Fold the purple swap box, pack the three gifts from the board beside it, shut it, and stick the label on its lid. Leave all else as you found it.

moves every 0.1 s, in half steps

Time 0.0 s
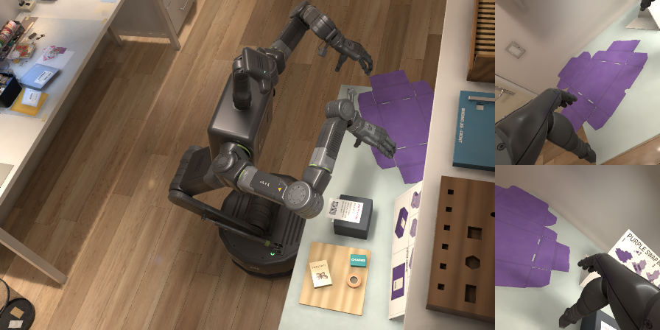C554 R538858494500600500596500471096t515488623i521606624m504606625r487607622l472604602e478830432 L530858584500600500404500529096t515512623i521394624m504394625r487393622l472396602e489847658

R498498498 L498498498
R496492500 L496492500
R494478500500500498500e494478504 L496478500500500498500e502492496
R494460502e486458505 L494460500e500478496
R494442500e479440509 L494446500e498462494
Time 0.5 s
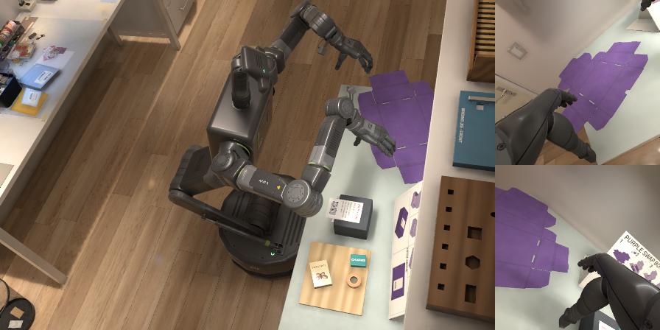C554 R538854494501600500596499471096t515488623i521606624m504606625r487607622l472604602e477826433 L530854584501600500404501529096t515512623i521394624m504394625r487393622l472396602e490846657

R494436500e481434511 L494436500e501456492
R496436498e481434511 L496434500e505456488
R500442498e483438511 L498440496500500500500e505456490
R500452496e487448507 L500452496e498462494
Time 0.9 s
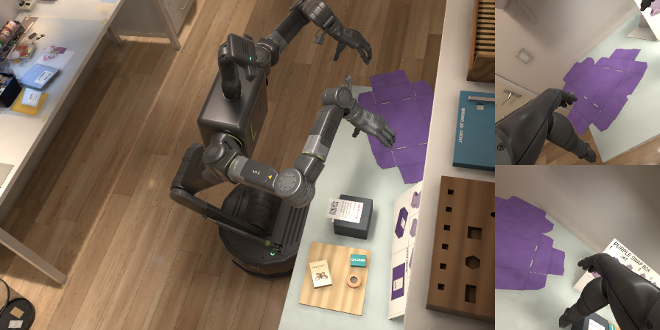C554 R537842494501600500596499471096t515488623i521606624m504606625r487607622l472604602e473813435 L529842584501600500404501529096t515512623i521394624m504394625r487393622l472396602e490837655

R500454498e487450507 L500454498e496460496
R498452498e487448507 L498452500e496460496
R498456498e489452507 L498454498e496462496
R498456498e489452507 L498454498e498464494
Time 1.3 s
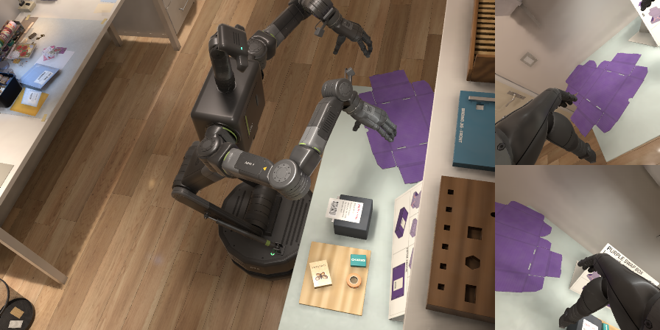C554 R537834494501600500596499471096t515488623i521606624m504606625r487607622l472604602e471804436 L530834584501600500404501529096t515512623i521394624m504394625r487393622l472396602e490829654

R500458498500500500500e491452507 L500456498e498464494
R500468498e492456505 L500466498e494468498
R498484498e496472502 L500482498502500502500e496480498
Le500496498
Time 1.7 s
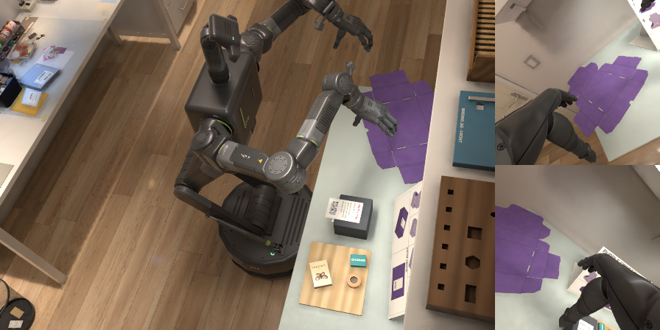C554 R538828494500600500596500471096t515488623i521606624m504606625r487607622l472604602e469796437 L530828584500600500404500529096t515512623i521394624m504394625r487393622l472396602e489824654

R498500498
hold
R498494498500500500500
R496494500
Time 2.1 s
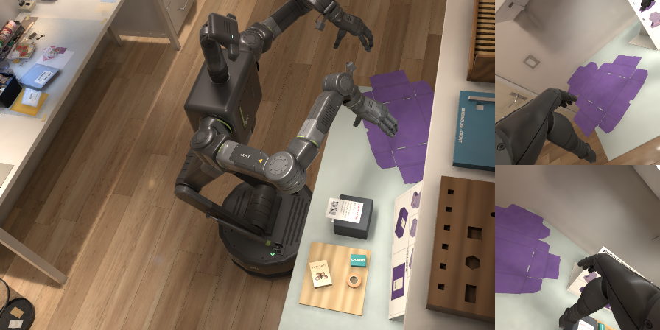C554 R538828494500600500596500471096t515488623i521606624m504606625r487607622l472604602e469796437 L530828584500600500404500529096t515512623i521394624m504394625r487393622l472396602e490824653

Lt501499500i500499500
Lt524485503i501491496m500495499r500499500
Lt552456494i503480490m500483497r499490497l498497498
Lt556427475i505465476m500470490r497479491l496495496
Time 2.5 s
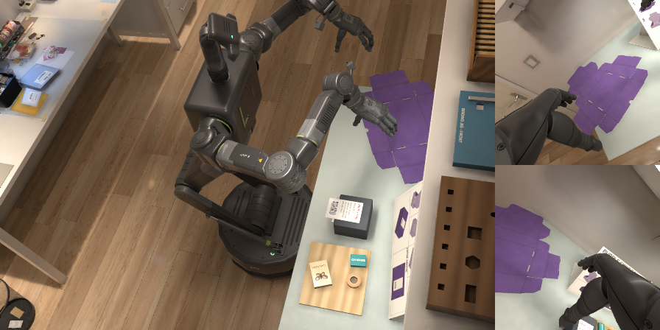C554 R538828494500600500596500471096t515488623i521606624m504606625r487607622l472604602e469796437 L530828584500600500404500529094t544495625i522386621m504386624r487390621l471395602e490824653

Lt526413457i505469475m500464481r496475486l492488490
Lt491429459i503483483m500473482r496476482l490483484
Li501495494r498485487l492485484
Lt484484491m501495494r499491491l496492491
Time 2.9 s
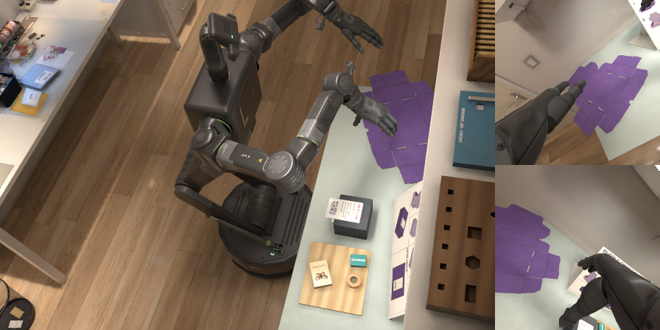C554 R538828494500600500596500471096t515488623i521606624m504606625r487607622l472604602e469796437 L530828584500600500404500529035t565403578i527357597m504349604r483359602l462381590e490824653

Lt490494498
Rt502501500i500501500
Rt524515503i501509496m500505499r500501500 Lr500499499
Rt552545494i502520490m500517497r499510496l499503498 Lt499499499
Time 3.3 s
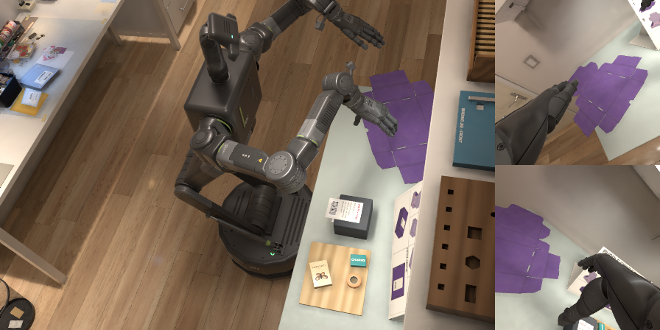C554 R538828494500600500596500471096t523492624i521607624m504608625r487607622l472604602e469796437 L530828584500600500404500529030t556397576i527356597m505347602r482355598l461380589e490824653

Rt556573475i505535476m500530490r498521491l496505496
Rt526586457i505531475m500536481r497525487l491512490 Lt500499499
Rt491570459i503516485m501527482r496524483l490517484
Rt480540476i501505494m501513489r497515487l492515485
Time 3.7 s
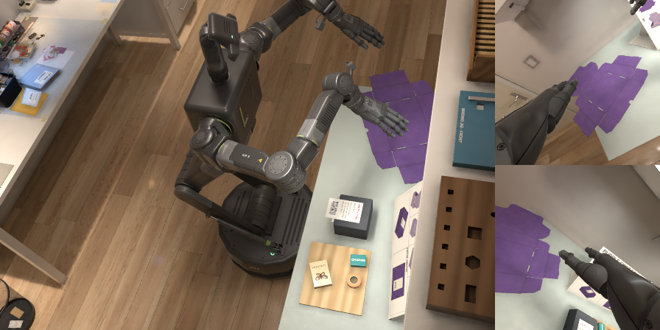C554 R538828494500600500596500471045t574586585i526643598m504648607r484635607l464614595e469796437 L530828584500600500404500529029t556396575i527356597m505347601r482355597l461380589e490824653

Rt484517490i500502497m500505494r498510490l496508491 Lt501500500
Rt492506497i500501499m500502497
Rt494503499l499502497 E496503
Rt497502499 E477516
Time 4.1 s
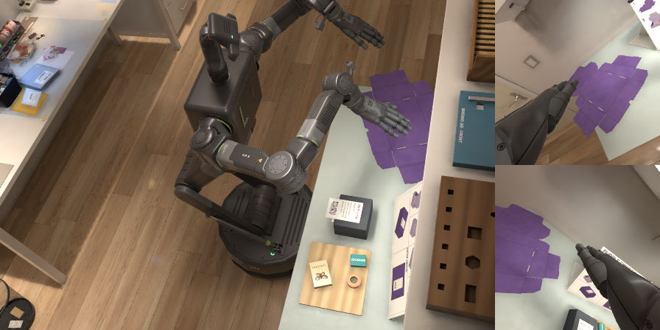C554 R538828494500600500596500471030t557603575i527644596m504653602r482645598l461620589e469796437 L530828584500600500404500529030t557397574i527356597m505347601r482355597l461380589e490824653

Ri500501499 Lt498499500 E449535
E425551
E420554
Rt501500500 Lt501500500 E439541
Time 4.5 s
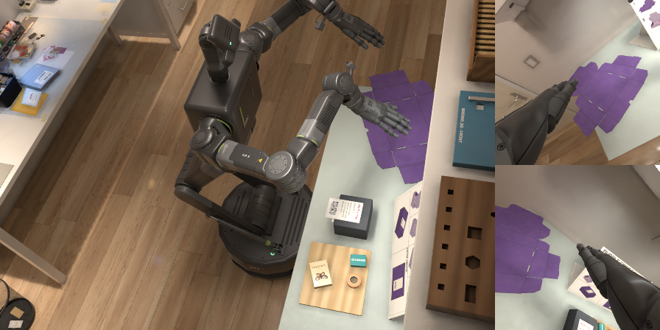C554 R538828494500600500596500471030t556604574i527645595m504653602r482645597l461620588e469796437 L530828584500600500404500529029t556396575i527356597m505347601r482355597l461380589e490824653

hold
Rt499500500
Rt497501500 Lt499500500
Lt498499500
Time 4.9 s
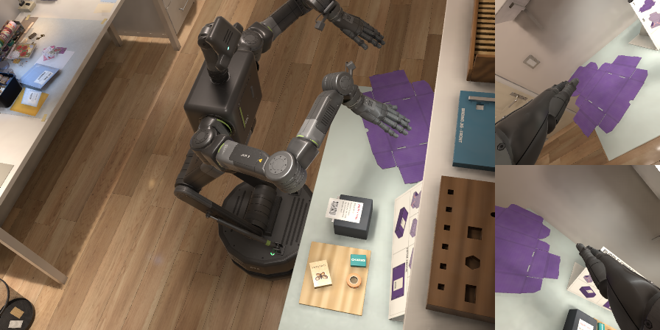C554 R538828494500600500596500471030t556604574i527645595m504653602r482645597l461620588e469796437 L530828584500600500404500529030t558397574i527356597m505347601r482355597l461380589e490824653

Rt499501500
Rt501500500 Lt500499500
hold
Rt501500500 B500504500
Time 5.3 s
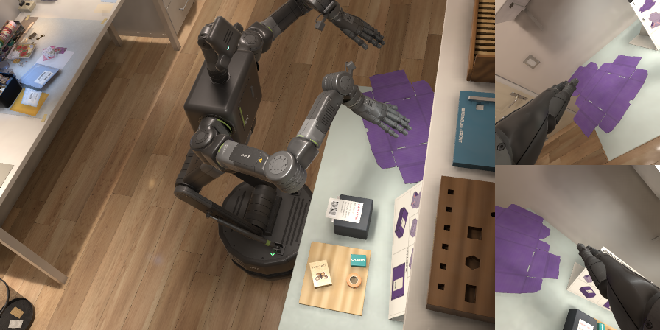C554 R538828494500600500596500471030t556604574i527645595m504653602r482645597l461621588e469796437 L530828584500600500404500529029t557396574i527356597m505347601r482355597l461380589e490824653

Rt501499500 B500512500
Rt499500500 Lt499500500 B499524500
Rt497501500 B499535500
Rt494502500 B499545500
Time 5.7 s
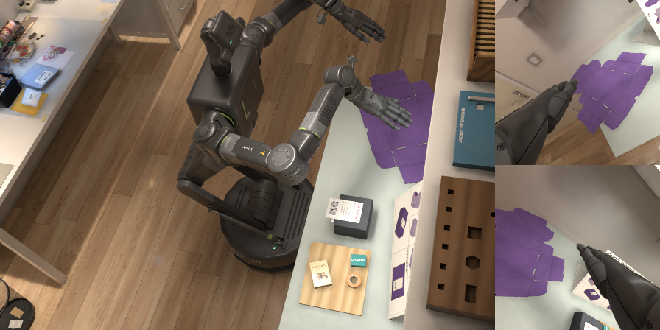C554 R541828504500600500596500471030t555604574i527645595m504653602r482645597l461621588e471796445 L533828593500600501404500529029t556396574i527356597m505347601r482355597l461380589e492824661

Rt498501500 B499552500
Rt502499500 B498556499
Rt503499500 L497498497 B498558499
B498557499
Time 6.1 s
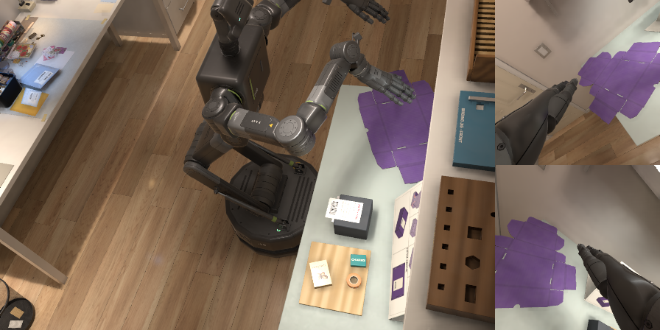C554 R547828527500600500596500471030t555604574i527645595m504653602r482645597l460621588e477796467 L539828617500600500404500529029t556396574i527356597m505347601r482355597l461380588e498824683

B498553500
Ll499498497 B499548500
B499540500
B499530500
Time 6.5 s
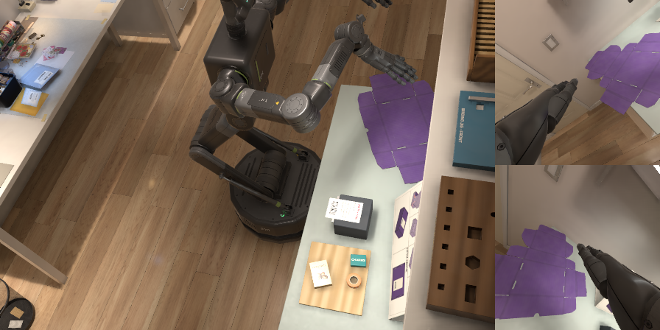C554 R552828546500600499596500471030t555604574i527645595m504653602r482645597l460621588e482796486 L544828636500600500404500529029t556396574i527356597m505347601r482355597l461380589e504824703

B499519500
hold
hold
hold
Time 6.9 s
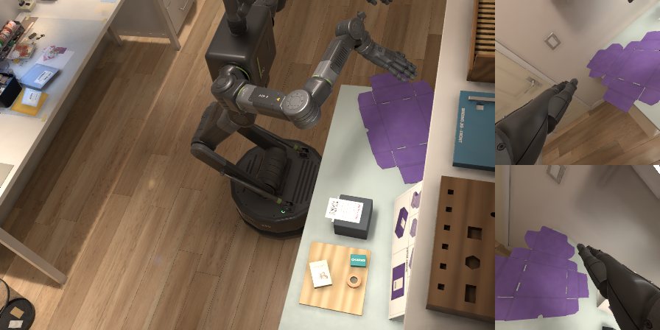C554 R552828548500600500596500471030t555604574i527645595m504653602r482645597l460621588e483796491 L545828637500600500404500529029t556396574i527356597m505347601r482355597l460380589e506824707

hold
hold
hold
hold
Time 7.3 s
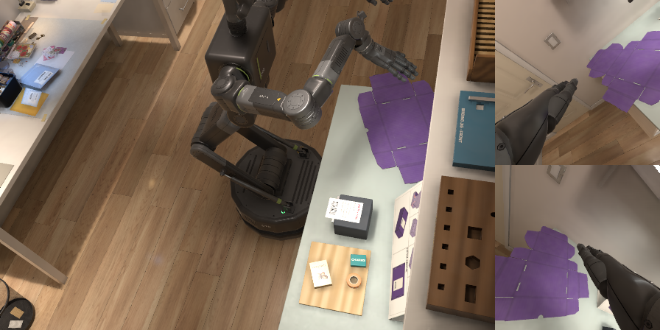C554 R553828549500600500596500471030t555604574i527645595m504653602r482645597l460621588e484796491 L545828638500600500404500529029t556396574i527356597m505347601r482355597l460380589e505824708

hold
hold
R497498497
R497500503503500501500 L498498501
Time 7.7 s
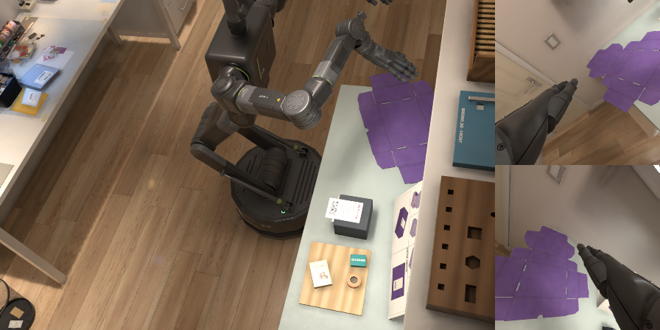C554 R553828548500600500596500471030t555604574i527645595m504653602r482645597l460621588e484796491 L545828638500600500404500529029t556396574i527356597m505347601r482355597l460380589e505824707

R497504509507500502500
R495510518514502504500
R492514528523502505500e501510497
R489518537530504509500e502508499
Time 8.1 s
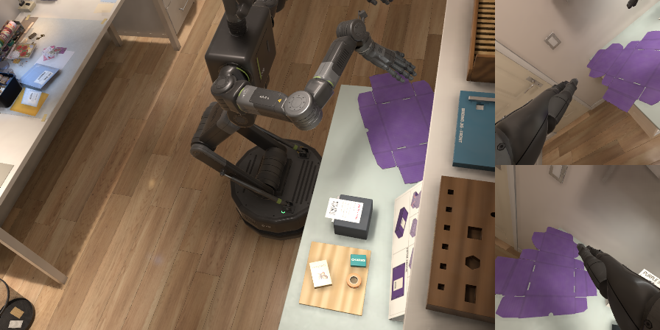C554 R552830553497599510595506471030t555604574i527645595m504653602r482645597l460621588e484797491 L545828638500600500404500529029t556396574i527356597m505347601r482355597l460380588e505824708

R487520546539506511500e501510497
R485522557547508515500e503520497
R481518567556512518500e500520494
R478514576562516524500e506524498
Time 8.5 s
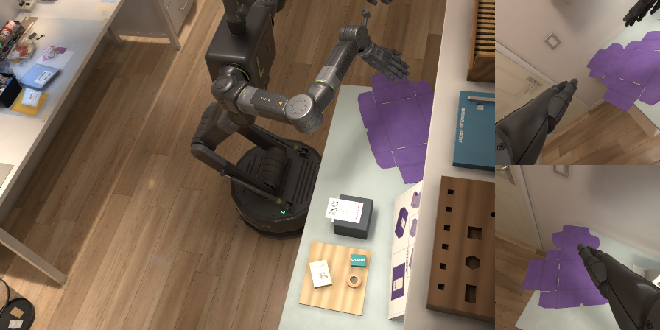C554 R549834566488590541592526470030t555604574i527645595m504653602r482645597l460621588e485800491 L545828638500600500404500529029t556396574i527356597m505347601r482355597l460379588e505824708

R477506581570520530500e506528498
R479496584577524537500e506532498
R480484582580528542500e503532495
R483470579585534551500e499536492
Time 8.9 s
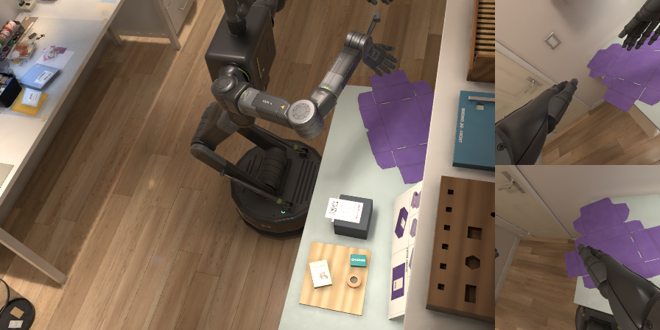C554 R544832584479555581576561478030t555604574i527645595m504653602r482645597l460621588e485806490 L545828638500600500404500529029t556396574i527356597m505347601r482355597l460379588e505824708

R491458570590540559500e499540492
R504444560593544567500e500544494
R518436545594548577500e501544497
R533434525596550585500e499546496
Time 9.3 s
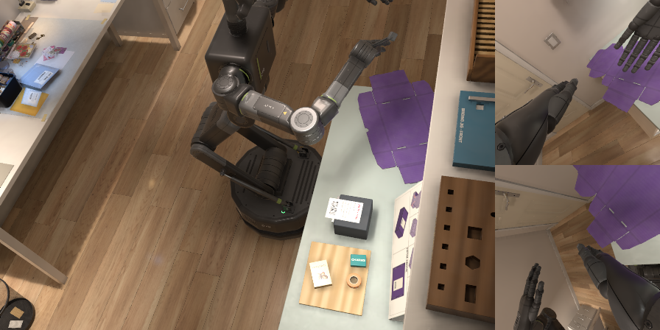C554 R547820595496492600535593509030t555604574i527645595m504653602r482645597l460621588e485813489 L545828638500600500404500529029t556396574i527356597m505347601r482355597l460379588e505824708

R549436503599552594500e496546495
R563446480599552599500e493546492 Ll500498497
R567450460594548598500e490534488
R559452448585542589500e487516485
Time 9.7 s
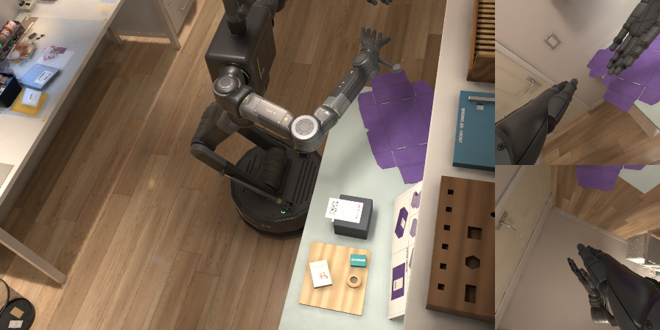C554 R561807591548450572488578562030t555604574i527645595m504653602r482645597l460621588e484821488 L545828638500600500404500529029t556396574i527356597m505347601r482355597l461379588e505824708

R548452439575538579500e483496480
R538460433570536576500e480486477
R534476428566536576500e480482477
R533496426563536579500
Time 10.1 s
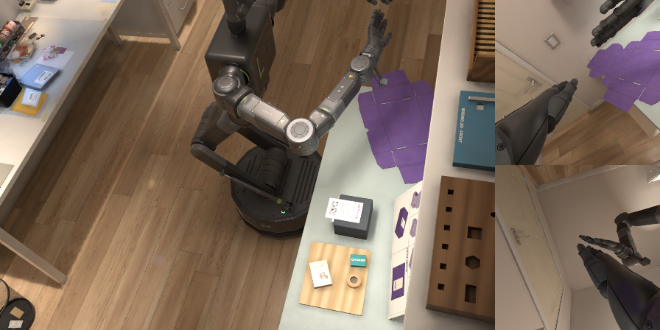C554 R571802577586461534478532592030t555604574i527645595m504653602r482645597l460621588e481819483 L545828638500600500404500529029t556396574i527356597m505347601r482355597l461379588e505824708

R528518424561536581500
R520534424560536582500e475484474
R508554426556538583500e476486476
R495570424548540584500e474482477
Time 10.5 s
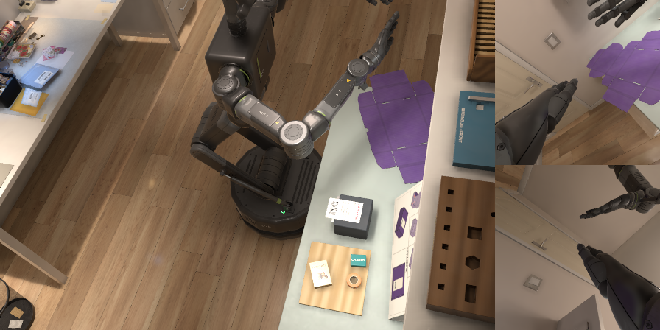C554 R575812562600507504497488599030t555604574i527645595m504653602r482645597l460621588e476816479 L545828638500600500404500529029t556396574i527356597m505347601r482355597l461379588e505824708

R478584417541544583500e466484471
R458600408535546585500
R437608407529548583500
R418604413522546583500
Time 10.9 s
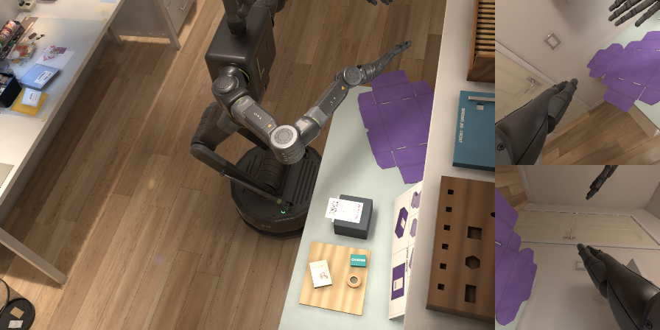C554 R567833544579559483538476590030t555604574i527645595m504653602r482645597l460621588e469813473 L545828638500600500404500529029t556396574i527356597m505347601r482355597l461379588e505824708

R402602424519544580500
R389594435514542577500
R381584443511538574500
R378568453508532571500
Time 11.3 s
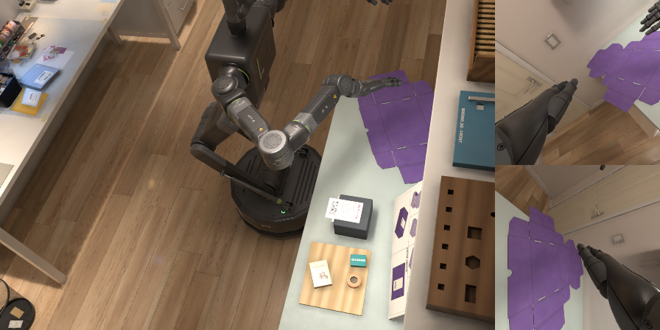C554 R544852531534590474567496574030t555604574i527645595m504653602r482645597l460621588e461810468 L545828638500600500404500529029t556396574i527356597m505347601r482355597l461379588e505824708

R380556460505528563500
R383544470504524558500
R390534476502522554500 L497498499
R402522481502518547500
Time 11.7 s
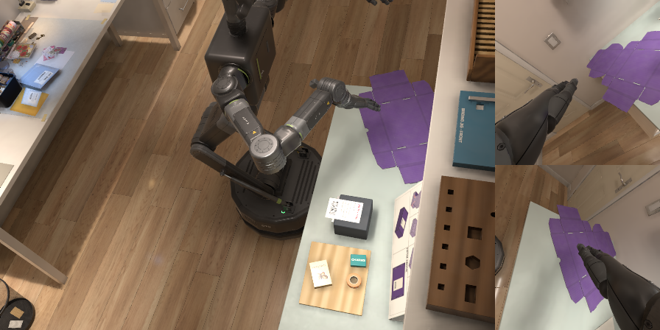C554 R521861525494596474575522563030t555604574i527645595m504653602r482645597l460621588e455810464 L545828638500600500404500529029t556396574i527356597m505347601r482355597l461379588e505824708

R413514484501514542500
R427508488500510534500
R440506490500508527500
R456504493500506519500
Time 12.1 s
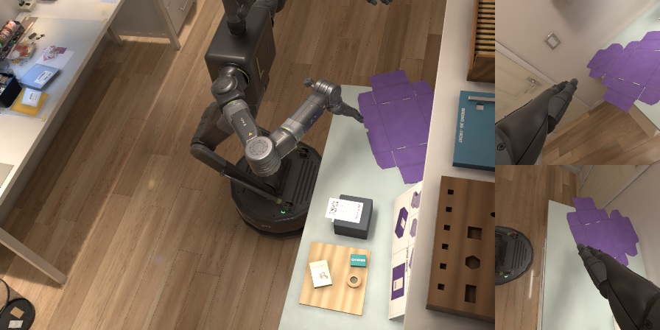C554 R507863522472593475573537558030t555604574i527645595m504653602r482645597l460621588e451810463 L545828638500600500404500529029t556396574i527356597m505347601r482355597l461379588e505824708

R472502496500504513500
R485500499
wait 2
R499498498
hold
R501498497 L499500496
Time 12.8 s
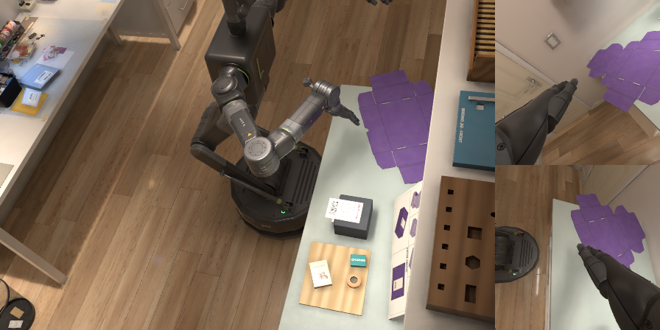C554 R504863522468591475572540557030t555604574i527645595m504653602r482645597l460621588e450810462 L545828638500600500404500529029t556396574i527356597m505347601r482355597l461379588e505824708

R510500491500498500500e506492505 L498510488501502502500
R523504480498496501500 L498524475504506505500
R545510463498492501500 L497546459506512511500
R565516446499488503500 L498566440509516514500l499498497
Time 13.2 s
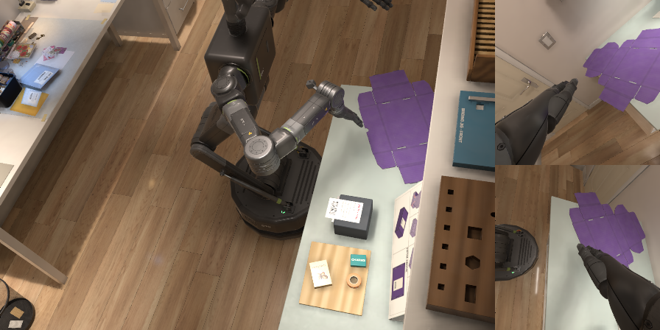C554 R508864519469591473570541558030t555604574i527645595m504653602r482645597l460621588e451810463 L545832634497600502405496532029t556396574i527356597m505347601r482355597l461379587e507826705

R585522429499484503500 L498588421512520517500
R596526419498482501500 L498602406513524521500
R602530413498482501500 L496610401514526523500
R601536414498482501500e560512531 L496608401514526523500
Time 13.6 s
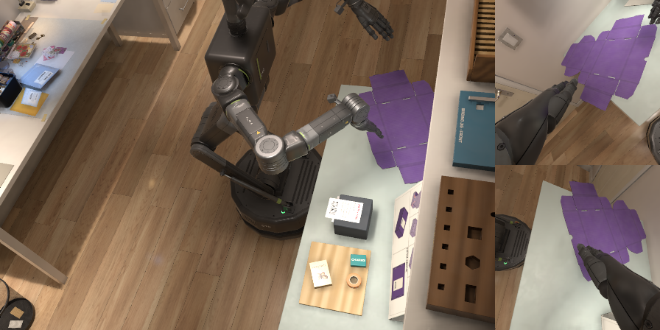C554 R526869504470590470563543565030t555604574i527645595m504653602r482645597l460621588e458813466 L544851618484598511413481545029t556396574i527356597m505347601r482355597l460379588e517835692

R601544415496482501500 L494610401514526523500
R596550419496482499500 L494608403513526521500
R590554425496482499500 L494606409512526519500
R578554435497484499500 L495600418510522518500
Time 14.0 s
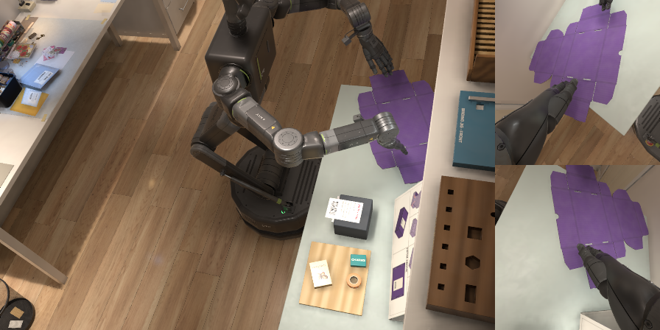C554 R545878489472590465554545571030t555604574i527645595m504653602r482645597l460621588e472818475 L543872600472593524426463556029t556396574i527356597m505347601r482355597l460379588e524844675

R561554449498488501500 L494590435507518515500
R543550463498490501500 L496576453506512511500
R524542482497494499500 L496556474
R510532493 L496542489501504502500
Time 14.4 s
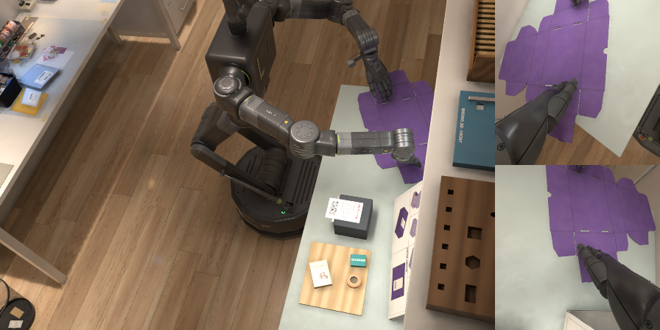C554 R555888481474589463549545574030t555604574i527645595m504653602r482645597l460621588e482824485 L543887590467589531435454561029t556396574i527356597m505347601r482355597l460379588e525851664

R501522497 L497526497
R498514501 L498516501
Rm499500501 Lm500501501
R499510503m499500501
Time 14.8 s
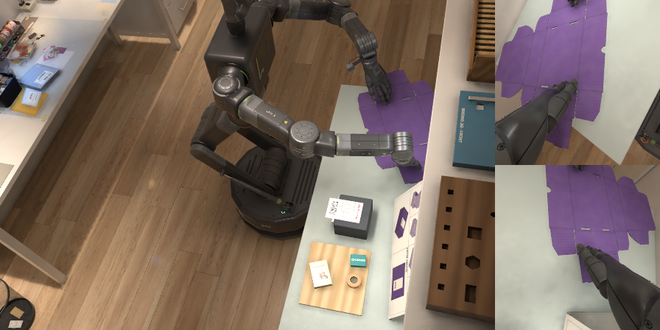C554 R555890480476590464550544575030t555604574i527645595m505654601r482645597l460621588e482826486 L542890589469590530435456562029t556396574i527356597m504347601r482355597l460379587e524853664

R494510506m499499502 L501506504m501500501
R485508511497504505500 L500506506503502503500m501500501
R472508517495508506500 L499506509503506503500m501501502
R459508523495510506500e465490463 L498504513504508505500m500500501
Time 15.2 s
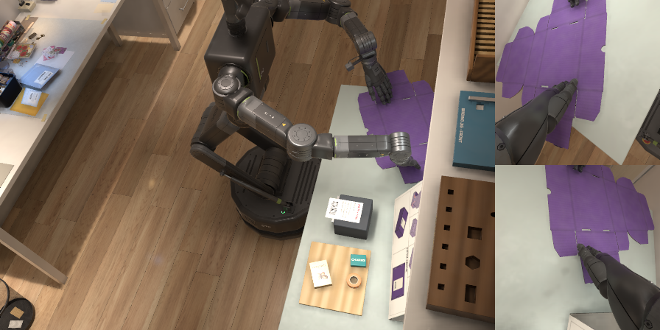C554 R553891481476590465553543574031t555604574i527645595m500655600r482645597l460621588e479826482 L543891590470590530435457563030t556396574i527356597m504346601r482355597l460379587e523853665

R445508530495510506500m503498503e454486456 L495504516504510505500
R432506532495512506500 L492504521504512505500
R429504533498514507500m505495506 L491504526504514505500m501501501
R429504533498514507500m505494507 L491502530506516505500
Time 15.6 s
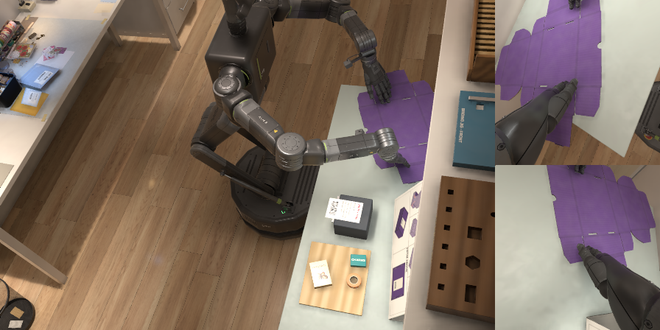C554 R543891487473590467559543568032t555604574i527645595m498657598r482645597l460621588e469823473 L542891593472590533440457568032t556396574i527356597m504343597r482355597l460378587e523852669

R431506534498514507500m506494507 L489502531503518503500m501503504
R431506534495514506500m507495506 L489502531503518503500m501504505
R431506533496514508500m507494507 L489502531503518503500m501505506
R429506533498514507500m508494507e462490479 L489500533503518503500m502505507
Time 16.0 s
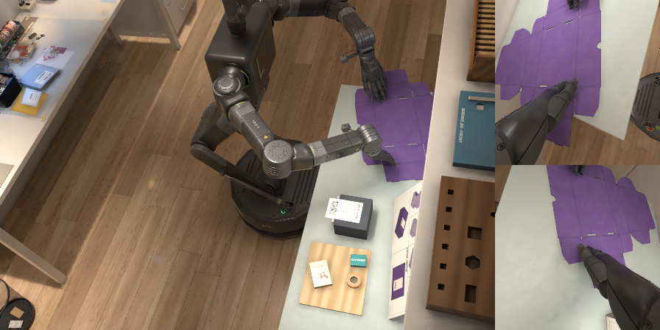C554 R531891492470590469566543562031t555604574i527645595m500655599r482645597l460621588e460822467 L541891598476590536448457574031t556396574i527356597m503343597r482355597l460378587e521852673

R429506533498514507500m509494507e465490482 L489502533503520503500m502507508e495488525
R429506533498514507500m509493507e465492484 L489502533503520503500l500498497
R429506533499514509500m508493507 L489502531503520503500
R431506533499514509500m506493507 L489502531506518505500m502508509
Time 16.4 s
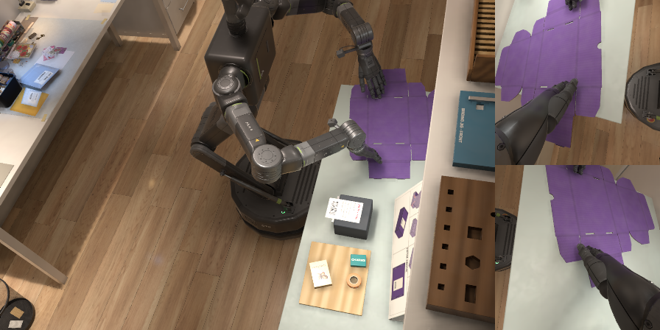C554 R521891498468591473571542556030t555604574i527645595m506654600r482645597l460621588e451821462 L540891603480590538456457579031t556396574i527356597m504344599r482355597l460378587e520850679

R431506533496514508500m504493507 L490502528506516505500m502508509
R431506533496514508500m502493508 L491502526505514503500m502509509
R436506529498512507500m502493508 L493504523505510503500m502509509
R445506524499512509500m501493508 L492504521505508503500m501508509
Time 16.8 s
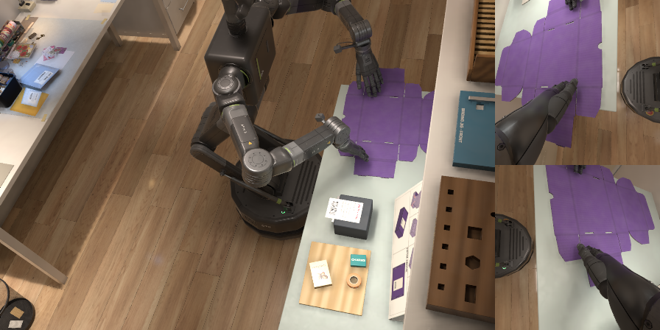C554 R508891504465591476576542549031t555604574i527645595m509654601r482645597l460621587e444821460 L539891607485590540465457583030t556396574i527356597m506346601r482355597l461378587e518849682

R457506518m500493508l500502497 L495504516506506505500m500509509
R468506512496506508500 L495504512m500508509
Rm499492509 L497504509506502505500m500508509
Rm498491510 Lm499508509
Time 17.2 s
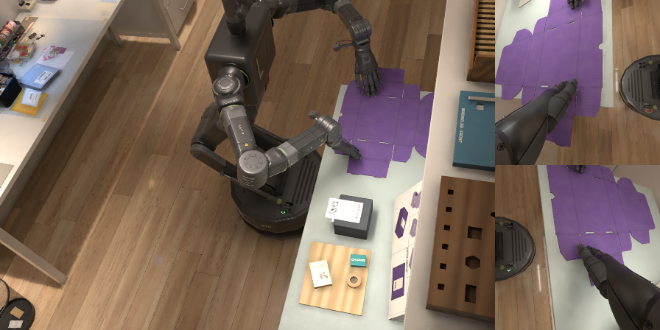C554 R503891506464591478578542546031t555604574i527645595m508655600r482645597l461621588e441821459 L538891609485590540468457585030t556396574i527356597m506346601r482355597l461378587e517849684

Rm498491510
Rm497491510 Lm499508509
R492506501m497491510
R492496501m497490510 L498494507m499509509
R491480499 L498478507m499510510
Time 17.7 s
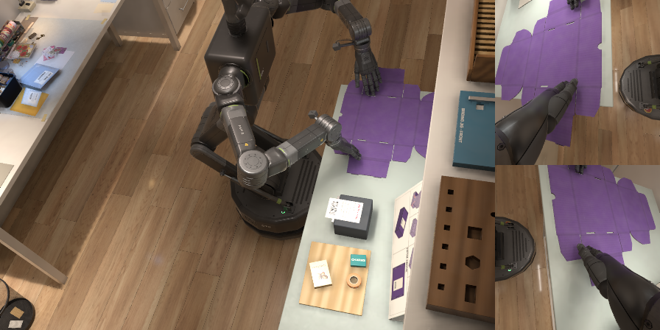C554 R502890507463590478578543546030t555604574i527645595m505652603r482645597l461621588e441821459 L538890609485590540469457585029t556396574i527356597m504349604r482355597l461378587e517848684

R491472497498498507500m498490510 L494470502505502503500
R492472496498494507500m499493506 L490472495504506501500m500506505
R488474487495480506500m500504496e500480500 L472480477503518501500m500495494
R480476477492464509500m501508493e495480497 L452484461502532499500m500492492
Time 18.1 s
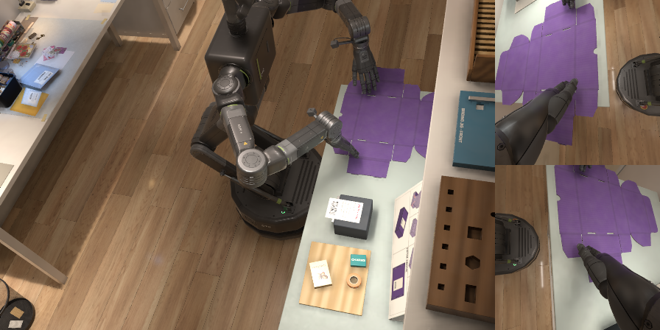C554 R500885505462588473572547551027t555604574i527645595m504648608r482645597l461621588e441819459 L535886607487589543475455586027t556396574i527356597m504352608r482355597l461378587e519847682

R472478465490450509500m501507493 L436492445500542500500m500492492
R468482460491444511500m501503496 L431504442500546500500
R470488464490450509500 L443520451500538500500
R478492476492462507500m500501499 L463532468500526500500
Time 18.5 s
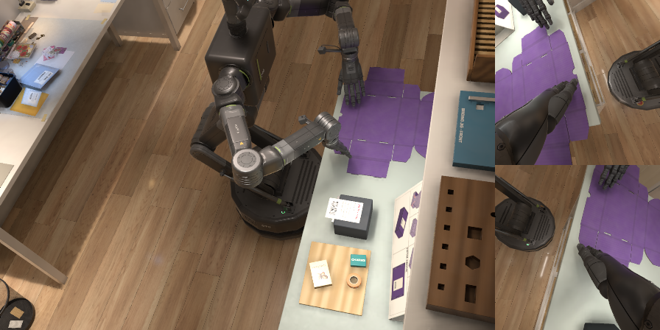C554 R495882497469584456549554568030t555604574i527645595m505653602r482645597l461621588e438817458 L524887597500589545499455589029t556396574i527356597m504347602r482355597l461378587e523850672

R486494488495476504500 L481534487
R494496495 L493528498
L499518503
hold
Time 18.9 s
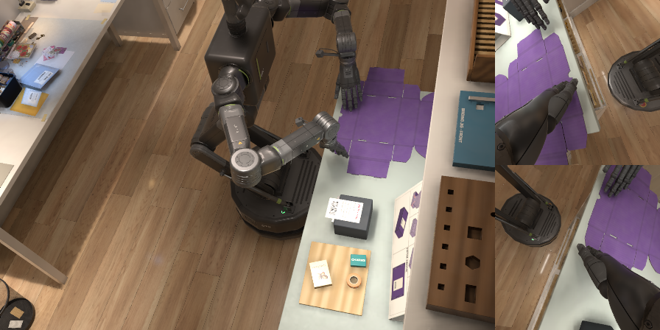C554 R494882496471583452543556571030t555604574i527645595m505653602r482645597l461621588e437817458 L523891595502591542501458591030t556396574i527356597m504346601r482355597l460378587e522853672

L499512503m501501501
hold
Lm501501502
hold
R503508501499500503500 Lm502502502
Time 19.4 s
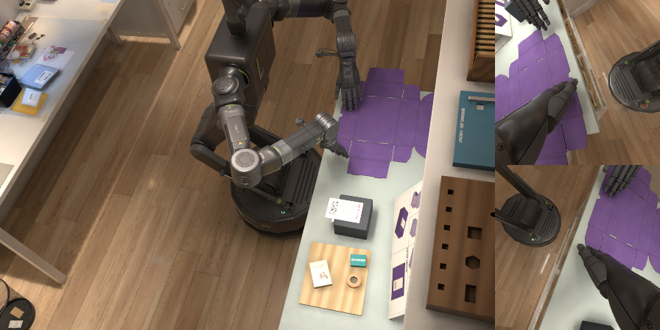C554 R494882495471583452543556571030t555604574i527645595m505653602r482645597l461621588e437817458 L523891595502591542501458591030t556396574i527356597m504345601r482355597l460378587e521853672

R503516501497500503500 Lm502502502
R505522503495500504500 Lm502502503l500499498
R505520503
R505514509 Ll499498497
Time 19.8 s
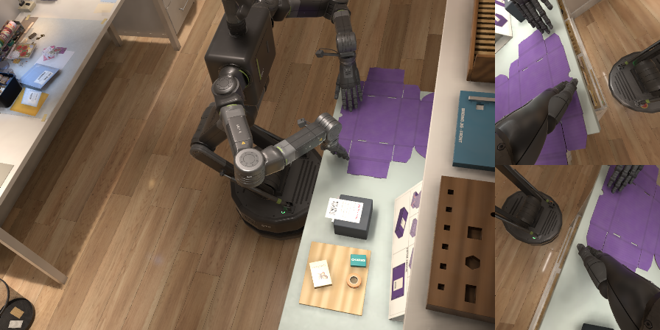C554 R495885496470581450542558569030t555604574i527645595m505653602r482645597l461621588e440818459 L523891595502591541501459591030t556396574i527356597m504346601r482355597l461379587e521853672

R504506513 Lm502504504l499498497
R505502515 Lm502505505
R504500513 L499510503m502504504
R501502508503498497500 Lm502502502
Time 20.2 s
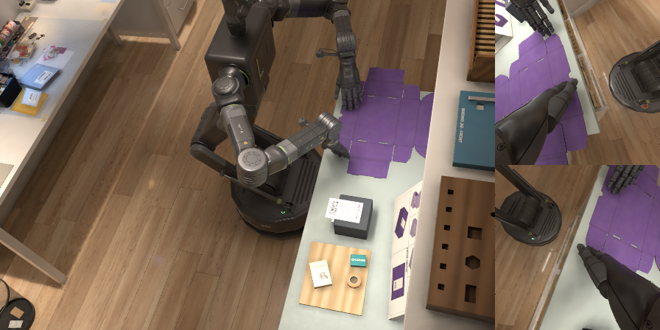C554 R496886498470581450543558569029t555604574i527645595m504651605r482645597l461621588e441818459 L523891595502591541501459591030t556396574i527356597m504347602r482355597l460379588e521853672

R499504503509498495500
R497506497518500490500m501504496
R494508494525500486500m502505495
R494512494530498482500m502506494
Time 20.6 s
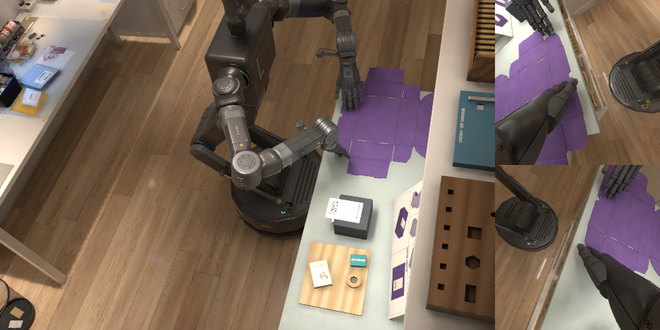C554 R495888498475587458546549574028t555604574i527645595m503649607r482645597l461621588e435819458 L523891595502591541501459591030t556396574i527356597m505346601r482355597l460379588e521853672

R494512495531498480500
R496510501535498478500 Lm501503503
R498508507537500478500m503507492
R503504516537498478500m503508490
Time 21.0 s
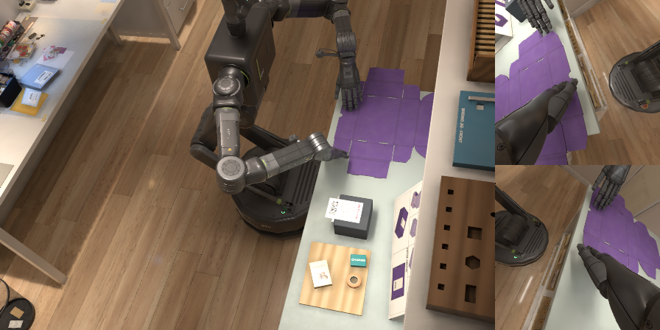C554 R494891497486597478550526582026t555604574i527645595m502646610r482645597l461621587e423821456 L523891595502591541501459591030t556396574i527356597m504347601r482355597l460379588e521853672

R508500525537498478500m504510488 Lm501503504
R512494536531498480500 Lm502504505
R515490548526498483500m505515485 Lm502503504
R517488553515498489500i500499502m503508490e511500501 Lm502502503
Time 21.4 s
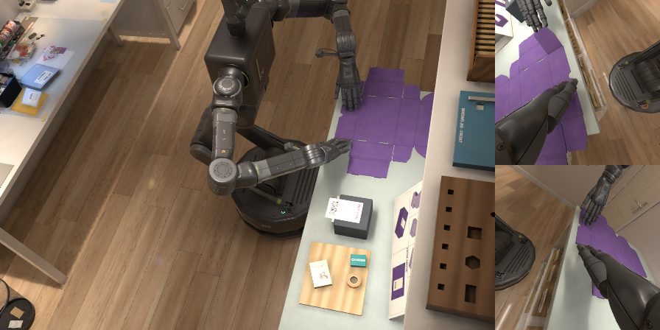C554 R496890504499600499552501586031t555604574i528647593m505653602r482645597l461621587e417822456 L523891595502591541501459591030t556396574i527356597m504347602r482355597l460379587e521853673

R519488559509500495500i499498502m502508489e527496500
R521494565500500500500 Lm502503503
R521500565495500504500i500499501m500503495l499502497
R520512563i500499501m499502496 Lm503502502
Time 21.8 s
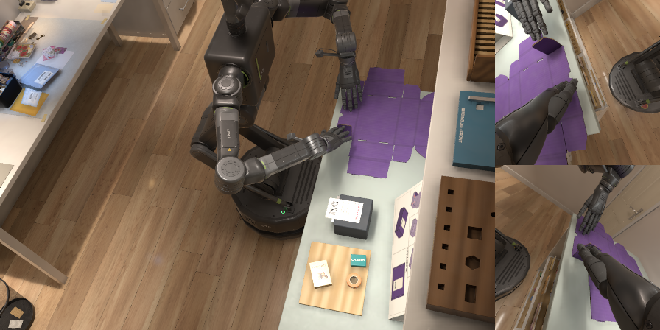C554 R500889515501600501552499586032t555604574i527644596m507658596r482645597l461621587e424822456 L523891595502591541501459591030t556396574i527356597m504346602r482355597l460379587e521853673

R518522555495500504500m499501497 Lm503503503
R515532546
R511536536496500501500m499501497
R508536525m499501497 Lm502503504
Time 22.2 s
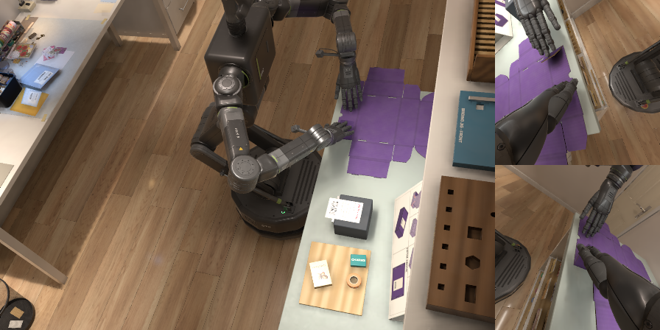C554 R503895524499600498552502586031t555604574i527643597m506657597r482645597l460621587e434825458 L523891595502591541501459591030t556396574i527356597m504346601r482355597l460379587e521853672

R503532516498500501500m498500498 Lm502504505
R502522508m498500498 Lm502503504
R501514502m499499498
R502506499498500501500m499499499
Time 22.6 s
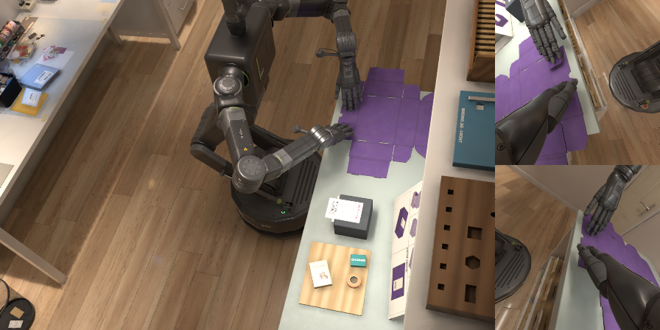C554 R503899527498600498552503586031t555604574i527643597m504657598r482645597l460621587e437827459 L523891595502591541501459591030t556396574i527356597m504346602r482355597l460378587e521853672

Rm499499497
Rm500500499
hold
Rm500499502
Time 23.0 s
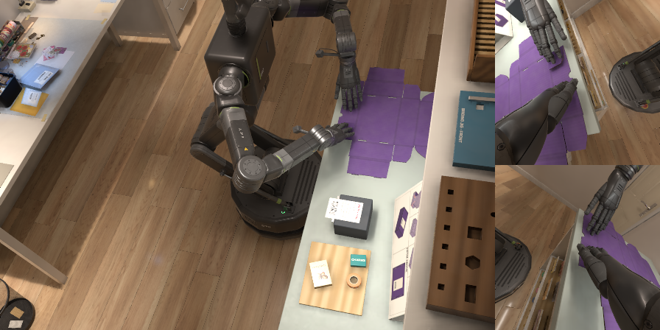C554 R503900527498600497552504586031t555604574i527643597m504656596r482645597l460621587e437827459 L523891595502591541501459591030t556396574i527356597m504346602r482355597l460378587e521853673

Rm500499503 Ll500498497
Rm500498503 Lm502504504
R498490494m500498503
R496476487502500499500m500498503
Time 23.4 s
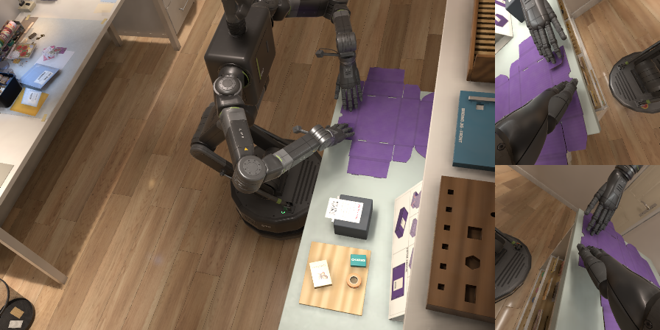C554 R503899526498600497552504586030t555604574i527643597m504655598r482645597l460621587e437827459 L523891595502591541501459591030t556396574i527356597m504347602r482355597l461378587e521853672

R491458465504500499500
R483448440505500496500m501498503
R484444417500500500500 L501502502
R490448402492500507500 L503490501
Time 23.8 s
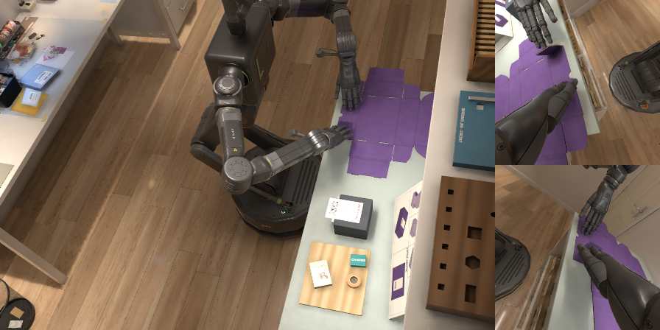C554 R501892519500600499552501586029t555604574i527643597m504654601r482645597l460621587e426823457 L523891595502591541501459591030t556396574i527356597m504347602r482355597l461378587e521853672

R519454400480500515500e499474498 L524478497
R551462408469500520500e556474503 L555470487
R585472425463500522500e607476512 L595470474m500499500
R610484436465500522500e634482525 L625480464m499497497
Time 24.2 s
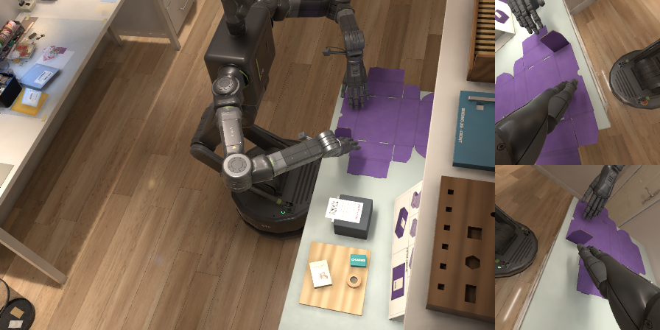C554 R508883498489598483550520584029t555604574i527643597m505653602r482645597l460621587e433819457 L532886593501589545501455589028t556396574i527356597m506349605r482355597l461378587e525849667

R625494444467500521500e644486538 L644490458m498498497
R630498446468500519500e649488553 L649494455
R629500449469500516500e643492566 L642498457m499501500
R623498451471500515500e641498581 L632500460m500501500
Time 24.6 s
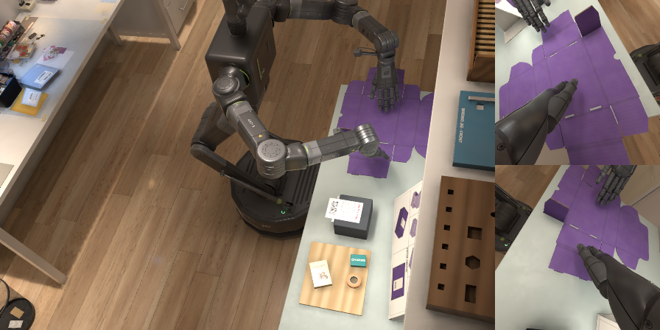C554 R531882486477590464547543577029t555604574i527643597m505653602r482645597l460621587e460816466 L560885584500589546502454589027t556396574i527356597m504351607r482355597l461378587e530843652

R602498459475500514500e621504583 L605514469m500496495
R575498472482498510500e593504573 L571528480
R541498485489498504500 L537534492
R517498495 L512530498
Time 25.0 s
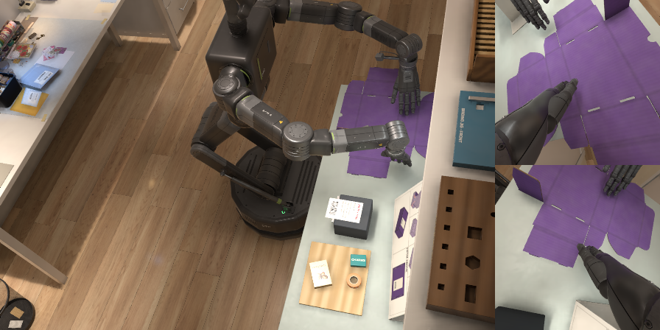C554 R547882480471584454543555572029t555604574i527643597m505653602r482645597l460621587e477817480 L576889580500589545502455589028t556396574i527356597m506350606r482355597l461378587e531840640

R502498499496500499500 L501522502m498496495
L499520503m497496495
Lm497496494
Lm497497495
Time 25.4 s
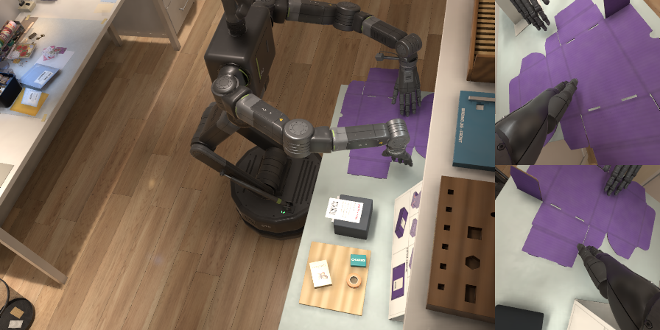C554 R547882480471583452543556571029t555604574i527643597m505653602r482645597l460621587e478817481 L576890580501591542502458591029t556396574i527356597m506348604r482355597l461378587e531841640

Lm496497495
L495512504m496498496
R501502502 Lm496498496
R501512502498500501500 Lm496499496
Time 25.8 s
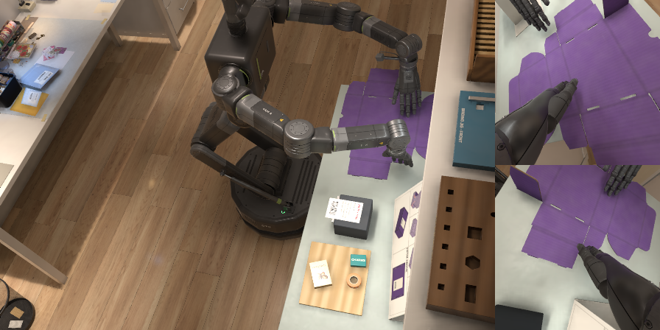C554 R548882480471583452543556571029t555604574i527643597m505653602r482645597l460621587e478817481 L576891580501591542502458591030t556396574i527356597m505347602r482355597l461378587e531841641

R503520501497500503500 Lm496499495
R503522501495500504500 Lm497500496
R502516508 Lm497503501
R502508512 L497506503m497501501
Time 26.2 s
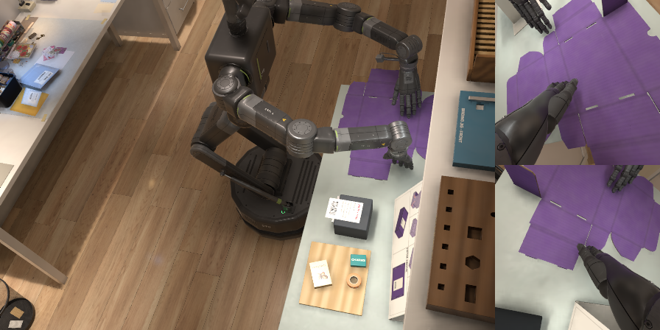C554 R548886480469581450542559569029t555604574i527643597m505653602r482645597l460621587e480819483 L576892579501590543502457590031t556396574i527356597m504344595r482355597l461378587e531841640

R503502516 Lm498501503
R504502518m500501500 Lm498501504l499499498
R502502514502500499500 Lm499502504l499498497
R501504508507500496500m500504496 Lm499503504
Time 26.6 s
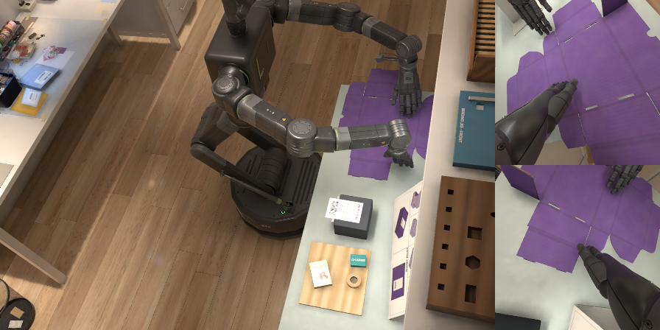C554 R549886482470582451543558570027t555604574i527643597m504649607r482645597l460621587e480819483 L576891579501590543502457590031t556396574i527356597m503344597r482355597l460378587e531841640

R497508503514500491500m501506494 Lm499503504l500498497
R495510497521498487500m501507492 Lm499503505
R493510498527498485500m501508491 Lm499503505
R494510500530498482500m501509490
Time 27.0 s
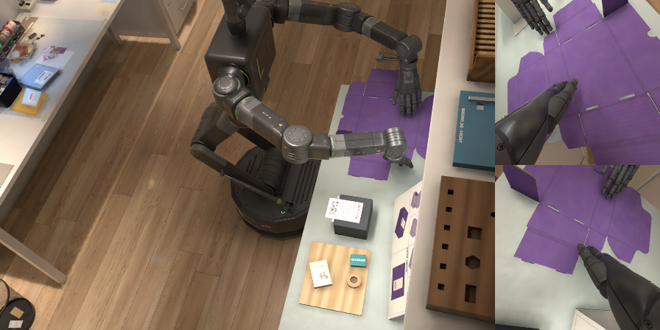C554 R548888481476589461546546576026t555604574i527643597m503648608r482645597l460622587e476822478 L576891579501591542502458591031t556396574i527356597m504344599r482355597l461379587e531841640

R497510503533498479500m502509489
R498508507535498478500m503510488 Lm500503504
R501504516538498475500m503510487e465524475 Lm500503504
R504502526538498475500m504511486 Lm501504505
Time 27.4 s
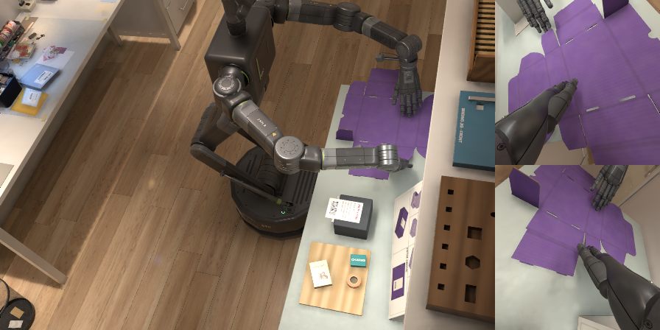C554 R548891481488597481551523583027t555604574i527643597m503650607r482645597l460622587e468826473 L576891579502591542501458591030t556396574i527356597m503346601r482355597l461379587e531841640

R508496533535498478500m503510487
R511494543528498483500m503509487
R514490552519498488500m503503495 Lm502503504
R517490560510498493500i500497503m502503494
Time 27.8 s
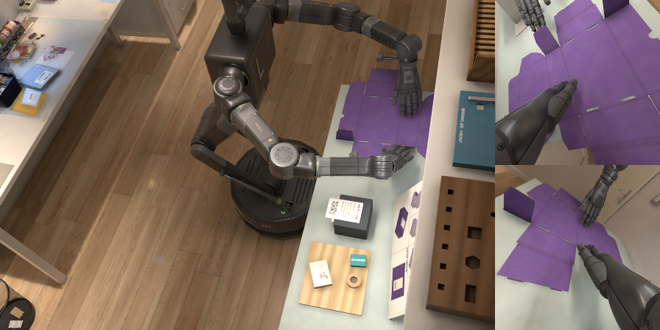C554 R550890488501600501552499585031t555604574i527647593m505654602r482645597l460622587e464831471 L576891579502591542501458591030t556396574i527356597m503346601r482355597l461379587e531841641

R519492567i499497504m502506490 Lm502504504
R520498569495498504500m502507489
R519506567493500504500i500498503m501502494
R518514564493500504500i500499501m500502495l500502497e529496520
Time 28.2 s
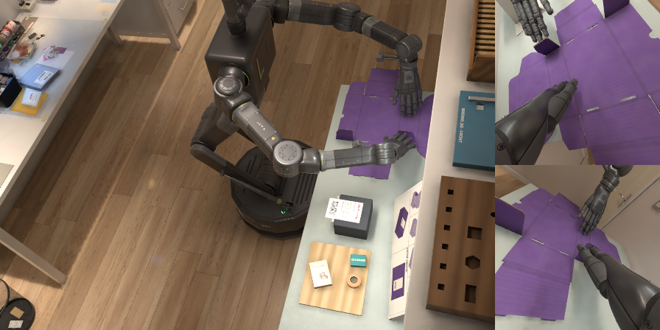C554 R554890501500600501552499586031t555604574i527644597m506657597r482645597l460622587e468831473 L576891579501591542501458591030t556396574i527356597m504346601r482355597l461378587e531841640

R514526552m500501494e525502519 Lm501504505
R512532544496500501500m499502495
R508536531496500501500m499501497
R504536520m499500500 Lm502505505
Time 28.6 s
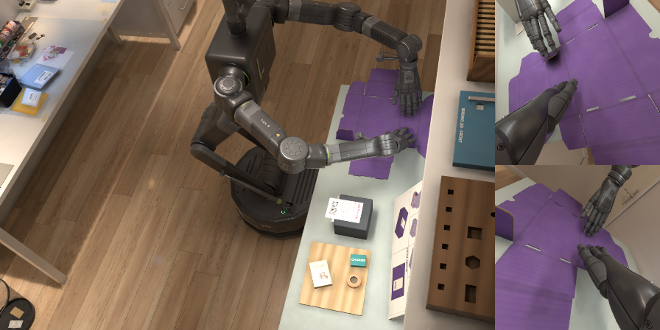C554 R556896509498600498552503585032t555604574i527643597m505659591r482645597l461622587e472832477 L576891579501591542501458591030t556396574i527356597m504346601r482355597l461378587e531841641

R502526512m499499503
R500516506m499497507 Lm502505505
R499508503m500497507 Lm502505506
R500502500m500497506 Lm502506507
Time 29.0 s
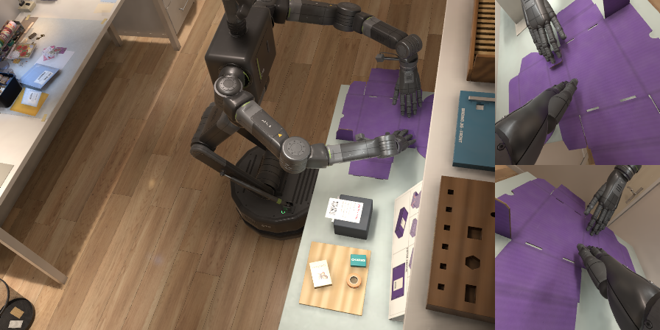C554 R556900511498600498552503585031t555604574i527643597m504657596r482645597l461622587e473834478 L576891579501591542501458591030t556396574i527356597m504346601r482355597l461378587e531841640

Lm502505506
Rm500497504
Rm500495506 Lm502505506
hold
Rm500495506
R497498499 Lm502505505
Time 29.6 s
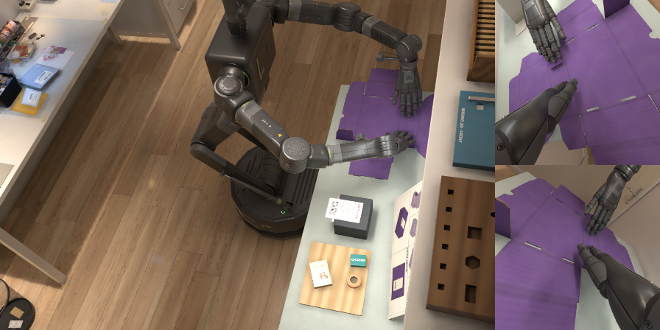C554 R557899511499600498552502585030t555604574i527643597m505654601r482645597l461622587e473834478 L576891579501591542501458591030t556396574i527356597m504346602r482355597l461378587e531841640

R497486490 Lm502505506
R495472478500500500500 Lm502505505
R492452454504500499500 Lm502504505
R481444433m499498502 L493508504m502504504
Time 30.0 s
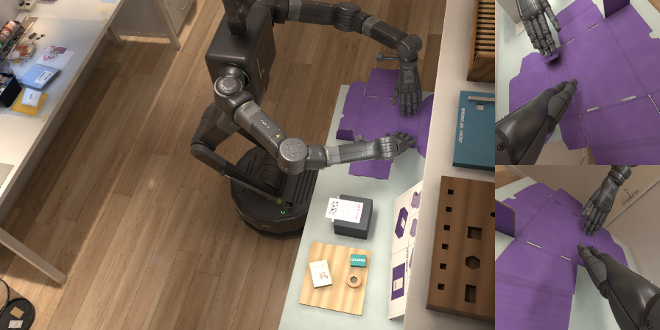C554 R556894505499600499552501586028t555604574i527643597m505651605r482645597l461622587e471833476 L577891579501591542501458591030t556396574i527356597m504346602r482355597l461378587e531841641

R466444414496500501500m500500499e464468467 L491498505m502506505
R449452411486500509500m500502497e462458466 L481486506
R432456419474500517500m500503497 L455474516m502504503
R414462427464500524500m500502498 L424468526m502501500
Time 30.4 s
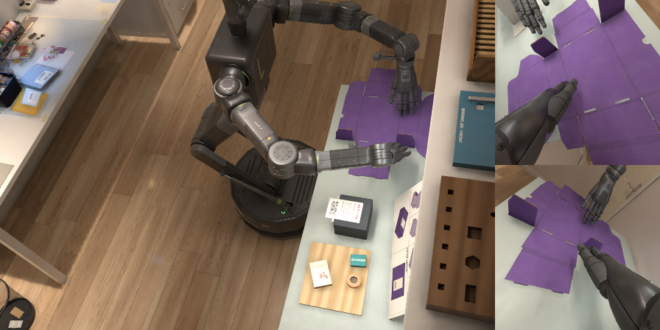C554 R545885488493599489551513585029t555604574i527643597m504653602r482645597l461622587e464826469 L572888580501590544501456590026t556396574i527356597m506354610r482355597l461378586e531841643

R401472433458500526500m500501499 L395476533m500497495
R395484433456500527500 L387494534m499494493e488522569
R395494435460500525500 L406518528m499494492
R405498440464500524500 L440532517
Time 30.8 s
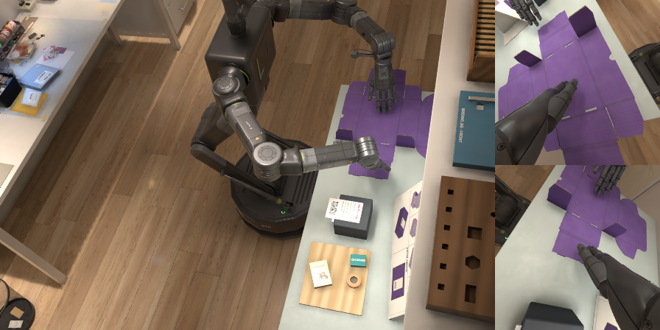C554 R526882473478590462547544577029t555604574i527643597m504653602r482645597l461622587e453818463 L553888586502589545501455589027t556396574i527356597m505351607r482355597l460378586e529845656

R427500454473500519500 L471534509501500502500
R450498470481500512500e479484492 L490526503m499496495
R477498486e491488497 L497522503
R492498496497500503500e500492500 Lm502496495
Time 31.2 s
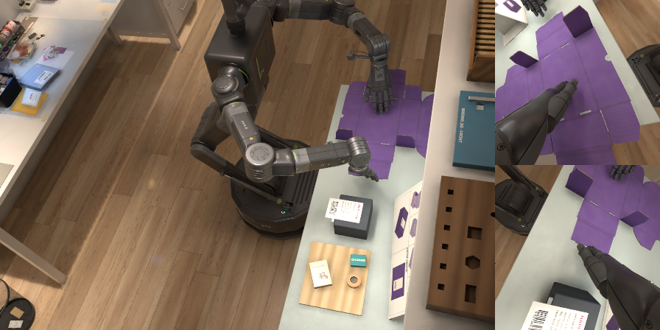C554 R517882467472583452543556571029t555604574i527643597m504653602r482645597l461622587e448816461 L551890586502591542501458591028t556396574i527356597m503350606r482355597l460377586e527848659

Re500504500 Lm502496494
Lm502496494
Lm502497495
L496512501m502498495
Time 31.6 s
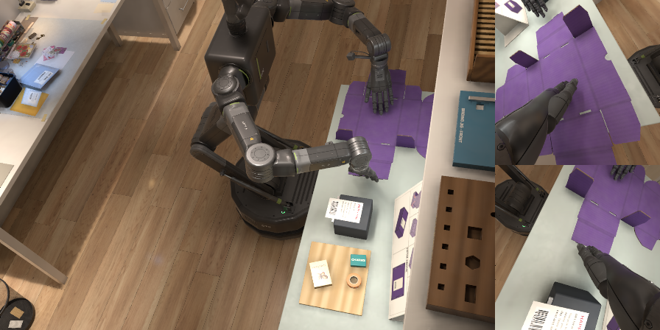C554 R517882467471583452543556571029t555604574i527643597m504653602r482645597l461622587e448816461 L551891586502591541501459591029t556396574i527356597m504347603r482355597l460377586e527848659

Lm502498495
Lm502501498
R501496502 Lm502500498
Lm502501500l499499498
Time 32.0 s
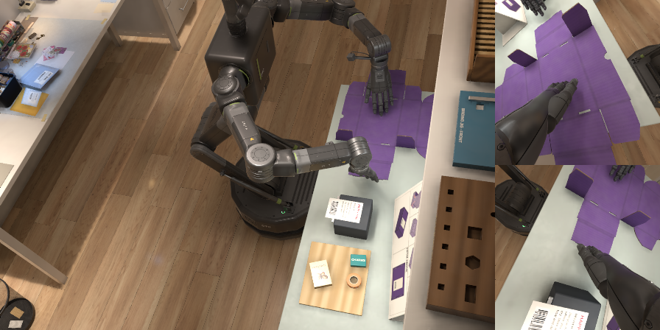C554 R517882467471583452543556571029t555604574i527643597m504653602r482645597l461622587e448816461 L551891586501591542501458591031t556396574i527356597m504345596r482355597l460377586e527848659

Lm502501501
Lm502502503
hold
Lm502502504l500498497
R499502503498500501500 Lm503502505
R499510503496500501500 Lm503503505
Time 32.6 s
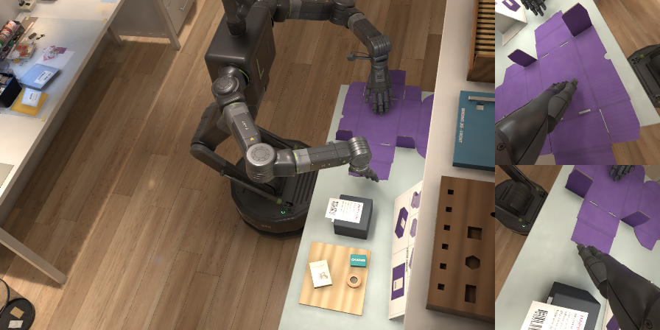C554 R517882467471583452543556571029t555604574i527643597m504653602r482645597l461622587e448816461 L551891586501591542501458591031t556396574i527356597m504344598r482355597l460378587e527848659

R501518504 Lm503503505
R501522504497498503500
R502518508497498503500 Lm502503505
R502510512
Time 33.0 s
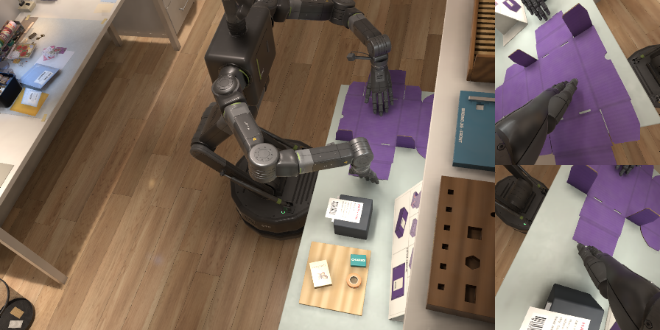C554 R517886468470581450541559570029t555604574i527643597m504653602r482645597l461622587e450818462 L551891586502591542501458591031t556396574i527356597m505344599r482355597l460378587e527848659

R503502516 Lm502504506
R504500518 Lm502506507
R502500512503500497500
R499498504507500496500
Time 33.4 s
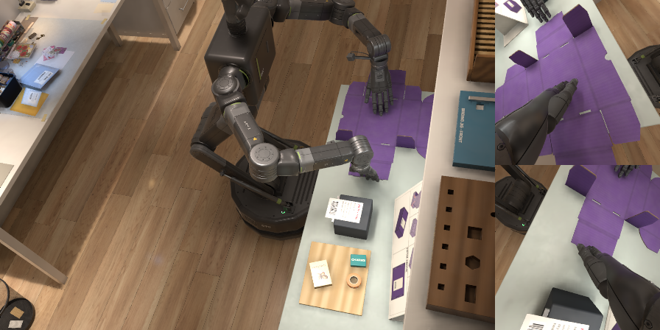C554 R518886470470582450542558570027t555604574i527643597m503650606r482645597l461622587e451818462 L551891585502591542501458591030t556396574i527356597m504345601r482355597l460378587e527848659

R496500499516500491500m501504496
R494502495523500486500m502504495
R492506496532500481500m502505494 Lm502505506
R492506496535500478500
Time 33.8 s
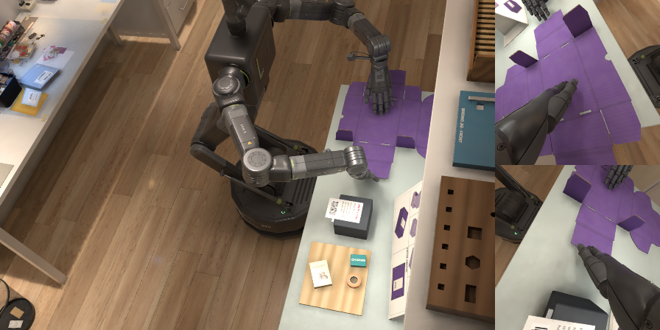C554 R517888469478591465547542578027t555604574i527643597m503648607r482645597l461622587e445820460 L551891585502591541501459591030t556396574i527356597m504346601r482355597l460378587e527848659

R496506499537498478500m502508492
R497504505536498476500m503509490e462512491 Lm502504504
R502502514536498476500m503508491
R505498522536498476500m503508490 Lm502504504
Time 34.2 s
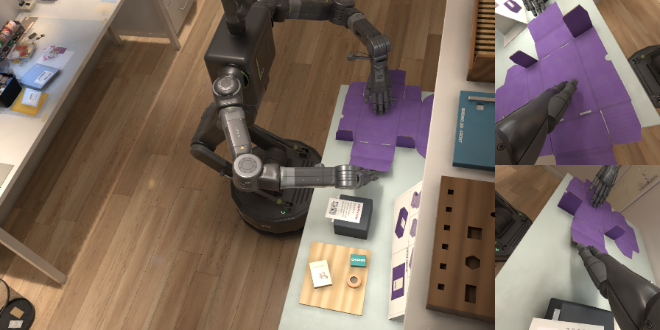C554 R517889470492599487551515584028t555604574i527643597m504651606r482645597l461622587e437822458 L551891585502591542501458591030t556396574i527356597m504346601r482355597l460378587e527848659

R506498525535498478500m503508490 Lm503505506
R507498527532498481500
R508490531525500486500m503507490 Lm503506506
R509478535516498491500i500498503m502507490 Lm503505505
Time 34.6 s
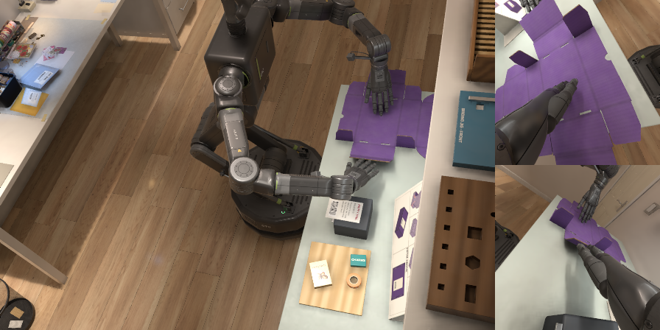C554 R519888475504600507552492585031t555604574i527646593m505653603r482645597l461622586e433826458 L551891585502591541501459591030t556396574i527356597m504346601r482355597l460378587e527848659

R511464541508498493500 Lm502506506
R513454546i500496505m502506491
R514450550i500495506m502506490
R514452552i500494507m502505491
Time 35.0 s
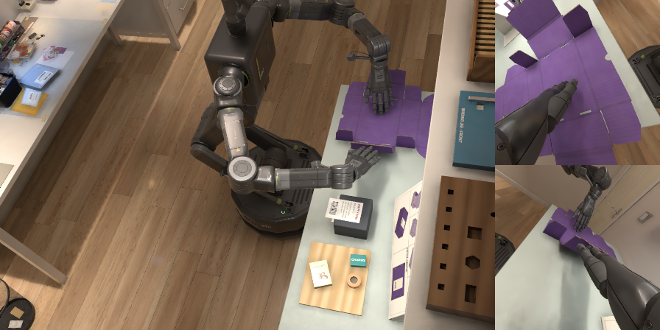C554 R521880484506599509551489585030t555604574i527643598m505656599r482645597l461622586e433825458 L551891585502591541501459591030t556396574i527356597m504346601r482355597l460378587e527848659

R514458550i500499502m501505491
R514464550i500501499m501503494l500501498e517482501 Lm502507507
R510474539i500501498m500503494e511486501
Ri500502497m500502494l499502497 Lm502507508
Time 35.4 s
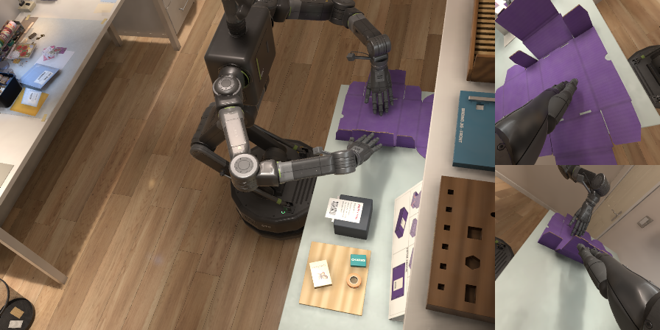C554 R523875492505599509551490585030t555604574i527641600m506657598r482645597l461621587e435822458 L551891585502591541501459591030t556396574i527356597m504346601r482355597l460378586e527848659

Ri500503497l499502497
R501498502m499502494 Lm502508508l500499498
Rm499501496 Lm503507508
R499500498i500501498m499500499 Ll499498497
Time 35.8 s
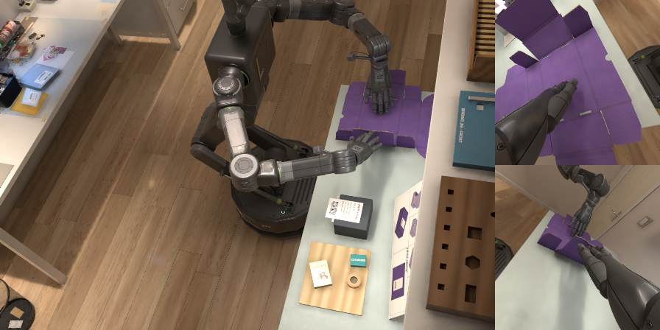C554 R524874492506599509551489585032t555604574i527644597m505658593r482645597l460621587e435822458 L551891585502591541501459591030t556396574i527356597m504347602r482355597l461379588e527848659

R493506485m499499501 Ll499498497
R487518466497500503500i500499500m499499502 L496508508
R479532435493500504500i500499501m500499503 L495498510m502506506
R474534418486500509500m500499503 L493486519
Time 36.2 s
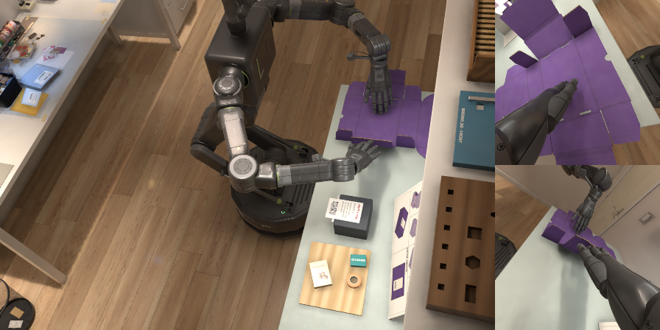C554 R521879483504600507551492586031t555604574i527643597m504656596r482645597l460621587e434823458 L551890586501591542501458591029t556396574i527356597m504347603r482355597l460379588e527848659

R474508418475500514500m500499503 L487476544505502503500m503506506
R479470442467500521500m500498504 L477474574501500502500m502505505
R488432487459500523500m500498504 L467482607494500500500m499499499
R492416534460500525500m500498504e529450505 L461494628490500501500m498495495
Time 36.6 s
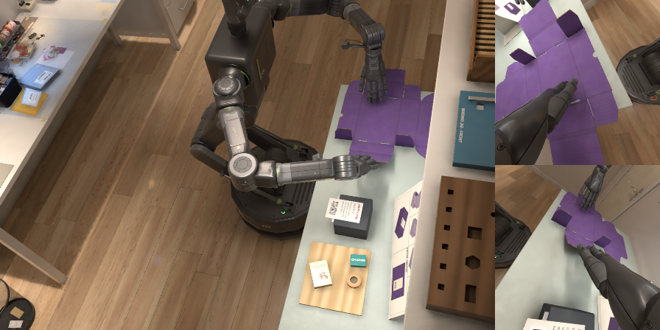C554 R517875472493599489551513585030t555604574i527643597m504655600r482645597l460621587e435820458 L547887597501591542501458591027t556396574i527356597m506352608r482355597l460379588e524847671

R490430581466500519500e532454507 L458504637490500501500m498495494
R485456612477500514500 L458506637490500501500
R478484635485500511500 L458506633490500501500
R476498644490500507500 L461504622490500501500
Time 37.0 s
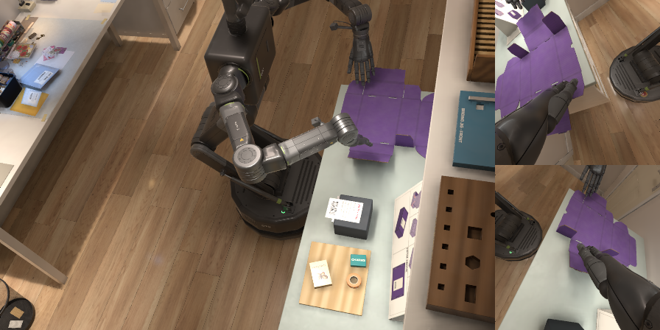C554 R514865494482594470548535580029t555604574i527643597m504654602r482645597l460621587e441813459 L538888626501594534502466594029t556396574i527356597m505347602r482355597l460379588e509843698

R475508646492500507500e551486515 L470504596492498501500
R475518644493500504500 L479502565
R479538631491500505500 L489500533498500501500
R483562617494500506500
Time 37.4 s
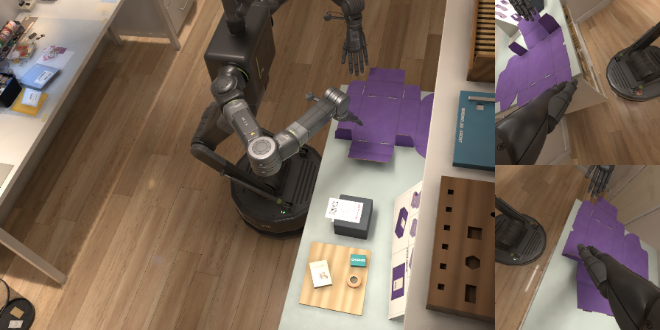C554 R509870520479591464547542578029t555604574i527643597m504654602r482645597l460621587e452811463 L534889637501595531501469595029t556396574i527356597m505347602r482355597l460379587e497836711

R487584597494500506500
R491594576495502504500e565534534
R493588551e546534525
R495572529500500500500
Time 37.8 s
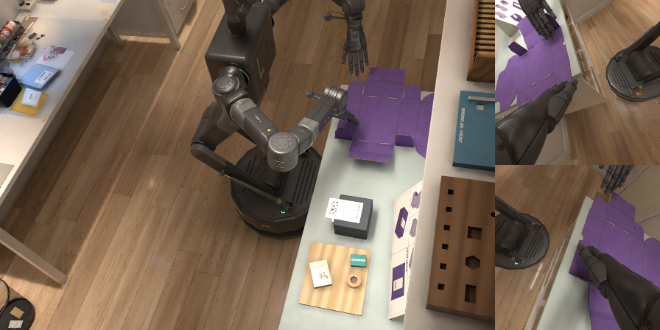C554 R507887533477589461546545576029t555604574i527643597m504654602r482645597l460621587e465817470 L534889637501595531502469595029t556396574i527356597m504347602r482355597l460379587e497836711

R495548512
R498528501500500500500
R497520497m501500500
hold
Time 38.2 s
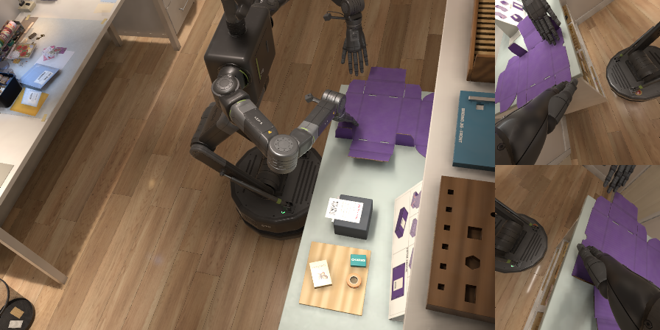C554 R507891535479591463547542577030t555604574i527643597m504656599r482645597l460621587e465820470 L534888637501595531501469595029t556396574i527356597m504347602r482355597l460378587e497836711

R497512497m501498503
Rm501497503
Rm500496504
Rm500496505
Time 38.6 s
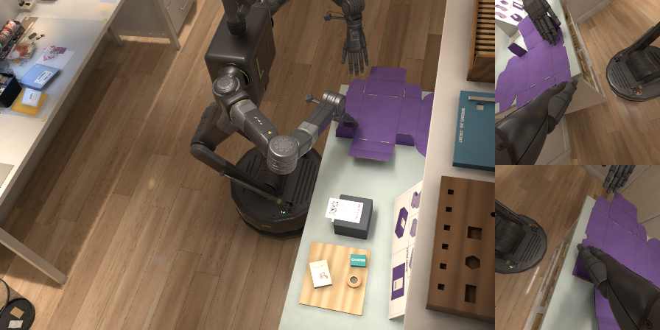C554 R507892535479591464547542578031t555604574i527643597m504657597r482645597l460621587e465821470 L534889637501595531501469595029t556396574i527356597m504347602r482355597l460378587e497836711

R497508497m500495506 L500500500
L501508502498500501500
Rm501494508 L504518505496500501500l500498497
Rm501492510 L505530509492500501500
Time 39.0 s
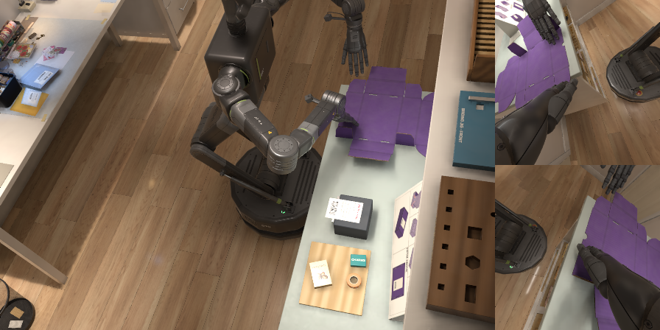C554 R507892535479591464547542578031t555604574i527643597m504657597r482645597l460622587e465821470 L534890637501596530502470595029t556396574i527356597m504347602r482355597l460378587e497836711

Rm501492509 L506536511492502501500
Rm501492509 L503532510492502501500
Rm500491510 L502526506492502501500
L499524496490500501500
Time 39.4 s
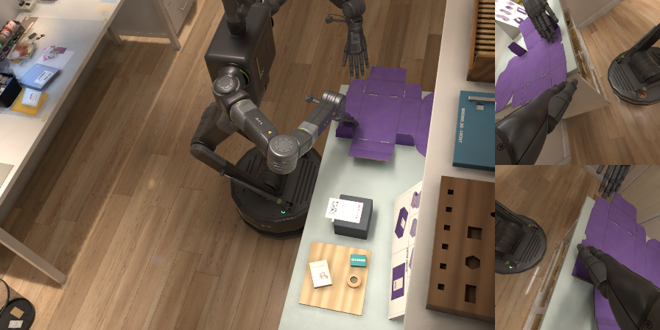C554 R508891535479591464548541578030t555604574i527643597m504656599r482645597l460622587e465821470 L535897639501597523503477597029t556396574i527356597m504347602r482355597l461378587e494836713

Rm501490510 L496526489487500500500
Rm501490511 L496516480487500500500
Rm501490511 L494502481487500500500m500501501
L495484485490500501500
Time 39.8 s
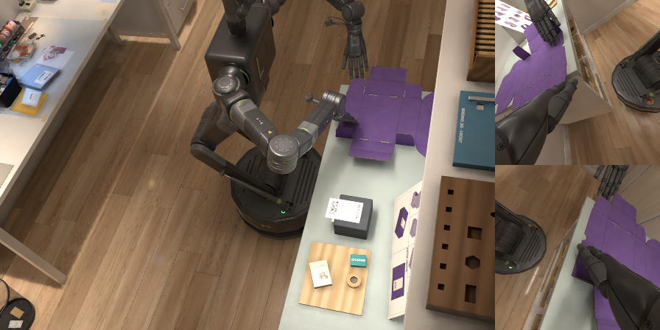C554 R508891535480591464548541578030t555604574i527643597m504655600r482645597l460622587e465821470 L534900637501599516502484599028t556396574i527356597m504350605r482355597l461378587e493837714

Rm501489511 L497474490490500501500m501498499
Rm501489511 L497468490492500501500m501496497
Rm501489511 L496470489492502501500m502496496
L496468482489502499500m501496495
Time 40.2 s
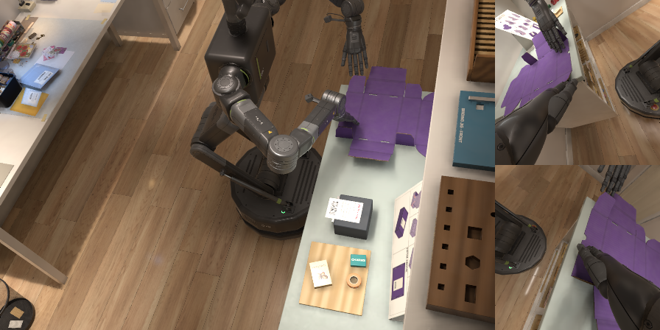C554 R508891535480591465548541578030t555604574i527643597m504654600r482645597l460622587e465821470 L534895635500600510502490600028t556396574i527356597m504349605r482355597l461378587e492835715

Rm501489512 L494468475487500500500m502495495
L492472463484500501500m501495494
Rm501488512 L490478455482500502500e505500496
L489482445485500500500m500497496
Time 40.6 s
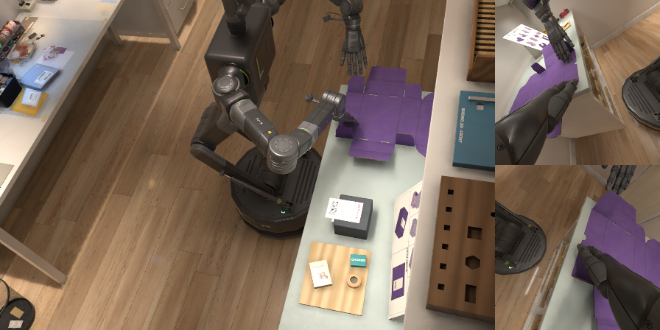C554 R508891535480591465548541578030t555604574i527643597m504654601r482645597l460622587e465821470 L532890628500600499502501600030t556396574i527356597m505346601r482355597l461378587e492835715

L487486439492500501500m500498497
Rm501488512 L485492431500500500500m500498498
L485500431506500500500m499499499
L483510434m499500500
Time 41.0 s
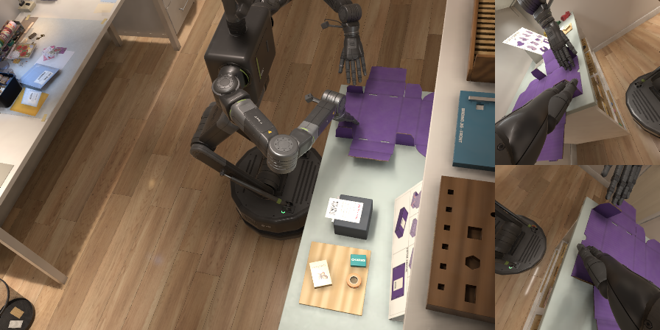C554 R508891535480591465548541578029t555604574i527643597m504654601r482645597l460622587e465821470 L530889617500600499502501600031t556396574i527356597m505344599r482355597l460378587e498840709

L484522442506500500500m499501501
Rm501487513 L485532452
L489536464504500499500m500501501
Rm500487513 L492536475m500501501
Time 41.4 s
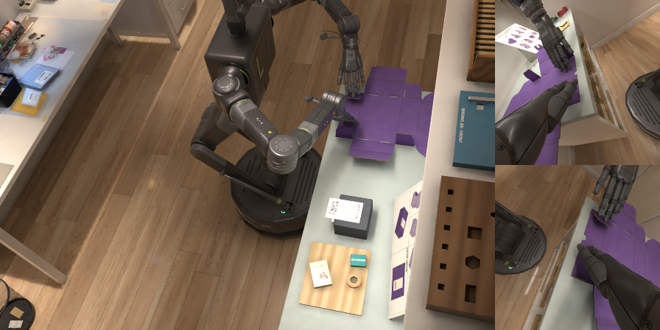C554 R508891535480591465548541578029t555604574i527643597m505654601r482645597l460622587e465821470 L527895607500600502502498600030t556396574i527356597m504345600r482355597l460378587e503847702

L495530483502500499500m500501501
L497522490502500499500m500501502
Rm500486513 L498512494
L499506498
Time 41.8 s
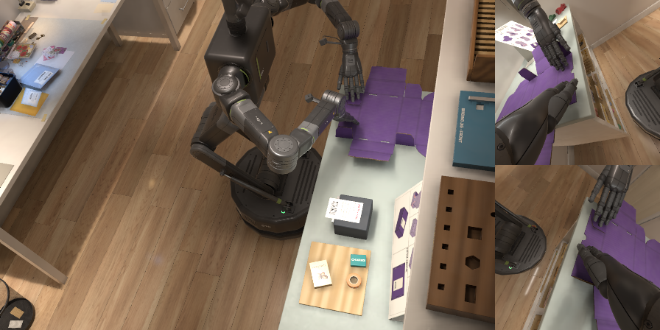C554 R508891535480591465547541578029t555604574i527643597m504654601r482645597l460622587e465821470 L527899605500600503502497600030t556396574i527356597m504346602r482355597l460378587e503850700

Rm501486513
Rl500502497
Rm501486513 Lm500501500
hold
Lm500500499
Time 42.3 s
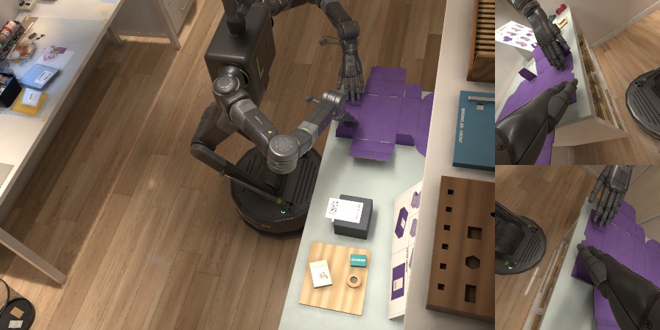C554 R508891535480591465547541578029t555604574i527643597m504654601r482645597l461622587e465821470 L527899606500600503502497600030t556396574i527356597m504346601r482355597l460378586e503850700

Rm501486514 Lm501501501
Rl499502497 L501490504m501502502l500499498
L503478510500500500500
L508464527498500501500m500502503l499498497
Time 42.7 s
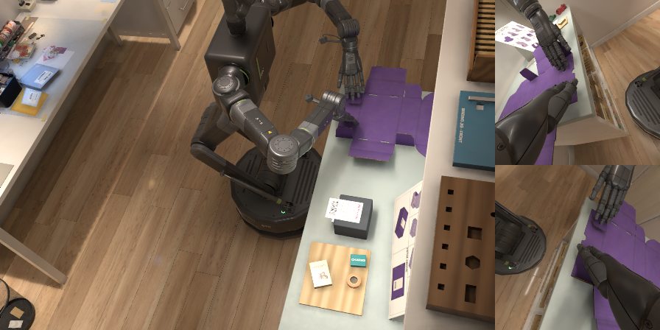C554 R508891535480591465548541578029t555604574i527643597m504654602r482645597l460622587e465821470 L527897607500600503502497600029t556396574i527356597m505347602r482355597l461379587e503849701

L515452548494500502500m500501501l499498497
R495504491 L526448569498500501500m500502502
R497492490 L536450581504500499500m500499500
R511476482 L553458575515500500500m499498499
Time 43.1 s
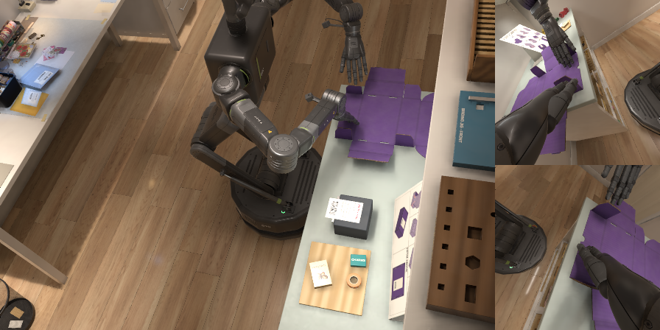C554 R508890535479591464547542578027t555604574i527643597m505649607r482645597l460622587e465820470 L532888620501600502502498600029t556396574i527356597m505347602r482355597l460379587e498840709

R533458471494500506500m500487511 L571464559525500498500
R566444456497500503500m499494504 L591476534529500499500
R594438445m499508493 L606488510525500500500
R612440437502502499500m499512489e528474521 L618500494519500500500e573516424
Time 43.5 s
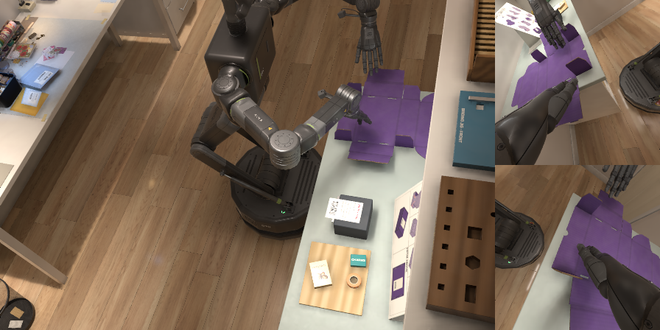C554 R518881528477590463546544577023t555604574i527643597m505642613r482645597l460622587e467816471 L547884627500599517502483599030t556396574i527356597m504346602r482355597l460379587e505840704

R617442433m500510491 L622508487515500500500
R616446436503500497500m500506494 L623512484512500498500
R613454441501500497500 L622514482512500498500
R605480460 L619514483510500497500
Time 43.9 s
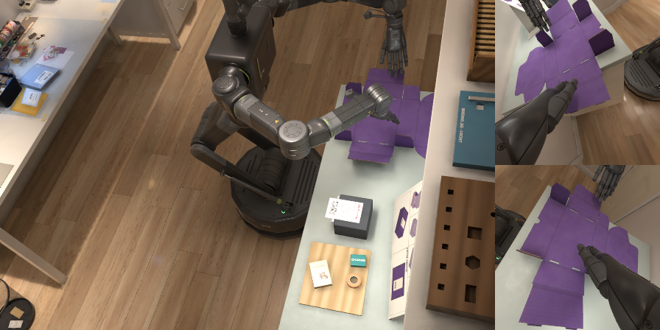C554 R544871516478591465547542578029t555604574i527643597m504653603r482645597l460622587e475814477 L574887625499597526503474597030t556396574i527356597m504346602r482355597l460379587e518842687

R593514487 L612512483510500497500
R574554516496500501500e565524572 L593510487508500498500
R557580534494500502500 L566506490
R537590537492500502500 L536504495503502497500
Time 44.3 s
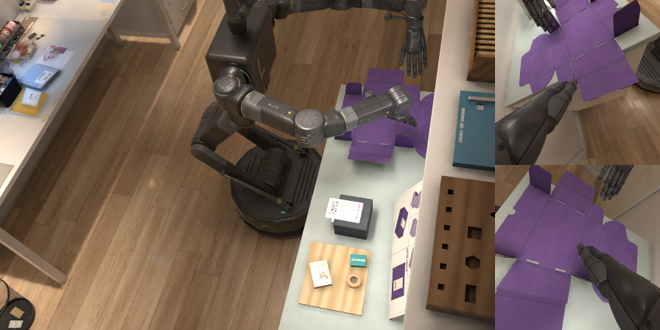C554 R558881519476590463547544577029t555604574i527643597m504653602r482645597l460622587e487817490 L590889623499595530503470595030t556396574i527356597m504346602r482355597l460379587e527840670

R522580529
R509560514
R501538504
R497522499m500500499 L497498499
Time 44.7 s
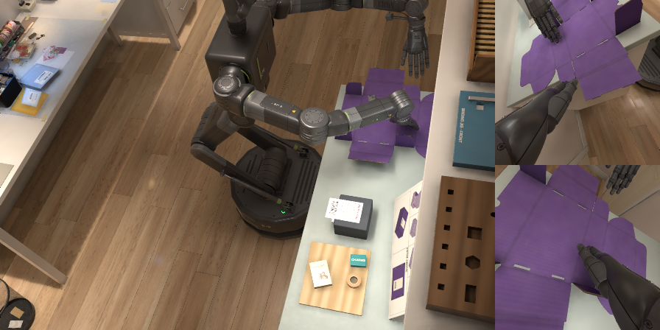C554 R560890522477590463547544577029t555604574i527643597m505654602r482645597l460622587e490824496 L591888623501595530503470595030t556396574i527356597m504346602r482355597l460379587e528839668

R496520499
R498516501495500504500m499499501
Rm498499502
Rm498499502
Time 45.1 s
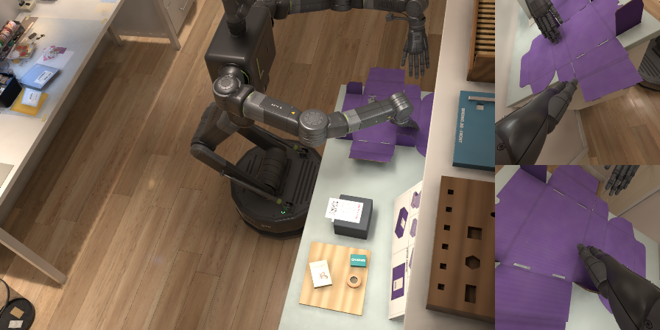C554 R561891522479591464548542577030t555604574i527643597m506656599r482645597l460622587e490825496 L591889623501595530503470595030t556396574i527356597m504346602r482355597l460378587e528839667

Rm497498503
Rm497497504
Rm497496504
L500496500
Rm497496505
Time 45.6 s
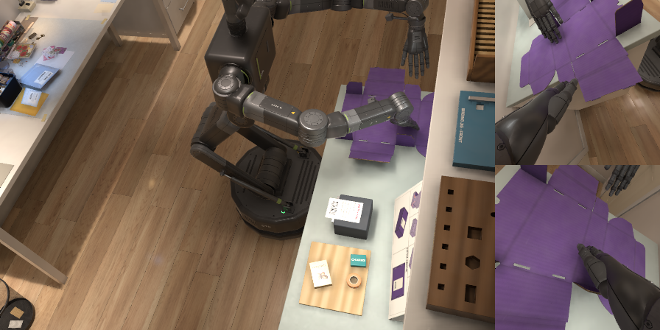C554 R561891522479591464548541577030t555604574i527643597m505655600r482645597l460622587e490825496 L591889623501595530503470595030t556396574i527356597m504346602r482355597l460378587e528839668

L498496501
hold
Rm497495505
L500500500l500498497
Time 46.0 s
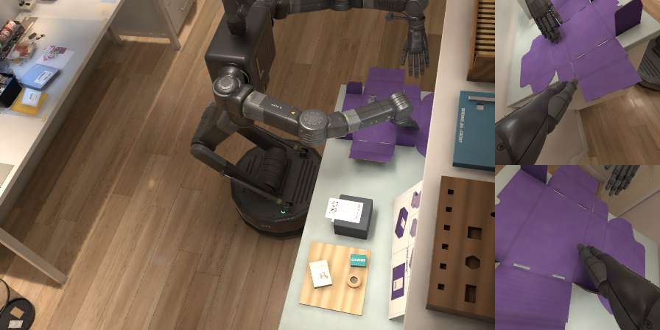C554 R561891522479591464548541578030t555604574i527643597m505655600r482645597l460622587e490825496 L591888623501595530503470595030t556396574i527356597m504346602r482355597l460378587e528839668

R493512498m497495505 L497506499498498501500
Rm497495506 L495516497496498499500
L491528497494498500500
L491536497491498499500
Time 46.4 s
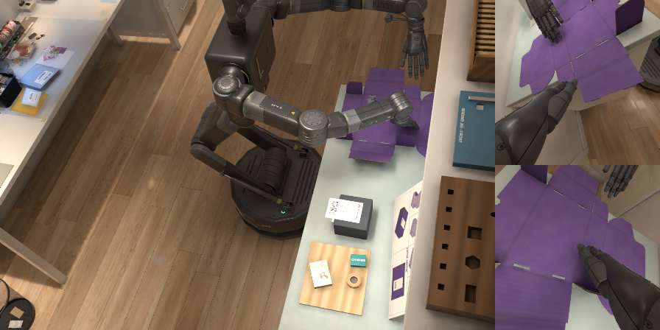C554 R561891522479591464548541578030t555604574i527643597m504655600r482645597l460622587e489825495 L591891623501596528502472596030t556396574i527356597m504346602r482355597l461378587e527841669

Rm497494507 L491534497492498501500
L492526496492498501500
L493524490490500501500
Rm497494507 L493526485487500500500
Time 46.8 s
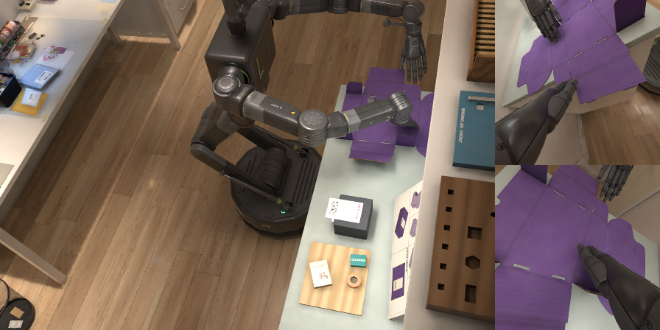C554 R561891522479591465548541578029t555604574i527643597m504654601r482645597l460622587e489825495 L589897622500597523501477597030t556396574i527356597m504346602r482355597l461378587e525845670

L495516483487500500500
Rm497494506 L495500483487500500500m500503502
Rm497496505 L495484485489500499500m501503502
Rm498495505 L494474487489500499500i500499498m501500499
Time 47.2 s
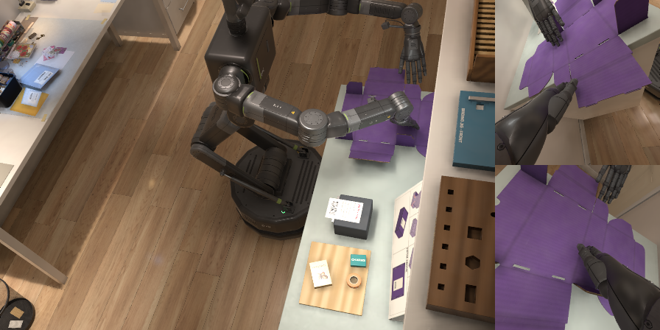C554 R561891522479591465548541578029t555604574i527643597m504654602r482645597l460622587e489825495 L589900620500599516501484599026t556396574i526359600m503350606r482355597l461378587e524847671

L494468489490500501500i501496495m501496495
L493468485490502501500i501496496e501488510
Rm498494506 L491466480490502501500i501496495m502495494e502490508
L488466470487502500500i501495494m502495495
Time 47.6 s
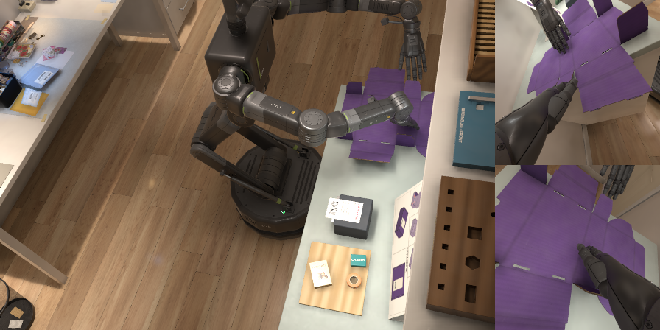C554 R561891522479591464548541578029t555604574i527643597m504654602r482645597l460622587e489825495 L588894618500600508500492600027t556396574i526358599m503350605r482355597l461378587e524846673

L483472459485502500500
L480478452484502501500m502497497
L478484444487500500500m500499499
L477486440494500500500i502500500m499500501
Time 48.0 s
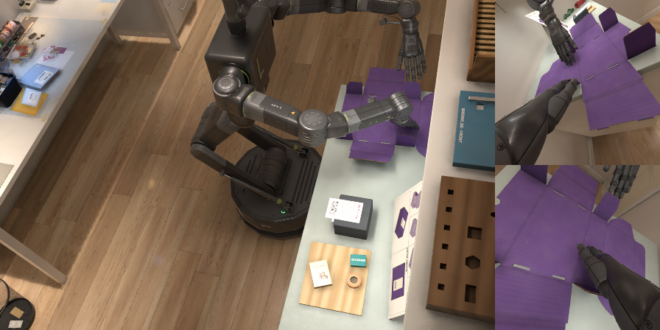C554 R561891522479591465548541578029t555604574i527643597m504654601r482645597l460622587e489825495 L585889609500600497501503600031t556396574i527354593m505346601r482355597l461378587e523847674

L474492437502500499500i501501501
Rm498493508 L475500435506502500500i500502503
L478512438508502499500i499502503
L482522443506500500500
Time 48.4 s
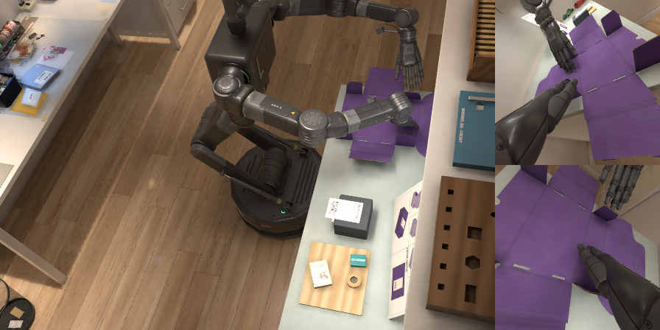C554 R561891522479591465548541578029t555604574i527643597m504654601r482645597l460622586e489825495 L581889598500600500501500600030t556396574i527356596m504346602r482355597l461378587e524849669

L484530455506500500500m501500499
L486536462
Rm498492508 L492534475m501499498
L495532485502500499500m501500500
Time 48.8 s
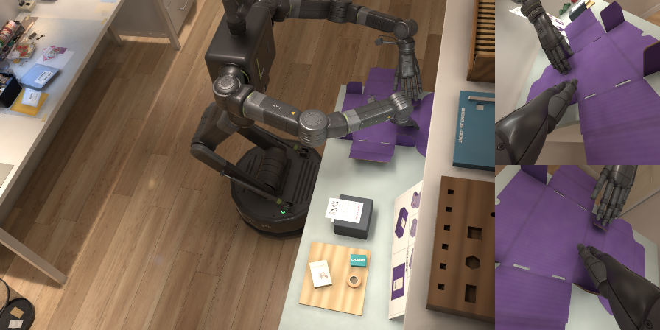C554 R561891522479591465548541578029t555604574i527643597m504654601r482645597l460622586e490825495 L579896590500600502501498600030t556396574i527356597m504346601r482355597l461378587e525851663

L498520492
L497512497
L497504499m500501501
hold
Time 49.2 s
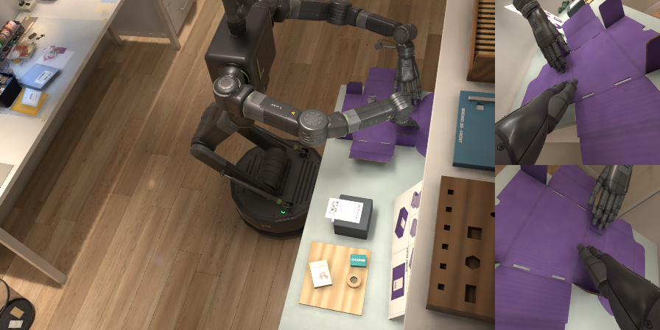C554 R561891522479591465548541578029t555604574i527643597m504654602r482645597l460622586e490825495 L578899589500600503501497600030t556396574i527356597m505346601r482355597l460378586e524853663

Lm500501501
Ll500499498
Rm499492508
Lm501501502l499498498
hold
Rm499492509 L502490506m501502502l499498497
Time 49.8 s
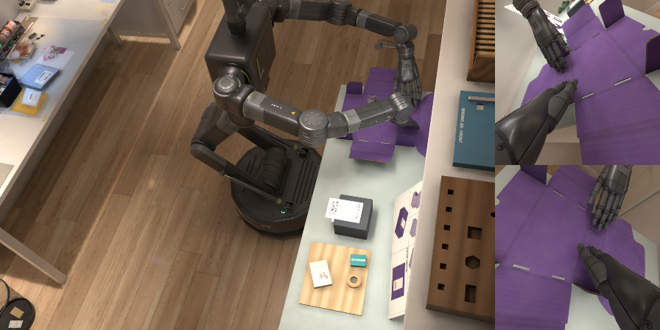C554 R561891522479591465548541578029t555604574i527643597m504653601r482645597l460622586e490825495 L578899589500600503501497600030t556396574i527356597m505346602r482355597l460377585e524853663

L504476513m500501500
Rm498492509 L511458534496500499500m500501500l500501500e503478529
Rl500501498 L517446560494500500500
R492504496l500502498 L517444587500500500500
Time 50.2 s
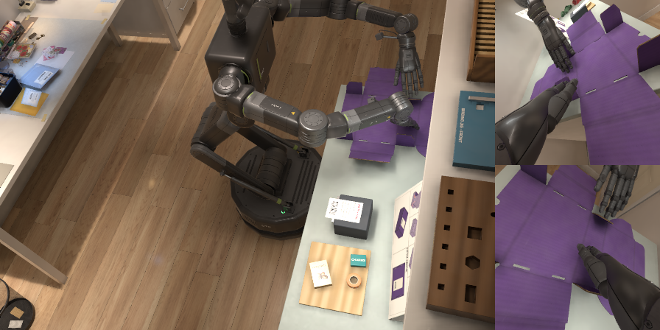C554 R561891522479591465548541578029t555604574i527643597m504654602r482645597l460622587e489825495 L581891597500600500501500600029t556396574i527356597m505348602r482355597l460378585e524849667

R488492495m498492508 L511448601511500501500m499499500
R472470492 L495460609521500500500
R449442485495500504500l499502498e471458455 L474472611527500500500
R418420480m501498502e445446427 L457492616523500499500
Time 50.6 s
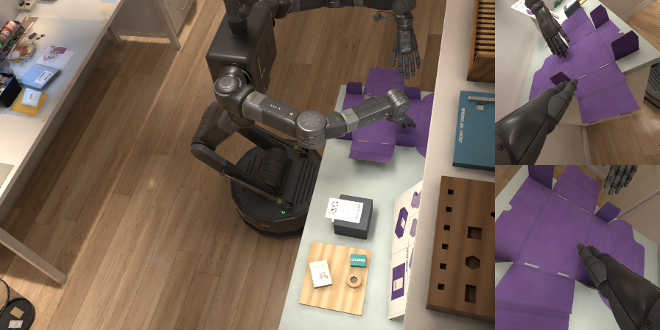C554 R555884521478590462547544577026t555604574i527643597m503646609r482645597l460624584e487821491 L579885619500599514501486599030t556396574i527356597m504346602r482355597l460378585e522844679

R390410478504498499500m502505495e420448408 L449512623
R384424486504498499500m502507493l500499501e417458417 L449528623504500501500
R397444499504498499500 L452534618
R435480527504494501500 L463528600
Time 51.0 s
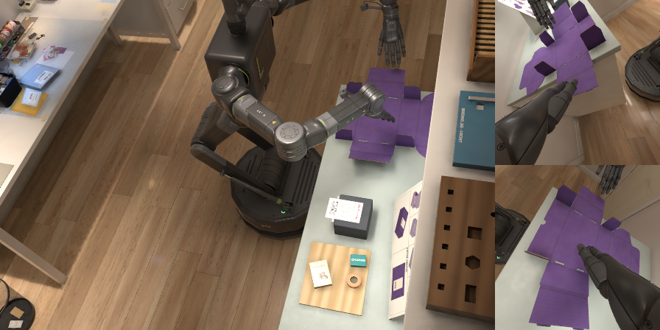C554 R535871519480591464546541578029t555604574i527643597m505653603r482645597l460623585e473813476 L570890642501599517501483599030t556396574i527356597m504347602r482355597l460378585e510842697

R477526560503492501500 L472524576
R512562584503490501500 L484512543
R530580593500490500500
R531582576500492500500e552538553
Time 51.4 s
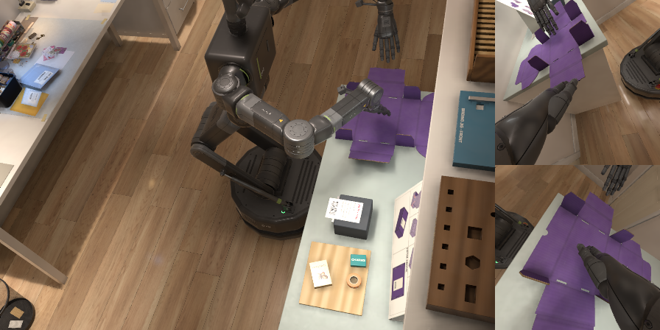C554 R537881532481591464542541581029t555604574i527643597m505653602r482645597l460623585e478817480 L567892650500599517501483599030t556396574i527356597m504347602r482355597l460378585e504841704

R519574553e541534544
R508556525502498499500e520526523
R501538508
R498524501
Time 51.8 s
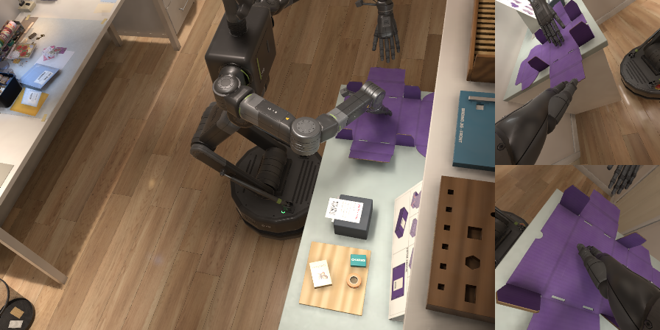C554 R540892539483592465540539583030t555604574i527643597m505655601r482645597l460623585e483822486 L567892649500599517501483599030t556396574i527356597m504347602r482355597l460378585e504841704

hold
hold
Rm499498502
hold
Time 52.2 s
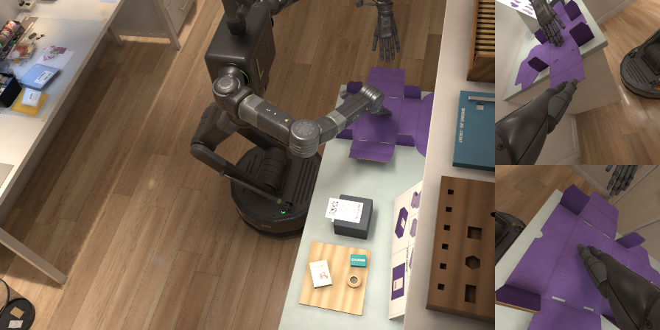C554 R540893540484593467541537584030t555604574i527643597m505655599r482645597l460623585e482824485 L567892649500599517501483599030t556396574i527356597m504347602r482355597l460378585e504841704

Rm499497504
R495510497
Rm499496505 L500504500
Rm499496504 L500512500498500501500
L500524500494500500500
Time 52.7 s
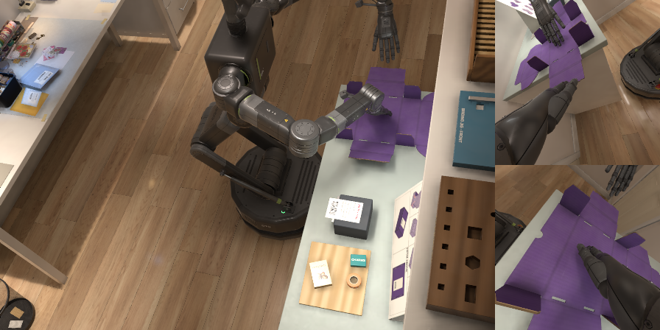C554 R540893540485593467541536584030t555604574i527643597m504655599r482645597l460623585e482824485 L567893650500599517501483599030t556396574i527356597m504347602r482355597l460378585e504841704

Rm499495506 L502534499491500499500
Rm499496505 L502536499491500499500
Rm499495506 L502528499492502501500
Rm499494507 L499526496490502501500e497506499
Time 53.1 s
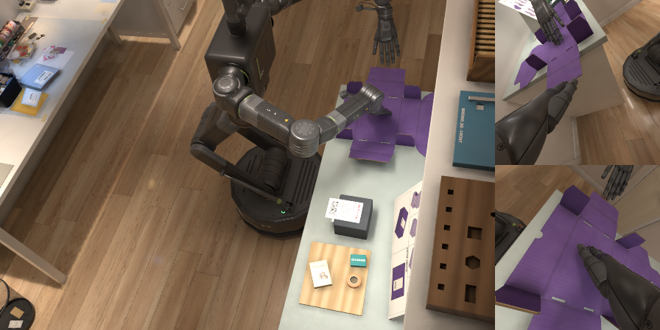C554 R540893540485593467541536584030t555604574i527643597m504655600r482645597l460623585e482824485 L567899649500599511501489599030t556396574i527356597m504347602r482355597l460378585e503844704

L496530489485500500500
Rm499494507 L494528481485500500500
Rm499494507 L493516477485500500500
Rm499493507 L495498478487500500500m501499498
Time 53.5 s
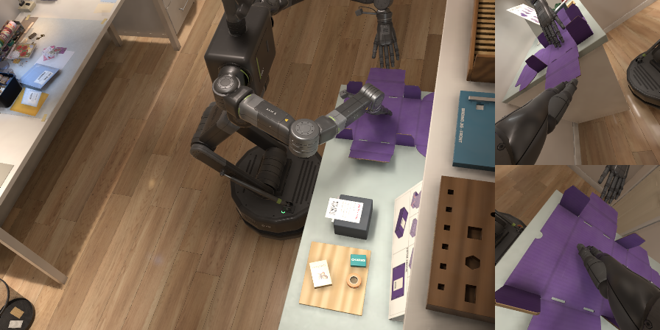C554 R540892540485593467541536584030t555604574i527643597m504654601r482645597l460623585e482824485 L567904647500600502501498600028t556396574i526357598m504349605r482355597l460378585e502846703

L494486481489500499500m501499498
L494472481489502499500i501499498
Rm500494507 L495460483490502501500m502495495
L493448477490502501500m502493493
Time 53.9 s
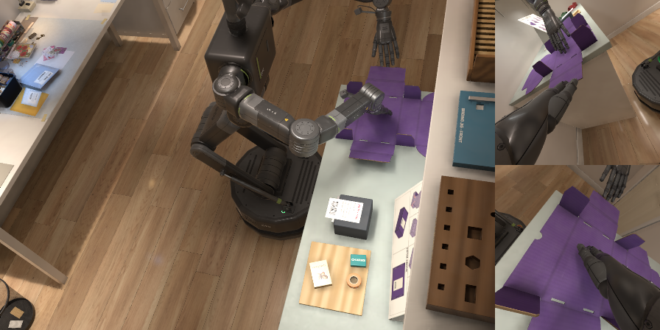C554 R540892540485593467541536584029t555604574i527643597m503653602r482645597l460623585e482824485 L566901645500600495501505600025t556396574i527357597m503355610r482355597l460378585e501846704

L491438471490502501500m503492492
L487428460492502501500i500501501m503491491
L484420450i500501502m503490490
Rm501495506 L481420439m503491490
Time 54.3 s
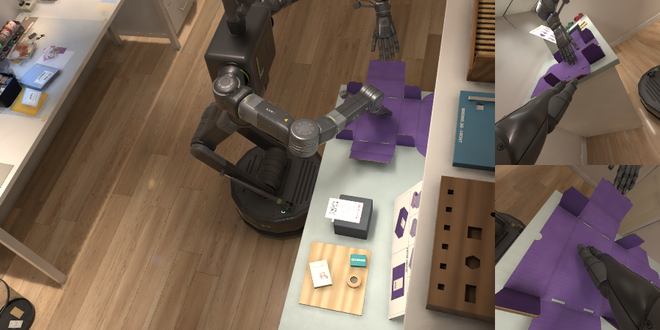C554 R540892540485593467541536584029t555604574i527643597m504653602r482645597l460623585e482824485 L564888639500599489500511599029t556396574i525355595m505349605r482355597l460378585e502843705

L479424433i502502503m502491489
L478436431i502502503
L479448433i501504505m501493491e524490482
Rm501494506 L484466450i501503503m501495493
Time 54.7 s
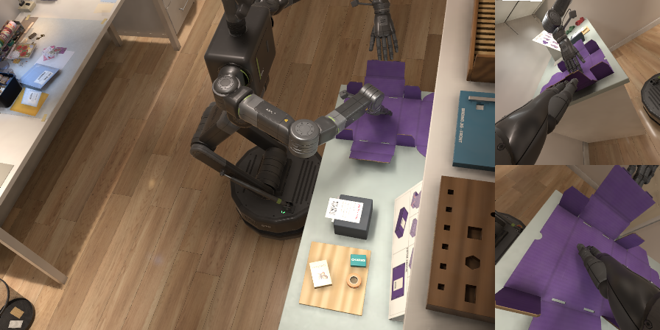C554 R540892540485593468541536584029t555604574i527643597m504654602r482645597l460623585e482824485 L561877628500599489501511599032t556396574i527355596m506343597r482355597l460378585e505841703

L492480473i500501500m500499498
Rm501495505 Li500499499m499500500
Lm499501501
hold
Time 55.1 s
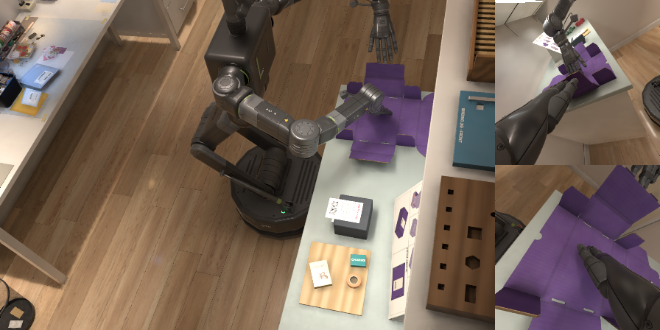C554 R540892540485593467541536584029t555604574i527643597m504653602r482645597l460623585e482824485 L560874623500599490501510599032t556396574i527356597m505342596r482355597l460378585e507841702

Lm500501502
Lm500501501
L501500497m500501502
Lm500501501
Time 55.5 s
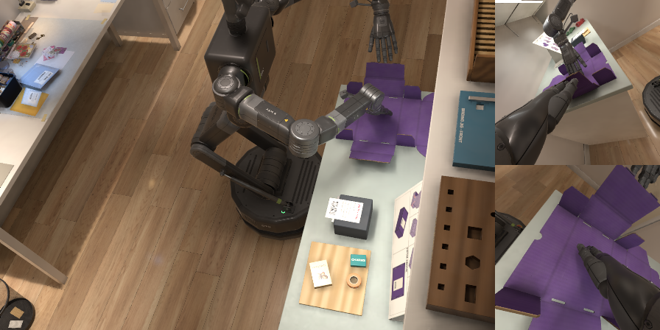C554 R540892540485593467541536584029t555604574i527643597m504653602r482645597l460623585e482823485 L560874623500599489501511599031t556396574i527356597m505343598r482355597l460378585e507841702

Lm500502502
Lm500501501
Lm500502502
Lm500502502
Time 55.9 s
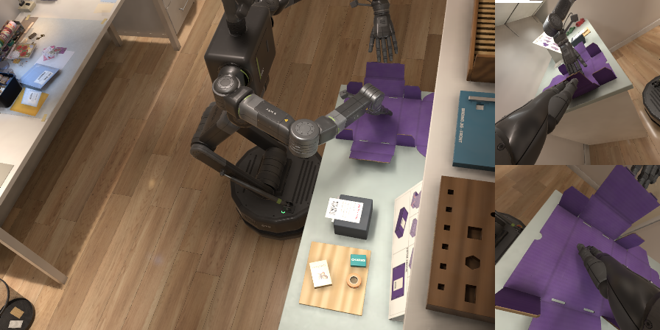C554 R540892540485593467541536584029t555604574i527643597m504653602r482645597l460623585e482823485 L560874623500599489501511599030t556396574i527356597m504346601r482355597l460378585e507841702

L500500500m500502502
L502504508m500501501
L505512522502500499500m500501501
L510522539504500499500m500499500
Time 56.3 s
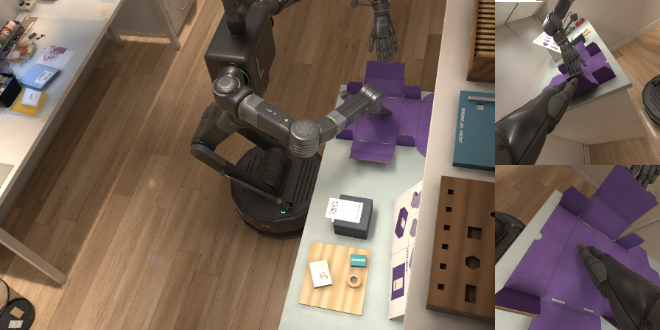C554 R540892540485593468541536584029t555604574i527643597m504653602r482645597l460623585e482823485 L561875625500599490501510599029t556396574i527356597m504348603r482355597l460378585e506841702

L516528556508500499500m500499500
L519522567516498499500m500499499
L519508567523498499500
L517478553531500499500
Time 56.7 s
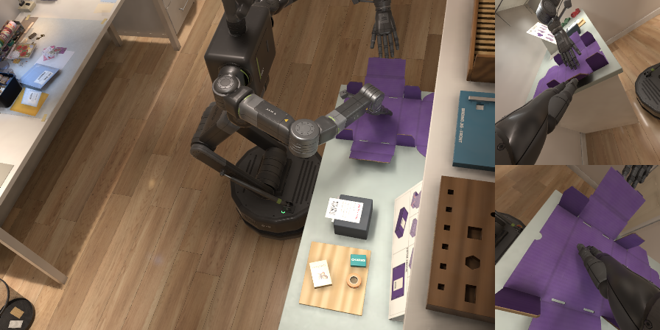C554 R540892540485593467541536584029t555604574i527643597m504653602r482645597l460623585e482823485 L564880637500600499501501600029t556396574i527357597m504347603r482355597l460378585e504839704

L511454534538500501500
L506434513538500501500
Rm502495506 L501432496534500500500
L499442490525500498500
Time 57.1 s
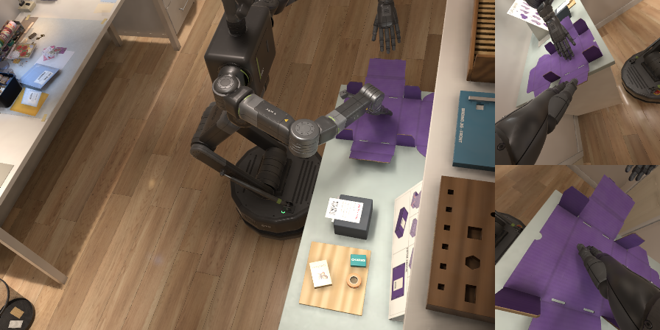C554 R540892540485593467541536584029t555604574i527643597m504653602r482645597l460623585e482823485 L565869642500598521501479598029t556396574i527357597m504347602r482355597l460378585e510835701

L496460489518500498500
L498480494
Rm501495505
hold
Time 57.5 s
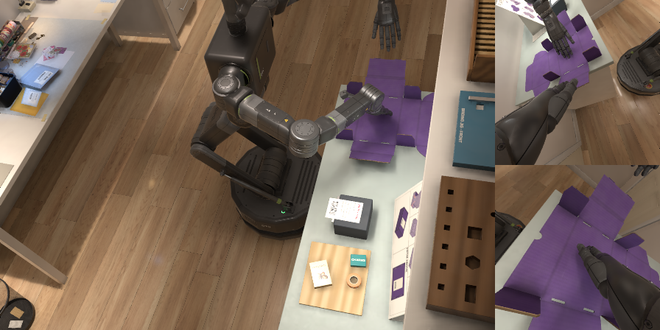C554 R540892540485593468541536584029t555604574i527643597m505654602r482645597l460623585e482823485 L565864641501596529501471596029t556396574i527357597m504347602r482355597l460378585e513833698

Rm501495505 L498498501
hold
Lt504502502i499502502
Lt520521513i497511511m500507507r500503503l500500501
Lt520550531i496522519m500518515r502511511l502501503
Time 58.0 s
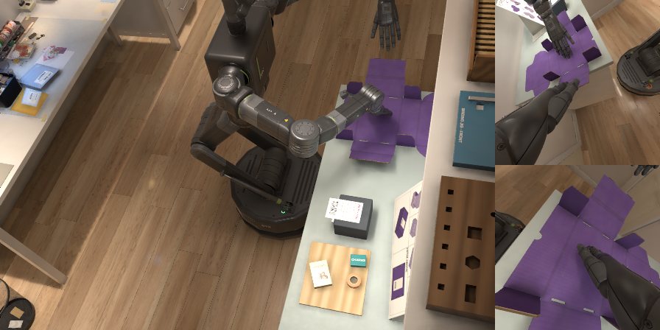C554 R540892540485593467541536584029t555604574i527643597m505653601r482645597l460623585e482823485 L565864641501596529501471596032t563402578i526360601m504349604r482356598l460377585e513833698

Rm500495506 Lt496577544i496529521m500530518r503521517l506507509
Lt452588536i497520513m500538515r504526517l509514514
Lt447565518i498515507l509515513
Lt459536502i499508504r502515506
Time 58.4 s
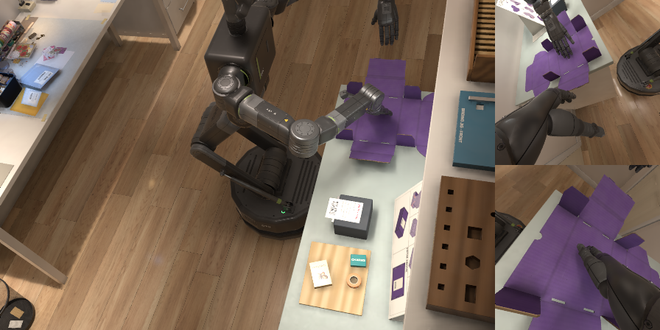C554 R540892540485593467541536584029t555604574i527643597m504654602r482645597l460623585e482823485 L565864641501596529501471596092t535497626i522389622m504390625r486383618l469390598e513833698

Lt482516497r501510503
Lt492506498l501502501
L501498496t496495500i500504501m500504500r500506501l501503502
L503500484498502501500t498488501i500508501m500509500r500510501l501507504
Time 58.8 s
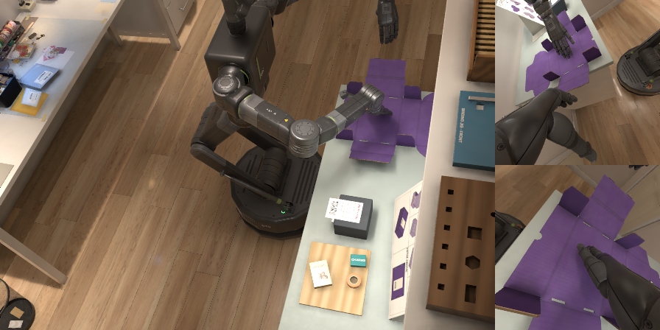C554 R540892540485593468541536584029t555604574i527643597m504654602r482645597l460623585e482823485 L565864641501596529501471596096t516511623i521397625m504394625r487394621l471396602e513833698

L508502466496504501500t499486501i500511500m500512500r500513500l501508505
L513504441492508502500m500512500r500512500
L520506418490510501500i500504498m500512500r500512500l500506503
L526508395486512502500i500506499m500512500r500512500l500509503e541512432
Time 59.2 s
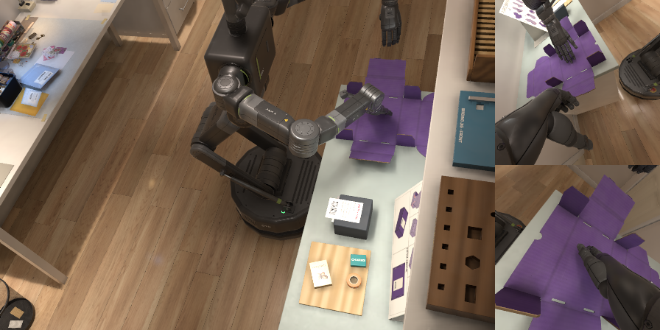C554 R540892540485593467541536584029t555604574i527643597m504653602r482645597l460623585e482823485 L568865632501597525505475597071t515495626i521409625m504410625r487410622l472406607e518835691

L530508383486512502500t500498498i500512500m500512500r500512500l500512502
L530508377484514501500t500492500i500512500m500512500r500512500l500511501
L530510375484514501500t500489500i500512500m500512500r500511500l500511500
Rm501494506 L530510377484514501500t500489500i500510500m500505500r500505500l500510500
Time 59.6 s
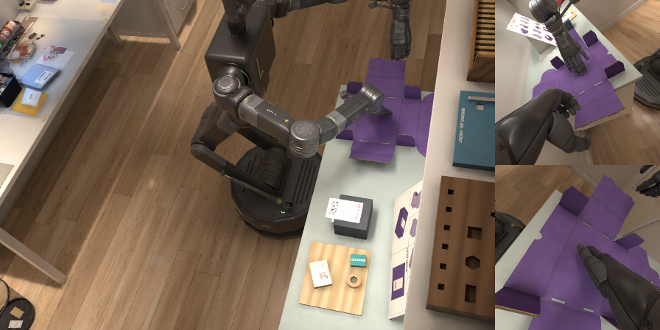C554 R540892540485593468541536584029t555604574i527643597m504654602r482645597l460623585e482824485 L574867609501599515514485598049t515489625i521423625m504426626r487426622l472421609e526837675

L531508379484514501500t500490500i500505500m500504500r500504500l500504500
L530510383484514501500t500501500i500501500r500502500l500503500
L526516389485512500500t500491498i500506499m500505499
L521528407488510502500t500497500i500502500m500501500
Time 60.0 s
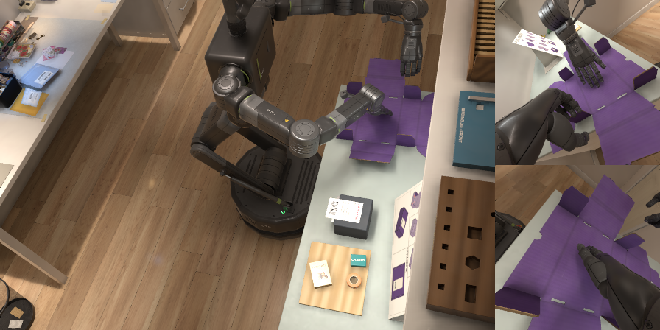C554 R540893540485593468541536584029t555604574i527643597m505653602r482645597l460623585e482824485 L580870586500600505523495597036t515481624i521430625m504430625r488430622l472427610e531837654

L516540430490508501500t500495500
L510548459t501491498i500504499m500502499
L504552480t500499500i500499500m500499500
Rm500494507 L501542496
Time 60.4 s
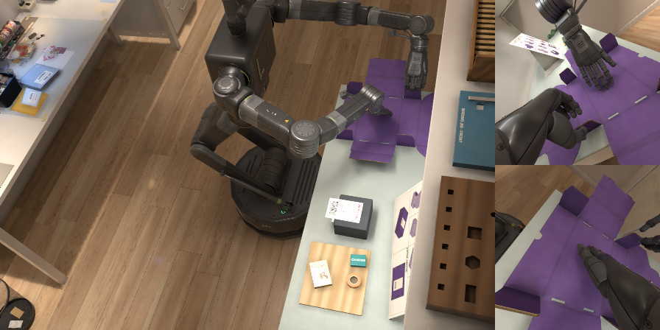C554 R540893540485593468541536584029t555604574i527643597m505654601r482645597l460623585e482824485 L582878575499600500526500596025t516473623i521433625m504432625r488430622l472427610e531839643

L500530500
L501514502
hold
hold
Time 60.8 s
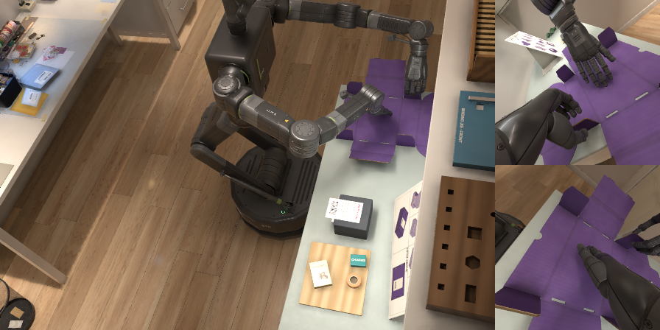C554 R540892540485593468541536584029t555604574i527643597m504654601r482645597l460623585e482824485 L583883575500600500526500596031t515476624i521430625m504430625r488430622l472427610e531841642

hold
hold
L499498503
Rm500493507 L499498504
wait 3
Rm500493508 L498498501t500497500i500503500m500503500r500503500l500503500
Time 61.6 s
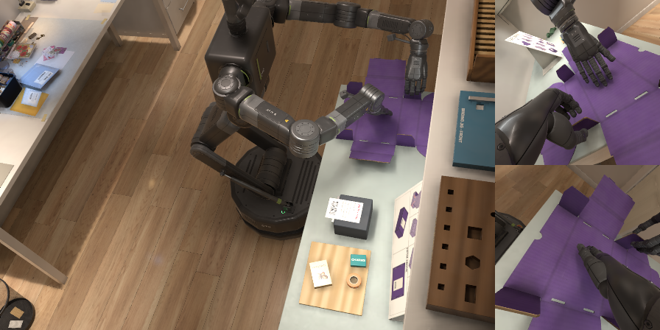C554 R540892540485593468541536584029t555604574i527643597m504653602r482645597l460623585e482824485 L583883576500600500526500596031t515476624i521430625m504430625r488430622l472427610e531841643

Lt500495500i500505500m500505500r500505500l500504500
Lm500505500r500505500l500505500
Lt500496500i500505500m500505500r500505500l500505500
Lt500496500i500505500m500505500r500505500l500506500
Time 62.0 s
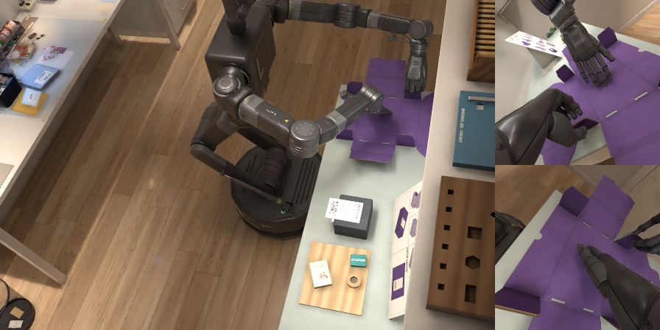C554 R540892540485593468541536584029t555604574i527643597m504653602r482645597l460623585e482824485 L582883576500600500526500596021t515471624i521435625m504436625r488436622l472433610e531841643

Lt500496500i500505500m500505500r500505500l500506500
Lt500496500i500505500m500505500r500505500l501506500
Lt500496500i500505500m500505500r500505500l501506500
Rm501494507 Lt500496500i500505500m500505500r500505500l500506500
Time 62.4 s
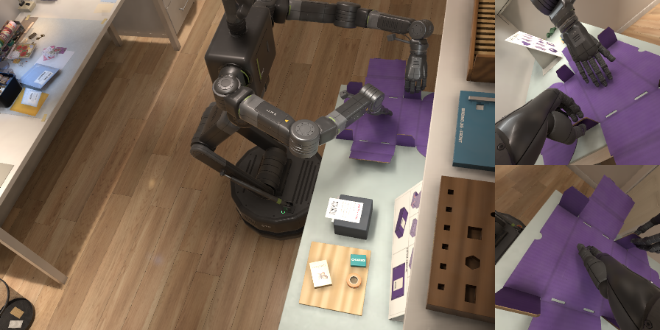C554 R540892540485593468541536584029t555604574i527643597m504653602r482645597l460623585e482824485 L582883576500600500526500596009t515466624i521442625m504442626r487442622l473441610e531841643

Lt500496500i500505500m500505500r500505500l500506500
Rm501494506 Lt499496500i500505500m500505500r500505500
Rm500495506 Lt499495500i500505500m500504500r500504500
L499498503499502498500t500499499i500501499m500501499r500504500l500503499
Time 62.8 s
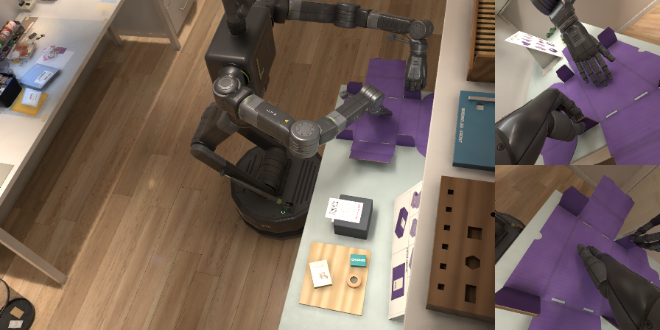C554 R540892540485593468541536584029t555604574i527643597m505654602r482645597l460623585e482824485 L582882576500600500526500596001t515463625i521447626m504447626r487448622l472447610e531841643

Rm500493507 L495500504497500490500t501490496i500505497m500502498r500502499l500504500e498508528
Rm500490510 L491502505495500483500t502481492i499508496m500504497r501503498l500503500
Rm500491509 L483502507492500475500t503477491i499510496m500505498r501504498
Rm500494506 L480502509491500471500m500505498r501504498
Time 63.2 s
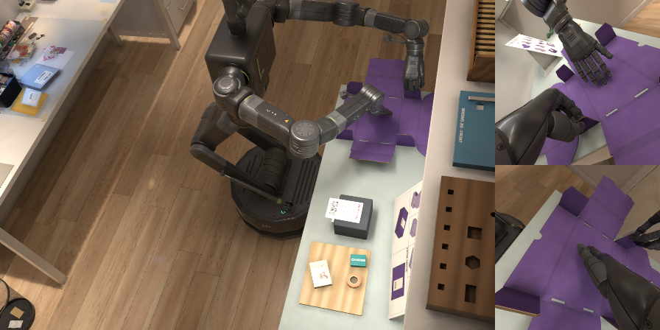C554 R540892540485594468541535584029t555604574i527643597m505653603r482645597l460623585e482824485 L582883576510599498527500596000t515461624i521448625m504448625r487448622l472450609e530844650

L475502508490500468500
L473502508489500464500t503480492
L471504509487500460500m501506497
L470506510487500458500
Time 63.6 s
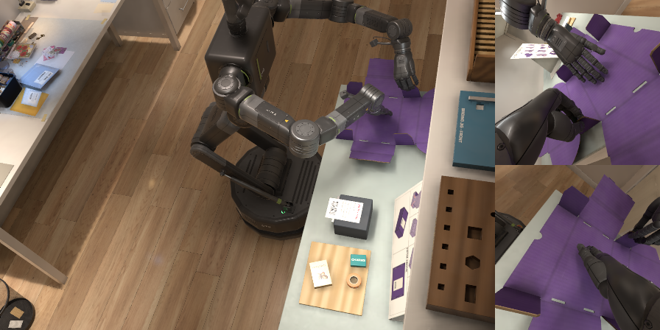C554 R540893540485593468541536584029t555604574i527643597m504654601r482645597l460623585e482824485 L578882577533594491527500596000t514461624i521448625m504448625r488448622l472450609e525850663

L470508510488500456500
L468510510489500457500
L467512508490500463500
L469512508491500471500
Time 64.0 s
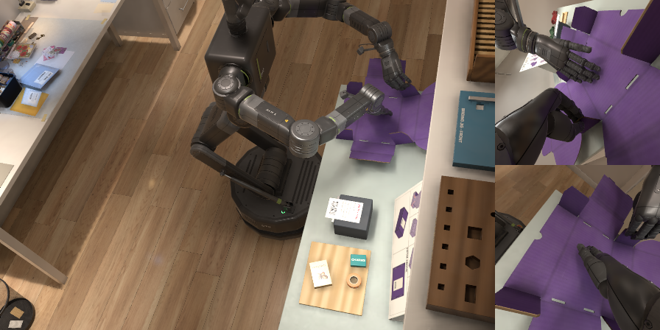C554 R540892540485593468541536584029t555604574i527643597m504654602r482645597l460623585e482824485 L574882578557581484527500596000t514461624i521448625m505448625r488448622l472450609e519855675

Rm500493507 L469514508493500477500
L470516510494500481500
L468520510496500489500t505479492
L466524511498500494500
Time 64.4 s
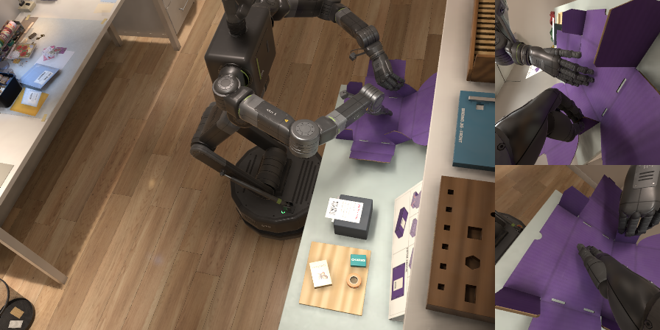C554 R540893540485593468541536584029t555604574i527643597m504653602r482645597l460623585e482824485 L570884579568571481527501596000t514461624i521449625m505448625r488448622l472450609e514859681

Rm500493508 L466528511501500502500
L468532510502500508500
L473536508504500511500
Rm501493507 L477538507504500513500t507479491m500505498
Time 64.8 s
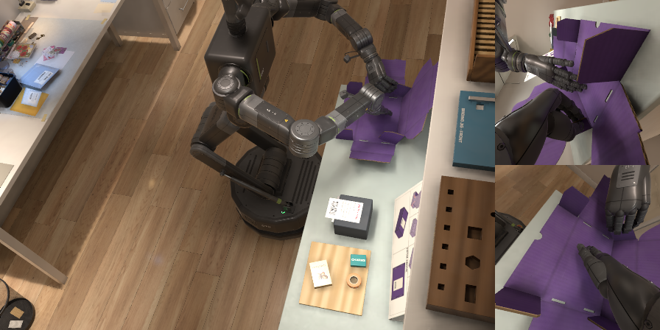C554 R540892540485593468541536584029t555604574i527643597m504653602r482645597l460623585e482824485 L564887581567572480527501596000t513461624i521449625m505448625r488448622l472450609e511860683

L483536505504498511500
L487536506506498511500t508478491m500504498l502502499
L493530504
Rm501493508 L497524503
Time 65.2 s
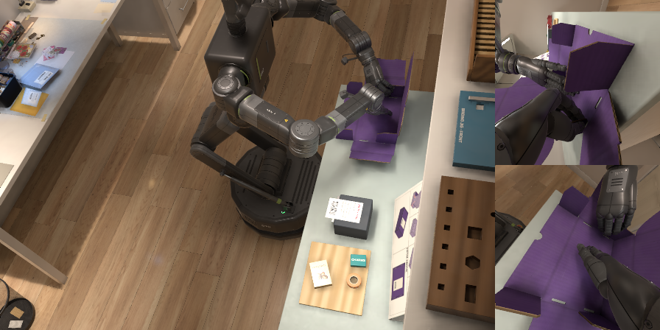C554 R540892540485593467541536584029t555604574i527643597m504653601r482645597l460623585e482824485 L561893581563576482527500596000t514461624i521449625m504448625r488449621l473449610e510861683

hold
Lr500503499l499502499
hold
hold
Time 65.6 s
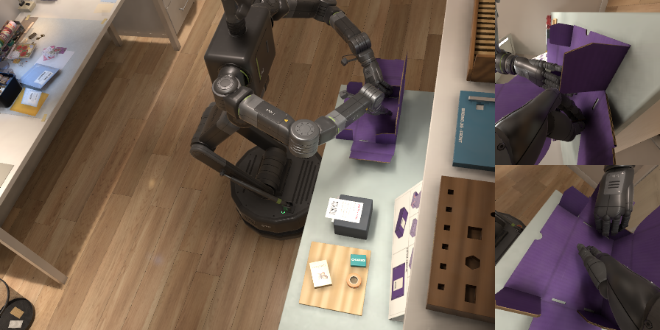C554 R540892540485593467541536584029t555604574i527643597m504654602r482645597l460623585e482824485 L561894581563576482527500596000t515461624i521449625m504448625r487449621l473450609e510862683

R494508494496500508500m502492508
R493504492505500509500
R491498486521502512500
R488488481534502514500
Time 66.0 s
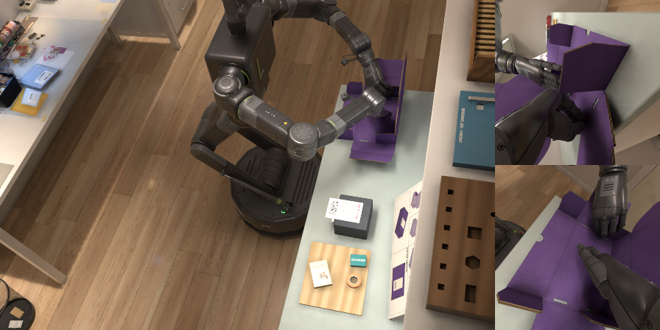C554 R539892539481595477540529587027t555604574i527643597m505648607r482645597l460623585e481825484 L561894582563576482528500596000t515461624i521449625m504448624r487449621l473450609e510862683

R486478475550504513500
R485470473561506512500m500503498
R487470473565508513500m499506494
R485472473567508512500m499506494 Lt507479491m500503499l498501500
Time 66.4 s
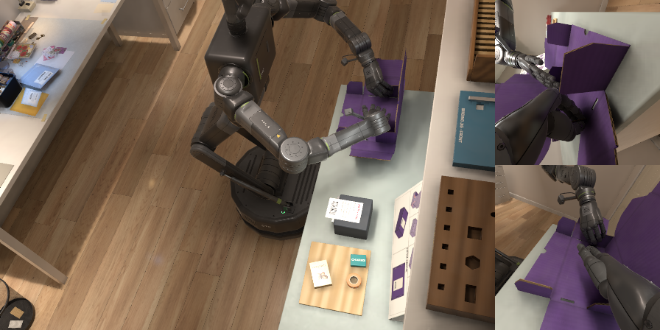C554 R537888536473596510542502591027t555604574i527643597m505650606r482645597l460623585e472834477 L561894581563576482527500596000t515461624i521448625m504448624r487449621l473450609e509862683

R488478476565508513500
R487486479558508511500e473546496
R491500484547506508500m499501499e484538503
R493512490533504506500m499501498
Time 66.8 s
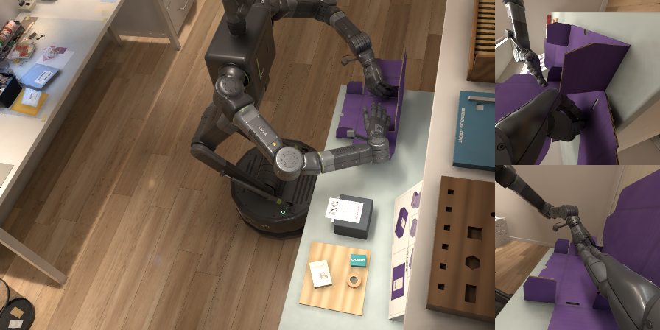C554 R534885533468581549547469582029t555604574i527643597m504654602r482645597l460623585e467843476 L561894581562576482527500596000t516461624i521448625m504448625r487449621l471450609e509862683

R494528495520502504500m500501498
R494536500 Ll501501500
R496538501m500501498
R496532501m500502497
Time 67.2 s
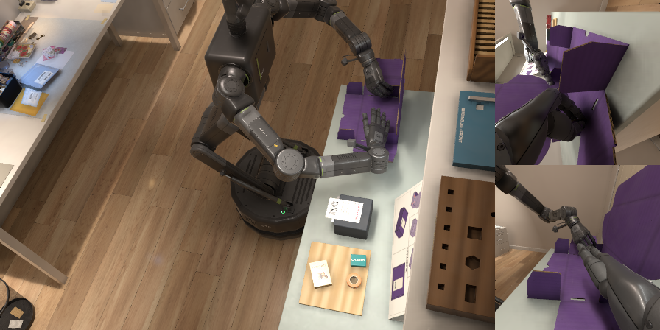C554 R534892533467577554548464580028t555604574i527643597m504651605r482645597l460623585e466848478 L561894581562576482527500596000t516461624i521448625m504448625r487449621l472450610e509862683

R497522503
R496518501499500503500m500503497l500499501
hold
R496516499m500503496
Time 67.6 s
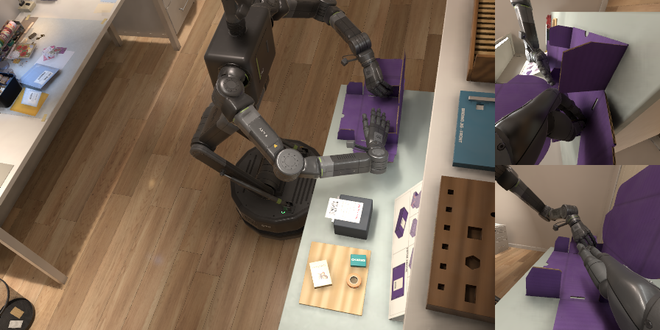C554 R534893533469578554547463580029t555604574i527643597m504653602r482645597l461624584e466849478 L561894582563576482527500596000t516461624i521448625m504448625r487449621l472450610e510862683

Rm500502497
Rm500500499l499498502
Rm500499501
L501504502t503490496i499506498m500502499r500502499
L501502502t499500500i500501500m500501500r500501500l500500501
Rl498499502 L501500502t500501500i500499500m500499500r500499500l500499500
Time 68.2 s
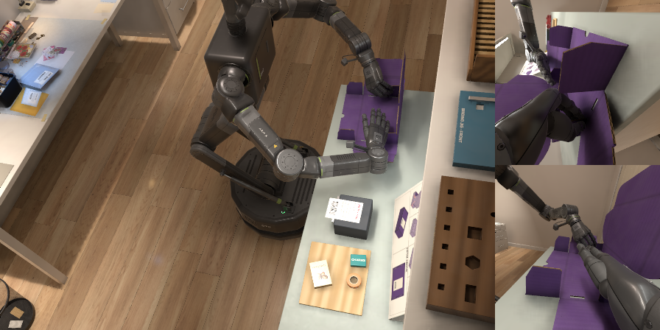C554 R534893533470579554547463580029t555604574i527643597m504653602r482645597l461623585e466849478 L561894582562576482527500596000t515462624i521447626m504448625r487449622l472450610e510862683

L503496501t501501500i500498500m500498500r500498500l501500499
Rl498498502 L503494501t501501500i500498500m500497500r500497500l500498499
Rl499497503 L503494501t500502500i500498500m500497500r500497500l499496500
R494514500l499496504 L500492500t500508500i500491499m500491500r501492499l500487500
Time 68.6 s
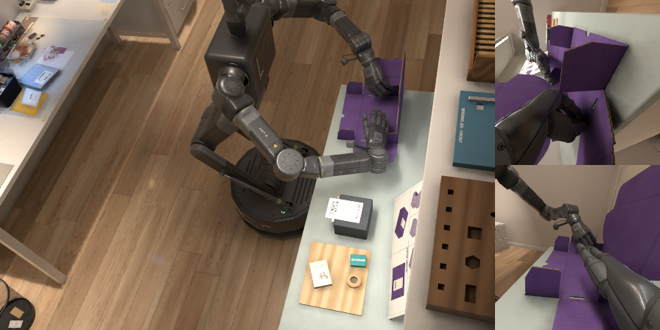C554 R534893533470579553547463581029t555604574i527643597m504653602r482645597l460621588e466849478 L561894582562577483527500596004t516464624i521444626m504445625r487446622l472447610e510861683

Rl499501498 L500492500t500514500i500486500m500487500r501487500l501479499
L499488498t500511500i500488500m500488500l501487500
Rl498503495 L498482501t499506500r500491500l501492500
Rl498502496 L488472502
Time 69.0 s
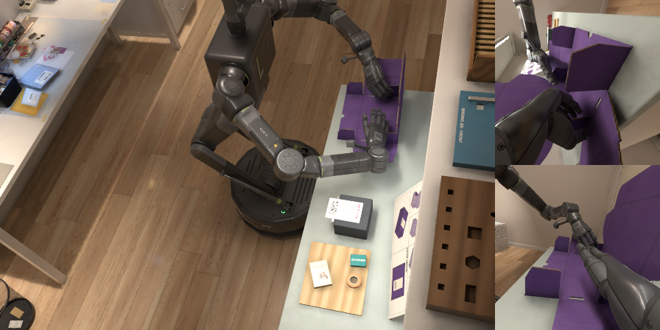C554 R534892533470579553546463581029t555604574i527643597m504653602r482645597l460621588e466849478 L561892582562577483527500596030t515476624i521431626m504431625r488432621l473429610e510861684

Rl498502496 L473462507501500502500
Rl499502496 L456456512501498504500
Rl499502496 L438454517502498506500
Rl499501495 L426462519502498508500
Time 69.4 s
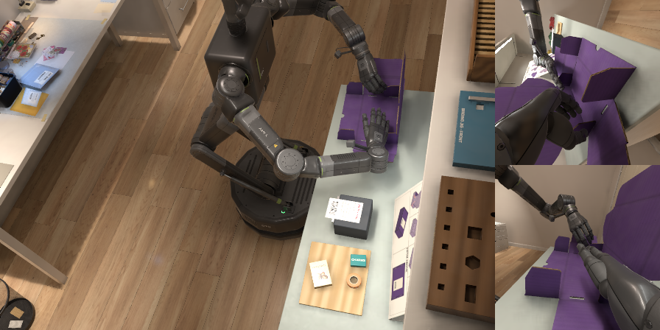C554 R534893533470579553546463581029t555604574i527643597m504653602r482645597l460622586e466849478 L553884584561578484526500597031t515477624i521430626m504430625r488430621l473427610e510858687

Rl498502495 L421476521502498508500
Rl499501496 L426492519502498508500
Rl498503494 L438504516502498508500
Rl499500500 L454510513
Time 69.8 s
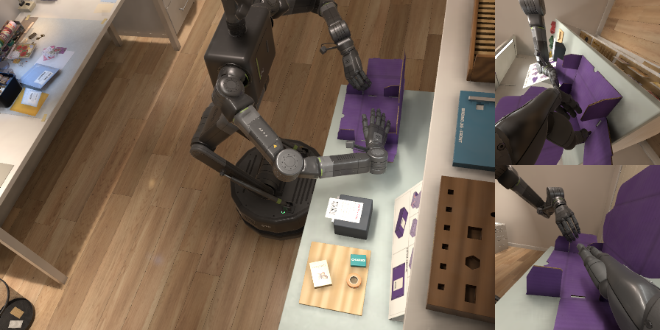C554 R534893533470579554547464580029t555604574i527643597m504653602r482645597l459625579e466849478 L539882588557581485525500597031t515477624i521430626m504430625r488430621l473427610e506858691

L469510508501498504500
Rl500498504 L483506505
Rl500498504
L500500500
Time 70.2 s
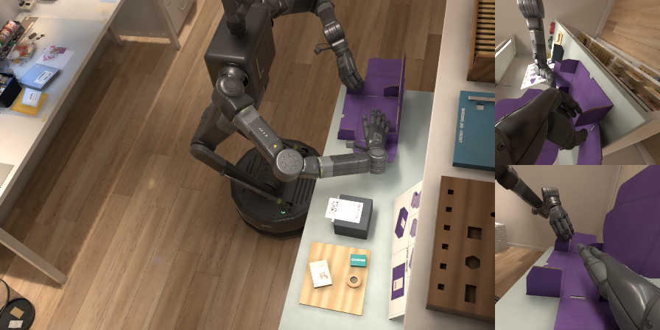C554 R534893533470579554547463580029t555604574i527643597m504653602r482645597l460625581e466849478 L535883589556582486524500597031t515477624i521430626m504430625r488430621l473427610e505858693

Rl499498503
Rl499498503
Rl499498503
Rl499497503
Rl499498502 L501500497
Rl499498502 L501500496
Rl498500501
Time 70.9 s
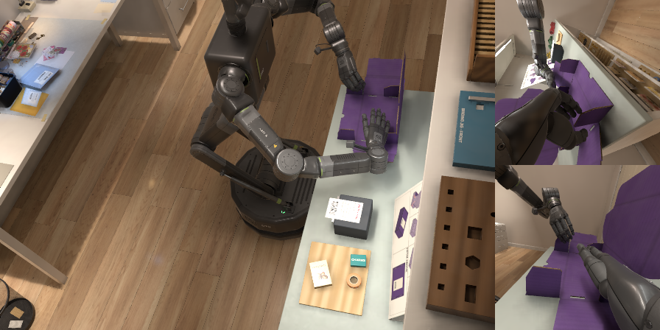C554 R534893533470579554547463580029t555604574i527643597m504653602r482645597l460623584e466849478 L535883589556582486524500597031t515477624i521430626m504430625r488430621l473427610e505859693

hold
Rl499498502
Rl499499501
Rl499499501 Lt500497500i500504500m500503500r500502500l500502500
Rl499498502 Lt500495500i500506500m500505500r500504500l500504500
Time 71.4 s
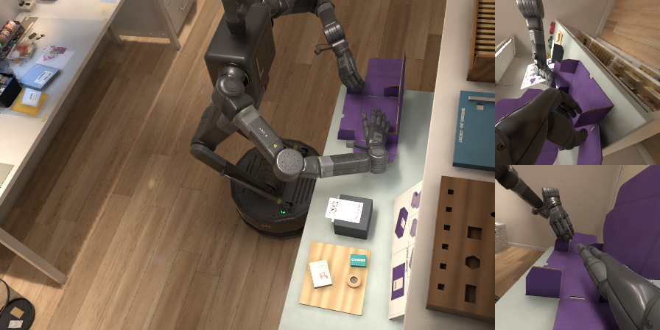C554 R534893533470579554547463580029t555604574i527643597m504653602r482645597l460624584e466849478 L535883589556582486524500597030t515476624i521431626m504431625r488430621l473428610e505859692

Li500506500m500505500
Rl500498502 Lt500496500i500506500m500505500r500504500l499504500
Lt500496500i500506500m500505500r500504500l499505500
Li500506500m500505500r500504500l500506500
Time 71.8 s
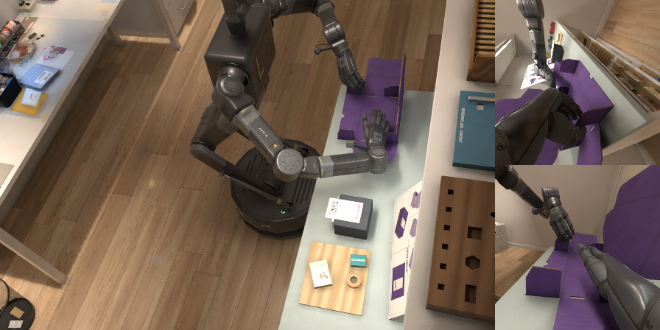C554 R534893533470579554547463580029t555604574i527643597m504653602r482645597l460622586e466849478 L535883589556582486524500597017t515470624i521439626m504438625r488436621l472433610e505859692

Lt500497500i500506500m500505500r500504500l500506500
Lt500496500i500506500m500505500r500504500l500506500
Lt500496500i500507499m500505500r500504500l500506500
Lt500496500m500505500r500504500l500506500
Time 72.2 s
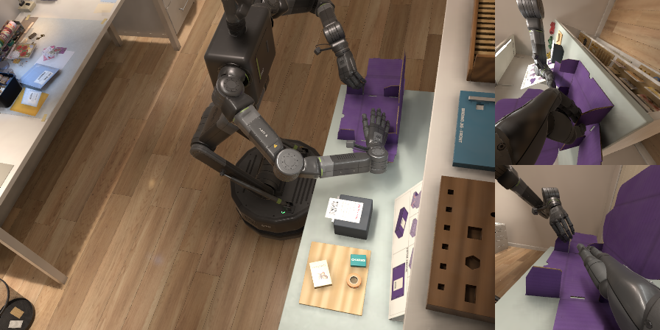C554 R534893533470579554547463580029t555604574i527643597m504653602r482645597l460622586e466849478 L535883589556582486524500597005t515466624i521447626m504444625r488441621l472441610e505859692

Lt500496500m500505500r500504500l500506500
Lt500499500m500500499r500505500l500506499
Rl499500500 Lt501489496i499506497m500502498r500509500l500505499
Lt502478491i499512495m500504497
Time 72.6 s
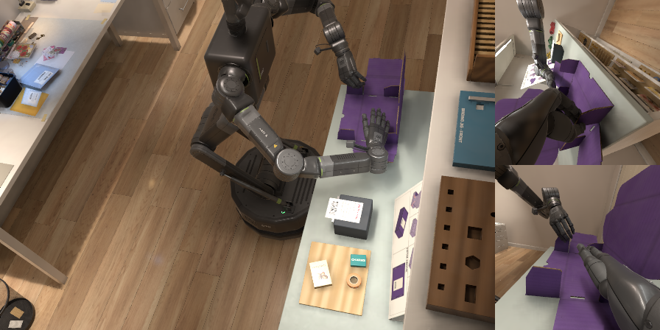C554 R534893533470579554547463580029t555604574i527643597m504653602r482645597l460622586e466849478 L535883589556582486524500597000t515463624i521449625m504447624r488447621l472449609e505859692

L502500499501500504500t503472487i499516493m501507497
L508498498504500518500t503474488i499517492
L514496498508500533500i499519491m501508496r500501500l500501500
L520496496511500543500
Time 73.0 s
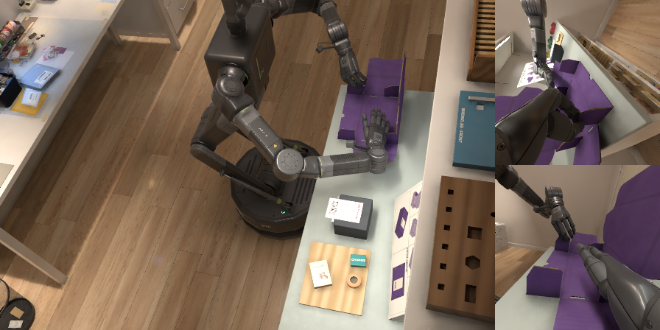C554 R534893533470579554547463580029t555604574i527643597m504653602r482645597l460623585e466849478 L535883588547587488524500597000t515461623i520449625m505448624r488452621l472450609e507857691

L522500495512500544500
L523504493512500544500t503474488i497518492
L525508494512500544500
L527508493513500546500
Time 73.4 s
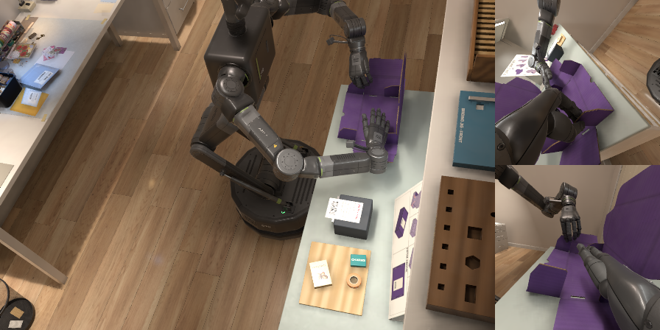C554 R534893533470579554547464580029t555604574i527643597m504653602r482645597l460623585e466849478 L538883587521598494524501597000t516461623i523449626m505448624r488453621l472451609e514855684

L532510494515500546500
L532510494513500540500
L530512495510500531500
L528514495507500523500
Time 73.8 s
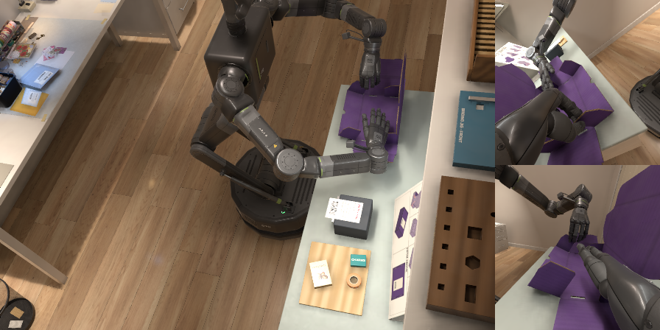C554 R534893533469579554547463580029t555604574i527643597m504653602r482645597l460623585e466849478 L542883586495600501524501597000t516461623i523449626m505448624r488453621l472451609e519854675

L526516496505500517500
L518516496506500511500
Lt503475488i496519491
hold
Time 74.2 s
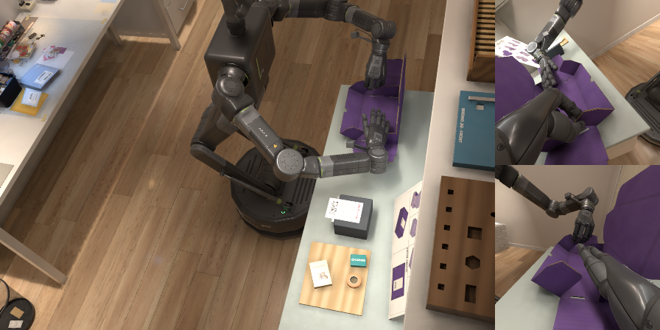C554 R534893533470579554547463580029t555604574i527643597m504653602r482645597l460623585e466849478 L545883586486599503525501597000t516461623i523449626m505448624r488453621l472451609e521853670

hold
L505512503
L509512501
L516516499501500504500
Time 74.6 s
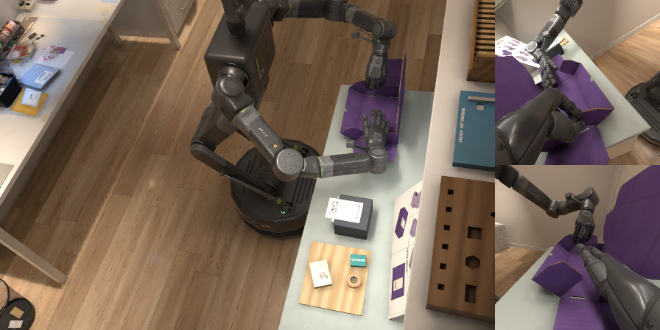C554 R534893533470579554547463580029t555604574i527643597m504653602r482645597l460623585e466849478 L545884585486599503525500597000t516461623i522449626m505448624r488453621l472451609e522853670

L522520497502500506500
L528524495504500505500
L528528495503500503500
Rl499499502 L528532495
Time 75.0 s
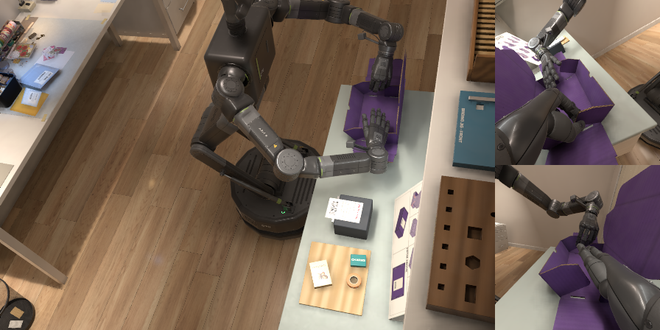C554 R534893533470579554547463580029t555604574i527643597m504653602r482645597l460623585e466849478 L550886584482598504525501597000t516460623i522449626m505447625r488453621l476453608e523853666

L528536495503500501500
Rl499499502 L529544497i497520490m500510495l492496503
R498516501501500508500 L527550500503498503500t502474488i498517492m499508496l491496503
R501522497499500498500 L523554501
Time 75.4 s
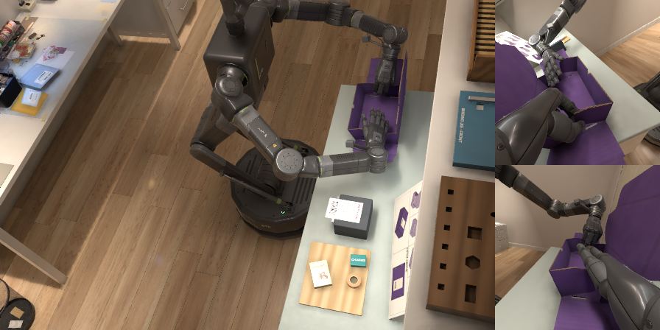C554 R533893533470579553546463581029t555604574i527643597m504653602r482645597l460622586e466849479 L553888583482598503526502597000t516460623i520449626m504447626r488453621l491458602e524853662

R505528496496500489500 L518554505504498505500
R507530496495500483500 L514552506r501503498
R507532496495500483500 L510548505
R507532496495500483500l499500499 Le497506499
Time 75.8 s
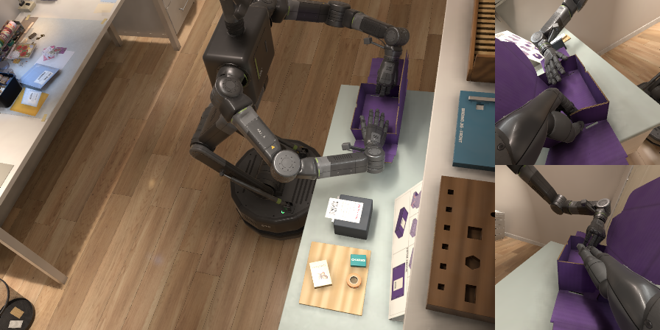C554 R535896533482585550540460583029t555604574i527643597m504653602r482645597l460622586e465850478 L554890582482598503526502597000t514460623i519449625m503446626r488453620l496461597e524854661

R507532496495500483500
R505526496497500490500
Rl500501498
R501520497499502504500
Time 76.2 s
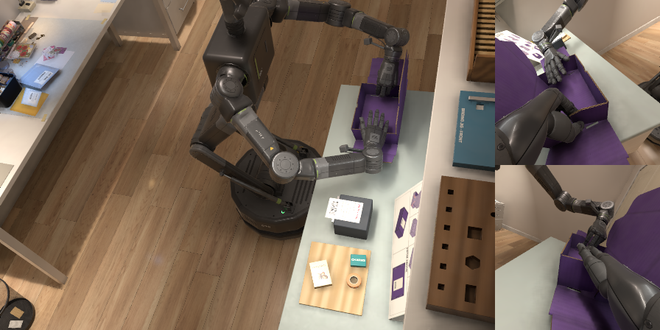C554 R536897532489587548535458584029t556604574i527643597m504653602r482645597l460621588e463851477 L555891582483598503526502597000t514460623i519449625m503446626r488454620l497461597e524853661

R499520498l500502497
Rl499502496
Rl499502496
Rt500499501l499502496 Lt502486495i501509497m501505498r500501500l491497506
Rl499502496 L506538511t499500500i500501500m500501500r500501500l500499500
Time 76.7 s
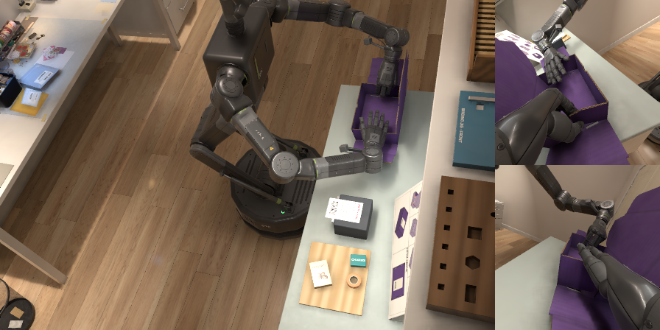C554 R536897532489587548536459584029t555604574i527643597m504653602r482645597l460622587e463851477 L555891582483599503526502597000t514460623i519449626m503446626r488453621l497463596e524853661

Rl499502495 L506536511t500501500i500499500m500499500r500499500l500498501
Rt499500501l499503494 L507532508t501502500i499499500m500498500r500499499l500497502
Rl499503494 L507528508t501501500i499495501m500497500r500499499l500496502
Rt499500502l499503494 L507516510t501501500i499495500m500497500r500497500l493491508
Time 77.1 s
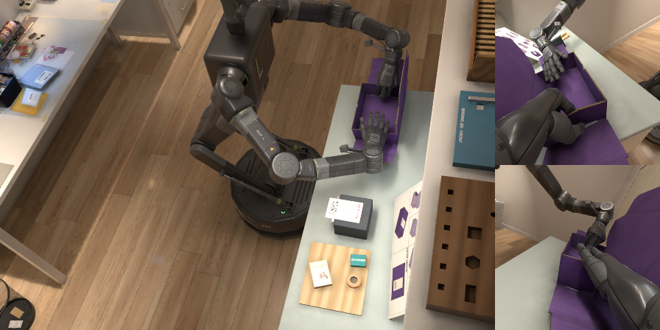C554 R537897532490587548536459584029t555604574i527643597m504653602r482645597l460624583e463851477 L555893582482598504526501597003t514464624i518449626m503444626r488451620l502470587e524854661

Rl499503493 L505510509t501506500i500487500m500493499r500492500l483477518
Rt500499501l499503493 L505508509t501507500i502489500m500495499r500492500l477465521
R499518498501500504500t501499501l499502494 L504506507t501504501i502494500r500490501l476455519
R502520499500500500500t501499501l499503493 L503504501t500500501i502500500m501499500l485458511
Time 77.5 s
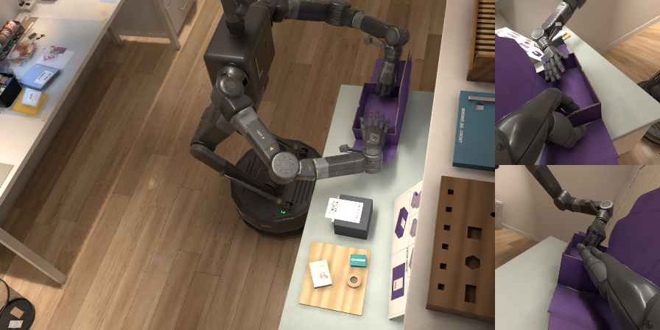C554 R537897532489587548536459584029t555604574i527643597m504653602r482645597l459627580e462851477 L555892584482598504525500597017t515470624i520437626m503438625r488440621l482440606e524854662

R499522498499500498500l499502494 L504468499i501501499m501500500l492489502
R497522499497500497500l499502495e498502501 L501438504r499501500l497502501
R496522499497500497500l499501496e500502500 L505422517494500500500l499507501
R496524501496500495500l499501496 L513418536487498498500l499507501
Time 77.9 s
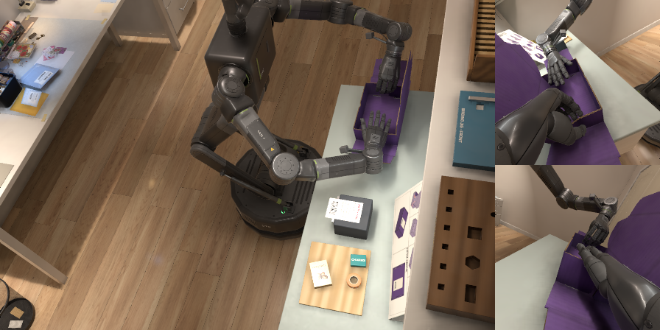C554 R538898531493588547534458584029t556604574i527643597m504653602r482645597l459628577e462851476 L556883584480598504525501597016t515469625i521438625m504438625r487438622l473431609e525850662

R496524501l499501496 L524426562476498497500
Rl499501497 L531442585467498496500
Rl499500497 L538458606459498496500
Rl499500497 L543470614455498496500
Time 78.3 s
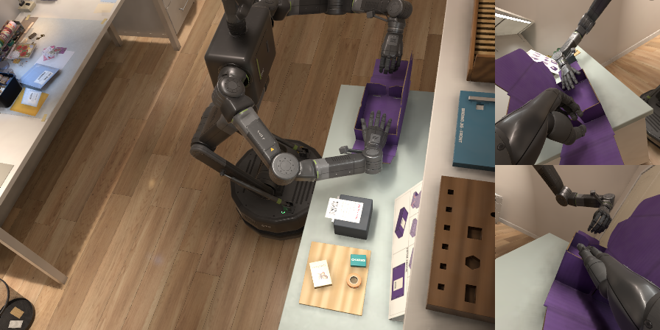C554 R538898531495589546534458584029t555604574i527643597m504653602r482645597l459628578e462851476 L561871598483597484524520595016t515469625i521438625m504438625r487438622l473435610e522849675

Rl500500497 L545484614455498496500
L538500599461500496500e469508548
Rl500501496 L530520581472500496500
R492522501500498500500l500498501 L523540560482500497500
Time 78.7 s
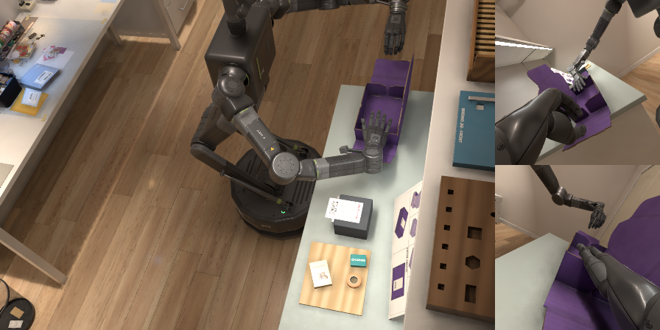C554 R538898532495588546534458584029t555604574i527643597m504653602r482645597l459629574e462851476 L569870617487590459524543587016t515469625i521438625m504438625r487438622l473435610e515851685

L513556542491500499500
Rl501497504 L508560527
Rl501498504 L505550515
Rl501498504 L501538508
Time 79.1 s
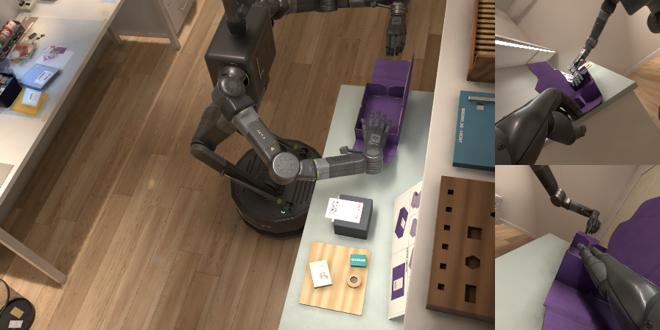C554 R539898532495588547533457584029t555604574i527643597m504653602r482645597l460626578e462851476 L571881623487588455524547585016t515469625i521438625m504438625r487438622l473435610e514854685

Rl500498504 L499522503500500500500
Rt502498502l500498503
Rl500499503 L500502500
Rl500499503
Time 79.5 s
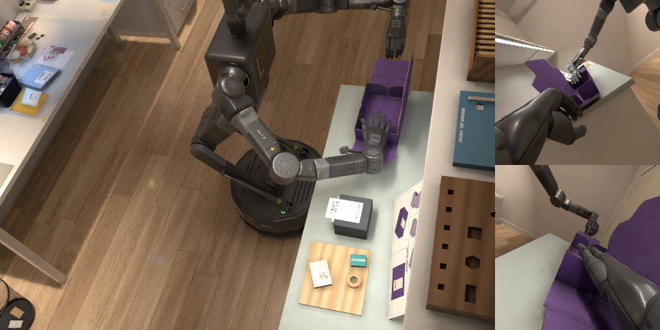C554 R539898532495588547533457584029t555604574i527643597m504653602r482645597l460624582e462851476 L571884624487588454524547585016t515469625i521438625m504438625r487438622l473435610e513855684

hold
hold
R491520499499500503500l500498502
Rl500498503
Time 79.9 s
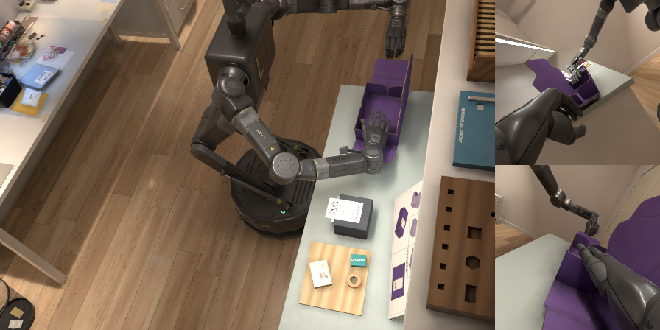C554 R538898532495588547533457584029t555604575i527643597m504653602r482645597l460623584e462851476 L571884624487588454524547585016t515469625i521438625m504438625r487438622l473435610e513855684

Rl500498503 L497496497
hold
Rt501499501 L497498499
hold
hold
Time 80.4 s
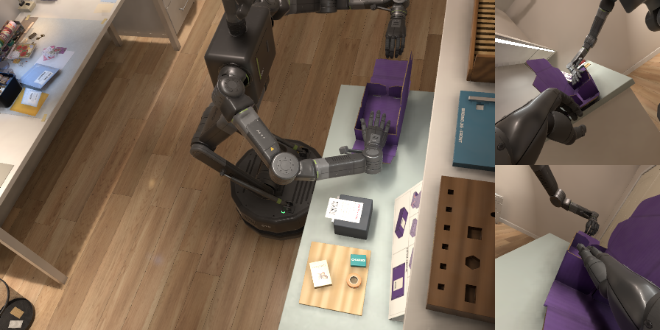C554 R538898531495588546533457584029t556604575i527643597m504653602r482645597l460622587e462851476 L571884624487588455524547585016t515469625i521438625m504438625r487438622l473435610e513855685

R494524500497500497500
R496526499496500493500l499500500
hold
Rt502498501l500500499
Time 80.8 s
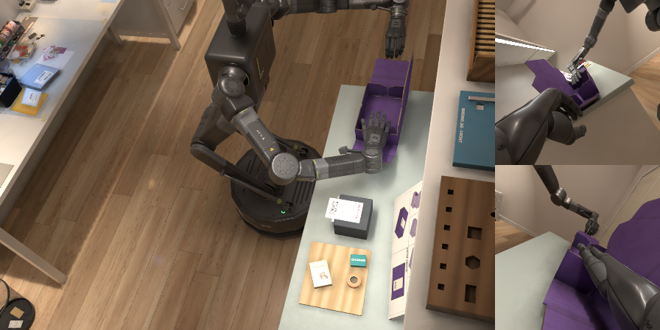C554 R539899531498589545532457585029t555604574i527643597m504653602r482645597l460622587e461851476 L571884624487588455524547585016t515469625i521438625m504438625r487438622l473435610e513855685

Rl500501499 L499498498
hold
Rt504498502l500501499
Rt505497502l500501499
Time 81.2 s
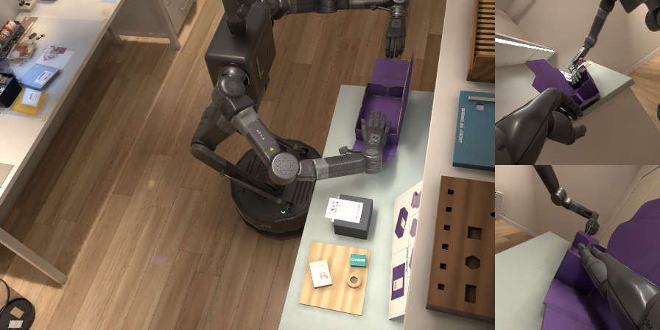C554 R539899531498589545532457585029t555604573i527643597m504653602r482645597l460623585e462851476 L571884624487588455524547585016t515469625i521438625m504438625r487438622l473435610e513855685

Rt503498502 L501498497
Rt502498502l500501499 L506500494500502500500
Rt501498503l500499500 L513502488500504500500
Rl500499501 L515502483500506500500
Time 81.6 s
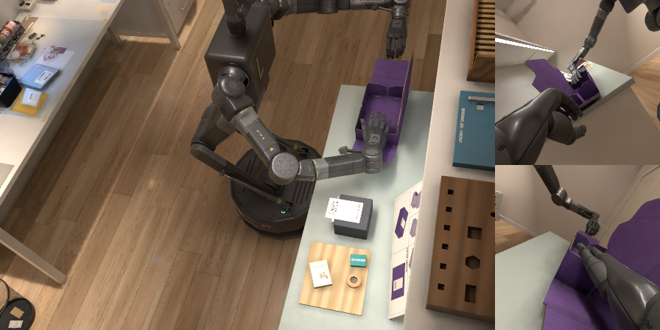C554 R539899531498589545532458585029t556604574i527643597m504653602r482645597l460624584e461851476 L572884623487588455525547584016t515469625i521438625m504438625r487438622l473435610e515855683

Rl500499500 L515502481
Rt501498502l500498501 L507498483502504499500
Rt502498502l500498502 L499496484
Rt502498502 L495494485
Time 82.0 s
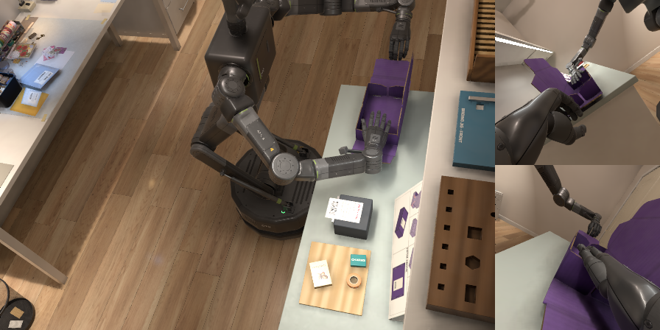C554 R539899531498589545532457585029t554604575i527643597m504653602r482645597l460622584e461851476 L574884620485588455527547584016t515469625i521438625m504438625r487438622l473435610e518854678

Rt503498502l500498502 L493494485
L494492487498500501500
L494490487m500496502
L495486485496500501500i501498501m500495502
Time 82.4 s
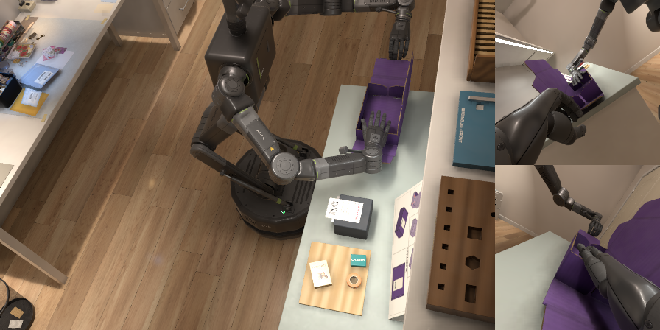C554 R539899531498589545532458585029t555604575i527643597m504653602r482645597l460621586e462851476 L573883619485588455527548584013t515469625i521439625m504441624r487438622l473435610e517854679

Rt504498501l500501500 L492482482494500502500m499494502
L490476476492500502500m499494503
Rt504497501l500500501 L489470472490500503500i500497501m499493503
Rt502498502l499500500 L486466462489500506500
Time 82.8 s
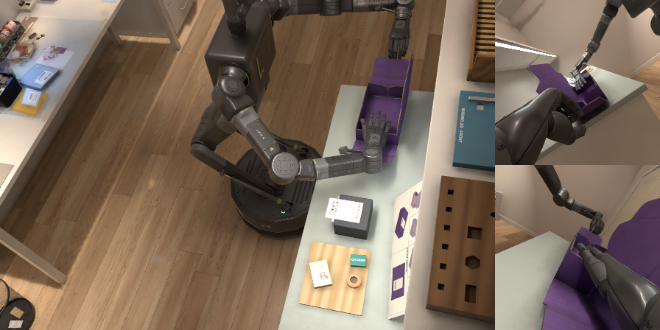C554 R539899531498589545532458585029t556604574i527643597m504653602r482645597l460622586e461851476 L572878615485585450526552581014t515469625i521438625m504440625r487438622l473435610e517855678

Rt503497502l499501499 L484464457489502506500m500493503e501502496
L483470453489502506500
L484474455490500503500i500501500
Rt502498502 L484480457490500503500
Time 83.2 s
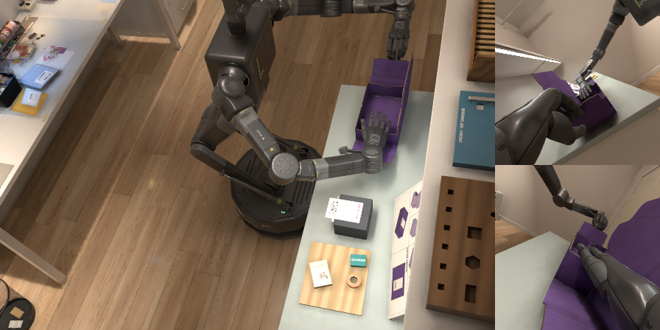C554 R539899531498589545532457585030t556604574i527643597m504653602r482645597l460623585e461851476 L570872607482581444525559577018t515469625i521437626m504434627r487438622l473435610e517856677

Rt503498502 L486482462492500502500m500499500
Rl500500501 L490488476m500500499
hold
Rt501498502l501499501 L499496496m500501499
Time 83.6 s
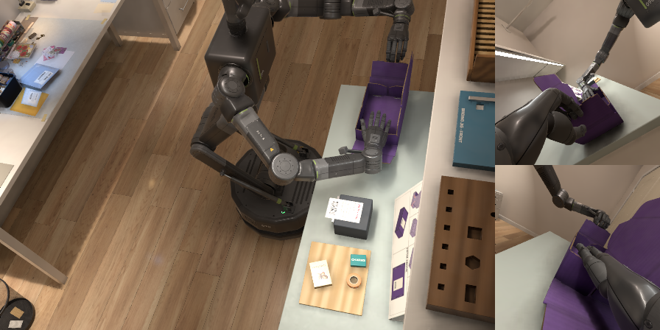C554 R539899531498589545532457585030t557603574i527643597m504653602r482645597l460624584e461851476 L568869603481579442524561575017t515469625i521438626m504435626r487438622l473435610e517857676

hold
Rt501499502 L499498498m500501500
Rt501499502l499502497
Rt501499502 L496498495t500502500i500498500m500498500r500497500l500498500
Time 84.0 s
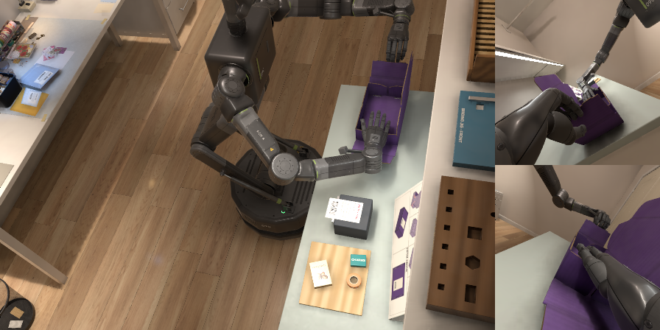C554 R539899531498589545532457585029t556604574i527643597m504653602r482645597l461621588e461851476 L568869602481579442524561575016t515469625i521438626m504437626r487438622l473435610e517857676

Rt502498502l499503496 L492492473t500508500i500492500m500491500r500492500l500492500
Rt503497502l499503496 L484484449t500513500i500487500m500487500r500487500l500487500
Rl499502495 L478484429504500499500t500516500i500484500m500479499r500486500l500485500
Rt503498501 L475488428508500498500t500514500i500486500m500480499r501488500l500486499
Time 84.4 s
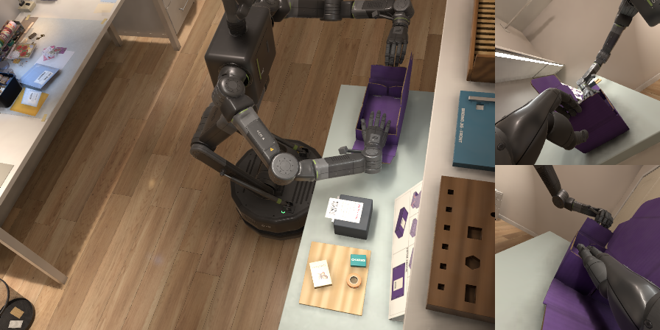C554 R539899531499589545532457585029t555604575i527643597m504653602r482645597l460623585e461851476 L566867595481579442524561575042t515481625i521424626m504424625r487425622l472422610e518858673

Rt502499501l500500498 L475496434510500497500m501482498r500491500
Rt504498502l500501498 L477502442509500495500m501488499l500496500e507498483
Rt502498502 L481512447513500494500m500494499
Rt502498502l499500500 L482518451517500495500m500498501
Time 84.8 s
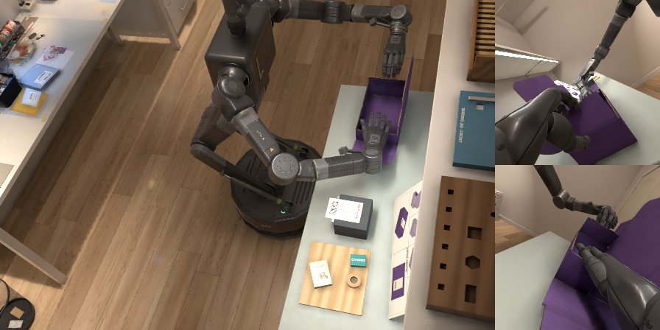C554 R539899531498589545532457585030t557603574i527643597m504653602r482645597l460624582e461851476 L562868584483584448526555579063t515490625i521416626m505408623r487416622l472413609e519858670

Rt503498502l500500501 L484522457523500493500m500501501
Rt502498502l500499502 L487524464528500489500m500507502
Rt502498502 L488528470534500487500i500498499m500508501
Rt501498502l500499502 L490530476538500486500i500497499m499507501
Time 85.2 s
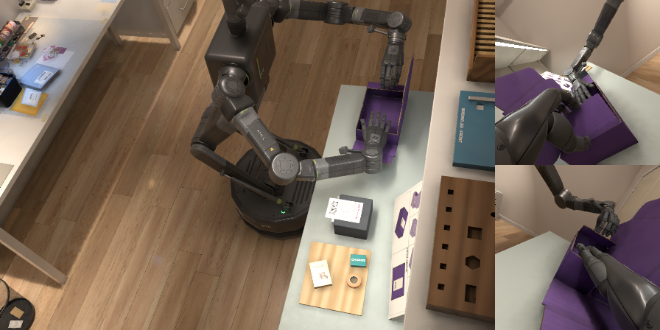C554 R539899531498589545532458585029t557604574i527643597m504653602r482645597l460624583e461851476 L560873577488592463529539588060t515490625i521418626m505412625r487416622l472413609e522855666

Rt502498502 L493534483538500486500
Rt502498502l500499502 L497534490536500487500i500499500
L499534498532500490500i500501501m500501500r500501500l500501500
R492522501 L501536504527498492500t501494499i500505500m500503499r500504500l500505500
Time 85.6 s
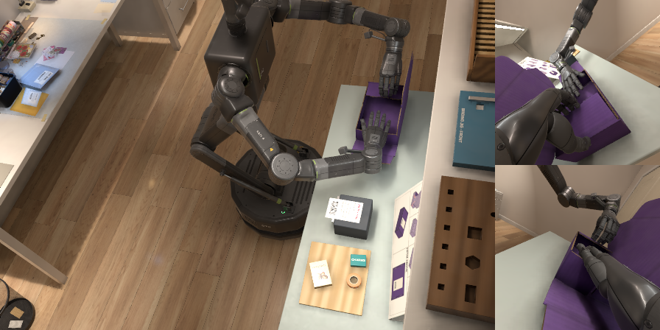C554 R539899531498589545532458585029t556604574i527643597m504653602r482645597l460623585e461851476 L559878575496599486531515594064t514492624i521415625m504410626r487416622l472414610e525851662

L501528504517498495500t501491500
L501510502508500498500t501490500i500505500
Lt501491500i500506500m500504500r500503500l500502500
Lt501490499i500506500m500504500
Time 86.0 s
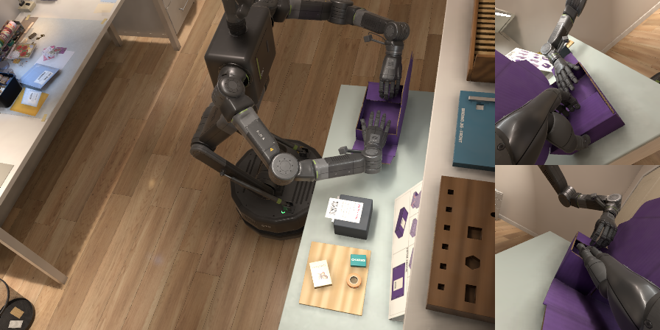C554 R539899531498589545532458585029t556604574i527643597m504653602r482645597l460623585e461851476 L560882577498600494531507595055t515487624i521419625m504416625r487420622l472419610e526851661

Lt501489499i500507500m500504500r500503500l500502500
Lt500491499i500505500r500503500l500502500
Lt500494500i500502500
Lt500496500m500499500
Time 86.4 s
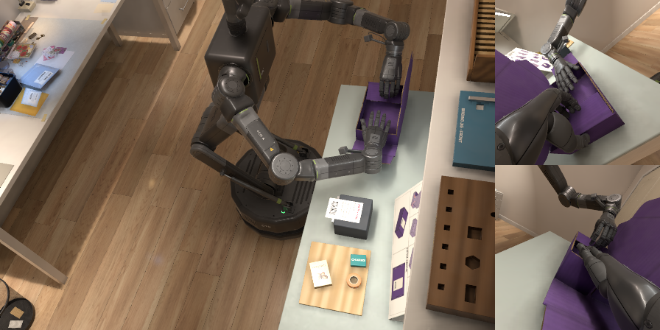C554 R539899531498589545532458585029t556604574i527643597m504653602r482645597l460623585e461851476 L560882577498600494531507595050t515486624i521423625m504419625r487424622l472421610e526851661

L497508497500500500500t501488499i500504499m500501500
L497522499504500499500t501482498i500507499m500503500
L498532501508500498500t501479497i499509499m500505500r500501500l500502500
L498532501510502497500t501479496i499510499m500506499r500503500l500504500
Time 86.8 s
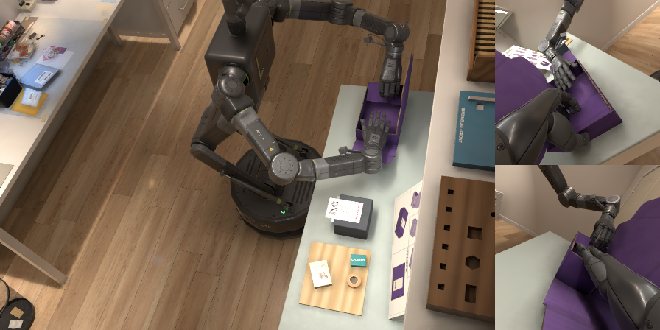C554 R539899531498589545532458585029t556604574i527643597m504653602r482645597l460623585e461851476 L560884577499600495531505595045t515483624i521425625m504421625r487424622l472421610e525851661

L497526499510502497500t502478495i500510498m500506499r500504500l500505500
L499522498510500497500t502478495i500510498m500505499r500505500l500505500
Rt503498501 L499518498508500498500t502478495i500509498m500504500
L497516499508500498500t502478495i500509499m500503500r500503500l500503500
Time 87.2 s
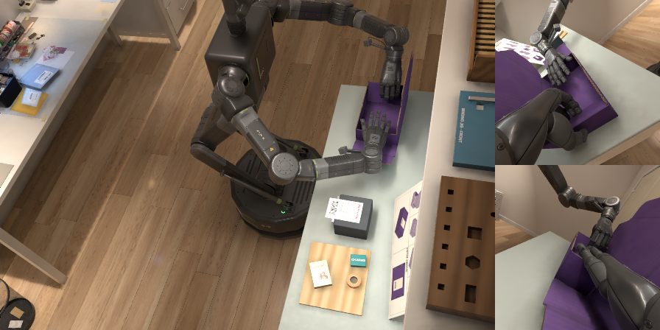C554 R539899531498589545532458585029t556604574i527643597m504653602r482645597l460623585e461851476 L561889579501600503531497595030t515476623i521432624m504429624r487430622l472428610e526851660

Rt502498501 L497514497508502498500t502478494i500509498m500504500r500503500l500503500
L497512497508502498500t502478494i500510498m500504500r500503500l500503500e503492497
L497512499508500498500t502478493i499510497m500504499r500503500l500503500
Rt504497502 L497512499508500498500t502477493i499510498m500504499r500503500l500503500
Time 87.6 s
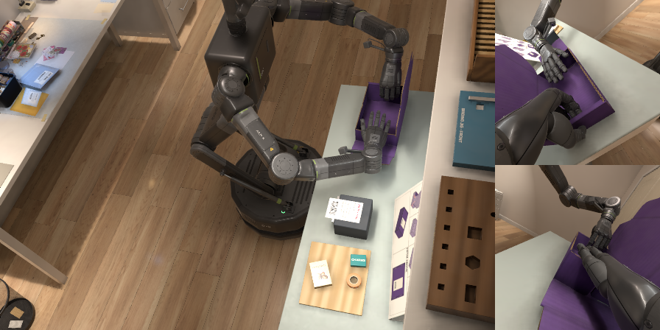C554 R539899531499589545532458585029t556604574i527643597m504653602r482645597l460623585e461851476 L561890580503600508531491595020t515470623i521436624m504434624r487433622l472431610e526849659

Rt504497502 L498514501508500498500t503476492i499512497m500504499r500503500l501503500
Rt505497502 L499516503t503475491i500514496m500504499
L500516506t503474490m500504499r501505498l500502500
Rt504497502 L501516508499500503500t503473489i500515495r501505498
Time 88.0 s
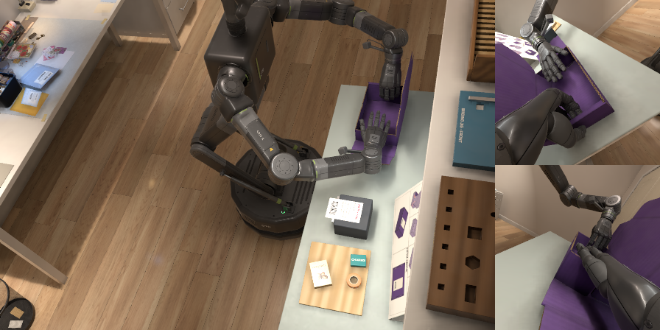C554 R539899531498589545532458585030t558603574i527643597m504653602r482645597l460623585e461851476 L561890580504599511531489594019t515470623i521436624m504434623r487435622l473435610e527849659

Rt501498502 L501514510495500504500t504472489m500505499
L501510510489500506500
Rt496500502 L502508512482500508500t504471488i499516494m500505498
Rt496501502 L502506514476500510500t504469487i499520493m501508497l500501500
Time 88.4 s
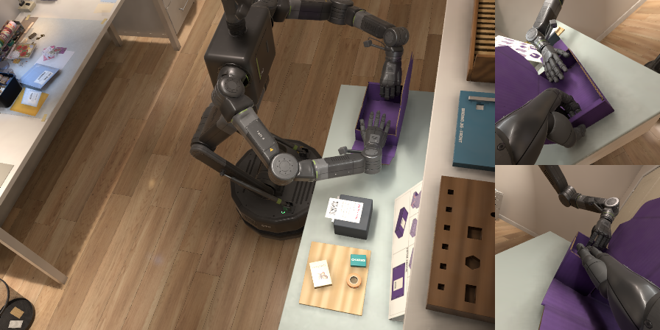C554 R539899531498589545532458585030t556603574i527643597m504653602r482645597l460623585e461851476 L561890580502600503531496595017t515467623i521436624m504435624r488436621l472435610e525851661

Rt497500502 L502504514472500511500
Rt500499502 L504504511468500512500i499522493m500509497r500505498l500502500
Rt501499502 L501502508466500513500t503474489i498521492m500509497r500506498
Rt500499502 L500500506466500511500
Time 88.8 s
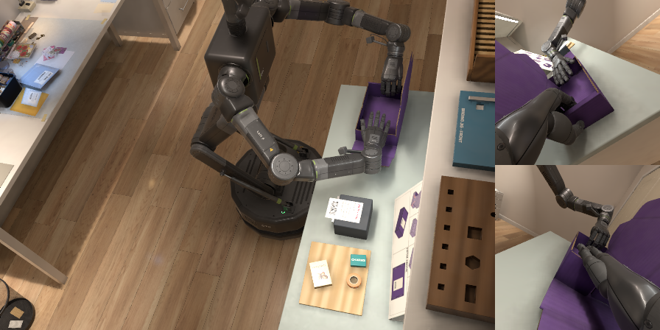C554 R539899531499589545532457585029t555604574i527643597m504653602r482645597l460623585e461851476 L562890582495599486531514594005t516460621i522441624m504439623r488438621l472437610e522855666

Rt501498502 L499498503473500508500t503477490i498519492m500507498l501503500
hold
L499498496502500499500t504478490m500508497l501505499
Rt502498502 L498498492517500495500
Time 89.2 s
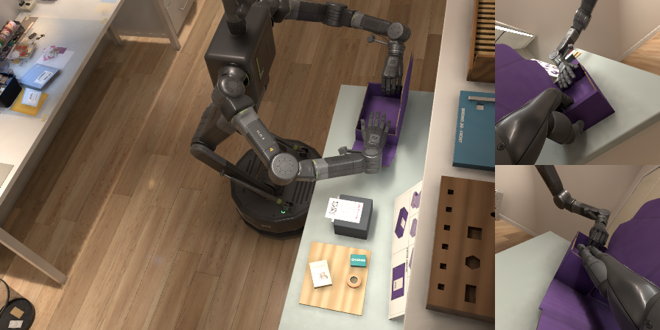C554 R539899531499589545532457585029t554604575i527643597m504653602r482645597l460623585e461851476 L562890582491596474530528591003t515459621i520441624m504440623r488439621l472437610e520858667

Rt503498502 L497502490528500489500
L495508491534498487500
L494514489534498487500
Rt500499501 L495518491536498489500
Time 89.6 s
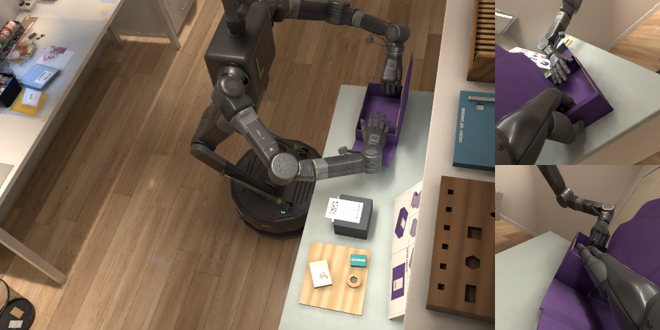C554 R539899531499589545532458585030t556603575i527643597m504653602r482645597l460623585e461851476 L562890582497600490531510594003t515460621i520442624m504441623r488440620l472439609e523853664

L497522490536500489500
Rt500499501 L498524492534500489500
Rt502499501 L498524494527500492500t504472486i500515494m501503499r500501500
hold
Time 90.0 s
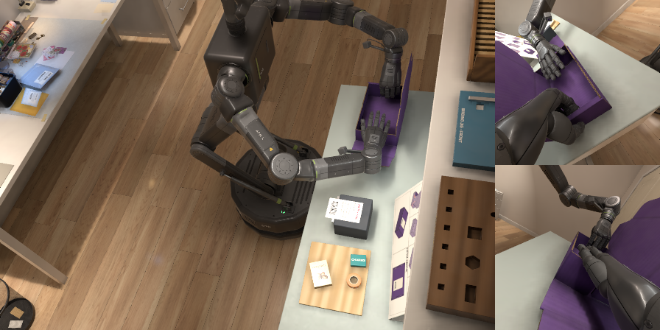C554 R539899531498589545532457585029t553604574i527643597m504653602r482645597l460623585e461851476 L561891581506599513531486594004t515462622i521444623m504443622r488441620l472441609e527849659

hold
Rt501499501
Rt501498501 L498522501503500501500
Rt502498501 Lt503477490i498510496m500502500
Lt501492497i499504499m500501500
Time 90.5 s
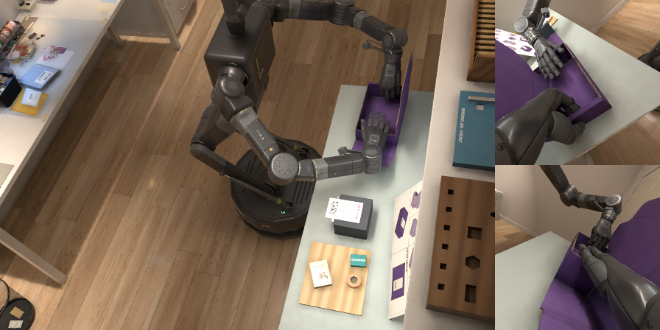C554 R539899531499589545532458585029t553604574i527643597m504653602r482645597l460623585e461851476 L561891581506599515531483594004t515462622i521444623m505443622r488442620l472441609e527849658

Rt505498502 Lt500501500i501500500m500499500r500499500l500499500
Rt505497502 Lt500501500i501499500r500498500l500498500
Rt502498502 Lt500501500i501498500m500498500r500497500l500497500
Rt500499502 Lt500501500i500498500m500497500r500497500l500497500
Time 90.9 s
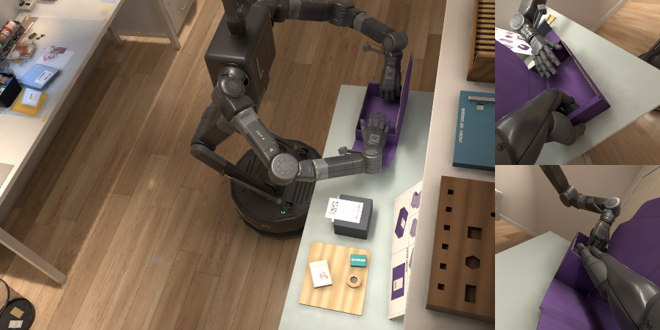C554 R539899531499589545532458585029t556604574i527643597m504653602r482645597l460623585e461851476 L561894581506599516531483594008t515465623i522442624m505441622r488440620l472439609e526850658

Rt501498502 Lt500507500i500493500m500493501r500494501l500493500
Rt499499502 Lt500511501i500489501m500492502r500493501l500490500
Lt500509501i499491501m500494502r500494501
Rt499499502 Lm500496502r500496501
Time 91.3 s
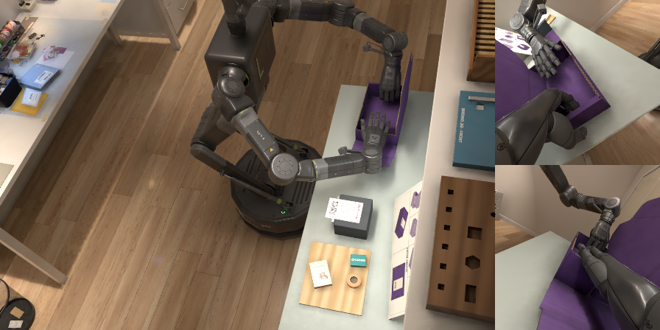C554 R539899531499589545532458585029t554604574i527643597m504653602r482645597l460623585e461851476 L561894581506599516531483594025t515473623i522433624m504434624r488433621l472430609e526850658

Rt498500502 Li499499501l500498500
Lm500498501
Rt497500502 L500498500r500499500
Rt498499502
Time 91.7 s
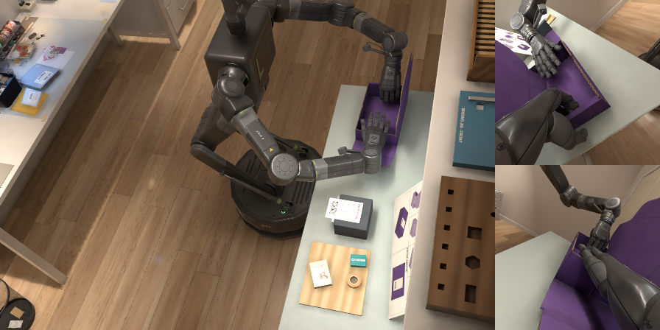C554 R539899531499589545531457585028t552605574i527643597m504653602r482645597l460623585e461851476 L561894581506599516531483594031t515476624i521430626m504430625r488430622l472428609e526850658

Rt499499502 L500498500
Rt499499501 L500494500498500501500
Rt498500501 L500488500494500502500
Rt497500501 L500476500490500503500e502492512
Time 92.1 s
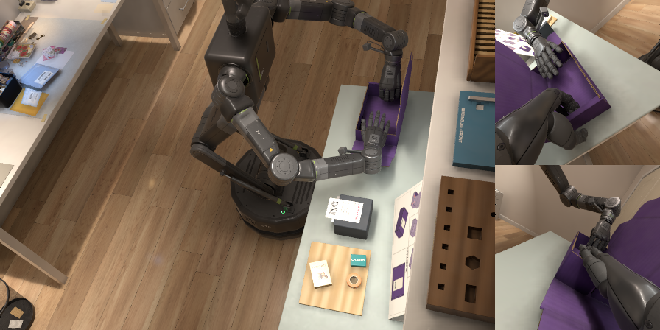C554 R539899531499589545531457585028t551605574i527643597m504653602r482645597l460623585e461851476 L561892581505599514531485594031t515476624i521430626m504430625r488430621l472428609e526850658

Rt498500502 L500466500485502507500
Rt498500502 L501452502482502508500
L502444506478502509500
Rt499499502 L504442511475500508500
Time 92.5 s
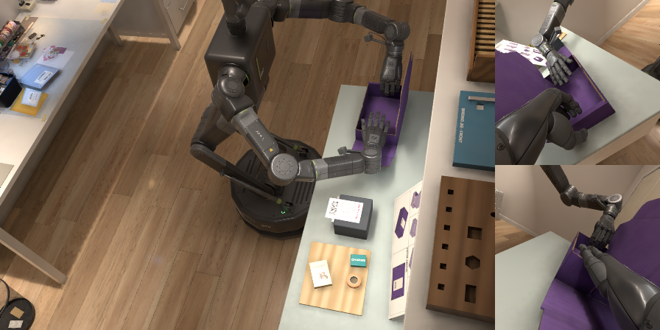C554 R538899531499589545531457585027t551606574i527643597m504653602r482645597l460623585e461851476 L561883581501600501532499595031t515476624i521430626m504430625r488430621l472428609e526848661

Rt500499502 L505448517473500508500
L507462521476500510500
Rt499499502 L510476524480500509500
Rt499498502 L509488520487500506500
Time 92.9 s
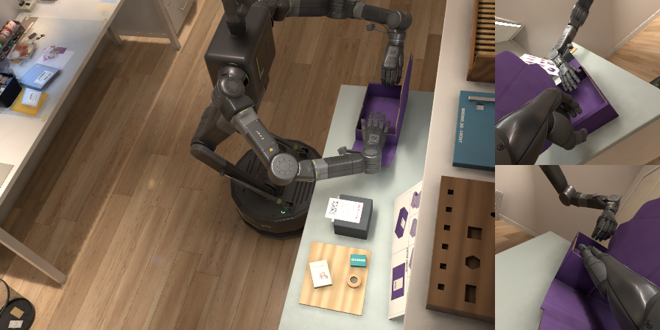C554 R539899531499589545531457585028t552605574i527643597m504653602r482645597l460623585e461851476 L563876585495599486532515594031t515476624i521430626m504430625r488430621l472428609e525849667

Rt500498503 L507496515490500503500
Rt500498503
Rt500499502 L501500502
hold
Rt499500501
hold
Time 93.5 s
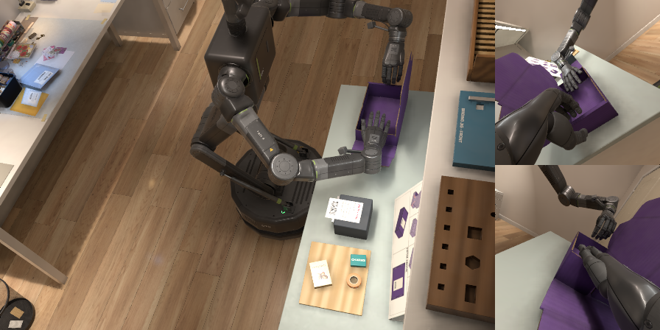C554 R539899531499589545532457585028t552605575i527643597m504653602r482645597l460623585e461851476 L563876586495598483532518593031t515476624i521430626m504430625r488430621l472428609e524850668

Rl500501500
hold
L500502500
L500508500
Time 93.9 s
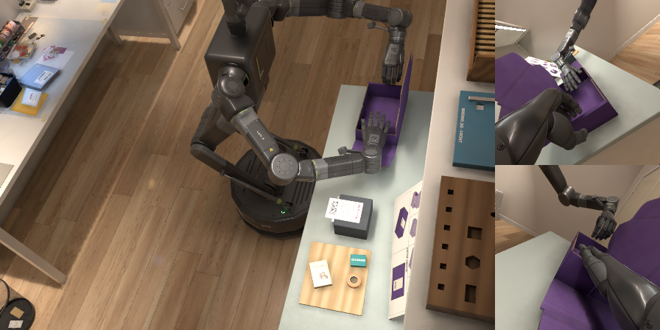C554 R539899531499589545531457585028t552605574i527643597m504653602r482645597l460624585e461851476 L563876586495598483532518593031t515476624i521430626m504430625r488430621l472428609e524850668

L500516500
L498520501
L498520501
L500518500
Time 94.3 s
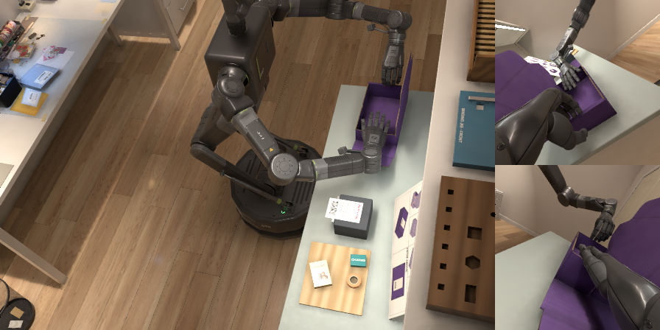C554 R539899531499589545531457585028t552605574i527643597m504653602r482645597l460624585e461851476 L563879586495598483532518593031t515476624i521431626m504430625r488430621l472428609e523851668

Rl500499501 L500524500
L500528500i500499500m499499501
L501530502
Rl499501499 L501532504
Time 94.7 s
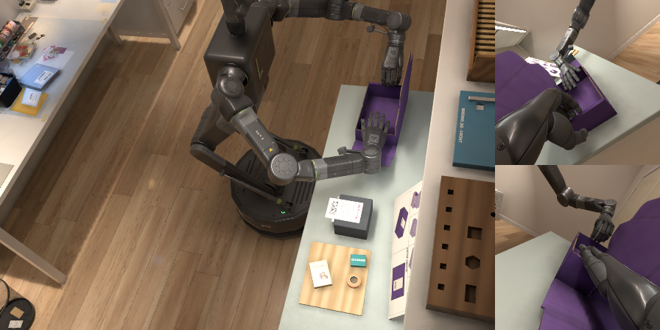C554 R538899531499589545532457585028t551605574i527643597m504653602r482645597l460623585e461851476 L563880586495598481532519593031t515476624i521429626m504432623r488430621l472428609e523852668

Rt500499501 L501532504m500498504
Rl500501498 Lm500497504
Rl500499500 Lm500497505
Li500501499
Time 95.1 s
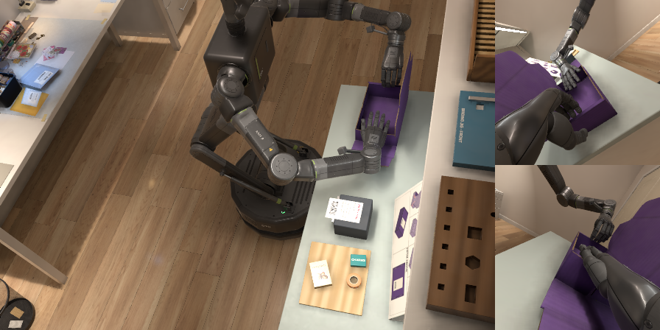C554 R538899531499589545532458585028t550606574i527643597m504653602r482645597l460622586e461851476 L563880585496598480532520593031t515476624i521429626m504432622r488430621l472428609e523852668

Rl500500499 Lm500496506
Lm500495506
R497508499l500502497 L502526506i500501500
R497490499l500502496 L504522505m500494506
R497476497l500502496 L503510501509500501500m499494506
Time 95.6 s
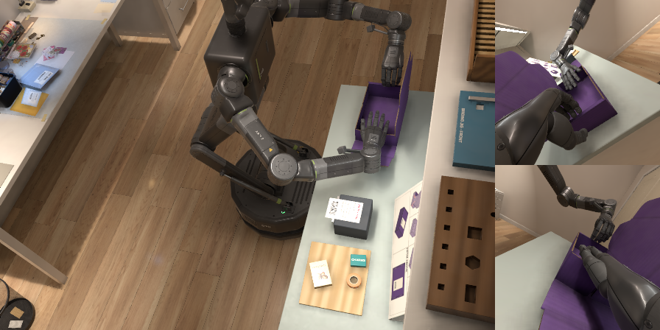C554 R538898531498589545532458585028t550605574i527643597m504653602r482645597l461621588e461851476 L563880586495598480532520593031t515476624i521430625m504431624r488430621l472428609e523852669

R498468494l499503495 L499496496511502501500i500501501m499494506
R497460484501500497500t502500500l499502497 L496490489514506498500
R494452468501500496500t503500500 L493484479514510498500m499496501
R485436446500502494500t504500499l500502497e474466471 L491494478513512496500m500502497
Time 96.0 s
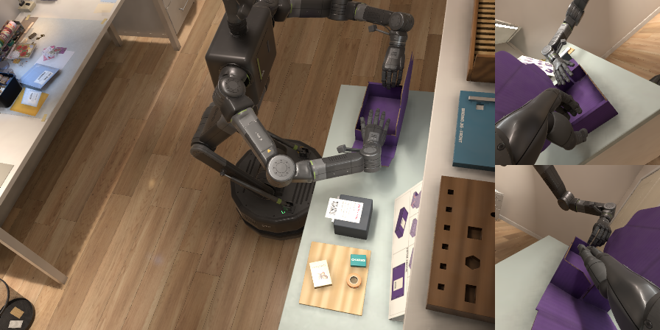C554 R538892528499589545531458585029t553604575i527643597m504653602r482645597l460621587e459848473 L563879584495599487535513593033t515476624i521431626m503425630r488430621l472428609e525850665

R480426429499504492500e464460465 L487518479511510494500m501504496e510490474
R477420415499504490500e459458465 L489542487509508495500m501504497
R478422411501504489500t502499500e461464470 L496550493
R479424406501504489500t501499500e464466474 L497546499m500501499
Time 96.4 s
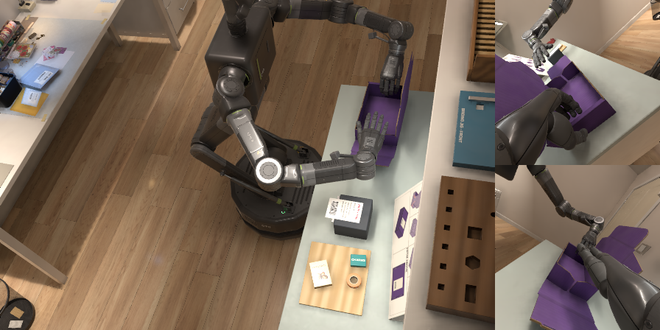C554 R534876510507589545531455584029t556604574i527643597m504653602r482645597l461621587e451841466 L561886581497600494541507591031t515476624i521431626m504430626r488430621l472428609e526850662

R479426406501504489500t499500500e470468478 L501534502
R479430414499502490500t499500500e474470483 L499520503
R480436424499502492500e479474488
R484452444498502494500e487480492
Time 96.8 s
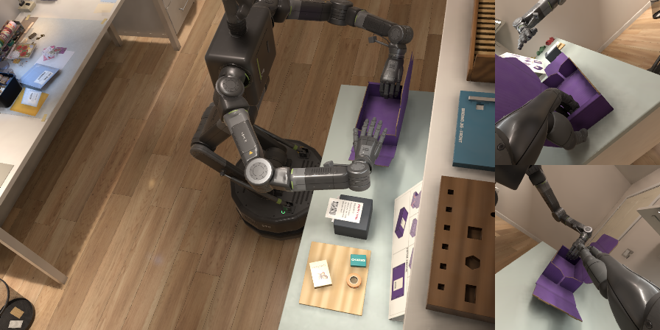C554 R531863494514588545529453583029t555604574i527643597m504653602r482645597l461621587e445835462 L561889581497600494541507591031t515476624i521431626m504430625r488430621l472428609e525852661

R490466461499502496500
R493480479
hold
hold
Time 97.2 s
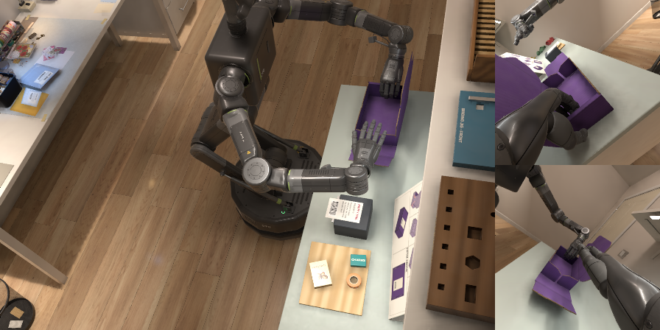C554 R530860490515588544529453583029t555604574i527643597m504653602r482645597l460621587e444833461 L561889581497600494541507591031t515476624i521431626m504430625r488430621l472428609e525852661

Rl499502497
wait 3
R499498504 L499500504
hold
R497498505 L497500505
hold
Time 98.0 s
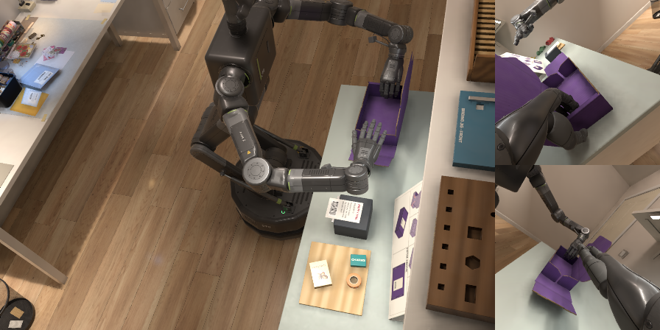C554 R530860490515588544529453583029t555604574i527643597m504653602r482645597l460621587e444833461 L561890581497600494541507591031t515476624i521431626m504430625r488430621l472428609e525852662

hold
L499498503
Rt501500500l500502498
Rt513490506i499495506m500497503r500499501
Rt523465523i497485516m500488511r501494506l500501499
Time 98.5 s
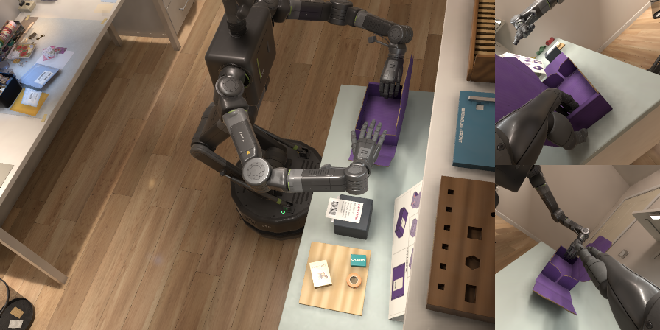C554 R530860490515588544529453583032t564598578i526640601m504651604r482644598l460623586e444833461 L561890581497600494541507591031t515476624i521431626m504430625r488430621l472428609e525852662

Rt511435539i496476520m500474518r503485513l504495506
Rt474415544i496469520m500466517r504473519l508488512
Rt445421527i497478512m500467511r504471516l509486513
Rt451453510l506491508
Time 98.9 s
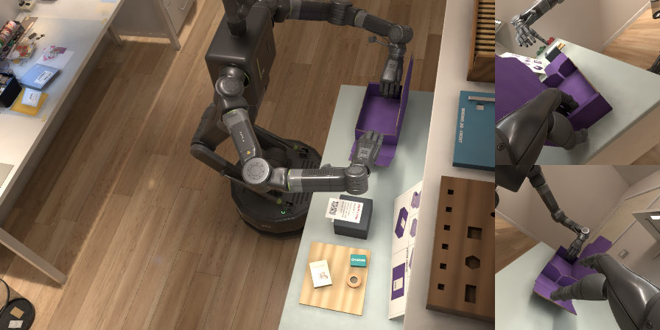C554 R530860490515588544529453583090t536504626i521607624m504611624r487613619l469610598e444833461 L561890581497600494541507591031t515476624i521431626m504430625r488430621l472428609e525852662

Rt474474498r501490504l503495504
Rt490489497l502496503
R499498503t493502499i500497501m500496500r500495501l502495503 Lt500498500i500505499m500503500r500503500l500503500
R498508501t495511500i500491501m500491500r500490500l502492504 Lt500497500i500507499m500505500r500505500l500505500
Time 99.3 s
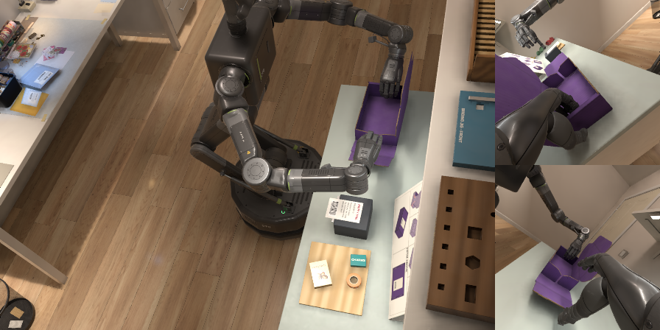C554 R530860490515588544529453583096t517493624i521604625m505604625r487605622l472603603e444833461 L561890581497600494541507591027t515475624i521434625m504432625r488431622l472429609e525852662

R497520499t497515501i500489501m499488500r500488500l501491504 Lt500497501i500506500r500505500l500505500
R496540495t499513500i500488500m499488500r500489500 Lt500497500i500504500m500505500r500505500l500505500
R494558494499500498500t500513500i500488500m500488500r500488500l500495503 Lt500496500i500505500m500505500r500505500l500505500
R493576490t500511500i500488500m500488500r500488500l500492503 Lt500495500i500505500m500505500r500505500l500505500
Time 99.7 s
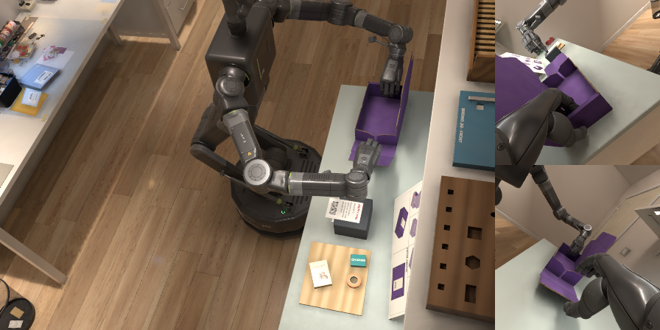C554 R529869489515588544529453583062t515510624i521587625m504588625r487589622l472594607e444836462 L561890581497600494541507591017t515471624i521440625m504438625r488438622l472436609e525852662

R492584488t500511500i500488500m500488500r500488500l500487503 Li500505500m500505500r500505500l500505500
R492580488t500510500i500488500m500488500r500488500l500484501e507524508 Lt500496500i500505500m500505500r500505500l500505500
R493570490t500509500i500488500m500488500r500488500l500488500 Lt500495500i500506500m500505500r500505500l500505500
R496550493t500508500i500488500m500488500r500488500l500489500 Lt500497500i500503500m500505500r500505500l501505500
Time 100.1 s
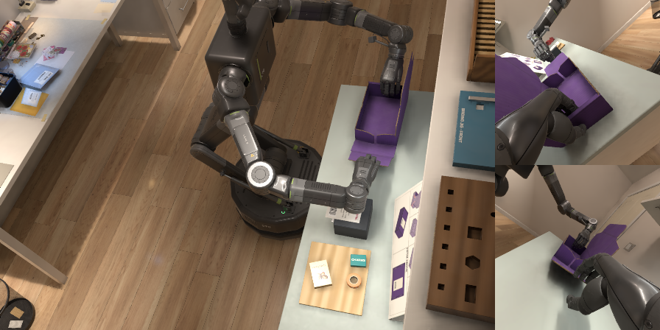C554 R528884486515588545529453583034t515522624i521571626m504572625r487573622l472576609e444841463 L561889581497600494541507591008t515467625i521445626m504445625r488444622l472442609e525852662

R497532497t500509500i500489500m500488500r500488500l500488500 Lt500501500i500500499m500505500r500505500l501505500
R497514499t500508500i500494500m500495500r500494500l500495500 Lt500492498i500506498m500501499r500507500l500507500
Rt500503500i500496500m500496500r500496500l501495500 Lt502481494i499512496m500502498l500505500
Rm500499500 L499502503t503471489i499516494m500505497r500504498
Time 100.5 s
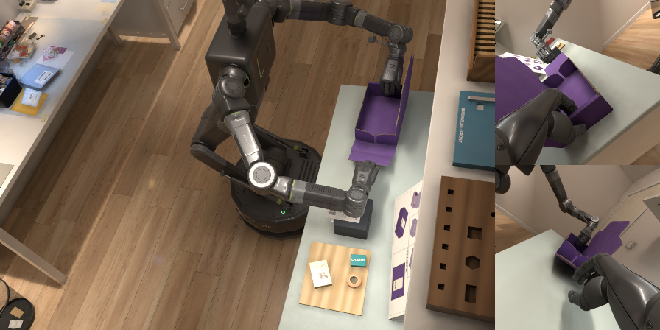C554 R528887486515588544529453583018t515530624i521563626m504563625r487564622l472567609e445843464 L561889581497600494541507591005t515467625i521447626m504447625r487449623l472449609e525852662

Rt500506498i500495499m500497499l500497500 L499504503t503470487i499516493m500506497r501506497l501502499
Rt500502500i500500499m500499500 Lt503470487i498517493
Rt500505499i500498499m500499500 Lr501505498
Rt501509498i500496499m500498500
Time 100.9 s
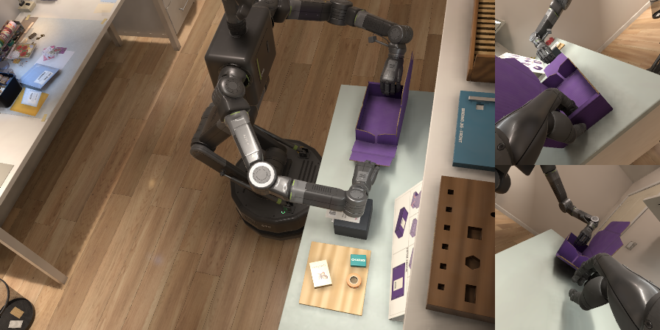C554 R528887486516588544529453583011t515534624i521560625m504562625r487563622l472565609e445843464 L561890581497600494541507591003t516466624i521447626m504447624r487449622l472450609e525852662

Rt500499501i500502501m500501500 Ll500501500
Rm500501500
hold
Ri500501500
R501496502t500499500
hold
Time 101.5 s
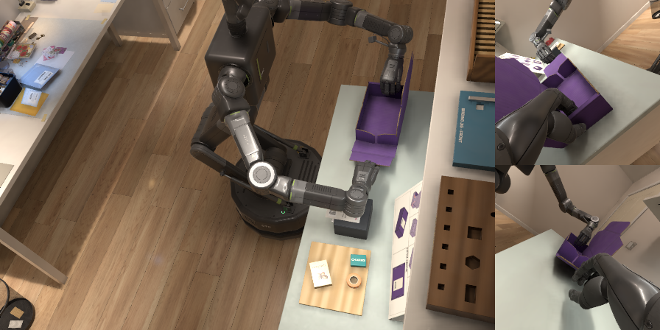C554 R528887486515588544529453583015t515532625i521562625m504562625r487563622l472565609e445843464 L561890581497600494541507591003t516466624i521447626m503447624r487449622l472450609e525852662

Lt502471487m501505498r501506497
hold
hold
R507496508
R513496515500498500500
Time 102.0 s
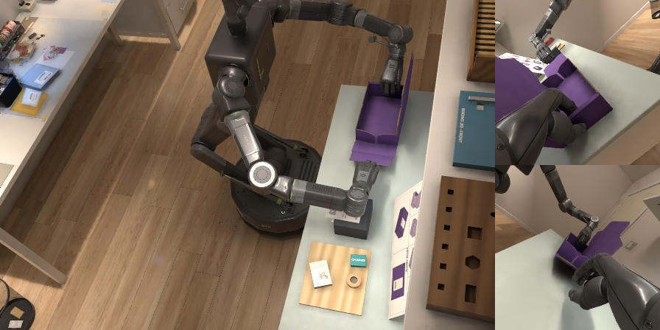C554 R529887486515588544529453583015t515532625i521562625m504562625r487563622l472565609e446843464 L561890581497600494541507591003t516466624i521447626m504447625r487449622l472450609e525852662

R515496520
R509494520
R504494518
R503492516
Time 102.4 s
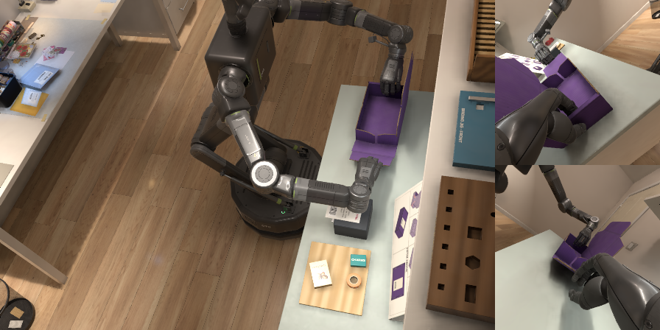C554 R531886489515588545528453584014t515532625i521562625m504560624r487563622l472565609e447843465 L561890581497600494541507591003t516466624i521447626m504447625r487449622l472450609e525852662

R502492514m500502501
R502490514502498499500m500504502
R502486514
R503480516504500499500m500505502
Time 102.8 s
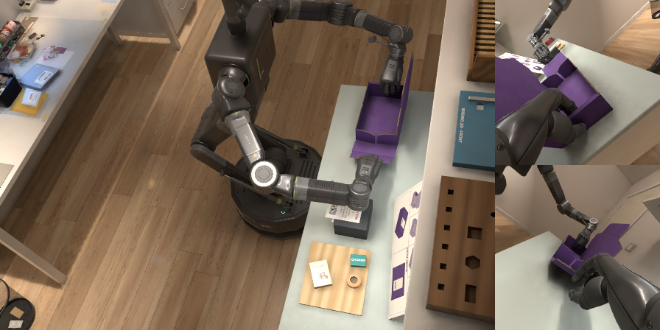C554 R531884490516588546528452583014t515532625i521562625m504559624r487563622l472565609e447843465 L561890581497600494541507591003t516466624i521447626m504447625r487449622l472450609e525852662

R505472522506500498500m500505502
R506468525508500498500m500506502 Lt501471487m500504498r502507497
R508464533510498497500
R510462537510498497500e504496501
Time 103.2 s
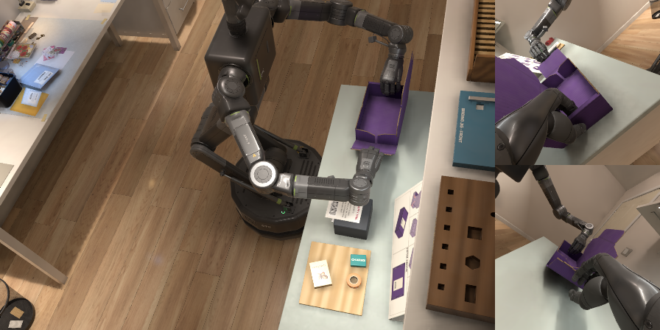C554 R532878494517585550527447581015t515532625i521562625m504563626r487563622l472565609e447842465 L561890581497600494541507591003t515466624i521447626m504447625r487449622l472450609e525852662

R511462543511500496500e504494499
R513464546511500496500
R515468548511500496500
R515472548510500497500m500501500
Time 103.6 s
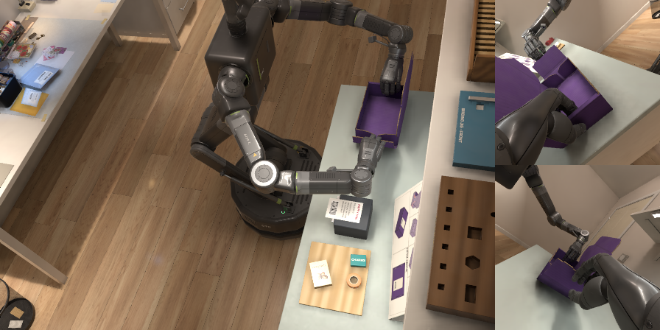C554 R535871504519580557526440576016t515532625i521562625m504565626r487563622l472565609e448842465 L561890581497600493541507591003t515466624i521447626m504447625r487449622l472450609e525852662

R511480534508500498500m500499500
hold
hold
hold
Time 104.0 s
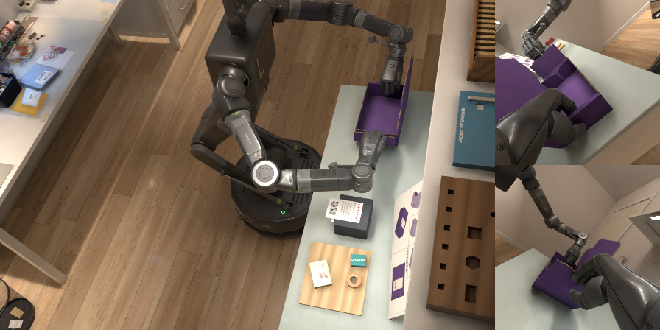C554 R536870507519579559525438575015t515532625i521562625m504563626r487563622l472565609e448843466 L561890581497600493541507591003t515466624i521447626m504447625r487449622l472450609e525852662

R508490531t500497500i500502500m500503500r500502500l500502500
R517482560t500492500i500508500m500509499r500507500l500508500
R523482579496500501500t500487500i500513500m500516499r500513500l500512500
R524488576492500502500t500484500i500516500m500517499r500514500l501513500
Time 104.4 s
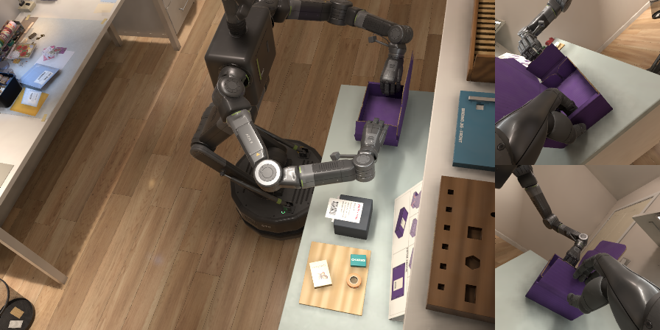C554 R539867517519580558526439575036t515522625i521573625m504574625r487573622l472575609e450843467 L561890581497600494541507591003t515466624i521447626m504447625r487450622l472450609e525852662

R522496569490500503500t500485500i500514500m500521499r500512500l501511500
R519502559489500504500m500518499r500509500l501507500
R517510553487500504500i500505500m500513499l500505500
R516516550483500505500i500501500m500506500l500503500
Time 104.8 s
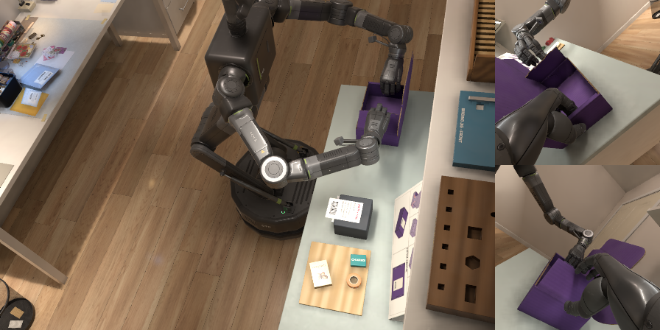C554 R543868526517584552527445579063t515510625i521583625m504593624r487584622l473585610e456843469 L561890581497600493541507591003t515466624i521447626m504447625r487450622l472450609e525852662

R514522544477500507500m500496501
R511524536471500509500i500502500m500491502
R508528531466500511500m500491501e537466509
R506532525462500512500i500503500 Lt500471488m501503499r501508496
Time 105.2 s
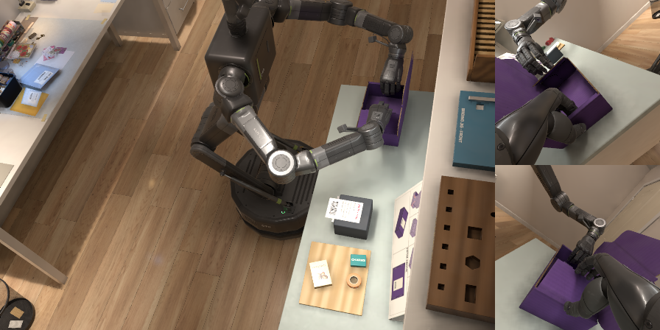C554 R545874534511593534530464589061t515509625i521583625m504587625r487584622l473586610e462839471 L561890581497600493541507591003t515466624i521447626m504447625r487450622l472450609e525852662

R504532520462500512500m500496500
R501534510464500513500m500496500
R499534503468500512500t500505500i500497500m500498500r500496500l500496500
R497536497472500511500t501509500i500495500
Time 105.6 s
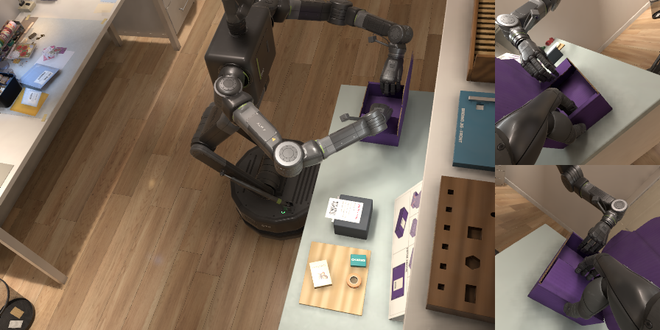C554 R545879534504599514531485594064t515507624i521584625m504588625r487584622l473585610e468833474 L561890581497600493541507591004t515466624i521447626m505447625r487450622l472450609e525852662

R499522498483500505500i500495500
Rt501509500i500495500m500497500r500498500l500499500
R498500501t500510499i500494500m500497500r500497500l500498500 Lr503509496
Rt500511499i500494500m500496500
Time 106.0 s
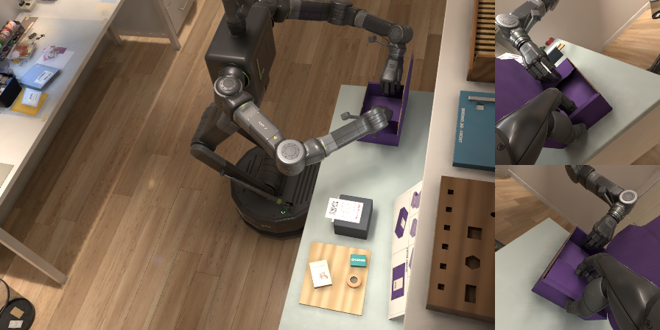C554 R545882533502600506532493595053t515513624i521579626m504584625r487579622l473581610e470832475 L561890581497600493541507591004t515466624i521447626m505447625r488450622l472450609e525852662

Ri500494500r500497500l500497500
Rt500507500i500497500 Lr501507496
Rt500505500
Rt500503500i500500499m500501500
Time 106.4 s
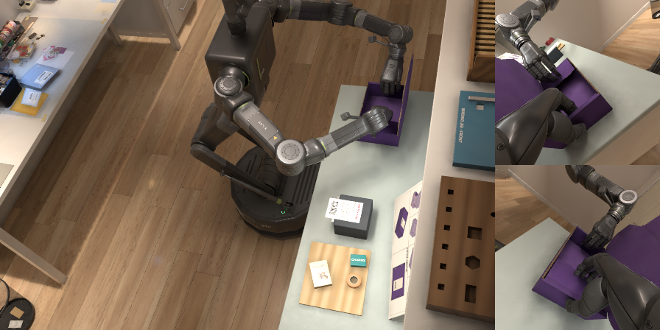C554 R545882533502600506532493595051t515513625i521577626m504582625r487577622l473579610e469832475 L561890581497600494541507591004t515466624i521447626m505447625r488450622l472450609e525852662

R501506502498500501500t501512498i500496499m500499499 Lt502465483i498521490m500505498r501508495l501502499
R501520497496498501500t501518497i500492499m500497499 Lt503463482i498522490
R501530496492498502500t501521496i500490499m500494499l500499500 Li498522489m500505497
R499532498492498502500t501520497i500490499m500494500r500496500l500496500 Lt503463481l501501500
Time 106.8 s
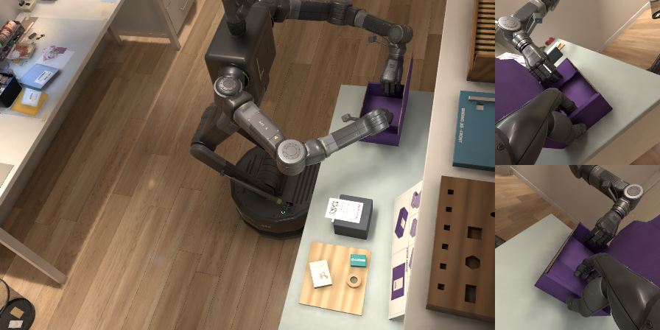C554 R545886532501600503531497595040t515520623i521573625m504577624r487576622l473578610e470833475 L561890582497600494541507591003t515466624i521447626m504448625r488450621l472451609e525852662

R498526501490500503500t501520496i499489498m500494499r500495500l500495500
R498520501490500503500t502520496i499489498m500495500r500495500l500495500e508494506
R498516501490500503500t502521495i499490498m500495500r500496500l500496500
R498514501492500502500t502521495i500491499m500496500r500496500l500497500
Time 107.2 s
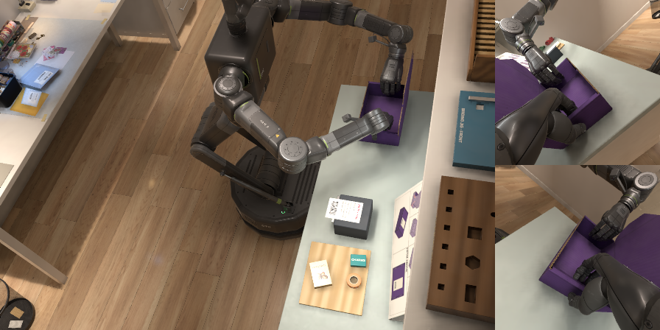C554 R545889530499600496531504595025t515527623i520565624m504570624r487570622l472572610e471832476 L561890582497600494541507591003t515466624i521447626m504448625r488450621l472451609e525852662

R498514501492500502500t502522494i500491498m500496499r500496500l500497500
R499512503492500502500t502522493i500491498m500496499r500496500l500496500
R497512503492498502500t502522493i500490498m500496500r500497500l500496500
R496514501492498502500t502523492i500489497m500496500r500497500
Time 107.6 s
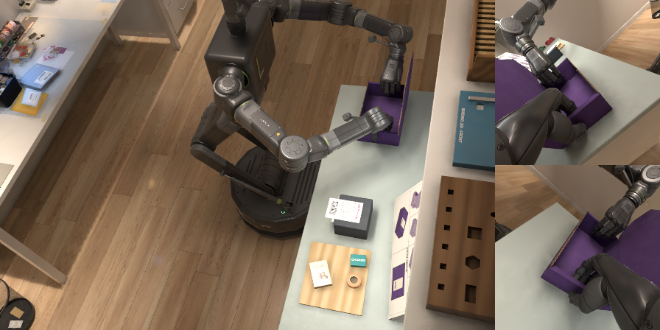C554 R545890530498600491531509595019t515530623i521563624m504566624r488566622l472567610e473831477 L561890582497600494541507591003t515466624i521447626m504448625r488450621l472451609e525852662

R495516497493498504500t502525491i499487496m500496499l500498500
R494518495t503527490i499486496m500496499r500497499l500498500
R494520494499500503500t503528490r500494498
R493518492502500499500t503529489i500485496m500496499
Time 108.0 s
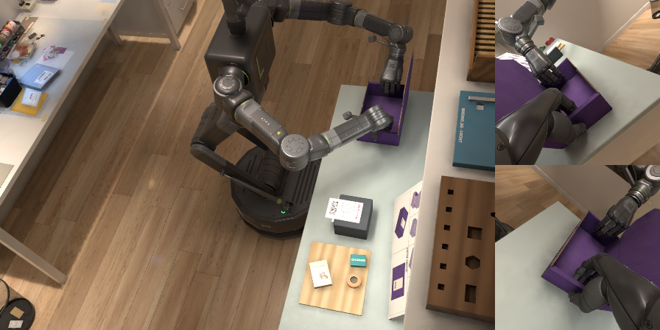C554 R545890530497599489531511594019t515530623i521563624m504565624r487564622l472565610e473831477 L561890582497600493541507591003t515465624i521447626m504447625r488450621l472450609e525852661

R493516490506500498500t503530488i500485495m500495499
R492514488512500498500
R492512488518500496500t503530486i499483494m501495498
R493508485523500493500
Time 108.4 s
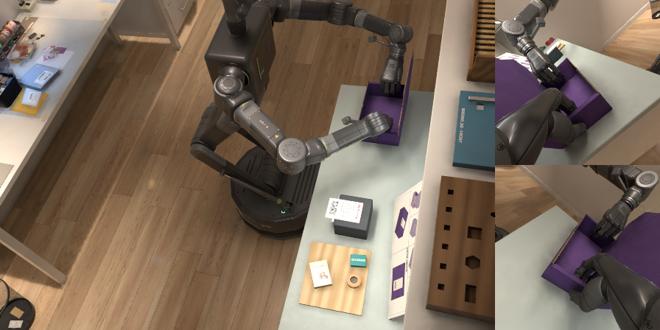C554 R544890529500600498531502595016t516533622i521564625m504566624r487565622l472565610e471833476 L561890582497600493541507591003t515465624i521447626m504447625r488450621l472450609e525852661

R491508486529500491500
R492506488532500490500t503527488i499480493m500493497r501492497
R492504488534502489500
R494502489532502490500t503524490m500492497
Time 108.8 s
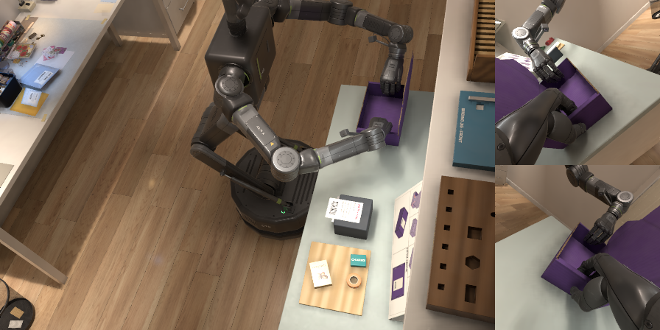C554 R544890527506598519531480593009t516539621i521563625m504564623r487564622l472565610e464839473 L561890582497600494541507591003t515465624i521447626m504447625r488450621l472450609e525852662

R496502493526502490500e477524493
Rt503522490i499480492m500492497l501496499
R499498504500500500500t503521491m500493498r501494498
R501498508483500507500i498482493 Lt503463482m500504499r501507496l501502499
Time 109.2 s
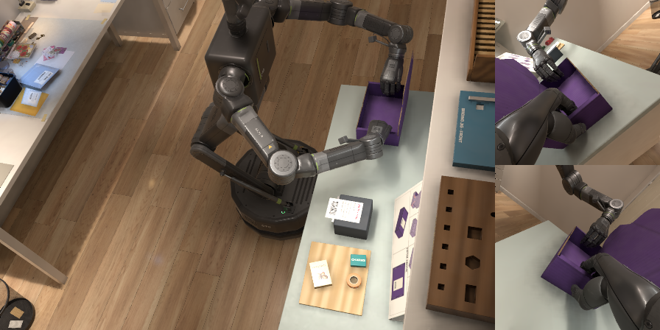C554 R544890527508596525530474592003t516541620i522559624m504560623r488561621l473564609e462842472 L561890582497600494541507591003t515466624i521447626m504448625r488450621l472450609e525852662

R501502510472500511500l500498500
R499510511466500511500m500495498
R501514510464500512500l500499500
R501518510464500512500m500496499r500496499l500498500
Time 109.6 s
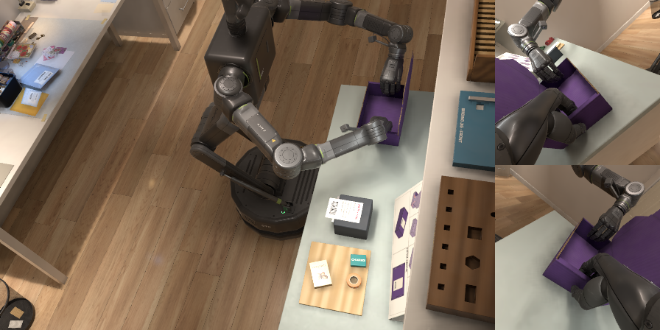C554 R544890527501600504531496595003t516540621i520558624m504559622r488559620l473562609e467836473 L561890582497600494541507591003t515466624i521447626m504448625r487450621l472451609e525852662

R501522508466500513500
R500524506466500513500t504526487i500485494m500497499r500498500l500498500
R499526504474500510500
R499524503485500505500
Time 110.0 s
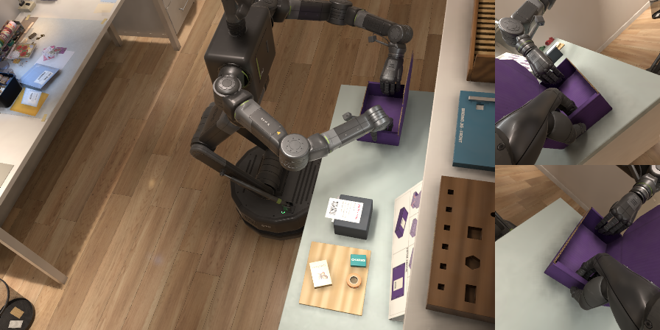C554 R544891528496599485531515594004t516539622i520557624m504558622r488559621l473560609e473830477 L561890582497600494541507591003t515466624i521447626m504448625r487450621l472451609e525852661

hold
hold
R496520499499500503500t503521491i500489496m500498500
Rt501507498i500496499m500499500r500499500
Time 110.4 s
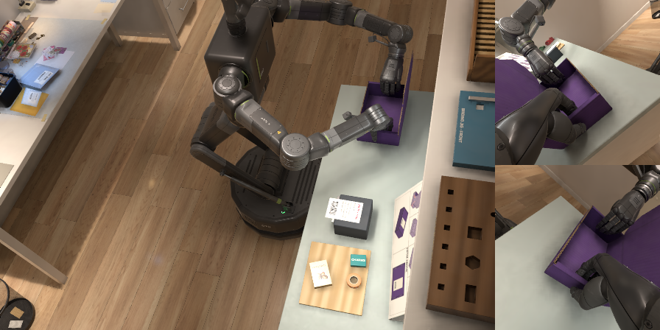C554 R544892528496599484531517594004t516538622i521557624m504559622r488559621l473560609e474830478 L561890582497600494541507591003t515466624i521447626m504448625r487450621l472451609e525852662

Rt500499500i500501500m500501500r500501500l500501500
Rt500499500i500501500r500502500l500502500
R498504501t500499500i500502500m500502500r500503500l500503500
Rt500499500i500502500m500503500r500503500l500503500
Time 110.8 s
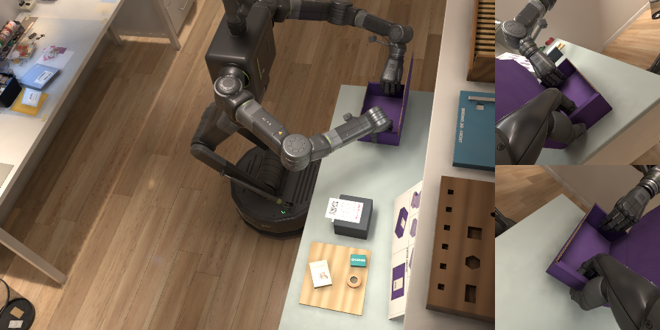C554 R544894528495598483531517594009t515535623i520560624m504560622r488561621l473562609e474831478 L561890582497600494541507591003t515466624i521447626m504448625r487450621l472451609e525852662

Rt500493500i500506500m500507501r500507500l500507500
Rt500489501i500509501m500508502r500508501l500509500
Rl500508500
Rr500503501l500504500
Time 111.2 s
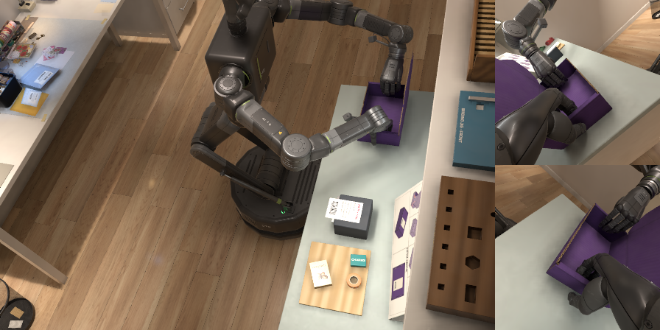C554 R544894528495598483531517594027t515526623i521568625m504568624r488569621l473571609e474831478 L561890582497600494541507591003t515466624i521447626m504448625r487450621l472451609e525852662

Rt500498501m500502501r500502500
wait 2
Ri500501500
R497496499 Lt502463482m500505497
R499492498502500499500
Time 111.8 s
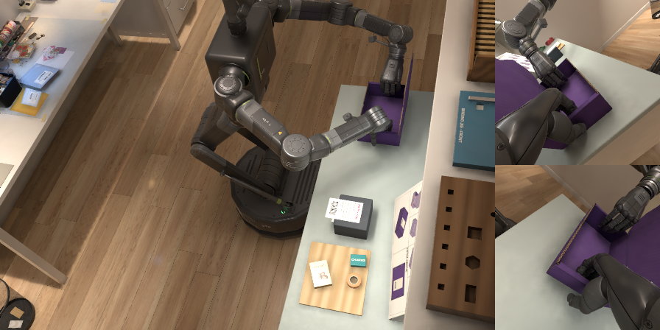C554 R544894528495598484531517594031t515524624i521570625m504570625r488571621l473572609e474831478 L561890582497600494541507591003t515466624i521447626m504448625r487450621l472451609e525852662

R500486500506500498500
R500476500510498497500e494494494
R499466498515498495500e488492489
R501452496519498494500
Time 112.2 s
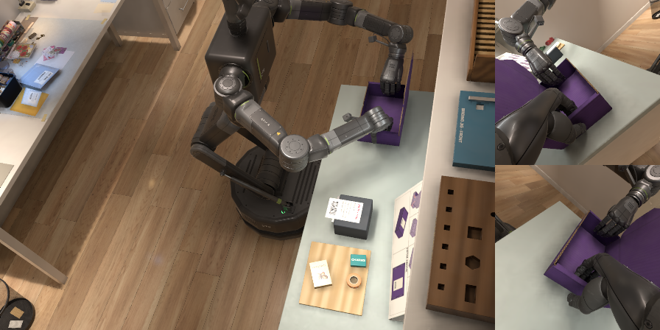C554 R544889528497600491530510595031t515524624i521570625m504570625r488571621l473572609e472830477 L561890582497600494541507591003t515466624i521447626m504448625r487450621l472451609e525852662

R498444494523500493500
R496440489527500492500
R492446482527500492500
R491460478523500493500
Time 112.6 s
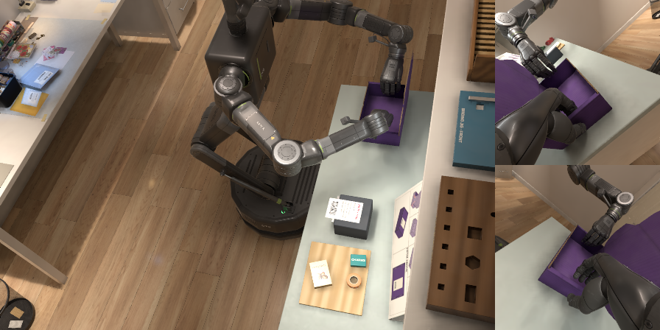C554 R544880527502600505530494595031t515524624i521570625m504570625r488571621l473572609e467830473 L561890582497600494541507591003t515466624i521447626m504448625r487450621l472451609e525852662

R491474478519500494500
R492488482515500495500
R493496485510500497500
R496498493
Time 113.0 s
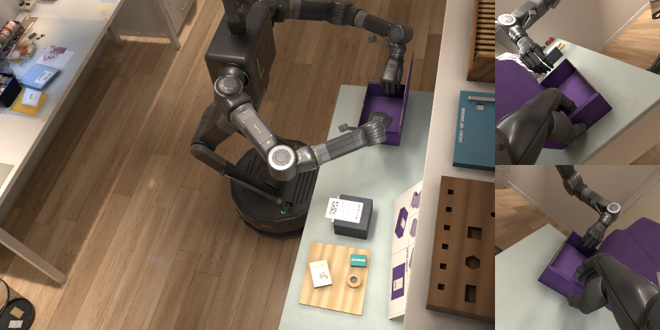C554 R543877523505599516529483594031t515524624i521570625m504570625r488571621l473572609e463832470 L561890582497600494541507591003t515466624i521447626m504448625r487450621l472451609e525852662

hold
R500498500500500500500
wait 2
R500498500
R501500497
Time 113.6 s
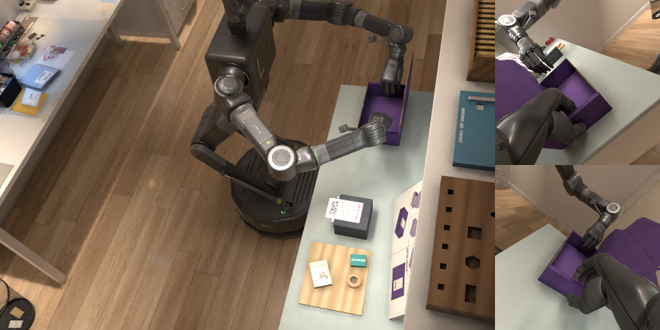C554 R543877523505599516529483594031t515524624i521570625m504570625r488571621l473572609e463832470 L561890582497600494541507591003t515466624i521447626m504448625r487450621l472451609e525852662

R501506497
R500512500
R498518501
R498518501
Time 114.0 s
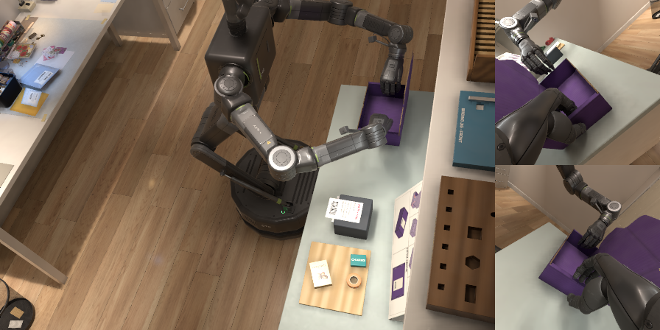C554 R543878522505599516530483594031t515524624i521570625m504570625r488571621l473572609e463833470 L561890582497600494541507591003t515466624i521447626m504448625r487450621l472451609e525852662

R498520501
R497526499
R497530499m500501502 Lr501506497
R497534497i501501501m500502503
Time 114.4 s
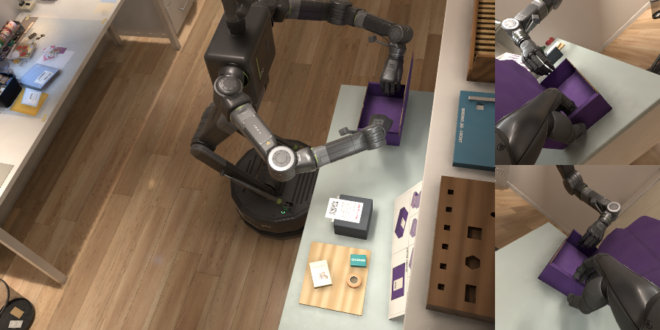C554 R544879523507598518529481594030t515524624i521569625m504569623r488571621l473572609e463835471 L561890582497600494541507591003t515466624i521447626m504448625r487450621l472451609e525852661

R497536497m500502504e503504501
R497536497
hold
Ri500502501m499503505
Rm499504506
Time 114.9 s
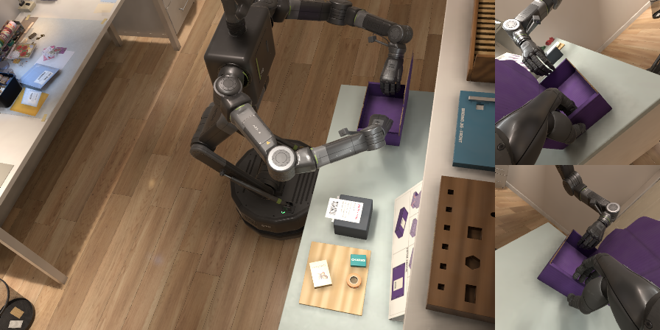C554 R544879523508598519529480594029t515524624i521569625m505568623r488571621l473572609e463834470 L561890582498600493541507591003t515466624i521447626m504448625r487450621l472451609e525852661

R496538495i500503501
hold
R496534495t500494500i500508500m498512506r500505500l500506500 Lt500480493i499512495m501502499r501503499l501501500
R496526495t500489500i500514499m498519505r500511500l500511500 L499500498t501500500i500501500m500501500r500501500l501500500
R494510494t500484500i500515499m498526505r500514500l500515500 L500498500t500501500i500499500m500499500r500499500l500499500
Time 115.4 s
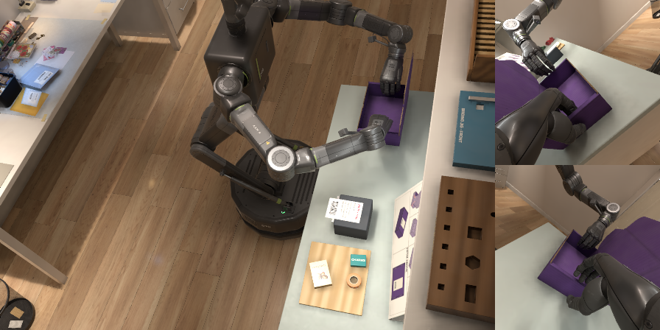C554 R544879523508598519529480594040t515519624i521578626m504571624r488576622l473579609e462834470 L561890582498600493541507591005t515467625i520446626m504447625r487449622l472451609e525852661

R491488492495502506500t500483500i500515500m498536503r500516500l500513499 L500496500t500501500i500498500m500498500r500498500l499498500
R481462481495510504500i500509500m499527500r500512500 L500494500t500501500i500498500m500497500r500497500l500497500
R465432455492520501500m501502497l500505498 L498490501i500497500m500497500r500497500l500497500
R445432425489532499500m502491499 L496490501t500506499i500486500m500491500r500489500l500488500
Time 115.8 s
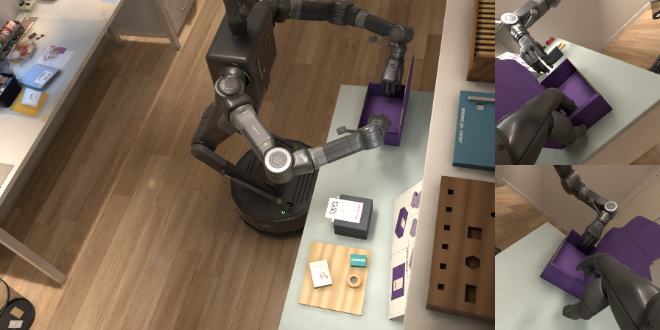C554 R541874518506599515535484592080t515502625i521592625m503602626r488592622l473592608e458831467 L562889581497600494541507591010t515469625i521443626m504444625r487447621l471448609e525852662

R433442400489542497500t500499500m501491499e388454450 L496490501t500510499i500484499m500487500r500484500l500484500
R433454381489552497500e379458456 L498488501500498500500t500507500i500490499m500488500l500486500
R441466372489554497500e381466469 L499480503500496500500t500503500r500492500l500491500
R449476367489556499500m500499500e397472480 L500468506498492501500l501494500
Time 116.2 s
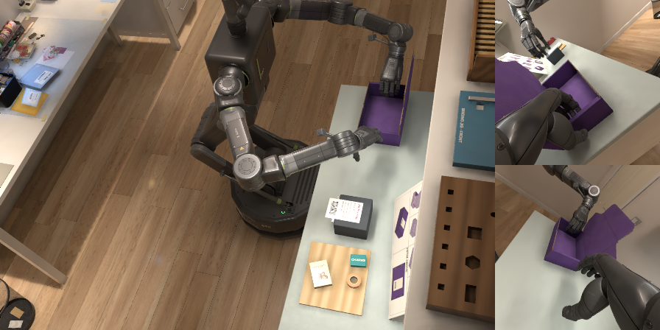C554 R529865496511599505562489578076t515501624i521593625m504593625r488593622l473592608e436823458 L561887581497600494540507591032t515477624i521430625m504431625r487431621l471431609e525851662

R457482365489558499500 L502450514498488501500t500499500
R463492363489560499500 L509436529494486502500
R468498361489558499500 L515428548492486502500
R474506359489556499500 L519434567490490503500
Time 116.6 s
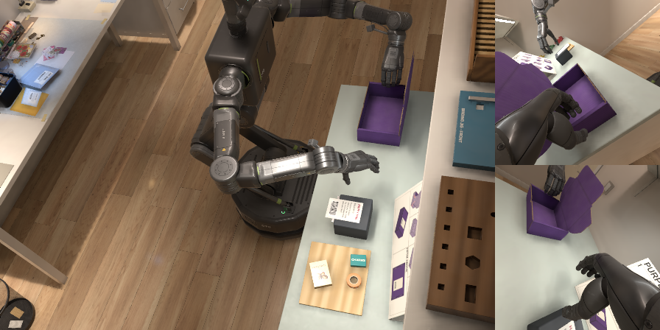C554 R523863472512599495584492554076t515501624i521593625m504593625r488593622l473592608e420820456 L563878585497600491533509594032t515477624i521430625m504430625r487429622l472427609e525848668

R480514357490556501500 L523444579490494503500
R482520359490554501500 L522458575491498505500
R484526358492552501500 L519472559493498504500
R485530360492548501500 L512484538494500502500
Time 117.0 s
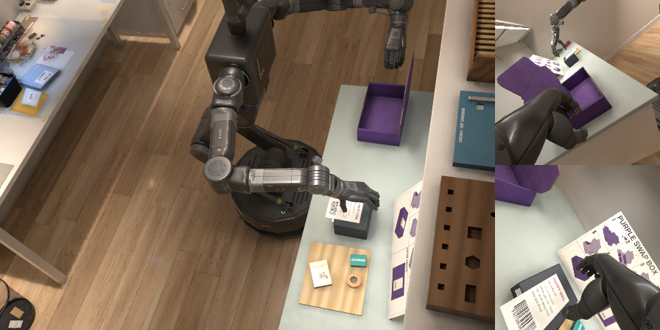C554 R519867441507599485599495516076t515501624i521593625m504593625r488593622l473592608e416820456 L567867599495599484529516594031t515476624i521430625m504430625r487429622l472427609e523845676

R484534358494546502500e519504500 L504494520
R481536361495542504500e533502498
R475540361495540506500 Le501494502
R471544369495534506500
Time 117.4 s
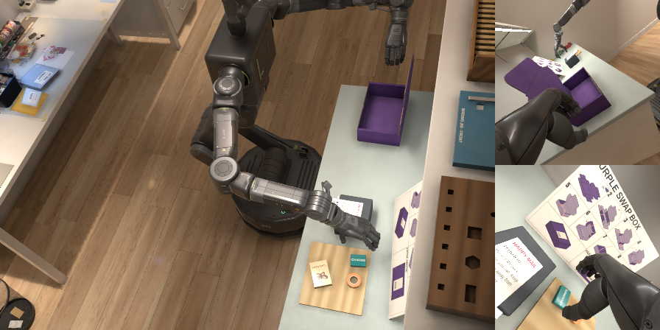C554 R516874414500598481599497488076t515501624i521593625m504593625r488593622l473592608e421821456 L567867601495598483529517594031t515476624i521430625m504430625r487429622l472427609e523845677

R466542379495528504500
R467540403497522503500
R474530433499514503500
R485518465499506503500
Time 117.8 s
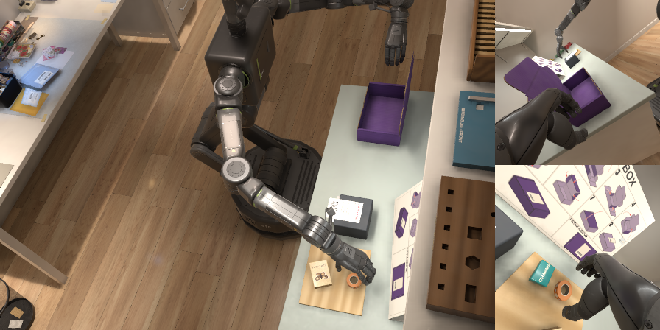C554 R510882394495598481596500472076t515501624i521593625m504593625r488593622l473592608e429824457 L567867601495598483529517594031t515476624i521430625m504430625r487429622l472427609e523844677

hold
R498500501
hold
R499498503
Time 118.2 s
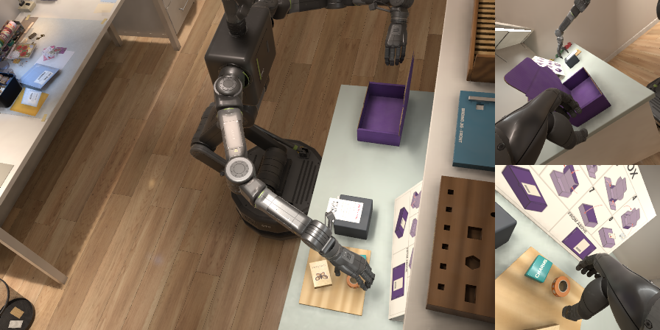C554 R509883392494598480596500471076t515501624i521593625m504593625r488593622l473592608e431825457 L567867601495598483529517594031t515476624i521430625m504430625r487429622l472427609e523844677

R499500503t500502500i500497500m500497500r500497500l499496501
R499506504t500504500i500495500m500495500r500495500l499494501
R501516508t500504500i500495500m500495500r500495500l500496500
R503532510t500504500i500495500m500495500r500495500l500500499
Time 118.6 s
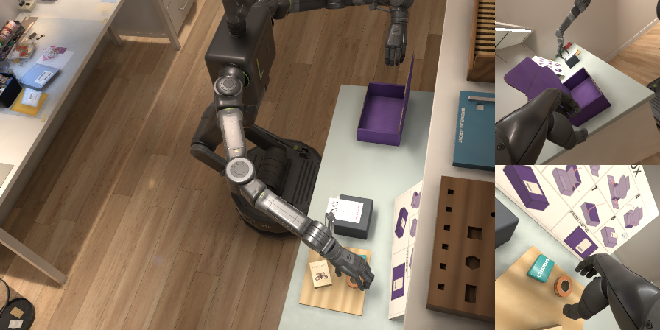C554 R509886392494598480596500471067t515505624i521587625m504587625r488588622l474583611e431825457 L567867601495598483529517594031t515476624i521430625m504430625r487429622l472427609e523844677

R502544508t500504500i500495500m500495500r500495500l499503498
R500542506t500504500r500497500l499503498
R497530503t500504500m500499500l499504498
R499514503t501513500i500493500m500496500l499504498
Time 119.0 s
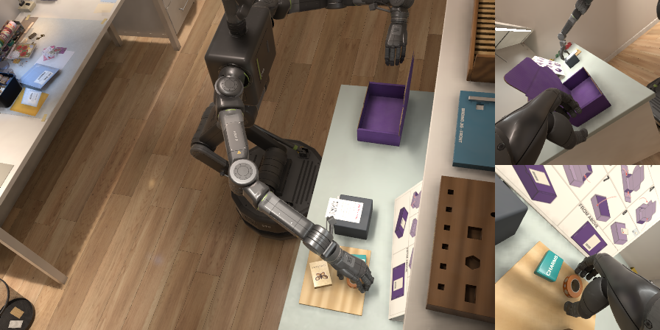C554 R509893393494598480596500472059t515509624i521583625m504584625r488584622l474582611e432828458 L568867601495598483529517594031t515476624i521430625m504430625r487429622l472427609e523844677

R499504503t500502500i500499500m500499500l499504498
Rt500498500i500501500m500501500
Ri500503500m500502500l499503498 L499498503
Ri500503500l499503498
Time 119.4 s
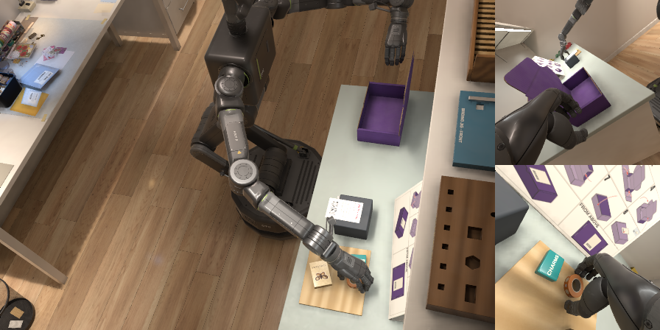C554 R509894393494598480596500471056t515511625i521582625m504583625r488584622l474582611e432829458 L567867601495598483529517594031t515476624i521430625m504430625r487429622l472427609e523844677

Rt500505500i500495500m500495500r500495500l499503498
Rt500505500i500495500l499504498
Rt500505500m500495500r500495500l499504498
Rt500504500i500495500m500495500r500495500l499504498
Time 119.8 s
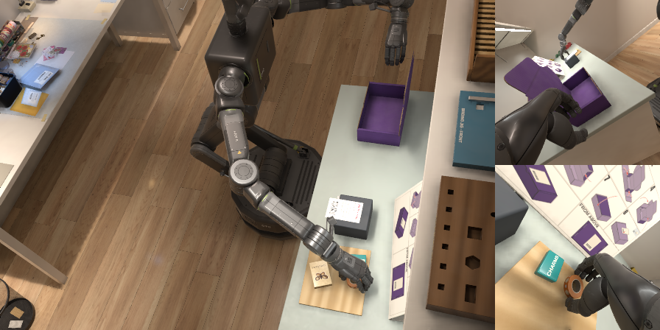C554 R510894393494598480596500471047t515516625i521579625m504578626r488579622l474583611e432829458 L567867601495598483529517594031t515476624i521430625m504430625r487429622l472427609e523844677

Rt500504500i500495500m500495500r500495500l499503498
Rt500504500i500495500m500495500r500495500l499504498
Rt500499500i500495500m500499500r500495500l499508498
Ri500495500r500495500
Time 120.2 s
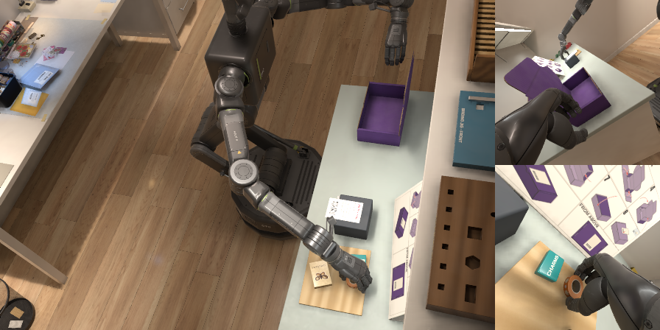C554 R509894393494598480596500472043t515517625i521575626m504574626r488572622l473587610e432829458 L567867601495598483529517594031t515476624i521430625m504430625r487429622l472427609e523844677

Rt500503499i500499499m500498499
Rt500510498i500498499m500497499
Rt501515498i500495499m500496499
Rt501514498i500493500
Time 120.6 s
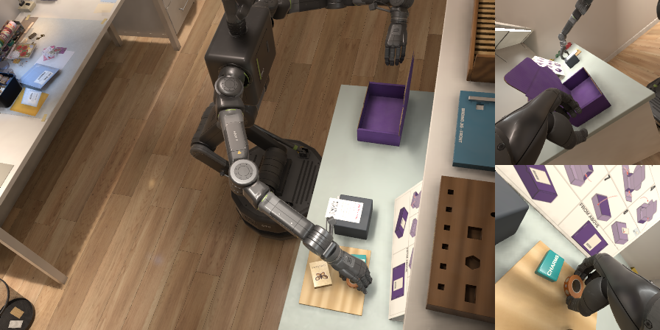C554 R509894393494598480596500471040t515520624i521576625m504574625r488570622l473590609e432829458 L567867601495598483529517594031t515476624i521430625m504430625r487429622l472427609e523844677

R499494503i500493499m500495499
R499488503t500511498
R501476502
R501462502
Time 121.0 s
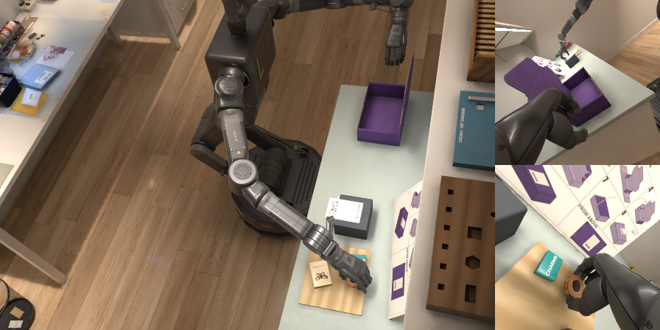C554 R509892393494598480596500471040t515520624i521575625m504574625r488570622l473590609e432828458 L567867601495598483529517594031t515476624i521430625m504430625r487429622l472427609e523844677

R499452503
R497446503
R499448503
R501458504
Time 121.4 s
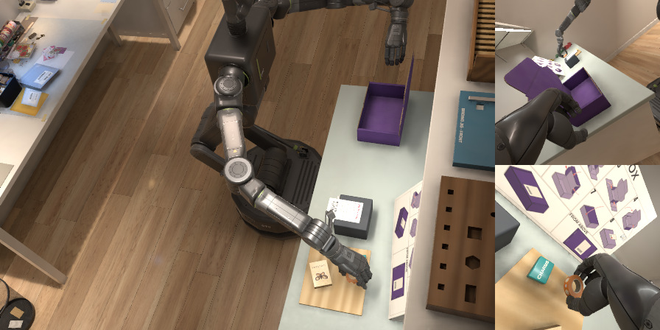C554 R509883393494598480596500472040t515520624i521575625m504574625r488570622l473590609e430825457 L567867601495598483529517594031t515476624i521430625m504430625r487429622l472427609e523844677

R499472503
hold
hold
hold
R505490517500498500500
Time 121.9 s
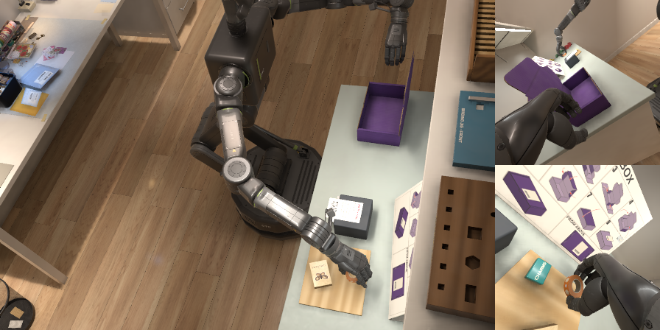C554 R509880393494598480596500471040t515520624i521575625m504574625r488570622l473590609e429824457 L567867601495598483529517594031t515476624i521430625m504430625r487429622l472427609e523844677

R512480538498492501500
R522466571496484499500
R529458598494474500500
R534452619492464501500
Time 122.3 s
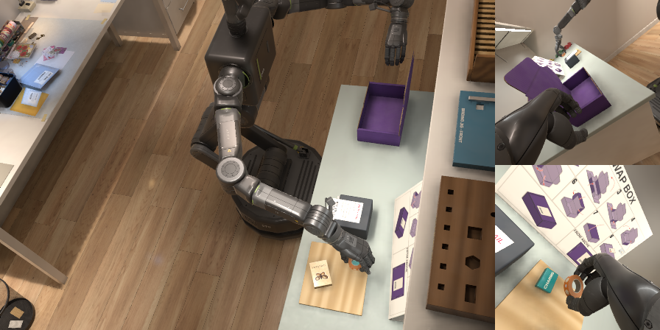C554 R513876404496597477598499481040t515520624i521575625m504574625r488570622l473590609e424822456 L567867601495598483529517594031t515476624i521430625m504430625r487429622l472427609e523844677

R533452630492456501500
R528454636492448501500
R523456638492442502500e483486499
R517458639495438504500e487484500
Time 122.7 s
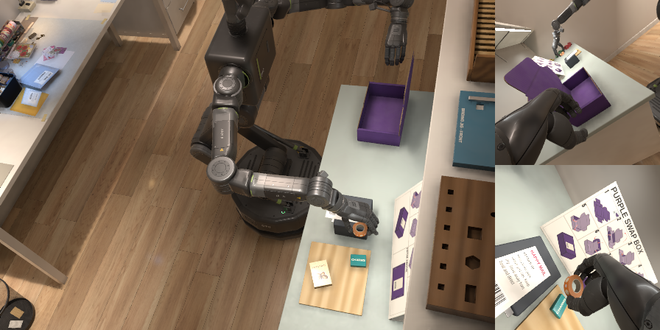C554 R519867429504596471599500513040t515520624i521575625m504574625r488570622l473590609e418820456 L567867601495598483529517594031t515476624i521430625m504430625r487429622l472427609e523844677

R515462640495436506500
R514470643498434507500
R516478642500436506500
R518484643502442506500
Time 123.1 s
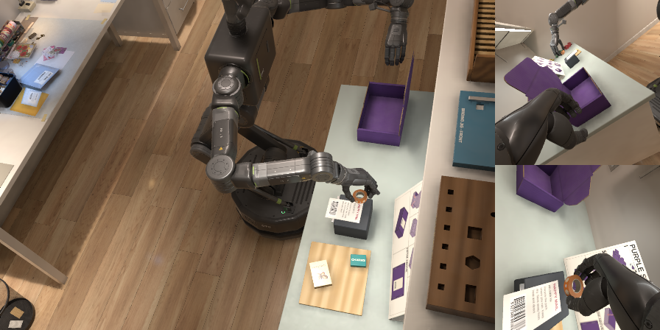C554 R521862451511595471588504547040t515520624i521575625m504574625r488570622l473590609e419818456 L567867601495598483529517594031t515476624i521430625m504430625r487429622l472427609e523844677

R523490644502446506500
R526496641502452506500
R528504640504458505500e564500505
R532508639505464503500
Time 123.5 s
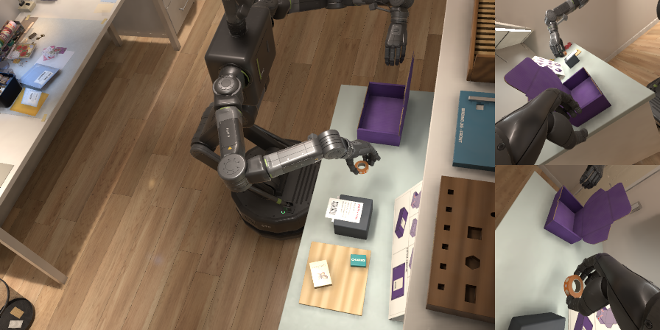C554 R525861478517596477567507574040t515520624i521575625m504574625r488570622l473590609e429819457 L567867601495598483529517594031t515476624i521430625m504430625r487429622l472427609e523844677

R533510638505468503500
R537514637505472503500
R539518637505474503500
R543522635504478501500e594508531
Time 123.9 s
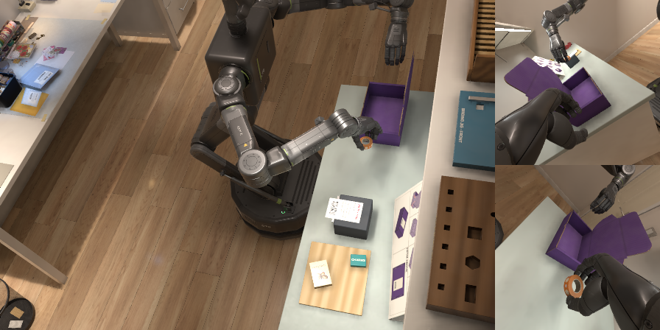C554 R533864508519597484548505588040t515520624i521575625m504574625r488570622l473590609e445821460 L567867601495598483529517594031t515476624i521430625m504430625r487429622l472427609e523844677

R544522631504480501500
R544526631504482501500m501494498
R546528630506484500500
R547532628506488500500
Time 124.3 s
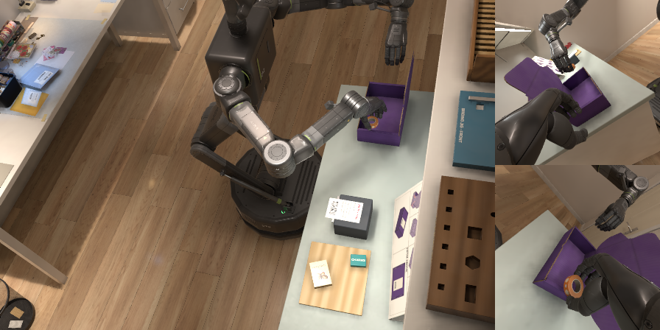C554 R542870533519597489537503593040t515519624i521575625m504574625r488570622l473590609e464824469 L568867601495598483529517594031t515476624i521430625m504430625r487429622l472427609e523844677

R548538625504490501500e589518568
R543548616504492499500
R536558602504494499500
R523570572504496499500
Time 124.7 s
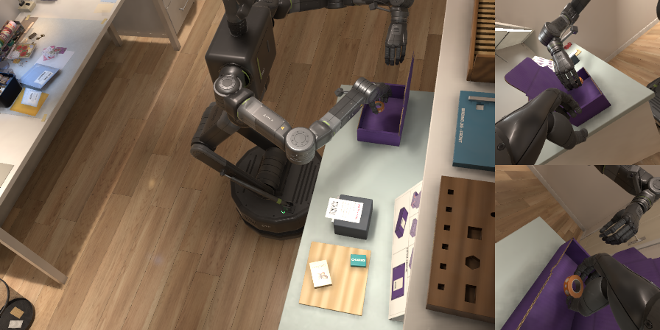C554 R550879556519598493531501595040t515519624i521575625m504574625r488570622l473590609e479828483 L568867601495598483529518594031t515476624i521430625m504430625r487429622l472427609e523844677

R514574544
R504568518
R500554506
R498536501
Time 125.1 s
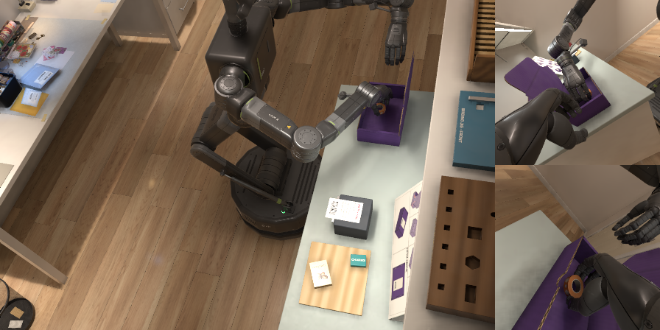C554 R552892562520598494531500595040t515519624i521575625m504574625r488570622l473590609e482836488 L568867601495598483529518594031t515476624i521430625m504430625r487429622l472427609e523844677

R497520499
R497508499
hold
hold
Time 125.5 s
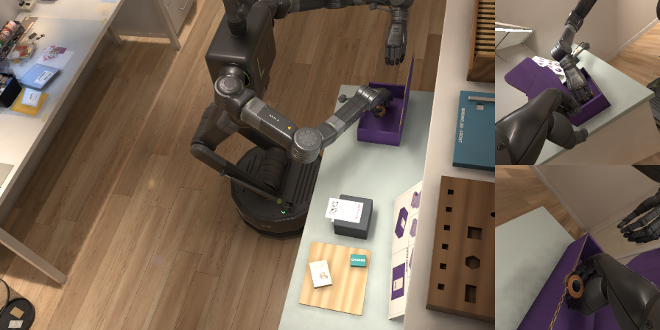C554 R552895562520598494530500595040t515519624i521575625m504574625r488570622l473590609e482838488 L568867601495598483529518594031t515476624i521430625m504430625r487429622l472427609e523844677

hold
hold
hold
R496498495 L496496495
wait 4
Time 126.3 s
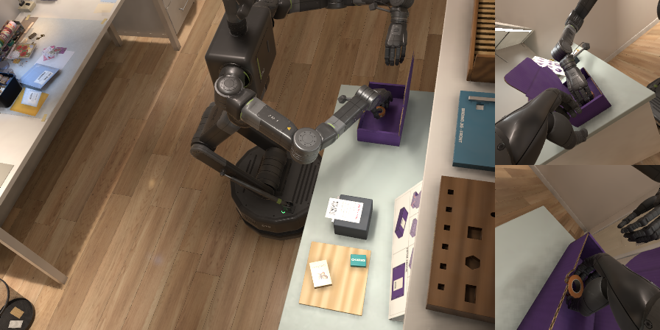C554 R552895562520598494530500595040t515519624i521575625m504574625r488570622l473590609e481838488 L567867601495598483529518594031t515476624i521430625m504430625r487429622l472427609e523844677

Rt500506499i500497499m500497499
Rt500499500i500499500m500499500
Ri500501500m500501500r500501500l500501500
Rt500499500i500502500m500502500r500502500l500502499
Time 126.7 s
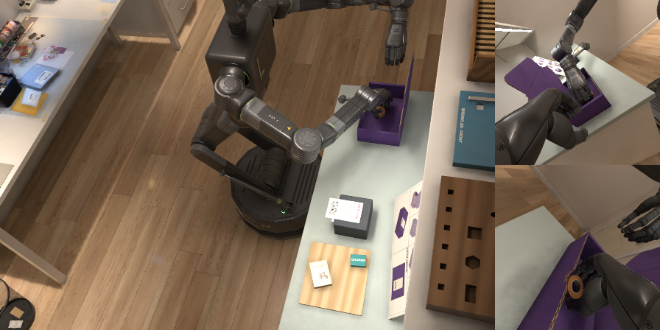C554 R552895562520598494530500595043t515517624i521576625m504575625r488570622l473590609e481838488 L567867601495598483529518594031t515476624i521430625m504430625r487429622l472427609e523844677

Rt500499500i500503500m500503500r500503500l500503499
Rt500498500i500503500m500503500r500504500l500504499
Rt500492500i500508500m500509500r500513500l500507497
Rt500487500i500513500m500513500r500515501l500508497
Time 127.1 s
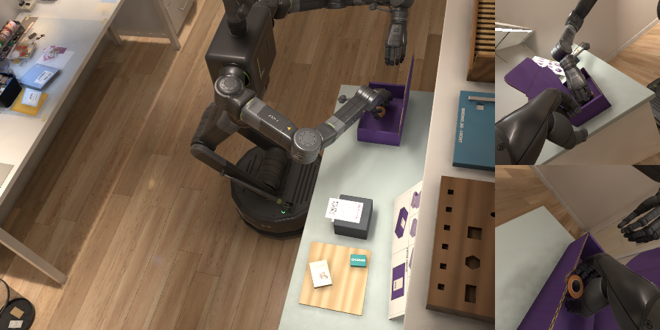C554 R552895562520598494530500595055t515512624i521583625m504582625r488580622l473594607e481838488 L567867601495598483529518594031t515476624i521430625m504430625r487429622l472427609e523844677

Rt500486500i500513500m500513500r500516500l499511495
Ri500507500r500511499l499507496
Rm500504500r500506499l499503499
Rl500499501
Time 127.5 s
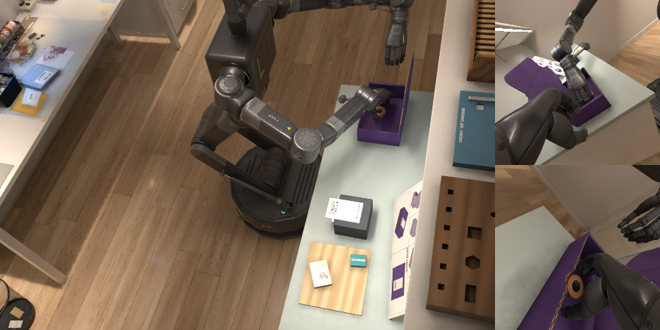C554 R552895562520598494530500595077t515501624i521593625m504593625r488594621l472603603e481838488 L567867601495598483529518594031t515476624i521430625m504430625r487429622l472427609e523844677

Rl500497502
R497496499
Rl500497502
Rl500497501
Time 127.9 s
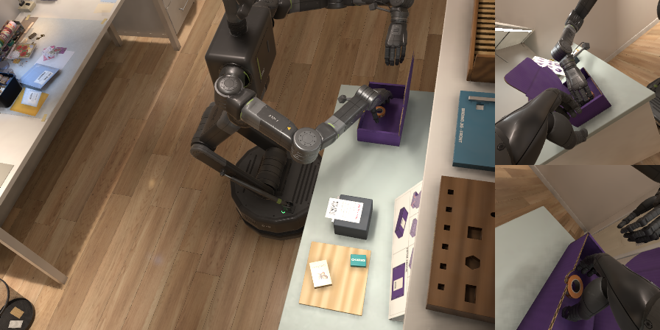C554 R552895562520598494530500595078t515500624i521593625m504593625r488594621l472599605e481838488 L567867601495598483529518594031t515476624i521430625m504430625r487429622l472427609e523844677

R497492499l500497501
R497484499l500497501e504486499
R497466499l500498501
R496444495
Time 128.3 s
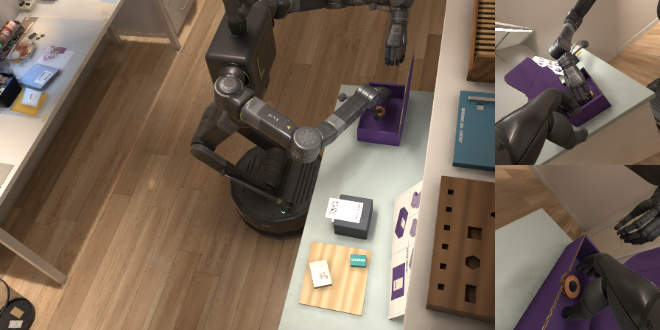C554 R552891562520598494530500595078t515500624i521593625m504593625r488594621l472595607e482835487 L567867601495598483529518594031t515476624i521430625m504430625r487429622l472427609e523844677

R490424480499502498500
R480416458496506495500
R466420431493512492500
R452432408491518490500e431452429
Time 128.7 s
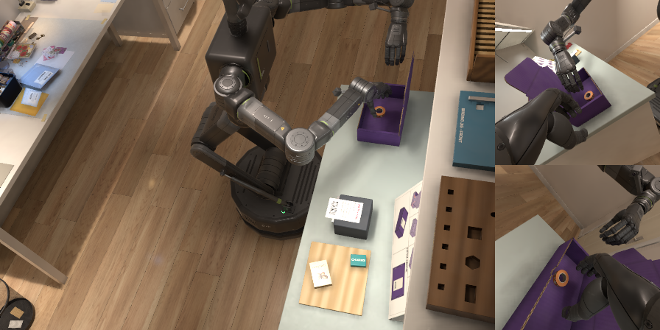C554 R549878555523597491534501594078t515500624i521593625m504593625r488594621l472595607e477828481 L568867601495598483529518594031t515476624i521430625m504430625r487429622l472427609e523844677

R442444390490520488500
R440454383490522488500
R438458379491522486500
R440462378491522486500
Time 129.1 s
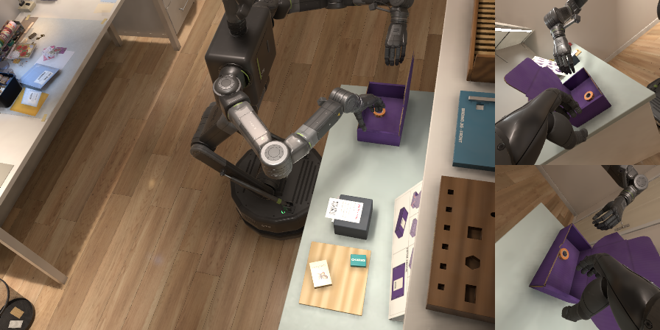C554 R539868533529594481547503588078t515500624i521593625m504593625r488594621l472595607e459822466 L567867601495598483529518594031t515476624i521430625m504430625r487429622l472427609e523844677

R444464375491522486500
R446468377492522488500e381482462
R447474374494522489500
R447478374496522489500
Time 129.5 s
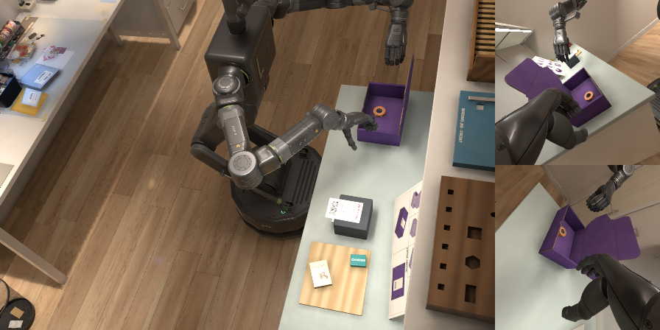C554 R528861505534590472561502579078t515500624i521593625m504593625r488594621l472595607e436819458 L567867601495598483529518594031t515476624i521430625m504430625r487429622l472427609e523844677

R449486371497522490500
R448488370499522492500
R451494371502524493500
R450502369505524496500
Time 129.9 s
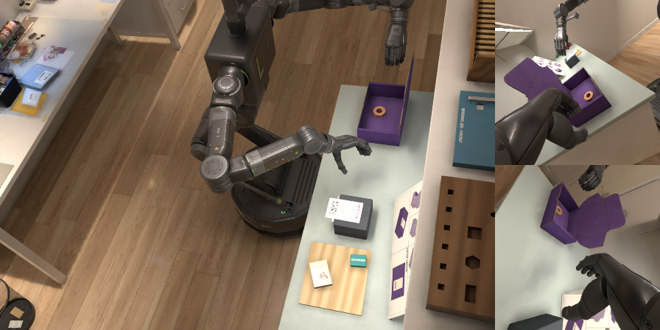C554 R519860480534588467572497569078t515500624i521593625m504593625r488594621l472595607e414818456 L567867600495598483529518594031t515476624i521430625m504430625r487429622l472427609e523844677

R451506371506524498500
R450512369508526499500
R449516371509526501500
R447522374509526503500
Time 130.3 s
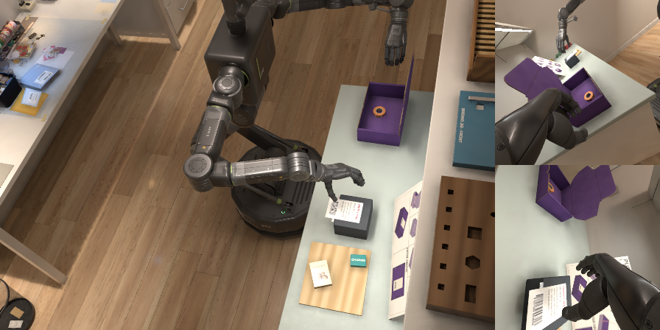C554 R511863458530590467581494558078t515500624i521593625m504593625r488594621l472595607e401817458 L567867600495598483529518594031t515476624i521430625m504430625r487429622l472427609e523844677

R447524374512526505500
R446530375513528507500e483504505
R444532377513528508500e492506502
R441536380513528508500e500506500
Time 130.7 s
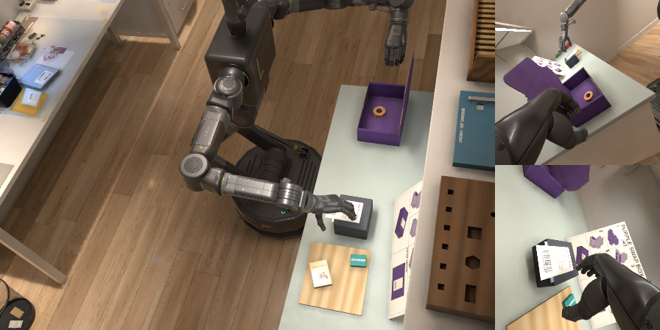C554 R499869431519594471592493540078t515500624i521593625m504593625r488594621l472595607e397817459 L567867600495598483529517594031t515476624i521430625m504430625r487429622l472427609e523844677

R441534380513528508500
R440538383512528511500
R442542390510526512500
R446544404509524510500
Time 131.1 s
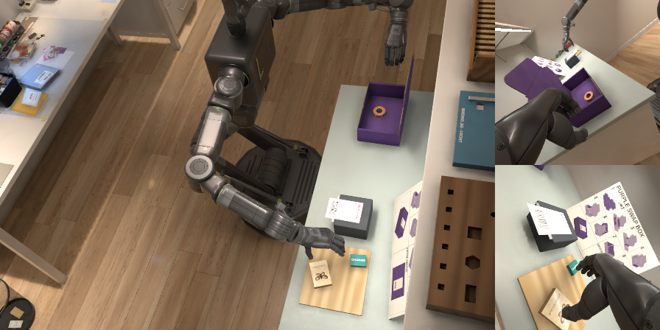C554 R488878409508597477597497523078t515500624i521593625m504593625r488594621l472595607e400818459 L567867600495598483529517594031t515476624i521430625m504430625r487429622l472427609e523844677

R457538425507520508500
R472530450504514507500
R485516473501508504500
R493506490
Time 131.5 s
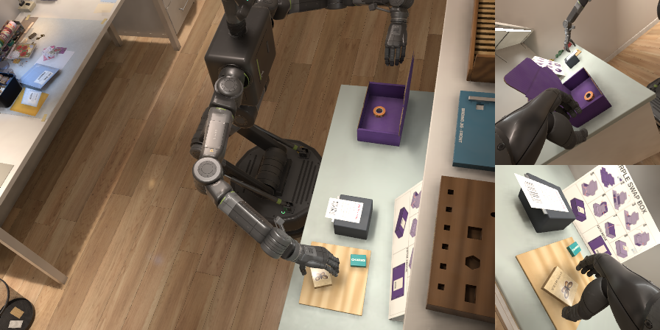C554 R483883399503598480599500514078t515500624i521593625m504593625r488594621l472595607e406820457 L567867600495598483529517594031t515476624i521430625m504430625r487429622l472427609e523844677

hold
hold
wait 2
R499496504 L499498504
R502496506
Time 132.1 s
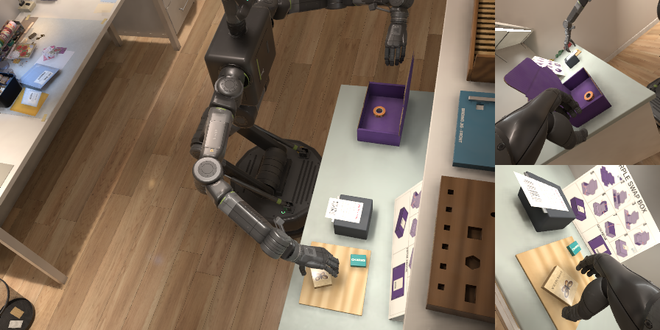C554 R483883399503598479599500514078t515500624i521593625m504593625r488594621l472595607e406820457 L567867601495598483529517594031t515476624i521430625m504430625r487429622l472427609e523844677

R502496506 L500500506
L501500504
hold
hold
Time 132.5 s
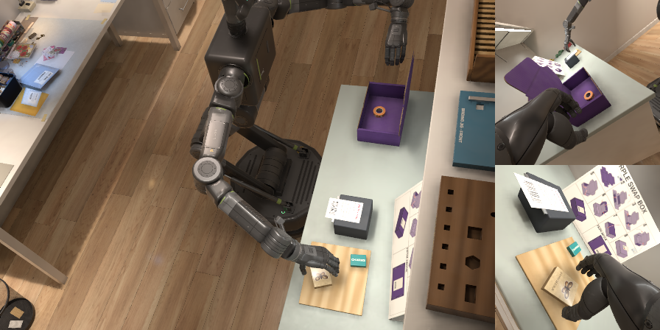C554 R483883400503598479599500514078t515500624i521593625m504593625r488594621l472595607e406820457 L568867601495598483529517594031t515476624i521430625m504430625r487429622l472427609e523844677

R500506506t500503500i500497500m500498500r500497500l500497501
R499518509m500499500r500496500
R499534511t500508501i500495501m500498500
R499544511t500501500i500498500m500499500l500499501
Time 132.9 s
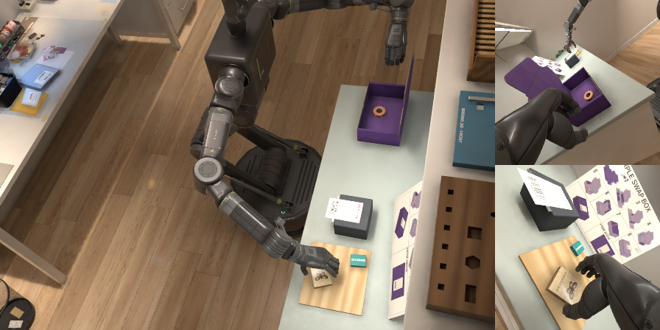C554 R483888401503598479599500514069t515505625i521588626m504592625r488590621l472592608e405821458 L568867601495598483529517594031t515476624i521430625m504430625r487429622l472427609e523844677

R501542508t500505500i500497500m500498500
R500532506t500499500i500501500m500498500
R499514503 L499498503
R499504503
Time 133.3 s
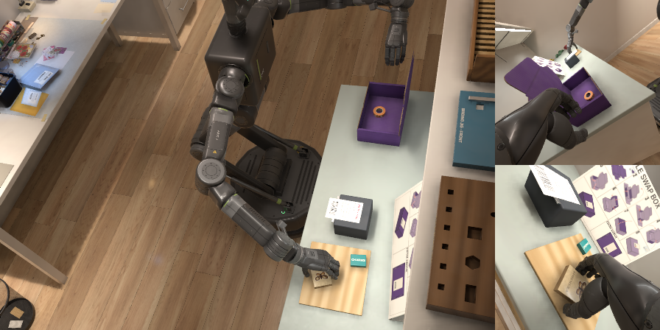C554 R483894401503598479599500514069t515505625i521589626m504590625r488590621l472591608e407822457 L568867601495598483529517594031t515476624i521430625m504430625r487429622l472427609e523844677

hold
hold
Rt500503500i500496500m500495500r500495500l500495501
hold
Ri500496500m500495500r500495500l500495500
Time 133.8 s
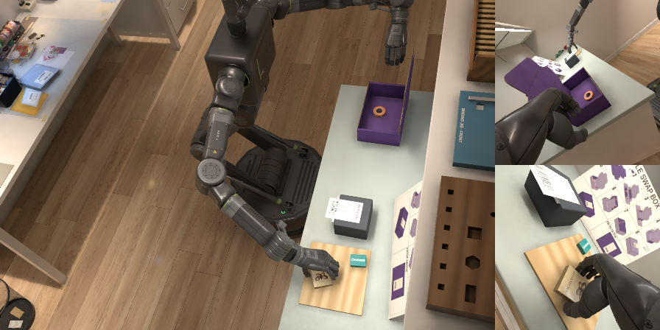C554 R483894401503598479599500514063t515507625i521586626m504585625r488586621l472586610e407822457 L567867601495598483529517594031t515476624i521430625m504430625r487429622l472427609e523844677

Rt500503500i500496500m500495500r500495500l500496500
Ri500495500m500495500r500495500l500496500
Rt500503500m500495500r500495500l500496500
Rt500503500i500495500m500495500r500495500l500496500
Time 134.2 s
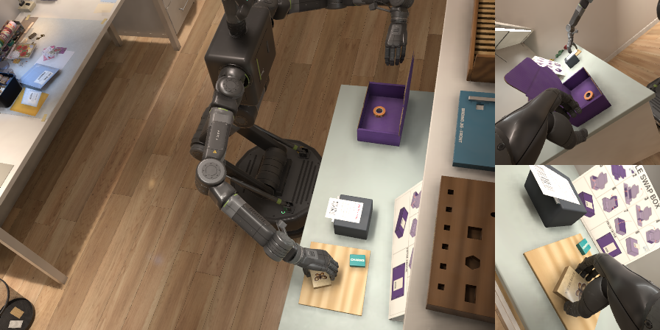C554 R483894401503598479599500514056t515509625i521581626m504580626r488579621l473581609e407822457 L567867601495598483529517594031t515476624i521430625m504430625r487429622l472427609e523844677

Rt500498500i500495500m500500499r500495500l500496500
Ri500495500m500501500r500495500l500496500
Rt500502500i500499500m500499500r499500500
Rt500510500i500499500m500497500r499500500
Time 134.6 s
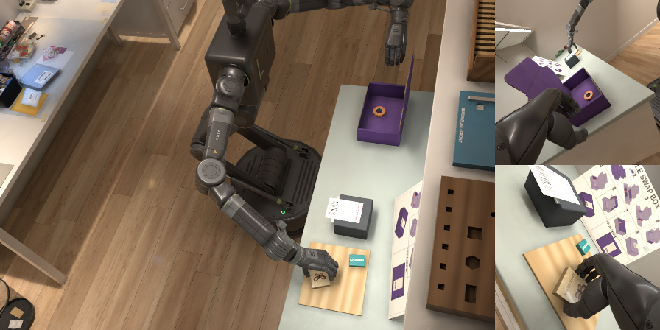C554 R483894401503598479599500514056t515507625i521578626m504579625r487577622l472576609e407822457 L567867601495598483529517594031t515476624i521430625m504430625r487429622l472427609e523844677

Rt501515499i500497499m500495499
R499494503t500514499i500495499r501499500
R499488503t500514498i500492499m500495499r501498500l500498500
R501476502m500494499
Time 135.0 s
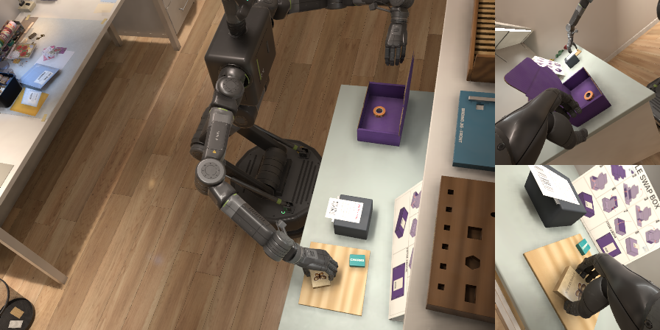C554 R483893401503598479599500514053t516511625i521579625m504579625r488577622l472576609e407822457 L567867601495598483529517594031t515476624i521430625m504430625r487429622l472427609e523844677

R501464502
R499454503
R499446503
R499448503
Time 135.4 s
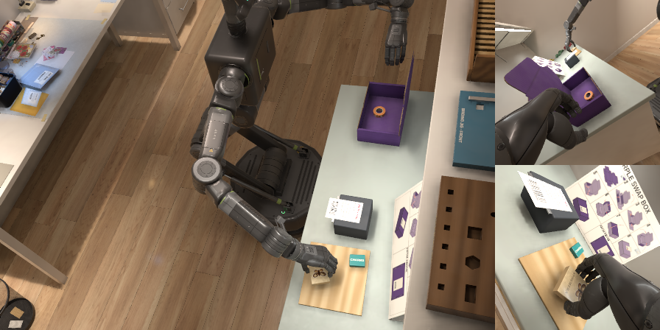C554 R483885401503598479599500514053t516510624i521578625m504578625r488577622l472574609e405820458 L567867601495598483529517594031t515476624i521430625m504430625r487429622l472427609e523844677

R499458503
R499472503
hold
R501494502
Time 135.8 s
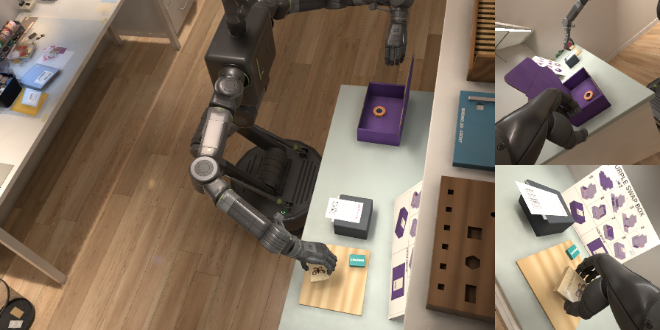C554 R483880401503598479599500514053t516510624i521578625m504578625r488577622l472574609e404819458 L567867601495598483529517594031t515476624i521430625m504430625r487429622l472427609e523844677

hold
hold
R507486517500502500500
R517474534501506497500
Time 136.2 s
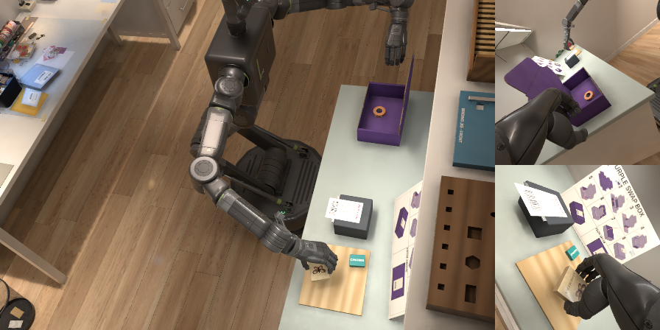C554 R484879403503598479599500513053t516510624i521578625m504578625r488577622l472574609e403819458 L568867601495598483529517594031t515476624i521430625m504430625r487429622l472427609e523844677

R533460563501512497500
R543452589501518497500
R554448611501522497500
R556450623503522495500t499514499r500498499
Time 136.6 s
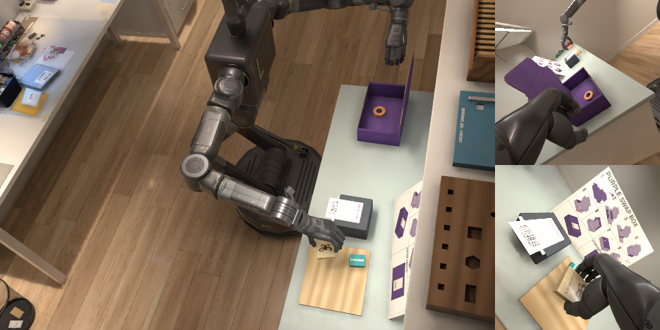C554 R492871420502598480600498502053t516510624i521578625m504578625r488577622l472574609e398817459 L567867601495598483529517594031t515476624i521430625m504430625r487429622l472427609e523844677

R556458629505520494500
R552464632503518495500
R554470636503516497500
R552474637503516497500
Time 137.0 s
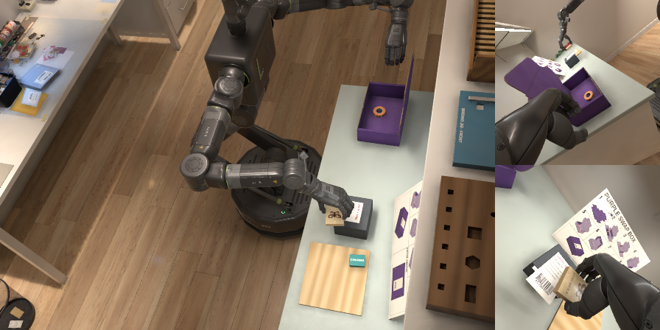C554 R502865445502598481599496490053t515510624i521578625m504578625r488576621l472574609e398817459 L567867601495598483529517594031t515476624i521430625m504430625r487429622l472427609e523844677

R547480636503514497500
R548484638503510497500
R546490639502508499500e579514485
R549494640502506499500
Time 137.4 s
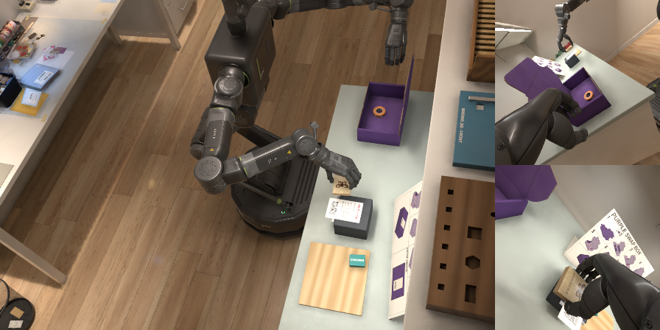C554 R510863467503598482599495484053t515510624i521578625m504578625r488576621l472574609e409820457 L567867601495598483529517594031t515476624i521430625m504430625r487429622l472427609e523844677

R550498637500506500500
R550502637
R554504636501504502500
R558506635501504502500e651518527
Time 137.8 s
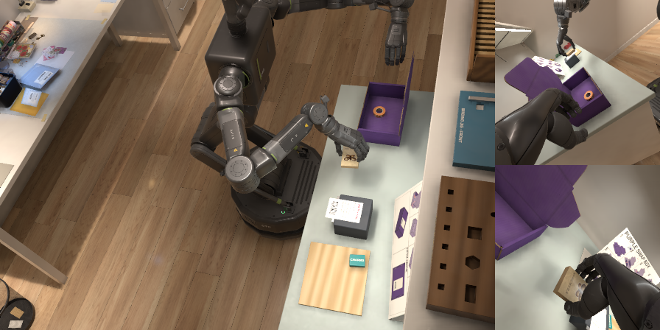C554 R521863497501598482598495481053t515510624i521578625m504578625r488576621l472574609e432824457 L568867601495598483529517594031t515476624i521430625m504430625r487429622l472427609e523844677

R561508632501504502500e654514543
R566508630499504503500e655512558
R571512624499504503500e650516576
R576516621497506505500e644514591
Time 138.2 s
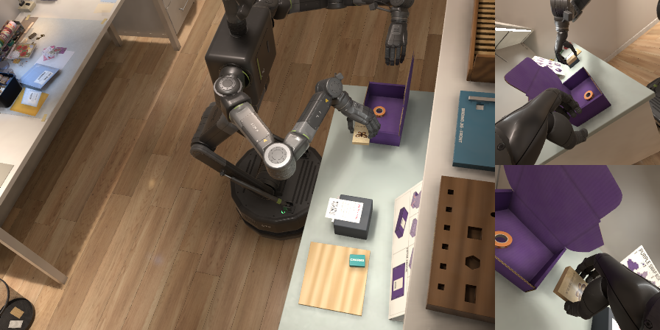C554 R533866521499598481597497477053t515510624i521578625m504578625r488576621l472574609e461826468 L568867601495598483529517594031t515476624i521430625m504430625r487429622l472427609e523844677

R581526615499508504500e631514601
R582536606499508504500
R574556588499508503500
R559576567499508503500
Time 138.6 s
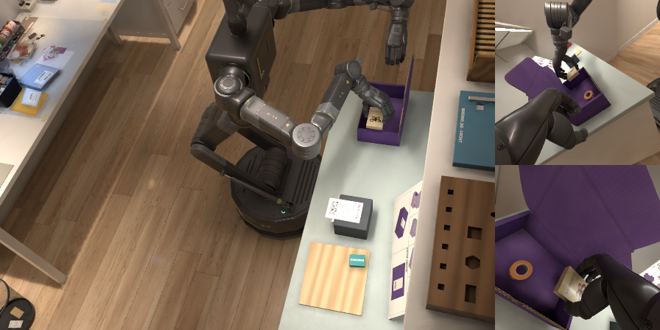C554 R547872538495598481596500473053t515510624i521578625m504578625r488576621l472574609e483830487 L568867601495598483529518594031t515476624i521430625m504430625r487429622l472427609e523844677

R537590538
R519590515500502500500
R504578499e497536511
R499560496e495526506
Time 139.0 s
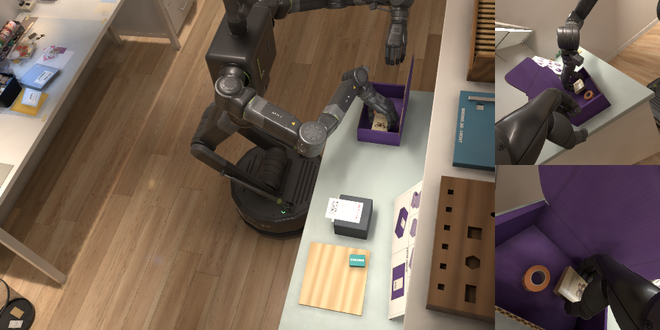C554 R552890543493598480595501470053t515510624i521578625m504578625r488576621l472574609e486838495 L568867601495598483529518594031t515476624i521430625m504430625r487429622l472427609e523844677

R497538497e497516503
R497522499
hold
R497502499
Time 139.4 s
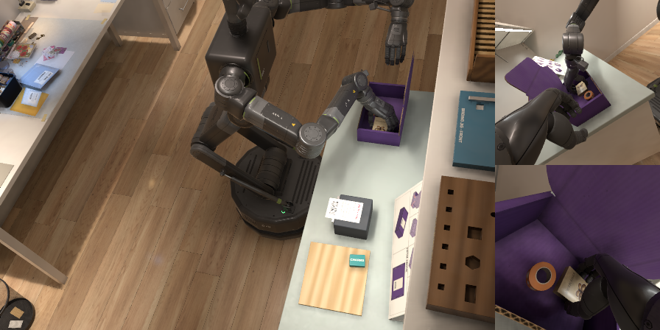C554 R552895543494598480595500470053t515510624i521578625m504578625r488576621l472574609e486841495 L568867601495598483529518594031t515476624i521430625m504430625r487429622l472427609e523844677

hold
hold
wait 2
R496500495t501514499r500500501 L496496495
hold
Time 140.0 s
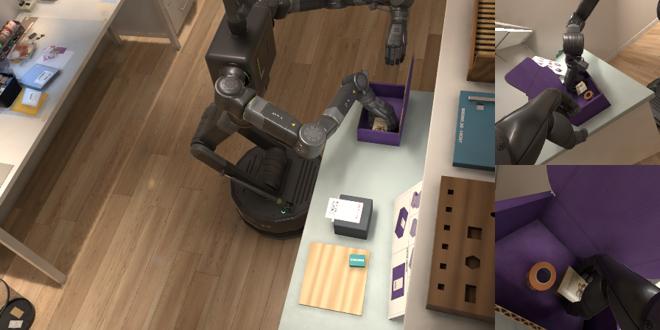C554 R552895543494598480596500470053t515510624i521578625m504578625r488576621l472574609e486841495 L568867601495598483529518594031t515476624i521430625m504430625r487429622l472427609e523844677

R496500495
hold
R497500497500502500500
hold
Rt500509499i499495499m500496499
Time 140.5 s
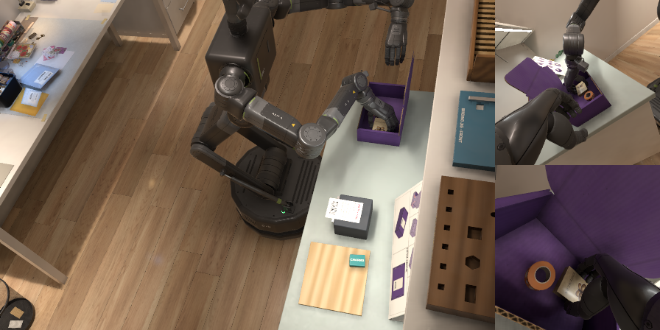C554 R552895543494598480595500470053t515510624i521578625m504578625r488576621l472574609e485841495 L568867601495598483529518594031t515476624i521430625m504430625r487429622l472427609e523844677

Rt500502500i500499500m500499500
Rt500499500i500501500m500501500r500501500l500501500
Rt500499500i500502500m500502500r500502500l500502500
Rt500499500i500502500m500502500r500503500l500503500
Rt500498500i500503500m500503500r500503500l500503500
Rt500494500i500509500m500508500r500509500l500509500
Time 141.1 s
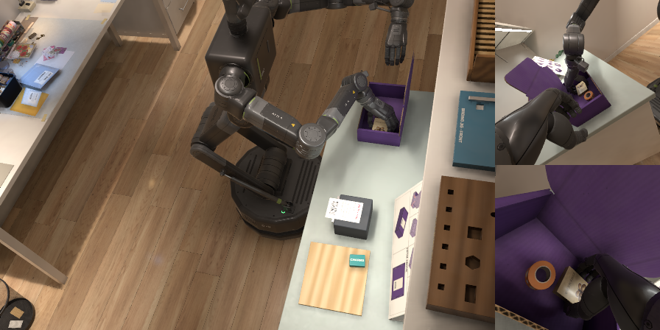C554 R552895543494598480595500470059t515507624i521581625m504582625r487580621l472578609e485841495 L568867601495598483529518594031t515476624i521430625m504430625r487429622l472427609e523844677

Rt500490500i500517500m500513500r500515500l500515499
Rt500494500i500517499l500513498
Ri500512499
Ri500501500l500503499
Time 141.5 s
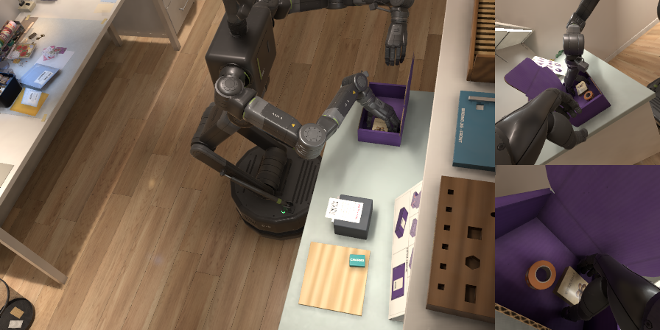C554 R552895543493598480595500470082t515499624i521600625m504594625r487594621l473591608e485841495 L568867601495598483529518594031t515476624i521430625m504430625r487429622l472427609e523844677

Ri500496501
Ri500495501l500504499
R498496501
R498492501
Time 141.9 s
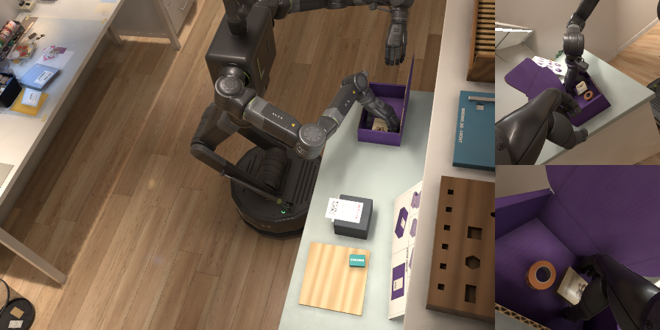C554 R552895543493598480595500470080t515499624i521595626m504594625r487594621l473594607e485841495 L568867601495598483529518594031t515476624i521430625m504430625r487429622l472427609e523844677

R497484499i500499500
R497470499
R496444499
R490422495500498500500
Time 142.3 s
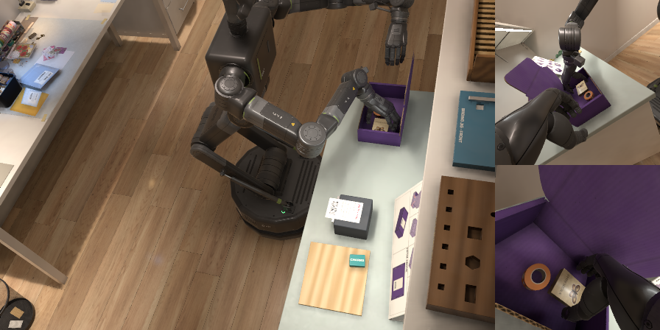C554 R552888543494598480595500470079t515499624i521594626m504594625r487594621l473594608e486839494 L568867601495598483529518594031t515476624i521430625m504430625r487429622l472427609e523844677

R474404479500496500500e490450468
R456404455501494502500
R440412423501492502500
R430430398501490504500
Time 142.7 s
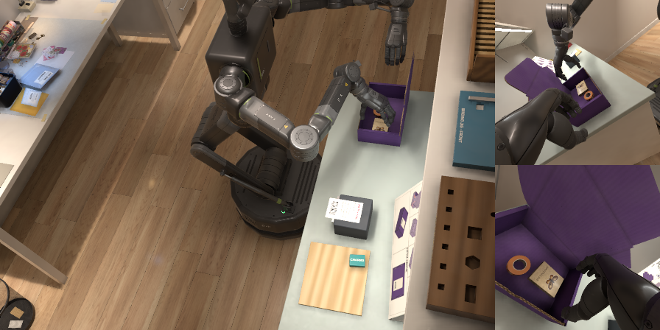C554 R544871533494598480597501474079t515499624i521594626m504594625r487594621l473594608e481830485 L568867601495598483529518594031t515476624i521430625m504430625r487429622l472427609e523844677

R432444379503488503500
R440456372503488503500e385468409
R450466363503490501500
R458472360503490501500
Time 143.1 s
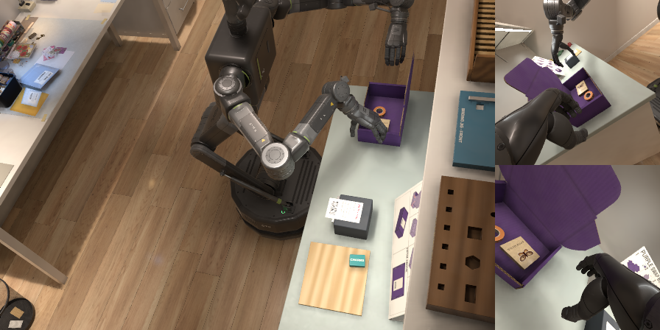C554 R533863508494598481598502481079t515499624i521594626m504594625r487594621l473594608e460825467 L567867601495598483529518594031t515476624i521430625m504430625r487429622l472427609e523844677

R467480355504492501500
R472490352504494501500
R477498350506494500500
R482502350506494500500
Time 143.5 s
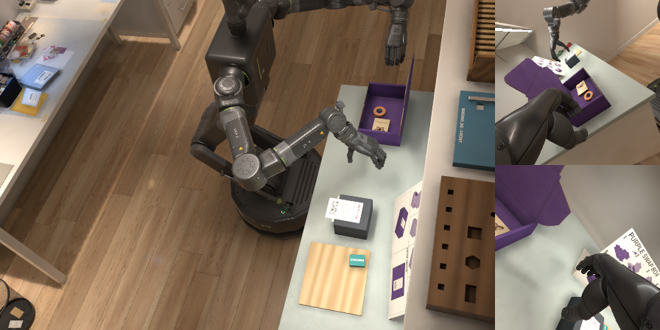C554 R529862480494599485599504486079t515499624i521594626m504594625r487594621l473594608e438823458 L567867601495598483529518594031t515476624i521430625m504430625r487429622l472427609e523844677

R484508352506496500500
R483512354506498498500e443494493
R481518353508498498500e455494496
R477522354507500496500e468498498
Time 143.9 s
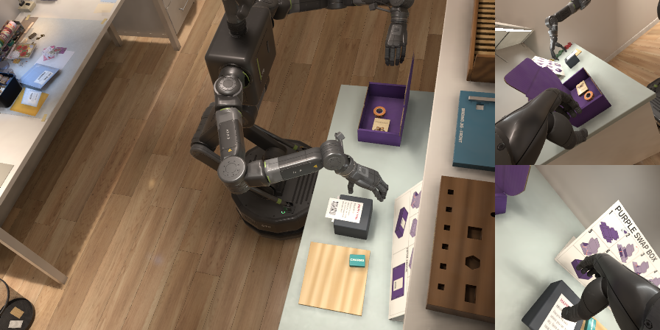C554 R526865452495599490599504488079t515499624i521594626m504594625r487594621l473594608e427822457 L567867600495598483529518594031t515476624i521430625m504430625r487429622l472427609e523844677

R474528357507500496500e483506499
R468534361507500496500e492508501
R460540362509502495500
R457546371507502496500
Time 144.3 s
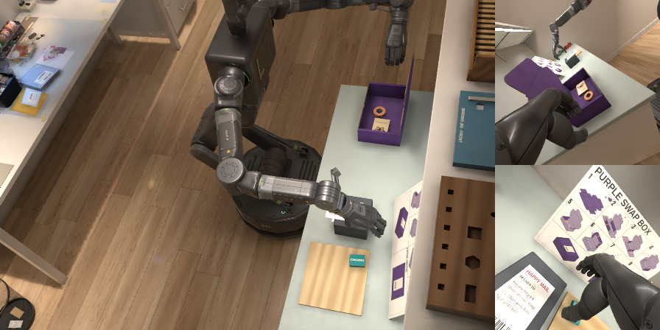C554 R521872425498600496599502487079t515499624i521594626m504594625r487594621l473594608e425824457 L567867600495598483529517594031t515476624i521430625m504430625r487429622l472427609e523844677

R454552387507502496500
R459554410505502496500
R467546441503502497500
R480532469
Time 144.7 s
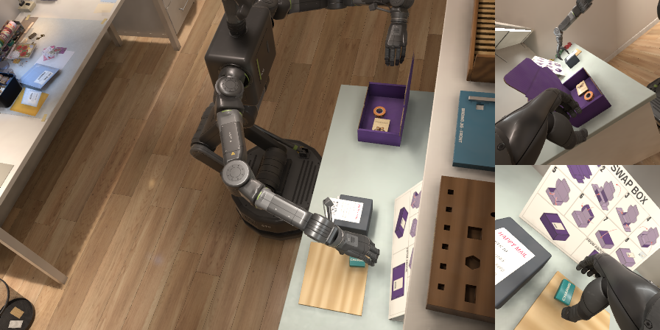C554 R514882409500600500599500487079t515499624i521594626m504594625r487594621l473594608e428828457 L567867600495598483529517594031t515476624i521430625m504430625r487429622l472427609e523844677

R490514488
hold
hold
hold
hold
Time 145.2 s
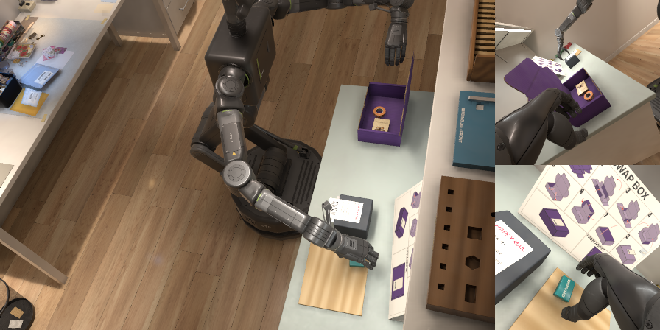C554 R513884408500600500599500486079t515499624i521594626m504594625r487594621l473594608e429829457 L567867600495598483529517594031t515476624i521430625m504430625r487429622l472427609e523844677

hold
R499494504 L499498504
R500494506
hold
hold
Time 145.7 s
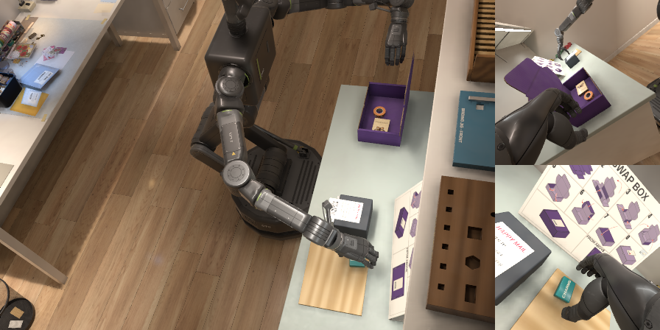C554 R514883409500600500599500487079t515499624i521594626m504594625r487594621l473594608e429829457 L567867601495598483529517594031t515476624i521430625m504430625r487429622l472427609e523844677

hold
R499506504t500503500i500499500m500498500r500497500l499497501 L499500503
R500516506t500506500i500493500m500495500r500495500l500495502
R501534508t500506500i500496500r500495500l500495501
R501544508t500506500i500496500m500495500r500495500
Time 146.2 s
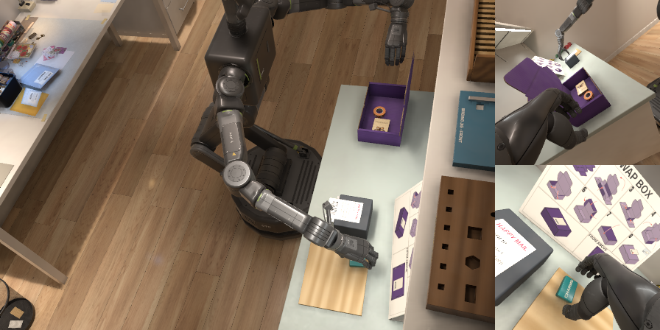C554 R514887409500600500599500486070t515504624i521589626m504590625r488590621l473588610e429830458 L567867601495598483529517594031t515476624i521430625m504430625r487429622l472427609e523844677

R500544506i500496500m500495500r500496500
R499530504
R499514503t500505500i500499500m500499500
Rt500501500i500499500m500499500
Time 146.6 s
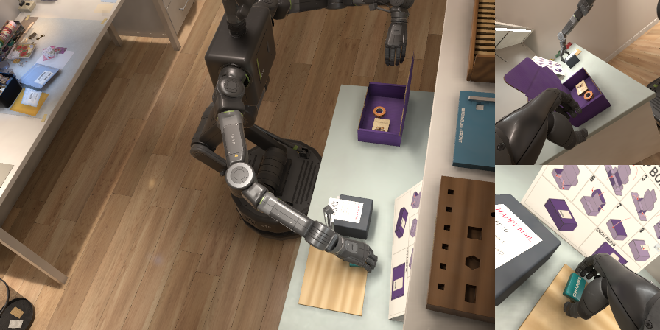C554 R514894410500600500599500486061t515509624i521585626m504585625r488586621l473587609e430833458 L568867601495598483529517594031t515476624i521430625m504430625r487429622l472427609e523844677

hold
hold
Rt500505500i500496500m500495500r500495500l500495500
hold
Rt500505500i500496500m500495500r500495500l499495500
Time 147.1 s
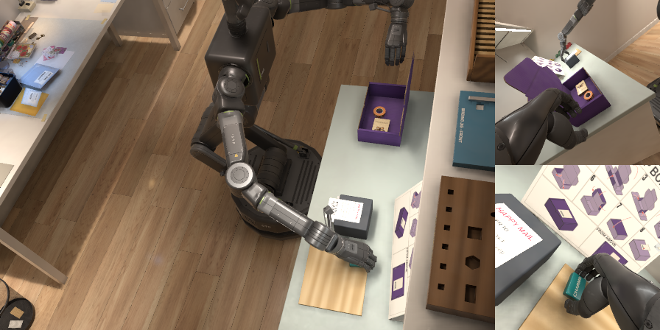C554 R514894410500600500599500486053t516513624i521582626m504581625r488582621l473583609e430833458 L567867601495598483529517594031t515476624i521430625m504430625r487429622l472427609e523844677

Rt499504500i500495500m500495500r500495500l499495500
Rt499504500i500495500m500495500r500495500l500495500
Rt500499500i500495500m500499500r500495500l500495500
Rt500501500i500499500m500499500r500494500l500496500
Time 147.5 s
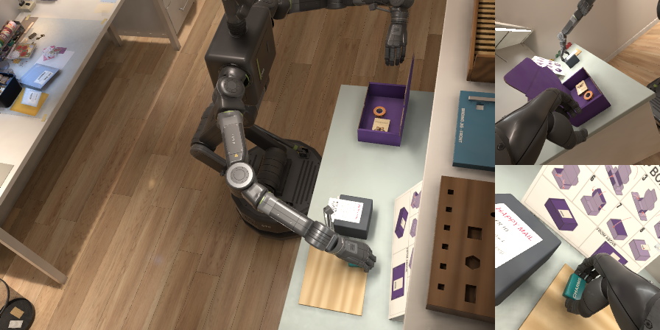C554 R514894410500600500599500486048t515514624i521577626m504577626r488576622l472577609e430833458 L567867601495598483529517594031t515476624i521430625m504430625r487429622l472427609e523844677

Rt500506499i500498499m500498499
Rt501513499i500496499m500497499r500499500
Rt501515498i500494499m500497499r500499500
R499494503
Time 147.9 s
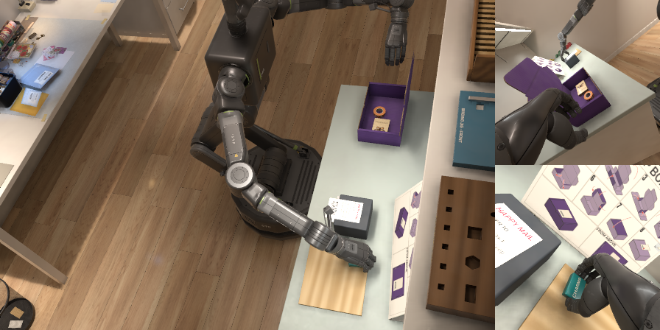C554 R514894410500600500599500486045t516516624i521577625m504577625r487575622l472574609e430833458 L567867601495598483529517594031t515476624i521430625m504430625r487429622l472427609e523844677

R499486503i500493499m500495499l500498500
R501476502t500513498r501498499
R501462502
R499454504
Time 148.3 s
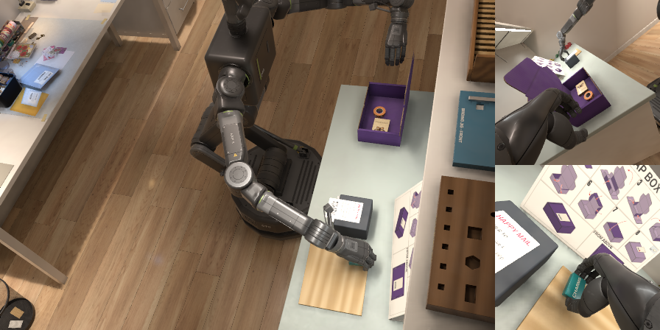C554 R514889410500600500599500486045t516516624i521577625m504577625r488574621l472572609e429831458 L567867601495598483529517594031t515476624i521430625m504430625r487429622l472427609e523844677

R499446503
R499450503e498476494
R499458503e499480496
R499472503
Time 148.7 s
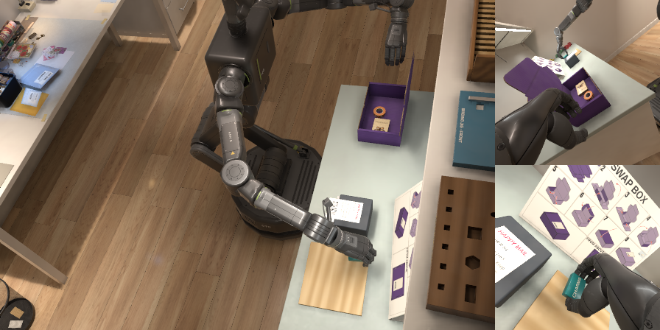C554 R514881410500600500599500487045t516516624i521577625m504577625r488574621l472572609e428827457 L567867601495598483529517594031t515476624i521430625m504430625r487429622l472427609e523844677

hold
R499494503
L499498503
hold
R499494504
R502482514t499513498r500499500
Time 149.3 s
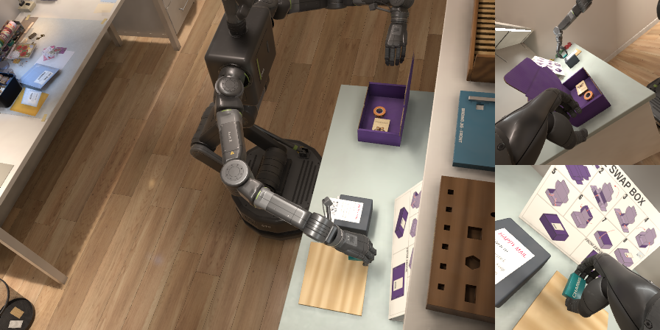C554 R514880410500600500599500486045t516516624i521577625m504577625r488574621l472572609e428827457 L567867601495598483529517594031t515476624i521430625m504430625r487429622l472427609e523844677

R507466529500502500500
R516448558500504500500
R523436587500506500500
R531438616499506498500
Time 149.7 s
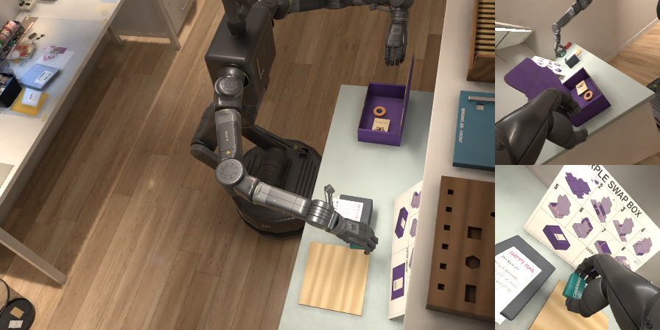C554 R516874417500600500599500485045t515516624i521577625m504577625r487575621l472572609e424824457 L568867601495598483529517594031t515476624i521430625m504430625r487429622l472427609e523844677

R532450635497508499500
R531466645500508500500
R528474648500508500500
R526482649500508500500
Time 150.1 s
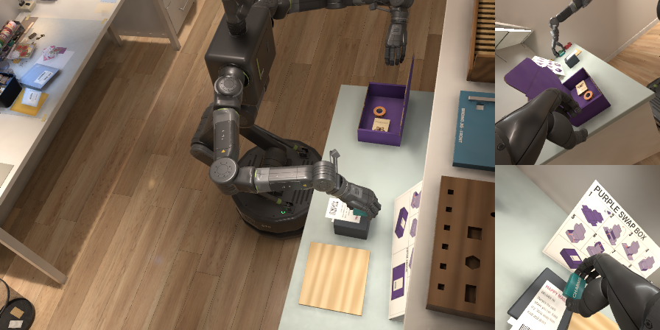C554 R522865445500600498598500479045t515516624i521577625m504577625r487575621l472572609e421822456 L568867601495598483529517594031t515476624i521430625m504430625r487429622l472427609e523844677

R524486650499508498500e527496500
R523490650500506500500
R522494648502506499500
R523498650502506499500
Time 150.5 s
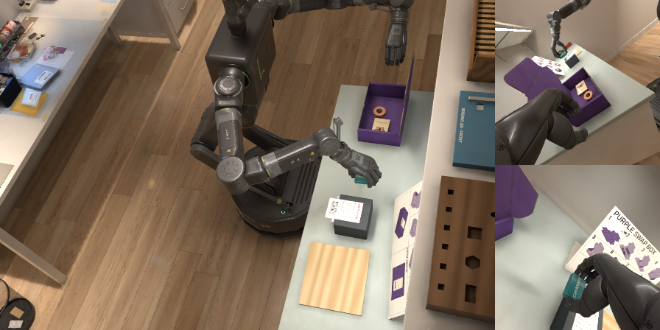C554 R527863473501600498597499475045t515516624i521577625m504577625r487575621l472572609e427823457 L568867601495598483529517594031t515476624i521430625m504430625r487429622l472427609e523845677

R524502648502506499500
R526504649
R530506646501504502500e610512530
R534508647e620512542
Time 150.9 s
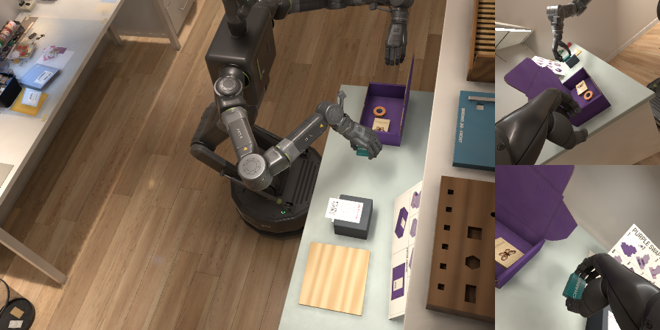C554 R531865501501600498596499472045t515516624i521577625m504577625r487575622l472572609e445826460 L568867601495598483529517594031t515476624i521430625m504430625r487429622l472427609e523844677

R540510645500502500500e624512555
R543514642502502499500e622520566
R548514638e619516578
R552518637e614516590
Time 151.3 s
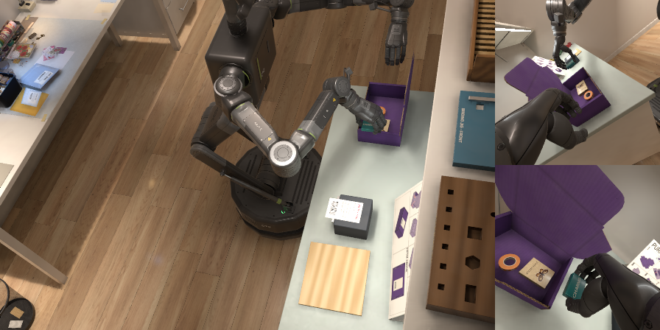C554 R539867528500600499595499470045t515516624i521577625m504577625r487575622l472572609e468829473 L568867601495598483529517594031t515476624i521430625m504430625r487429622l472427609e523844677

R558520635e610512602
R562524629502500499500
R565532626
R564544616
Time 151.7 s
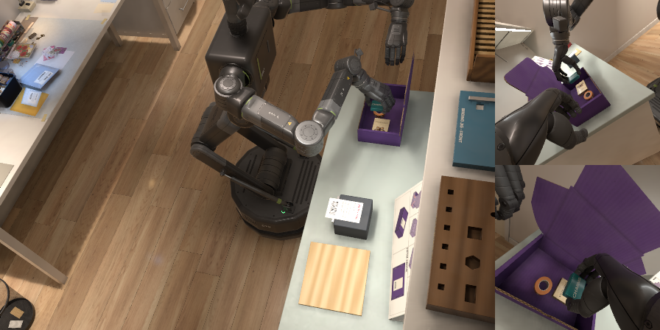C554 R550871551500600499595500470045t515516624i521577625m504577625r487575622l472572609e487832493 L568867601495598483529518594031t515476624i521430625m504430625r487429622l472427609e523844677

R558558603e554526603
R543572577
R530576549
R514572523502500499500
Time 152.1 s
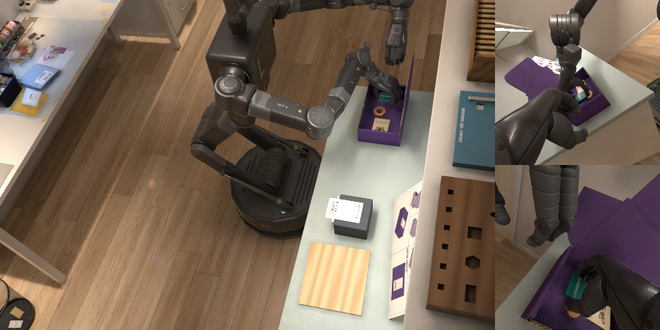C554 R560885570500600499595500470045t515516624i521577625m504577625r487575622l472572609e494838510 L568867601495598483529518594031t515476624i521430625m504430625r487429622l472427609e523844677

R504560507
R498540501
R497522499
R497508499
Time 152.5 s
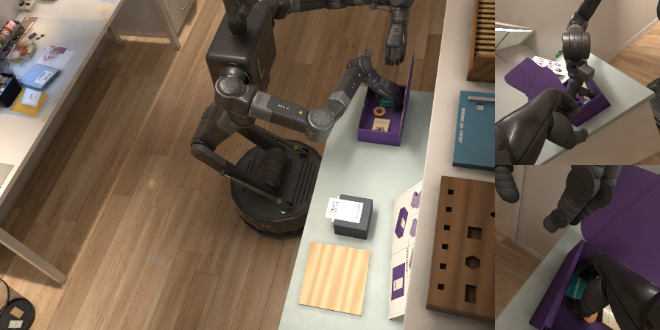C554 R561894572500600500595500470045t515516624i521577625m504577625r487575622l472572609e494843512 L568867601495598483529518594031t515476624i521430625m504430625r487429622l472427609e523844677

hold
hold
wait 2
R497498497
R496498495 L497496497
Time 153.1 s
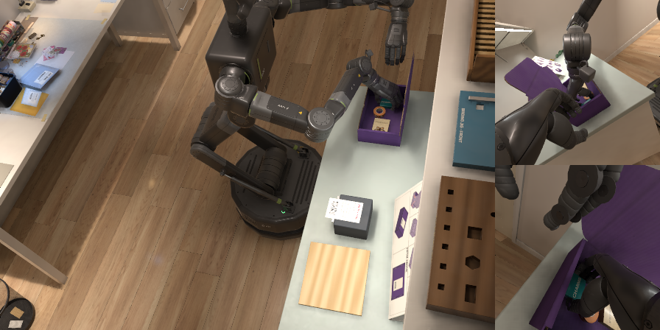C554 R561895571500600500595500470045t515516624i521577625m504577625r487575622l472572609e493843512 L568867601495598483529518594031t515476624i521430625m504430625r487429622l472427609e523844677

R496498495
hold
L495498497
R497498499
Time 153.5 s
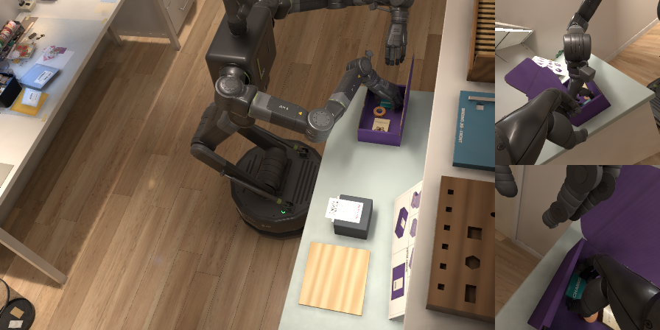C554 R561895571500600500595500470045t515516624i521577625m504577625r487575622l472572609e493843511 L568867601495598483529518594031t515476624i521430625m504430625r487429622l472427609e523844677

hold
Rt500508499i500496500m500497500
Rt500501500i500499500m500499500r500499500
Rt500499500i500501500m500501500r500501500l500501500
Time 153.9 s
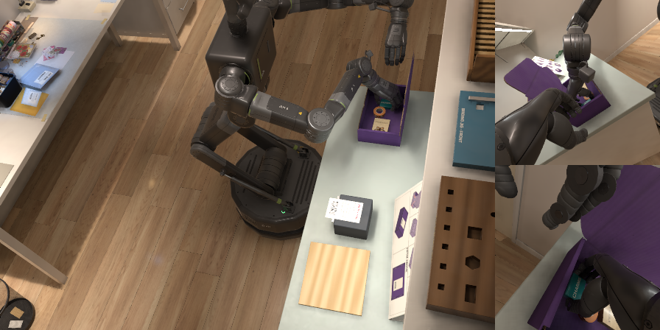C554 R561895571500600500595500470048t515515624i521577625m504578626r487575622l472573609e493843511 L567867601495598483529518594031t515476624i521430625m504430625r487429622l472427609e523845677

Rt500499500i500502500m500502500r500502500l500502500
Rt500499500i500502500m500502500r500503500l500503500
Rt500498500i500503500m500503500r500503500l500503500
Rt500493500i500506500m500506500r500509500l501507500
Rt500494500l500512500
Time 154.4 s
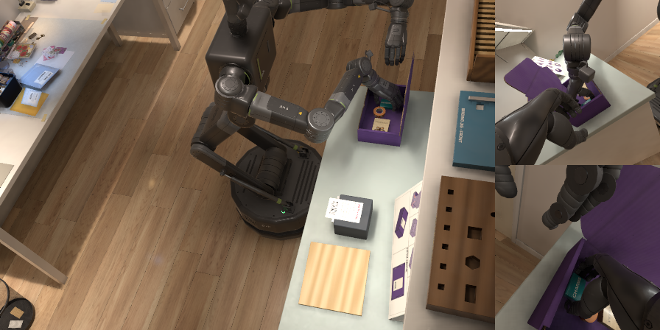C554 R561895571500600500595500470058t515510624i521583625m504583626r487583622l473580609e493843511 L567867601495598483529518594031t515476624i521430625m504430625r487429622l472427609e523845677

hold
Rt500499500l500505500
Ri500501500
hold
R497496499
hold
R497494499
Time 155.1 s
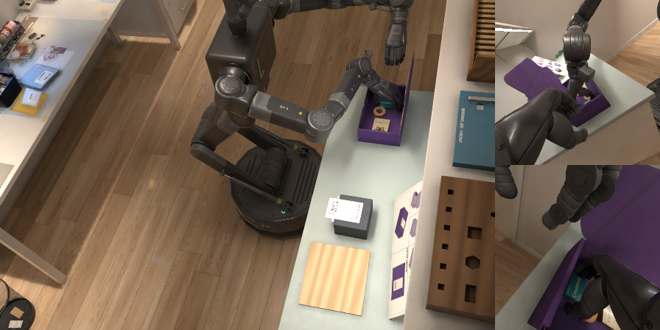C554 R561895571500600500595500470062t515508624i521585625m504585626r487586622l473587609e493843511 L567867601495598483529518594031t515476624i521430625m504430625r487429622l472427609e523845677

R497488499
R497478499
R497464497e505476496
R496452495
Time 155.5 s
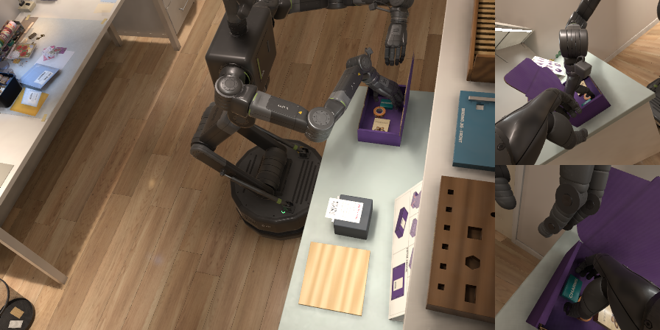C554 R561890571500600500595500470062t515508624i521585625m504585626r487586622l473587609e494841511 L567867601495598483529518594031t515476624i521430625m504430625r487429622l472427609e523845677

R496442493
R496446493 L497498499
R496454493
R496468493
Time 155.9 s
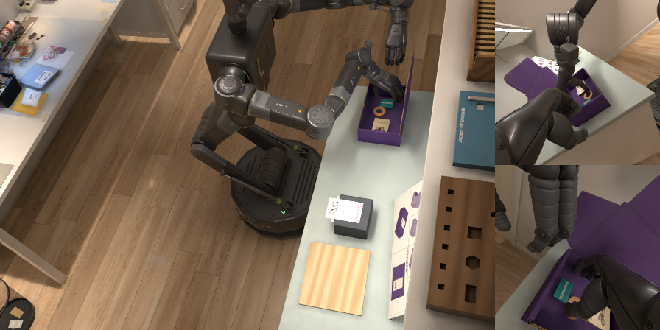C554 R560881569500600500595500470062t515508624i521585625m504585626r487586622l473587609e494836509 L567867601495598483529518594031t515476624i521430625m504430625r487429622l472427609e523844677

R496482495
hold
hold
R496484495499500496500t500502500i500498500m500498500r500498500l500499500 L494500489502500499500
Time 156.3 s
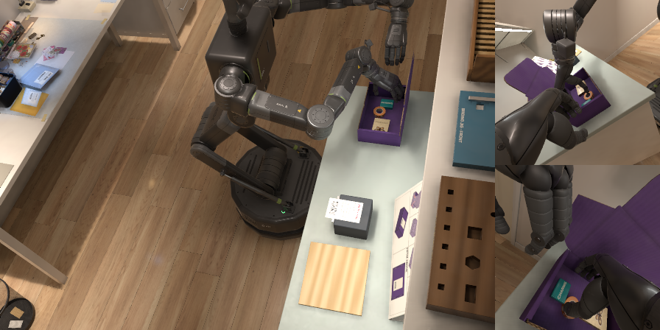C554 R560880569500600500595500470062t515508624i521585625m504585626r487586622l473587609e494835509 L567867601495598483529518594031t515476624i521430625m504430625r487429622l472427609e523844677

R494468487498500494500t500508500i500493500m500493500r500493500l500494500 L491506478504502499500
R491440478496500489500t500512500i500488500m500488500r500488500l500489500 L484514457506506498500
R488418468495500485500t500512500i500488500m500488500r500488500l500490499e494458468 L481520439510508497500
R485392461493500479500t500510500i500489500m500489500r500489500l500490499e489446457 L477530428511508496500
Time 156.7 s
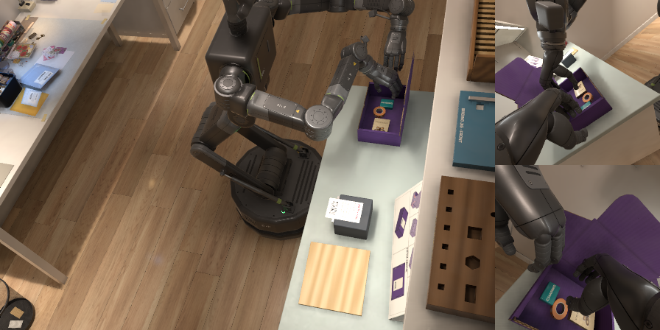C554 R559868565508600497595492470036t515520624i521572625m504572626r487572622l473575609e494831504 L565870592496599488533513594031t515476624i521430625m504430625r487429622l472427609e525845672

R484378455493500477500t500508500i500495500m500494500r500495500l500496500e486440456 L476538426511508496500
R482372455493500477500t500503500i500496500r500497500l500496500e483440459 L479548440507508496500
R484370455493500477500t500499500i500499500e482438462 L484554455505506496500
R488374456492500475500t500504499i500496499m500498499e478440463 L491554478
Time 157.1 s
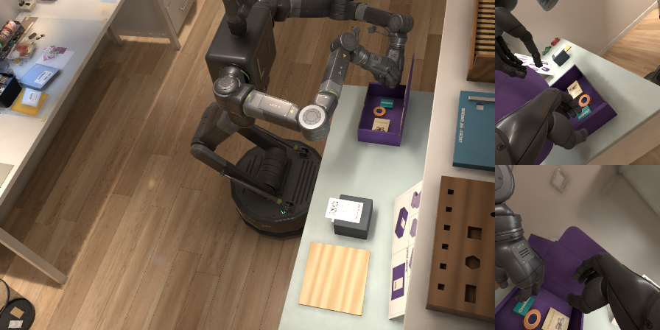C554 R557844556524597493593475471028t515524624i521567625m504567626r487568622l473570609e491819496 L562880582497600493537507593031t515476624i521430625m504430625r487429622l472427609e526848663

R498382454492500475500t500502500i500499500m500499500r500499500 L495552491
R518398457491500478500t500504500i500498500m500499500 L497536499
R540422460494500481500t500500501i500501500m500501500 L497526499500500500500
R556456465495500485500t500499500i500501500 L497512499
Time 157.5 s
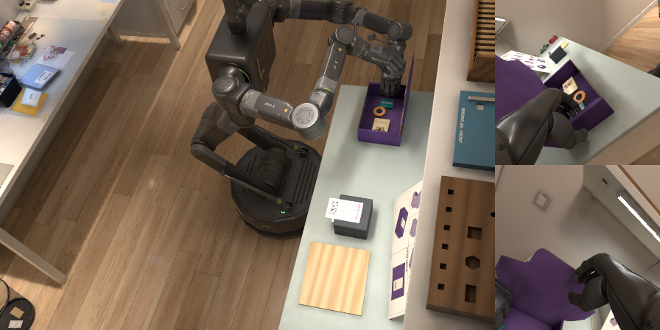C554 R561827549536593489589463472023t515528625i521565625m504566625r487567622l473570609e487811492 L562886581497600493537507593031t515476624i521430625m504430625r487429622l472427609e525851662

R560486472496500489500t500499500
R548510480
R532522488
R515524493
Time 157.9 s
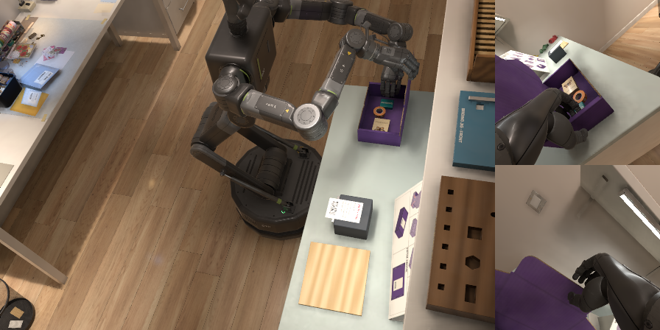C554 R572828544540591487587458473025t515527624i521567625m504567625r487567622l473570609e488813492 L562887581497600493537507593031t515476624i521430625m504430625r487429622l472427609e525852662

R505520496e499506498
R500510500
hold
hold
hold
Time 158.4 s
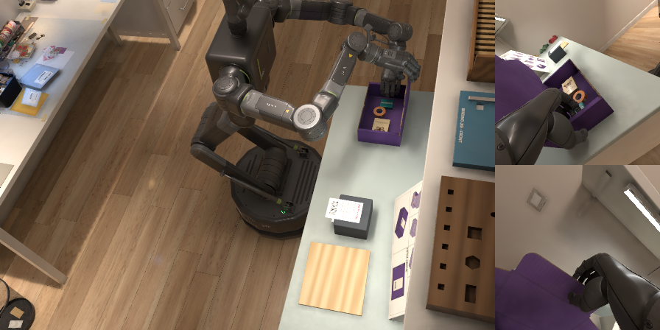C554 R572830544540591487587458473025t515527624i521567625m504567625r487567622l473570609e488813492 L562887581497600493537507593031t515476624i521430625m504430625r487429622l472427609e525852662

hold
hold
hold
R496498501
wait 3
Rt500503500i500498500m500498500r500497500l500498500 Lt500497500i500503500m500502500r501503500l500503500
Rt500505500i500495500m500495500r500495500l500495500 Lt500495500i500505500m500504500r501505500l500505500
Rt500505500r500495500 Li500505500m500504500r500505500l500505500
Rt500505500i500495500m500495500r500495500l500495500 Lt500496500i500505500m500504500r500505500l500505500
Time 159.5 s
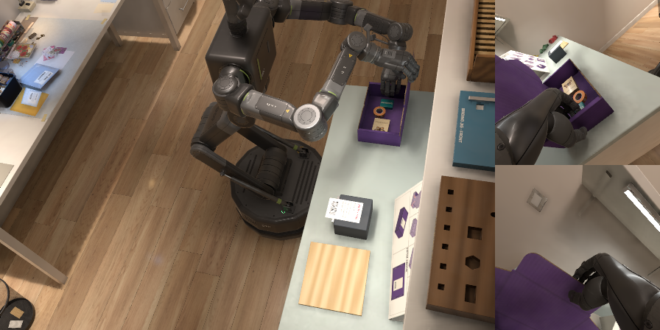C554 R572830545540591487587458473016t515531625i521562625m504563625r487563622l473566609e488813492 L562887581497600493537507593023t515472624i521434625m504433625r488434622l472432609e525852662

Rt500505500i500495500m500495500r500495500l500496500 Lt500496500i500505500m500504500r500505500l500505500
Rt500505500i500495500m500495500r500495500l500496500 Lt500496500i500505500m500504500r500505500l501505500
Rt500505500i500495500m500495500r500495500l500496500 Lt500496500i500505500m500505500r500505500l501505500
Rt500505500i500495500m500495500r500495500l500496500 Lt500496500i500505500m500505500r500505500l500505500
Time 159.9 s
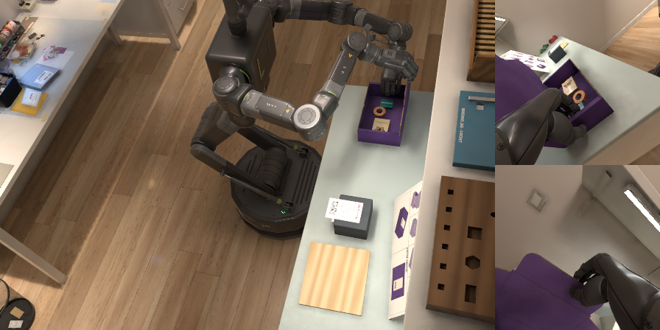C554 R572830545540591487587458473005t515537625i521557626m504557625r487557622l472561609e488813492 L562887581497600493537507593013t515468624i521440626m504439625r488440622l473438609e525852662

Rt500505500i500495500m500495500l500495500 Lt500501500i500506500m500505500r500505500l500505500
Rt500500499i500495500m500495500r500500499l500501500 Li500506500m500505500r500505500l500505500
Rt501511496i500495498m500499499r501497499l501500500 Li500506500m500505500r500505500l500505500
Rt502521491i499491495m500498497r501497499l501499500 Li500501499m500505500r500504500l500504500
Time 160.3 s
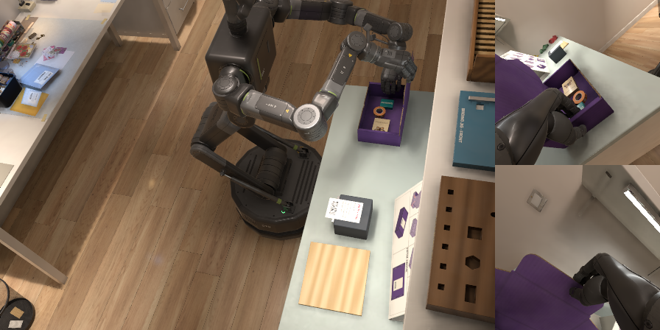C554 R572830545540591487587458473001t515537625i521553626m504553626r487555622l473559609e488813492 L562887581497600493537507593009t515469624i521445627m504445625r488446622l472445609e525852662

Rt503528488i499488494m500496497r501497499l500499500 Lt500498500i500503499m501500500r500504500l500503500
Rm500495497r500496498l500499500 Lt501488497i500508497m500501499r500505500l500504500
Rt502524489m501494497l500498499 L498498501t502479493i499513496m500503498r500503499
Ri498487494 Lt503473490i499515494m500505497r501505498
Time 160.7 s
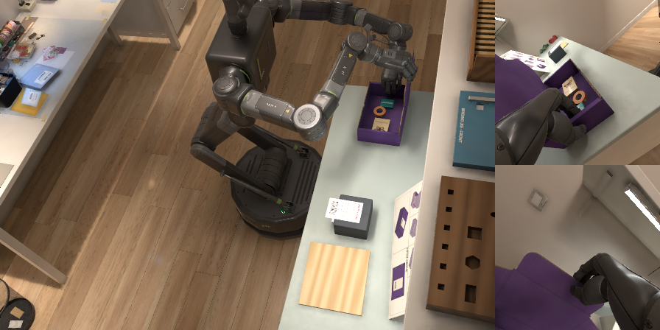C554 R572831545540591487587458473000t516540624i522553625m504554625r487555622l473559609e488813492 L562887581497600493537507593005t515468624i521448626m504447625r487449623l472449610e525852662

R497496499499500496500 Lt503474490r501506497l501502499
R494498500495502485500l500499500 L498504501t503473490i498516493m501505498r501505497
R490500501490502469500 L498508501
R487502504487502460500 L498510501r501505498
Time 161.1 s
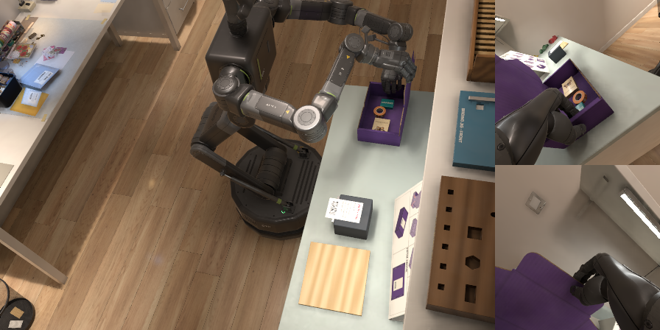C554 R572831545547587485583450474000t515540624i521553625m505554625r487555622l472559609e487815491 L562887581497600493538507592004t515467624i516448626m505448624r487449622l472450609e525852662

R485502505487500458500 Lr501505498
R480504504487500460500
R478506505487500460500e494526494
R475508508489502457500t503524490m500495498r501495498l501497499e494528494
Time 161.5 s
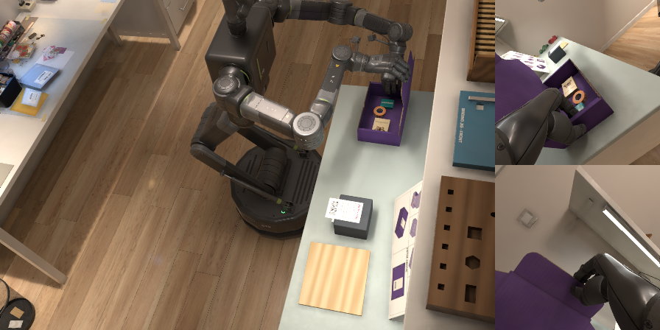C554 R569831546568570478567429480000t515540624i522554625m505554625r487555622l472560609e486820489 L562887581498600493538507592004t515467624i517448626m505448624r487450622l472450609e525852662

R475512508489502457500e497530499
R473516507487500458500e496536499
R475520506487500458500e499536504
R477524505487500460500 Ll500501500
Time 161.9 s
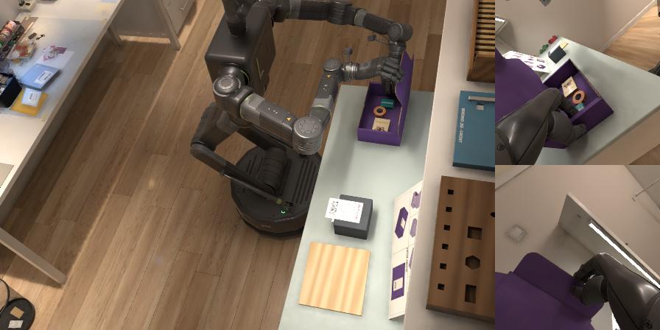C554 R565832547584547474545412487000t515540624i522554625m504554625r487556622l473560609e485826489 L562887581498600493538507592004t515467624i517448626m505448624r487450622l472450609e525852662

R477530507490502461500
R479534507489502466500t502523490m500494497r501493497l501497499
R483540505490500468500
R486542502492500473500
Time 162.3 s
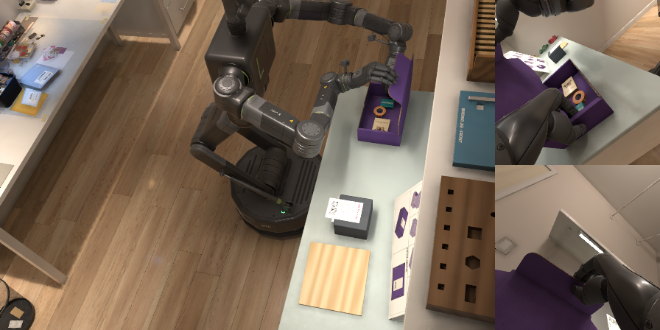C554 R561836548593524471523403493000t515541624i522554625m504554625r487555622l473560609e485833491 L562887581498600493538507592004t515467624i517448626m505448624r487450622l471450609e525852662

R490544501495500477500
R496544499496502482500 Lt502474489i503516493
R499542498495502485500t503521491l499500500
R503540497496500489500e495536512
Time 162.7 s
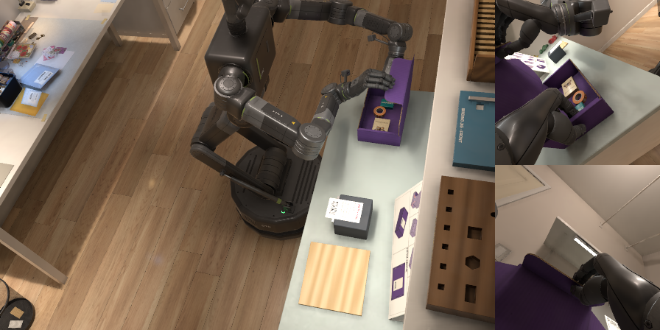C554 R559843549595510470509400497000t515541624i521553625m504554625r487554621l474557608e485839493 L562887581498600493538507592004t514467624i517448625m505448624r487450622l471450609e525852662

R505540496497500490500e493538511
R509536495498500494500e495532510
R509532495499502496500
R509526495
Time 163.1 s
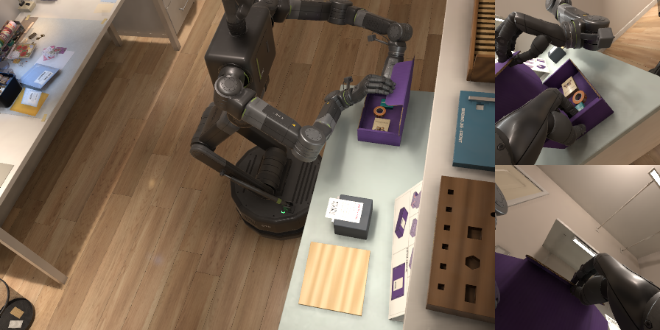C554 R560848549596503470503400499000t516540624i521553625m504554625r488553621l473558609e484845495 L562887581498600493538507592004t514467624i517448625m505448624r487450622l471450609e525852662

R509522495t502524490r501497499
hold
R505514496499500504500
Rt502523490m500492496
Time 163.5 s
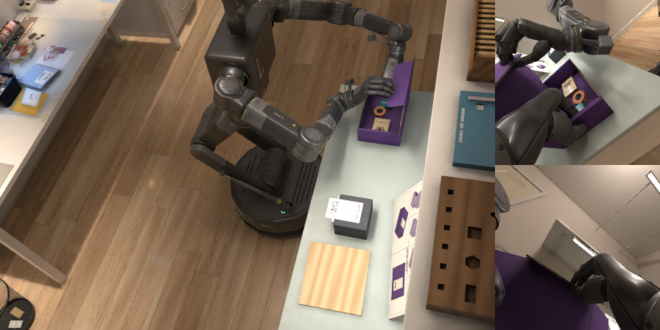C554 R561849548595501470501400499000t516540624i522554625m504556625r488554621l473558609e484846495 L562887581498600493538507592004t514467624i517448625m505448624r487450622l471450609e525852662

hold
hold
R498502501503502510500t501512495i499493497m500496498r500498499 L498506501t500486496i502510497m500502499r501503499l500501500
R494492502504502513500t501500500i500499500m501500500r500499500 L498504501t500501500i500501500m500501500r500501500l500501500
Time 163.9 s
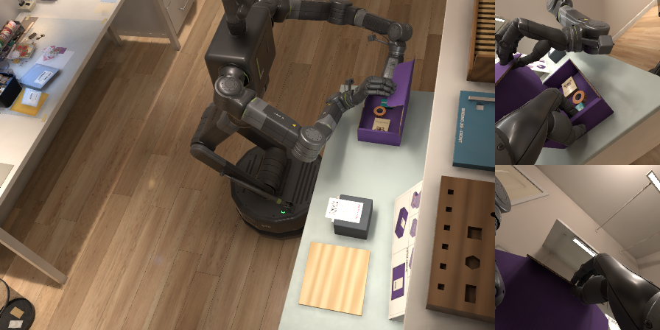C554 R561849548595502470502400500000t515540624i521555625m504556625r488554621l473558609e484846495 L562887581498600493538507592004t514467624i517448626m505448624r487449622l471450610e525852662

R492480502505502515500t500499500i500501500m500501500r500501500l500501500 L498502501i499499500m500499500r500499500l500499500
R492470502504500513500t500499500i500501500m500502500r500502500l500502500 L498500501t500501500i499495501m500498500r500498500l500498500
R497462503504500513500t500498500i500502500m500503500r500502500l500503500 L498496501t500501500i499496500m500497500r500497500l500497500
R498462501505500515500t500497500i500502500m500503500r500503500l500503500e503470491 L498494501t500501499i500496499m500496500r500496500l500496500
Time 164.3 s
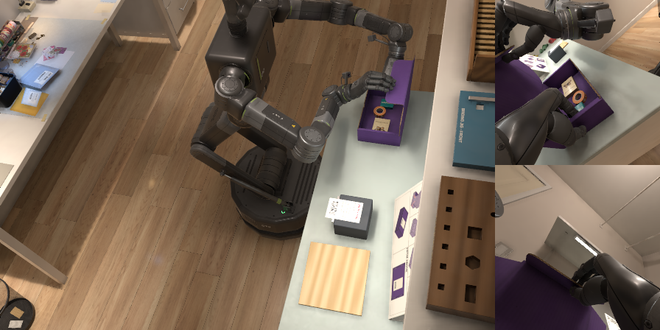C554 R560844549595512470512401496005t516538625i522558626m504559625r488557622l473561609e484843493 L562887581497600494537507593009t514470624i516446626m505446624r487447622l471448610e525852662

R502462499507502517500t500491500i500508499m500508500r501505499l500509500 L498492501t500507500i500488500m500491500r500489500l500489500
R501466497508502518500t500488500i500513499m500510500r500512500l500510501 L498490501t501509500i501486500m500491500r500484500l500483500
R490468503506500519500i500510500m500507500r500511499 Lt501505500i503488500m500490501r500488499l500489500
R479472507505500515500i499504500r499507500 L497490499t501500500m500494501l500492500
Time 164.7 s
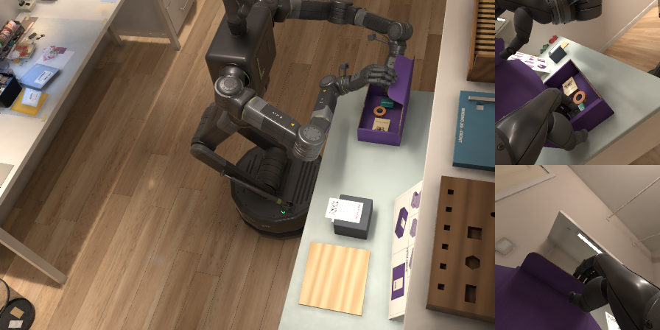C554 R559838549592525470524403492027t515526625i522569625m504568625r488569621l473571610e484838491 L562886581497600493537507593029t515477624i519433626m504434625r487432621l471432610e525851662

R473478508503500510500r500502500 L498486501t500497500i503498499l501496500
R475484506502500506500i500499500r500499500 L501476502498496501500
R471486503503498503500r500499500 L502464506496490501500i501500500
R464488499508498504500e493496490 L502452508495484504500
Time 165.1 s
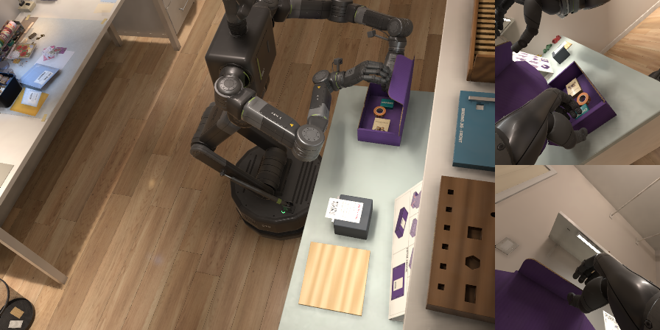C554 R555836550591529471527404491028t515525625i521569625m504568625r488569621l473571610e484837490 L562883582497600492535508593028t515475624i521432625m504432625r487431621l472429610e525850663

R457492489516496505500e483500480 L504444513493472504500
R453496477525494507500e473504469 L507442521490458509500
R456504460536492507500e454514454 L507448529487440512500
R462512445542490508500e435516441 L505454534484428516500
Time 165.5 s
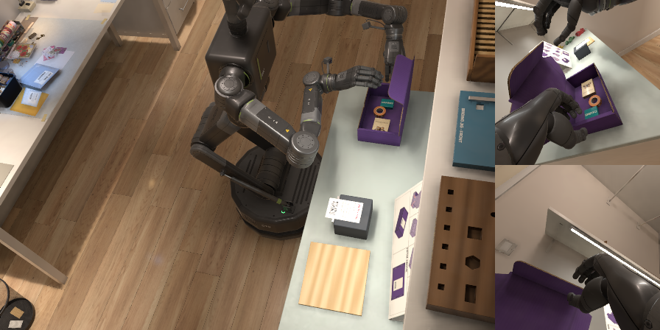C554 R546836546591538482533409475028t515525625i521569625m504568625r488569621l473571610e479838485 L564871586495599484503516599028t515475624i521432625m504432625r487431621l472429610e523849672

R469524428551488509500e414514429 L506460538485420517500
R473532416557486509500e395510422 L506464538483418518500
R475536409562484510500e378502421 L506466538483416520500
R477538409562484510500e370492428 L504464539483414520500
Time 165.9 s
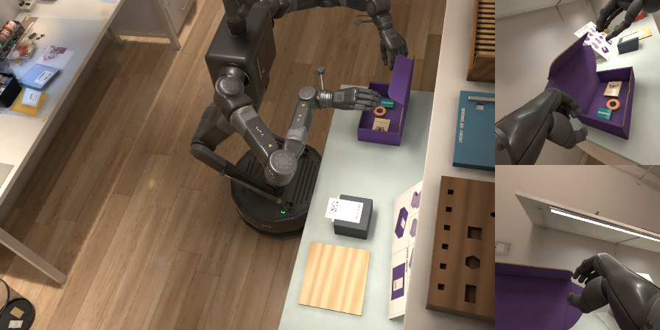C554 R542843531588547506543426447028t515525625i521569625m504568625r488569621l473571610e460840470 L565865593496595470450524583028t515475624i521432625m504432625r487431621l472429610e515848687

R479538408562484510500e367480437 L504464539483414520500
R484538411559486508500e375476451 L505464536481416519500
R494534414559486508500e388472464 L512468532474422523500
R508532418560484510500e409472477 L521474527466428524500
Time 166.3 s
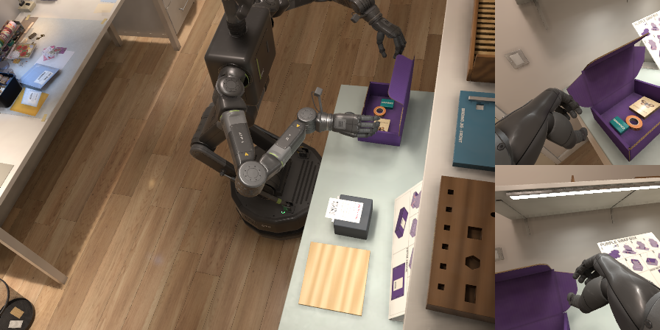C554 R540850515583544533553454428028t515525625i521568625m504568625r488569621l473571610e437836460 L567858599503590456412523542028t515475624i521432625m504432625r487431621l472429610e510847696

R524528425560484510500e437476486 L534482521453440525500
R540524433556486510500 L542488514443450524500
R555516449549486510500e498502501 L552494506430458524500
R564510463542488508500e519522507 L557500501423462522500
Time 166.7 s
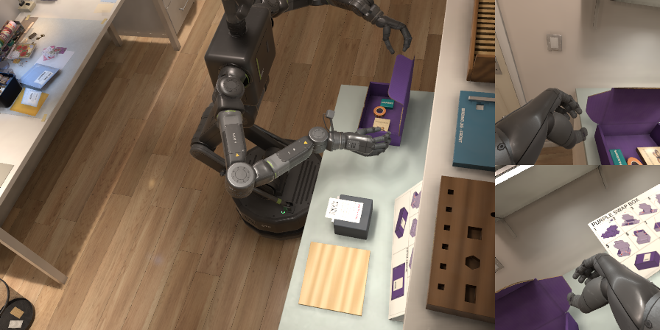C554 R548854504576534555562485423028t515525625i521568625m504568625r488569621l473571610e428833458 L576855600509567427401517503028t515475624i521432625m504432625r487431621l472429610e505853698

R565504486535490506500e533534511 L556502493424466520500
R557502501527494504500e540532513 L552502486430470518500
R545502517518496503500e542528514 L539500471444476514500
R533502525509498501500e536530516 L525500459459482511500
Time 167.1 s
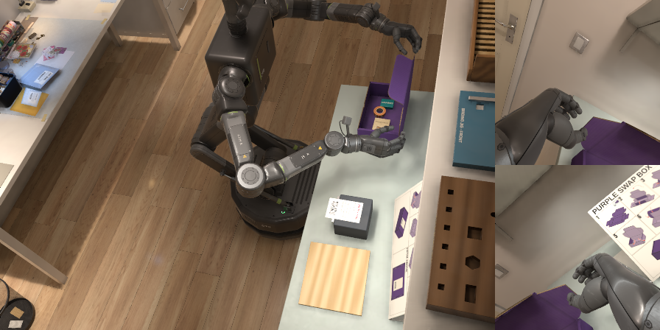C554 R558855505573526564566500425028t515525625i521568625m504568625r488569621l473571610e436839460 L586855596519533408402503480028t515475624i521432625m504432625r487431621l472429610e500867689

R522498529e528526514 L510498451477490505500
R513498527e523522512 L499498450
R507498523e515514508 L492498461
R503498516e510508505 L492498473
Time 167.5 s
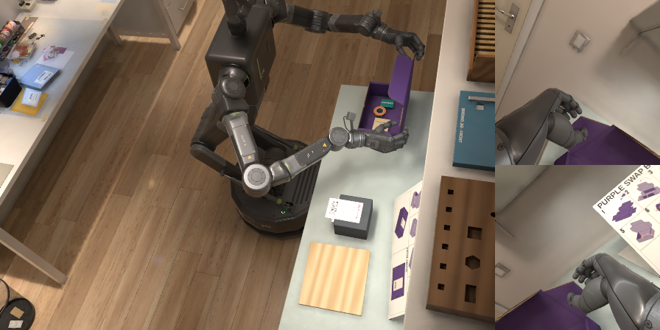C554 R561855509573526564566500425028t515525625i521568625m504568625r488569621l473571610e440843463 L586854588522527406403500477028t515475624i521432625m504432625r487431621l472429610e501875679

R501496510500500500500e505502503 L494496487
Re503500501
hold
L496498501498500501500
hold
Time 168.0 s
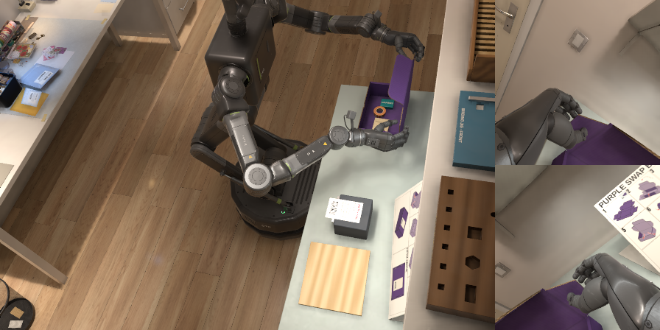C554 R561855510573526564566501425028t515525625i521568625m504568625r488569621l473571610e441843463 L586854586522527406403500477028t515475624i521432625m504432625r487431621l472429610e501875677

hold
Rt500505500i500496500m500495500r500496500l500496500 Lt500496500i500505500m500505500r501504500l500506500
hold
Rt500505500i500496500m500495500r500495500l500495500 Lt500496500i500505500m500505500r500504500l500506499
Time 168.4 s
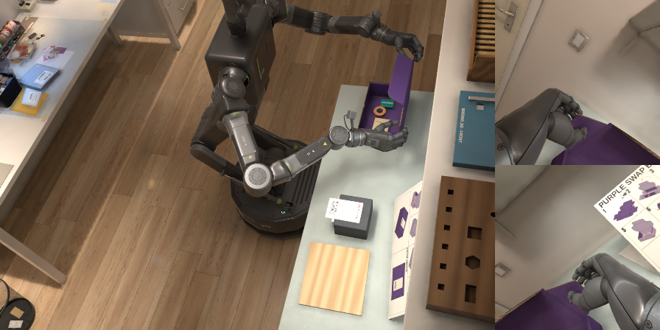C554 R561855510573526564566501425020t516529625i521565625m504564625r488565621l473568610e441843463 L586854586522526406403499477020t515471624i521436625m504437625r488435621l472434610e501875677

Rt499505500i500496500m500495500r500496500l500495500 Lt500496500i500505500m500505500r500504500l500506499
Rt499505500i500496500m500495500r500496500l500494500 Li500505500m500505500r500504500l500506500
Rt500505500i500495500m500495500r500495500l500494500 Lt500497500i500505500m500505500r500504500l500505500
Rt500505500i500495500m500495500r500495500l500494500 Lt500496500i500506500m500505500r500504500l500505500
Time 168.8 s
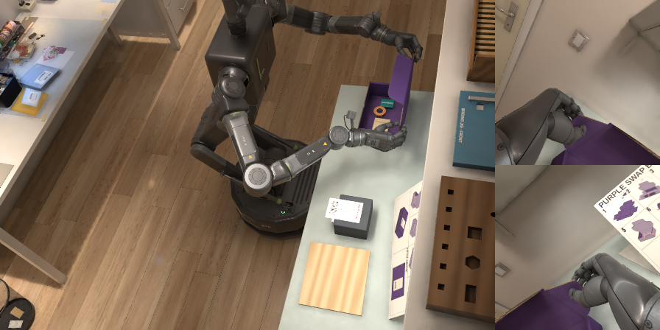C554 R561855510573526564566500425009t515535625i521560625m504558625r488560621l473560610e441843463 L586854586522526406403499477010t515468624i521442626m504443626r488439621l472441609e501875677

Rt500505500i500495500m500495500r500495500l500494500 Lt500496500i500506500m500505500r500504500l500505500
Rt500500499i500495500m500495500r500501500l500494500 Lt500496500i500506500m500505500r500504500l500505500
Rt500500499i500495500m500499500r500501500 Lt500496500i500505499m500505499r500499500
Ri500495500 Lt501492498i500505498m500502499r500501500l500504500
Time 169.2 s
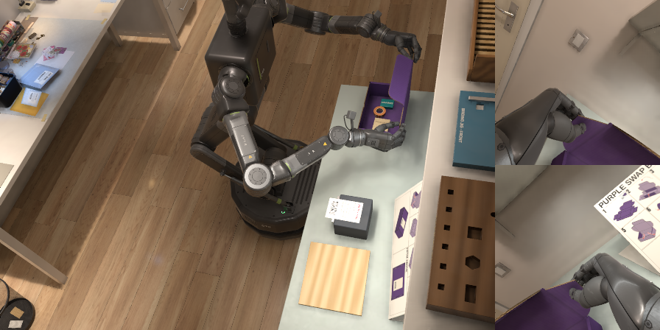C554 R561855510573526564566500425004t515535624i521554626m504555626r487560622l473554610e441843463 L586854586522526406403499477002t515465625i521448626m504447626r488441621l472447609e501875677

Rt501508498i499498499m500498499r500499500l500497499 Lt502482493i499508496m500503497r500502499
Rt502517495i499495497m500494498r500497499 Lt503475489i499511495m500506496r500503499
Rt503525490i499490494m501492496r500496499 Lr500503499
R494498500500502500500t503524490i499488495m501491496 L499498503499498498500i499513495m500508497l500502500
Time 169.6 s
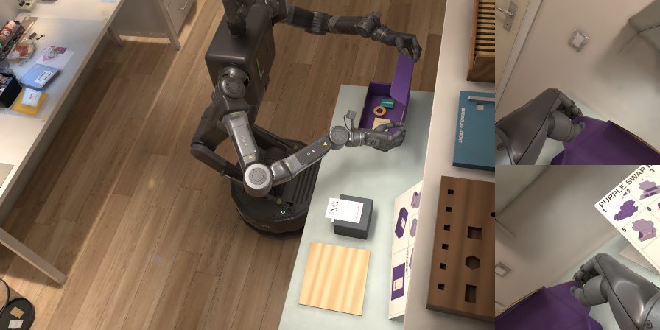C554 R561855510572526564566500425000t515539624i521553624m504554626r487558622l473551609e441843463 L586854586522526406403499477000t515461623i521448625m504447625r487443621l472449609e501875677

R488498502499504498500i499488495r501496499 L493498504
R484498503499510498500m500491496 L487498504499492498500i499513494m501508496
R481498506499514498500 L482500504499486498500
R480498510500522500500 L478500503499478498500
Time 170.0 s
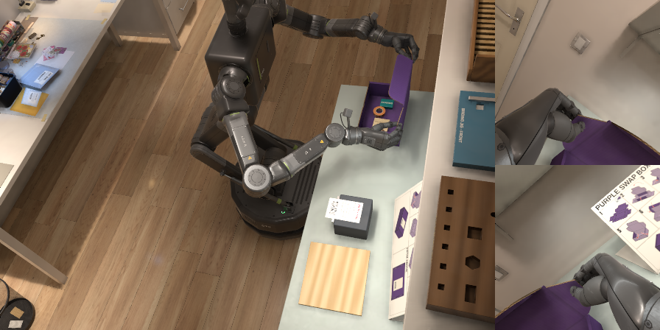C554 R559855511576526560562499422000t515539624i520552625m504554626r488558622l473551609e440845464 L584854586526525407404501473000t515462624i520449625m504447625r487443621l472451609e498878675

R478498515500530500500e509546520 L473500502500470500500
R477498520500536500500e518558530 L471498501500464500500
R478498522502538499500e528556535 L470500497500462500500
R479498526502536499500 L468498493500464500500
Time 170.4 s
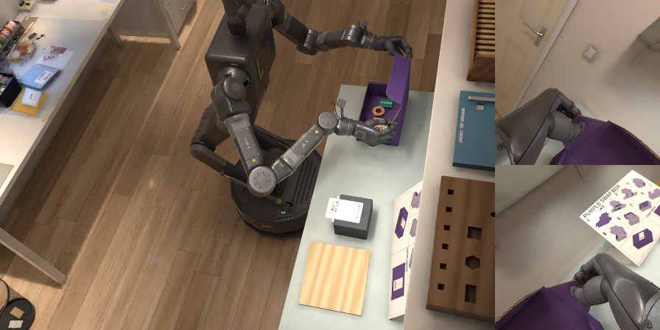C554 R555855513588526540541499409000t515539624i520552625m503554626r488558622l473551609e442854468 L579854587548525416413501451000t515461623i519449625m504447625r487443621l472451609e491888663

R482498529502534499500 L468500491498466501500e461532422
R485498532500530500500 L469500487498468501500e470522432
R487498538500528500500 L467500483498470501500e482514445
R490498541502524499500 L470498478501474502500e492506456
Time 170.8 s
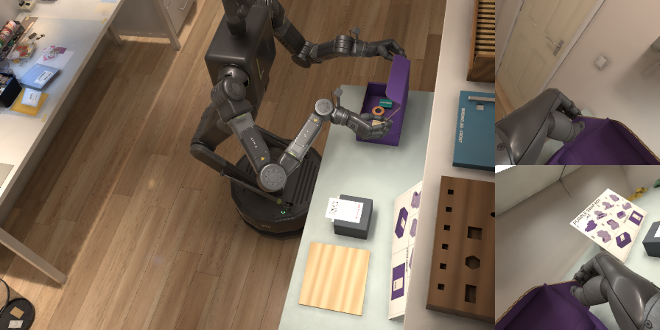C554 R553855516594526523524499403000t515540623i520552625m503554626r488557622l473551609e450861475 L575854585563525426424501436000t515461623i519449625m504447625r487444621l472451609e485893651

R494498542502520499500 L471498474500480500500e499502463
R498498540500516500500t502521491m501491495r500497499 L474498471498486501500t502479491r500501500e500500468
R502498539500512500500e536528547 L478500469498488501500e504500472
R504498539500508500500e530530547 L481498468e507496477
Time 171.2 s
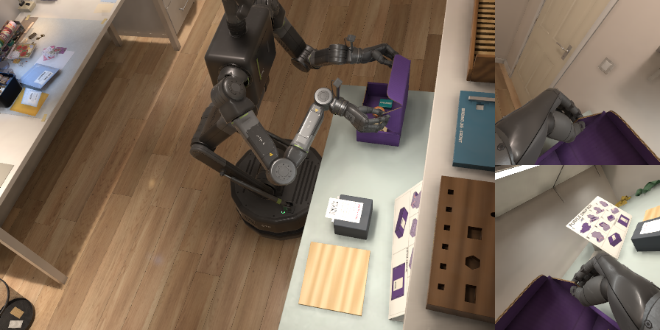C554 R551855522596525511512500401000t515540624i520552625m503552625r488554621l473551609e457867484 L571854582571525434432500426000t515461623i519448625m504448624r487445621l472451609e485893644

R507498536e520528542 L483498468500498500500m500506498r500501500e512494484
R508498531m501494497e517520532 L488498470e515492493
R511498528 L492498473e518492498
R509498522 L493498477e516492499
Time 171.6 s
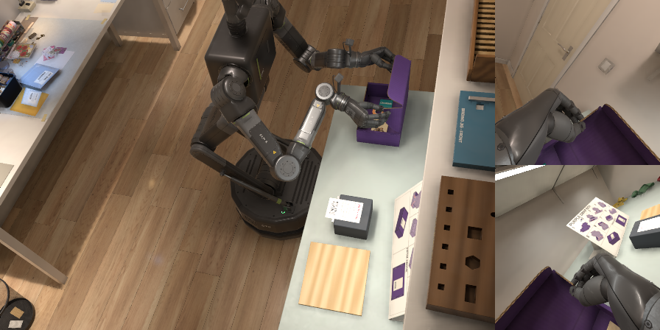C554 R552855527596525508508500400000t516539624i520553625m504553625r488554620l473551609e460871490 L569854578573525437435500424000t516462624i519448625m504448625r487446621l472451609e487892643

L494500481500504500500t500477490r500501500
Rt500522490i500488495 L495500485
hold
Lr500501500
hold
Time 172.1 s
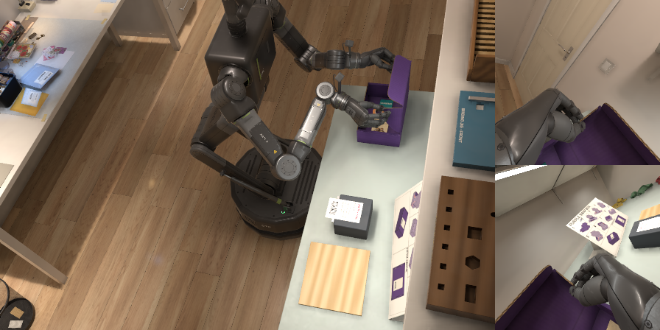C554 R553855527596526507507500400000t516539624i521554625m504554625r488554620l473551609e461871491 L569854577574525437435500424000t516462624i519447625m504447625r487447621l472451609e488891642

Le488504489
Lr501501500e473510475
Rt499519492i499490496m501493497 Lt499481492i501513495m501506497e464514467
R500498513500488500500t499508497i499496498m500497499 L488500487500508500500t500492497i501505498m500502499r500501500
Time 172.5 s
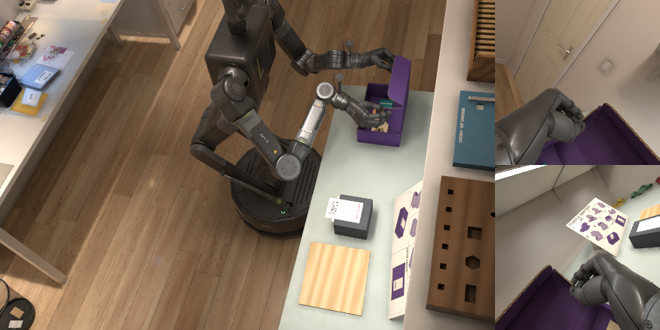C554 R553855527596526507507500400000t516539624i521554625m504554625r488554620l473551609e461871491 L569854577574525437435500424000t516462624i520447625m504447625r488448621l472451609e484893639

R493496513500482500500t500499500i500501500m499500500 L479498486500510500500t500501500i499500500m499500500r499499500
R494496514499478498500t500499500m500500499r500501500l500501500 L476498483500514500500i498500500m500499500r499498500l500499500
R497498518499476498500t500499500i501500500m500501499r500503500l500503500 L481498481500520500500t500502500i499500499m500499499r500497500l500497500
R502498520500474500500t500499499i500500499m501501499r500504500l500503500 L490498480500524500500t500501500i500500499m500499499r500496500l500496500
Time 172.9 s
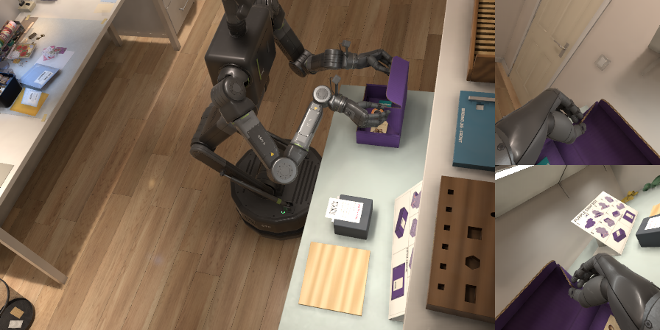C554 R552855529595525519520500402008t516535625i522560626m504557625r488556620l473553609e458870488 L565854574568525432429500429009t516466624i519442626m504443626r487446621l472449609e482894639

R504496520500474500500t500498499i500501499m500504500r500505500l500506500 L492498482500526500500t500503499i500498498m500497499r500494500l500495500
R504496518500478500500t499492499i499506498m500510500r500510501l498513500 L493498483500524500500t499509499i500491499m501490499r500491500l499488500
R502498514500480500500t499487500i499512498m500514500r500510501l499518501e486484477 L492498488500520500500t499515499i501486498m501485499r500490500l500481500
R495498504500482500500t499490501i499512499r500511501e481482473 L494498500500518500500t499511500i502488498r500489501l500486500
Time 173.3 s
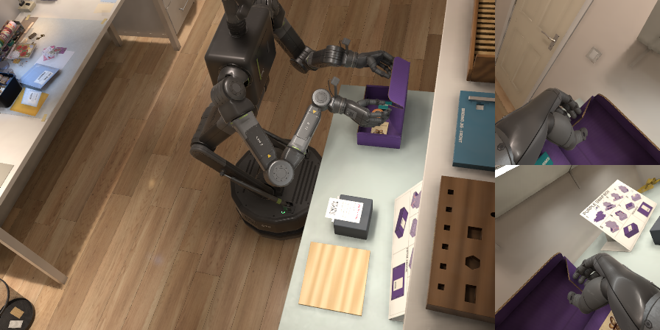C554 R552855533591525532533500406030t515525624i521571624m504568625r488566621l472569610e455868484 L564854572559526423420500440034t515478624i520428625m504430624r487435621l472433609e483894644

R489498493500482500500i499508500m500505501l501508500 L495498512500518500500t500503501i502492499m500494501r500492501l500490500
R484498482500482500500 L500500525499520498500i502497500m500498501l500495500
R483498474500480500500i500499501 L501500531500520500500i501502501m500500501r500498500
R485498473500478500500i501497501 L504500532500522500500t500499500i500505501m500502500
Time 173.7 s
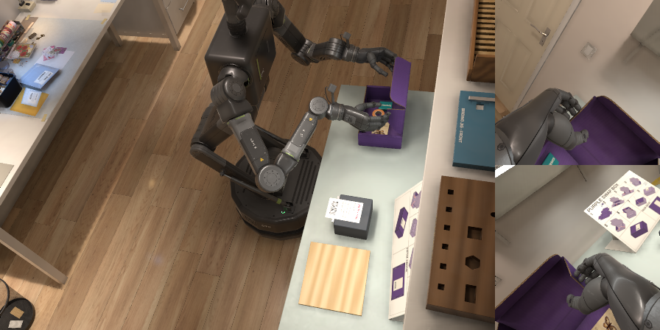C554 R549855529587525543544500410036t515522625i520575625m504572626r488572622l473574609e448864477 L563854576548525416413500450038t515478624i522424625m504426626r487428622l472426609e485893654

R490500476500474500500i501496501 L504498526500526500500i499506501
R493500473498460501500i500497500e438436444 L511500528502540499500m500502500
R498500461498444501500e429412434 L520500536502556499500i499504500
R499498456500442500500i500498500e438408444 L527498540500558500500i500503500
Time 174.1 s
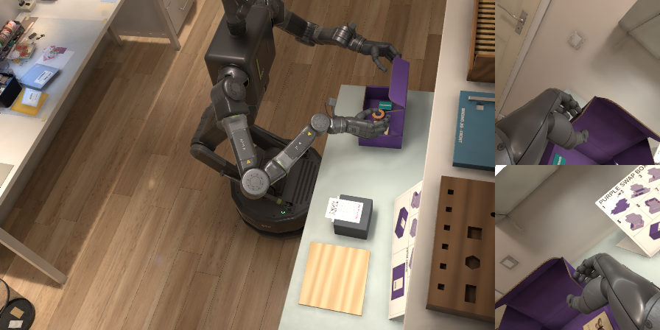C554 R548855524571526565568499427034t515522625i521572625m504571626r488572622l473574609e436853466 L565855580523526406403501477034t515478624i521429626m504428626r487428621l472426609e490885673

R502496460500450500500i500499500e460422460 L528496535498550501500
R504496467500460500500 L525494526500542500500i501500500
R507496470500462500500 L521498521502538499500i500499500
R508496472500466500500 L523496520500534500500
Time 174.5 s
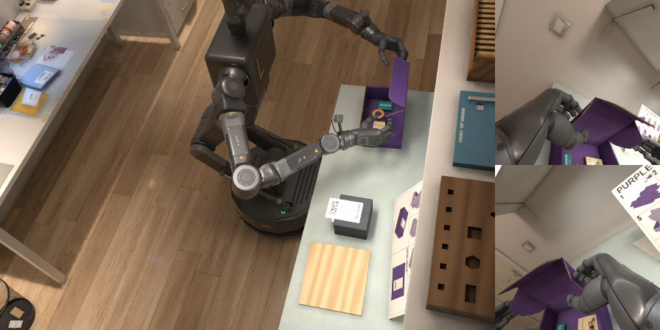C554 R548855519550526582585500448034t515522625i521571626m504571626r488572622l473574609e432839460 L568854585496526404400501505034t515478624i521429626m504428626r487428621l472426609e500864693

R509494476499470498500 L523498518500530500500
R510494480499474498500 L526498517501524502500
R511494482500476500500 L523498512501522502500
R510496484500476500500e535446504 L519496507500524500500
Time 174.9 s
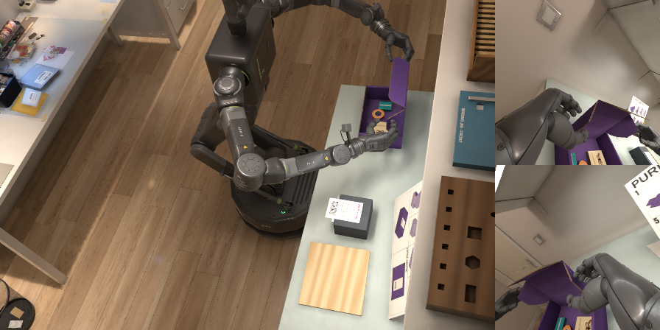C554 R550854515536525590593499463034t515522625i521571626m504571626r488572622l473574609e438823458 L572854588480526406402500520034t515478624i521429626m504428626r487428621l472426609e506851697

R510498484500474500500e536464507 L514494504499526498500
R510500486498472501500 L516494503499528498500
R525498486498462501500 L527496498500538500500
R538498486498450501500 L541496491500550500500
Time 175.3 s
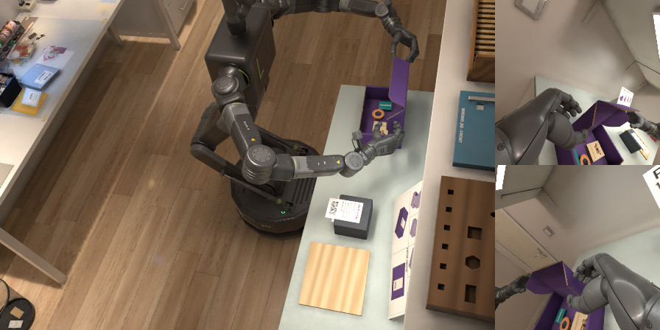C554 R553854512516526595599499484034t515522625i521571626m504571626r488572622l473574609e447817461 L576854588461526412409500541034t515478624i521429626m504428626r487428621l472426609e510856689

R545496490498448501500 L543496484500552500500
R538498494501458502500 L534496481500544500500
R523496499500474500500 L517498486502526499500
L503496495501512497500
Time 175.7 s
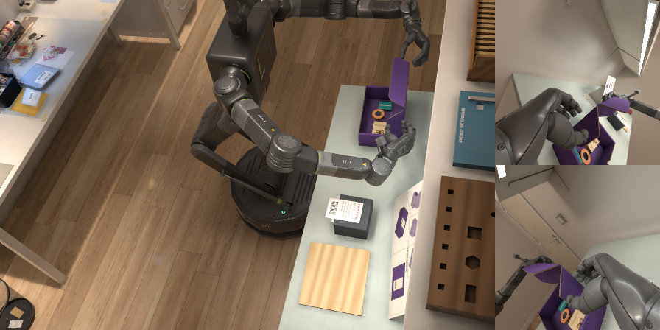C554 R559854511492526596600500509034t515522625i521571626m504571626r488572622l473574609e465818470 L582854586440526424422500562034t515478624i521429626m504428626r487428621l472426609e521854671

R497492503
L497498503500500500500
hold
hold
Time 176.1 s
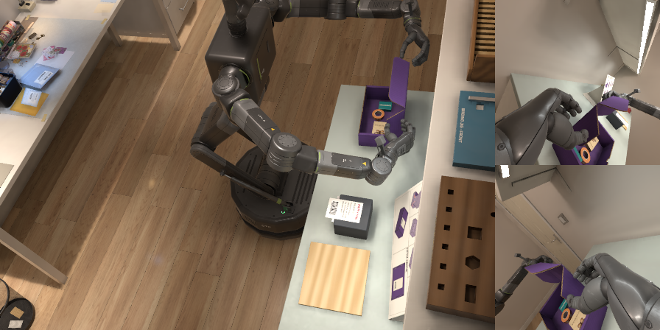C554 R558854511492526596600499509034t515522625i521571626m504571626r488572622l473574609e466818470 L581853586439526425422501563034t515478624i521429626m504428626r487428621l472426609e522853670

hold
hold
hold
hold
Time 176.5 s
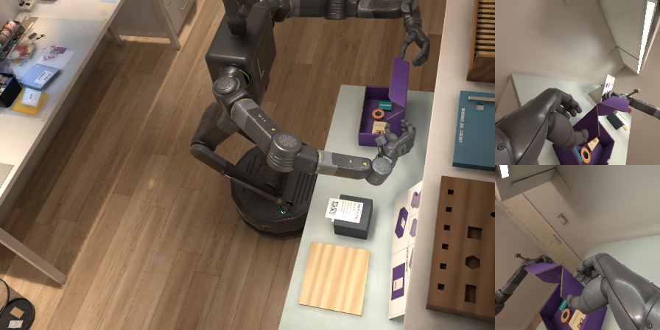C554 R559854511492526596600499509034t515522625i521571626m504571626r488572622l473574609e466818470 L581854586439526425422501563034t515478624i521429626m504428626r487428621l472426609e522853670

L499498503
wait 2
R498498501
R500498500500498500500 L495498497500498500500
R510498499501492502500 L485498486500492500500
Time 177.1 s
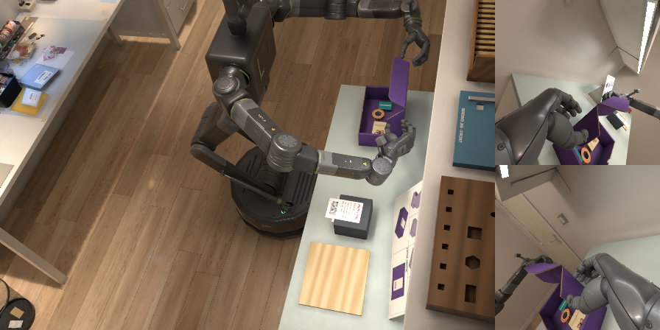C554 R559854511491526596600499509034t515522625i521571626m504571626r488572622l473574609e466818470 L582854586440526425422500563034t515478624i521429626m504428626r487428621l472426609e522853670

R518498505500488500500 L475498474500488500500
R518498517 L473498467499490498500
R509496529499496496500 L477498467499496496500
R503496535498498494500 L481496466498500494500
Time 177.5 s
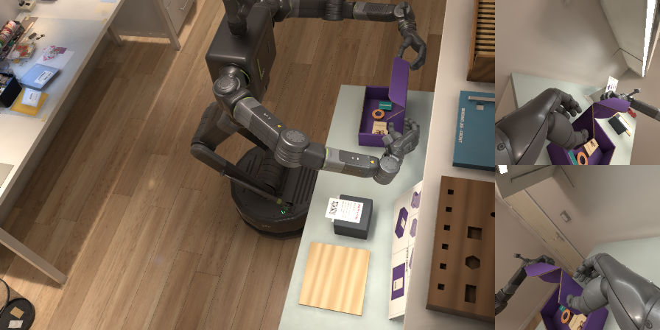C554 R562854512486526595599499514034t515522625i521571626m504571626r488572622l473574609e472819475 L578854581444527421418501558034t515478624i521429626m504428626r487428621l472426609e519856672

R499498536498500494500 L481496466498500494500
R498498534498500492500 L482498470498500492500
R496498533499500490500 L481500474497500490500i500499500
R488498527497500484500t500501499 L476500483495500485500
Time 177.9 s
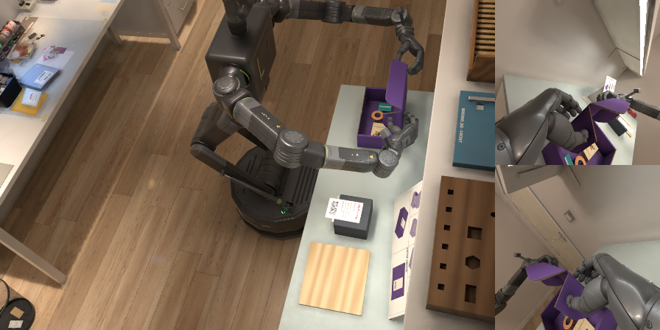C554 R562854519487528595599495515035t515521625i521571626m504571626r488572622l473574609e471819474 L576854575445528421419505558034t515478624i521429626m504428626r487428621l472426609e519858671

R476504524494500475500 L468502491494500475500
R458510520489498457500 L454510502490502457500t500499500
R446516521484496444500t501501500 L442516510488504443500
R447520517482492445500 L445520511488508443500
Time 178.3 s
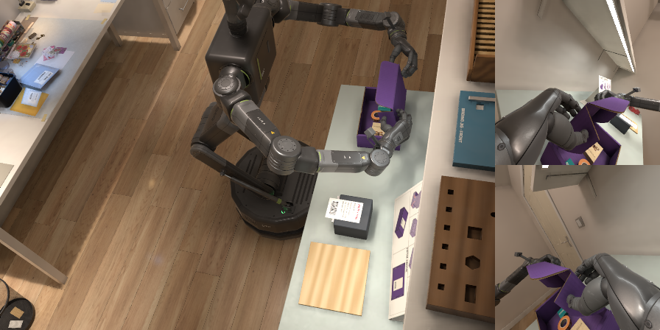C554 R556856523494537593594471518034t515522624i521571626m504571626r488572622l473574609e464822469 L568856574453537420424529558035t515478624i521427626m504428626r487428621l472426609e513864674

R455520516482490451500 L454520508492512450500t500499500
R465522515483488459500 L463522503494514456500i500502500
R469526514482486462500 L466524505497514457500
R471526513480486464500e493510498 L468526504497512459500t500498500i500502499
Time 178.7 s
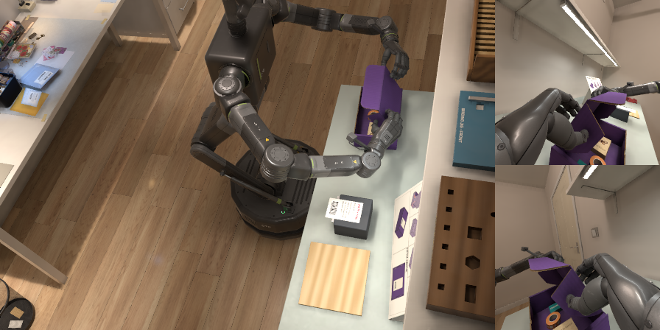C554 R549861525500548588580448528035t516521624i521573626m504571626r488572622l473574609e459827467 L561861575460548422442553562035t515479624i521428626m504428626r487428621l472426609e508870674

R473524513480488464500t499502500 L470524503500512460500
R476522512481490466500i500497499 L475524502501510462500
R480522510481492468500 L478522503501510462500e490508503
R482524508482492470500t499503500 L482522504501508464500
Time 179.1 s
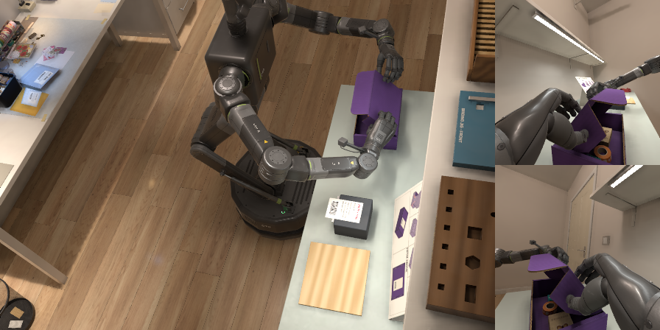C554 R544866527506558582564435541035t516521624i521572625m504571626r488572622l473574609e457829466 L556866576468557424461565565035t515478625i521428625m504428626r487428621l472426609e505873674

R483522505482492470500 L485522505502506466500i501502500
R486520502483494474500 L487520506501506470500
R488518502486496477500t499503500i500497500 L489516506502504474500t499498500
R494510502491498486500 L493510504501504485500t499499500
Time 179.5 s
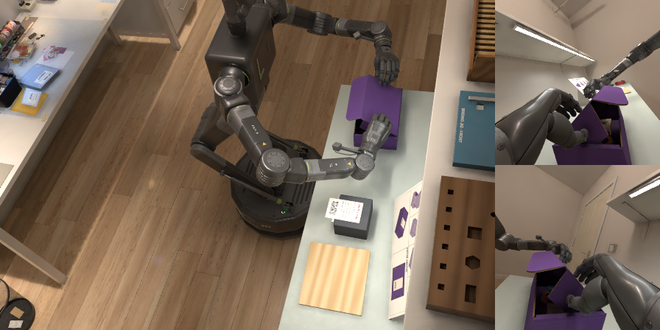C554 R542870527514564576550430550035t515521625i521573625m504571626r488572622l473574609e455831465 L554870576478564426478570568033t515477625i522429625m504428626r487428621l472426609e503875675

Lt500501500
R499498503t499503499i500496500 L499498503499500498500i499502501
hold
Rt499504499
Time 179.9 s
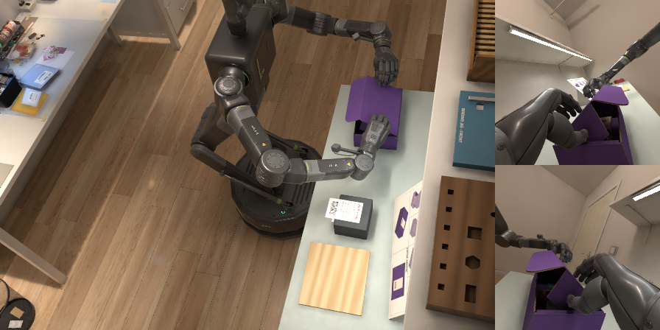C554 R542871527515565575548429552035t515522624i521572626m504571626r488572622l473574609e455831465 L554871577480565427481571568034t515478625i521429626m504428626r487428621l472426609e503875675

Ri500496499 Lm500501500l500501500
Rt500497500i500502500m500506500r500506500l500505500 L499496504t500505500i499496499m500495500r500495500l500495500
Rt500492500i500507500m500509500r500509500l500508500 L499490509503498501500t500507500i499492499m500493500r500493500l500493500
Rt500491500i500508500l500507500 L499474515507490502500i499491499r500494500
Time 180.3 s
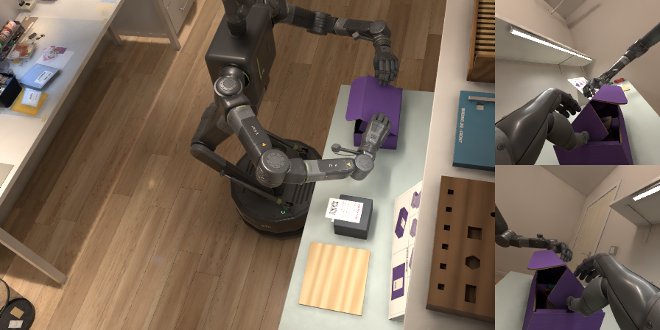C554 R542871527515565575548429551046t514517624i521577626m504578626r488579622l473581609e455831465 L554870577480565427480570568044t515483625i520423625m504423626r487423622l472420609e503874675

Rt501493499i500507499 L495452518514478504500i500496500
Rt501495500 L492440513521468506500i501499500e516436570
Rt501499500 L484438503526464509500t500501500i501501500
Rt500501501 L482440495528460510500
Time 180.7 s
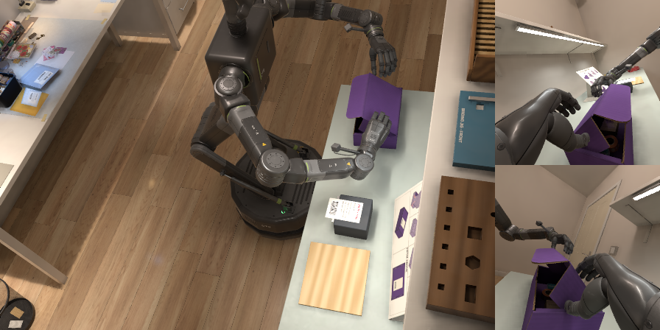C554 R542871527515565575548429552055t515511624i521583625m504580626r488581622l473582609e455831465 L553860579491575435463558572048t515485625i521421625m504422626r487421622l472419609e505864687

Rt500502500 L476448484528458510500e537420530
Ri499499500 L473460475528458510500
Ri499498501 L471472467528456510500
L469480455533452511500
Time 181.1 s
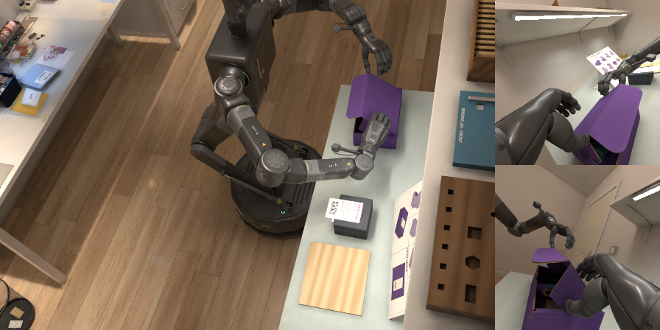C554 R542871527515565575548429551053t515513624i520583625m504580626r488581622l473582609e455831465 L548854575502586449440542568049t514486625i521421625m504422626r487421622l472419609e512853688

Ri500497500 L462488439537442511500
Ri501497500 L455494424542436512500t502498500
R498500501i501497500 L449500413544432513500t504496500
L449506413544434513500t505494500
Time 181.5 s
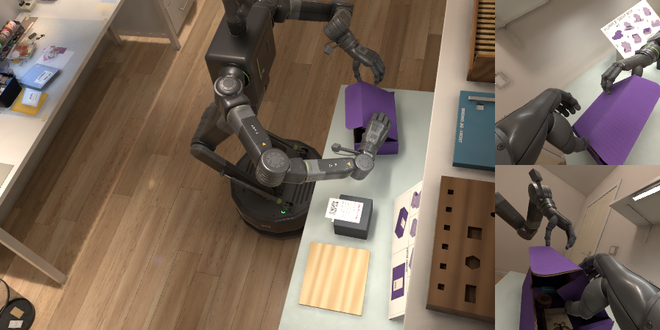C554 R542871527515565575548429552054t514511624i521581625m504580626r488581622l473582609e455831465 L542854564509596473416522550054t511490624i521421625m504422626r487421622l472419609e526851659

Rt501503501 L456516426539444511500t507492500e524448316
Ri500497500 L465526444532456509500t507491500e511446369
Rt501503500 L477536467521472506500t509491500e504458427
R499494511 L486538481509484503500t514490500e502474466
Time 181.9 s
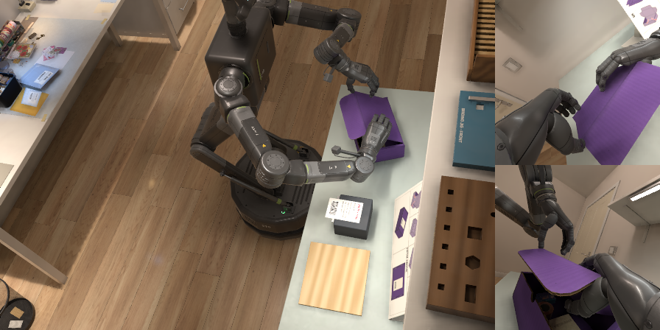C554 R542871525515564576548429551052t515513625i521580625m504580626r488581622l473582609e455831465 L535859554508600498404508525054t503490623i521421625m504422626r487421622l472419609e530842632

R499490509t501502500 L495534491503492501500t519489500e503484489
R503484503492500501500 L498524492t521487500e503492495
R513470496485498500500 L500514494t523485500e501498497
R530458497477494499500 Lt523485500
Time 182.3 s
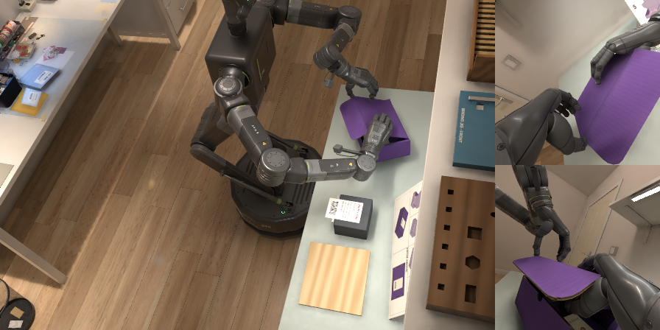C554 R543869524514566574548430553051t515513625i521579625m504580626r488581622l473582609e456829465 L535862554508600499403508524052t508489623i521421625m504422626r487421622l472419609e530839632

R551452509466492500500i501500500 Lt522486499
R569460526456490501500i500501500 Lt519487498
R584472547448486500500t501501500i500502500
R590492564443484499500 Lt512489498
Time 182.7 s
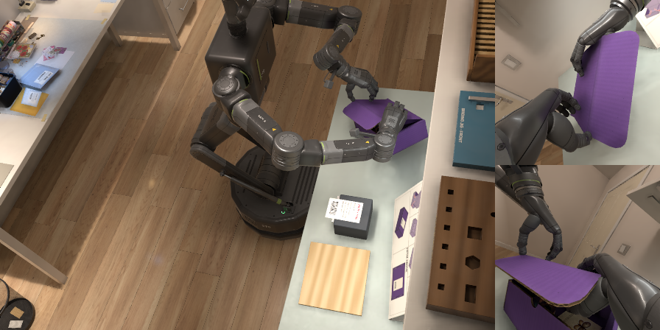C554 R556861527508584554541448575052t516513625i521580625m504582626r488582622l473582609e469819472 L535863553508600499403508524047t520484624i521421625m504422626r487421622l472419609e530839632

R592514580439484498500 Lt510489498
R585542584439486499500r499497500 Lt507491499
R574576581444488501500i500499500m499499499r498500500l499499500 Lt505494499i502502500
R560608569447494504500t500509499i499493500m499494499r498499500 Lt491505501
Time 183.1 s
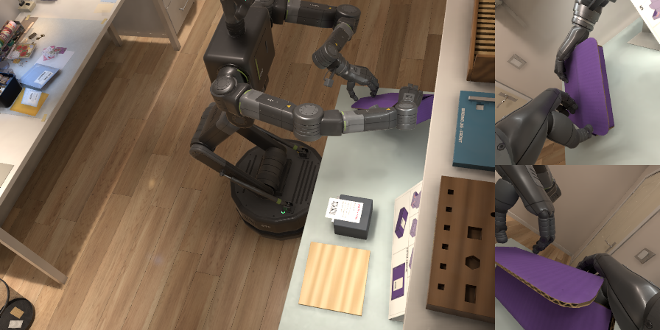C554 R571861538507594533528466590062t516514625i523589625m505593625r489594621l476589608e488813493 L535860554511599499403511520042t528475623i515415625m503420626r487421622l472419609e531839632

R536630554452500507500t500518497i499486499m499489499 Lt488509502i506508501
R505502496501502502500t500525495i498478499m499483500r499494501l496493502 L508504498501502502500t489509501i507510501
Rt500519496 Li507510501
Rt501511498r499495501 Li506509501
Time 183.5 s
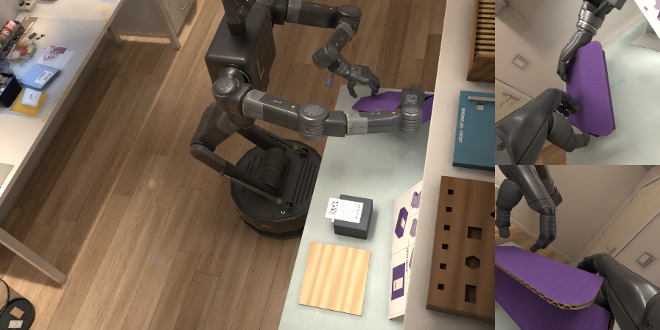C554 R571861538506591541524459588037t516534621i522584625m505588626r488591621l474586609e491817496 L537860554512599499403512519048t516484625i520422625m504421626r487421622l472419609e531838632

Rt501504499i498483498m499489498r499496500l499496501 Li504505500
Li504503500
Rt500495502i498488499m499491499r500497500l500497501
R503506497490508501500t500488503i499492499m499494499r500498500l500498500 L494508495499502504500i503502500
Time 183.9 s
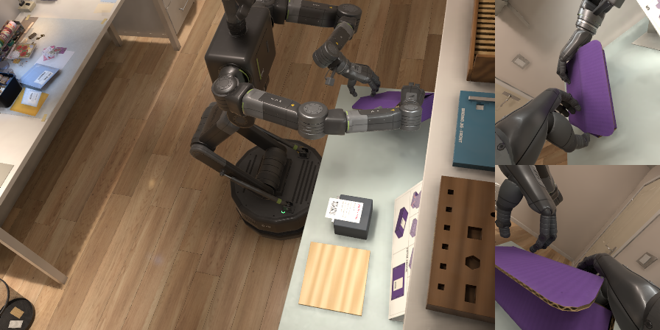C554 R571861539506592539525461589039t515531622i522584625m505588625r488590621l475585609e490816496 L537860555512599499402512518047t515485624i522424626m504421626r487421622l472419609e531838632

R501508496496508501500t500487503i499494500m499495500r500499500l500499500 L497506497497498503500e501494504
R496510495500512500500t501491502i499495500m499496500r499500500l499499500 L496506499i503501500e504488505
R492510494500514500500t501494501i499496500 L492508501i502500500e504484507
R485514492500518500500 L489510504i502498500e504488507
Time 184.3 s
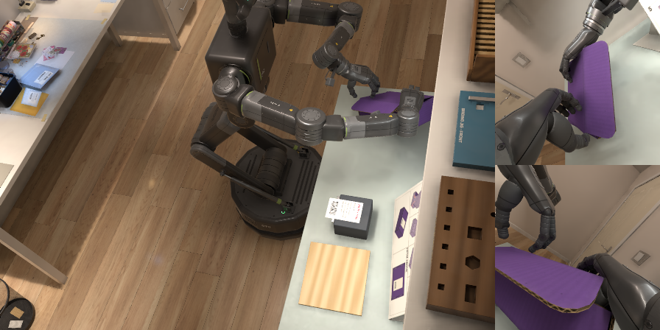C554 R570861537508590544529456585052t515518624i522583625m504587626r487590621l475585609e488817492 L537860555512599497402513516047t515485624i524425625m504421626r487421622l472419609e531836633

R481516493502520499500t501500500 L489512506e502490508
R479520492506524498500t501505500i499494500 L489514506i501498500e502492508
R479524492508524498500t502510499i499492500m499495500r501499500 L490516507i501497500e502490508
R477526495510524497500t502511498m499495499r501497500 L490518507i500496500e504490507
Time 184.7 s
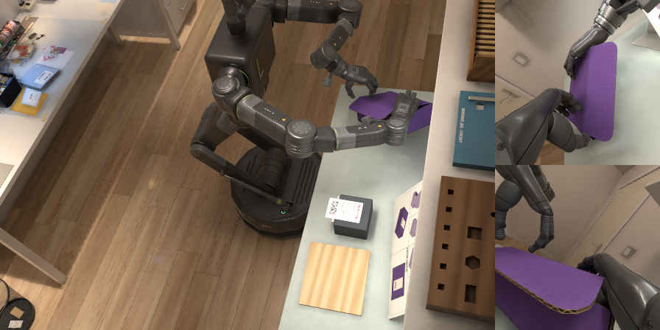C554 R567863535514587548537450578049t515521624i522583626m504587626r487590621l475585609e480819482 L535861556512599497402513517047t515485624i524424625m504421626r487421622l472419609e532833634

R478528497510524497500t501506499i499494499r500498500 L490518509i499496501e505490509
R477528499510526499500t500499501i499496500m500497500r500498500 L491518511i499496501e502492508
R475528500508526499500t500495501i499497500m500498500l500499500 L492518513i499496501e503490510
R473528502508524499500t500494501i499497500r500499500 L490518514i499496500e503492510
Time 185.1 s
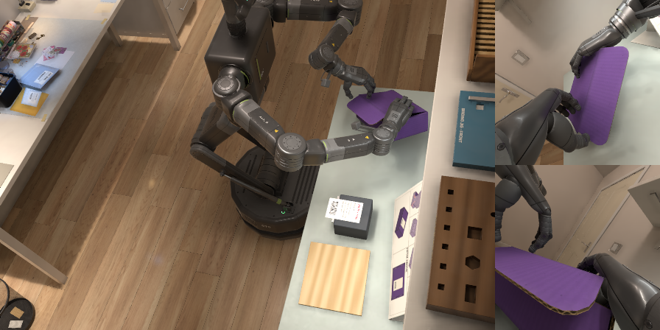C554 R562867533524580554547441566049t515521624i521583626m504587625r488589621l474585609e471823474 L533864557512599497402513517048t515485624i522422625m504421626r487421622l472419609e533831636

R474530504508524498500t500495501i499497500 L490518514i499496500e503492510
R474530504510524499500t500498500r500498500 L490518514e503492510
R475528506510524499500t500503500i499495500 L492518515e501492510
R475528506508522499500t501508499i499493500m500496500 L490518516e504488511
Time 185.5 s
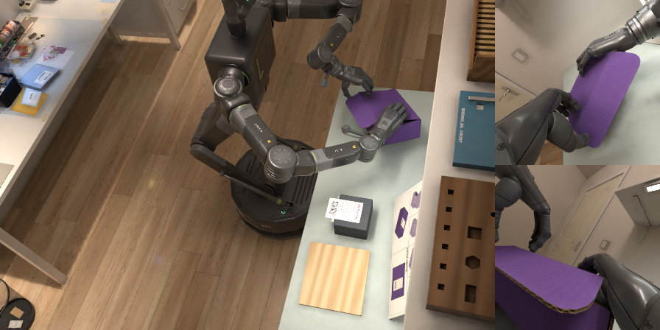C554 R558871533534574558554434552052t515519624i521584626m504587625r487589621l474585609e461831469 L532866560512599497402513517049t515485624i520420625m504421626r487421622l472419609e533829638

R475526508506522500500t501512498i500491499m500495499r500497500 L492516515e503488510
R480524509506518500500t501508499 L494516514e502488508
R484520509504514501500t500502500i499493500m500496500 L495514512i501499501e502486508
R490514509501510502500t500496501i499495500m500497500r500498500l501499500 L497512509
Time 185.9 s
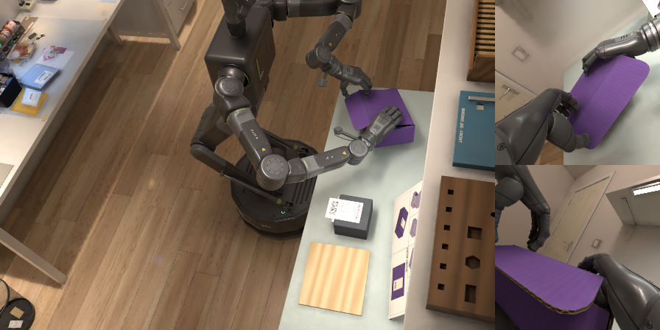C554 R555875534542569559557429542046t515525623i521584625m504587625r487588621l474585609e454839467 L531868562513599497402513517049t515485624i520420626m504421626r487421622l472419609e534825640

Rt501495501i500496500m500498500l498498501
Rt501495501i500496500r500499500 Li502500500
hold
Rt501501500m500497500l499499500
Rt501506499i499493500m500496500
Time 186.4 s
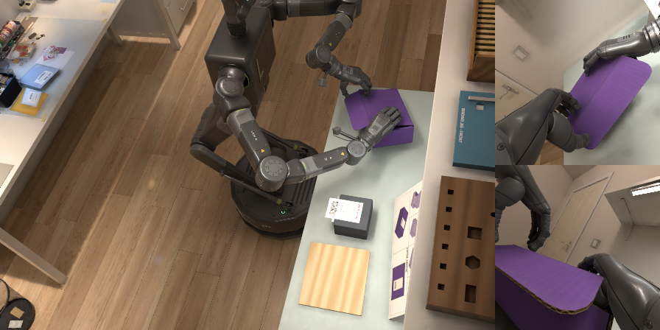C554 R554875534543568559557429541053t515518624i522584625m504588625r487589621l473584609e453840466 L531868562512599497402513517049t515485624i521420625m504421626r487421622l472419609e534825640

R497506505497504505500t502510499i499492500m500495500r500498501 L497506503499500503500i501501500
R494508506499508504500 L497506505497500503500
R488512508502512506500t501504500i500494500m500496500l500498500 L497506509
R485514511504516505500t500498500i500495500m500497500r500499500 L495506512
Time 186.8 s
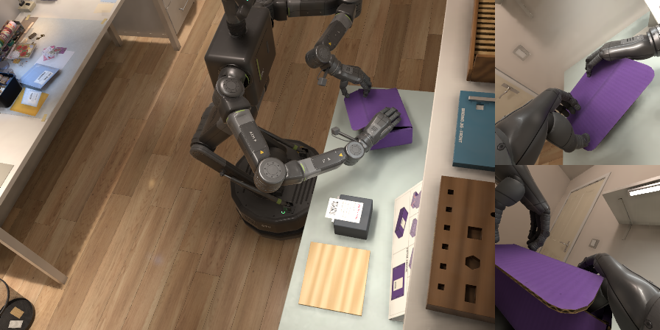C554 R553876534544567559558428538045t516525623i521584626m504587626r487588622l473584609e451843466 L531868563513599495402513516049t515485624i521421625m504421626r487421622l472419609e534825641

R481518512506520505500t500496501i500496500m500498500 L494506514501500504500
R479520513508520504500t500495501i499497500l500498500 L495506516
R479518513508520504500t500496501 L495506516
R480518515508520504500t500499500i499496500 L495506518
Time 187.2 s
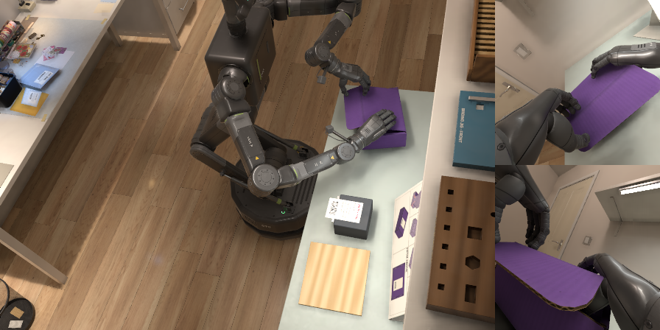C554 R550879536551563559562426526052t515518624i521584626m504587626r487588622l473582609e443852467 L530868565513599495402513516049t515485624i522421625m504421626r487421622l472419609e534826643

R480518515507520502500t501503500i500495500l499497501 L495506518e500492513
R480518515507520502500t501508499i500493500m500497500r500499500 L495506516i499500500e502484512
R481516514506518505500t501511498i499492499l499498500 L496506514e501482508
R485514511506514505500t501508498r500499500l499500500 L495506512m500502499e503486510
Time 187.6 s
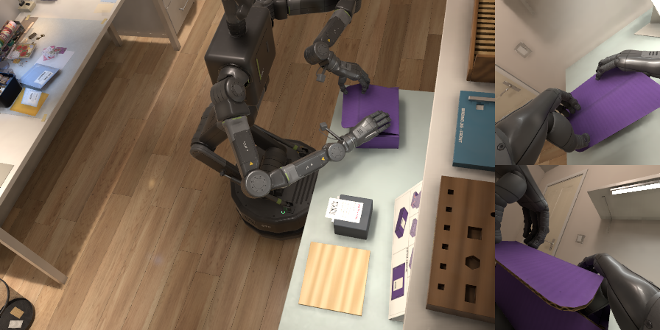C554 R546882538557559556565425514047t515523623i522584626m504586626r487587622l473581609e435864472 L530869568512599495402513516050t515485624i521421625m504420626r487421622l472419609e534823646

R490512509504512505500t500501500i499494500 L497506511e501492508
R494512508t500496501i500496500m500499500l500499500
R497510505t500495501i500497500l500499500 L500502506
R501510502497504505500t500495501r500500499 Lm500502500
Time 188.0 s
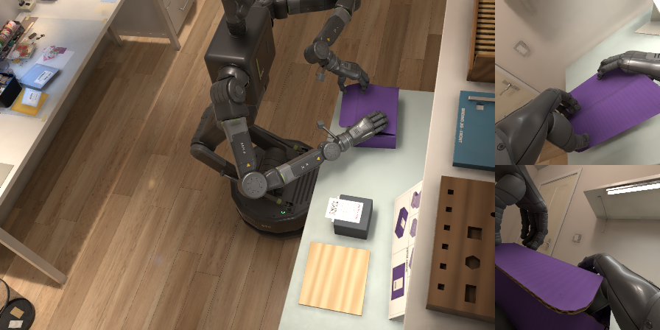C554 R544882539560558555565425509050t515521624i522584625m505587626r487588622l473583609e432868475 L529869569512599495402512516049t515485624i521421625m504421625r487421622l472419609e534822647

R501508502t501498501r500499500l499497501
Rt501503500i499495500
Rt502509499i499493500m499496500l499497501 Lt500498500i500502500r500502500l500501500
Rt502512498i499491500l499498500 L501490502t500495500i500505500m500505501r500505500l500505500
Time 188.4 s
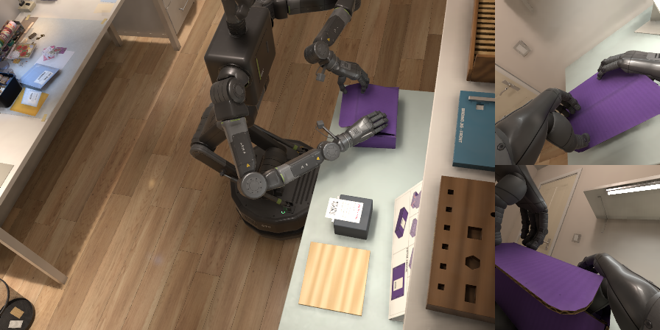C554 R544882539560558555565424509050t515521624i522585625m505588626r487588622l473583609e431869475 L529870569511599495402512516049t515485624i521421625m504421625r487421622l472419609e534822647

Rt501508499i499492500l499499500 L502480506i500505500r500505500
Rt500502500i499494500 L511464513499502496500t500495500i500505500m500505500r500505500l500505500
Rt500496501i499496500m500498500 L522450524497504490500t500498500i500502500m500501500
Rt500494501r500499500 L541446544494508481500t500491498i500505499m500503499
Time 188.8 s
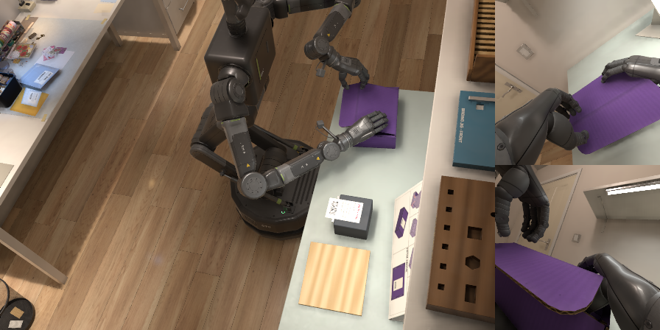C554 R544882539560558555565424508046t516524623i522584626m504587626r487588622l473583609e431869475 L531864571514599495403514517038t516480625i521427625m504426625r487428622l472425609e534819650

Rt500494501i499497500 L560448563490512469500t499500500i500501500m500501500e486470603
Rl499498500 L574456579489516459500t500492498i500505499m500503499e475480632
Rt501502500i500495500 L582460587488518456500t500502500i500499500m500501500e458492652
R503502501501502510500t501508499i500493500m500496500 L578472587483524461500e434510664
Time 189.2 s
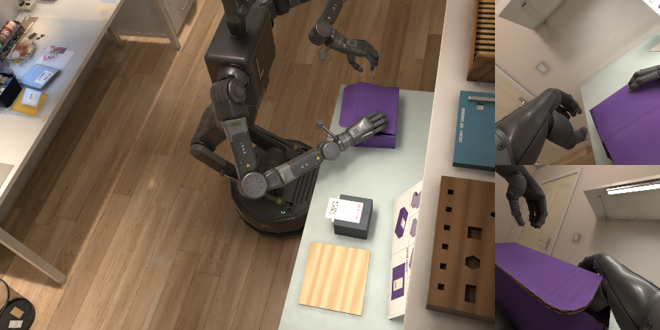C554 R544882539560558555565425509053t515518624i522585626m504588626r487588622l473583609e431869475 L544855584535593486411538525029t515474623i521431625m504429625r487428622l472426609e530815673

R503494501504502518500t502513497i499490499m500495499l499497501 L571476578477528467500t500504501e415516668
R504482501505500530500t501510498i499491499l499496501 L551492561470538484500
R504474499508500539500t500503500i499493500m500497500l499498500 L533506544463546501500
R505472496508500544500t499496501i500495500m500498500l500499500 L520516531459552515500
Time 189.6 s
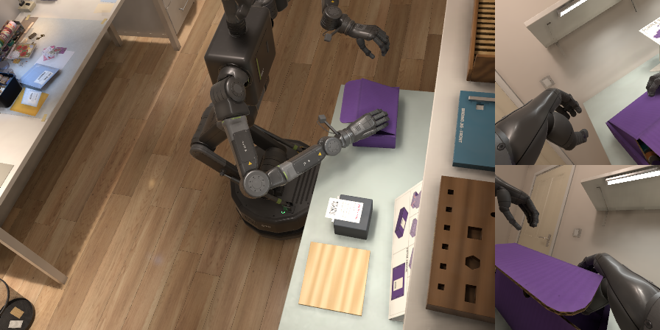C554 R545879540551564557575434506042t516528622i521583625m504586625r487588622l472582609e436860470 L555852595541583462424554535034t515478624i521429625m504429625r487428622l472426609e512819702

R507474496508500546500t499493501i500496500 L514520523456554520500
R508476491507500542500t499493501i500497500m500499500 L510520518455556525500
R504480480507500536500t500494501i500498500l499499500 L507524517454558527500
R499486465505500528500t501499501i500496500l499498500 L509526514454560527500
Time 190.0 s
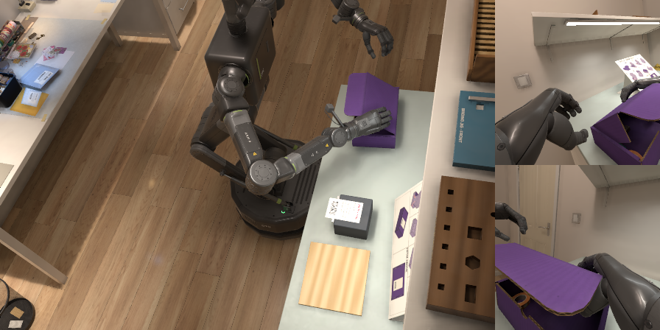C554 R545874539534572561589455503052t515519624i522584626m505587626r488588622l473583609e445839463 L556856598510571430431556546034t515478624i521429625m504429625r487428622l472426609e500822711

R494492447t501505500i499495500m500498500 L507528508456558527500
R488496437501500508500t501511498i499493499m500497499r500499500l499497501 L504528499459554523500
R486500435504496501500t501510498m500497499r500498500l500496501 L500524485469538516500
R486498437508492498500t500506499i500494500m500496500r500499500l500498500 L493522473480524510500
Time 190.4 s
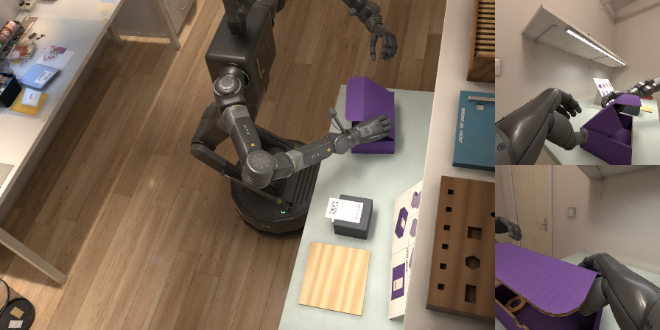C554 R544873528529573562592461503044t516524623i521581625m505585625r488587622l472581609e444822460 L556861599475550417440559553034t515478624i521429625m504429625r487428622l472426609e506829706

R486498435511484494500t499500500i500498500m499495500l499500500 L490516469489512506500
R485494433514476491500t499497501l499500500e514454506 L491512471
R481490435519470488500t500496501i499497500m500497500l501500500e509490503 L494508481e505516490
R482484449523464486500t500491501i499500500r500493500l501501500e507522502 L494504489
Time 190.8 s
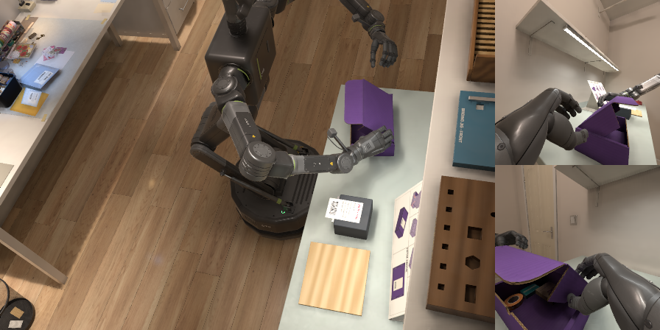C554 R542872516524565572588454511041t515523624i521578625m504580625r488586622l472581609e446813461 L555864593469545416441560554034t515478624i521429625m504429625r487428622l472426609e510833701

R481478466524462484500t500490500i500502500m500501500r500495500l500502500e514536504
R486474483521466487500t500493500i500503500m500501500l500502500e519532507
Re516518505
R496490501505492496500
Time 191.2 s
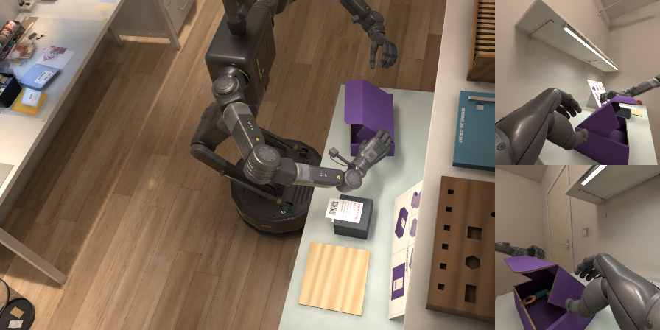C554 R539868511513554583581446522051t515514624i521580625m504580625r488581622l473583609e449818461 L554864593469545416441560554034t515478624i521429625m504429625r487428622l472426609e510834701

hold
hold
R497498499
R495496491 L499502496502504493500
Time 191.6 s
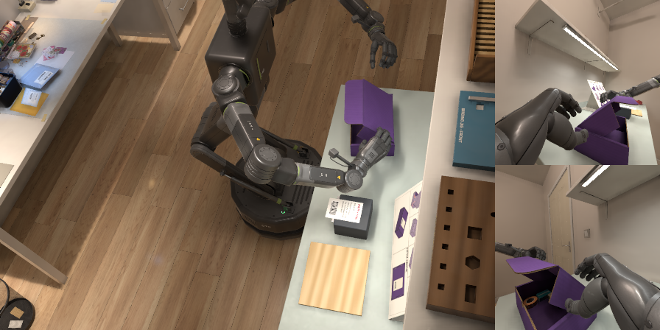C554 R539867511513553584580445522051t515514624i521580625m504580625r488581622l473583609e449819462 L554864593470545416441560554034t515478624i521429625m504429625r487428622l472426609e509834702

R492494482 L497508490505508482500
R488492470496504499500 L494516481510516465500
R483494461491510499500e460502487 L492522473515520453500
R480496462484522497500 L490526468518526444500
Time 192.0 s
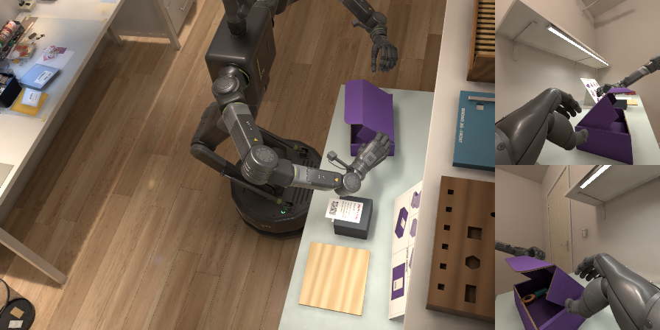C554 R538866506515555582581445522051t515514624i521580625m504580625r488581622l473583609e445818460 L554867590472555422458566562034t515478624i521429625m504429625r487428622l472426609e513834698

R475504466476532497500 L487530466519526440500
R469506474470540499500 L487532464517528440500
R464512478467544502500 L488532464517524446500
R456516480464546505500 L490534461512518458500
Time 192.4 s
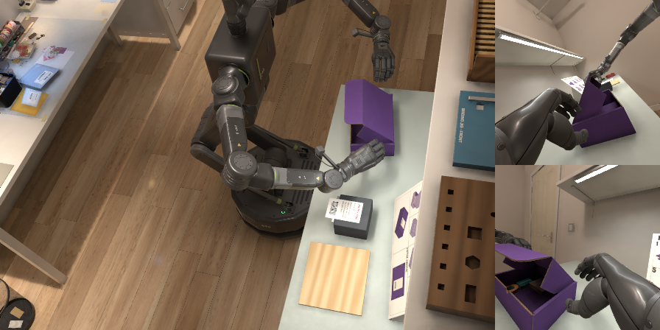C554 R533869500534567566584447511051t515514624i521580625m504580625r488581622l473583609e429817457 L553874583484573433496567574034t515478624i521429625m504429625r487428622l472426609e518833691

R450518480463544510500 L492534461508512472500
R441518481466540513500 L492532469504506486500
R440518481469534516500 L495526478
R443516485473528515500e441490506 L497520490
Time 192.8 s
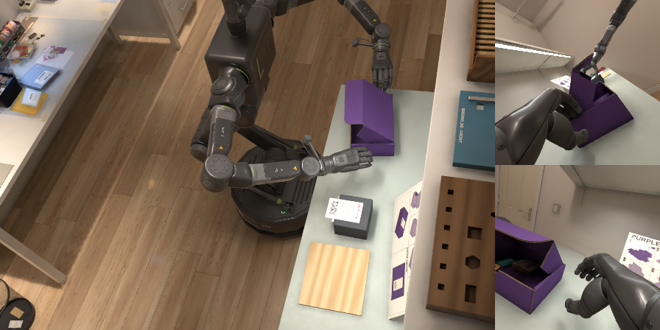C554 R523873494542582539589455499051t515514624i521580625m504580625r488581622l473583609e412816457 L552881577490577437508564577034t515478624i521429625m504429625r487428622l472426609e521835686

R446514490478522515500e446506507 L499512496500500500500
R444516497483516518500e448522508 L498508501
R449514499485512519500e455524510 L497508499
R442512504483506524500
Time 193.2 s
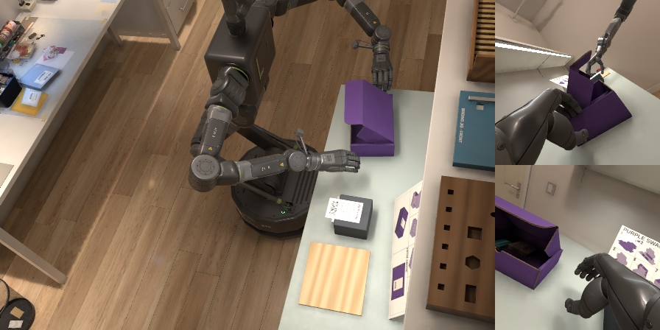C554 R513876492537590523593464492051t515514624i521580625m504580625r488581622l473583609e402818458 L552882577490577437509564576034t515478624i521429625m504428625r487428622l472426609e521836685

R426512511479500532500
R415510523479488540500
R419504536482476541500e477502507 Lm499501501
R435496548487464540500
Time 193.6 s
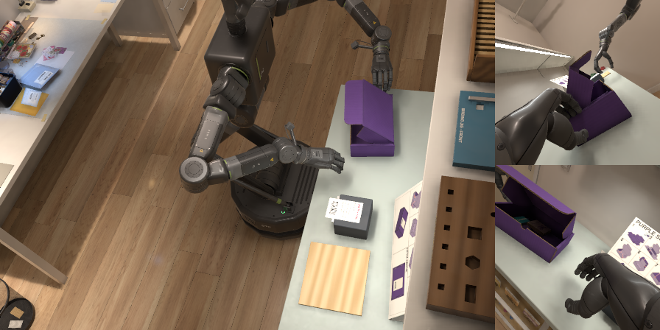C554 R497879495514598512599486501051t515514624i521580625m504580625r488581622l473583609e394823461 L552882577491577436509564576034t515478624i521429625m504427625r487428622l472426609e521836685

R454488559490458535500 Lm500502501
R470484564493452532500e553474483
R483478571496448528500e574466481
R494474573500448525500e592460479 Lm500502501
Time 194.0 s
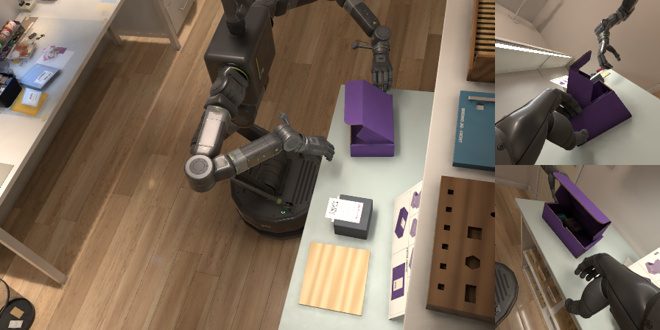C554 R488876507490599507595507531051t515514624i521580625m504580625r488581622l473583609e402818458 L551882576490577436509564576035t515478624i521429625m504427625r487428622l472426609e521837685

R503470577501448523500e606452485 L500506500
R513468580502448520500
R519468580504448518500 Lm500503500
R522472569502456514500 Lm500504500
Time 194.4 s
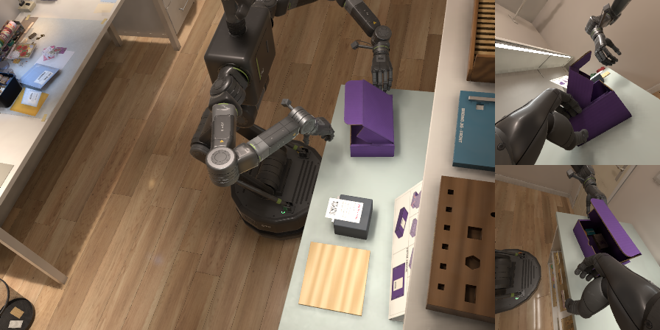C554 R489870521475597501577519561051t515514624i521580625m504580625r488581622l473583609e423808457 L552882576490577436509564576035t515478624i521429625m504427626r487428622l472426609e521836685

R518478551503468510500
R512486530502480506500
R504494513 Lm500505499
hold
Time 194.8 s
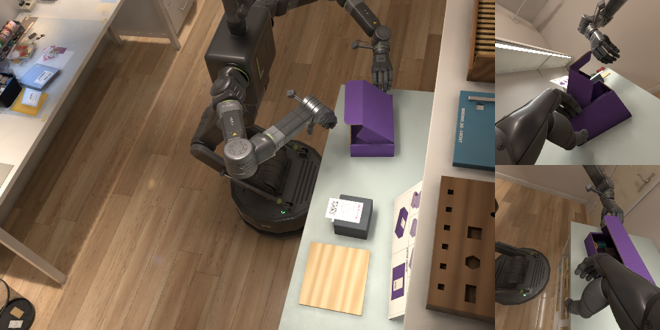C554 R491867529471596497565522573051t515514624i521580625m504580625r488581622l473583609e435804459 L552882577490576436509564576035t515478624i521429625m504427626r487428622l472426609e521836685

hold
R499498498
Ri500501500
Rt516508501i501511500m500505501 Lm500505499
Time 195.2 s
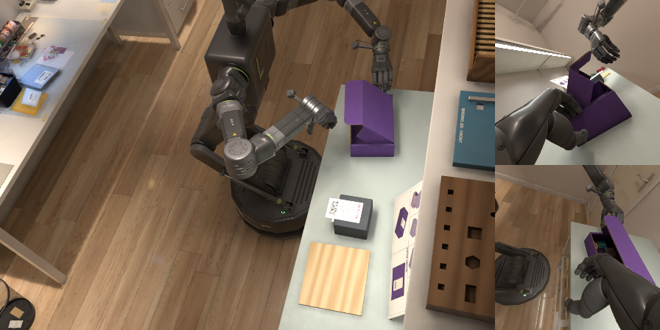C554 R491867529471596497565522573051t515514624i521580625m504580625r488581622l473583609e435804459 L552882576490577436509564576034t515478624i521429625m504428625r487428622l472426609e521836685

Rt541527494i502527496m500520502r499511500l498503499
Rt551549478i504548483m500542497r498532497l496511497
Rt535564462i504545477m500558482r496551485l491526488
Rt498565455m500544481r496544480l490534479
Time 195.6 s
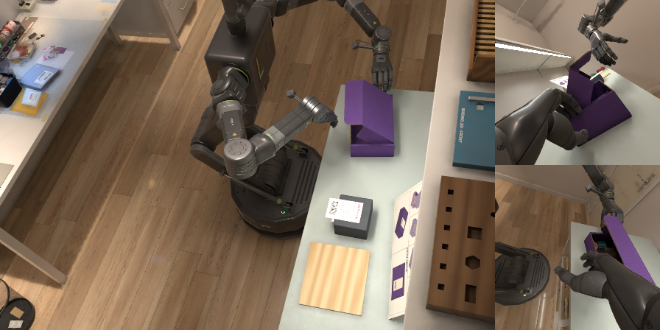C554 R491867528471596497565522573050t573562603i525628611m504626622r485616618l468597605e435804459 L552882576490577436509564576034t515478624i521429625m504428625r487428622l472426609e521836685

Rt484542470m500522486r498523485l493524483
Rt489516488i501507493m500510490r499510491
Rt493504499m500507493r499507493l499504495
Ri501504496 L500506500m500506500
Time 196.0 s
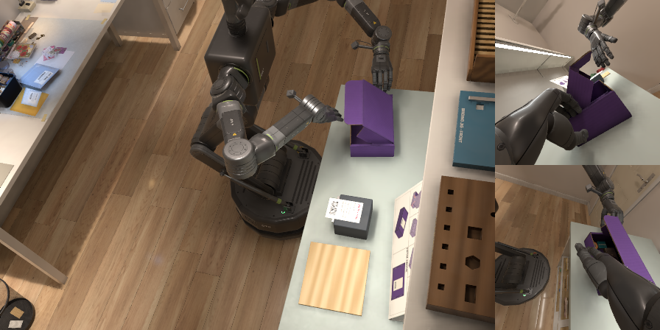C554 R491867528471596497565522573030t559602575i526642598m504652604r483642600l461621588e435804459 L552882576490577436509564576034t515478624i521429625m504428625r487428622l472426609e521836685

L500496500
R501498502t498501499 L499488498
R504500507501504502500 L500488494
R510498518501510504500 L499492490m500498500
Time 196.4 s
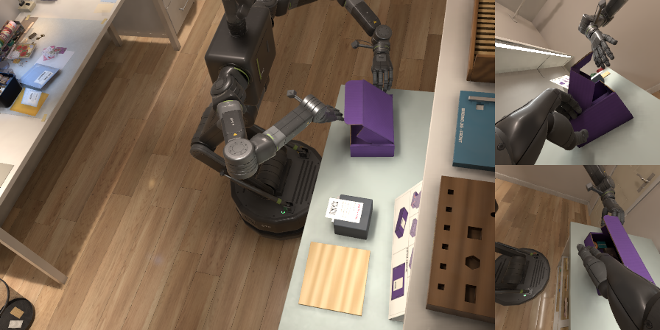C554 R491867529471596497565522573030t555604575i527644597m504654602r482645598l461623585e435804459 L552881576490577437509564577031t515478624i521429625m504433625r487428622l472426609e522835685

R518500530502520506500e538480513 L498502492m500496500
R525500545500528506500 L497508497m500495500
R532500553500534506500 L498512501m500496500
R533502557501536508500 L498512501
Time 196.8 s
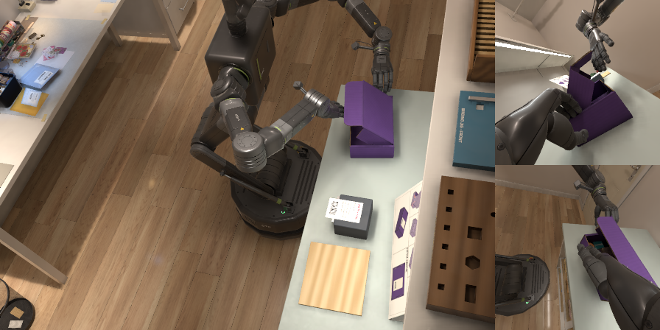C554 R496868536466594503575525561030t555604574i527644597m504654602r482645598l461623585e444800462 L552882575490577437508564577034t515478624i521429625m504429625r487428622l472426609e522836684

R534504554501536508500
R531510553499534511500
R532516549497532511500l499500500
R531520545497530511500e568482541 Lm500501501
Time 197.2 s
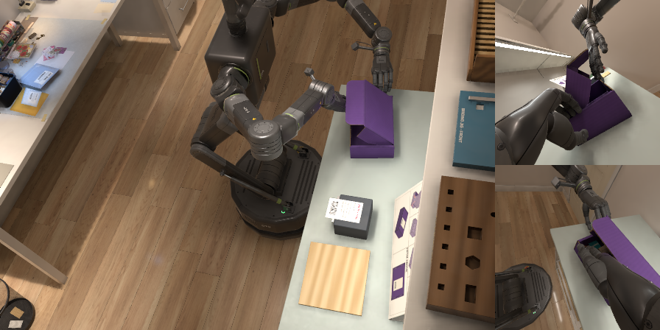C554 R502869547462592510585531543030t555604574i527644597m504654602r482645598l460623585e457796468 L552883575490577437509564576035t515478624i521429625m504427625r487428622l472426609e522837684

R532524540497528511500
R531524538497526509500 L497506499m500502501
R528526535497522509500
R524526530496520508500 Lm500503501
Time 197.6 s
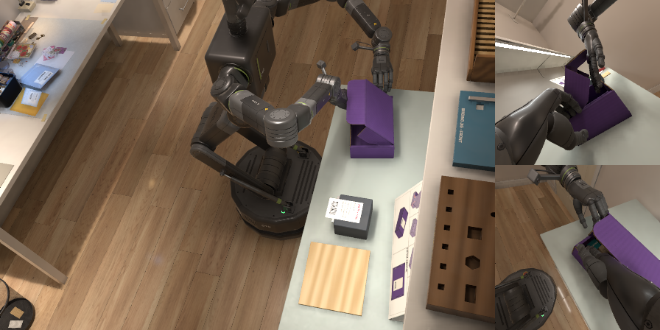C554 R508874555457589515589538527030t555604574i527644597m504654602r482645598l460623585e469795476 L552883575490577436509564576035t515478624i521429625m504426625r487428622l472426609e522837684

R522526522496516508500
R519524519497514505500 Lm500504500
R515520514499510504500 Lm500504500
R509514510499506503500 Lm500505500
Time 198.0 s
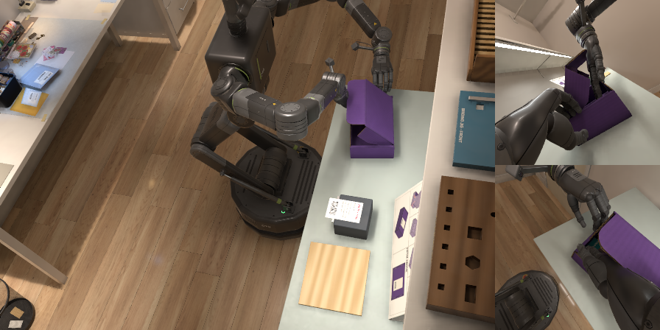C554 R512879559455588518589542517030t555604574i527644597m504654602r482645598l460623585e476796482 L552882575490576436509564576035t515478624i521429625m504426626r487428622l472426609e522837684

R503506503
hold
Lm500505500
hold
R499498498 Lm500506499
hold
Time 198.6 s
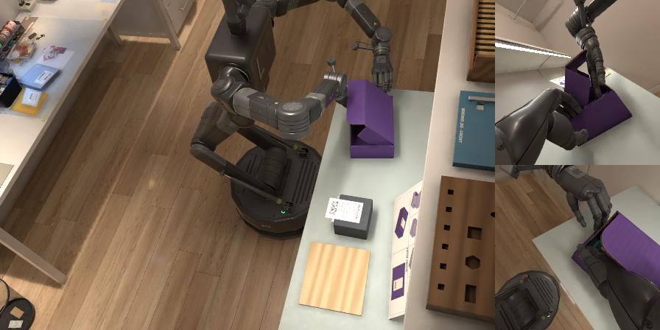C554 R512880560455587517589543516030t555604574i527644597m504654602r482645598l460623585e477797483 L552882575490576436509565576035t515478624i521429625m504427626r487428622l472426609e522837684

hold
R501498497
hold
Lm500506499
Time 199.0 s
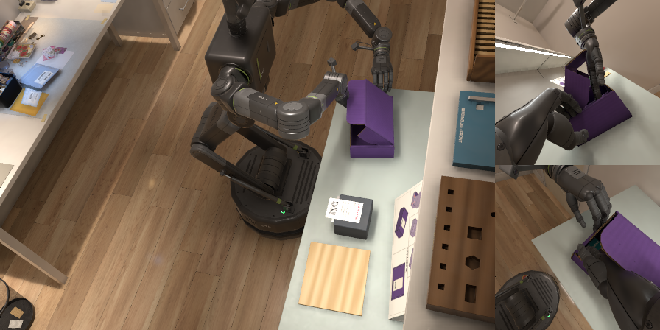C554 R512880560455587517589543516030t555604574i527644597m504654602r482645598l460623585e477797483 L552882575490576436509565576034t515478624i521429625m504428625r487428622l472426609e522837684

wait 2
R497504499500502500500
R497510499501504502500
R496520499503504503500
R496524499503504503500e504508501
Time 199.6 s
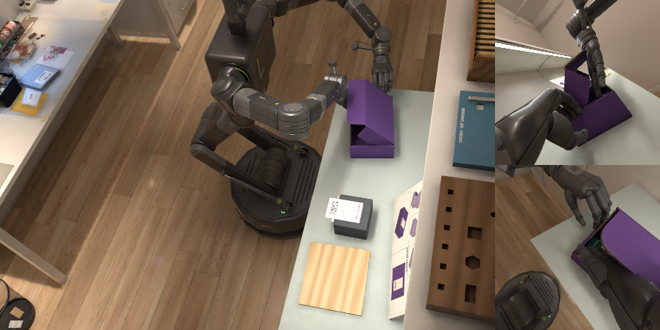C554 R512881560455587518589543515030t555604574i527644597m504654602r482645598l460623585e477798483 L552882575490576436509565576034t515478624i521429625m504428625r487428622l472426609e522837684

R496522499
R495516497501502502500 Lm501507499
R495510491497502499500
R495506483495500497500m501499501
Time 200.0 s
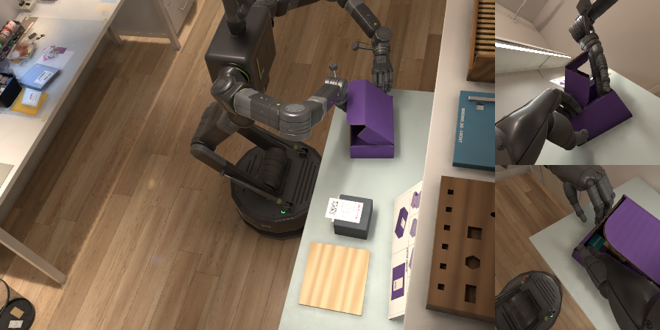C554 R512885559454586520589544514030t555604574i527644597m505654601r482645598l460623585e478799483 L552882575490576436509565576034t515478624i521429625m504428625r487428622l472426609e522837684

R495504470492498496500m499499501
R494504460492500496500m498499500
R494504454494502495500
R494504454497502497500
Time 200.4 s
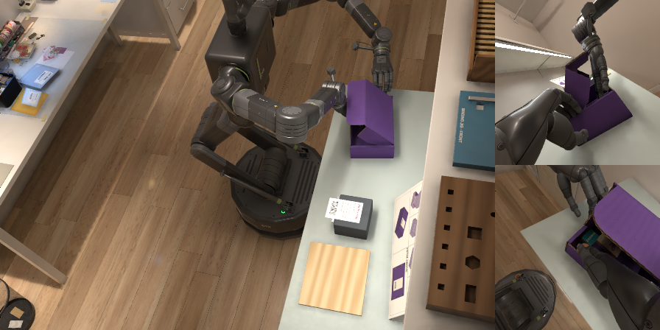C554 R511886553457589516590542512030t555604574i527644597m505654601r482645598l460623585e474798480 L552882575490576436509565576034t515478624i521429625m505428625r487428622l472426609e522837684

R496502461497502497500
R498500473499502496500 Lm500507499
R499494490500502494500
R501490504505500490500
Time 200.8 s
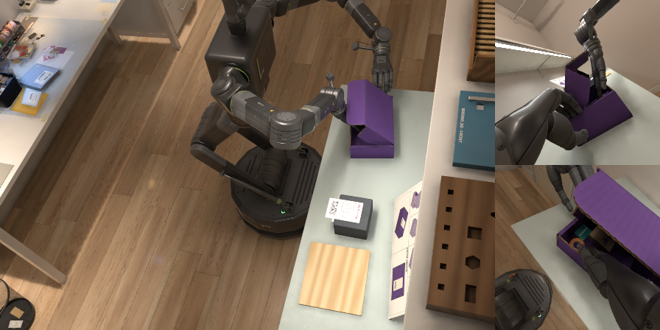C554 R511887547460590516591539510030t555604574i527644597m504653601r482645598l460623585e470799476 L552882575490576436509565576034t515478624i521429625m504428625r487428622l472426609e522837684

R507492521509496481500
R515500533513492475500e501514497 Lm499507499
R523512539519486473500e505530494
R528520535521484474500e504542492 Le501500497
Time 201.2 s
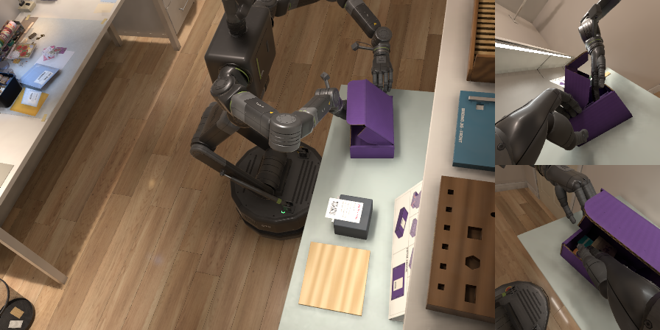C554 R513886552470593520595527516030t555604574i527644597m504653601r482645598l460623585e470801475 L552882575490576436509565576034t515478624i521429625m504429625r487428622l472426609e522837684

R527522525519486479500
R520518517516490484500
Lm501506499
hold
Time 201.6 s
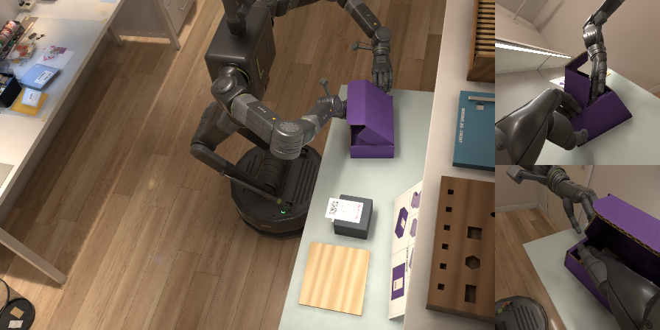C554 R518890557479593529596513527030t555604574i527644597m504653601r482645598l460623585e470808474 L551882575490576436509565576034t515478624i521429625m503429625r487428622l472426609e522837684

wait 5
R498500501
hold
hold
hold
R499502498500498500500
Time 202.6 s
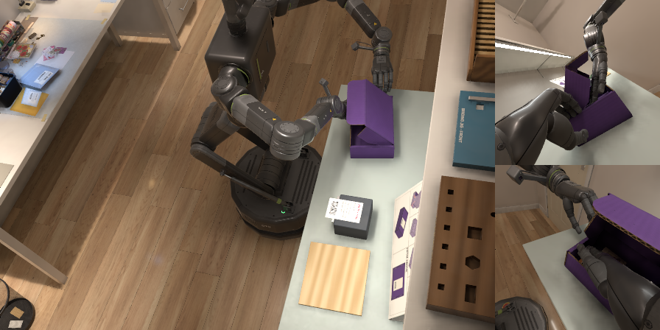C554 R518891557480593530596512527030t555604574i527644597m504653601r482645598l460623585e470809474 L552882575490576436509565576034t515478624i521429625m504429625r487428622l472426609e522837684

R501504497500496500500
R503508495498492501500
R505510494498492501500
R505510494496492501500
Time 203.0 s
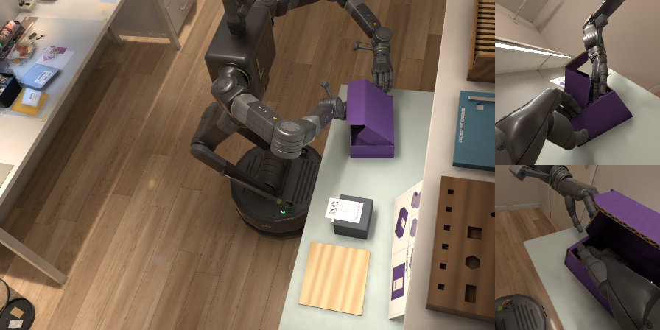C554 R519892556478593528594513530030t555604574i527644597m504653601r482645598l460623585e471808475 L552882575490576436509565576034t515478624i521429625m504429625r487428622l472426609e522837684

R503508495
R498502492496500501500
R494498489497506503500t501500500m500499502
R493496483495512504500m500499502 Lm500504500
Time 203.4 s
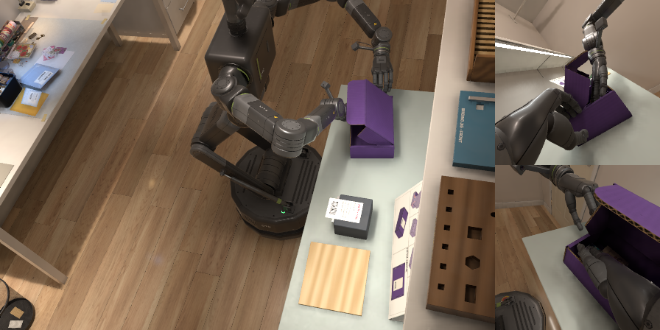C554 R519893555477594526594514531030t555604574i527644597m505654601r482645598l460623585e471807475 L552882575490576436509564576033t515478624i521429625m504429625r487428622l472426609e522837684

R491496480492512502500
R491498478492510501500
R492498482494506500500
R494492489498504501500
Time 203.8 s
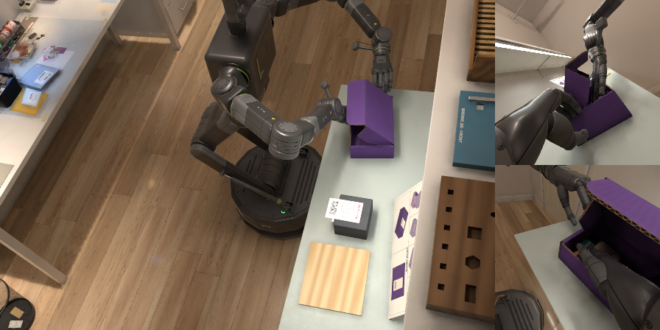C554 R518893551478595524596516524029t556604574i527644597m505653603r482645598l460623585e469807473 L552882575490576436509564576034t515478624i521429625m504429625r487428622l472426609e522837684

R494484494m500500499 Lm500503499
R488472489499498503500
R481466479495494504500e474484485
R476466470494490506500 Lm500503500
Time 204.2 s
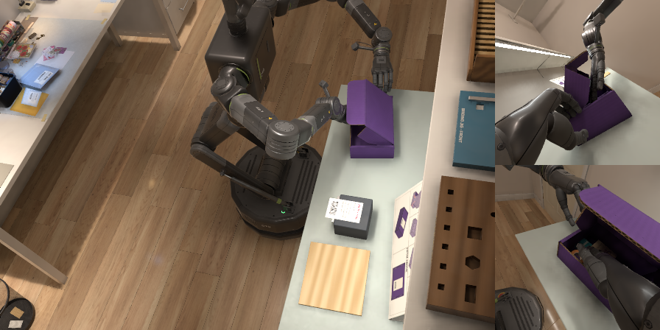C554 R516889549477595522595518524029t556604574i527644597m505653602r482645598l460623585e466804472 L552883575490576436509564576034t515478624i521429625m504429625r487428622l472426609e522837684

R472470465494488506500
R476476470495488506500
R481482479497492503500
R490490488499494503500
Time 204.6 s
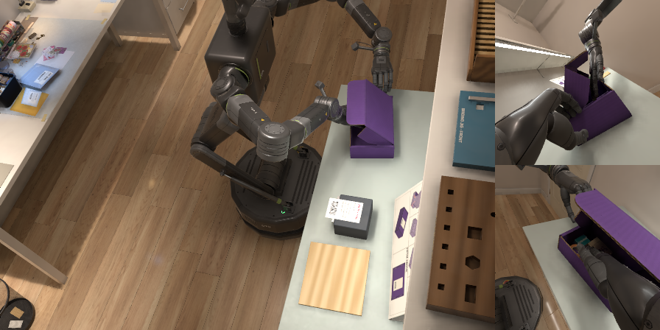C554 R512884543473595517593521530029t556604574i527644597m505653602r482645598l460623585e460801468 L552883575490577436509564576034t515478624i521429625m504429625r487428622l472426609e522837684

Lm500503501
hold
hold
hold
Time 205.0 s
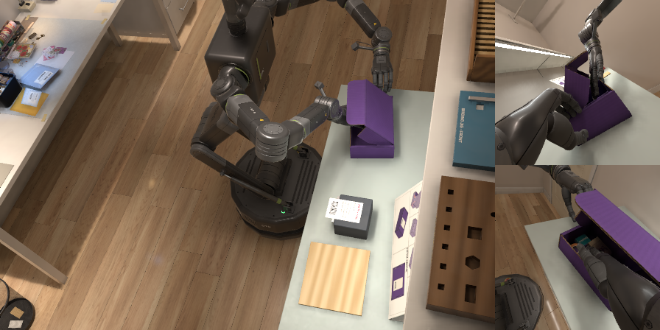C554 R511884542472594516592522531029t556604574i527644597m505653602r482645598l460623585e459801468 L552882575490576436509564576034t515478624i521429625m504429625r487428622l472426609e522837684

R504502505501502497500
R511506513503504497500
R521514527508506493500
R528520535512506492500
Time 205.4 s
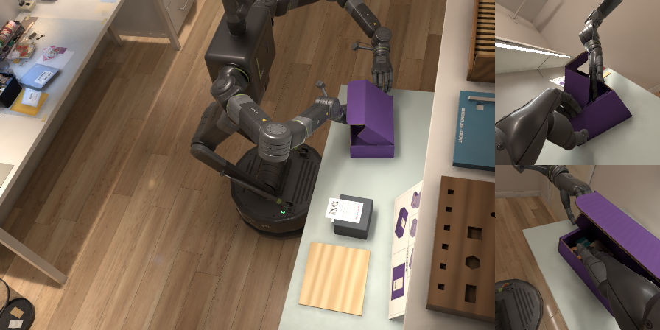C554 R514886546475595520594519529029t556604574i527644597m505653602r482645598l460623585e462802469 L552882575490576436509564576034t515478624i521429625m504429625r487428622l472426609e522837684

R534524540515508489500
R534524542515508489500
R530528536512506490500 Lm500502500
R526528528508502493500
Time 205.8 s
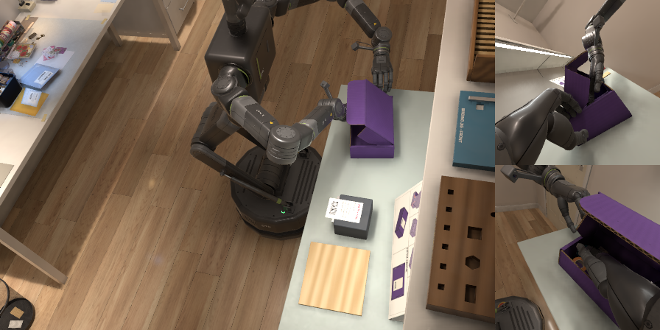C554 R521891554481594529596511527029t556604574i527644597m505653602r482645598l460623585e467810471 L552882575490576436509564576034t515478624i521429625m504429625r487428622l472426609e522837684

R518528517505500494500e521524512
R511526509501498497500e516518510
R506522505499498498500e511516507
R502516499e506512505
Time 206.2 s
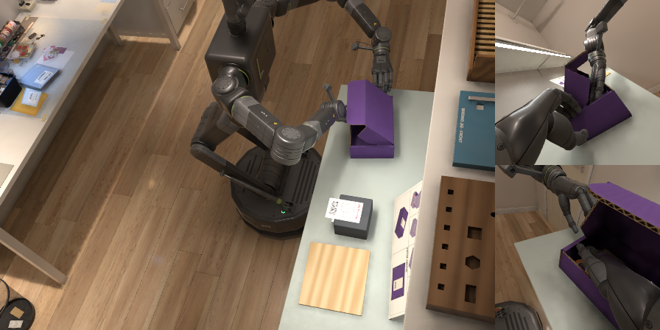C554 R523895556484594530596507528030t556604574i527644597m505653601r483647595l460623585e470814473 L552883575490577436509564576034t515478624i521429625m504428625r487428622l472426609e522837684

R498512494498502501500m500501500
R496508489497506505500m499501500r499498503
R495504483495508506500m499499502r498497504
R493504477498510507500m498498502r496497503
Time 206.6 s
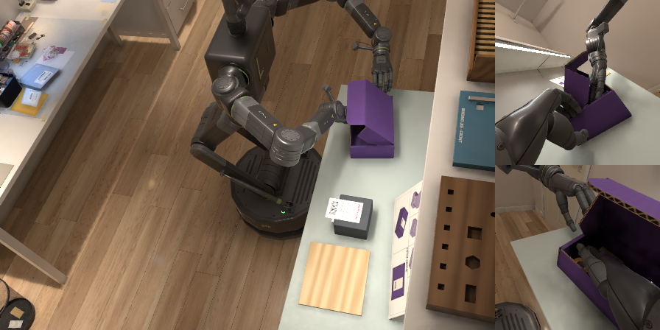C554 R523895554486595529597507525031t556604574i527644597m505655600r486647595l460623585e469815473 L552883575490577436509564576034t515478624i521429625m504428626r487428622l472426609e522837684

R492504475497510505500m498498502r495498503
R491504480500508506500m498498502r495497503
R491496486m498497503r494496505
R490486488m498497504r495494506
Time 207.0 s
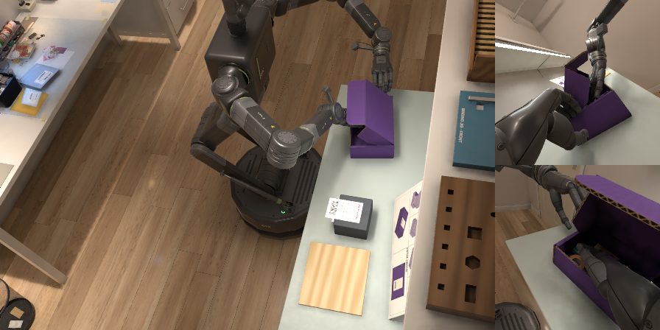C554 R522895551486594530597508522030t556604574i527644597m505654601r482647596l460623585e467815471 L552883575490577436509564576034t515478624i521429625m504428625r487428622l472426609e522837684

R485474486496500508500m498497503r495496504
R479464479494496508500m499499501r497497503
R472462471492490509500m501501499r500499501
R466464465490486509500m501502498r503501499
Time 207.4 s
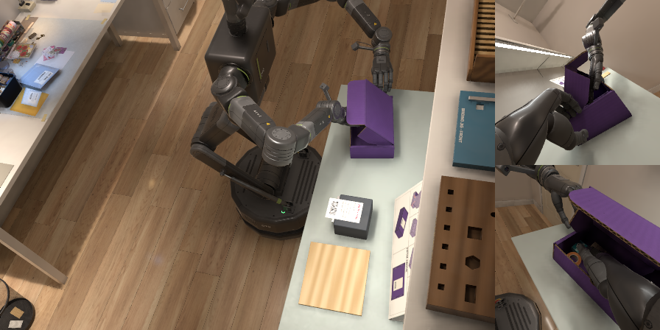C554 R518889547480595525596513525029t556604574i527644597m504653603r479643600l460623585e464809469 L552883575490576436509564576034t515478624i521429625m504428625r487428622l472426609e522837684

R463468462489486512500r503502498
R465470463489486512500r502502498e465480484
R471476469490488509500e470488486
R479484479494492506500
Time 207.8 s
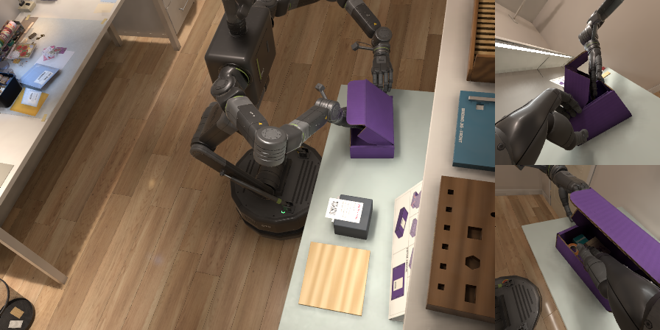C554 R512884540473595517592521532030t556604574i527644597m504653602r482645598l460623585e458804467 L552883575490576436509564576034t515478624i521429625m504428625r487428622l472426609e522837684

R488492489497496503500
hold
hold
hold
hold
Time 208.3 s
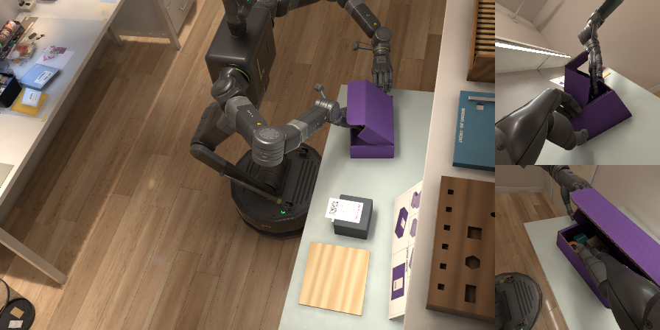C554 R511883539472595516592522532030t556604574i527644597m504653602r482645598l460623585e456803466 L552883575490577436509564576034t515478624i521429625m504428625r487428622l472426609e522837684

R499498509499502504500
R500496521501504508500
R500494540502506512500
R500494554502510518500
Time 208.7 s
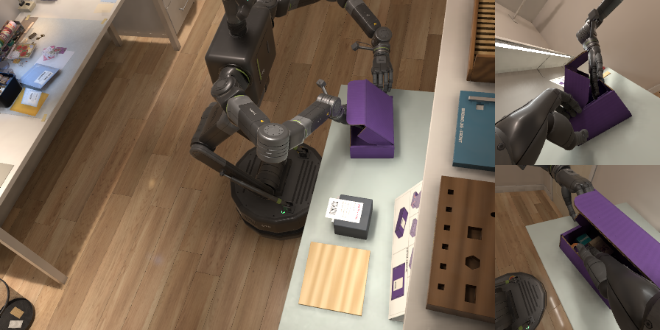C554 R511883544467593517591527530030t556604574i527644597m504653602r482645598l460623585e460802468 L552883575490577436509564576034t515478624i521429625m504428625r487428622l472426609e522837684

R500494565501512523500
R502498565500514525500
R502506554499512523500
R504514539498512521500
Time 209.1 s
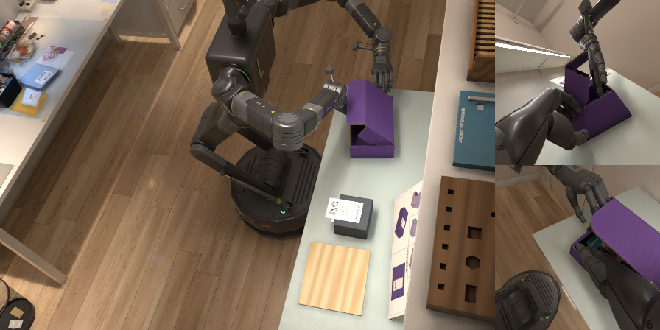C554 R511883556454586520588542522030t556604574i527644597m504653602r482645598l460623585e472801477 L552883575490577436509564576034t515478624i521429625m504428625r487428622l472426609e522837684

R502516520497508518500 Lm500503499
R502512508497506511500
R499506496493506504500e510488512
R496504489487508498500
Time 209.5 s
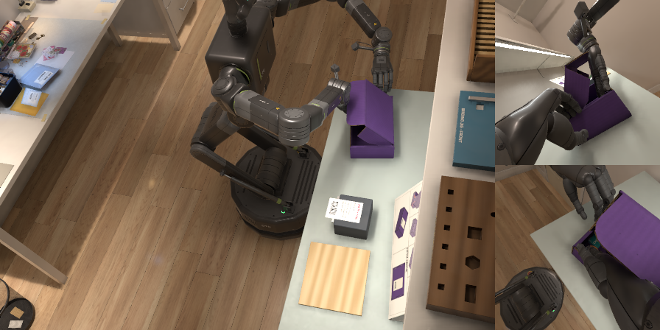C554 R511885557449584520586548517030t556604574i527644597m504653602r483645597l460623585e476802481 L552883575490577436509564576034t515478624i521429625m504428625r487428622l472426609e522837684

R495504477482510497500
R494504468480510496500 Li500500501
R494502460482508497500 Lm500504500
R492500456489504497500
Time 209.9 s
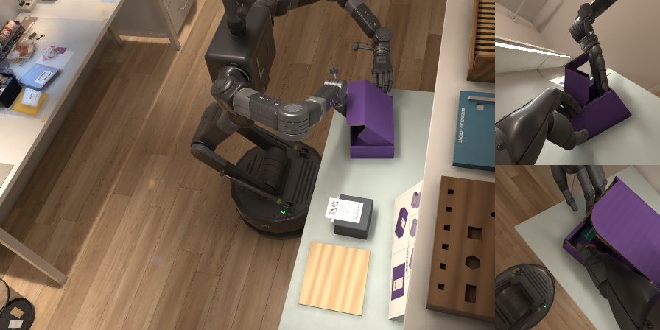C554 R510886551452587512588548505030t556604574i527644597m504653602r482645597l460623585e476797482 L552883575490577436509564576035t515478624i521428626m504427625r487428622l472426609e522837684

R494500454496502499500
R494498456 Lm500505500
R494498462 Li500501499
R495496472e481492487
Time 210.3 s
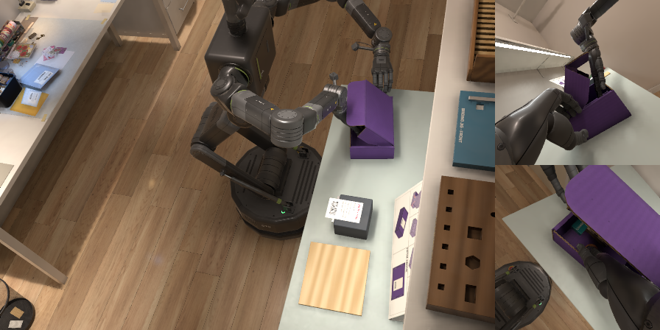C554 R510886543452587511588547504030t556604574i527644597m504653602r482645597l460623585e471798477 L552883575490577436509564576034t515478624i521429625m504427626r487428622l472426609e522837684

R496490487e487492492 Lm500506499
R499482503503500497500e490490495
R501476523510500497500
R506474540515498495500
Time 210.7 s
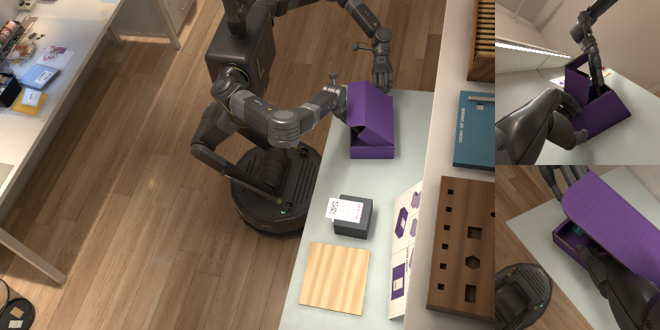C554 R510883545454587515589546506030t556604574i527644597m504653602r482645597l460623585e469796476 L552883575490577436509564576034t515478624i521429625m504427626r487428622l472426609e522837684

R511486560523494495500
R514498569527492493500 Lm501507498
R512506563524492497500
R508508546518492496500
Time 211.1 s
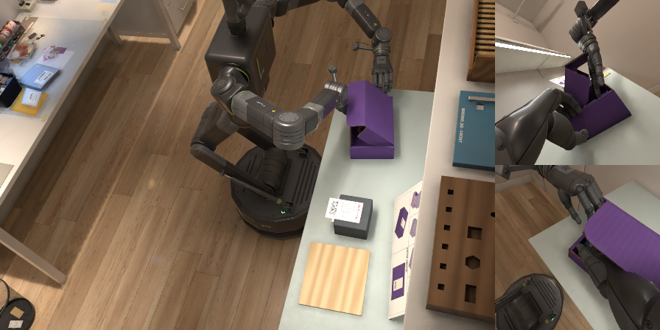C554 R512882557455586526589542517030t556604574i527644597m504653602r482645597l460623585e472801477 L552883575490577436509564576035t515478624i521429625m504427626r487428622l472426609e522837684

R503506524 Lm500508498
hold
R498498501502500499500
Lm500508498
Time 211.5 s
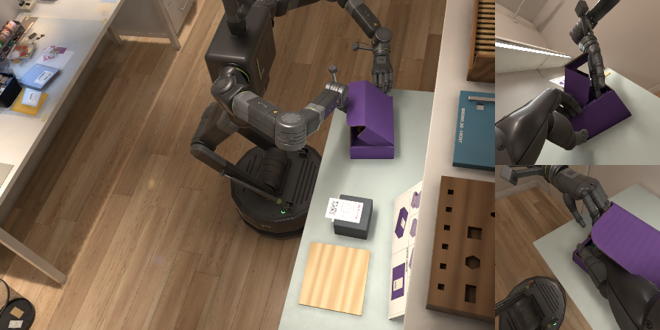C554 R513883559455585528589540520030t556604574i527644597m504653602r482645597l460623585e474803478 L552883575490577436509564576034t515478624i521429625m504427626r487428622l472426609e522837684

hold
hold
R499502498 Lm500509498
R499508496502498499500e499502498
R498514492504496499500
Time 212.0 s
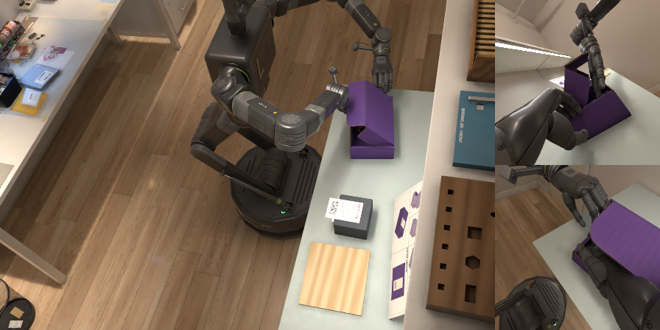C554 R513884558455585528589540521030t556604574i527644597m504653602r482645597l460623585e473803478 L552883574490577436509564576034t515478624i521429625m504428626r487428622l472426609e522837684

R497518490506494500500
R499518490504494501500
R499514492504496501500
R504508499503500497500
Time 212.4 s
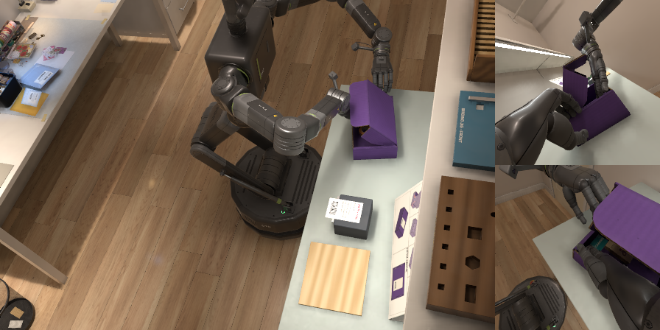C554 R513887557455584529589539525030t556604574i527644597m504653602r482645597l460623585e472806476 L552883575490577436509564576034t515478624i521429625m504428625r487428622l472426609e522837684

R507506502506506494500
R513506507510514491500
R516508510512518492500
R519506513513522494500
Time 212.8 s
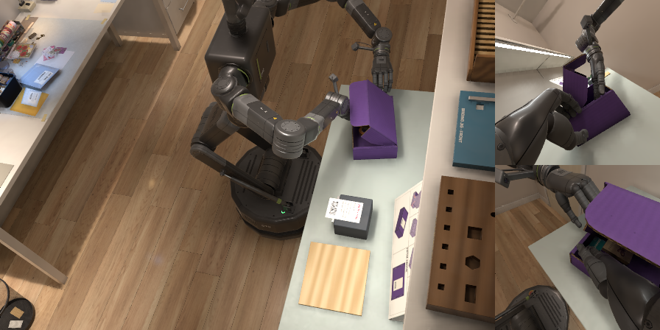C554 R515889558461584537592534520030t556604574i527644597m504653602r482645597l460623585e471808475 L552883575490577436509564576034t515478624i521429625m504429625r487428622l472426609e522837684

R521502514513526496500
R519498515513528500500t499500500
R517496515514528504500e506510505
R516492516513526507500
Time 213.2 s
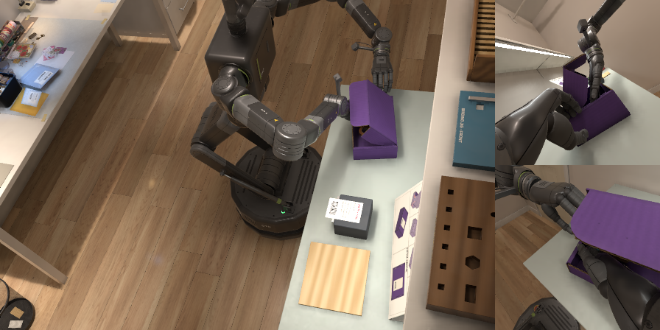C554 R520889562469580551594532505029t555604574i527644597m504653602r482645597l460623585e472811475 L552883575490576436509564576034t515478624i521429625m504429625r487428622l472426609e522837684

R516490518513526507500
R516488518513528508500
R516488516514528510500
R517488514514526510500t499501500
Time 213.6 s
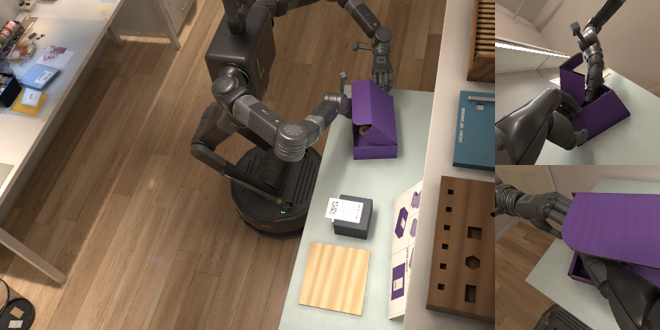C554 R523887565474575561592537493030t555604575i527644597m504653602r482645597l460623585e472813475 L552882575490576436509564576034t515478624i521429625m504429625r487428622l472426609e522837684

R519486513513526508500
R517488514513526508500t501500499 Lm501508497
R516488512513524508500 Lm501508498
R514490510513520508500t503499499
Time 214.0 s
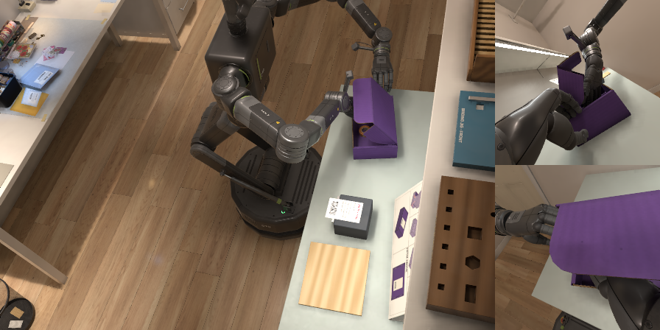C554 R527884568482567572587545480028t553604574i527644597m504653603r482645597l460623585e473815476 L552882575490577436509564576033t515478624i521429625m504429625r487428622l472426609e522837684

R509490508510516505500t503500499
R501494504503504501500t501500499 Lm500507498
R491496499495494497500t502500500m501502498e500488500
R481498492489482493500t503499500e497478499
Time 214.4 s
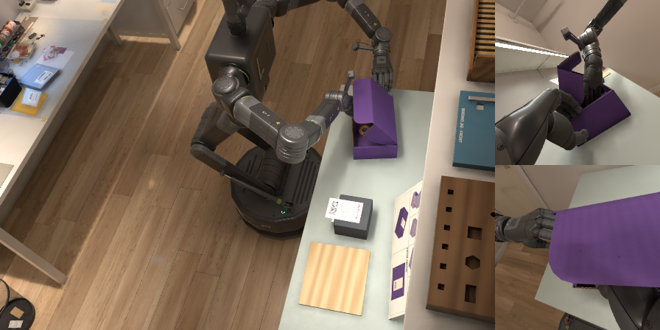C554 R527884569483565574586547478028t554605573i527644597m504653603r482645597l460623585e473816476 L552883575490577436509564576033t515478624i521429625m504429625r487428622l472426609e522837684

R473498488484474490500t503499501m501502498 Lm500506499
R468498479482468489500
R466496473479464488500t503498501m500499500
R466494465477462486500t502498501m500499501
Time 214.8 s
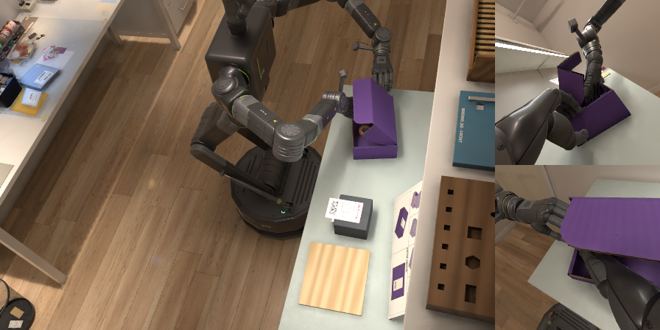C554 R521884564474575561592537493030t558603574i527644597m505653602r482645597l460623585e471811474 L552883575490576436509564576034t515478624i521429625m504429625r487428622l472426609e522837684

R466492458475460487500
R467492454475462487500t499501500 Lm500506499
R469492449477464488500t497501500e469468482
R472494446479466488500t498501500
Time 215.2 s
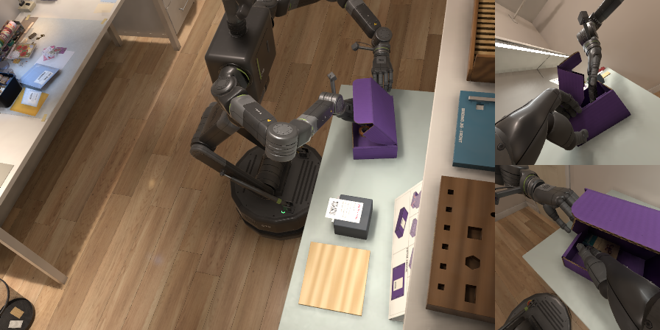C554 R515883554469586541595529510030t556604574i527644597m505654602r482645597l460623585e466806471 L552883575490577436509564576034t515478624i521429625m504429625r487428622l472426609e522837684

R476494443479466488500
R478496444479468488500
R479496446482470489500
R482496457486478490500
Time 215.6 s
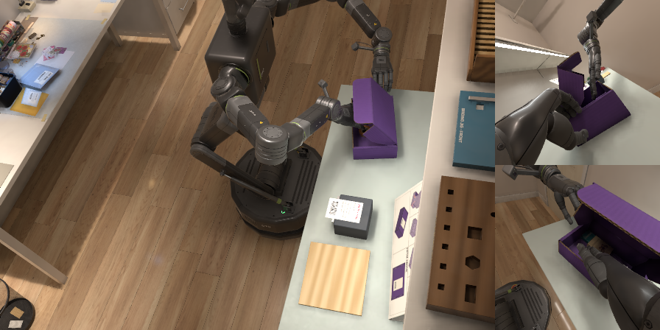C554 R511883543470592524593524527029t556604574i527644597m505654602r482645597l460623585e459803467 L552883575490577436509564576034t515478624i521429625m504429625r487428622l472426609e522837684

R488498468489484493500
R493498485
hold
R498498501 Lm501505500
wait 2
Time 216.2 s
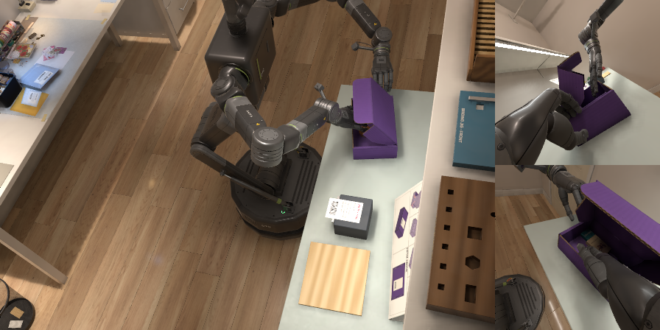C554 R510882540471594519593523530029t556604574i527644597m505654602r482645597l460623585e456803466 L552882575490577436509564576034t515478624i521429625m504429625r487428622l472426609e522837684

R493488498498498501500
R486476496495498504500
R475456493492498507500e485470500 Lm500505499
R465442490488498508500e477460499
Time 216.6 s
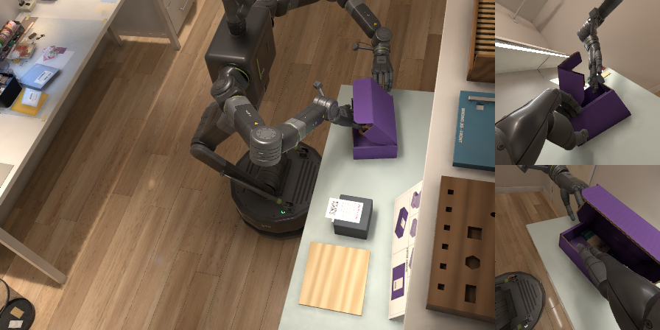C554 R508879539469594516592526531029t556604574i527644597m505654602r482645597l460623585e454800466 L552882575490576436509564576034t515478624i521429625m505429626r487428622l472426609e522837684

R448426487487496506500e459454496
R433418486487494506500
R422410485489494504500
R425404488490496501500 Lm499505499
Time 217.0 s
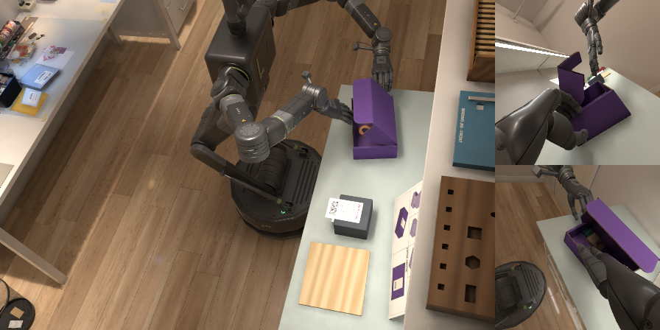C554 R497864536465594507590531531029t556604574i527644597m505654602r482645597l460623585e444793464 L552882575490576436509564576034t515478624i521429625m504429625r487428622l472426609e522837684

R446394496491502499500
R474384504491506497500e464450511 Lm500504499
R509388510491510497500e495440525
R540404514490514495500e519436534
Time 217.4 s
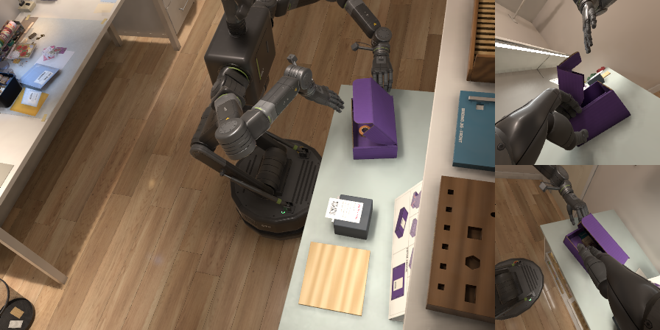C554 R490846535468595503591530527029t556604574i527644597m505654602r482645597l460623585e435785465 L551882575490577436509564576034t515478624i521429625m503429625r487428622l472426609e522837684

R572440515491518492500e546446538
R597472513492522488500e562454543
R617502511493526485500e575466545
R625518511495528483500e583476549 Lm500504500
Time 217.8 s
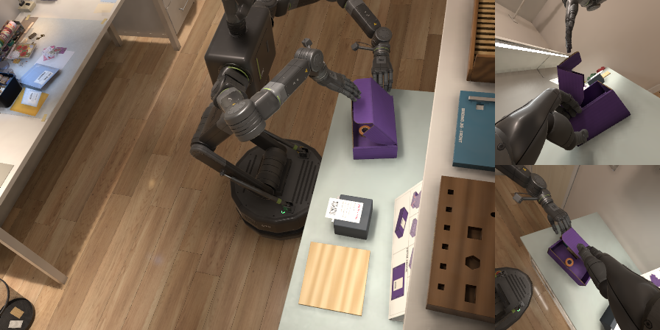C554 R507836538475597501596525512029t556604574i527644597m505654602r482645597l460623585e446775473 L552883575490577436509564576034t515478624i521429625m504428625r487428622l472426609e522837684

R624526509495528483500e583484551
R613522506495524485500e574490548
R587518504496518487500
R559512502497512490500
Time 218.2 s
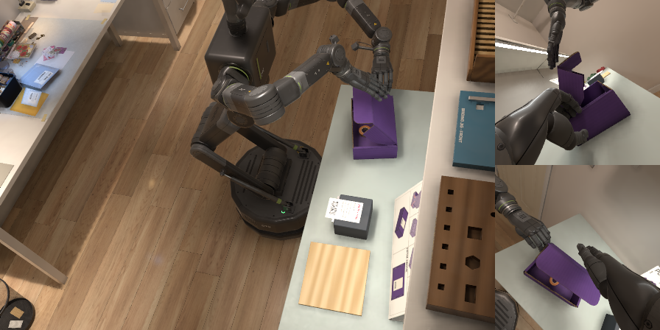C554 R529840540484599501599516495029t556604574i527644597m505654602r482645597l460623585e460773482 L552883575490577436509564576034t515478624i521429625m504428625r487428622l472426609e522837684

R528508502498506494500
Lm501505499
R499500498
hold
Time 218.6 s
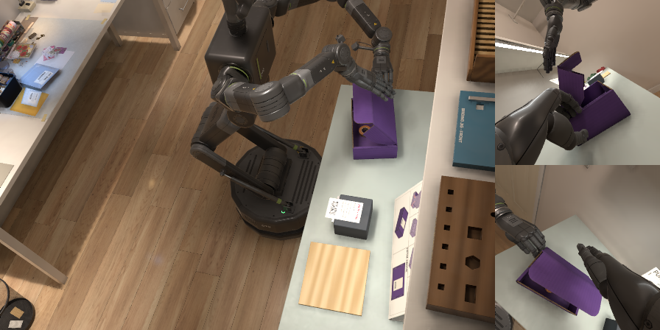C554 R533842540486599501599514493029t556604574i527644597m505654602r482645597l460623585e463773484 L552883575490577436509564576034t515478624i521429625m504428625r487428622l472426609e522837684

hold
Rt503498501i500498502
Rt518482511i498490510m500493506r501498502l501500500
Rt521453529i496478519m499483514r502489510l502497504
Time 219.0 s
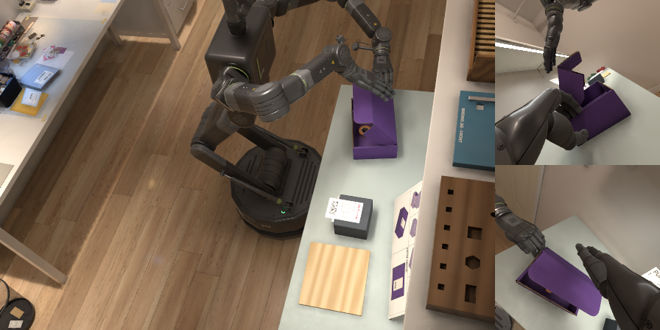C554 R533842540486599501599514493031t562599577i526640601m505652604r482644598l460623585e463773484 L552883575490577436509564576034t515478624i521429625m505428625r487428622l472426609e522837684

Rt500426543i495471521m499472517r504476519l506492509
Rt457412538i496474516m500468515r504470519l510484515
Rt445431520i498483509m500477509r503480511l509485513 Lm499505499
Rt460462504i500493503m500483504r501486506l505491507 Lm499505499
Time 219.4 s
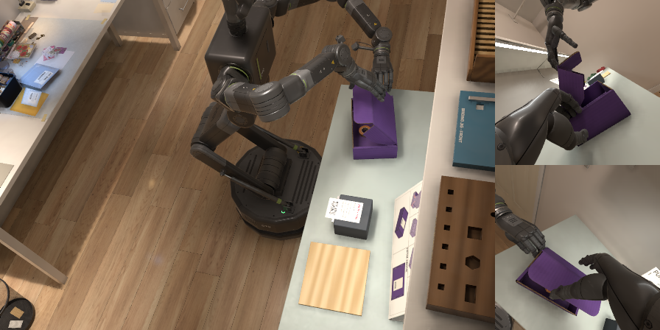C554 R533842540486599501599514493084t548515625i521610622m504619623r487617618l468611598e463773484 L552883575490577436509564576034t515478624i521429625m504428625r487428622l472426609e522837684

Rt483482497 Lm500505500
Rt490493497l501500500 Lm500505500
R499504498t493506500i500497500m500493500r500493500l501496502
R499514498t496514501i500492500m500488500r500488500l501492504
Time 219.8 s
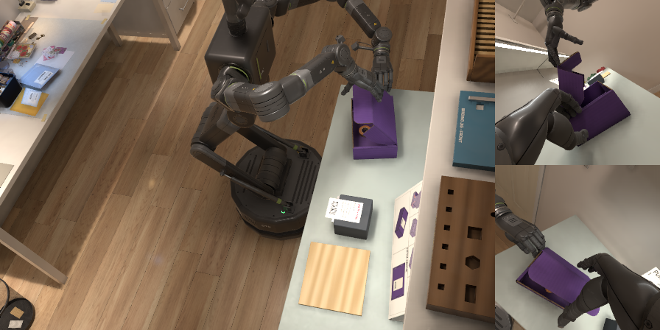C554 R533842540486599501599514493096t516489623i521601626m504605625r487605622l472603603e463773484 L552882575490576436509564576034t515478624i521429625m504428626r487428622l472426609e522837684

R499524498t499514501i500492499m500487500r500489500l501493504
R502530499i500493499m500487501r500489500
R504532499i500492499m500488500r500489500l500494503
R506530498499500498500t500502498i500488500m500488500r500489500l500491503
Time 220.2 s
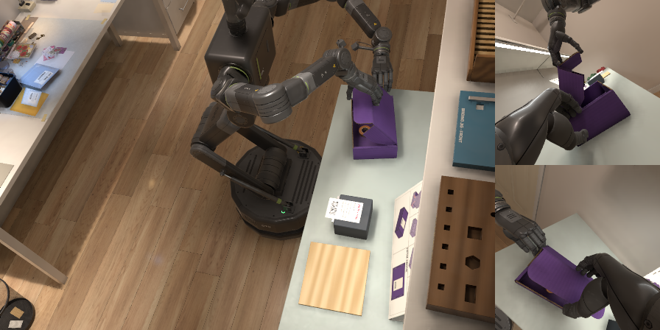C554 R534847540486599501599514493069t515504625i521590625m504588626r487590622l472595607e464776483 L552882575490576436509564576034t515478624i521429625m504428626r487428622l472426609e522837684

R504528499t500508500i500489500m500502500r500490500l500490502
R500520500499500496500t500505500i500495500r500495500l500493501
R494516500501500496500t500505500i500497500r500496500l500495500 Lm501505499
R487514500500500494500t500504500i500499500r500498500l500496500e495500497
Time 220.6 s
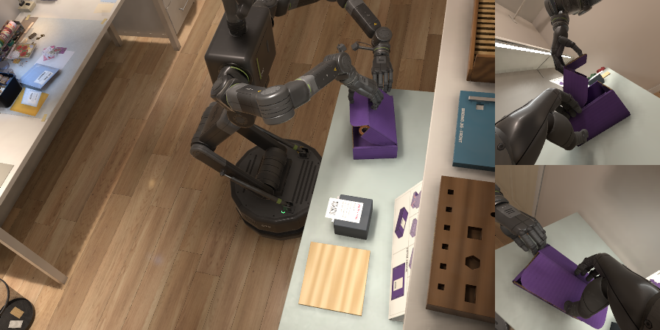C554 R534852540488599501599512493059t515510624i521580625m504589626r487580622l472584609e466777483 L552882575490576436509564576034t515478624i521429625m504428626r487428622l472426609e522837684

R485516499500502494500t500504500e493496498
R484518501499500492500t500505500i500497500m500498500
R484518501499500492500t500505500i500496500 Lm500505499
R484520501499500490500t500505500i500495500m500496500r500498500l500498500
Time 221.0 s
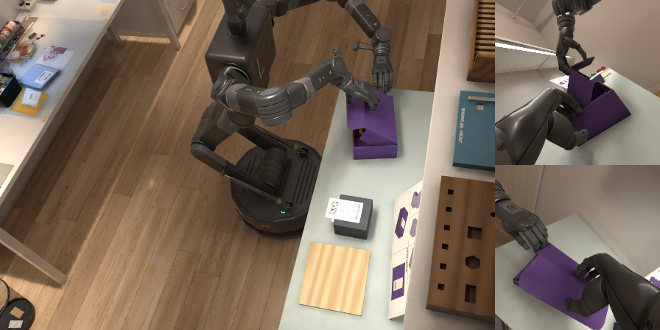C554 R532855540493600500599507492051t515516624i521577625m504588626r487579622l472581609e465777482 L552883575490576436509564576034t515478624i521429625m504428625r487428622l472426609e522837684

R484520501499500490500t500505499i500495499m500496499r500496500l500497500
R484522501498500488500t500505499i500495499m500495499r500496500l500496500
R485522500498500488500t500496500i500505500m500493500r500502500l500502500
R485522500498500488500i500507501
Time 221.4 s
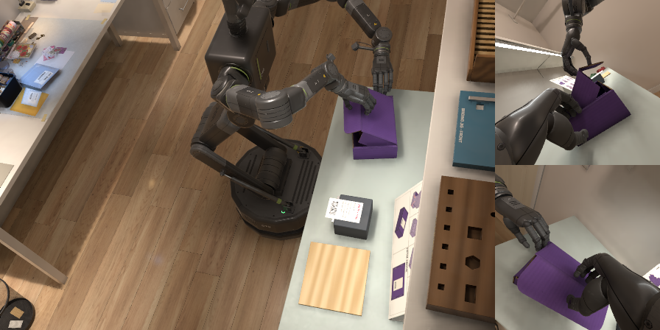C554 R529859540501600500600499492042t515520624i521574625m504582625r487576622l472578609e465780481 L552883575490576436509564576034t515478624i521429625m504428625r487428622l472426609e522837684

R489518499500500487500i500507501
R492516501501500489500m500499500 Lm500505499
R496512501499500492500i500499500
R498508501
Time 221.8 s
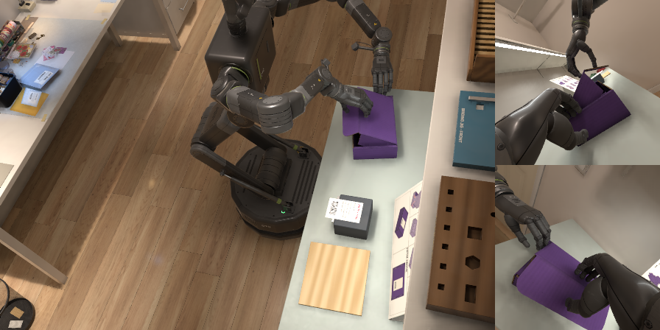C554 R528863540508600500599492492049t515515624i521581626m504579625r487579622l472581609e465783479 L552883575490577436509564576034t515478624i521429625m504429625r487428622l472426609e522837684

R497506499499500498500
Re501498502
Lm500505499
R500498500
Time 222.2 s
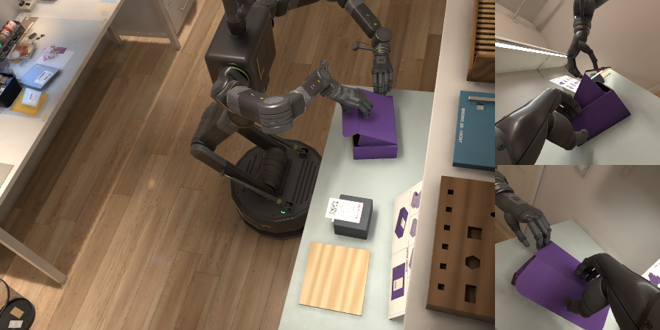C554 R528864540509600499599491492049t515515624i521579626m504579625r487579622l472581609e465783479 L552883575490577436509564576034t515478624i521429625m504428625r487428622l472426609e522837684

L498506501
Lt500504500i500496500m500501499r500496500l500497500
L498502507t500509500i500491500m500495500r500491500l500492500
L500494513m500493500
L507482517504500501500m500493500l500495500
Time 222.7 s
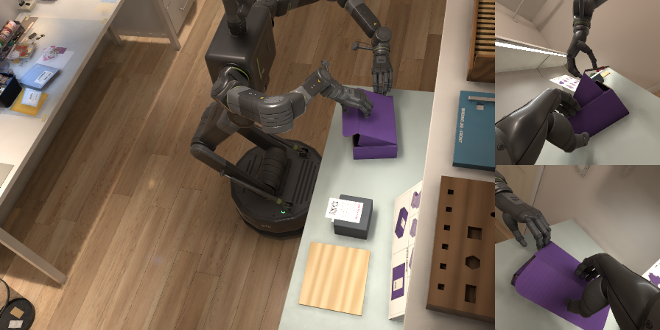C554 R529864540509600499599491492049t515515624i521579626m504579625r487579622l472581609e465783479 L552883576490577437508564577047t515485624i521421625m504424625r487421622l472419609e522836685

L519470515506500500500m500496500
L540468500512498498500
L561468481518496498500
L578472454525496498500
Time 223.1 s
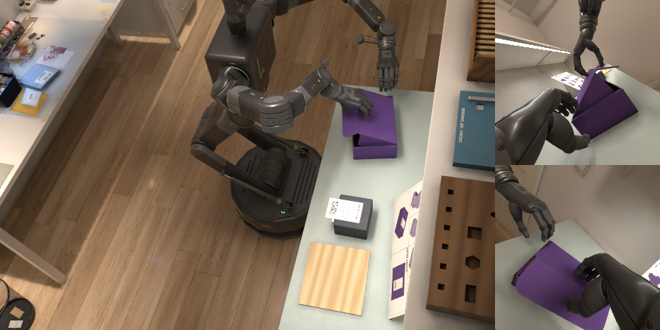C554 R528864540509600499599491492048t515515624i521579626m504579625r487579622l472581609e465783479 L559878577491581442508558581051t515487624i521420625m504420625r487419621l472417609e524830682

L580476435530494497500
L565486414534494495500
L542496401538492494500
L517508388539492496500
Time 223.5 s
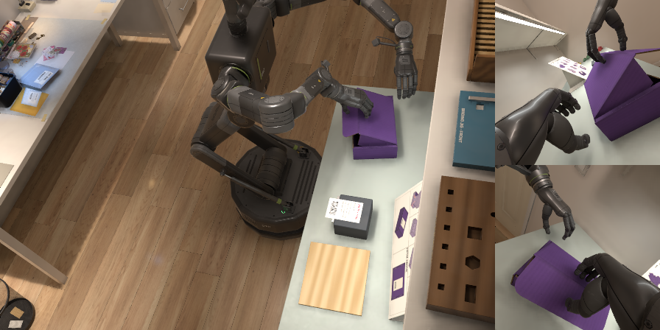C554 R529864540508600499599492492048t515515624i521579626m504579625r487579622l472581609e466783479 L571876565493590458506543590051t515487624i521420625m504420625r487419621l472417609e533819661

L500516380539490496500
L485528387532492496500
L476534405524494497500
L469534434
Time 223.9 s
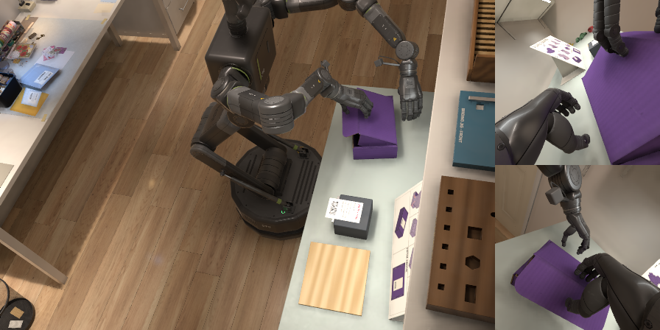C554 R528864540509600499599491492049t515515624i521579626m504579625r487579622l472581609e465783479 L571881543496598481501519598051t515487624i521420625m504420625r487419621l472417609e534813635

L464528459506498498500
L470518484
L478508497
hold
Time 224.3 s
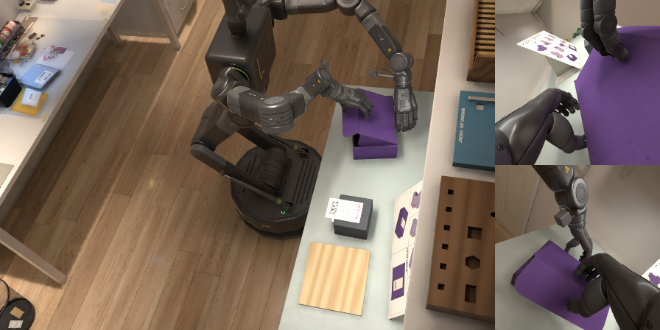C554 R528864540509600499599491492049t515515624i521579626m504579625r487579622l472581609e465783479 L566885537497599484500516599051t515487624i521420625m504420625r487419621l472417609e533813630

L495500504
L497498503
hold
hold
hold
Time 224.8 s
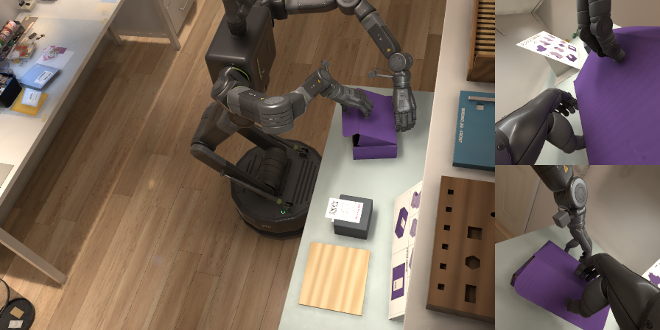C554 R528864540509600499599491492049t515515624i521579626m504579625r487579622l472581609e465783479 L566885537497599484500516599051t515487624i521420625m504420625r487419621l472417609e533813630

hold
R499496504
hold
hold
hold
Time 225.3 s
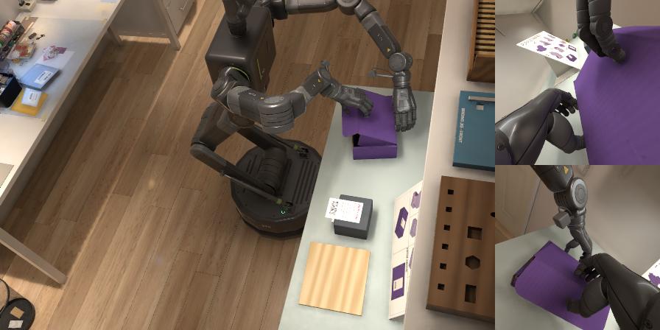C554 R529863540509600499599491492048t515515624i521579626m504579625r487579622l472581609e466783480 L566885537497599484500516599051t515487624i521420625m504420625r487419621l472417609e533813630

R494500502499500498500 L497498503501500497500
R494502502500500494500 L495498504505500494500
R494508502498500486500
R496510501497500478500
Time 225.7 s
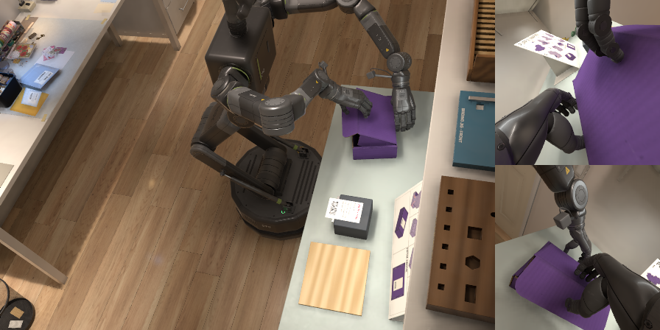C554 R528864540514599499599486493049t515515624i521579626m504579625r487579622l472581609e466784479 L565886538499599486501514599051t515487624i521420625m504420625r487419621l472417609e533811630

R498512501498500473500 L498498501499500498500
R501512502498500473500t499500500
R504512501497500476500
R505510503498500480500
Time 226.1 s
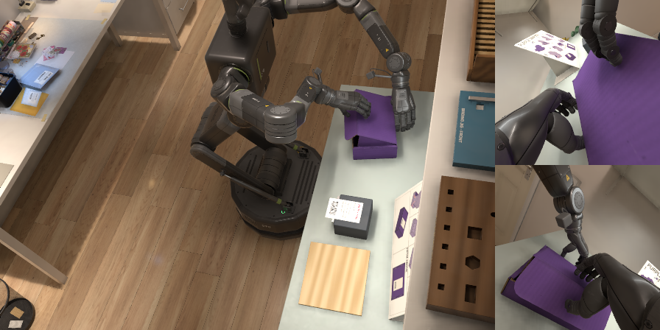C554 R529867540531595497595469493051t515513624i521579626m504579625r487579622l472581609e467791477 L565886537500599486501514599052t515487624i521420625m504420625r487419621l472417609e533811630

R509510501499500484500 Lt500500501
R509510501500500487500t500503500 Li500499501
R513510500499500492500e506532494
R515510500t500505500e504532492
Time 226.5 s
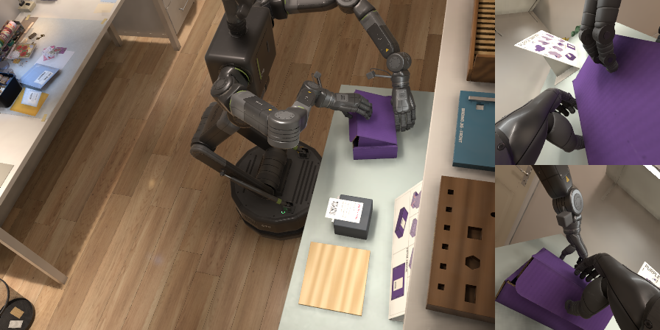C554 R531868540537593497593463493052t514512624i521579626m504579625r487579622l472581609e469796476 L566885537500599486501514599053t514487625i521419626m504420625r487419621l472417609e533811630

R518510498498500501500 Lt501499500i501501500
R518508498499500504500t500506500
R515506500501500502500t501507500 Lt502499500
R510508499499500496500t501509500 Lt503500499
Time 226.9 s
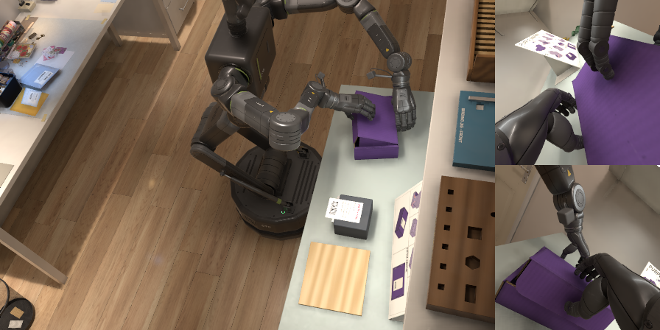C554 R533870540535594498593465493054t514509624i521579626m504579625r487579622l472581609e470799476 L566885538500599486500514599052t513487625i521419626m504420625r487419621l472417609e533811630

R504512499499500490500t501511500 Lt503500499
R500514500498500488500t501512500
R497516499498502486500t501514500 L492498501t504501500i501501499
R496516499496502482500t502515500
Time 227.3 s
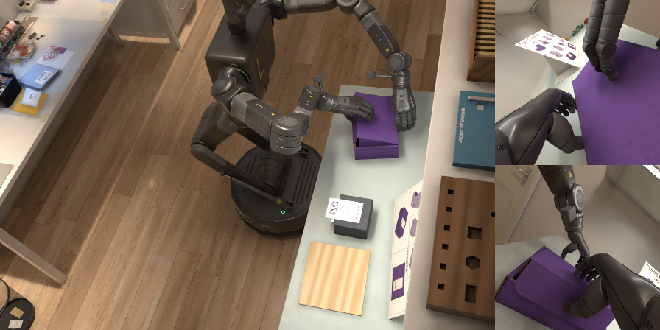C554 R533872540540592497591460493055t514509624i521579626m504579625r487579622l472581609e470802475 L566885537500599486500514599051t514486624i520420625m504420625r487419621l472417609e533811630

R496516501498500482500t502516500
R496514501498500482500t502516499 Li502500500
Rt502515499e501534496
Rt502515499 Lt505502501
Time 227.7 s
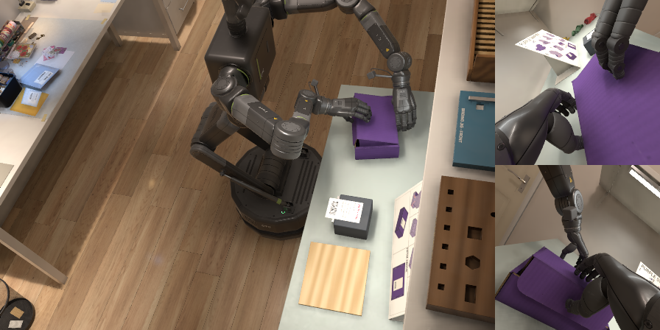C554 R531873540548587496587451494050t514514624i521579626m504579625r487579622l472581609e471808475 L566885538500599486500514599051t514486624i520420625m504420625r487419621l472417609e533811630

hold
Rt503514499 Li503500501
hold
R504504499498500494500 Lt506500500
R496502499499500490500e496522493
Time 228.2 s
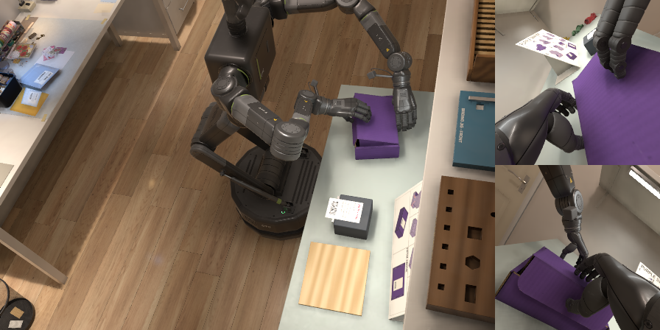C554 R531874540549587496587451494048t515516624i521579626m504579625r487579622l472581609e470809474 L567885538500599486500514599052t515487625i521420626m504420625r487419621l472417609e533811630

R491500499t503513499e491530490 Li502500500
R494498500501500496500e488526489
R498490501499500503500t502509499e491506492
R503484501501500508500t502508499
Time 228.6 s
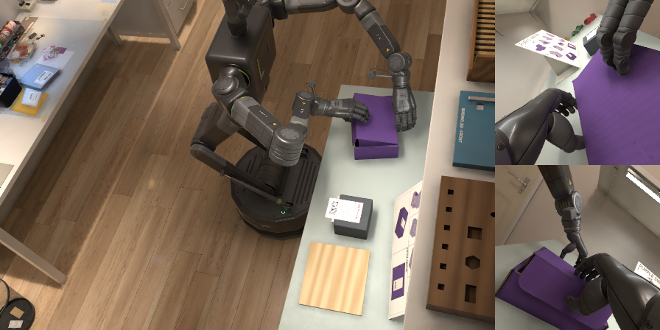C554 R529873540549587496587450494045t516519624i521579626m504579625r487579622l472581609e469813472 L566885537500599486501514599052t516487624i522420626m504420625r487419621l472417609e533811630

R507476502500500513500t501507499
R511474501501500516500t501506499
R513472500500500521500t501505499 Lt503500500
R515472500502500520500t500504500
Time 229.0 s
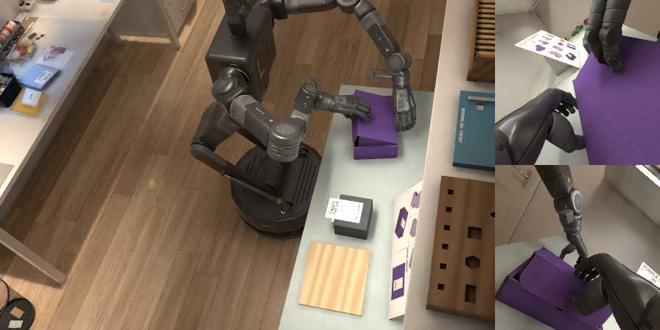C554 R530869540539592497592461494044t516519624i521579626m504579625r487579622l472581609e467807472 L566885537500599486501514599052t517487624i522420626m504420625r487419621l472417609e533811630

R515472501502500518500t500503500 Lt502500500i500500499
R515476501501500516500t500502500
R513480502500500515500e500464506
R509484501502500512500t500502500 Lt501499500i500499500
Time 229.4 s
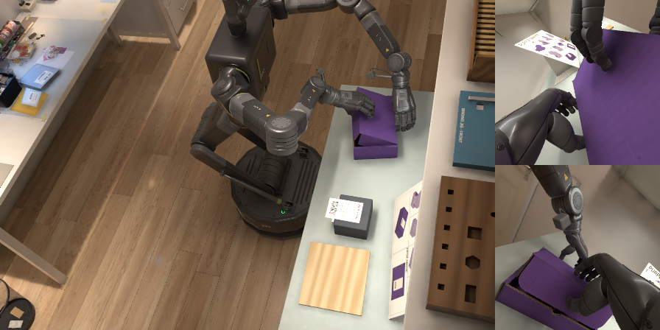C554 R533866540529596498596471493047t516517625i521579626m504579625r487579622l472581609e467800473 L566885537500599486501514599052t516487624i522420625m504420625r487419621l472417609e533811630

R507488502
Rt499502500 Li499499501
Lt501500500
Rt500503499
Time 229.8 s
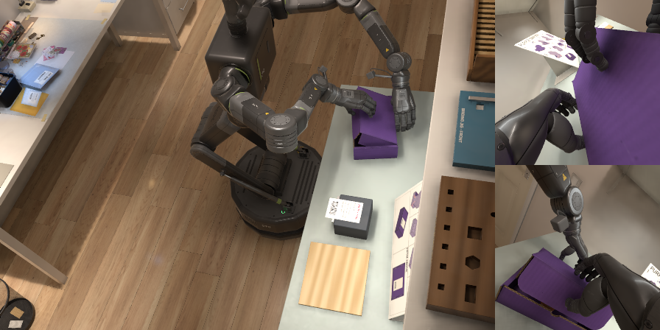C554 R533865540527596498596473493049t515515625i521579626m504579625r487579622l472581609e467798474 L566885537500599486501514599052t516487624i521419626m504420625r487419621l472417609e533811630

Rt500503499 Lt501500500
hold
hold
R504500501 L498498501
R506504500 L500498500
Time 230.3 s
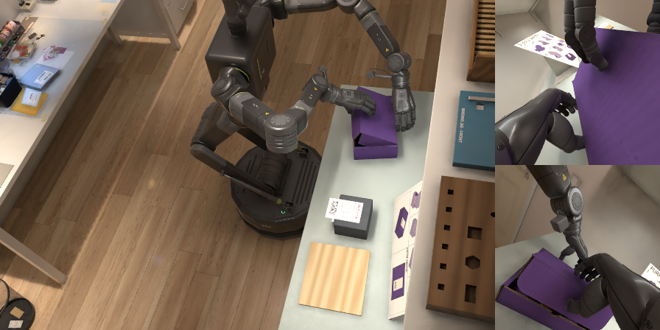C554 R533865540527596498596473493050t515514624i521579626m504579625r487579622l472581609e467798474 L566885537500599486501514599052t515487624i521420626m504420625r487419621l472417609e533811630

R510506499 Li501500499
R512508498501500502500
R513508500t500505500
R511508501 Li501499500
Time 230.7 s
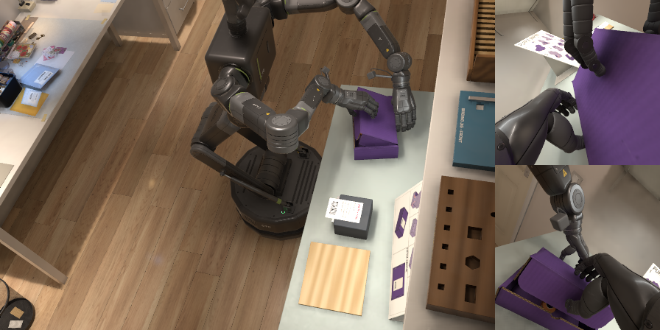C554 R535866540526597499596474493050t515513624i521579626m504579625r487579622l472581609e468799474 L566886537500599486501514599052t515487624i521420625m504420625r487419621l472417609e533811630

R506510500t500506500 Lt501499500
R503512501499500496500
R498514501497500490500t501508500
R496514501498500486500 Lt501500500
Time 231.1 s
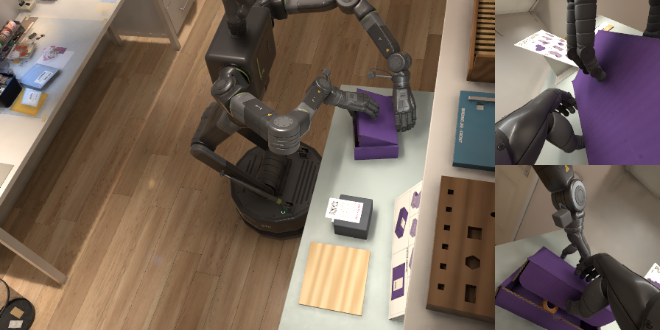C554 R536869539528596498596472493051t514513624i521579626m504579625r487579622l472581609e468801474 L566886537500599486501514599051t515486624i521420625m504420625r487419621l472417609e533811630

R494514502500500485500 Li500499501
R494514502500500485500t501508500e504522499
R492512502499500484500t501508500
R492512502497500484500t501508500 Li501500500
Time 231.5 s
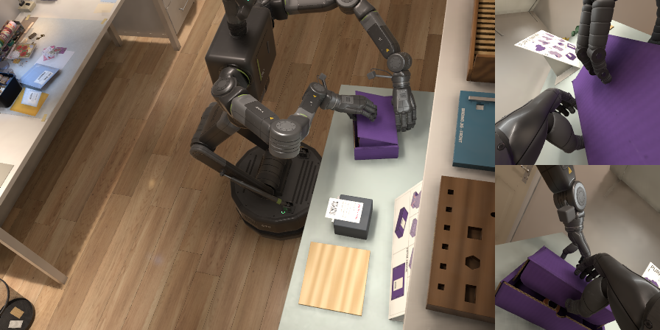C554 R535871540536593498593463494050t515514625i521579626m504579625r487579622l472581609e469805473 L566886537500599486501514599052t515486624i521419626m504420625r487419621l472417609e533811630

R492510502499500484500 Lt501501500
R492512502499500484500
R492512501499502484500
R492508502498500486500t501506499 Li501500500
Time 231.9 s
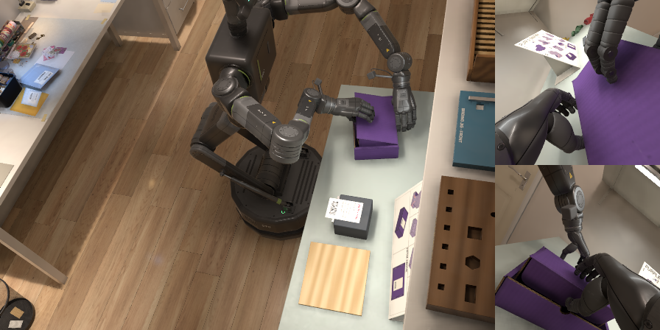C554 R533874540546589497589454494047t515517625i521579626m504579625r487579622l472581609e469811473 L566885537500599486501514599052t515487624i521419626m504420625r487419621l472417609e533811630

R494504502t501505499
R499500503499500496500
Rt500503500i500499500 Lt502500501i501501500
Rt500502500
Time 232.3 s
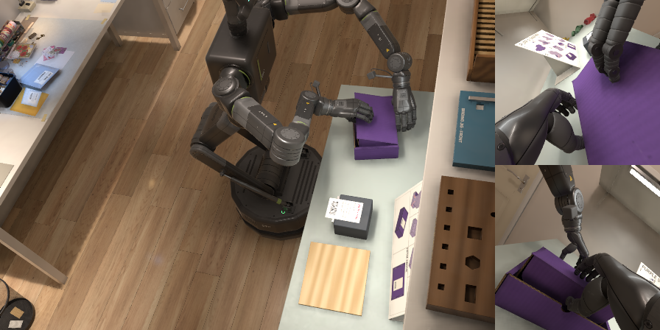C554 R533874540549587496587451494046t515518624i521579626m504579625r487579622l472581609e469813472 L566885537500599486501514599052t515487624i521419626m504420625r487419621l472417609e533811630

hold
R503494501500500515500t500497500i500504500m500505500r500505500l500505500 Lt502500500
R506486498502500539500t500492500i500508500m500508500r500508500l501505500e499438509
R508478499506500557500t500491500e497412516
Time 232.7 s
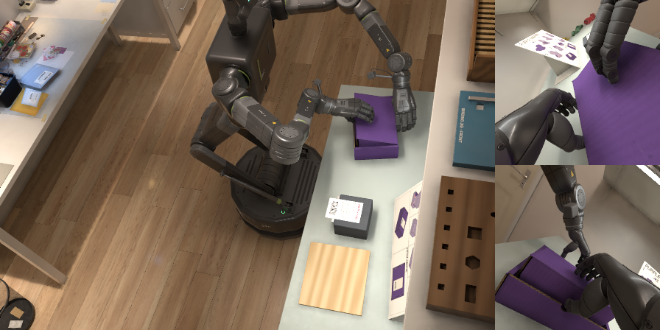C554 R533874539540592497592460494057t515511624i521583626m504583625r487584622l472585609e469809473 L566885537500599486501514599052t515487625i521420626m504420625r487419621l472417609e533811630

R503478501506500553500t500495500m500503500
R497486505505500542500t500497500l500501500 L499498503t501499499
R493494504502500533500t500499500 L503492501t499499499
R491498505503500529500t500501500l500502500 L504482501t499500500i499500500
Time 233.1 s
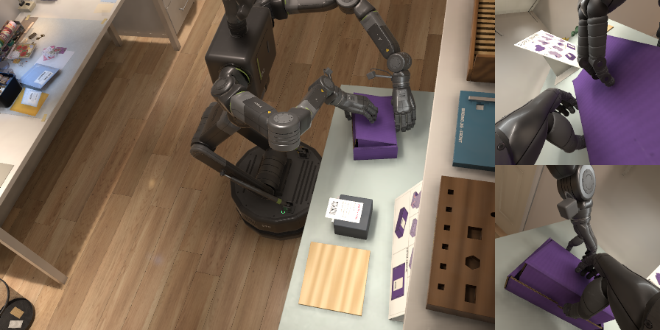C554 R532872539513599499599487493065t515506624i521587626m504587625r487587622l473587609e469797476 L566886537500599486501514599051t516486624i522420626m504420625r487419621l472417609e533811630

R490506503502500525500 L509466501
R492510502502500520500l500501500 L509452501
R492514502500500515500e509494510 L509442501
R492516502501500510500m500497500 L504442501
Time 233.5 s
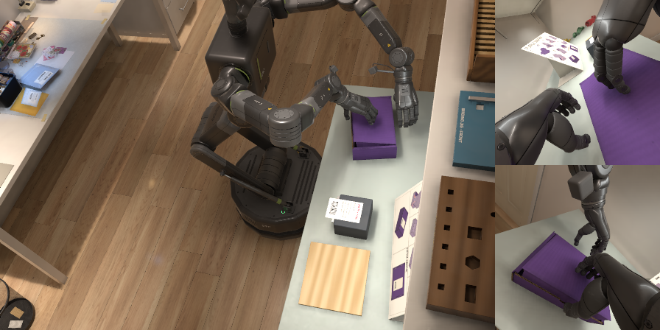C554 R530873540497600500600503493065t515507624i521587626m504589625r487587622l473589609e470795477 L568878537500599486501514599052t515487625i521420626m504420625r487419621l472417609e532807630

R492518502 L503450501
R494520502 L501462502
R496520501m500497500 L499478503
R496518501i500499500m500497500
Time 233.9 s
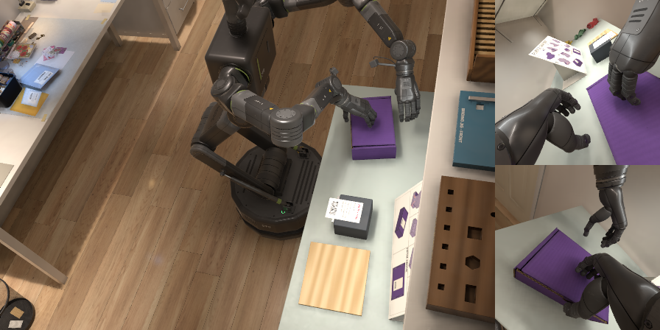C554 R529877540495600500600505493065t515507624i521587626m504587625r487587622l473589609e471797477 L568870537500599486501514599052t515487625i521420626m504420625r487419621l472417609e532802630

hold
R496508501
Ri500499500
Rm500500501
Rm500499501 Li500501500r500501500
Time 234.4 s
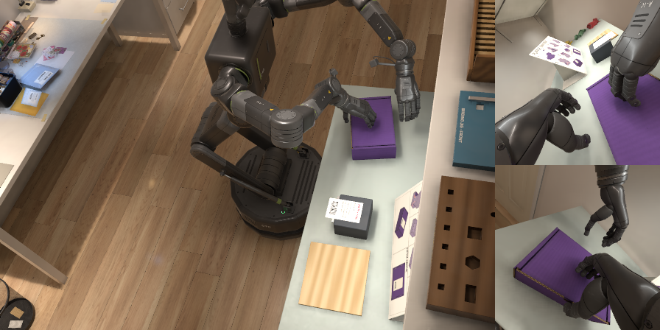C554 R530878540496600500600504493064t515507624i521587625m504585625r487587622l473589609e471798477 L568870537500599486501514599052t515487625i521420626m504420625r487419621l472417609e532803630

R496500501t500506500i500494500m500495500r500494500l500494500 L498494507t500495500i500505500m500504501r500505500l500505500
R496488501t500510500i500489500r500490500l500490500 L494486514i500505500l500510500
R498470494503498501500t500505500i500494500r500495500l500496500 L487478531t500495500i500506500m500505500r500505500l500504500
R505450482505496496500t500504500i500495500m500495500r500495500l500497500e465476482 L476472550502500499500t499496500i500505500m500506500r500505500l500504500e501468556
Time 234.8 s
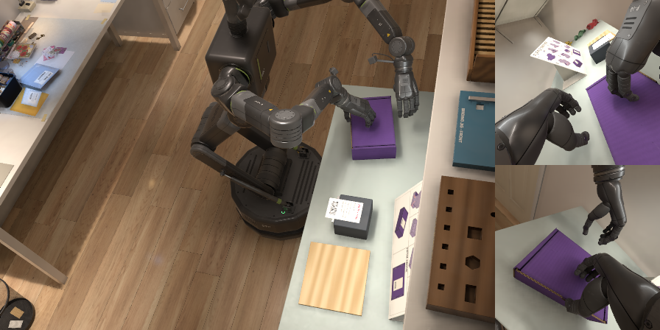C554 R530875539495600501600505493050t515514624i521579625m504580625r487579622l473581610e470796477 L567868541500599486501514599041t516482625i521426626m504425625r487425622l472424610e532800633

R507444456508492487500t499500500i500499500m500499500 L463470568t499496500
R510452426516488476500t500511499i500494500m500498500 L450472581504498501500t500496499i500503499m500501499
R508464393520488464500t500502500i500499500m500498500 L439480591506498500500t501485497i500508498m500504499
R499474372522490451500t501508499i500495499m500496500 L428488592507498502500t500499500i501500500m500501500
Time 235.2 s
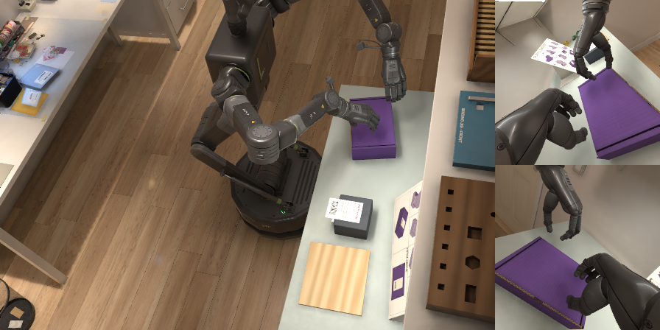C554 R533866524512599512599488500041t515520624i521575625m504577625r487576622l473579610e453798465 L557864556501599489500511599025t515472623i521433624m504430625r487428622l472426610e530790648

R487482372520496443500t500497500i500501500m500499500 L432494583506498500500i500497501
R472486385517502442500 L444496568504498501500i500496501
R464490400514506445500 L458496553504500501500
R461494424509510455500 L474498536
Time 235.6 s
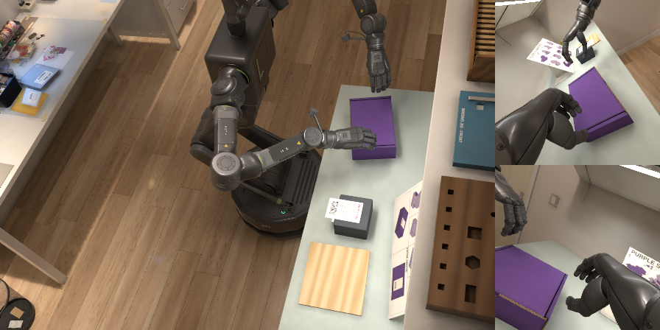C554 R529863503547586522588453496043t515518624i521576625m504576625r487576622l473579610e421815456 L547863568501600491499509600033t515477624i521429625m504429625r487428622l472426610e525782660

R463498444504512467500 L484498522503500501500
R467498456504512472500 L490500516
R470498457502512472500 L493498513
R463498457502514472500 L493498511
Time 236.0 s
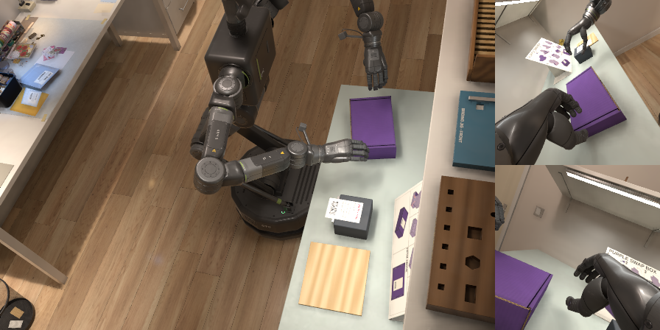C554 R524863494562576520579439489043t515518624i521576625m504577625r487576622l473579610e406820457 L545863570500600492498508600033t515477624i521429625m504429625r487428622l472426610e523780662

R453498456499518471500
R443498453499520469500
R436500451496524468500 L499498503
R421502443491530465500
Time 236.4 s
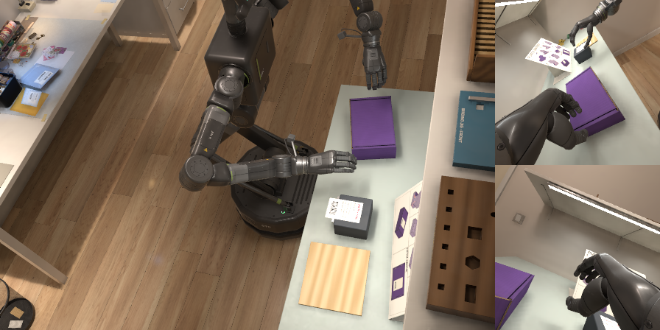C554 R513863483579560508561423478043t515518624i521576625m504577625r487576622l473579610e396819460 L544863571500600492499508600033t515477624i521429625m504429625r487428622l472426610e523780662

R404506436485536467500
R390510430477538474500
R390512430472540484500
R394516431467536496500
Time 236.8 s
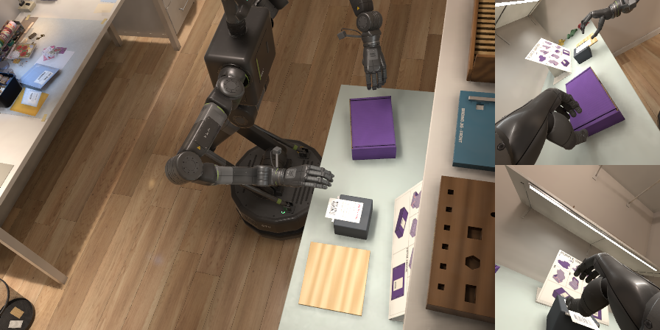C554 R493865468586546480542412478043t515518624i521576625m504577625r487576622l473579610e387814463 L544863571500600492499508600033t515477624i521429625m504429625r487428622l472426610e523779662

R405516433466534506500
R428514445472526511500
R452508463481518512500
R475504481490508507500
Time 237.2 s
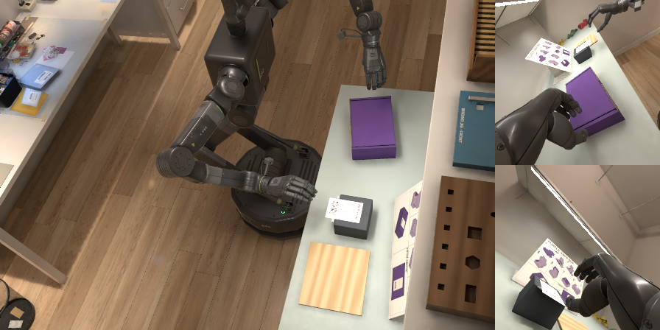C554 R480867458579546459544411486043t515518624i521576625m504577625r487576622l473579610e381810466 L544863571500600492499508600033t515477624i521429625m504429625r487428622l472426610e523780663

R491502492495504504500
R500500500
hold
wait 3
R503498501 L503500503
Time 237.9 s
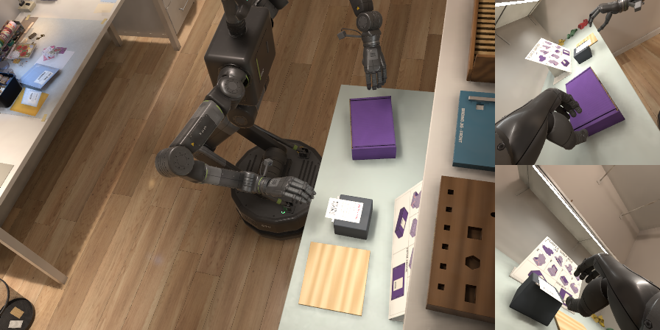C554 R480867457578546458545411487043t515518624i521576625m504577625r487576622l473579610e381809467 L544863571500600492499508600033t515477624i521429625m504429625r487428622l472426610e523779662

hold
hold
hold
R509508501t500502500i500498500m500498500r500497500
R518518498t500504500i500495500m500495500r500494500l500497500
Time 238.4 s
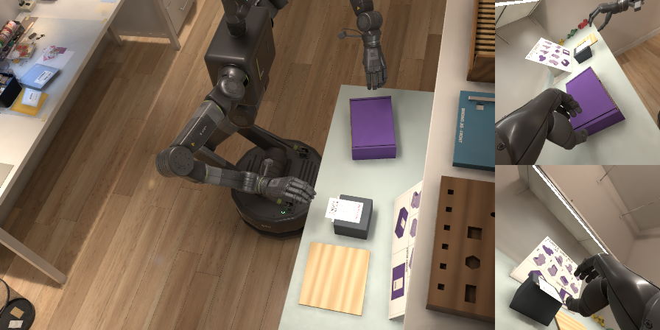C554 R480868457578546458545411487042t515518624i521575625m504576625r487576622l473579610e381810466 L545863571500600492499508600033t515477624i521429625m504429625r487428622l472426610e523780663

R532536494t500504500i500495500
R541546489t500504500i500495500m500495500r500494500l500497500 L503500501
R549548489t500503500i500495500m500495500r500494500l500497500
R551538488t500503500i500495500m500495500r500494500l500497500
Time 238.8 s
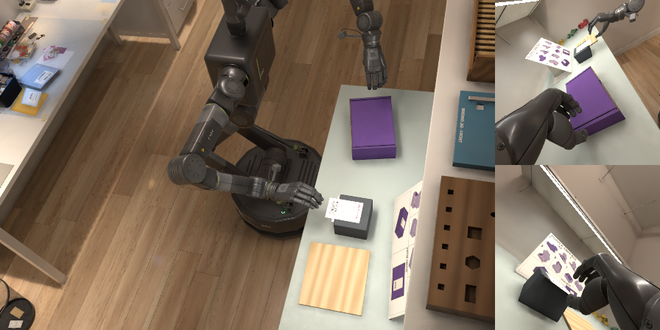C554 R487876455579546458545411487031t515523624i521568625m504569625r487568622l473575610e391817462 L545863571500600492499508600033t515477624i521429625m504429625r487428622l472426610e523780663

R549524489t500503500i500495500m500495500r500494500l500496500
R543512489t500504500i500495500m500495500r500494500l500496500
R531506492t500504500i500495500m500495500r500494500l500496500
R522502495t500504500i500495500m500495500r500494500l500495500
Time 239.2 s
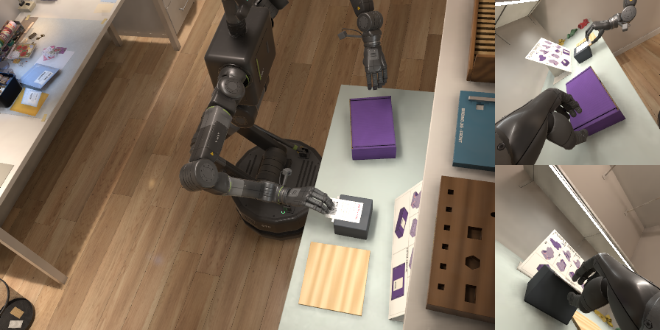C554 R495880453579546458545411487020t516527624i521562626m504563625r487560622l473570610e398821459 L545864571500600492499508600033t515477624i521429625m504429625r487428622l472426610e523780663

Rt499504500i500494500m500495500r500494499l500495500
Rt499504500i500494500m500495500r500494499l500494500
R501498502t500504500i500494500m500495500r500495500l500494500
Rt500504500i500494500m500495500l500494500
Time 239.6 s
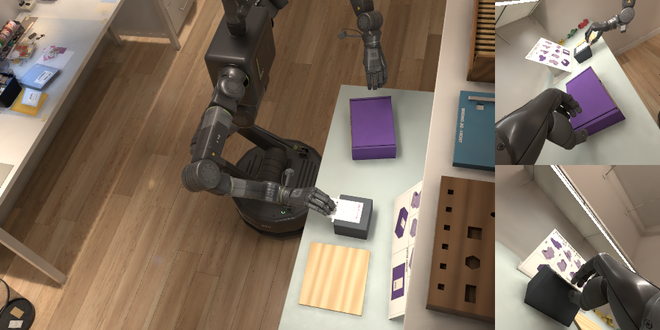C554 R497880452578546458545412487009t515532624i521555626m504557625r487553622l472563610e399822459 L545864571500600492499508600033t515477624i521429625m504429625r487428622l472426610e523780663

Rt500505500m500495500l500494500
Rt500505500i500499499m500495500l500494500
Rt500505500m500497500l500494500
Rt500503499i500494498m500500499r500497500l500493499
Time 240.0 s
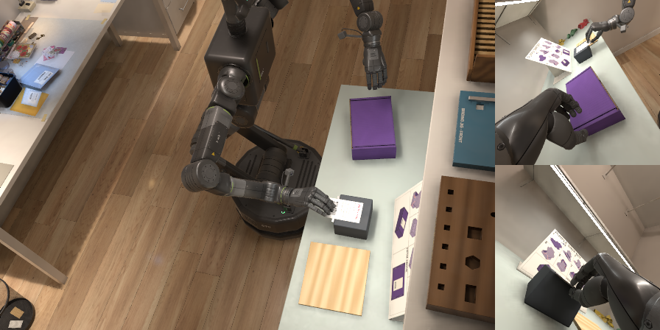C554 R497880452578546458545411487002t515536625i521554626m504552626r487551622l472555610e399822459 L545863571500600492499508600033t515477624i521429625m504429625r487428622l472426610e523780663

Rt501508497i500491497m500498498r500496500l501494499
Rt501512496i499488497m500496498
Rt501513495i499489496 L501498502
R501500502501500502500r501497498
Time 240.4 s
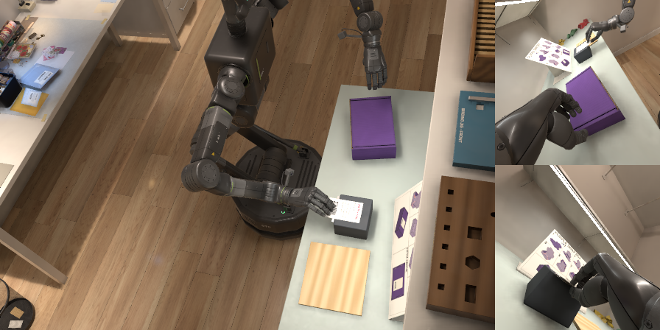C554 R497879452579545458544411487000t515538624i521552626m504551625r487548622l473549609e399822459 L545863571500600492499508600033t515477624i521429625m504429625r487428622l472426610e523780663

Rr501496498
Rr501497499
Rr500498499
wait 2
R501500502
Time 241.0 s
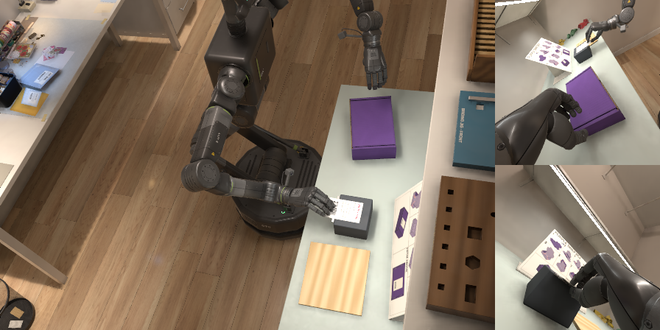C554 R497879452578546458544411487000t515538623i522551626m504551625r487548622l473549609e399822459 L545863571500600492499508600033t515477624i521429625m504429625r487428622l472426610e523780663

R503496501
R504488501
R510478499
R514468498
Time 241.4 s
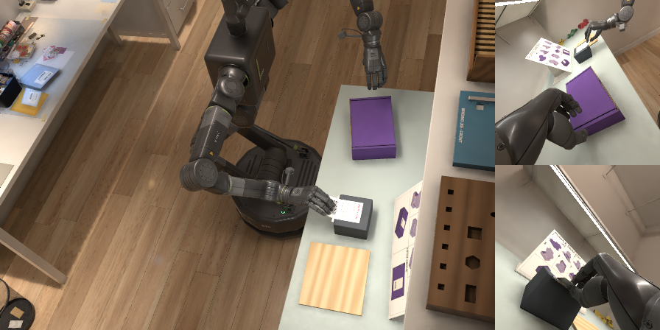C554 R498877452578546458545412487000t515538623i521549625m504550625r487548622l473549609e398821459 L545863571500600492499508600033t515477624i521429625m504429625r487428622l472426610e523780663

R518458496
R520452496m501498499r501496498
R522450495
R522450495t502510497m501496498r501500500
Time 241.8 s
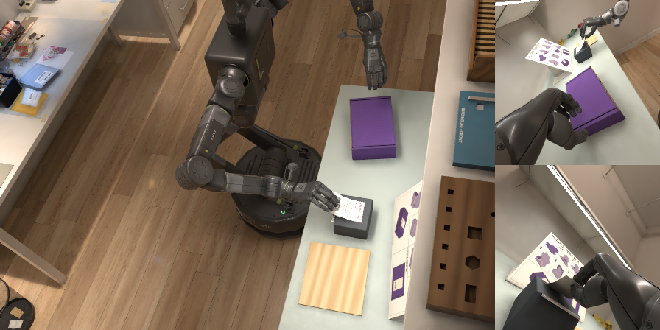C554 R501869451578546458545412487000t515539623i521549625m504551625r488545620l473549609e395818460 L545863571500600492499508600033t515477624i521429625m504429625r487428622l472426610e523780663

R520448496
R518448496
R518450496
R516456497
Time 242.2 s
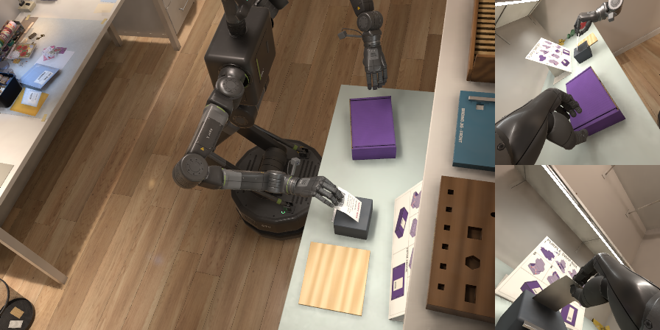C554 R505859450578546458545412487000t515539623i522549625m505551625r488546621l473549609e392817461 L545863571500600492499508600033t515477624i521429625m504429625r487428622l472426610e523780663

R512466498
R506478500
hold
R501496502
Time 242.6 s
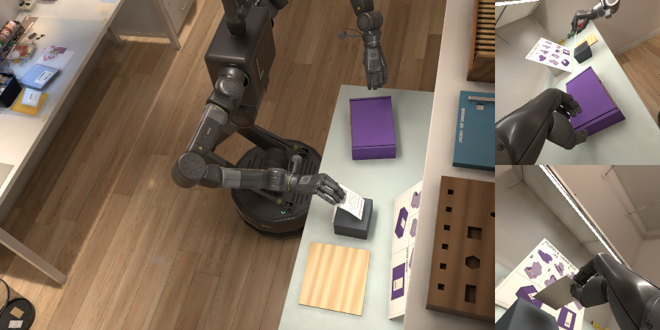C554 R506856450578546458545412487000t515539623i522549625m505551625r488546621l473549609e391816462 L545863571500600492499508600033t515477624i521429625m504429625r487428622l472426610e523780663

hold
hold
R504494513500498500500
R511488528500496500500
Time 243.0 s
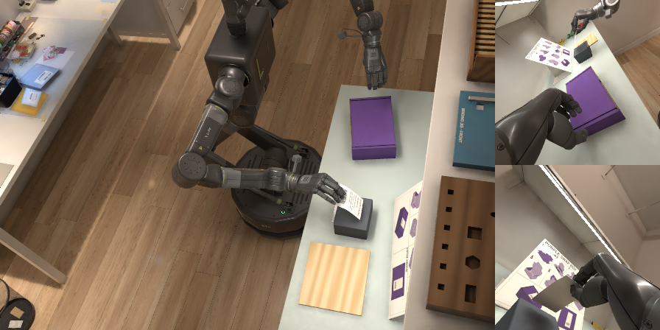C554 R506856450578546458545412487000t515539623i522549625m505551625r488546621l473549609e391816462 L545863571500600492499508600033t515477624i521429625m504429625r487428622l472426610e523780663

R521482554500494500500
R531480578500492500500
R539484603500490500500
R546488618500488500500
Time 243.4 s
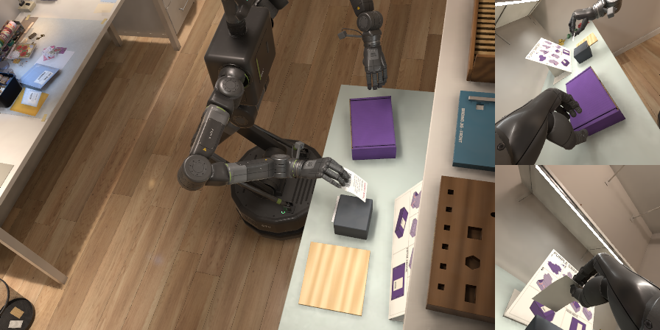C554 R512853466580546463546412489000t515539623i522549625m505551625r488546621l473549609e395818460 L545863571500600492499508600033t515477624i521429625m504429625r487428622l472426610e523780663

R549492627500488500500
R549494629500490500500
R549498629500490500500e609540486
R551498627500490500500
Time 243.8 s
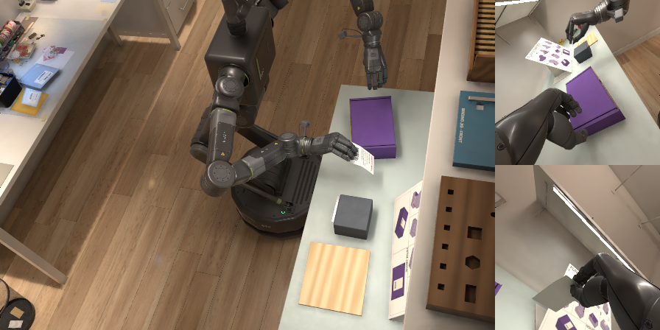C554 R522852490583547469547412492000t515539623i522549625m505551625r488546621l473549609e412825457 L545863571500600492499508600033t515477624i521429625m504429625r487428622l472426610e523780663

R551498627499488498500
R549502627500490500500t503510497i499493497m500495497
R547506630500490500500e635554528
R547508628500490500500e635550541
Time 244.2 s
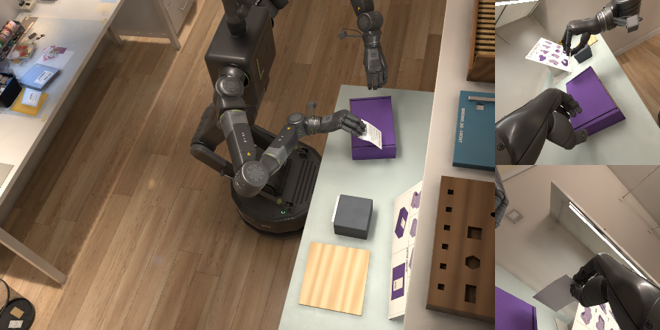C554 R531853515585546474547412495000t515539623i522550625m504551625r488546621l473549609e437835460 L545864571500600492499508600033t515477624i521429625m504429625r487428622l472426610e523780662

R541512617500490500500e618544547
R535510598500490500500e593538548
R526508574e567528538
R516504550499496498500
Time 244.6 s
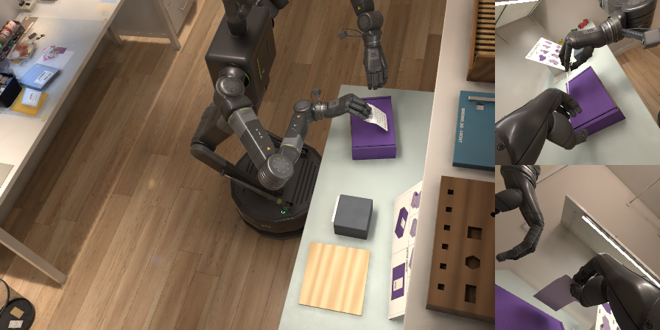C554 R537855532586546479547412498000t516539623i522550625m504551625r488546621l473549609e456842469 L545864571500600492499508600033t515477624i521429625m504429625r487428622l472426610e523780662

R506500525
R501500508500498500500
hold
R498498501
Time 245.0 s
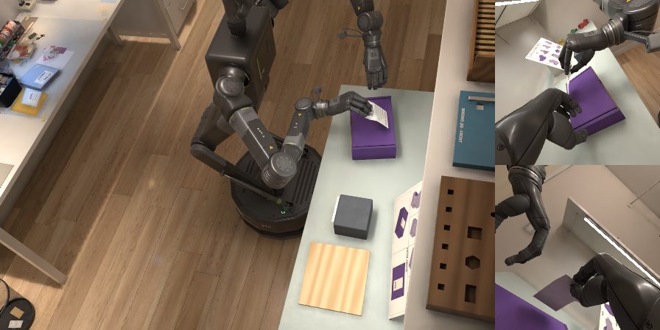C554 R538856534586546480547412498000t516539623i522550625m504551625r488546621l473549609e458844471 L545863571500600492499508600033t515477624i521429625m504429625r487428622l472426610e523780663

hold
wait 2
R496498499 L496498501
hold
hold
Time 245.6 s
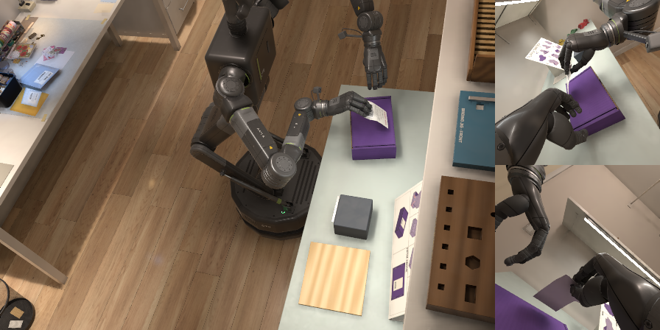C554 R538856534586546480547412498000t516539623i522550625m504551625r488546621l473549609e458843470 L545864571500600492499508600033t515477624i521429625m504429625r487428622l472426610e523780663

hold
R501502502498502501500
R501510502496502499500 L497498499
R501520502496502499500 L498500488502502499500
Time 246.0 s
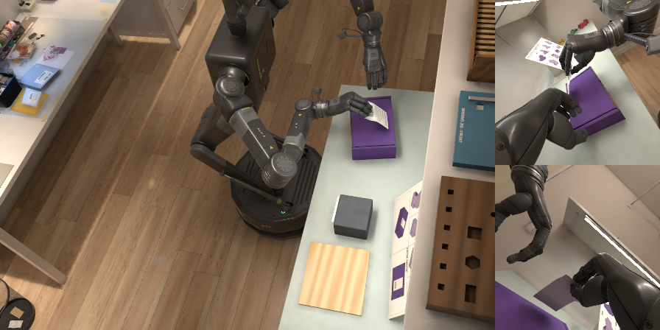C554 R538857534586546478547412499000t516539623i522550625m504551625r488546621l473549609e458844471 L545864571500600492499508600033t515477624i521429625m504429625r487428622l472426610e523780662

R498528501496502499500 L500502473
R494532500 L501506449504504499500
R487534500e495514504 L503508430504504501500
R482534502e494512502 L506512412506506500500
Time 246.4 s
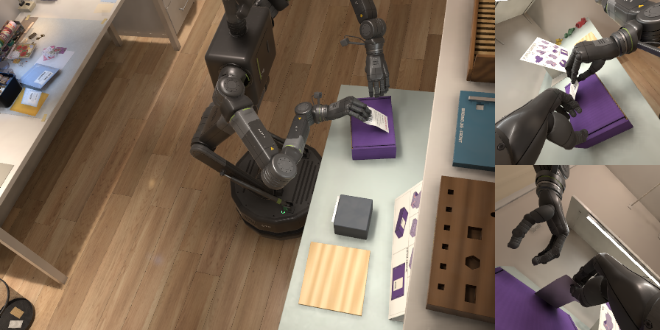C554 R537863534586546477547412500000t516539623i522550625m504551625r488546621l473549609e458847472 L546865561500600495501505600033t515477624i521429625m504429625r487428622l472426610e525780653

R477534501 L506514406506506500500
R476534503 L505514402506506498500
R476532503 L506514406506506498500
R480532504 L504516413504504499500
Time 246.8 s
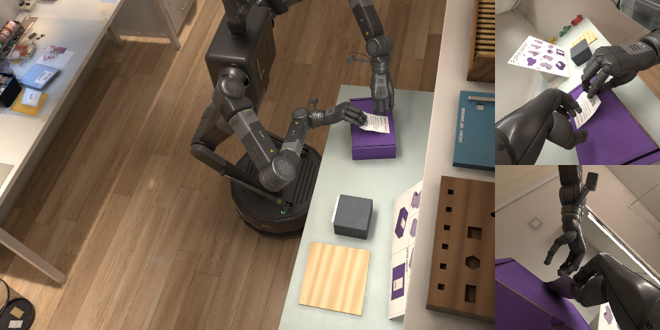C554 R533870534586545477547412500000t516539623i522550625m504551625r488546621l473549609e456850472 L547868543500600500505500600033t515477624i521429625m504429625r487428622l472426610e527785634

R484530503 L502520426504504499500e502544426
R492524502 L496524449e505544450
R499516503 L493530471e506538473
R503508503 L491534490e504524486
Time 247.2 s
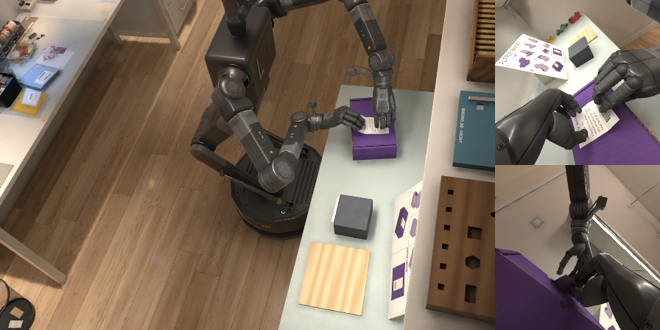C554 R532875534586545477547412500000t516539623i522550625m504551625r488546621l473549609e455853473 L547874533500600501507499600033t515477624i521429625m504429625r487428622l472426610e527793623

R503502503 L489534499
R503500501 L490526503500500500500
L494518502
R501498502 L495512504
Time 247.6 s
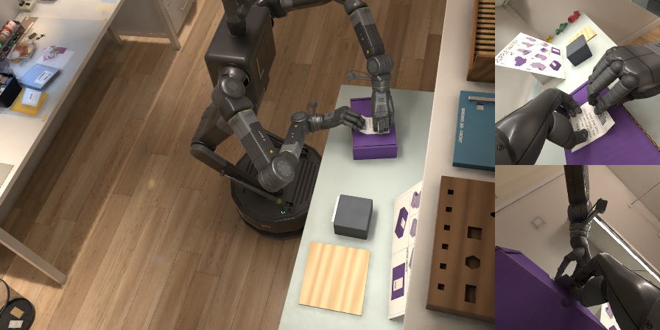C554 R532875534586546477547412500000t516539624i522550625m504550624r488548622l473549609e455853473 L546878532500600501506499600032t515477624i521431625m504429625r487428622l472426610e528795622

hold
Rr500497498 Li500498501
hold
Li500497501
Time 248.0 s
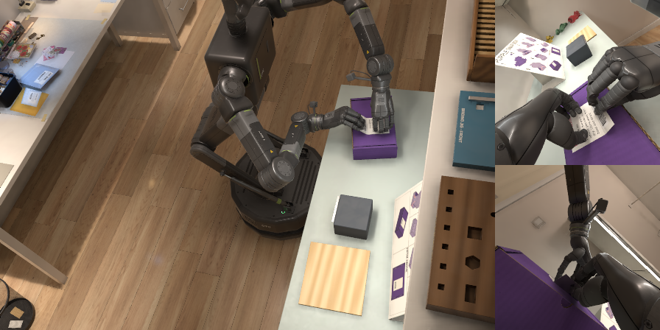C554 R532875534586546477547412500000t516538624i522549625m504550624r487549622l473549609e455853473 L546878532500600500506500600032t515477624i521431625m504429625r487428622l472426610e528795622

Rt501506498i499497499m500498499r501498499
Rt500501500i500501500m500501500r501500500
Rt500499500r500501500l500501500 Lt501500500i500496501
R500496500t500499500i500502500m500502500r500502500l500502500
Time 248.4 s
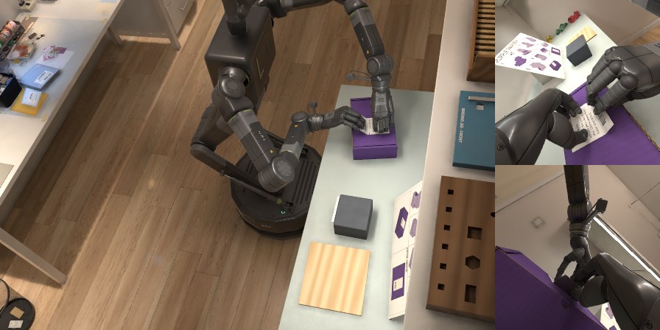C554 R532875534586546477547412500000t516536624i522550625m504551624r488550622l473550609e455853473 L546878533500600500507500600032t515477624i521431625m504429625r487428622l472426610e528795622

Rt500498499i500503500m500503500r500502500l500503500 Li501496501
Rt500498499i500503500m500503500r500503500l500504500 Li501495501
R499498503t499494500i500510501m500508501r500508499l500509500
Rt498494500i500509500
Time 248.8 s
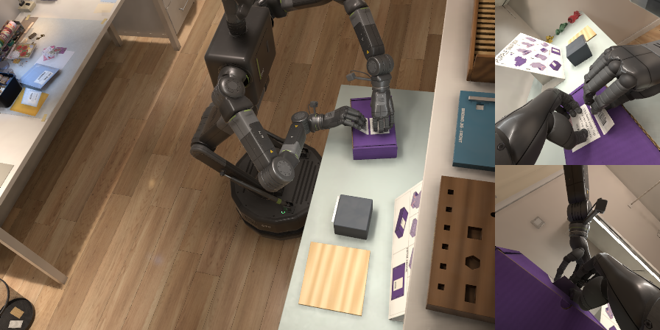C554 R532875534586545477547412500010t516532624i521557625m504557625r488556621l473557609e455853473 L546878533500600500507500600032t515477624i521430625m504429625r487428622l472426610e528795622

Rt498494500m500506500r500508500l500507500
Rt498495500m500503500l500506500 Li500494501
hold
R500496500t498497501 Lt501501500m500499500
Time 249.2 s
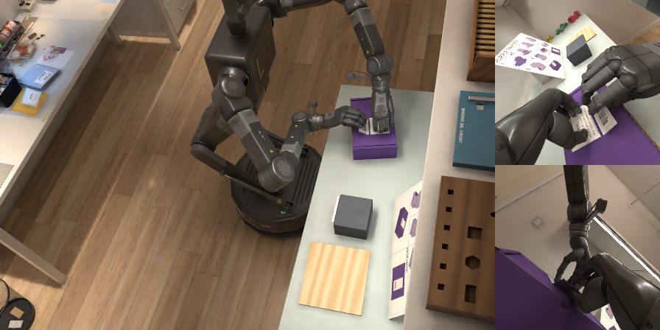C554 R532875534586545477547412500018t516529623i521561625m504562625r488562622l473564609e455853473 L546878533500600500507500600032t515477624i521430625m504429625r487428622l472426610e528795622

R500494500
R502492499
R504492501t498499501 Li501494501m500500501
hold
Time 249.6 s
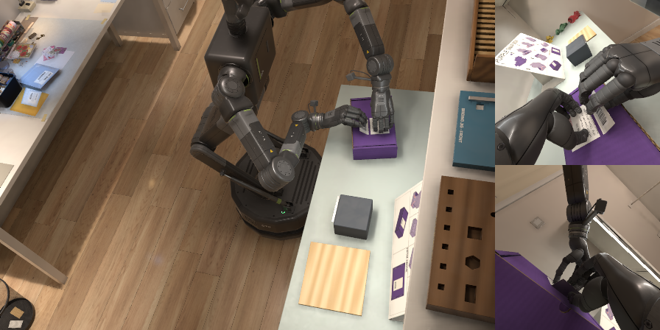C554 R533874535586546477547412500019t515527625i521561625m504562625r488562622l473564609e455853473 L546878533500600500506500600033t516478624i521429625m504429625r487428622l472426610e528795622

R498494501t498500500 Lt499500501
R492496501t499500500 Lt499500500
R484496501t499501500
R471498503e494500495 Li500495500
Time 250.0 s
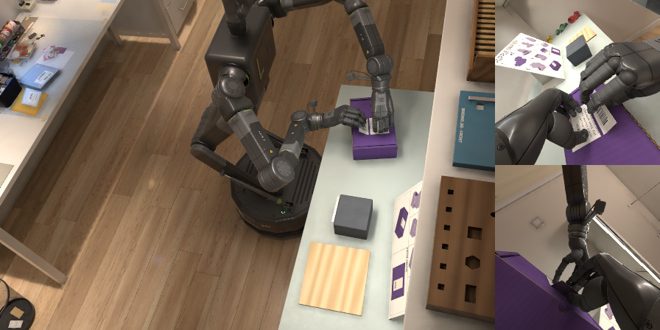C554 R532874534586546477547412500021t515525625i521561625m504562625r488562622l473564609e455853473 L546878533500600500507500600034t515478624i522428626m504429625r487428622l472426610e528795622

R462496506t498504499
R452496509t499505498 Li499497500
R446498507t500504499
R437504507t501503500
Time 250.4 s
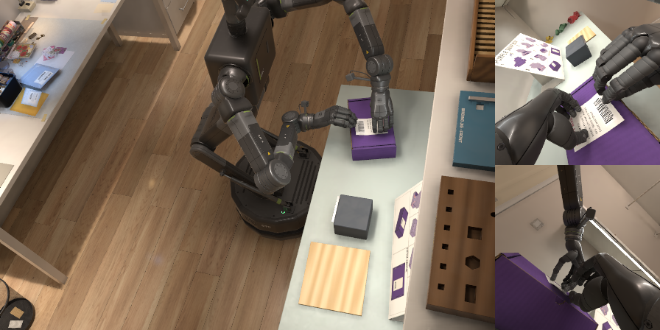C554 R522873535586545477547412500016t514530624i521561625m504562625r488562622l473564609e452854472 L545878532500600500507500600034t515477624i521426625m504430625r487428622l472426610e528795622

R439506507e475510495 Li499500500m500498500
R449506506
R468504504 Lt500499500i499499500m500499500
Lt500495499i500502500m500501500
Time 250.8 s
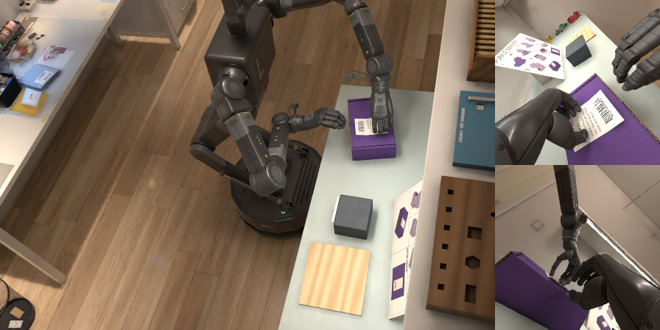C554 R513875535586545477547412500015t515532624i521561625m504562625r488562622l473564609e447855471 L545878532500600501507499600035t515477624i521426625m504429625r487428622l472426610e528795622

Lt501490498i500505499m500503499
Lt501486497i500508499m500504499
Lt500505501i500503500m500499500
Li500502501m500497501
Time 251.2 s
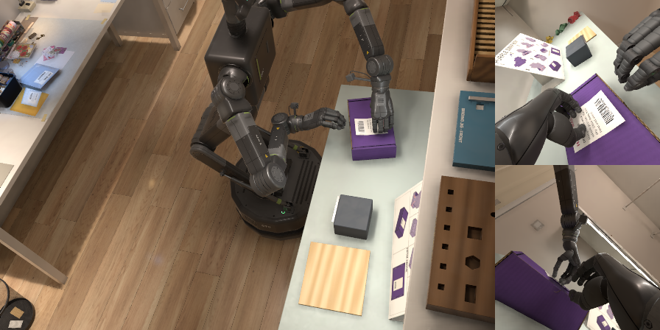C554 R514875535586546477547412500014t515532624i521561625m504562625r488562622l473564609e447856471 L545878532500600500507500600027t515471623i521428625m504431624r487428622l472426610e528795622

hold
R501500504
R501500504 Li499502500
R501500504
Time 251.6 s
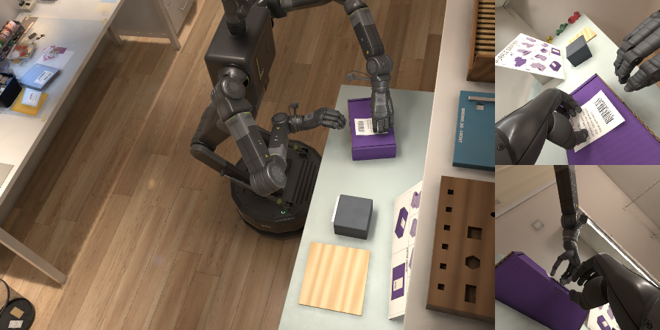C554 R514875536586545477547412500014t515532624i521561625m504562625r488562622l473564609e448856471 L545878532500600500507500600034t515477624i521428626m504429625r487428622l472426610e528795622

Li499503500
hold
hold
R499508496500498500500 L501502508
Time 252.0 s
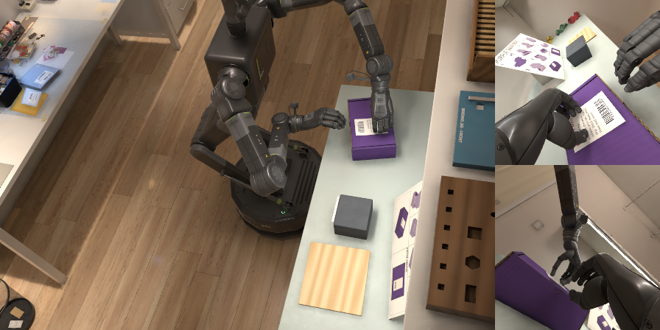C554 R514875536586545477547412500014t515532624i521561625m504562625r488562622l473564609e448856471 L545878532500600500507500600034t515477624i521429626m504429625r487428622l472426610e528795622

R495522491500496500500 L502494508502498499500
R496544487 L511488507502496499500
R498560488498496501500e489506499 L520484502502494499500
R506560494 L530490501i501499500
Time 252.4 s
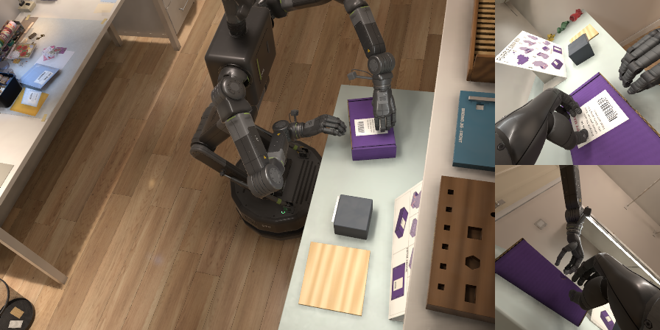C554 R514884533587546479547412502014t515532624i521561625m504562625r488562622l473564609e445856470 L548876533500600501504499600032t515477624i520431626m504429625r487428622l472426610e528794622

R514550498 L532502500
R517530501 L524512503
R515514501 L511516503
R508504504 L497510503
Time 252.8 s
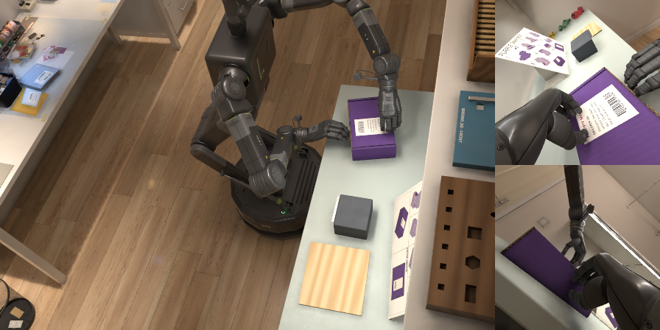C554 R517889533587545479547412502014t515532624i521561625m504562625r488562622l473564609e446858472 L552878533500600501504499600033t515477624i521430625m504429625r487428622l472426610e528798622

L485508505i499499500
L468508506
Ri499501501 L454508506i500498500
Ri499502501 L444508507i501497500
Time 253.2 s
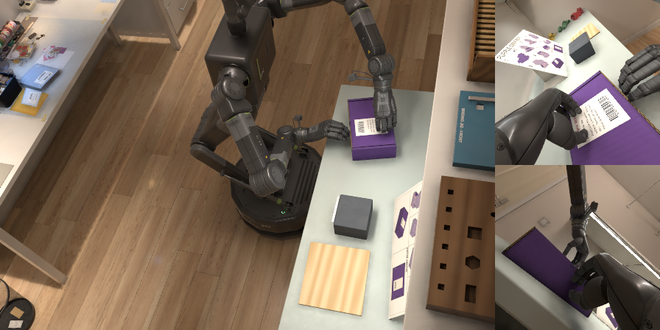C554 R517890533587545479547412502014t515532624i521560625m504562625r488562622l473564609e446859472 L548878533500600501503499600033t515478624i520431625m504429625r487428622l472426610e528795622

L439508507
Ri500503501 L439508507t501500500
L439510507
L441510506i500499501m500500501
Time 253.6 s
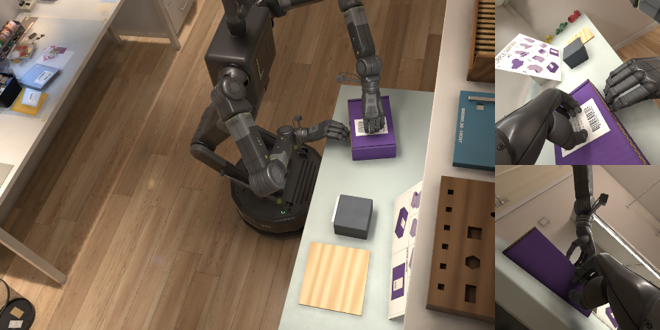C554 R516890533587546479547412502014t515532624i521560625m504562625r488562622l473564609e446859472 L538878533501600501503499600033t514477624i521429625m504429625r487428622l472426610e525788621

Ri501504501 L444510507
L454510508i501499501
L464510507m500499501
Ri500504501 L479510507
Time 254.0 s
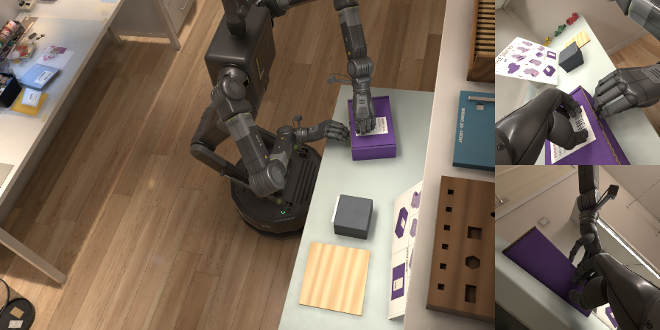C554 R516890533587546479547412502014t515532624i521560625m504562625r488562622l473564609e446859472 L530878533501600500503500600032t515477624i521429625m504430625r487428622l472426610e522784619

hold
Ri500505501 Lm500498500
hold
Lm500497500
R498494501t500495500i500512501m500506500r500506500l500506500 L495506506t500505500i500492500m500492500r500495500l500495500
R493490498t500489500i500519500m500511500r500510500l500511500 L495498506t500509500i500486500m500487500r500491500l500491500
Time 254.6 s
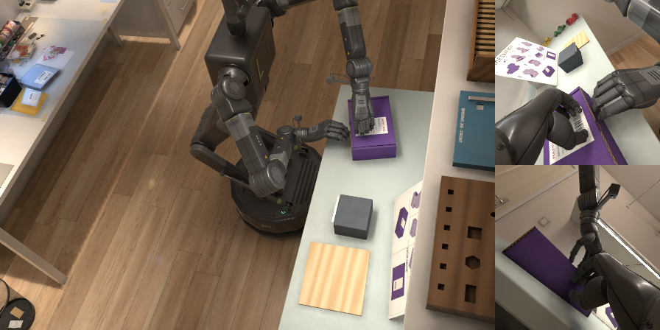C554 R516890533587546479547412502017t515531624i521562625m504563625r488564622l473566609e446858472 L529878533500600500503500600036t515478624i521428625m504427625r487427622l472425610e522783619

R488482489t500484500i500526500m500515500r500511500l500513500 L497488509t500509500i500485500m500487500
R483470478t500487500i500524498m500513500r500512500l500513500 L499472515i500489500m500491500
R477456461i500511499r500509500e463452463 L500458532t500502500i500500499m500500501
R478442444i500497500e448432454 L499448551i500505500m500504500
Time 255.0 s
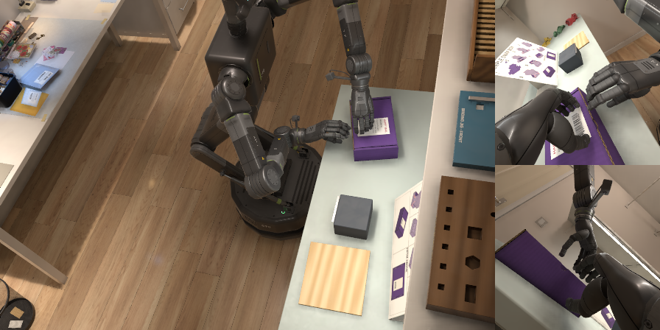C554 R514885529587546479547412502055t514515624i521590624m504580625r488579622l473582609e442854468 L529874536500600501504499600057t515487624i521414625m504414625r487419621l472417610e521780621

R485434427i500491501e432418450 L502448571m500505500
R497432413e415410451 L503450589
R506434401e406408461 L504456599i500501500
R515438395i500498500e403412472 L504456606i500501500
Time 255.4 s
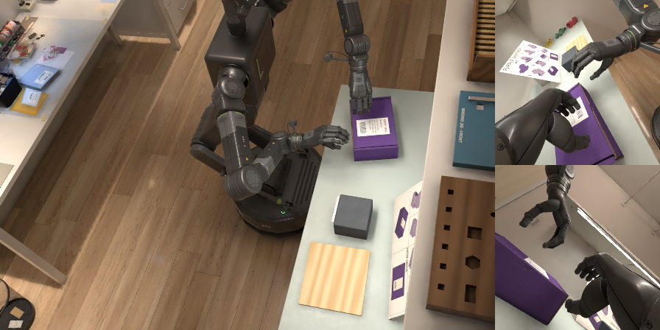C554 R513873512586546479547412502052t514514624i521581625m504580625r488581622l473583609e427837459 L529865551500600501504499600053t515487624i521419625m504419625r487419621l472417610e520772637

R519446400 L504460599
R521454407502500499500 L503464589
R518464425 L503472568
R512476446 L502480547e492498553
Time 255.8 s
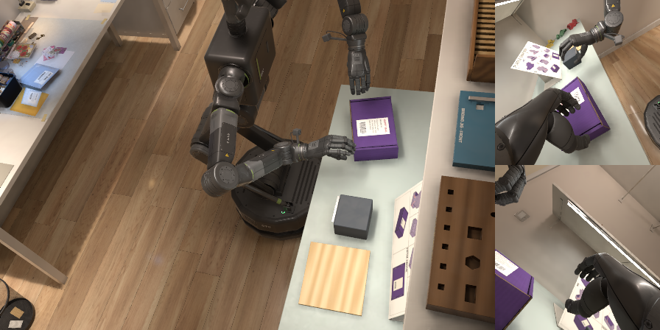C554 R517864495587546480547412502051t514514624i521580625m504580625r488581622l473583609e412826457 L530858568500600501504499600052t515487624i521420625m504419625r487419621l472417610e517768655

R507486468 L500488527
L500494515
hold
hold
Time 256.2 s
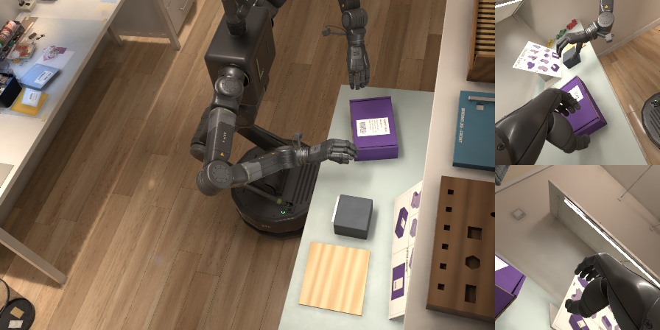C554 R518862490587546480547412501051t514514624i521580625m504580625r488581622l473583609e410825457 L530857571500600501504499600052t515487624i521420625m504419625r487419621l472417610e516768659

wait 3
L501500502
R501498502
L501500504
hold
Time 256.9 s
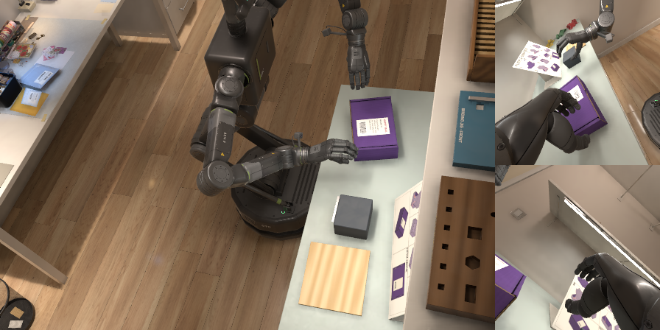C554 R518862491587546480547412501051t514514624i521580625m504580625r488581622l473583609e410825457 L530857571500600502504498600052t515487624i521420625m504419625r487419621l472417610e517768659

hold
hold
hold
hold
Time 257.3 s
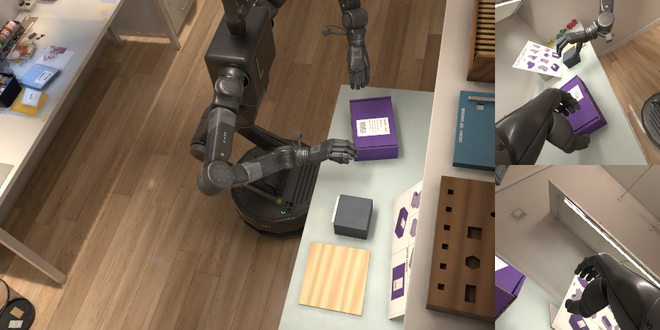C554 R518862491587546480547412501051t514514624i521580625m504580625r488581622l473583609e410825457 L530857571500600502504498600052t515487624i521420625m504419625r487419621l472417610e517768659

hold
hold
hold
hold
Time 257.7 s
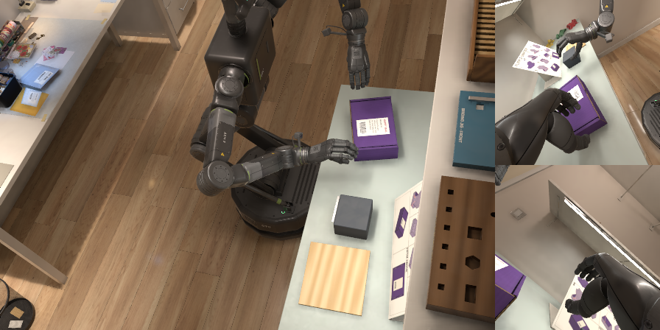C554 R518862491587546480547412501051t514514624i521580625m504580625r488581622l473583609e410825457 L530857571500600502504498600052t515487624i521420625m504419625r487419621l472417610e517768659

done
